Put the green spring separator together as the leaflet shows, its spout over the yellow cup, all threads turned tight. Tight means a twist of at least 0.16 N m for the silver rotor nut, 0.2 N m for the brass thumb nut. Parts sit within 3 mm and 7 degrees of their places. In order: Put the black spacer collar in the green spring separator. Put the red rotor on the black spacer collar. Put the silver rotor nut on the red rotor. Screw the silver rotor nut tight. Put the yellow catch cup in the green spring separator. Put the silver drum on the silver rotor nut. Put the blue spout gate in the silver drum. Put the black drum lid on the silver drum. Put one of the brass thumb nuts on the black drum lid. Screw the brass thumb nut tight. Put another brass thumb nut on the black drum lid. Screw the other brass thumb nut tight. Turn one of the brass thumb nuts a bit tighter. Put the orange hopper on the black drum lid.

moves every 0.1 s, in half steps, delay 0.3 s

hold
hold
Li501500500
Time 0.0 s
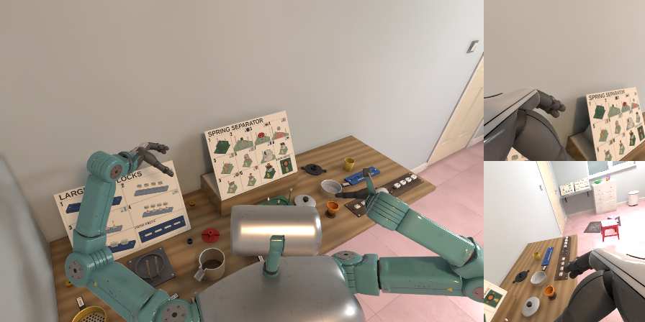C536 R587644415461558571592519536096t515488623i524605624m506606625e642645351 L443642445571562533535511407096t515512623i524395624m506394625e401679374

Li502500500m501500500
Lm502500500
hold
hold
Li501500500
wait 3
Ri501500500
Ri502500500m501500500
Rm502500500
Rm502500500
hold
Ri501500500
hold
hold
R499494498 L501494497
R501482496e506482506 L501480496e507484502
R503466495e511462509 L501462496e513470500
R503454497503500501500e510448505 L503448495503500501500e516456499
R501448497e506444500 L501446497e516452499
R500450500500500500500e503444497 L500450500e516452497
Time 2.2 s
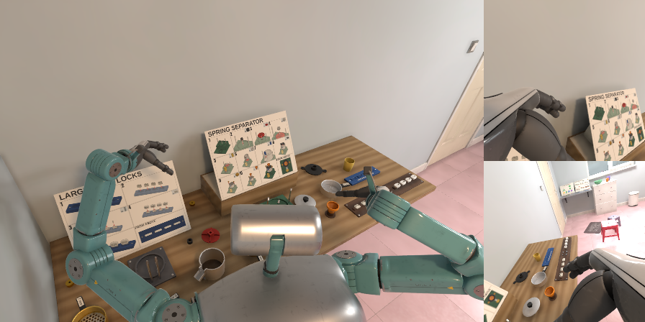C536 R587641415460558571592518536096t515488623i524605624m506606625e642644351 L443639445571562533535511407096t515512623i524395624m506394625e402677374

R500454500e503446497 L501456502e514454498
R500458500e503448497 L501460502e513460496
R499458503e503448497 L498460501e513460496
R499460503e503448497 L499462503e513460496
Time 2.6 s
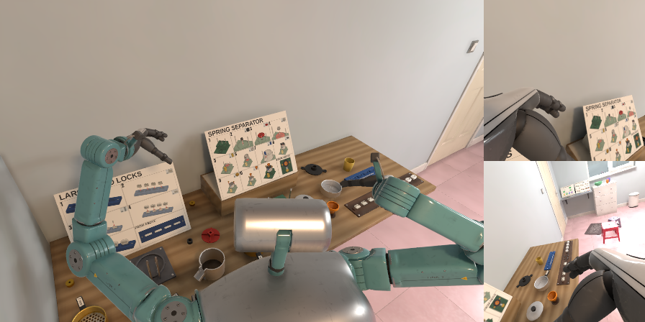C536 R588630414460557572591519536096t515488623i524605624m506606625e644632352 L443627444571562534534512407096t515512623i524395624m506394625e405667374

R499462503e503448497 L499466504e513462496
R499472504e506450500 L499474504497500499500e511468494
R499488504497500499500e503470503 L497488505e508484499
R499498504e499490504 Le505498503
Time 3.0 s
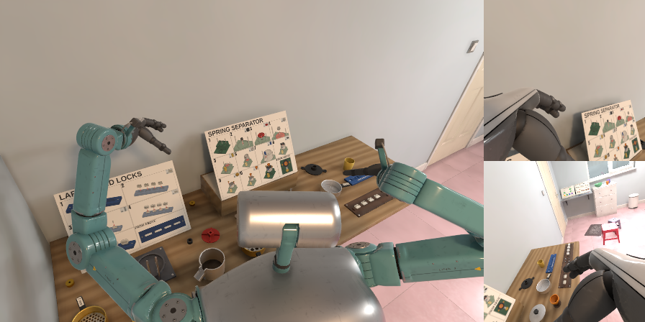C536 R587621415460557572591519536096t515488623i524605624m506606625e644621351 L443619445571562534534512407096t515512623i524395624m506394625e408658373

R499500503500500500500
hold
hold
hold
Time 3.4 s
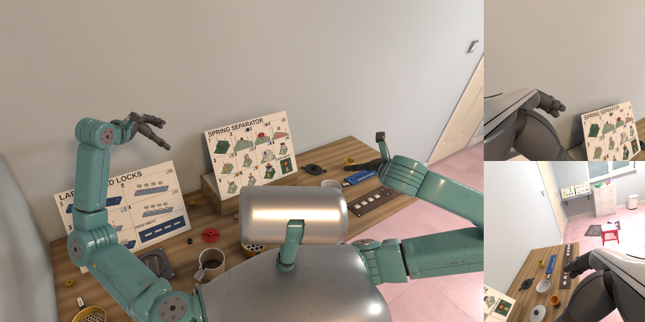C536 R587619415461559571592519536096t515488623i524605624m506606625e645614351 L443617445571562533534510407096t515512623i524395624m506394625e410655373

hold
R494502502499498503500
R489508504494492508500
R479516507488486516500
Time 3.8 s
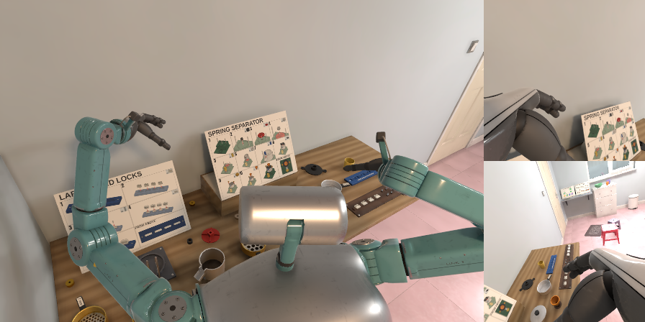C536 R587619415460558571592519536096t515488623i524605624m506606625e645615351 L443617445571562533534510407096t515512623i524395624m506394625e410655373

R467522508484480522500e512512519
R454524506478476530500e513514521
R444524501475470540500e517520532
R434522498470466550500e522528541 L500500500
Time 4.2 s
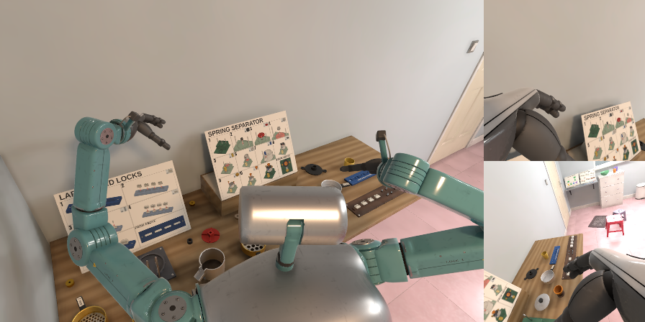C536 R583621416451558565587528541096t515488623i524605624m506606625e646616354 L443617445571562533534510407096t515512623i524395624m506394625e410654373

R426512492466464557500e521532548
R420498488460462565500e520536555
R421478483455462575500e521546560
R427456483449464583500e519552565
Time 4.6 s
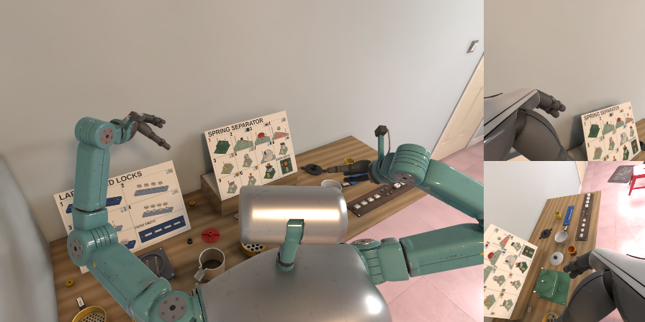C536 R572625416426551544567556549096t515488623i524605624m506606625e650620360 L443617445571562533534510407096t515512623i524395624m506394625e410654373

R438434490443468592500e516558570
R454414506434472597500e511562574
R476402531427478599500e505570576
R500400565418486599500e498576578
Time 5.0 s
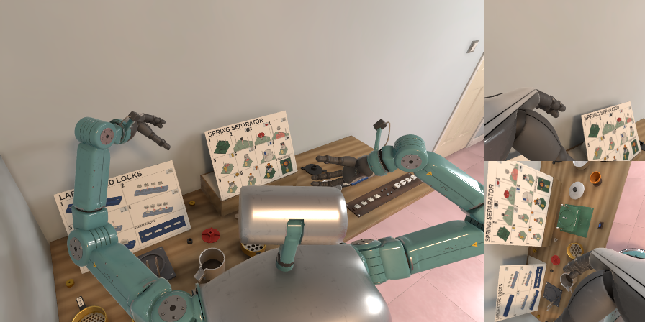C536 R552618411400504506506595531096t515488623i524605624m506606625e654628372 L443617445571562533534510407096t515512623i524395624m506394625e410655373

R519414605407494597500e491582578
R531442643395500592500e483584577
R532486674386504583500e476588575
R526540693380506572500e466586570
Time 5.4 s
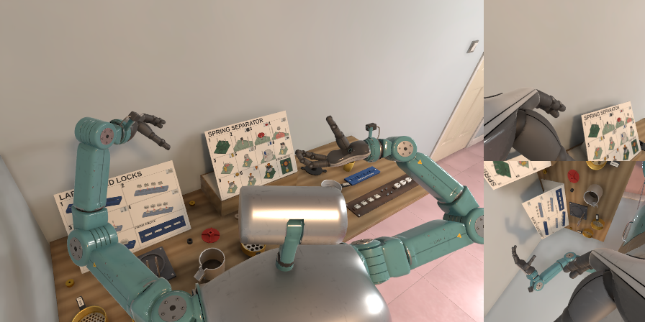C536 R549598417416446506445582484096t515488623i524606624m506606625e655641387 L443617445571562533534510407096t515512623i524395624m506394625e410655373

R509590692376506558500
R484634675373504543500
R461656636376500531500e448570554
R441660592381496521500e445560551
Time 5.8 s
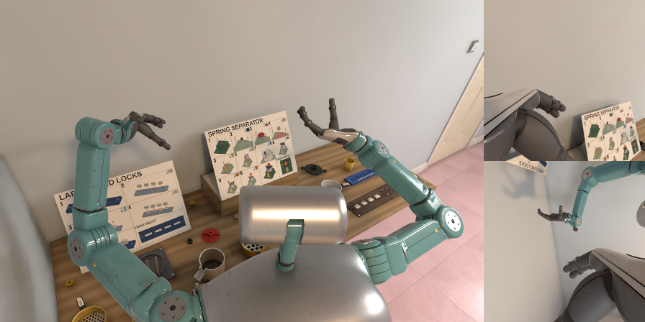C536 R558596459462439569415495448096t515488623i524605624m506606625e650659402 L443617445571562533534510407096t515512623i524395624m506394625e410655373

R427654548388492511500e442546548
R419632509399486501500e443532545
R419608477410482493500e443516545
R429584455420482488500e447502544
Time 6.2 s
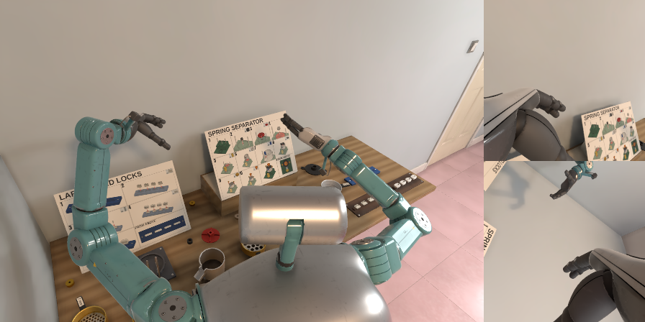C536 R551626485468499595421445473096t515488623i524605624m506606625e640674414 L443617445571562533534510407096t515512623i524395624m506394625e410654373

R443564445433482479500e450492541
R460550441445482471500e455482537
R481540447456482466500e462476531
R502534461465480463500
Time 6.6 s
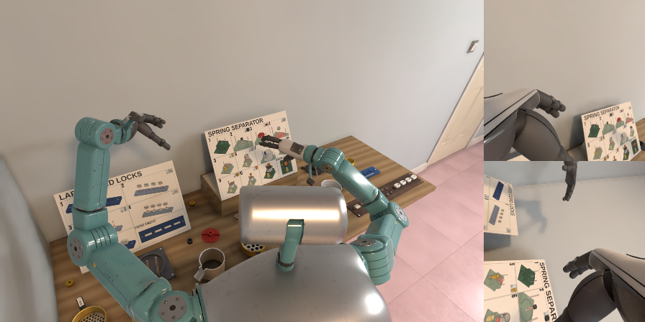C536 R533654480460563567419442507096t515488623i524605624m506606625e628678424 L443617445571562533534510407096t515512623i524395624m506394625e410655373

R526528481477478459500
R544522501488478462500
R550514513495480470500
R548508518500484479500
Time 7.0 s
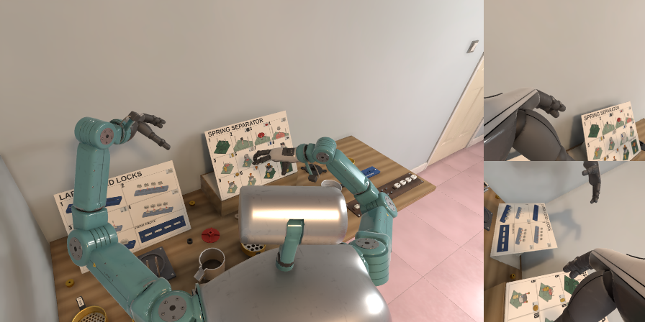C536 R531664469472588539406467509096t515488623i524605624m506606625e620674430 L443617445571562533534510407096t515512623i524395624m506394625e410654373

R542504518501486485500
R535502516501490489500
R525502513502492493500
R515500508
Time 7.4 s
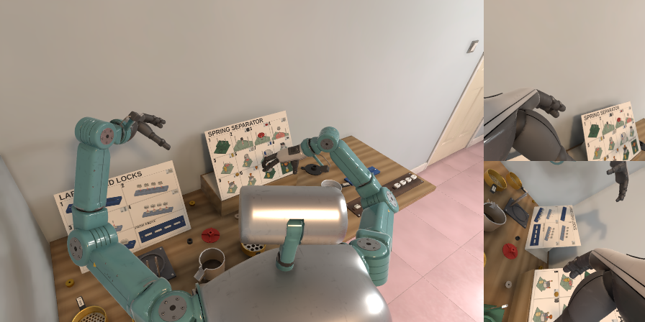C536 R541667471486593533401486496096t515488623i524605624m506606625e620669432 L443617445571562533534510407096t515512623i524395624m506394625e410655373

R508500504501498497500
hold
hold
hold
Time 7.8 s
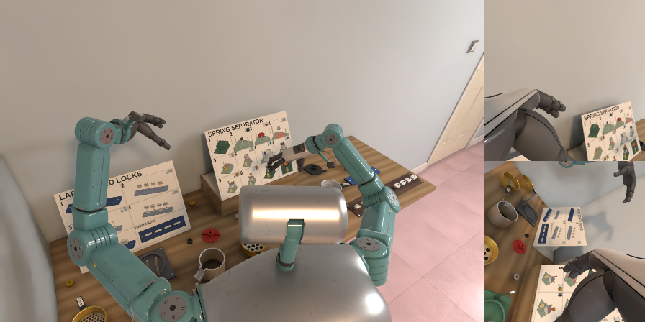C536 R546667473488593534401490491096t515488623i524605624m506606625e621668431 L443617445571562533534510407096t515512623i524395624m506394625e410655373

L496510501501500504500
L487532506504498513500
L476564510507496527500
L466598511507498542500
L460628506506502557500
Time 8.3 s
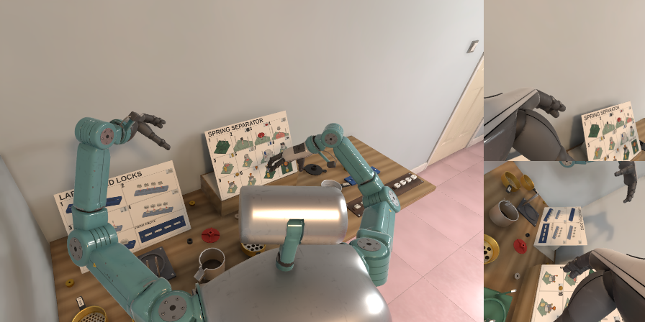C536 R546667474488593534401491490096t515488623i524605624m506606625e621667431 L443617445570563533534511407096t515512623i524395624m506394625e410655373

L460646498505506568500
L467654488503514575500
L478652476499520576500
L487640466497524570500
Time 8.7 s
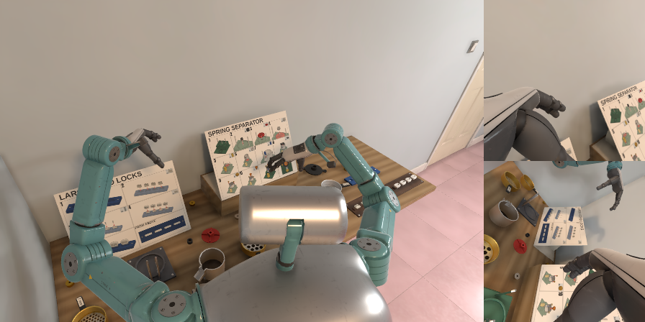C536 R546667474488593534401491490096t515488623i524605624m506606625e621668431 L435637447549579538530525408096t515512623i524395624m506394625e406665366

L494618462496526560500
L502590466494524548500
L505558475495516531500
L502528487499508515500
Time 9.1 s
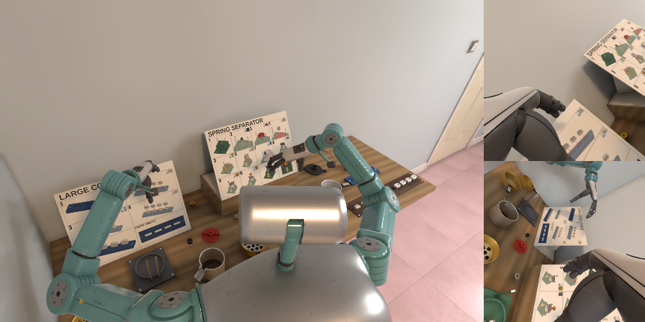C536 R546667474488593534401491490096t515488623i524605624m506606625e621668431 L428670443506593536501536407096t515512623i524395624m506394625e401677350

L501510496
hold
hold
hold
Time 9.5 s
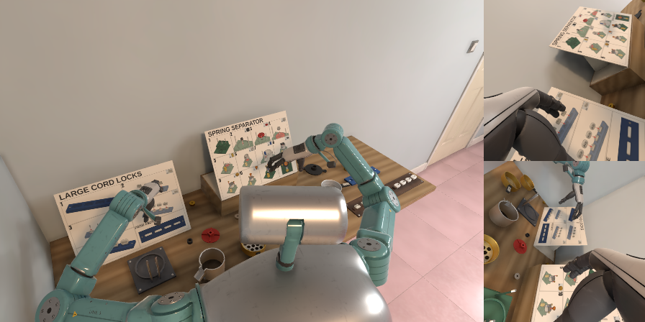C536 R546667474488593534401491490096t515488623i524605624m506606625e621668431 L428683438487593534481531407096t515512623i524395624m506394625e400680342

hold
B501494503
B503484507
B504472511
L503498503498500501500 B506461516
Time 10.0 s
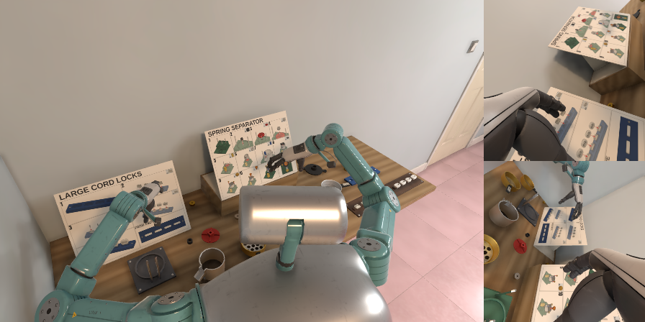C536 R546667474488593534401491491096t515488623i524605624m506606625e621667431 L428683437487593534480531407096t515512623i524395624m506394625e400680342

B508452520
B510446523
B510441525
B511438526
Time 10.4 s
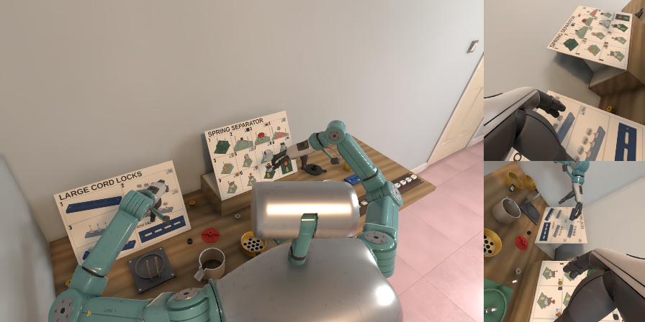C536 R551667479487593533401491487096t515488623i524605624m506606625e627667440 L434683439486593533483531406096t515512623i524395624m506394625e409680343

L502500499 B511438526
B511439525
B510443524
B509449522
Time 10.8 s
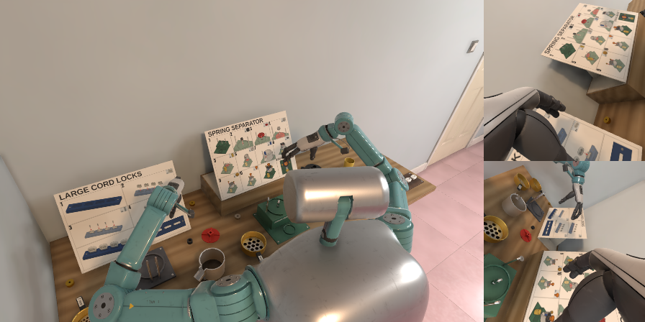C536 R562667493485593532402491480096t515488623i524605624m506606625e641667460 L449683444483593532491531405096t515512623i524395624m506394625e431680347

B507456519
B506465515
B504475510
B502487506
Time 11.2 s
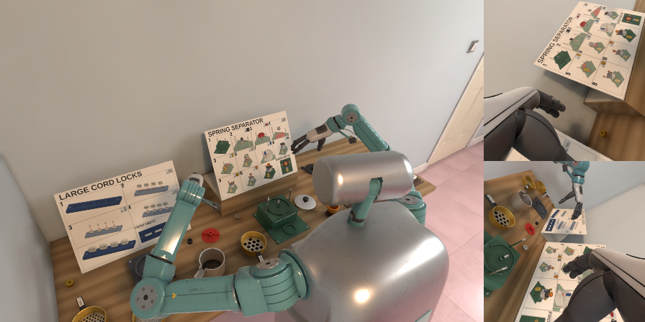C536 R573667509482593531404491472096t515488623i524605624m506606625e654667481 L463683451481593530498531405096t515512623i524395624m506394625e453680352

hold
hold
hold
hold
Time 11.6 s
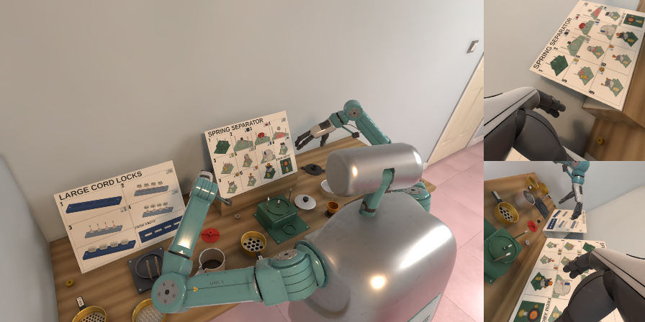C536 R577667516481593530405491469096t515488623i524605624m506606625e659668490 L470683455480593530501530405096t515512623i524395624m506394625e463680355

hold
hold
Rt500502501i500495501m500498500 L495516497497500499500t500498501i500505501m500502500
Rt500507501i500489501m500492500 L489534493494500495500t500493501i500511501m500508500
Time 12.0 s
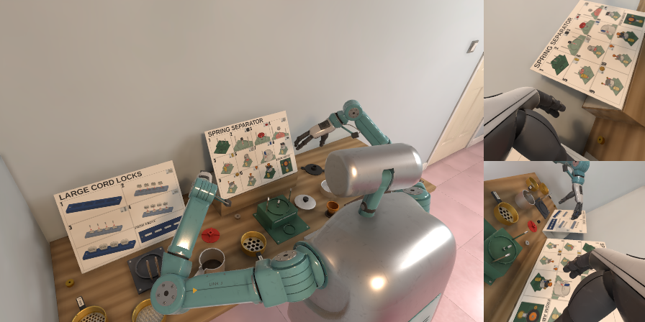C536 R576667515481593530405491469096t515488623i524605624m506606625e658668490 L469683454480593530501531405096t515512623i524395624m506394625e462680355

Rt500512501i500486501m500488500 L484556488489500493500t500488501i500514501m500512500
Rt500513501i500488500m500488500 L479574486486500490500t500487501i500512500m500512500
Ri500489500m500488500 L476588483484502488500i500511500m500512500
Rt500505499i500489500m500488500 L471596480481500487500i500511500m500512500
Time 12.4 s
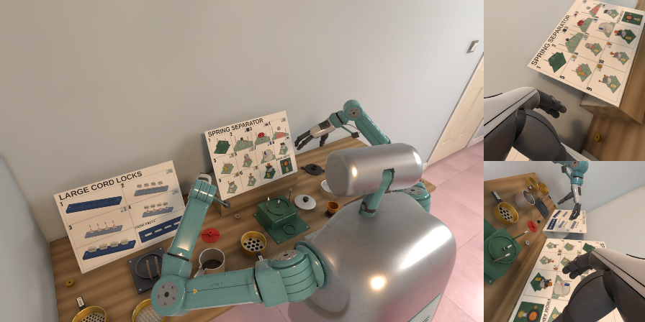C536 R576667515481593530405491469096t515490624i524599625m506603625e659668490 L468687453481594528501529404096t515510624i524401625m506397625e463680353

Rt500503498i500489500m500488500 L471600480481500487500t500497498i500511500m500512500
Rt500508499i500495500m500488500 L473600481481500487500t500492499i500510500m500512500
Rt500510500i500495500m500495500 L474592483482502489500t500490500i500505500m501505500
Rt500511500m500496500 L476580485484502490500t500489500i500503500m501505500
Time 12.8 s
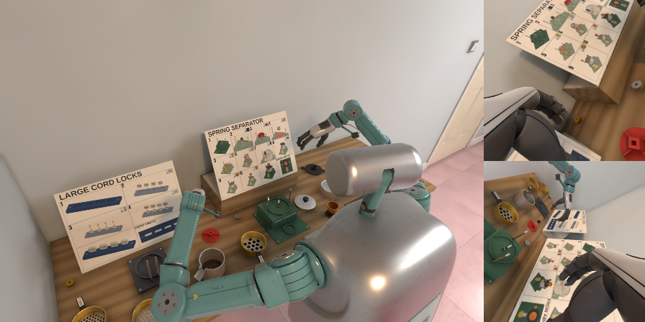C536 R576667515481593530405491469067t515504625i524584626m506587625e659668490 L463705449489598517503517401067t515497625i524416626m506413625e464683349

Ri499493499m500495499 L483560486489500493500t500497500i500503500m500502500
Rt499500500i500499500m500498500 L489542491492500496500t501486498i499509498m499509498
Rt500502500 L494522495t500497500i500500499m500502500
Lt500497500i500499500m500502500
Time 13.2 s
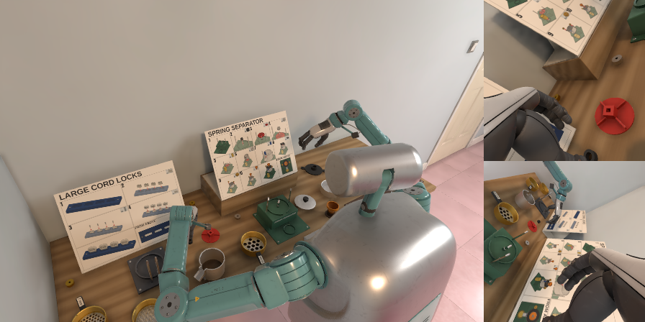C536 R576667515481593530405491469050t515512625i524577626m506578625e659668490 L458722446497600505503505400050t515488625i524425626m506423625e465687348

Li500495501m500497501
hold
Li500499500
L498506501
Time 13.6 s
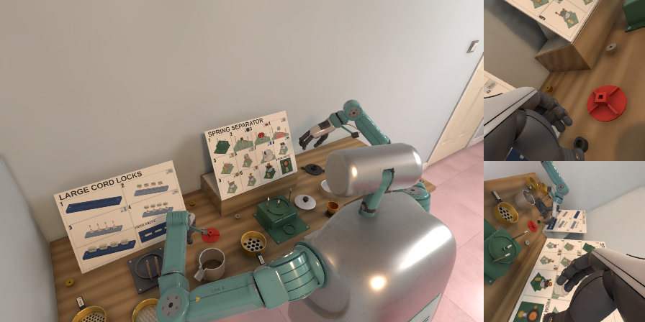C536 R576667515481593530405491469043t515516625i524575626m506575625e659667490 L456730444500600500503500400036t516479624i524429624m506428625e466688349

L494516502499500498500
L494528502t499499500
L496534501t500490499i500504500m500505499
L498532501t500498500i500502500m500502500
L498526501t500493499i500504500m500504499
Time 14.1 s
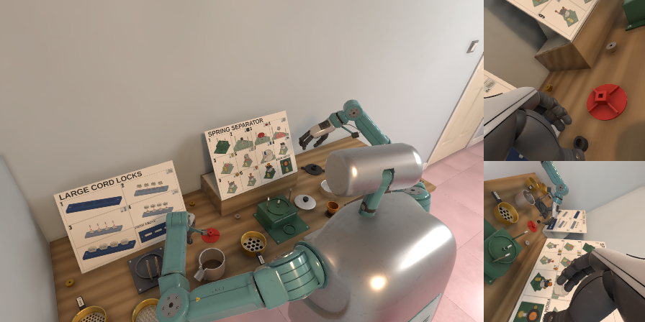C536 R576667515481593530405491469042t515518624i524575626m506575625e659667490 L456732444500600500503500400039t516480624i524426625m506426625e466689349

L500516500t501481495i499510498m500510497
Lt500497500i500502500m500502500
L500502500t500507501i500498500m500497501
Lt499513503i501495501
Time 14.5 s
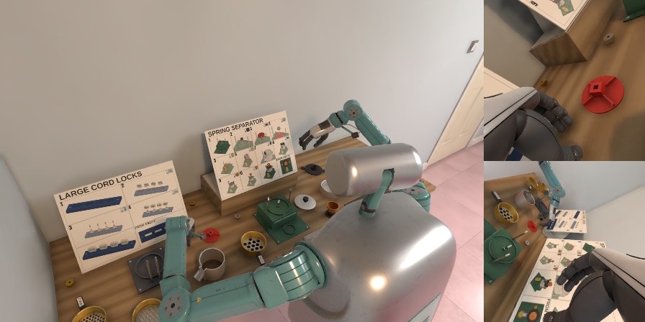C536 R576667515481593530405491469042t515518624i524575626m506575625e659668490 L455738444500600500503500400031t515475624i524429625m506429625e467691349

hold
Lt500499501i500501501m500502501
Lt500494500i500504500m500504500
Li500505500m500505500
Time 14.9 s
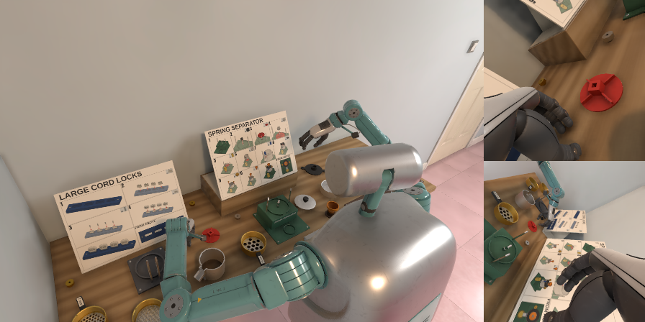C536 R576667515481593530405491469042t515518624i524575626m506575625e659667490 L455739444500600500503500400028t515474624i523431625m506430625e468691349

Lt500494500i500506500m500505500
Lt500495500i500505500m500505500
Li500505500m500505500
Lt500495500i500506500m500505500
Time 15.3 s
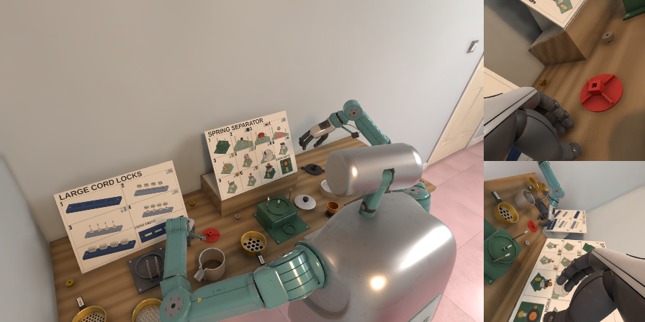C536 R576667515481593530405491469042t515518624i524575626m506575625e659667490 L455739444500600500503500400023t515471625i524434625m506433625e468691349

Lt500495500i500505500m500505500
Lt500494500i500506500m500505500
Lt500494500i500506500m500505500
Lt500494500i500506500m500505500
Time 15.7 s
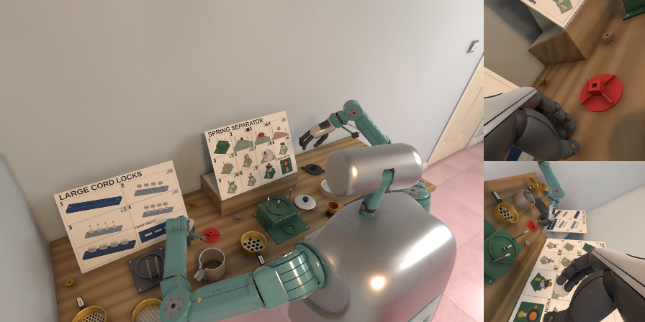C536 R576667515481593530405491469042t515518624i524575626m506575625e659668490 L455739444500600500503500400011t515466625i524441626m506440625e468691349

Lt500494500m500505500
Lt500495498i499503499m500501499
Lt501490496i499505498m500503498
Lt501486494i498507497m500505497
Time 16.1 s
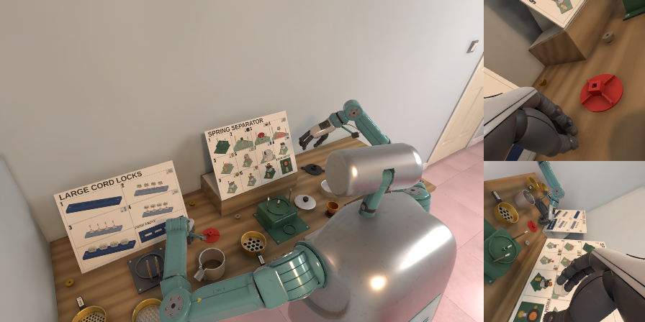C536 R576667515481593530405491469042t515518624i524575626m506575625e659668490 L455739444500600500503500400000t515460625i524448626m506446626e468691349

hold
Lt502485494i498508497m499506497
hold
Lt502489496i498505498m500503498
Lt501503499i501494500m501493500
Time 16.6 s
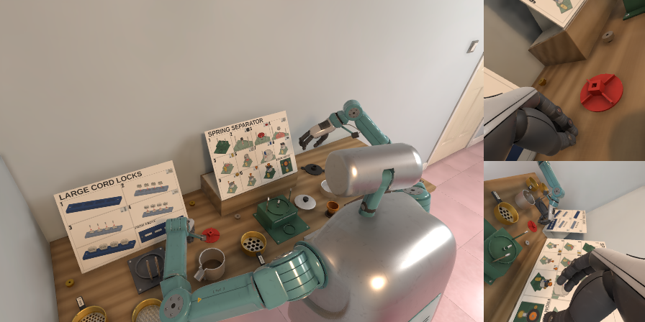C536 R576667515481593530405491469042t515518624i524575626m506575625e659668490 L455739444500600500503500400000t515455623i524450625m506449624e468691350

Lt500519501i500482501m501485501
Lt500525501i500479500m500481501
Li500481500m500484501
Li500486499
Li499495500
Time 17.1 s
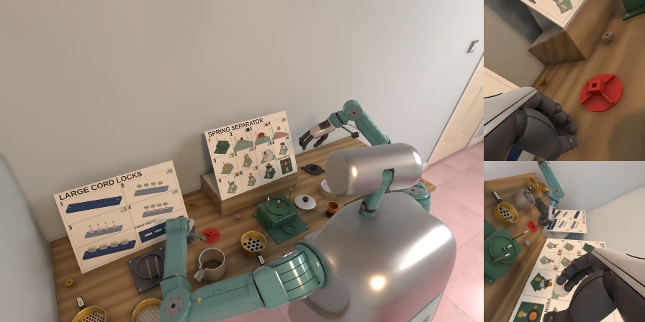C536 R576667515481593530405491469042t515518624i524575626m506575625e659667490 L455739444500600500503500400010t515465624i524440626m507439625e468691349

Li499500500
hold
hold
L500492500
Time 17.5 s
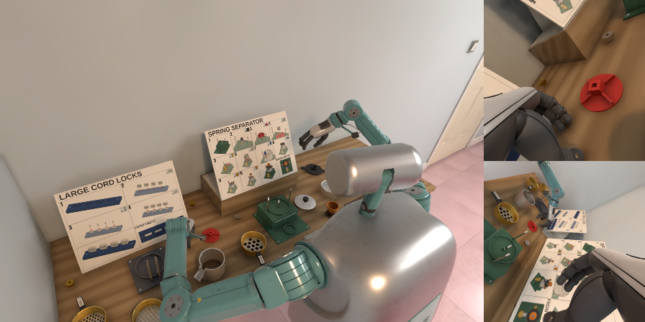C536 R576667515481593530405491469042t515518624i524575626m506575625e659667490 L455739444500600500503500400040t515480624i524425625m507426625e468691349

L500478500
L500462500
L500452500
L490452495
L472464486
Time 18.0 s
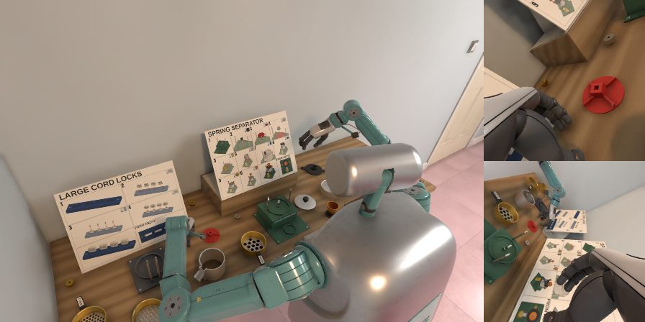C536 R576667515481593530405491469042t515518624i524575626m506575625e659668490 L455736444500600500503500400040t515481624i523426625m507426625e467691349

L455482479
L445504473
L448516475
L460516481
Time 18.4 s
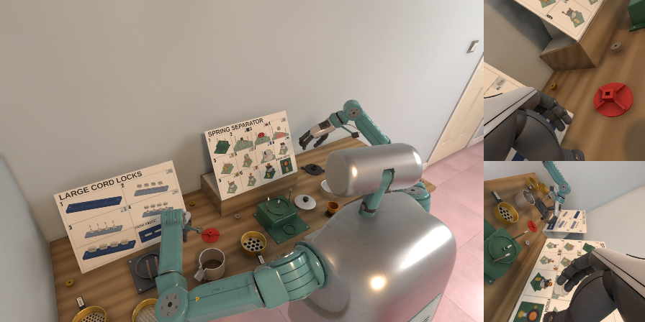C536 R576667515481593530405491469042t515518624i524575626m506575625e659667490 L453728443500600500503500400040t515481624i523426625m507426625e466687349

L475508489
L490502495
hold
hold
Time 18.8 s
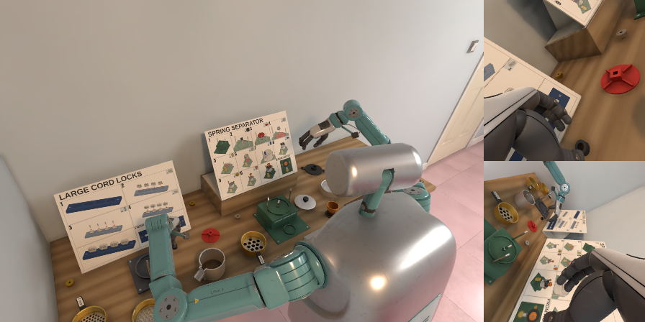C536 R576667515481593530405491469042t515518624i524575626m506575625e659668490 L442730438501600500503500400040t515481624i523426625m507426625e465686347

L500512500t500497500i500502500m500503500
L500526500i500501500m500501500
L500534500t501492499i500503500m500503499
L500534500t500500501i501500500m499500500
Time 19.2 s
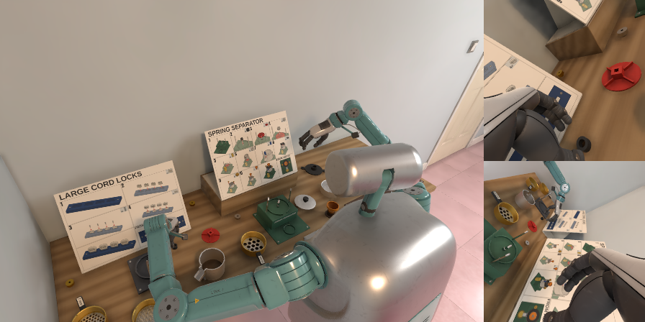C536 R576667515481593530405491469042t515518624i524575626m506575625e659667490 L441730437500600500503500400040t515481624i523426625m507426625e465686346

L500530500t500495500i500503500m500503500
L500522500t500501500i500502500m500501500
L500512500m500501500
hold
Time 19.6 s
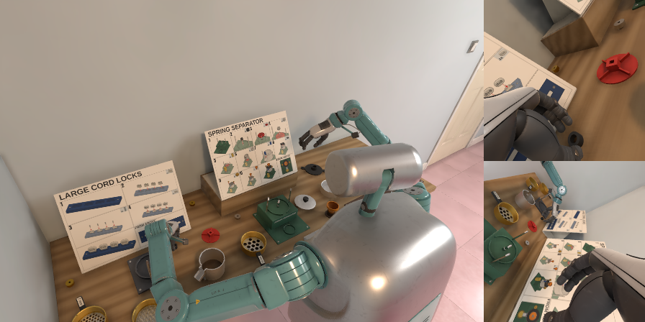C536 R576667515481593530405491469042t515518624i524575626m506575625e659667490 L441737437501600500503500400033t515476624i524428625m506429625e466688347

hold
Lt500498500i500502500m500502500
Lt500496500i500504500m500504500
Li500504500m500504500
Lt500496500i500504500m500504500
Lt500497500i500504500m500504500
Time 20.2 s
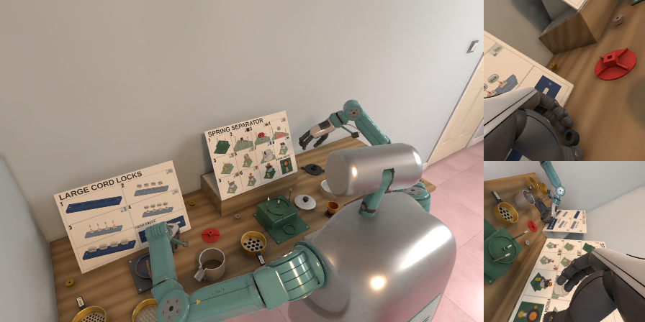C536 R576667515481593530405491469042t515518624i524575626m506575625e659667490 L441739437500600500503500400031t515476624i524430625m506430625e467689347

Lt500497500i500504500m500504500
Lt499497500i500505500m500504500
Lt499496500i500505500m500504500
Lt500501500i500499500m500504500
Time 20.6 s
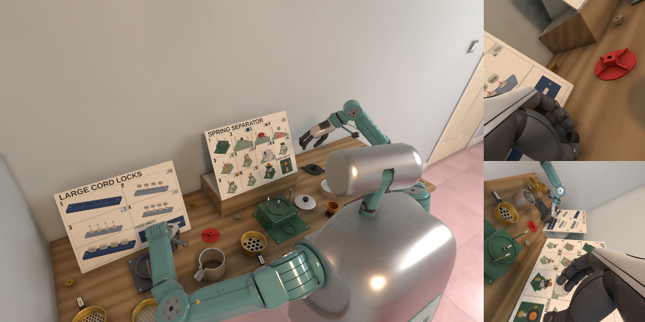C536 R576667515481593530405491469042t515518624i524575626m506575625e659667490 L441739437500600500503500400021t516471624i524436625m506436625e467689347

Lt501496499i500502499m500501499
Lt501490497i499504498m500503498
Lt501485496i499507498m500504498
Lt501489497i499505498
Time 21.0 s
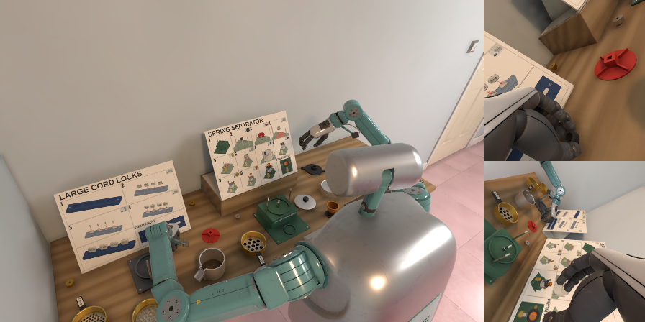C536 R576667515481593530405491469042t515518624i524575626m506575625e659667490 L441739437500600500503500400017t515470625i524439626m506439625e467689347

hold
Li499506498m500505498
Li499506499
Lt501489497
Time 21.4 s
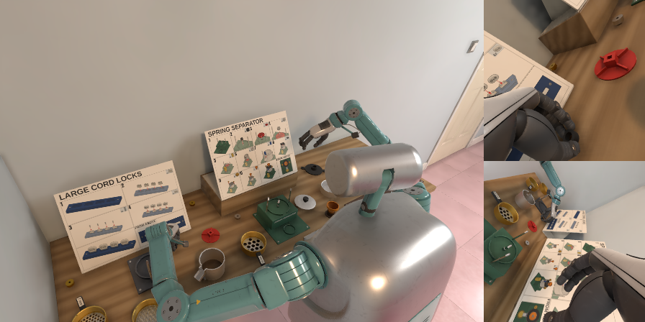C536 R576667515481593530405491469042t515518624i524575626m506575625e659668490 L441739437500600500503500400014t515468624i524439625m506439625e467689347

hold
L500492500t502489497m500506498
L500476500t502488497i499506498
L511458503503498503500i499507498
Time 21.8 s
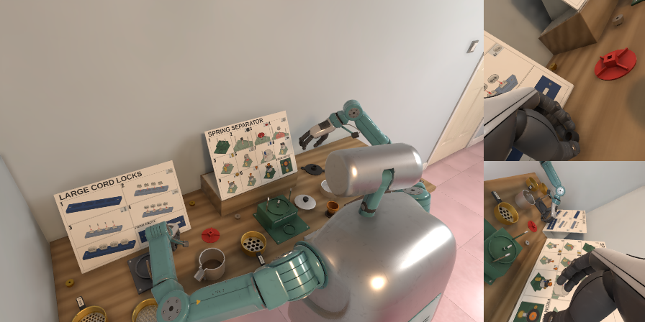C536 R576667515481593530405491469042t515518624i524575626m506575625e659667490 L441739437500600500503500400014t515469624i524439625m506439625e467689347

L531448511508498506500
L555444520514500510500t502487496m499506497
L574446529519500513500e498486475
L586450533523500514500
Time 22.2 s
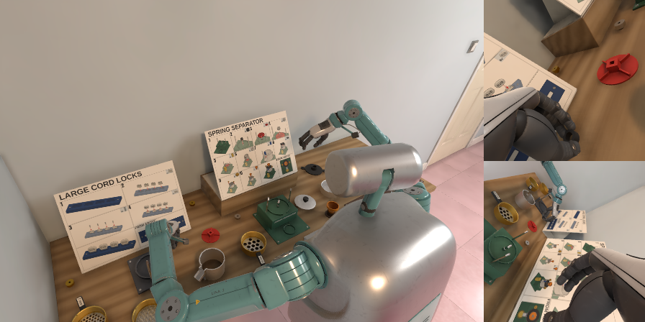C536 R576667515481593530405491469042t515518624i524575626m506575625e659668490 L442736437500600500503500400014t515469624i524439625m507439625e466687346

L590452532523502514500t502486495i498507497
L591454534520502510500
L591456536517500507500t501486496
L589458537516500503500
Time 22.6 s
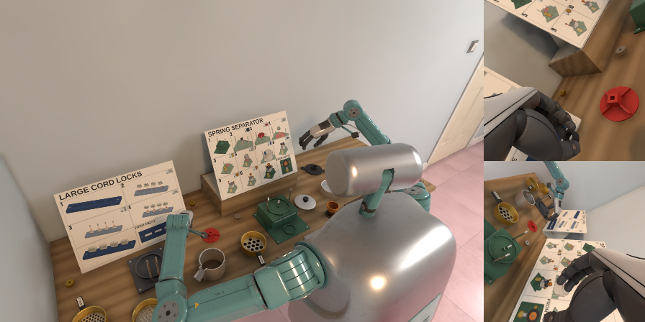C536 R576667515481593530405491469042t515518624i524575626m506575625e659667490 L456723443490599514503514401014t516468624i524439626m506440625e466685341

L590460539513502500500
L592464538510502499500
L592466540507502496500
L592466540504502492500
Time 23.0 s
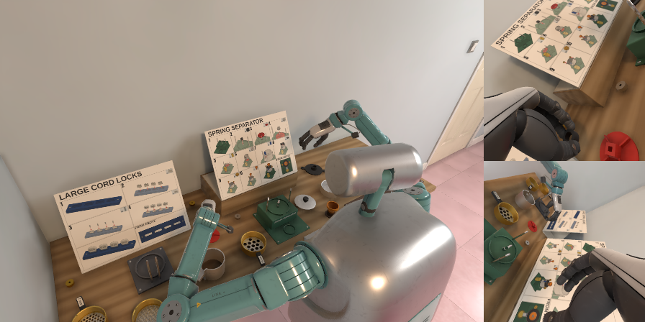C536 R576667515481593530405491469042t515518624i524575626m506575625e658667490 L475713451485595527501528404014t516468624i524439625m506439625e468690346

L591466540501502491500
L593468542499502492500
L593472542498502492500
L594476544491500492500
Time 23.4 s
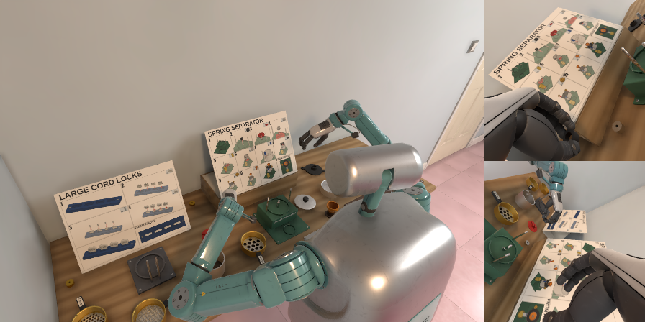C536 R576667515481593530405491469042t515518624i524575626m506575625e658667490 L492706459487594532501533405014t516468624i524439625m506439625e472698361

L596478543485500492500
L596480545479500494500
L597484547475502493500e561460613
L597492547471502495500e551438601
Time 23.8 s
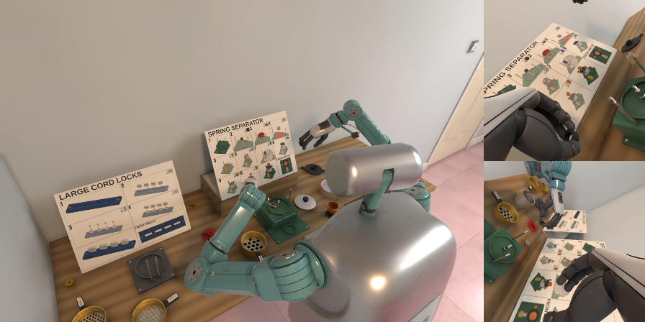C536 R576667515481593530405491469042t515518624i524575626m506575625e658667490 L515699468494595530502530405014t516468624i524439625m506439625e480700383

L594500546471500495500e543422589
L574522535475500495500e529436558
L542554520486500496500e514482519
L515566508e504518492
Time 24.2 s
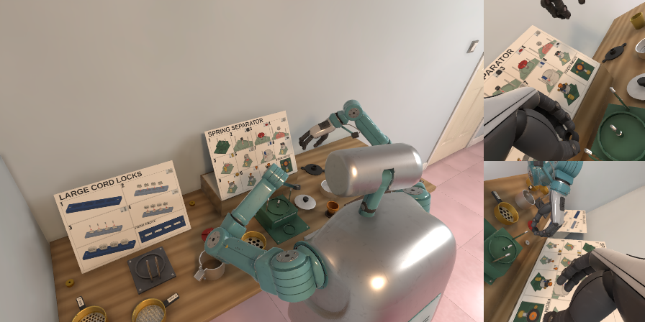C536 R576667515481593530405491469042t515518624i524575626m506575625e658667490 L533696476498599515503515401014t516468624i524439625m506439625e492692407

L503556501499500498500
L500534500
hold
hold
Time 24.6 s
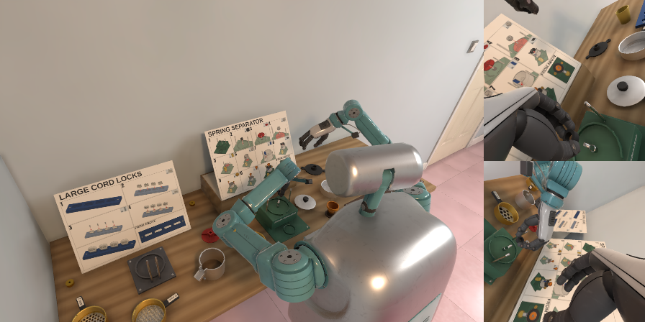C536 R576667515481593530405491469042t515518624i524575626m506575625e659667490 L547705482499600500503500400014t516468624i524439625m506439625e496686413

hold
L500512500
L501522497
L501526497501500502500
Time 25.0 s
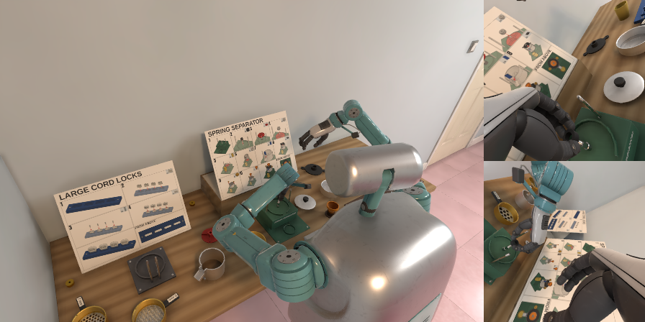C536 R576667515481593530405491469042t515518624i524575626m506575625e659667490 L547709482500600500503500400014t516468624i524439625m506439625e496688412

L500522500
L500520500
L500516500
L500510500
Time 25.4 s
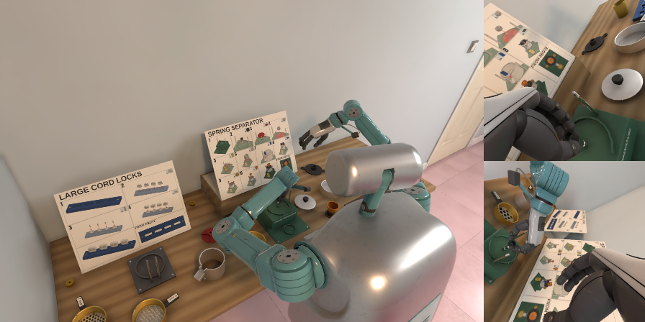C536 R576667515481593530405491469042t515518624i524575626m506575625e659667490 L547713481499600500503500400014t516468624i524439625m506439625e496690411

hold
hold
hold
L500512500
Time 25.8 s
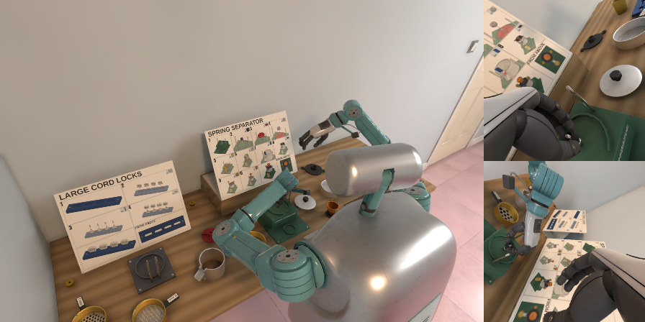C536 R576667515481593530405491469042t515518624i524575626m506575625e659667490 L547716482499600500503500400014t516468624i524439625m506439625e496692410

L500524500
L501528497
L502524499
L502522499
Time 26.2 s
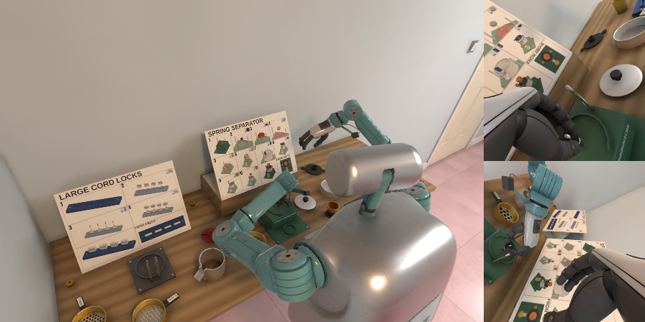C536 R576667515481593530405491469042t515518624i524575626m506575625e659667490 L547718482499600500503500400014t515468624i524439625m506439625e496692410

L501520497
L501514497
hold
hold
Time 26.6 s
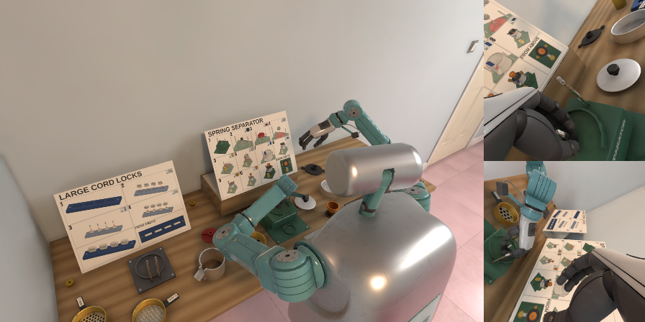C536 R576667515481593530405491469042t515518624i524575626m506575625e659667490 L547722482499600500503500400014t515467624i524439625m506438625e497694408

hold
Lt501494498i499504499m500504499
Lt500499500i500501500m500501500
Lt500501500i500499500m500499500
Lt500502500i500498500m500498500
Lt500502500i500498500m500498500
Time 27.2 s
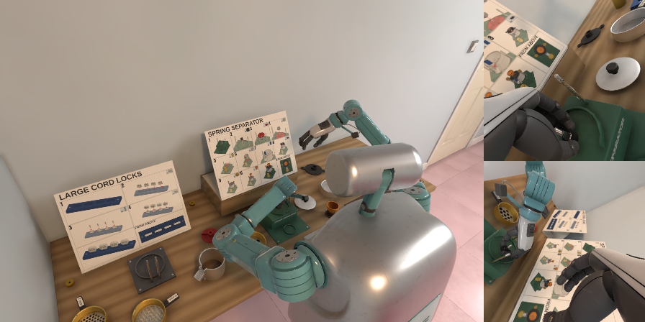C536 R576667515481593530405491469042t515518624i524575626m506575625e659667490 L547723482499600500503500400014t515467624i524439625m506438625e497695408

Lt500503500i500497500m500498500
Lt501507500i500494500m500494499
Lt501508501i500493500m501494500
Lt501508501i500493500m501496500
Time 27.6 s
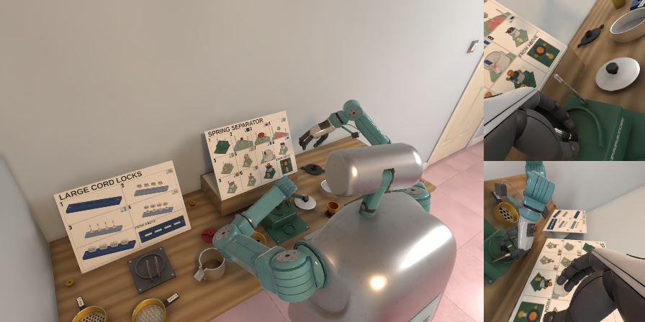C536 R576667515481593530405491469042t515518624i524575626m506575625e659667490 L547723482499600500503500400017t514469624i524437625m506436625e497695408

Lt501506500i500495500m500499500
L500494500t501506500i500499500m500501500
L500478500i500502500
L500456500t500495500i500501500m500501500
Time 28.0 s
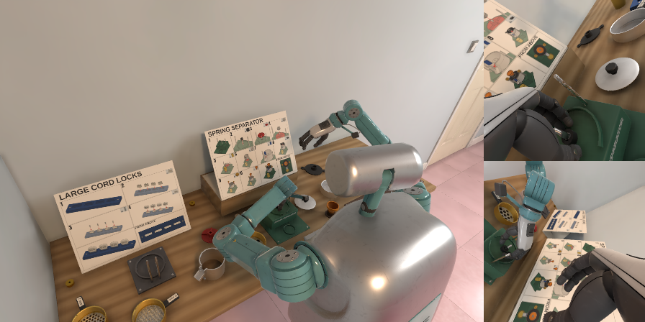C536 R576667515481593530405491469042t515518624i524575626m506575625e659667490 L547723482499600500503500400029t515474624i524430625m506430625e497695408

L500442500t500487498i499503499m500504499
L500428500t499500500i500499500m500499500e495460523
L500414500t500497500i500503500m500502500
L492410496504496499500t500501500i500502500m500501500e487446519
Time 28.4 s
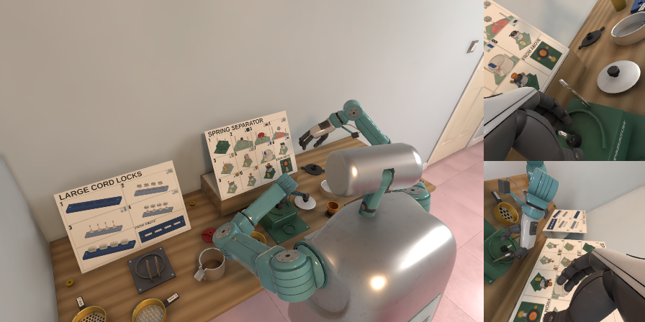C536 R576667515481593530405491469042t515518624i524575626m506575625e659667490 L547719482499600500503500400033t516479624i524430625m506431625e497693409

L477416488512492498500t500501500i500500501m500499500e465442501
L458444480521486500500t500506501i500496501m500495501e447460477
L443484472527480498500t500507501i500495501m500494501e443500453
L433514469529478497500i500497500
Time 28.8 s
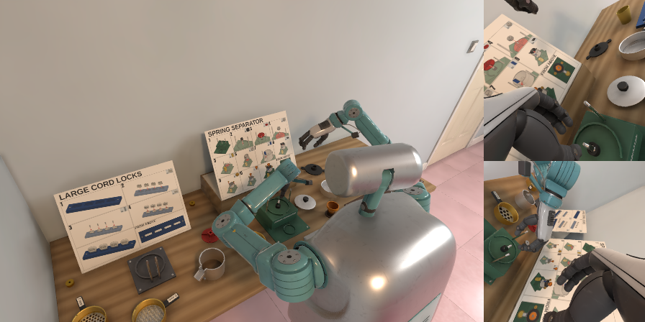C536 R576667515481593530405491469042t515518624i524575626m506575625e659667490 L546702481500600501504501400025t516473624i524432625m506433625e495684414

L430528466529476497500m500498500
L423536464527472498500
L416540460521470500500
L409542460515468500500e464528415
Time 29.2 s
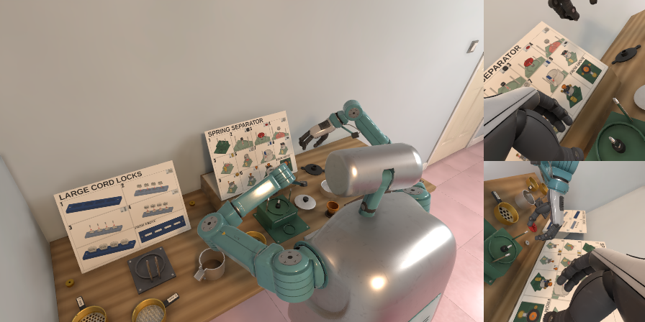C536 R576667515481593530405491469042t515518624i524575626m506575625e659668490 L537695478500599517515517403035t515478624i524428626m506428626e484682405

L408542460506466498500e469516422
L406544461499466496500e476508430
L404542463494466495500e479504440
L407540465487468494500e482498451
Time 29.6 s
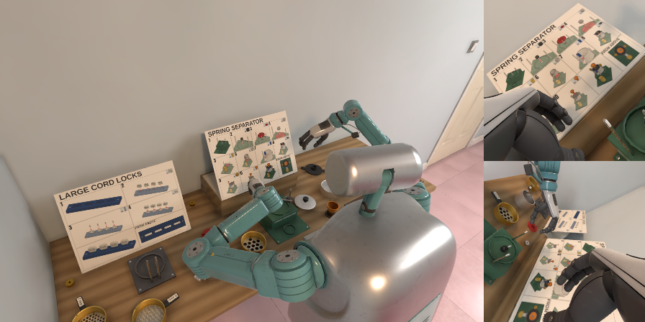C536 R576667515481593530405491469042t515518624i524575626m506575625e659668490 L517704469495594535537534414038t515480624i524427626m506427626e475691387

L414536468480470490500e485490467
L422534472475472487500
L427530475473474488500
L434532477473476488500
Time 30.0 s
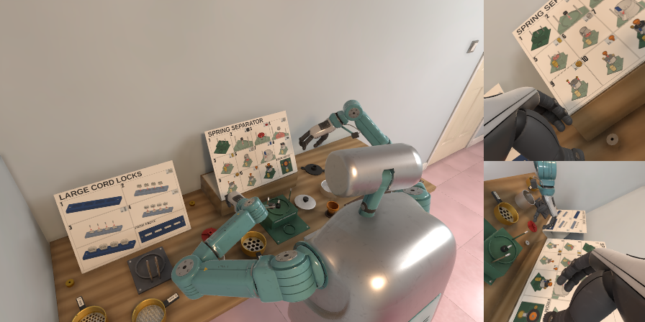C536 R576667515481593530405491469042t515518624i524575626m506575625e659668490 L497713461491595529558529424038t515480624i524427626m506427626e470692373

L441536479473478488500
L455540485481486492500
L479540492491494497500
L495532497
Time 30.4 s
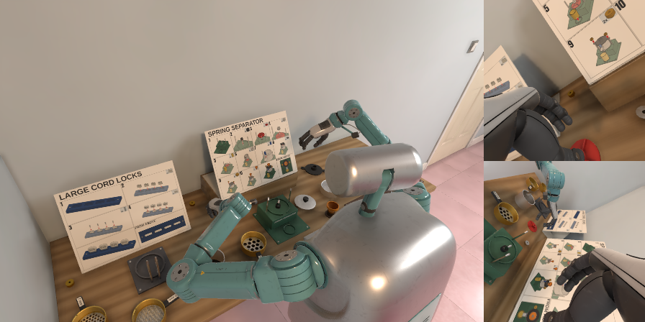C536 R576667515481593530405491469042t515518624i524575626m506575625e658668490 L483719456495599512573512432038t515480624i524427626m506427626e468689370

hold
L501504502500500500500
L500500500
hold
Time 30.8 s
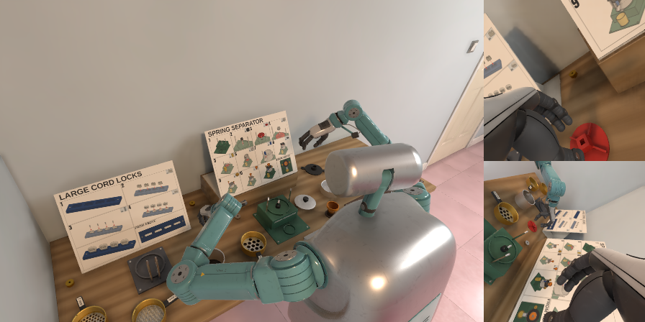C536 R576667515481593530405491469042t515518624i524575626m506575625e658668490 L476728453500600500579500438038t515480624i524427626m506427626e468690369

hold
hold
L499508503500508500500
L499518503500514500500t500497500i500503500m500503500
L498530501500516500500t500496499m500502499
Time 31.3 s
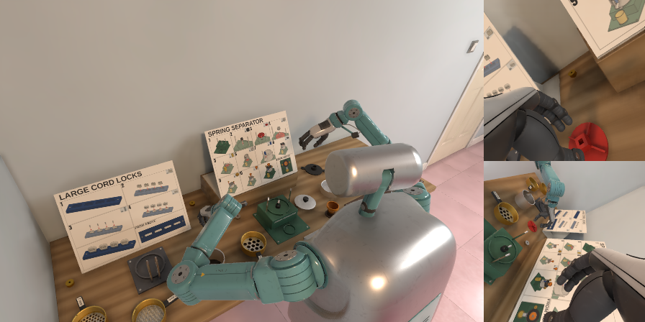C536 R576667515481593530405491469042t515518624i524575626m506575625e658668490 L476728453500600500579500438038t515480624i524427626m506427626e468691369

L498536501500514500500t500491499i500505499m500504499
L498532501500508500500t500498500i500502500m500501500
L500526500t500494499i500504499m500503499e501502496
L500514500t500503500i500499500m500500501
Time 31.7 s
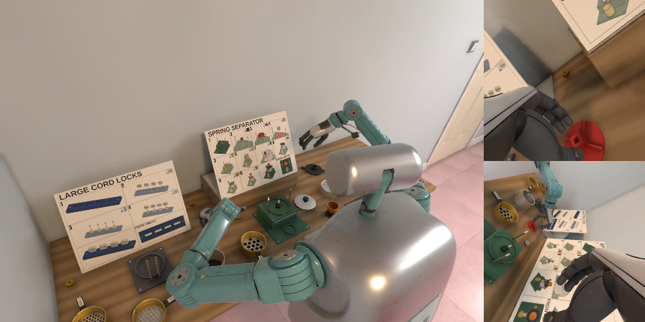C536 R576667515481593530405491469042t515518624i524575626m506575625e658668490 L476733453500600500572500431032t515477624i524430626m506429625e468691367

Li500498500
Lm500499501
Lt500499501i500502501m500503500
Lt500497501i500504501m500506500
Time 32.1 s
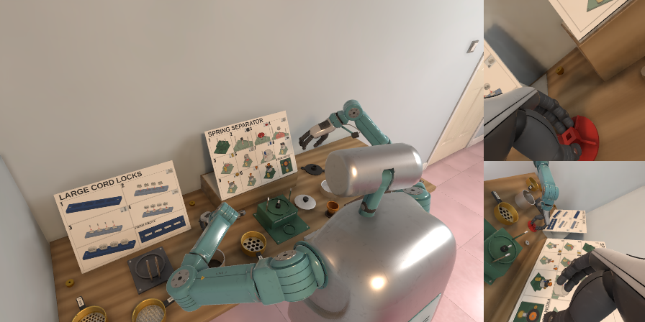C536 R576667515481593530405491469042t515518624i524575626m506575625e658668490 L475737453500600500571500429027t515473624i524432625m506431625e468692366

Lt500496501i500505500
Lt500495500i500507500m500506500
Lt500494500i500507500m500506500
Lt500495500i500507500m500506500
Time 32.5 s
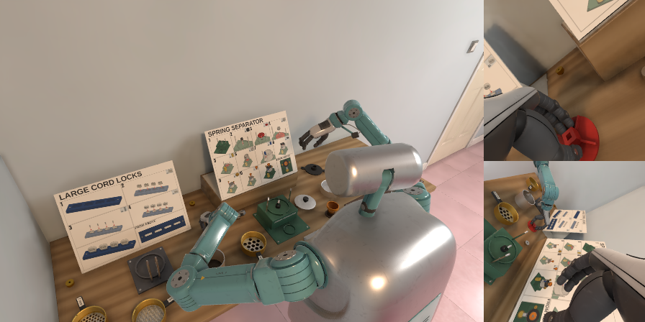C536 R576667515481593530405491469042t515518624i524575626m506575625e658668490 L475737453500600500571500430025t515474625i524433626m506434626e468692366

Lt500496499i500503499m500502499
Lt501489496i499504497m500504497
Lt501483494i499506497m499506496
hold
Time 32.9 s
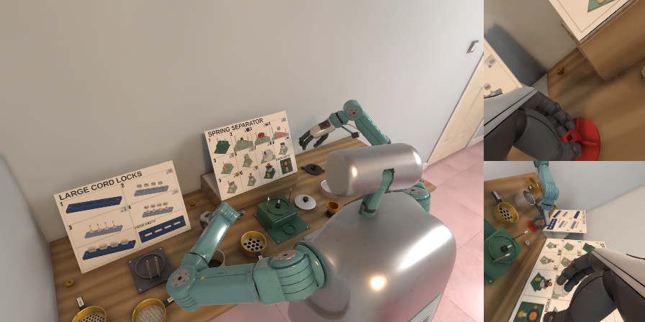C536 R576667515481593530405491469042t515518624i524575626m506575625e658668490 L475737453500600500571500430018t515471625i524439627m506439626e468692366

Lt501484495i499508498m499508497
hold
hold
L500486500
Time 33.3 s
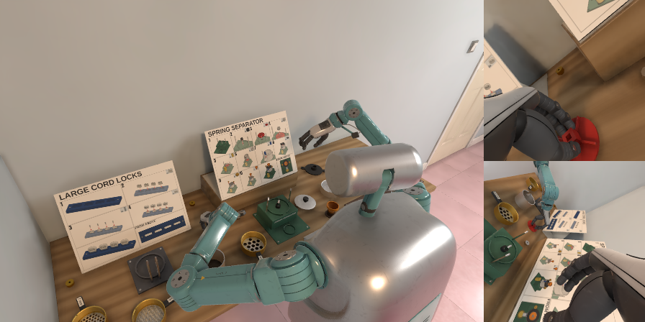C536 R576667515481593530405491469042t515518624i524575626m506575625e658668490 L475737453500600500571500430016t515469624i524439625m506438625e468692366

L503466501502500499500
L513444506507502502500
L528430510512504505500
L547422516519504508500
L559420519524504509500
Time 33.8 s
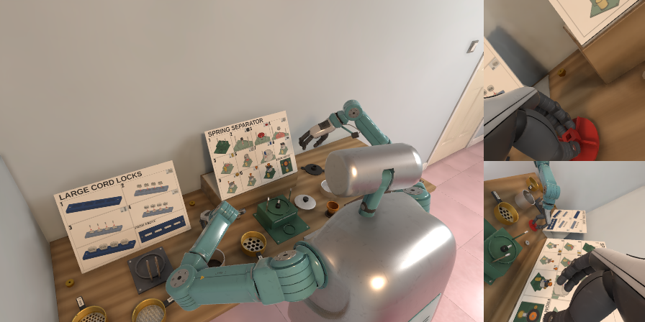C536 R576667515481593530405491469042t515518624i524575626m506575625e658668490 L476734453500600500571500430016t515469624i524439626m506438626e468691366

L564420522526506510500e504494532
L566422523524506509500e507492542
L571426526521506508500e513496555
L574432529518508505500e521498565
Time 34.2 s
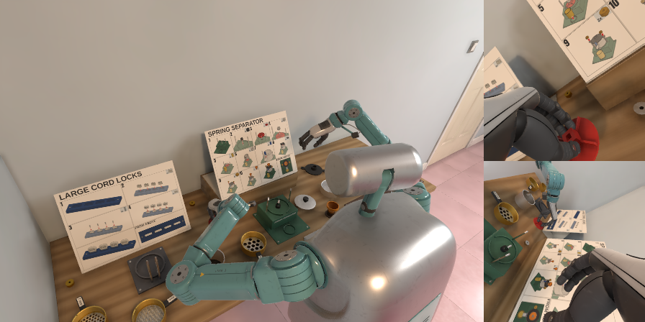C536 R576667515481593530405491469042t515518624i524575626m506575625e658668490 L484718457495599514569513428016t515469624i524439626m506438626e468690370

L579440531513508502500e526494574
L582444533508508499500
L584450534505510496500
L587456537500510494500
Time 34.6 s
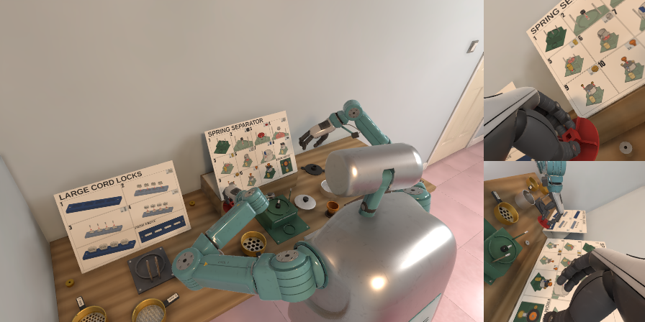C536 R576667515481593530405491469042t515518624i524575626m506575625e659668490 L499702463491595530564529429016t515469624i524439626m506438626e471688381

L591468540492510494500
L593480542482510495500e564468589
L591498540473510496500e559446580
L586512540468508498500e552430570
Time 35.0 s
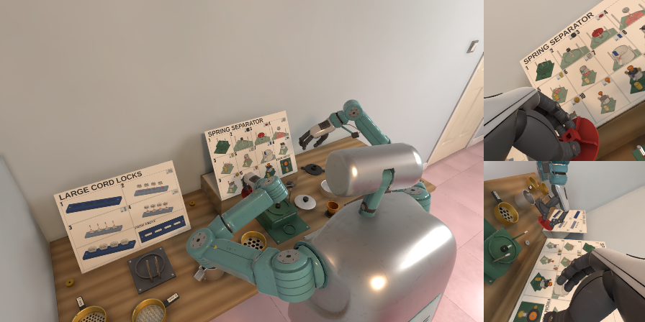C536 R576667515481593530405491469042t515518624i524575626m506575625e659667490 L517691470495594534560530426016t515469624i524439626m506438626e480686398

L577526538466508498500e550428558
L567540533468506498500e546438544
L545560521478504497500e526462523
L520572510e504484505
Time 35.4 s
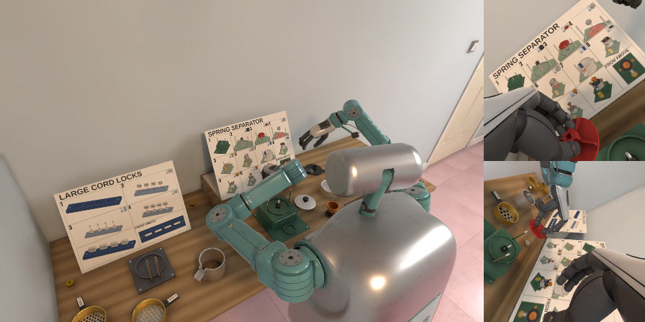C536 R576667515481593530405491469042t515518624i524575626m506575625e658667490 L536690478499599517555515418016t515469624i524439626m506438626e493676415

L505562503497502499500e493494498
L500544500e492502496
L500522500
hold
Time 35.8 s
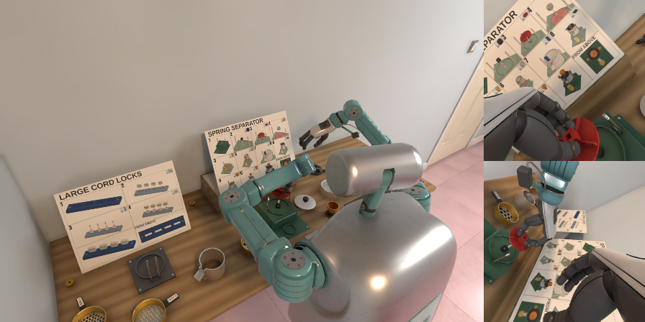C536 R576667515481593530405491469042t515518624i524575626m506575625e659667490 L547702482500600500553500415016t515469624i524439626m506438626e499667421

hold
L497506499506502500500
L499512498511504503500
L499514498509504503500
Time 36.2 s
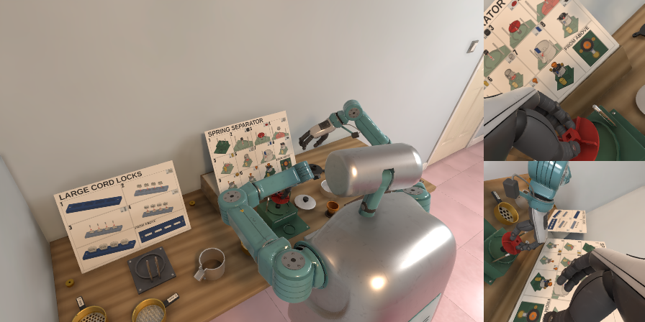C536 R576667515481593530405491469042t515518624i524575626m506575625e658668490 L547708482500600500552500415016t515469624i524439626m506438626e498667421

L500516500t502486496i498509497m500509496
L500520500
L500520500
L500518500
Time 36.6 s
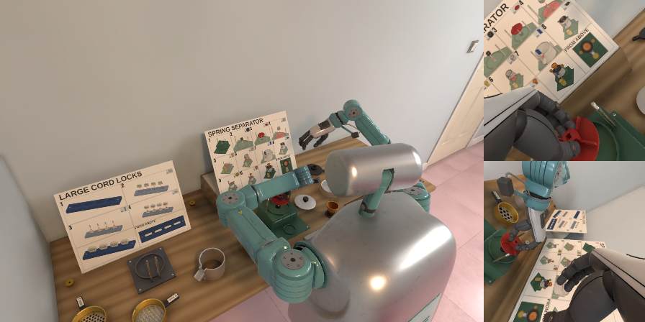C536 R576667515481593530405491469042t515518624i524575626m506575625e658668490 L547710482498600506550506414016t515469624i524439626m506438626e497669420

L502516499
L501510497
hold
hold
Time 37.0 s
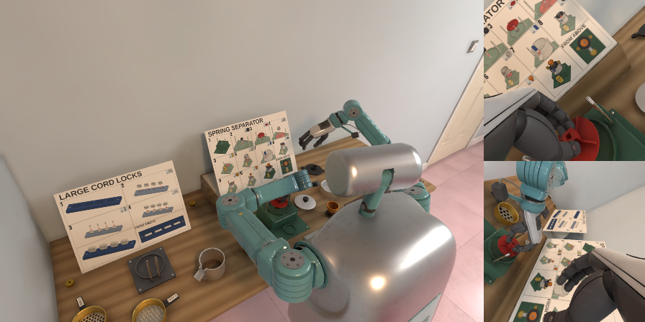C536 R576667515481593530405491469042t515518624i524575626m506575625e658668490 L546713482498600506550506414015t516469624i523439626m507439625e497671419

hold
L501510497
L501518497
L501524497
L503520497
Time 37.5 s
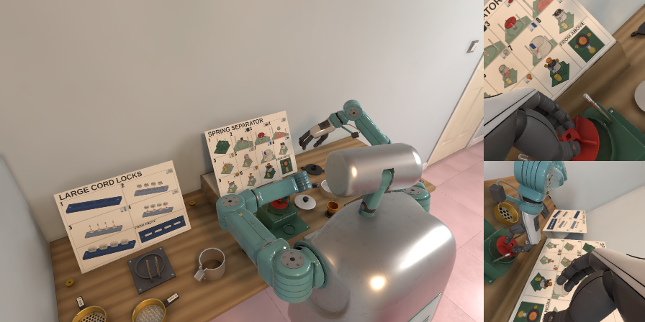C536 R576667515481593530405491469042t515518624i524575626m506575625e658668490 L546715482498600506550506414015t516469624i523439626m507439625e497672419

L503510497
hold
hold
Lt501490497i500507497m499506497
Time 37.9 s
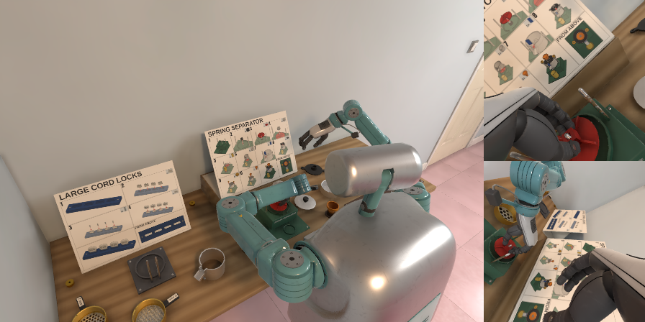C536 R576667515481593530405491469042t515518624i524575626m506575625e658668490 L546718482498600506550506414015t516469624i523438626m507439625e497674419

Lt500497499i500502499m500502499
Lt500501500i500499500m500499500
Li499499500m500499500
Lt500502500i499499500m500499500
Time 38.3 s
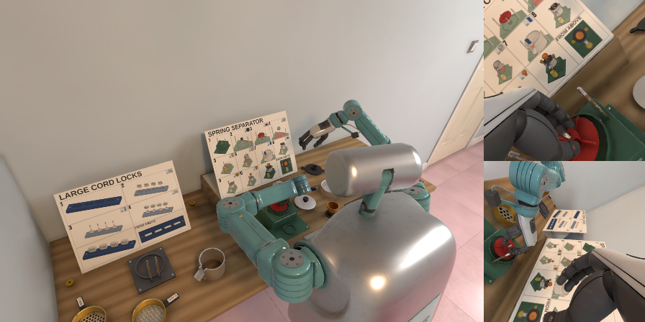C536 R576667515481593530405491469042t515518624i524575626m506575625e658668490 L546719482498600506550506414016t515469624i524438626m507438625e497674419

L502502499t500503500i500498500m500498500
Lt500506500i500494500m500495500
Lt500504500m499494499
Li500495499m499497499
Li501499499m499499500
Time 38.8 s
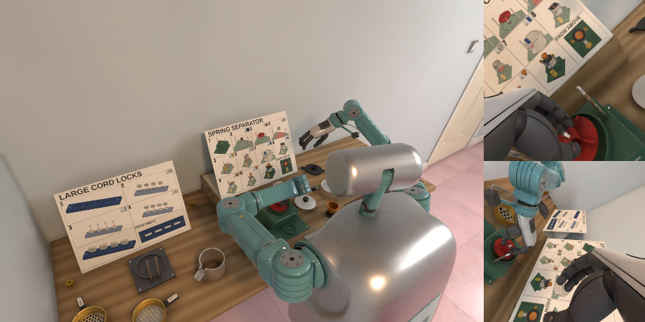C536 R576667515481593530405491469042t515518624i524575626m506575625e658668490 L547719482498600506550506414021t515471624i523435626m507435626e497674419

L500496500i501501500
L500482500
L500466500
L497450499500502500500e495468504
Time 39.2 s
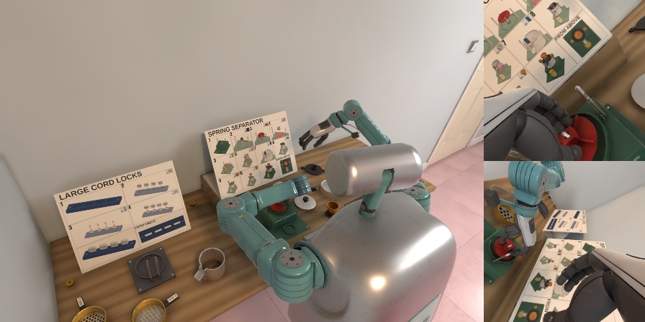C536 R576667515481593530405491469042t515518624i524575626m506575625e658668490 L547719482498600506550506414030t515475624i523430625m506431625e497674419

R497502499 L494442495503504501500t500504501i500497500m500497500e487462500
R487510494 L482450483509514503500t500510501i500491500m500491500
R475520487499500503500 L471466469514524504500t500514500i500486500m500486500
R457532478497500503500 L463476462516530505500t500517500i500484500m500484500
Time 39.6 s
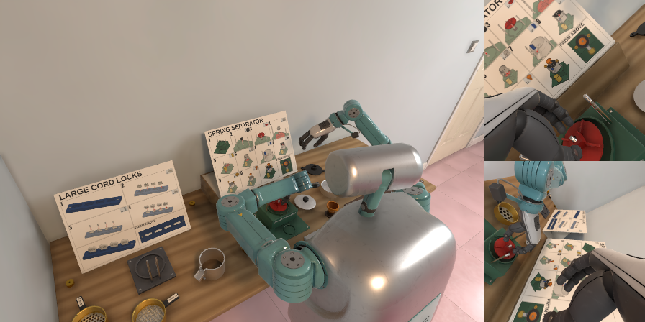C536 R576667515481593530405491469042t515518624i524575626m506575625e659667490 L547712482498600506550506413029t515475624i524431626m506431625e497670419

R444542470495498506500 L461482458517532507500t500518500i500483500m500483500
R432552463495498506500 L461484458517532507500t500518500i499485500m500483500
R425558461495498506500 L461484458517532507500t500518498i499487500m500483500
R422560460495500506500 L459486456513532508500i500491500m500488500e436488418
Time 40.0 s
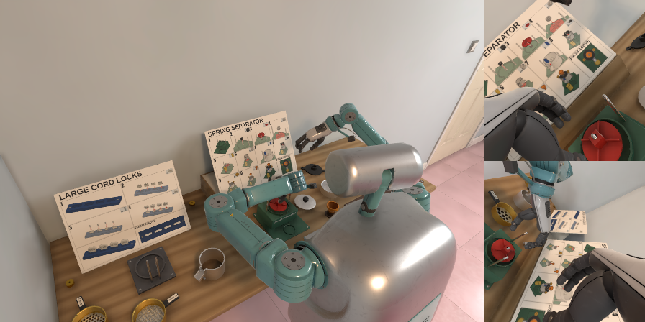C536 R571671513480593529405490469042t515518624i524575626m506575625e657670490 L541704477497599515536515408057t515488625i524417626m506417625e486666413

R424558459496500508500 L459488456509534510500i500493498e440482412
R424558459496498508500 L459488456507534510500e447482408
R422560460495498506500 L457490457506534511500
R422560460495500506500 L455494458502534512500
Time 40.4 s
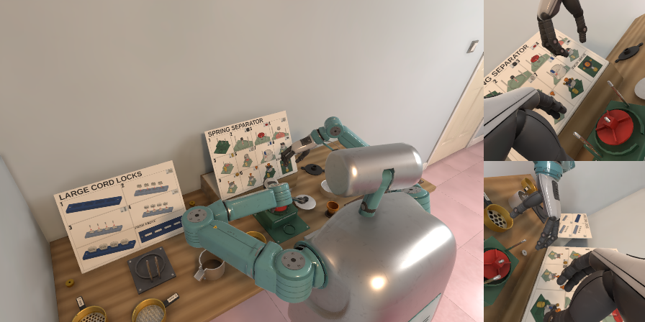C536 R558681506477594526406485469042t515518624i524575626m506575625e649677490 L534701469497596527515527405095t515509624i524399626m506398626e472665397

R424560459495500506500 L457496457498534513500
R424558459496500501500 L459498456496534514500
R422558458497500497500 L457498457495534516500
R420558458499500490500 L455500458495532516500
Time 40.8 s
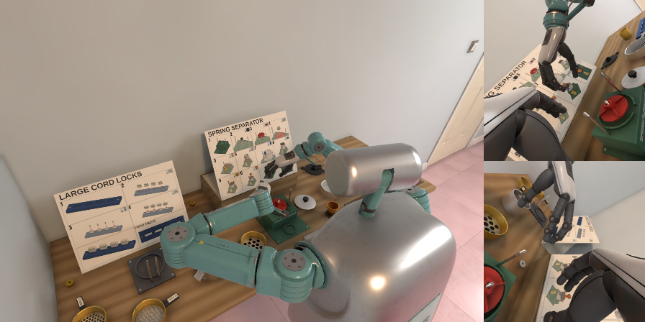C536 R541694497472593523407480469042t515518624i524575626m506575625e638686488 L525698460496594533489532406096t515512623i523398626m506394626e462662377

R420560458500500485500 L457502457495532516500
R420558458500502481500 L458502459494534514500
R420558460499504477500 L458504459494534514500
R430556466499504477500 L458508459492534515500
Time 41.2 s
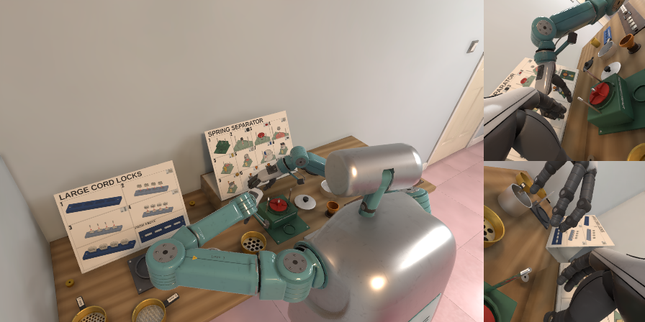C536 R524706488473594520407480469042t515518624i524575626m506575625e623691485 L515698451493595532462527412096t515512623i523399626m506394626e459657359

R447554473501502483500 L458510459493532517500
R472548486501500491500 L459514458493534517500
R490538495 L461514458492534515500
R498522501 L459516458492534515500
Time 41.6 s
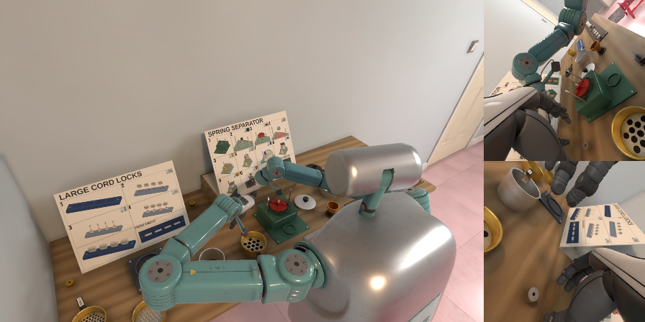C536 R506721479490598520404496471042t515518624i524575626m506575625e603690478 L505699441490595530437517424096t515512623i523399626m506394626e459654346

L460516460492532515500
L466514465492528513500
L475512474493520511500
L485506486495512506500
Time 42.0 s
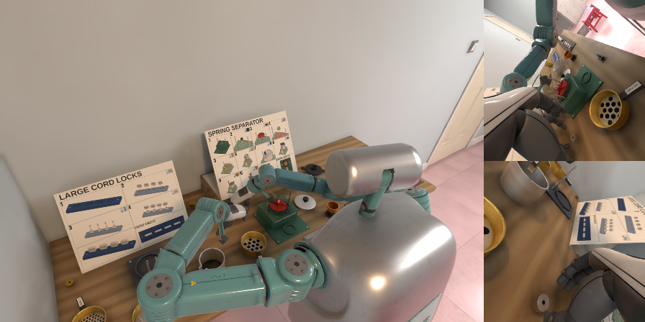C536 R503729477494598520404500471042t515518624i524575626m506575625e599691474 L496702432486595528419506441096t515512623i523399626m506394626e461655338

L494502495
hold
hold
hold
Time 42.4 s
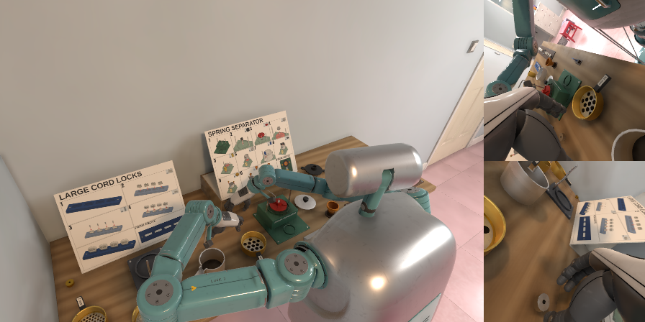C536 R503729477494598520404500471042t515518624i524575626m506575625e599691474 L490704426484595526411497455096t515512623i523399626m506394626e461655336

hold
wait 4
R500512500t500503500i500497500m500497500
R500526500t500505499m500498499
R500534500499502498500t500502500m500498500
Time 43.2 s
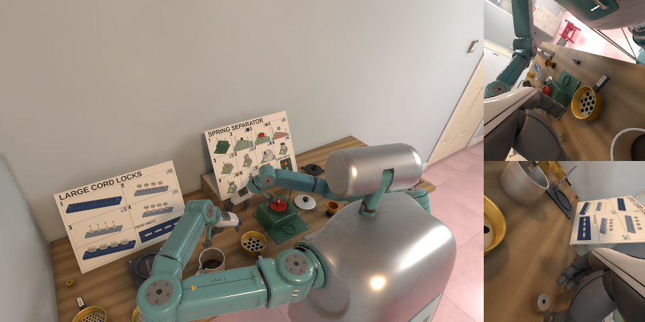C536 R503729477494598520404500471042t515518624i524575626m506575625e599691474 L490704426484595526411497455096t515512623i523399626m506394626e461655336

R500534500t500503500i500498500m500498500
R501530497t500508499i499495499m500496499
R501522497t499500500i500501500m501500500
R500510500t500498500i500502500m500501500
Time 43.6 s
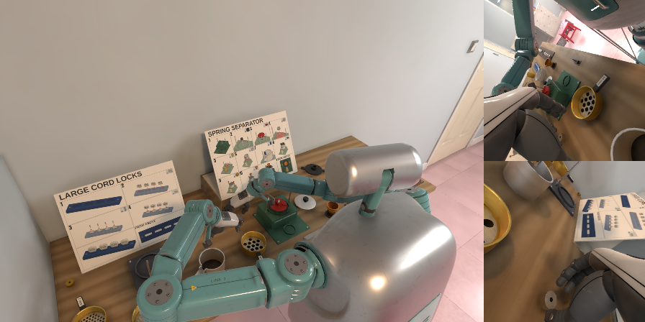C536 R503734477495598520404500472036t515521624i524572626m506573625e599693473 L490704426484595526411497455096t515512623i523399626m506394626e461655336

Rm500502501
hold
R500500500t500502500i500497500m500498500
Rt500505500i500495500m500495500
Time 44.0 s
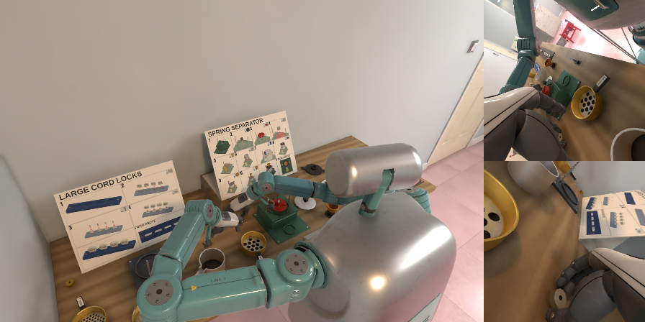C536 R503738477495598520404500472035t515522624i524572625m506572625e599695472 L490704426484595526411497455096t515512623i523399626m506394626e461655336

Ri500495500m500495500
Rt500504500i500495500m500495500
Rt500503500i500495500m500495500
Rt500503500i500495500m500495500
Rt500504500i500495500m500495500
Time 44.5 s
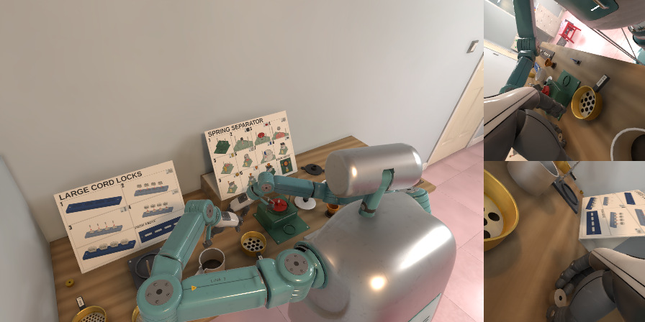C536 R503738477495598520404500472027t515526624i524568625m506568625e599695472 L490704426484595526411497455096t515512623i523399626m506394626e461655336

Rt500499500i500500499m500498500
Rt500505499i500497499m500498499
Rt501512497i499495498m500496498
Rt501514496i499493498m500495497
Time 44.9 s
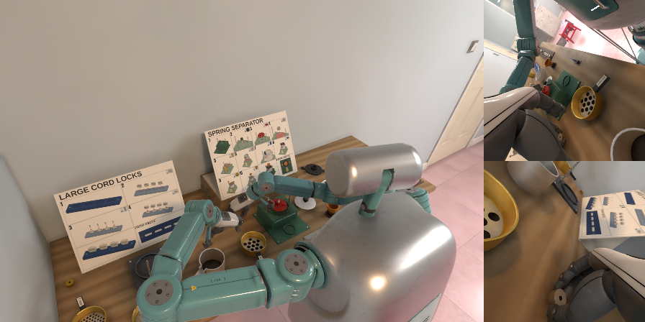C536 R503738477495598520404500472021t515528624i524563626m506563626e599695472 L490704426484595526411497455096t515512623i523399626m506394626e461655336

hold
Rt501513496i499493498m500494497
hold
Ri499492498
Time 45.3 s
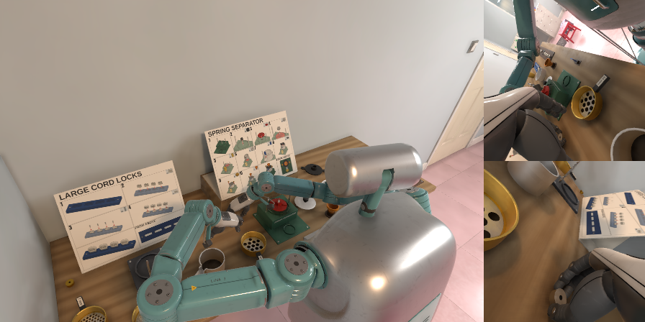C536 R503738477495598520404500472018t515529624i524563625m506562625e599695472 L490704426484595526411497455096t515512623i523399626m506394626e461655336

hold
hold
hold
Rt502514496m499493498
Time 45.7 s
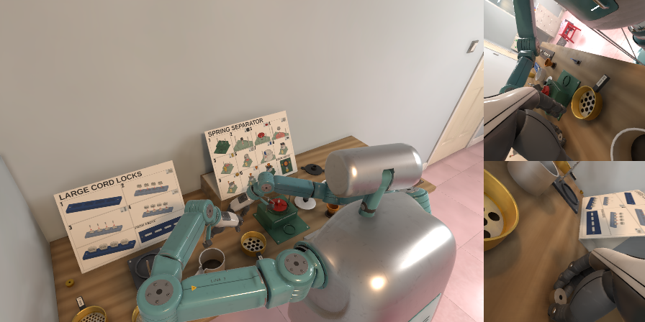C536 R503738477495598520404500472018t515529624i525562625m507562625e599695472 L490704426484595526411497455096t515512623i523399626m506394626e461655336

Ri498492498
R500494500t502515496
R500478500
R504458501501498502500
R513440502499494504500
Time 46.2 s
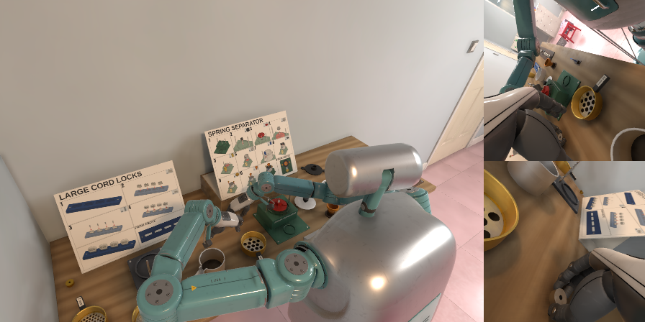C536 R503738477495598520404500472018t515529624i525562625m506562625e599695472 L490704426484595526411497455096t515512623i523399626m506394626e461655336

R524426503498492507500e529478533
R537416505499488511500 Le499492498
R548410506500484513500
R554412506500480513500
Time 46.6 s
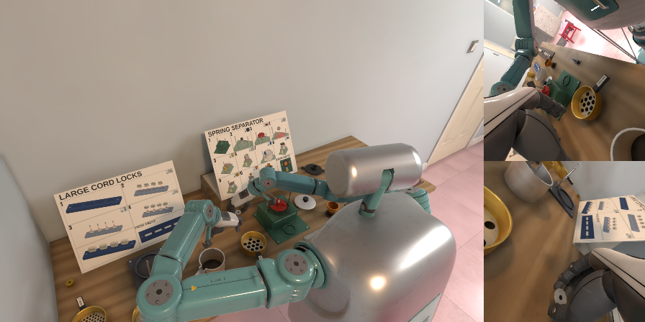C536 R504730477493598520405499470018t515529624i524562626m506562625e600693474 L490704426484595526411497455096t515512623i523399626m506394626e461655336

R559416506499478511500
R566424508500476506500
R576434509502474499500
R585446511504472492500
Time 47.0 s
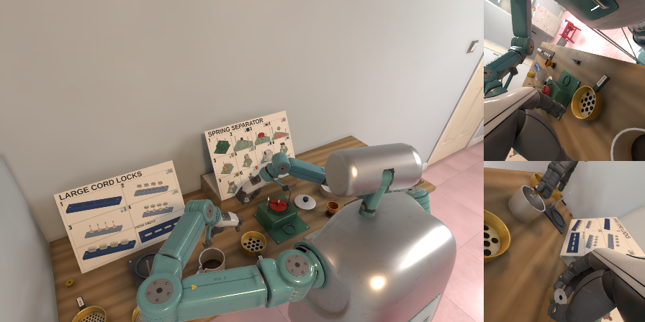C536 R513712478482597518409491460018t515529624i524562626m506562625e610688482 L490704426484595526411497455096t515512623i523399626m506394626e461654336

R585468511500472487500
R583500511496472480500
R575528510495474478500
R559546508494478481500
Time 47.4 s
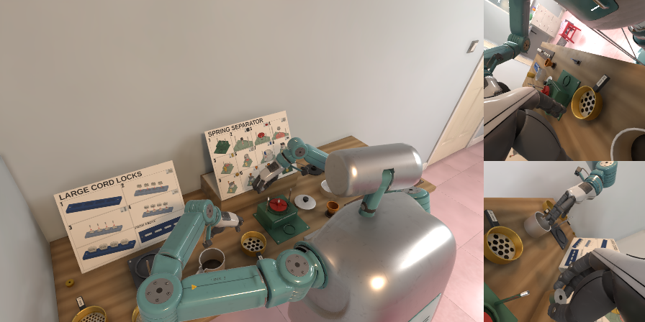C536 R528697480478596517418491444018t515529624i524562626m506562625e621683488 L490704426484595526411497455096t515512623i523399626m506394626e461654336

R540550506493486485500
R520546502497494490500
R506532500
R500516500
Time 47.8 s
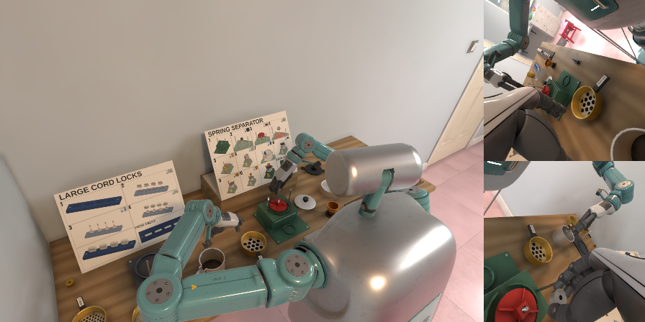C536 R543700481486598511428498431018t515529624i524562626m506562625e629683489 L490704426484595526411497455096t515512623i523399626m506394626e461654336

hold
hold
hold
hold
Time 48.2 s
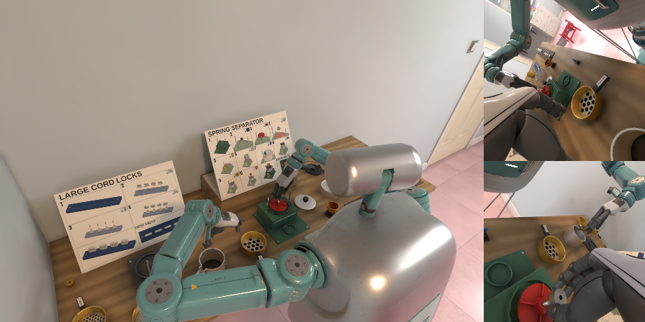C536 R547708482491599509431500428018t515529624i524562626m506562625e631686488 L490704426484595526411497455096t515512623i523399626m506394626e461654336

hold
hold
Ri498491497
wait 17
R498510501499498503500
R497520503
R499524503499500503500
R500518500
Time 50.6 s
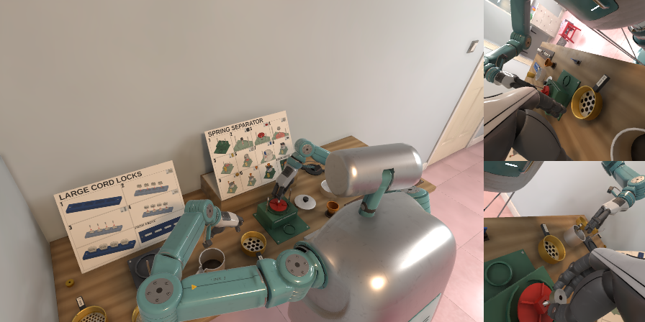C536 R547708482491599509431500428018t515529624i524562626m506562625e631686488 L490704426484595526411497455096t515512623i523399626m506394626e461654336

R500510500
hold
hold
hold
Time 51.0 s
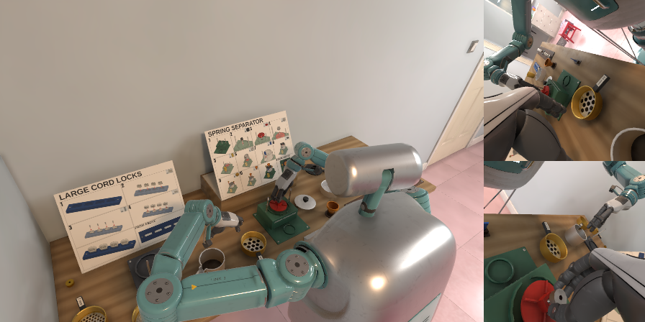C536 R546712482489599508431499427018t515529624i524562626m506562625e631688487 L490704426484595526411497455096t515512623i523399626m506394626e461654336

hold
R500502500
R500506500
hold
hold
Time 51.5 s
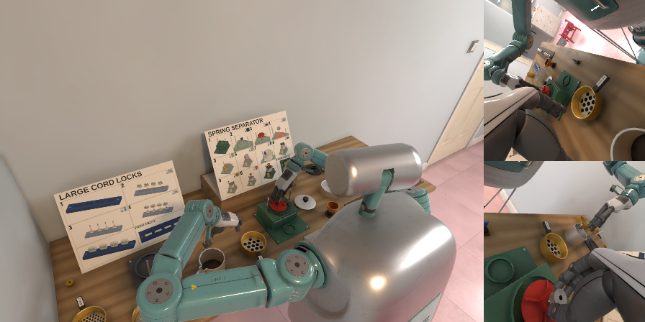C536 R546713482489599508431499427018t515529624i524562626m506562625e632688487 L490704426484595526411497455096t515512623i523399626m506394626e461654336

hold
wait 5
R500502500500516500500
R500502500500532500500t502513497m500494498
R500500500500540500500
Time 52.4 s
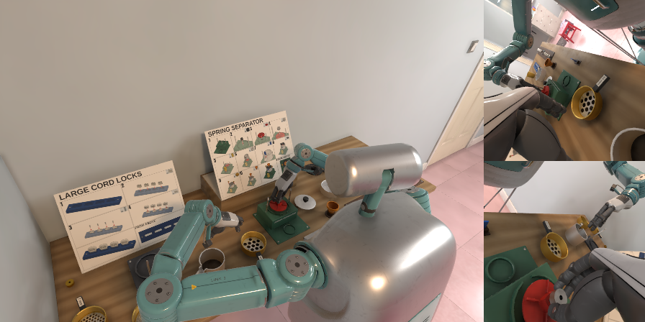C536 R546713482489599508431499427018t515529624i524562626m506562625e632688487 L490704426484595526411497455096t515512623i523399626m506394626e461654336

R500500500500540500500t503512497i499492497m500495498
R500502500500540500500
R500502500500540500500
R500502500500540500500
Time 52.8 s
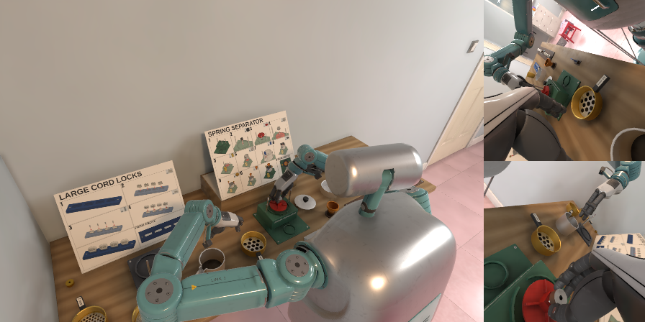C536 R546713482492599510417499444018t515529624i524562625m506562625e635689487 L490704426484595526411497455096t515512623i523399626m506394626e461654336

R500502500500538500500t502509498i499494499m500496499
R500500500500524500500t501503500i499498500m500499500
Rt500499500i500501500m500501500
Rt500499500m500501500
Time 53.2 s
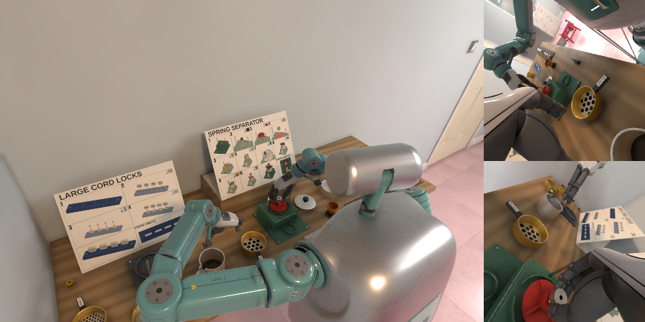C536 R546714482495599512404499471018t515529624i524562625m506562625e637691486 L490704426484595526411497455096t515512623i523399626m506394626e461654336

Rt500498500i500502500m500502500
Rt500498500i500502500m500502500
Rt500495500i500507500m500507500
R500500500
Rm500504500
hold
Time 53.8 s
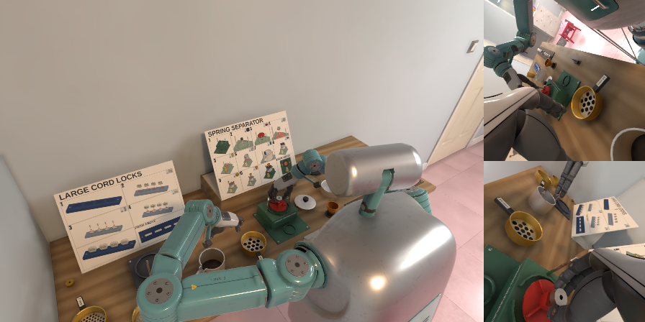C536 R546714482496599512403499477022t515527624i524564626m506565626e638691486 L490704426484595526411497455096t515512623i523399626m506394626e461654336

Rt501500500i499500500
R500500500493500498500
R499500503486500496500
R497498505484500495500
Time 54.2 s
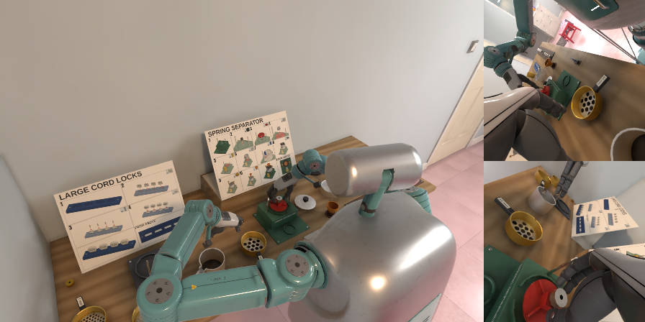C536 R546714482496599512403499477033t514523624i524571626m506571626e638691486 L490704426484595526411497455096t515512623i523399626m506394626e461654336

R499498503484494495500t500502500i500498500m500498500
R500500500490460495500t500504499m500497499
R500500500497422497500t500502500m500498500
R498500501500402500500t500504499i500498499m500498499
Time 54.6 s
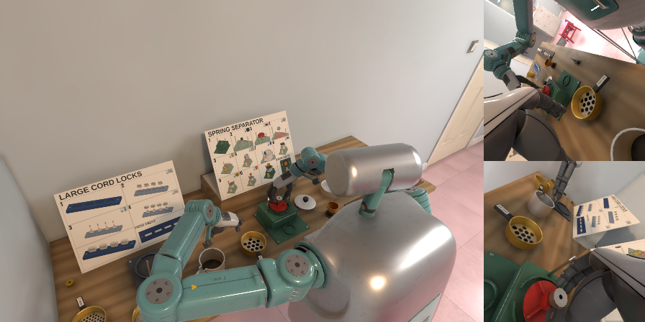C536 R546713482499600503403500477033t515523624i523571626m506571626e637691486 L490704426484595526411497455096t515512623i523399626m506394626e461654336

R498500501500398500500t500500501i500497500m500498500
R500500500500398500500t500503500i500495500m500495500
R500500500500406500500t500503500
R500498500500440500500t500505500i500495500m500495500
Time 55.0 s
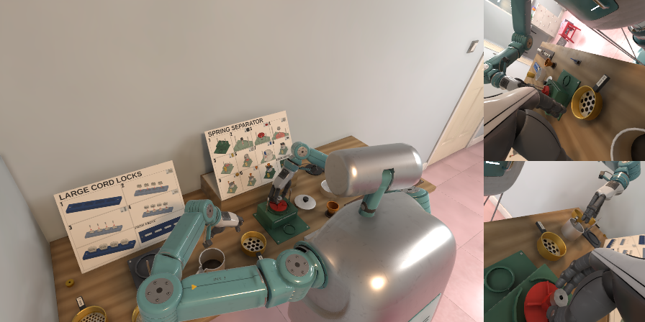C536 R546714482500600500430500429026t515527624i523568625m506568625e628688487 L490704426484595526411497455096t515512623i523399626m506394626e461654336

Rt500499500i500495500m500495500
R500500500i500495500m500501500
R500502500502500499500t500505499i500499499m500498499
Rt500511498i499498499m500497498
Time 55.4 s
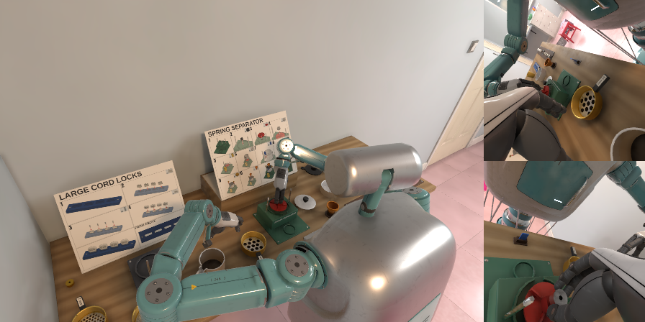C536 R546713482500600499477499403020t516528625i524563626m506563626e613682486 L490704426484595526411497455096t515512623i523399626m506394626e461654336

Rt500512497i499497498m500495498
R500500500500520500500t500509498m500496499
R500500500500564500500
R500500500500598500500
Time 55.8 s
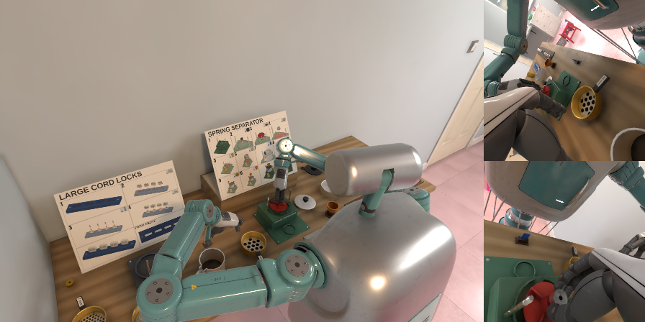C536 R546713482500600500477500403019t516528624i524562625m506563625e613681486 L490704426484595526411497455096t515512623i523399626m506394626e461654336

R500500500500610500500t501509498m500496498
R501500502500612500500t502510498i499496499m500495498
R501500502501614502500t502511497i499495499m500494498
R500500500501614502500
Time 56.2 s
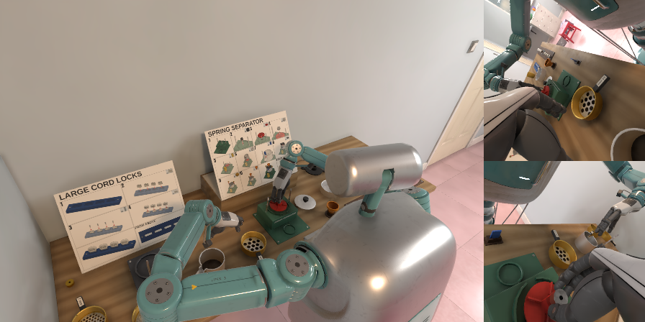C536 R546714482501600500433501426019t515529624i524562625m506563626e622686487 L490704426484595526411497455096t515512623i523399626m506394626e461654336

R500502500501612502500
R500502500498612501500i499494498m500493497
R500500500498612501500
R500500500500612500500
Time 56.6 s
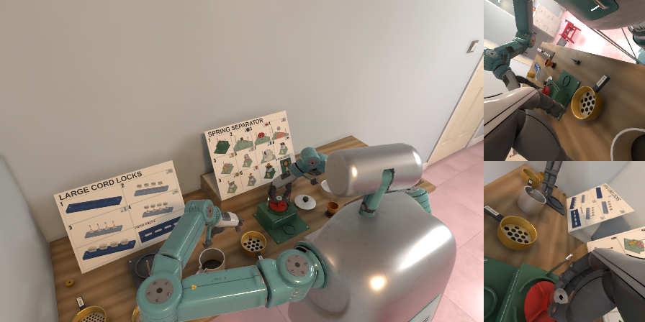C536 R546714482501600500400501499018t515530624i524563625m506563626e636691486 L490704426484595526411497455096t515512623i523399626m506394626e461654336

R500500500500614500500
R500500500500604500500e416504481
R499500498499584498500e436440516
R499500498501570497500e451380545
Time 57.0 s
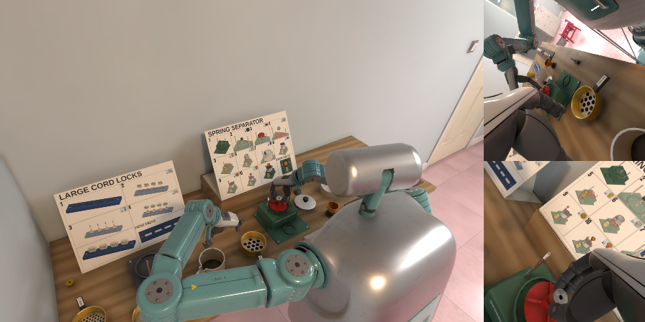C536 R546714482500600499430500572018t516529624i524562625m507563625e630695483 L490704426484595526411497455096t515512623i523399626m506394626e461654336

R499500498499568498500e450360541
R500500500499584498500e434358517
R503500501499596498500t502508498i499496499m499495498e422374493
R503498501500572500500t501503499i500498499m500498499e445418486
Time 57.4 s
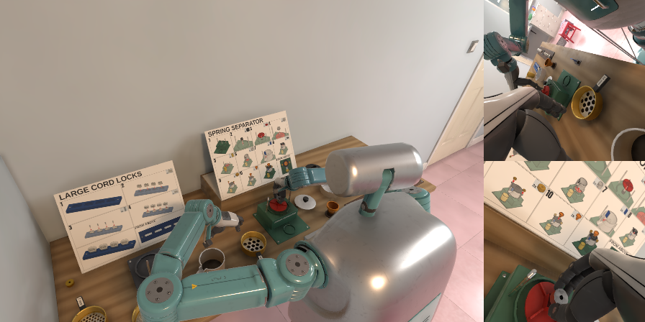C536 R546714482499600500477500597018t515530624i524562625m507563625e617684486 L490704427484595526411497455096t515512623i523399626m506394626e461654336

R500498500500528500500t499500500i500501500m500501500e477456493
R500498500498470501500t499499500i500501500m500502500e515452508
R500500500498422501500t500499500i500502500m500502500
R500500500500400500500t500498500i500502500m500502500e574466529
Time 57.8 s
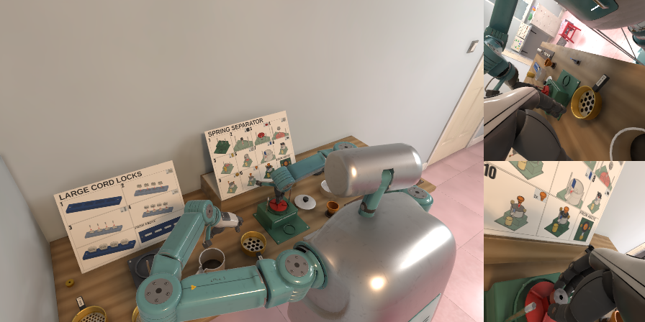C536 R546714482500600501536500593019t515529624i524563625m507563625e604660487 L490704426484595526411497455096t515512623i523399626m506394626e461654336

R500500500500396500500t500498500i500503500m500502500
R500498500500394500500m500503500e593484523
R500498500500394500500i500502500
R500498500500394500500
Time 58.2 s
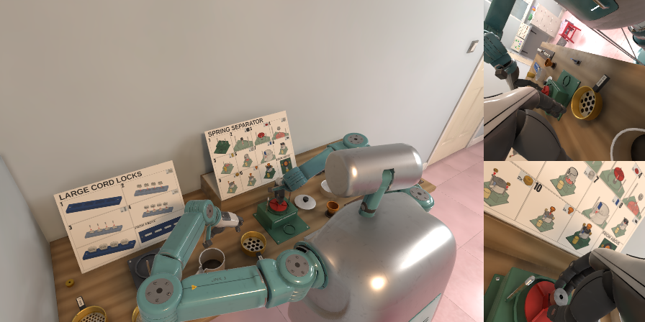C536 R546714482500600500483500599024t515527624i524565625m507566625e612652490 L490704426484595526411497455096t515512623i523399626m506394626e461654336

R500500500499394503500e584494507
R501500502499404503500
R501498502499414503500
R499498503498422501500
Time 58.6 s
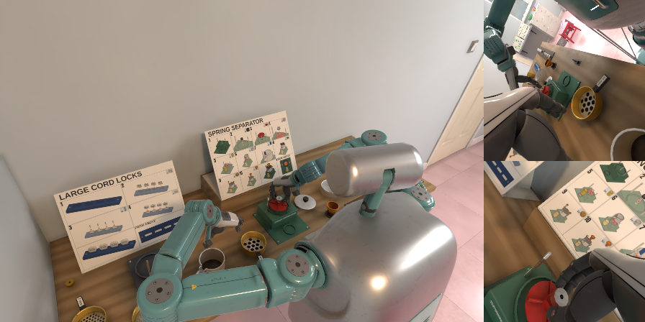C536 R546714482501600500425501566027t515526624i524568625m507568625e631650494 L490704426484595526411497455096t515512623i523399626m506394626e461654336

R497496503501426502500
R497498503501428502500
R498500501500424500500e489560504
R499500498500414500500e473584502
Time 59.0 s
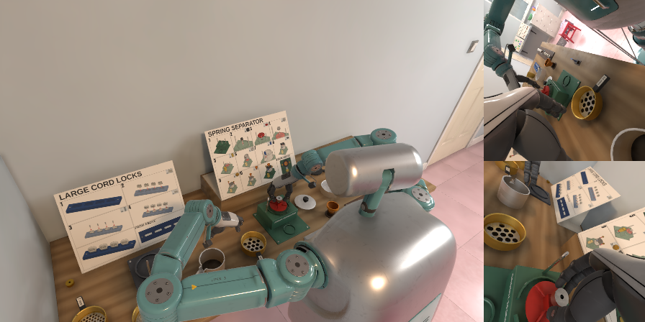C536 R546714482501600500400501501028t515526624i524568625m507569625e639648494 L490704426484595526411497455096t515512623i523399626m506394626e461654336

R502502499498406501500t500504500i500498500m500497500
R500502500500400500500t500505500i500496500m500495500
R499500498500406500500t500505500i500496500m500495500
R499500498500440500500t500499500i500496500m500495500
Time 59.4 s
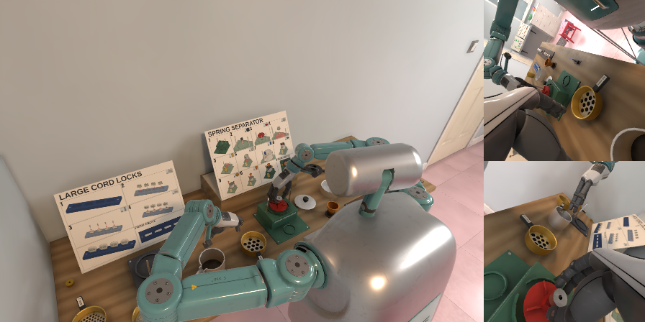C536 R546714482501600500416501445027t515526624i524568625m507569625e637658494 L490704426484595526411497455096t515512623i523399626m506394626e461654336

Ri500496500m499500500
Ri500496500m500501500
R500500500t500505499i499500500m500498499
Rt501510498i499499499m500495499
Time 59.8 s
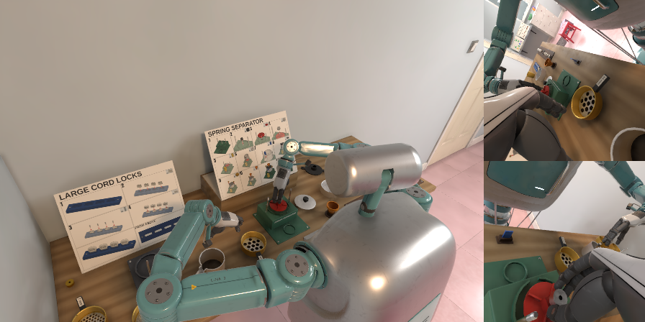C536 R546714482500600499456499410021t515527625i524563625m507563626e623664493 L490704426484595526411497455096t515512623i523399626m506394626e461654336

Rt501508498m500496499
R500500500500520500500i500498499
R500500500502560499500t501508498i500497499m500496498e555488508
R500500500500592500500t500509498
R501500502501598502500
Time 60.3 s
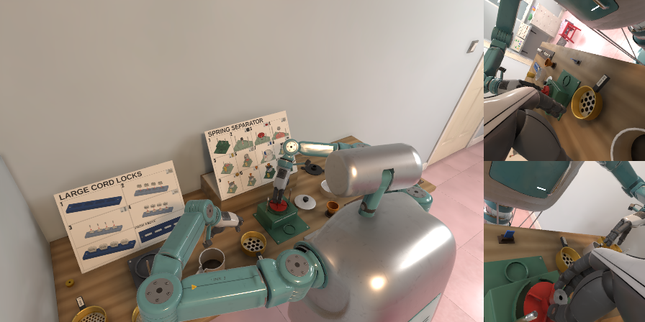C536 R546714482500600500456500410019t515528624i524563625m506563625e623664493 L490704426484595526411497455096t515512623i523399626m506394626e461654336

R501500502499594503500t501510498i499496499m500495498e556464503
R500500500498588501500t501511498i499495499m500494498
R500500500498584501500t501511497e521476500
R500500500500582500500
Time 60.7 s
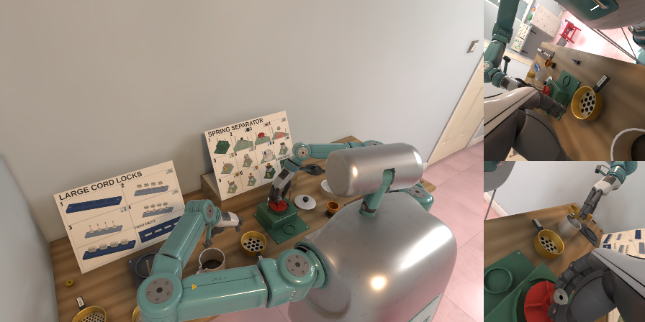C536 R546714482501600500420501440019t515529624i524563625m506563625e636661494 L490704426484595526411497455096t515512623i523399626m506394626e461654336

R500500500500584500500
R500500500500588500500
R500500500500596500500
R500500500500604500500
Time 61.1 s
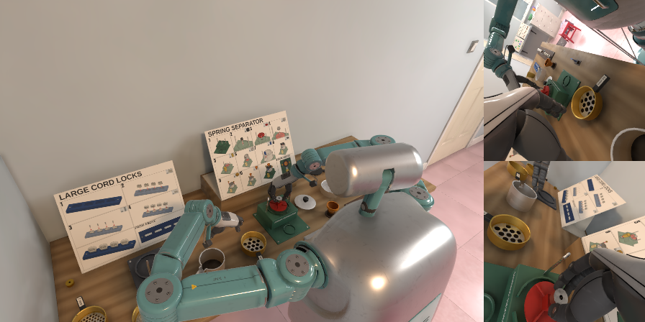C536 R546714482501600500400501506018t515530624i524563625m507563625e641655494 L490704426484595526411497455096t515512623i523399626m506394626e461654336

R500500500500608500500
R500500500500610500500e401510485
R500500500499610498500e398506478
R500500500501608497500e399480471
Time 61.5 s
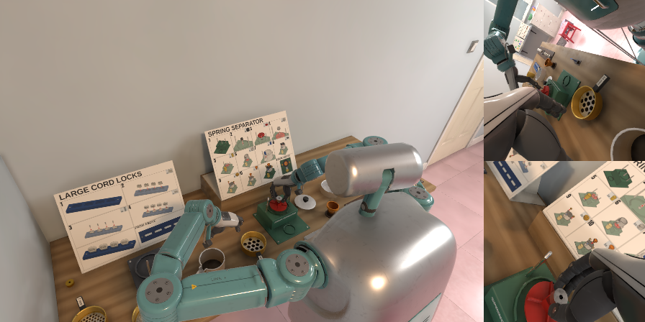C536 R546714482500600499427500568018t515530624i524563625m507563625e632657494 L490704426484595526411497455096t515512623i523399626m506394626e461654336

R500500500501608496500e402452464
R502500499501606496500t502509498i499496499e411440459
R502500499501572497500t501503499i500499499m500498499e444450468
R500500500500526500500t500499500i500501500m500501500e478466484
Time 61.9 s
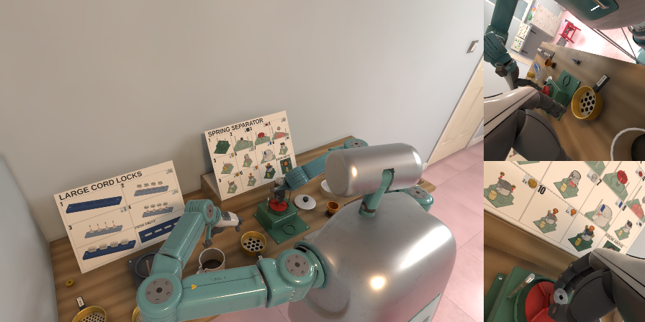C536 R546714482499600499487501599018t515529624i524562625m507563625e612657490 L490704426484595526411497455096t515512623i523399626m506394626e461654336

R500500500500468500500i500501500m500502500e513466502
R500500500500422500500t500499500i500502500m500502500
R500498500500398500500t500498500i500503500m500502500
R502498499500392500500t500497500i500503500m500503500
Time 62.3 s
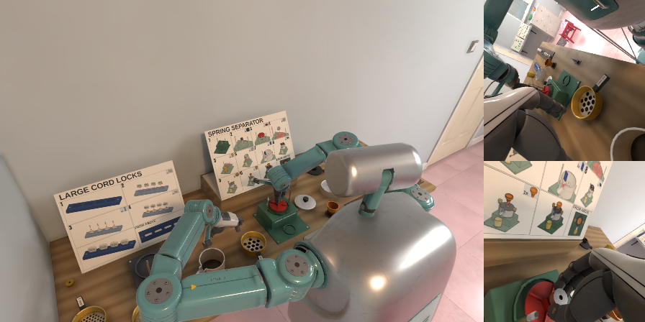C536 R546714482500600500546500589020t515528624i524563625m507564625e600647484 L490704426484595526411497455096t515512623i523399626m506394626e461654336

R502500499500390500500
R500500500498392501500t500499500i500502500m500502500
R500498500498392501500e593498516
R500498500501392502500
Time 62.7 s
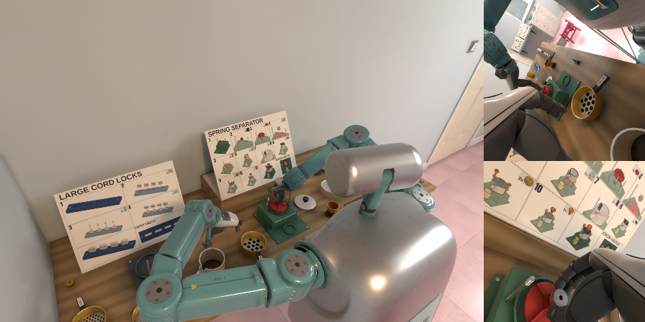C536 R546714482500600500482500598025t515526624i524566625m507566625e613643489 L490704426484595526411497455096t515512623i523399626m506394626e461654336

R500500500499404503500
R499500503498418501500e537484499
R499498503498424501500
R499498503499430503500
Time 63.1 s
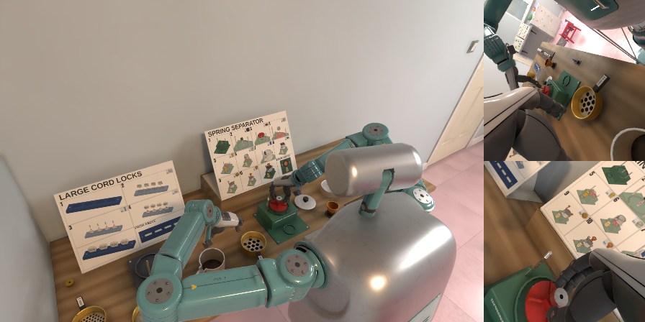C536 R546714482501600500417501556028t515525624i524568625m507568625e632642493 L490704426484595526411497455096t515512623i523399626m506394626e461654336

R499498503501436502500e508520504
R499500503500438500500e507558510
R498500501500430500500e497590511
R500502500500418500500e485596507
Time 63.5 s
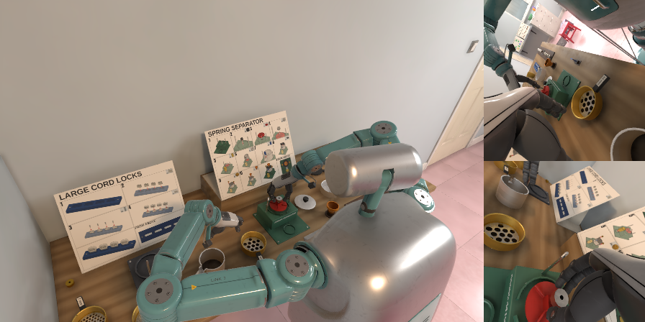C536 R546714482501600500400501502028t515525624i524568625m507568625e637639493 L490704426484595526411497455096t515512623i523399626m506394626e461654336

R502500499500408500500t500504500i499497500m500496500
R502502499500400500500t500505500i499496500m500495500
R499500498501406502500t500505500i500496500m500495500
R499500498500444500500t500504500i500496500m500499500
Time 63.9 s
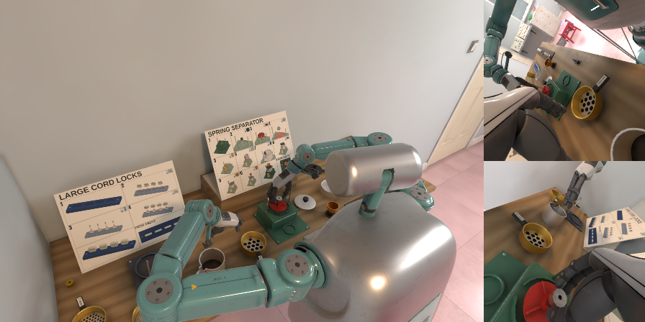C536 R546714482501600500412501453028t515525624i524568625m507568625e636655494 L490704426484595526411497455096t515512623i523399626m506394626e461654336

R499500498500480500500t500499500i500496500
Ri500495500
R498500501502500499500t500505499i500499500m499497499
Rt501511497i499499499m499495498
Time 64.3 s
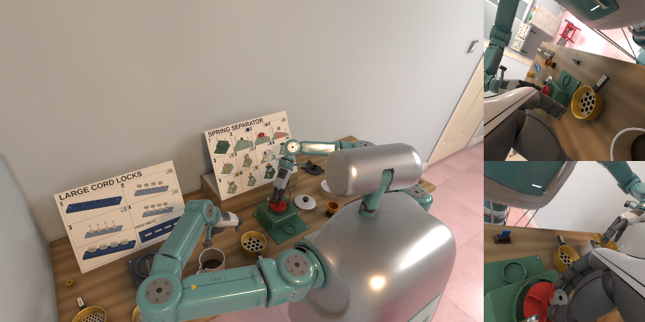C536 R546714482500600499453499412021t515528625i524564625m507564626e624662493 L490704426484595526411497455096t515512623i523399626m506394626e461654336

Rt501510498
R500500500500524500500i499497499
R500500500502566499500t500509498e557484509
R500500500502592499500
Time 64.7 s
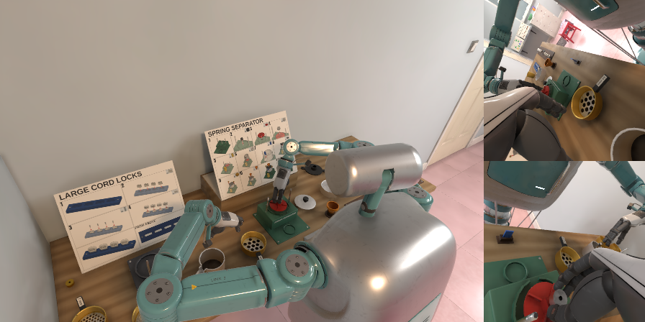C536 R546714482500600500455500411020t515527625i524562626m506563625e623662493 L490704426484595526411497455096t515512623i523399626m506394626e461654336

R500500500500594500500t500510498i500496499m500496499e564466505
R499500503499588503500t501511497i499495498e544450501
R499500503499580503500t501512497m500494498
R500500500498574501500e511450496
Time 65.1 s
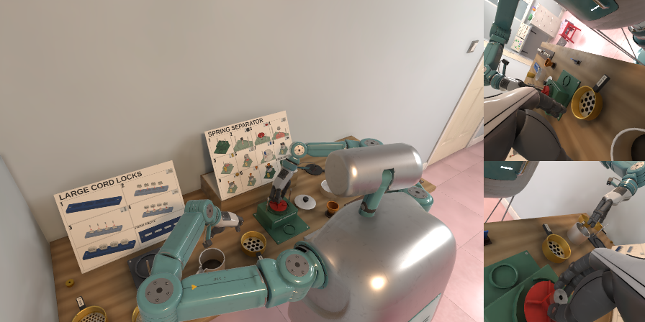C536 R546714482501600501424501435019t515529624i524563625m506563625e633659494 L490704426484595526411497455096t515512623i523399626m506394626e461654336

R500500500498572501500
R500500500500576500500
R500500500500580500500
R500500500500584500500e466504500
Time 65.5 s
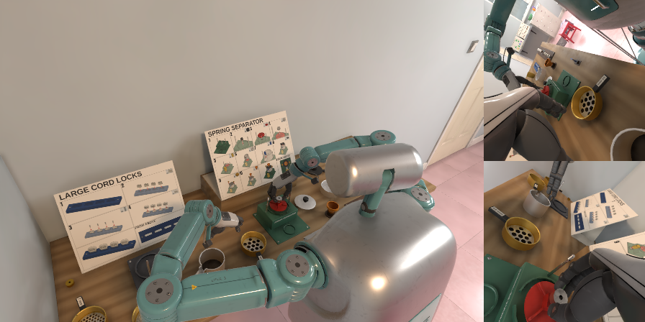C536 R546714482501600500401501489018t515530624i524563625m506563625e639649494 L490704426484595526411497455096t515512623i523399626m506394626e461654336

R498500501500596500500
R498500501500606500500e420506494
R501500502500608500500
R501500502500608500500e403506480
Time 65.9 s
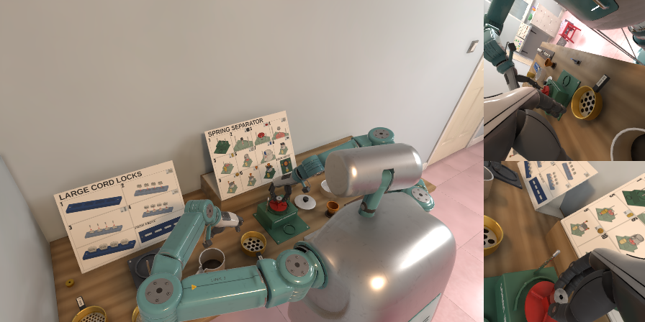C536 R546714482501600500410501544018t515530624i524563625m506563625e636647494 L490704426484595526411497455096t515512623i523399626m506394626e461654336

R501500502500608500500
R500500500502608499500e408504468
R500502500501608497500e413492463
R502500499501592497500t500507498i500497499m500497499e430480464
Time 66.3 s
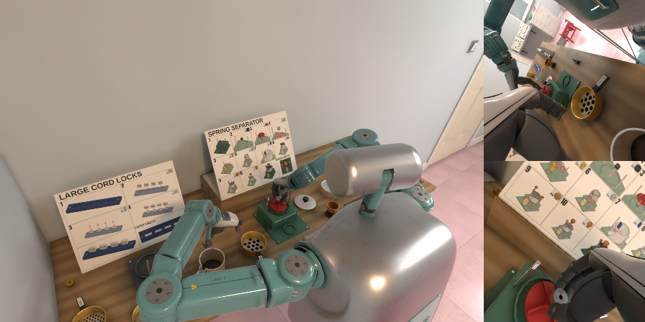C536 R546714482500600499467501594018t515530624i524563625m506563625e618649492 L490704426484595526411497455096t515512623i523399626m506394626e461654336

R502500499500554500500t500501500i500499500m500499500
R502500499500502500500t500499500i500501500m500501500
R500500500500446500500t500499500i500502500m500501500e530484514
R500500500500408500500t500498500i500502500m500502500
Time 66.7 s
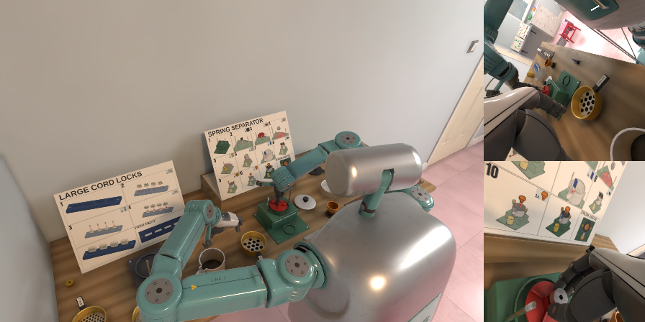C536 R546714482500600500533500594018t515530624i524563625m506563625e601648485 L490704426484595526411497455096t515512623i523399626m506394626e461654336

R500500500500394500500t500498500i500503500m500503500e577476530
R500500500500394500500t500498500i500502500m500503500
R500500500498394501500e592484525
R500500500499392503500i500501500
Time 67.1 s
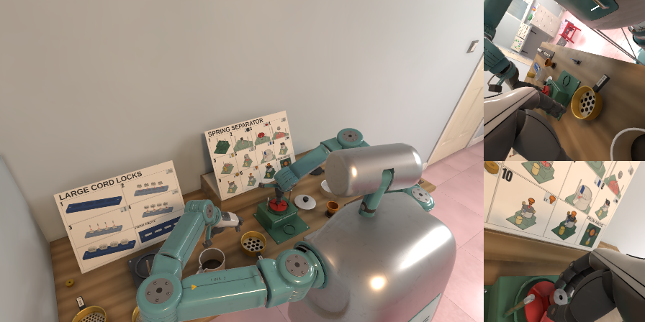C536 R546714482500600500513500599023t515527625i524565625m506565625e606645487 L490704426484595526411497455096t515512623i523399626m506394626e461654336

R500498500499392503500m500501500e597494515
R500498500501396502500
R500498500500410500500i500501500
R500500500498420501500e528472495
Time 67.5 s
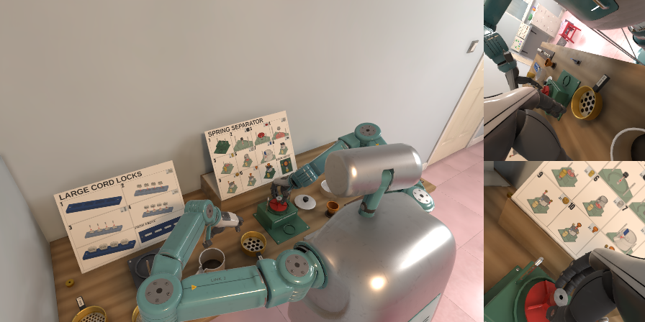C536 R546714482501600500439501580027t515525625i524567625m506568625e624642492 L490704426484595526411497455096t515512623i523399626m506394626e461654336

R498500501498428501500
R497498503499436503500
R497498503499440503500e511540509
R499500503500440500500e513576515
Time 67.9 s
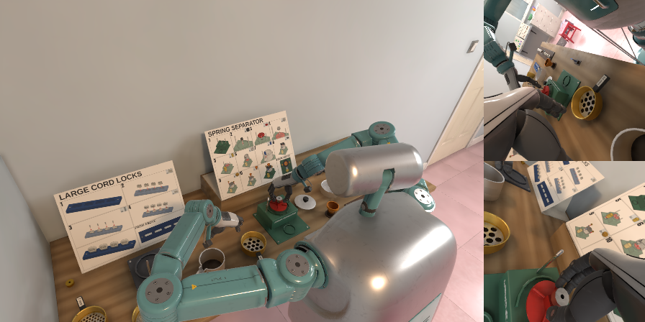C536 R547714482501600500403501523028t515525625i524568625m506568625e636639492 L490704426484595526411497455096t515512623i523399626m506394626e461654336

R501500502500430500500e504596513
R502500499500418500500
R502502499500408500500t500506500i500496500m500495500
R500500500500400500500
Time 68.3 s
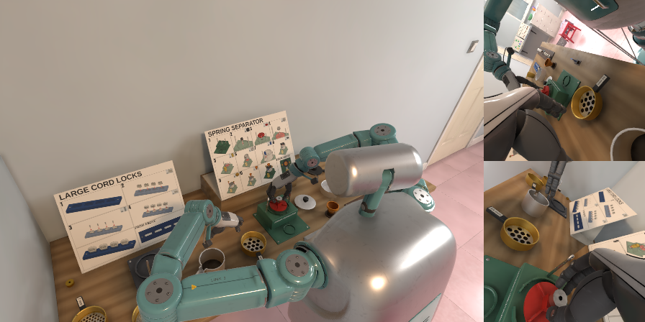C536 R546714482501600500402500479028t515525625i524568625m506568625e637645494 L490704426484595526411497455096t515512623i523399626m506394626e461654336

R499500498500414500500t500506500i500496500m500495500
R499500498500452500500t500500499i500496500m500500499
Rt499500499i500496500
Ri500495500
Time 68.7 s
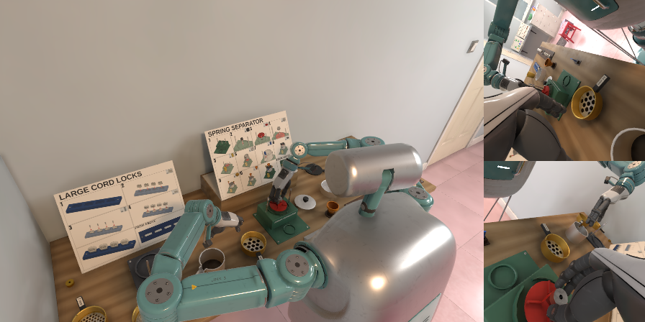C536 R546714482500600500435500424022t515529625i524566625m506565626e629658494 L490704426484595526411497455096t515512623i523399626m506394626e461654336

Rt499505499i499500500m500498500
Rt500509498i499499499m500496499
Rt501511498i499498499m500496499
hold
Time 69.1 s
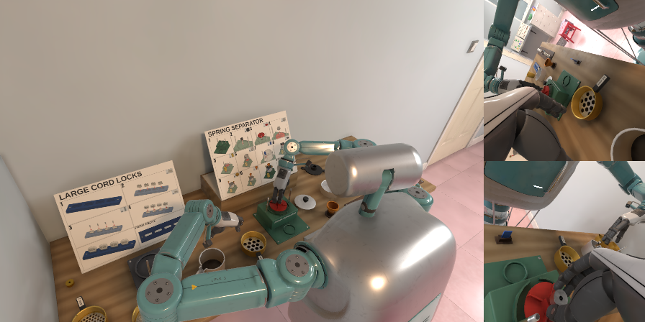C536 R546714482500600499453500412021t516527624i524562626m506565625e624660493 L490704426484595526411497455096t515512623i523399626m506394626e461654336

R498500501500516500500t500509498
R498500501500556500500t500510498i499496499m500496499
R498500501502588499500t500511497e569474507
R498500501501598502500t500510498e566452504
R498500501501594502500t500511497i499495498m500495498e541418497
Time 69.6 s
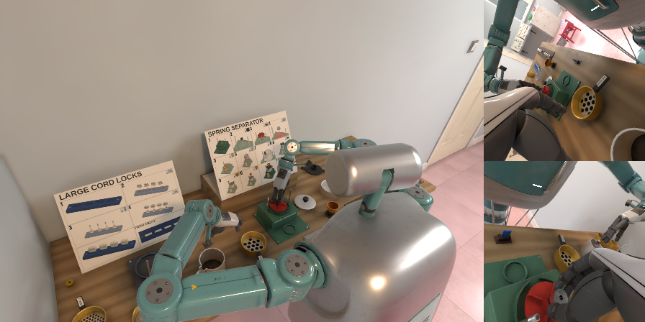C536 R546714482501600500451500413019t516529624i524563625m506564625e625660494 L490704426484595526411497455096t515512623i523399626m506394626e461654336

R498500501499580503500t500512497e516404491
R498500501498568501500
R500500500498562501500
R500500500498564501500
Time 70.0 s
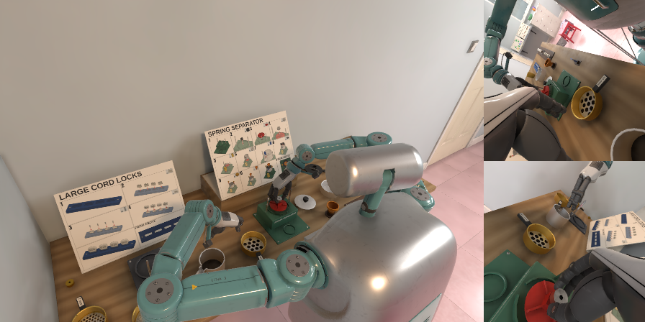C536 R546714482501600501407501463019t516529625i524563625m506564625e637649494 L490704426484595526411497455096t515512623i523399626m506394626e461654336

R500500500500568500500
R499500503500572500500
R499500503500580500500
R499500503500594500500e442512497
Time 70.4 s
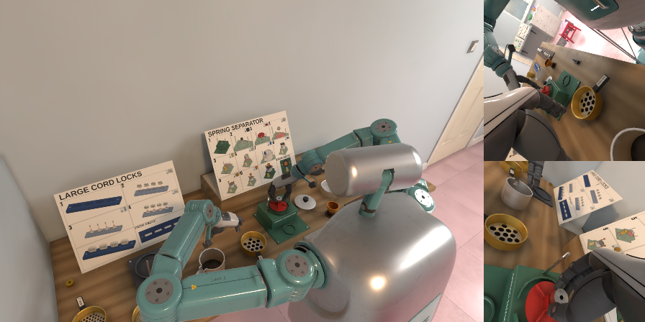C536 R546714482501600500401501510018t515530624i524563625m507564625e636637492 L490704426484595526411497455096t515512623i523399626m506394626e461654336

R499500503501604502500
R499500503501608502500e411504484
R501500502500608500500
R501500502501608497500t502511497m499494498e407508471
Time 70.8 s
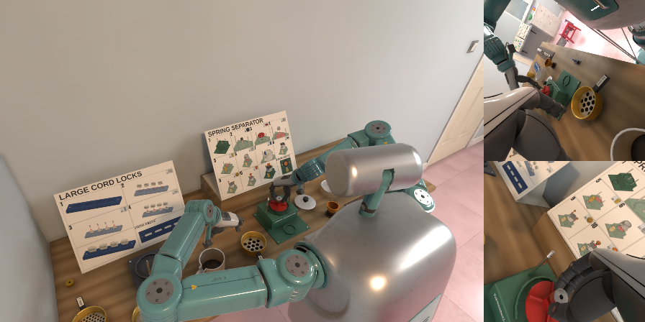C536 R546714482501600499417501556019t516530624i524563625m507564625e629639492 L490704426484595526411497455096t515512623i523399626m506394626e461654336

R501502502501608497500
R503500501502606499500
R503500501500584500500t500506498i500498499m500497499e449522478
R502500499499544498500t499500500i501500500m501500500
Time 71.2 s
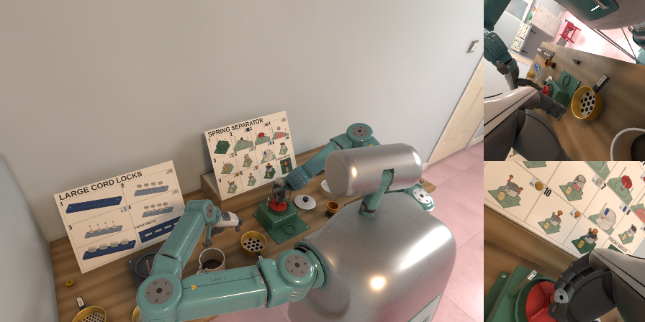C536 R546714482499600499481501598019t516530625i524563625m507564625e610641488 L490704426484595526411497455096t515512623i523399626m506394626e461654336

R502500499502490499500t499499500i500501500m501502500
R502500499500436500500t499499500i500502500m500502500
R500500500500404500500t500498500i499502500m500503500e560474525
R500500500500394500500t500497500i500503500m500503500
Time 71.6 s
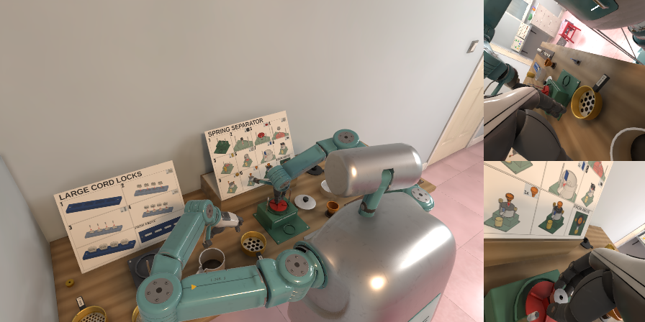C536 R546714482500600500547501588020t516529625i524563625m506564625e599645484 L490705426484595526411497455096t515512623i523399626m506394626e461654336

R500500500500394500500i500502500m500501500e587482529
R500500500498394501500
R500500500499392503500i500501500m500501500e595494520
R500500500499392503500t499500499m500501500
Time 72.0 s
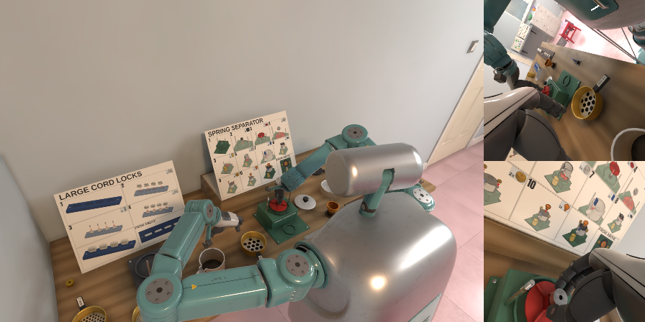C536 R546714482500600500490500600025t516526625i524566625m506567625e610641488 L490704426484595526411497455096t515512623i523399626m506394626e461654336

R500498500501400502500e573490506
R500498500500412500500t499500500
R500498500498420501500e521466493
R501500502498430501500
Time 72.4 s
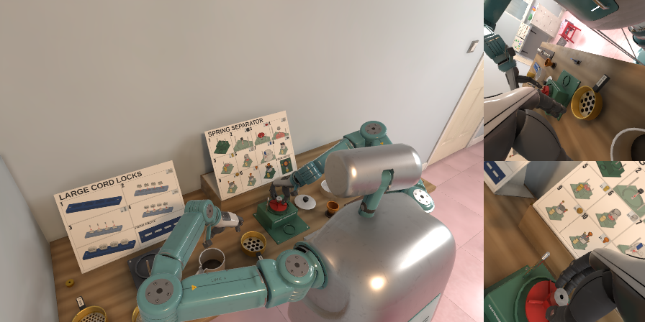C536 R546714482501600500430501571027t516525625i524567625m506568625e629640492 L490704426484595526411497455096t515512623i523399626m506394626e461655336

R497498505499440503500e509502501
R497500503501444502500e514546512
R498500501500442500500e514576517
R500498500500432500500e507596515
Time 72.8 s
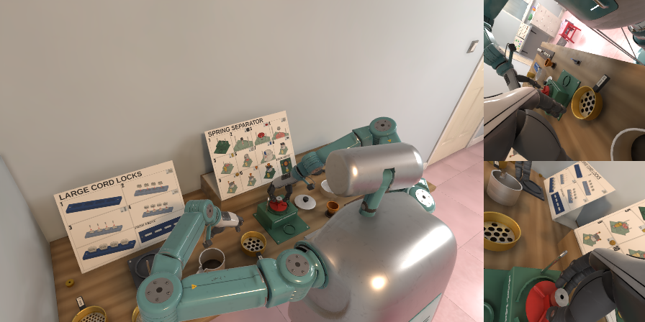C536 R546714482501600500400501510028t515525624i524568625m506568625e634634491 L490704426484595526411497455096t515512623i523399626m506394626e461654336

R502500499500422500500
R503502501500412500500t500506500i500496501m500496501
R500502500500402500500
R499500498498414501500t500506500i500495500m500495500
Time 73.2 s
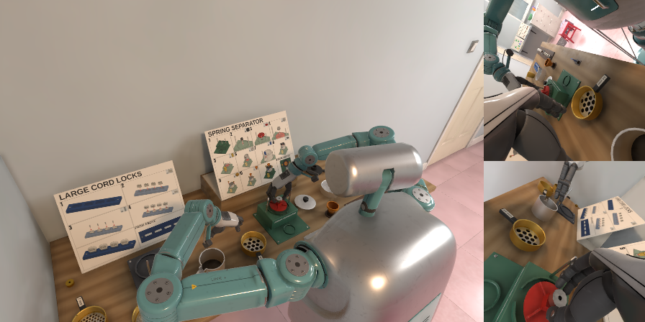C536 R546714482501600500404501473028t515525625i524568625m506568625e637648494 L490704426484595526411497455096t515512623i523399626m506394626e461654336

R499500498500452500500t500500499i500493500
Rt499500499i500493499m500499499
Rt499506498i499498499m500497499
R498500501t500512497i499498498m500496498
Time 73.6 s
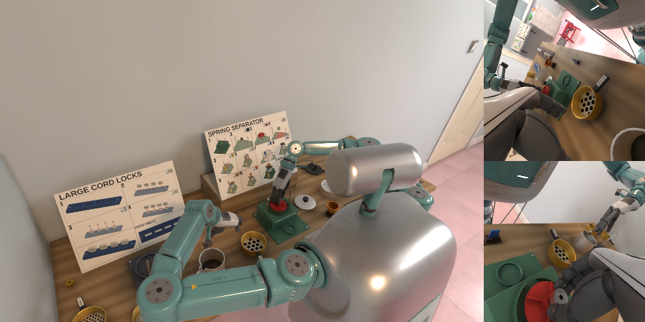C536 R546714482500600499445499417021t516528625i524564626m506565626e626659494 L490704426484595526411497455096t515512623i523399626m506394626e461654336

Rm500496499
R498500501500504500500t500512498i499496499
R498500501500536500500t500513497m500495498
R498500501500576500500t500514497i499495499m499494498e561476508
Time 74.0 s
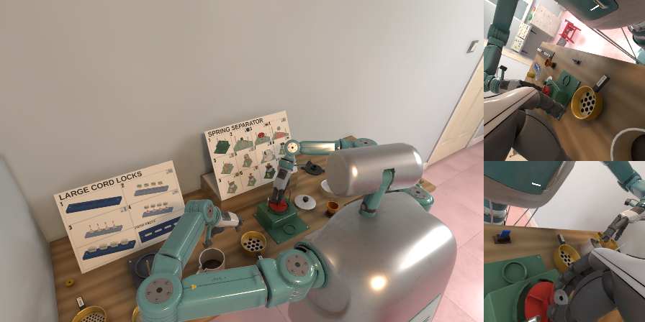C536 R546714482500600500450500413020t516528624i524562626m506564625e624659493 L490704426484595526411497455096t515512623i523399626m506394626e461654336

R498500501501592502500
R498500501501588502500e549448501
R498500501501580502500t500513496i499494498
R499500503500574500500
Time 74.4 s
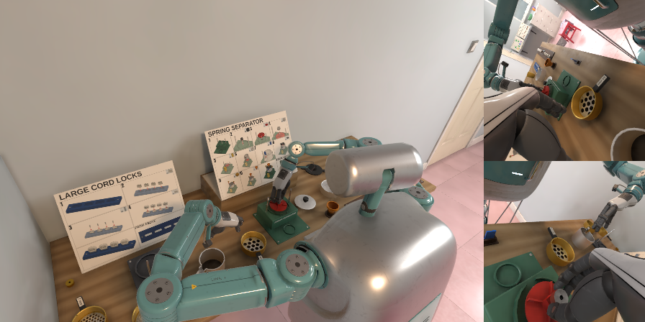C536 R546714482501600500436501423018t516529624i524562625m507564625e631657494 L490704426484595526411497455096t515512623i523399626m506394626e461654336

R499500503500568500500e505460494
R500500500500568500500e506500500
R500502500500576500500e497526503
R499500503500584500500
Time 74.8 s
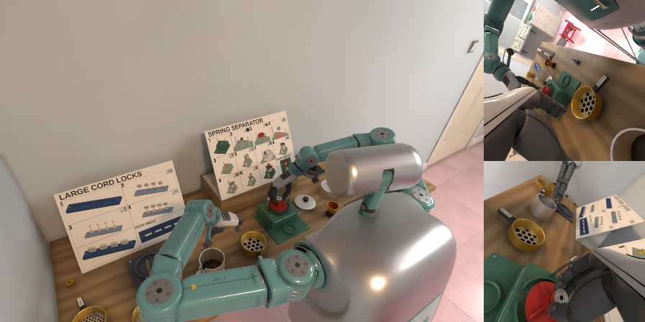C536 R546714482501600500402501482018t516530625i524562625m506564625e638646494 L490704426484595526411497455096t515512623i523399626m506394626e461654336

R499500503501594502500
R499500503501602502500
R499500504500606500500e418504493
R501500504500606500500
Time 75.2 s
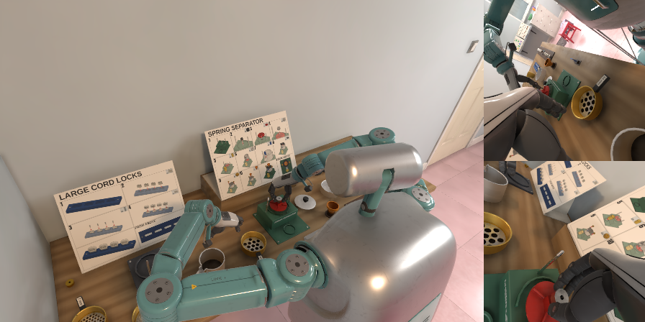C536 R546714482501600500404501527018t516530624i524562625m506564626e637647494 L490704426484595526411497455096t515512623i523399626m506394626e461654336

R501500504502606499500e405510480
R503500501500606500500e407508473
R503500501499606498500e412496467
R503500501501606497500t500512497i499495499e418476461
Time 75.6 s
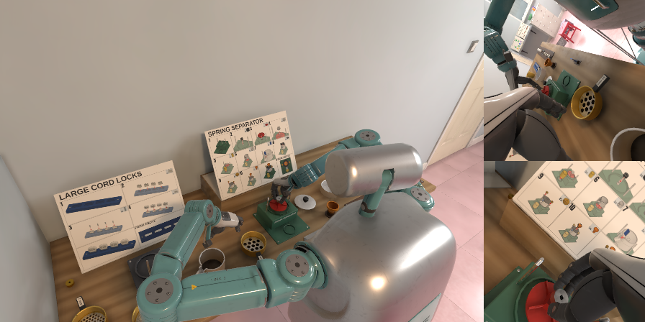C536 R546714482500600499455501590018t516530624i524562625m506564626e621650493 L490704426484595526411497455096t515512623i523399626m506394626e461654336

R504500499501580497500t500506499i499498500m500497499e439476467
R504500499502540499500t499500500i500501500m500501500
R502500499500486500500t500499500
R502500499500434500500t500499500i500501500m500502500e539478517
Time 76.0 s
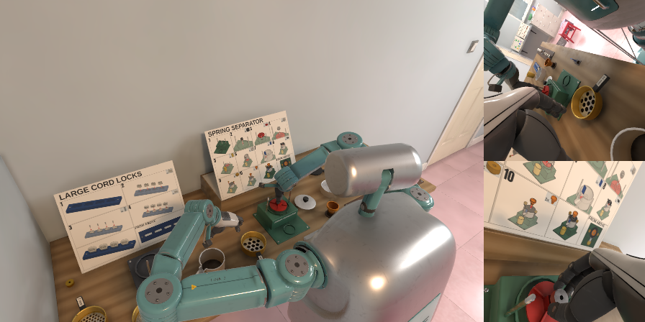C536 R546714482500600499531501595018t516530624i524562625m506564626e603649486 L490704426484595526411497455096t515512623i523399626m506394626e461654336

R502500499500402500500t500498500i500502500m500502500
R500500500498392501500t500497500i500503500m500504500e579476530
R500502500498392501500
R500500500498392501500i500502500e594488525
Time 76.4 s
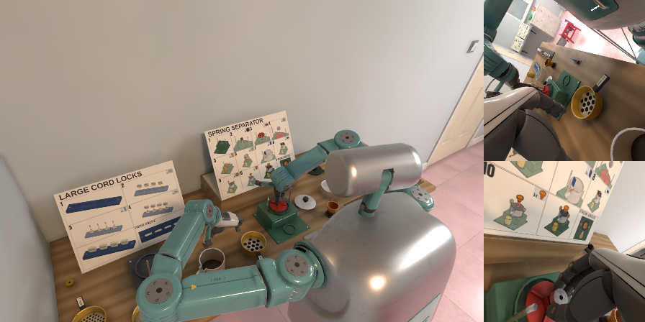C536 R546714482500600500528500596022t516528625i525564626m506565626e603646486 L490704426484595526411497455096t515512623i523399626m506394626e461654336

R499498498501392502500i500502500
R499498498501394502500t499500500e593494515
R500498500499400503500i499501500m500499500
R500498500498408501500e555484501
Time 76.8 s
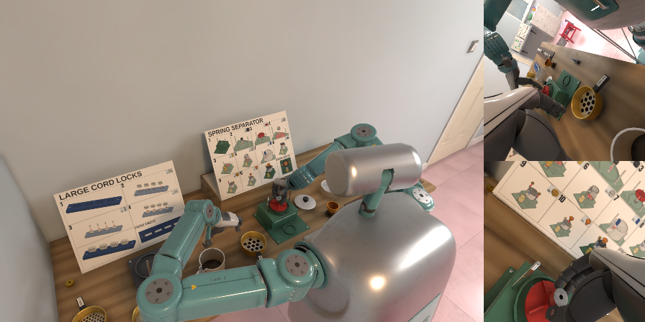C536 R546715482501600500462501592027t516525625i525566626m506569626e620642491 L490704426484595526411497455096t515512623i523399626m506394626e461654336

R501500497498416501500e523472495
R500498500499426503500
R497496503499436504500
R497498503501442502500m501500500e511538509
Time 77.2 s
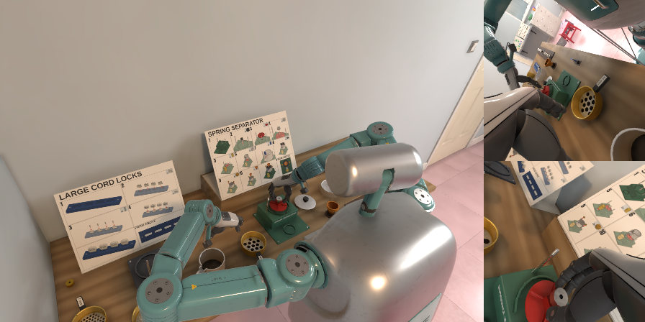C536 R546714482501600500410501543028t515525625i524568626m506569626e634640493 L490704426484595526411497455096t515512623i523399626m506394626e461654336

R498500501500438500500e511582515
R499500498500426500500e504604513
R502500499500416500500t500504500i500497500m500497500
R502502499500408500500t500507500i500494500m500494500
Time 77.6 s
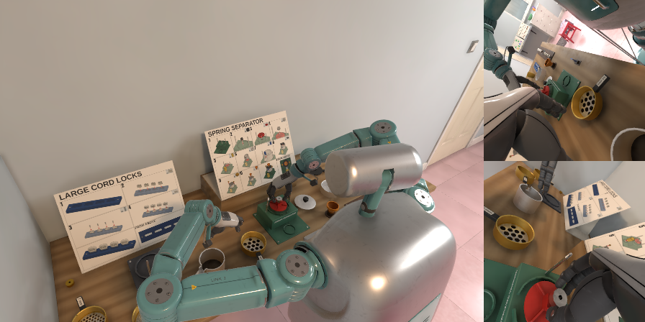C536 R546714482501600500401501488028t515525625i524568626m506568626e636640493 L490704426484595526411497455096t515512623i523399626m506394626e461654336

R499500498498404501500i500494500
R499500498499432503500i500494500m500494500
Rt500504499i500498499m500498499
Rt500510497i500497499m500497498
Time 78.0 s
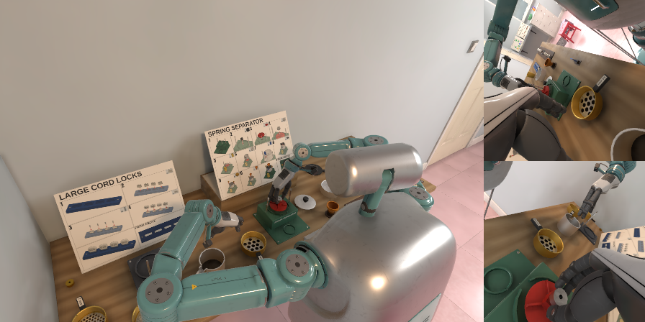C536 R546714482501600500424501435022t515528625i524565626m507565626e632657494 L490704426484595526411497455096t515512623i523399626m506394626e461654336

Rt500514496i499496498m499496497
Rt500515495i499495498m499494497
Rt500514496
R498500501502516499500
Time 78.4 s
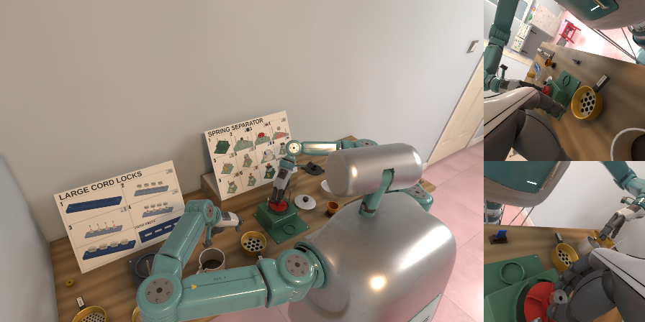C536 R546714482499600499447499415020t516528625i524562626m507563626e626660494 L490704426484595526411497455096t515512623i523399626m506394626e461654336

R498500501502554499500e544482505
R498500501500584500500t500512497m500495499
R500498500498590501500t500510497i499496499m500496499e558458503
R498500501500584500500t500512497i499495499
R498500501500578500500t501513497i499494499m500494498e518442496
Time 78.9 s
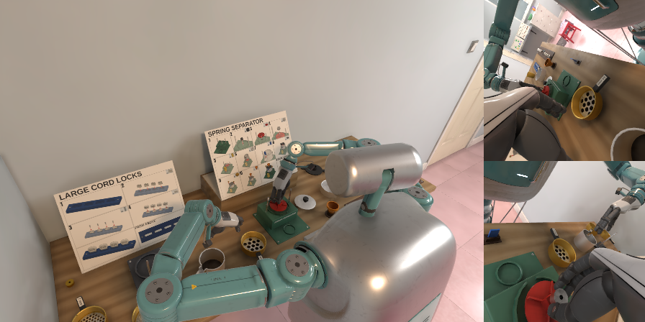C536 R546714482501600501433501426018t515530625i524562625m506563625e630659494 L490704426484595526411497455096t515512623i523399626m506394626e461654336

R500500500499574503500
R500500500498570501500t501514496e508492499
R500502500497576499500e506538505
R501502502500588500500t502513496
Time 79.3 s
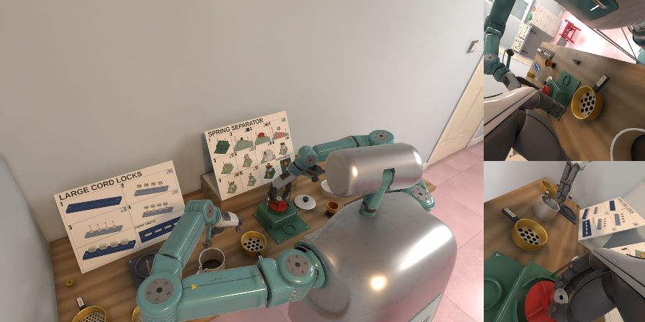C536 R546714482501600501402501478018t515530625i524562625m506563625e638648494 L490704426484595526411497455096t515512623i523399626m506394626e461654336

R499500503500598500500
R499500503500604500500
R499500503500606500500
R501500502502606499500e405502486
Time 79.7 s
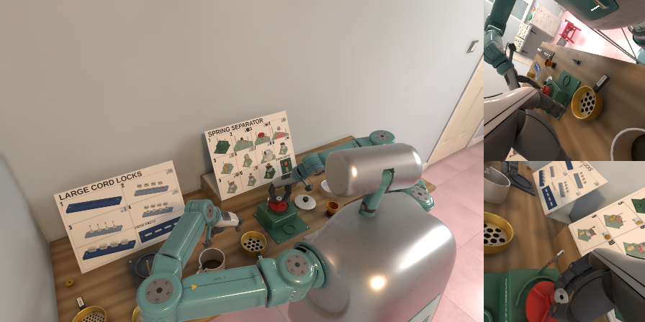C536 R546714482501600499406501533018t514530624i524562626m506564626e638651494 L490704426484595526411497455096t515512623i523399626m506394626e461654336

R501500502502606499500e401496479
R500500500501606497500e403494472
R500500500499606498500e407480465
R502500499500604500500e416468462
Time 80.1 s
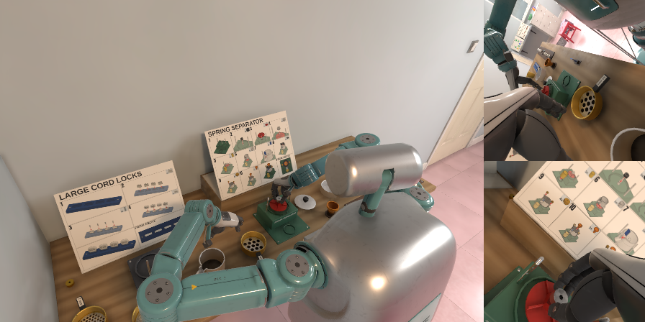C536 R546714482500600499455501589018t515530624i524562626m506563626e623653493 L490704426484595526411497455096t515512623i523399626m506394626e461654336

R502500499502582499500t501507499i499497499m500497499e439470467
R502500499502544499500t499500500i500499500m500499500
R502500499500492500500t500499500i500501500m500501500
R500500500498438501500t500499500i500502500m500502500
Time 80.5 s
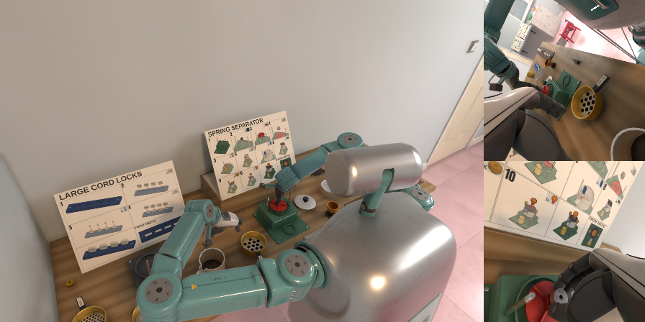C536 R546714482499600499530501596018t515530624i524562626m506563626e603650487 L490704426484595526411497455096t515512623i523399626m506394626e461654336

R500500500500406500500t500498500i500502500m500503500e561476527
R500500500500398500500t500498500i500503500m500503500
R500500500500396500500t500496500i500504500m500503500e582480526
R500500500500396500500t500498499
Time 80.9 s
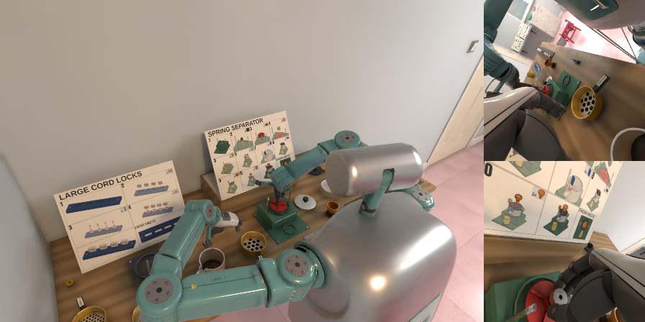C536 R546714482500600500529500596022t515528625i524564626m506565626e603647486 L490704426484595526411497455096t515512623i523399626m506394626e461654336

R500498500498396501500t500500499e595492520
R500498500498396501500
R500500500499400503500m500500499e576494507
R500500500499406503500
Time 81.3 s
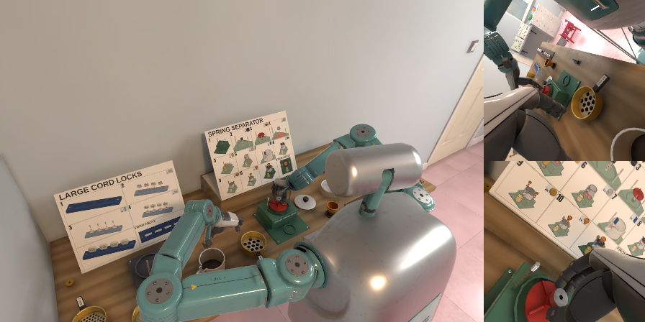C536 R546714482501600500465500593028t515525625i524567626m506568626e619643491 L490704426484595526411497455096t515512623i523399626m506394626e461654336

R500498500499414503500e530470495
R498498501499426503500
R497496503501436502500
R497498503501440502500e511530507
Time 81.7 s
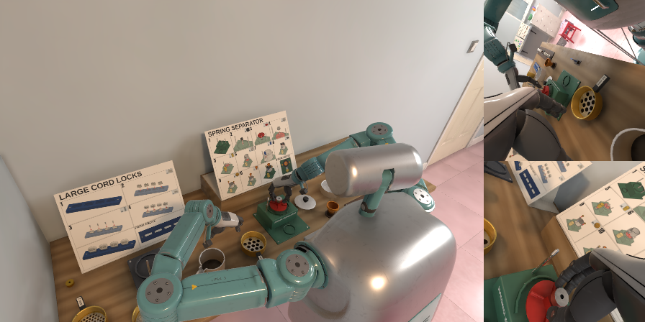C536 R546715482501600500411501545028t515525624i524569626m506568625e635641493 L490704426484595526411497455096t515512623i523399626m506394626e461654336

R499500503500438500500e513576515
R501500502500430500500e502602514
R502500499500422500500t500501500i500496499m500498500e485592507
R502502499500412500500t500504500i500493499m500496500
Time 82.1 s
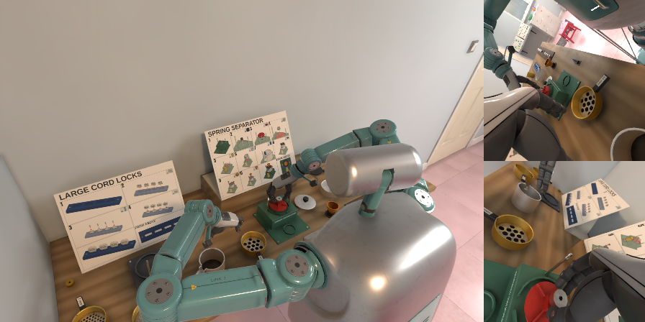C536 R546714482500600500400500494028t515525624i524569626m506568625e636640493 L490704426484595526411497455096t515512623i523399626m506394626e461654336

R500502500500408500500m500496500
R497500499498436501500i499495500m500496500
R499500498500472500500t500498500i499501500m500496500
R500500500m500496500
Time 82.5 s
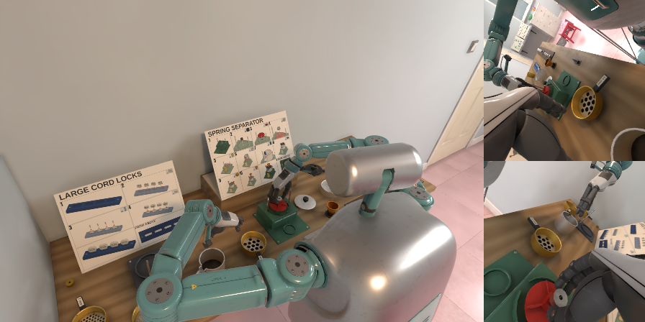C536 R546714482501600500422501438024t515527624i524565625m506566625e633658494 L490704426484595526411497455096t515512623i523399626m506394626e461654336

Rt500502500i500499500m501500500
Rt500507499i500496499m500499499
Rt500508499i500495499m500498499
Rt500506499
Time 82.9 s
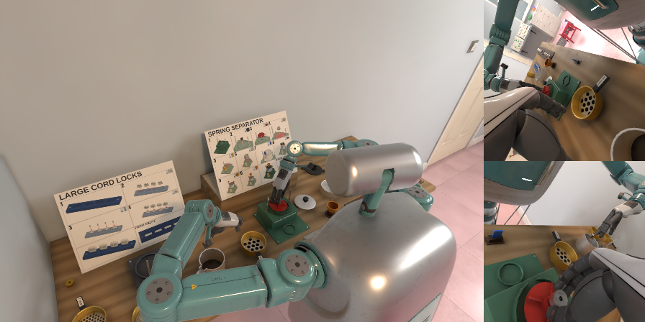C536 R546714482500600499443499418022t515526624i524563625m506563625e627660494 L490704426484595526411497455096t515512623i523399626m506394626e461654336

R500500500500504500500t501507498i499496499m500496498
R500500500500534500500t501508498
R501502502502572499500i499495499m500495498e559474506
R501500502500588500500t501509498
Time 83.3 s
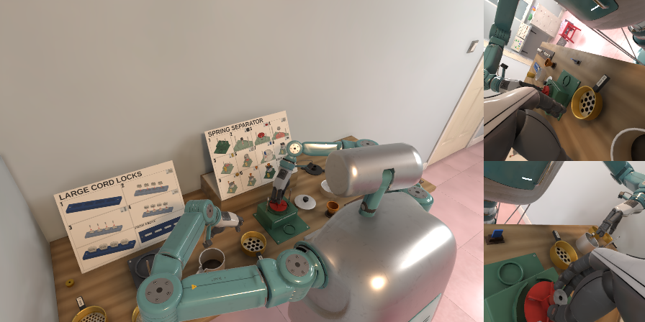C536 R546714482500600500443500418020t515528624i524562625m506563625e627660494 L490704426484595526411497455096t515512623i523399626m506394626e461654336

R500500500499584503500t501510498i499494499e546446500
R500500500501578502500i499493498m499494498
R502500499500572500500t501511497
R502502499497570499500t501511497e508496499
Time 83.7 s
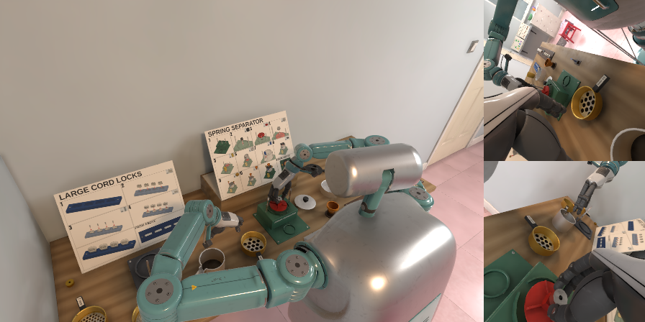C536 R546714482501600500414501448019t515528624i524562625m507563625e635656495 L490704426484595526411497455096t515512623i523399626m506394626e461654336

R502502499497572499500e509534503
R503502501500582500500e495542504
R501500502500594500500
R500500500500602500500
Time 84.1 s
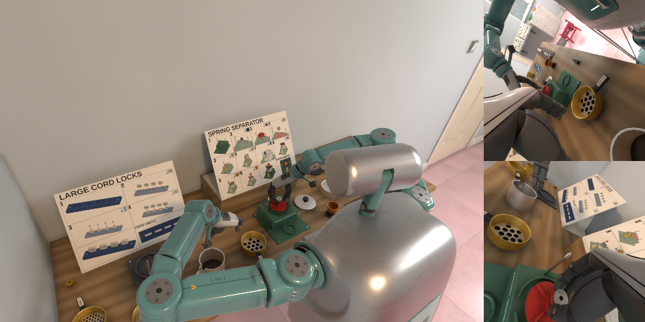C536 R546714482501600500400501506018t515529624i524561625m506563625e639648494 L490705426484595526411497455096t515512623i523399626m506394626e461654336

R500502500502604499500
R500502500502604499500e408508489
R500500500500604500500e404496482
R502500499499604498500
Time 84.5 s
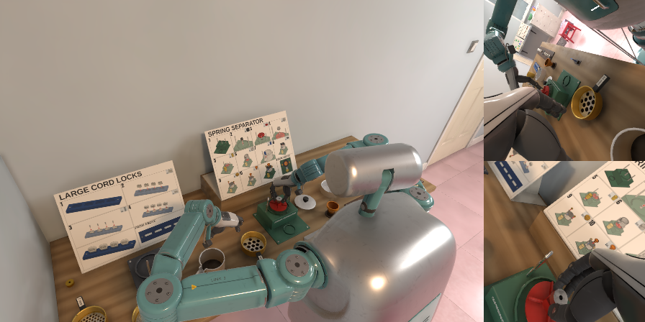C536 R546714482500600499426500567018t515529624i524562625m506563625e634654494 L490704426484595526411497455096t515512623i523399626m506394626e461654336

R502502499499604496500e406486469
R502502499499604496500e408460462
R501500497501598497500t502508498i499495499m500496499e420454460
R501500497501564497500t500503500i500498500m500499500e451472472
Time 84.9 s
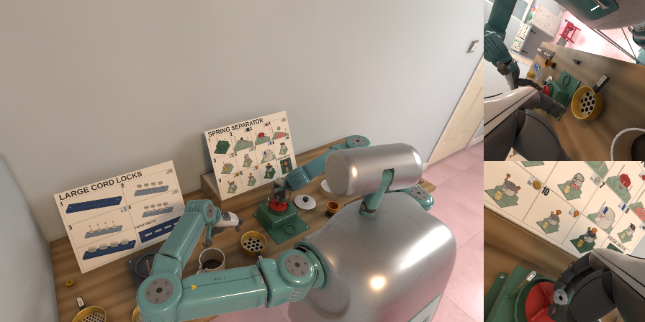C536 R546714482499600499492501600018t515529624i524561625m506562625e615655491 L490704426484595526411497455096t515512623i523399626m506394626e461654336

R501500497500520500500t500499500i500501500m500501500
R502500499500466500500t500499500m500501500
R500502500500424500500t500498500i500502500m500502500
R500500500500404500500t500498500i500502500m500503500e565476527
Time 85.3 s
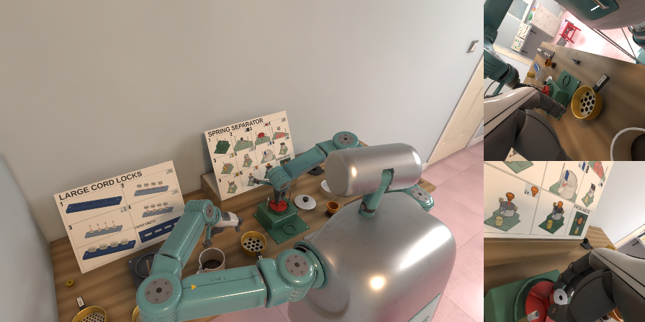C536 R546714482500600500546500589020t515528624i525562626m506563625e600648485 L490704426484595526411497455096t515512623i523399626m506394626e461654336

R500498500500400500500t500497500i500503500
R500498500500400500500e584482526
R500500500500400500500t500500499i499503500m500502500
R500500500498400501500t500501500e590494518
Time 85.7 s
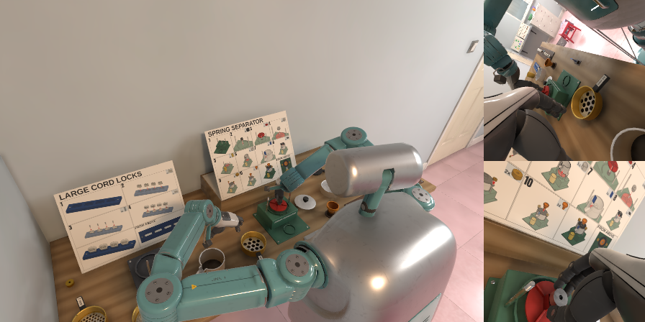C536 R546715482500600500494500600024t515526624i525565626m506566625e608645488 L490704426484595526411497455096t515512623i523399626m506394626e461654336

R500500500498400501500
R500498500499402503500e571490505
R501500502498406501500
R499498503498418501500m501500500e523470495
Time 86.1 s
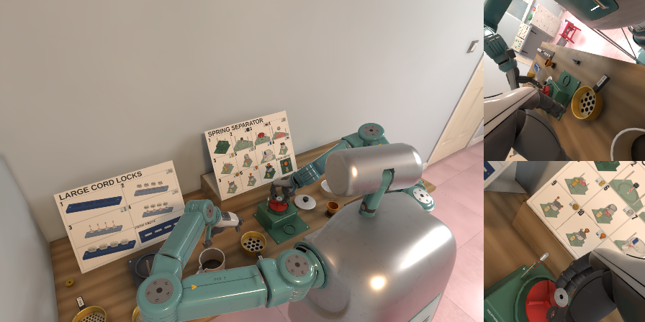C536 R546715482501600500429501570028t515525624i524568626m506568625e625642492 L490704426484595526411497455096t515512623i523399626m506394626e461654336

R499498503499432503500
R497498503501440502500
R497500503501440502500e509544510
R498500501500436500500e511586515
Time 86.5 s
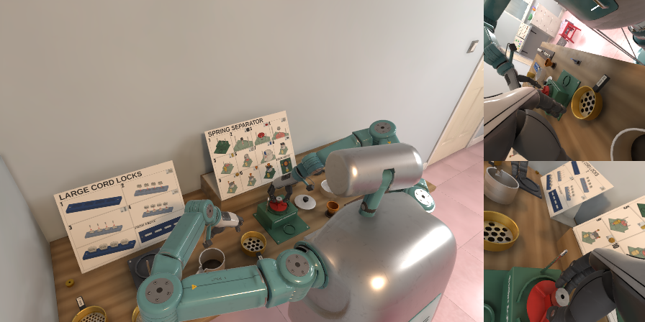C536 R546715482501600500401501513028t515525624i524568626m506568625e636638492 L490704426484595526411497455096t515512623i523399626m506394626e461654336

R503500501500432500500i500498500m500499500e502600512
R503500501500422500500t500505500i500494500m500495500
R500502500500410500500i500494500
R497500499500428500500t500505500i500493500m500495500
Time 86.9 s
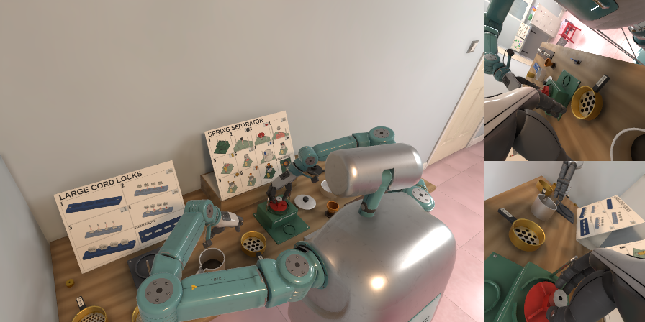C536 R546714482500600500403500474028t515525624i524568626m507568625e637646494 L490704426484595526411497455096t515512623i523399626m506394626e461654336

R499500498500464500500t500501500i500497500m500499500
Rt500506498i500497499m500499499
Rt500511497i499496498m499497498
R500500500500500500500t500513497i499495498m499495498
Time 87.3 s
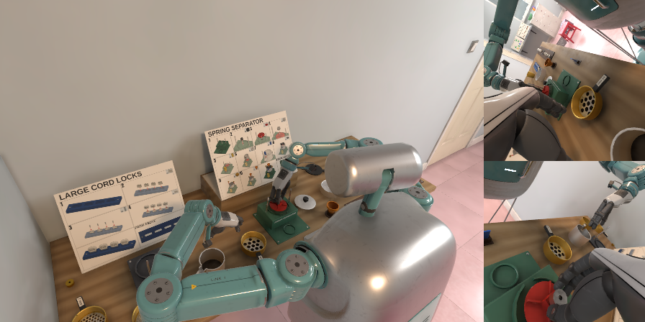C536 R546714482500600500434500425020t516528625i524562626m507563626e630659494 L490704426484595526411497455096t515512623i523399626m506394626e461654336

R500500500
Ri499494498m500495498
hold
R498500501500506500500
R498500501500540500500
R499500503502578499500e554464504
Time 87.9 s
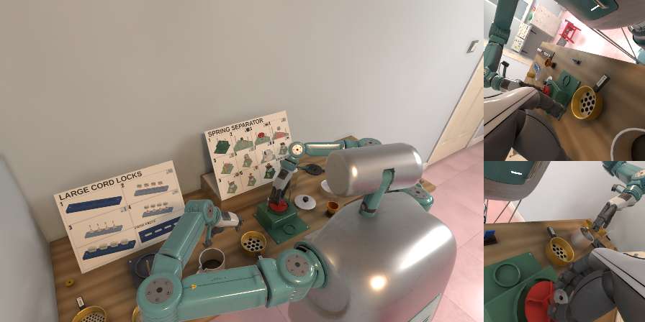C536 R546714482500600500435500424018t515529624i524562626m506563625e629659494 L490704426484595526411497455096t515512623i523399626m506394626e461654336

R500500500502586499500e544434501
R500500500501574502500e519416494
R499500503499564503500
R501500502498560501500e496434489
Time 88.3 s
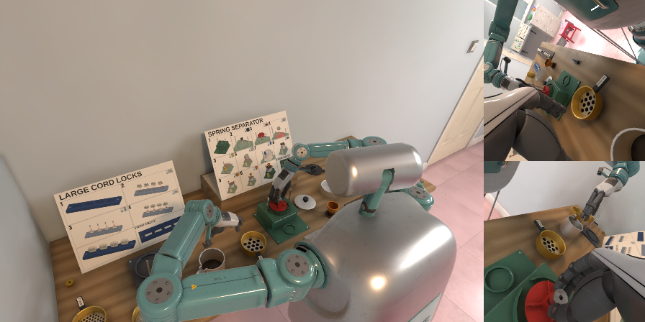C536 R546714482501600500422501438018t515529624i524562625m506563625e635656494 L490704426484595526411497455096t515512623i523399626m506394626e461654336

R500500500498560501500
R500500500500562500500
R500500500500562500500t502512497m500495499
R500502500500572500500
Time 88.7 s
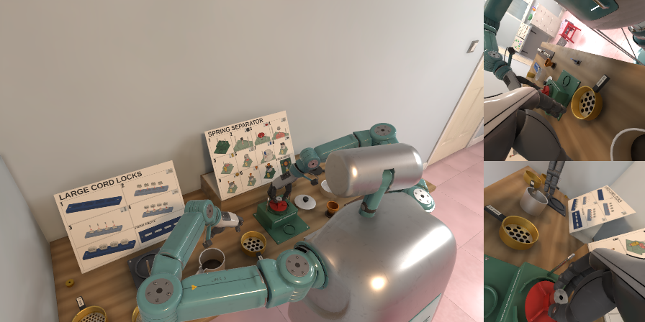C536 R546714482500600500400500492018t514529624i524562625m506563625e637640493 L490704426484595526411497455096t515512623i523399626m506394626e461654336

R501500502500592500500
R499500503500606500500e431508495
R499500503500612500500
R501500502500614500500e403506480
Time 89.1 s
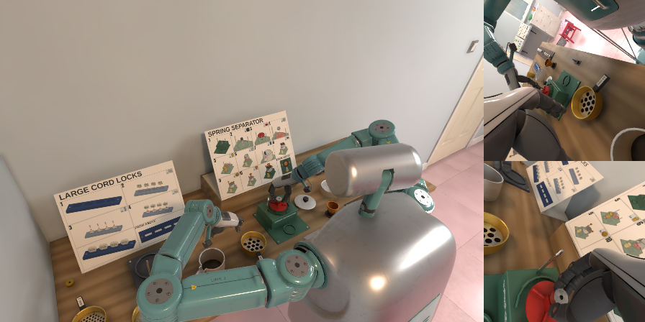C536 R546714482501600500407501538018t514530624i524562625m506564625e634639492 L490704426484595526411497455096t515512623i523399626m506394626e461654336

R501502502500614500500
R500500500502614499500e409516470
R502500499502612499500
R502500499502592499500t501507498i499496499m500497499
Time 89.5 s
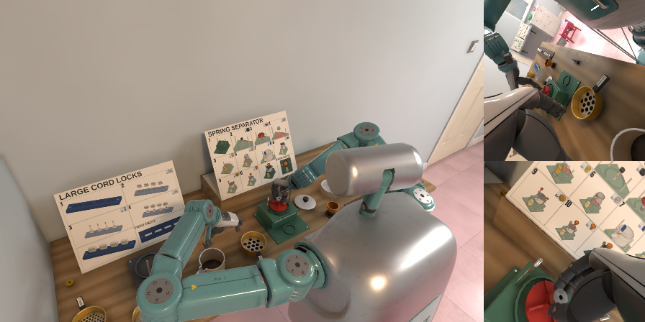C536 R546714482500600499452501588018t515530624i524562626m506563625e617641490 L490704426484595526411497455096t515512623i523399626m506394626e461654336

R502500499500550500500t500501500i500499500m500499500
R502500499500498500500t500499500i500501500m500501500e500496500
R500500500500442500500t500498500i500502500m500501500e531478513
R500502500500408500500t500498500i500502500m500502500
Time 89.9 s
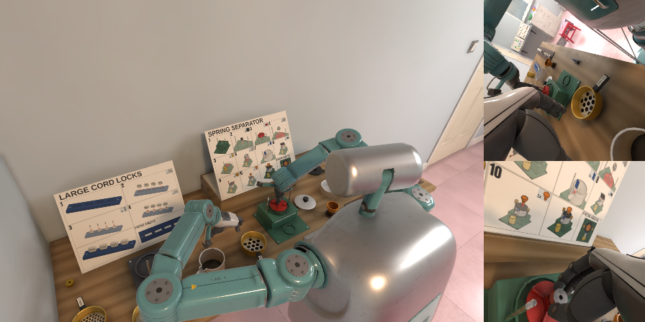C536 R546714482499600500531500595018t515530625i524562625m506563625e601646485 L490704426484595526411497455096t515512623i523399626m506394626e461654336

R500500500500394500500t500498500i500502500m500503500
R500500500500392500500t500496500i500503500m500504500e586480527
R500500500500394500500t500498500i500503500m500503500
R502500499500394500500
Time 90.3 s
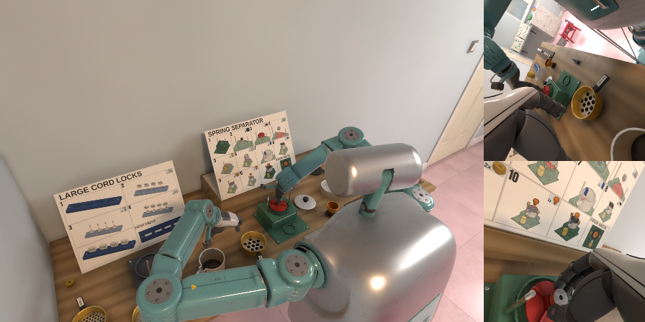C536 R546714482500600500518500598022t515527625i524564626m506565626e606643487 L490704426484595526411497455096t515512623i523399626m506394626e461654336

R500500500498394501500i499501500e588496514
R501498502498400501500t500501500
R501498502499412503500e548482499
R500498500499424503500e521466493
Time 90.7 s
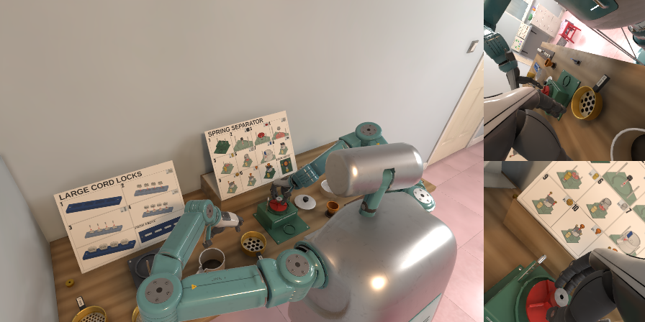C536 R546715482501600500436500577029t515524625i525568626m506569626e625641492 L490704426484595526411497455096t515512623i523399626m506394626e461654336

R499498503498432501500
R497498503500438500500e502496499
R497498503501444502500e512542511
R498500501501444502500t500502500i500498500m500498500e520574517
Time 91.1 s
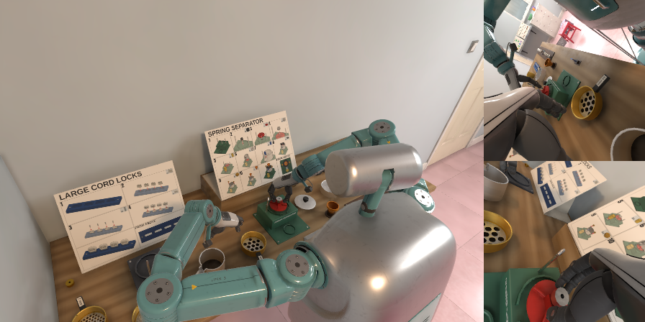C536 R547715482501600500402501521028t515525625i524568626m506569626e635637492 L490704426484595526411497455096t515512623i523399626m506394626e461654336

R500500500500434500500t500506500i500494500m500494500e511596515
R502500499500420500500t500506500i500493500e486602509
R502502499498424501500t500501499i500493499m500494499
R500502500498454501500t500503499i500497499m500498499
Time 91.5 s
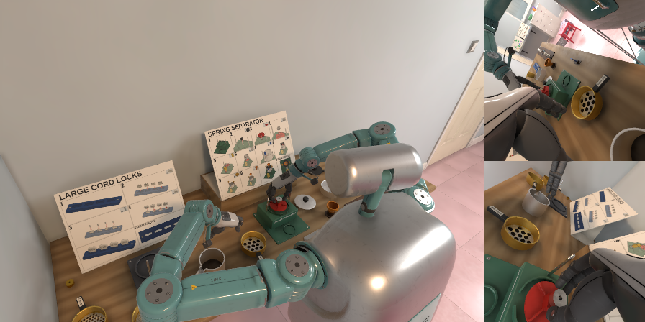C536 R546714482500600500402500479027t515526625i524568626m506569626e637643493 L490704426484595526411497455096t515512623i523399626m506394626e461654336

Rt500507498i500497499m500497499
Rt501513497i499496498m500496498
Rt501515496i499494498m500495498
Ri499493498
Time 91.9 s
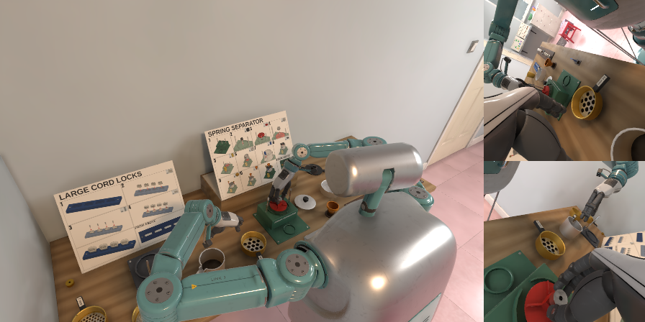C536 R546714482500600499422500438020t515527625i524562626m506563626e633658494 L490704426484595526411497455096t515512623i523399626m506394626e461654336

hold
R500500500500522500500t500513497
R500500500502554499500
R500500500502574499500
R498500501501574502500
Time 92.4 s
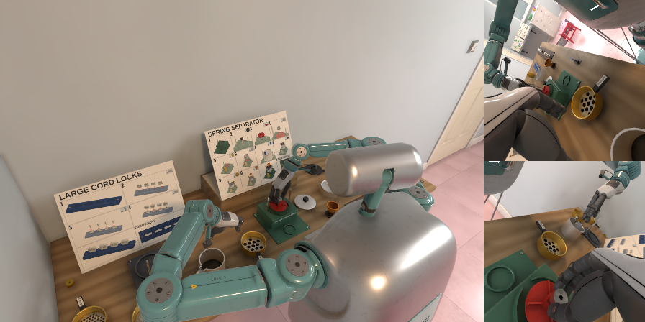C536 R546715482500600500423500436018t516529624i524562625m507563625e633658494 L490704426484595526411497455096t515512623i523399626m506394626e461654336

R498500501499572503500t505513496m499493497
R500500500498572501500e513496500
R501500502499574498500t508513497e501526502
R499500504500580500500
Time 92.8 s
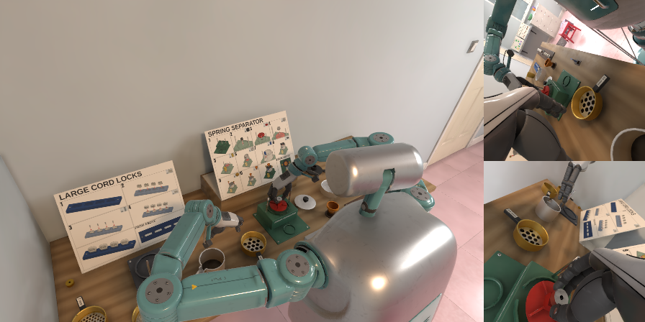C536 R546715482501600501405501470018t512530624i525561625m507564625e639651494 L490704426484595526411497455096t515512623i523399626m506394626e461654336

R500500506501582502500t505511498i498496499
R499498503501556502500t506512497
Rt503512497m500491497
R502500506
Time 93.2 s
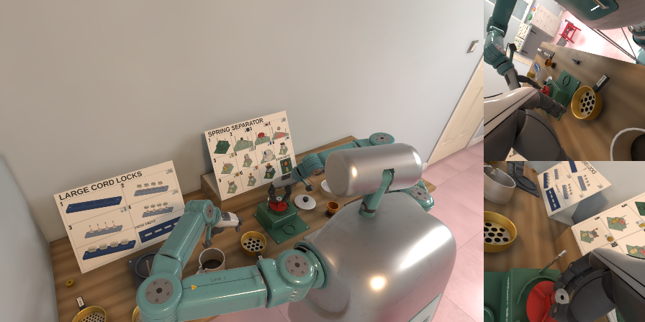C536 R546715482501600500402501521017t513530624i525561625m506565625e639653494 L490704426484595526411497455096t515512623i523399626m506394626e461654336

hold
hold
hold
Rt502509498i499497499m499494498
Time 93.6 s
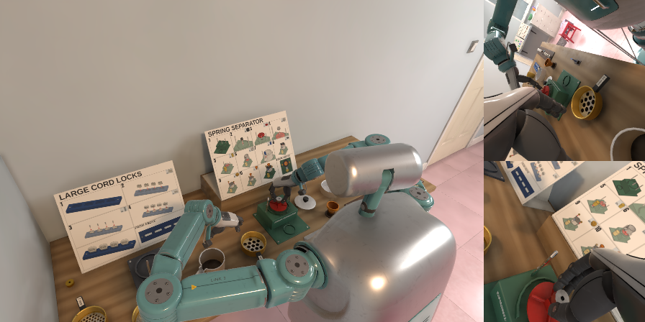C536 R546714481500600500414500551018t515530625i524561625m507565626e636655494 L490704426484595526411497455096t515512623i523399626m506394626e461654336

Rt501503500i500499500m500498500
Rt500499500i500501500m500501500
R502500506500502500500t500499500i500501500m500501500
Rt500499500i500501500m500502500
Rt500498500i500502500m500503500
Rt500494499i500508499m500506499
Rt500492499i499510499
Rt500495500i499507500
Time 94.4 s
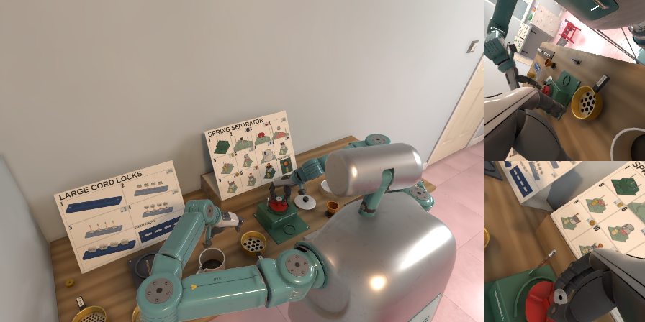C536 R546714482499600500414500552022t515528625i524563626m507566626e636655494 L490704426484595526411497455096t515512623i523399626m506394626e461654336

Rt500499500i500502500
R499500498500496500500
R499500498500482500500
R500500500500472500500
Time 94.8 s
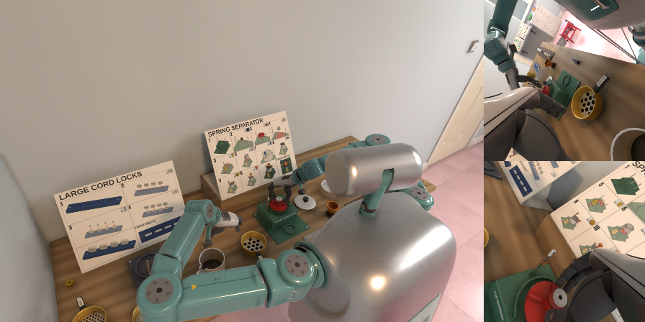C536 R546714482500600500414500552035t515522624i524571625m507572625e636655494 L490704426484595526411497455096t515512623i523399626m506394626e461654336

R500500500500480500500
R499500498500492500500
hold
hold
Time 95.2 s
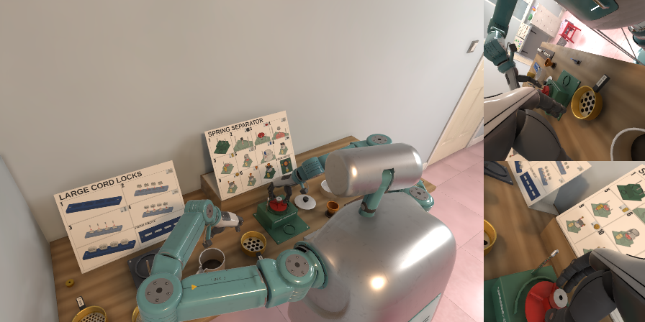C536 R546714482500600500409500542035t515522624i524572625m507572625e638654494 L490704426484595526411497455096t515512623i523399626m506394626e461654336

Rt500504500i500497500m500497500
Rt500505500i500496500m500495500
Rt500505500i500496500
Rt500505500i500496500m500495500
Rt500504500i500496500m500495500
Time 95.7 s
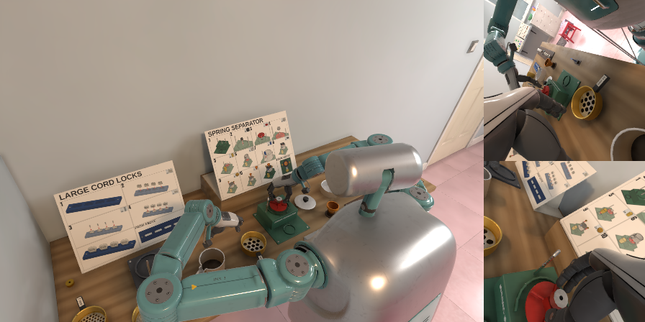C536 R546714482500600500408500538035t515522624i524572625m507572625e638654494 L490704426484595526411497455096t515512623i523399626m506394626e461654336

Rt500504500i500496500m500495500
Rt500499500i500496500m500498500
Ri500496500m500501500
Ri500495500
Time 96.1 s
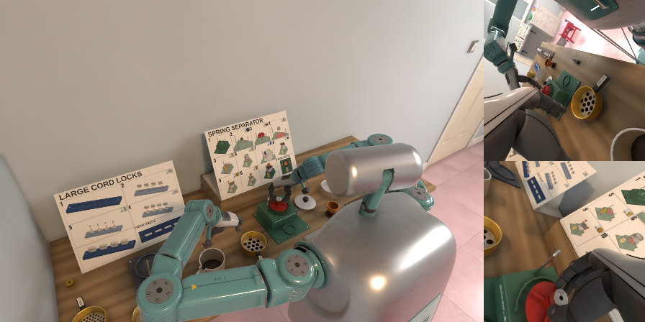C536 R546714482500600500408500539023t516528625i524566625m507565625e638654494 L490704426484595526411497455096t515512623i523399626m506394626e461654336

Rt500510497i499497499m499495498
Rt502524492i498491496m499488495
Rt502524492i498490496
Rt502525491i498488496m500488495
R501500502t502526491m500487495
hold
Rt502526490
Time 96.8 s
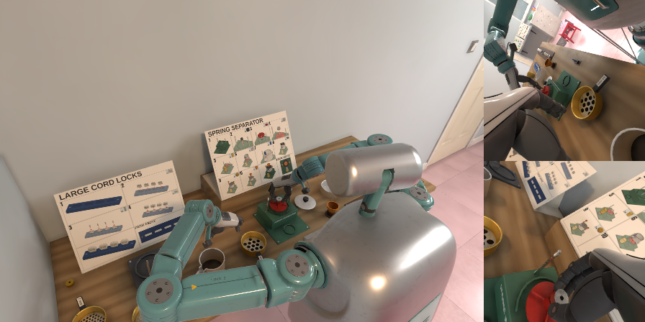C536 R546715482500600500408500538017t516530624i524561625m506564625e638654494 L490704426484595526411497455096t515512623i523399626m506394626e461654336

Rt503530488i497487495m499484493
Rt503533485i497485494m498483492
Rt504536483i496483493m498481491
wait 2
R501500504499514498500t503535483
R499500504500530500500
R501500504500538500500e477498499
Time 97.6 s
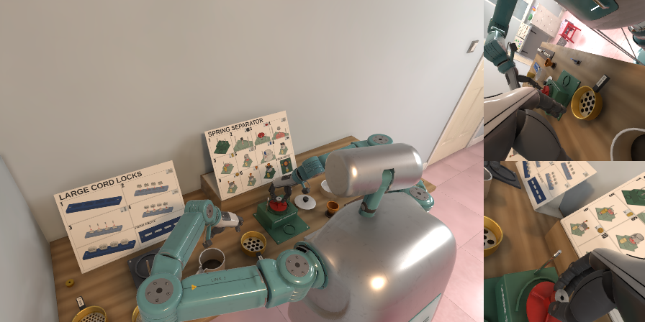C536 R546715481500600500408500538016t516531624i523561625m506564625e638654494 L490704426484595526411497455096t515512623i523399626m506394626e461654336

R502500506500540500500
R502500506502542499500
R502500506502538499500
R502500506500524500500t509535483
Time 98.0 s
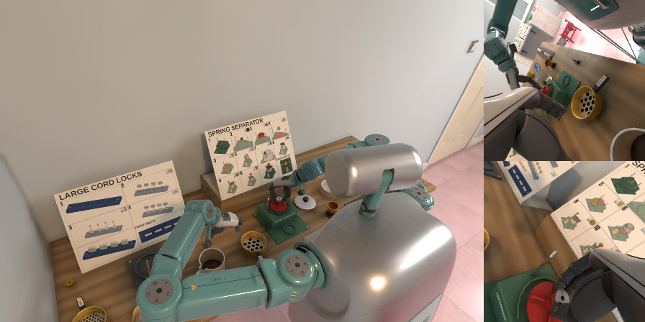C536 R546714481500600499417500556016t512531624i524561625m506564625e635655494 L490704426484595526411497455096t515512623i523399626m506394626e461654336

hold
hold
Rt512535483m499480490
R504500505501504497500
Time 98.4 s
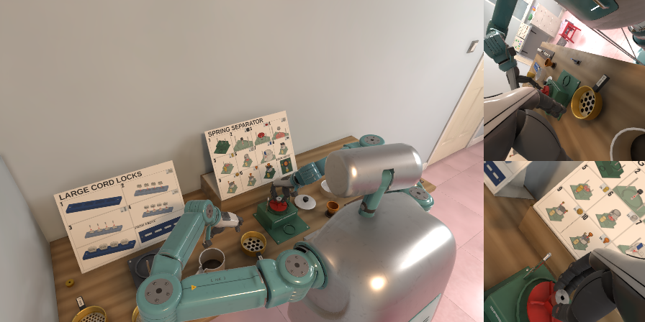C536 R546715481499600500430500571015t510532623i524560625m506564625e630655494 L490704426484595526411497455096t515512623i523399626m506394626e461654336

R504500505501518497500
R504500505500530500500
R504500505500524500500
hold
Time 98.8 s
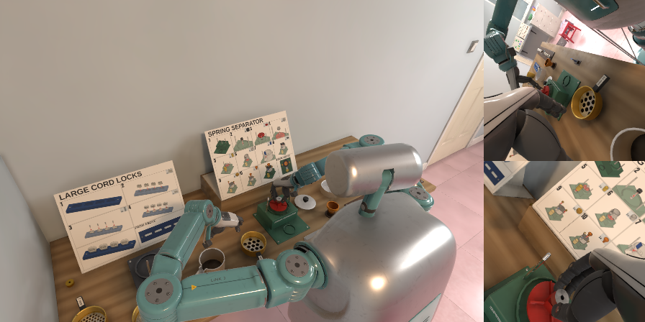C536 R546715482500600500431500573015t511532623i524561625m505563625e630655494 L490704426484595526411497455096t515512623i523399626m506394626e461654336

Rt513535483
hold
hold
hold
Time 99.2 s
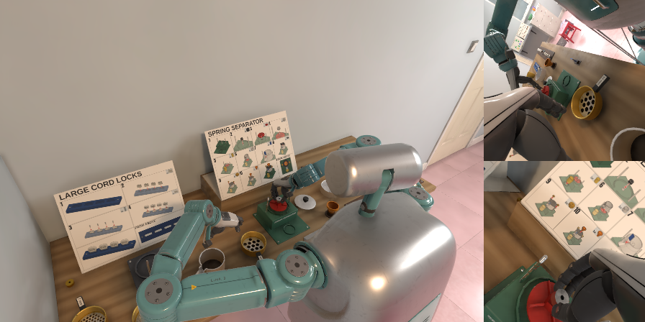C536 R546715482499600500440500580015t510532623i524561625m505564625e627656494 L490704426484595526411497455096t515512623i523399626m506394626e461654336

R506500506500510500500
R506500506500514500500
R506500506499512498500
hold
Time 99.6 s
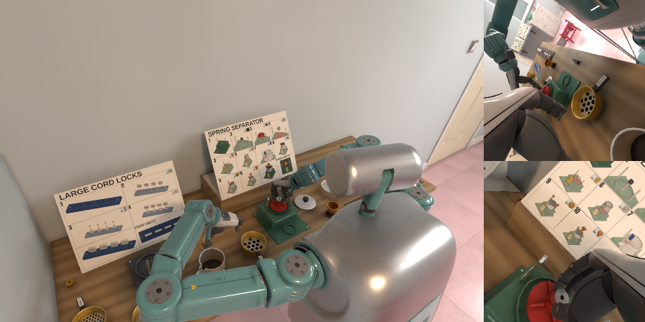C536 R546715482499600500440500580015t511532623i524561625m505563625e627656494 L490704426484595526411497455096t515512623i523399626m506394626e461654336

Rt513536483i497481492
hold
Ri495480491m501485492
hold
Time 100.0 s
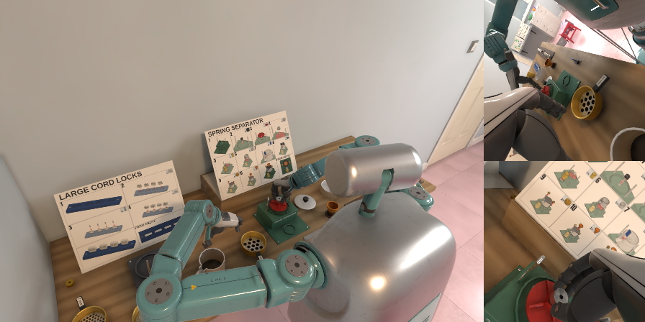C536 R546715482500600499445500584015t513532624i524562625m504561624e626656494 L490704426484595526411497455096t515512623i523399626m506394626e461654336

Rt507525491i496486495m500491496
Rt501506498i500495499m499498499
Rt499500500i502499500m499501501
Rt499499500i501500500m500503501
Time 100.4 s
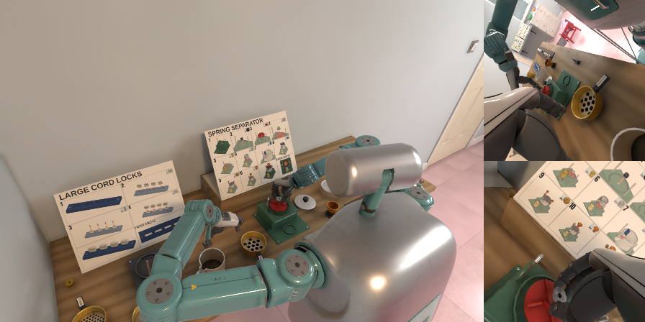C536 R547715482500600500446500584015t516531624i524564625m506559623e626656494 L490704426484595526411497455096t515512623i523399626m506394626e461654336

Rt499499499i501500499m500503500
Rt500499499i501501499m500503500
Rt500494499i500506499m500508500
Rt501492500i498508500m501509501
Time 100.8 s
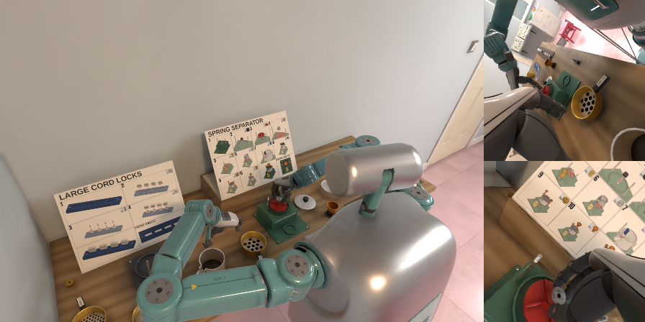C536 R547714483500600500446500584019t515529624i527565626m505561624e626656494 L490704426484595526411497455096t515512623i523399626m506394626e461654336

Rt501494501i497505500
Rt500498501m501503501
Rm501501501
Rt500501500
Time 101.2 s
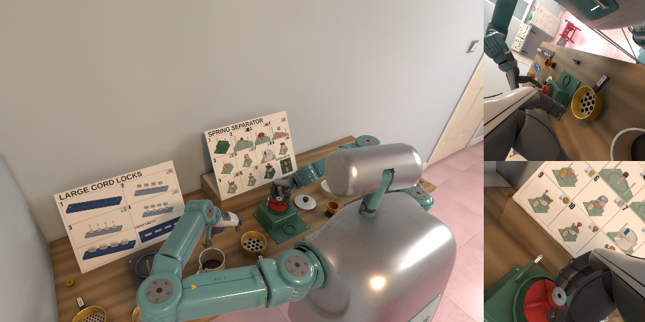C536 R547714482500600500446500584033t515522623i526571625m505569624e626656494 L490704426484595526411497455096t515512623i523399626m506394626e461654336

hold
Ri499500501
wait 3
R497500499500494500500m500501500
R495500497500490500500t500502500i500496500m500497500
R495500497500492500500t500504500i500494500m500495500
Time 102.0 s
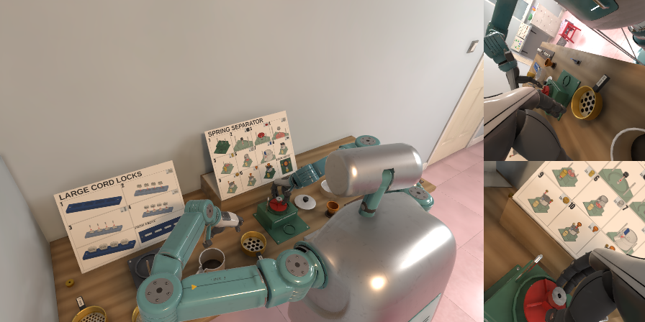C536 R547714482500600500446500584034t515522624i524571626m506571625e626656494 L490704426484595526411497455096t515512623i523399626m506394626e461654336

Rt500504500i500494500m500495500
Rt500504501i500493500m500495500
Rt500504501i500493500m500495500
Rt500504500i500493500m500495500
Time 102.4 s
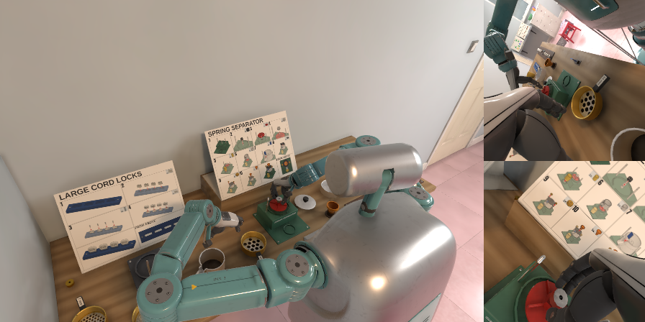C536 R546714482500600500442500582030t515524624i524568626m506569625e626656494 L490704426484595526411497455096t515512623i523399626m506394626e461654336

Ri500499499m500499499
Rt501516495i499491497m500493497
Rt503530489i497484494m499487494
Rt505539482i496478491m499481491
Rt504532487i496482493m499485493
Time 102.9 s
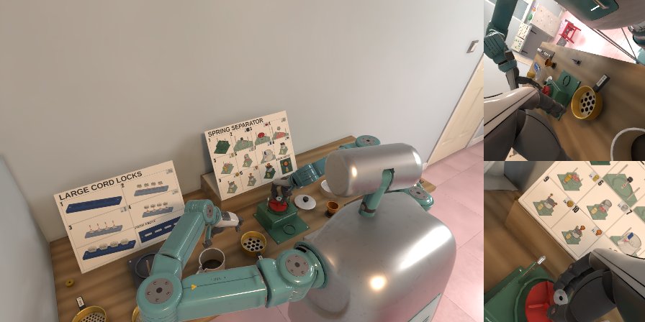C536 R546714482500600500442500581020t515528625i524562626m506564625e626656494 L490704426484595526411497455096t515512623i523399626m506394626e461654336

Rt503527489i497486494m500487494
Rt502528489i497485494m499486494
Rt502531486i497483493m500484492
Rt502535484i496481492m499482491
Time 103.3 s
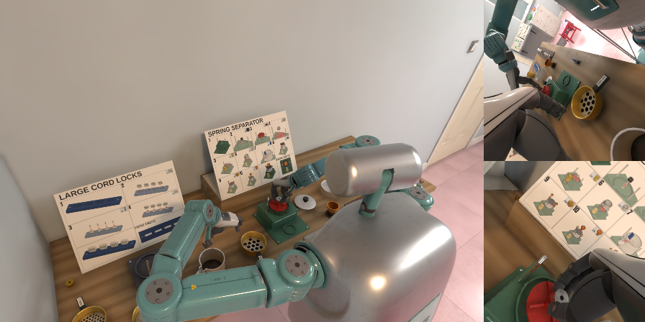C536 R546715482500600500442500581016t517530624i524560625m506563625e626656494 L490704426484595526411497455096t515512623i523399626m506394626e461654336

Rt502536483
Ri496480492
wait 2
R503500503500516500500e487494498
R505500503500532500500
R505500503502538499500
R506500505501540497500
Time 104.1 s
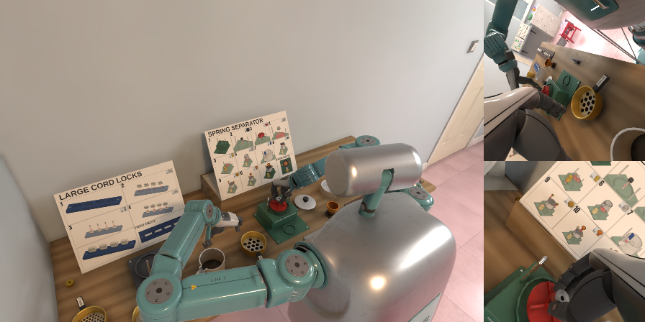C536 R546715482500600499442500581015t517531624i523560626m505563625e626656494 L490704426484595526411497455096t515512623i523399626m506394626e461654336

R508500504499540498500
R508500504499538498500i497482492m500480490
R509500503502526499500
hold
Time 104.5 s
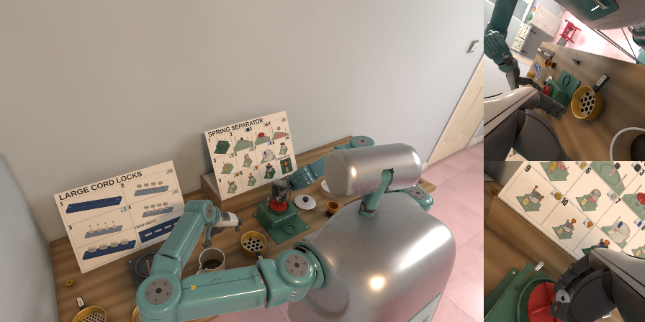C536 R545715482499600500459500591015t514531624i523559625m505564625e620657493 L490704426484595526411497455096t515512623i523399626m506394626e461654336

hold
hold
hold
Rt505520493i498490496m502488495
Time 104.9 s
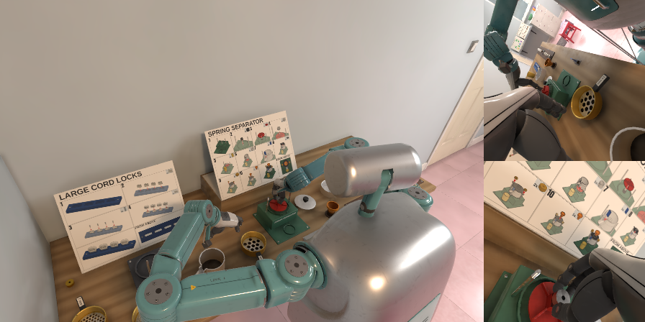C536 R545715481499600500479499598014t510532623i524559625m503564625e616658492 L490704426484595526411497455096t515512623i523399626m506394626e461654336

Rt500502500i500499500m500499500
Rt500499500i500501500m500501500
R508500504499502498500t500499500i499501500m499501500
Rt500499499i499501499m499502499
R503500501t500499499i499501499m499503500
Rt501493500i500508499m501508500
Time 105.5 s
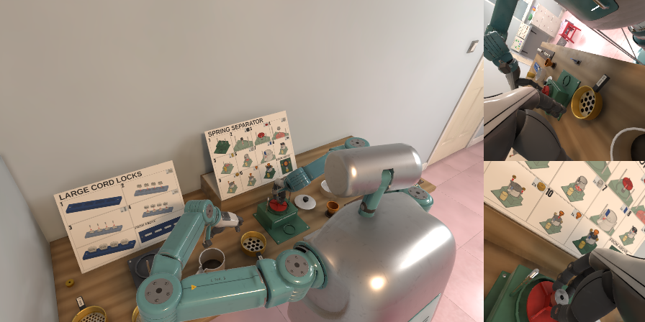C536 R546715482499600500479499598019t511529624i526562626m503564625e616658492 L490704426484595526411497455096t515512623i523399626m506394626e461654336

Rt503492500i499510499m503507500
Rt504494501i498508500m503504500
Rt503498500i499503500m503500500
Rt502501500i500499500
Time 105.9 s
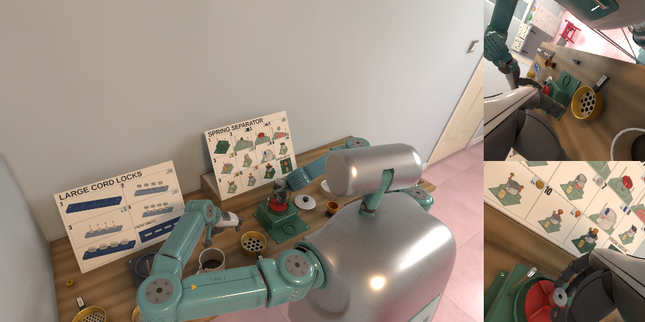C536 R547715482500600500480500598028t511525624i525567625m503570625e616658492 L490704426484595526411497455096t515512623i523399626m506394626e461654336

Rt501501500i500499500
hold
hold
hold
hold
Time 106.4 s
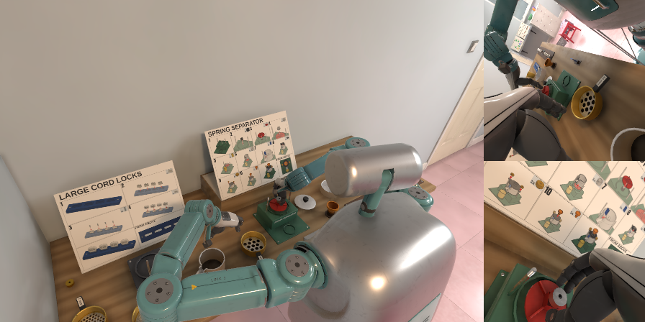C536 R546715482500600500480500598035t515522624i524572625m506571625e616658492 L490704426484595526411497455096t515512623i523399626m506394626e461654336

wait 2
R500496500
R500482500
R500464500e502474499
R501440502e504460501
R508424506t500496500i500504500m500504500e513456502
R533434525508496504500t500491500i500509500m500510500e549464510
R560454550518490509500t500486500i500514500m500514500
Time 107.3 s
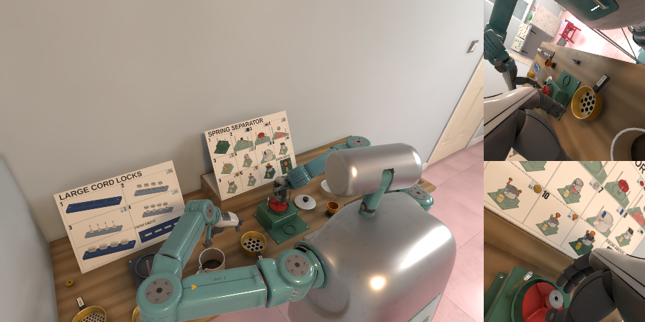C536 R546711482500600500480500598035t515522624i524572625m506571625e616655492 L490704426484595526411497455096t515512623i523399626m506394626e461654336

R579476563523486512500t500483500i500517500m500517500
R585490569523486512500i500512500
R586498571522488510500t500493500e634512493
R588500571521488508500e638512479
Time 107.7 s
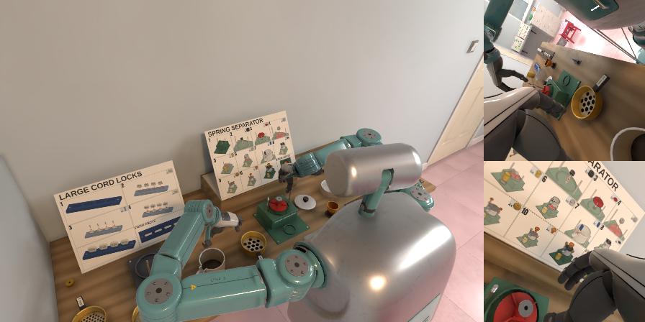C536 R551698486497600504478495597047t515516624i524578625m506578625e626648493 L490704426484595526411497455096t515512623i523399626m506394626e461654336

R587502569518486505500e634514466
R585506569515486501500e628518455
R584508572514488498500e616518448
R584510574511488496500e601516443
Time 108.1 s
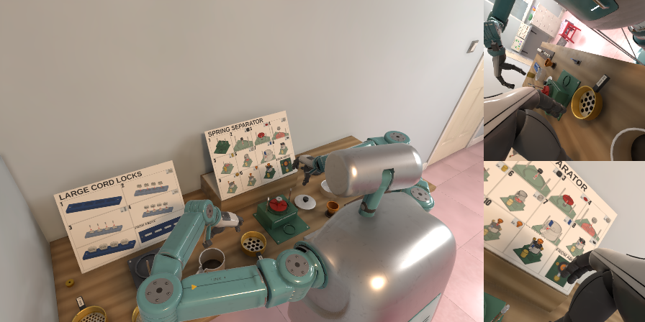C536 R571696503487597522468475592076t515502624i524592625m506592625e655650492 L490704426484595526411497455096t515512623i523399626m506394626e461654336

R584512572510488493500e582516442
R584512572507490489500
R584516572506490487500
R582518573506490487500
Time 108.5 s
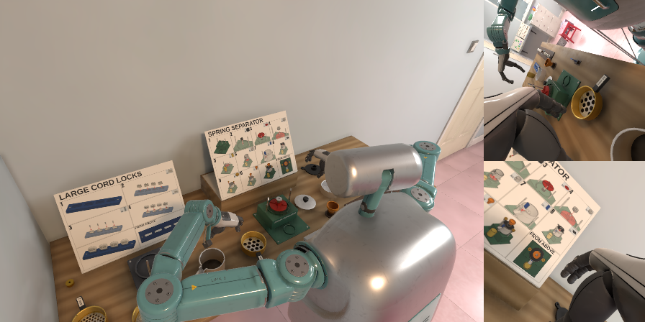C536 R589698518486594530459467585076t515501624i524592625m506593625e679654481 L490704426484595526411497455096t515512623i523399626m506394626e461655336

R582518573505488490500
R582518573505488490500
R582520573505488490500
R582524573503488489500
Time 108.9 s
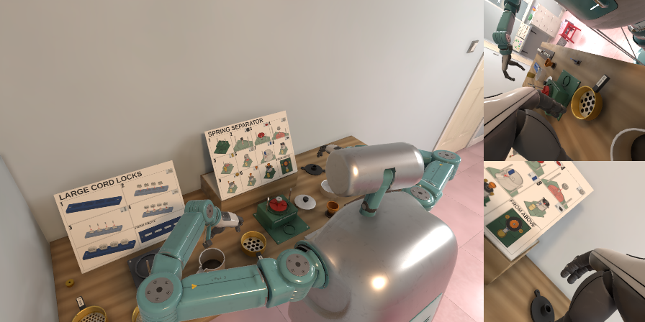C536 R605700532491594533451467580076t515501624i524592625m506593625e691656471 L490704426484595526411497455096t515512623i523399626m506394626e461654336

R581526571501490489500
R581528569501488491500
R579530569499488492500
R577530570499490492500
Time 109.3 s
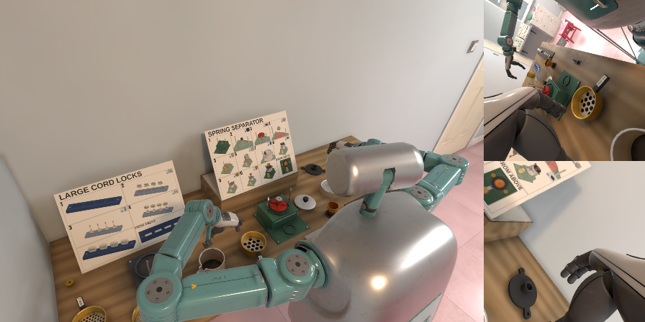C536 R622705547494593535441468574076t515501624i524592625m506593625e695656467 L490704426484595526411497455096t515512623i523399626m506394626e461654336

R571530565500490494500
R567526558500490494500
R552520544501492496500
R535514531501494496500
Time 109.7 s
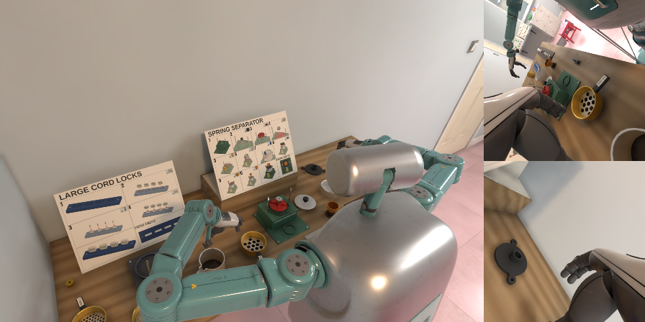C536 R641712564498594534433473569076t515501624i524592625m506593625e692657470 L490704426484595526411497455096t515512623i523399626m506394626e461654336

R520508517501496497500
hold
hold
hold
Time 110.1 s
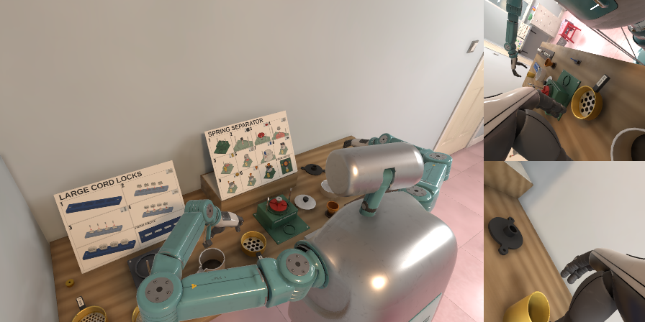C536 R652716573498594534428475565076t515501624i524592625m506593625e687660475 L490704426484595526411497455096t515512623i523399626m506394626e461654336

hold
hold
hold
hold
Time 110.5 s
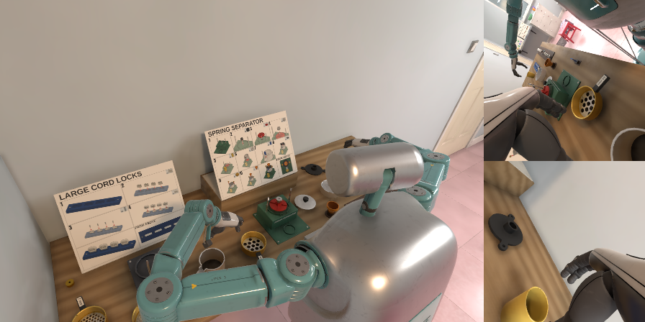C536 R654716574499594534427475564076t515501624i524592625m506593625e686660476 L490704426484595526411497455096t515512623i523399626m506394626e461654336

hold
R498502501t500502500i500498500m500499500
R496512499t500503500
R492522501t500508500i500496500m500497500
R492534501t500502500i500498500m500499500
R496542501m500498500
R500542500
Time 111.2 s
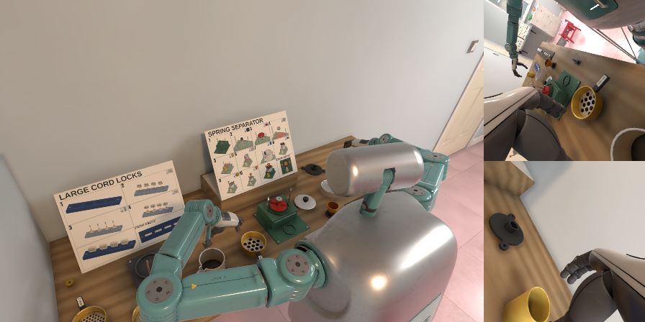C536 R653718574499594534427475564073t515503624i524591625m506592625e686661476 L490704426484595526411497455096t515512623i523399626m506394626e461654336

R499538498
R500530500m500499500
R500522500
R500512500
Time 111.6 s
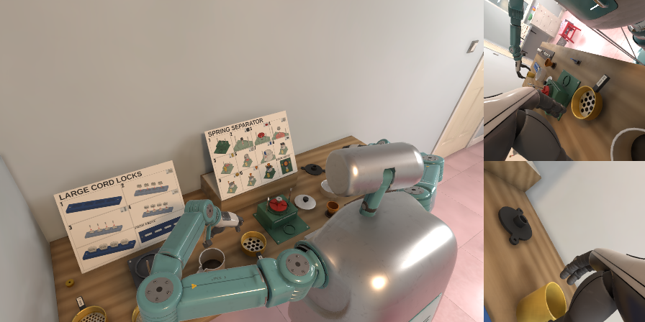C536 R652726574499594534427475564069t515505624i524589625m506590625e684664477 L490704426484595526411497455096t515512623i523399626m506394626e461654336

hold
hold
Rt500504500i500496500m500497500
Rt500506500i500494500m500495500
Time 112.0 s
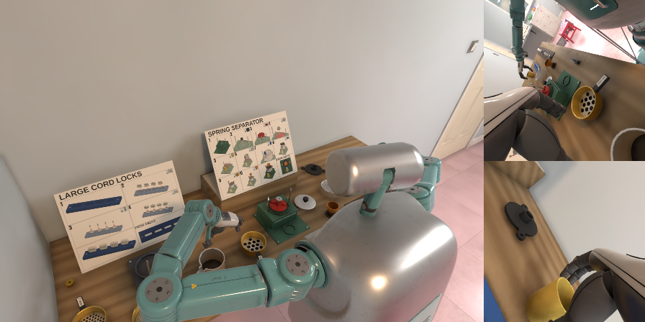C536 R652730574499594534427475564069t515505624i524589625m506589625e683666478 L490704426484595526411497455096t515512623i523399626m506394626e461654336

Ri500494500m500495500
Rt500505500i500494500m500495500
Rt500504500i500495500m500495500
Rt500504500i500495500m500495500
Rt500504500i500495500m500495500
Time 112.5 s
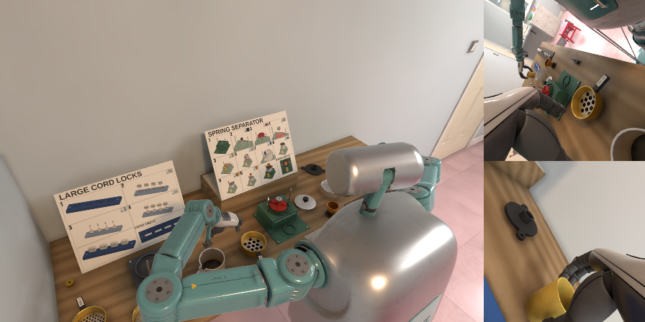C536 R652730574499594534427475564058t515510624i524583625m506584625e683666478 L490704426484595526411497455096t515512623i523399626m506394626e461654336

Rt500504500i500495500m500495500
Rt500499500i500496500m500495500
Rt500503500i500499500m500499500
Rt501509499i500498500m500498499
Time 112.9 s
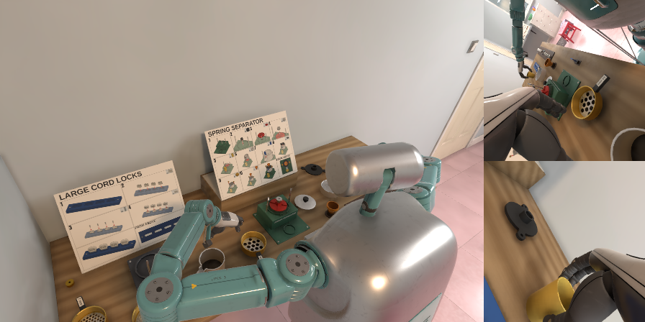C536 R652730574499594534427475564048t515514624i524577625m506578625e683666478 L490704426484595526411497455096t515512623i523399626m506394626e461654336

Rt501515499i499497500m500497499
Rt501514498i499495499m500495498
Rt501514498i499492499m500493499
Rm500492499
hold
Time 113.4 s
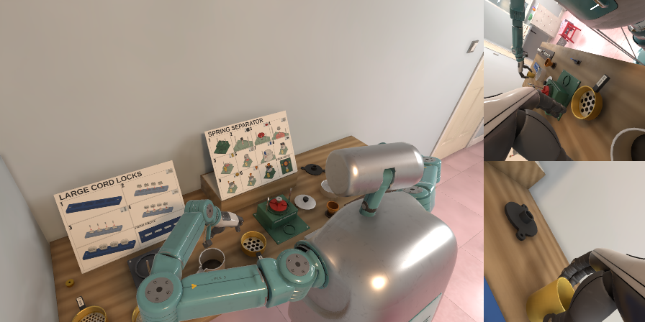C536 R652730574499594534427475564046t515516624i524576625m506577625e683666478 L490704426484595526411497455096t515512623i523399626m506394626e461654336

hold
hold
hold
hold
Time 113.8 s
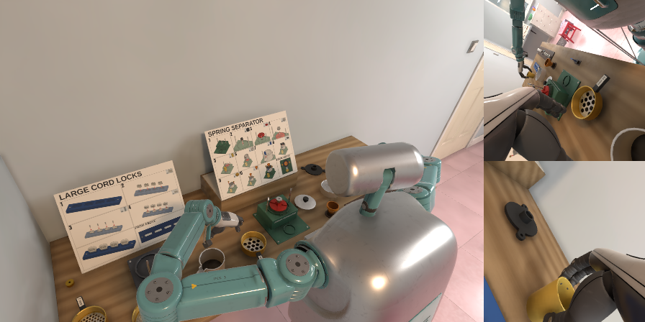C536 R652730574499594534427475564045t515516624i524576625m506577625e683666478 L490704426484595526411497455096t515512623i523399626m506394626e461654336

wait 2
R500482500
R500462500
R496438493499498498500
R486426483499496498500
R465442457501488496500
R444468430502478493500
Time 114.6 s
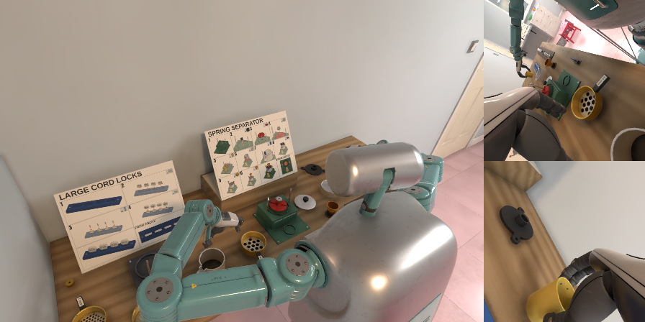C536 R652725574499594534427476564045t515516624i524576625m506577625e684665477 L490704426484595526411497455096t515512623i523399626m506394626e461654336

R432486417502472493500
R428492414502472493500
R428494414500472494500
R428494414500472494500
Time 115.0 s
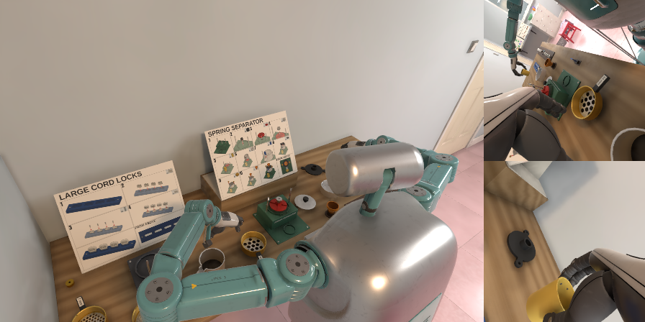C536 R643715563499594535420478555045t515516624i524575625m506576625e691659472 L490704426484595526411497455096t515512623i523399626m506394626e461654336

R428494414500472494500
R428494412499470496500
R428494414499470496500
R430494413499472496500
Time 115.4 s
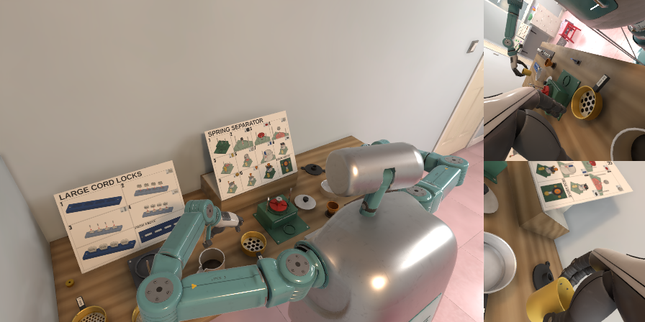C536 R628713545497593536409482538045t515516624i524575625m506576625e695657466 L490704426484595526411497455096t515512623i523399626m506394626e461654336

R430494413497472499500
R431494415496470499500
R431496415496470499500
R429496416497470499500
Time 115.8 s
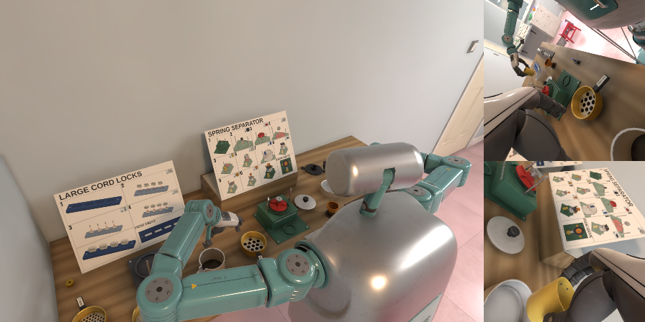C536 R613712527492593535403485518045t515516624i524575625m506576625e696657465 L490704426484595526411497455096t515512623i523399626m506394626e461654336

R429494416497472499500e477500528
R428492414496472501500e472500530
R431492415496470501500e467500534
R431496415494470502500t500514498e460502538
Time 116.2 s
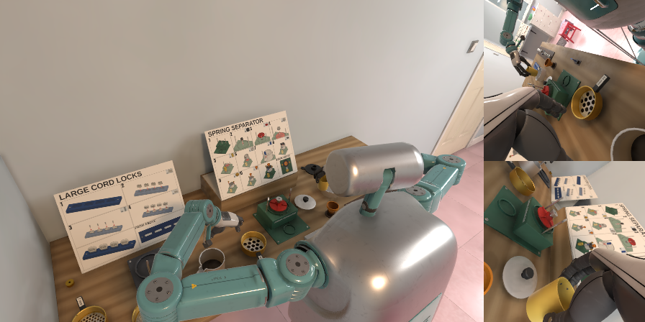C536 R598711509486594531401487497045t515516624i524575625m506576625e694658468 L490704426484595526411497455096t515512623i523399626m506394626e461654336

R432494417495470504500e456500539
R431494415494470506500e448504540
R431494415494470506500
R431494415492470507500
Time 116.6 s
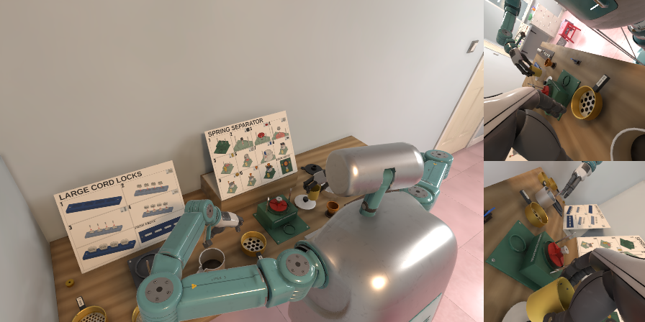C536 R585709493481595526403486479045t515516624i524575625m506576625e687658475 L490704426484595526411497455096t515512623i523399626m506394626e461654336

R432500417492470507500
R435512422494472506500
R455540445495480506500
R476564472497488503500
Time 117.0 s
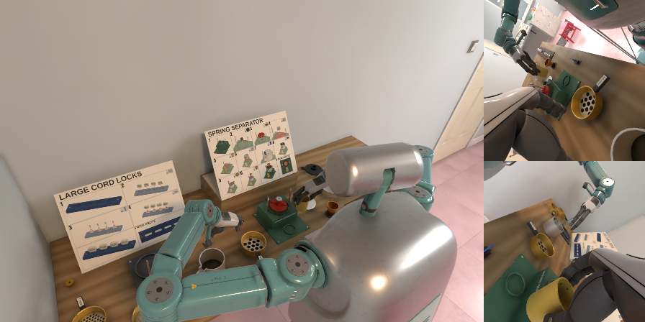C536 R568708472471595514412480457045t515516624i524575625m506576625e674659484 L490704426484595526411497455096t515512623i523399626m506394626e461654336

R493564492
R499548498
R500526500e497506499
hold
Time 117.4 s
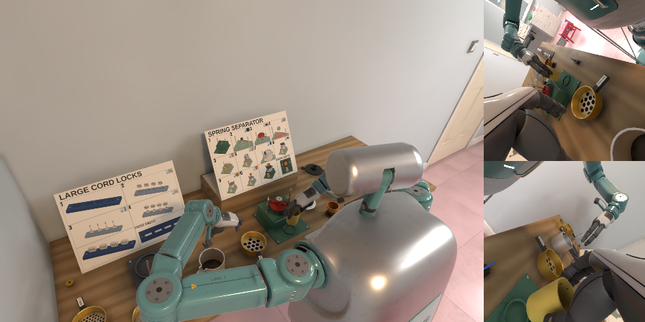C536 R559718462467594507419476447045t515516624i524575625m506576625e662665489 L490704426484595526411497455096t515512623i523399626m506394626e461654336

hold
hold
hold
hold
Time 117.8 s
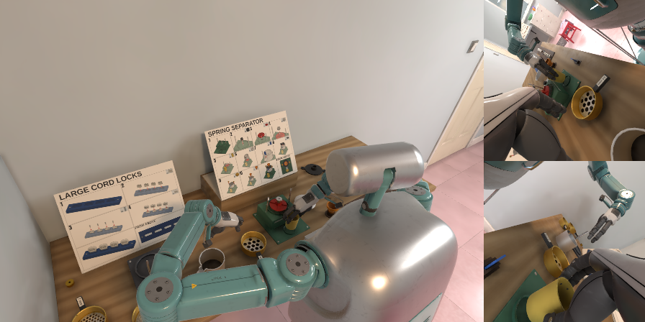C536 R559722462467594508419476447045t515516624i524575625m506576625e661667489 L490704426484595526411497455096t515512623i523399626m506394626e461653336

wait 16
R500510500499500498500
R500522500499500496500
R500526500
R500522500
R501518502
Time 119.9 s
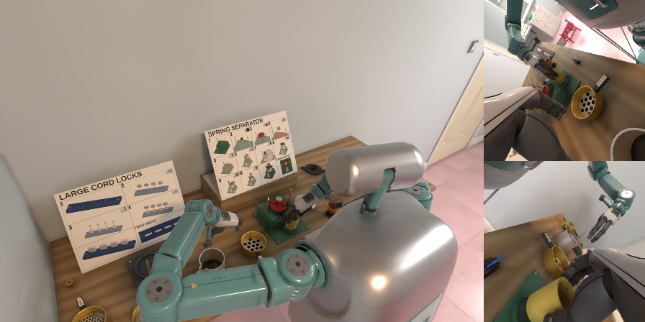C536 R559723462467594508419476447045t515516624i524575625m506576625e661668489 L490704426484595526411497455096t515512623i523399626m506394626e461653336

R500514500
R502510499
hold
hold
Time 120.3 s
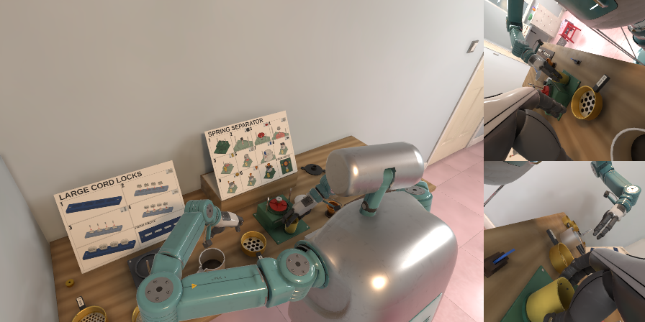C536 R559728462468595507419477447045t515516624i524575625m506577625e660670489 L490704426484595526411497455096t515512623i523399626m506394626e461653336

hold
hold
hold
hold
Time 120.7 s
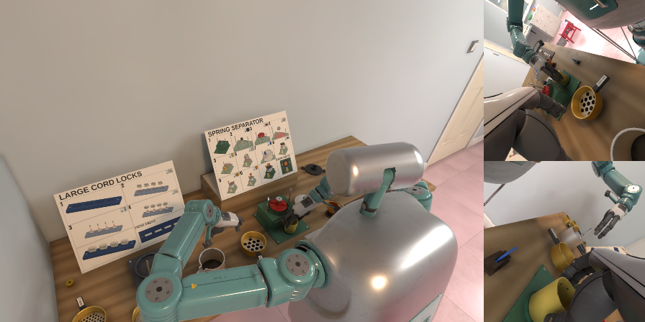C536 R559729462468595507419477447045t514516624i524575625m506577625e660670489 L490704426484595526411497455096t515512623i523399626m506394626e461653336

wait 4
Rt503513498m500493498
hold
hold
Rt501507499i500496499m500497499 L493506492
Rt499500500i500499500m500500501 L486514481502500499500
Rt500499500i500501500m500501500 L475522468
Rt500498500i500502500m500501500 L468528460501500497500
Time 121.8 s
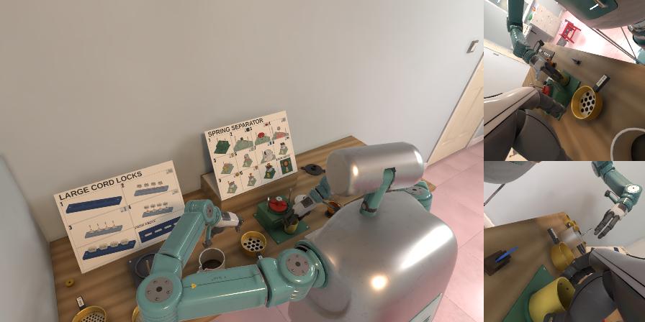C536 R559729462468595507419477447045t515516624i524576625m506577625e660670489 L490704426484595526411497455096t515512623i523399626m506394626e461653336

Rt500498500i500502500m500502500 L463530457
Rt500497500i500503500m500503500 L466528458501498497500
Rt501494500i500508500m500507500 L473522467
L483516478499500498500
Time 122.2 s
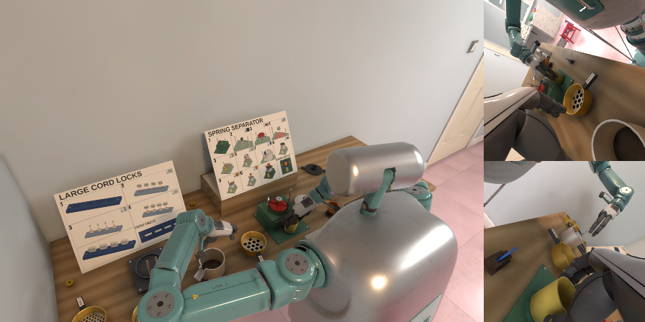C536 R559729462469595507419477447049t514514624i524577625m506578625e660670489 L484709419485595527411499455096t515512623i523399626m506394626e463655329

L490508488
R498496501i500501500
R500484500 L500500500
R500468500
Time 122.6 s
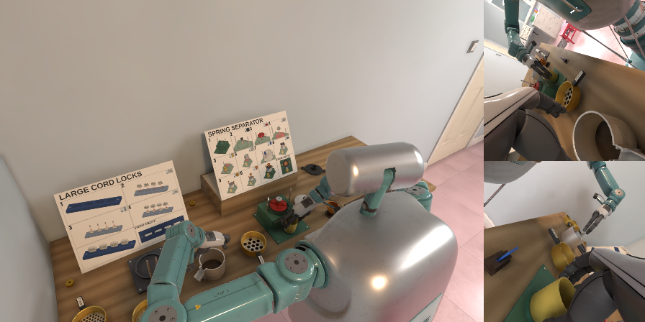C536 R559729462469595507419477447061t515509624i524585625m506585625e660670489 L479714413486595528411500454096t515512623i523399626m506394626e466656322

R500450500
R501438502t500504500i500497500m500497500
R504426511501504497500t500506500i500495500m500495500
R508420525503512497500i500495500m500495500
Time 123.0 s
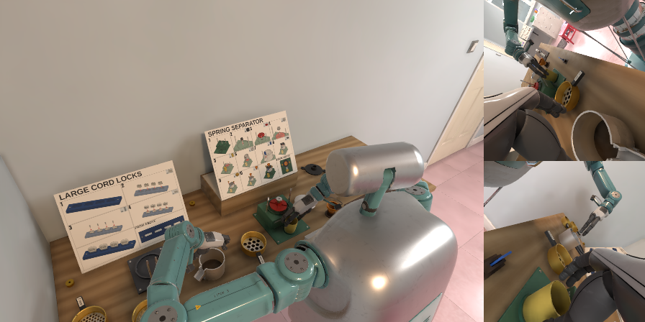C536 R559724462469595507419477447062t515508624i524585625m506585625e661669489 L479714413486595527411500454096t515512623i523399626m506394626e466656322

R516434550506522498500t500505500i500495500m500495500
R523454572508530498500i500498500m500498500e534468487
R527464586508534498500t500501500i500498500m500498500 L500500500
R527466592506536498500t500502500i500498500m500498500
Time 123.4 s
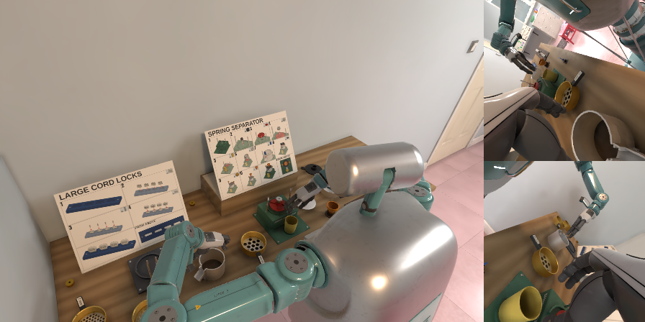C536 R560711465470595510416479450053t515513624i524581625m506581625e663662489 L479714413486595527411500454096t515512623i523399626m506394626e466656322

R530466593503536501500t500507499i499495499m500495499
R530466593501534502500t500501500i499500500m501500500
R530468593501534504500t500498500i500501500m500501500
R527468592501534504500
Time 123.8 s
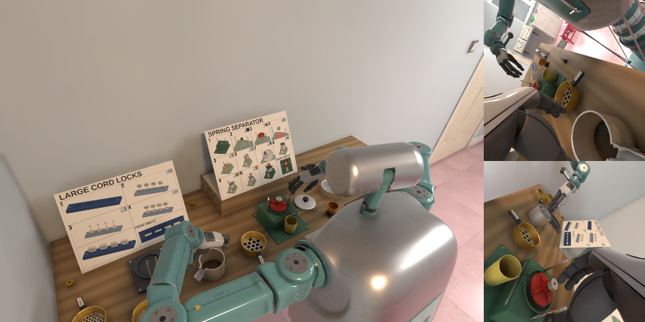C536 R566701485476595522405482473046t515516624i524577625m506578625e671656486 L479714413486595527411500454096t515512623i523399626m506394626e466656322

R527470584501532504500
R523474572499528504500
R518480555499520503500
R512486538501514502500
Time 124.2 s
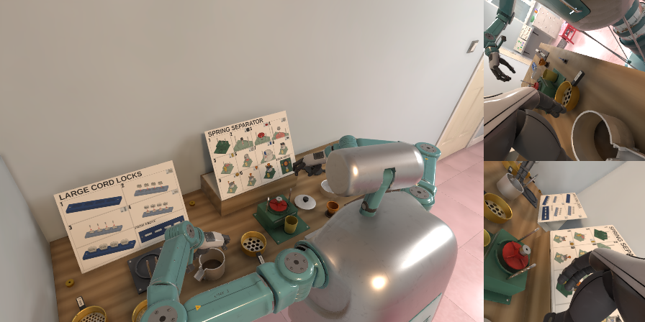C536 R573694504479594527402479497046t515516624i524577625m506578625e677655483 L479714413486595527411500454096t515512623i523399626m506394626e466656322

R506494519
R502498506
R500500500500502500500
hold
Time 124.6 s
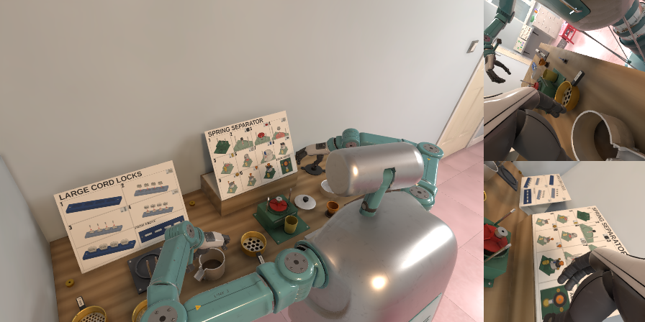C536 R576690515481594530403477510047t515516624i524577625m506578625e678654482 L479714413486595527411500454096t515512623i523399626m506394626e466656322

hold
hold
hold
hold
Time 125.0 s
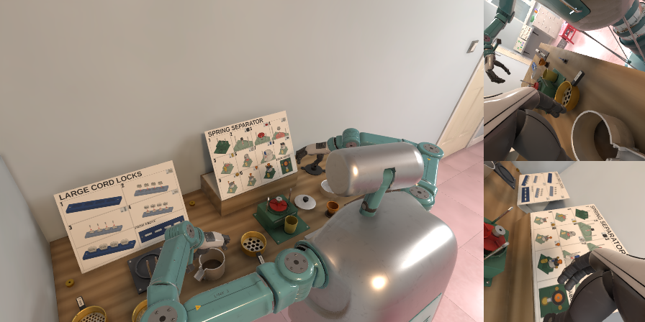C536 R576690515481594530403477511047t515516624i524577625m506578625e678654482 L479714413486595527411500454096t515512623i523399626m506394626e466656322

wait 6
L500502500
L501512504500506500500
L504522505500510500500
L501534504500508500500
L501542502
L500542500
L500536500
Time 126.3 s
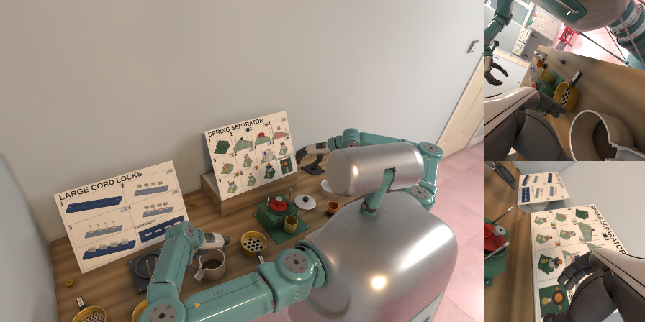C536 R576690515481594530403477511047t515516624i524577625m506578625e678654482 L480716414487595528409500458096t515512623i523399626m506394626e466657323

L500530500
L500524500i501496499
L500512500i501495498
Li501495498
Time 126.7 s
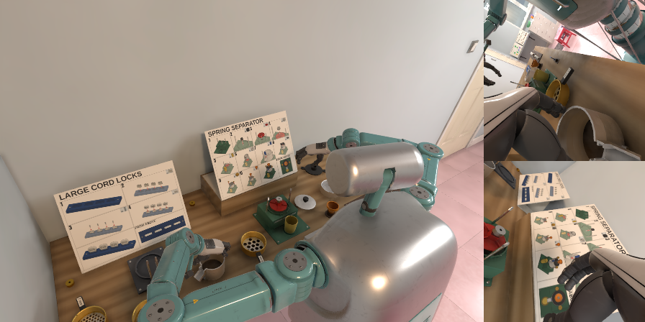C536 R576690515481594530403477511047t515516624i524577625m506578625e678654482 L480724414488595528409500459096t515512623i523398625m506394626e465658326

hold
Lt500493502i500499500m500502500
Lt500490501i500500501m500505499
Lm500504500
L500500500t501500500m500505500
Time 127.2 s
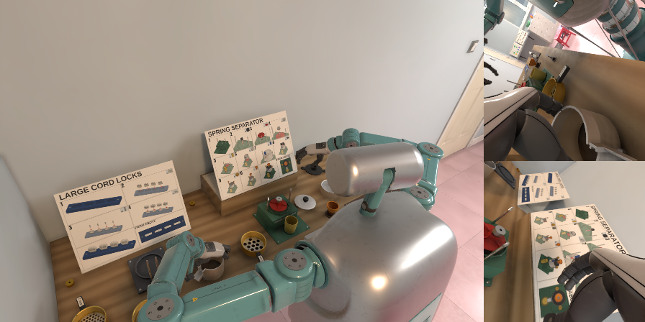C536 R576690515481594530403477511047t515516624i524577625m506578625e678654482 L480728414488595528409500459096t515512623i524396625m506394626e465658326

Lt500502500m500505500
Lm500505500
Lm500505500
Lt500497501m500501500
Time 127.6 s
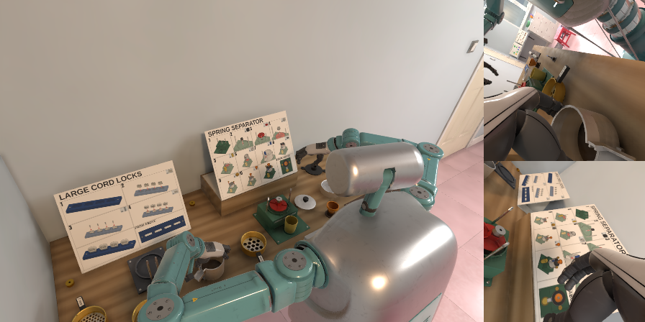C536 R576690515481594530403477511047t515516624i524577625m506578625e678654482 L480728414488595528409500459093t515505624i524396625m506399625e465658326

Lt500486502i500505501m500504500
Lt501475502i499509502m500509500
Lt501469502i499512503m500514500
Li499512503
hold
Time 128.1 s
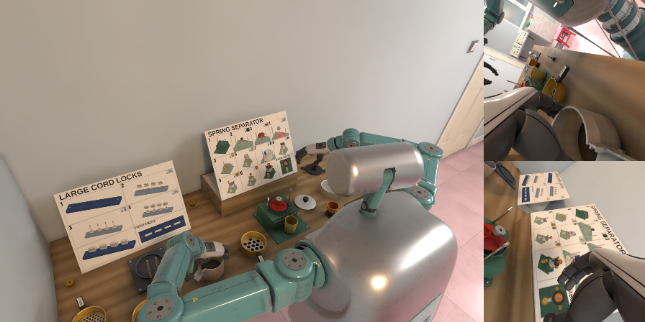C536 R576690515481594530403477511047t515516624i524577625m506578625e678654482 L480728414488595528409500459092t515507624i524397625m506403625e465658326

hold
L500484500i499510502
L501466504
L504448518502492499500
L508438533502484499500
L512434551503474497500
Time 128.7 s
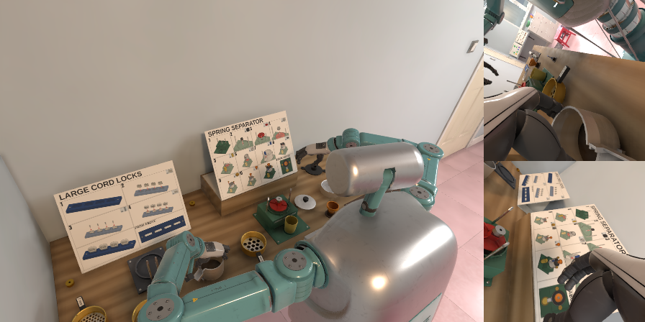C536 R576690515481594530403477511047t515516624i524577625m506578625e678654482 L480727414488595528409500459088t516505625i524399626m506404626e465658326

L516434562505468494500
L517436568506464494500
L517436568508464491500e486482542
Re500492500 L517436566509466489500
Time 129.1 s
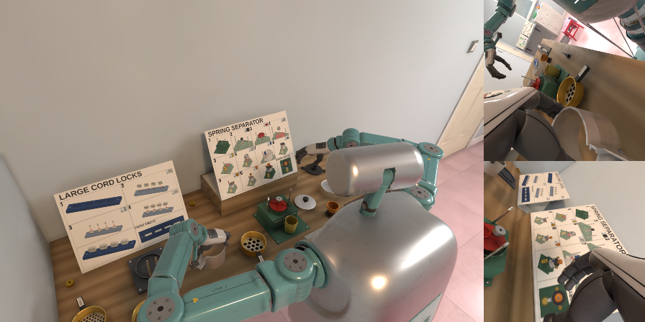C536 R576690515481594530403477511047t515516624i524577625m506578625e678654482 L481714420485595528414502449088t515505625i524399626m506405626e464657327

L517436566509466489500
L517438566508466487500
L514438565510466486500
L514438565510466486500
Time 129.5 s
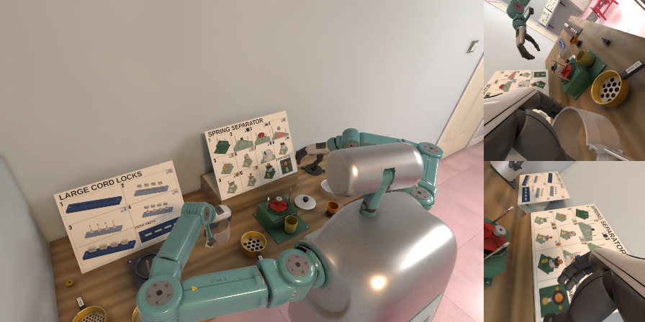C536 R576690515481594530403477511047t515516624i524577625m506578625e678654482 L485701435484595528430509429088t515505625i524399626m506405626e461653335

L514438565510466486500
L516442562509468489500
L514446556507470489500
L511458543505478490500
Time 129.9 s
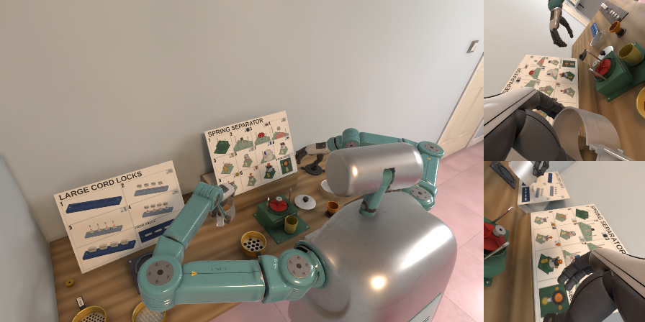C536 R576690515481594530403477511047t515516624i524577625m506578625e679653482 L488688449485594530451520415088t515505625i524399626m506405626e460649346

L507470529506484494500
L503486516503492497500
Lt500470501i499510502
hold
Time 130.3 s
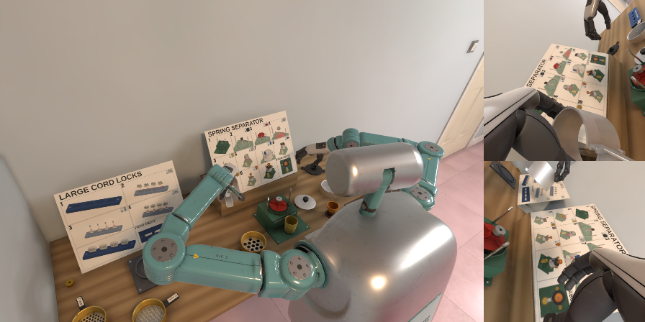C536 R576690515481594530403477511047t515516624i524577625m506578625e679653482 L491677460487594532471527408088t515505625i524399626m506405626e460645357

hold
hold
hold
B497494504
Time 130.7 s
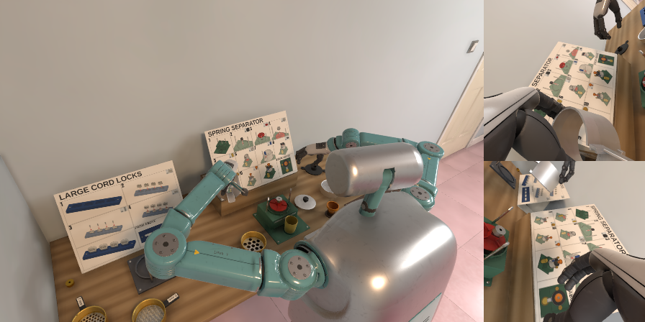C536 R576690515481594530403477511047t515516624i524577625m506578625e679653482 L491675463487594533475529408088t515505624i524399626m506405626e460644359

B492484511
B487472518
B482461524
B479452529
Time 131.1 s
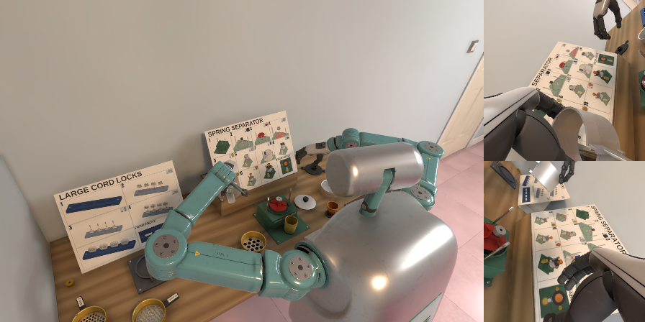C536 R576690515481594530403477511047t515516624i524577625m506578625e679653482 L491675462487594533475529407088t515505624i524399626m506405626e461644359

B477447533
B476444535
B476444535
B477447533
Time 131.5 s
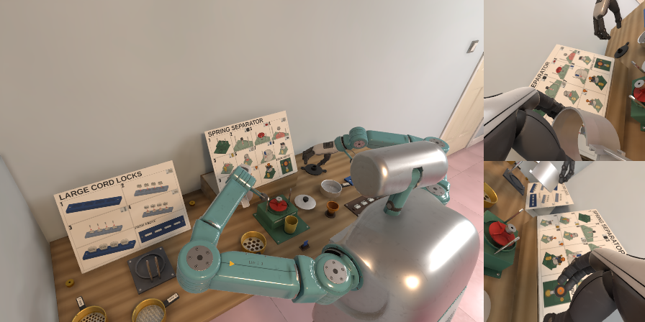C536 R585690516479594528403477503047t515516624i524577625m506578625e688653490 L505675456484594532483529406088t515505624i524400626m506405626e479644352

B479452530
B482459526
B486469520
B490480513
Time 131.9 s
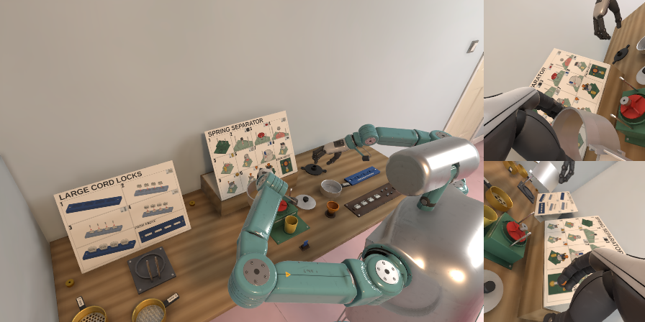C536 R596690519476594526403477492047t515516624i524577625m506578625e702653504 L523675451481594530493529405088t515505624i524400626m506405626e509644344

B495491506
hold
hold
hold
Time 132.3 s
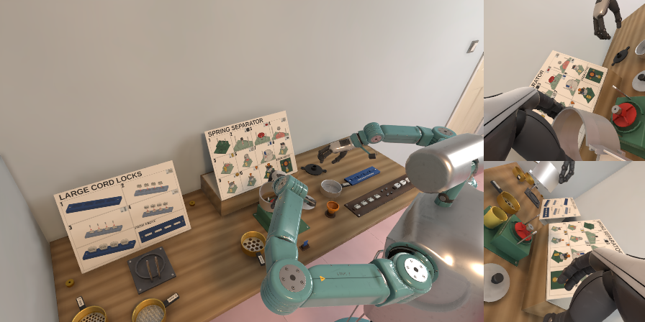C536 R602690520474594524404477487047t515516624i524577625m506578625e709653513 L533675448479594528499529404088t515505624i524400626m506405626e527644340

hold
hold
hold
L506502513498500501500t502470501
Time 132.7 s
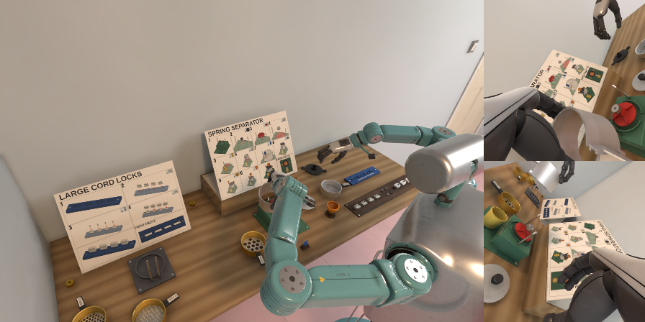C536 R601690520475594524404477487047t515516624i524577625m506578625e709653513 L532675448479594528499529404088t515505624i524400626m506405626e527644340

L514504529496500501500
L521508548494498502500
L526512563492498502500
L533514578490498501500
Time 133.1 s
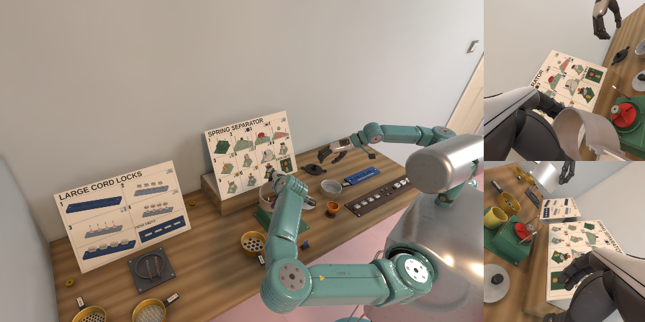C536 R602690520475594524404477487047t515516624i524577625m506578625e709653513 L533675450479594528498528404088t515505624i524400626m506405626e527644341

L537516585488498502500e509478608
L537516585483496505500
L534516581476494510500
L533526569474494510500
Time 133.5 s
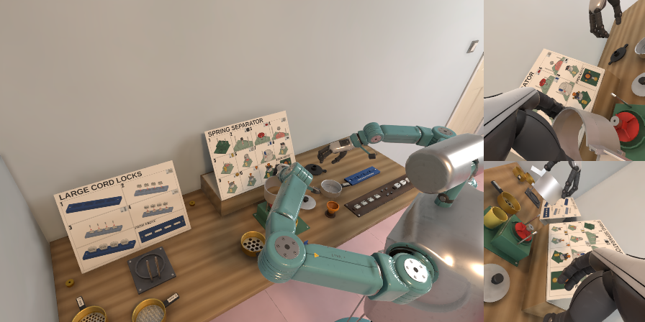C536 R602690520475594524403477487047t515516624i524577625m506578625e709653513 L538678461478595522499523403088t515505624i524400626m506405626e526642358

L525540553476496510500
L514556529485498507500
L504564511
L500554500
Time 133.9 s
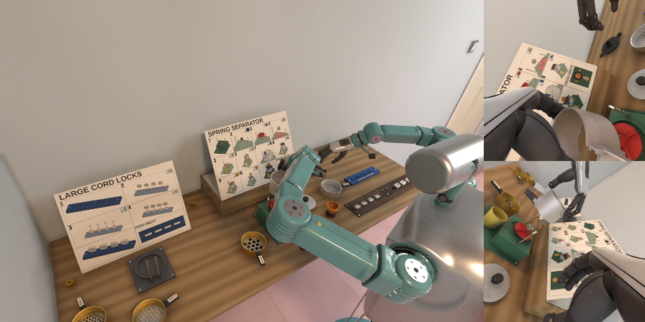C536 R602690520475594524404477487047t515516624i524577625m506578625e709653513 L546684479471596503503504400088t515505624i524400626m506405626e533637383

L500538500e499512503
L500518500e501502502
hold
L501500497
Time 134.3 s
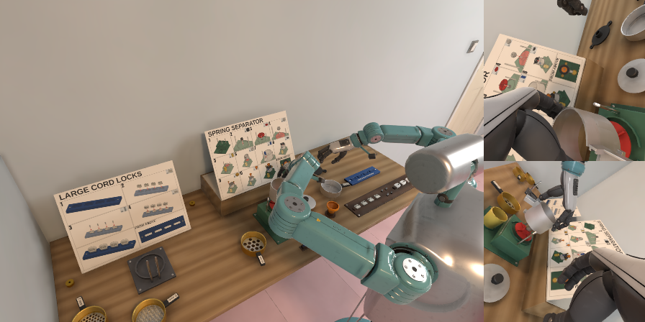C536 R601690520475594524404477487047t515516624i524577625m506578625e709653513 L547695481470595499503500400088t515505624i524400626m506405626e535642390

Li498509502
hold
L501506502
L501522502498498501500
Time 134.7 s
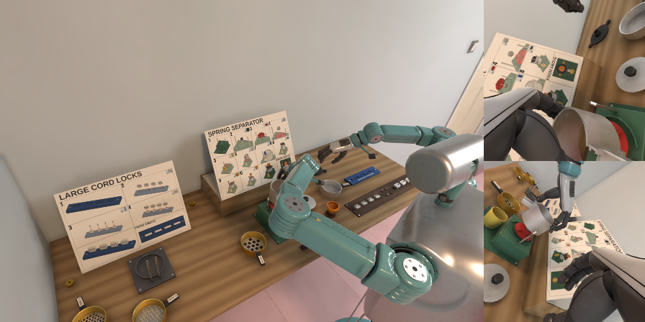C536 R602690520475594524404477487047t515516624i524577625m506578625e709653513 L547697481469595499503500400088t515505624i524400626m506405626e535642390

L501534504
L501538504500498500500
L503536501
L500526500
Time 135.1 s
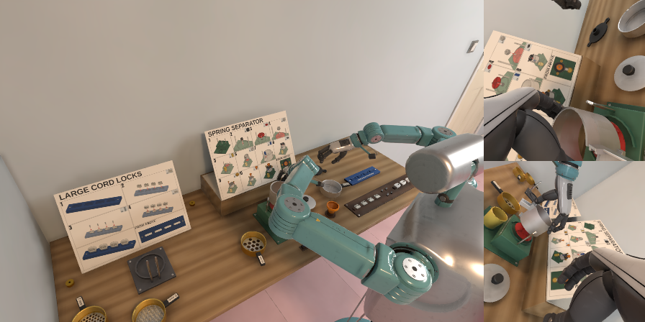C536 R602690520475594524404477487047t515516624i524577625m506578625e709653513 L547699481469595499504500400088t515505624i523400626m506405626e535643391

L500522500
L500522500
L502522499
L500520500
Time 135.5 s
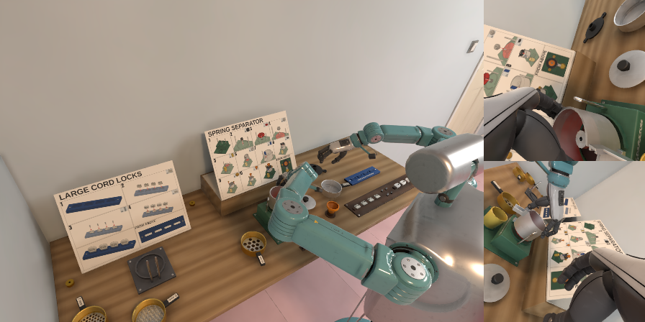C536 R602690520475594524404477487047t515516624i524577625m506578625e709653513 L547707482469595498505500400088t516505624i523400626m506405626e535648392

L500516500t500470501i499508502
hold
hold
hold
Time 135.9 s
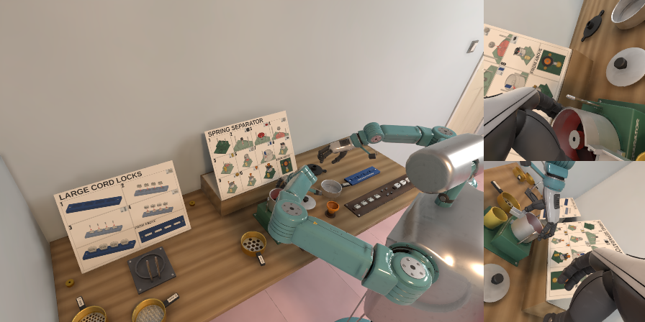C536 R602690520474594524404477487047t515516624i524577625m506578625e709653513 L547710482469595499505500400088t515505624i523400626m506405626e535650392

Lt504470502
L499510498
L499498498
L499486498
L497470499502500499500e498480492
L500458500e501472496
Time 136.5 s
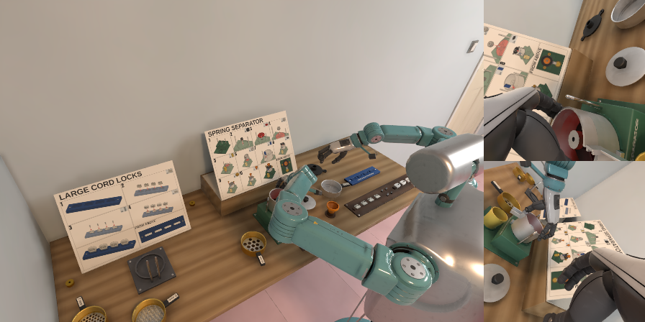C536 R602690520475594524404477487047t515516624i524577625m506578625e709653513 L548711482469595498505500400088t513505624i523400626m506404626e535650393

L500456500e501476497
L500458500e501480497
L500464500e504478499
L500468500
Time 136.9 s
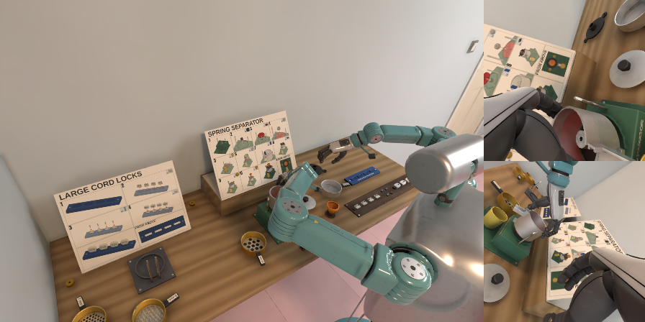C536 R602690520475594524404477487047t515516624i524577625m506578625e709653513 L547706482470595498505500400088t516504625i523399626m506403626e535647392

L502480499
hold
Lt500471501i500509502m501514499
hold
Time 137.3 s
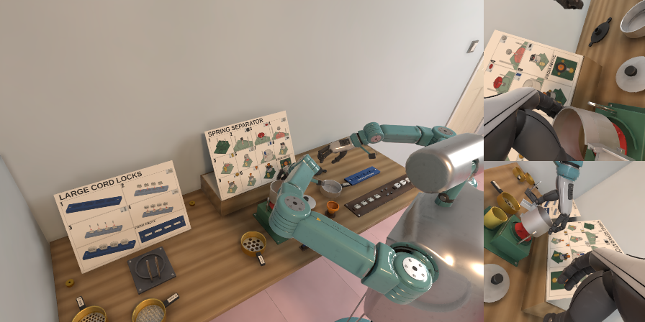C536 R602690520474594524404477487047t515516624i524577625m506578625e709653513 L547698482470595499505500400088t516504625i523399626m506403626e535642391

hold
L500514500
L500530500499500503500
L501540497
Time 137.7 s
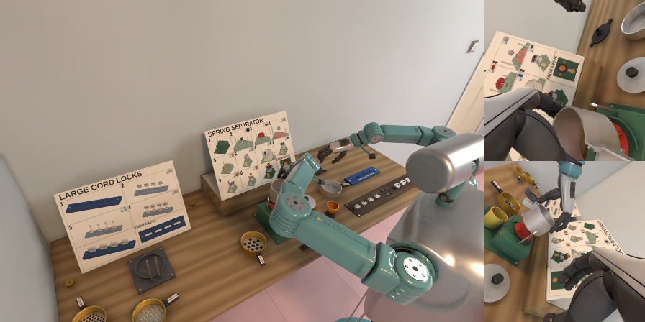C536 R602690520475594524404477487047t515516624i524577625m506578625e709653513 L547697482470595499505500400087t516503625i524400626m507403626e535642391

L501540497499500504500
L499532498
L500524500
L500522500
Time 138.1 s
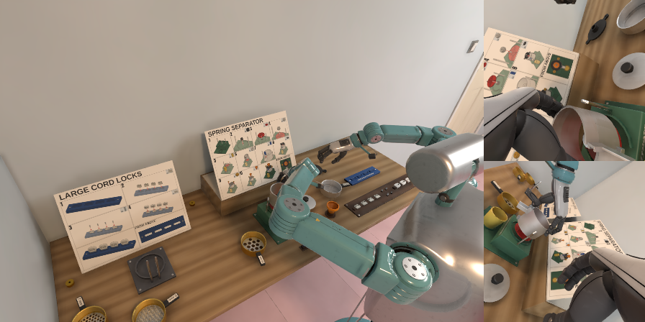C536 R602690520475594524404477487047t515516624i524577625m506578625e709653513 L547703482468595498505499400087t516503625i524400626m507403626e535645392

L500522500t499473501m500516500
L500522500
L500518500
hold
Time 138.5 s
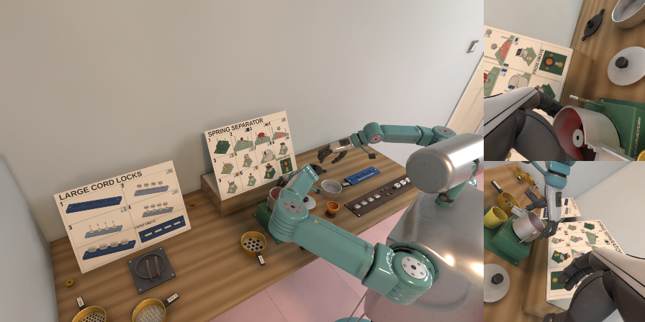C536 R602690520475594524404477487047t515516624i524577625m506578625e709653513 L547709482467594498505500400087t516503625i524400626m507403626e535648392

L499512498t503473501
hold
Lt505473501m499517499
hold
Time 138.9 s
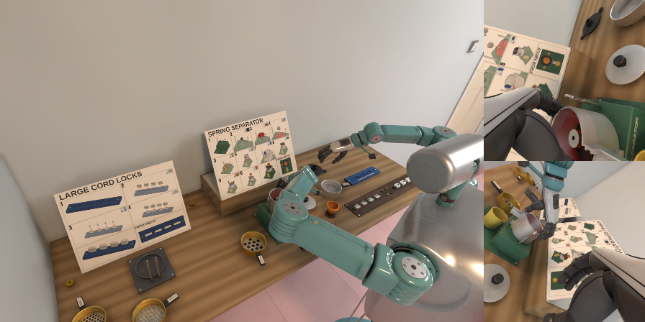C536 R602690520474594524404477487047t515516624i524577625m506578625e709653513 L547711482467594498505500400087t512503625i524399626m507402626e535650393

L499504498
L499492498
L499478498e499480496
L499464498
L500456500
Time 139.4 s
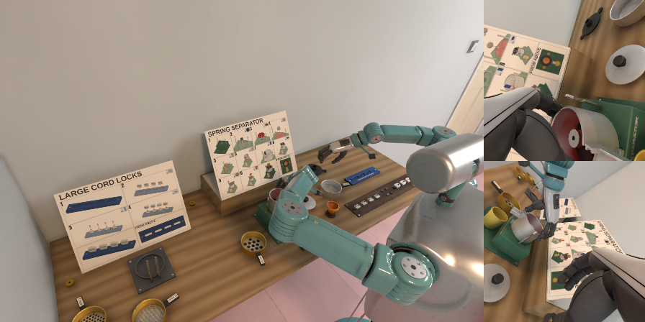C536 R602690520475594524404477487047t515516624i524577625m506578625e709653513 L547710482467594498505499400087t514503625i524399626m506402626e536650393

L500456500
L500460500
L500466500
L500474500
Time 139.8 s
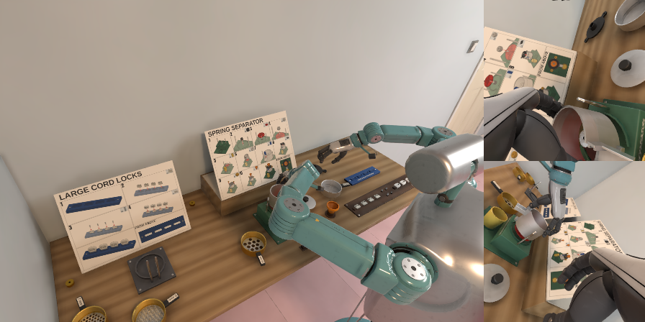C536 R602690520474594524404477487047t515516624i524577625m506578625e709653513 L547703482467594498505500400087t517503625i524399626m506402626e535646392

Lt499473501
hold
hold
L500514500
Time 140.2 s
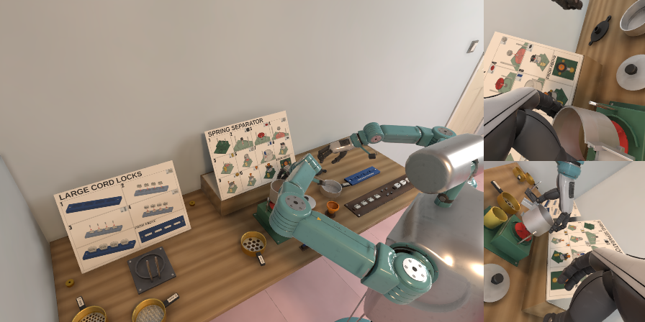C536 R602690520475594524404477487047t515516624i524577625m506578625e709653513 L547697481467594498505500400087t517503625i524399626m506402626e536642391

L501530497498502501500
L501540497
L501538497
L501532497e501508504
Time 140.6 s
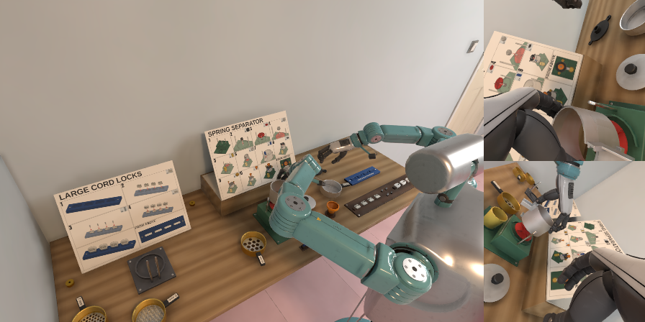C536 R602690520475594524404477487047t515516624i524577625m506578625e709653513 L547698481467594498505500400087t516503625i524399626m506402626e535643391

L500524500501500502500e501506502
L500522500t498473501
L500524500
L499522498
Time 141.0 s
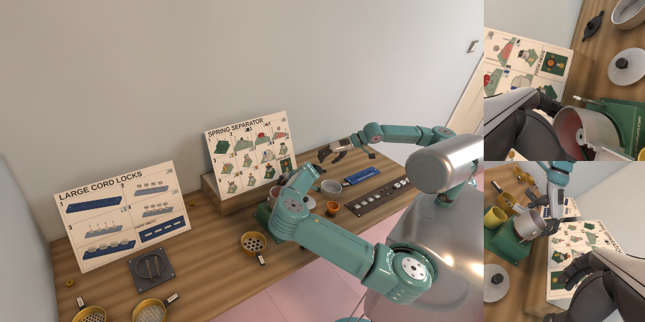C536 R602690520475594524404477487047t515516624i524577625m506578625e709653513 L547707481467594498504499400087t516503625i524399626m506402626e535646392

L499522498
L501514497
L499514498
Lt503473501
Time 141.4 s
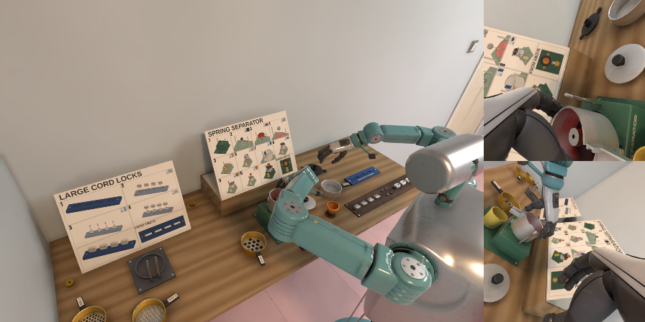C536 R602690520475594524404477487047t515516624i524577625m506578625e709653513 L547710481466594498504499400087t514503625i524400626m506402625e535649392

hold
hold
L499500496
L499486496
L499470498
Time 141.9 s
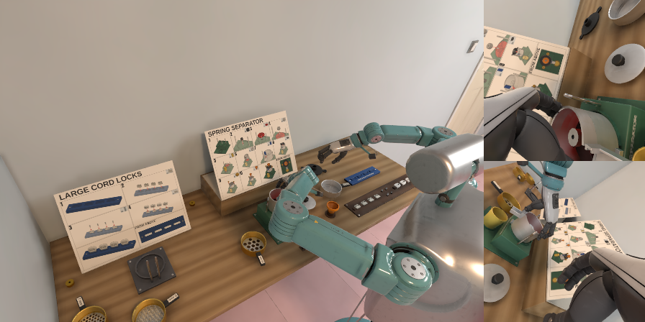C536 R602690520474594524404477487047t515516624i524577625m506578625e709653513 L548711481466594498504499400087t513503625i523400626m505402625e535649393

L499458498
L502456499
L500458500e503472497
L501462502e503474497
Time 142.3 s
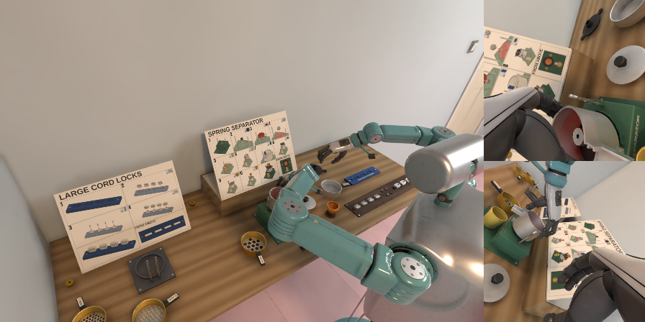C536 R601690520475594524404477487047t515516624i524577625m506578625e709653513 L547707481466594498504499400087t515503625i524399626m506402625e535648392

L500468500e504478499
L500480500e501488497
L500492500
hold
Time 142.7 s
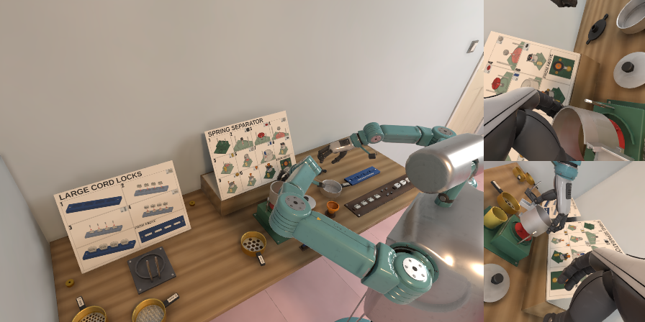C536 R602690520475594524404477487047t515516624i524577625m506578625e709653513 L547699481466594498504499400087t515503625i524399626m506402625e536643391

hold
L501514502
L499530504502500499500
L499540504502498499500
L497538505503498501500
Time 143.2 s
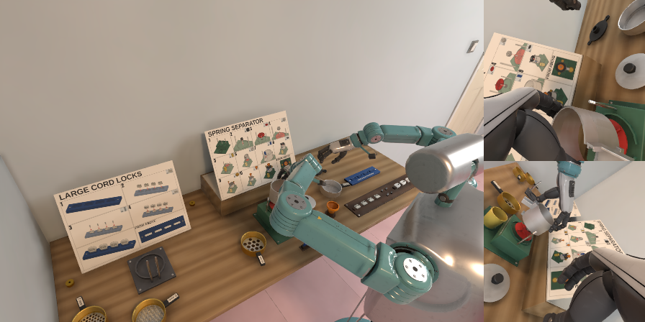C536 R602690520475594524404477487047t515516624i524577625m506578625e709653513 L547697481466594498504499400087t515503625i524399626m506402625e536641391

L501530502
L500524500
L500522500
L500522500
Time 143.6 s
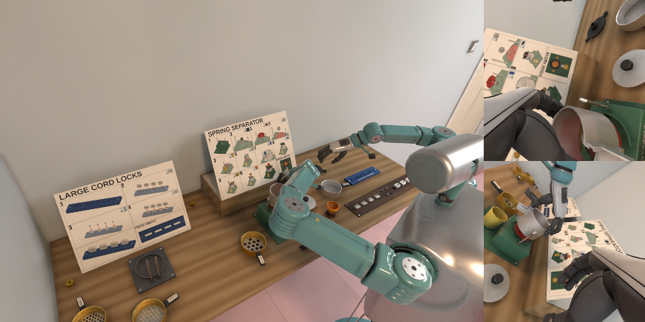C536 R602690520475594524404477487047t515516624i524577625m506578625e709653513 L547704482466594498505500400087t515503625i524399626m506402625e536646392

L500520500
L502518499
L500510500
L500504500
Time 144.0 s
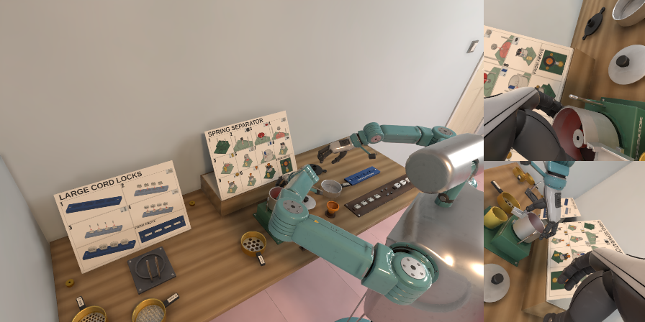C536 R602690520475594524404477487047t515516624i524577625m506578625e709653513 L547709482466594499505501400087t515503625i524399626m506402625e535649393

hold
hold
Lt500487501i500504501m500508500
Lt501500500i500501500m500501500
Lt500501500i500499500m500499500
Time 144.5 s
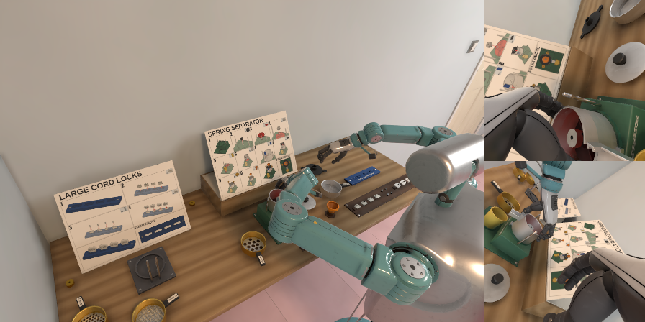C536 R602690520475594524404477487047t515516624i524577625m506578625e709653513 L547712482466594499505501400087t515503625i524399626m506402625e535650393

Lt500501500i500498499m500498500
Lt500501500m500498500
Lt500502500m500498500
Lt500505499i500499500m500494500
Lt501506498i500498499
Lt501505498i500497499m501496500
Lt500502500i500497499
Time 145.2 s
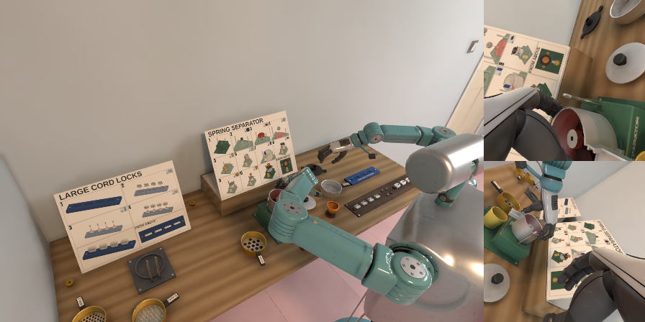C536 R602690520475594524404477487047t515516624i524577625m506578625e709653513 L547712482466594499505501400094t515507624i524397625m506399625e535650393

Li500497499
hold
L500500500i500499500
Li500501500
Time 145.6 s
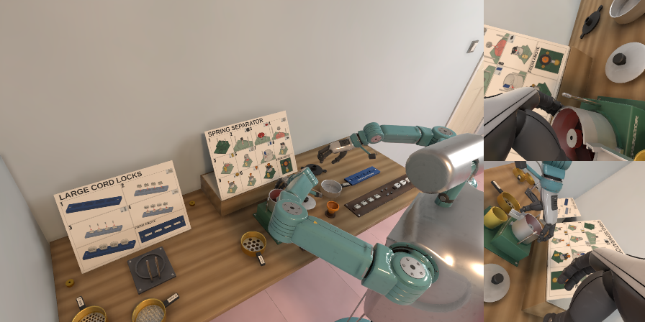C536 R602690520475594524404477487047t515516624i524577625m506578625e709653513 L547712482466594499505500400096t515513623i524394624m506394626e535650393

L500492500
L500476500
L500458500t500493502i500509502m500505500e501470496
L501444497502500499500t500487502i500514502m500511500e499464492
L508454485509496495500t500486501i500515501m500511500e490476474
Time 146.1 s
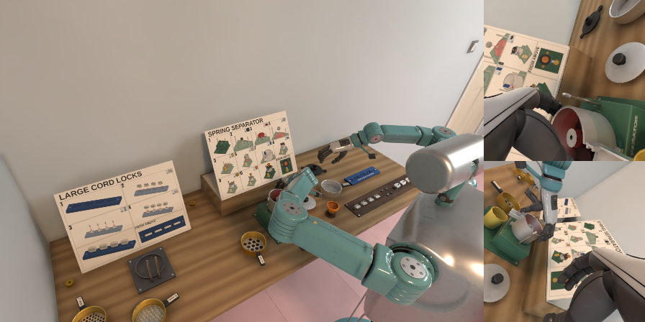C536 R602690520475594524404477487047t515516624i524577625m506578625e709653513 L547712482466594499505500400096t515512623i524394624m507394626e535650393

L517478467519492488500i500510500m500511500
L523500455526490481500i500509500m500512500
L526510450529488478500i500510500m500512500
L532512444527484479500t500498498i500510500m500512500
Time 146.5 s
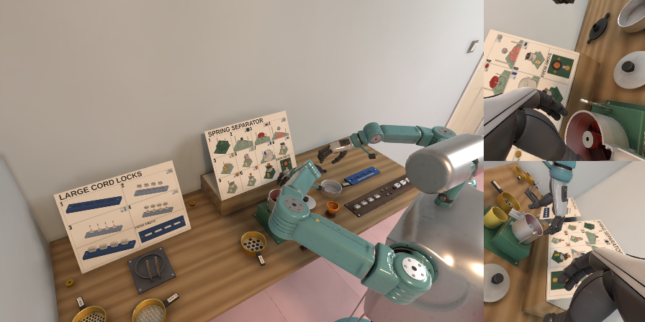C536 R602690520474594524404477487047t515516624i524577625m506578625e709653513 L548702481467594501506503400082t515502625i524408626m507403625e535645390

L539514433521480481500t500492500i500510500m500512500
L547516424513476481500t500489500i500512500m500512500e486530456
L552518420505474482500t500489500i500506500m500511500e494522475
L551518423495472483500t500490500i500506500m500506500e498512494
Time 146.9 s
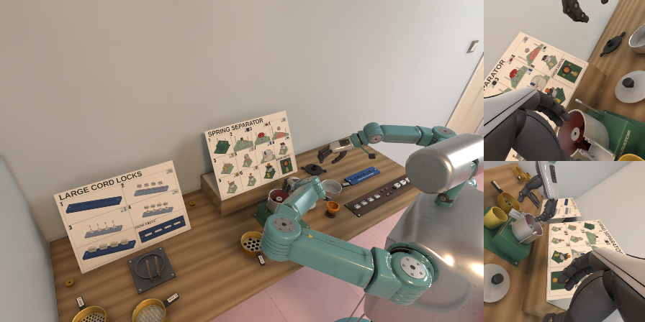C536 R602690520474594524404477487047t515516624i524577625m506578625e709653513 L554703471480596518517521404062t515496625i524420626m506418626e528651377

L545516431482474485500t500489500m500504500
L538520442476478483500t500499499i500504499m500502499
L533528452472480484500t501491498i500506498m500506498
L526546462477486486500t500496500i500500499m500500499
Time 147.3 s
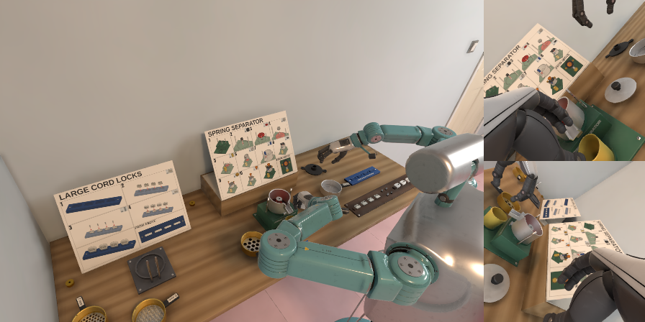C536 R602690520474594524404477487047t515516624i524577625m506578625e709653513 L563706456489597521534524409040t515485625i524430626m506430626e527657371

L514564479485492492500t500493499i500502499m500502499
L506566492t501486497i499505499m500505499e505534509
L501552497t500499500i500498501m500499501e504524505
L500532500t499504501m500496501
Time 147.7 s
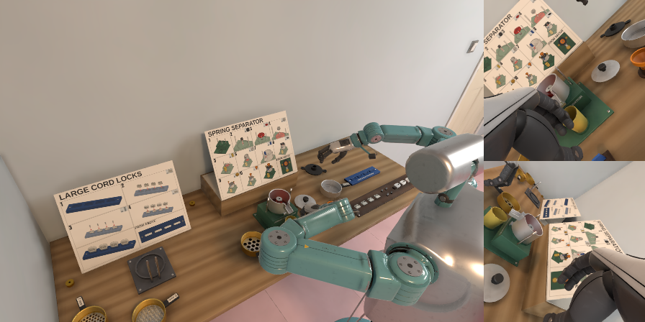C536 R602690520475594524404477487047t515516624i524577625m506578625e709653513 L572713443499600503551503414024t516475624i524436624m506435624e527659374

L500514500t499507502
Lm500498501
hold
hold
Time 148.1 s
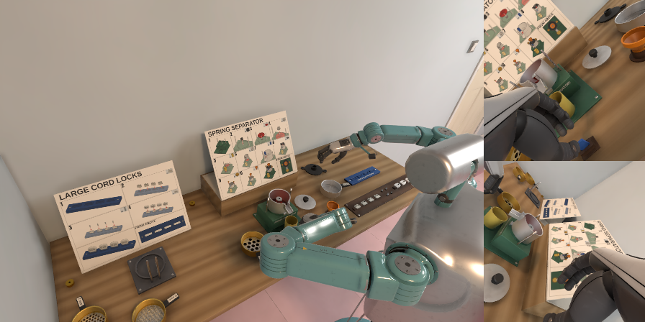C536 R602690520475594524404477487047t515516624i524577625m506578625e709653513 L573724442500600500553500415021t515470623i523434625m506435625e528665375

L494510500t500495500i500504500m500505500
L490522501t501495499i500502499m500502499
L492532501t500498500i500502500m500502500
L496534499t500498500i500501500m500502500
L498530501t500494499i500503500m500504499
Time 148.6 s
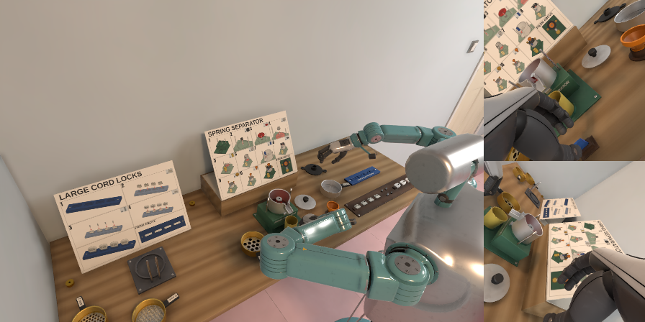C536 R602690520474594524404477487047t515516624i524577625m506578625e709653513 L572725442500600500552500415024t515473624i524434625m507434626e528665375

L500522500t500501500i501500500m500501500
L500512500t500496499i500502499m500502499
L500504500t500502501i500500501m500499501
Li500500501
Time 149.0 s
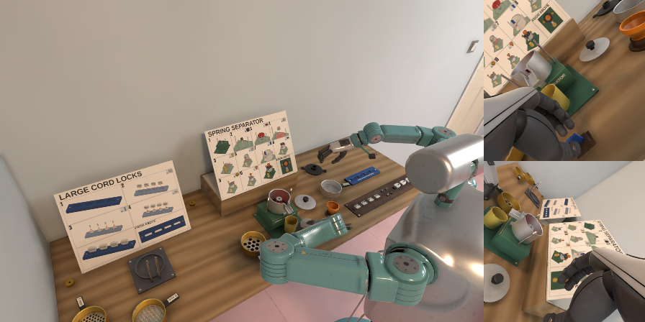C536 R602690520475594524404477487047t515516624i524577625m506578625e709653513 L571731442500600500552500415018t515469624i524436625m507437625e529670374

Lt500500501i500501501m500502501
Lt500495500i500506500m500505500
Li500507500m500506500
Lt500495500i500507500m500506500
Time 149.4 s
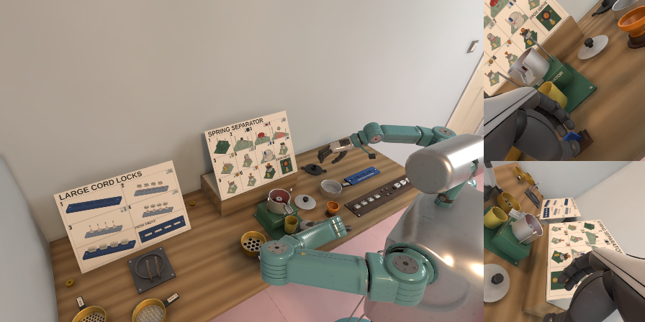C536 R602690520475594524404477487047t515516624i524577625m506578625e709653513 L571733442500600500552500415016t515468624i524437626m507437625e529671374

Lt500496500i500507500m500506500
Lt500496500i500506499m500506499
hold
Lt500495498i499504498m500502498
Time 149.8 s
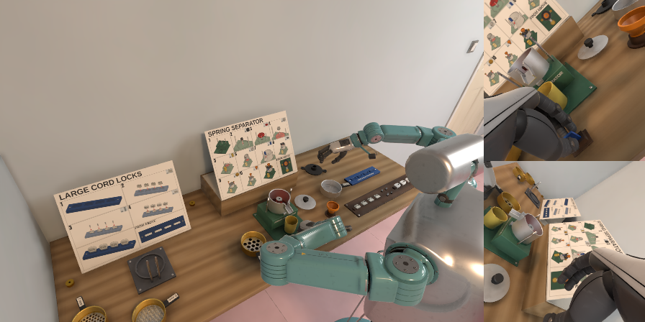C536 R602690520475594524404477487047t515516624i524577625m506578625e709653513 L571733442500600500552500415005t515463624i524444626m507444626e529671374

Lt501489496i498505498m499504498
Lt501486494i498507497m499506496
Lt501487495m499506497
Li498508497
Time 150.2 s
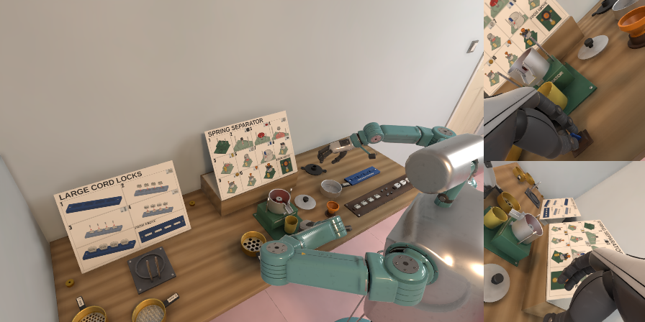C536 R602690520475594524404477487047t515516624i524577625m506578625e709653513 L571733442500600500552500415000t515462625i525447626m507447626e529671374

L500492500
L500478500
L500464500e496472501
L498452501
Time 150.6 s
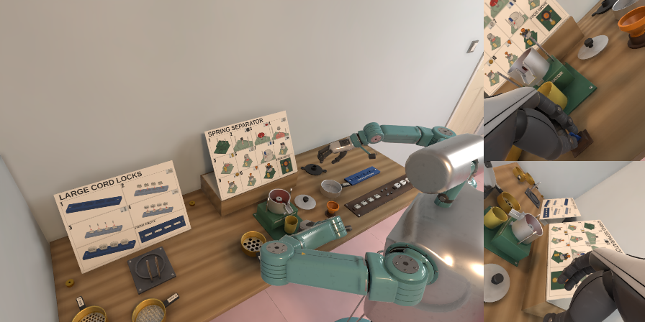C536 R602690520475594524404477487047t515516624i524577625m506578625e709653513 L571733442500600500552500415000t515461624i525448626m506447625e529671374

L493440511505500503500
L483430526512500505500
L474422542514500506500
L466422553515500508500e497456503
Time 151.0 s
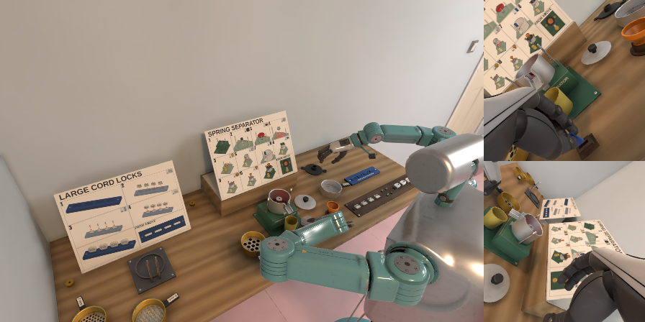C536 R602690520474594524404477487047t515516624i524577625m506578625e709653513 L571726442500600500552500415000t515461624i525448626m506447625e528666374

L463428560514500506500e501458508
L458436566509500503500e504464513
L455450569501500502500e507470523
L455470571493500498500e511478534
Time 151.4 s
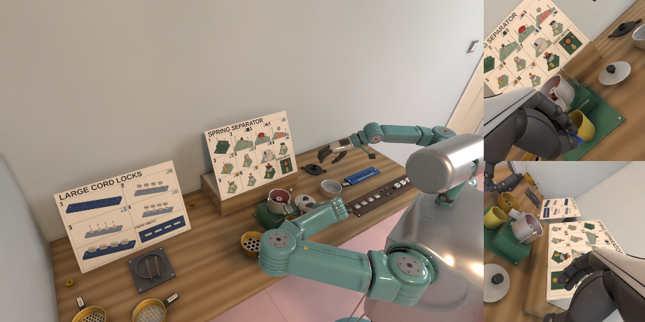C536 R602690520475594524404477487047t515516624i524577625m506578625e709653513 L566710450496599510552510415000t515461624i525448626m506447625e527658374

L463486562491500497500
L470496545491500497500
L481498527493500498500
hold
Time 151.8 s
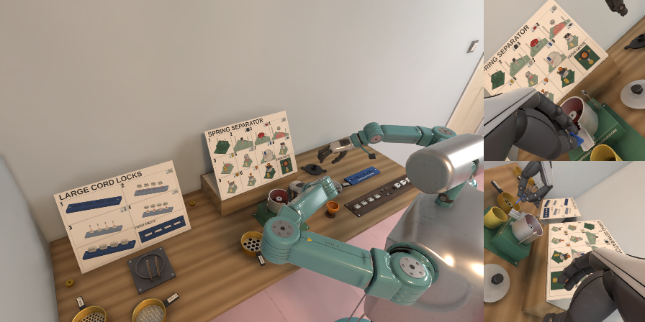C536 R602690520475594524404477487047t515516624i524577625m506578625e709653513 L557700465495599511552512415000t515461624i525448626m506447625e529651379

L499500503
hold
Lt503487495
L500502500500498500500
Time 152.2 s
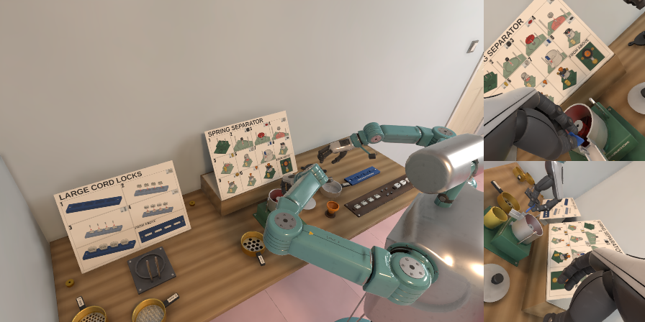C536 R602690520475594524404477487047t515516624i524577625m506578625e709653513 L553699471497600505552506415000t515461624i525448626m506447625e531651383

L501504502500492500500
L501506502500488500500
L501510502498488501500
L501514502498490501500
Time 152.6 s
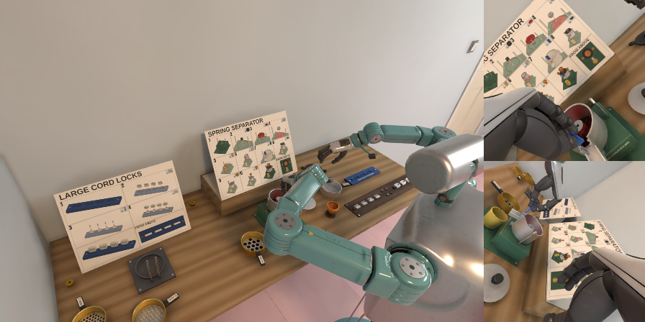C536 R602690520475594524404477487047t515516624i524577625m506578625e709653513 L553699471497600505553506416000t515461624i525448626m506447625e531651383

L501514502500494500500
L500514500
hold
hold
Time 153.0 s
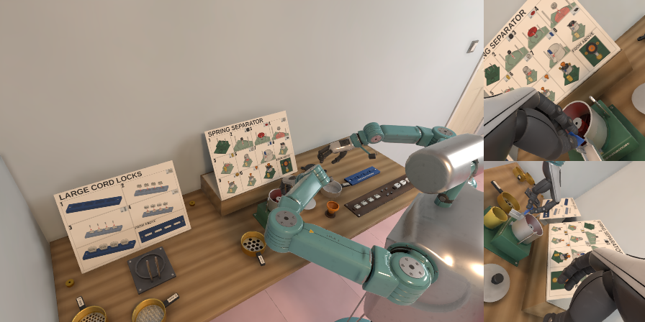C536 R602690520475594524404477487047t515516624i524577625m506578625e709653513 L553702472496600504560506420000t515461624i525448626m506447625e532652386

hold
L500510500
L500518500
L500520500
L500514500
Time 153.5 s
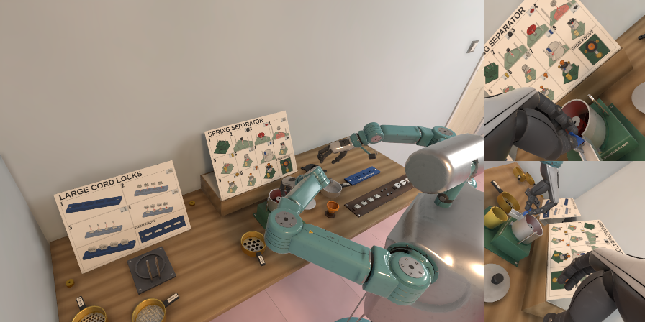C536 R602690520475594524404477487047t515516624i524577625m506578625e709653513 L553703472496600505560506420000t515461624i525448626m506447625e532653386

L500508500
hold
hold
R502510512 Lt502491497i498506498m500505498
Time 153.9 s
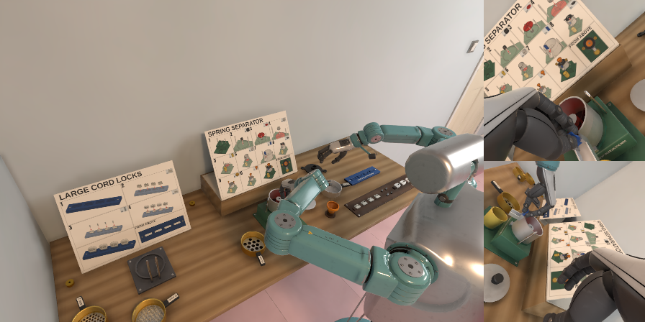C536 R602690520475594524404477487047t515516624i524577625m506578625e709653513 L553707472496600505560506420000t515461624i525448626m506447625e532655386

R503522529501500497500 Lt500497499i499502499m500502499
R505536549503500497500 Lt500501500i500499500m500499500
R503548562505500496500 Lt500501500
R505558574505500496500 Lt500501500i500498500m500498500
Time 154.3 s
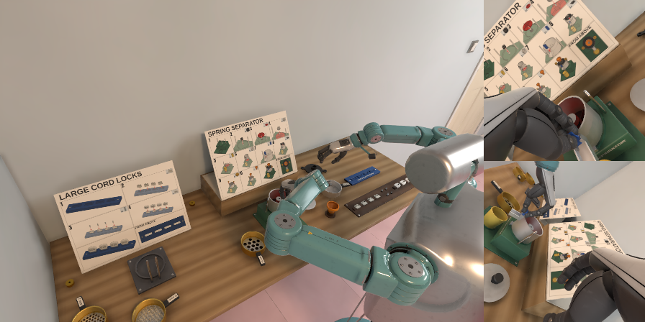C536 R602691521475594524404477487047t515516624i524577625m506578625e709654513 L553707472496600505560506420000t515461624i525448626m506447625e532655386

R507562582505502496500 L500502500t500502500i500497500m500497500
R508564586505502494500 Lt500506500i501492500m500493500
R506564586505500494500 Lt500510500i500488500m500488500
R504564585505500490500 Lt500507500i499491500m500487500
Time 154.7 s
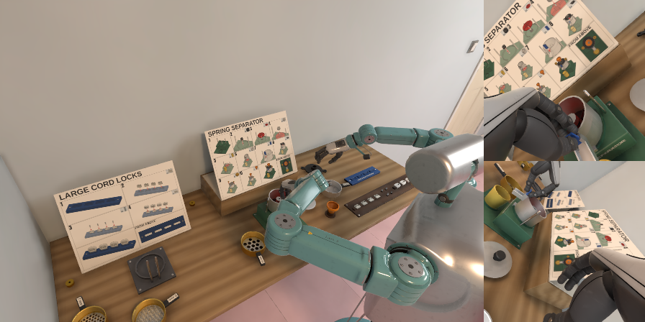C536 R603700534477594527403480486047t515516624i524577625m506578625e707656513 L553707472496600505560506420002t515463624i525446626m506445625e532655386

R506562584504502486500 L500496500m500493500
R506558578503504484500e440514511 L500482500m500499500
R505552568503504482500 L497466499500498500500t500503500i500497500m500500501
R502536552501502485500 L490452488505496503500t500508500i500492500m500494500e495470485
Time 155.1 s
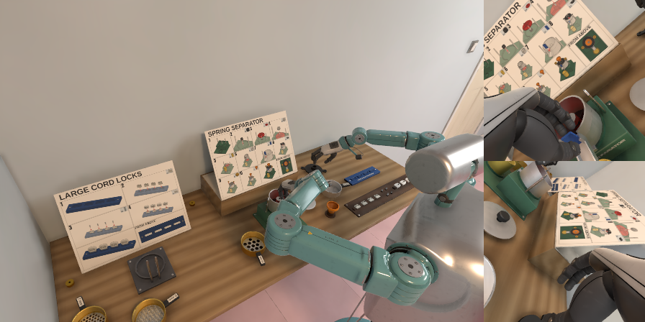C536 R604714552482594529402486486047t515516624i524577625m506578625e701661515 L553707472496600505560506420021t515471624i524436626m506434625e532655386

R500526534500502487500 L482448476512492505500t500510500i500491500m500492500
R501514516 L470460459519486508500
R500504506 L458476446525482511500
L448484437526478510500
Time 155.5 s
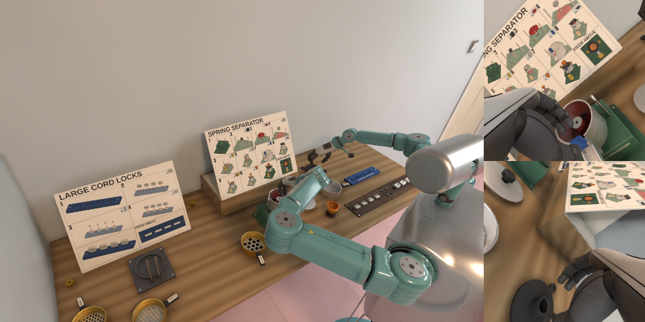C536 R606725566493595530401497488047t515516624i524577625m506578625e689664517 L552701471495600506561508421028t515474624i524431626m506431626e531651385

L442484430526476510500e481508414
L436482426519472508500e485502414
L431480421512470505500e493500418
L429480422505470503500e499494425
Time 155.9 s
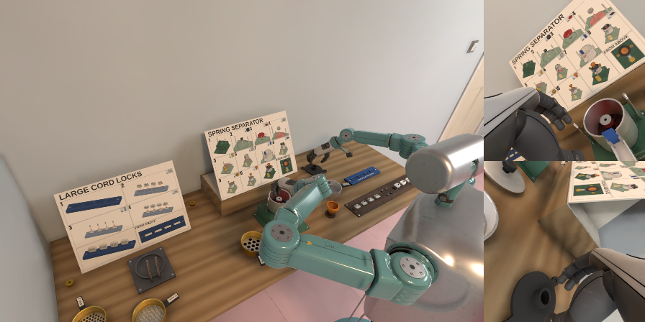C536 R606727568496595530401500489047t515516624i524577625m506578625e686665517 L545694463488597519568522430042t515482624i524425626m506425625e527651371

L429478422500470500500
L431478421499470498500
L429480422499470498500
L433480429500472500500
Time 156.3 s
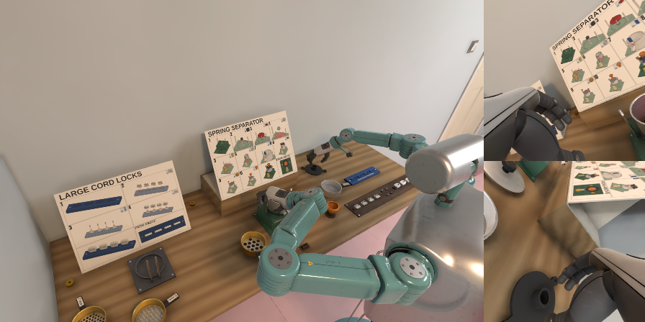C536 R606726569496595530401500489047t515516624i524577625m506578625e686665517 L528690445478593528580534451042t515482624i524425626m506424625e525651354

L442482437500474500500
L457486451500480500500
L471490467500488500500e507494477
L484496484498494501500e503492491
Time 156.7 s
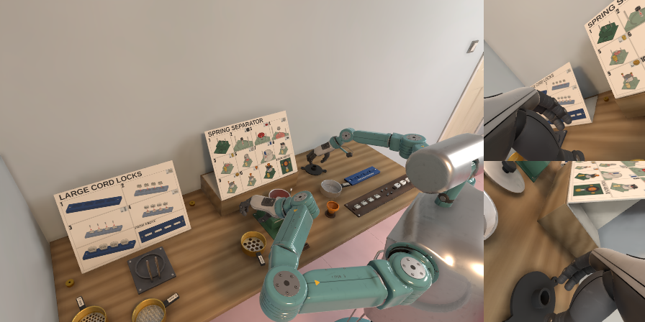C536 R606726568496595530401500489047t515516624i524577625m506578625e686665517 L515686431474594524589533467042t515482624i524425626m506424625e527651339

hold
hold
hold
R497512499 L500500500
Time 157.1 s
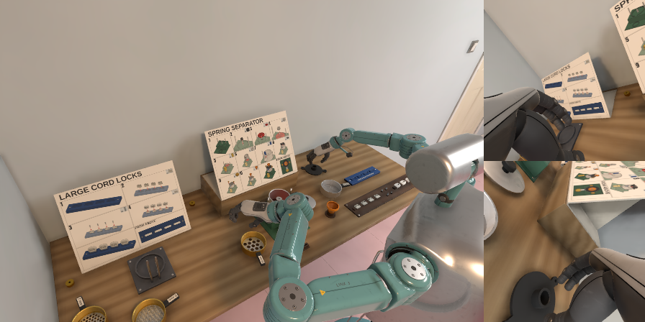C536 R606726568496595531401500489047t515516624i524577625m506578625e686665517 L506683421471593521592533479042t515482624i524425626m506424625e528650334

R493524498t500503500i500497500m500497500
R493532498i500499500m500498500
R496534499t501510499i500496500m500496499
R500530500t500502500i500499500m500499500
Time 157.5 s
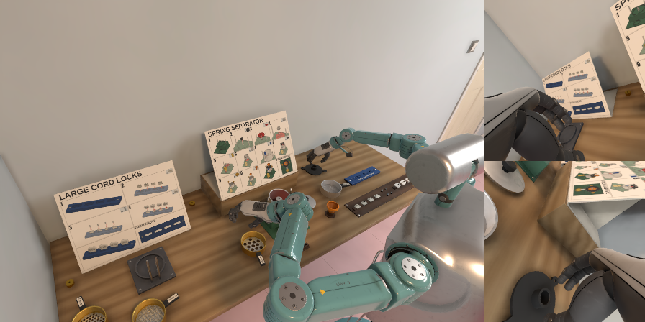C536 R606726568496595531401500489047t515516624i524577625m506578625e686665517 L506683421471594520592533479042t515482624i524425626m506424625e528650334

R500522500t500507499i500496499m500496499
R500512500t499497500i500501500m500501500
hold
Rt500495501m500502501
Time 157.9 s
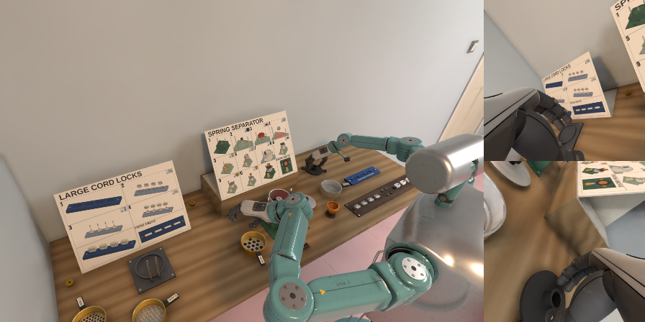C536 R605734568496595530401500489037t516522624i524574625m506574625e684669516 L506683421471594520592533479042t515482624i524425626m506424625e528650334

Rt500501501i500498501m500498501
Rt500504500i500495500m500496500
Rt500505500i500495500m500495500
Rt500505500i500494500m500495500
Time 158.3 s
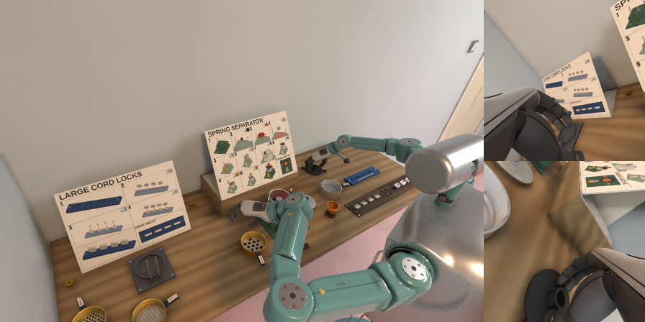C536 R605735568496595531401500489040t515519624i524575625m506575625e684670516 L506683421471594520592533479042t515482624i524425626m506424625e528650334

Ri500495500m500495500
Rt500504500i500494500m500495500
Rt500504500i500494500m500495500
Rt500499500i500499500m500498500
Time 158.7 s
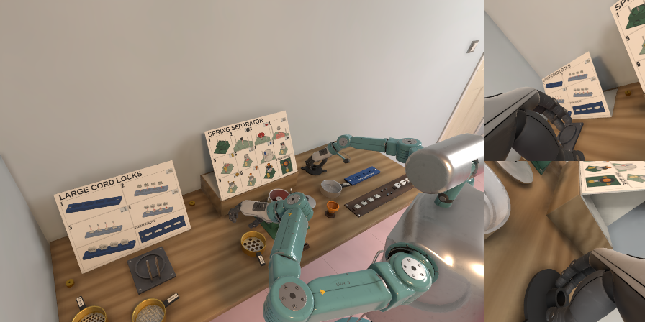C536 R605735568496595530401500489030t515524624i524569626m506570625e684670516 L506683421471594520592533479042t515482624i524425626m506424625e528650334

Rt501507498i499496498m500497498
Rt501515496i499494498m500495497
Rt502521494i499491497m500492497
hold
Ri498490497m500491497
Ri498490497
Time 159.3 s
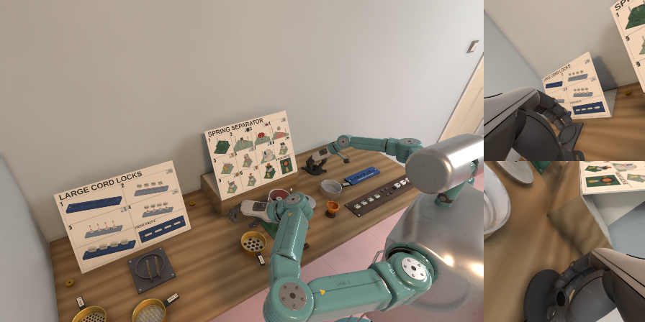C536 R605735568496595530401500489024t515526624i524565625m506565625e684670516 L506683421471594520592533479042t515482624i524425626m506424625e528650334

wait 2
R500484500
R501466497
R514452479501500502500
R530452455502500506500
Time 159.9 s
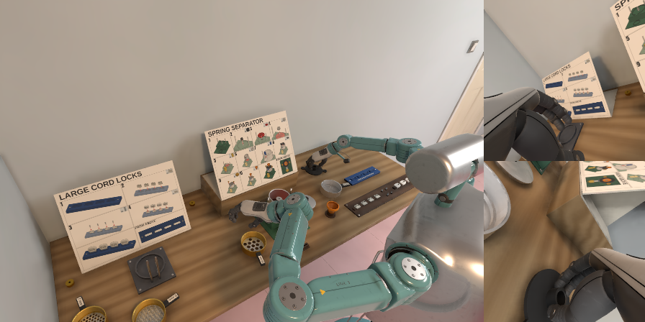C536 R605735568496595530401500489022t515528624i524564625m506565625e684670516 L506683421471594520592533479042t515482624i524425626m506424625e528650334

R541456430501498508500e591464494
R540462416499496511500
R517462409497490511500
R487458407497484511500
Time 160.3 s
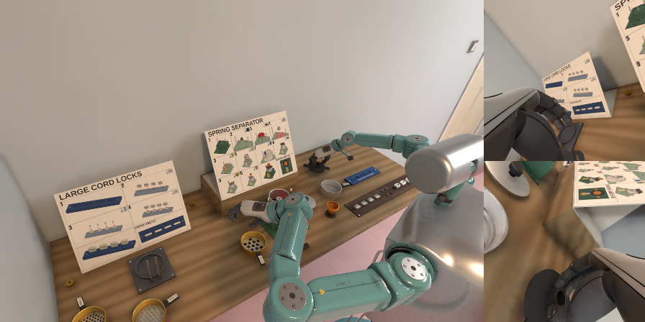C536 R608727564495595531401498489022t515528624i524564625m506565625e692665516 L506683421471594520592533479042t515482624i524425626m506424625e528650334

R456456415497480511500
R436458426499478509500
R429460430498478507500e457490511
R429460428497478505500
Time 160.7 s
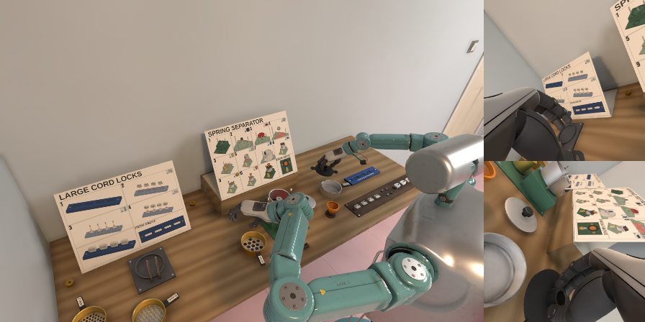C536 R611718545485594530402490482022t515528624i524564625m506565625e707660513 L507683421471594520592533479042t515482624i524425626m506424625e528650334

R429458428499478504500
R428460431499478504500
R428458431499478503500
R428458431499478503500e430484505
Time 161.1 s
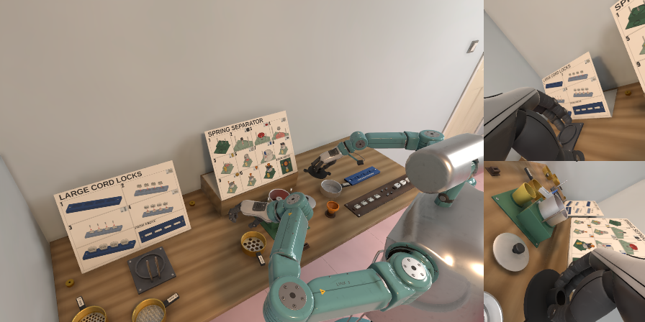C536 R597710529476593526407485467022t515528624i524564625m506565625e700659515 L506683421471594520592533479042t515482624i524425626m506424625e528650334

R428458431501478502500e429480502
R428458431502478499500e424480497
R428458431503480497500e415480491
R428458431505480494500e409476485
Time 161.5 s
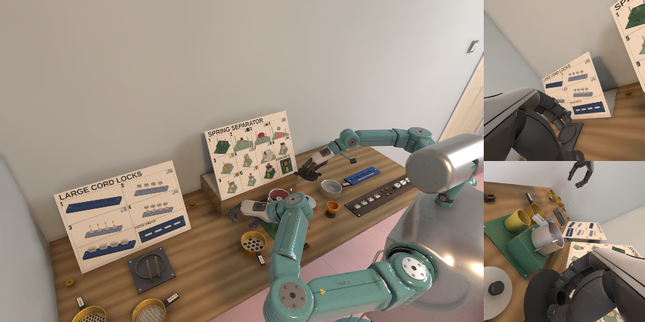C536 R583702516471593522413483454022t515528624i524564625m506565625e687657517 L506683421471594520592533479042t515482624i524425626m506424625e528650334

R427458429505480490500e404470476
R427460429506482487500e397468466
R424462428508482487500e398468455
R429476430509482489500e399474448
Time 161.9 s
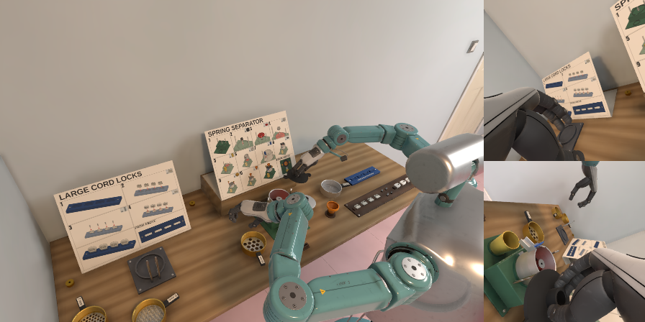C536 R565692500469593519422486440022t515528624i524564625m506565625e669652516 L506683421471594520592533479042t515482624i524425626m506424625e528650334

R451516451506488492500
R474554477505494494500
R491562492
R497546499
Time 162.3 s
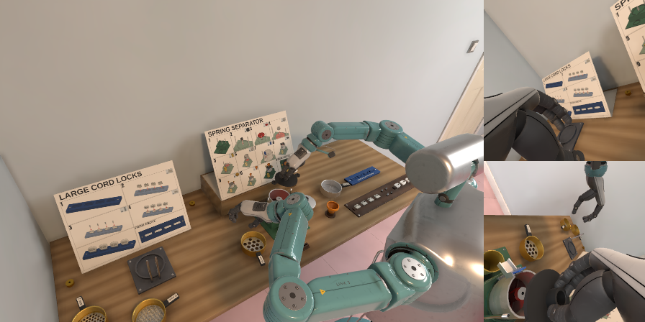C536 R550685485476595520430497429022t515528624i524564625m506565625e647646507 L506683421471594520592533479042t515482624i524425626m506424625e528650334

R500522500
R503508501
hold
R500500500
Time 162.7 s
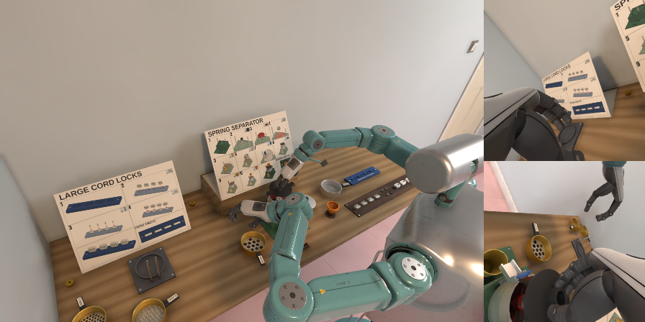C536 R546696482478595521432500427022t515528624i524564625m506565625e642650504 L506683421471594520592533479042t515482624i524425626m506424625e528650334

hold
R499504498497500499500
R498514501495500497500
R499520503494500495500
R499520503
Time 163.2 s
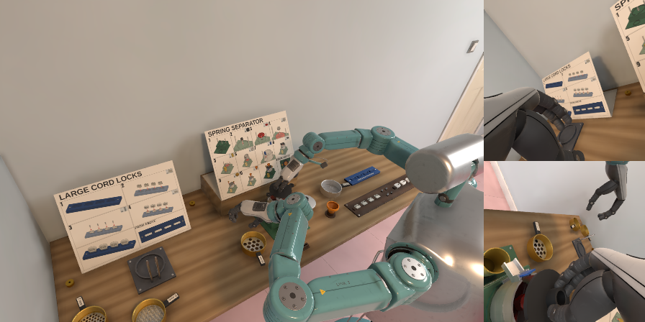C536 R547697482477595521432500427022t515528624i524564625m506565625e642651504 L506683421471594520592533479042t515482624i524425626m506424625e528650334

R500512500
hold
R500502500
hold
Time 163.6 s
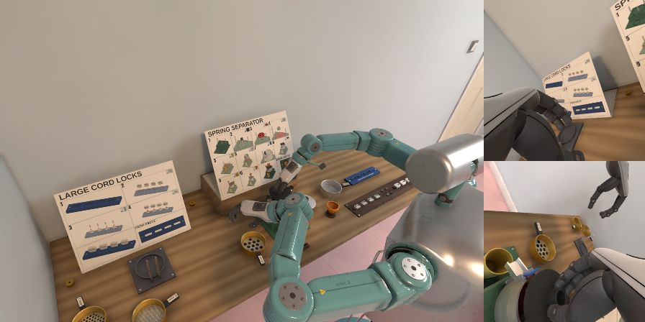C536 R546700482480596518432499427022t515528624i524564625m506565625e641654504 L506683421471594520592533479042t515482624i524425626m506424625e528650334

R500500500
R500500500
R500506500
R500514500
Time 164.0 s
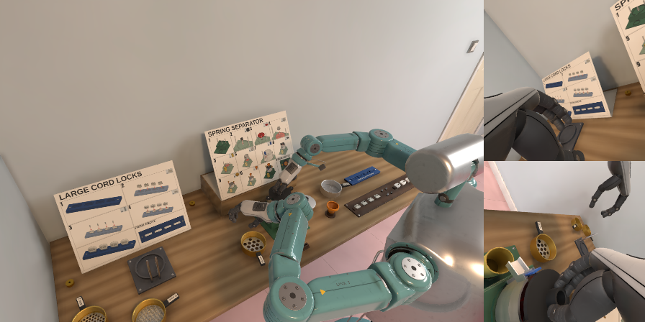C536 R546701482480596518432499427022t515528624i524564625m506565625e641654504 L506683421471594520592533479042t515482624i524425626m506424625e528650334

R500518500
R500516500
hold
hold
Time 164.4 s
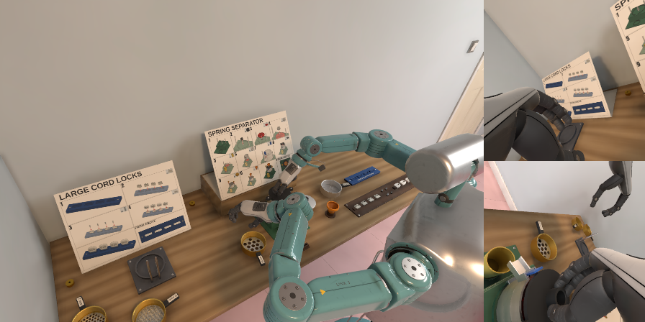C536 R546702482480596518432499427022t515528624i524564625m506565625e641655504 L506683421471594520592533479042t515482624i524425626m506424625e528650334

hold
hold
R500502500t501510498i499495499m500496499
Rt501500500i500499500m500499500
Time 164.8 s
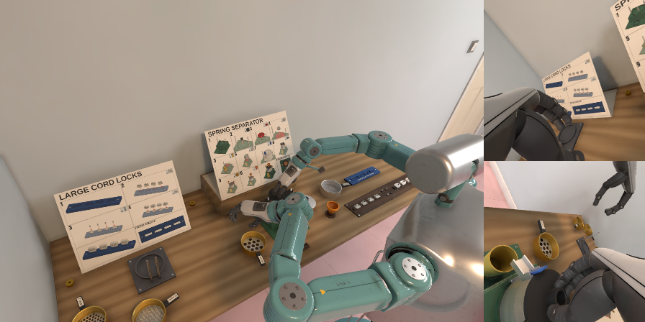C536 R546705482480596518432499427022t515528624i524564625m506564625e641656504 L506683421471594520592533479042t515482624i524425626m506424625e528650334

Rt500499500i500501500m500501500
Rt500499500i500502500m500502500
Rt500499500i500502500m500502500
Rt500498500i500503500m500503500
Rt500494500i500508500m500507500
Rt500495500i500509500m500506500
Rt500497500i500509500
Ri500506500m500501500
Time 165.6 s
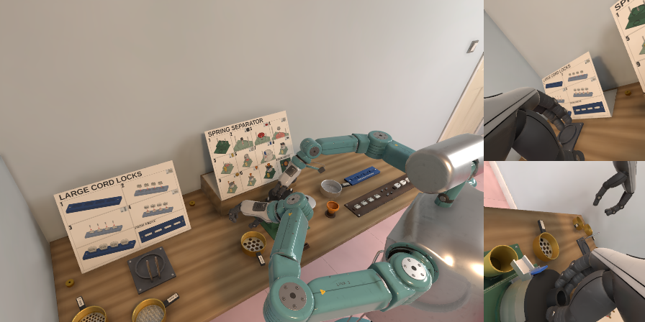C536 R546705482480596518432499427028t515524624i524567625m506568625e641656504 L506683421471594520592533479042t515482624i524425626m506424625e528650334

R500492500
R500474500
R500458500501504502500t500498500m500502500e503470501
R500448500499510503500i500499500e509462503
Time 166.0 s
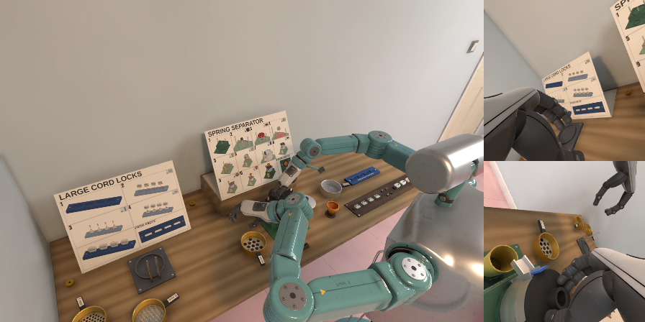C536 R546705482480596518432499427039t515520624i524576625m507573625e641656504 L506683421471594520592533479042t515482624i524425626m506424625e528650334

R500456500495518504500i500498500
R500474500490528507500
R501488502490534509500
R501492502490536509500
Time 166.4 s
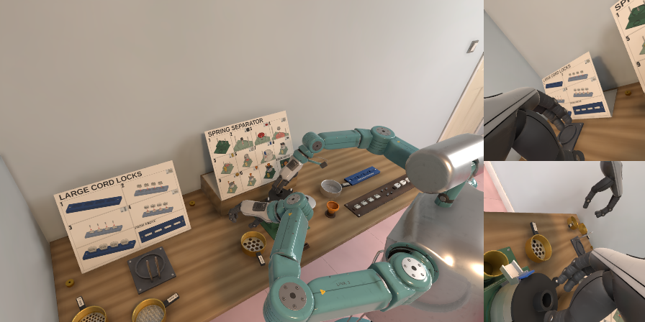C536 R546696482479596519428498431042t515519624i524577625m507575625e642651504 L506683421471594520592533479042t515482624i524425626m506424625e528650334

R499492498488536510500
R500494500488536510500
R500494500490536509500
R500492500490536509500
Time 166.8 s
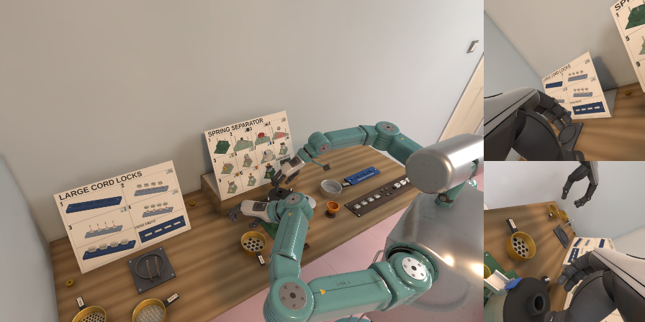C536 R546693482478596517414489451042t515519624i524575625m507575625e646647506 L506683421471594520592533479042t515482624i524425626m506424625e528650334

R500492500488536510500
R502492499488536510500
R502492499488536510500e500500500
R500492500488536508500
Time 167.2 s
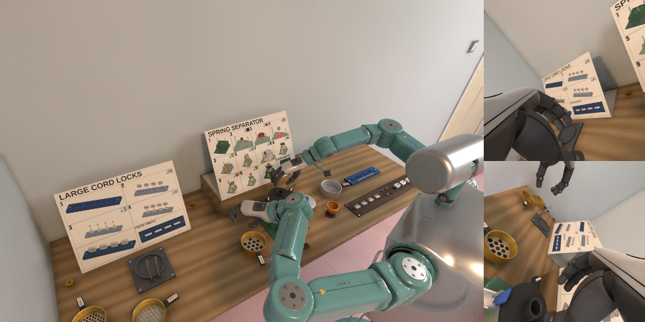C536 R546691482475595516405479476042t515519624i524575625m507575625e648645507 L506683421471594520592533479042t515482624i524425626m506424625e528650334

R500494500488536508500
R500494500486536509500
R500494500486536509500
R500494500488536508500
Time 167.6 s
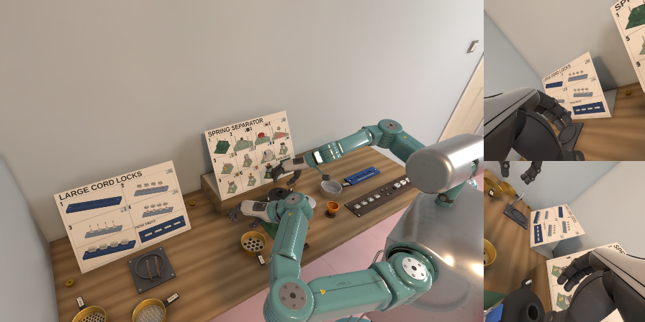C536 R546690482473595515404472503042t515519624i524575625m507575625e648645508 L506683421471594520592533479042t515482624i524425626m506424625e528650334

R500492500488536508500
R502492499488536508500
R502494499488536508500
R500494500488534508500e479498486
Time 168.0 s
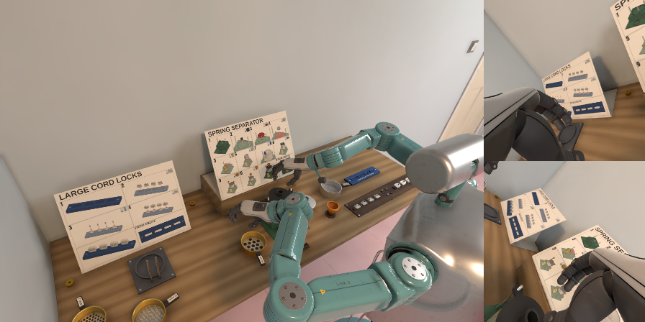C536 R546688482470594513411467531042t515519624i524575625m507575625e646648507 L506683421471594520592533479042t515482624i524425626m506424625e528650334

R500494500488534508500
R500492500488536508500
R500492500487536506500
R500492500485534507500
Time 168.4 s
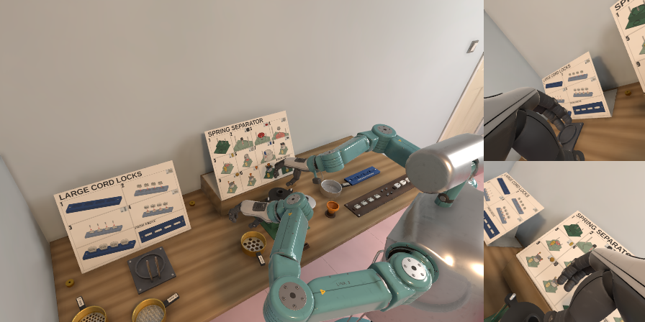C536 R546687482468594513424466556042t515519624i524575625m507575625e642649504 L506683421471594520592533479042t515482624i524425626m506424625e528650334

R500494500486534509500
R500494500488536508500
R500492500487536506500e477500480
R500494500485534507500e476494478
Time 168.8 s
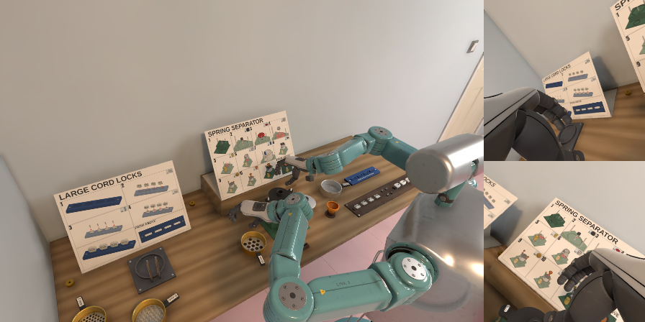C536 R546685482465593511443470577042t515519624i524575625m507575625e637650501 L506683421471594520592533479042t515482624i524425626m506424625e528650334

R500494500487530506500
R502494499489526506500
R500496500493518504500
hold
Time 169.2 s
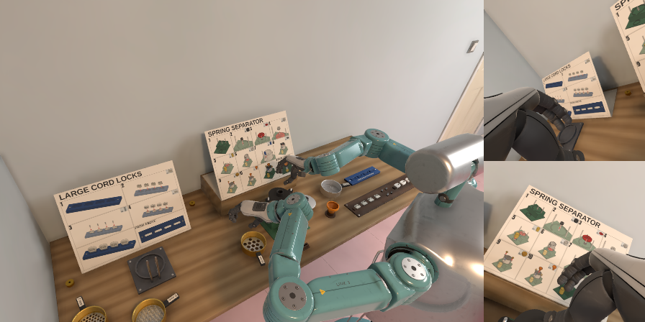C536 R546684482463592511467476591042t515519624i524575625m507575625e633650497 L506683421471594520592533479042t515482624i524425626m506424625e528650334

R500500500500502500500
hold
hold
B501501500
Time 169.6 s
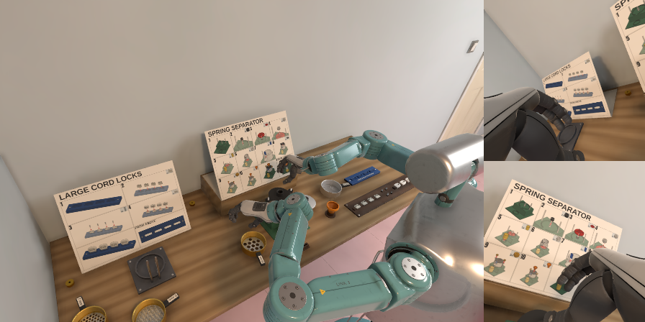C536 R546683482462592511477479595042t515519624i524575625m507575625e630650495 L506683421471594520592533479042t515482624i524425626m506424625e528650334

B503505502
B507513506
B513522511
B518530515
B522538519
B525545522
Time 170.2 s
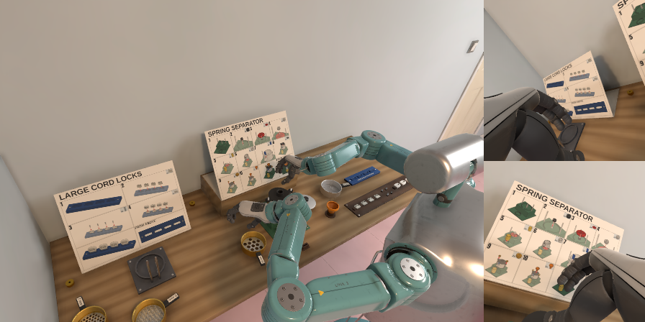C536 R545683481462592511477479595042t515519624i524575625m507575625e626650494 L505683420471594520592533479042t515482624i524425626m506424625e526650332

B528550525
B530553527
B532555528
B532557528
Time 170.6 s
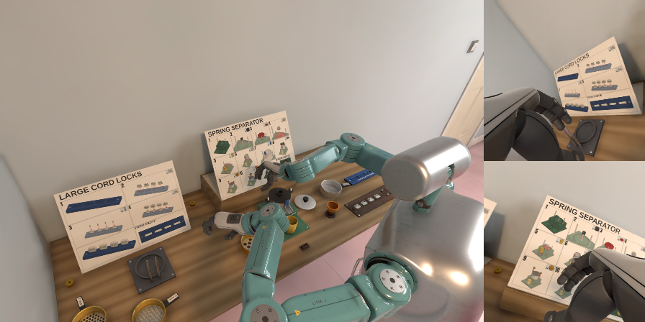C536 R520683468462592509471479593042t515519624i524575625m507575625e602650486 L484683405470594518593533485042t515482624i524425626m506424625e511650319

B532556528
B531554527
B529551525
B526546523
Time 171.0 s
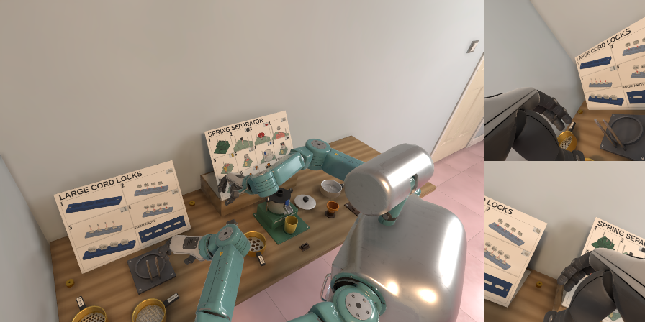C536 R486683447461592506463479590042t515519624i524575625m507575625e566650472 L455683381468594515594533493042t515482624i524425626m506424625e490650298

B522539520
B518532516
B514524512
B509516508
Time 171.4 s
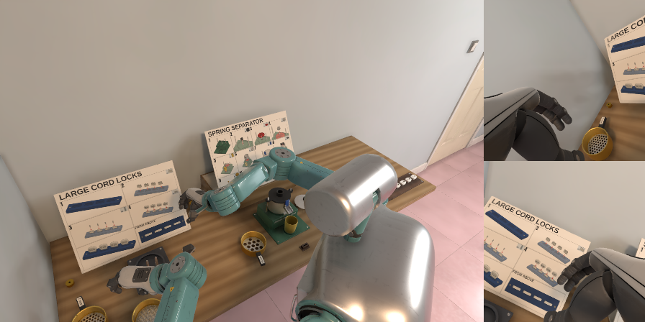C536 R455683425461592503456479587042t515519624i524575625m507575625e534650457 L430683357467594513594533500042t515482624i524425626m506424625e472650277

B504507504
hold
hold
hold
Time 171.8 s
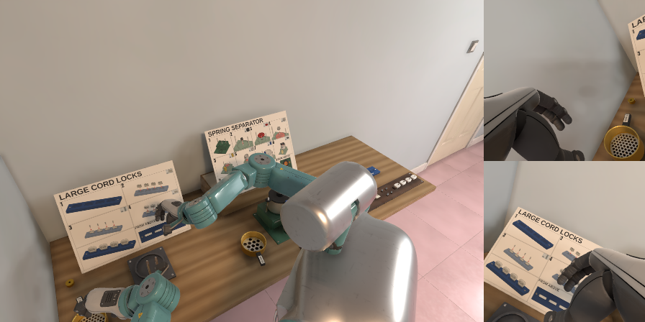C536 R441683413461592501452479585042t515519624i524575625m507575625e519650448 L419683344467594512594533504042t515482624i524425626m506424625e464650266

hold
hold
hold
R508508512
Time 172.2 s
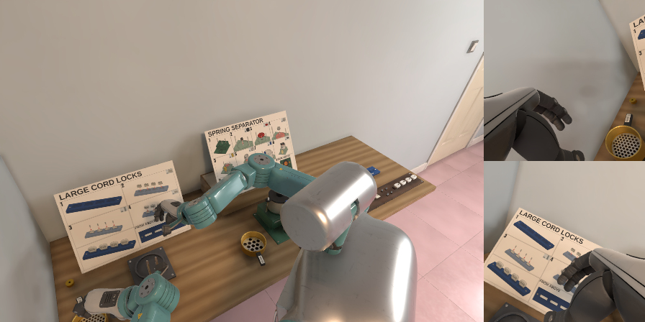C536 R442683413461592501452479585042t515519624i524575625m507575625e518650448 L419683344467594511594533504042t515482624i524425626m506424625e464650266

R517520526502500499500
R529532545504500499500
R539542557506502498500
R547548567506502498500e541520556
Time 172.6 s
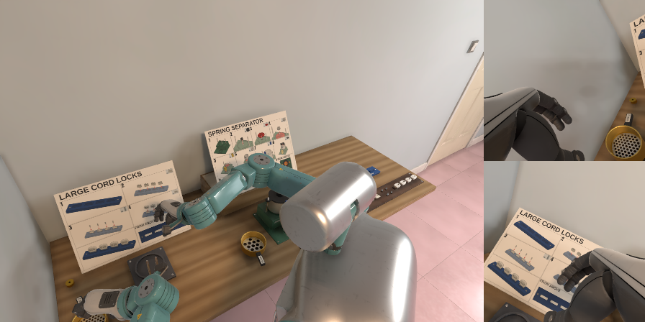C536 R442683414461592501452479585042t515519624i524575625m507575625e519651449 L419683344467594511594533504042t515482624i524425626m506424625e463650266

R549552575505502496500e551518561
R552556578507500496500e554520558
R552556578507500496500e561522558
R550556577506502494500e561522552
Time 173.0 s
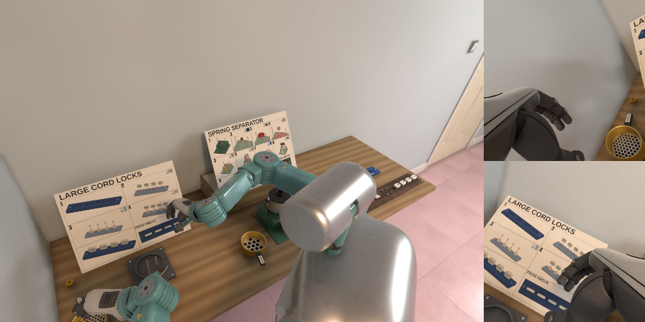C536 R450692425461592504453476585042t515519624i524575625m507575625e526655459 L419683344467594512594533504042t515482624i524425626m506424625e463650265

R550554577505502490500e558516543
R548556577506502486500e556512537
R542554579507502481500e550508530
R521550586506502479500
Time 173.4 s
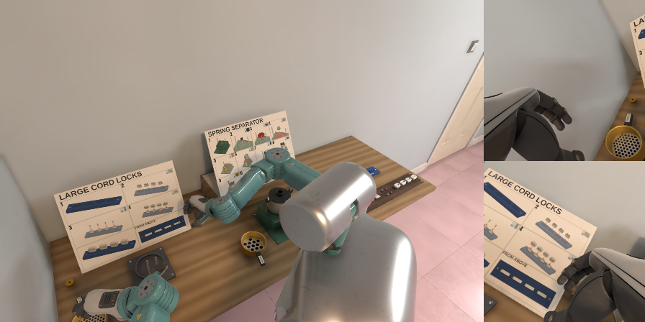C536 R461703442464593509452474584042t515519624i524575625m507575625e538660471 L419683344467594512594533504042t515482624i524425626m506424625e463650265

R496546592502502480500
R470540591501502485500
R453534589501500489500
R444530587499500492500e477504486
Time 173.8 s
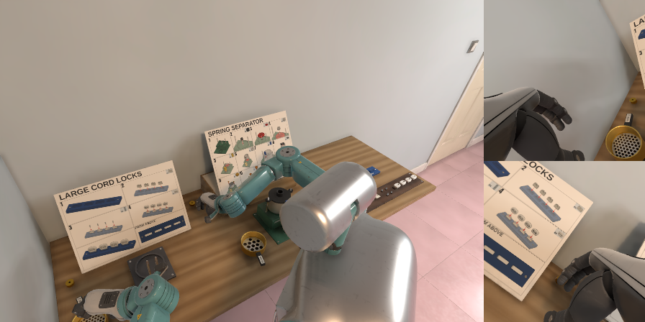C536 R469714457474596513450476583042t515519624i524575625m507575625e549662478 L419683344467594512594533504042t515482624i524425626m506424625e463650265

R441530586499500492500e467504481
R446526580500500494500e463508476
R454522571501500496500
R464516553501500497500
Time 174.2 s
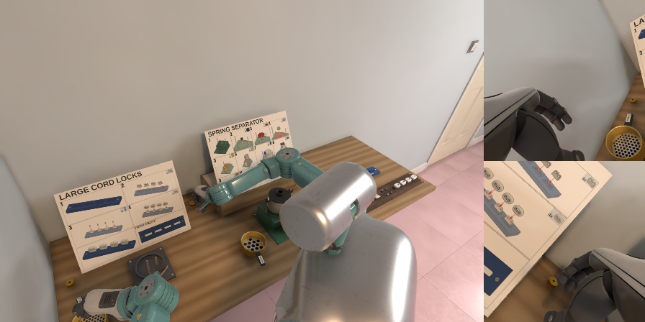C536 R461723478486598513449481584042t515519624i524575625m507575625e548663477 L419683344467594511594533504042t515482624i524425626m506424625e463650266

R475512535501500497500
R485506518
hold
hold
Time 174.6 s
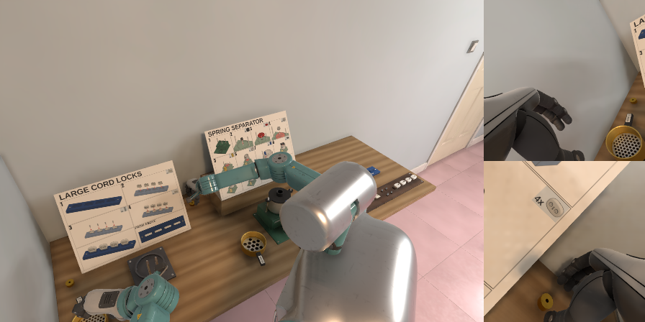C536 R452728494491599513448484584042t515519624i524575625m507575625e541666472 L419683344467594511594533504042t515482624i524425626m506424625e463650266

hold
hold
R501510497
R501522497t500503500i500498500m500497500
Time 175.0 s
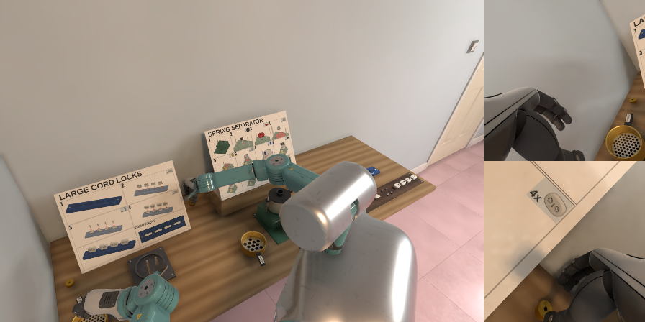C536 R450729496492599514448484584042t515519624i524575625m507575625e539666471 L419683344467594511594533504042t515482624i524425626m506424625e463650266

R501532497i500499500m500498500
R501534497t500508499i500497500m500496499
R501530497t500501500i500500501m500499500
R500522500t500505499i500497500m500497499
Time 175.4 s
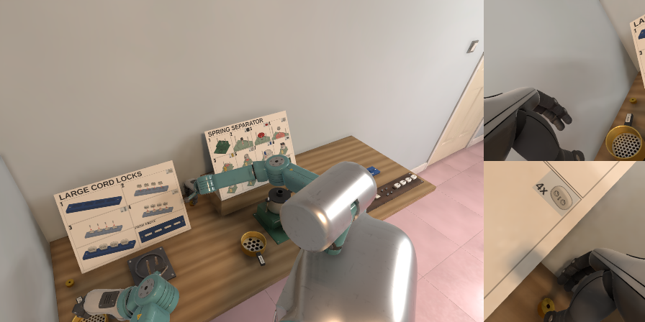C536 R451731496492599514448484584041t515519624i524575625m507575625e539668470 L419683344467594511594533504042t515482624i524425626m506424625e463650266

R500512500t500497500i500499500m500501500
Rm500501500
hold
Rt500501501i500497500m500498501
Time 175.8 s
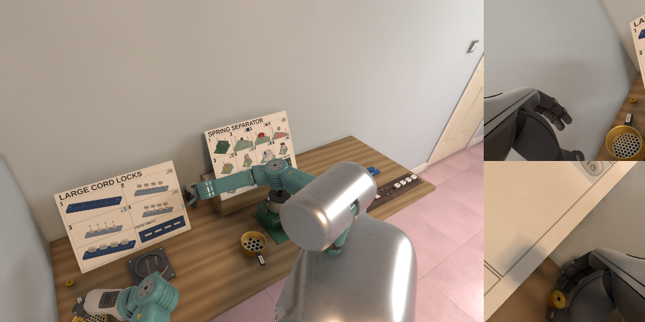C536 R451737495491599514448484584034t515524624i524573626m506572625e538671469 L419683344467594511594533504042t515482624i524425626m506424625e463650266

Rt500503500i500495500m500496500
Rt500504500i500495500m500495500
Rt500504500i500495500m500495500
Rt500504500i500495500m500495500
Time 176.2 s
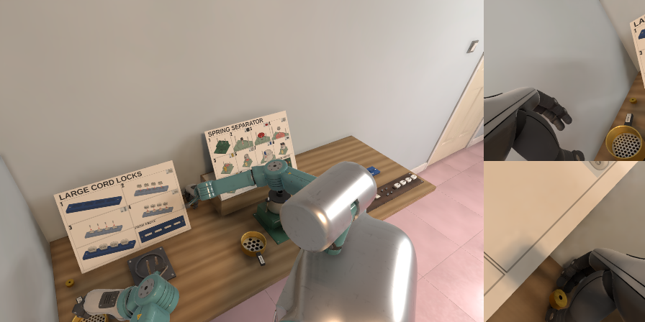C536 R451738495491599514448484584035t515522624i524572625m507572625e538671469 L419683344467594511594533504042t515482624i524425626m506424625e463650266

Rt500503500i500495500m500495500
Rt500504500i500495500m500495500
Rt500499500i500499500m500498500
Rt500505499i499498499m500498499
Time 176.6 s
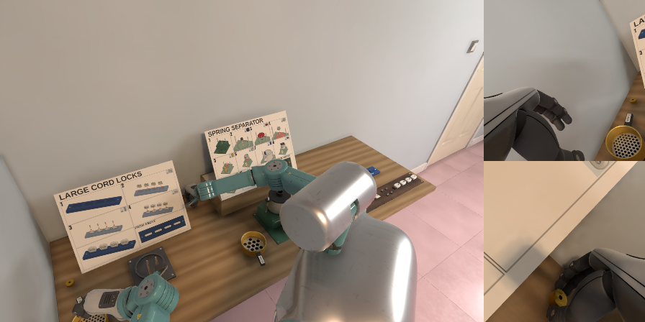C536 R451738495491599514448484584024t515527624i524565625m506566625e538671469 L419683344467594511594533504042t515482624i524425626m506424625e463650266

Rt501512497i499495498m500496498
Rt501516496i499493498m499494497
hold
Rt501515496i499492498m500493498
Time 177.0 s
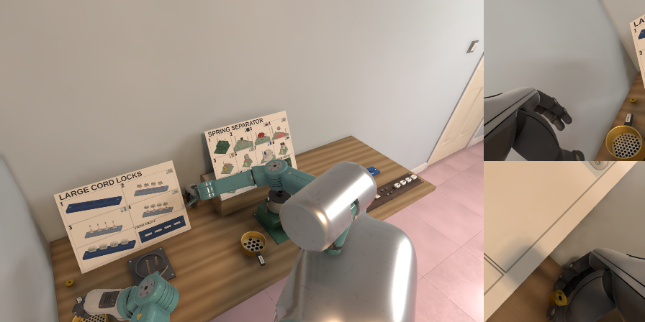C536 R451738495491599514448484584021t515527625i524563626m507563626e538671469 L419683344467594511594533504042t515482624i524425626m506424625e463650266

hold
hold
Rm499493497
R500492500
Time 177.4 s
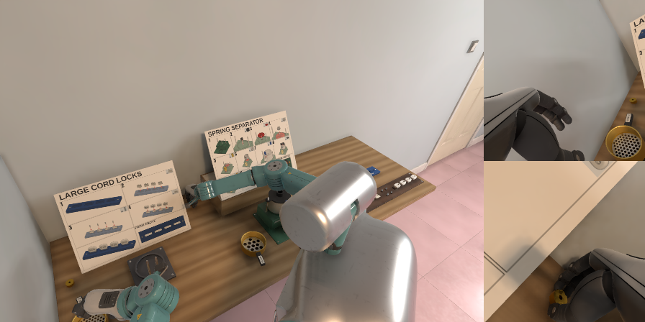C536 R451738495491599514448484584018t515529624i524562625m506563625e538671469 L419683344467594511594533504042t515482624i524425626m506424625e463650266

R500476500
R507460489501502502500e514474517
R519454469500500506500e526470528
R534456447501498510500e540474533
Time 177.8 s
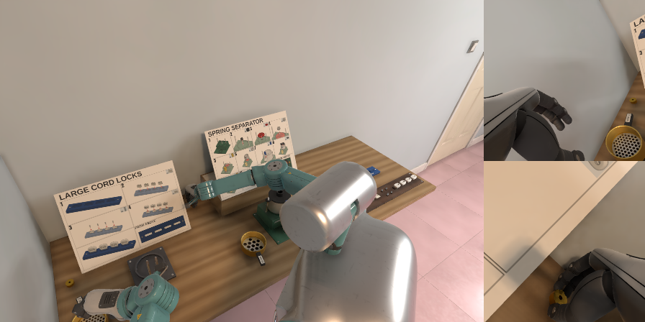C536 R451737495492599514448484584018t515529624i524562625m506562625e538671469 L419683344467594511594533504042t515482624i524425626m506424625e463650266

R546462429502498514500e546482534
R550464419505492515500
R540460420507480515500
R526456431508472512500
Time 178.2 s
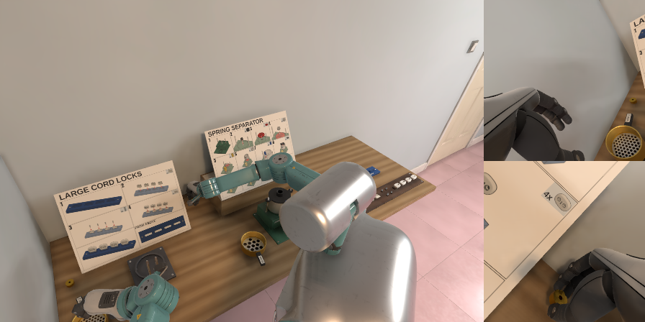C536 R453729491488598514448482584018t515529624i524561625m506562625e543666474 L419683344467594511594533504042t515482624i524425626m506424625e463650266

R516458445507468510500
R509460455508464506500
R504460461509464503500e525476513
R502460461509464503500e522474510
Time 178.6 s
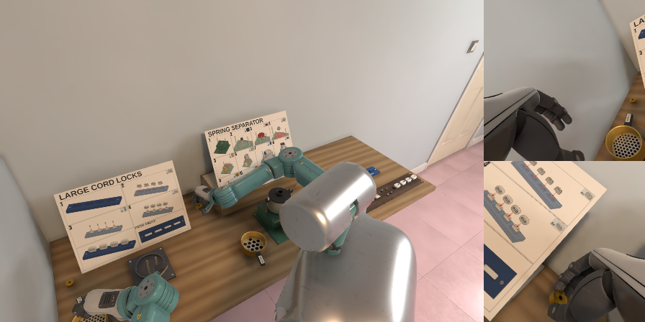C536 R462720473475595517441471576018t515529624i524561625m506562625e553663480 L419683344467594512594533504042t515482624i524425626m506424625e463650265

R502460460509464501500e522474510
R502460460508464499500
R502460461510464497500
R501458462510464497500
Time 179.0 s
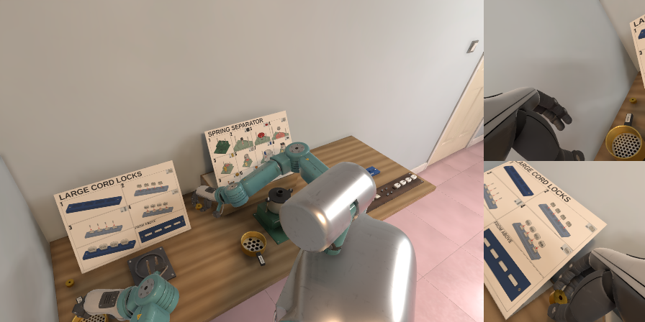C536 R463711464467593516425464556018t515529624i524561625m506562625e558659482 L419683344467594511594533504042t515482624i524425626m506424625e463650265

R502456461509464495500
R502458461509464495500
R502458460511464496500
R502458460510464497500e506462498
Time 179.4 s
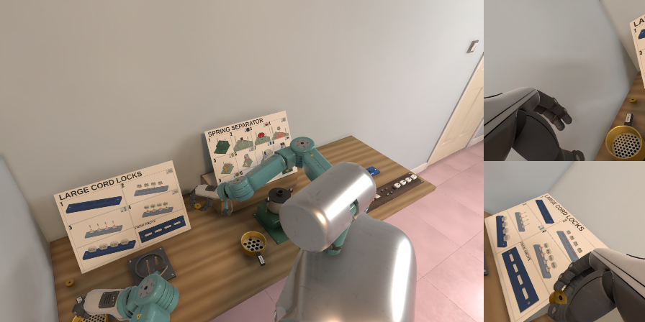C536 R463703456464592513413462532018t515529624i524561625m506562625e562654483 L419683344467594511594533504042t515482624i524425626m506424625e463650266

R500458460510464497500
R501458462510464497500
R501458462509464495500
R502462466509468495500
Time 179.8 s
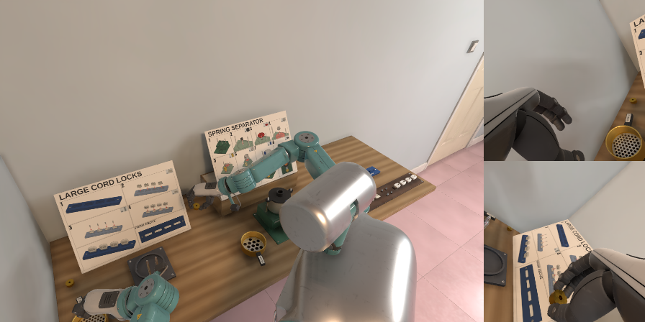C536 R464694447464593511407463505018t515529624i524561625m506562625e563647484 L419683344467594511594533504042t515482624i524425626m506424625e463650266

R501470470508474498500
R500480481504482499500
hold
R501498497500498500500
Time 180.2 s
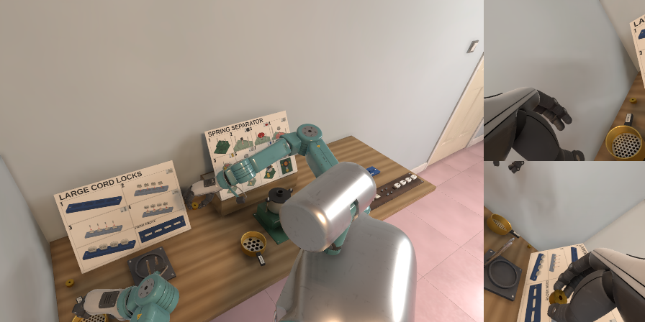C536 R464685439464593508408467478018t515529624i524561625m506562625e563639482 L419683344467594511594533504042t515482624i524425626m506424625e463650266

hold
R500500500
hold
B500500494
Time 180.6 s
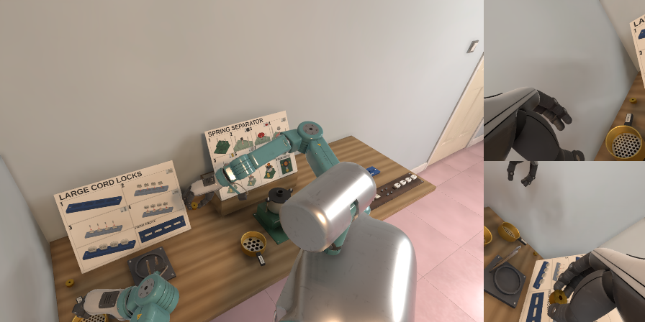C536 R464682437464593507410468470018t515529624i524561625m506562625e563637482 L419683344467594511594533504042t515482624i524425626m506424625e463650266

B500500484
B500500472
B500499462
B500499452
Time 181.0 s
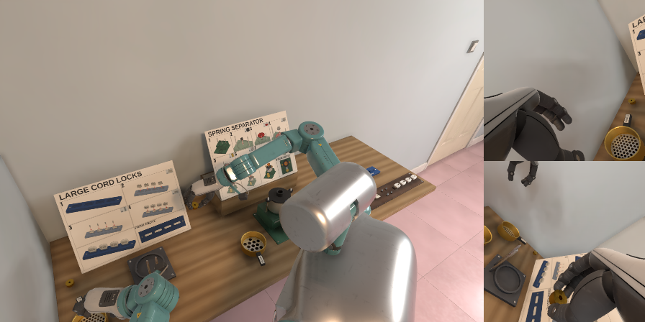C536 R465682437464593508410468471018t515529624i524561625m506562625e564637482 L419683345467594512594533504042t515482624i524425626m506424625e463650266

B500500444
B501500437
B501500431
B501500427
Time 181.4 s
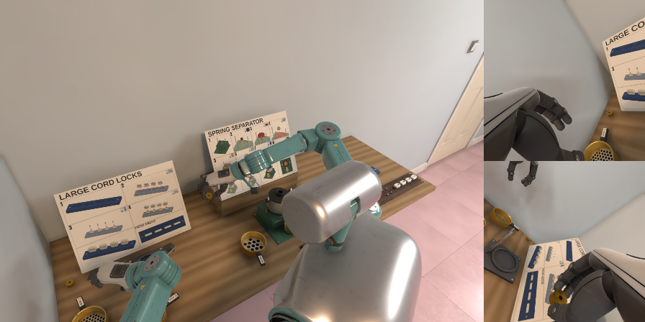C536 R478683452466593512407468483018t515529624i524561625m506562625e579637482 L420683366469594516594533491042t515482624i524425626m506424625e454650280

B500500425
B500499425
B500499425
B501500428
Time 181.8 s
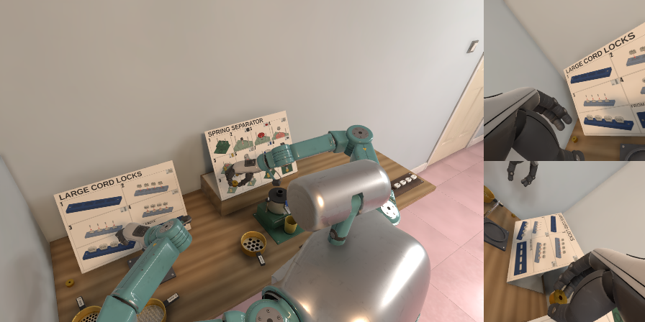C536 R502683471469593519405468504018t515529624i524561625m506562625e607637478 L427683399473594522590533471042t515482624i524425626m506424625e442650307

B501500433
B500500439
B500500446
B500500455
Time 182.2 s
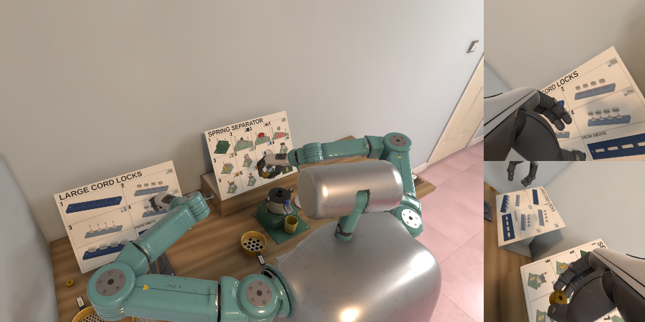C536 R532683484474593526409468526018t515529624i524561625m506562625e636637468 L443683432479594528581533451042t515482624i524425626m506424625e436650339

B501500465
Rt501516495i498492497m501494498 B501500476
B500500487
hold
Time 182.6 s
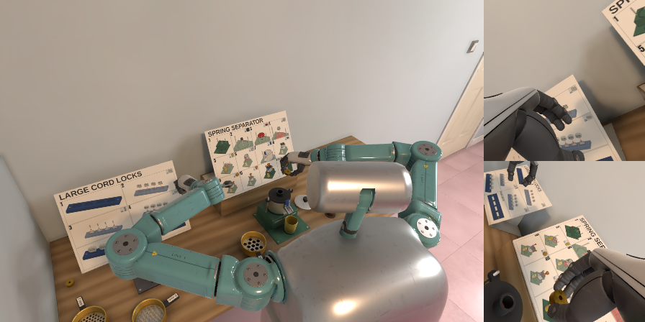C536 R554682489479593530414468540018t515529624i524561625m506562625e655637455 L457683452483594531572533439042t515482624i524425626m506424625e436650362

hold
hold
hold
hold
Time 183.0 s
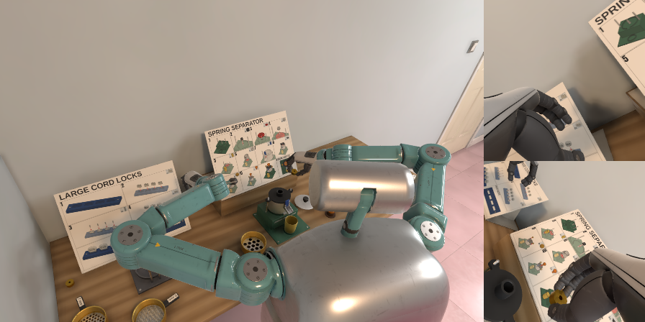C536 R559682490480593530415468543018t515529624i523562625m507563625e660637451 L461683456484594532570533436042t515482624i524425626m506424625e437650369

hold
R501516502493500498500
R501534502486500496500
R501552504477498493500
R502560506472498492500
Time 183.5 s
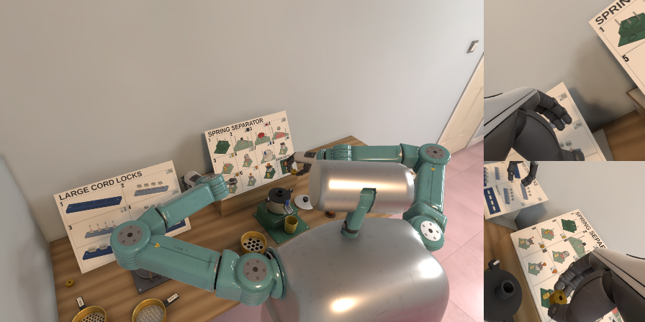C536 R558682490480593530415468543018t515529624i523562625m507563625e660637452 L461683456484594532570533437042t515482624i524425626m506424625e437650369

R502554506475498493500
R501540504482498495500
R500520500
R500506500497500499500
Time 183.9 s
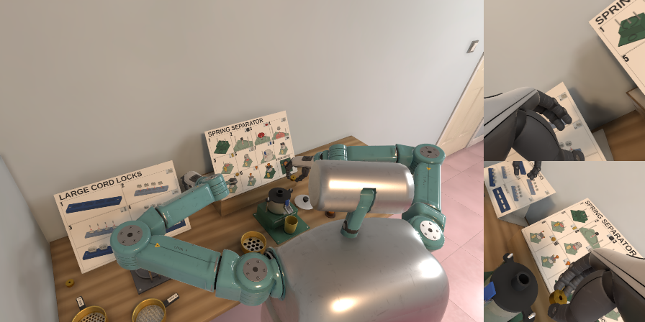C536 R559692490484597516414478546018t515529624i523562625m507563625e657639454 L461683456484594532570533437042t515482624i524425626m506424625e437650369

R500500500
hold
hold
R498510501
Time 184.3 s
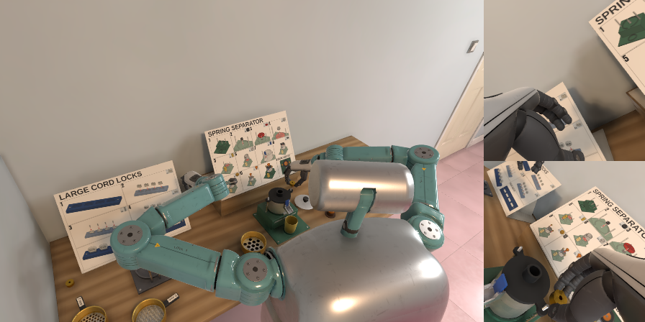C536 R559698490486599508413484547018t515529624i523562625m507563625e655641455 L461683456484594532570533437042t515482624i524425626m506424625e437650369

R497520499501500497500e492498502
R497522499
R500516500
R500510500
hold
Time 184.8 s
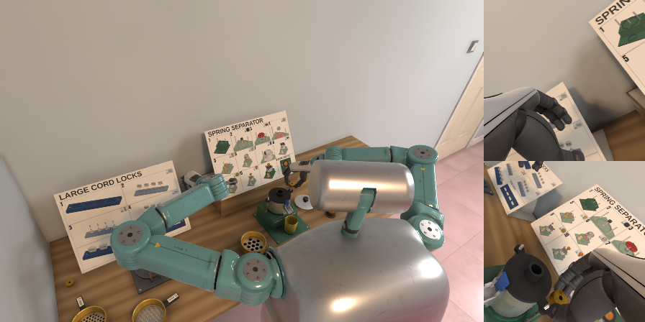C536 R559700490487599507413485547018t515529624i523562625m507563625e654641455 L461683456484594532570533436042t515482624i524425626m506424625e437650369

hold
hold
R500506500
R500510500
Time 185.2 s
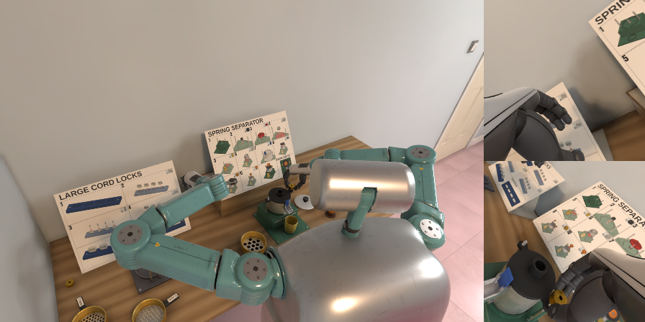C536 R559702490487599508413485547018t515529624i523561625m507563625e654641455 L461683456484594532570533436042t515482624i524425626m506424625e437649369

R500508500
hold
Rt503516495i499493498m499493497
hold
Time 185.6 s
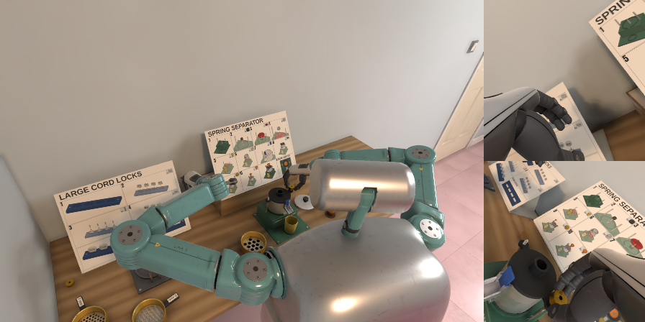C536 R559703490487599508413485547018t515529624i523561625m507563625e654642456 L461683456484594532570533436042t515482624i524425626m506424625e437649369

hold
R498502501500516500500t503515496
R498502501500532500500t502514496m500494498
R498502501500540500500t502513496i499493498
R498502501500542500500i499494498m500495498
R498502501501542502500t502513497
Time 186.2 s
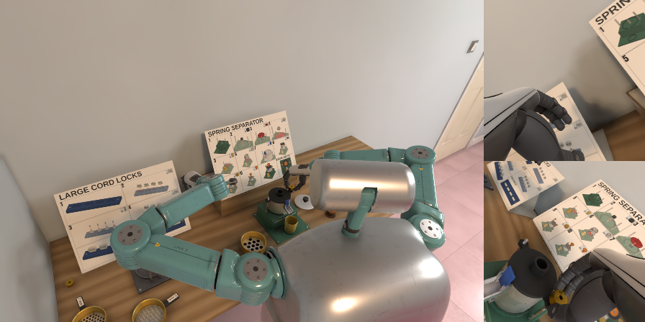C536 R559704490488599508415485550018t515529624i524562625m506562625e654642456 L461683456484594532570533437042t515482624i524425626m506424625e437649369

R498502501501540502500
R498502501500540500500t502513497e470494510
R498502501499538498500t502510498i499496499m500496499
R498502501502524499500t501503500i500499500m500499500
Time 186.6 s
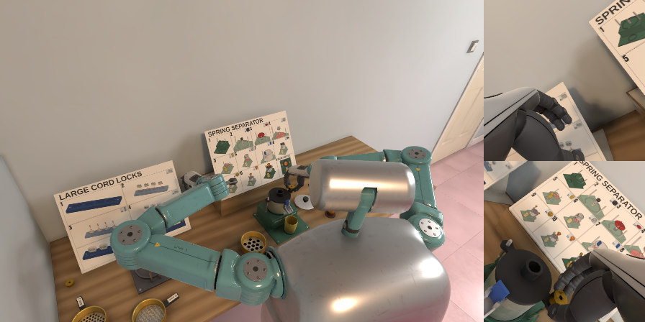C536 R559704490490599511430485570018t515529624i524561625m507562625e651644457 L461683456484594532570533437042t515482624i524425626m506424625e437649369

R500502500502510499500t500499500i500501500m500501500
R500502500500502500500i500502500m500501500
Rt501499500i500502500m500502500
Rt501498500i500503500m500502500
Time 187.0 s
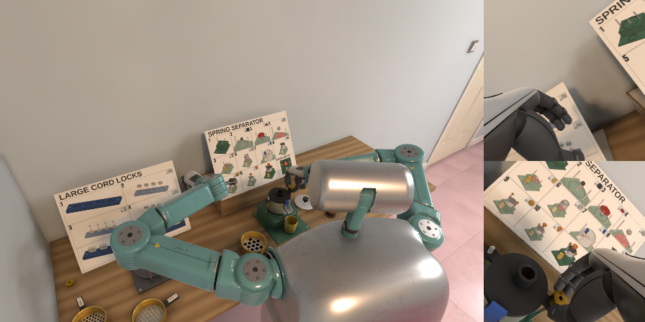C536 R559703490493599514453485587019t515528624i524561625m507563625e646643459 L461683456484594532570533437042t515482624i524425626m506424625e437650369

Rt501495500i500507500m500507500
Rt500495500
Rt500498500
Ri500502500
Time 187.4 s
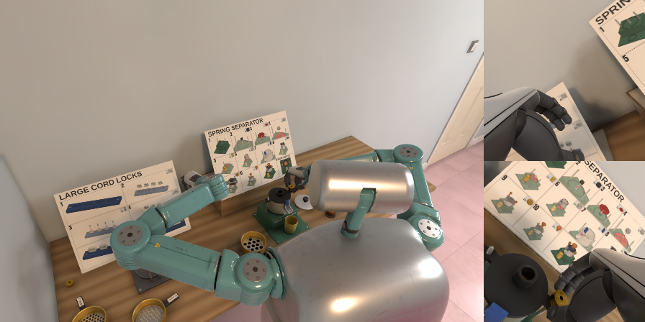C536 R559704490494599514453485587024t515526625i524564625m507565626e645643459 L461683456484594532570533437042t515482624i524425626m506424625e437650369

hold
R501500502492500496500
R501500502485500492500
R499498503481500492500
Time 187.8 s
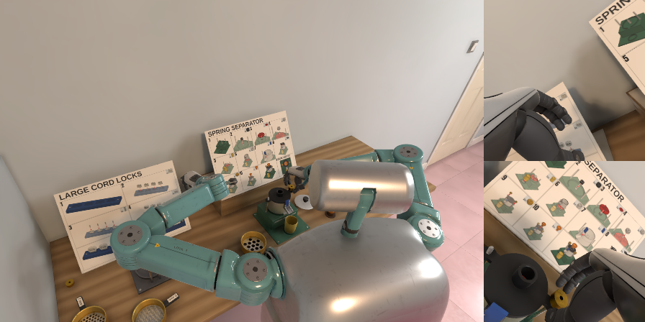C536 R559704490494599514453485587033t515522625i524570625m507571626e645643459 L461683456484594532570533437042t515482624i524425626m506424625e437650369

R497498503482494491500t500503500i500498500m500497500
R499498503489460493500t500505499i500499500m500498499
R500500500497424497500t500502500i500498500m500498500
R502500499501414502500t500503500m500498500
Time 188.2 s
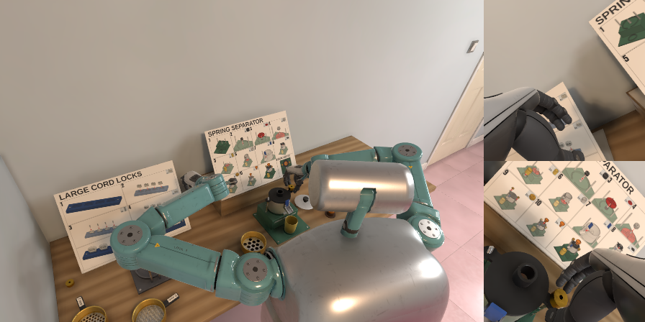C536 R559704490498600505453495588033t515522625i524571625m507571626e644642459 L461683456484594532570533437042t515482624i524425626m506424625e437650369

R501500502501418502500t500507499i499497499m500496499
R501500502500420500500t500499500i500499500m499500500
R498500501500418500500m500501500
R500500500501416502500e476554512
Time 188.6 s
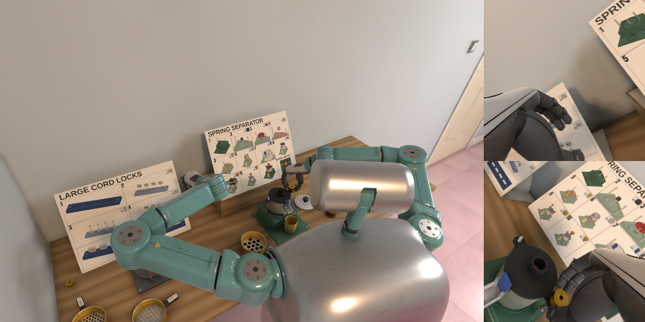C536 R559704490500600500416500554027t515526624i524569625m507568625e648643458 L461683456484594532570533436042t515482624i524425626m506424625e437650369

R500502500500410500500
R500502500500404500500
R499500498500402500500
R499500498500400500500t500503500i500497500m500497500
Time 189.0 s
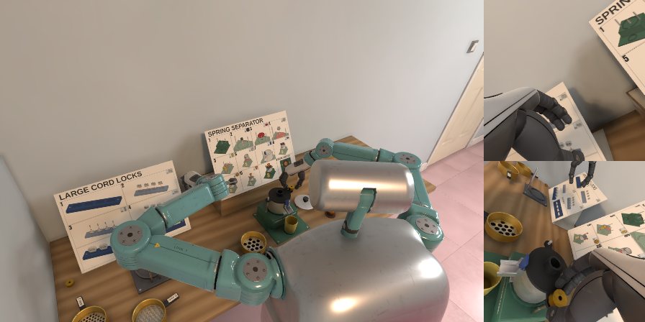C536 R559704490500600500400500497028t515525624i524568625m507568625e646652459 L461683456484594532570533437042t515482624i524425626m506424625e437650369

R500500500502400499500t500505500i500496500m500495500
R500502500501410497500i500496500e380488492
R499500498501446497500t499500500i500495500m500495500
R499498498501480497500i500495500m500495500
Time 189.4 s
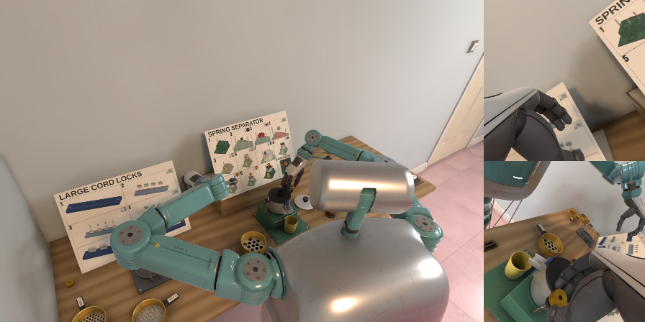C536 R559703490499600500421499439027t515525624i524567625m507567625e630658462 L461683456484594532570533437042t515482624i524425626m506424625e437650369

Rt499500500i500495500m500495500
Rt500503500i500499500m500499500
Rt500508498i499498499m500498498
R501502504502528499500t501513497i499496499m499496498
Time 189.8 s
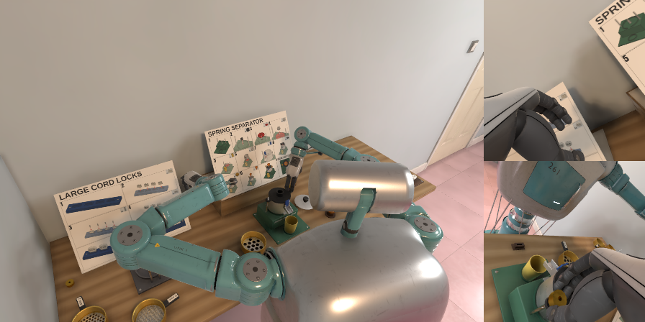C536 R559703490499600499453499412021t515525625i524561626m507561626e614657461 L461683456484594532570533437042t515482624i524425626m506424625e437650369

R501502504502572499500t501514496i499495498m499495497
R501500502500602500500i499494498e629500503
R501500502500612500500t500511497m500494497
R500500500499608503500m500494498
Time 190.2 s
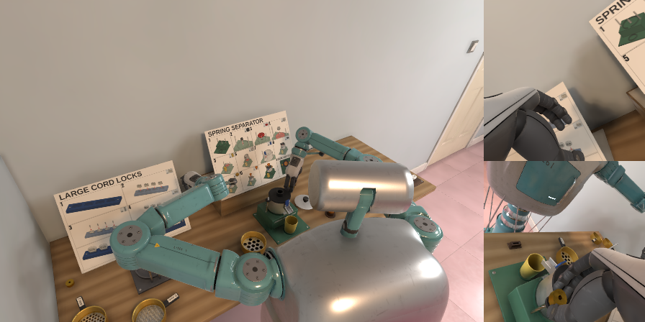C536 R559704490500600500441500420018t516528624i524562626m506561625e616657462 L461683456485594532570533437042t515482624i524425626m506424625e437650369

R500498500499600503500e584466482
R502498499501592502500
R500500500501586502500e534448487
R500500500501580502500
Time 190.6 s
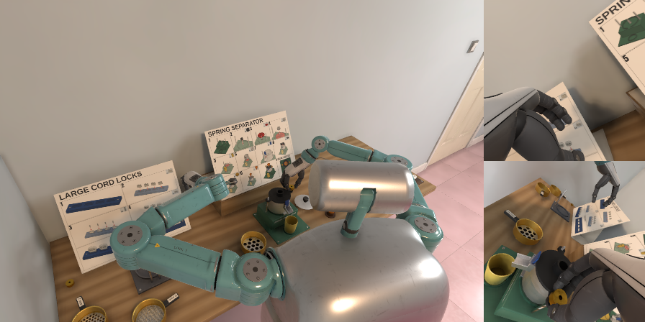C536 R559704490501600500401501484018t515528624i524561625m506561625e641656461 L461683456485594532570533436042t515482624i524425626m506424625e437650369

R500500500500578500500e498446492
R499500498500580500500
R499500498500582500500t503511498
R500500500501590502500e458482507
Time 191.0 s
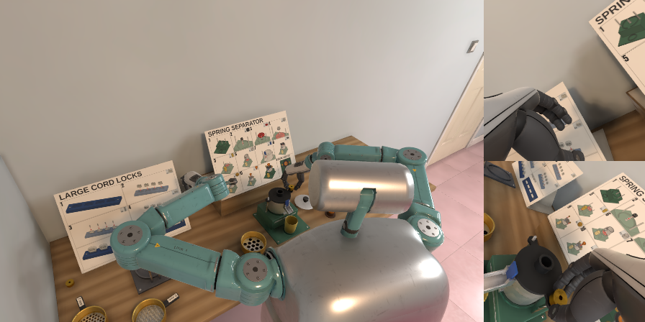C536 R559704490501600500410501544018t514528624i524561625m506562625e649646458 L461683456484594532570533437042t515482624i524425626m506424625e437650369

R500500500500602500500
R499500498500610500500e417484510
R499500498500614500500
R499500498500614500500e394498502
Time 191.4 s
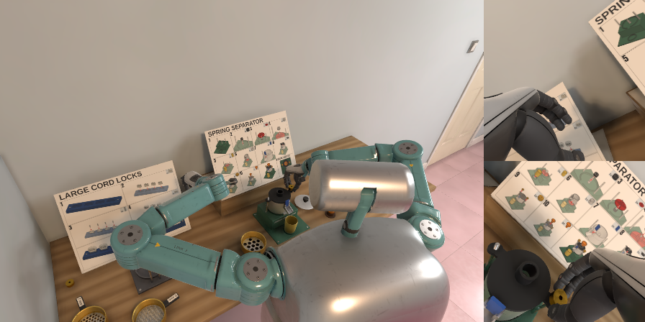C536 R559704490500600500454500589018t515528624i524561625m506562625e643639458 L461683456484594532570533436042t515482624i524425626m506424625e437650369

R499500498499614498500
R499500498499588498500t501506499i499497499m500497499
R497500499499546498500t500501500i500501500m500501500
R497500499499492498500t500499500
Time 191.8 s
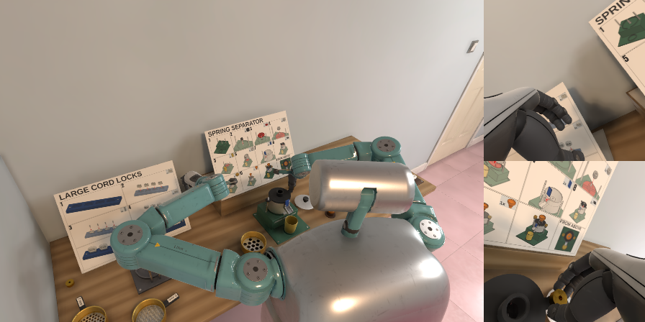C536 R559704490499600500533500594018t515528625i524561625m506561625e625637460 L461683456484594532570533437042t515482624i524425626m506424625e437650369

R499500498499438498500t501499500i500502500m500501500e549488503
R499500498498404501500t501498500i500502500m500502500
R499500498498392501500t500497500i500503500m500503500e599492500
R499500498500390500500t500496500i500504500m500504500
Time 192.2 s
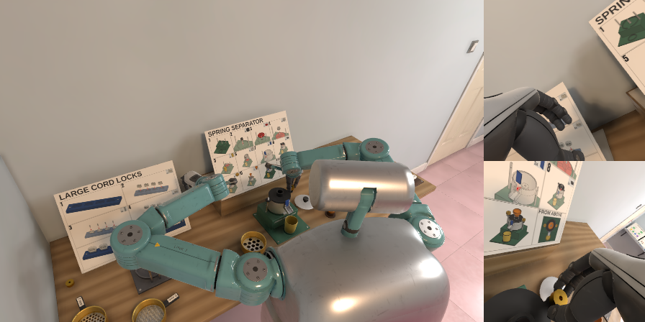C536 R559704490500600500550500587021t514527625i524563626m506563626e615639460 L461683456484594532570533437042t515482624i524425626m506424625e437650369

R500500500500390500500t500498500i500504500e594508491
R502500499498396501500t500501500
R503500501499406503500e557504488
R501502502499414503500
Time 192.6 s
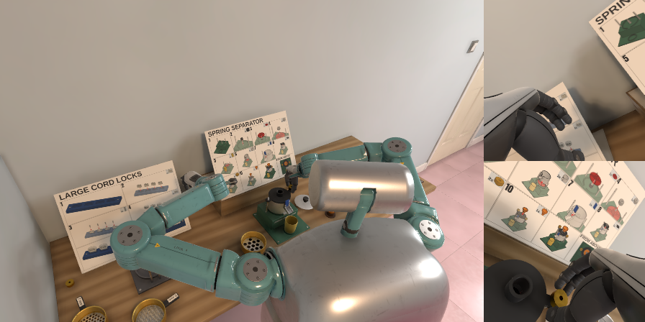C536 R559704490501600500474500597028t515523625i524567626m506567626e634637460 L461683456485594532570533436042t515482624i524425626m506424625e437650369

R499500503501420502500
R501500502500424500500
R499498503498424501500e501558510
R499500503498418501500e490584514
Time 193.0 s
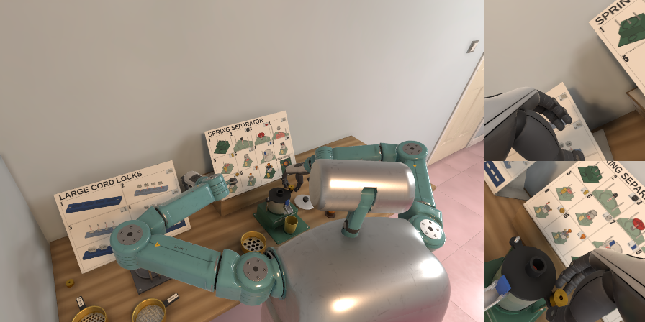C536 R559704490501600500419500559028t515525625i524569626m506568626e646639458 L461683455485594532570533436042t515482624i524425626m506424625e437649369

R501502502500412500500e469590514
R502500499500404500500
R501502497500396500500t500503500i500499500m500499500
R497502499500390500500t500507500i500494500m500494500
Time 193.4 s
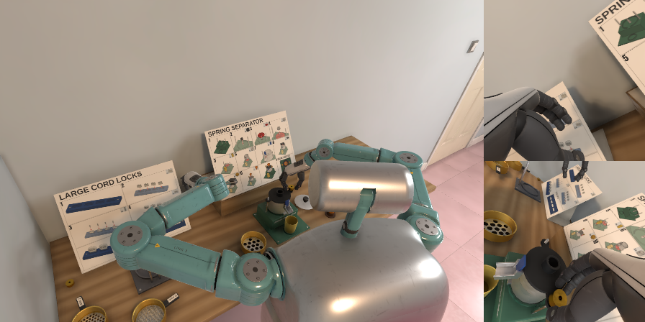C536 R559704490501600500401501513028t515525625i524569626m506568626e647650459 L461683456485594532570533437042t515482624i524425626m506424625e437650369

R498502501502390499500
R499500498502418499500t500502500i500494500m500494500
R499498498502460499500t500504499i499498500m500498499
Rt500509497i499498499m500498498
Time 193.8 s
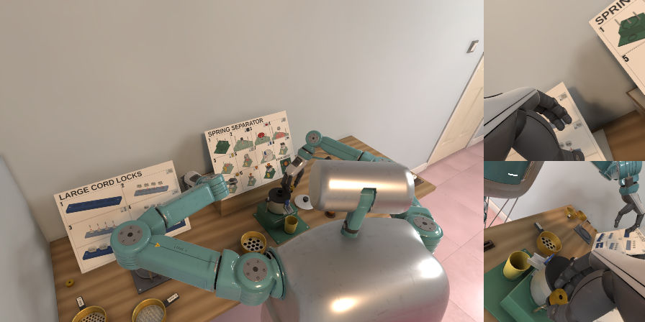C536 R559704490500600499424499435022t515528625i524565626m506565626e631660462 L461683456484594532570533437042t515482624i524425626m506424625e437650369

Rt500514496i499496498m500497498
R498498501501500497500t500514496m500495498
R497498499t500512497
Rt500513497i499495499
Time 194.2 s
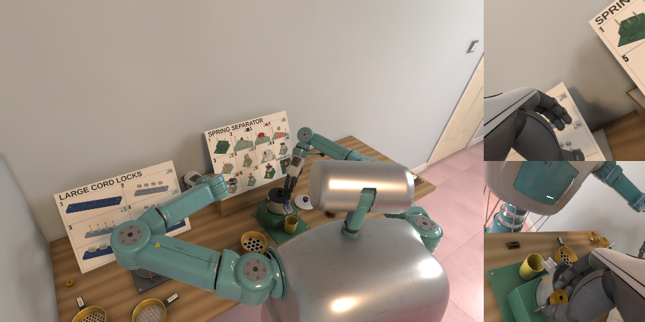C536 R559704490499600500445499417019t516529625i524563625m506563625e618659462 L461683456484594532570533436042t515482624i524425626m506424625e437650369

R497498499500510500500t500514496m500495498
R498498501502550499500e565500507
R498500501502590499500
R500498500500610500500e624496494
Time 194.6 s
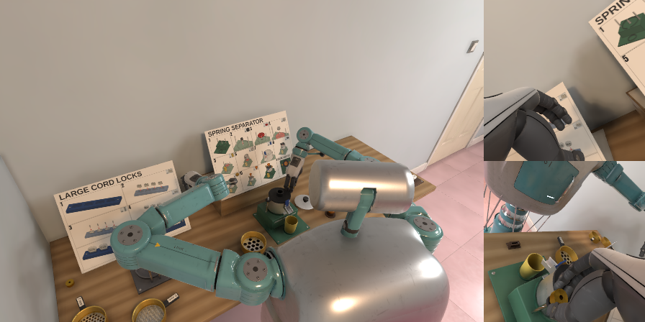C536 R559704490500600500444500417018t516529625i524562625m506563625e617659462 L461683456484594532570533436042t515482624i524425626m506424625e437650369

R500498500499610503500
R500498500499602503500
R498498501501596502500e556466486
R498498501501590502500
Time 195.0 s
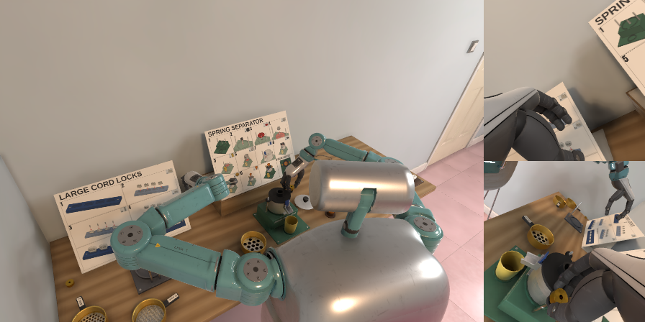C536 R559704490501600501410501457018t516529625i524563625m506563625e636659462 L461683456485594532570533436042t515482624i524425626m506424625e437650369

R498498501499588503500
R498500501499588503500
R500500500500592500500
R500498500500596500500
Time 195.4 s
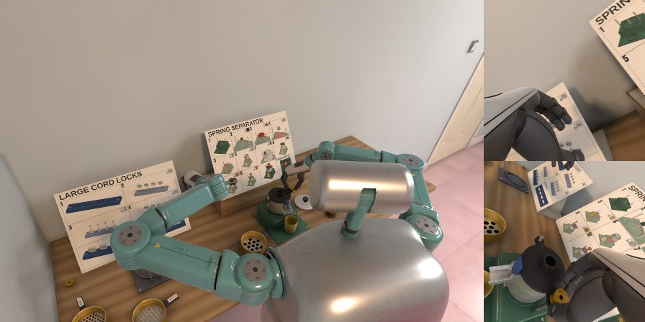C536 R559704490501600501406501534018t515530625i524563625m506563625e649653459 L461683455485594532570533437042t515482624i524425626m506424625e437650369

R499500503500602500500
R499500503500610500500
R501498502500614500500
R501500502499614498500e397498507
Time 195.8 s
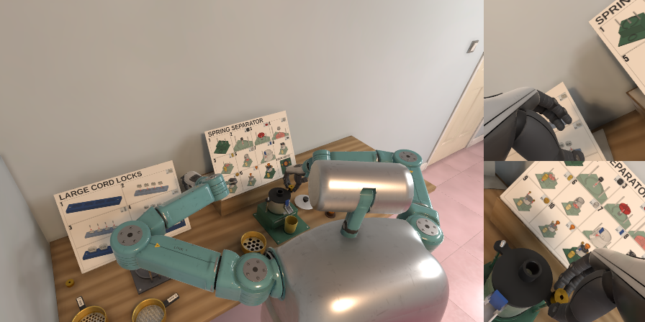C536 R559704490500600500448500585018t515530625i524563625m506564625e646649459 L461683456484594532570533437042t515482624i524425626m506424625e437650369

R501500502499614498500e393496500
R500500500499612498500t501512497e396476491
R502500499499582498500t501506499i500498499m500497499e423472489
R502498499499540496500t500499500i500501500m500501500
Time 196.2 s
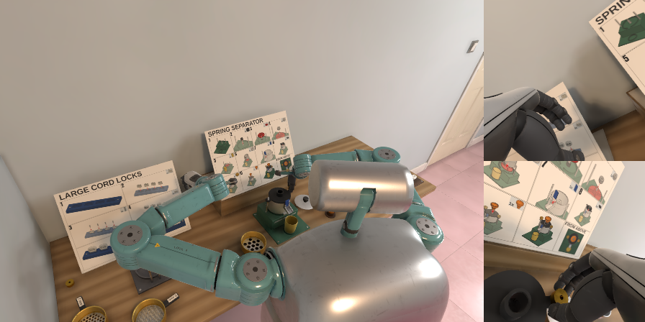C536 R559704490499600500526500597018t515530625i524562625m506563625e628649462 L461683456484594532570533437042t515482624i524425626m506424625e437650369

R502498499499480498500e510472497
R500500500500426500500t500499500i500502500m500502500
R501500497500396500500t500498500i500503500m500502500
R502500499499388498500t500496500i500504500m500504500
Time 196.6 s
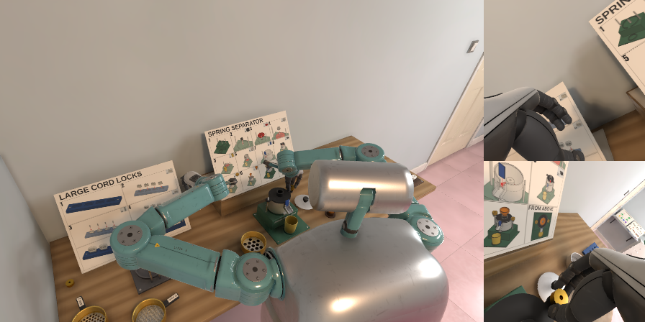C536 R559704490500600500567500575020t514528625i524563625m506564625e613645461 L461683456484594532570533437042t515482624i524425626m506424625e437650369

R500500500499388498500m500503500e599502496
R500500500498388501500t501499500i500502500
R500500500498392501500
R502500499499402503500e565514488
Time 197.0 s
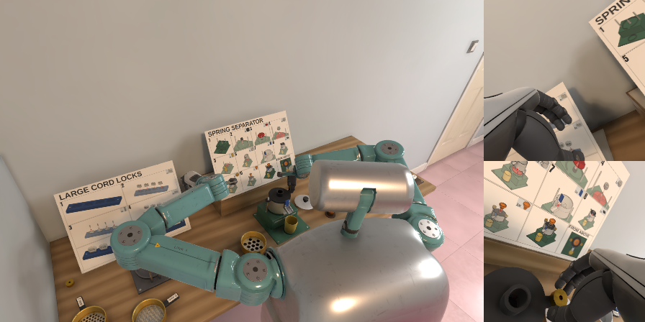C536 R559704490500600500508500600026t514526625i524566625m506567626e629641461 L461683456485594532570533436042t515482624i524425626m506424625e437650369

R500500500499410503500
R501498502501414502500
R501500504501418502500
R499500503500418500500
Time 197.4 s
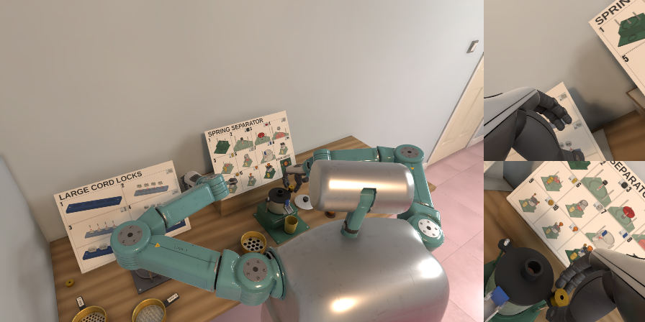C536 R559704490501600500430501571029t515525625i524568625m506569626e646643459 L461683456485594532570533436042t515482624i524425626m506424625e437650369

R499500503500414500500e478566511
R500500500500410500500e462576512
R502504499500402500500
R500502500500392500500t500504500i500498500m500497500
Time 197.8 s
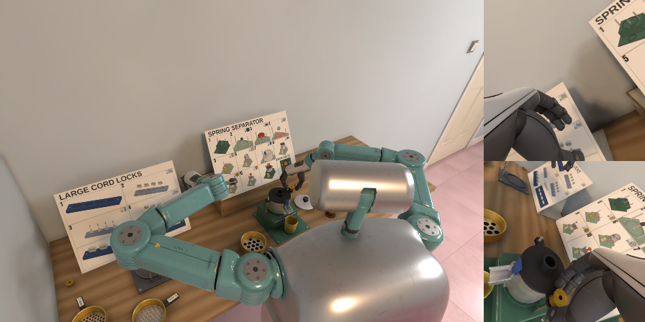C536 R559704490501600500403501526029t515525625i524568625m506569626e648648459 L461683456484594532570533437042t515482624i524425626m506424625e437650369

R498502501500388500500t500507500i500495500m500494500
R497500499500392500500t500507500i500495500
R499498498500428500500t500501500i500495500m500494500
R499498498501470497500t500501499i500499500m500494500
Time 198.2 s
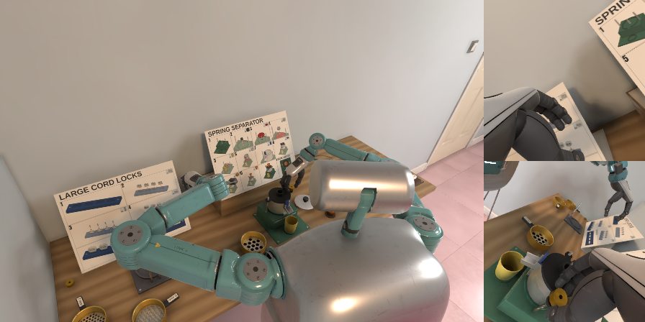C536 R559704490500600500415500448025t515527625i524567625m506567626e636660462 L461683456484594532570533437042t515482624i524425626m506424625e437650369

Rt499505499i500499500m500499500
Rt500510497i499498499m500499498
Rt500515496i499495498m500497497
Rt500513497m500495498
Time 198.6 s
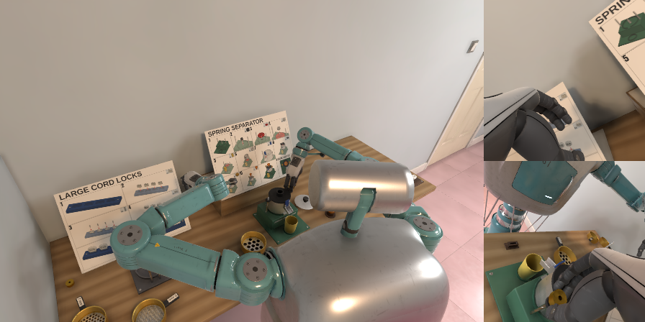C536 R559704490499600499444499417021t516527625i524563626m506561626e617660462 L461683456484594532570533437042t515482624i524425626m506424625e437650369

R499498498500504500500
R500500500502540499500e556500505
R500500500502584499500
R500500500500608500500t501513497
R500500500498612501500t501514497i499495499m499494498e610490488
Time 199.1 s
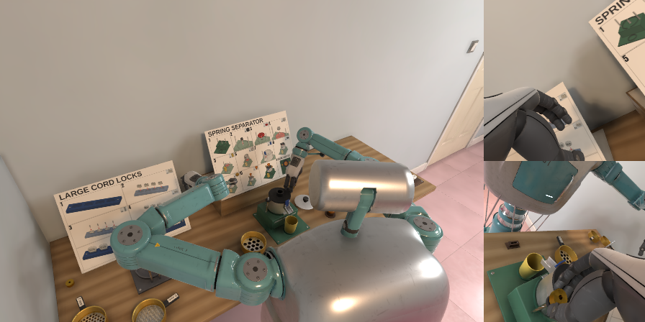C536 R559704490500600500443500418018t516529625i524562625m507562625e618659462 L461683456484594532570533436042t515482624i524425626m506424625e437650369

R500500500499604503500t502515496i499494499m499493497
R500498500501596502500
R500500500501590502500
R500500500499588503500
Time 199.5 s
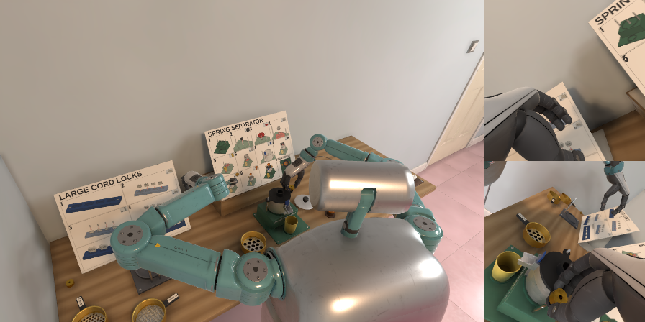C536 R559704490501600500404502473018t515529625i524563625m506562626e640659461 L461683456485594532570533436042t515482624i524425626m506424625e437650369

R500500500499588503500
R500500500498592501500
R498500501500598500500
R498500501500606500500
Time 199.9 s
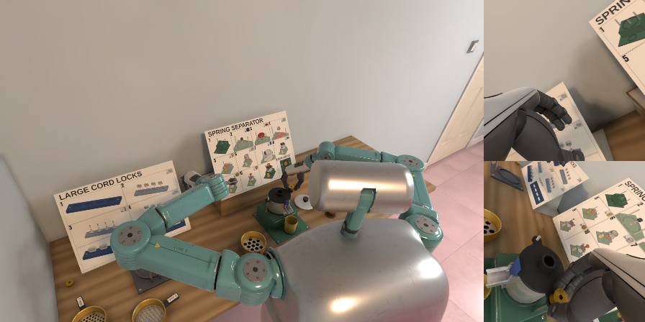C536 R559704490501600501405501531018t515530625i524562626m506562625e650653459 L461683456485594532570533437042t515482624i524425626m506424625e437650369

R498500501500610500500
R498500501499612498500e406494513
R500500500499614498500
R500500500499614498500e391490501
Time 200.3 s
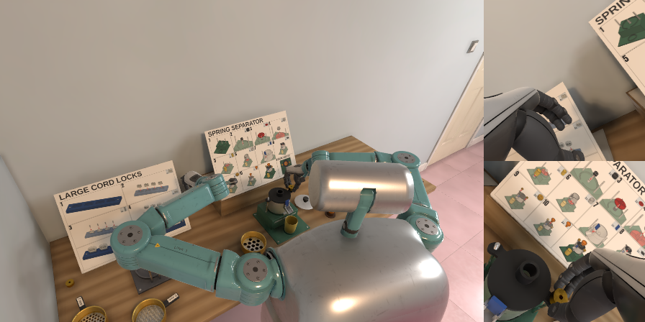C536 R559704490500600500455500589018t515530625i524562626m506562625e643651460 L461683456484594532570533437042t515482624i524425626m506424625e437650369

R500502500499614498500t503514496e388466492
R500500500501588497500t501507499i499497499m500497499e414464487
R499498498499544498500t500499500i500501500m500501500
R500500500499486498500e503474497
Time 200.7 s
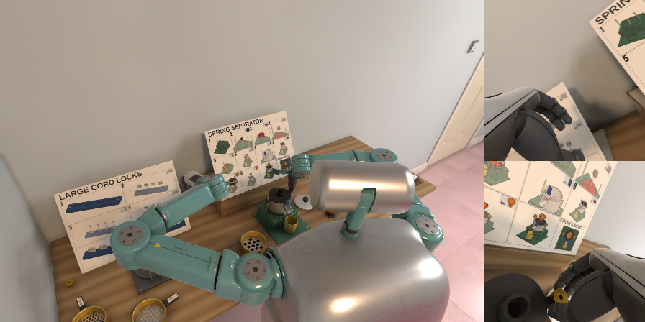C536 R559704490499600500534501594018t515530625i524562626m506562625e624650462 L461683456484594532570533437042t515482624i524425626m506424625e437650369

R500500500499430498500t501499500i500502500m500501500e551464501
R500500500499398498500t501498500i500502500m500502500
R502500499498390501500t500497500i500504500m500503500
R502500499498388501500t500496499i500504500m500505500
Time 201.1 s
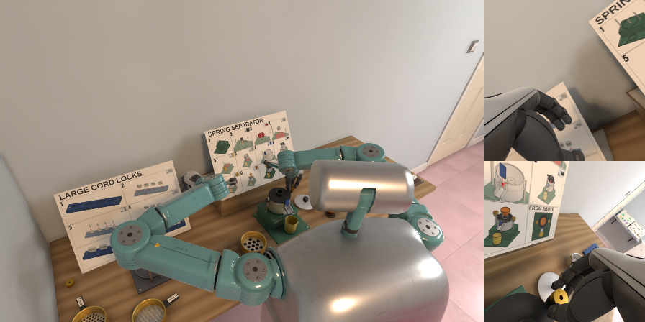C536 R559704490500600501562500578021t514528625i524563626m506564626e614644461 L461683456484594532570533436042t515482624i524425626m506424625e437650369

R500500500500388500500t500498499m500503500
R500500500500392500500t500500499e584512488
R500500500500400500500t500501500
R501498502498408501500
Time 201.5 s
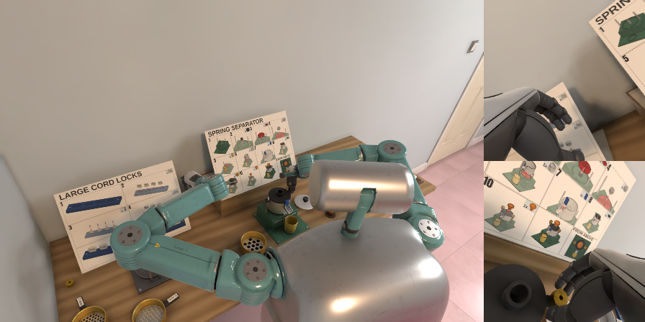C536 R559704490500600500500500600026t515525625i524566626m506566626e634641461 L461683456485594532570533436042t515482624i524425626m506424625e437650369

R501500502499414503500
R501498504499418503500
R501500502498418501500
R499500503500414500500e480564510
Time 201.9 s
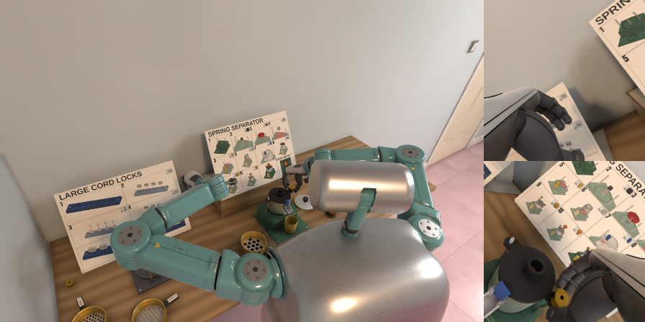C536 R559704490501600500430501572029t515525624i524569626m506569626e647644458 L461683456485594532570533436042t515482624i524425626m506424625e437650369

R498502501500410500500e460576513
R502504499500402500500
R500500500500392500500t500503500i500497500m501497500
R500500500500388500500t500505500i500494500m501494500
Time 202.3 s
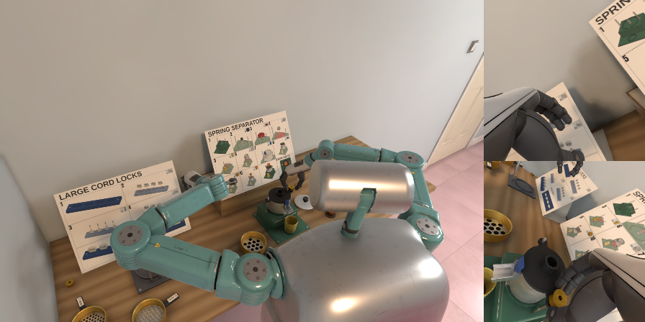C536 R559704490500600500401500511029t515525625i524569626m506569626e647652459 L461683455484594532570533437042t515482624i524425626m506424625e437650369

R497500499500392500500t500505500i500494500
R499500498502428499500t500501500i500494500m500494500
R499500498501470497500i500499500m500494500
Rt499501499m500496499
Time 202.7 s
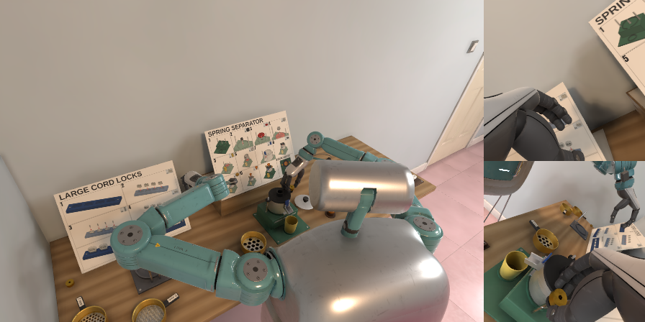C536 R559704490500600500420499440024t515527625i524566626m507566626e629660462 L461683456484594532570533437042t515482624i524425626m506424625e437650369

R501500502t500508498i499497499m500498498
Rt500512497i499494498m499497497
R501500502502522499500t500508499i499496499m499498499e531496505
R501500502502564499500t499508499i500496499m500496499
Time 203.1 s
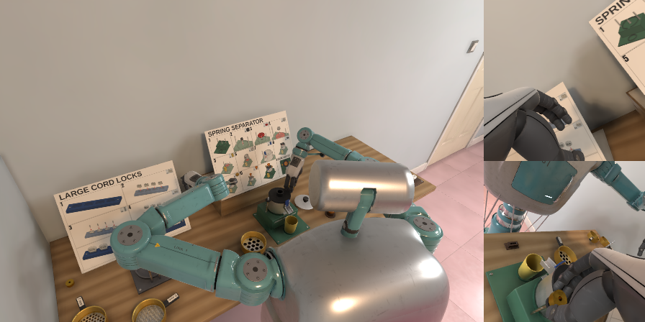C536 R559704490499600499444499417021t516526625i524563626m507561626e617660462 L461683456484594532570533437042t515482624i524425626m506424625e437650369

R501500502500598500500t500509498i499495499
R501500502500610500500t500510497m500495498e618496490
R501500502501608502500t501511497i499494498m499494497
R500500500501600502500t501512497i499493498m499493497
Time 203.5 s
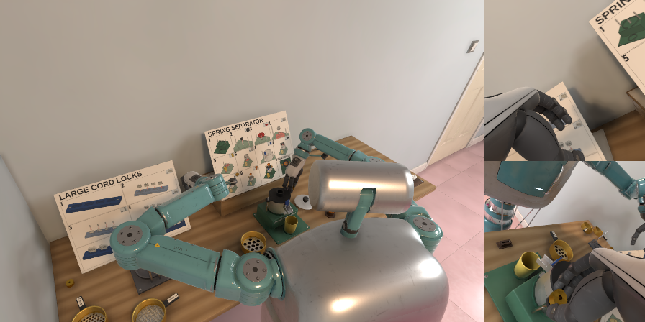C536 R559704490501600500428501431019t516528625i524562626m506562626e625660462 L461683456485594532570533436042t515482624i524425626m506424625e437650369

R500500500501594502500
R500500500501590502500t502513497
R500500500501588502500
R500500500499588503500
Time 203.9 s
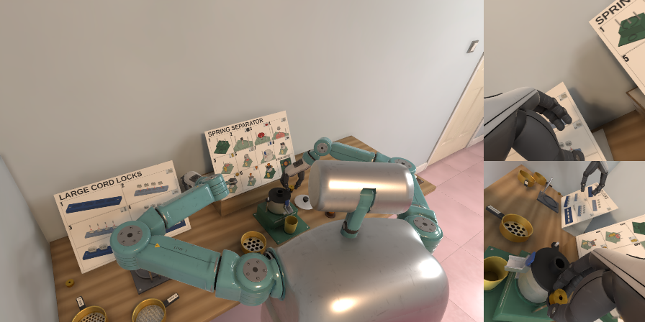C536 R559704490501600500400501492018t515529624i524561626m506562625e645657460 L461683455485594532570533436042t515482624i524425626m506424625e437650369

R500500500500594500500
R500500500500602500500
R500500500500608500500
R500500500500610500500e414492515
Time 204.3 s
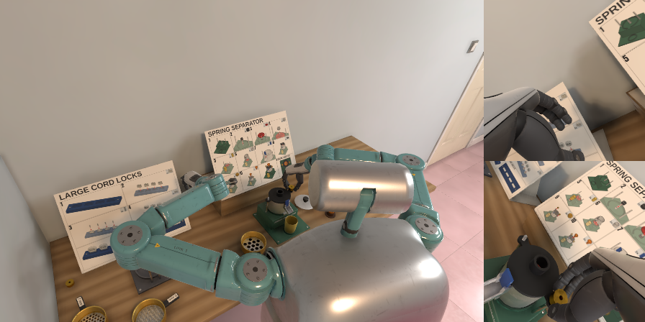C536 R559704490500600500420500561018t515529625i524561626m506562625e649652459 L461683456484594532570533437042t515482624i524425626m506424625e437650369

R500500500501612497500
R500500500501614497500e392496505
R499502498499614498500e392482497
R499500498499604498500t502509498i499495499m500496499e400464488
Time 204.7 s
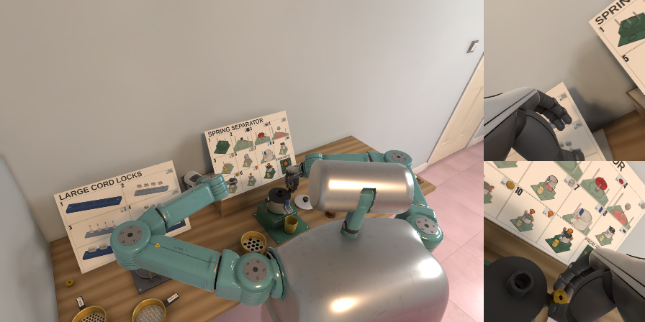C536 R559704490499600499484501599018t515529625i524561626m506562625e637651461 L461683456484594532570533437042t515482624i524425626m506424625e437650369

R499498498499564498500t501503500i500499500m500499500
R499498498499516498500t500499500i500501500m500501500e479478494
R500500500499456498500t500499500i500501500e527462498
R498500501499412498500t500498500i500502500m500502500
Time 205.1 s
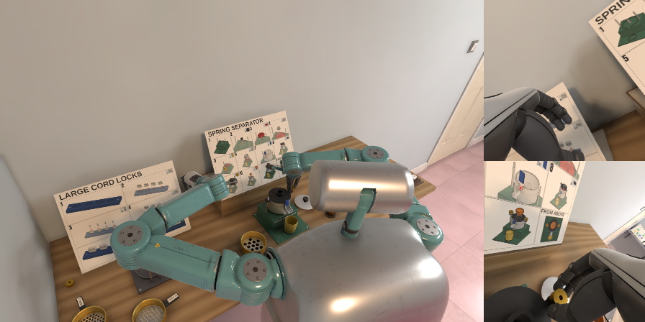C536 R559704490499600500560501580018t515529625i524561626m506562625e616647461 L461683456484594532570533437042t515482624i524425626m506424625e437650369

R499500498500392500500t500498500i500503500m500502500
R501500497500388500500t500496499i500506499m500505499
R502500499500388500500t500498499i499505499
R500500500498390501500i499503500m500502500
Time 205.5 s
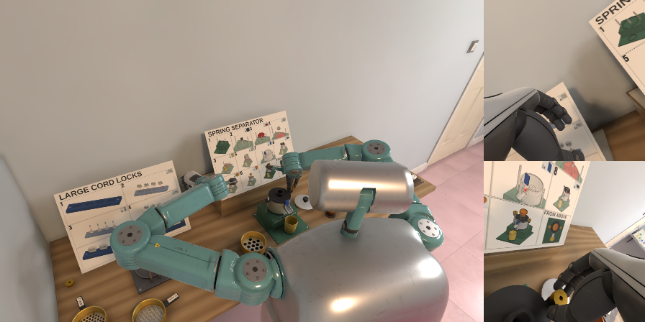C536 R559704490500600500541500591022t515527625i525563626m506564626e620641461 L461683456485594532570533437042t515482624i524425626m506424625e437650369

R500500500499396503500t500501500e580514487
R501498502499402503500
R501498504501410502500
R499498504501416502500
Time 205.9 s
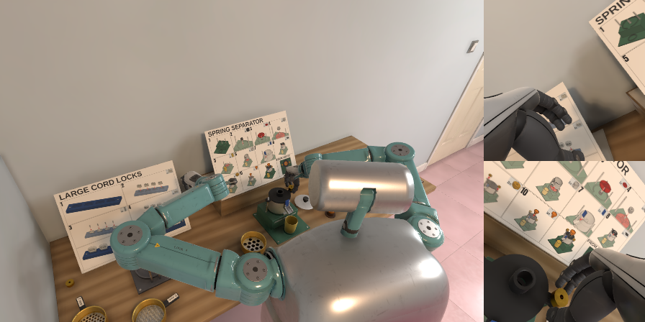C536 R559704490501600500461501592029t515524624i524569625m506569625e640643460 L461683456485594532570533436042t515482624i524425626m506424625e437650369

R501500502501420502500
R499500503500420500500
R501500502500418500500e476560510
R500500500500412500500e457570511
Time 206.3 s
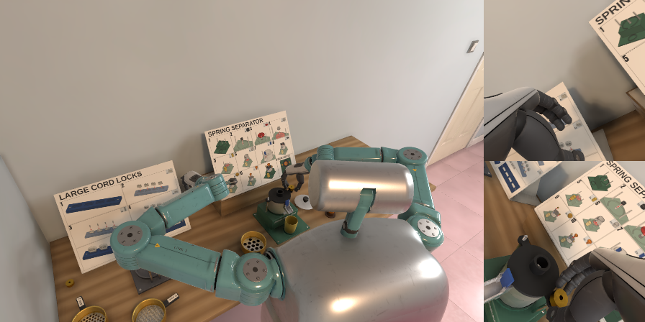C536 R559704490501600500416500554028t515525624i524569626m506568626e649646458 L461683456485594532570533436042t515482624i524425626m506424625e437650369

R502502499500402500500
R500502500500392500500t500504500i500495500m500496500
R498500501500388500500t500505500i500494500m500495500
R497500499499400498500i500493500m500495500
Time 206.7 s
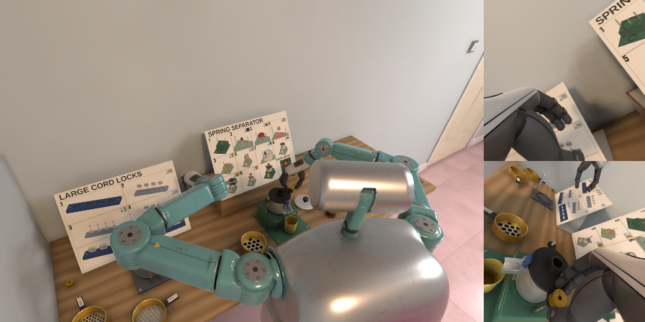C536 R559704490500600500401500490028t515525624i524569626m506568626e644657460 L461683456484594532570533437042t515482624i524425626m506424625e437650369

R499498496501442497500t500499500m500494500
Ri500499499m501494500
Rm501494500
R501500502501500497500t500506499i500496499m500499499
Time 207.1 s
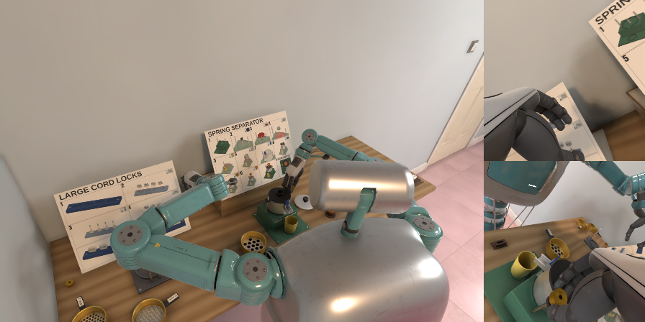C536 R559704490499600499435499424021t515528625i524564626m506564626e621660462 L461683456484594532570533437042t515482624i524425626m506424625e437650369

Rt501511498i499494499m499497497
Rt501512497i499493499m499496497
Rt500510498i499495499
Rt500509498
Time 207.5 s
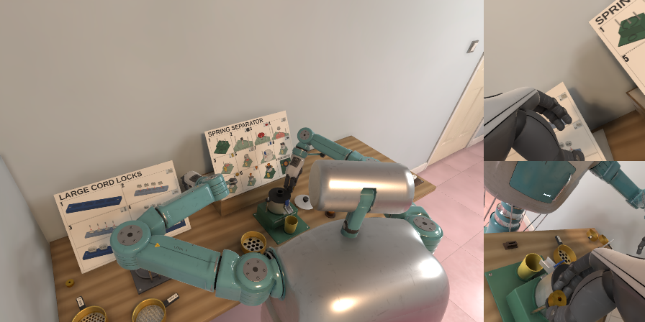C536 R558704490500600500442499419020t515526625i524562625m507561627e618660462 L461683456484594532570533437042t515482624i524425626m506424625e437650369

R501500502500514500500
R501502502502554499500e573502504
R501502502502592499500
R503500501501608502500t501510498i499493498m500495498
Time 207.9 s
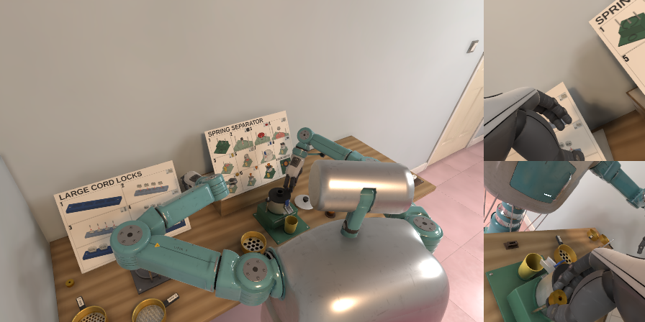C536 R559704490500600500441500419018t515528624i524561626m506561625e618659462 L461683456484594532570533437042t515482624i524425626m506424625e437650369

R503500501499610503500t502511498m500494498e605488486
R503500501499602503500t502512497
R503502501501594502500i498493498
R500502500501590502500m500493497
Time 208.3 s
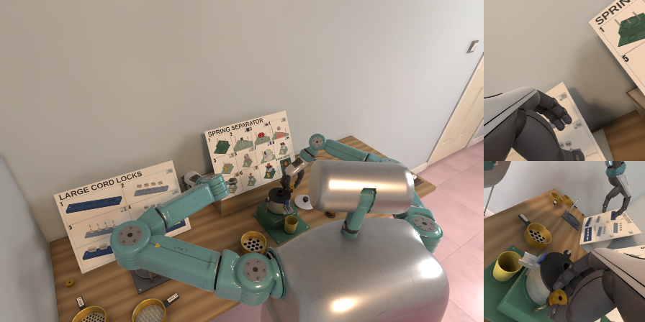C536 R559704490501600501404501471018t515528624i524561626m506561625e637660461 L461683456485594532570533436042t515482624i524425626m506424625e437650369

R502502499501588502500i498492497
R502502499500588500500
R502502499500594500500
R500500500500600500500
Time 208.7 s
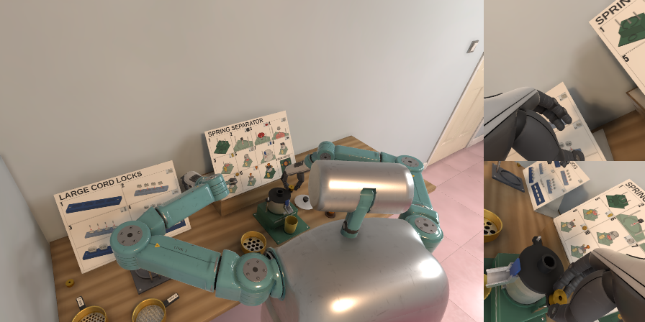C536 R559704490501600500407500538018t515528624i524561626m506561626e649654459 L461683456485594532570533437042t515482624i524425626m506424625e437650369

R500502500500606500500
R499502498500610500500
R499500498500612500500e405496511
R499500498499612498500
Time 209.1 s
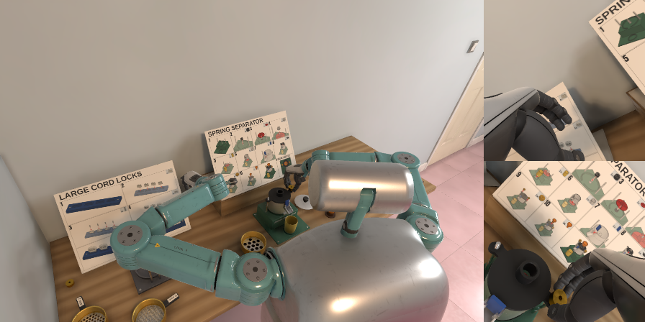C536 R559704490500600500444500583018t515528624i524561625m506561626e645651460 L461683456484594532570533437042t515482624i524425626m506424625e437650369

R499502498501612497500e392486499
R499502496501608497500t503509498i499494498m500495498e396462489
R499500496501574497500t501504499i500498499m500498499
R499500496499528498500t500499500i500501500m500501500e468482493
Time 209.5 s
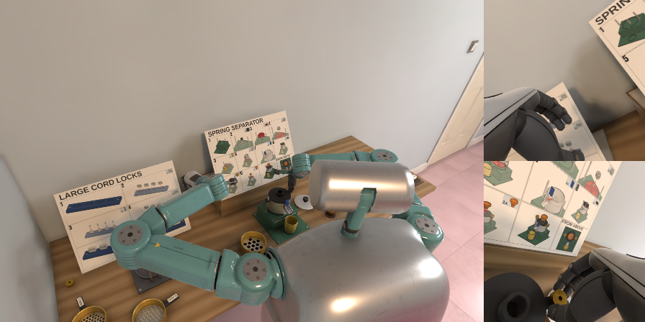C536 R559704490499600499531501595018t515528624i524561625m506561625e627651462 L461683456484594532570533437042t515482624i524425626m506424625e437650369

R497500499500468500500i500501500m500501500e518466498
R498500501500418500500t500498500i499501500m500501500
R500500500500394500500t500497500i500502500m500502500
R500500500500390500500t500495500i500504500m500503500
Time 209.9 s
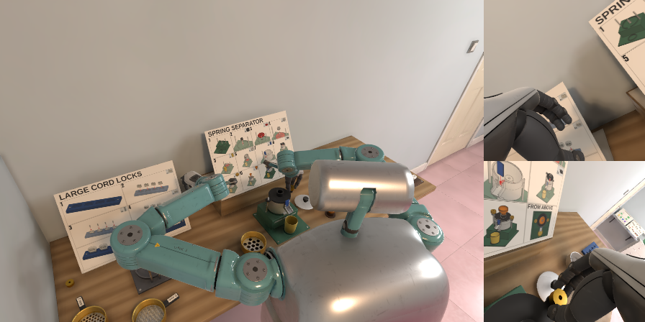C536 R559704490500600500567500574020t515528624i525562625m507563626e613646461 L461683456484594532570533437042t515482624i524425626m506424625e437650369

R500500500500390500500t500497500m500503500
R500498500501390502500t500499500i500503500m500503500e593506489
R500498500499396503500t500502500
R503498501498402501500
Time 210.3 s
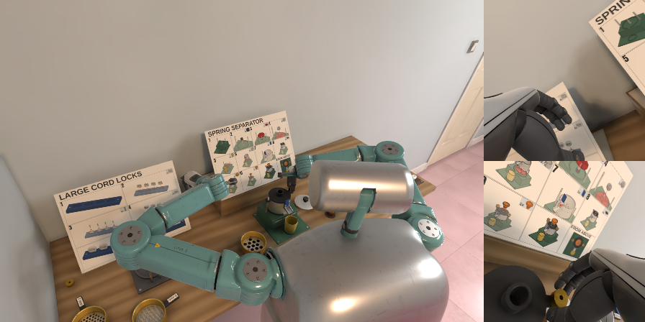C536 R559704490501600500495500600027t515524624i524566626m507566626e629642461 L461683456485594532570533436042t515482624i524425626m506424625e437650369

R501500502498410501500
R501500504501416502500
R501500502501420502500
R499500503501420502500
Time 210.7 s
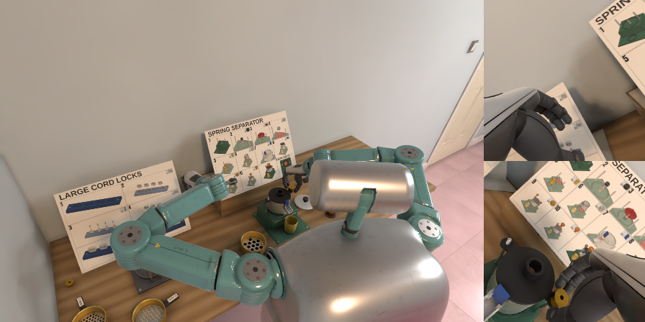C536 R559704490501600500428501570028t515525624i524568626m507568626e646644459 L461683456485594532570533436042t515482624i524425626m506424625e437650369

R499500503500418500500e480556509
R501500502500416500500e462570512
R502502499500406500500
R500504500500394500500t500503500i500497500m500496500
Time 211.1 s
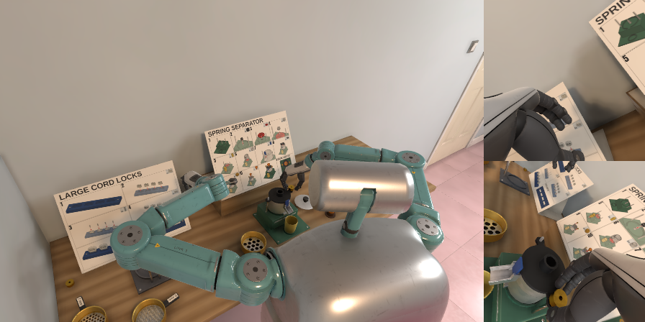C536 R559704490500600501402500518028t515525624i524568626m507568626e649650459 L461683456484594532570533437042t515482624i524425626m506424625e437650369

R498500501500388500500t500506500i500494500m500494500
R499500498499396498500m500494500
R499498498501434497500t500501500i500494500m500494499
R499498498501474497500t500503499i499498499m500498499
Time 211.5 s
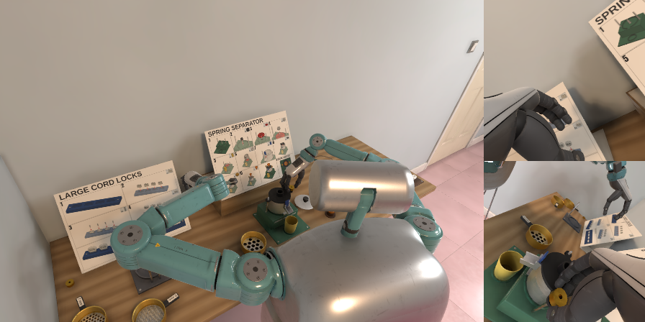C536 R559704490499600500414499449025t515526624i524566626m507566626e636660462 L461683456484594532570533437042t515482624i524425626m506424625e437650369

Rt500509498i499498499m500498499
Rt500514496i499497498m500496498
R500500500502500499500t501514496i499496499
Ri499494499m499494498
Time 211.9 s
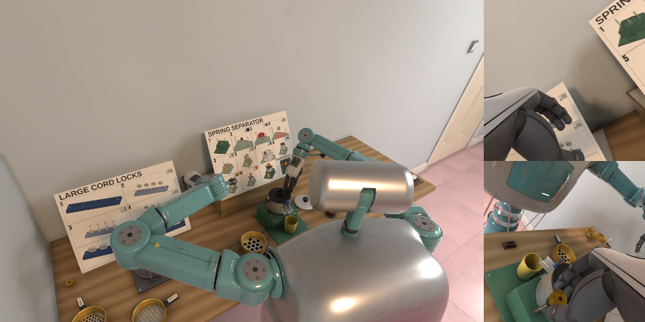C536 R559704490499600499440499420020t515527625i524562625m507562626e619660462 L461683456484594532570533437042t515482624i524425626m506424625e437650369

Rt500513497
R500500500500524500500
R499500503501568497500e584502500
R501500502502600499500
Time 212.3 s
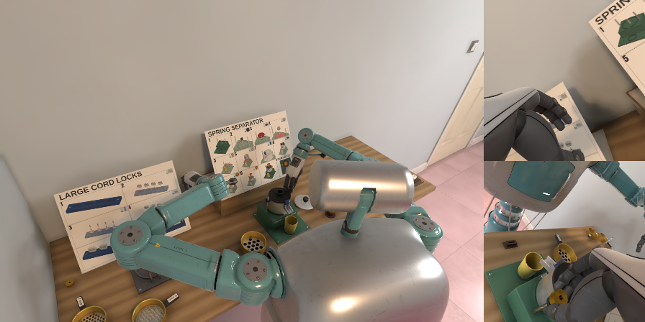C536 R559704490499600500440500420018t515529624i524562625m506562626e619660462 L461683456484594532570533436042t515482624i524425626m506424625e437650369

R501500502501610502500e614492489
R501500502499606503500
R501500502499598503500
R501500502501592502500
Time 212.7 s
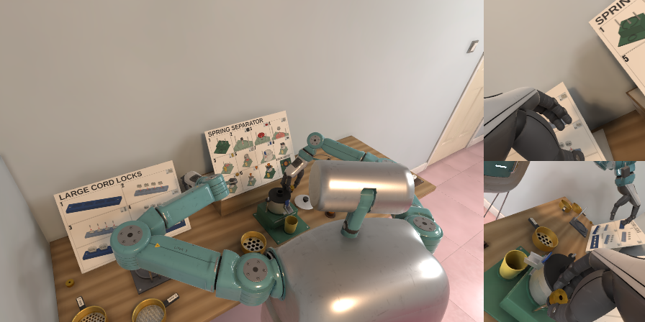C536 R559704490501600501413501451018t515529625i524562626m506562626e633660462 L461683455485594532570533436042t515482624i524425626m506424625e437650369

R500500500501588502500
R500500500498586501500
R500500500498588501500
R500500500500594500500
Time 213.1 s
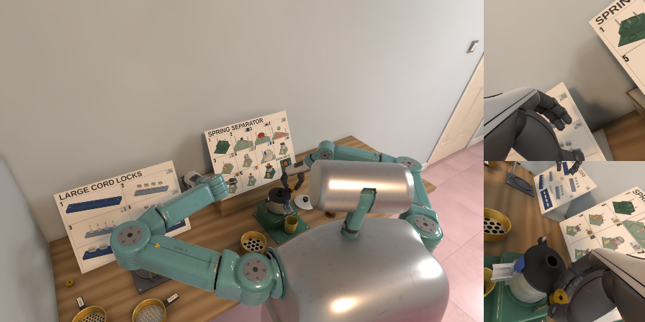C536 R559704490501600500402501521018t515529625i524562626m506562626e648656459 L461683455485594532570533437042t515482624i524425626m506424625e437650369

R500500500500600500500
R500500500500606500500
R500500500500612500500e414494515
R500500500499614498500
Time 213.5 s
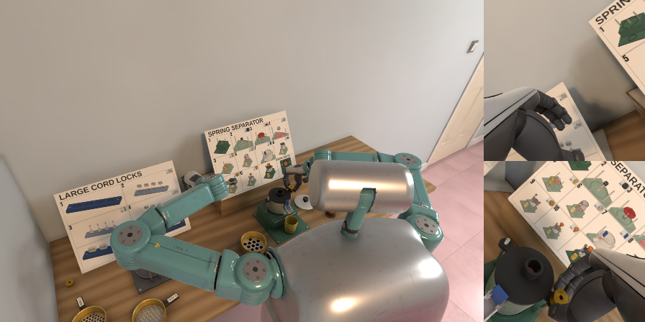C536 R559704490500600500435500576018t514529625i524562626m506562626e647652459 L461683456484594532570533437042t515482624i524425626m506424625e437650369

R500500500499612498500e394498504
R499502498499612498500e396478495
R501500497499598498500t501508498i499497499m500496498e404458489
R499500498499560498500t500502500i500499500m500499500e444464488
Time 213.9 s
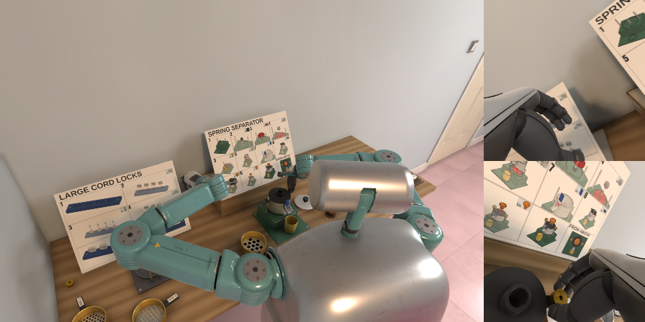C536 R559704490499600500518500598018t514529625i524562626m506562626e631652462 L461683456484594532570533437042t515482624i524425626m506424625e437650369

R500500500499510498500t500499500i500501500m500501500e486474494
R500500500500452500500t500498500i500501500m500501500e532472500
R500500500498410501500t500498500i500502500m500502500
R502500499498392501500t500498500i500503500m500503500
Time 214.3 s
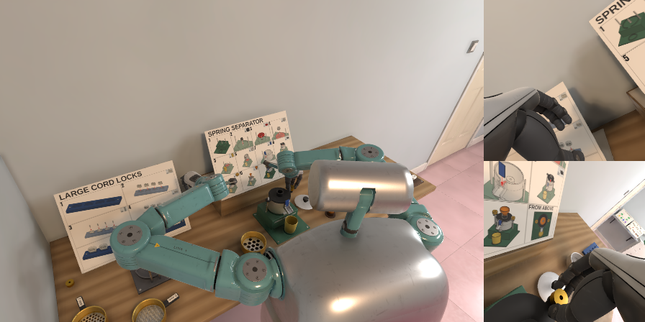C536 R559704490500600500567500574019t514529625i524562626m506563626e613646461 L461683456484594532570533437042t515482624i524425626m506424625e437650369

R502500499500390500500t500496500i500506500m500505500
R499498498500390500500t501498499i500504499m500503499
R499498498500390500500t501500499
R500500500501394502500t501501500e574510487
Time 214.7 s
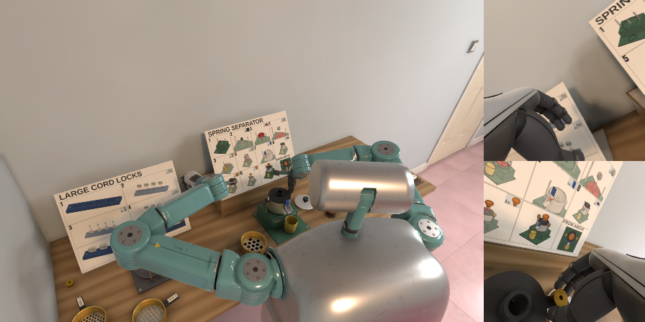C536 R559705490500600500510500600025t514526625i524565626m506566626e626642461 L461683456485594532570533436042t515482624i524425626m506424625e437650369

R501500502499400503500m501500500
R501498502499408503500
R499498503499414503500
R499500504501418502500
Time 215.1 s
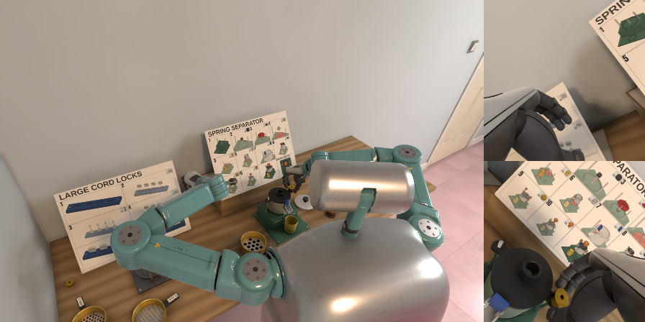C536 R559705490501600500437501577029t515525624i524569625m506568625e644644459 L461683456485594532570533436042t515482624i524425626m506424625e437650369

R499500503501420502500e490550507
R500500500500418500500e474570510
R500502500500410500500
R501502502500400500500t500501500i500501500m500499500
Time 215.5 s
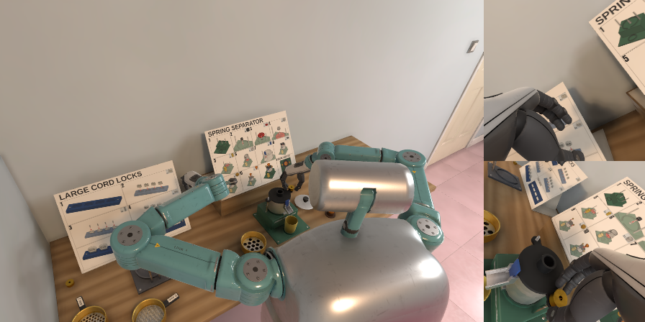C536 R559704490500600500406500533028t515525625i524569625m507568625e649648458 L461683456484594532570533437042t515482624i524425626m506424625e437650369

R500500500500392500500t500506500i500496500m500495500
R499500498500390500500
R499500498502416499500t500505500m500495500
R497498499502460499500t500500499i500496501m500499500
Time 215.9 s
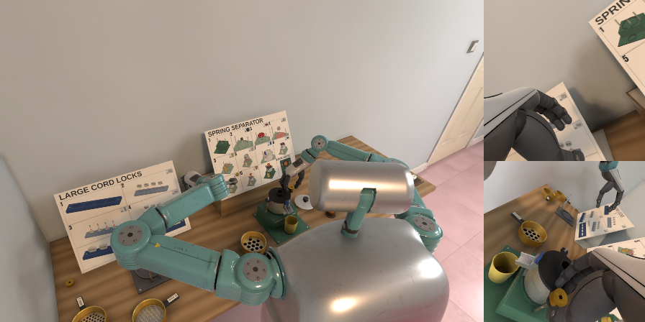C536 R559704490500600500409500459028t515526625i524569625m507568625e639660461 L461683456484594532570533437042t515482624i524425626m506424625e437650369

Ri500496500
R500500500i500495500
R500500500501500497500i500494500
Rt500504499i499498499m500498499
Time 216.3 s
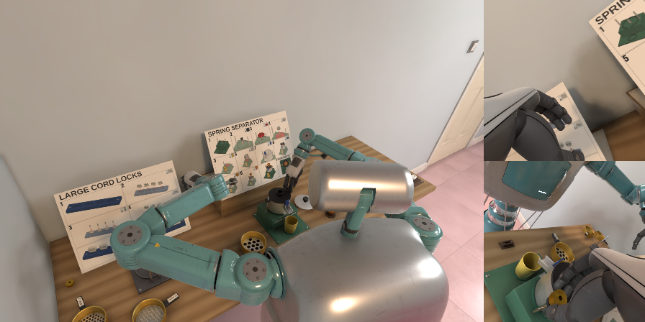C536 R559704490499600499438499422022t516527625i524564626m507563626e621660462 L461683456484594532570533437042t515482624i524425626m506424625e437650369

R501500502501510497500t500509499i499498499m500496499
R501502502501550497500t501513497i499496498m499495498
R501502502500588500500i499495498e604502498
R501500502501606502500t501510498
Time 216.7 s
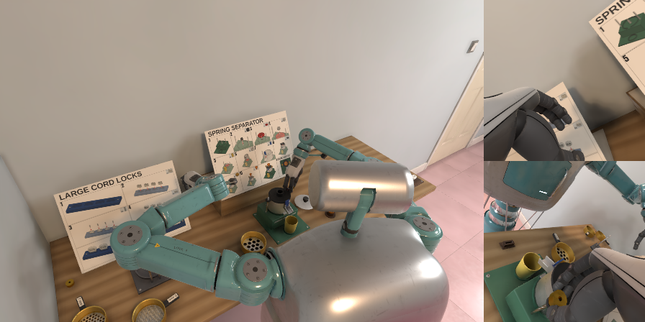C536 R559704490500600500437500422021t515526624i524561626m507563625e621660462 L461683456484594532570533437042t515482624i524425626m506424625e437650369

R501500502501608502500t501510498i499494499m500495499
R500500500501600502500t501511497i499493498m500494498
R500500500501592502500
R500500500499588503500i498493498
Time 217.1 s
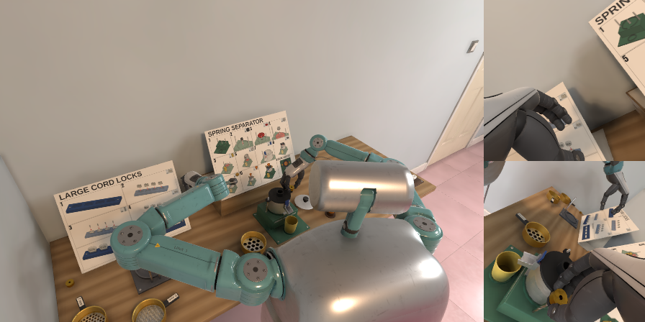C536 R559704490501600500407501464018t515529624i524562625m506562625e638660461 L461683456485594532570533436042t515482624i524425626m506424625e437650369

R500500500499588503500
R500500500500590500500
R500500500500596500500
R500500500500602500500
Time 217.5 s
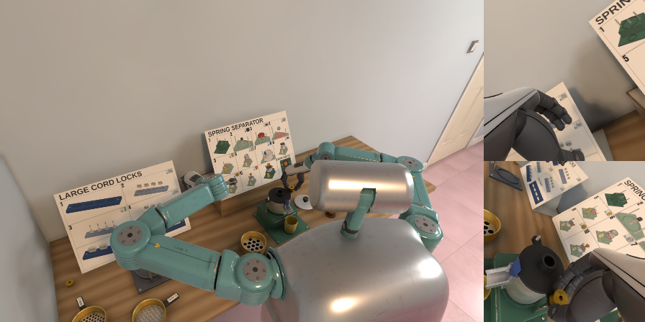C536 R559704490500600500408500540018t515529624i524561626m506562625e649655459 L461683456485594532570533437042t515482624i524425626m506424625e437650369

R500500500500608500500
R500500500500610500500e414492515
R500500500499610498500
R500500500499610498500e397498506
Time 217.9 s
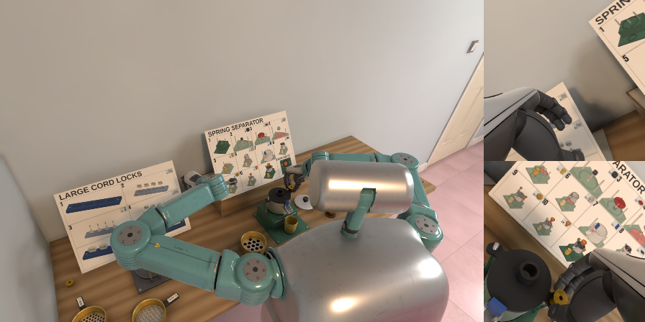C536 R559704490500600500456500590018t515529624i524561626m506562625e645653460 L461683456484594532570533437042t515482624i524425626m506424625e437650369

R499502498499612498500e396484497
R501500497499604498500t502509498i499495498m500496498e402460489
R499500498499568498500t501503500i500498500m500499500e431462488
R499500498499522498500t500499500i500501500m500501500e472470492
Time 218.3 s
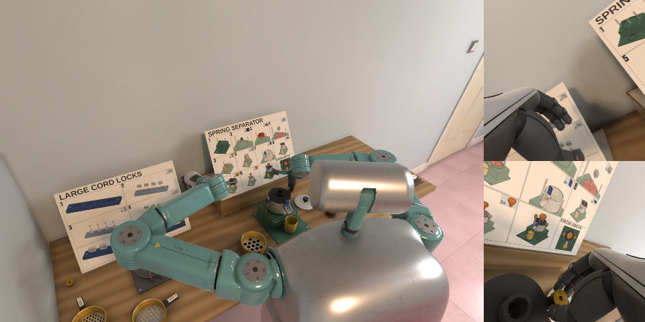C536 R559704490499600500524500597018t514528624i524561626m506562625e627652462 L461683456484594532570533437042t515482624i524425626m506424625e437650369

R499500498499464498500t500499500i500501500m500501500e523472499
R499500498497418499500t500498500i500502500m500502500
R499500498497398499500t500498500i500502500m500502500
R500500500500394500500t500497500i500503500m500503500
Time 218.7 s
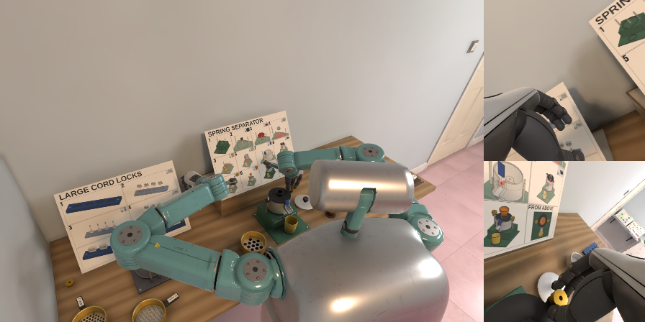C536 R559704490500600501564500577021t514527624i524563626m506563625e613645461 L461683456484594532570533437042t515482624i524425626m506424625e437650369

R500500500501394502500
R502500499500394500500t501500500i500504500m500502500
R502500499498394501500e580508487
R500500500498398501500m500501500
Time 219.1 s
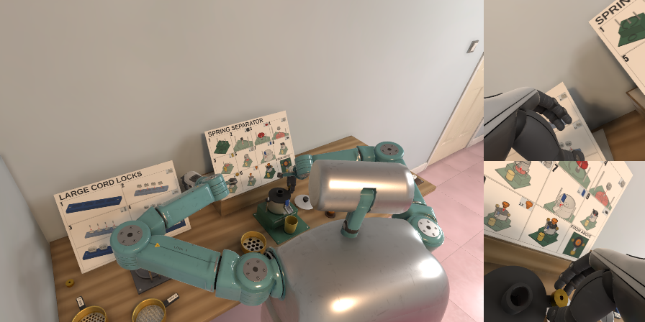C536 R559705490501600500506500600025t514525624i524565626m506566625e629643461 L461683456485594532570533436042t515482624i524425626m506424625e437650369

R501498502499408503500
R501498504499416503500i500500499
R501498504499420503500
R499500503501420502500
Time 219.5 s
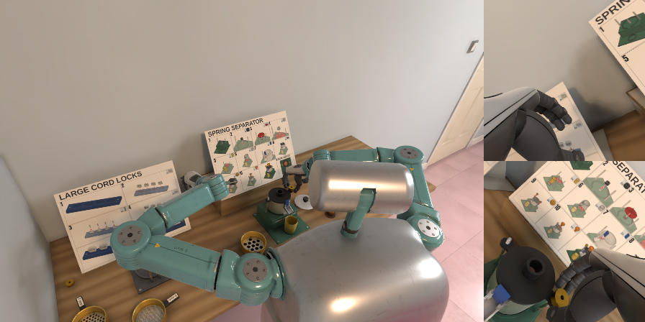C536 R559705490501600500429501570028t515525624i524569626m506568625e646645459 L461683456485594532570533436042t515482624i524425626m506424625e437650369

R499500503500418500500e480554509
R500502500500410500500
R502502499500400500500i500501500
R500500500500394500500t500505500i500496500m500495500
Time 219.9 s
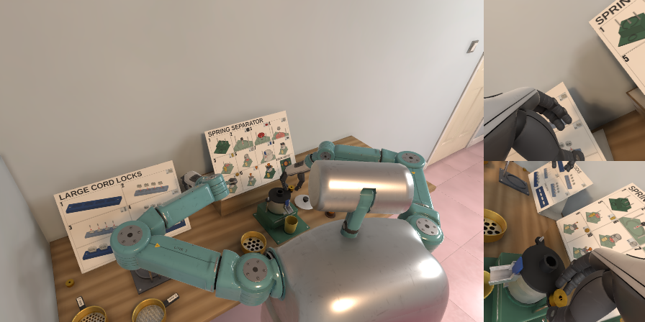C536 R559704490500600500403500526028t515525624i524569625m506568625e649650459 L461683456484594532570533437042t515482624i524425626m506424625e437650369

R497500499500394500500i500496500
R497500499500420500500t500505500m500495500
R499500498502462499500t500499500i500496500m500495500
Rm500499500
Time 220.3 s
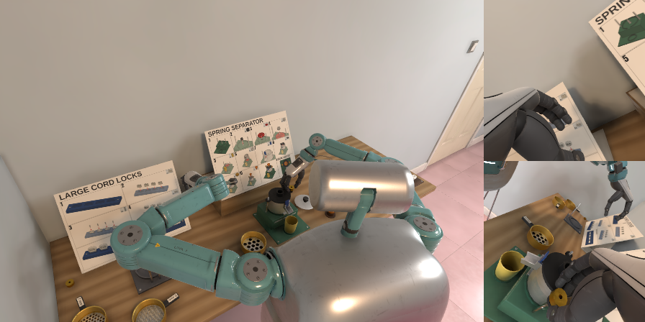C536 R559704490500600500410500457027t515526624i524568625m506567625e636659462 L461683456484594532570533437042t515482624i524425626m506424625e437650369

R500500500501498497500i500496500
Ri500496500
Rt500503499i499500500m500498499
Rt500508498i499499499m500496498
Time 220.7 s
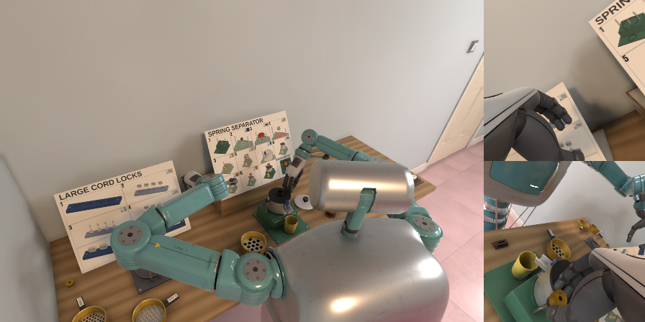C536 R559704490499600500431499428022t516526625i524563625m506563626e625660462 L461683456484594532570533437042t515482624i524425626m506424625e437650369

Rt500513497i499497498m500494498
R501500502
R501500502t500508498i500496499m500496498
Rm500495498
hold
Ri499496499
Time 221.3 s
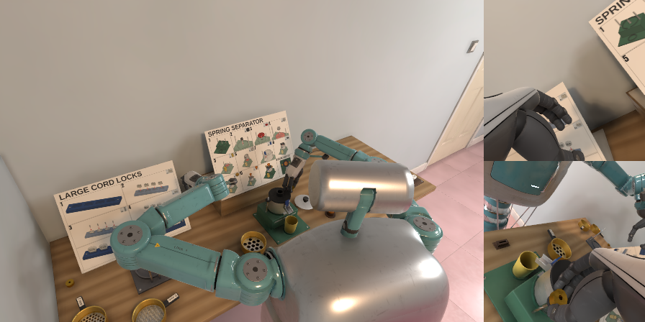C536 R559704490500600500431500428019t515528624i524563625m506562625e624659462 L461683456484594532570533437042t515482624i524425626m506424625e437650369

hold
R501500502500510500500
R501500502502550499500e561496500
R501500502502588499500
R503500501500606500500t501510498i499495499
R501500502499608503500t501511498i499494499m500494498e589476484
R501500502499598503500
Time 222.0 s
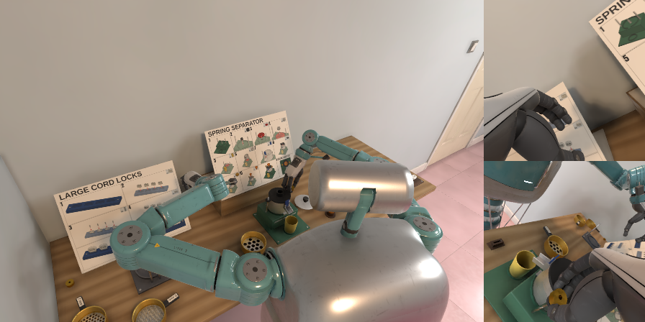C536 R559705490501600500421501438019t516528624i524563625m506562625e629659462 L461683456485594532570533436042t515482624i524425626m506424625e437650369

R500500500501588502500i499494498
R500500500501584502500t500511497
R500500500501584502500
R500500500498586501500
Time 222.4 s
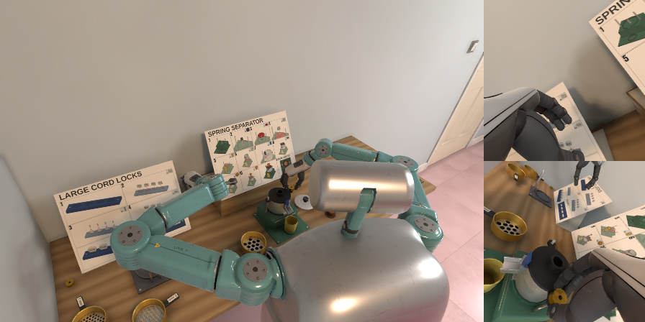C536 R559704490501600500400501508019t516529624i524562625m507562625e647655459 L461683455485594532570533436042t515482624i524425626m506424625e437650369

R500502500500594500500
R500502500500604500500
R500500500500610500500
R500500500500612500500
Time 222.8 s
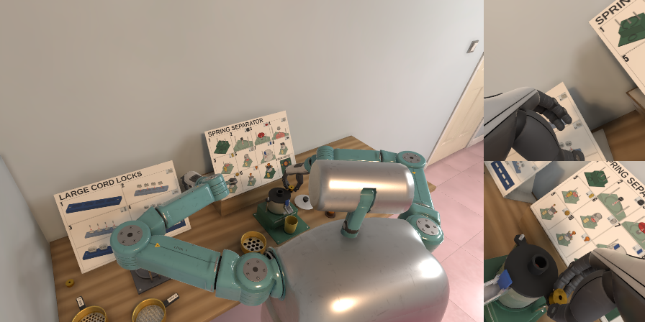C536 R559705490501600500423501564019t515528624i524562625m507562625e648649459 L461683456484594532570533437042t515482624i524425626m506424625e437650369

R500500500500612500500e400494509
R500502500500610500500
R500500500499580498500
R499500498499538498500t503512497
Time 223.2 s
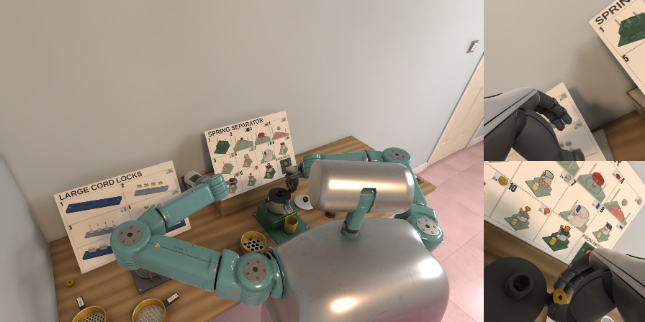C536 R559705490500600500491500600019t515528624i524562625m507562625e635649462 L461683456484594532570533437042t515482624i524425626m506424625e437650369

hold
Rt503509498i499497499m499495498
Rt502508498
Rt501508498
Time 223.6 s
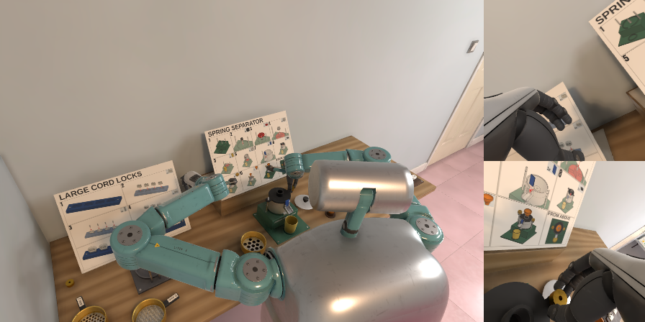C536 R559705490500600500545500589019t515528624i524562625m507562625e620649462 L461683456484594532570533437042t515482624i524425626m506424625e437650369

Rm500496498
R497500499
hold
R497500499
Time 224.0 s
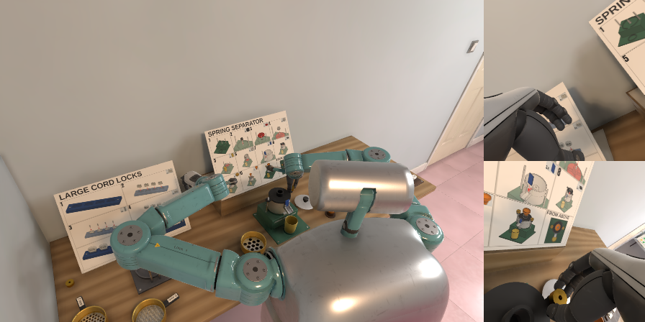C536 R559705490500600500546500589019t516528624i524562625m506562625e620649462 L461683456484594532570533437042t515482624i524425626m506424625e437650369

Rt501509498i499495499m500495498
Rt501510498m500494498
Rt501511497i499494498
Rt501507499i499496499m500496499 L495502497
Rt500501500i500499500m500499500 L484506490
Rt500499500i500501500m500501500 L468514479499500503500
Rt500498500i500502500m500501500 L448522468497498505500
Rt500498500i500502500m500502500 L432526459495498506500
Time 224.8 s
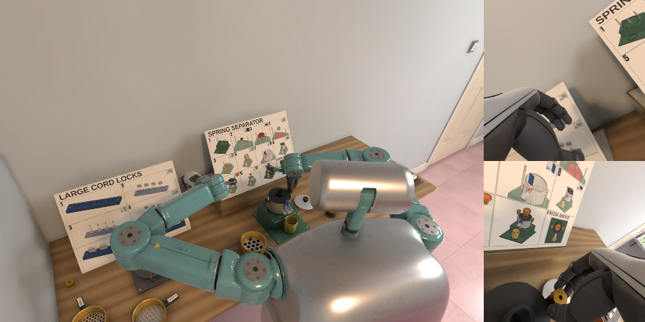C536 R559705490500600500546500589019t516529624i524563625m506562625e620649462 L461683455484594532570533437042t515482624i524425626m506424625e437650369

Rt500497500i500502500m500502500 L422530452496498508500
Rt500495500i500506500m500507499 L416532447496498508500
Rt500496500m500508499 L414534448496498508500
Rt500498500m500505500 L414534448495498506500
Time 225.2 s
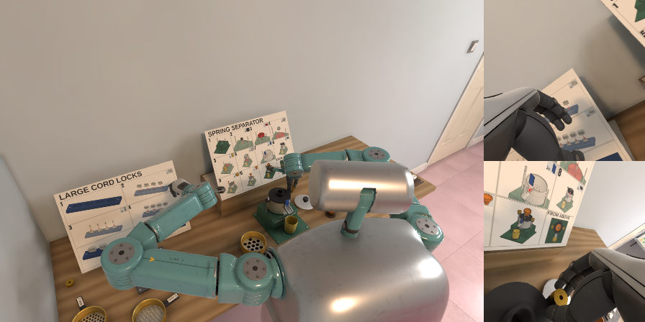C536 R559705490500600500545500589024t516526625i524565625m506565626e620649462 L448688448481594529569534436042t515482624i524425626m506424625e435653358

L413534446494498506500
R500496500m500499500 L413534446494498508500
R500480500m500499500 L414534448496498508500
R502464499502498499500t500497500i500504500m500503500e508476498 L414534448495498506500
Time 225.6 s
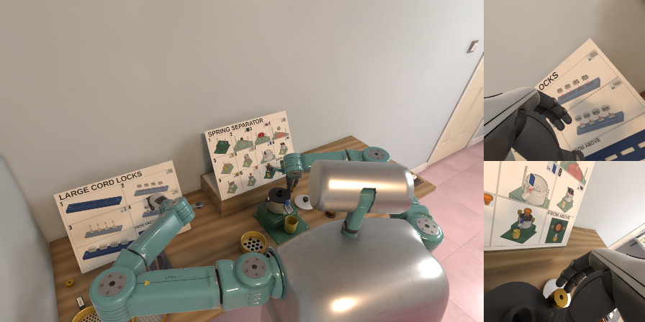C536 R559705490500600500545500589034t515522625i524570625m506572625e620649462 L432694438476593527568535436042t515482624i524425626m506424625e436656340

R506454500504494501500t500496500m500504500e513458496 L413534446495498506500e515506455
R511458503507488502500e525454494 L413534446494498506500e515508462
R520480504509478503500e545470496 L414534448493498504500
R528498504514470504500i500501500e558492498 L414532448490498501500
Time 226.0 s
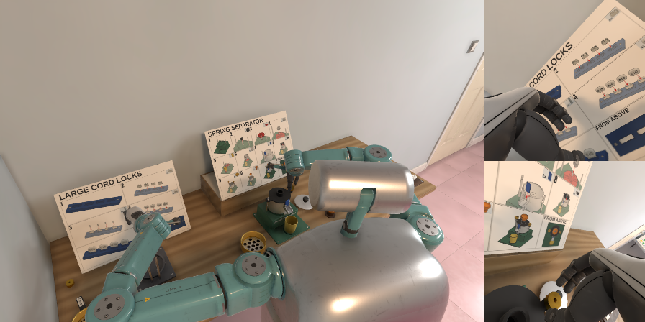C536 R559699490500600501544499590037t515521625i524573625m506573625e620647462 L411703425471593522567536435042t515482624i524425626m506424625e439656327

R532508502516468503500 L414534448486498496500
R532510502516466503500 L413532450484498495500
R532512502515466501500 L413534450481496492500
R533510504513466500500e566518489 L411532451477496488500
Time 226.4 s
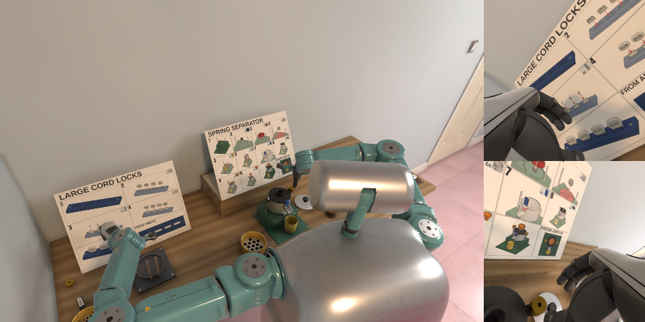C536 R563696491497600509528492596042t515518625i524575625m506575625e629641461 L393710414469594515567533434042t515482624i524425626m506424625e441657321

R533510504512466498500 L411532451474496485500
R533510504511466496500 L413534452474498485500
R533510504511466494500 L426538459477498486500
R533510506508466493500 L444540468482498489500
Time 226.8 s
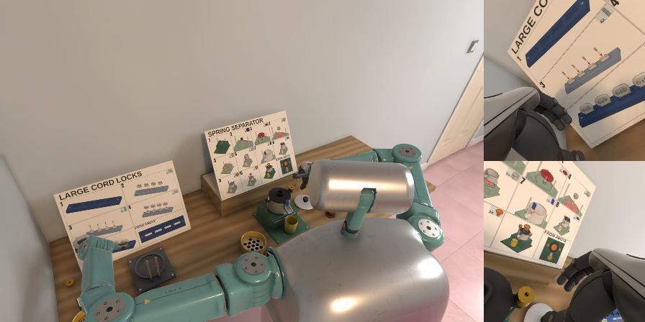C536 R569698492493598517507483598042t515518625i524575625m506575625e643643459 L376716404475597503570520432042t515482624i524425626m506424625e440656325

R533510506508466493500 L469540483
R533510504510466493500 L490534495
R533510504510466493500 L499518498
R533510504510466493500
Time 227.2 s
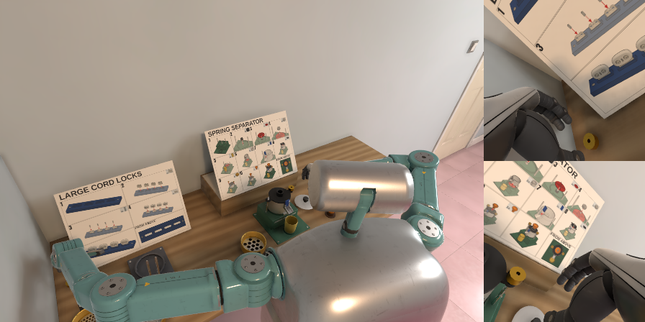C536 R577700493492597524478475594042t515518625i524575625m506575625e657646455 L360725395486598485573500431042t515482624i524425626m506424625e436658337

R535510506510466491500e551504463 L500500500
R535510504510466491500e547500464
R533508504510466491500
R529510505508468491500
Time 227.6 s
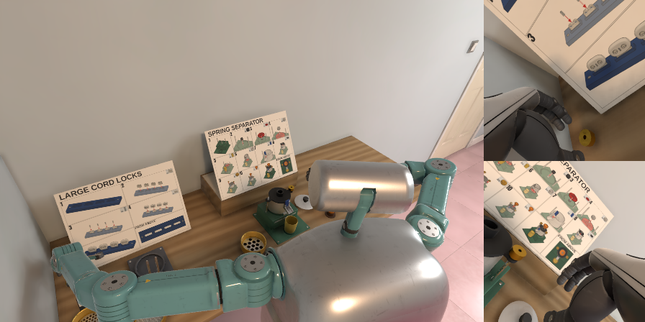C536 R584702494491595529454470584042t515518625i524575625m506575625e670649448 L360729394486598485573500431042t515482624i524425626m506424625e436659340

R525504507506474494500
R520504502505482494500
R511504501503490497500
hold
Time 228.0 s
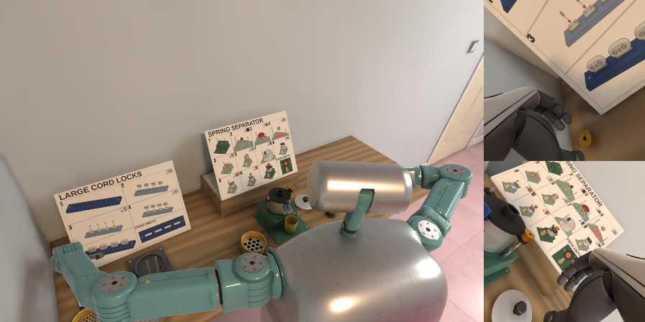C536 R590704495490594533435469570042t515518625i524575625m506575625e679649441 L360729395486598485573500431042t515482624i524425626m506424625e436660339

hold
hold
L501512504
L502524506t500497500i500503500m500503500
L502532506i500502500m500502500
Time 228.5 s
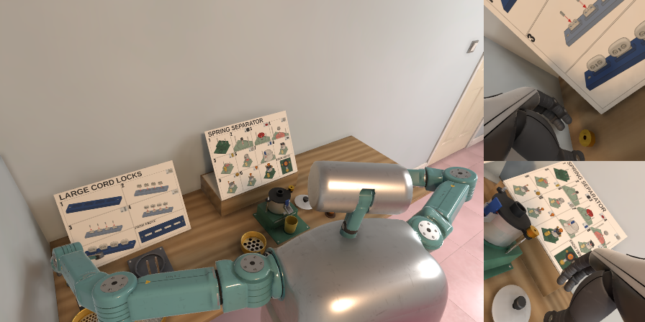C536 R593704495490593534429469563042t515518625i524575625m506575625e681650438 L360729394486598485573500431042t515482624i524425626m506424625e436660340

L501534504t501491499i500505499m500504499e498502520
L501530502t500499500i500502500m500501500
L500520500t500495499i500503499m500503499
L500514500t500503501i500498501m500500501
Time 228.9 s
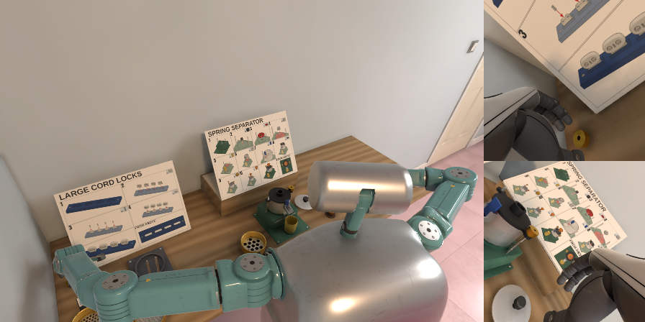C536 R593704495490593534429469563042t515518625i524575625m506575625e681650438 L360733395486598485573500431038t515480624i524427626m506426625e436661341

Li500498500
hold
Lt500498500i500504500m500503500
Lt500495500m500506500
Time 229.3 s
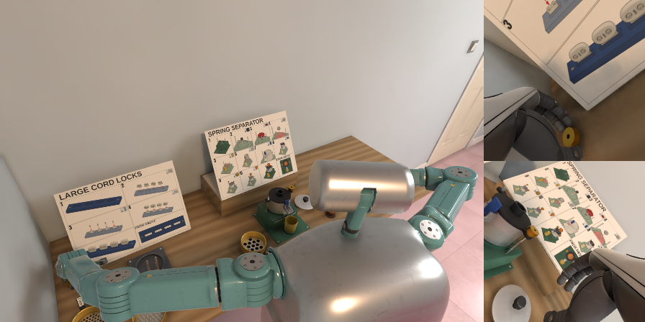C536 R592704495490593534429469563042t515518625i524575625m506575625e681649438 L360738395486598485573500431032t515476624i524430625m506429625e435661344

Lt500495500i500505500
Lt500495500i500506500m500506500
Lt500496500i500505500m500506500
Lt500496500i500505500m500506500
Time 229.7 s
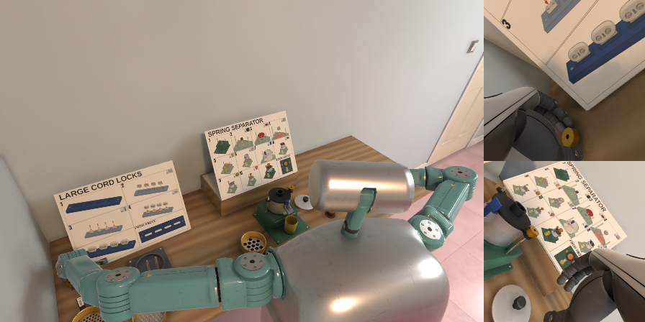C536 R592704495490593534429469563042t515518625i524575625m506575625e681649438 L360738395486598485573500431029t515475624i524431626m506432626e435661344

Lt500501500i500506500m500501499
Lt500497499i500502499m500503498
Lt500490497i499503498m500505497
Lt501486496i499503498m500506498
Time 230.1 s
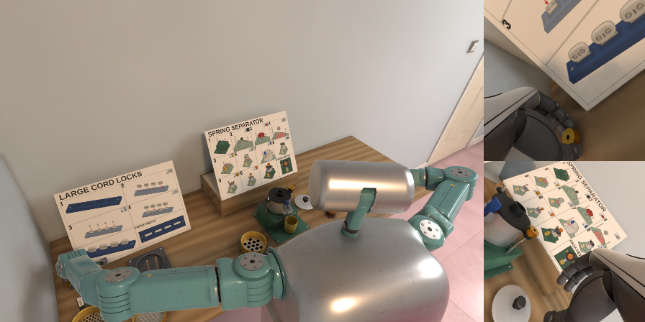C536 R593704495490593534429469563042t515518625i524575625m506575625e681649438 L360738395486598485573500431021t515473625i524437626m506437626e435661344

Lt501487497i499504499
Lt501489497
Li499505499
hold
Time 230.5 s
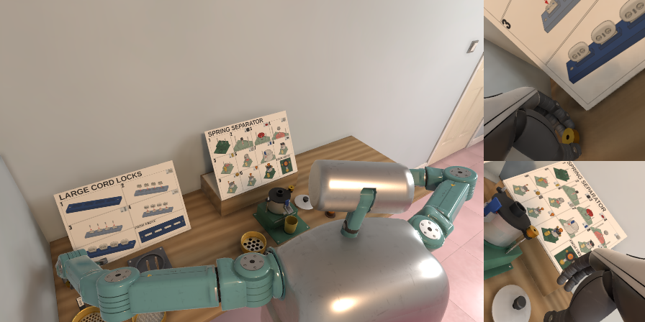C536 R592704495490593534429469563042t515518625i524575625m506575625e681649438 L360738395486598485573500431019t515472624i524438625m507438625e435661344

hold
L500482500
L500462500
L505440503
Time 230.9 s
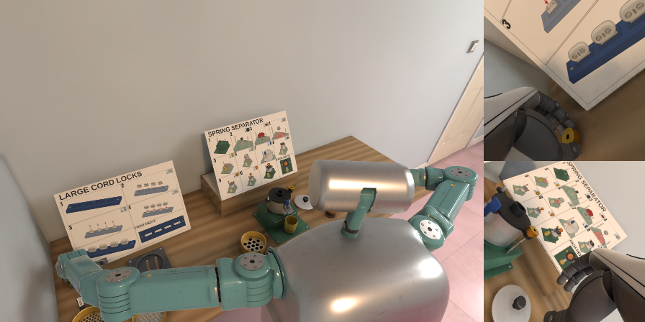C536 R593704495490593534429469563042t515518625i524575625m506575625e681649438 L360738395486598485573500431019t515471624i524437625m507437625e435661344

L515426508
L544436520503506501500
L575456533507512502500
L592472540509514503500t501489497i499506498
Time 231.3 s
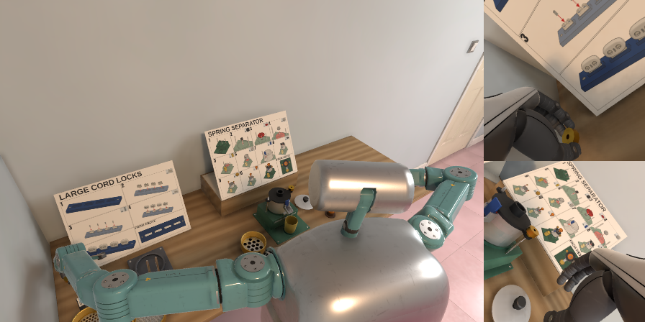C536 R592704495490593534429469563042t515518625i524575625m506575625e681649438 L361729396486598485573500431019t515471624i524437625m507437625e436659341

L597480542509512503500t501487497m499507497
L600484544507512502500t502486496i499507498m499508497
L600484544507514502500t502485496i499507498e507502475
L598484544509514501500e507504481
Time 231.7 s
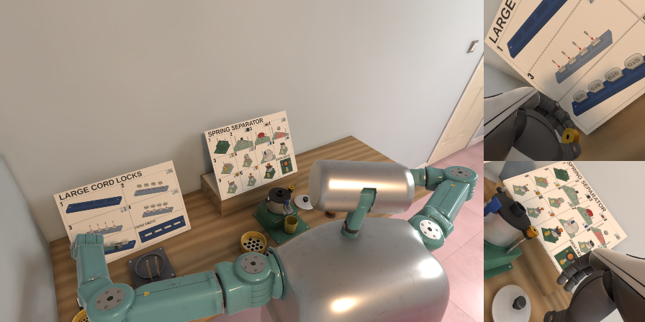C536 R593704495490593534429469563042t515518625i524575625m506575625e681649438 L376720403482598491567506426019t515471624i524438625m507437625e438656330

L598482544508514499500t501485496e503504491
L598482544506514500500
L598484544506514500500
L596486545504514499500
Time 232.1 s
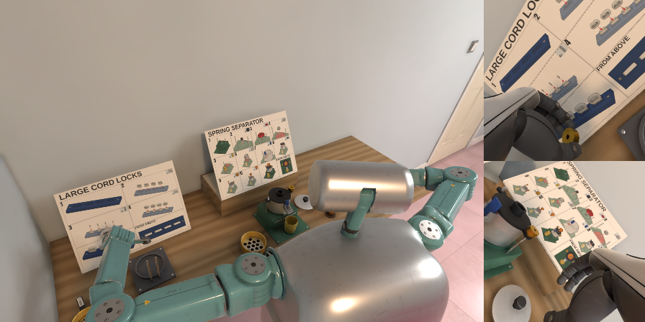C536 R592704495490593534429469563042t515518625i524575625m506575625e681649438 L395717411479598498561511421018t516471624i524438625m506438625e440656324

L596484543504514499500
L596482545504514499500
L596482543503514497500
L596482545503512497500
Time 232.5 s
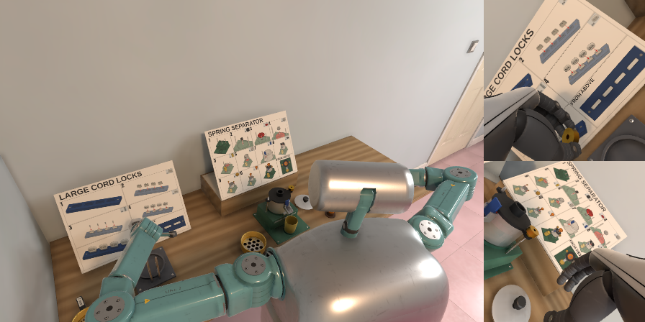C536 R593704495490593534429469563042t515518625i524575625m506575625e681649438 L415713420479598504552515416018t516471624i524438625m506438625e439656326

L596484545501512496500
L598484544501514496500t501487497m500507498
L596484543501514496500t501485496
L596482545501514497500t501487496e491496576
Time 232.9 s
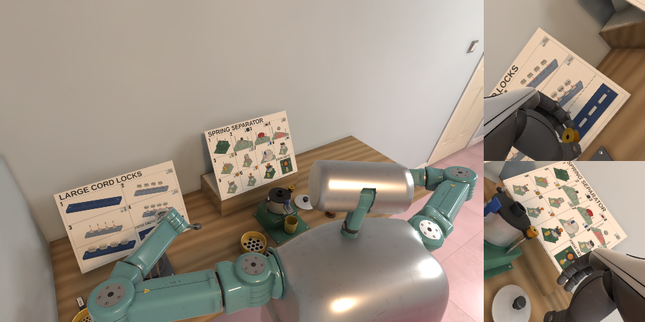C536 R592704495490593534429469563042t515518625i524575625m506575625e681649438 L436709430481598509544517412018t516471624i524438625m506438625e437656333

L596482545501514497500t501485496m500508497e495490583
L596482545501512497500t501486496m500507497
L596484545499512496500t501485496m500508497
L596482545497514497500
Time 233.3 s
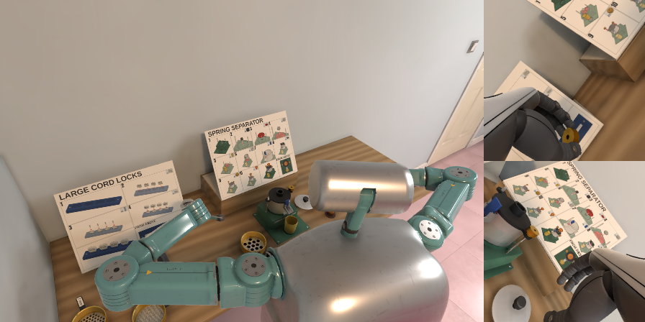C536 R592704495490593534429469563042t515518625i524575625m506575625e681649438 L459705440485598512534516408018t515471624i524438625m506438626e435657348

L596482545497514499500
L596482545496512499500
L597482547496512499500
L597482547494512500500e551480599
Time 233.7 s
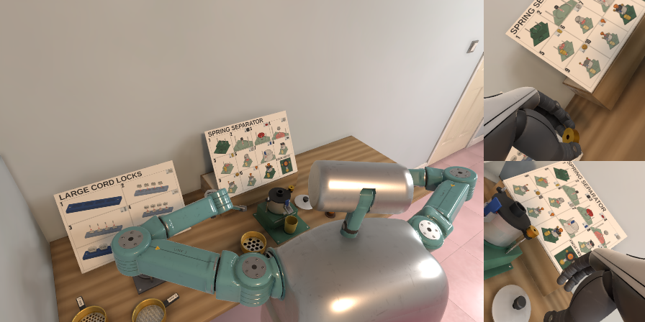C536 R592704495490593534429469563042t515518625i524575625m506575625e681649438 L480701450487599512526514404018t515471624i524438625m507438626e437655369

L597482547494512500500e559476594
R500500500 L596482545492512501500
L596482545492514501500
L597482547492514501500
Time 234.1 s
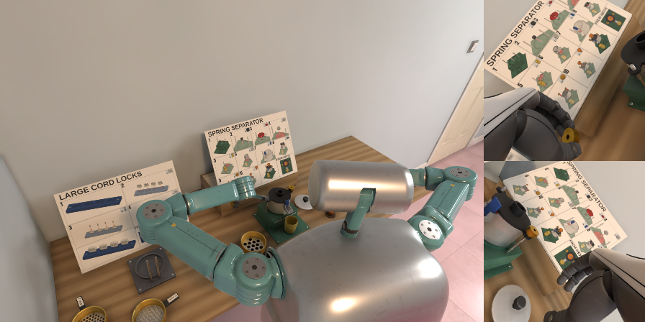C536 R592704496490593534429469563042t515518625i524575625m506575625e681649438 L501698459488599508518510402018t515471624i524438625m507438626e446653391

L594484546492512501500
L586492540492510501500e575486556
L569504533494508500500
L540518521498506501500
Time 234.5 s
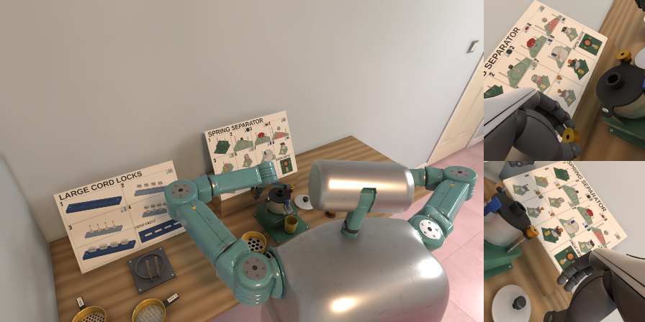C536 R592704496490593534429469563042t515518625i524575625m506575625e681649438 L519695468488599504509505401018t515471624i524438625m507438626e461649408

L514528506
L502522499
hold
hold
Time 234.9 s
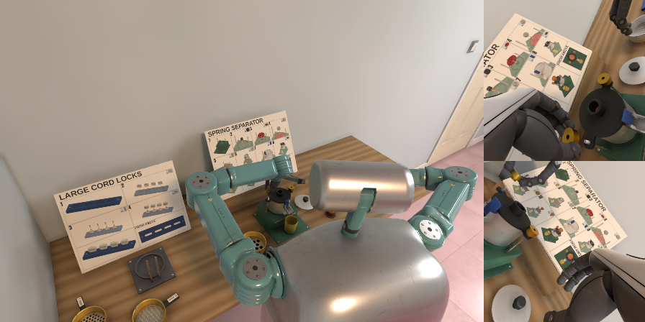C536 R593704496490593534429469563042t515518625i524575625m506575625e681649438 L534696474487599499503500400018t515471624i524438625m507438626e474648418

hold
hold
L498510501501500504500
L499520503504500507500
L501522502
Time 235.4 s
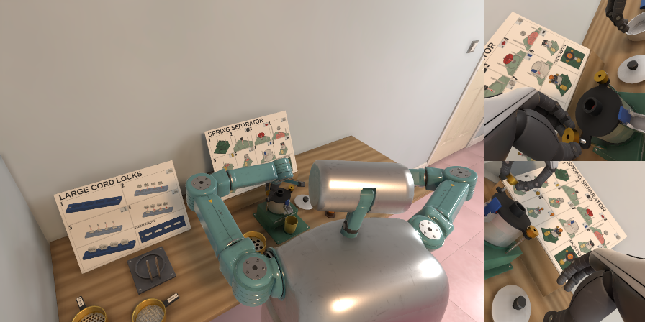C536 R592704495490593534429469563042t515518625i524575625m506575625e681649438 L534698474487599500503500400018t515471624i524438625m507438626e474650418

L500516500
L500510500
L500504500
hold
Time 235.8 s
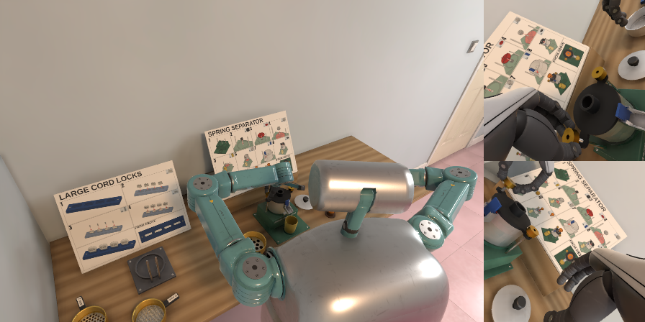C536 R592704496490593534429469563042t515518625i524575625m506575625e681649438 L534701475484599502503502400018t515471624i524438625m507438626e474651418

hold
L500504500
L500510500
hold
hold
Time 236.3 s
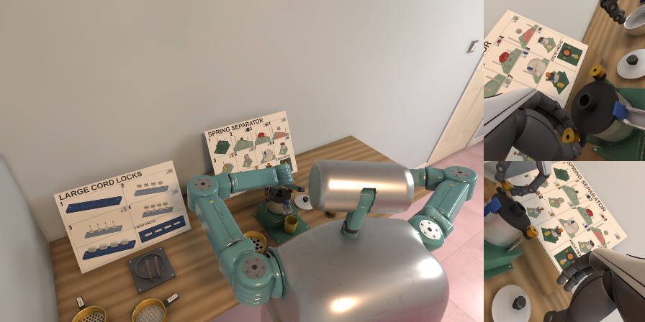C536 R592704495490593534429469563042t515518625i524575625m506575625e681649438 L534702475484599502503502400018t515471624i524438625m507438626e474652418

L500502500500516500500
L499502498500532500500t501486496m499507497
L499502498500540500500e471496482
L499502498500540500500t501488496i499506498m500506497
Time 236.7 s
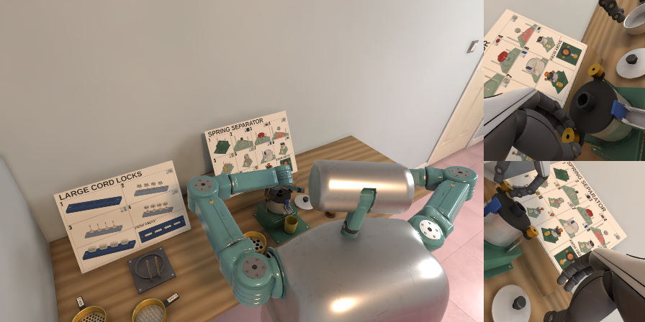C536 R592704495490593534429469563042t515518625i524575625m506575625e681649438 L534703475484599502503502400018t515471624i524438625m507438626e474653418

L497502499500540500500t501488497m500506498
L497502499500540500500
L500502500500540500500m500506498
L500502500500538500500t500491498i499505499m500504499
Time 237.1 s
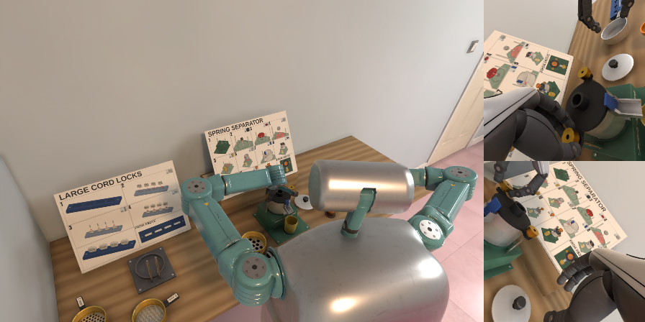C536 R592704495490593534429469563042t515518625i524575625m506575625e681649438 L534703474485599506477502403018t516471624i524438625m506438625e469652415

L498502501500524500500t500497499i500501499m500501499
Lt500501500i500499500m500499500
L500502500t500501500i500499500m500499500
Lt500502500i500498500m500498500
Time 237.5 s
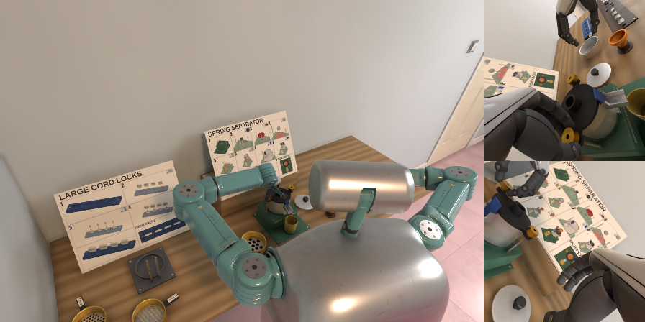C536 R592704495490593534429469563042t515518625i524575625m506575625e681649438 L534704474487599510450502413019t516471624i524438625m506438626e464653412

Lt500502500i500497500m500497500
Lt500505500i500494500m500492500
Lm500494500
Lt499502500
hold
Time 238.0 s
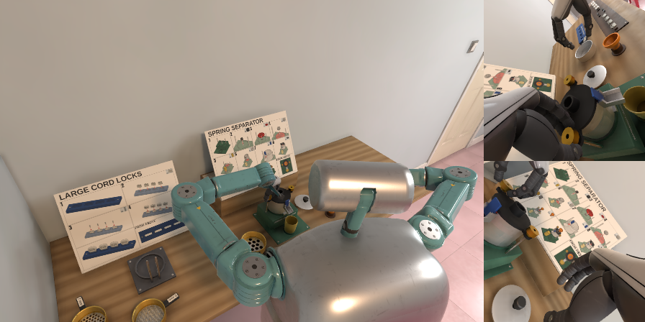C536 R592704495490593534429469563042t515518625i524575625m506575625e681649438 L533704474487599511447502415024t516474624i524435625m506435626e464654411

L500500500499500498500
L498498501493500492500
L497498503487500485500
L497500503486500483500
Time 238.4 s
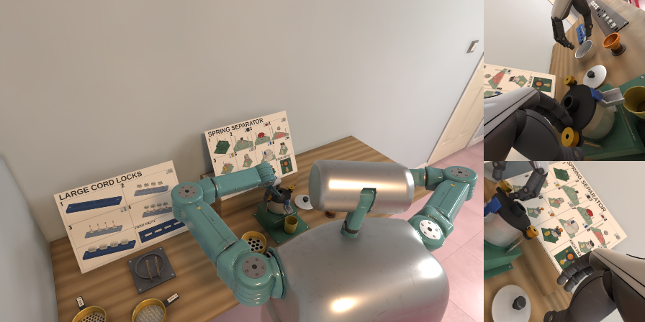C536 R592704495490593534429469563042t515518625i524575625m506575625e681649438 L534704474487599511447502415033t515477624i524430625m506429626e464654411

L497500503489494485500t500498500i499502500m500502500
L496500501493458490500t500495499m500503499
L498500501497420497500t500498500m500502500
L502500499500400500500t500496500i500501500m500502500
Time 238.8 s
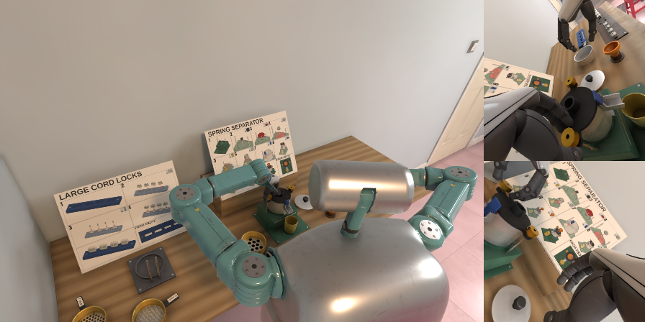C536 R592704495490593534429469563042t515518625i524575625m506575625e681649438 L533704475497600502448500415033t515477624i524430625m506429626e463655410

L502500499500396500500t500501500m501500500
L501500502501396502500t500501500m501500500
L501498502501396502500m500499500
L500500500501396502500e589486541
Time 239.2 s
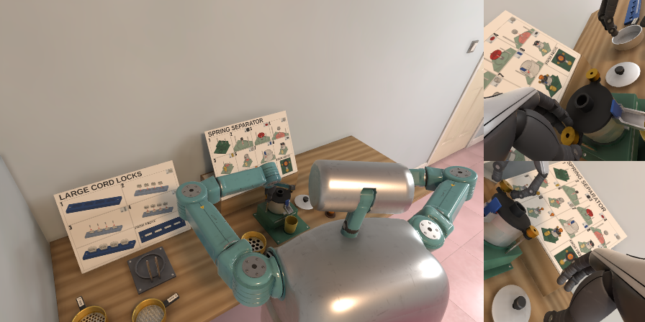C536 R592704495490593534429469563042t515518625i524575625m506575625e681649438 L533704474500600499492499400027t515474624i523432625m506432625e467655414

L501500497499396503500t500498500i500502500m499503500e593454533
L500498500499396504500t500496500i500505500m500505500e596444526
L500498500501402504500t500496500m500505500e590468520
L500498500501438502500t500501500i500505500m500505500
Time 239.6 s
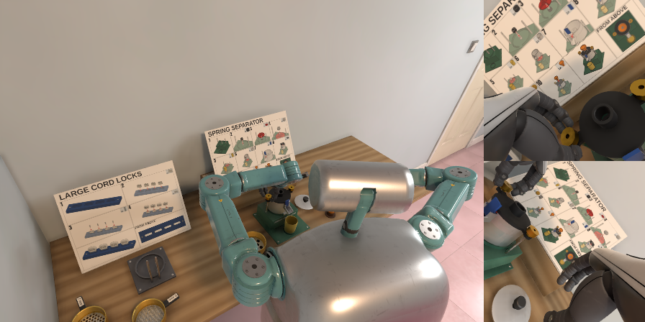C536 R592704495490593534429469563042t515518625i524575625m506575625e681649438 L533704475501600499570499429028t515475624i524432625m507431625e483654422

Li500501500m500505500
L499500498500496500500t501497499m500501499
L501500497500500500500t501490498i500502499m500502498
L502500499t501489498i499503499
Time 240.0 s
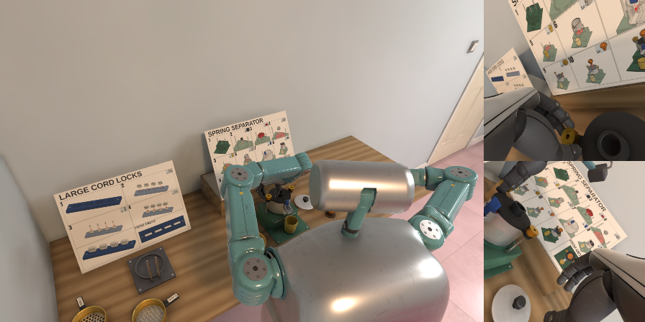C536 R593704496490593534429469563042t515518625i524575625m506575625e681649438 L533704475500600500597500476021t515473624i524436626m506436626e499647426

L501500502500526500500t501492499i499504499m500503499e484482495
L499500503500568500500e453460485
L498500501500600500500m500504499
L498500501499610498500t500491498i500505499
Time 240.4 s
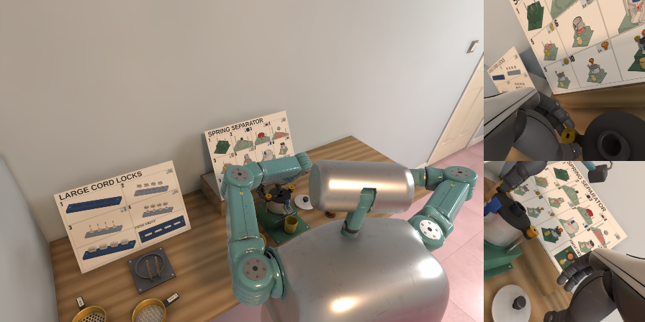C536 R593704496490593534429469563042t515518625i524575625m506575625e681649438 L533704474500600500597500475019t515471624i524436625m506437625e500648426

L500500500499612498500t500490497m500504498
L500500500502612499500t500489497i499506498
L500500500502614499500
L500500500499614498500e425512455
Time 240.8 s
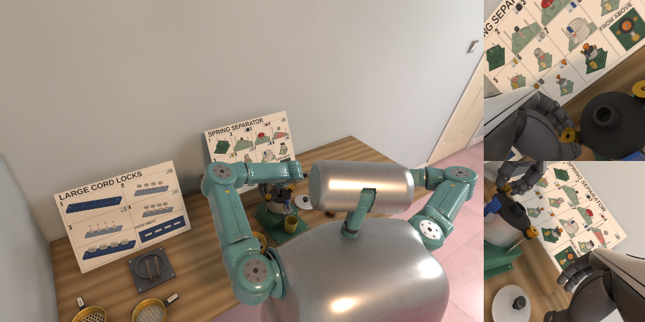C536 R592704495490593534429469563042t515518625i524575625m506575625e681649438 L533704474500600499558499418019t516471624i524437625m506438625e486642422

L500500500499606498500t499490497
L500498500501594497500
L500500500501586497500
L501500502499582498500
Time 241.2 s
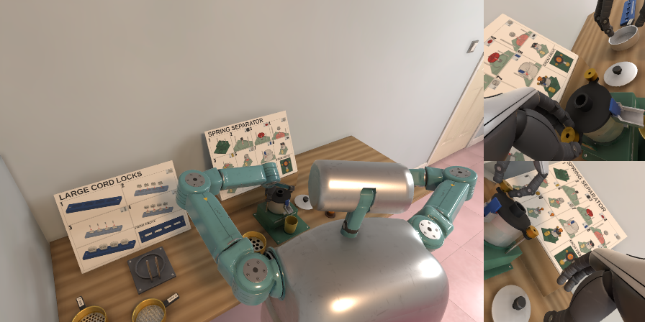C536 R592704496490593534429469563042t515518625i524575625m506575625e681649438 L533704474499600499479499402019t516470624i524437625m507437625e468644413

L501498502499580498500
L501498502500582500500e516568516
L500500500502592499500
L500500500500602500500
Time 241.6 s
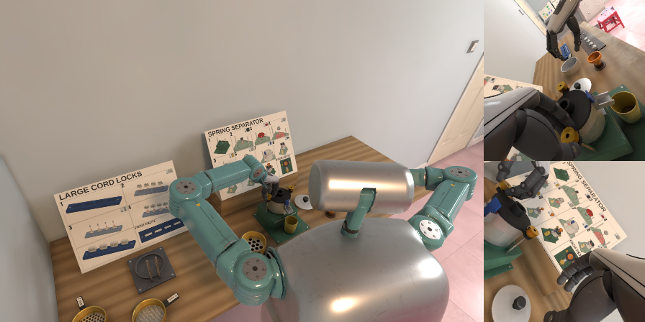C536 R592704495490593534429469563042t515518625i524575625m506575625e681649438 L533704474500600500426499433019t515470624i524437625m507437625e463648410

L500500500500610500500
L500498500502608499500t500492498i499505499m500504499
L502498499502574499500t500497500i500502500m500502500
L502498499501526502500t500501500i500499500m500499500
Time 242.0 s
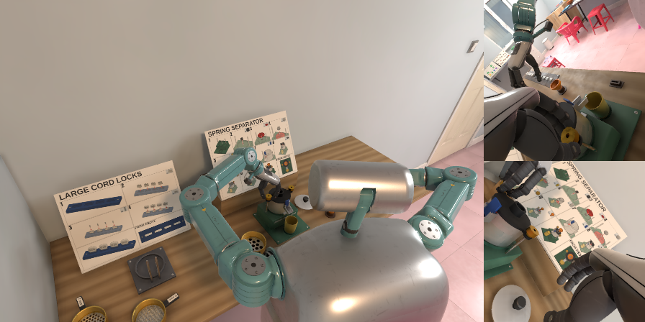C536 R592704495490593534429469563042t515518625i524575625m506575625e681649438 L533704475500600500401500485018t515470624i524437625m507437625e470660415

L500500500501468504500
L498500501499420504500t500501500i500498500m500497500e418500461
L497500499500396500500t500501500i500497500m500497500
L499500498500394500500
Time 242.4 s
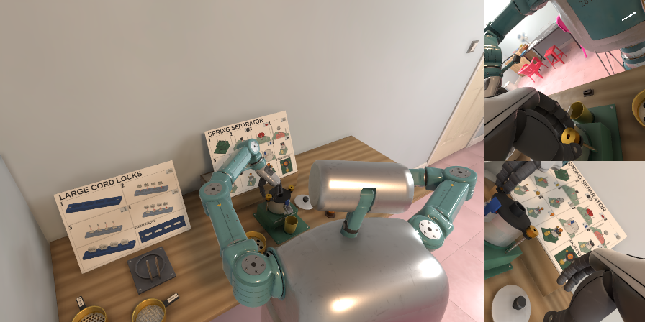C536 R592704496490593534429469563042t515518625i524575625m506575625e681649438 L534704475500600500406500533021t515472624i524436626m507436625e484661422

L499500498499400498500i500498500m500498500e441468460
L500500500501406497500
L500500500502410499500t500501500
L502500499500412500500m500499500e497480497
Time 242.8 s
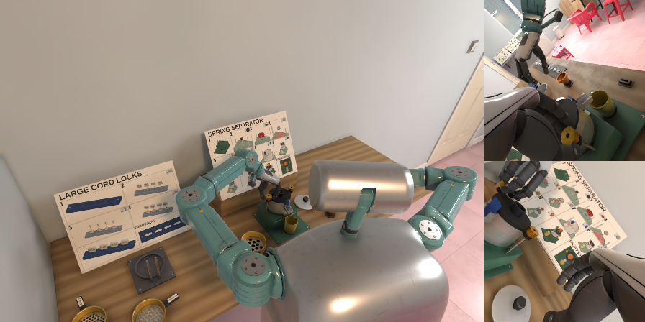C536 R592704495490593534429469563042t515518625i524575625m506575625e681649438 L533704474499600499407499463025t515473624i524433625m507433625e467660414

L500500500499412498500
L500500500499404498500
L500500500500396500500
L503500501501390502500e564484543
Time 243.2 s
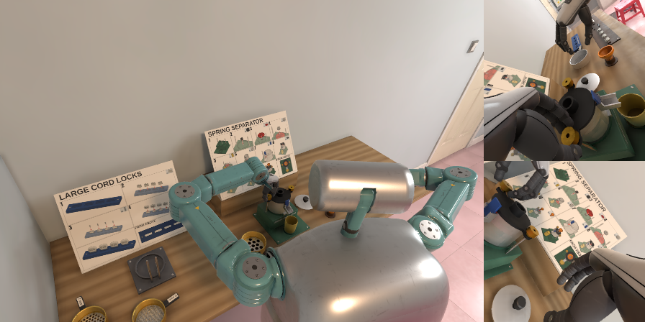C536 R592704495490593534429469563042t515518625i524575625m506575625e681649438 L533704474499600499449499414027t515474624i524432626m507432625e462652410

L501500502501388502500
L501498502501388502500
L500500500498388501500t500499500i500502500m500502500e593504542
L499502498498390501500t500495500i500506500m500505500e597484534
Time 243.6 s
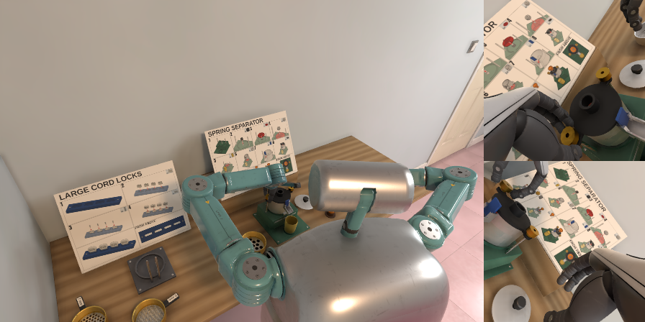C536 R592704495490593534429469563042t515518625i524575625m506575625e681649438 L533704474500600500522500402027t515474624i524432626m507432625e471650416

L499500498499392503500e595484527
L502498499499424503500t500501500i500506500m500505500
Lt501501500m500505500
L499500498500494500500t501497499i500502499m500501499
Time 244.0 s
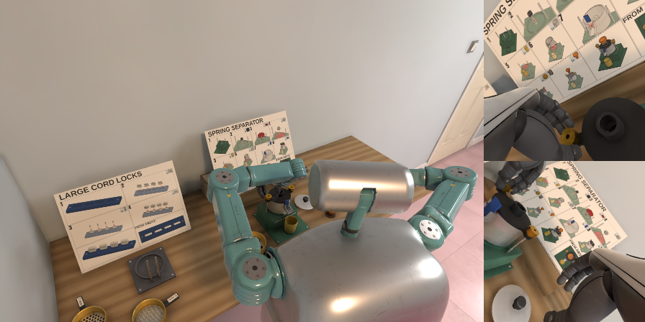C536 R592704495490593534429469563042t515518625i524575625m506575625e681649438 L533704475501600500586499448023t514473625i524436626m507435625e489649424

Lt501491498i499502499m500501499
Lt501486497i499504498m499503498
L500500500500518500500t501487497i499506498m499505498e491480497
L498500501500558500500i499507498e458464486
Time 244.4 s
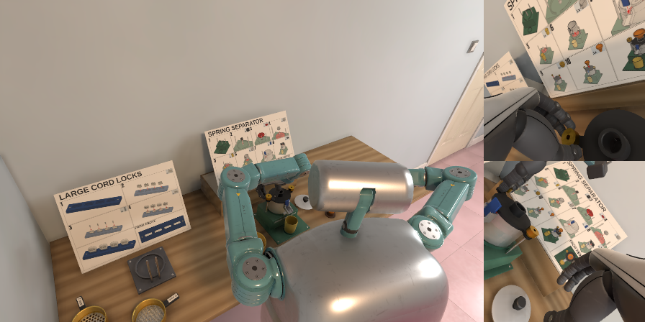C536 R592704495490593534429469563042t515518625i524575625m506575625e681649438 L533704475500600500595500470021t515473624i524438626m507437625e498649426

L498500501500594500500
L498500501500610500500
L500500500500614500500
L500500500500614500500
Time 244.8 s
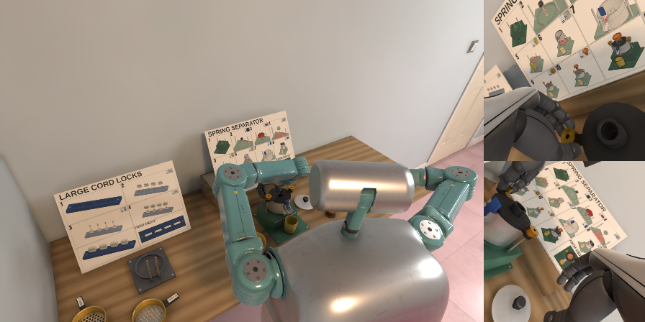C536 R593704495490593534429469563042t515518625i524575625m506575625e681649438 L533704475500600500584500445018t515471624i524438625m506438625e494645425

L500500500499612498500e413504452
L500500500499610498500
L500500500499606498500
L500500500501596497500
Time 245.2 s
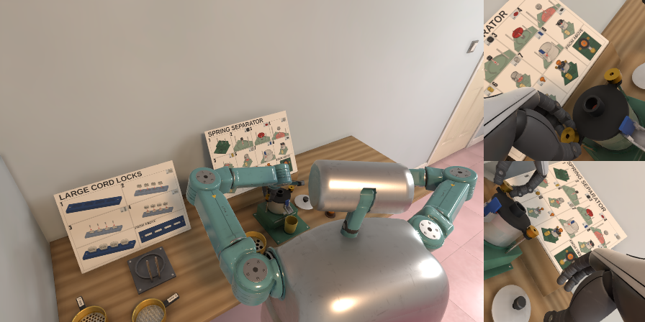C536 R592704495490593534429469563042t515518625i524575625m506575625e681649438 L533704475499600500517500401018t515471624i524438626m506438625e475644418

L500498500501588497500t499489497
L500498500501584497500
L500498500502584499500
L500498500502584499500e521558519
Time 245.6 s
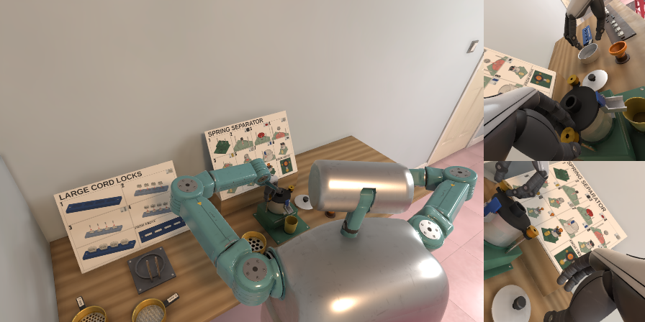C536 R592704496490593534429469563042t515518625i524575625m506575625e681649438 L533704474499600499454499411018t515471624i524438626m506438625e463647410

L498500501500592500500
L498500501500600500500
L501500502500608500500
L500500500500610500500t500491497
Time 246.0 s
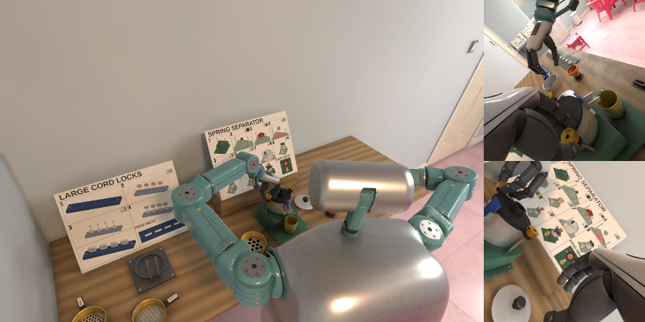C536 R592704495490593534429469563042t515518625i524575625m506575625e681649438 L533704474500600500408500461018t515471624i524438626m506437625e464656412

L500500500502582499500t500496499i499503499m500502499e588484539
L500498500503538501500t500501500i500499500m500499500
L500498500501478504500
L500500500499424504500t500501500i500498500m500498500
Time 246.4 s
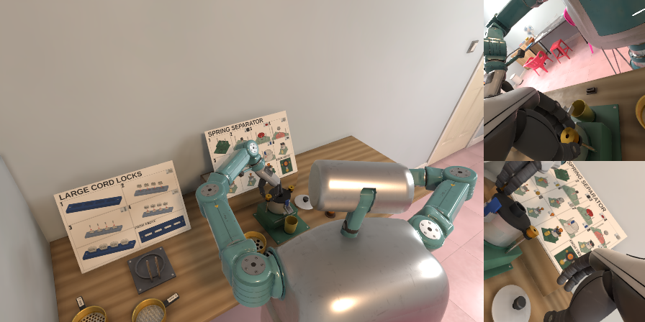C536 R592704495490593534429469563042t515518625i524575625m506575625e681649438 L533704474501600499404501528018t515470624i524438626m506437625e481661421

L498500501501396502500t500501500i500497500m500497500e396498449
L498500501500392500500t500503500i500497500m500496500
L500500500501398497500t500502500e431462455
L502500499501408497500t500501500i500498500m500499500
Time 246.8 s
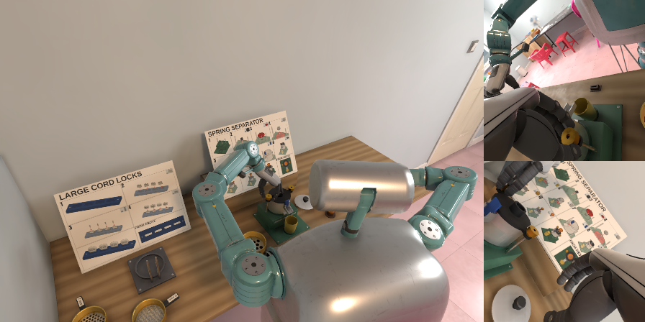C536 R592704496490593534429469563042t515518625i524575625m506575625e681649438 L533704475499600500402499520022t514473624i525436626m506436625e479660420

L499500498501414497500i500498500
L499500498500418500500e489446487
L500500500500418500500i499499500m501500500e508446499
L502500499500418500500
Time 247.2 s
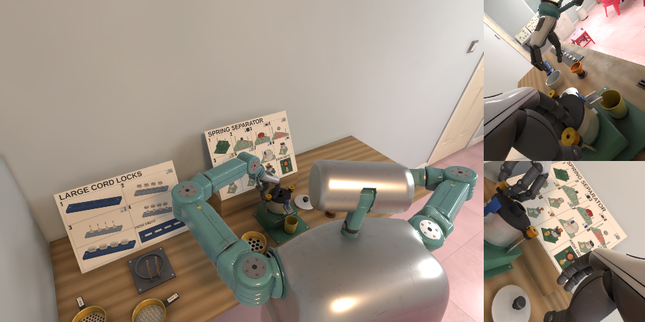C536 R592704495490593534429469563042t515518625i524575625m506575625e681649438 L533704475499600500418499442027t514475624i525433626m506432625e464653411

L502498499499412498500t501500500m500499500e531472517
L500500500500404500500
L501500502500396500500
L501500502500390500500e577490543
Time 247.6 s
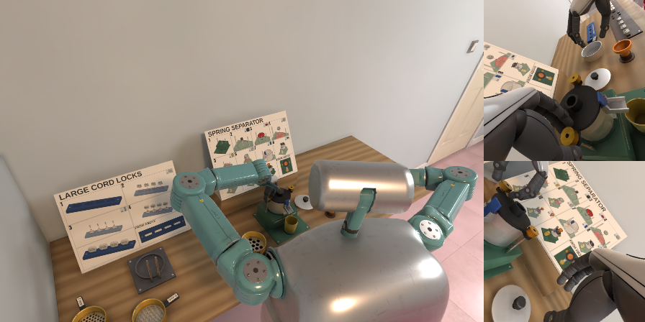C536 R592704495490593534429469563042t515518625i524575625m506575625e681649438 L533704474499600499465499406028t514475624i524431626m507432625e464643411

L500500500501388502500
L500500500501386502500t500499500i500503499m500501500e595502541
L500500500498386501500t500495500i500506499m500505500
L500500500498390501500
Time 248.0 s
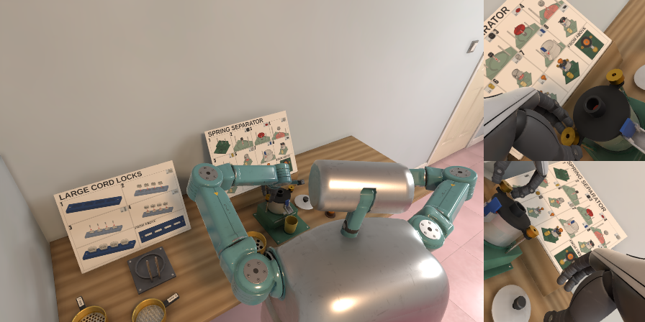C536 R592704495490593534429469563042t515518625i524575625m506575625e681649438 L533704475501600499530499405028t515475624i524431626m506431625e476640417

L501500497499424503500t500501500i500504500m500505500
L501502497499468503500i500503501m500505500
Li500499500m500505500
Lt501497500i500500499m500501500
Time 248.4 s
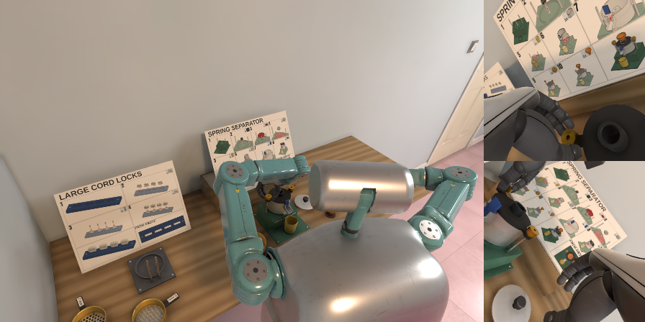C536 R593704495490593534429469563042t515518625i524575625m506575625e681649438 L533704475501600500593500463022t514473625i524437625m506436625e495643425

Lt501492499i500502499m500502499
L502502499500516500500t501490498i500504499m500502498
L500500500499558498500i499504499m500504498
L498500501499594498500t500492498i499505499m500505498
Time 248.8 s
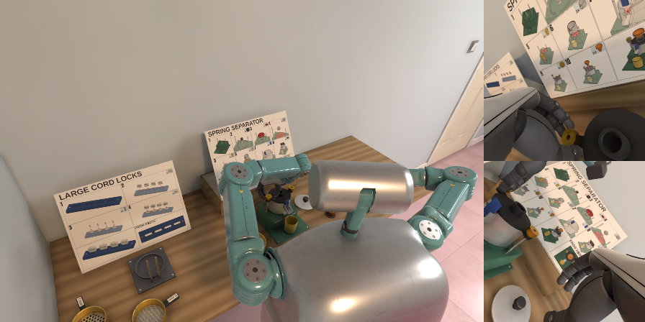C536 R592704495490593534429469563042t515518625i524575625m506575625e681649438 L533704475500600500595500470022t515475624i524437625m506438626e499644426

L500500500502610499500t500492498
L500500500502612499500t499490498i499506499m500505498e408492462
L500500500500612500500t499489497m500506498
L500500500499612498500i499506498e416504453
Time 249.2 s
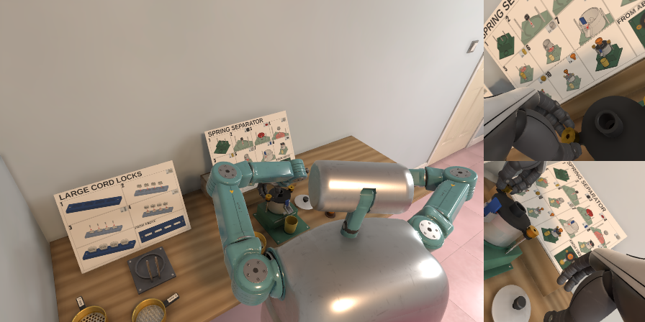C536 R592704495490593534429469563042t515518625i524575625m506575625e681649438 L533704475500600500571500429019t516472624i524437625m506438625e490643423

L500500500499610498500
L499500498499604498500e449506466
L499500498499594498500
L500500500499584498500
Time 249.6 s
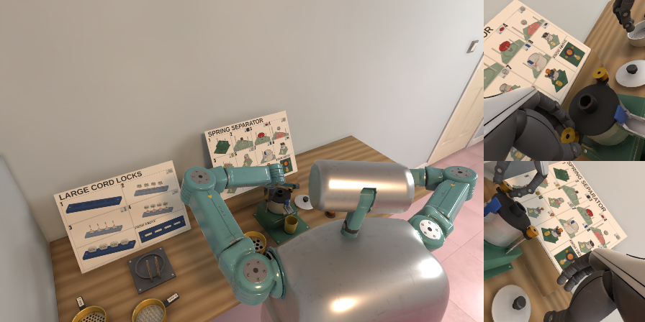C536 R592704496490593534429469563042t515518625i524575625m506575625e681649438 L533704475500600500496500400018t516471624i524438625m506438625e471642415

L500500500499580498500
L500500500499580498500
L500498500500580500500e513570515
L500500500500586500500
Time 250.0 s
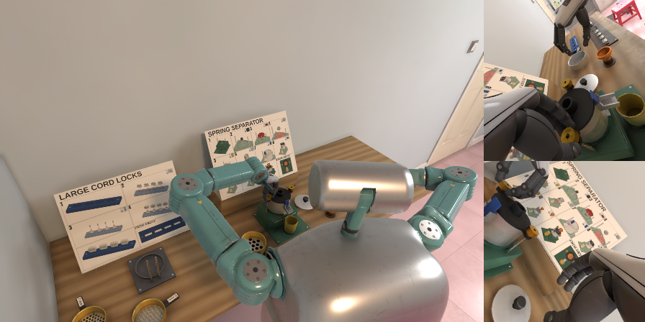C536 R592704496490593534429469563042t515518625i524575625m506575625e681649438 L533704475499600500435500424018t515471624i524438625m506438625e463645410

L498500501500598500500
L500500500500608500500
L500500500502610499500
L499500498502588499500t500495499i499503499m500503499
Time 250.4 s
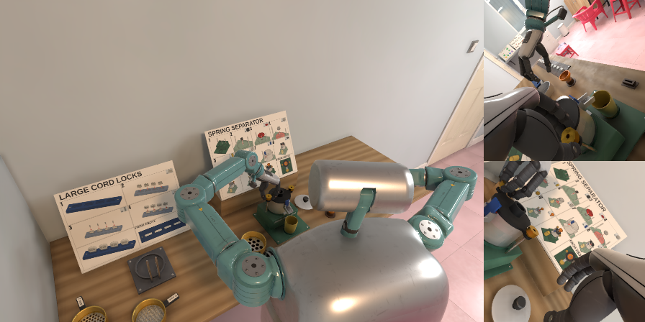C536 R592704496490593534429469563042t515518625i524575625m506575625e681649438 L533704475500600499403500475018t515471624i524438625m506438625e466657413

L500500500501548502500t500499500i500499500m500499500
L500500500501492502500t500501500
L498500501501434504500t500501500i500498500m500498500e423500468
L498500501501400502500t500501500i500498500m500498500
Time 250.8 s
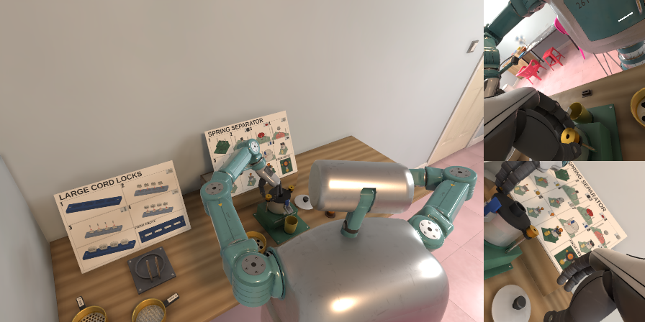C536 R592704496490593534429469563042t515518625i524575625m506575625e681649438 L534704474501600500409501542019t515472624i524438625m506438625e485660423

L497500499500390500500t500502500i500497500m500497500
L500500500499396498500t500501500e427468454
L500498500501406497500
L500498500501412497500i500499500m500498500
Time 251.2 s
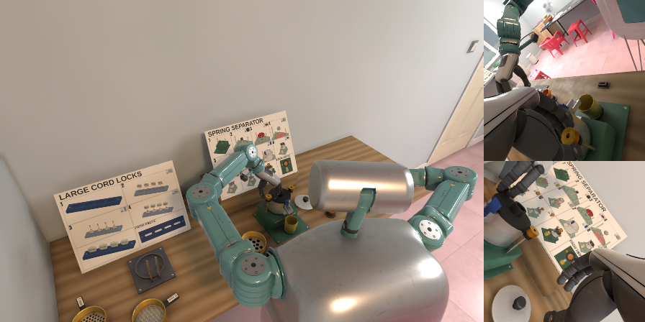C536 R592704495490593534429469563042t515518625i524575625m506575625e681649438 L533704475499600500400499495023t516473624i524435625m506435626e475660418

L501500497501416497500e487448485
L502500499500420500500i500499500e503440495
L500500500500420500500
L500500500500410500500
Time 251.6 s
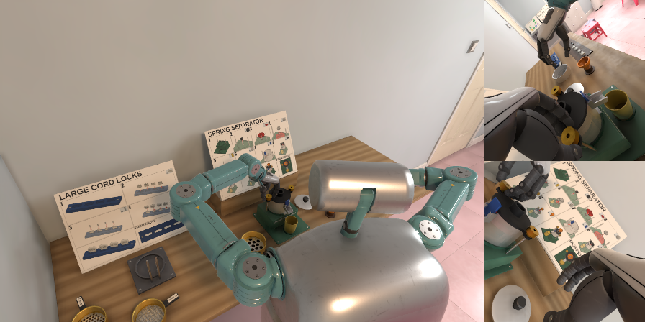C536 R592704495490593534429469563042t515518625i524575625m506575625e681649438 L533704475500600500426500433027t515474624i524433625m506433626e463652410

L500500500499402498500
L501498502500394500500e560484537
L501500502500390500500
L501500502501388502500e588496545
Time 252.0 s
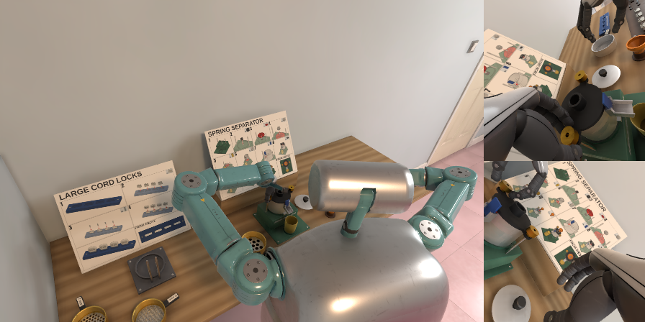C536 R592704495490593534429469563042t515518625i524575625m506575625e681649438 L533704474500600500479499402028t515474624i524432625m506432626e465643411

L500500500498386501500t500499500i500501500m500502500
L502500499498386501500t500495500i500505500m500506500e598512538
L501500497499388503500t500499500
L501500497499418503500i500505500m500506500
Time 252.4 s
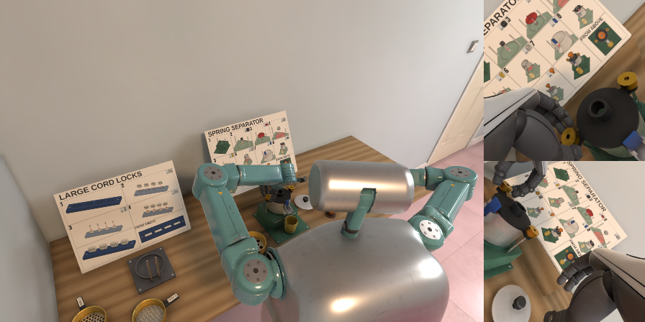C536 R592704495490593534429469563042t515518625i524575625m506575625e681649438 L533704475501600500555500416028t515474624i524432625m506432626e480642420

Li500505500m500506500
L499502498498492501500i500505500m500501499
Lt501496499i500501499m500503498
Lt501490498i499501499m500504498
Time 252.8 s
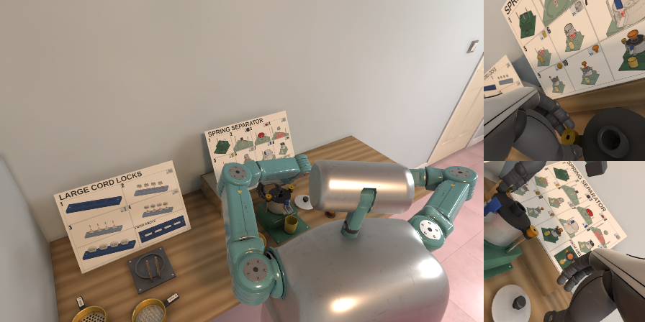C536 R593704496490593534429469563042t515518625i524575625m506575625e681649438 L533704475500600500595500469022t515474625i524437625m506437626e497645426

L502500499500514500500t501488497i499503498m500506497
L502500499500554500500t501491498m500505498e460470486
L500500500499592498500
L500500500499610498500t500492498
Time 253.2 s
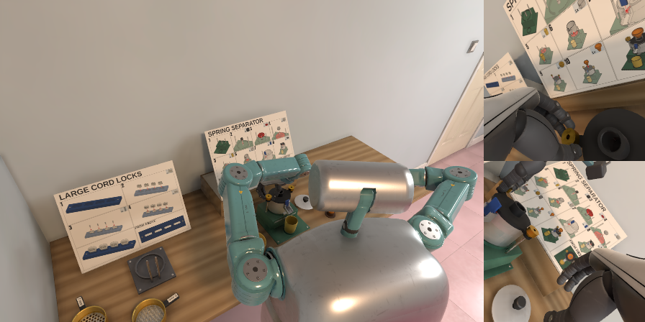C536 R592704496490593534429469563042t515518625i524575625m506575625e681649438 L533704475500600500595500468020t515472624i524438625m507438626e498645426

L500500500499612498500t499491498i499505499m499506498
L500500500501612497500t499490498
L502500499501610497500t499489498i499506499e415512456
L501500497500608500500t499489497
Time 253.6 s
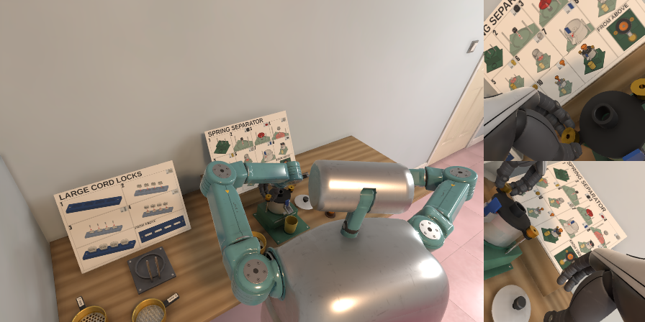C536 R592704495490593534429469563042t515518625i524575625m506575625e681649438 L533704475500600499564500423019t516472624i524438625m507438625e486641422

L499500498500606500500t499490497i499506498m500507497e447512464
L500500500499596498500
L500500500499584498500
L500500500499580498500
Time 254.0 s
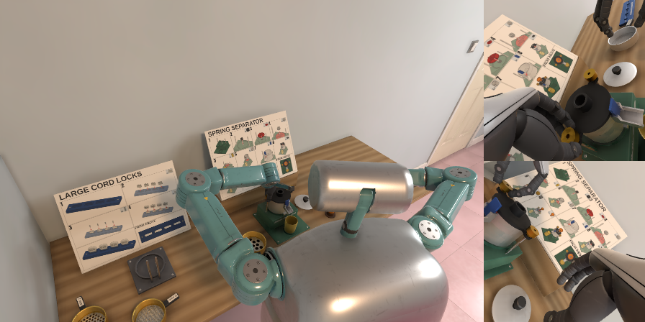C536 R592704495490593534429469563042t515518625i524575625m506575625e681649438 L533704475499600500488500401018t516471624i524438626m506438626e468643413

L500500500499580498500
L500500500499580498500e513570515
L498500501500586500500e531574526
L498500501500596500500
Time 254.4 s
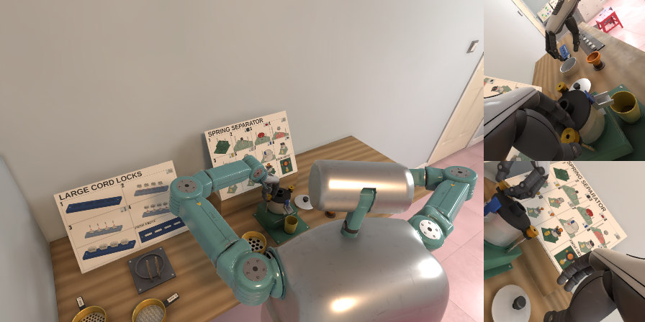C536 R592704496490593534429469563042t515518625i524575625m506575625e681649438 L533704475499600500425500434018t516471624i524438625m506438625e463647410

L498500501500606500500
L498500501502610499500
L499500498502592499500t499495499i499503499m500504499
L500500500501552502500t500499500i500501500m500501500
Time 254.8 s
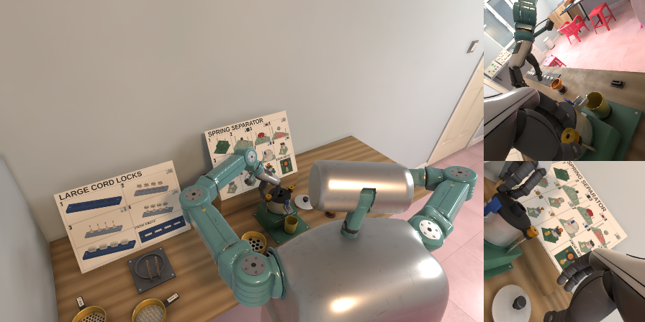C536 R592704495490593534429469563042t515518625i524575625m506575625e681649438 L533704475500600499401500483018t516471624i524438625m506439625e469660415

L498500501501498504500t500501500i500499500m500499500e498492501
L498500501501440504500t500501500i500498500m500498500e428498471
L498500501501402502500t500501500i500497500m500497500
L498500501500388500500t500502500i500497500
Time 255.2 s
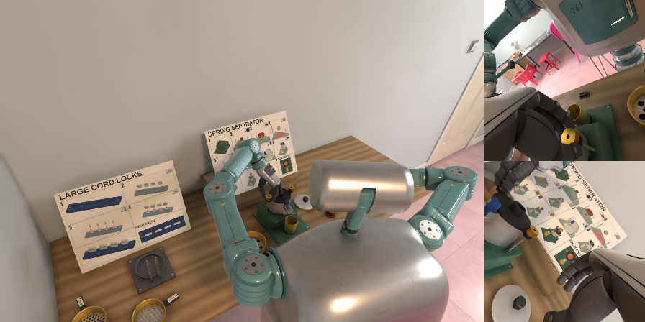C536 R592704496490593534429469563042t515518625i524575625m506575625e681649438 L534704474501600499410501544019t516472624i524438625m506438626e487661424

L499500498499390498500m500498500
L501500497501400497500t500501500e443464459
L502500499501408497500
L500498500501414497500i500499500m500498499
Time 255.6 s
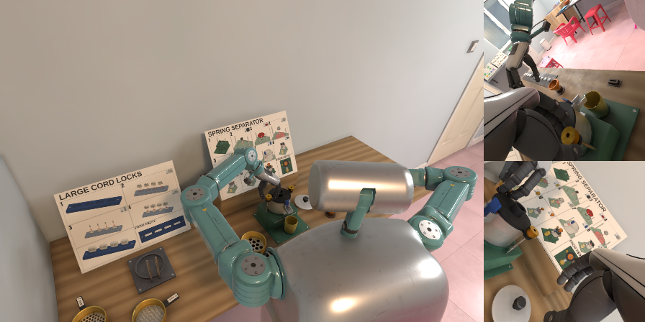C536 R592704495490593534429469563042t515518625i524575625m506575625e681649438 L533704475499600500403499477025t516474624i524434625m506435626e470660416

L500500500500414500500e497480497
L500500500500410500500
L502500499500402500500t499500500
L503498501500396500500
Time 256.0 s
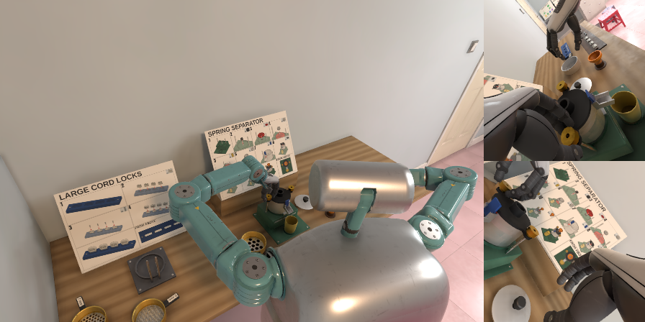C536 R592704495490593534429469563042t515518625i524575625m506575625e681649438 L533704475499600500438500422027t516475624i524433625m506433625e462652410

L501500502500390500500e566490544
L500500500500388500500
L500500500501386502500e590496545
L500500500499386503500t500497500i499504500m501503500
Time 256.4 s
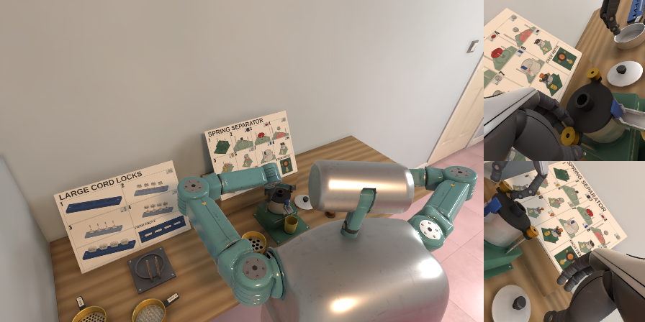C536 R592704495490593534429469563042t515518625i524575625m506575625e681649438 L533704474500600499505499400028t515475624i524432625m506432625e468650414

L501502497499388503500t500495500i499505500m501504500e603482534
L501504497498398501500t501500500i500505500m500504500e594474525
L500498500501436502500i500505500m500505500
Li500503500m500505500
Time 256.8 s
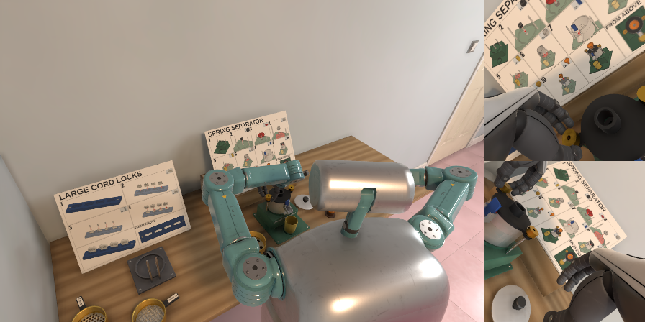C536 R592704495490593534429469563042t515518625i524575625m506575625e681649438 L533704475501600500576499436025t515474624i524434625m506434625e485650423

Lt500498500i500501500m500500499
L501500497t500492499i499502499m500501499
Lt501488497i499504498m500503498
L502500499500528500500t501488497i499506498m500505498e483474493
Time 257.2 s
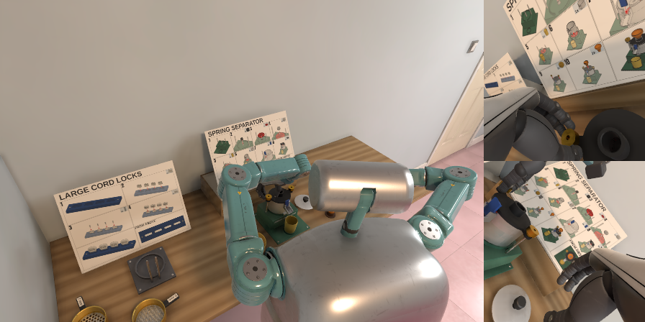C536 R592704496490593534429469563042t515518625i524575625m506575625e681649438 L533704475500600501595500469022t515475624i524439626m507438626e498647426

L500500500500572500500t501489497i499508498m499506498e450458482
L498500501499602498500t500492498i499507498m499505498
L500500500497610499500t500493498m500504499
L500500500500612500500t499491498
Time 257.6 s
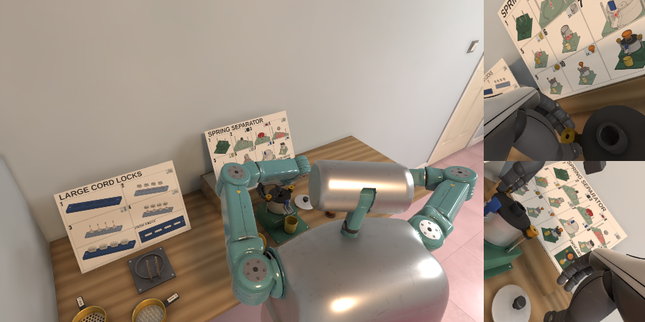C536 R593704496490593534429469563042t515518625i524575625m506575625e681649438 L533704475500600501589500455019t516471624i524438625m507437625e496645425

L499500498500612500500t499489498m500504499
L499500498499610498500i499507498e418512455
L499500498499606498500
L499500498499600498500m500505498
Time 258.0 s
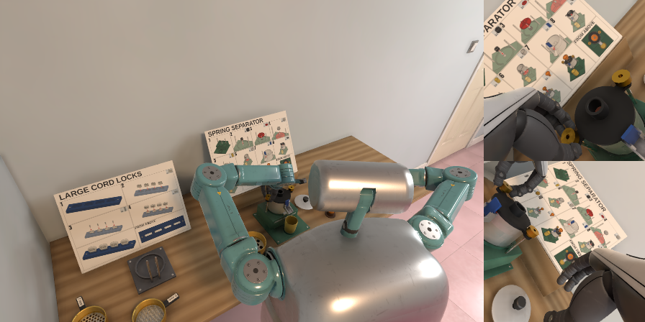C536 R592704496490593534429469563042t515518625i524575625m506575625e681649438 L533704475499600500530500404019t516472624i524439625m506438625e479641419

L500500500499590498500
L500500500499582498500
L500500500501580497500
L500500500501580497500
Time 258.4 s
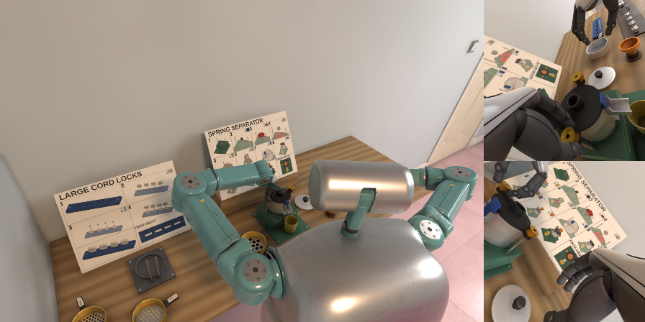C536 R592704496490593534429469563042t515518625i524575625m506575625e681649438 L533704474499600500456499410018t516471624i524438626m506437625e465644411

L498498501499580498500e518570517
L498500501500590500500
L498500501500600500500
L498500501503608501500
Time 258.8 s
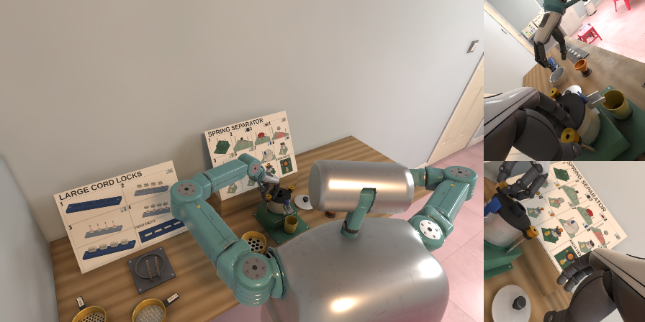C536 R592704495490593534429469563042t515518625i524575625m506575625e681649438 L533704474500600500414500449018t515471625i524438626m506437625e463651411

L498500501502610499500t500491497m500505498
L500500500500580500500t500496499i499503499m500502499
L500500500501538502500t500501500i500499500m500499500
L498500501501478504500
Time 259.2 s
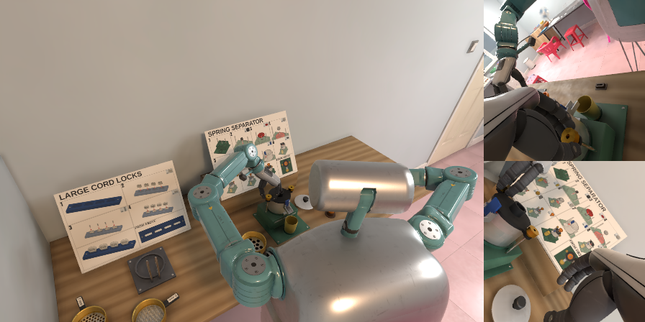C536 R592704495490593534429469563042t515518625i524575625m506575625e681649438 L533704474500600500402500520018t515471625i524438626m506437625e476661419

L498500501501426504500t500501500i500498500m500498500e415502464
L498500501501396502500t500502500i500498500m500498500
L498500501500388500500t500504500i500496500m500496500
L500500500501394497500t500502500i500496500e427474454
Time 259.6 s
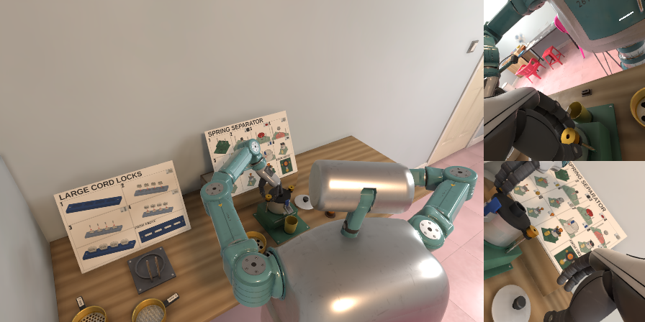C536 R593704496490593534429469563042t515518625i524575625m506575625e681649438 L534704474500600500407500538021t516473625i524437626m506436625e485661423

L500498500501404497500
L502498499501410497500i500498500
L502500499499412498500e486472488
L502500499499414498500t500499500i499500500
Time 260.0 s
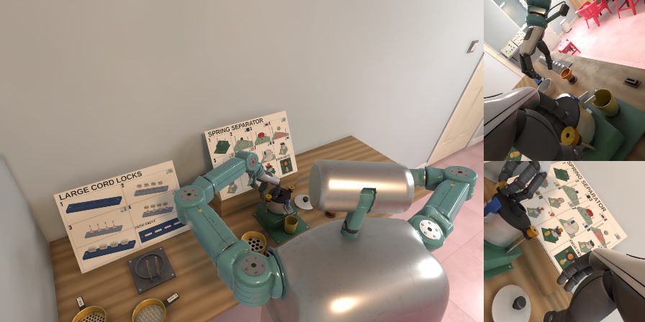C536 R592704495490593534429469563042t515518625i524575625m506575625e681649438 L533704475499600500410499456029t515476625i524432626m506432625e466658413

L500500500500410500500
L500500500500400500500
L500500500500392500500
L501500502501390502500
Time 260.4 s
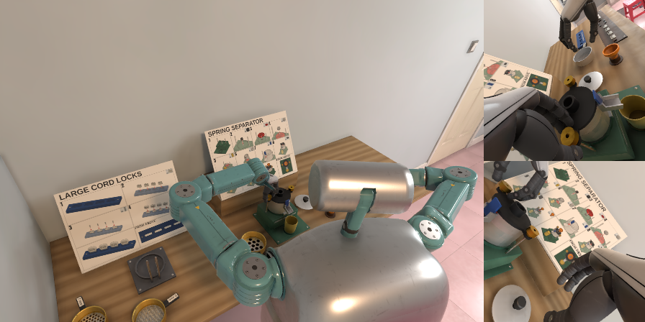C536 R592704495490593534429469563042t515518625i524575625m506575625e681649438 L533705474500600499455499411029t515475625i524431626m506432625e462652410

L501500502501388502500e585496549
L500500500501386502500
L499500498499386503500t500494500i500506500m500505500e596498539
L501502497498386501500e602476530
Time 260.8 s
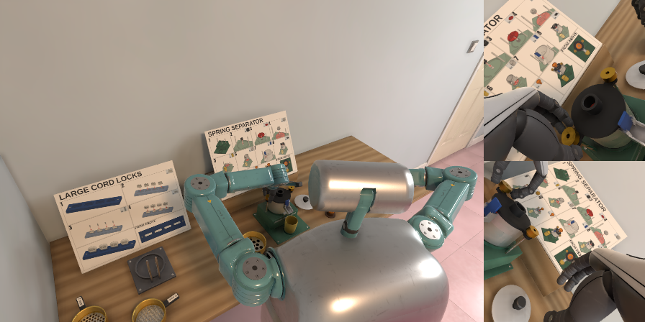C536 R592704495490593534429469563042t515518625i524575625m506575625e681649438 L533704475501600500530500405028t515475625i523431626m506432625e472650417

L501500497498408501500t500499500i500507500m500505500e584472519
L500498500499450503500i500507500m500505500
L500500500t501498499i500503499m500501500
Lt501491498i500503498m500501499
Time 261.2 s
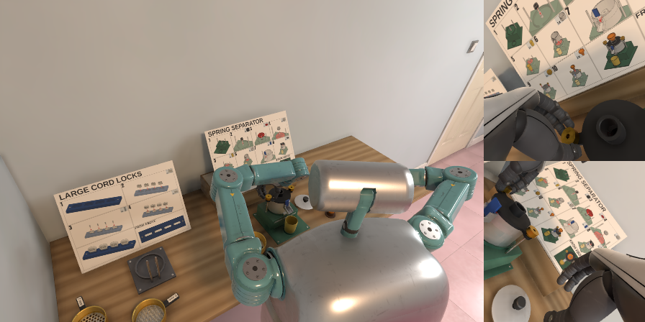C536 R592704495490593534429469563042t515518625i524575625m506575625e681649438 L533705474501600500586499448022t515473625i524436626m506435625e492648425

Lt502486497i499504498m500503498
L500500500500506500500t502485496i499506498m500505497
L500500500502542499500i498507498e472470490
L498500501502584499500t501491498i499506499m500504499
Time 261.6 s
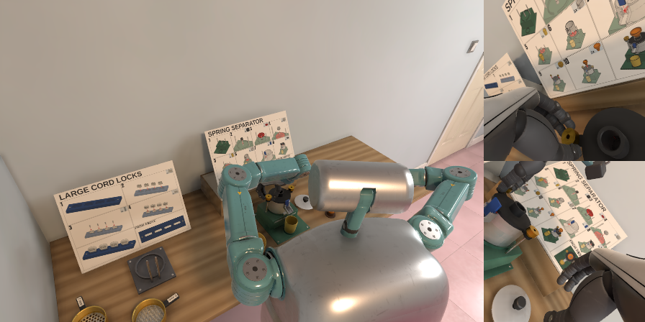C536 R592704495490593534429469563042t515518625i524575625m506575625e681649438 L533704474500600500595500468020t515472624i524438626m506437625e498647426

L498500501499606498500t501490498i499506498
L498500501497612499500t501489497i499507498
L500500500500614500500t501487497m499505498
L500500500502614499500e412506455
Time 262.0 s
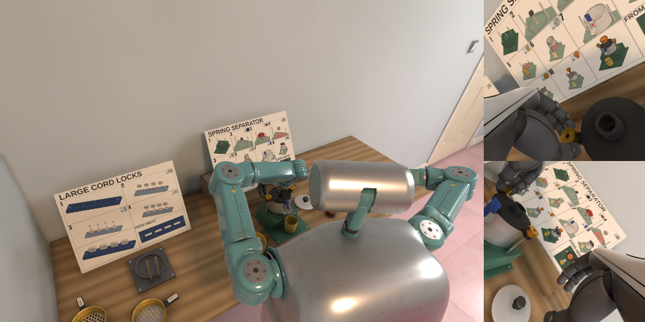C536 R593704495490593534429469563042t515518625i524575625m506575625e681649438 L533704474500600501581501442018t515471624i524438626m507437625e491643424

L500500500499610498500
L500500500499606498500
L500500500501598497500e457510470
L500498500501588497500
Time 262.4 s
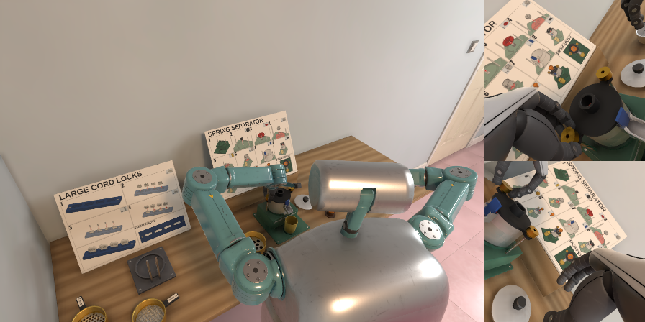C536 R592704495490593534429469563042t515518625i524575625m506575625e681649438 L533705475499600500503500400018t516471625i524438626m506438625e473643416

L500498500501582497500
L500498500502582499500t499488496
L500498500502582499500e511566515
L500500500500586500500e529578524
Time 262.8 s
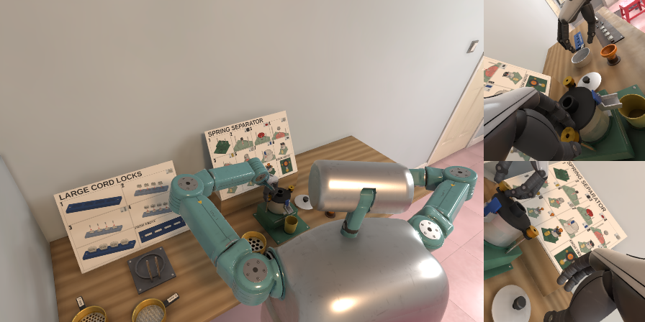C536 R592704495490593534429469563042t515518625i524575625m506575625e681649438 L533705474500600499439499420018t516470625i524437626m506438625e463645410

L500500500500598500500
L500500500500608500500
L500500500502614499500
L500498500502600499500t500492498i499505498m500503498
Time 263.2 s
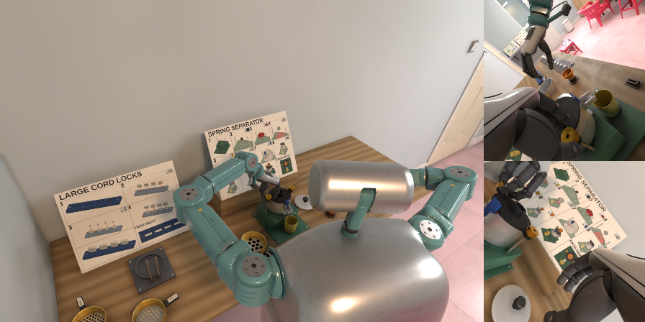C536 R592704495490593534429469563042t515518625i524575625m506575625e681649438 L533705474500600500405500470018t515470624i524437626m506437625e465657412

L502498499501560502500t500498500i500501500m500501500
L500498500501510504500t500501500i500499500m500499500
L498498501501452504500i500498500m500498500e440500477
L498500501501408502500t500501500i500497500m500497500
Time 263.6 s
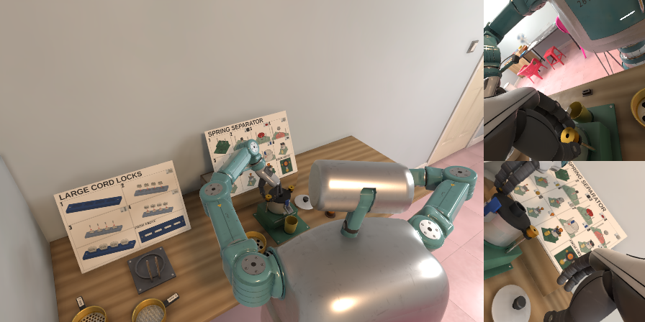C536 R592704496490593534429469563042t515518625i524575625m506575625e681649438 L533705474501600500409501542018t515471624i524438626m506437625e484661423

L498500501500390500500t500502500i500497500m500497500
L500500500500390500500t500503500i500497500m500497500e414480448
L502500499500398500500t500501500
L501500497502408499500i500498500
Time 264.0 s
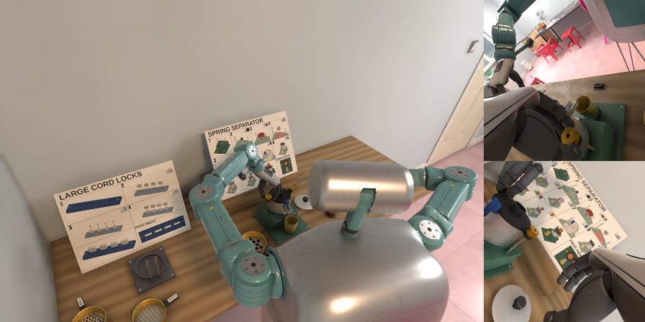C536 R592704495490593534429469563042t515518625i524575625m506575625e681649438 L533704475500600500401500513023t515473624i525435626m506435625e477661419

L499500498502412499500i499499500
L500500500501414497500m501499500
L500500500499412498500
L500500500500406500500t500501500
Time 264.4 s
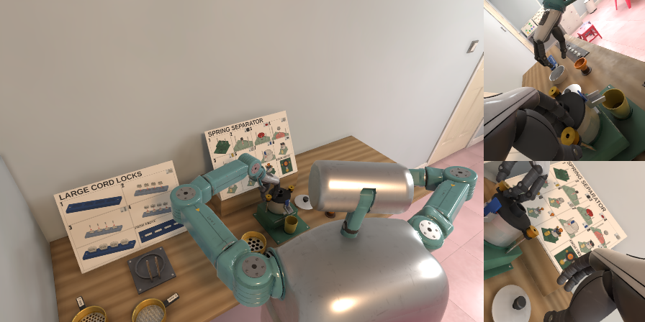C536 R592704495490593534429469563042t515518625i524575625m506575625e681649438 L533705474499600500423499436027t515474625i525432626m506432625e463655411

L500500500500398500500
L503498501500392500500
L501498502500388500500
L501500502501386502500
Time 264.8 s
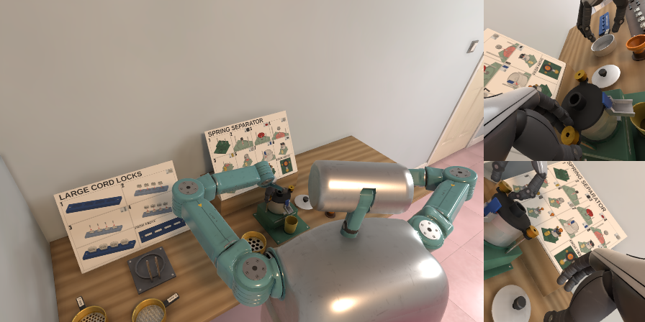C536 R592704495490593534429469563042t515518625i524575625m506575625e681649438 L533705474500600499479499402028t515474624i524431626m507431625e464650411

L500502500501386502500t500497500i500504499m500502500e596506543
L501502497498386501500t500494500i500507499m500505500e599488535
L501500497498392501500t500499500i500506500e601466527
L501500497499428503500i500504500m500505500e569468514
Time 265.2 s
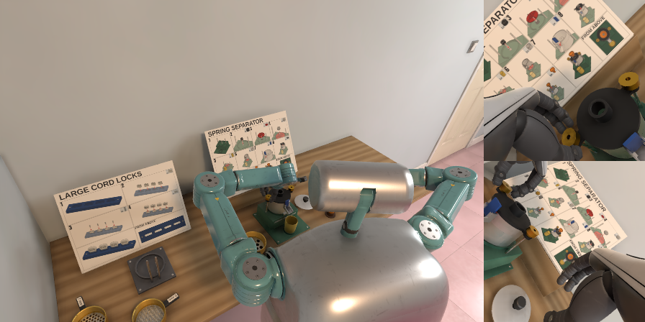C536 R592704495490593534429469563042t515518625i524575625m506575625e681649438 L533704475501600500557500418028t515475625i524432626m507431625e479650420

Li500499500m500505500
L499500498498494501500t501498500i500501500m500501500
Lt501494499i500503499m500502499
Lt501489497i499506498m499503498
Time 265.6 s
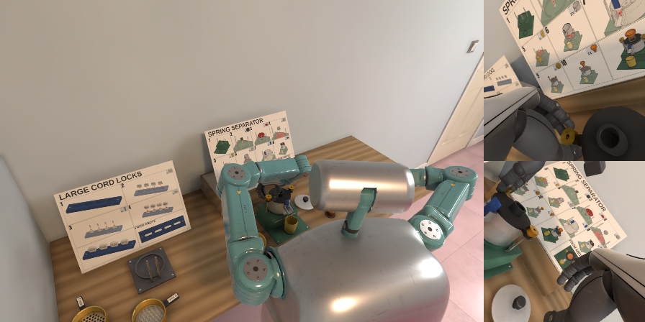C536 R593704496490593534429469563042t515518625i524575625m506575625e681649438 L533704475500600500594500466022t514474625i524437626m507436626e497646426

L500500500500522500500t500491498i499505499
L500500500500564500500i499505499
L498500501502598499500e421478475
L500500500501610497500t500492498
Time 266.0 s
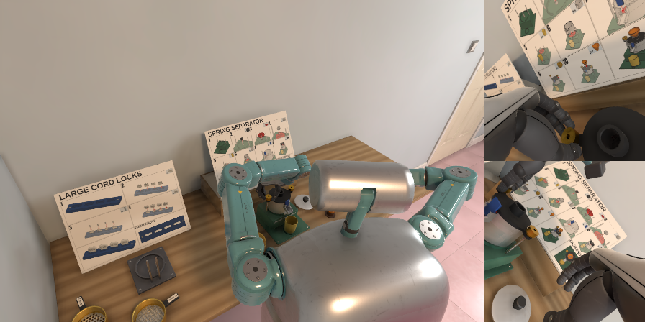C536 R592704495490593534429469563042t515518625i524575625m506575625e681649438 L533704474500600500594500467020t515472624i524437625m507437625e498645426

L500500500499612498500t500490498i499506499m500503499
L500500500500612500500t500489497i499506498m500504498e410498455
L500500500500612500500i499507498
L499500498499610498500
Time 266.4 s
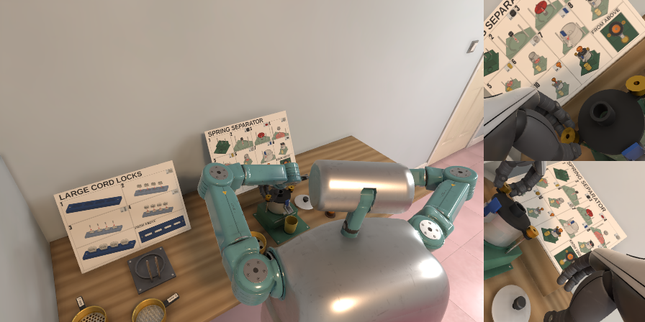C536 R592704495490593534429469563042t515518625i524575625m506575625e681649438 L533705475500600500550500414019t515471624i524438626m506438625e484642421

L499500498499604498500e451502465
L500500500499594498500
L500498500501584497500
L500498500501580497500
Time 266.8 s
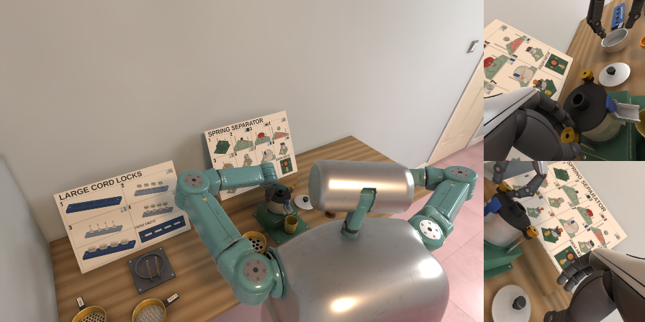C536 R592704496490593534429469563042t515518625i524575625m506575625e681649438 L533705474499600499473499404018t515470624i524437626m506437625e467644413

L501498502499580498500e506566513
L501498502500582500500e519584519
L500500500500590500500
L498500501502602499500
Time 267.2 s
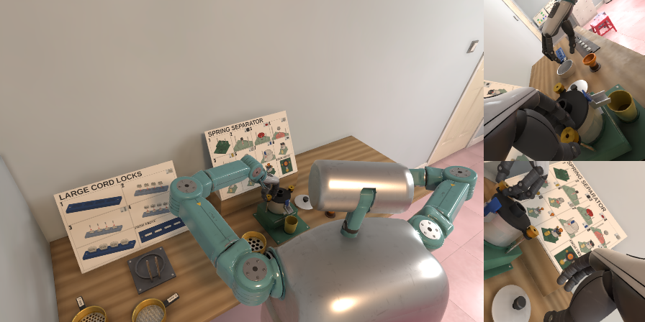C536 R592704496490593534429469563042t515518625i524575625m506575625e681649438 L533705474500600500422500438018t515470624i524438626m506437625e463647410

L500500500502610499500
L500500500502612499500t500491498m500504499e612492555
L500498500501582502500t500496499i499503499m500502499
L500498500501538502500t500501500i500499500m500499500
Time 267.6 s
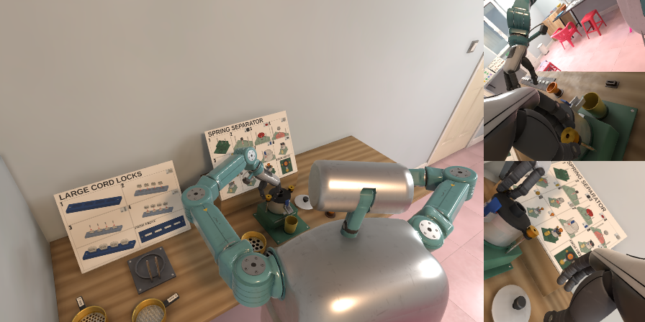C536 R593704495490593534429469563042t515518625i524575625m506575625e681649438 L533705474500600500400500501018t515471624i524438626m506437625e471661416

L500500500501478504500
L498500501501426504500t500501500i500498500m500498500e413502465
L498500501501396502500t500501500i500497500m500497500
L498500501500388500500t500502500i500497500m500496500
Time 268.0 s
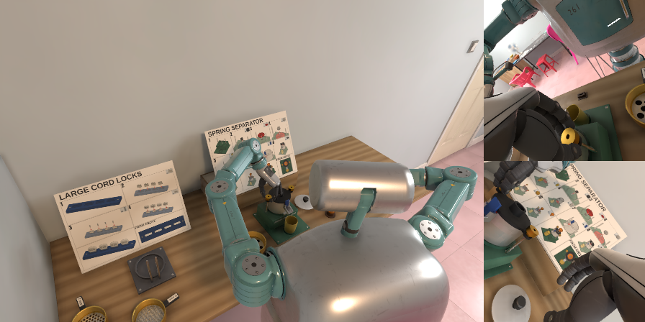C536 R593704496490593534429469563042t515518625i524575625m506575625e681649438 L534705474501600500411501545021t515473624i524437626m506437625e488660424

L500500500499394498500t500501500i500497500e426472452
L500498500501404497500i500496500m500499500
L500500500502412499500i500498500
L499500498502416499500m501500500
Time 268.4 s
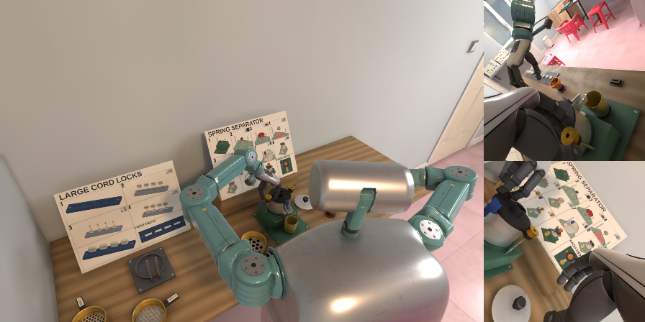C536 R592704495490593534429469563042t515518625i524575625m506575625e681649438 L533705475499600499403499474026t515474624i524434626m506433625e470659415

L502500499499418498500e499474498
L500500500499414498500
L500500500500406500500
L501498502500398500500
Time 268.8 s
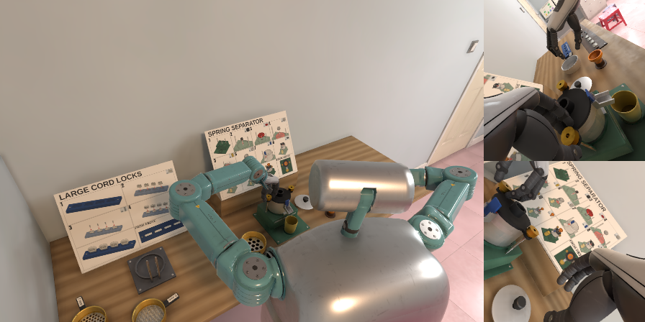C536 R592704495490593534429469563042t515518625i524575625m506575625e681649438 L533705474499600500438500421028t515474624i524431626m506432625e462650410

L501500502500392500500
L501500502501390502500e580490546
L500500500501388502500
L502500499501386502500t501496500i499506499m500503500
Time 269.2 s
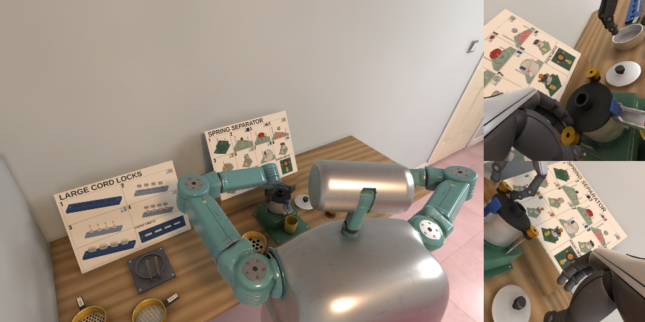C536 R592704495490593534429469563042t515518625i524575625m506575625e681649438 L533705474500600499503499400028t515474624i524431626m507432625e468648414

L501502497498386501500t501495500i499507499m500504500e598504536
L501502497498402501500t501500500i500506500m500504501e588486525
L500500500499442503500t500501500i500504500m500504500
L500498500i500499500m500505500
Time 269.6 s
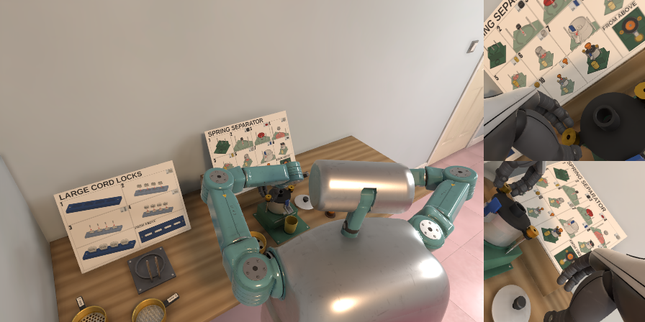C536 R592704495490593534429469563042t515518625i524575625m506575625e681649438 L533704475501600501568500426026t515474624i524432626m507433625e485648422

Lt501496499i500501499m500501499
Lt501491498i499503499m499502499
Lt501489498i499505499
L500500500500532500500t501492498i499504499m500503499e477486493
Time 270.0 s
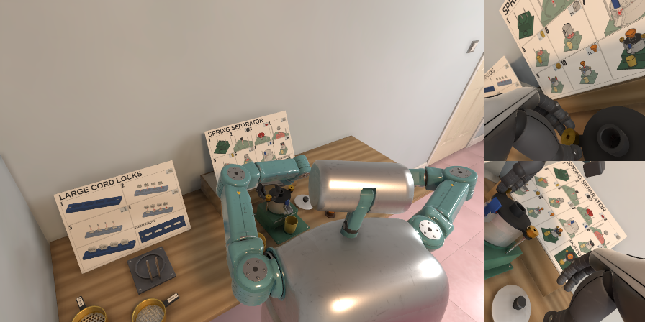C536 R592704495490593534429469563042t515518625i524575625m506575625e681649438 L533704475500600500593500464022t515474625i524437625m507438626e497646426

L500500500499576498500t501492499i499505499
L498500501499602498500t500492498m500504498e415476470
L500500500500610500500t500491497
L500500500500612500500t500489497i499506498m500504498
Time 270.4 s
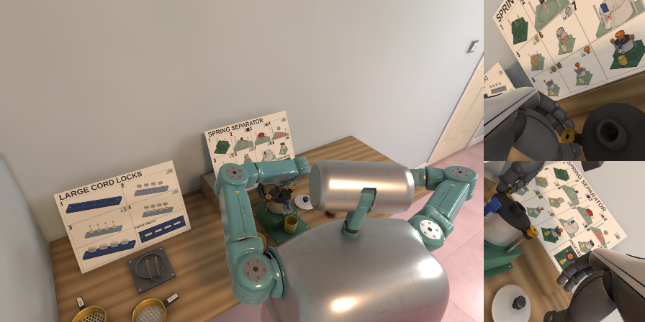C536 R593704496490593534429469563042t515518625i524575625m506575625e681649438 L533705475500600500586500449019t515471624i524437625m506437625e495645425

L499500498499612498500e412504455
L499500498499610498500t499489497
L499500498499608498500e439504459
L500500500501600497500i499507498
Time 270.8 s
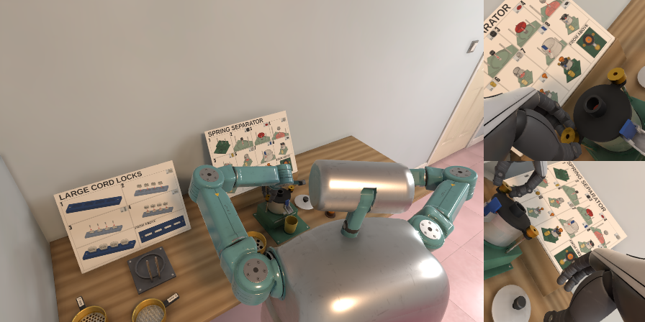C536 R593704496490593534429469563042t515518625i524575625m506575625e681649438 L533705475499600500533500406019t516471624i523438625m506438625e477643418

L500498500501588497500
L500498500499580498500
L501498502499580498500
L501498502499582498500e511568513
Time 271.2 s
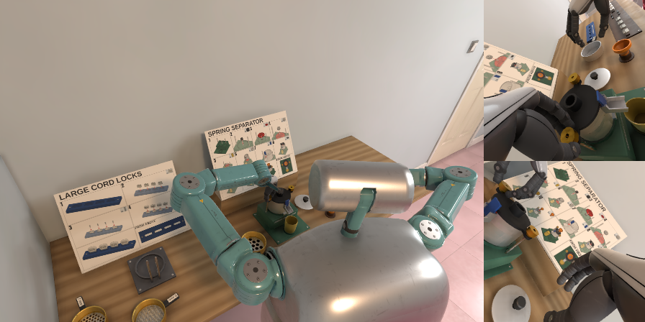C536 R592704495490593534429469563042t515518625i524575625m506575625e681649438 L533705474499600500451500413018t515470624i524437625m507437625e464644411

L500498500502586499500e529580526
L500500500502596499500
L500500500500606500500
L500500500500612500500
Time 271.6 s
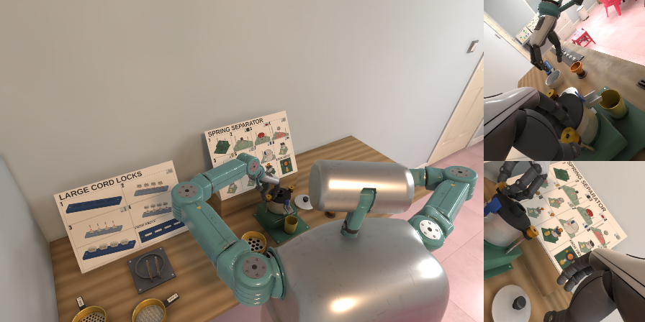C536 R592704495490593534429469563042t515518625i524575625m506575625e681649438 L533705474500600499411500455019t515471624i524437625m507437625e464653411

L500500500500602500500t500493499i499505499m500504499e611484551
L500498500501564502500t500498500i500501500m500501500
L500498500501516504500t500501500i500499500m500499500
L498500501501456504500i500498500m500498500
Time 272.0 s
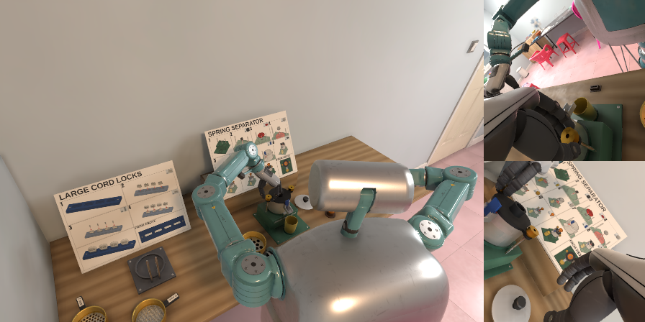C536 R592704495490593534429469563042t515518625i524575625m506575625e681649438 L533705474501600500402501520018t515471624i524437625m507437625e479662420

L498500501501412502500t499501500i500498500m500497500e398504457
L497500499500392500500t500502500i500497500m500497500
L500500500500390500500
L502500499500398500500t500500499e439468459
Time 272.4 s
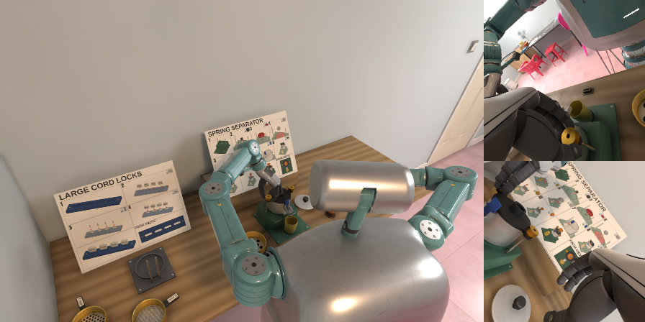C536 R593704496490593534429469563042t515518625i524575625m506575625e681649438 L533705475500600500403500525023t515473624i524435626m507435625e484660422

L500500500501408497500i500498500m500499500
L500500500501414497500t499500500m500499500
L499500498499418498500t500501501m500499500
L500500500500418500500
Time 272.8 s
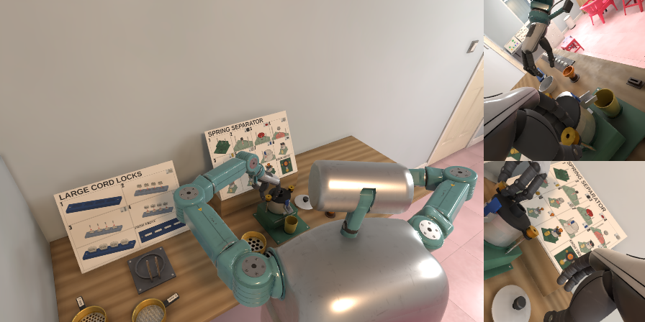C536 R592704495490593534429469563042t515518625i524575625m506575625e681649438 L533705475499600499412499452026t515474624i524433626m507433625e465657413

L500500500500410500500
L502498499500404500500
L501500502500396500500
L501500502500392500500
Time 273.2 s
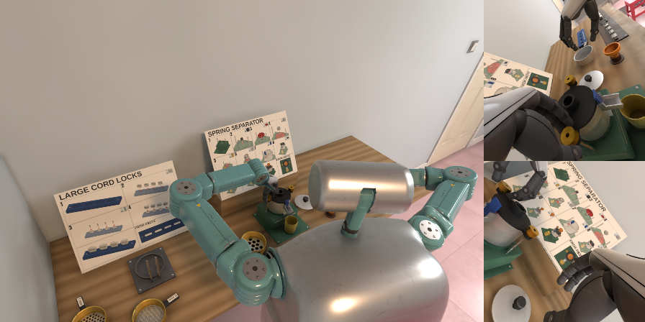C536 R592704495490593534429469563042t515518625i524575625m506575625e681649438 L533705474499600499456499410028t515475625i524432626m507432625e463649410

L501500502501388502500
L500500500501388502500t500498500i500502500e590504545
L500500500499388503500t500494500i500506500m500505500
L501502497498388501500i500506500e598494532
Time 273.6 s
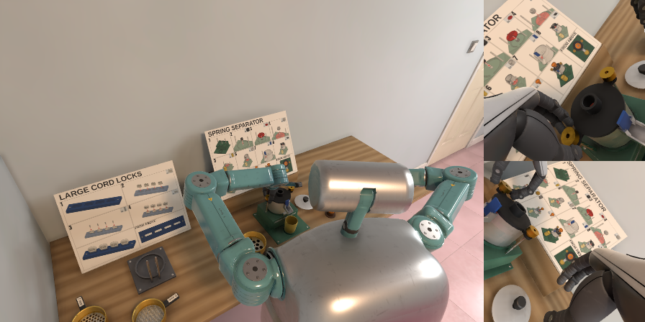C536 R592704495490593534429469563042t515518625i524575625m506575625e681649438 L533705475501600500529499404028t515475625i524432626m507432625e472647417

L501502497498416501500t501499500i500506500m500505500e578482519
L499498498499460503500i500506499m500505500
Lt501494499i500502499m500501499
Lt501488497i499503498m499502498
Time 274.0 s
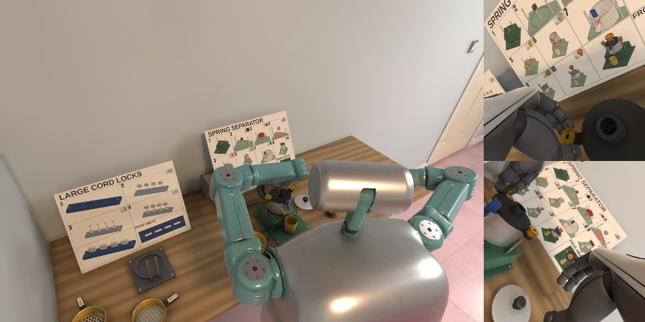C536 R592704495490593534429469563042t515518625i524575625m506575625e681649438 L533705475501600501589500454021t514472625i524437626m507436625e491648425

L502500499t501484496i499504498m499503498
Lt501488497
L498500501500508500500t502488497i499506499m500505499
L498500501500544500500t502487497
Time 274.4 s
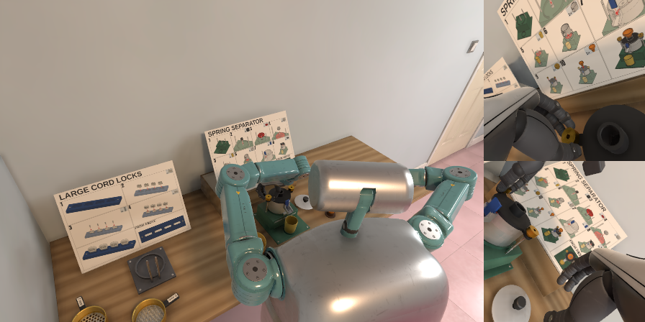C536 R592704496490593534429469563042t515518625i524575625m506575625e681649438 L533705474500600500593500462019t515471625i524438625m506437625e496646426

L498500501500580500500i498507498e435478479
L498500501499598498500m500504498
L500500500499602498500
L500500500500602500500e416498462
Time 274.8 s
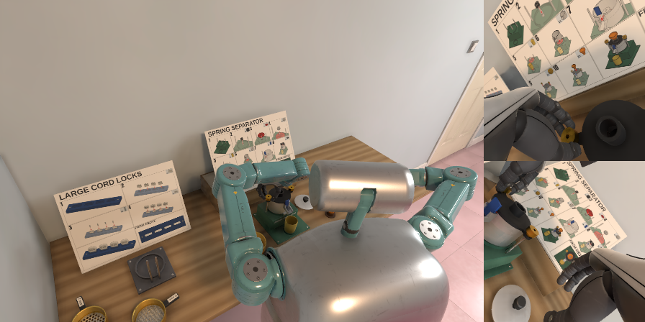C536 R593704495490593534429469563042t515518625i524575625m506575625e681649438 L533705475500600500587500451018t515471625i524438626m506438625e494646425

L500500500502602499500t498487496m500503499
L500498500501602497500e430502457
L500498500499600498500
L502498499499594498500
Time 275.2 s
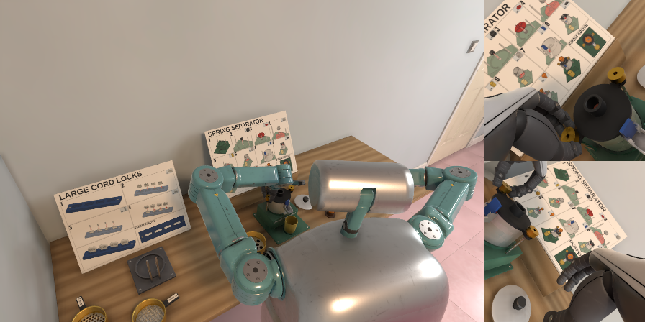C536 R592704495490593534429469563042t515518625i524575625m506575625e681649438 L533705475499600500524500403018t517471625i524437626m506438625e477643418

L502498499501588497500e472504479
L502498499501582497500t496488497
L502498499502582499500
L502498499502576499500e500560506
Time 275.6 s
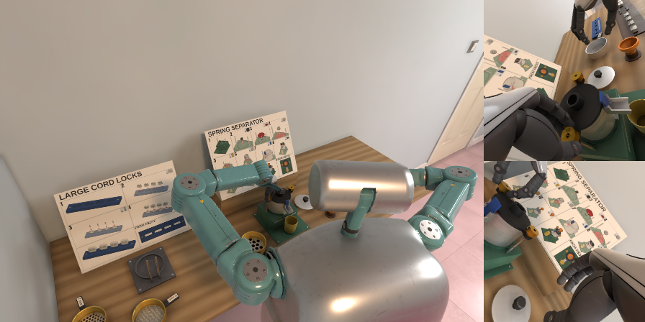C536 R592704496490593534429469563042t515518625i524575625m506575625e681649438 L533705474499600499456499410018t517470624i524437626m506438625e465645411

L502498499501548497500t494488496
L500498500500518500500
L499500503
hold
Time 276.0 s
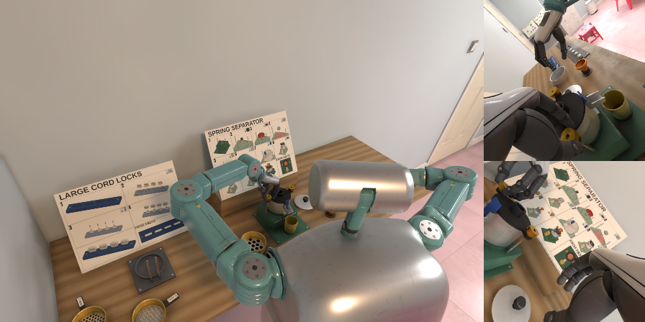C536 R592704495490593534429469563042t515518625i524575625m506575625e681649438 L534705474501600500416500445018t518470625i523438625m506437625e463651410

Li500505498
Lt496494498i500502499m500502499
Lt500501500i499500500m500499500
Li499499500
Lt500501500i500498500m500498500
Lt499502500i500498500m500498500
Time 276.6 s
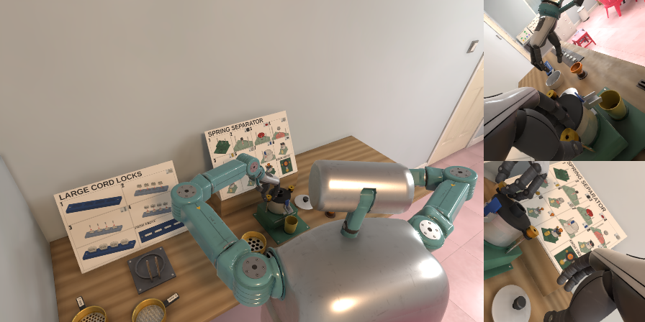C536 R592704495490593534429469563042t515518625i524575625m506575625e681649438 L534705474501600500414500448018t518470625i524439625m506437625e463653411

Lt499503500i500497500m500496500
L500500500t498507500i500492500m500493500
Lt498505500
Lt498503499
Li500499500m501499500
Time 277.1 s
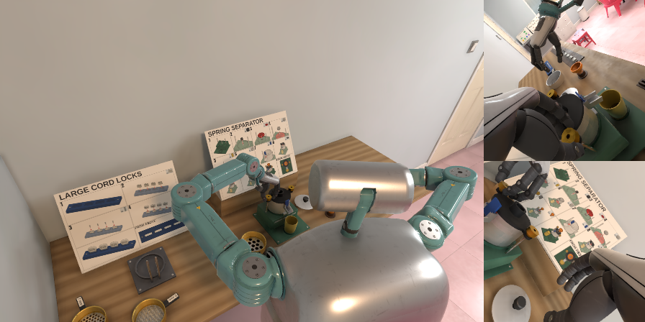C536 R592704495490593534429469563042t515518625i524575625m506575625e681649438 L533705475500600500414500448024t518474625i523435625m506434625e463653411

L500500500500490500500t498500500
L500500500500474500500t499500500
L498500501500458500500
L498500501500444500500
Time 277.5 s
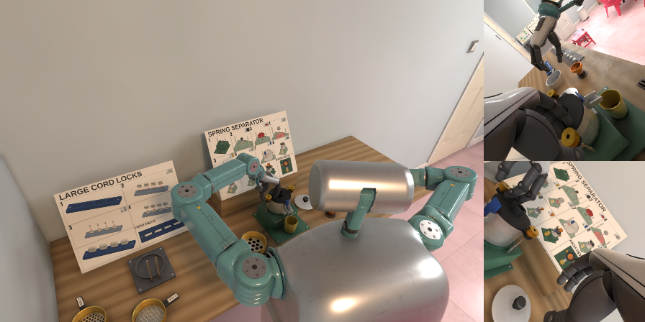C536 R592704495490593534429469563042t515518625i524575625m506575625e681649438 L533705475500600500414500448035t516479624i524428625m506428625e464653411

L500500500500434500500
L500500500500432500500
L500498500500448500500
hold
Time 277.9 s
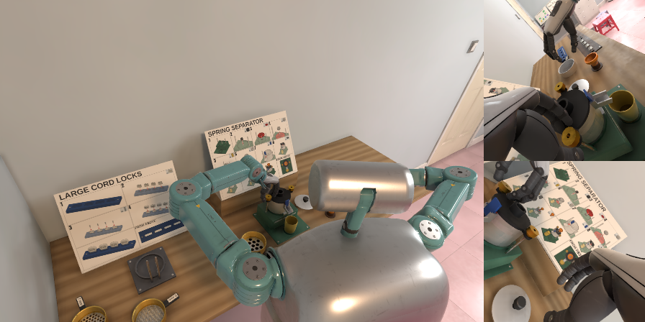C536 R592704495490593534429469563042t515518625i524575625m506575625e681649438 L533705475500600500432500427035t515478624i524428625m507428625e462649410

L500500500500494500500
L500500500
Lt500495500i500504500m500505500
hold
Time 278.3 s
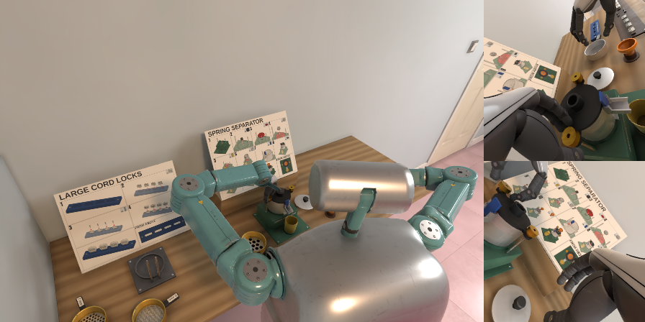C536 R593704495490593534429469563042t515518625i524575625m506575625e681649438 L533705475500600500462500408035t515478624i524428625m507428625e464645411

Li500505500m500505500
Lt500496500i500505500m500505500
Li500505500m500505500
Lt499496500i500505500m500505500
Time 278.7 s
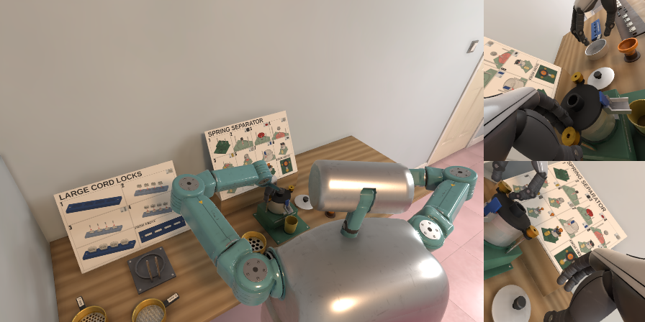C536 R592704495490593534429469563042t515518625i524575625m506575625e681649438 L533705475500600500462500408029t516475624i524431625m507432625e464646411

Lt499500500i500501500m500501500
Lt501485496i499507498m499507497
Lt503471489i498514495m499513494
Lt505463483i497519493m499518491
hold
Lt505464483i497520492m499518491
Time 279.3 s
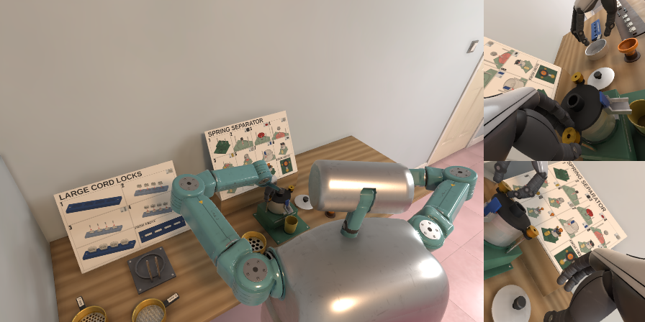C536 R592704495490593534429469563042t515518625i524575625m506575625e681649438 L533705475500600500462500408019t515471624i524437625m506438625e464645411

Lt504467485i497519493m498517492
Lt503474490i497515495m498513494
Lt504474490
Lm500512495
hold
L502500499500502500500
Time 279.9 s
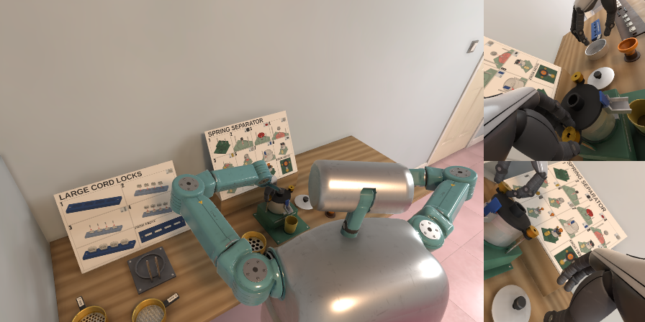C536 R592704495490593534429469563042t515518625i524575625m506575625e681649438 L533705475500600500462500408016t515469624i525438625m506439625e464646411

L502500499500516500500
L502500499500530500500t504472489i497516494m500513494
L502500499499538498500t503474490i497515495m500512495
L504500499499538498500e497504499
L504500499500538500500t501472489i497516494m500512494
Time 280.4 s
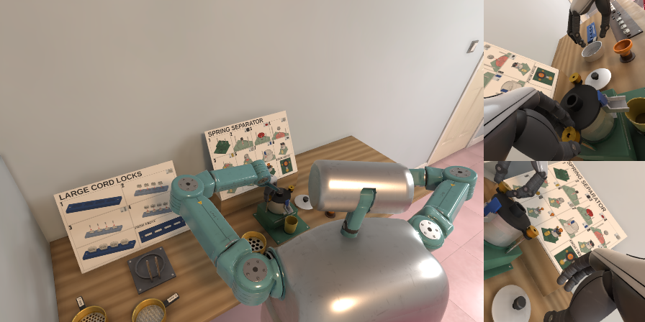C536 R592704496490593534429469563042t515518625i524575625m506575625e681649438 L533705475500600500455500411017t516470624i524437625m505439625e464646410

L505500496500536500500t500468486i498518493m500513493
L505500496500522500500t500465484i498520492m500514493
Lt499463483i497521492m500515493
hold
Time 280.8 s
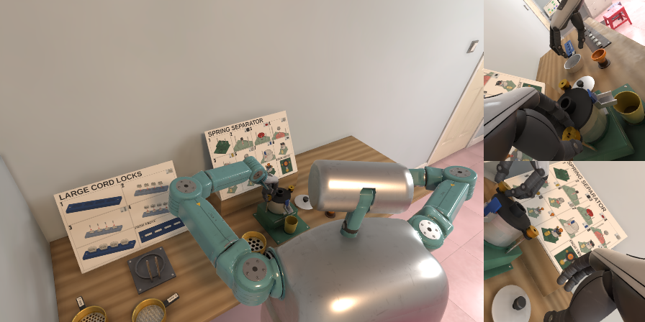C536 R592704496490593534429469563042t515518625i524575625m506575625e681649438 L533705475500600500435500424016t519470624i523437625m505440625e462647410

Lt497464483m500514493
L505500496499502498500
L505500496499512498500
L505500496498526501500
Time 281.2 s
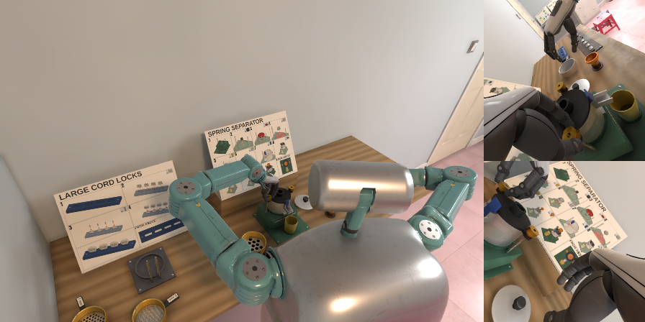C536 R592704496490593534429469563042t515518625i524575625m506575625e681649438 L533705475500600500428500430015t521469624i523437625m505441625e462649410

L505500496498526501500t496464482i498521491
L505500496500514500500
L505500494t494464483
hold
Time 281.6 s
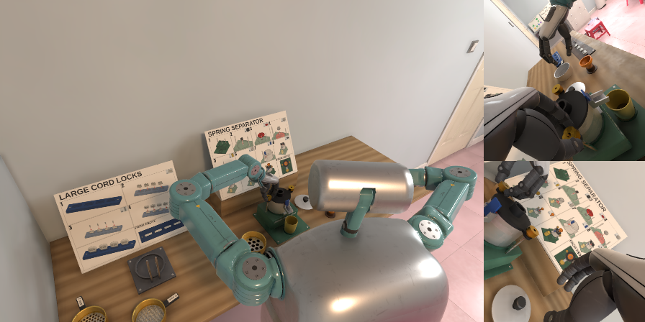C536 R592704496490593534429469563042t515518625i524575625m506575625e681649438 L533705475500600500423500437015t521469624i523437626m505441624e463650410

hold
L506500494498508501500t493464483
L506500492498512501500
L508500491500510500500
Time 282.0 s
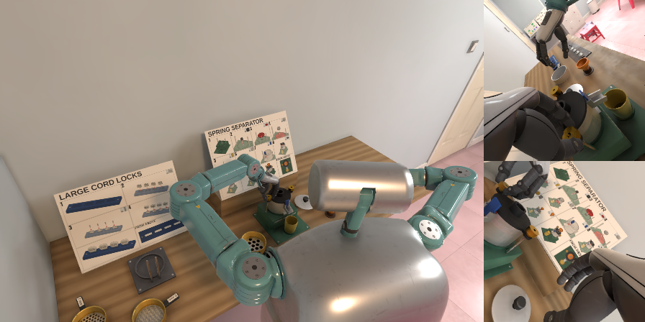C536 R592704496490593534429469563042t515518625i524575625m506575625e681649438 L533705475500600501419500441015t521469624i524437625m505441624e463651410

Lt492464482
hold
hold
Lt496481494i498510497m500508497
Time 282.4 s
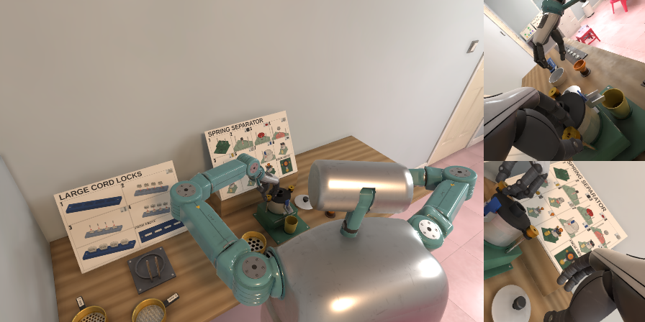C536 R592704496490593534429469563042t515518625i524575625m506575625e681649438 L533705475500600501417500445015t520469624i524437625m505441624e463652411

Lt501500500i500499500m500501500
Lt501501500m500499500
Lt501501500i500498500
Lt500501499i500498500m500499499
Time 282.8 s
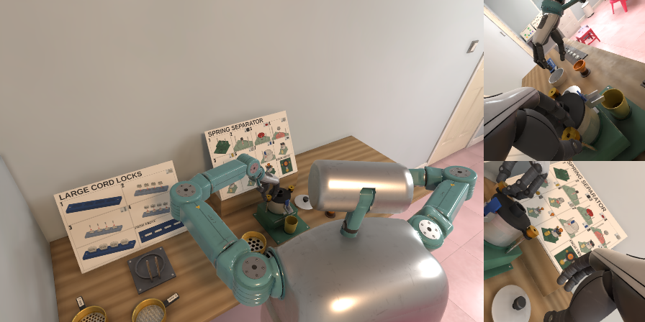C536 R592704496490593534429469563042t515518625i524575625m506575625e681649438 L533705475500600501417501445016t518469624i524437625m505440625e463652410

Lt501501499i500497500m500499499
Lt499507499i500492500m501492499
Lt497506500i500494500m501490500
Lt497504501m501492500
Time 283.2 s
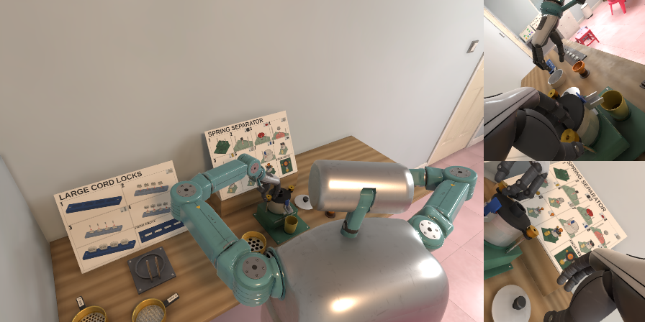C536 R592704496490593534429469563042t515518625i524575625m506575625e681649438 L534705474500600501416501446022t519473624i524435625m505437625e463652411

L498500501t497501501m501498501
Li499500500
Lt499499500
hold
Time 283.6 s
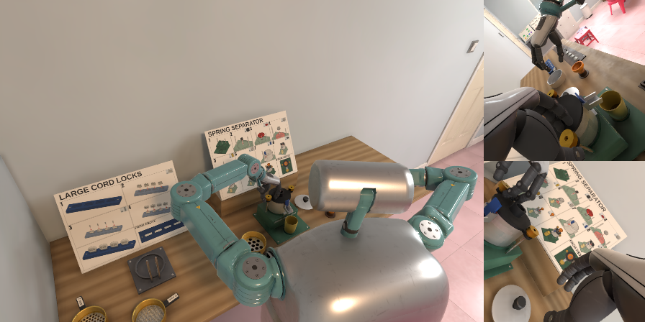C536 R592704495490593534429469563042t515518625i524575625m506575625e681649438 L534705474500600500416500446035t517479624i524429625m506428625e463652411

hold
L499500503500494500500
L497500505500490500500t500497500i500502500m500503500
L497500505500492500500t500495500i500505500m500506500
Lt500495500
Lt500495500i500505500m500506500
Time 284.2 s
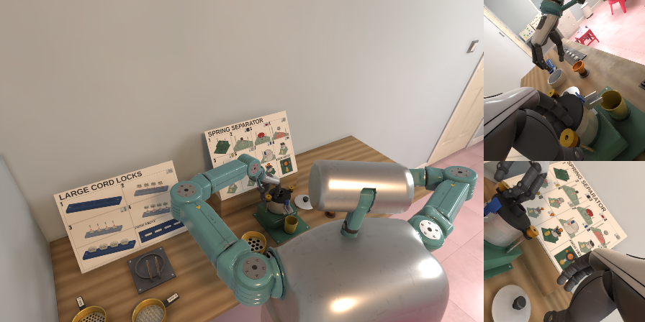C536 R592704495490593534429469563042t515518625i524575625m506575625e681649438 L534705474500600500417500445034t515478624i523429625m507428626e463652411

Lt500496500i500505500m500506500
Lt499500500i500505500m500506500
Li500505500m500501500
Lt500491498i500503499m499505498
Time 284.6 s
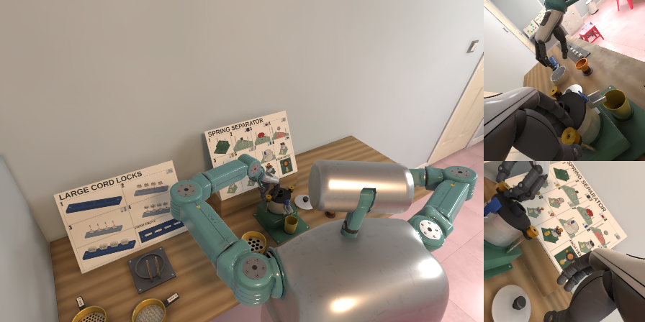C536 R592704495490593534429469563042t515518625i524575625m506575625e681649438 L533705475500600500419500442024t516473625i523434625m507435626e463652411

Lt502475492i499509497m499511495
Lt504464485i498515494m499517492
Lt503472489i498512495m499513493
Lt502470488i497515495m499515493
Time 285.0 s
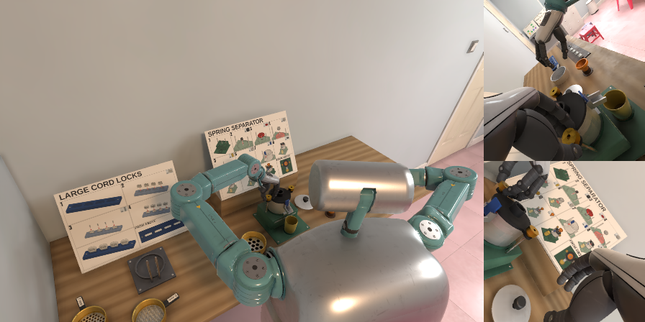C536 R592704495490593534429469563042t515518625i524575625m506575625e681649438 L533705475500600500419500442020t515472625i524437626m506438626e463652411

Lt502467486i497516494m499516492
Lt502472489i497514495m500513494
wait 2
L500498500500516500500
L502498499500532500500
L501500497500538500500e511514509
L501500497500538500500t500468487i498516494m500514493
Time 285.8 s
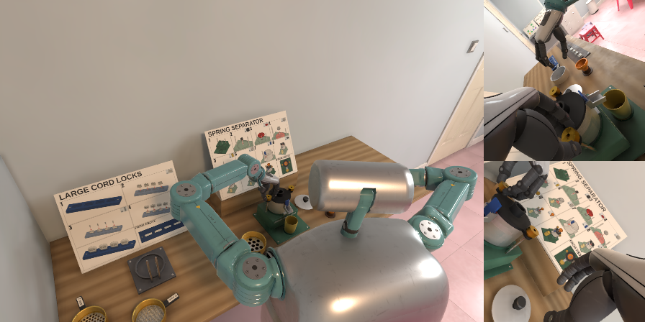C536 R592704495490593534429469563042t515518625i524575625m506575625e681649438 L533705475500600500419500442017t516470624i523438625m506439625e463652410

L503500495500538500500t500465485i498519493m500515493
L503498495498536501500t500462482i497521492m500516492
L504498492498524501500
Lt499463482m499517491
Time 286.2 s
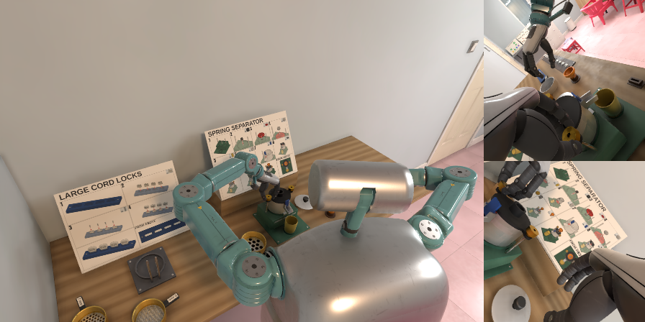C536 R592704496490593534429469563042t515518625i524575625m506575625e681649438 L533705475500600501408500460017t518470624i523436625m505440625e465655412

L502500493
hold
hold
L501500497500516500500t498463482
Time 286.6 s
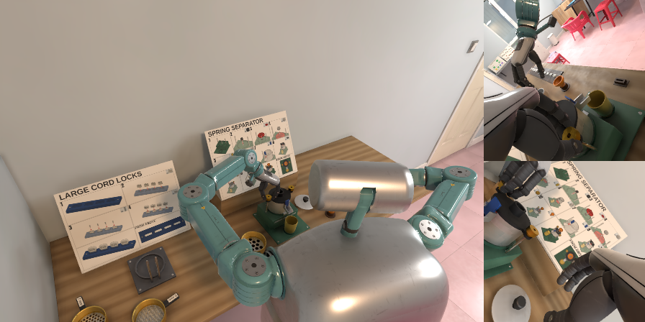C536 R592704496490593534429469563042t515518625i524575625m506575625e681649438 L533705475500600500402500479016t519470624i522437625m507440625e468657414

L501500497500530500500
L501500497498522501500
L503498497498510501500
Lt496464482i499521491
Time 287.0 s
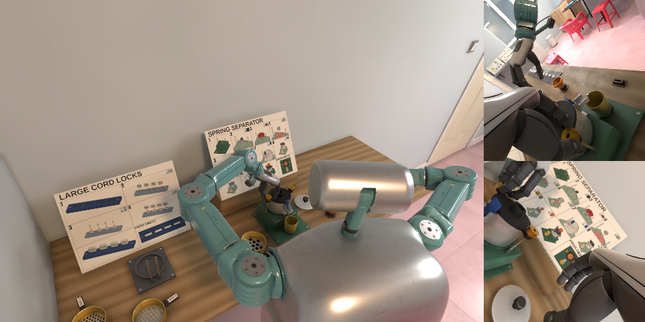C536 R592704496490593534429469563042t515518625i524575625m506575625e681649438 L533705475500600500402500481015t518469624i522437625m503440625e469657415

hold
L503500497500500500500
Lt494464482i496520492
L501498497
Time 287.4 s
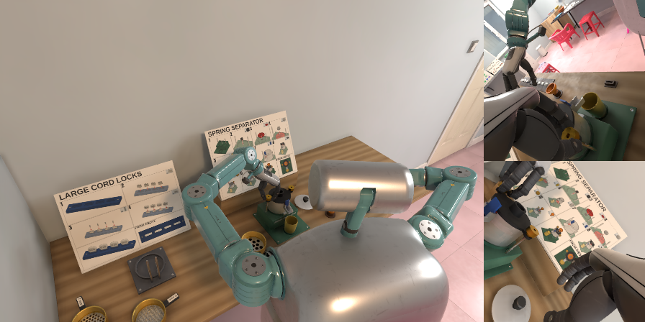C536 R592704496490593534429469563042t515518625i524575625m506575625e681649438 L533705475500600500400500493015t519469624i522437625m503441625e471658416

L501498497500510500500
L501498497500524500500
L501498497500526500500
L504498499500516500500
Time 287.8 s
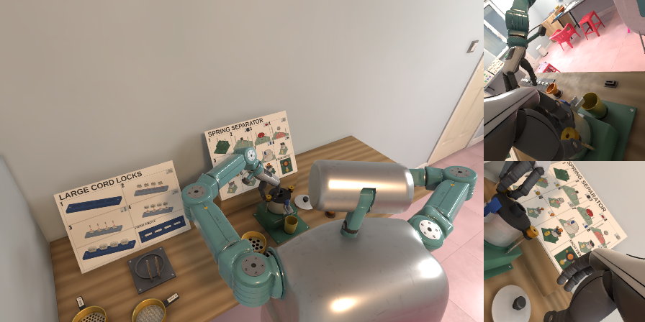C536 R592704495490593534429469563042t515518625i524575625m506575625e681649438 L533705474500600500400500493014t519468624i525438625m503441625e471658416

Lt492465483m502518491
hold
Lm504518490
L503498501t498474489i497514494
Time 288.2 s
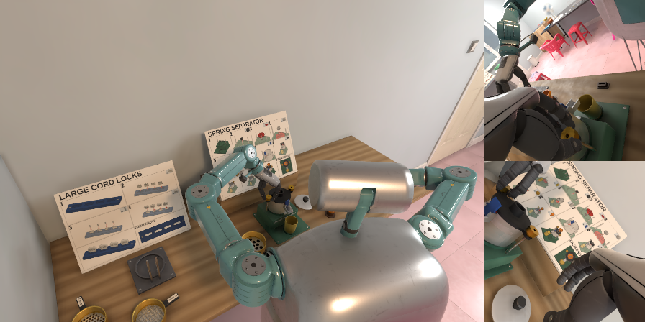C536 R592704496490593534429469563042t515518625i524575625m506575625e681649438 L533705474501600500400501506013t520468624i525438625m503441625e474659418

Lt497490497i499505498m502506497
Lt500501500i500499500m500499500
Lt499501500i500499500m499498500
Lt499501500i500498500m499498500
Lt498501499i500498500m499498500
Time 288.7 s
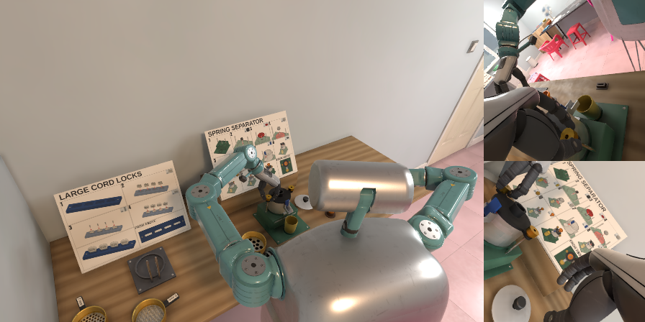C536 R592704495490593534429469563042t515518625i524575625m506575625e681649438 L533705474501600500400501507013t520468624i524439625m500442624e474659418

Lt497505499i500494500m501493500
Lt496508500i500493501m502490501
Lt496507501m504492501
Lt498503500i500497500m505495500
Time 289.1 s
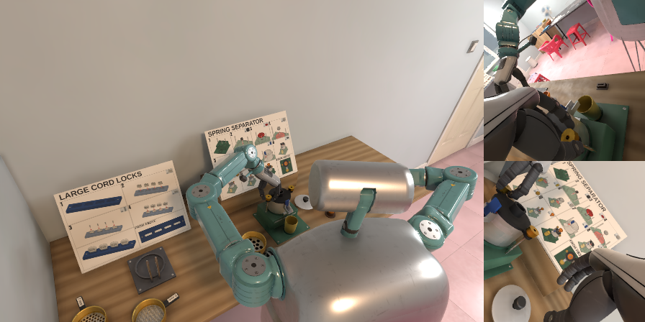C536 R592704495490593534429469563042t515518625i524575625m506575625e681649438 L534705474500600500400500508019t520472624i524437625m499440624e474659418

Lt499500500m503498500
Lm503499500
hold
hold
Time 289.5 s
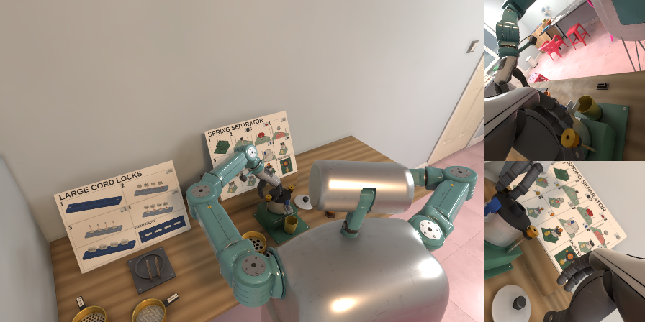C536 R592704495490593534429469563042t515518625i524575625m506575625e681649438 L534704474500600500400500508034t516479624i524430626m503430625e474659418

L499500503498484501500i499499500m501499500e490490495
L499500504498466501500
L499500504500446500500
L498502501500432500500
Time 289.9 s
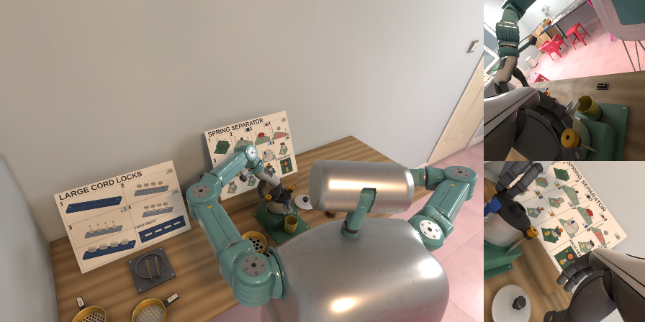C536 R592704495490593534429469563042t515518625i524575625m506575625e681649438 L533705474500600500400500508034t515478624i524429625m506429625e474659418

L500500500500426500500e459464471
L500500500500430500500
L502498499500456500500
L499500498499482498500
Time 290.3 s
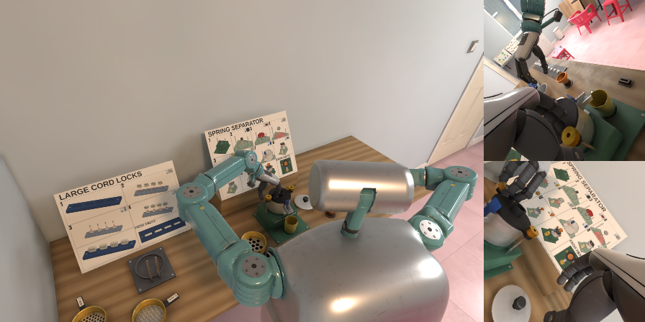C536 R592704495490593534429469563042t515518625i524575625m506575625e681649438 L533705475500600500406499465035t515478624i523428625m507429625e467656414

L500500500
Lt500498500i500502500m500503500
Lt500495500i500504500m500505500
hold
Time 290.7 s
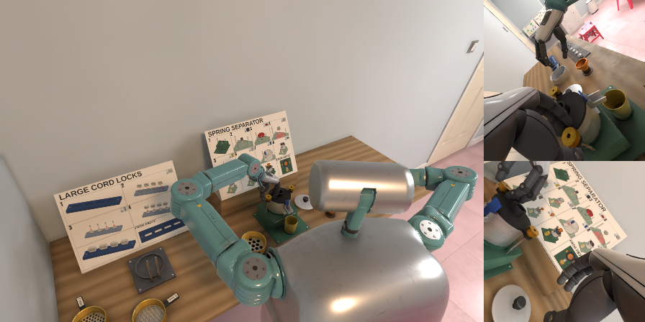C536 R592704495490593534429469563042t515518625i524575625m506575625e681649438 L533705475500600500419500441035t515478624i523428625m507428625e463650411

Lt500496500i500504500m500505500
Lt500497500i500504500m500505500
Lt500497500i500504500m500505500
Lt500501500i500504500m500505500
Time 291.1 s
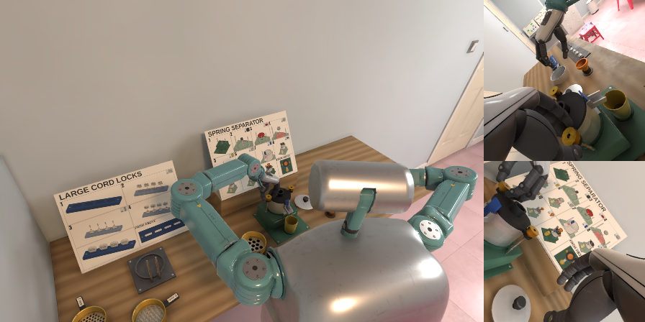C536 R592704495490593534429469563042t515518625i524575625m506575625e681649438 L533705475500600500419500441026t516474624i523432625m507433625e463650411

Li500504500m499500500
Lt500492498i500502499m500503498
Lt502477493i499509497m499510495
Lt502471490i498512495m499513494
L500500500t502474491i498513496
Lm500513495
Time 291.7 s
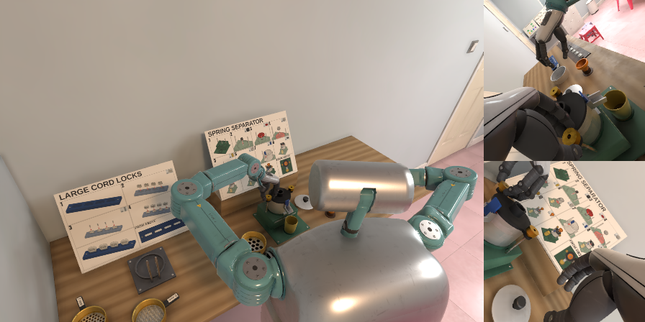C536 R593704496490593534429469563042t515518625i524575625m506575625e681649438 L533705475500600500419500441021t515473624i524437625m506437625e463650411

Lm500512495
Lt502474490i498513495
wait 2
L500500500502516499500
L500500500502532499500
L502500499500538500500
L503500497500538500500
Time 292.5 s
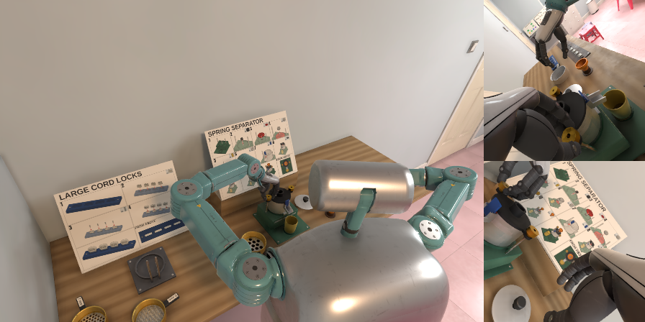C536 R592704495490593534429469563042t515518625i524575625m506575625e681649438 L533705475500600499419500441017t516470624i524437625m506439625e463650411

L503500495500538500500t501473490i498515495m500511495
L503500495500536500500t500470487i498518494m500512494
L503500495498524501500t500466485i497520493m500514493
Lt499465484i496521492m500515493
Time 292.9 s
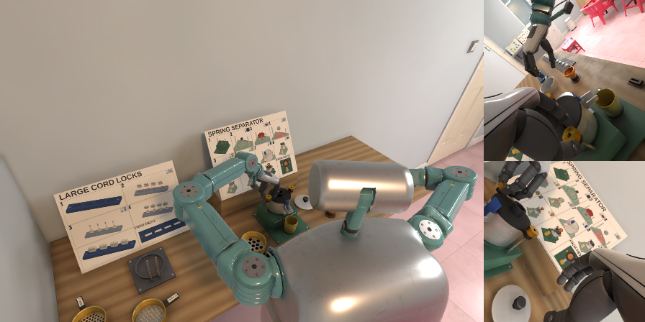C536 R592704496490593534429469563042t515518625i524575625m506575625e681649438 L533705475500600500407500463016t517470624i524436625m505441624e465655412

Lm500514493
L505500494500502500500
hold
hold
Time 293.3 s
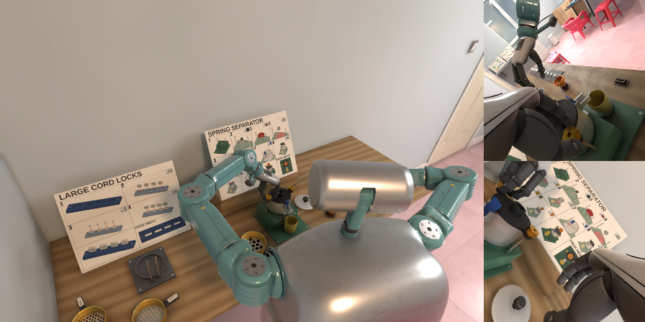C536 R592704496490593534429469563042t515518625i524575625m506575625e681649438 L533705475500600500402500479015t519469624i524436625m505442624e468657414

L503500495498516501500t498465483
L503500495498528501500e521500514
L503500495500524500500t497466483
hold
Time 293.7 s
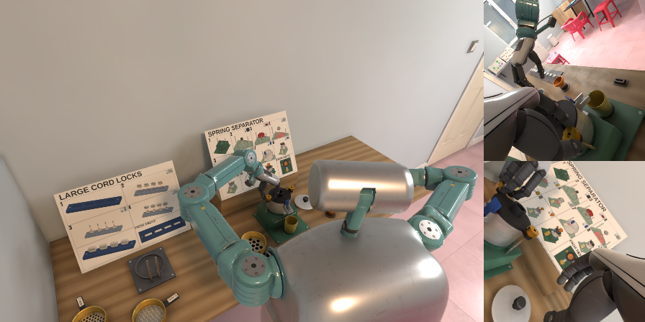C536 R592704496490593534429469563042t515518625i524575625m506575625e681649438 L533705475500600501402500479015t519469624i523436625m504442624e468657414

Lt495466483
hold
Lt494466484
L503500495498504501500
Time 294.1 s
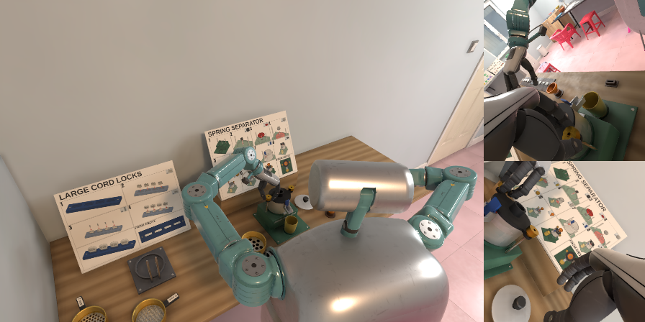C536 R592704496490593534429469563042t515518625i524575625m506575625e681649438 L533705475500600501400500493015t520468624i522436625m504442624e471657416

L502500493498510501500
L502500493498510501500t493466484
hold
hold
L502500493t497475490i499516494m501511494
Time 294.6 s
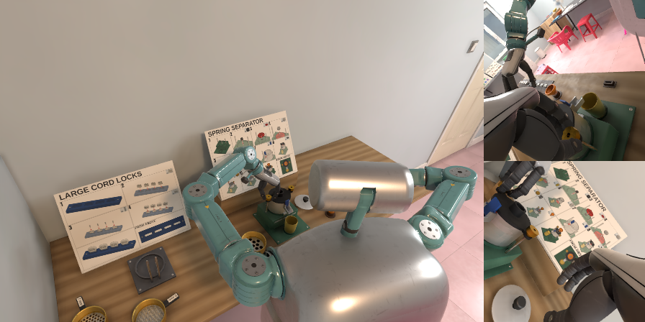C536 R592704496490593534429469563042t515518625i524575625m506575625e681649438 L533705475501600500400501497015t520469624i522436625m504441624e471658417

Lt497491497i500506498m501504498
Lt500501500i500499500m500499500
Lt500501500i499498500m500499500
Lt500501500i499498500m500499500
Lt500501500i500497500m500499500
Lt499505500i500494500m500494500
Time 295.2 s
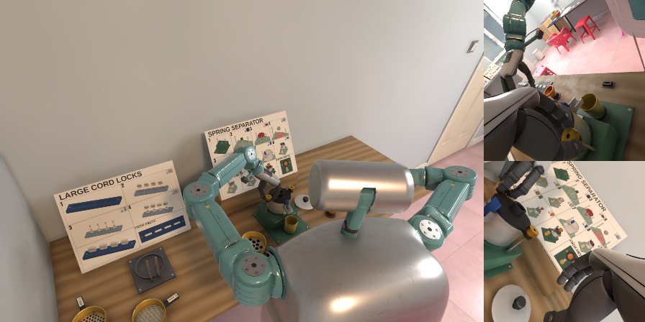C536 R592704496490593534429469563042t515518625i524575625m506575625e681649438 L533705474500600500400500498018t520471624i522435625m503439625e472658417

Lt497508500i501494500m501490500
Lt496506500i501497500m502489500
Lt497502500m503495500
Li501500500
Lm501502500
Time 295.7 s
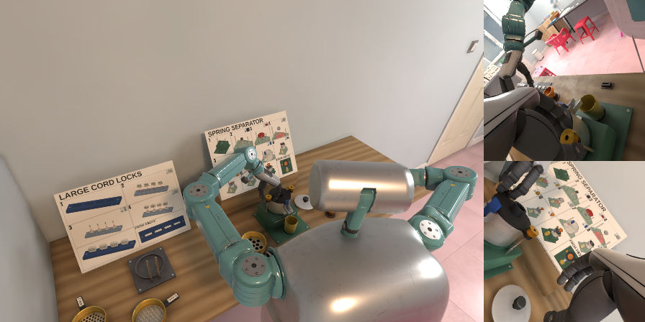C536 R592704495490593534429469563042t515518625i524575625m506575625e681649438 L533705474500600500400500499030t519476624i522429625m503433625e472658417

Lt499500500m500501500
hold
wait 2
R498500501 L500496500
R487496498497500499500 L500482500
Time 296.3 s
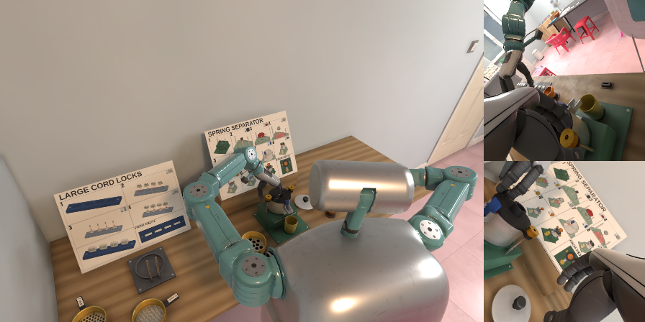C536 R592704495490593534429469563042t515518625i524575625m506575625e681649438 L533705474500600500400500498034t515478624i523429625m506429625e472658417

R472490496493500498500 L499466498503500501500
R452482494489500499500 L492454488506502500500
R436476491487500500500 L481450474514502498500
R422470487485500499500 L466462454525500498500e425480442
R414468487482500495500 L455478437533500498500e407488418
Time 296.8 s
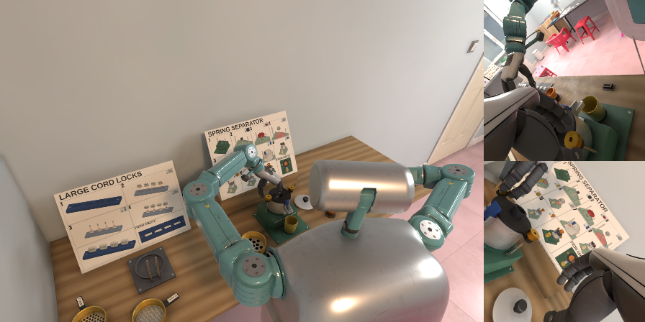C536 R590704495490594532429471564042t515518625i524575625m506575625e679647440 L533701474500600500400500498034t515478624i523429625m506429625e472656417

R412468488477500493500 L445488421533500498500e403498399
R419472490474500490500 L441488414530500497500e412504389
R433486494474500490500 L439486413519500500500
R448502494476498491500 L439486413508500504500
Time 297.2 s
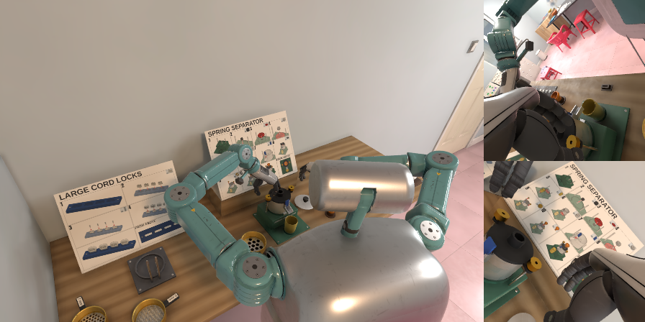C536 R574698493492597521428480567042t515518625i524575625m506575625e665640449 L527693466501599517400501499034t515478624i523429625m506429625e458652406

R472518496486500494500 L439484414500500506500
R491524499 L437484415496500508500
R500518500500500500500 L437484413494500508500
L439486414494500506500
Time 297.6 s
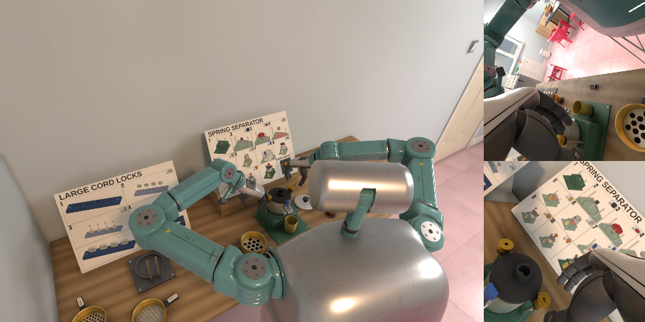C536 R560695490499600502427498569042t515518625i524575625m506575625e648634456 L514690448501594533400501498034t515478624i523429625m506429625e442652383

L442486422494500506500
L448488430494500506500
L460490448494500506500
L474494464
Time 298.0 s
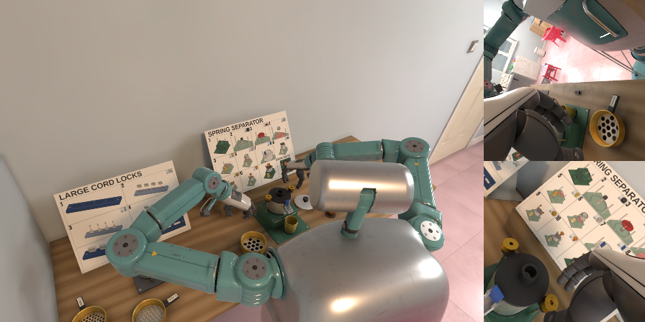C536 R559698490500600500427500569042t515518625i524575625m506575625e646635457 L502687432496595532400497498034t515478624i523429625m506429625e436652362

L486496483
hold
L498500501
L500500500
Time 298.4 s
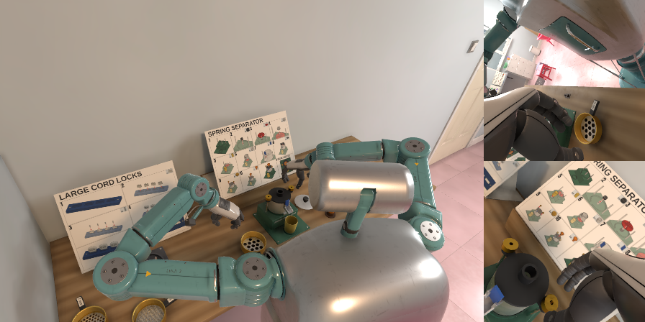C536 R559698490500600500427500569042t515518625i524575625m506575625e646635457 L491685418492595529400493497034t515478624i523429625m506429625e435652349

hold
R500508500t500505500i500495500m500495500
R500520500
R500528500t500503500i500499500m500499500
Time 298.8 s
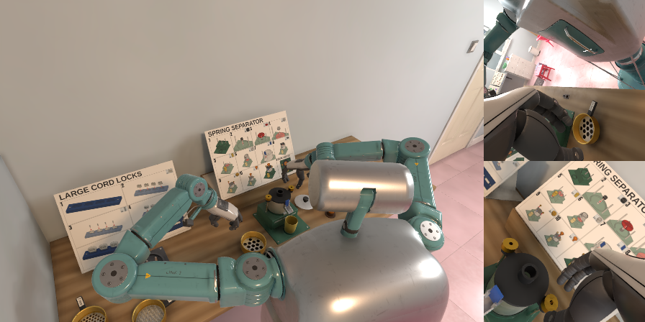C536 R559698490500600500427500569042t515518625i524575625m506575625e646635457 L491684418492596528400492497034t515478624i523429625m506429625e435652348

R500530500t500507499i500497499m500498499
R500522500t500502500i500498500m500499500
R502512499t500505499i499496500m500496500
Rt500498500i500500501m500500501
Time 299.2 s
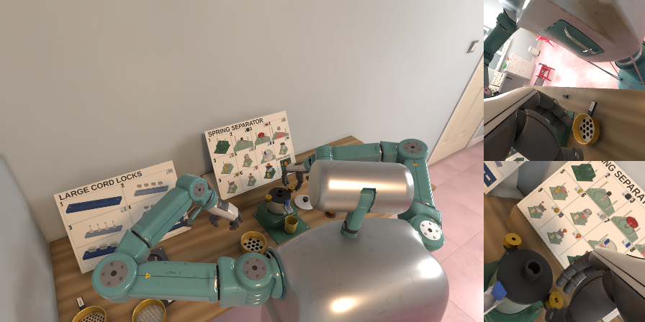C536 R559703490500600500427500568034t515523625i524572625m506572625e646637457 L491684418492596528400492498034t515478624i523429625m506429625e435652348

Ri500501500
Rm500501500
hold
Rt500499500
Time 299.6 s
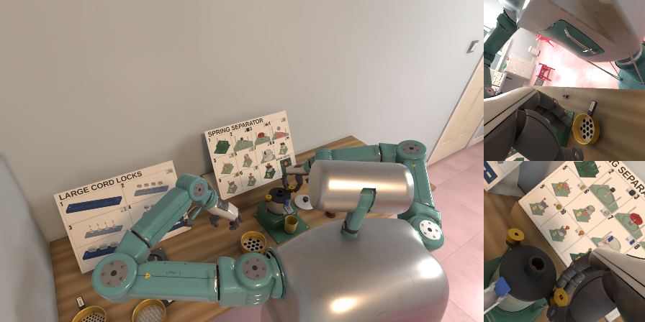C536 R559705490500600500427500568029t515526624i524569626m506570625e646638458 L491684418492596528400492498034t515478624i523429625m506429625e435652348

hold
R501498502
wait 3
Rt500498500i500502500m500502500
hold
R500502500500492500500m500501500e497492499
R499502498500476500500e504500499
R499500498500458500500
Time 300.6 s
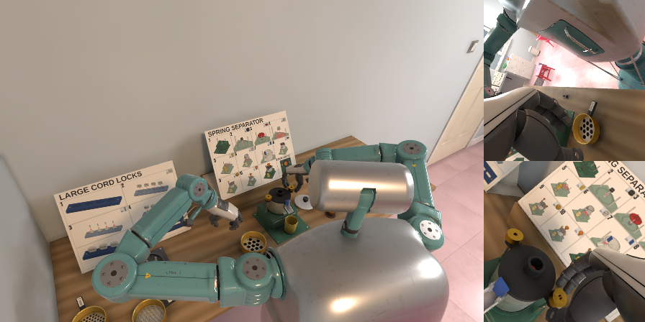C536 R559705490500600500427500569032t515523624i524571625m506571625e646638458 L491684418492596528400492498034t515478624i523429625m506429625e435652348

R500500500500442500500
R499498503500432500500e510544505
R500500500501446502500
R502500499501474502500
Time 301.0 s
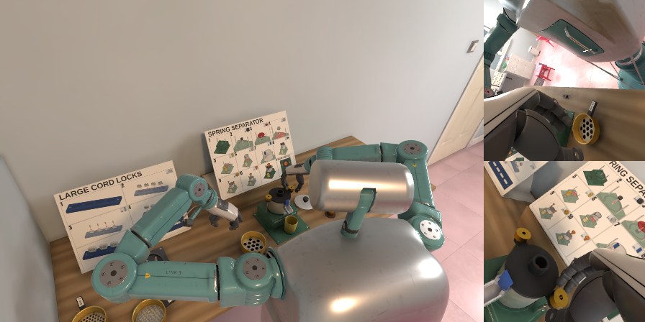C536 R559705490501600500417500556035t515522624i524572625m506572625e647639457 L491684418492596528400492498034t515478624i523429625m506429625e435652348

hold
hold
Rt500504500i500495500m500495500
hold
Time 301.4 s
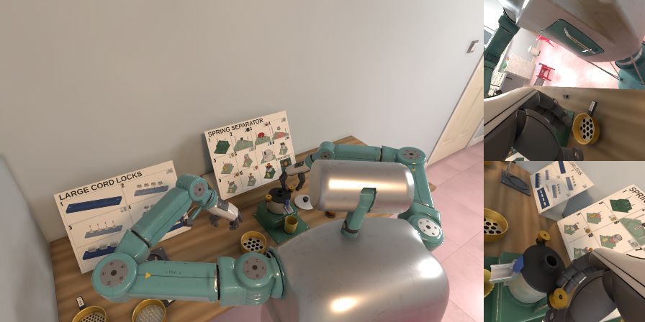C536 R559705490500600500403499523035t515522624i524572625m506572625e648646458 L491684418492596528400492498034t515478624i523429625m506429625e435652348

Rt500504500i500495500m500495500
Rt500504500i500495500m500495500
Ri500495500m500495500
Rt500503500i500495500m500495500
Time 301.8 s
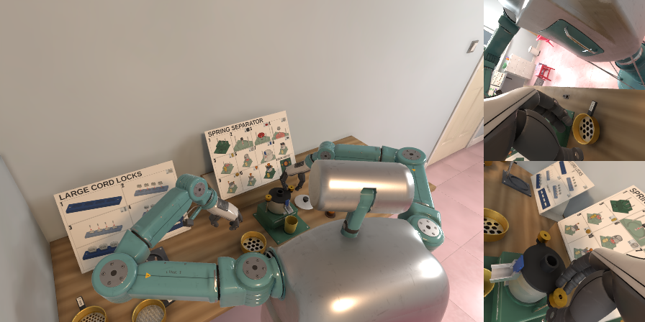C536 R559705490500600500403499523031t515523624i524570625m506569625e648646458 L491684418492596528400492498034t515478624i523429625m506429625e435652348

Rt500501500i500497500m500497500
Rt501514496i499493498m500493497
R500502500t503528490i498487495m499487494
Rt504537483i497482492m499483490
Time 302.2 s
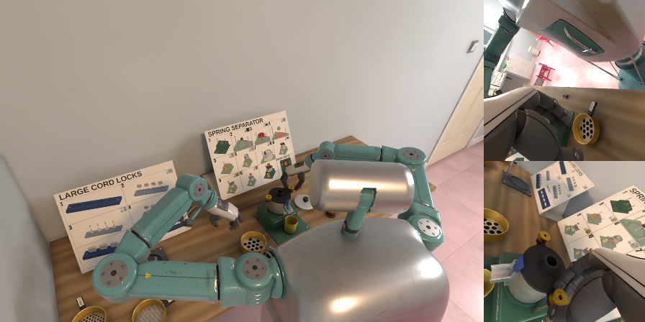C536 R559704490499600500403499523020t515527624i524563626m506563626e648646458 L491684418492596528400492498034t515478624i523429625m506429625e435652348

Rm499483491
Rt504536483i497481492m499482491
Rt504536483m499483492
Ri496481493
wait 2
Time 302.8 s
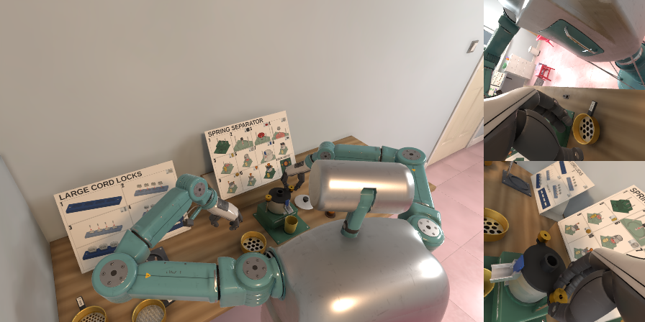C536 R559705490500600500403500523016t516530624i525561625m505561624e648646458 L491684418492596528400492498034t515478624i523429625m506429625e435652348

R500500500499514498500
R501500502499530498500
R499500503500538500500
R501500502500538500500
R501500504500538500500
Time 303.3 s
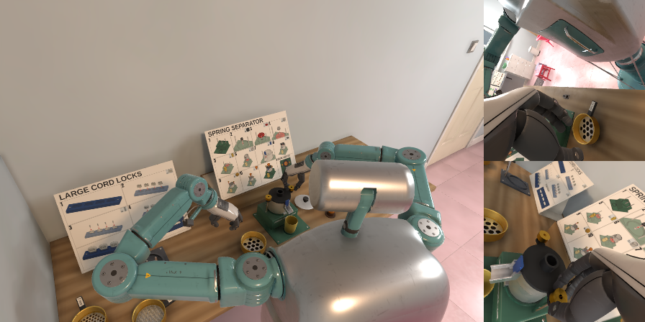C536 R559705490500600500403500524015t516531624i525562625m504560624e648645458 L491684418492596528400492498034t515478624i523429625m506429625e435652348

R501500504500536500500
R501500504500524500500
hold
hold
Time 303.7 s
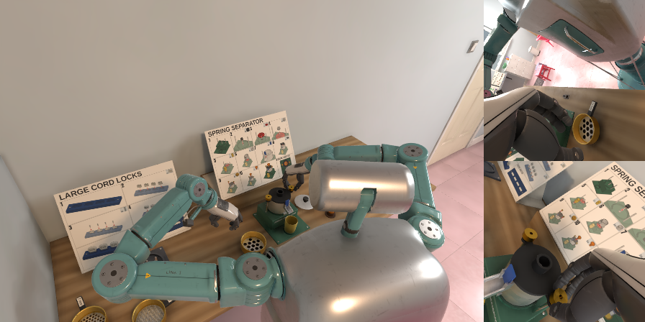C536 R559705490500600500413500549015t514531624i525561625m504561625e648641458 L491684418492596528400492498034t515478624i523429625m506429625e435652348

hold
R501500504500512500500
R501500504500524500500
R501500504500530500500
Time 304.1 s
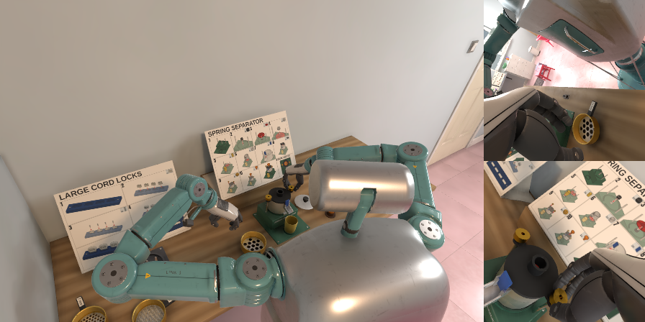C536 R559705490500600500420500560015t513530624i525561625m504561625e647640458 L491684418492596528400492498034t515478624i523429625m506429625e435652348

R501500504500528500500t507536483i495481492
R501500504502518499500
hold
R504500505499502498500
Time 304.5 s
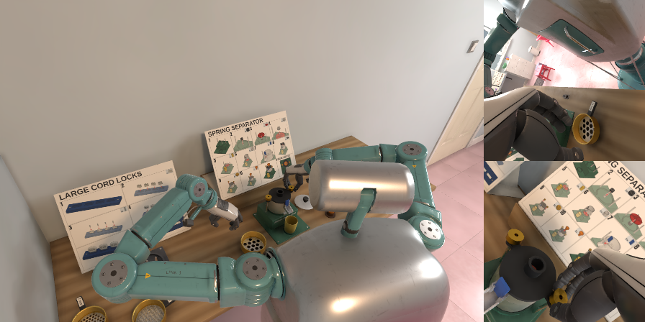C536 R559705490499600500429500570015t513531623i525561625m504561625e646639458 L491684418492596528400492498034t515478624i523429625m506429625e435652348

hold
hold
hold
R504500505500514500500
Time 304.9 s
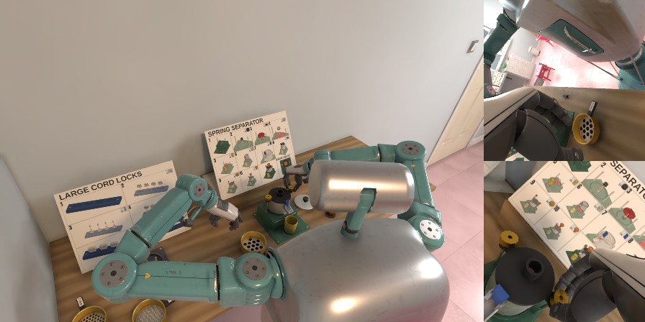C536 R559705490499600500434499575016t513530624i522561625m504561625e645639458 L491684418492596528400492498034t515478624i523429625m506429625e435652348

R504500505500524500500
R503500503499530498500
R503500503499528498500e480490502
R503500503499518498500
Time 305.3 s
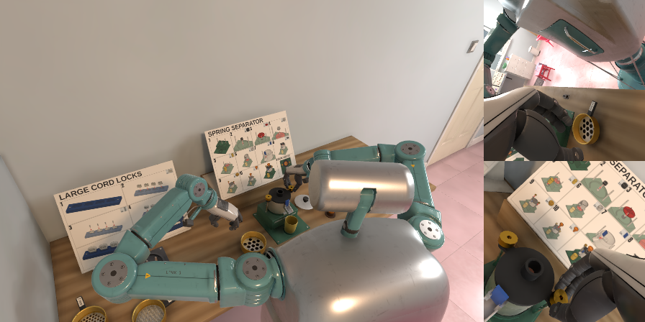C536 R559705490499600500437500578016t513530624i522562625m504561625e645639458 L491684418492596528400492498034t515478624i523429625m506429625e435652348

R503500503502508499500
hold
hold
R504500505499512498500
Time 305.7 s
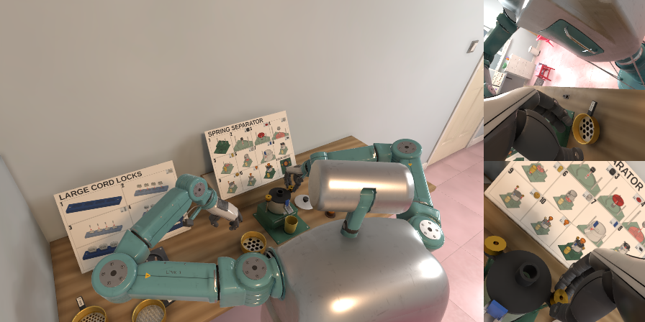C536 R559705490500600500451500587016t513530624i522561625m504561625e642638458 L491684418492596528400492498034t515478624i523429625m506429625e435652348

R504500505499524498500
R503500503499530498500
R505500503499528498500
R505500503500518500500
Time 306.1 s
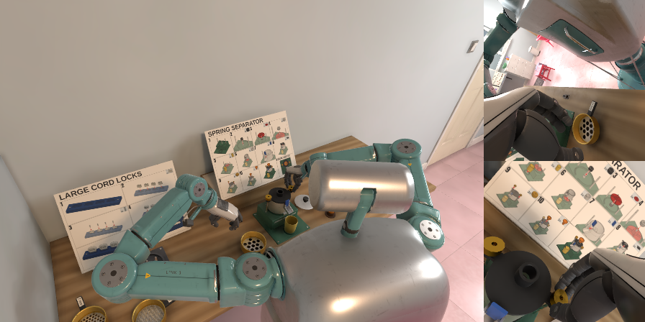C536 R559705490499600500452499588016t513530624i522561625m504561625e641638459 L491684418492596528400492498034t515478624i523429625m506429625e435652348

hold
R505500503499504498500
hold
hold
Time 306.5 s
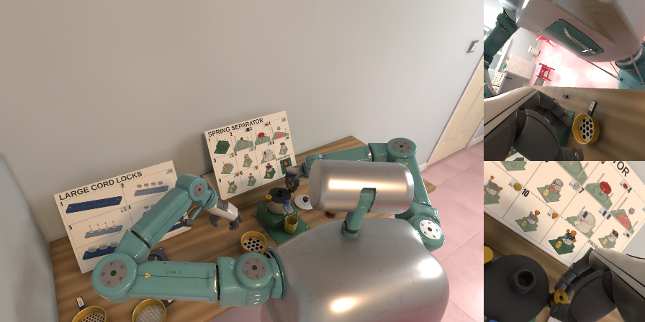C536 R559705490499600500470500595016t513530624i522561625m504561625e638637459 L491684418492596528400492498034t515478624i523429625m506429625e435652348

R505500503499516498500
R505500503499530498500t509537483
R505500503500524500500
Re491492499
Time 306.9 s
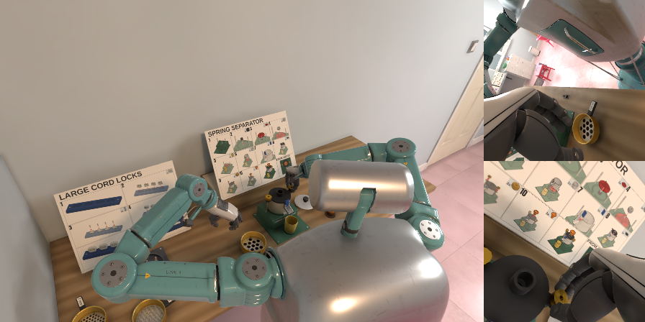C536 R559705490500600500471500596016t512530624i522561625m504561625e637637459 L491684418492596528400492498034t515478624i523429625m506429625e435652348

R505500503499504498500
hold
hold
R505500503499516498500
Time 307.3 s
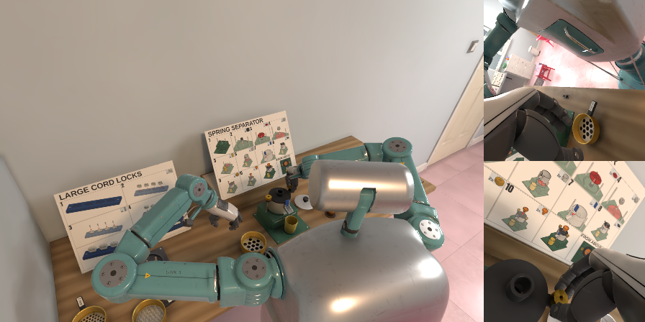C536 R559705490499600500484499599016t513530624i522561625m504561625e634637460 L491684418492596528400492498034t515478624i523429625m506429625e435652348

R505500503500530500500
R505500503500524500500 L500500500
hold
R505500503499504498500
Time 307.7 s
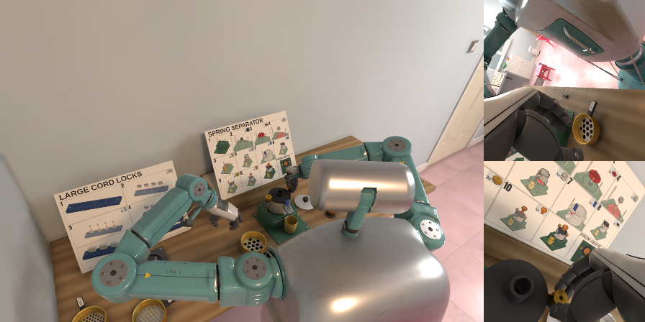C536 R559705490500600500485500599016t513530624i522561625m504561625e633636460 L491684418492596528400492498034t515478624i523429625m506429625e435652348

hold
hold
R505500503497518499500
R504500501497530499500
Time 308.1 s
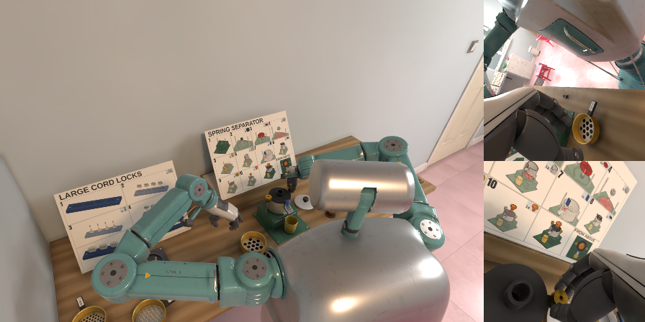C536 R559705490499600501497499600016t512530624i522561625m504561625e630636460 L491684418492596528400492498034t515478624i523429625m506429625e435652348

R504500501499524498500
hold
hold
R506500500499518498500
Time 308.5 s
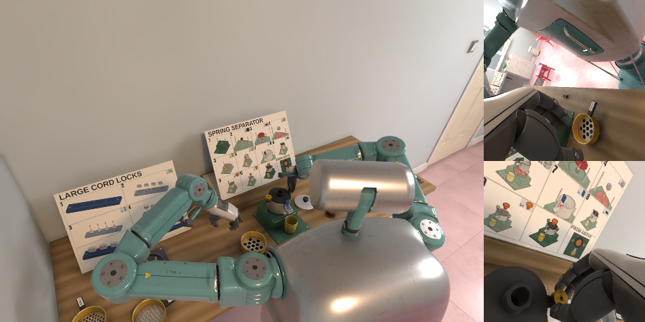C536 R559705490499600500505500600016t512530624i522561625m504561625e628637460 L491684418492596528400492498034t515478624i523429625m506429625e435652348

R506500500499530498500t511537482m501483492
R504500501499524498500
hold
hold
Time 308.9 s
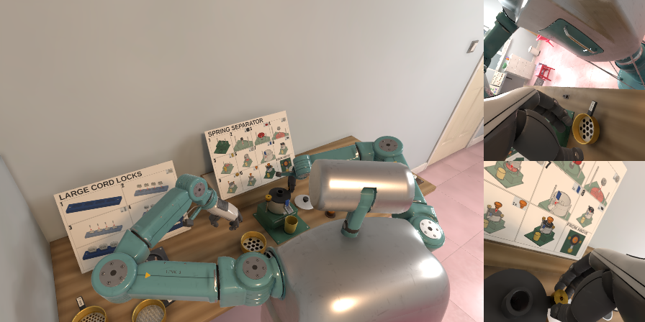C536 R559705490499600501516500599016t512530624i522561625m504561625e626637460 L491684418492596528400492498034t515478624i523429625m506429625e435652348

hold
Rt509529489i499485494m500487494
Rt503510497i500495498m500495498
Rt500499500i499501500m500501500
Rt500499500i499502500m500501500
Rt500499500i499502500m500502500
R502502499498502501500t500499500i499502500m500502500
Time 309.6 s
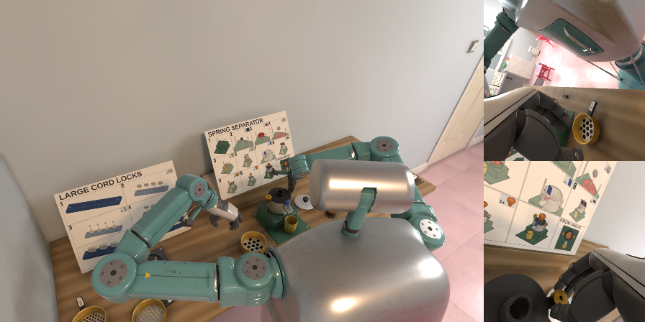C536 R559705490500600501525499597017t512530624i523561625m505562625e623637460 L491684418492596528400492498034t515478624i523429625m506429625e435652348

Rt501496500i500505500m500505500
Rt503493500i501508500m500507500
Rt503495500i502506500m501506500
Rt502498500
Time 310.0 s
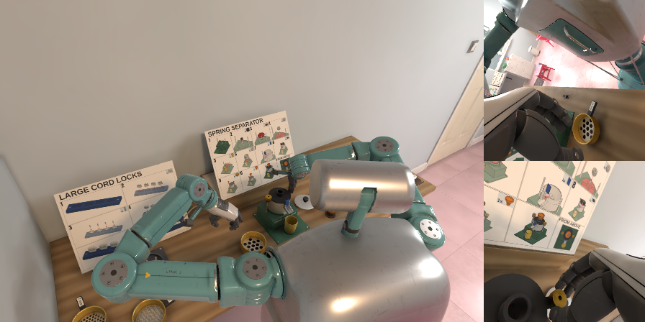C536 R559705490500600501526499597022t511527624i522564625m505563625e623637460 L491684418492596528400492498034t515478624i523429625m506429625e435652348

Rt501501500
hold
hold
R500500500500484500500t501500500m500501500e512490498
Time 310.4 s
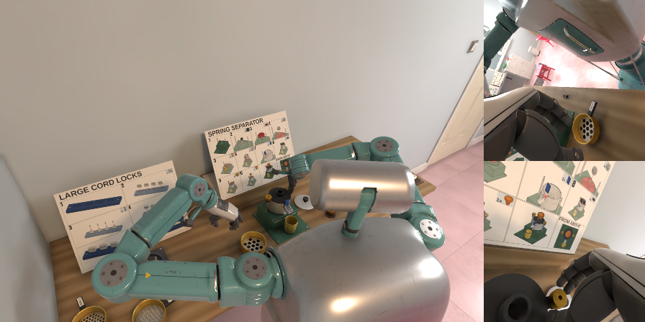C536 R559705490500600500526500596035t514521624i524572625m506571625e623637460 L491684418492596528400492498034t515478624i523429625m506429625e435652348

R498500501500466500500
R498498501500450500500
R500498500500440500500
R500500500500436500500
R500500500500438500500e551502494
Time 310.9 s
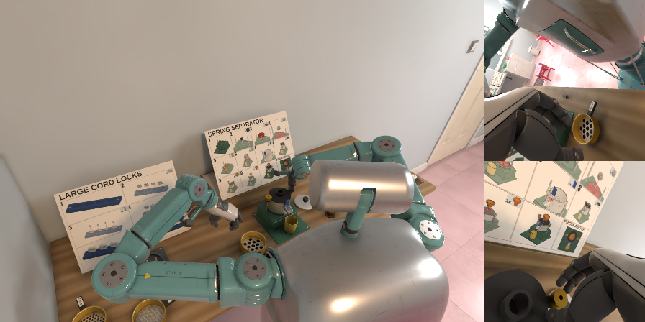C536 R559705490500600500519500598034t515522624i524572625m506571625e626636460 L491685418492596528400492498034t515478624i523429625m506429625e435652348

R500500500500460500500
hold
hold
Rt500502500i500497500m500497500
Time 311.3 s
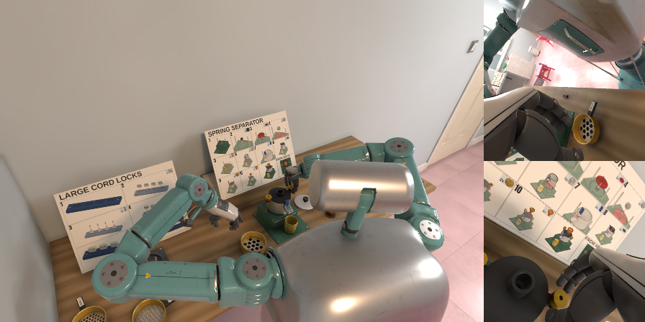C536 R559705490500600500476500597035t515522624i524572625m506572625e637637459 L491684418492596528400492498034t515478624i523429625m506429625e435652348

Rt500504500i500495500m500495500 L500500500501500502500
Ri500495500m500495500
Rt500503500i500495500m500495500
Rt500503501i500495500m500495500
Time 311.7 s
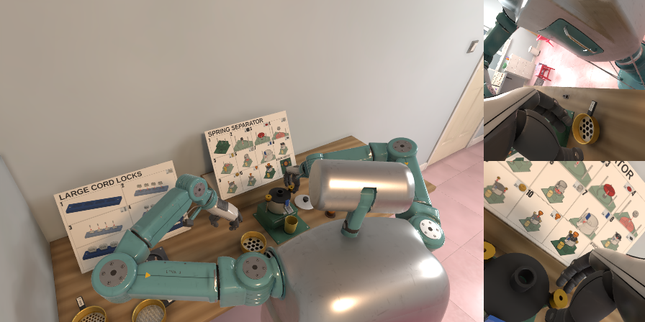C536 R559705490501600500464500593035t515522624i524572625m506572625e638637459 L491685418492596528400492497034t515478624i523429625m506429625e435652348

Rt500503500i500495500m500495500
Rt500499500i500495500m500495500
Ri500499500m500494500
Rt501515496i499493498m500494497
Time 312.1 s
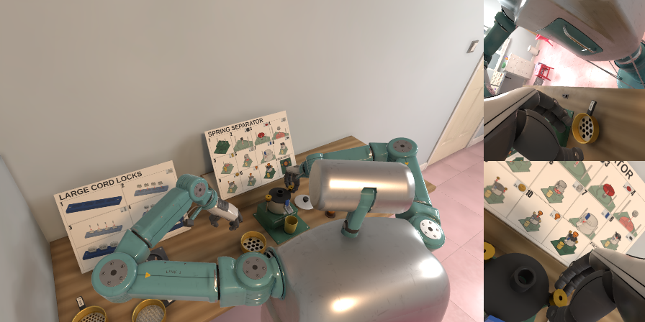C536 R559705490500600500465500594023t515526624i524564625m506565626e638637459 L491685418491596528400492497034t515478624i523429625m506429625e435652348

Rt503530490i498487495m499488493
Rt503535486i497484493m499485491
hold
Rt504533486i497483493m500484492
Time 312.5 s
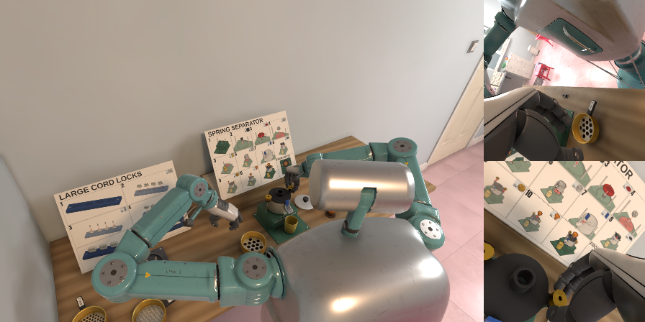C536 R559705490500600500465500594019t515527624i524561626m506561626e638637459 L491685418491596528400492497034t515478624i523429625m506429625e435652348

Rt504534485
Rt505535485m499483492
Rt504536484i497482493
Rm498482491
Rt505537483
R500500500501508502500
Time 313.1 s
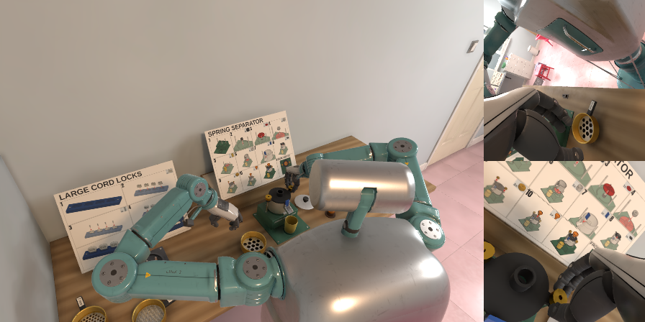C536 R559705490500600500465500594016t515529624i524560625m507561625e638637459 L491684418491596528400492497034t515478624i523429625m506429625e435652348

R500500500501522502500
R500500500500534500500
R500500500499538498500
R500500500500538500500
R502500499500538500500t509538483m496480490
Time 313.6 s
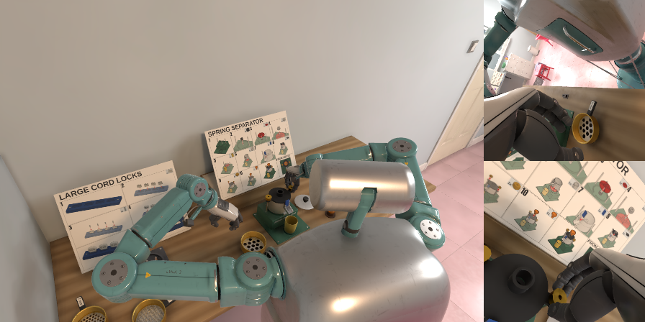C536 R559705490500600500472500596016t515529624i526560625m508561625e637637459 L491684418491596528400492497034t515478624i523429625m506429625e435652348

R503500501500530500500e471496501
R504500501499516498500t513537483m498479489
Rt514536483i494482492m503483491
hold
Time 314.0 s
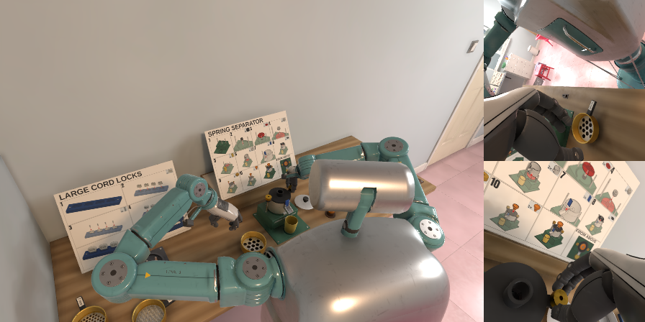C536 R559705490500600500495500600015t510530624i526559625m509562626e630637460 L490685418491596528400492497034t515478624i523429625m506429625e435652348

Ri493479491m503486493
R496498501501502502500
R494498502500516500500 L498500501
R496500501500526500500
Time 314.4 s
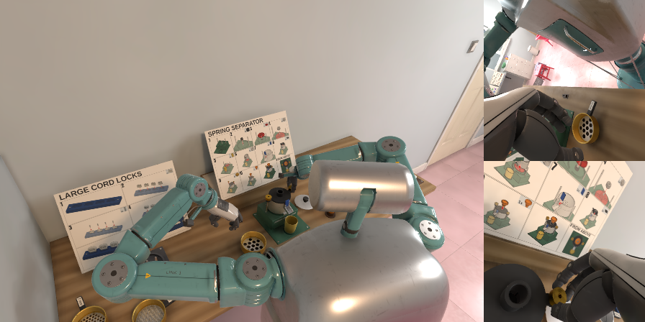C536 R560705490500600500506500600013t513531624i526562626m506557624e629637460 L491684418491596528400492498034t515478624i523429625m506429625e435652348

R496500501500520500500t512536482i494476489m500487493
hold
hold
R496498501500518500500t515536482
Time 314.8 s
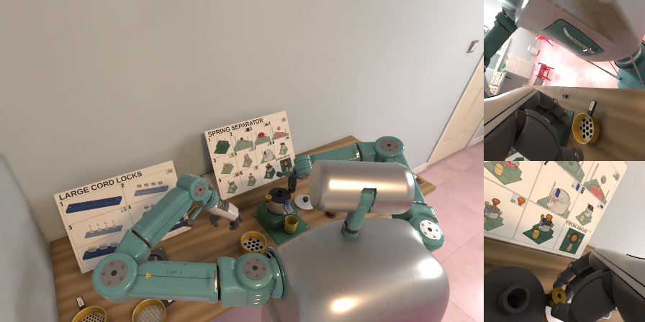C536 R560705490500600500516500599013t511531623i525562626m505557624e626637460 L491684418491596528400492497034t515478624i523429625m506429625e435652348

R496498501500530500500
R494498502500522500500t515536482m500491496
hold
hold
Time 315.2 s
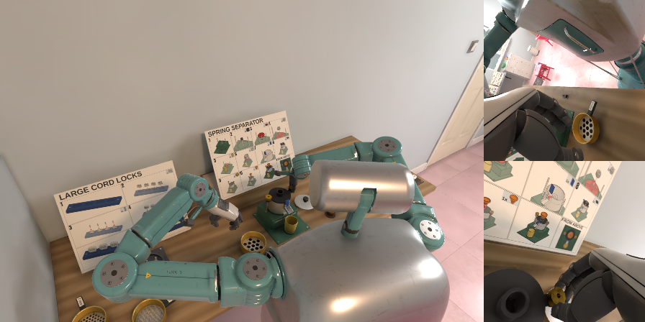C536 R560705490500600500524500597012t511531623i522562626m505555623e624637460 L491684418491596528400492497034t515478624i523429625m506429625e435652348

R492500502t513528489i498481492m500493496
Rt505510498i499493498m500498499
Rt500499500i500501500m500501500
R494500502501500502500t500499500m500501500
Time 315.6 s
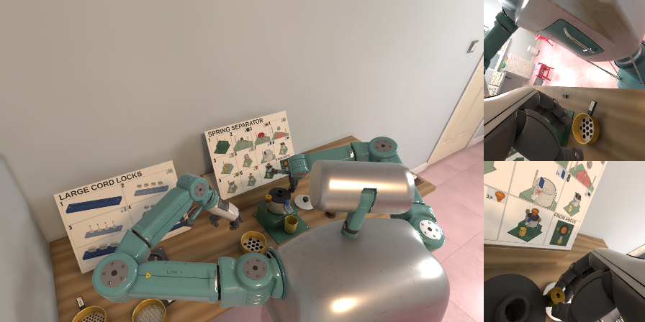C536 R560705490501600500533500594012t511532623i523562626m505555623e622638460 L491684418491596528400492497034t515478624i523429625m506429625e435652348

Rt501499500i500502500m500501500
Rt502499500i499502500m500502500
Rt503496500i500506500m500507500
Rt505492500i500508500m500514501
Rt505493500i501505500m501515501
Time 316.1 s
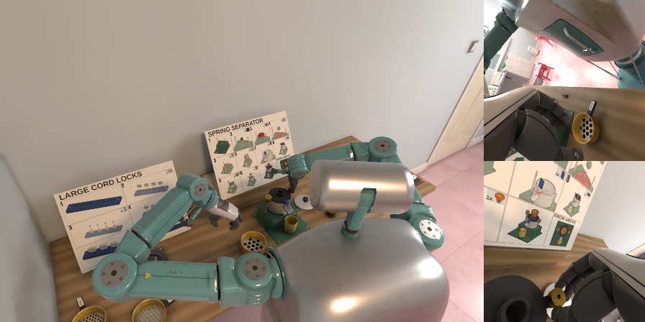C536 R560705490500600500533500594017t509528624i523564626m505558624e622638460 L491684418491596528400492497034t515478624i523429625m506429625e435652348

Rt503497501m501508501
R500500500m501501500
Rt500502500m500498500
hold
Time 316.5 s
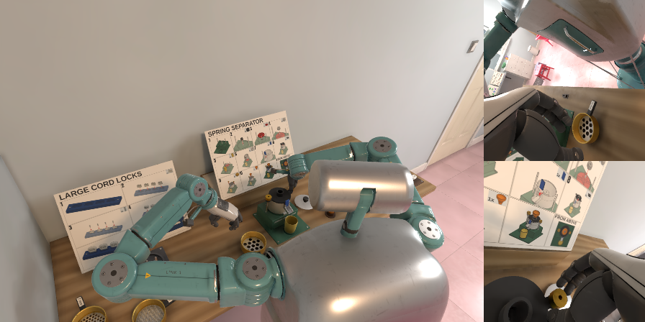C536 R559705490500600500533500594034t514522624i523571626m506571625e622638460 L491684418491596528400492497034t515478624i523429625m506429625e435652348

Rt500501500
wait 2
Ri501500500
R500496500
R500482500e499486496
R500466500t500498500i500502500m500502501e505478494
R508458499504494501500t500492500i500508500m500508501e521472493
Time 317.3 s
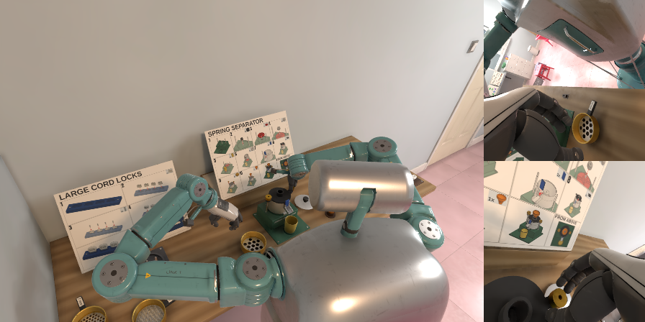C536 R559705490500600500533500594034t515522625i523571626m506571625e622638460 L491684418491596528400492497034t515478624i523429625m506429625e435652348

R520464498509488503500t500487500i500513500m500513500
R533484498516480505500t500484500i500515500m500515500
R543508497521472506500
R549522497521468506500
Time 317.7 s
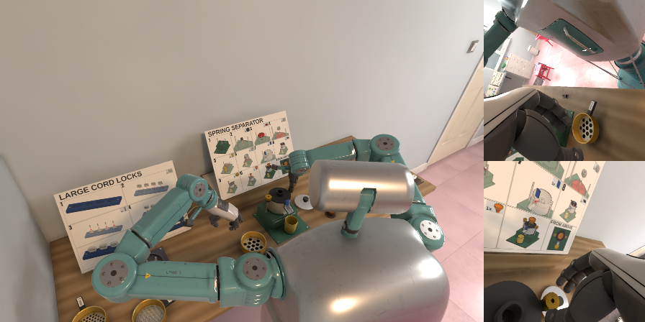C536 R560699490500600501531499595039t515520625i524574626m506574626e623634459 L491684418491596528400492497034t515478624i523429625m506429625e435652348

R551526496520468504500
R553526496517468501500
R555526495514466498500e586518479
R558528496511464494500e590518471
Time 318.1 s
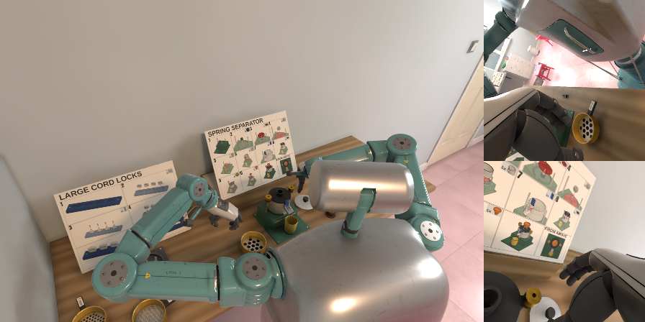C536 R568699490494599514513486598069t515505625i524589626m506589626e638634458 L491684418491596528400492497034t515478624i523429625m506429625e435652348

R558528498508462493500
R556526499503462491500e592532458
R556526497501464489500e588544453
R556526499498464488500e580542449
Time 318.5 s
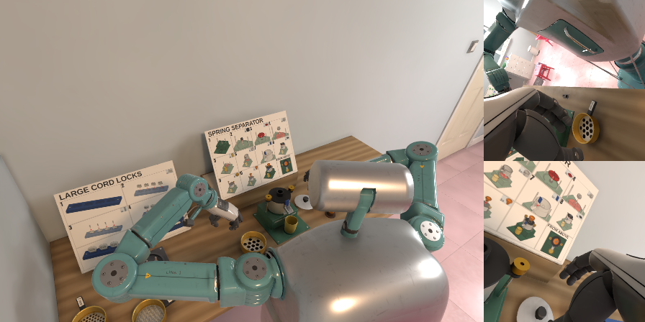C536 R578703490491597523492476597070t515504625i524589626m506589626e656638454 L491684418491596528400492497034t515478624i523429625m506429625e435652348

R557528501494464487500e569534447 Le499496503
R556526503488466487500e558526450 L500500500
R553524502484466488500e540514460
R549522501482468489500e528508470
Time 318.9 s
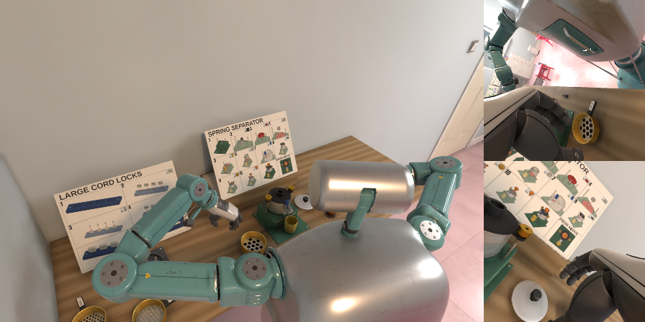C536 R592710489492597522461476589070t515504625i524589626m506589626e674646444 L491684418491596528400492497034t515478624i523429625m506429625e435653348

R544520505482470489500e519514479
R537516503483474493500e509510489
R527514500487480494500
R517508501492488496500
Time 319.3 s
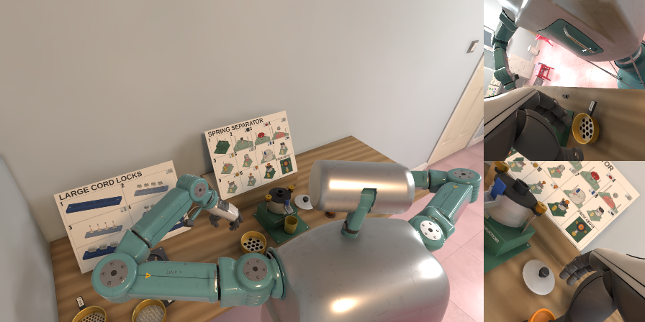C536 R603715489496599510439490578070t515504625i524589626m506589626e683650435 L491684417491596528400492497034t515478624i523429625m506429625e435652348

hold
R500500500
hold
hold
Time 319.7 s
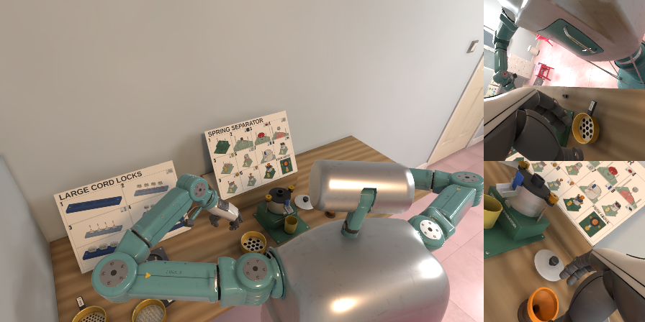C536 R609718489500600500427500569070t515504625i524589626m506589626e685651433 L491684418491596528400492497034t515478624i523429625m506429625e435652348

R496512499t500503500i500497500m500497500
R493524498t500504500i500500499m500498499
R496534499t500501500m500498500
R498536501t500502500i499500500m500498500
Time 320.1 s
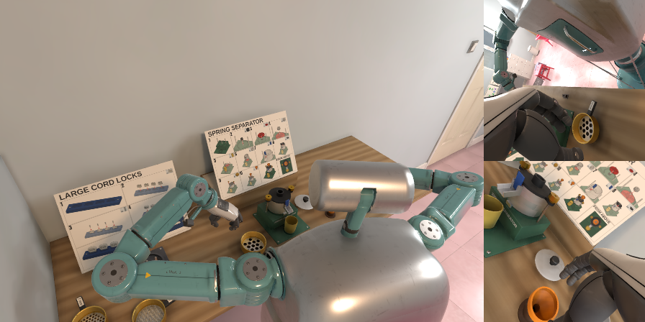C536 R609718489500600500427500569070t515504625i524589626m506589626e685651434 L491684418491596528400492497034t515478624i523429625m506429625e435652348

R500532500t501509500i499495501m500495500
R500524500t500502500i500497500m500499500
R500512500t500498500i501499500m500502500
hold
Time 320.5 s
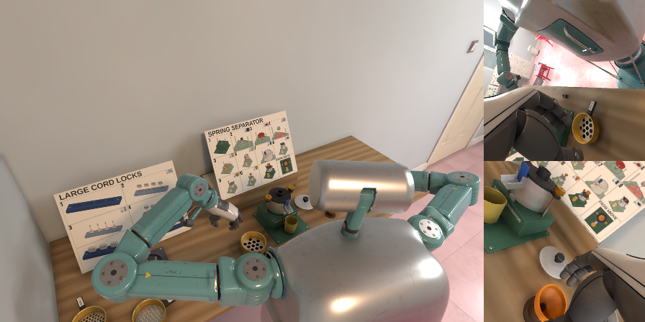C536 R608724489500600500427500569066t515507625i524588625m506586625e683652435 L491684418491596528400492497034t515478624i523429625m506429625e435652348

Ri500501500
Rt500502500i500498500m500497500
Rt500504500i500496500m500495500
Ri500496500m500495500
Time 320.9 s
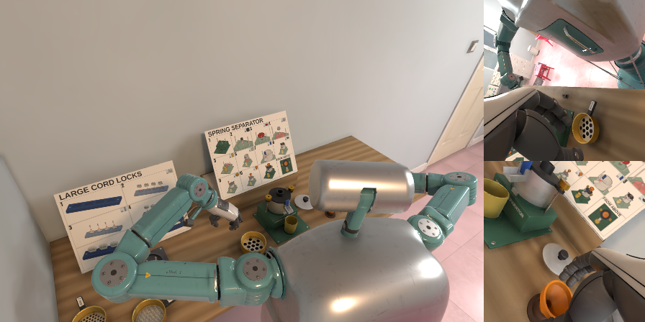C536 R608728489500600500427500569063t515508625i524586626m506586625e683653436 L491684418491596528400492497034t515478624i523429625m506429625e435652348

Rt500504500i500496500m500495500
Rt500504500i500495500m500495500
Rt500504500i500495500m500495500
Rt500504500i500495500m500495500
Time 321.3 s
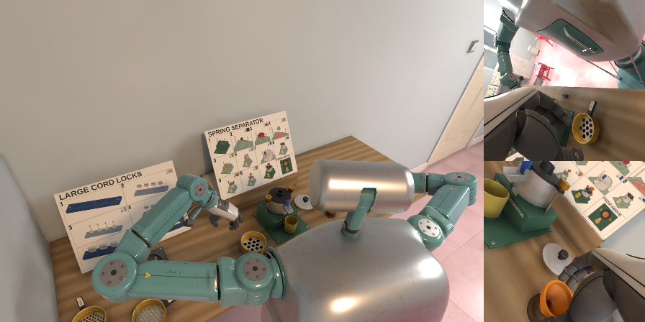C536 R608727489500600500427500569056t515511625i524582626m506582625e683653436 L491684418491596528400492497034t515478624i523429625m506429625e435652348

Rt500499500i500494500m501500500
Rt500504499i500498499m500498499
Rt501512498i499496499m500495498
Rt501520497i499494499m500492498
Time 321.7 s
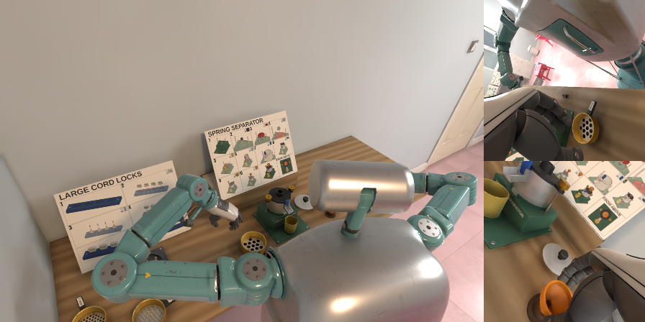C536 R608727489500600500427500569049t515513625i524577626m506577626e683653436 L491684418491596528400492497034t515478624i523429625m506429625e435652348

Rt501519497i499492499m500492498
Rt501519497i499490499m500490498
hold
hold
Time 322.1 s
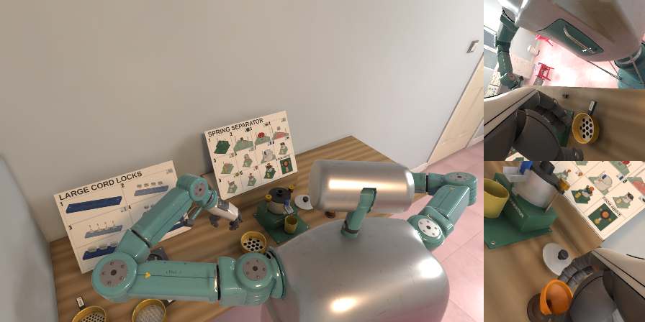C536 R608727489500600500427500569047t515514624i524577625m506577625e683653436 L491684418491596528400492497034t515478624i523429625m506429625e435652348

R500486500
R500472500
R500460500
R497452499502500499500
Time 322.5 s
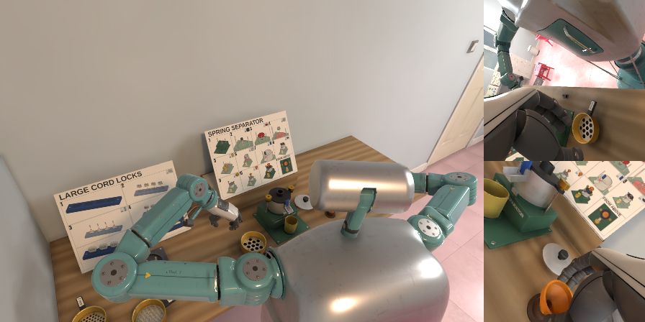C536 R608727489500600500427500569047t515515624i524576626m506576625e683653436 L491684418491596528400492497034t515478624i523429625m506429625e435652348

R482444497509500503500
R464438493519500507500e505484494
R448436489526500509500
R436436489531500511500
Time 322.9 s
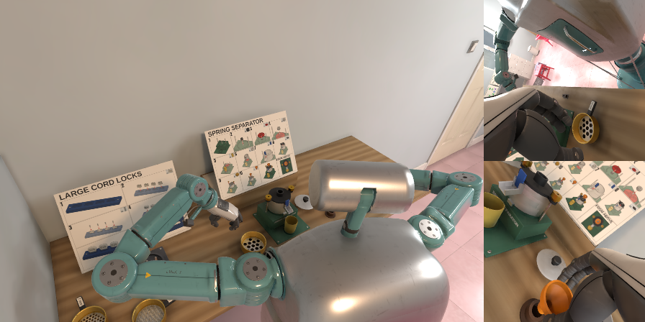C536 R608720489500600500427500569046t515515624i524576626m506576625e684651434 L491684418491596528400492497034t515478624i523429625m506429625e435652348

R427436488530500514500
R422438487525498513500
R419442488516498512500
R415446489509500510500
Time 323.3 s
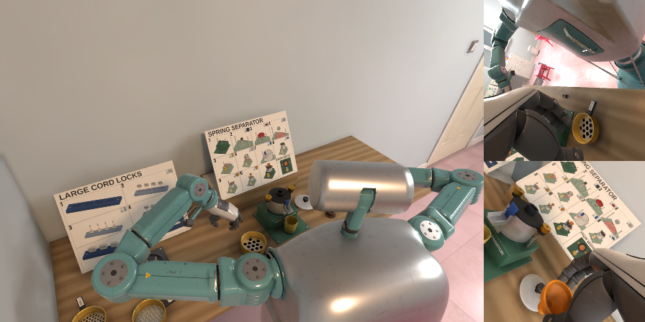C536 R596705487493598521428481567046t515515624i524576626m506576625e684649434 L491684418491596528400492497034t515478624i523429625m506429625e435652348

R413448490502500508500e438466549
R411452491495498506500e425458547
R408458494487498498500e413450544 Le500496500
R408466496479498492500e403444539
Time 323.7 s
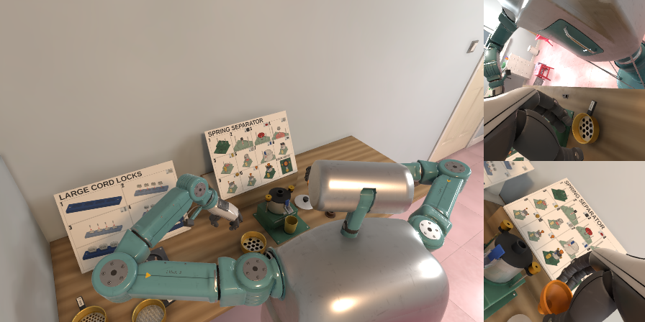C536 R578692485485594531430468564046t515515624i524576626m506576625e676646443 L491684418491596528400492497034t515478624i523429625m506429625e435652348

R417478495474500485500e397452533
R425486496472500484500e402458523
R434498498472500484500e407476519
R445508499476500485500e421490515
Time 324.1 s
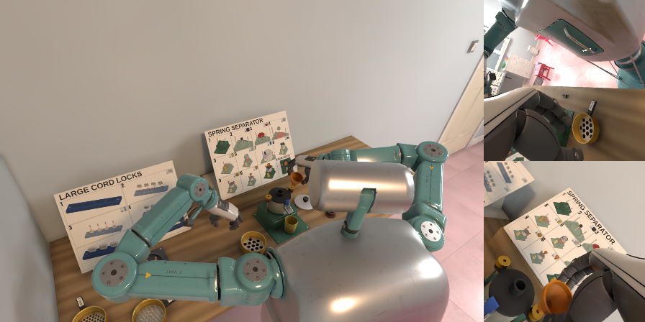C536 R561685484487597522429475566046t515515624i524576626m506576625e658636452 L491684418491596528400491497034t515478624i523429625m506429625e435652348

R468522498485500492500e455504510
R489528499
R502520499500500500500
R502508499
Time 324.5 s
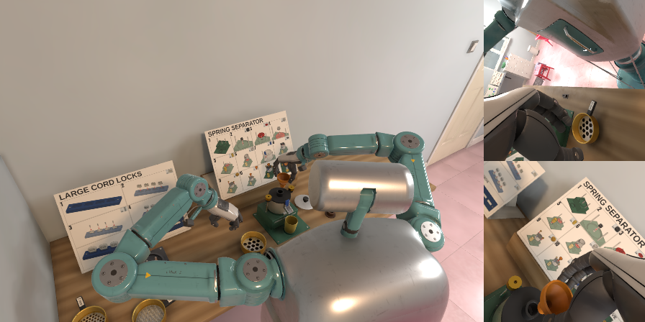C536 R546685483500600501427499569046t515515624i524576626m506576625e638630457 L491684418491596528400492497034t515478624i523429625m506429625e435652348

hold
hold
hold
R497504505492500494500
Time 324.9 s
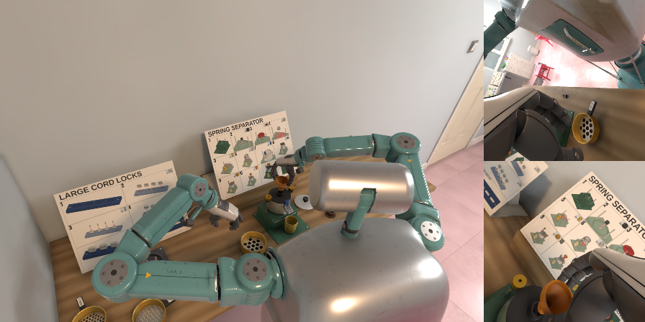C536 R546688482500600500427500569046t515515624i524576626m506576625e636631458 L491684418491596528400492497034t515478624i523429625m506429625e435652348

R494510508486500490500
R494514506486500488500
R495514506489500491500
R497510503494500495500
hold
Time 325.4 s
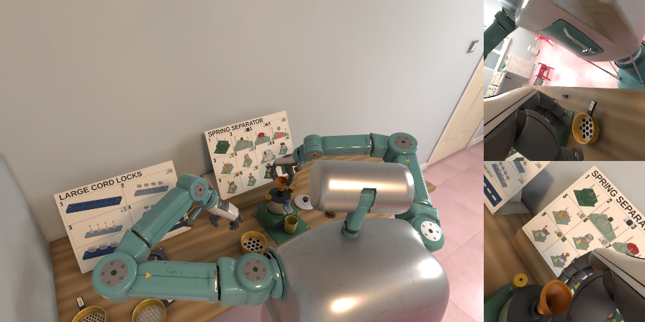C536 R546689483504600495427506568046t515515624i524576626m506576625e634632458 L491684418491596528400492497034t515478624i523429625m506429625e435652348

R499502503
R497500503
R497502503
hold
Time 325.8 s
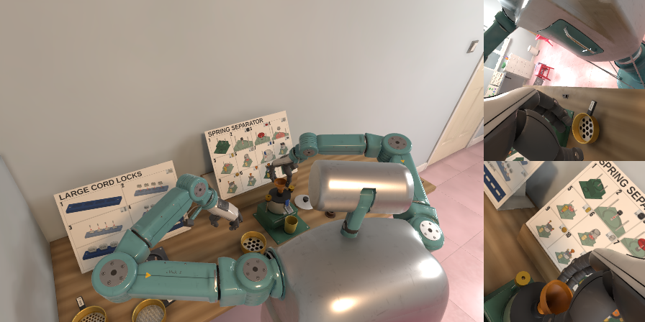C536 R545691484508599490428513568046t515515624i524576626m506576625e631633459 L491684418491596528400492497034t515478624i523429625m506429625e435652348

R502502499504500505500
R505504496507500508500
R503504497506500506500
hold
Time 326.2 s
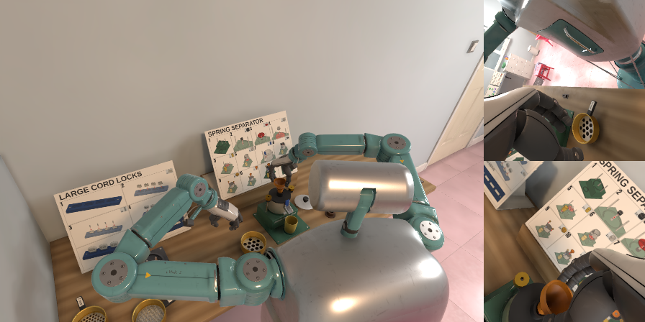C536 R545692484508599490428513568046t515515624i524576626m506576625e630633459 L491684418491596528400492497034t515478624i523429625m506429625e435652348

hold
R500498500
hold
R502502499503500503500
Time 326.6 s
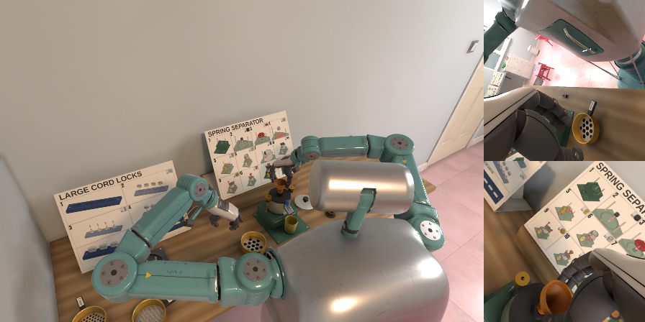C536 R545692484504600493427508568046t515514624i524576626m506576625e633634459 L491684418491596528400492497034t515478624i523429625m506429625e435652348

R505510496507500508500
R506516494509500510500
R506516494506500506500
R503512495503500503500
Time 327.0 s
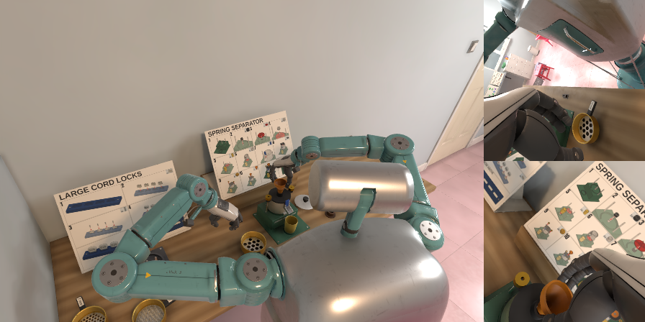C536 R545692484504600494427507568046t515514624i524576626m506576625e633634459 L491684418491596528400492497034t515478624i523429625m506429625e435652348

hold
hold
hold
Rt501510499i499495499m500495499
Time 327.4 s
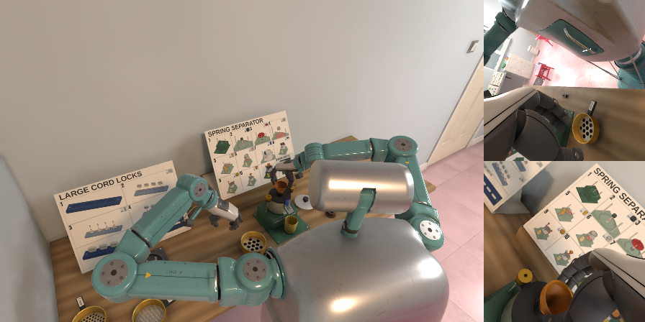C536 R546695483499600499427500568046t515514624i524576626m506576625e637635459 L491684418491596528400492497034t515478624i523429625m506429625e435652348

Rt499500500i500499500m500499500
Rt500499500i500501500m500501500
Rt500499500i500502500m500502500
Rt500499500i500503500m500502500
Rt500498500i500503500m500503500
Rt500493500i500508500m500508500
Rt500495500m500507500
Rt500498500
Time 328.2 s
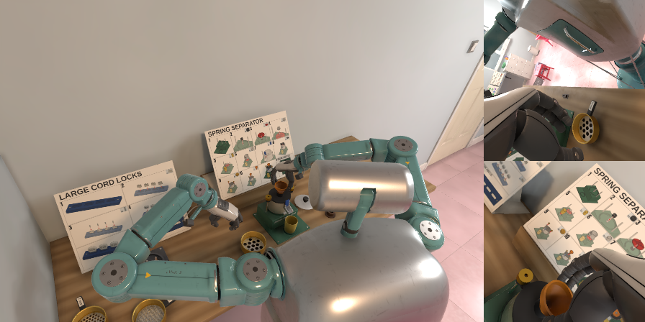C536 R546695482499600499427500569051t515512624i524578626m506578625e637635459 L491684418491596528400492497034t515478624i523429625m506429625e435652348

hold
R500492500e501490497
R500476500e502480493
R506458498503498501500
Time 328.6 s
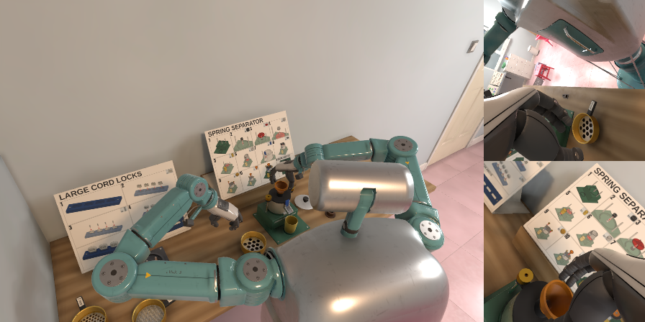C536 R546695482499600499427500569064t515507624i524586626m506586625e637635459 L491684418491596528400492497034t515478624i523429625m506429625e435652348

R514446498508496504500
R533448492515494508500
R555462487523490512500
R574470481527484512500
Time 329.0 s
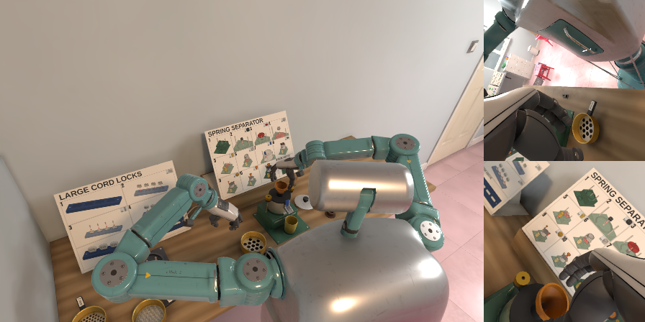C536 R546692482499600499427499568063t515507624i524586626m506586625e638632458 L491684418491596528400492497034t515478624i523429625m506429625e435652348

R588472478526480509500
R589470478523480505500e609514446
R584472480520480502500e595516442
R568478483515484500500e576516449
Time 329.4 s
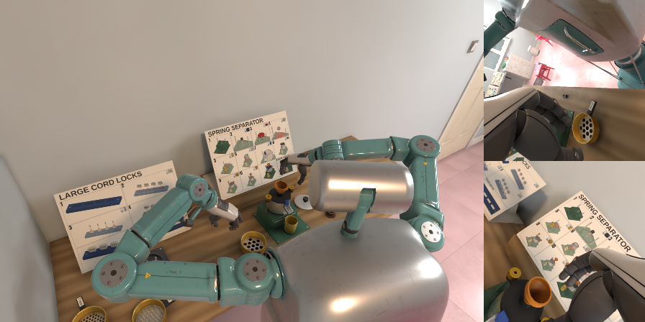C536 R557682480490598514423483561063t515507624i524586626m506586625e653632453 L491684418491596528400492497034t515478624i523429625m506429625e435652348

R551484488510488499500
R532490494506494500500
hold
hold
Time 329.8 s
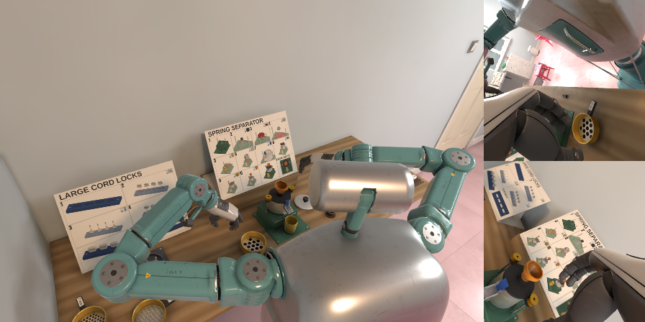C536 R574676476485595528416473547063t515507624i524586626m506586625e674635441 L491684418491596528400492497034t515478624i523429625m506429625e435652348

hold
hold
hold
hold
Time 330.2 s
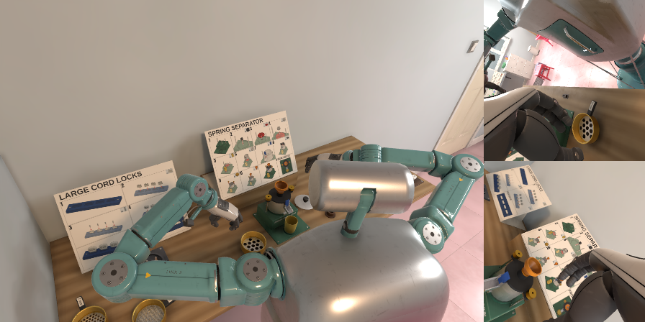C536 R578674475484594530415471543063t515507624i524586626m506586625e678637438 L491684418491596528400492497034t515478624i523429625m506429625e435652348

hold
hold
hold
hold
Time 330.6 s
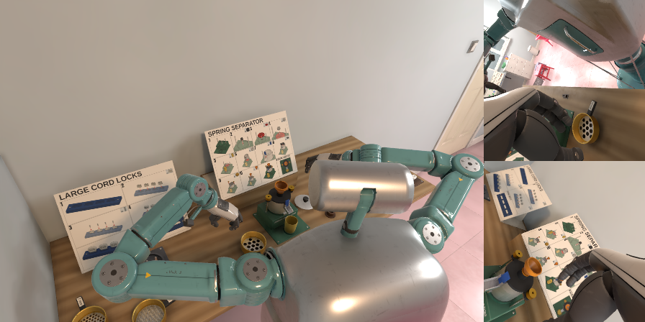C536 R578674476484594530415472544063t515507624i524586626m506586625e678637438 L491684418491596528400492497034t515478624i523429625m506429625e435652348

hold
hold
hold
hold
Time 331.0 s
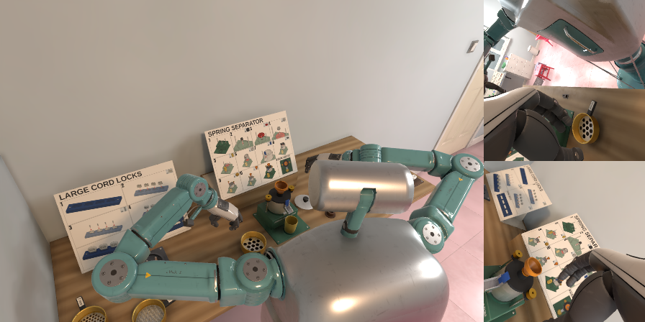C536 R578674476484594530415472544063t515507624i524586626m506586625e678637438 L491684418491596528400492497034t515478624i523429625m506429625e435652348

done
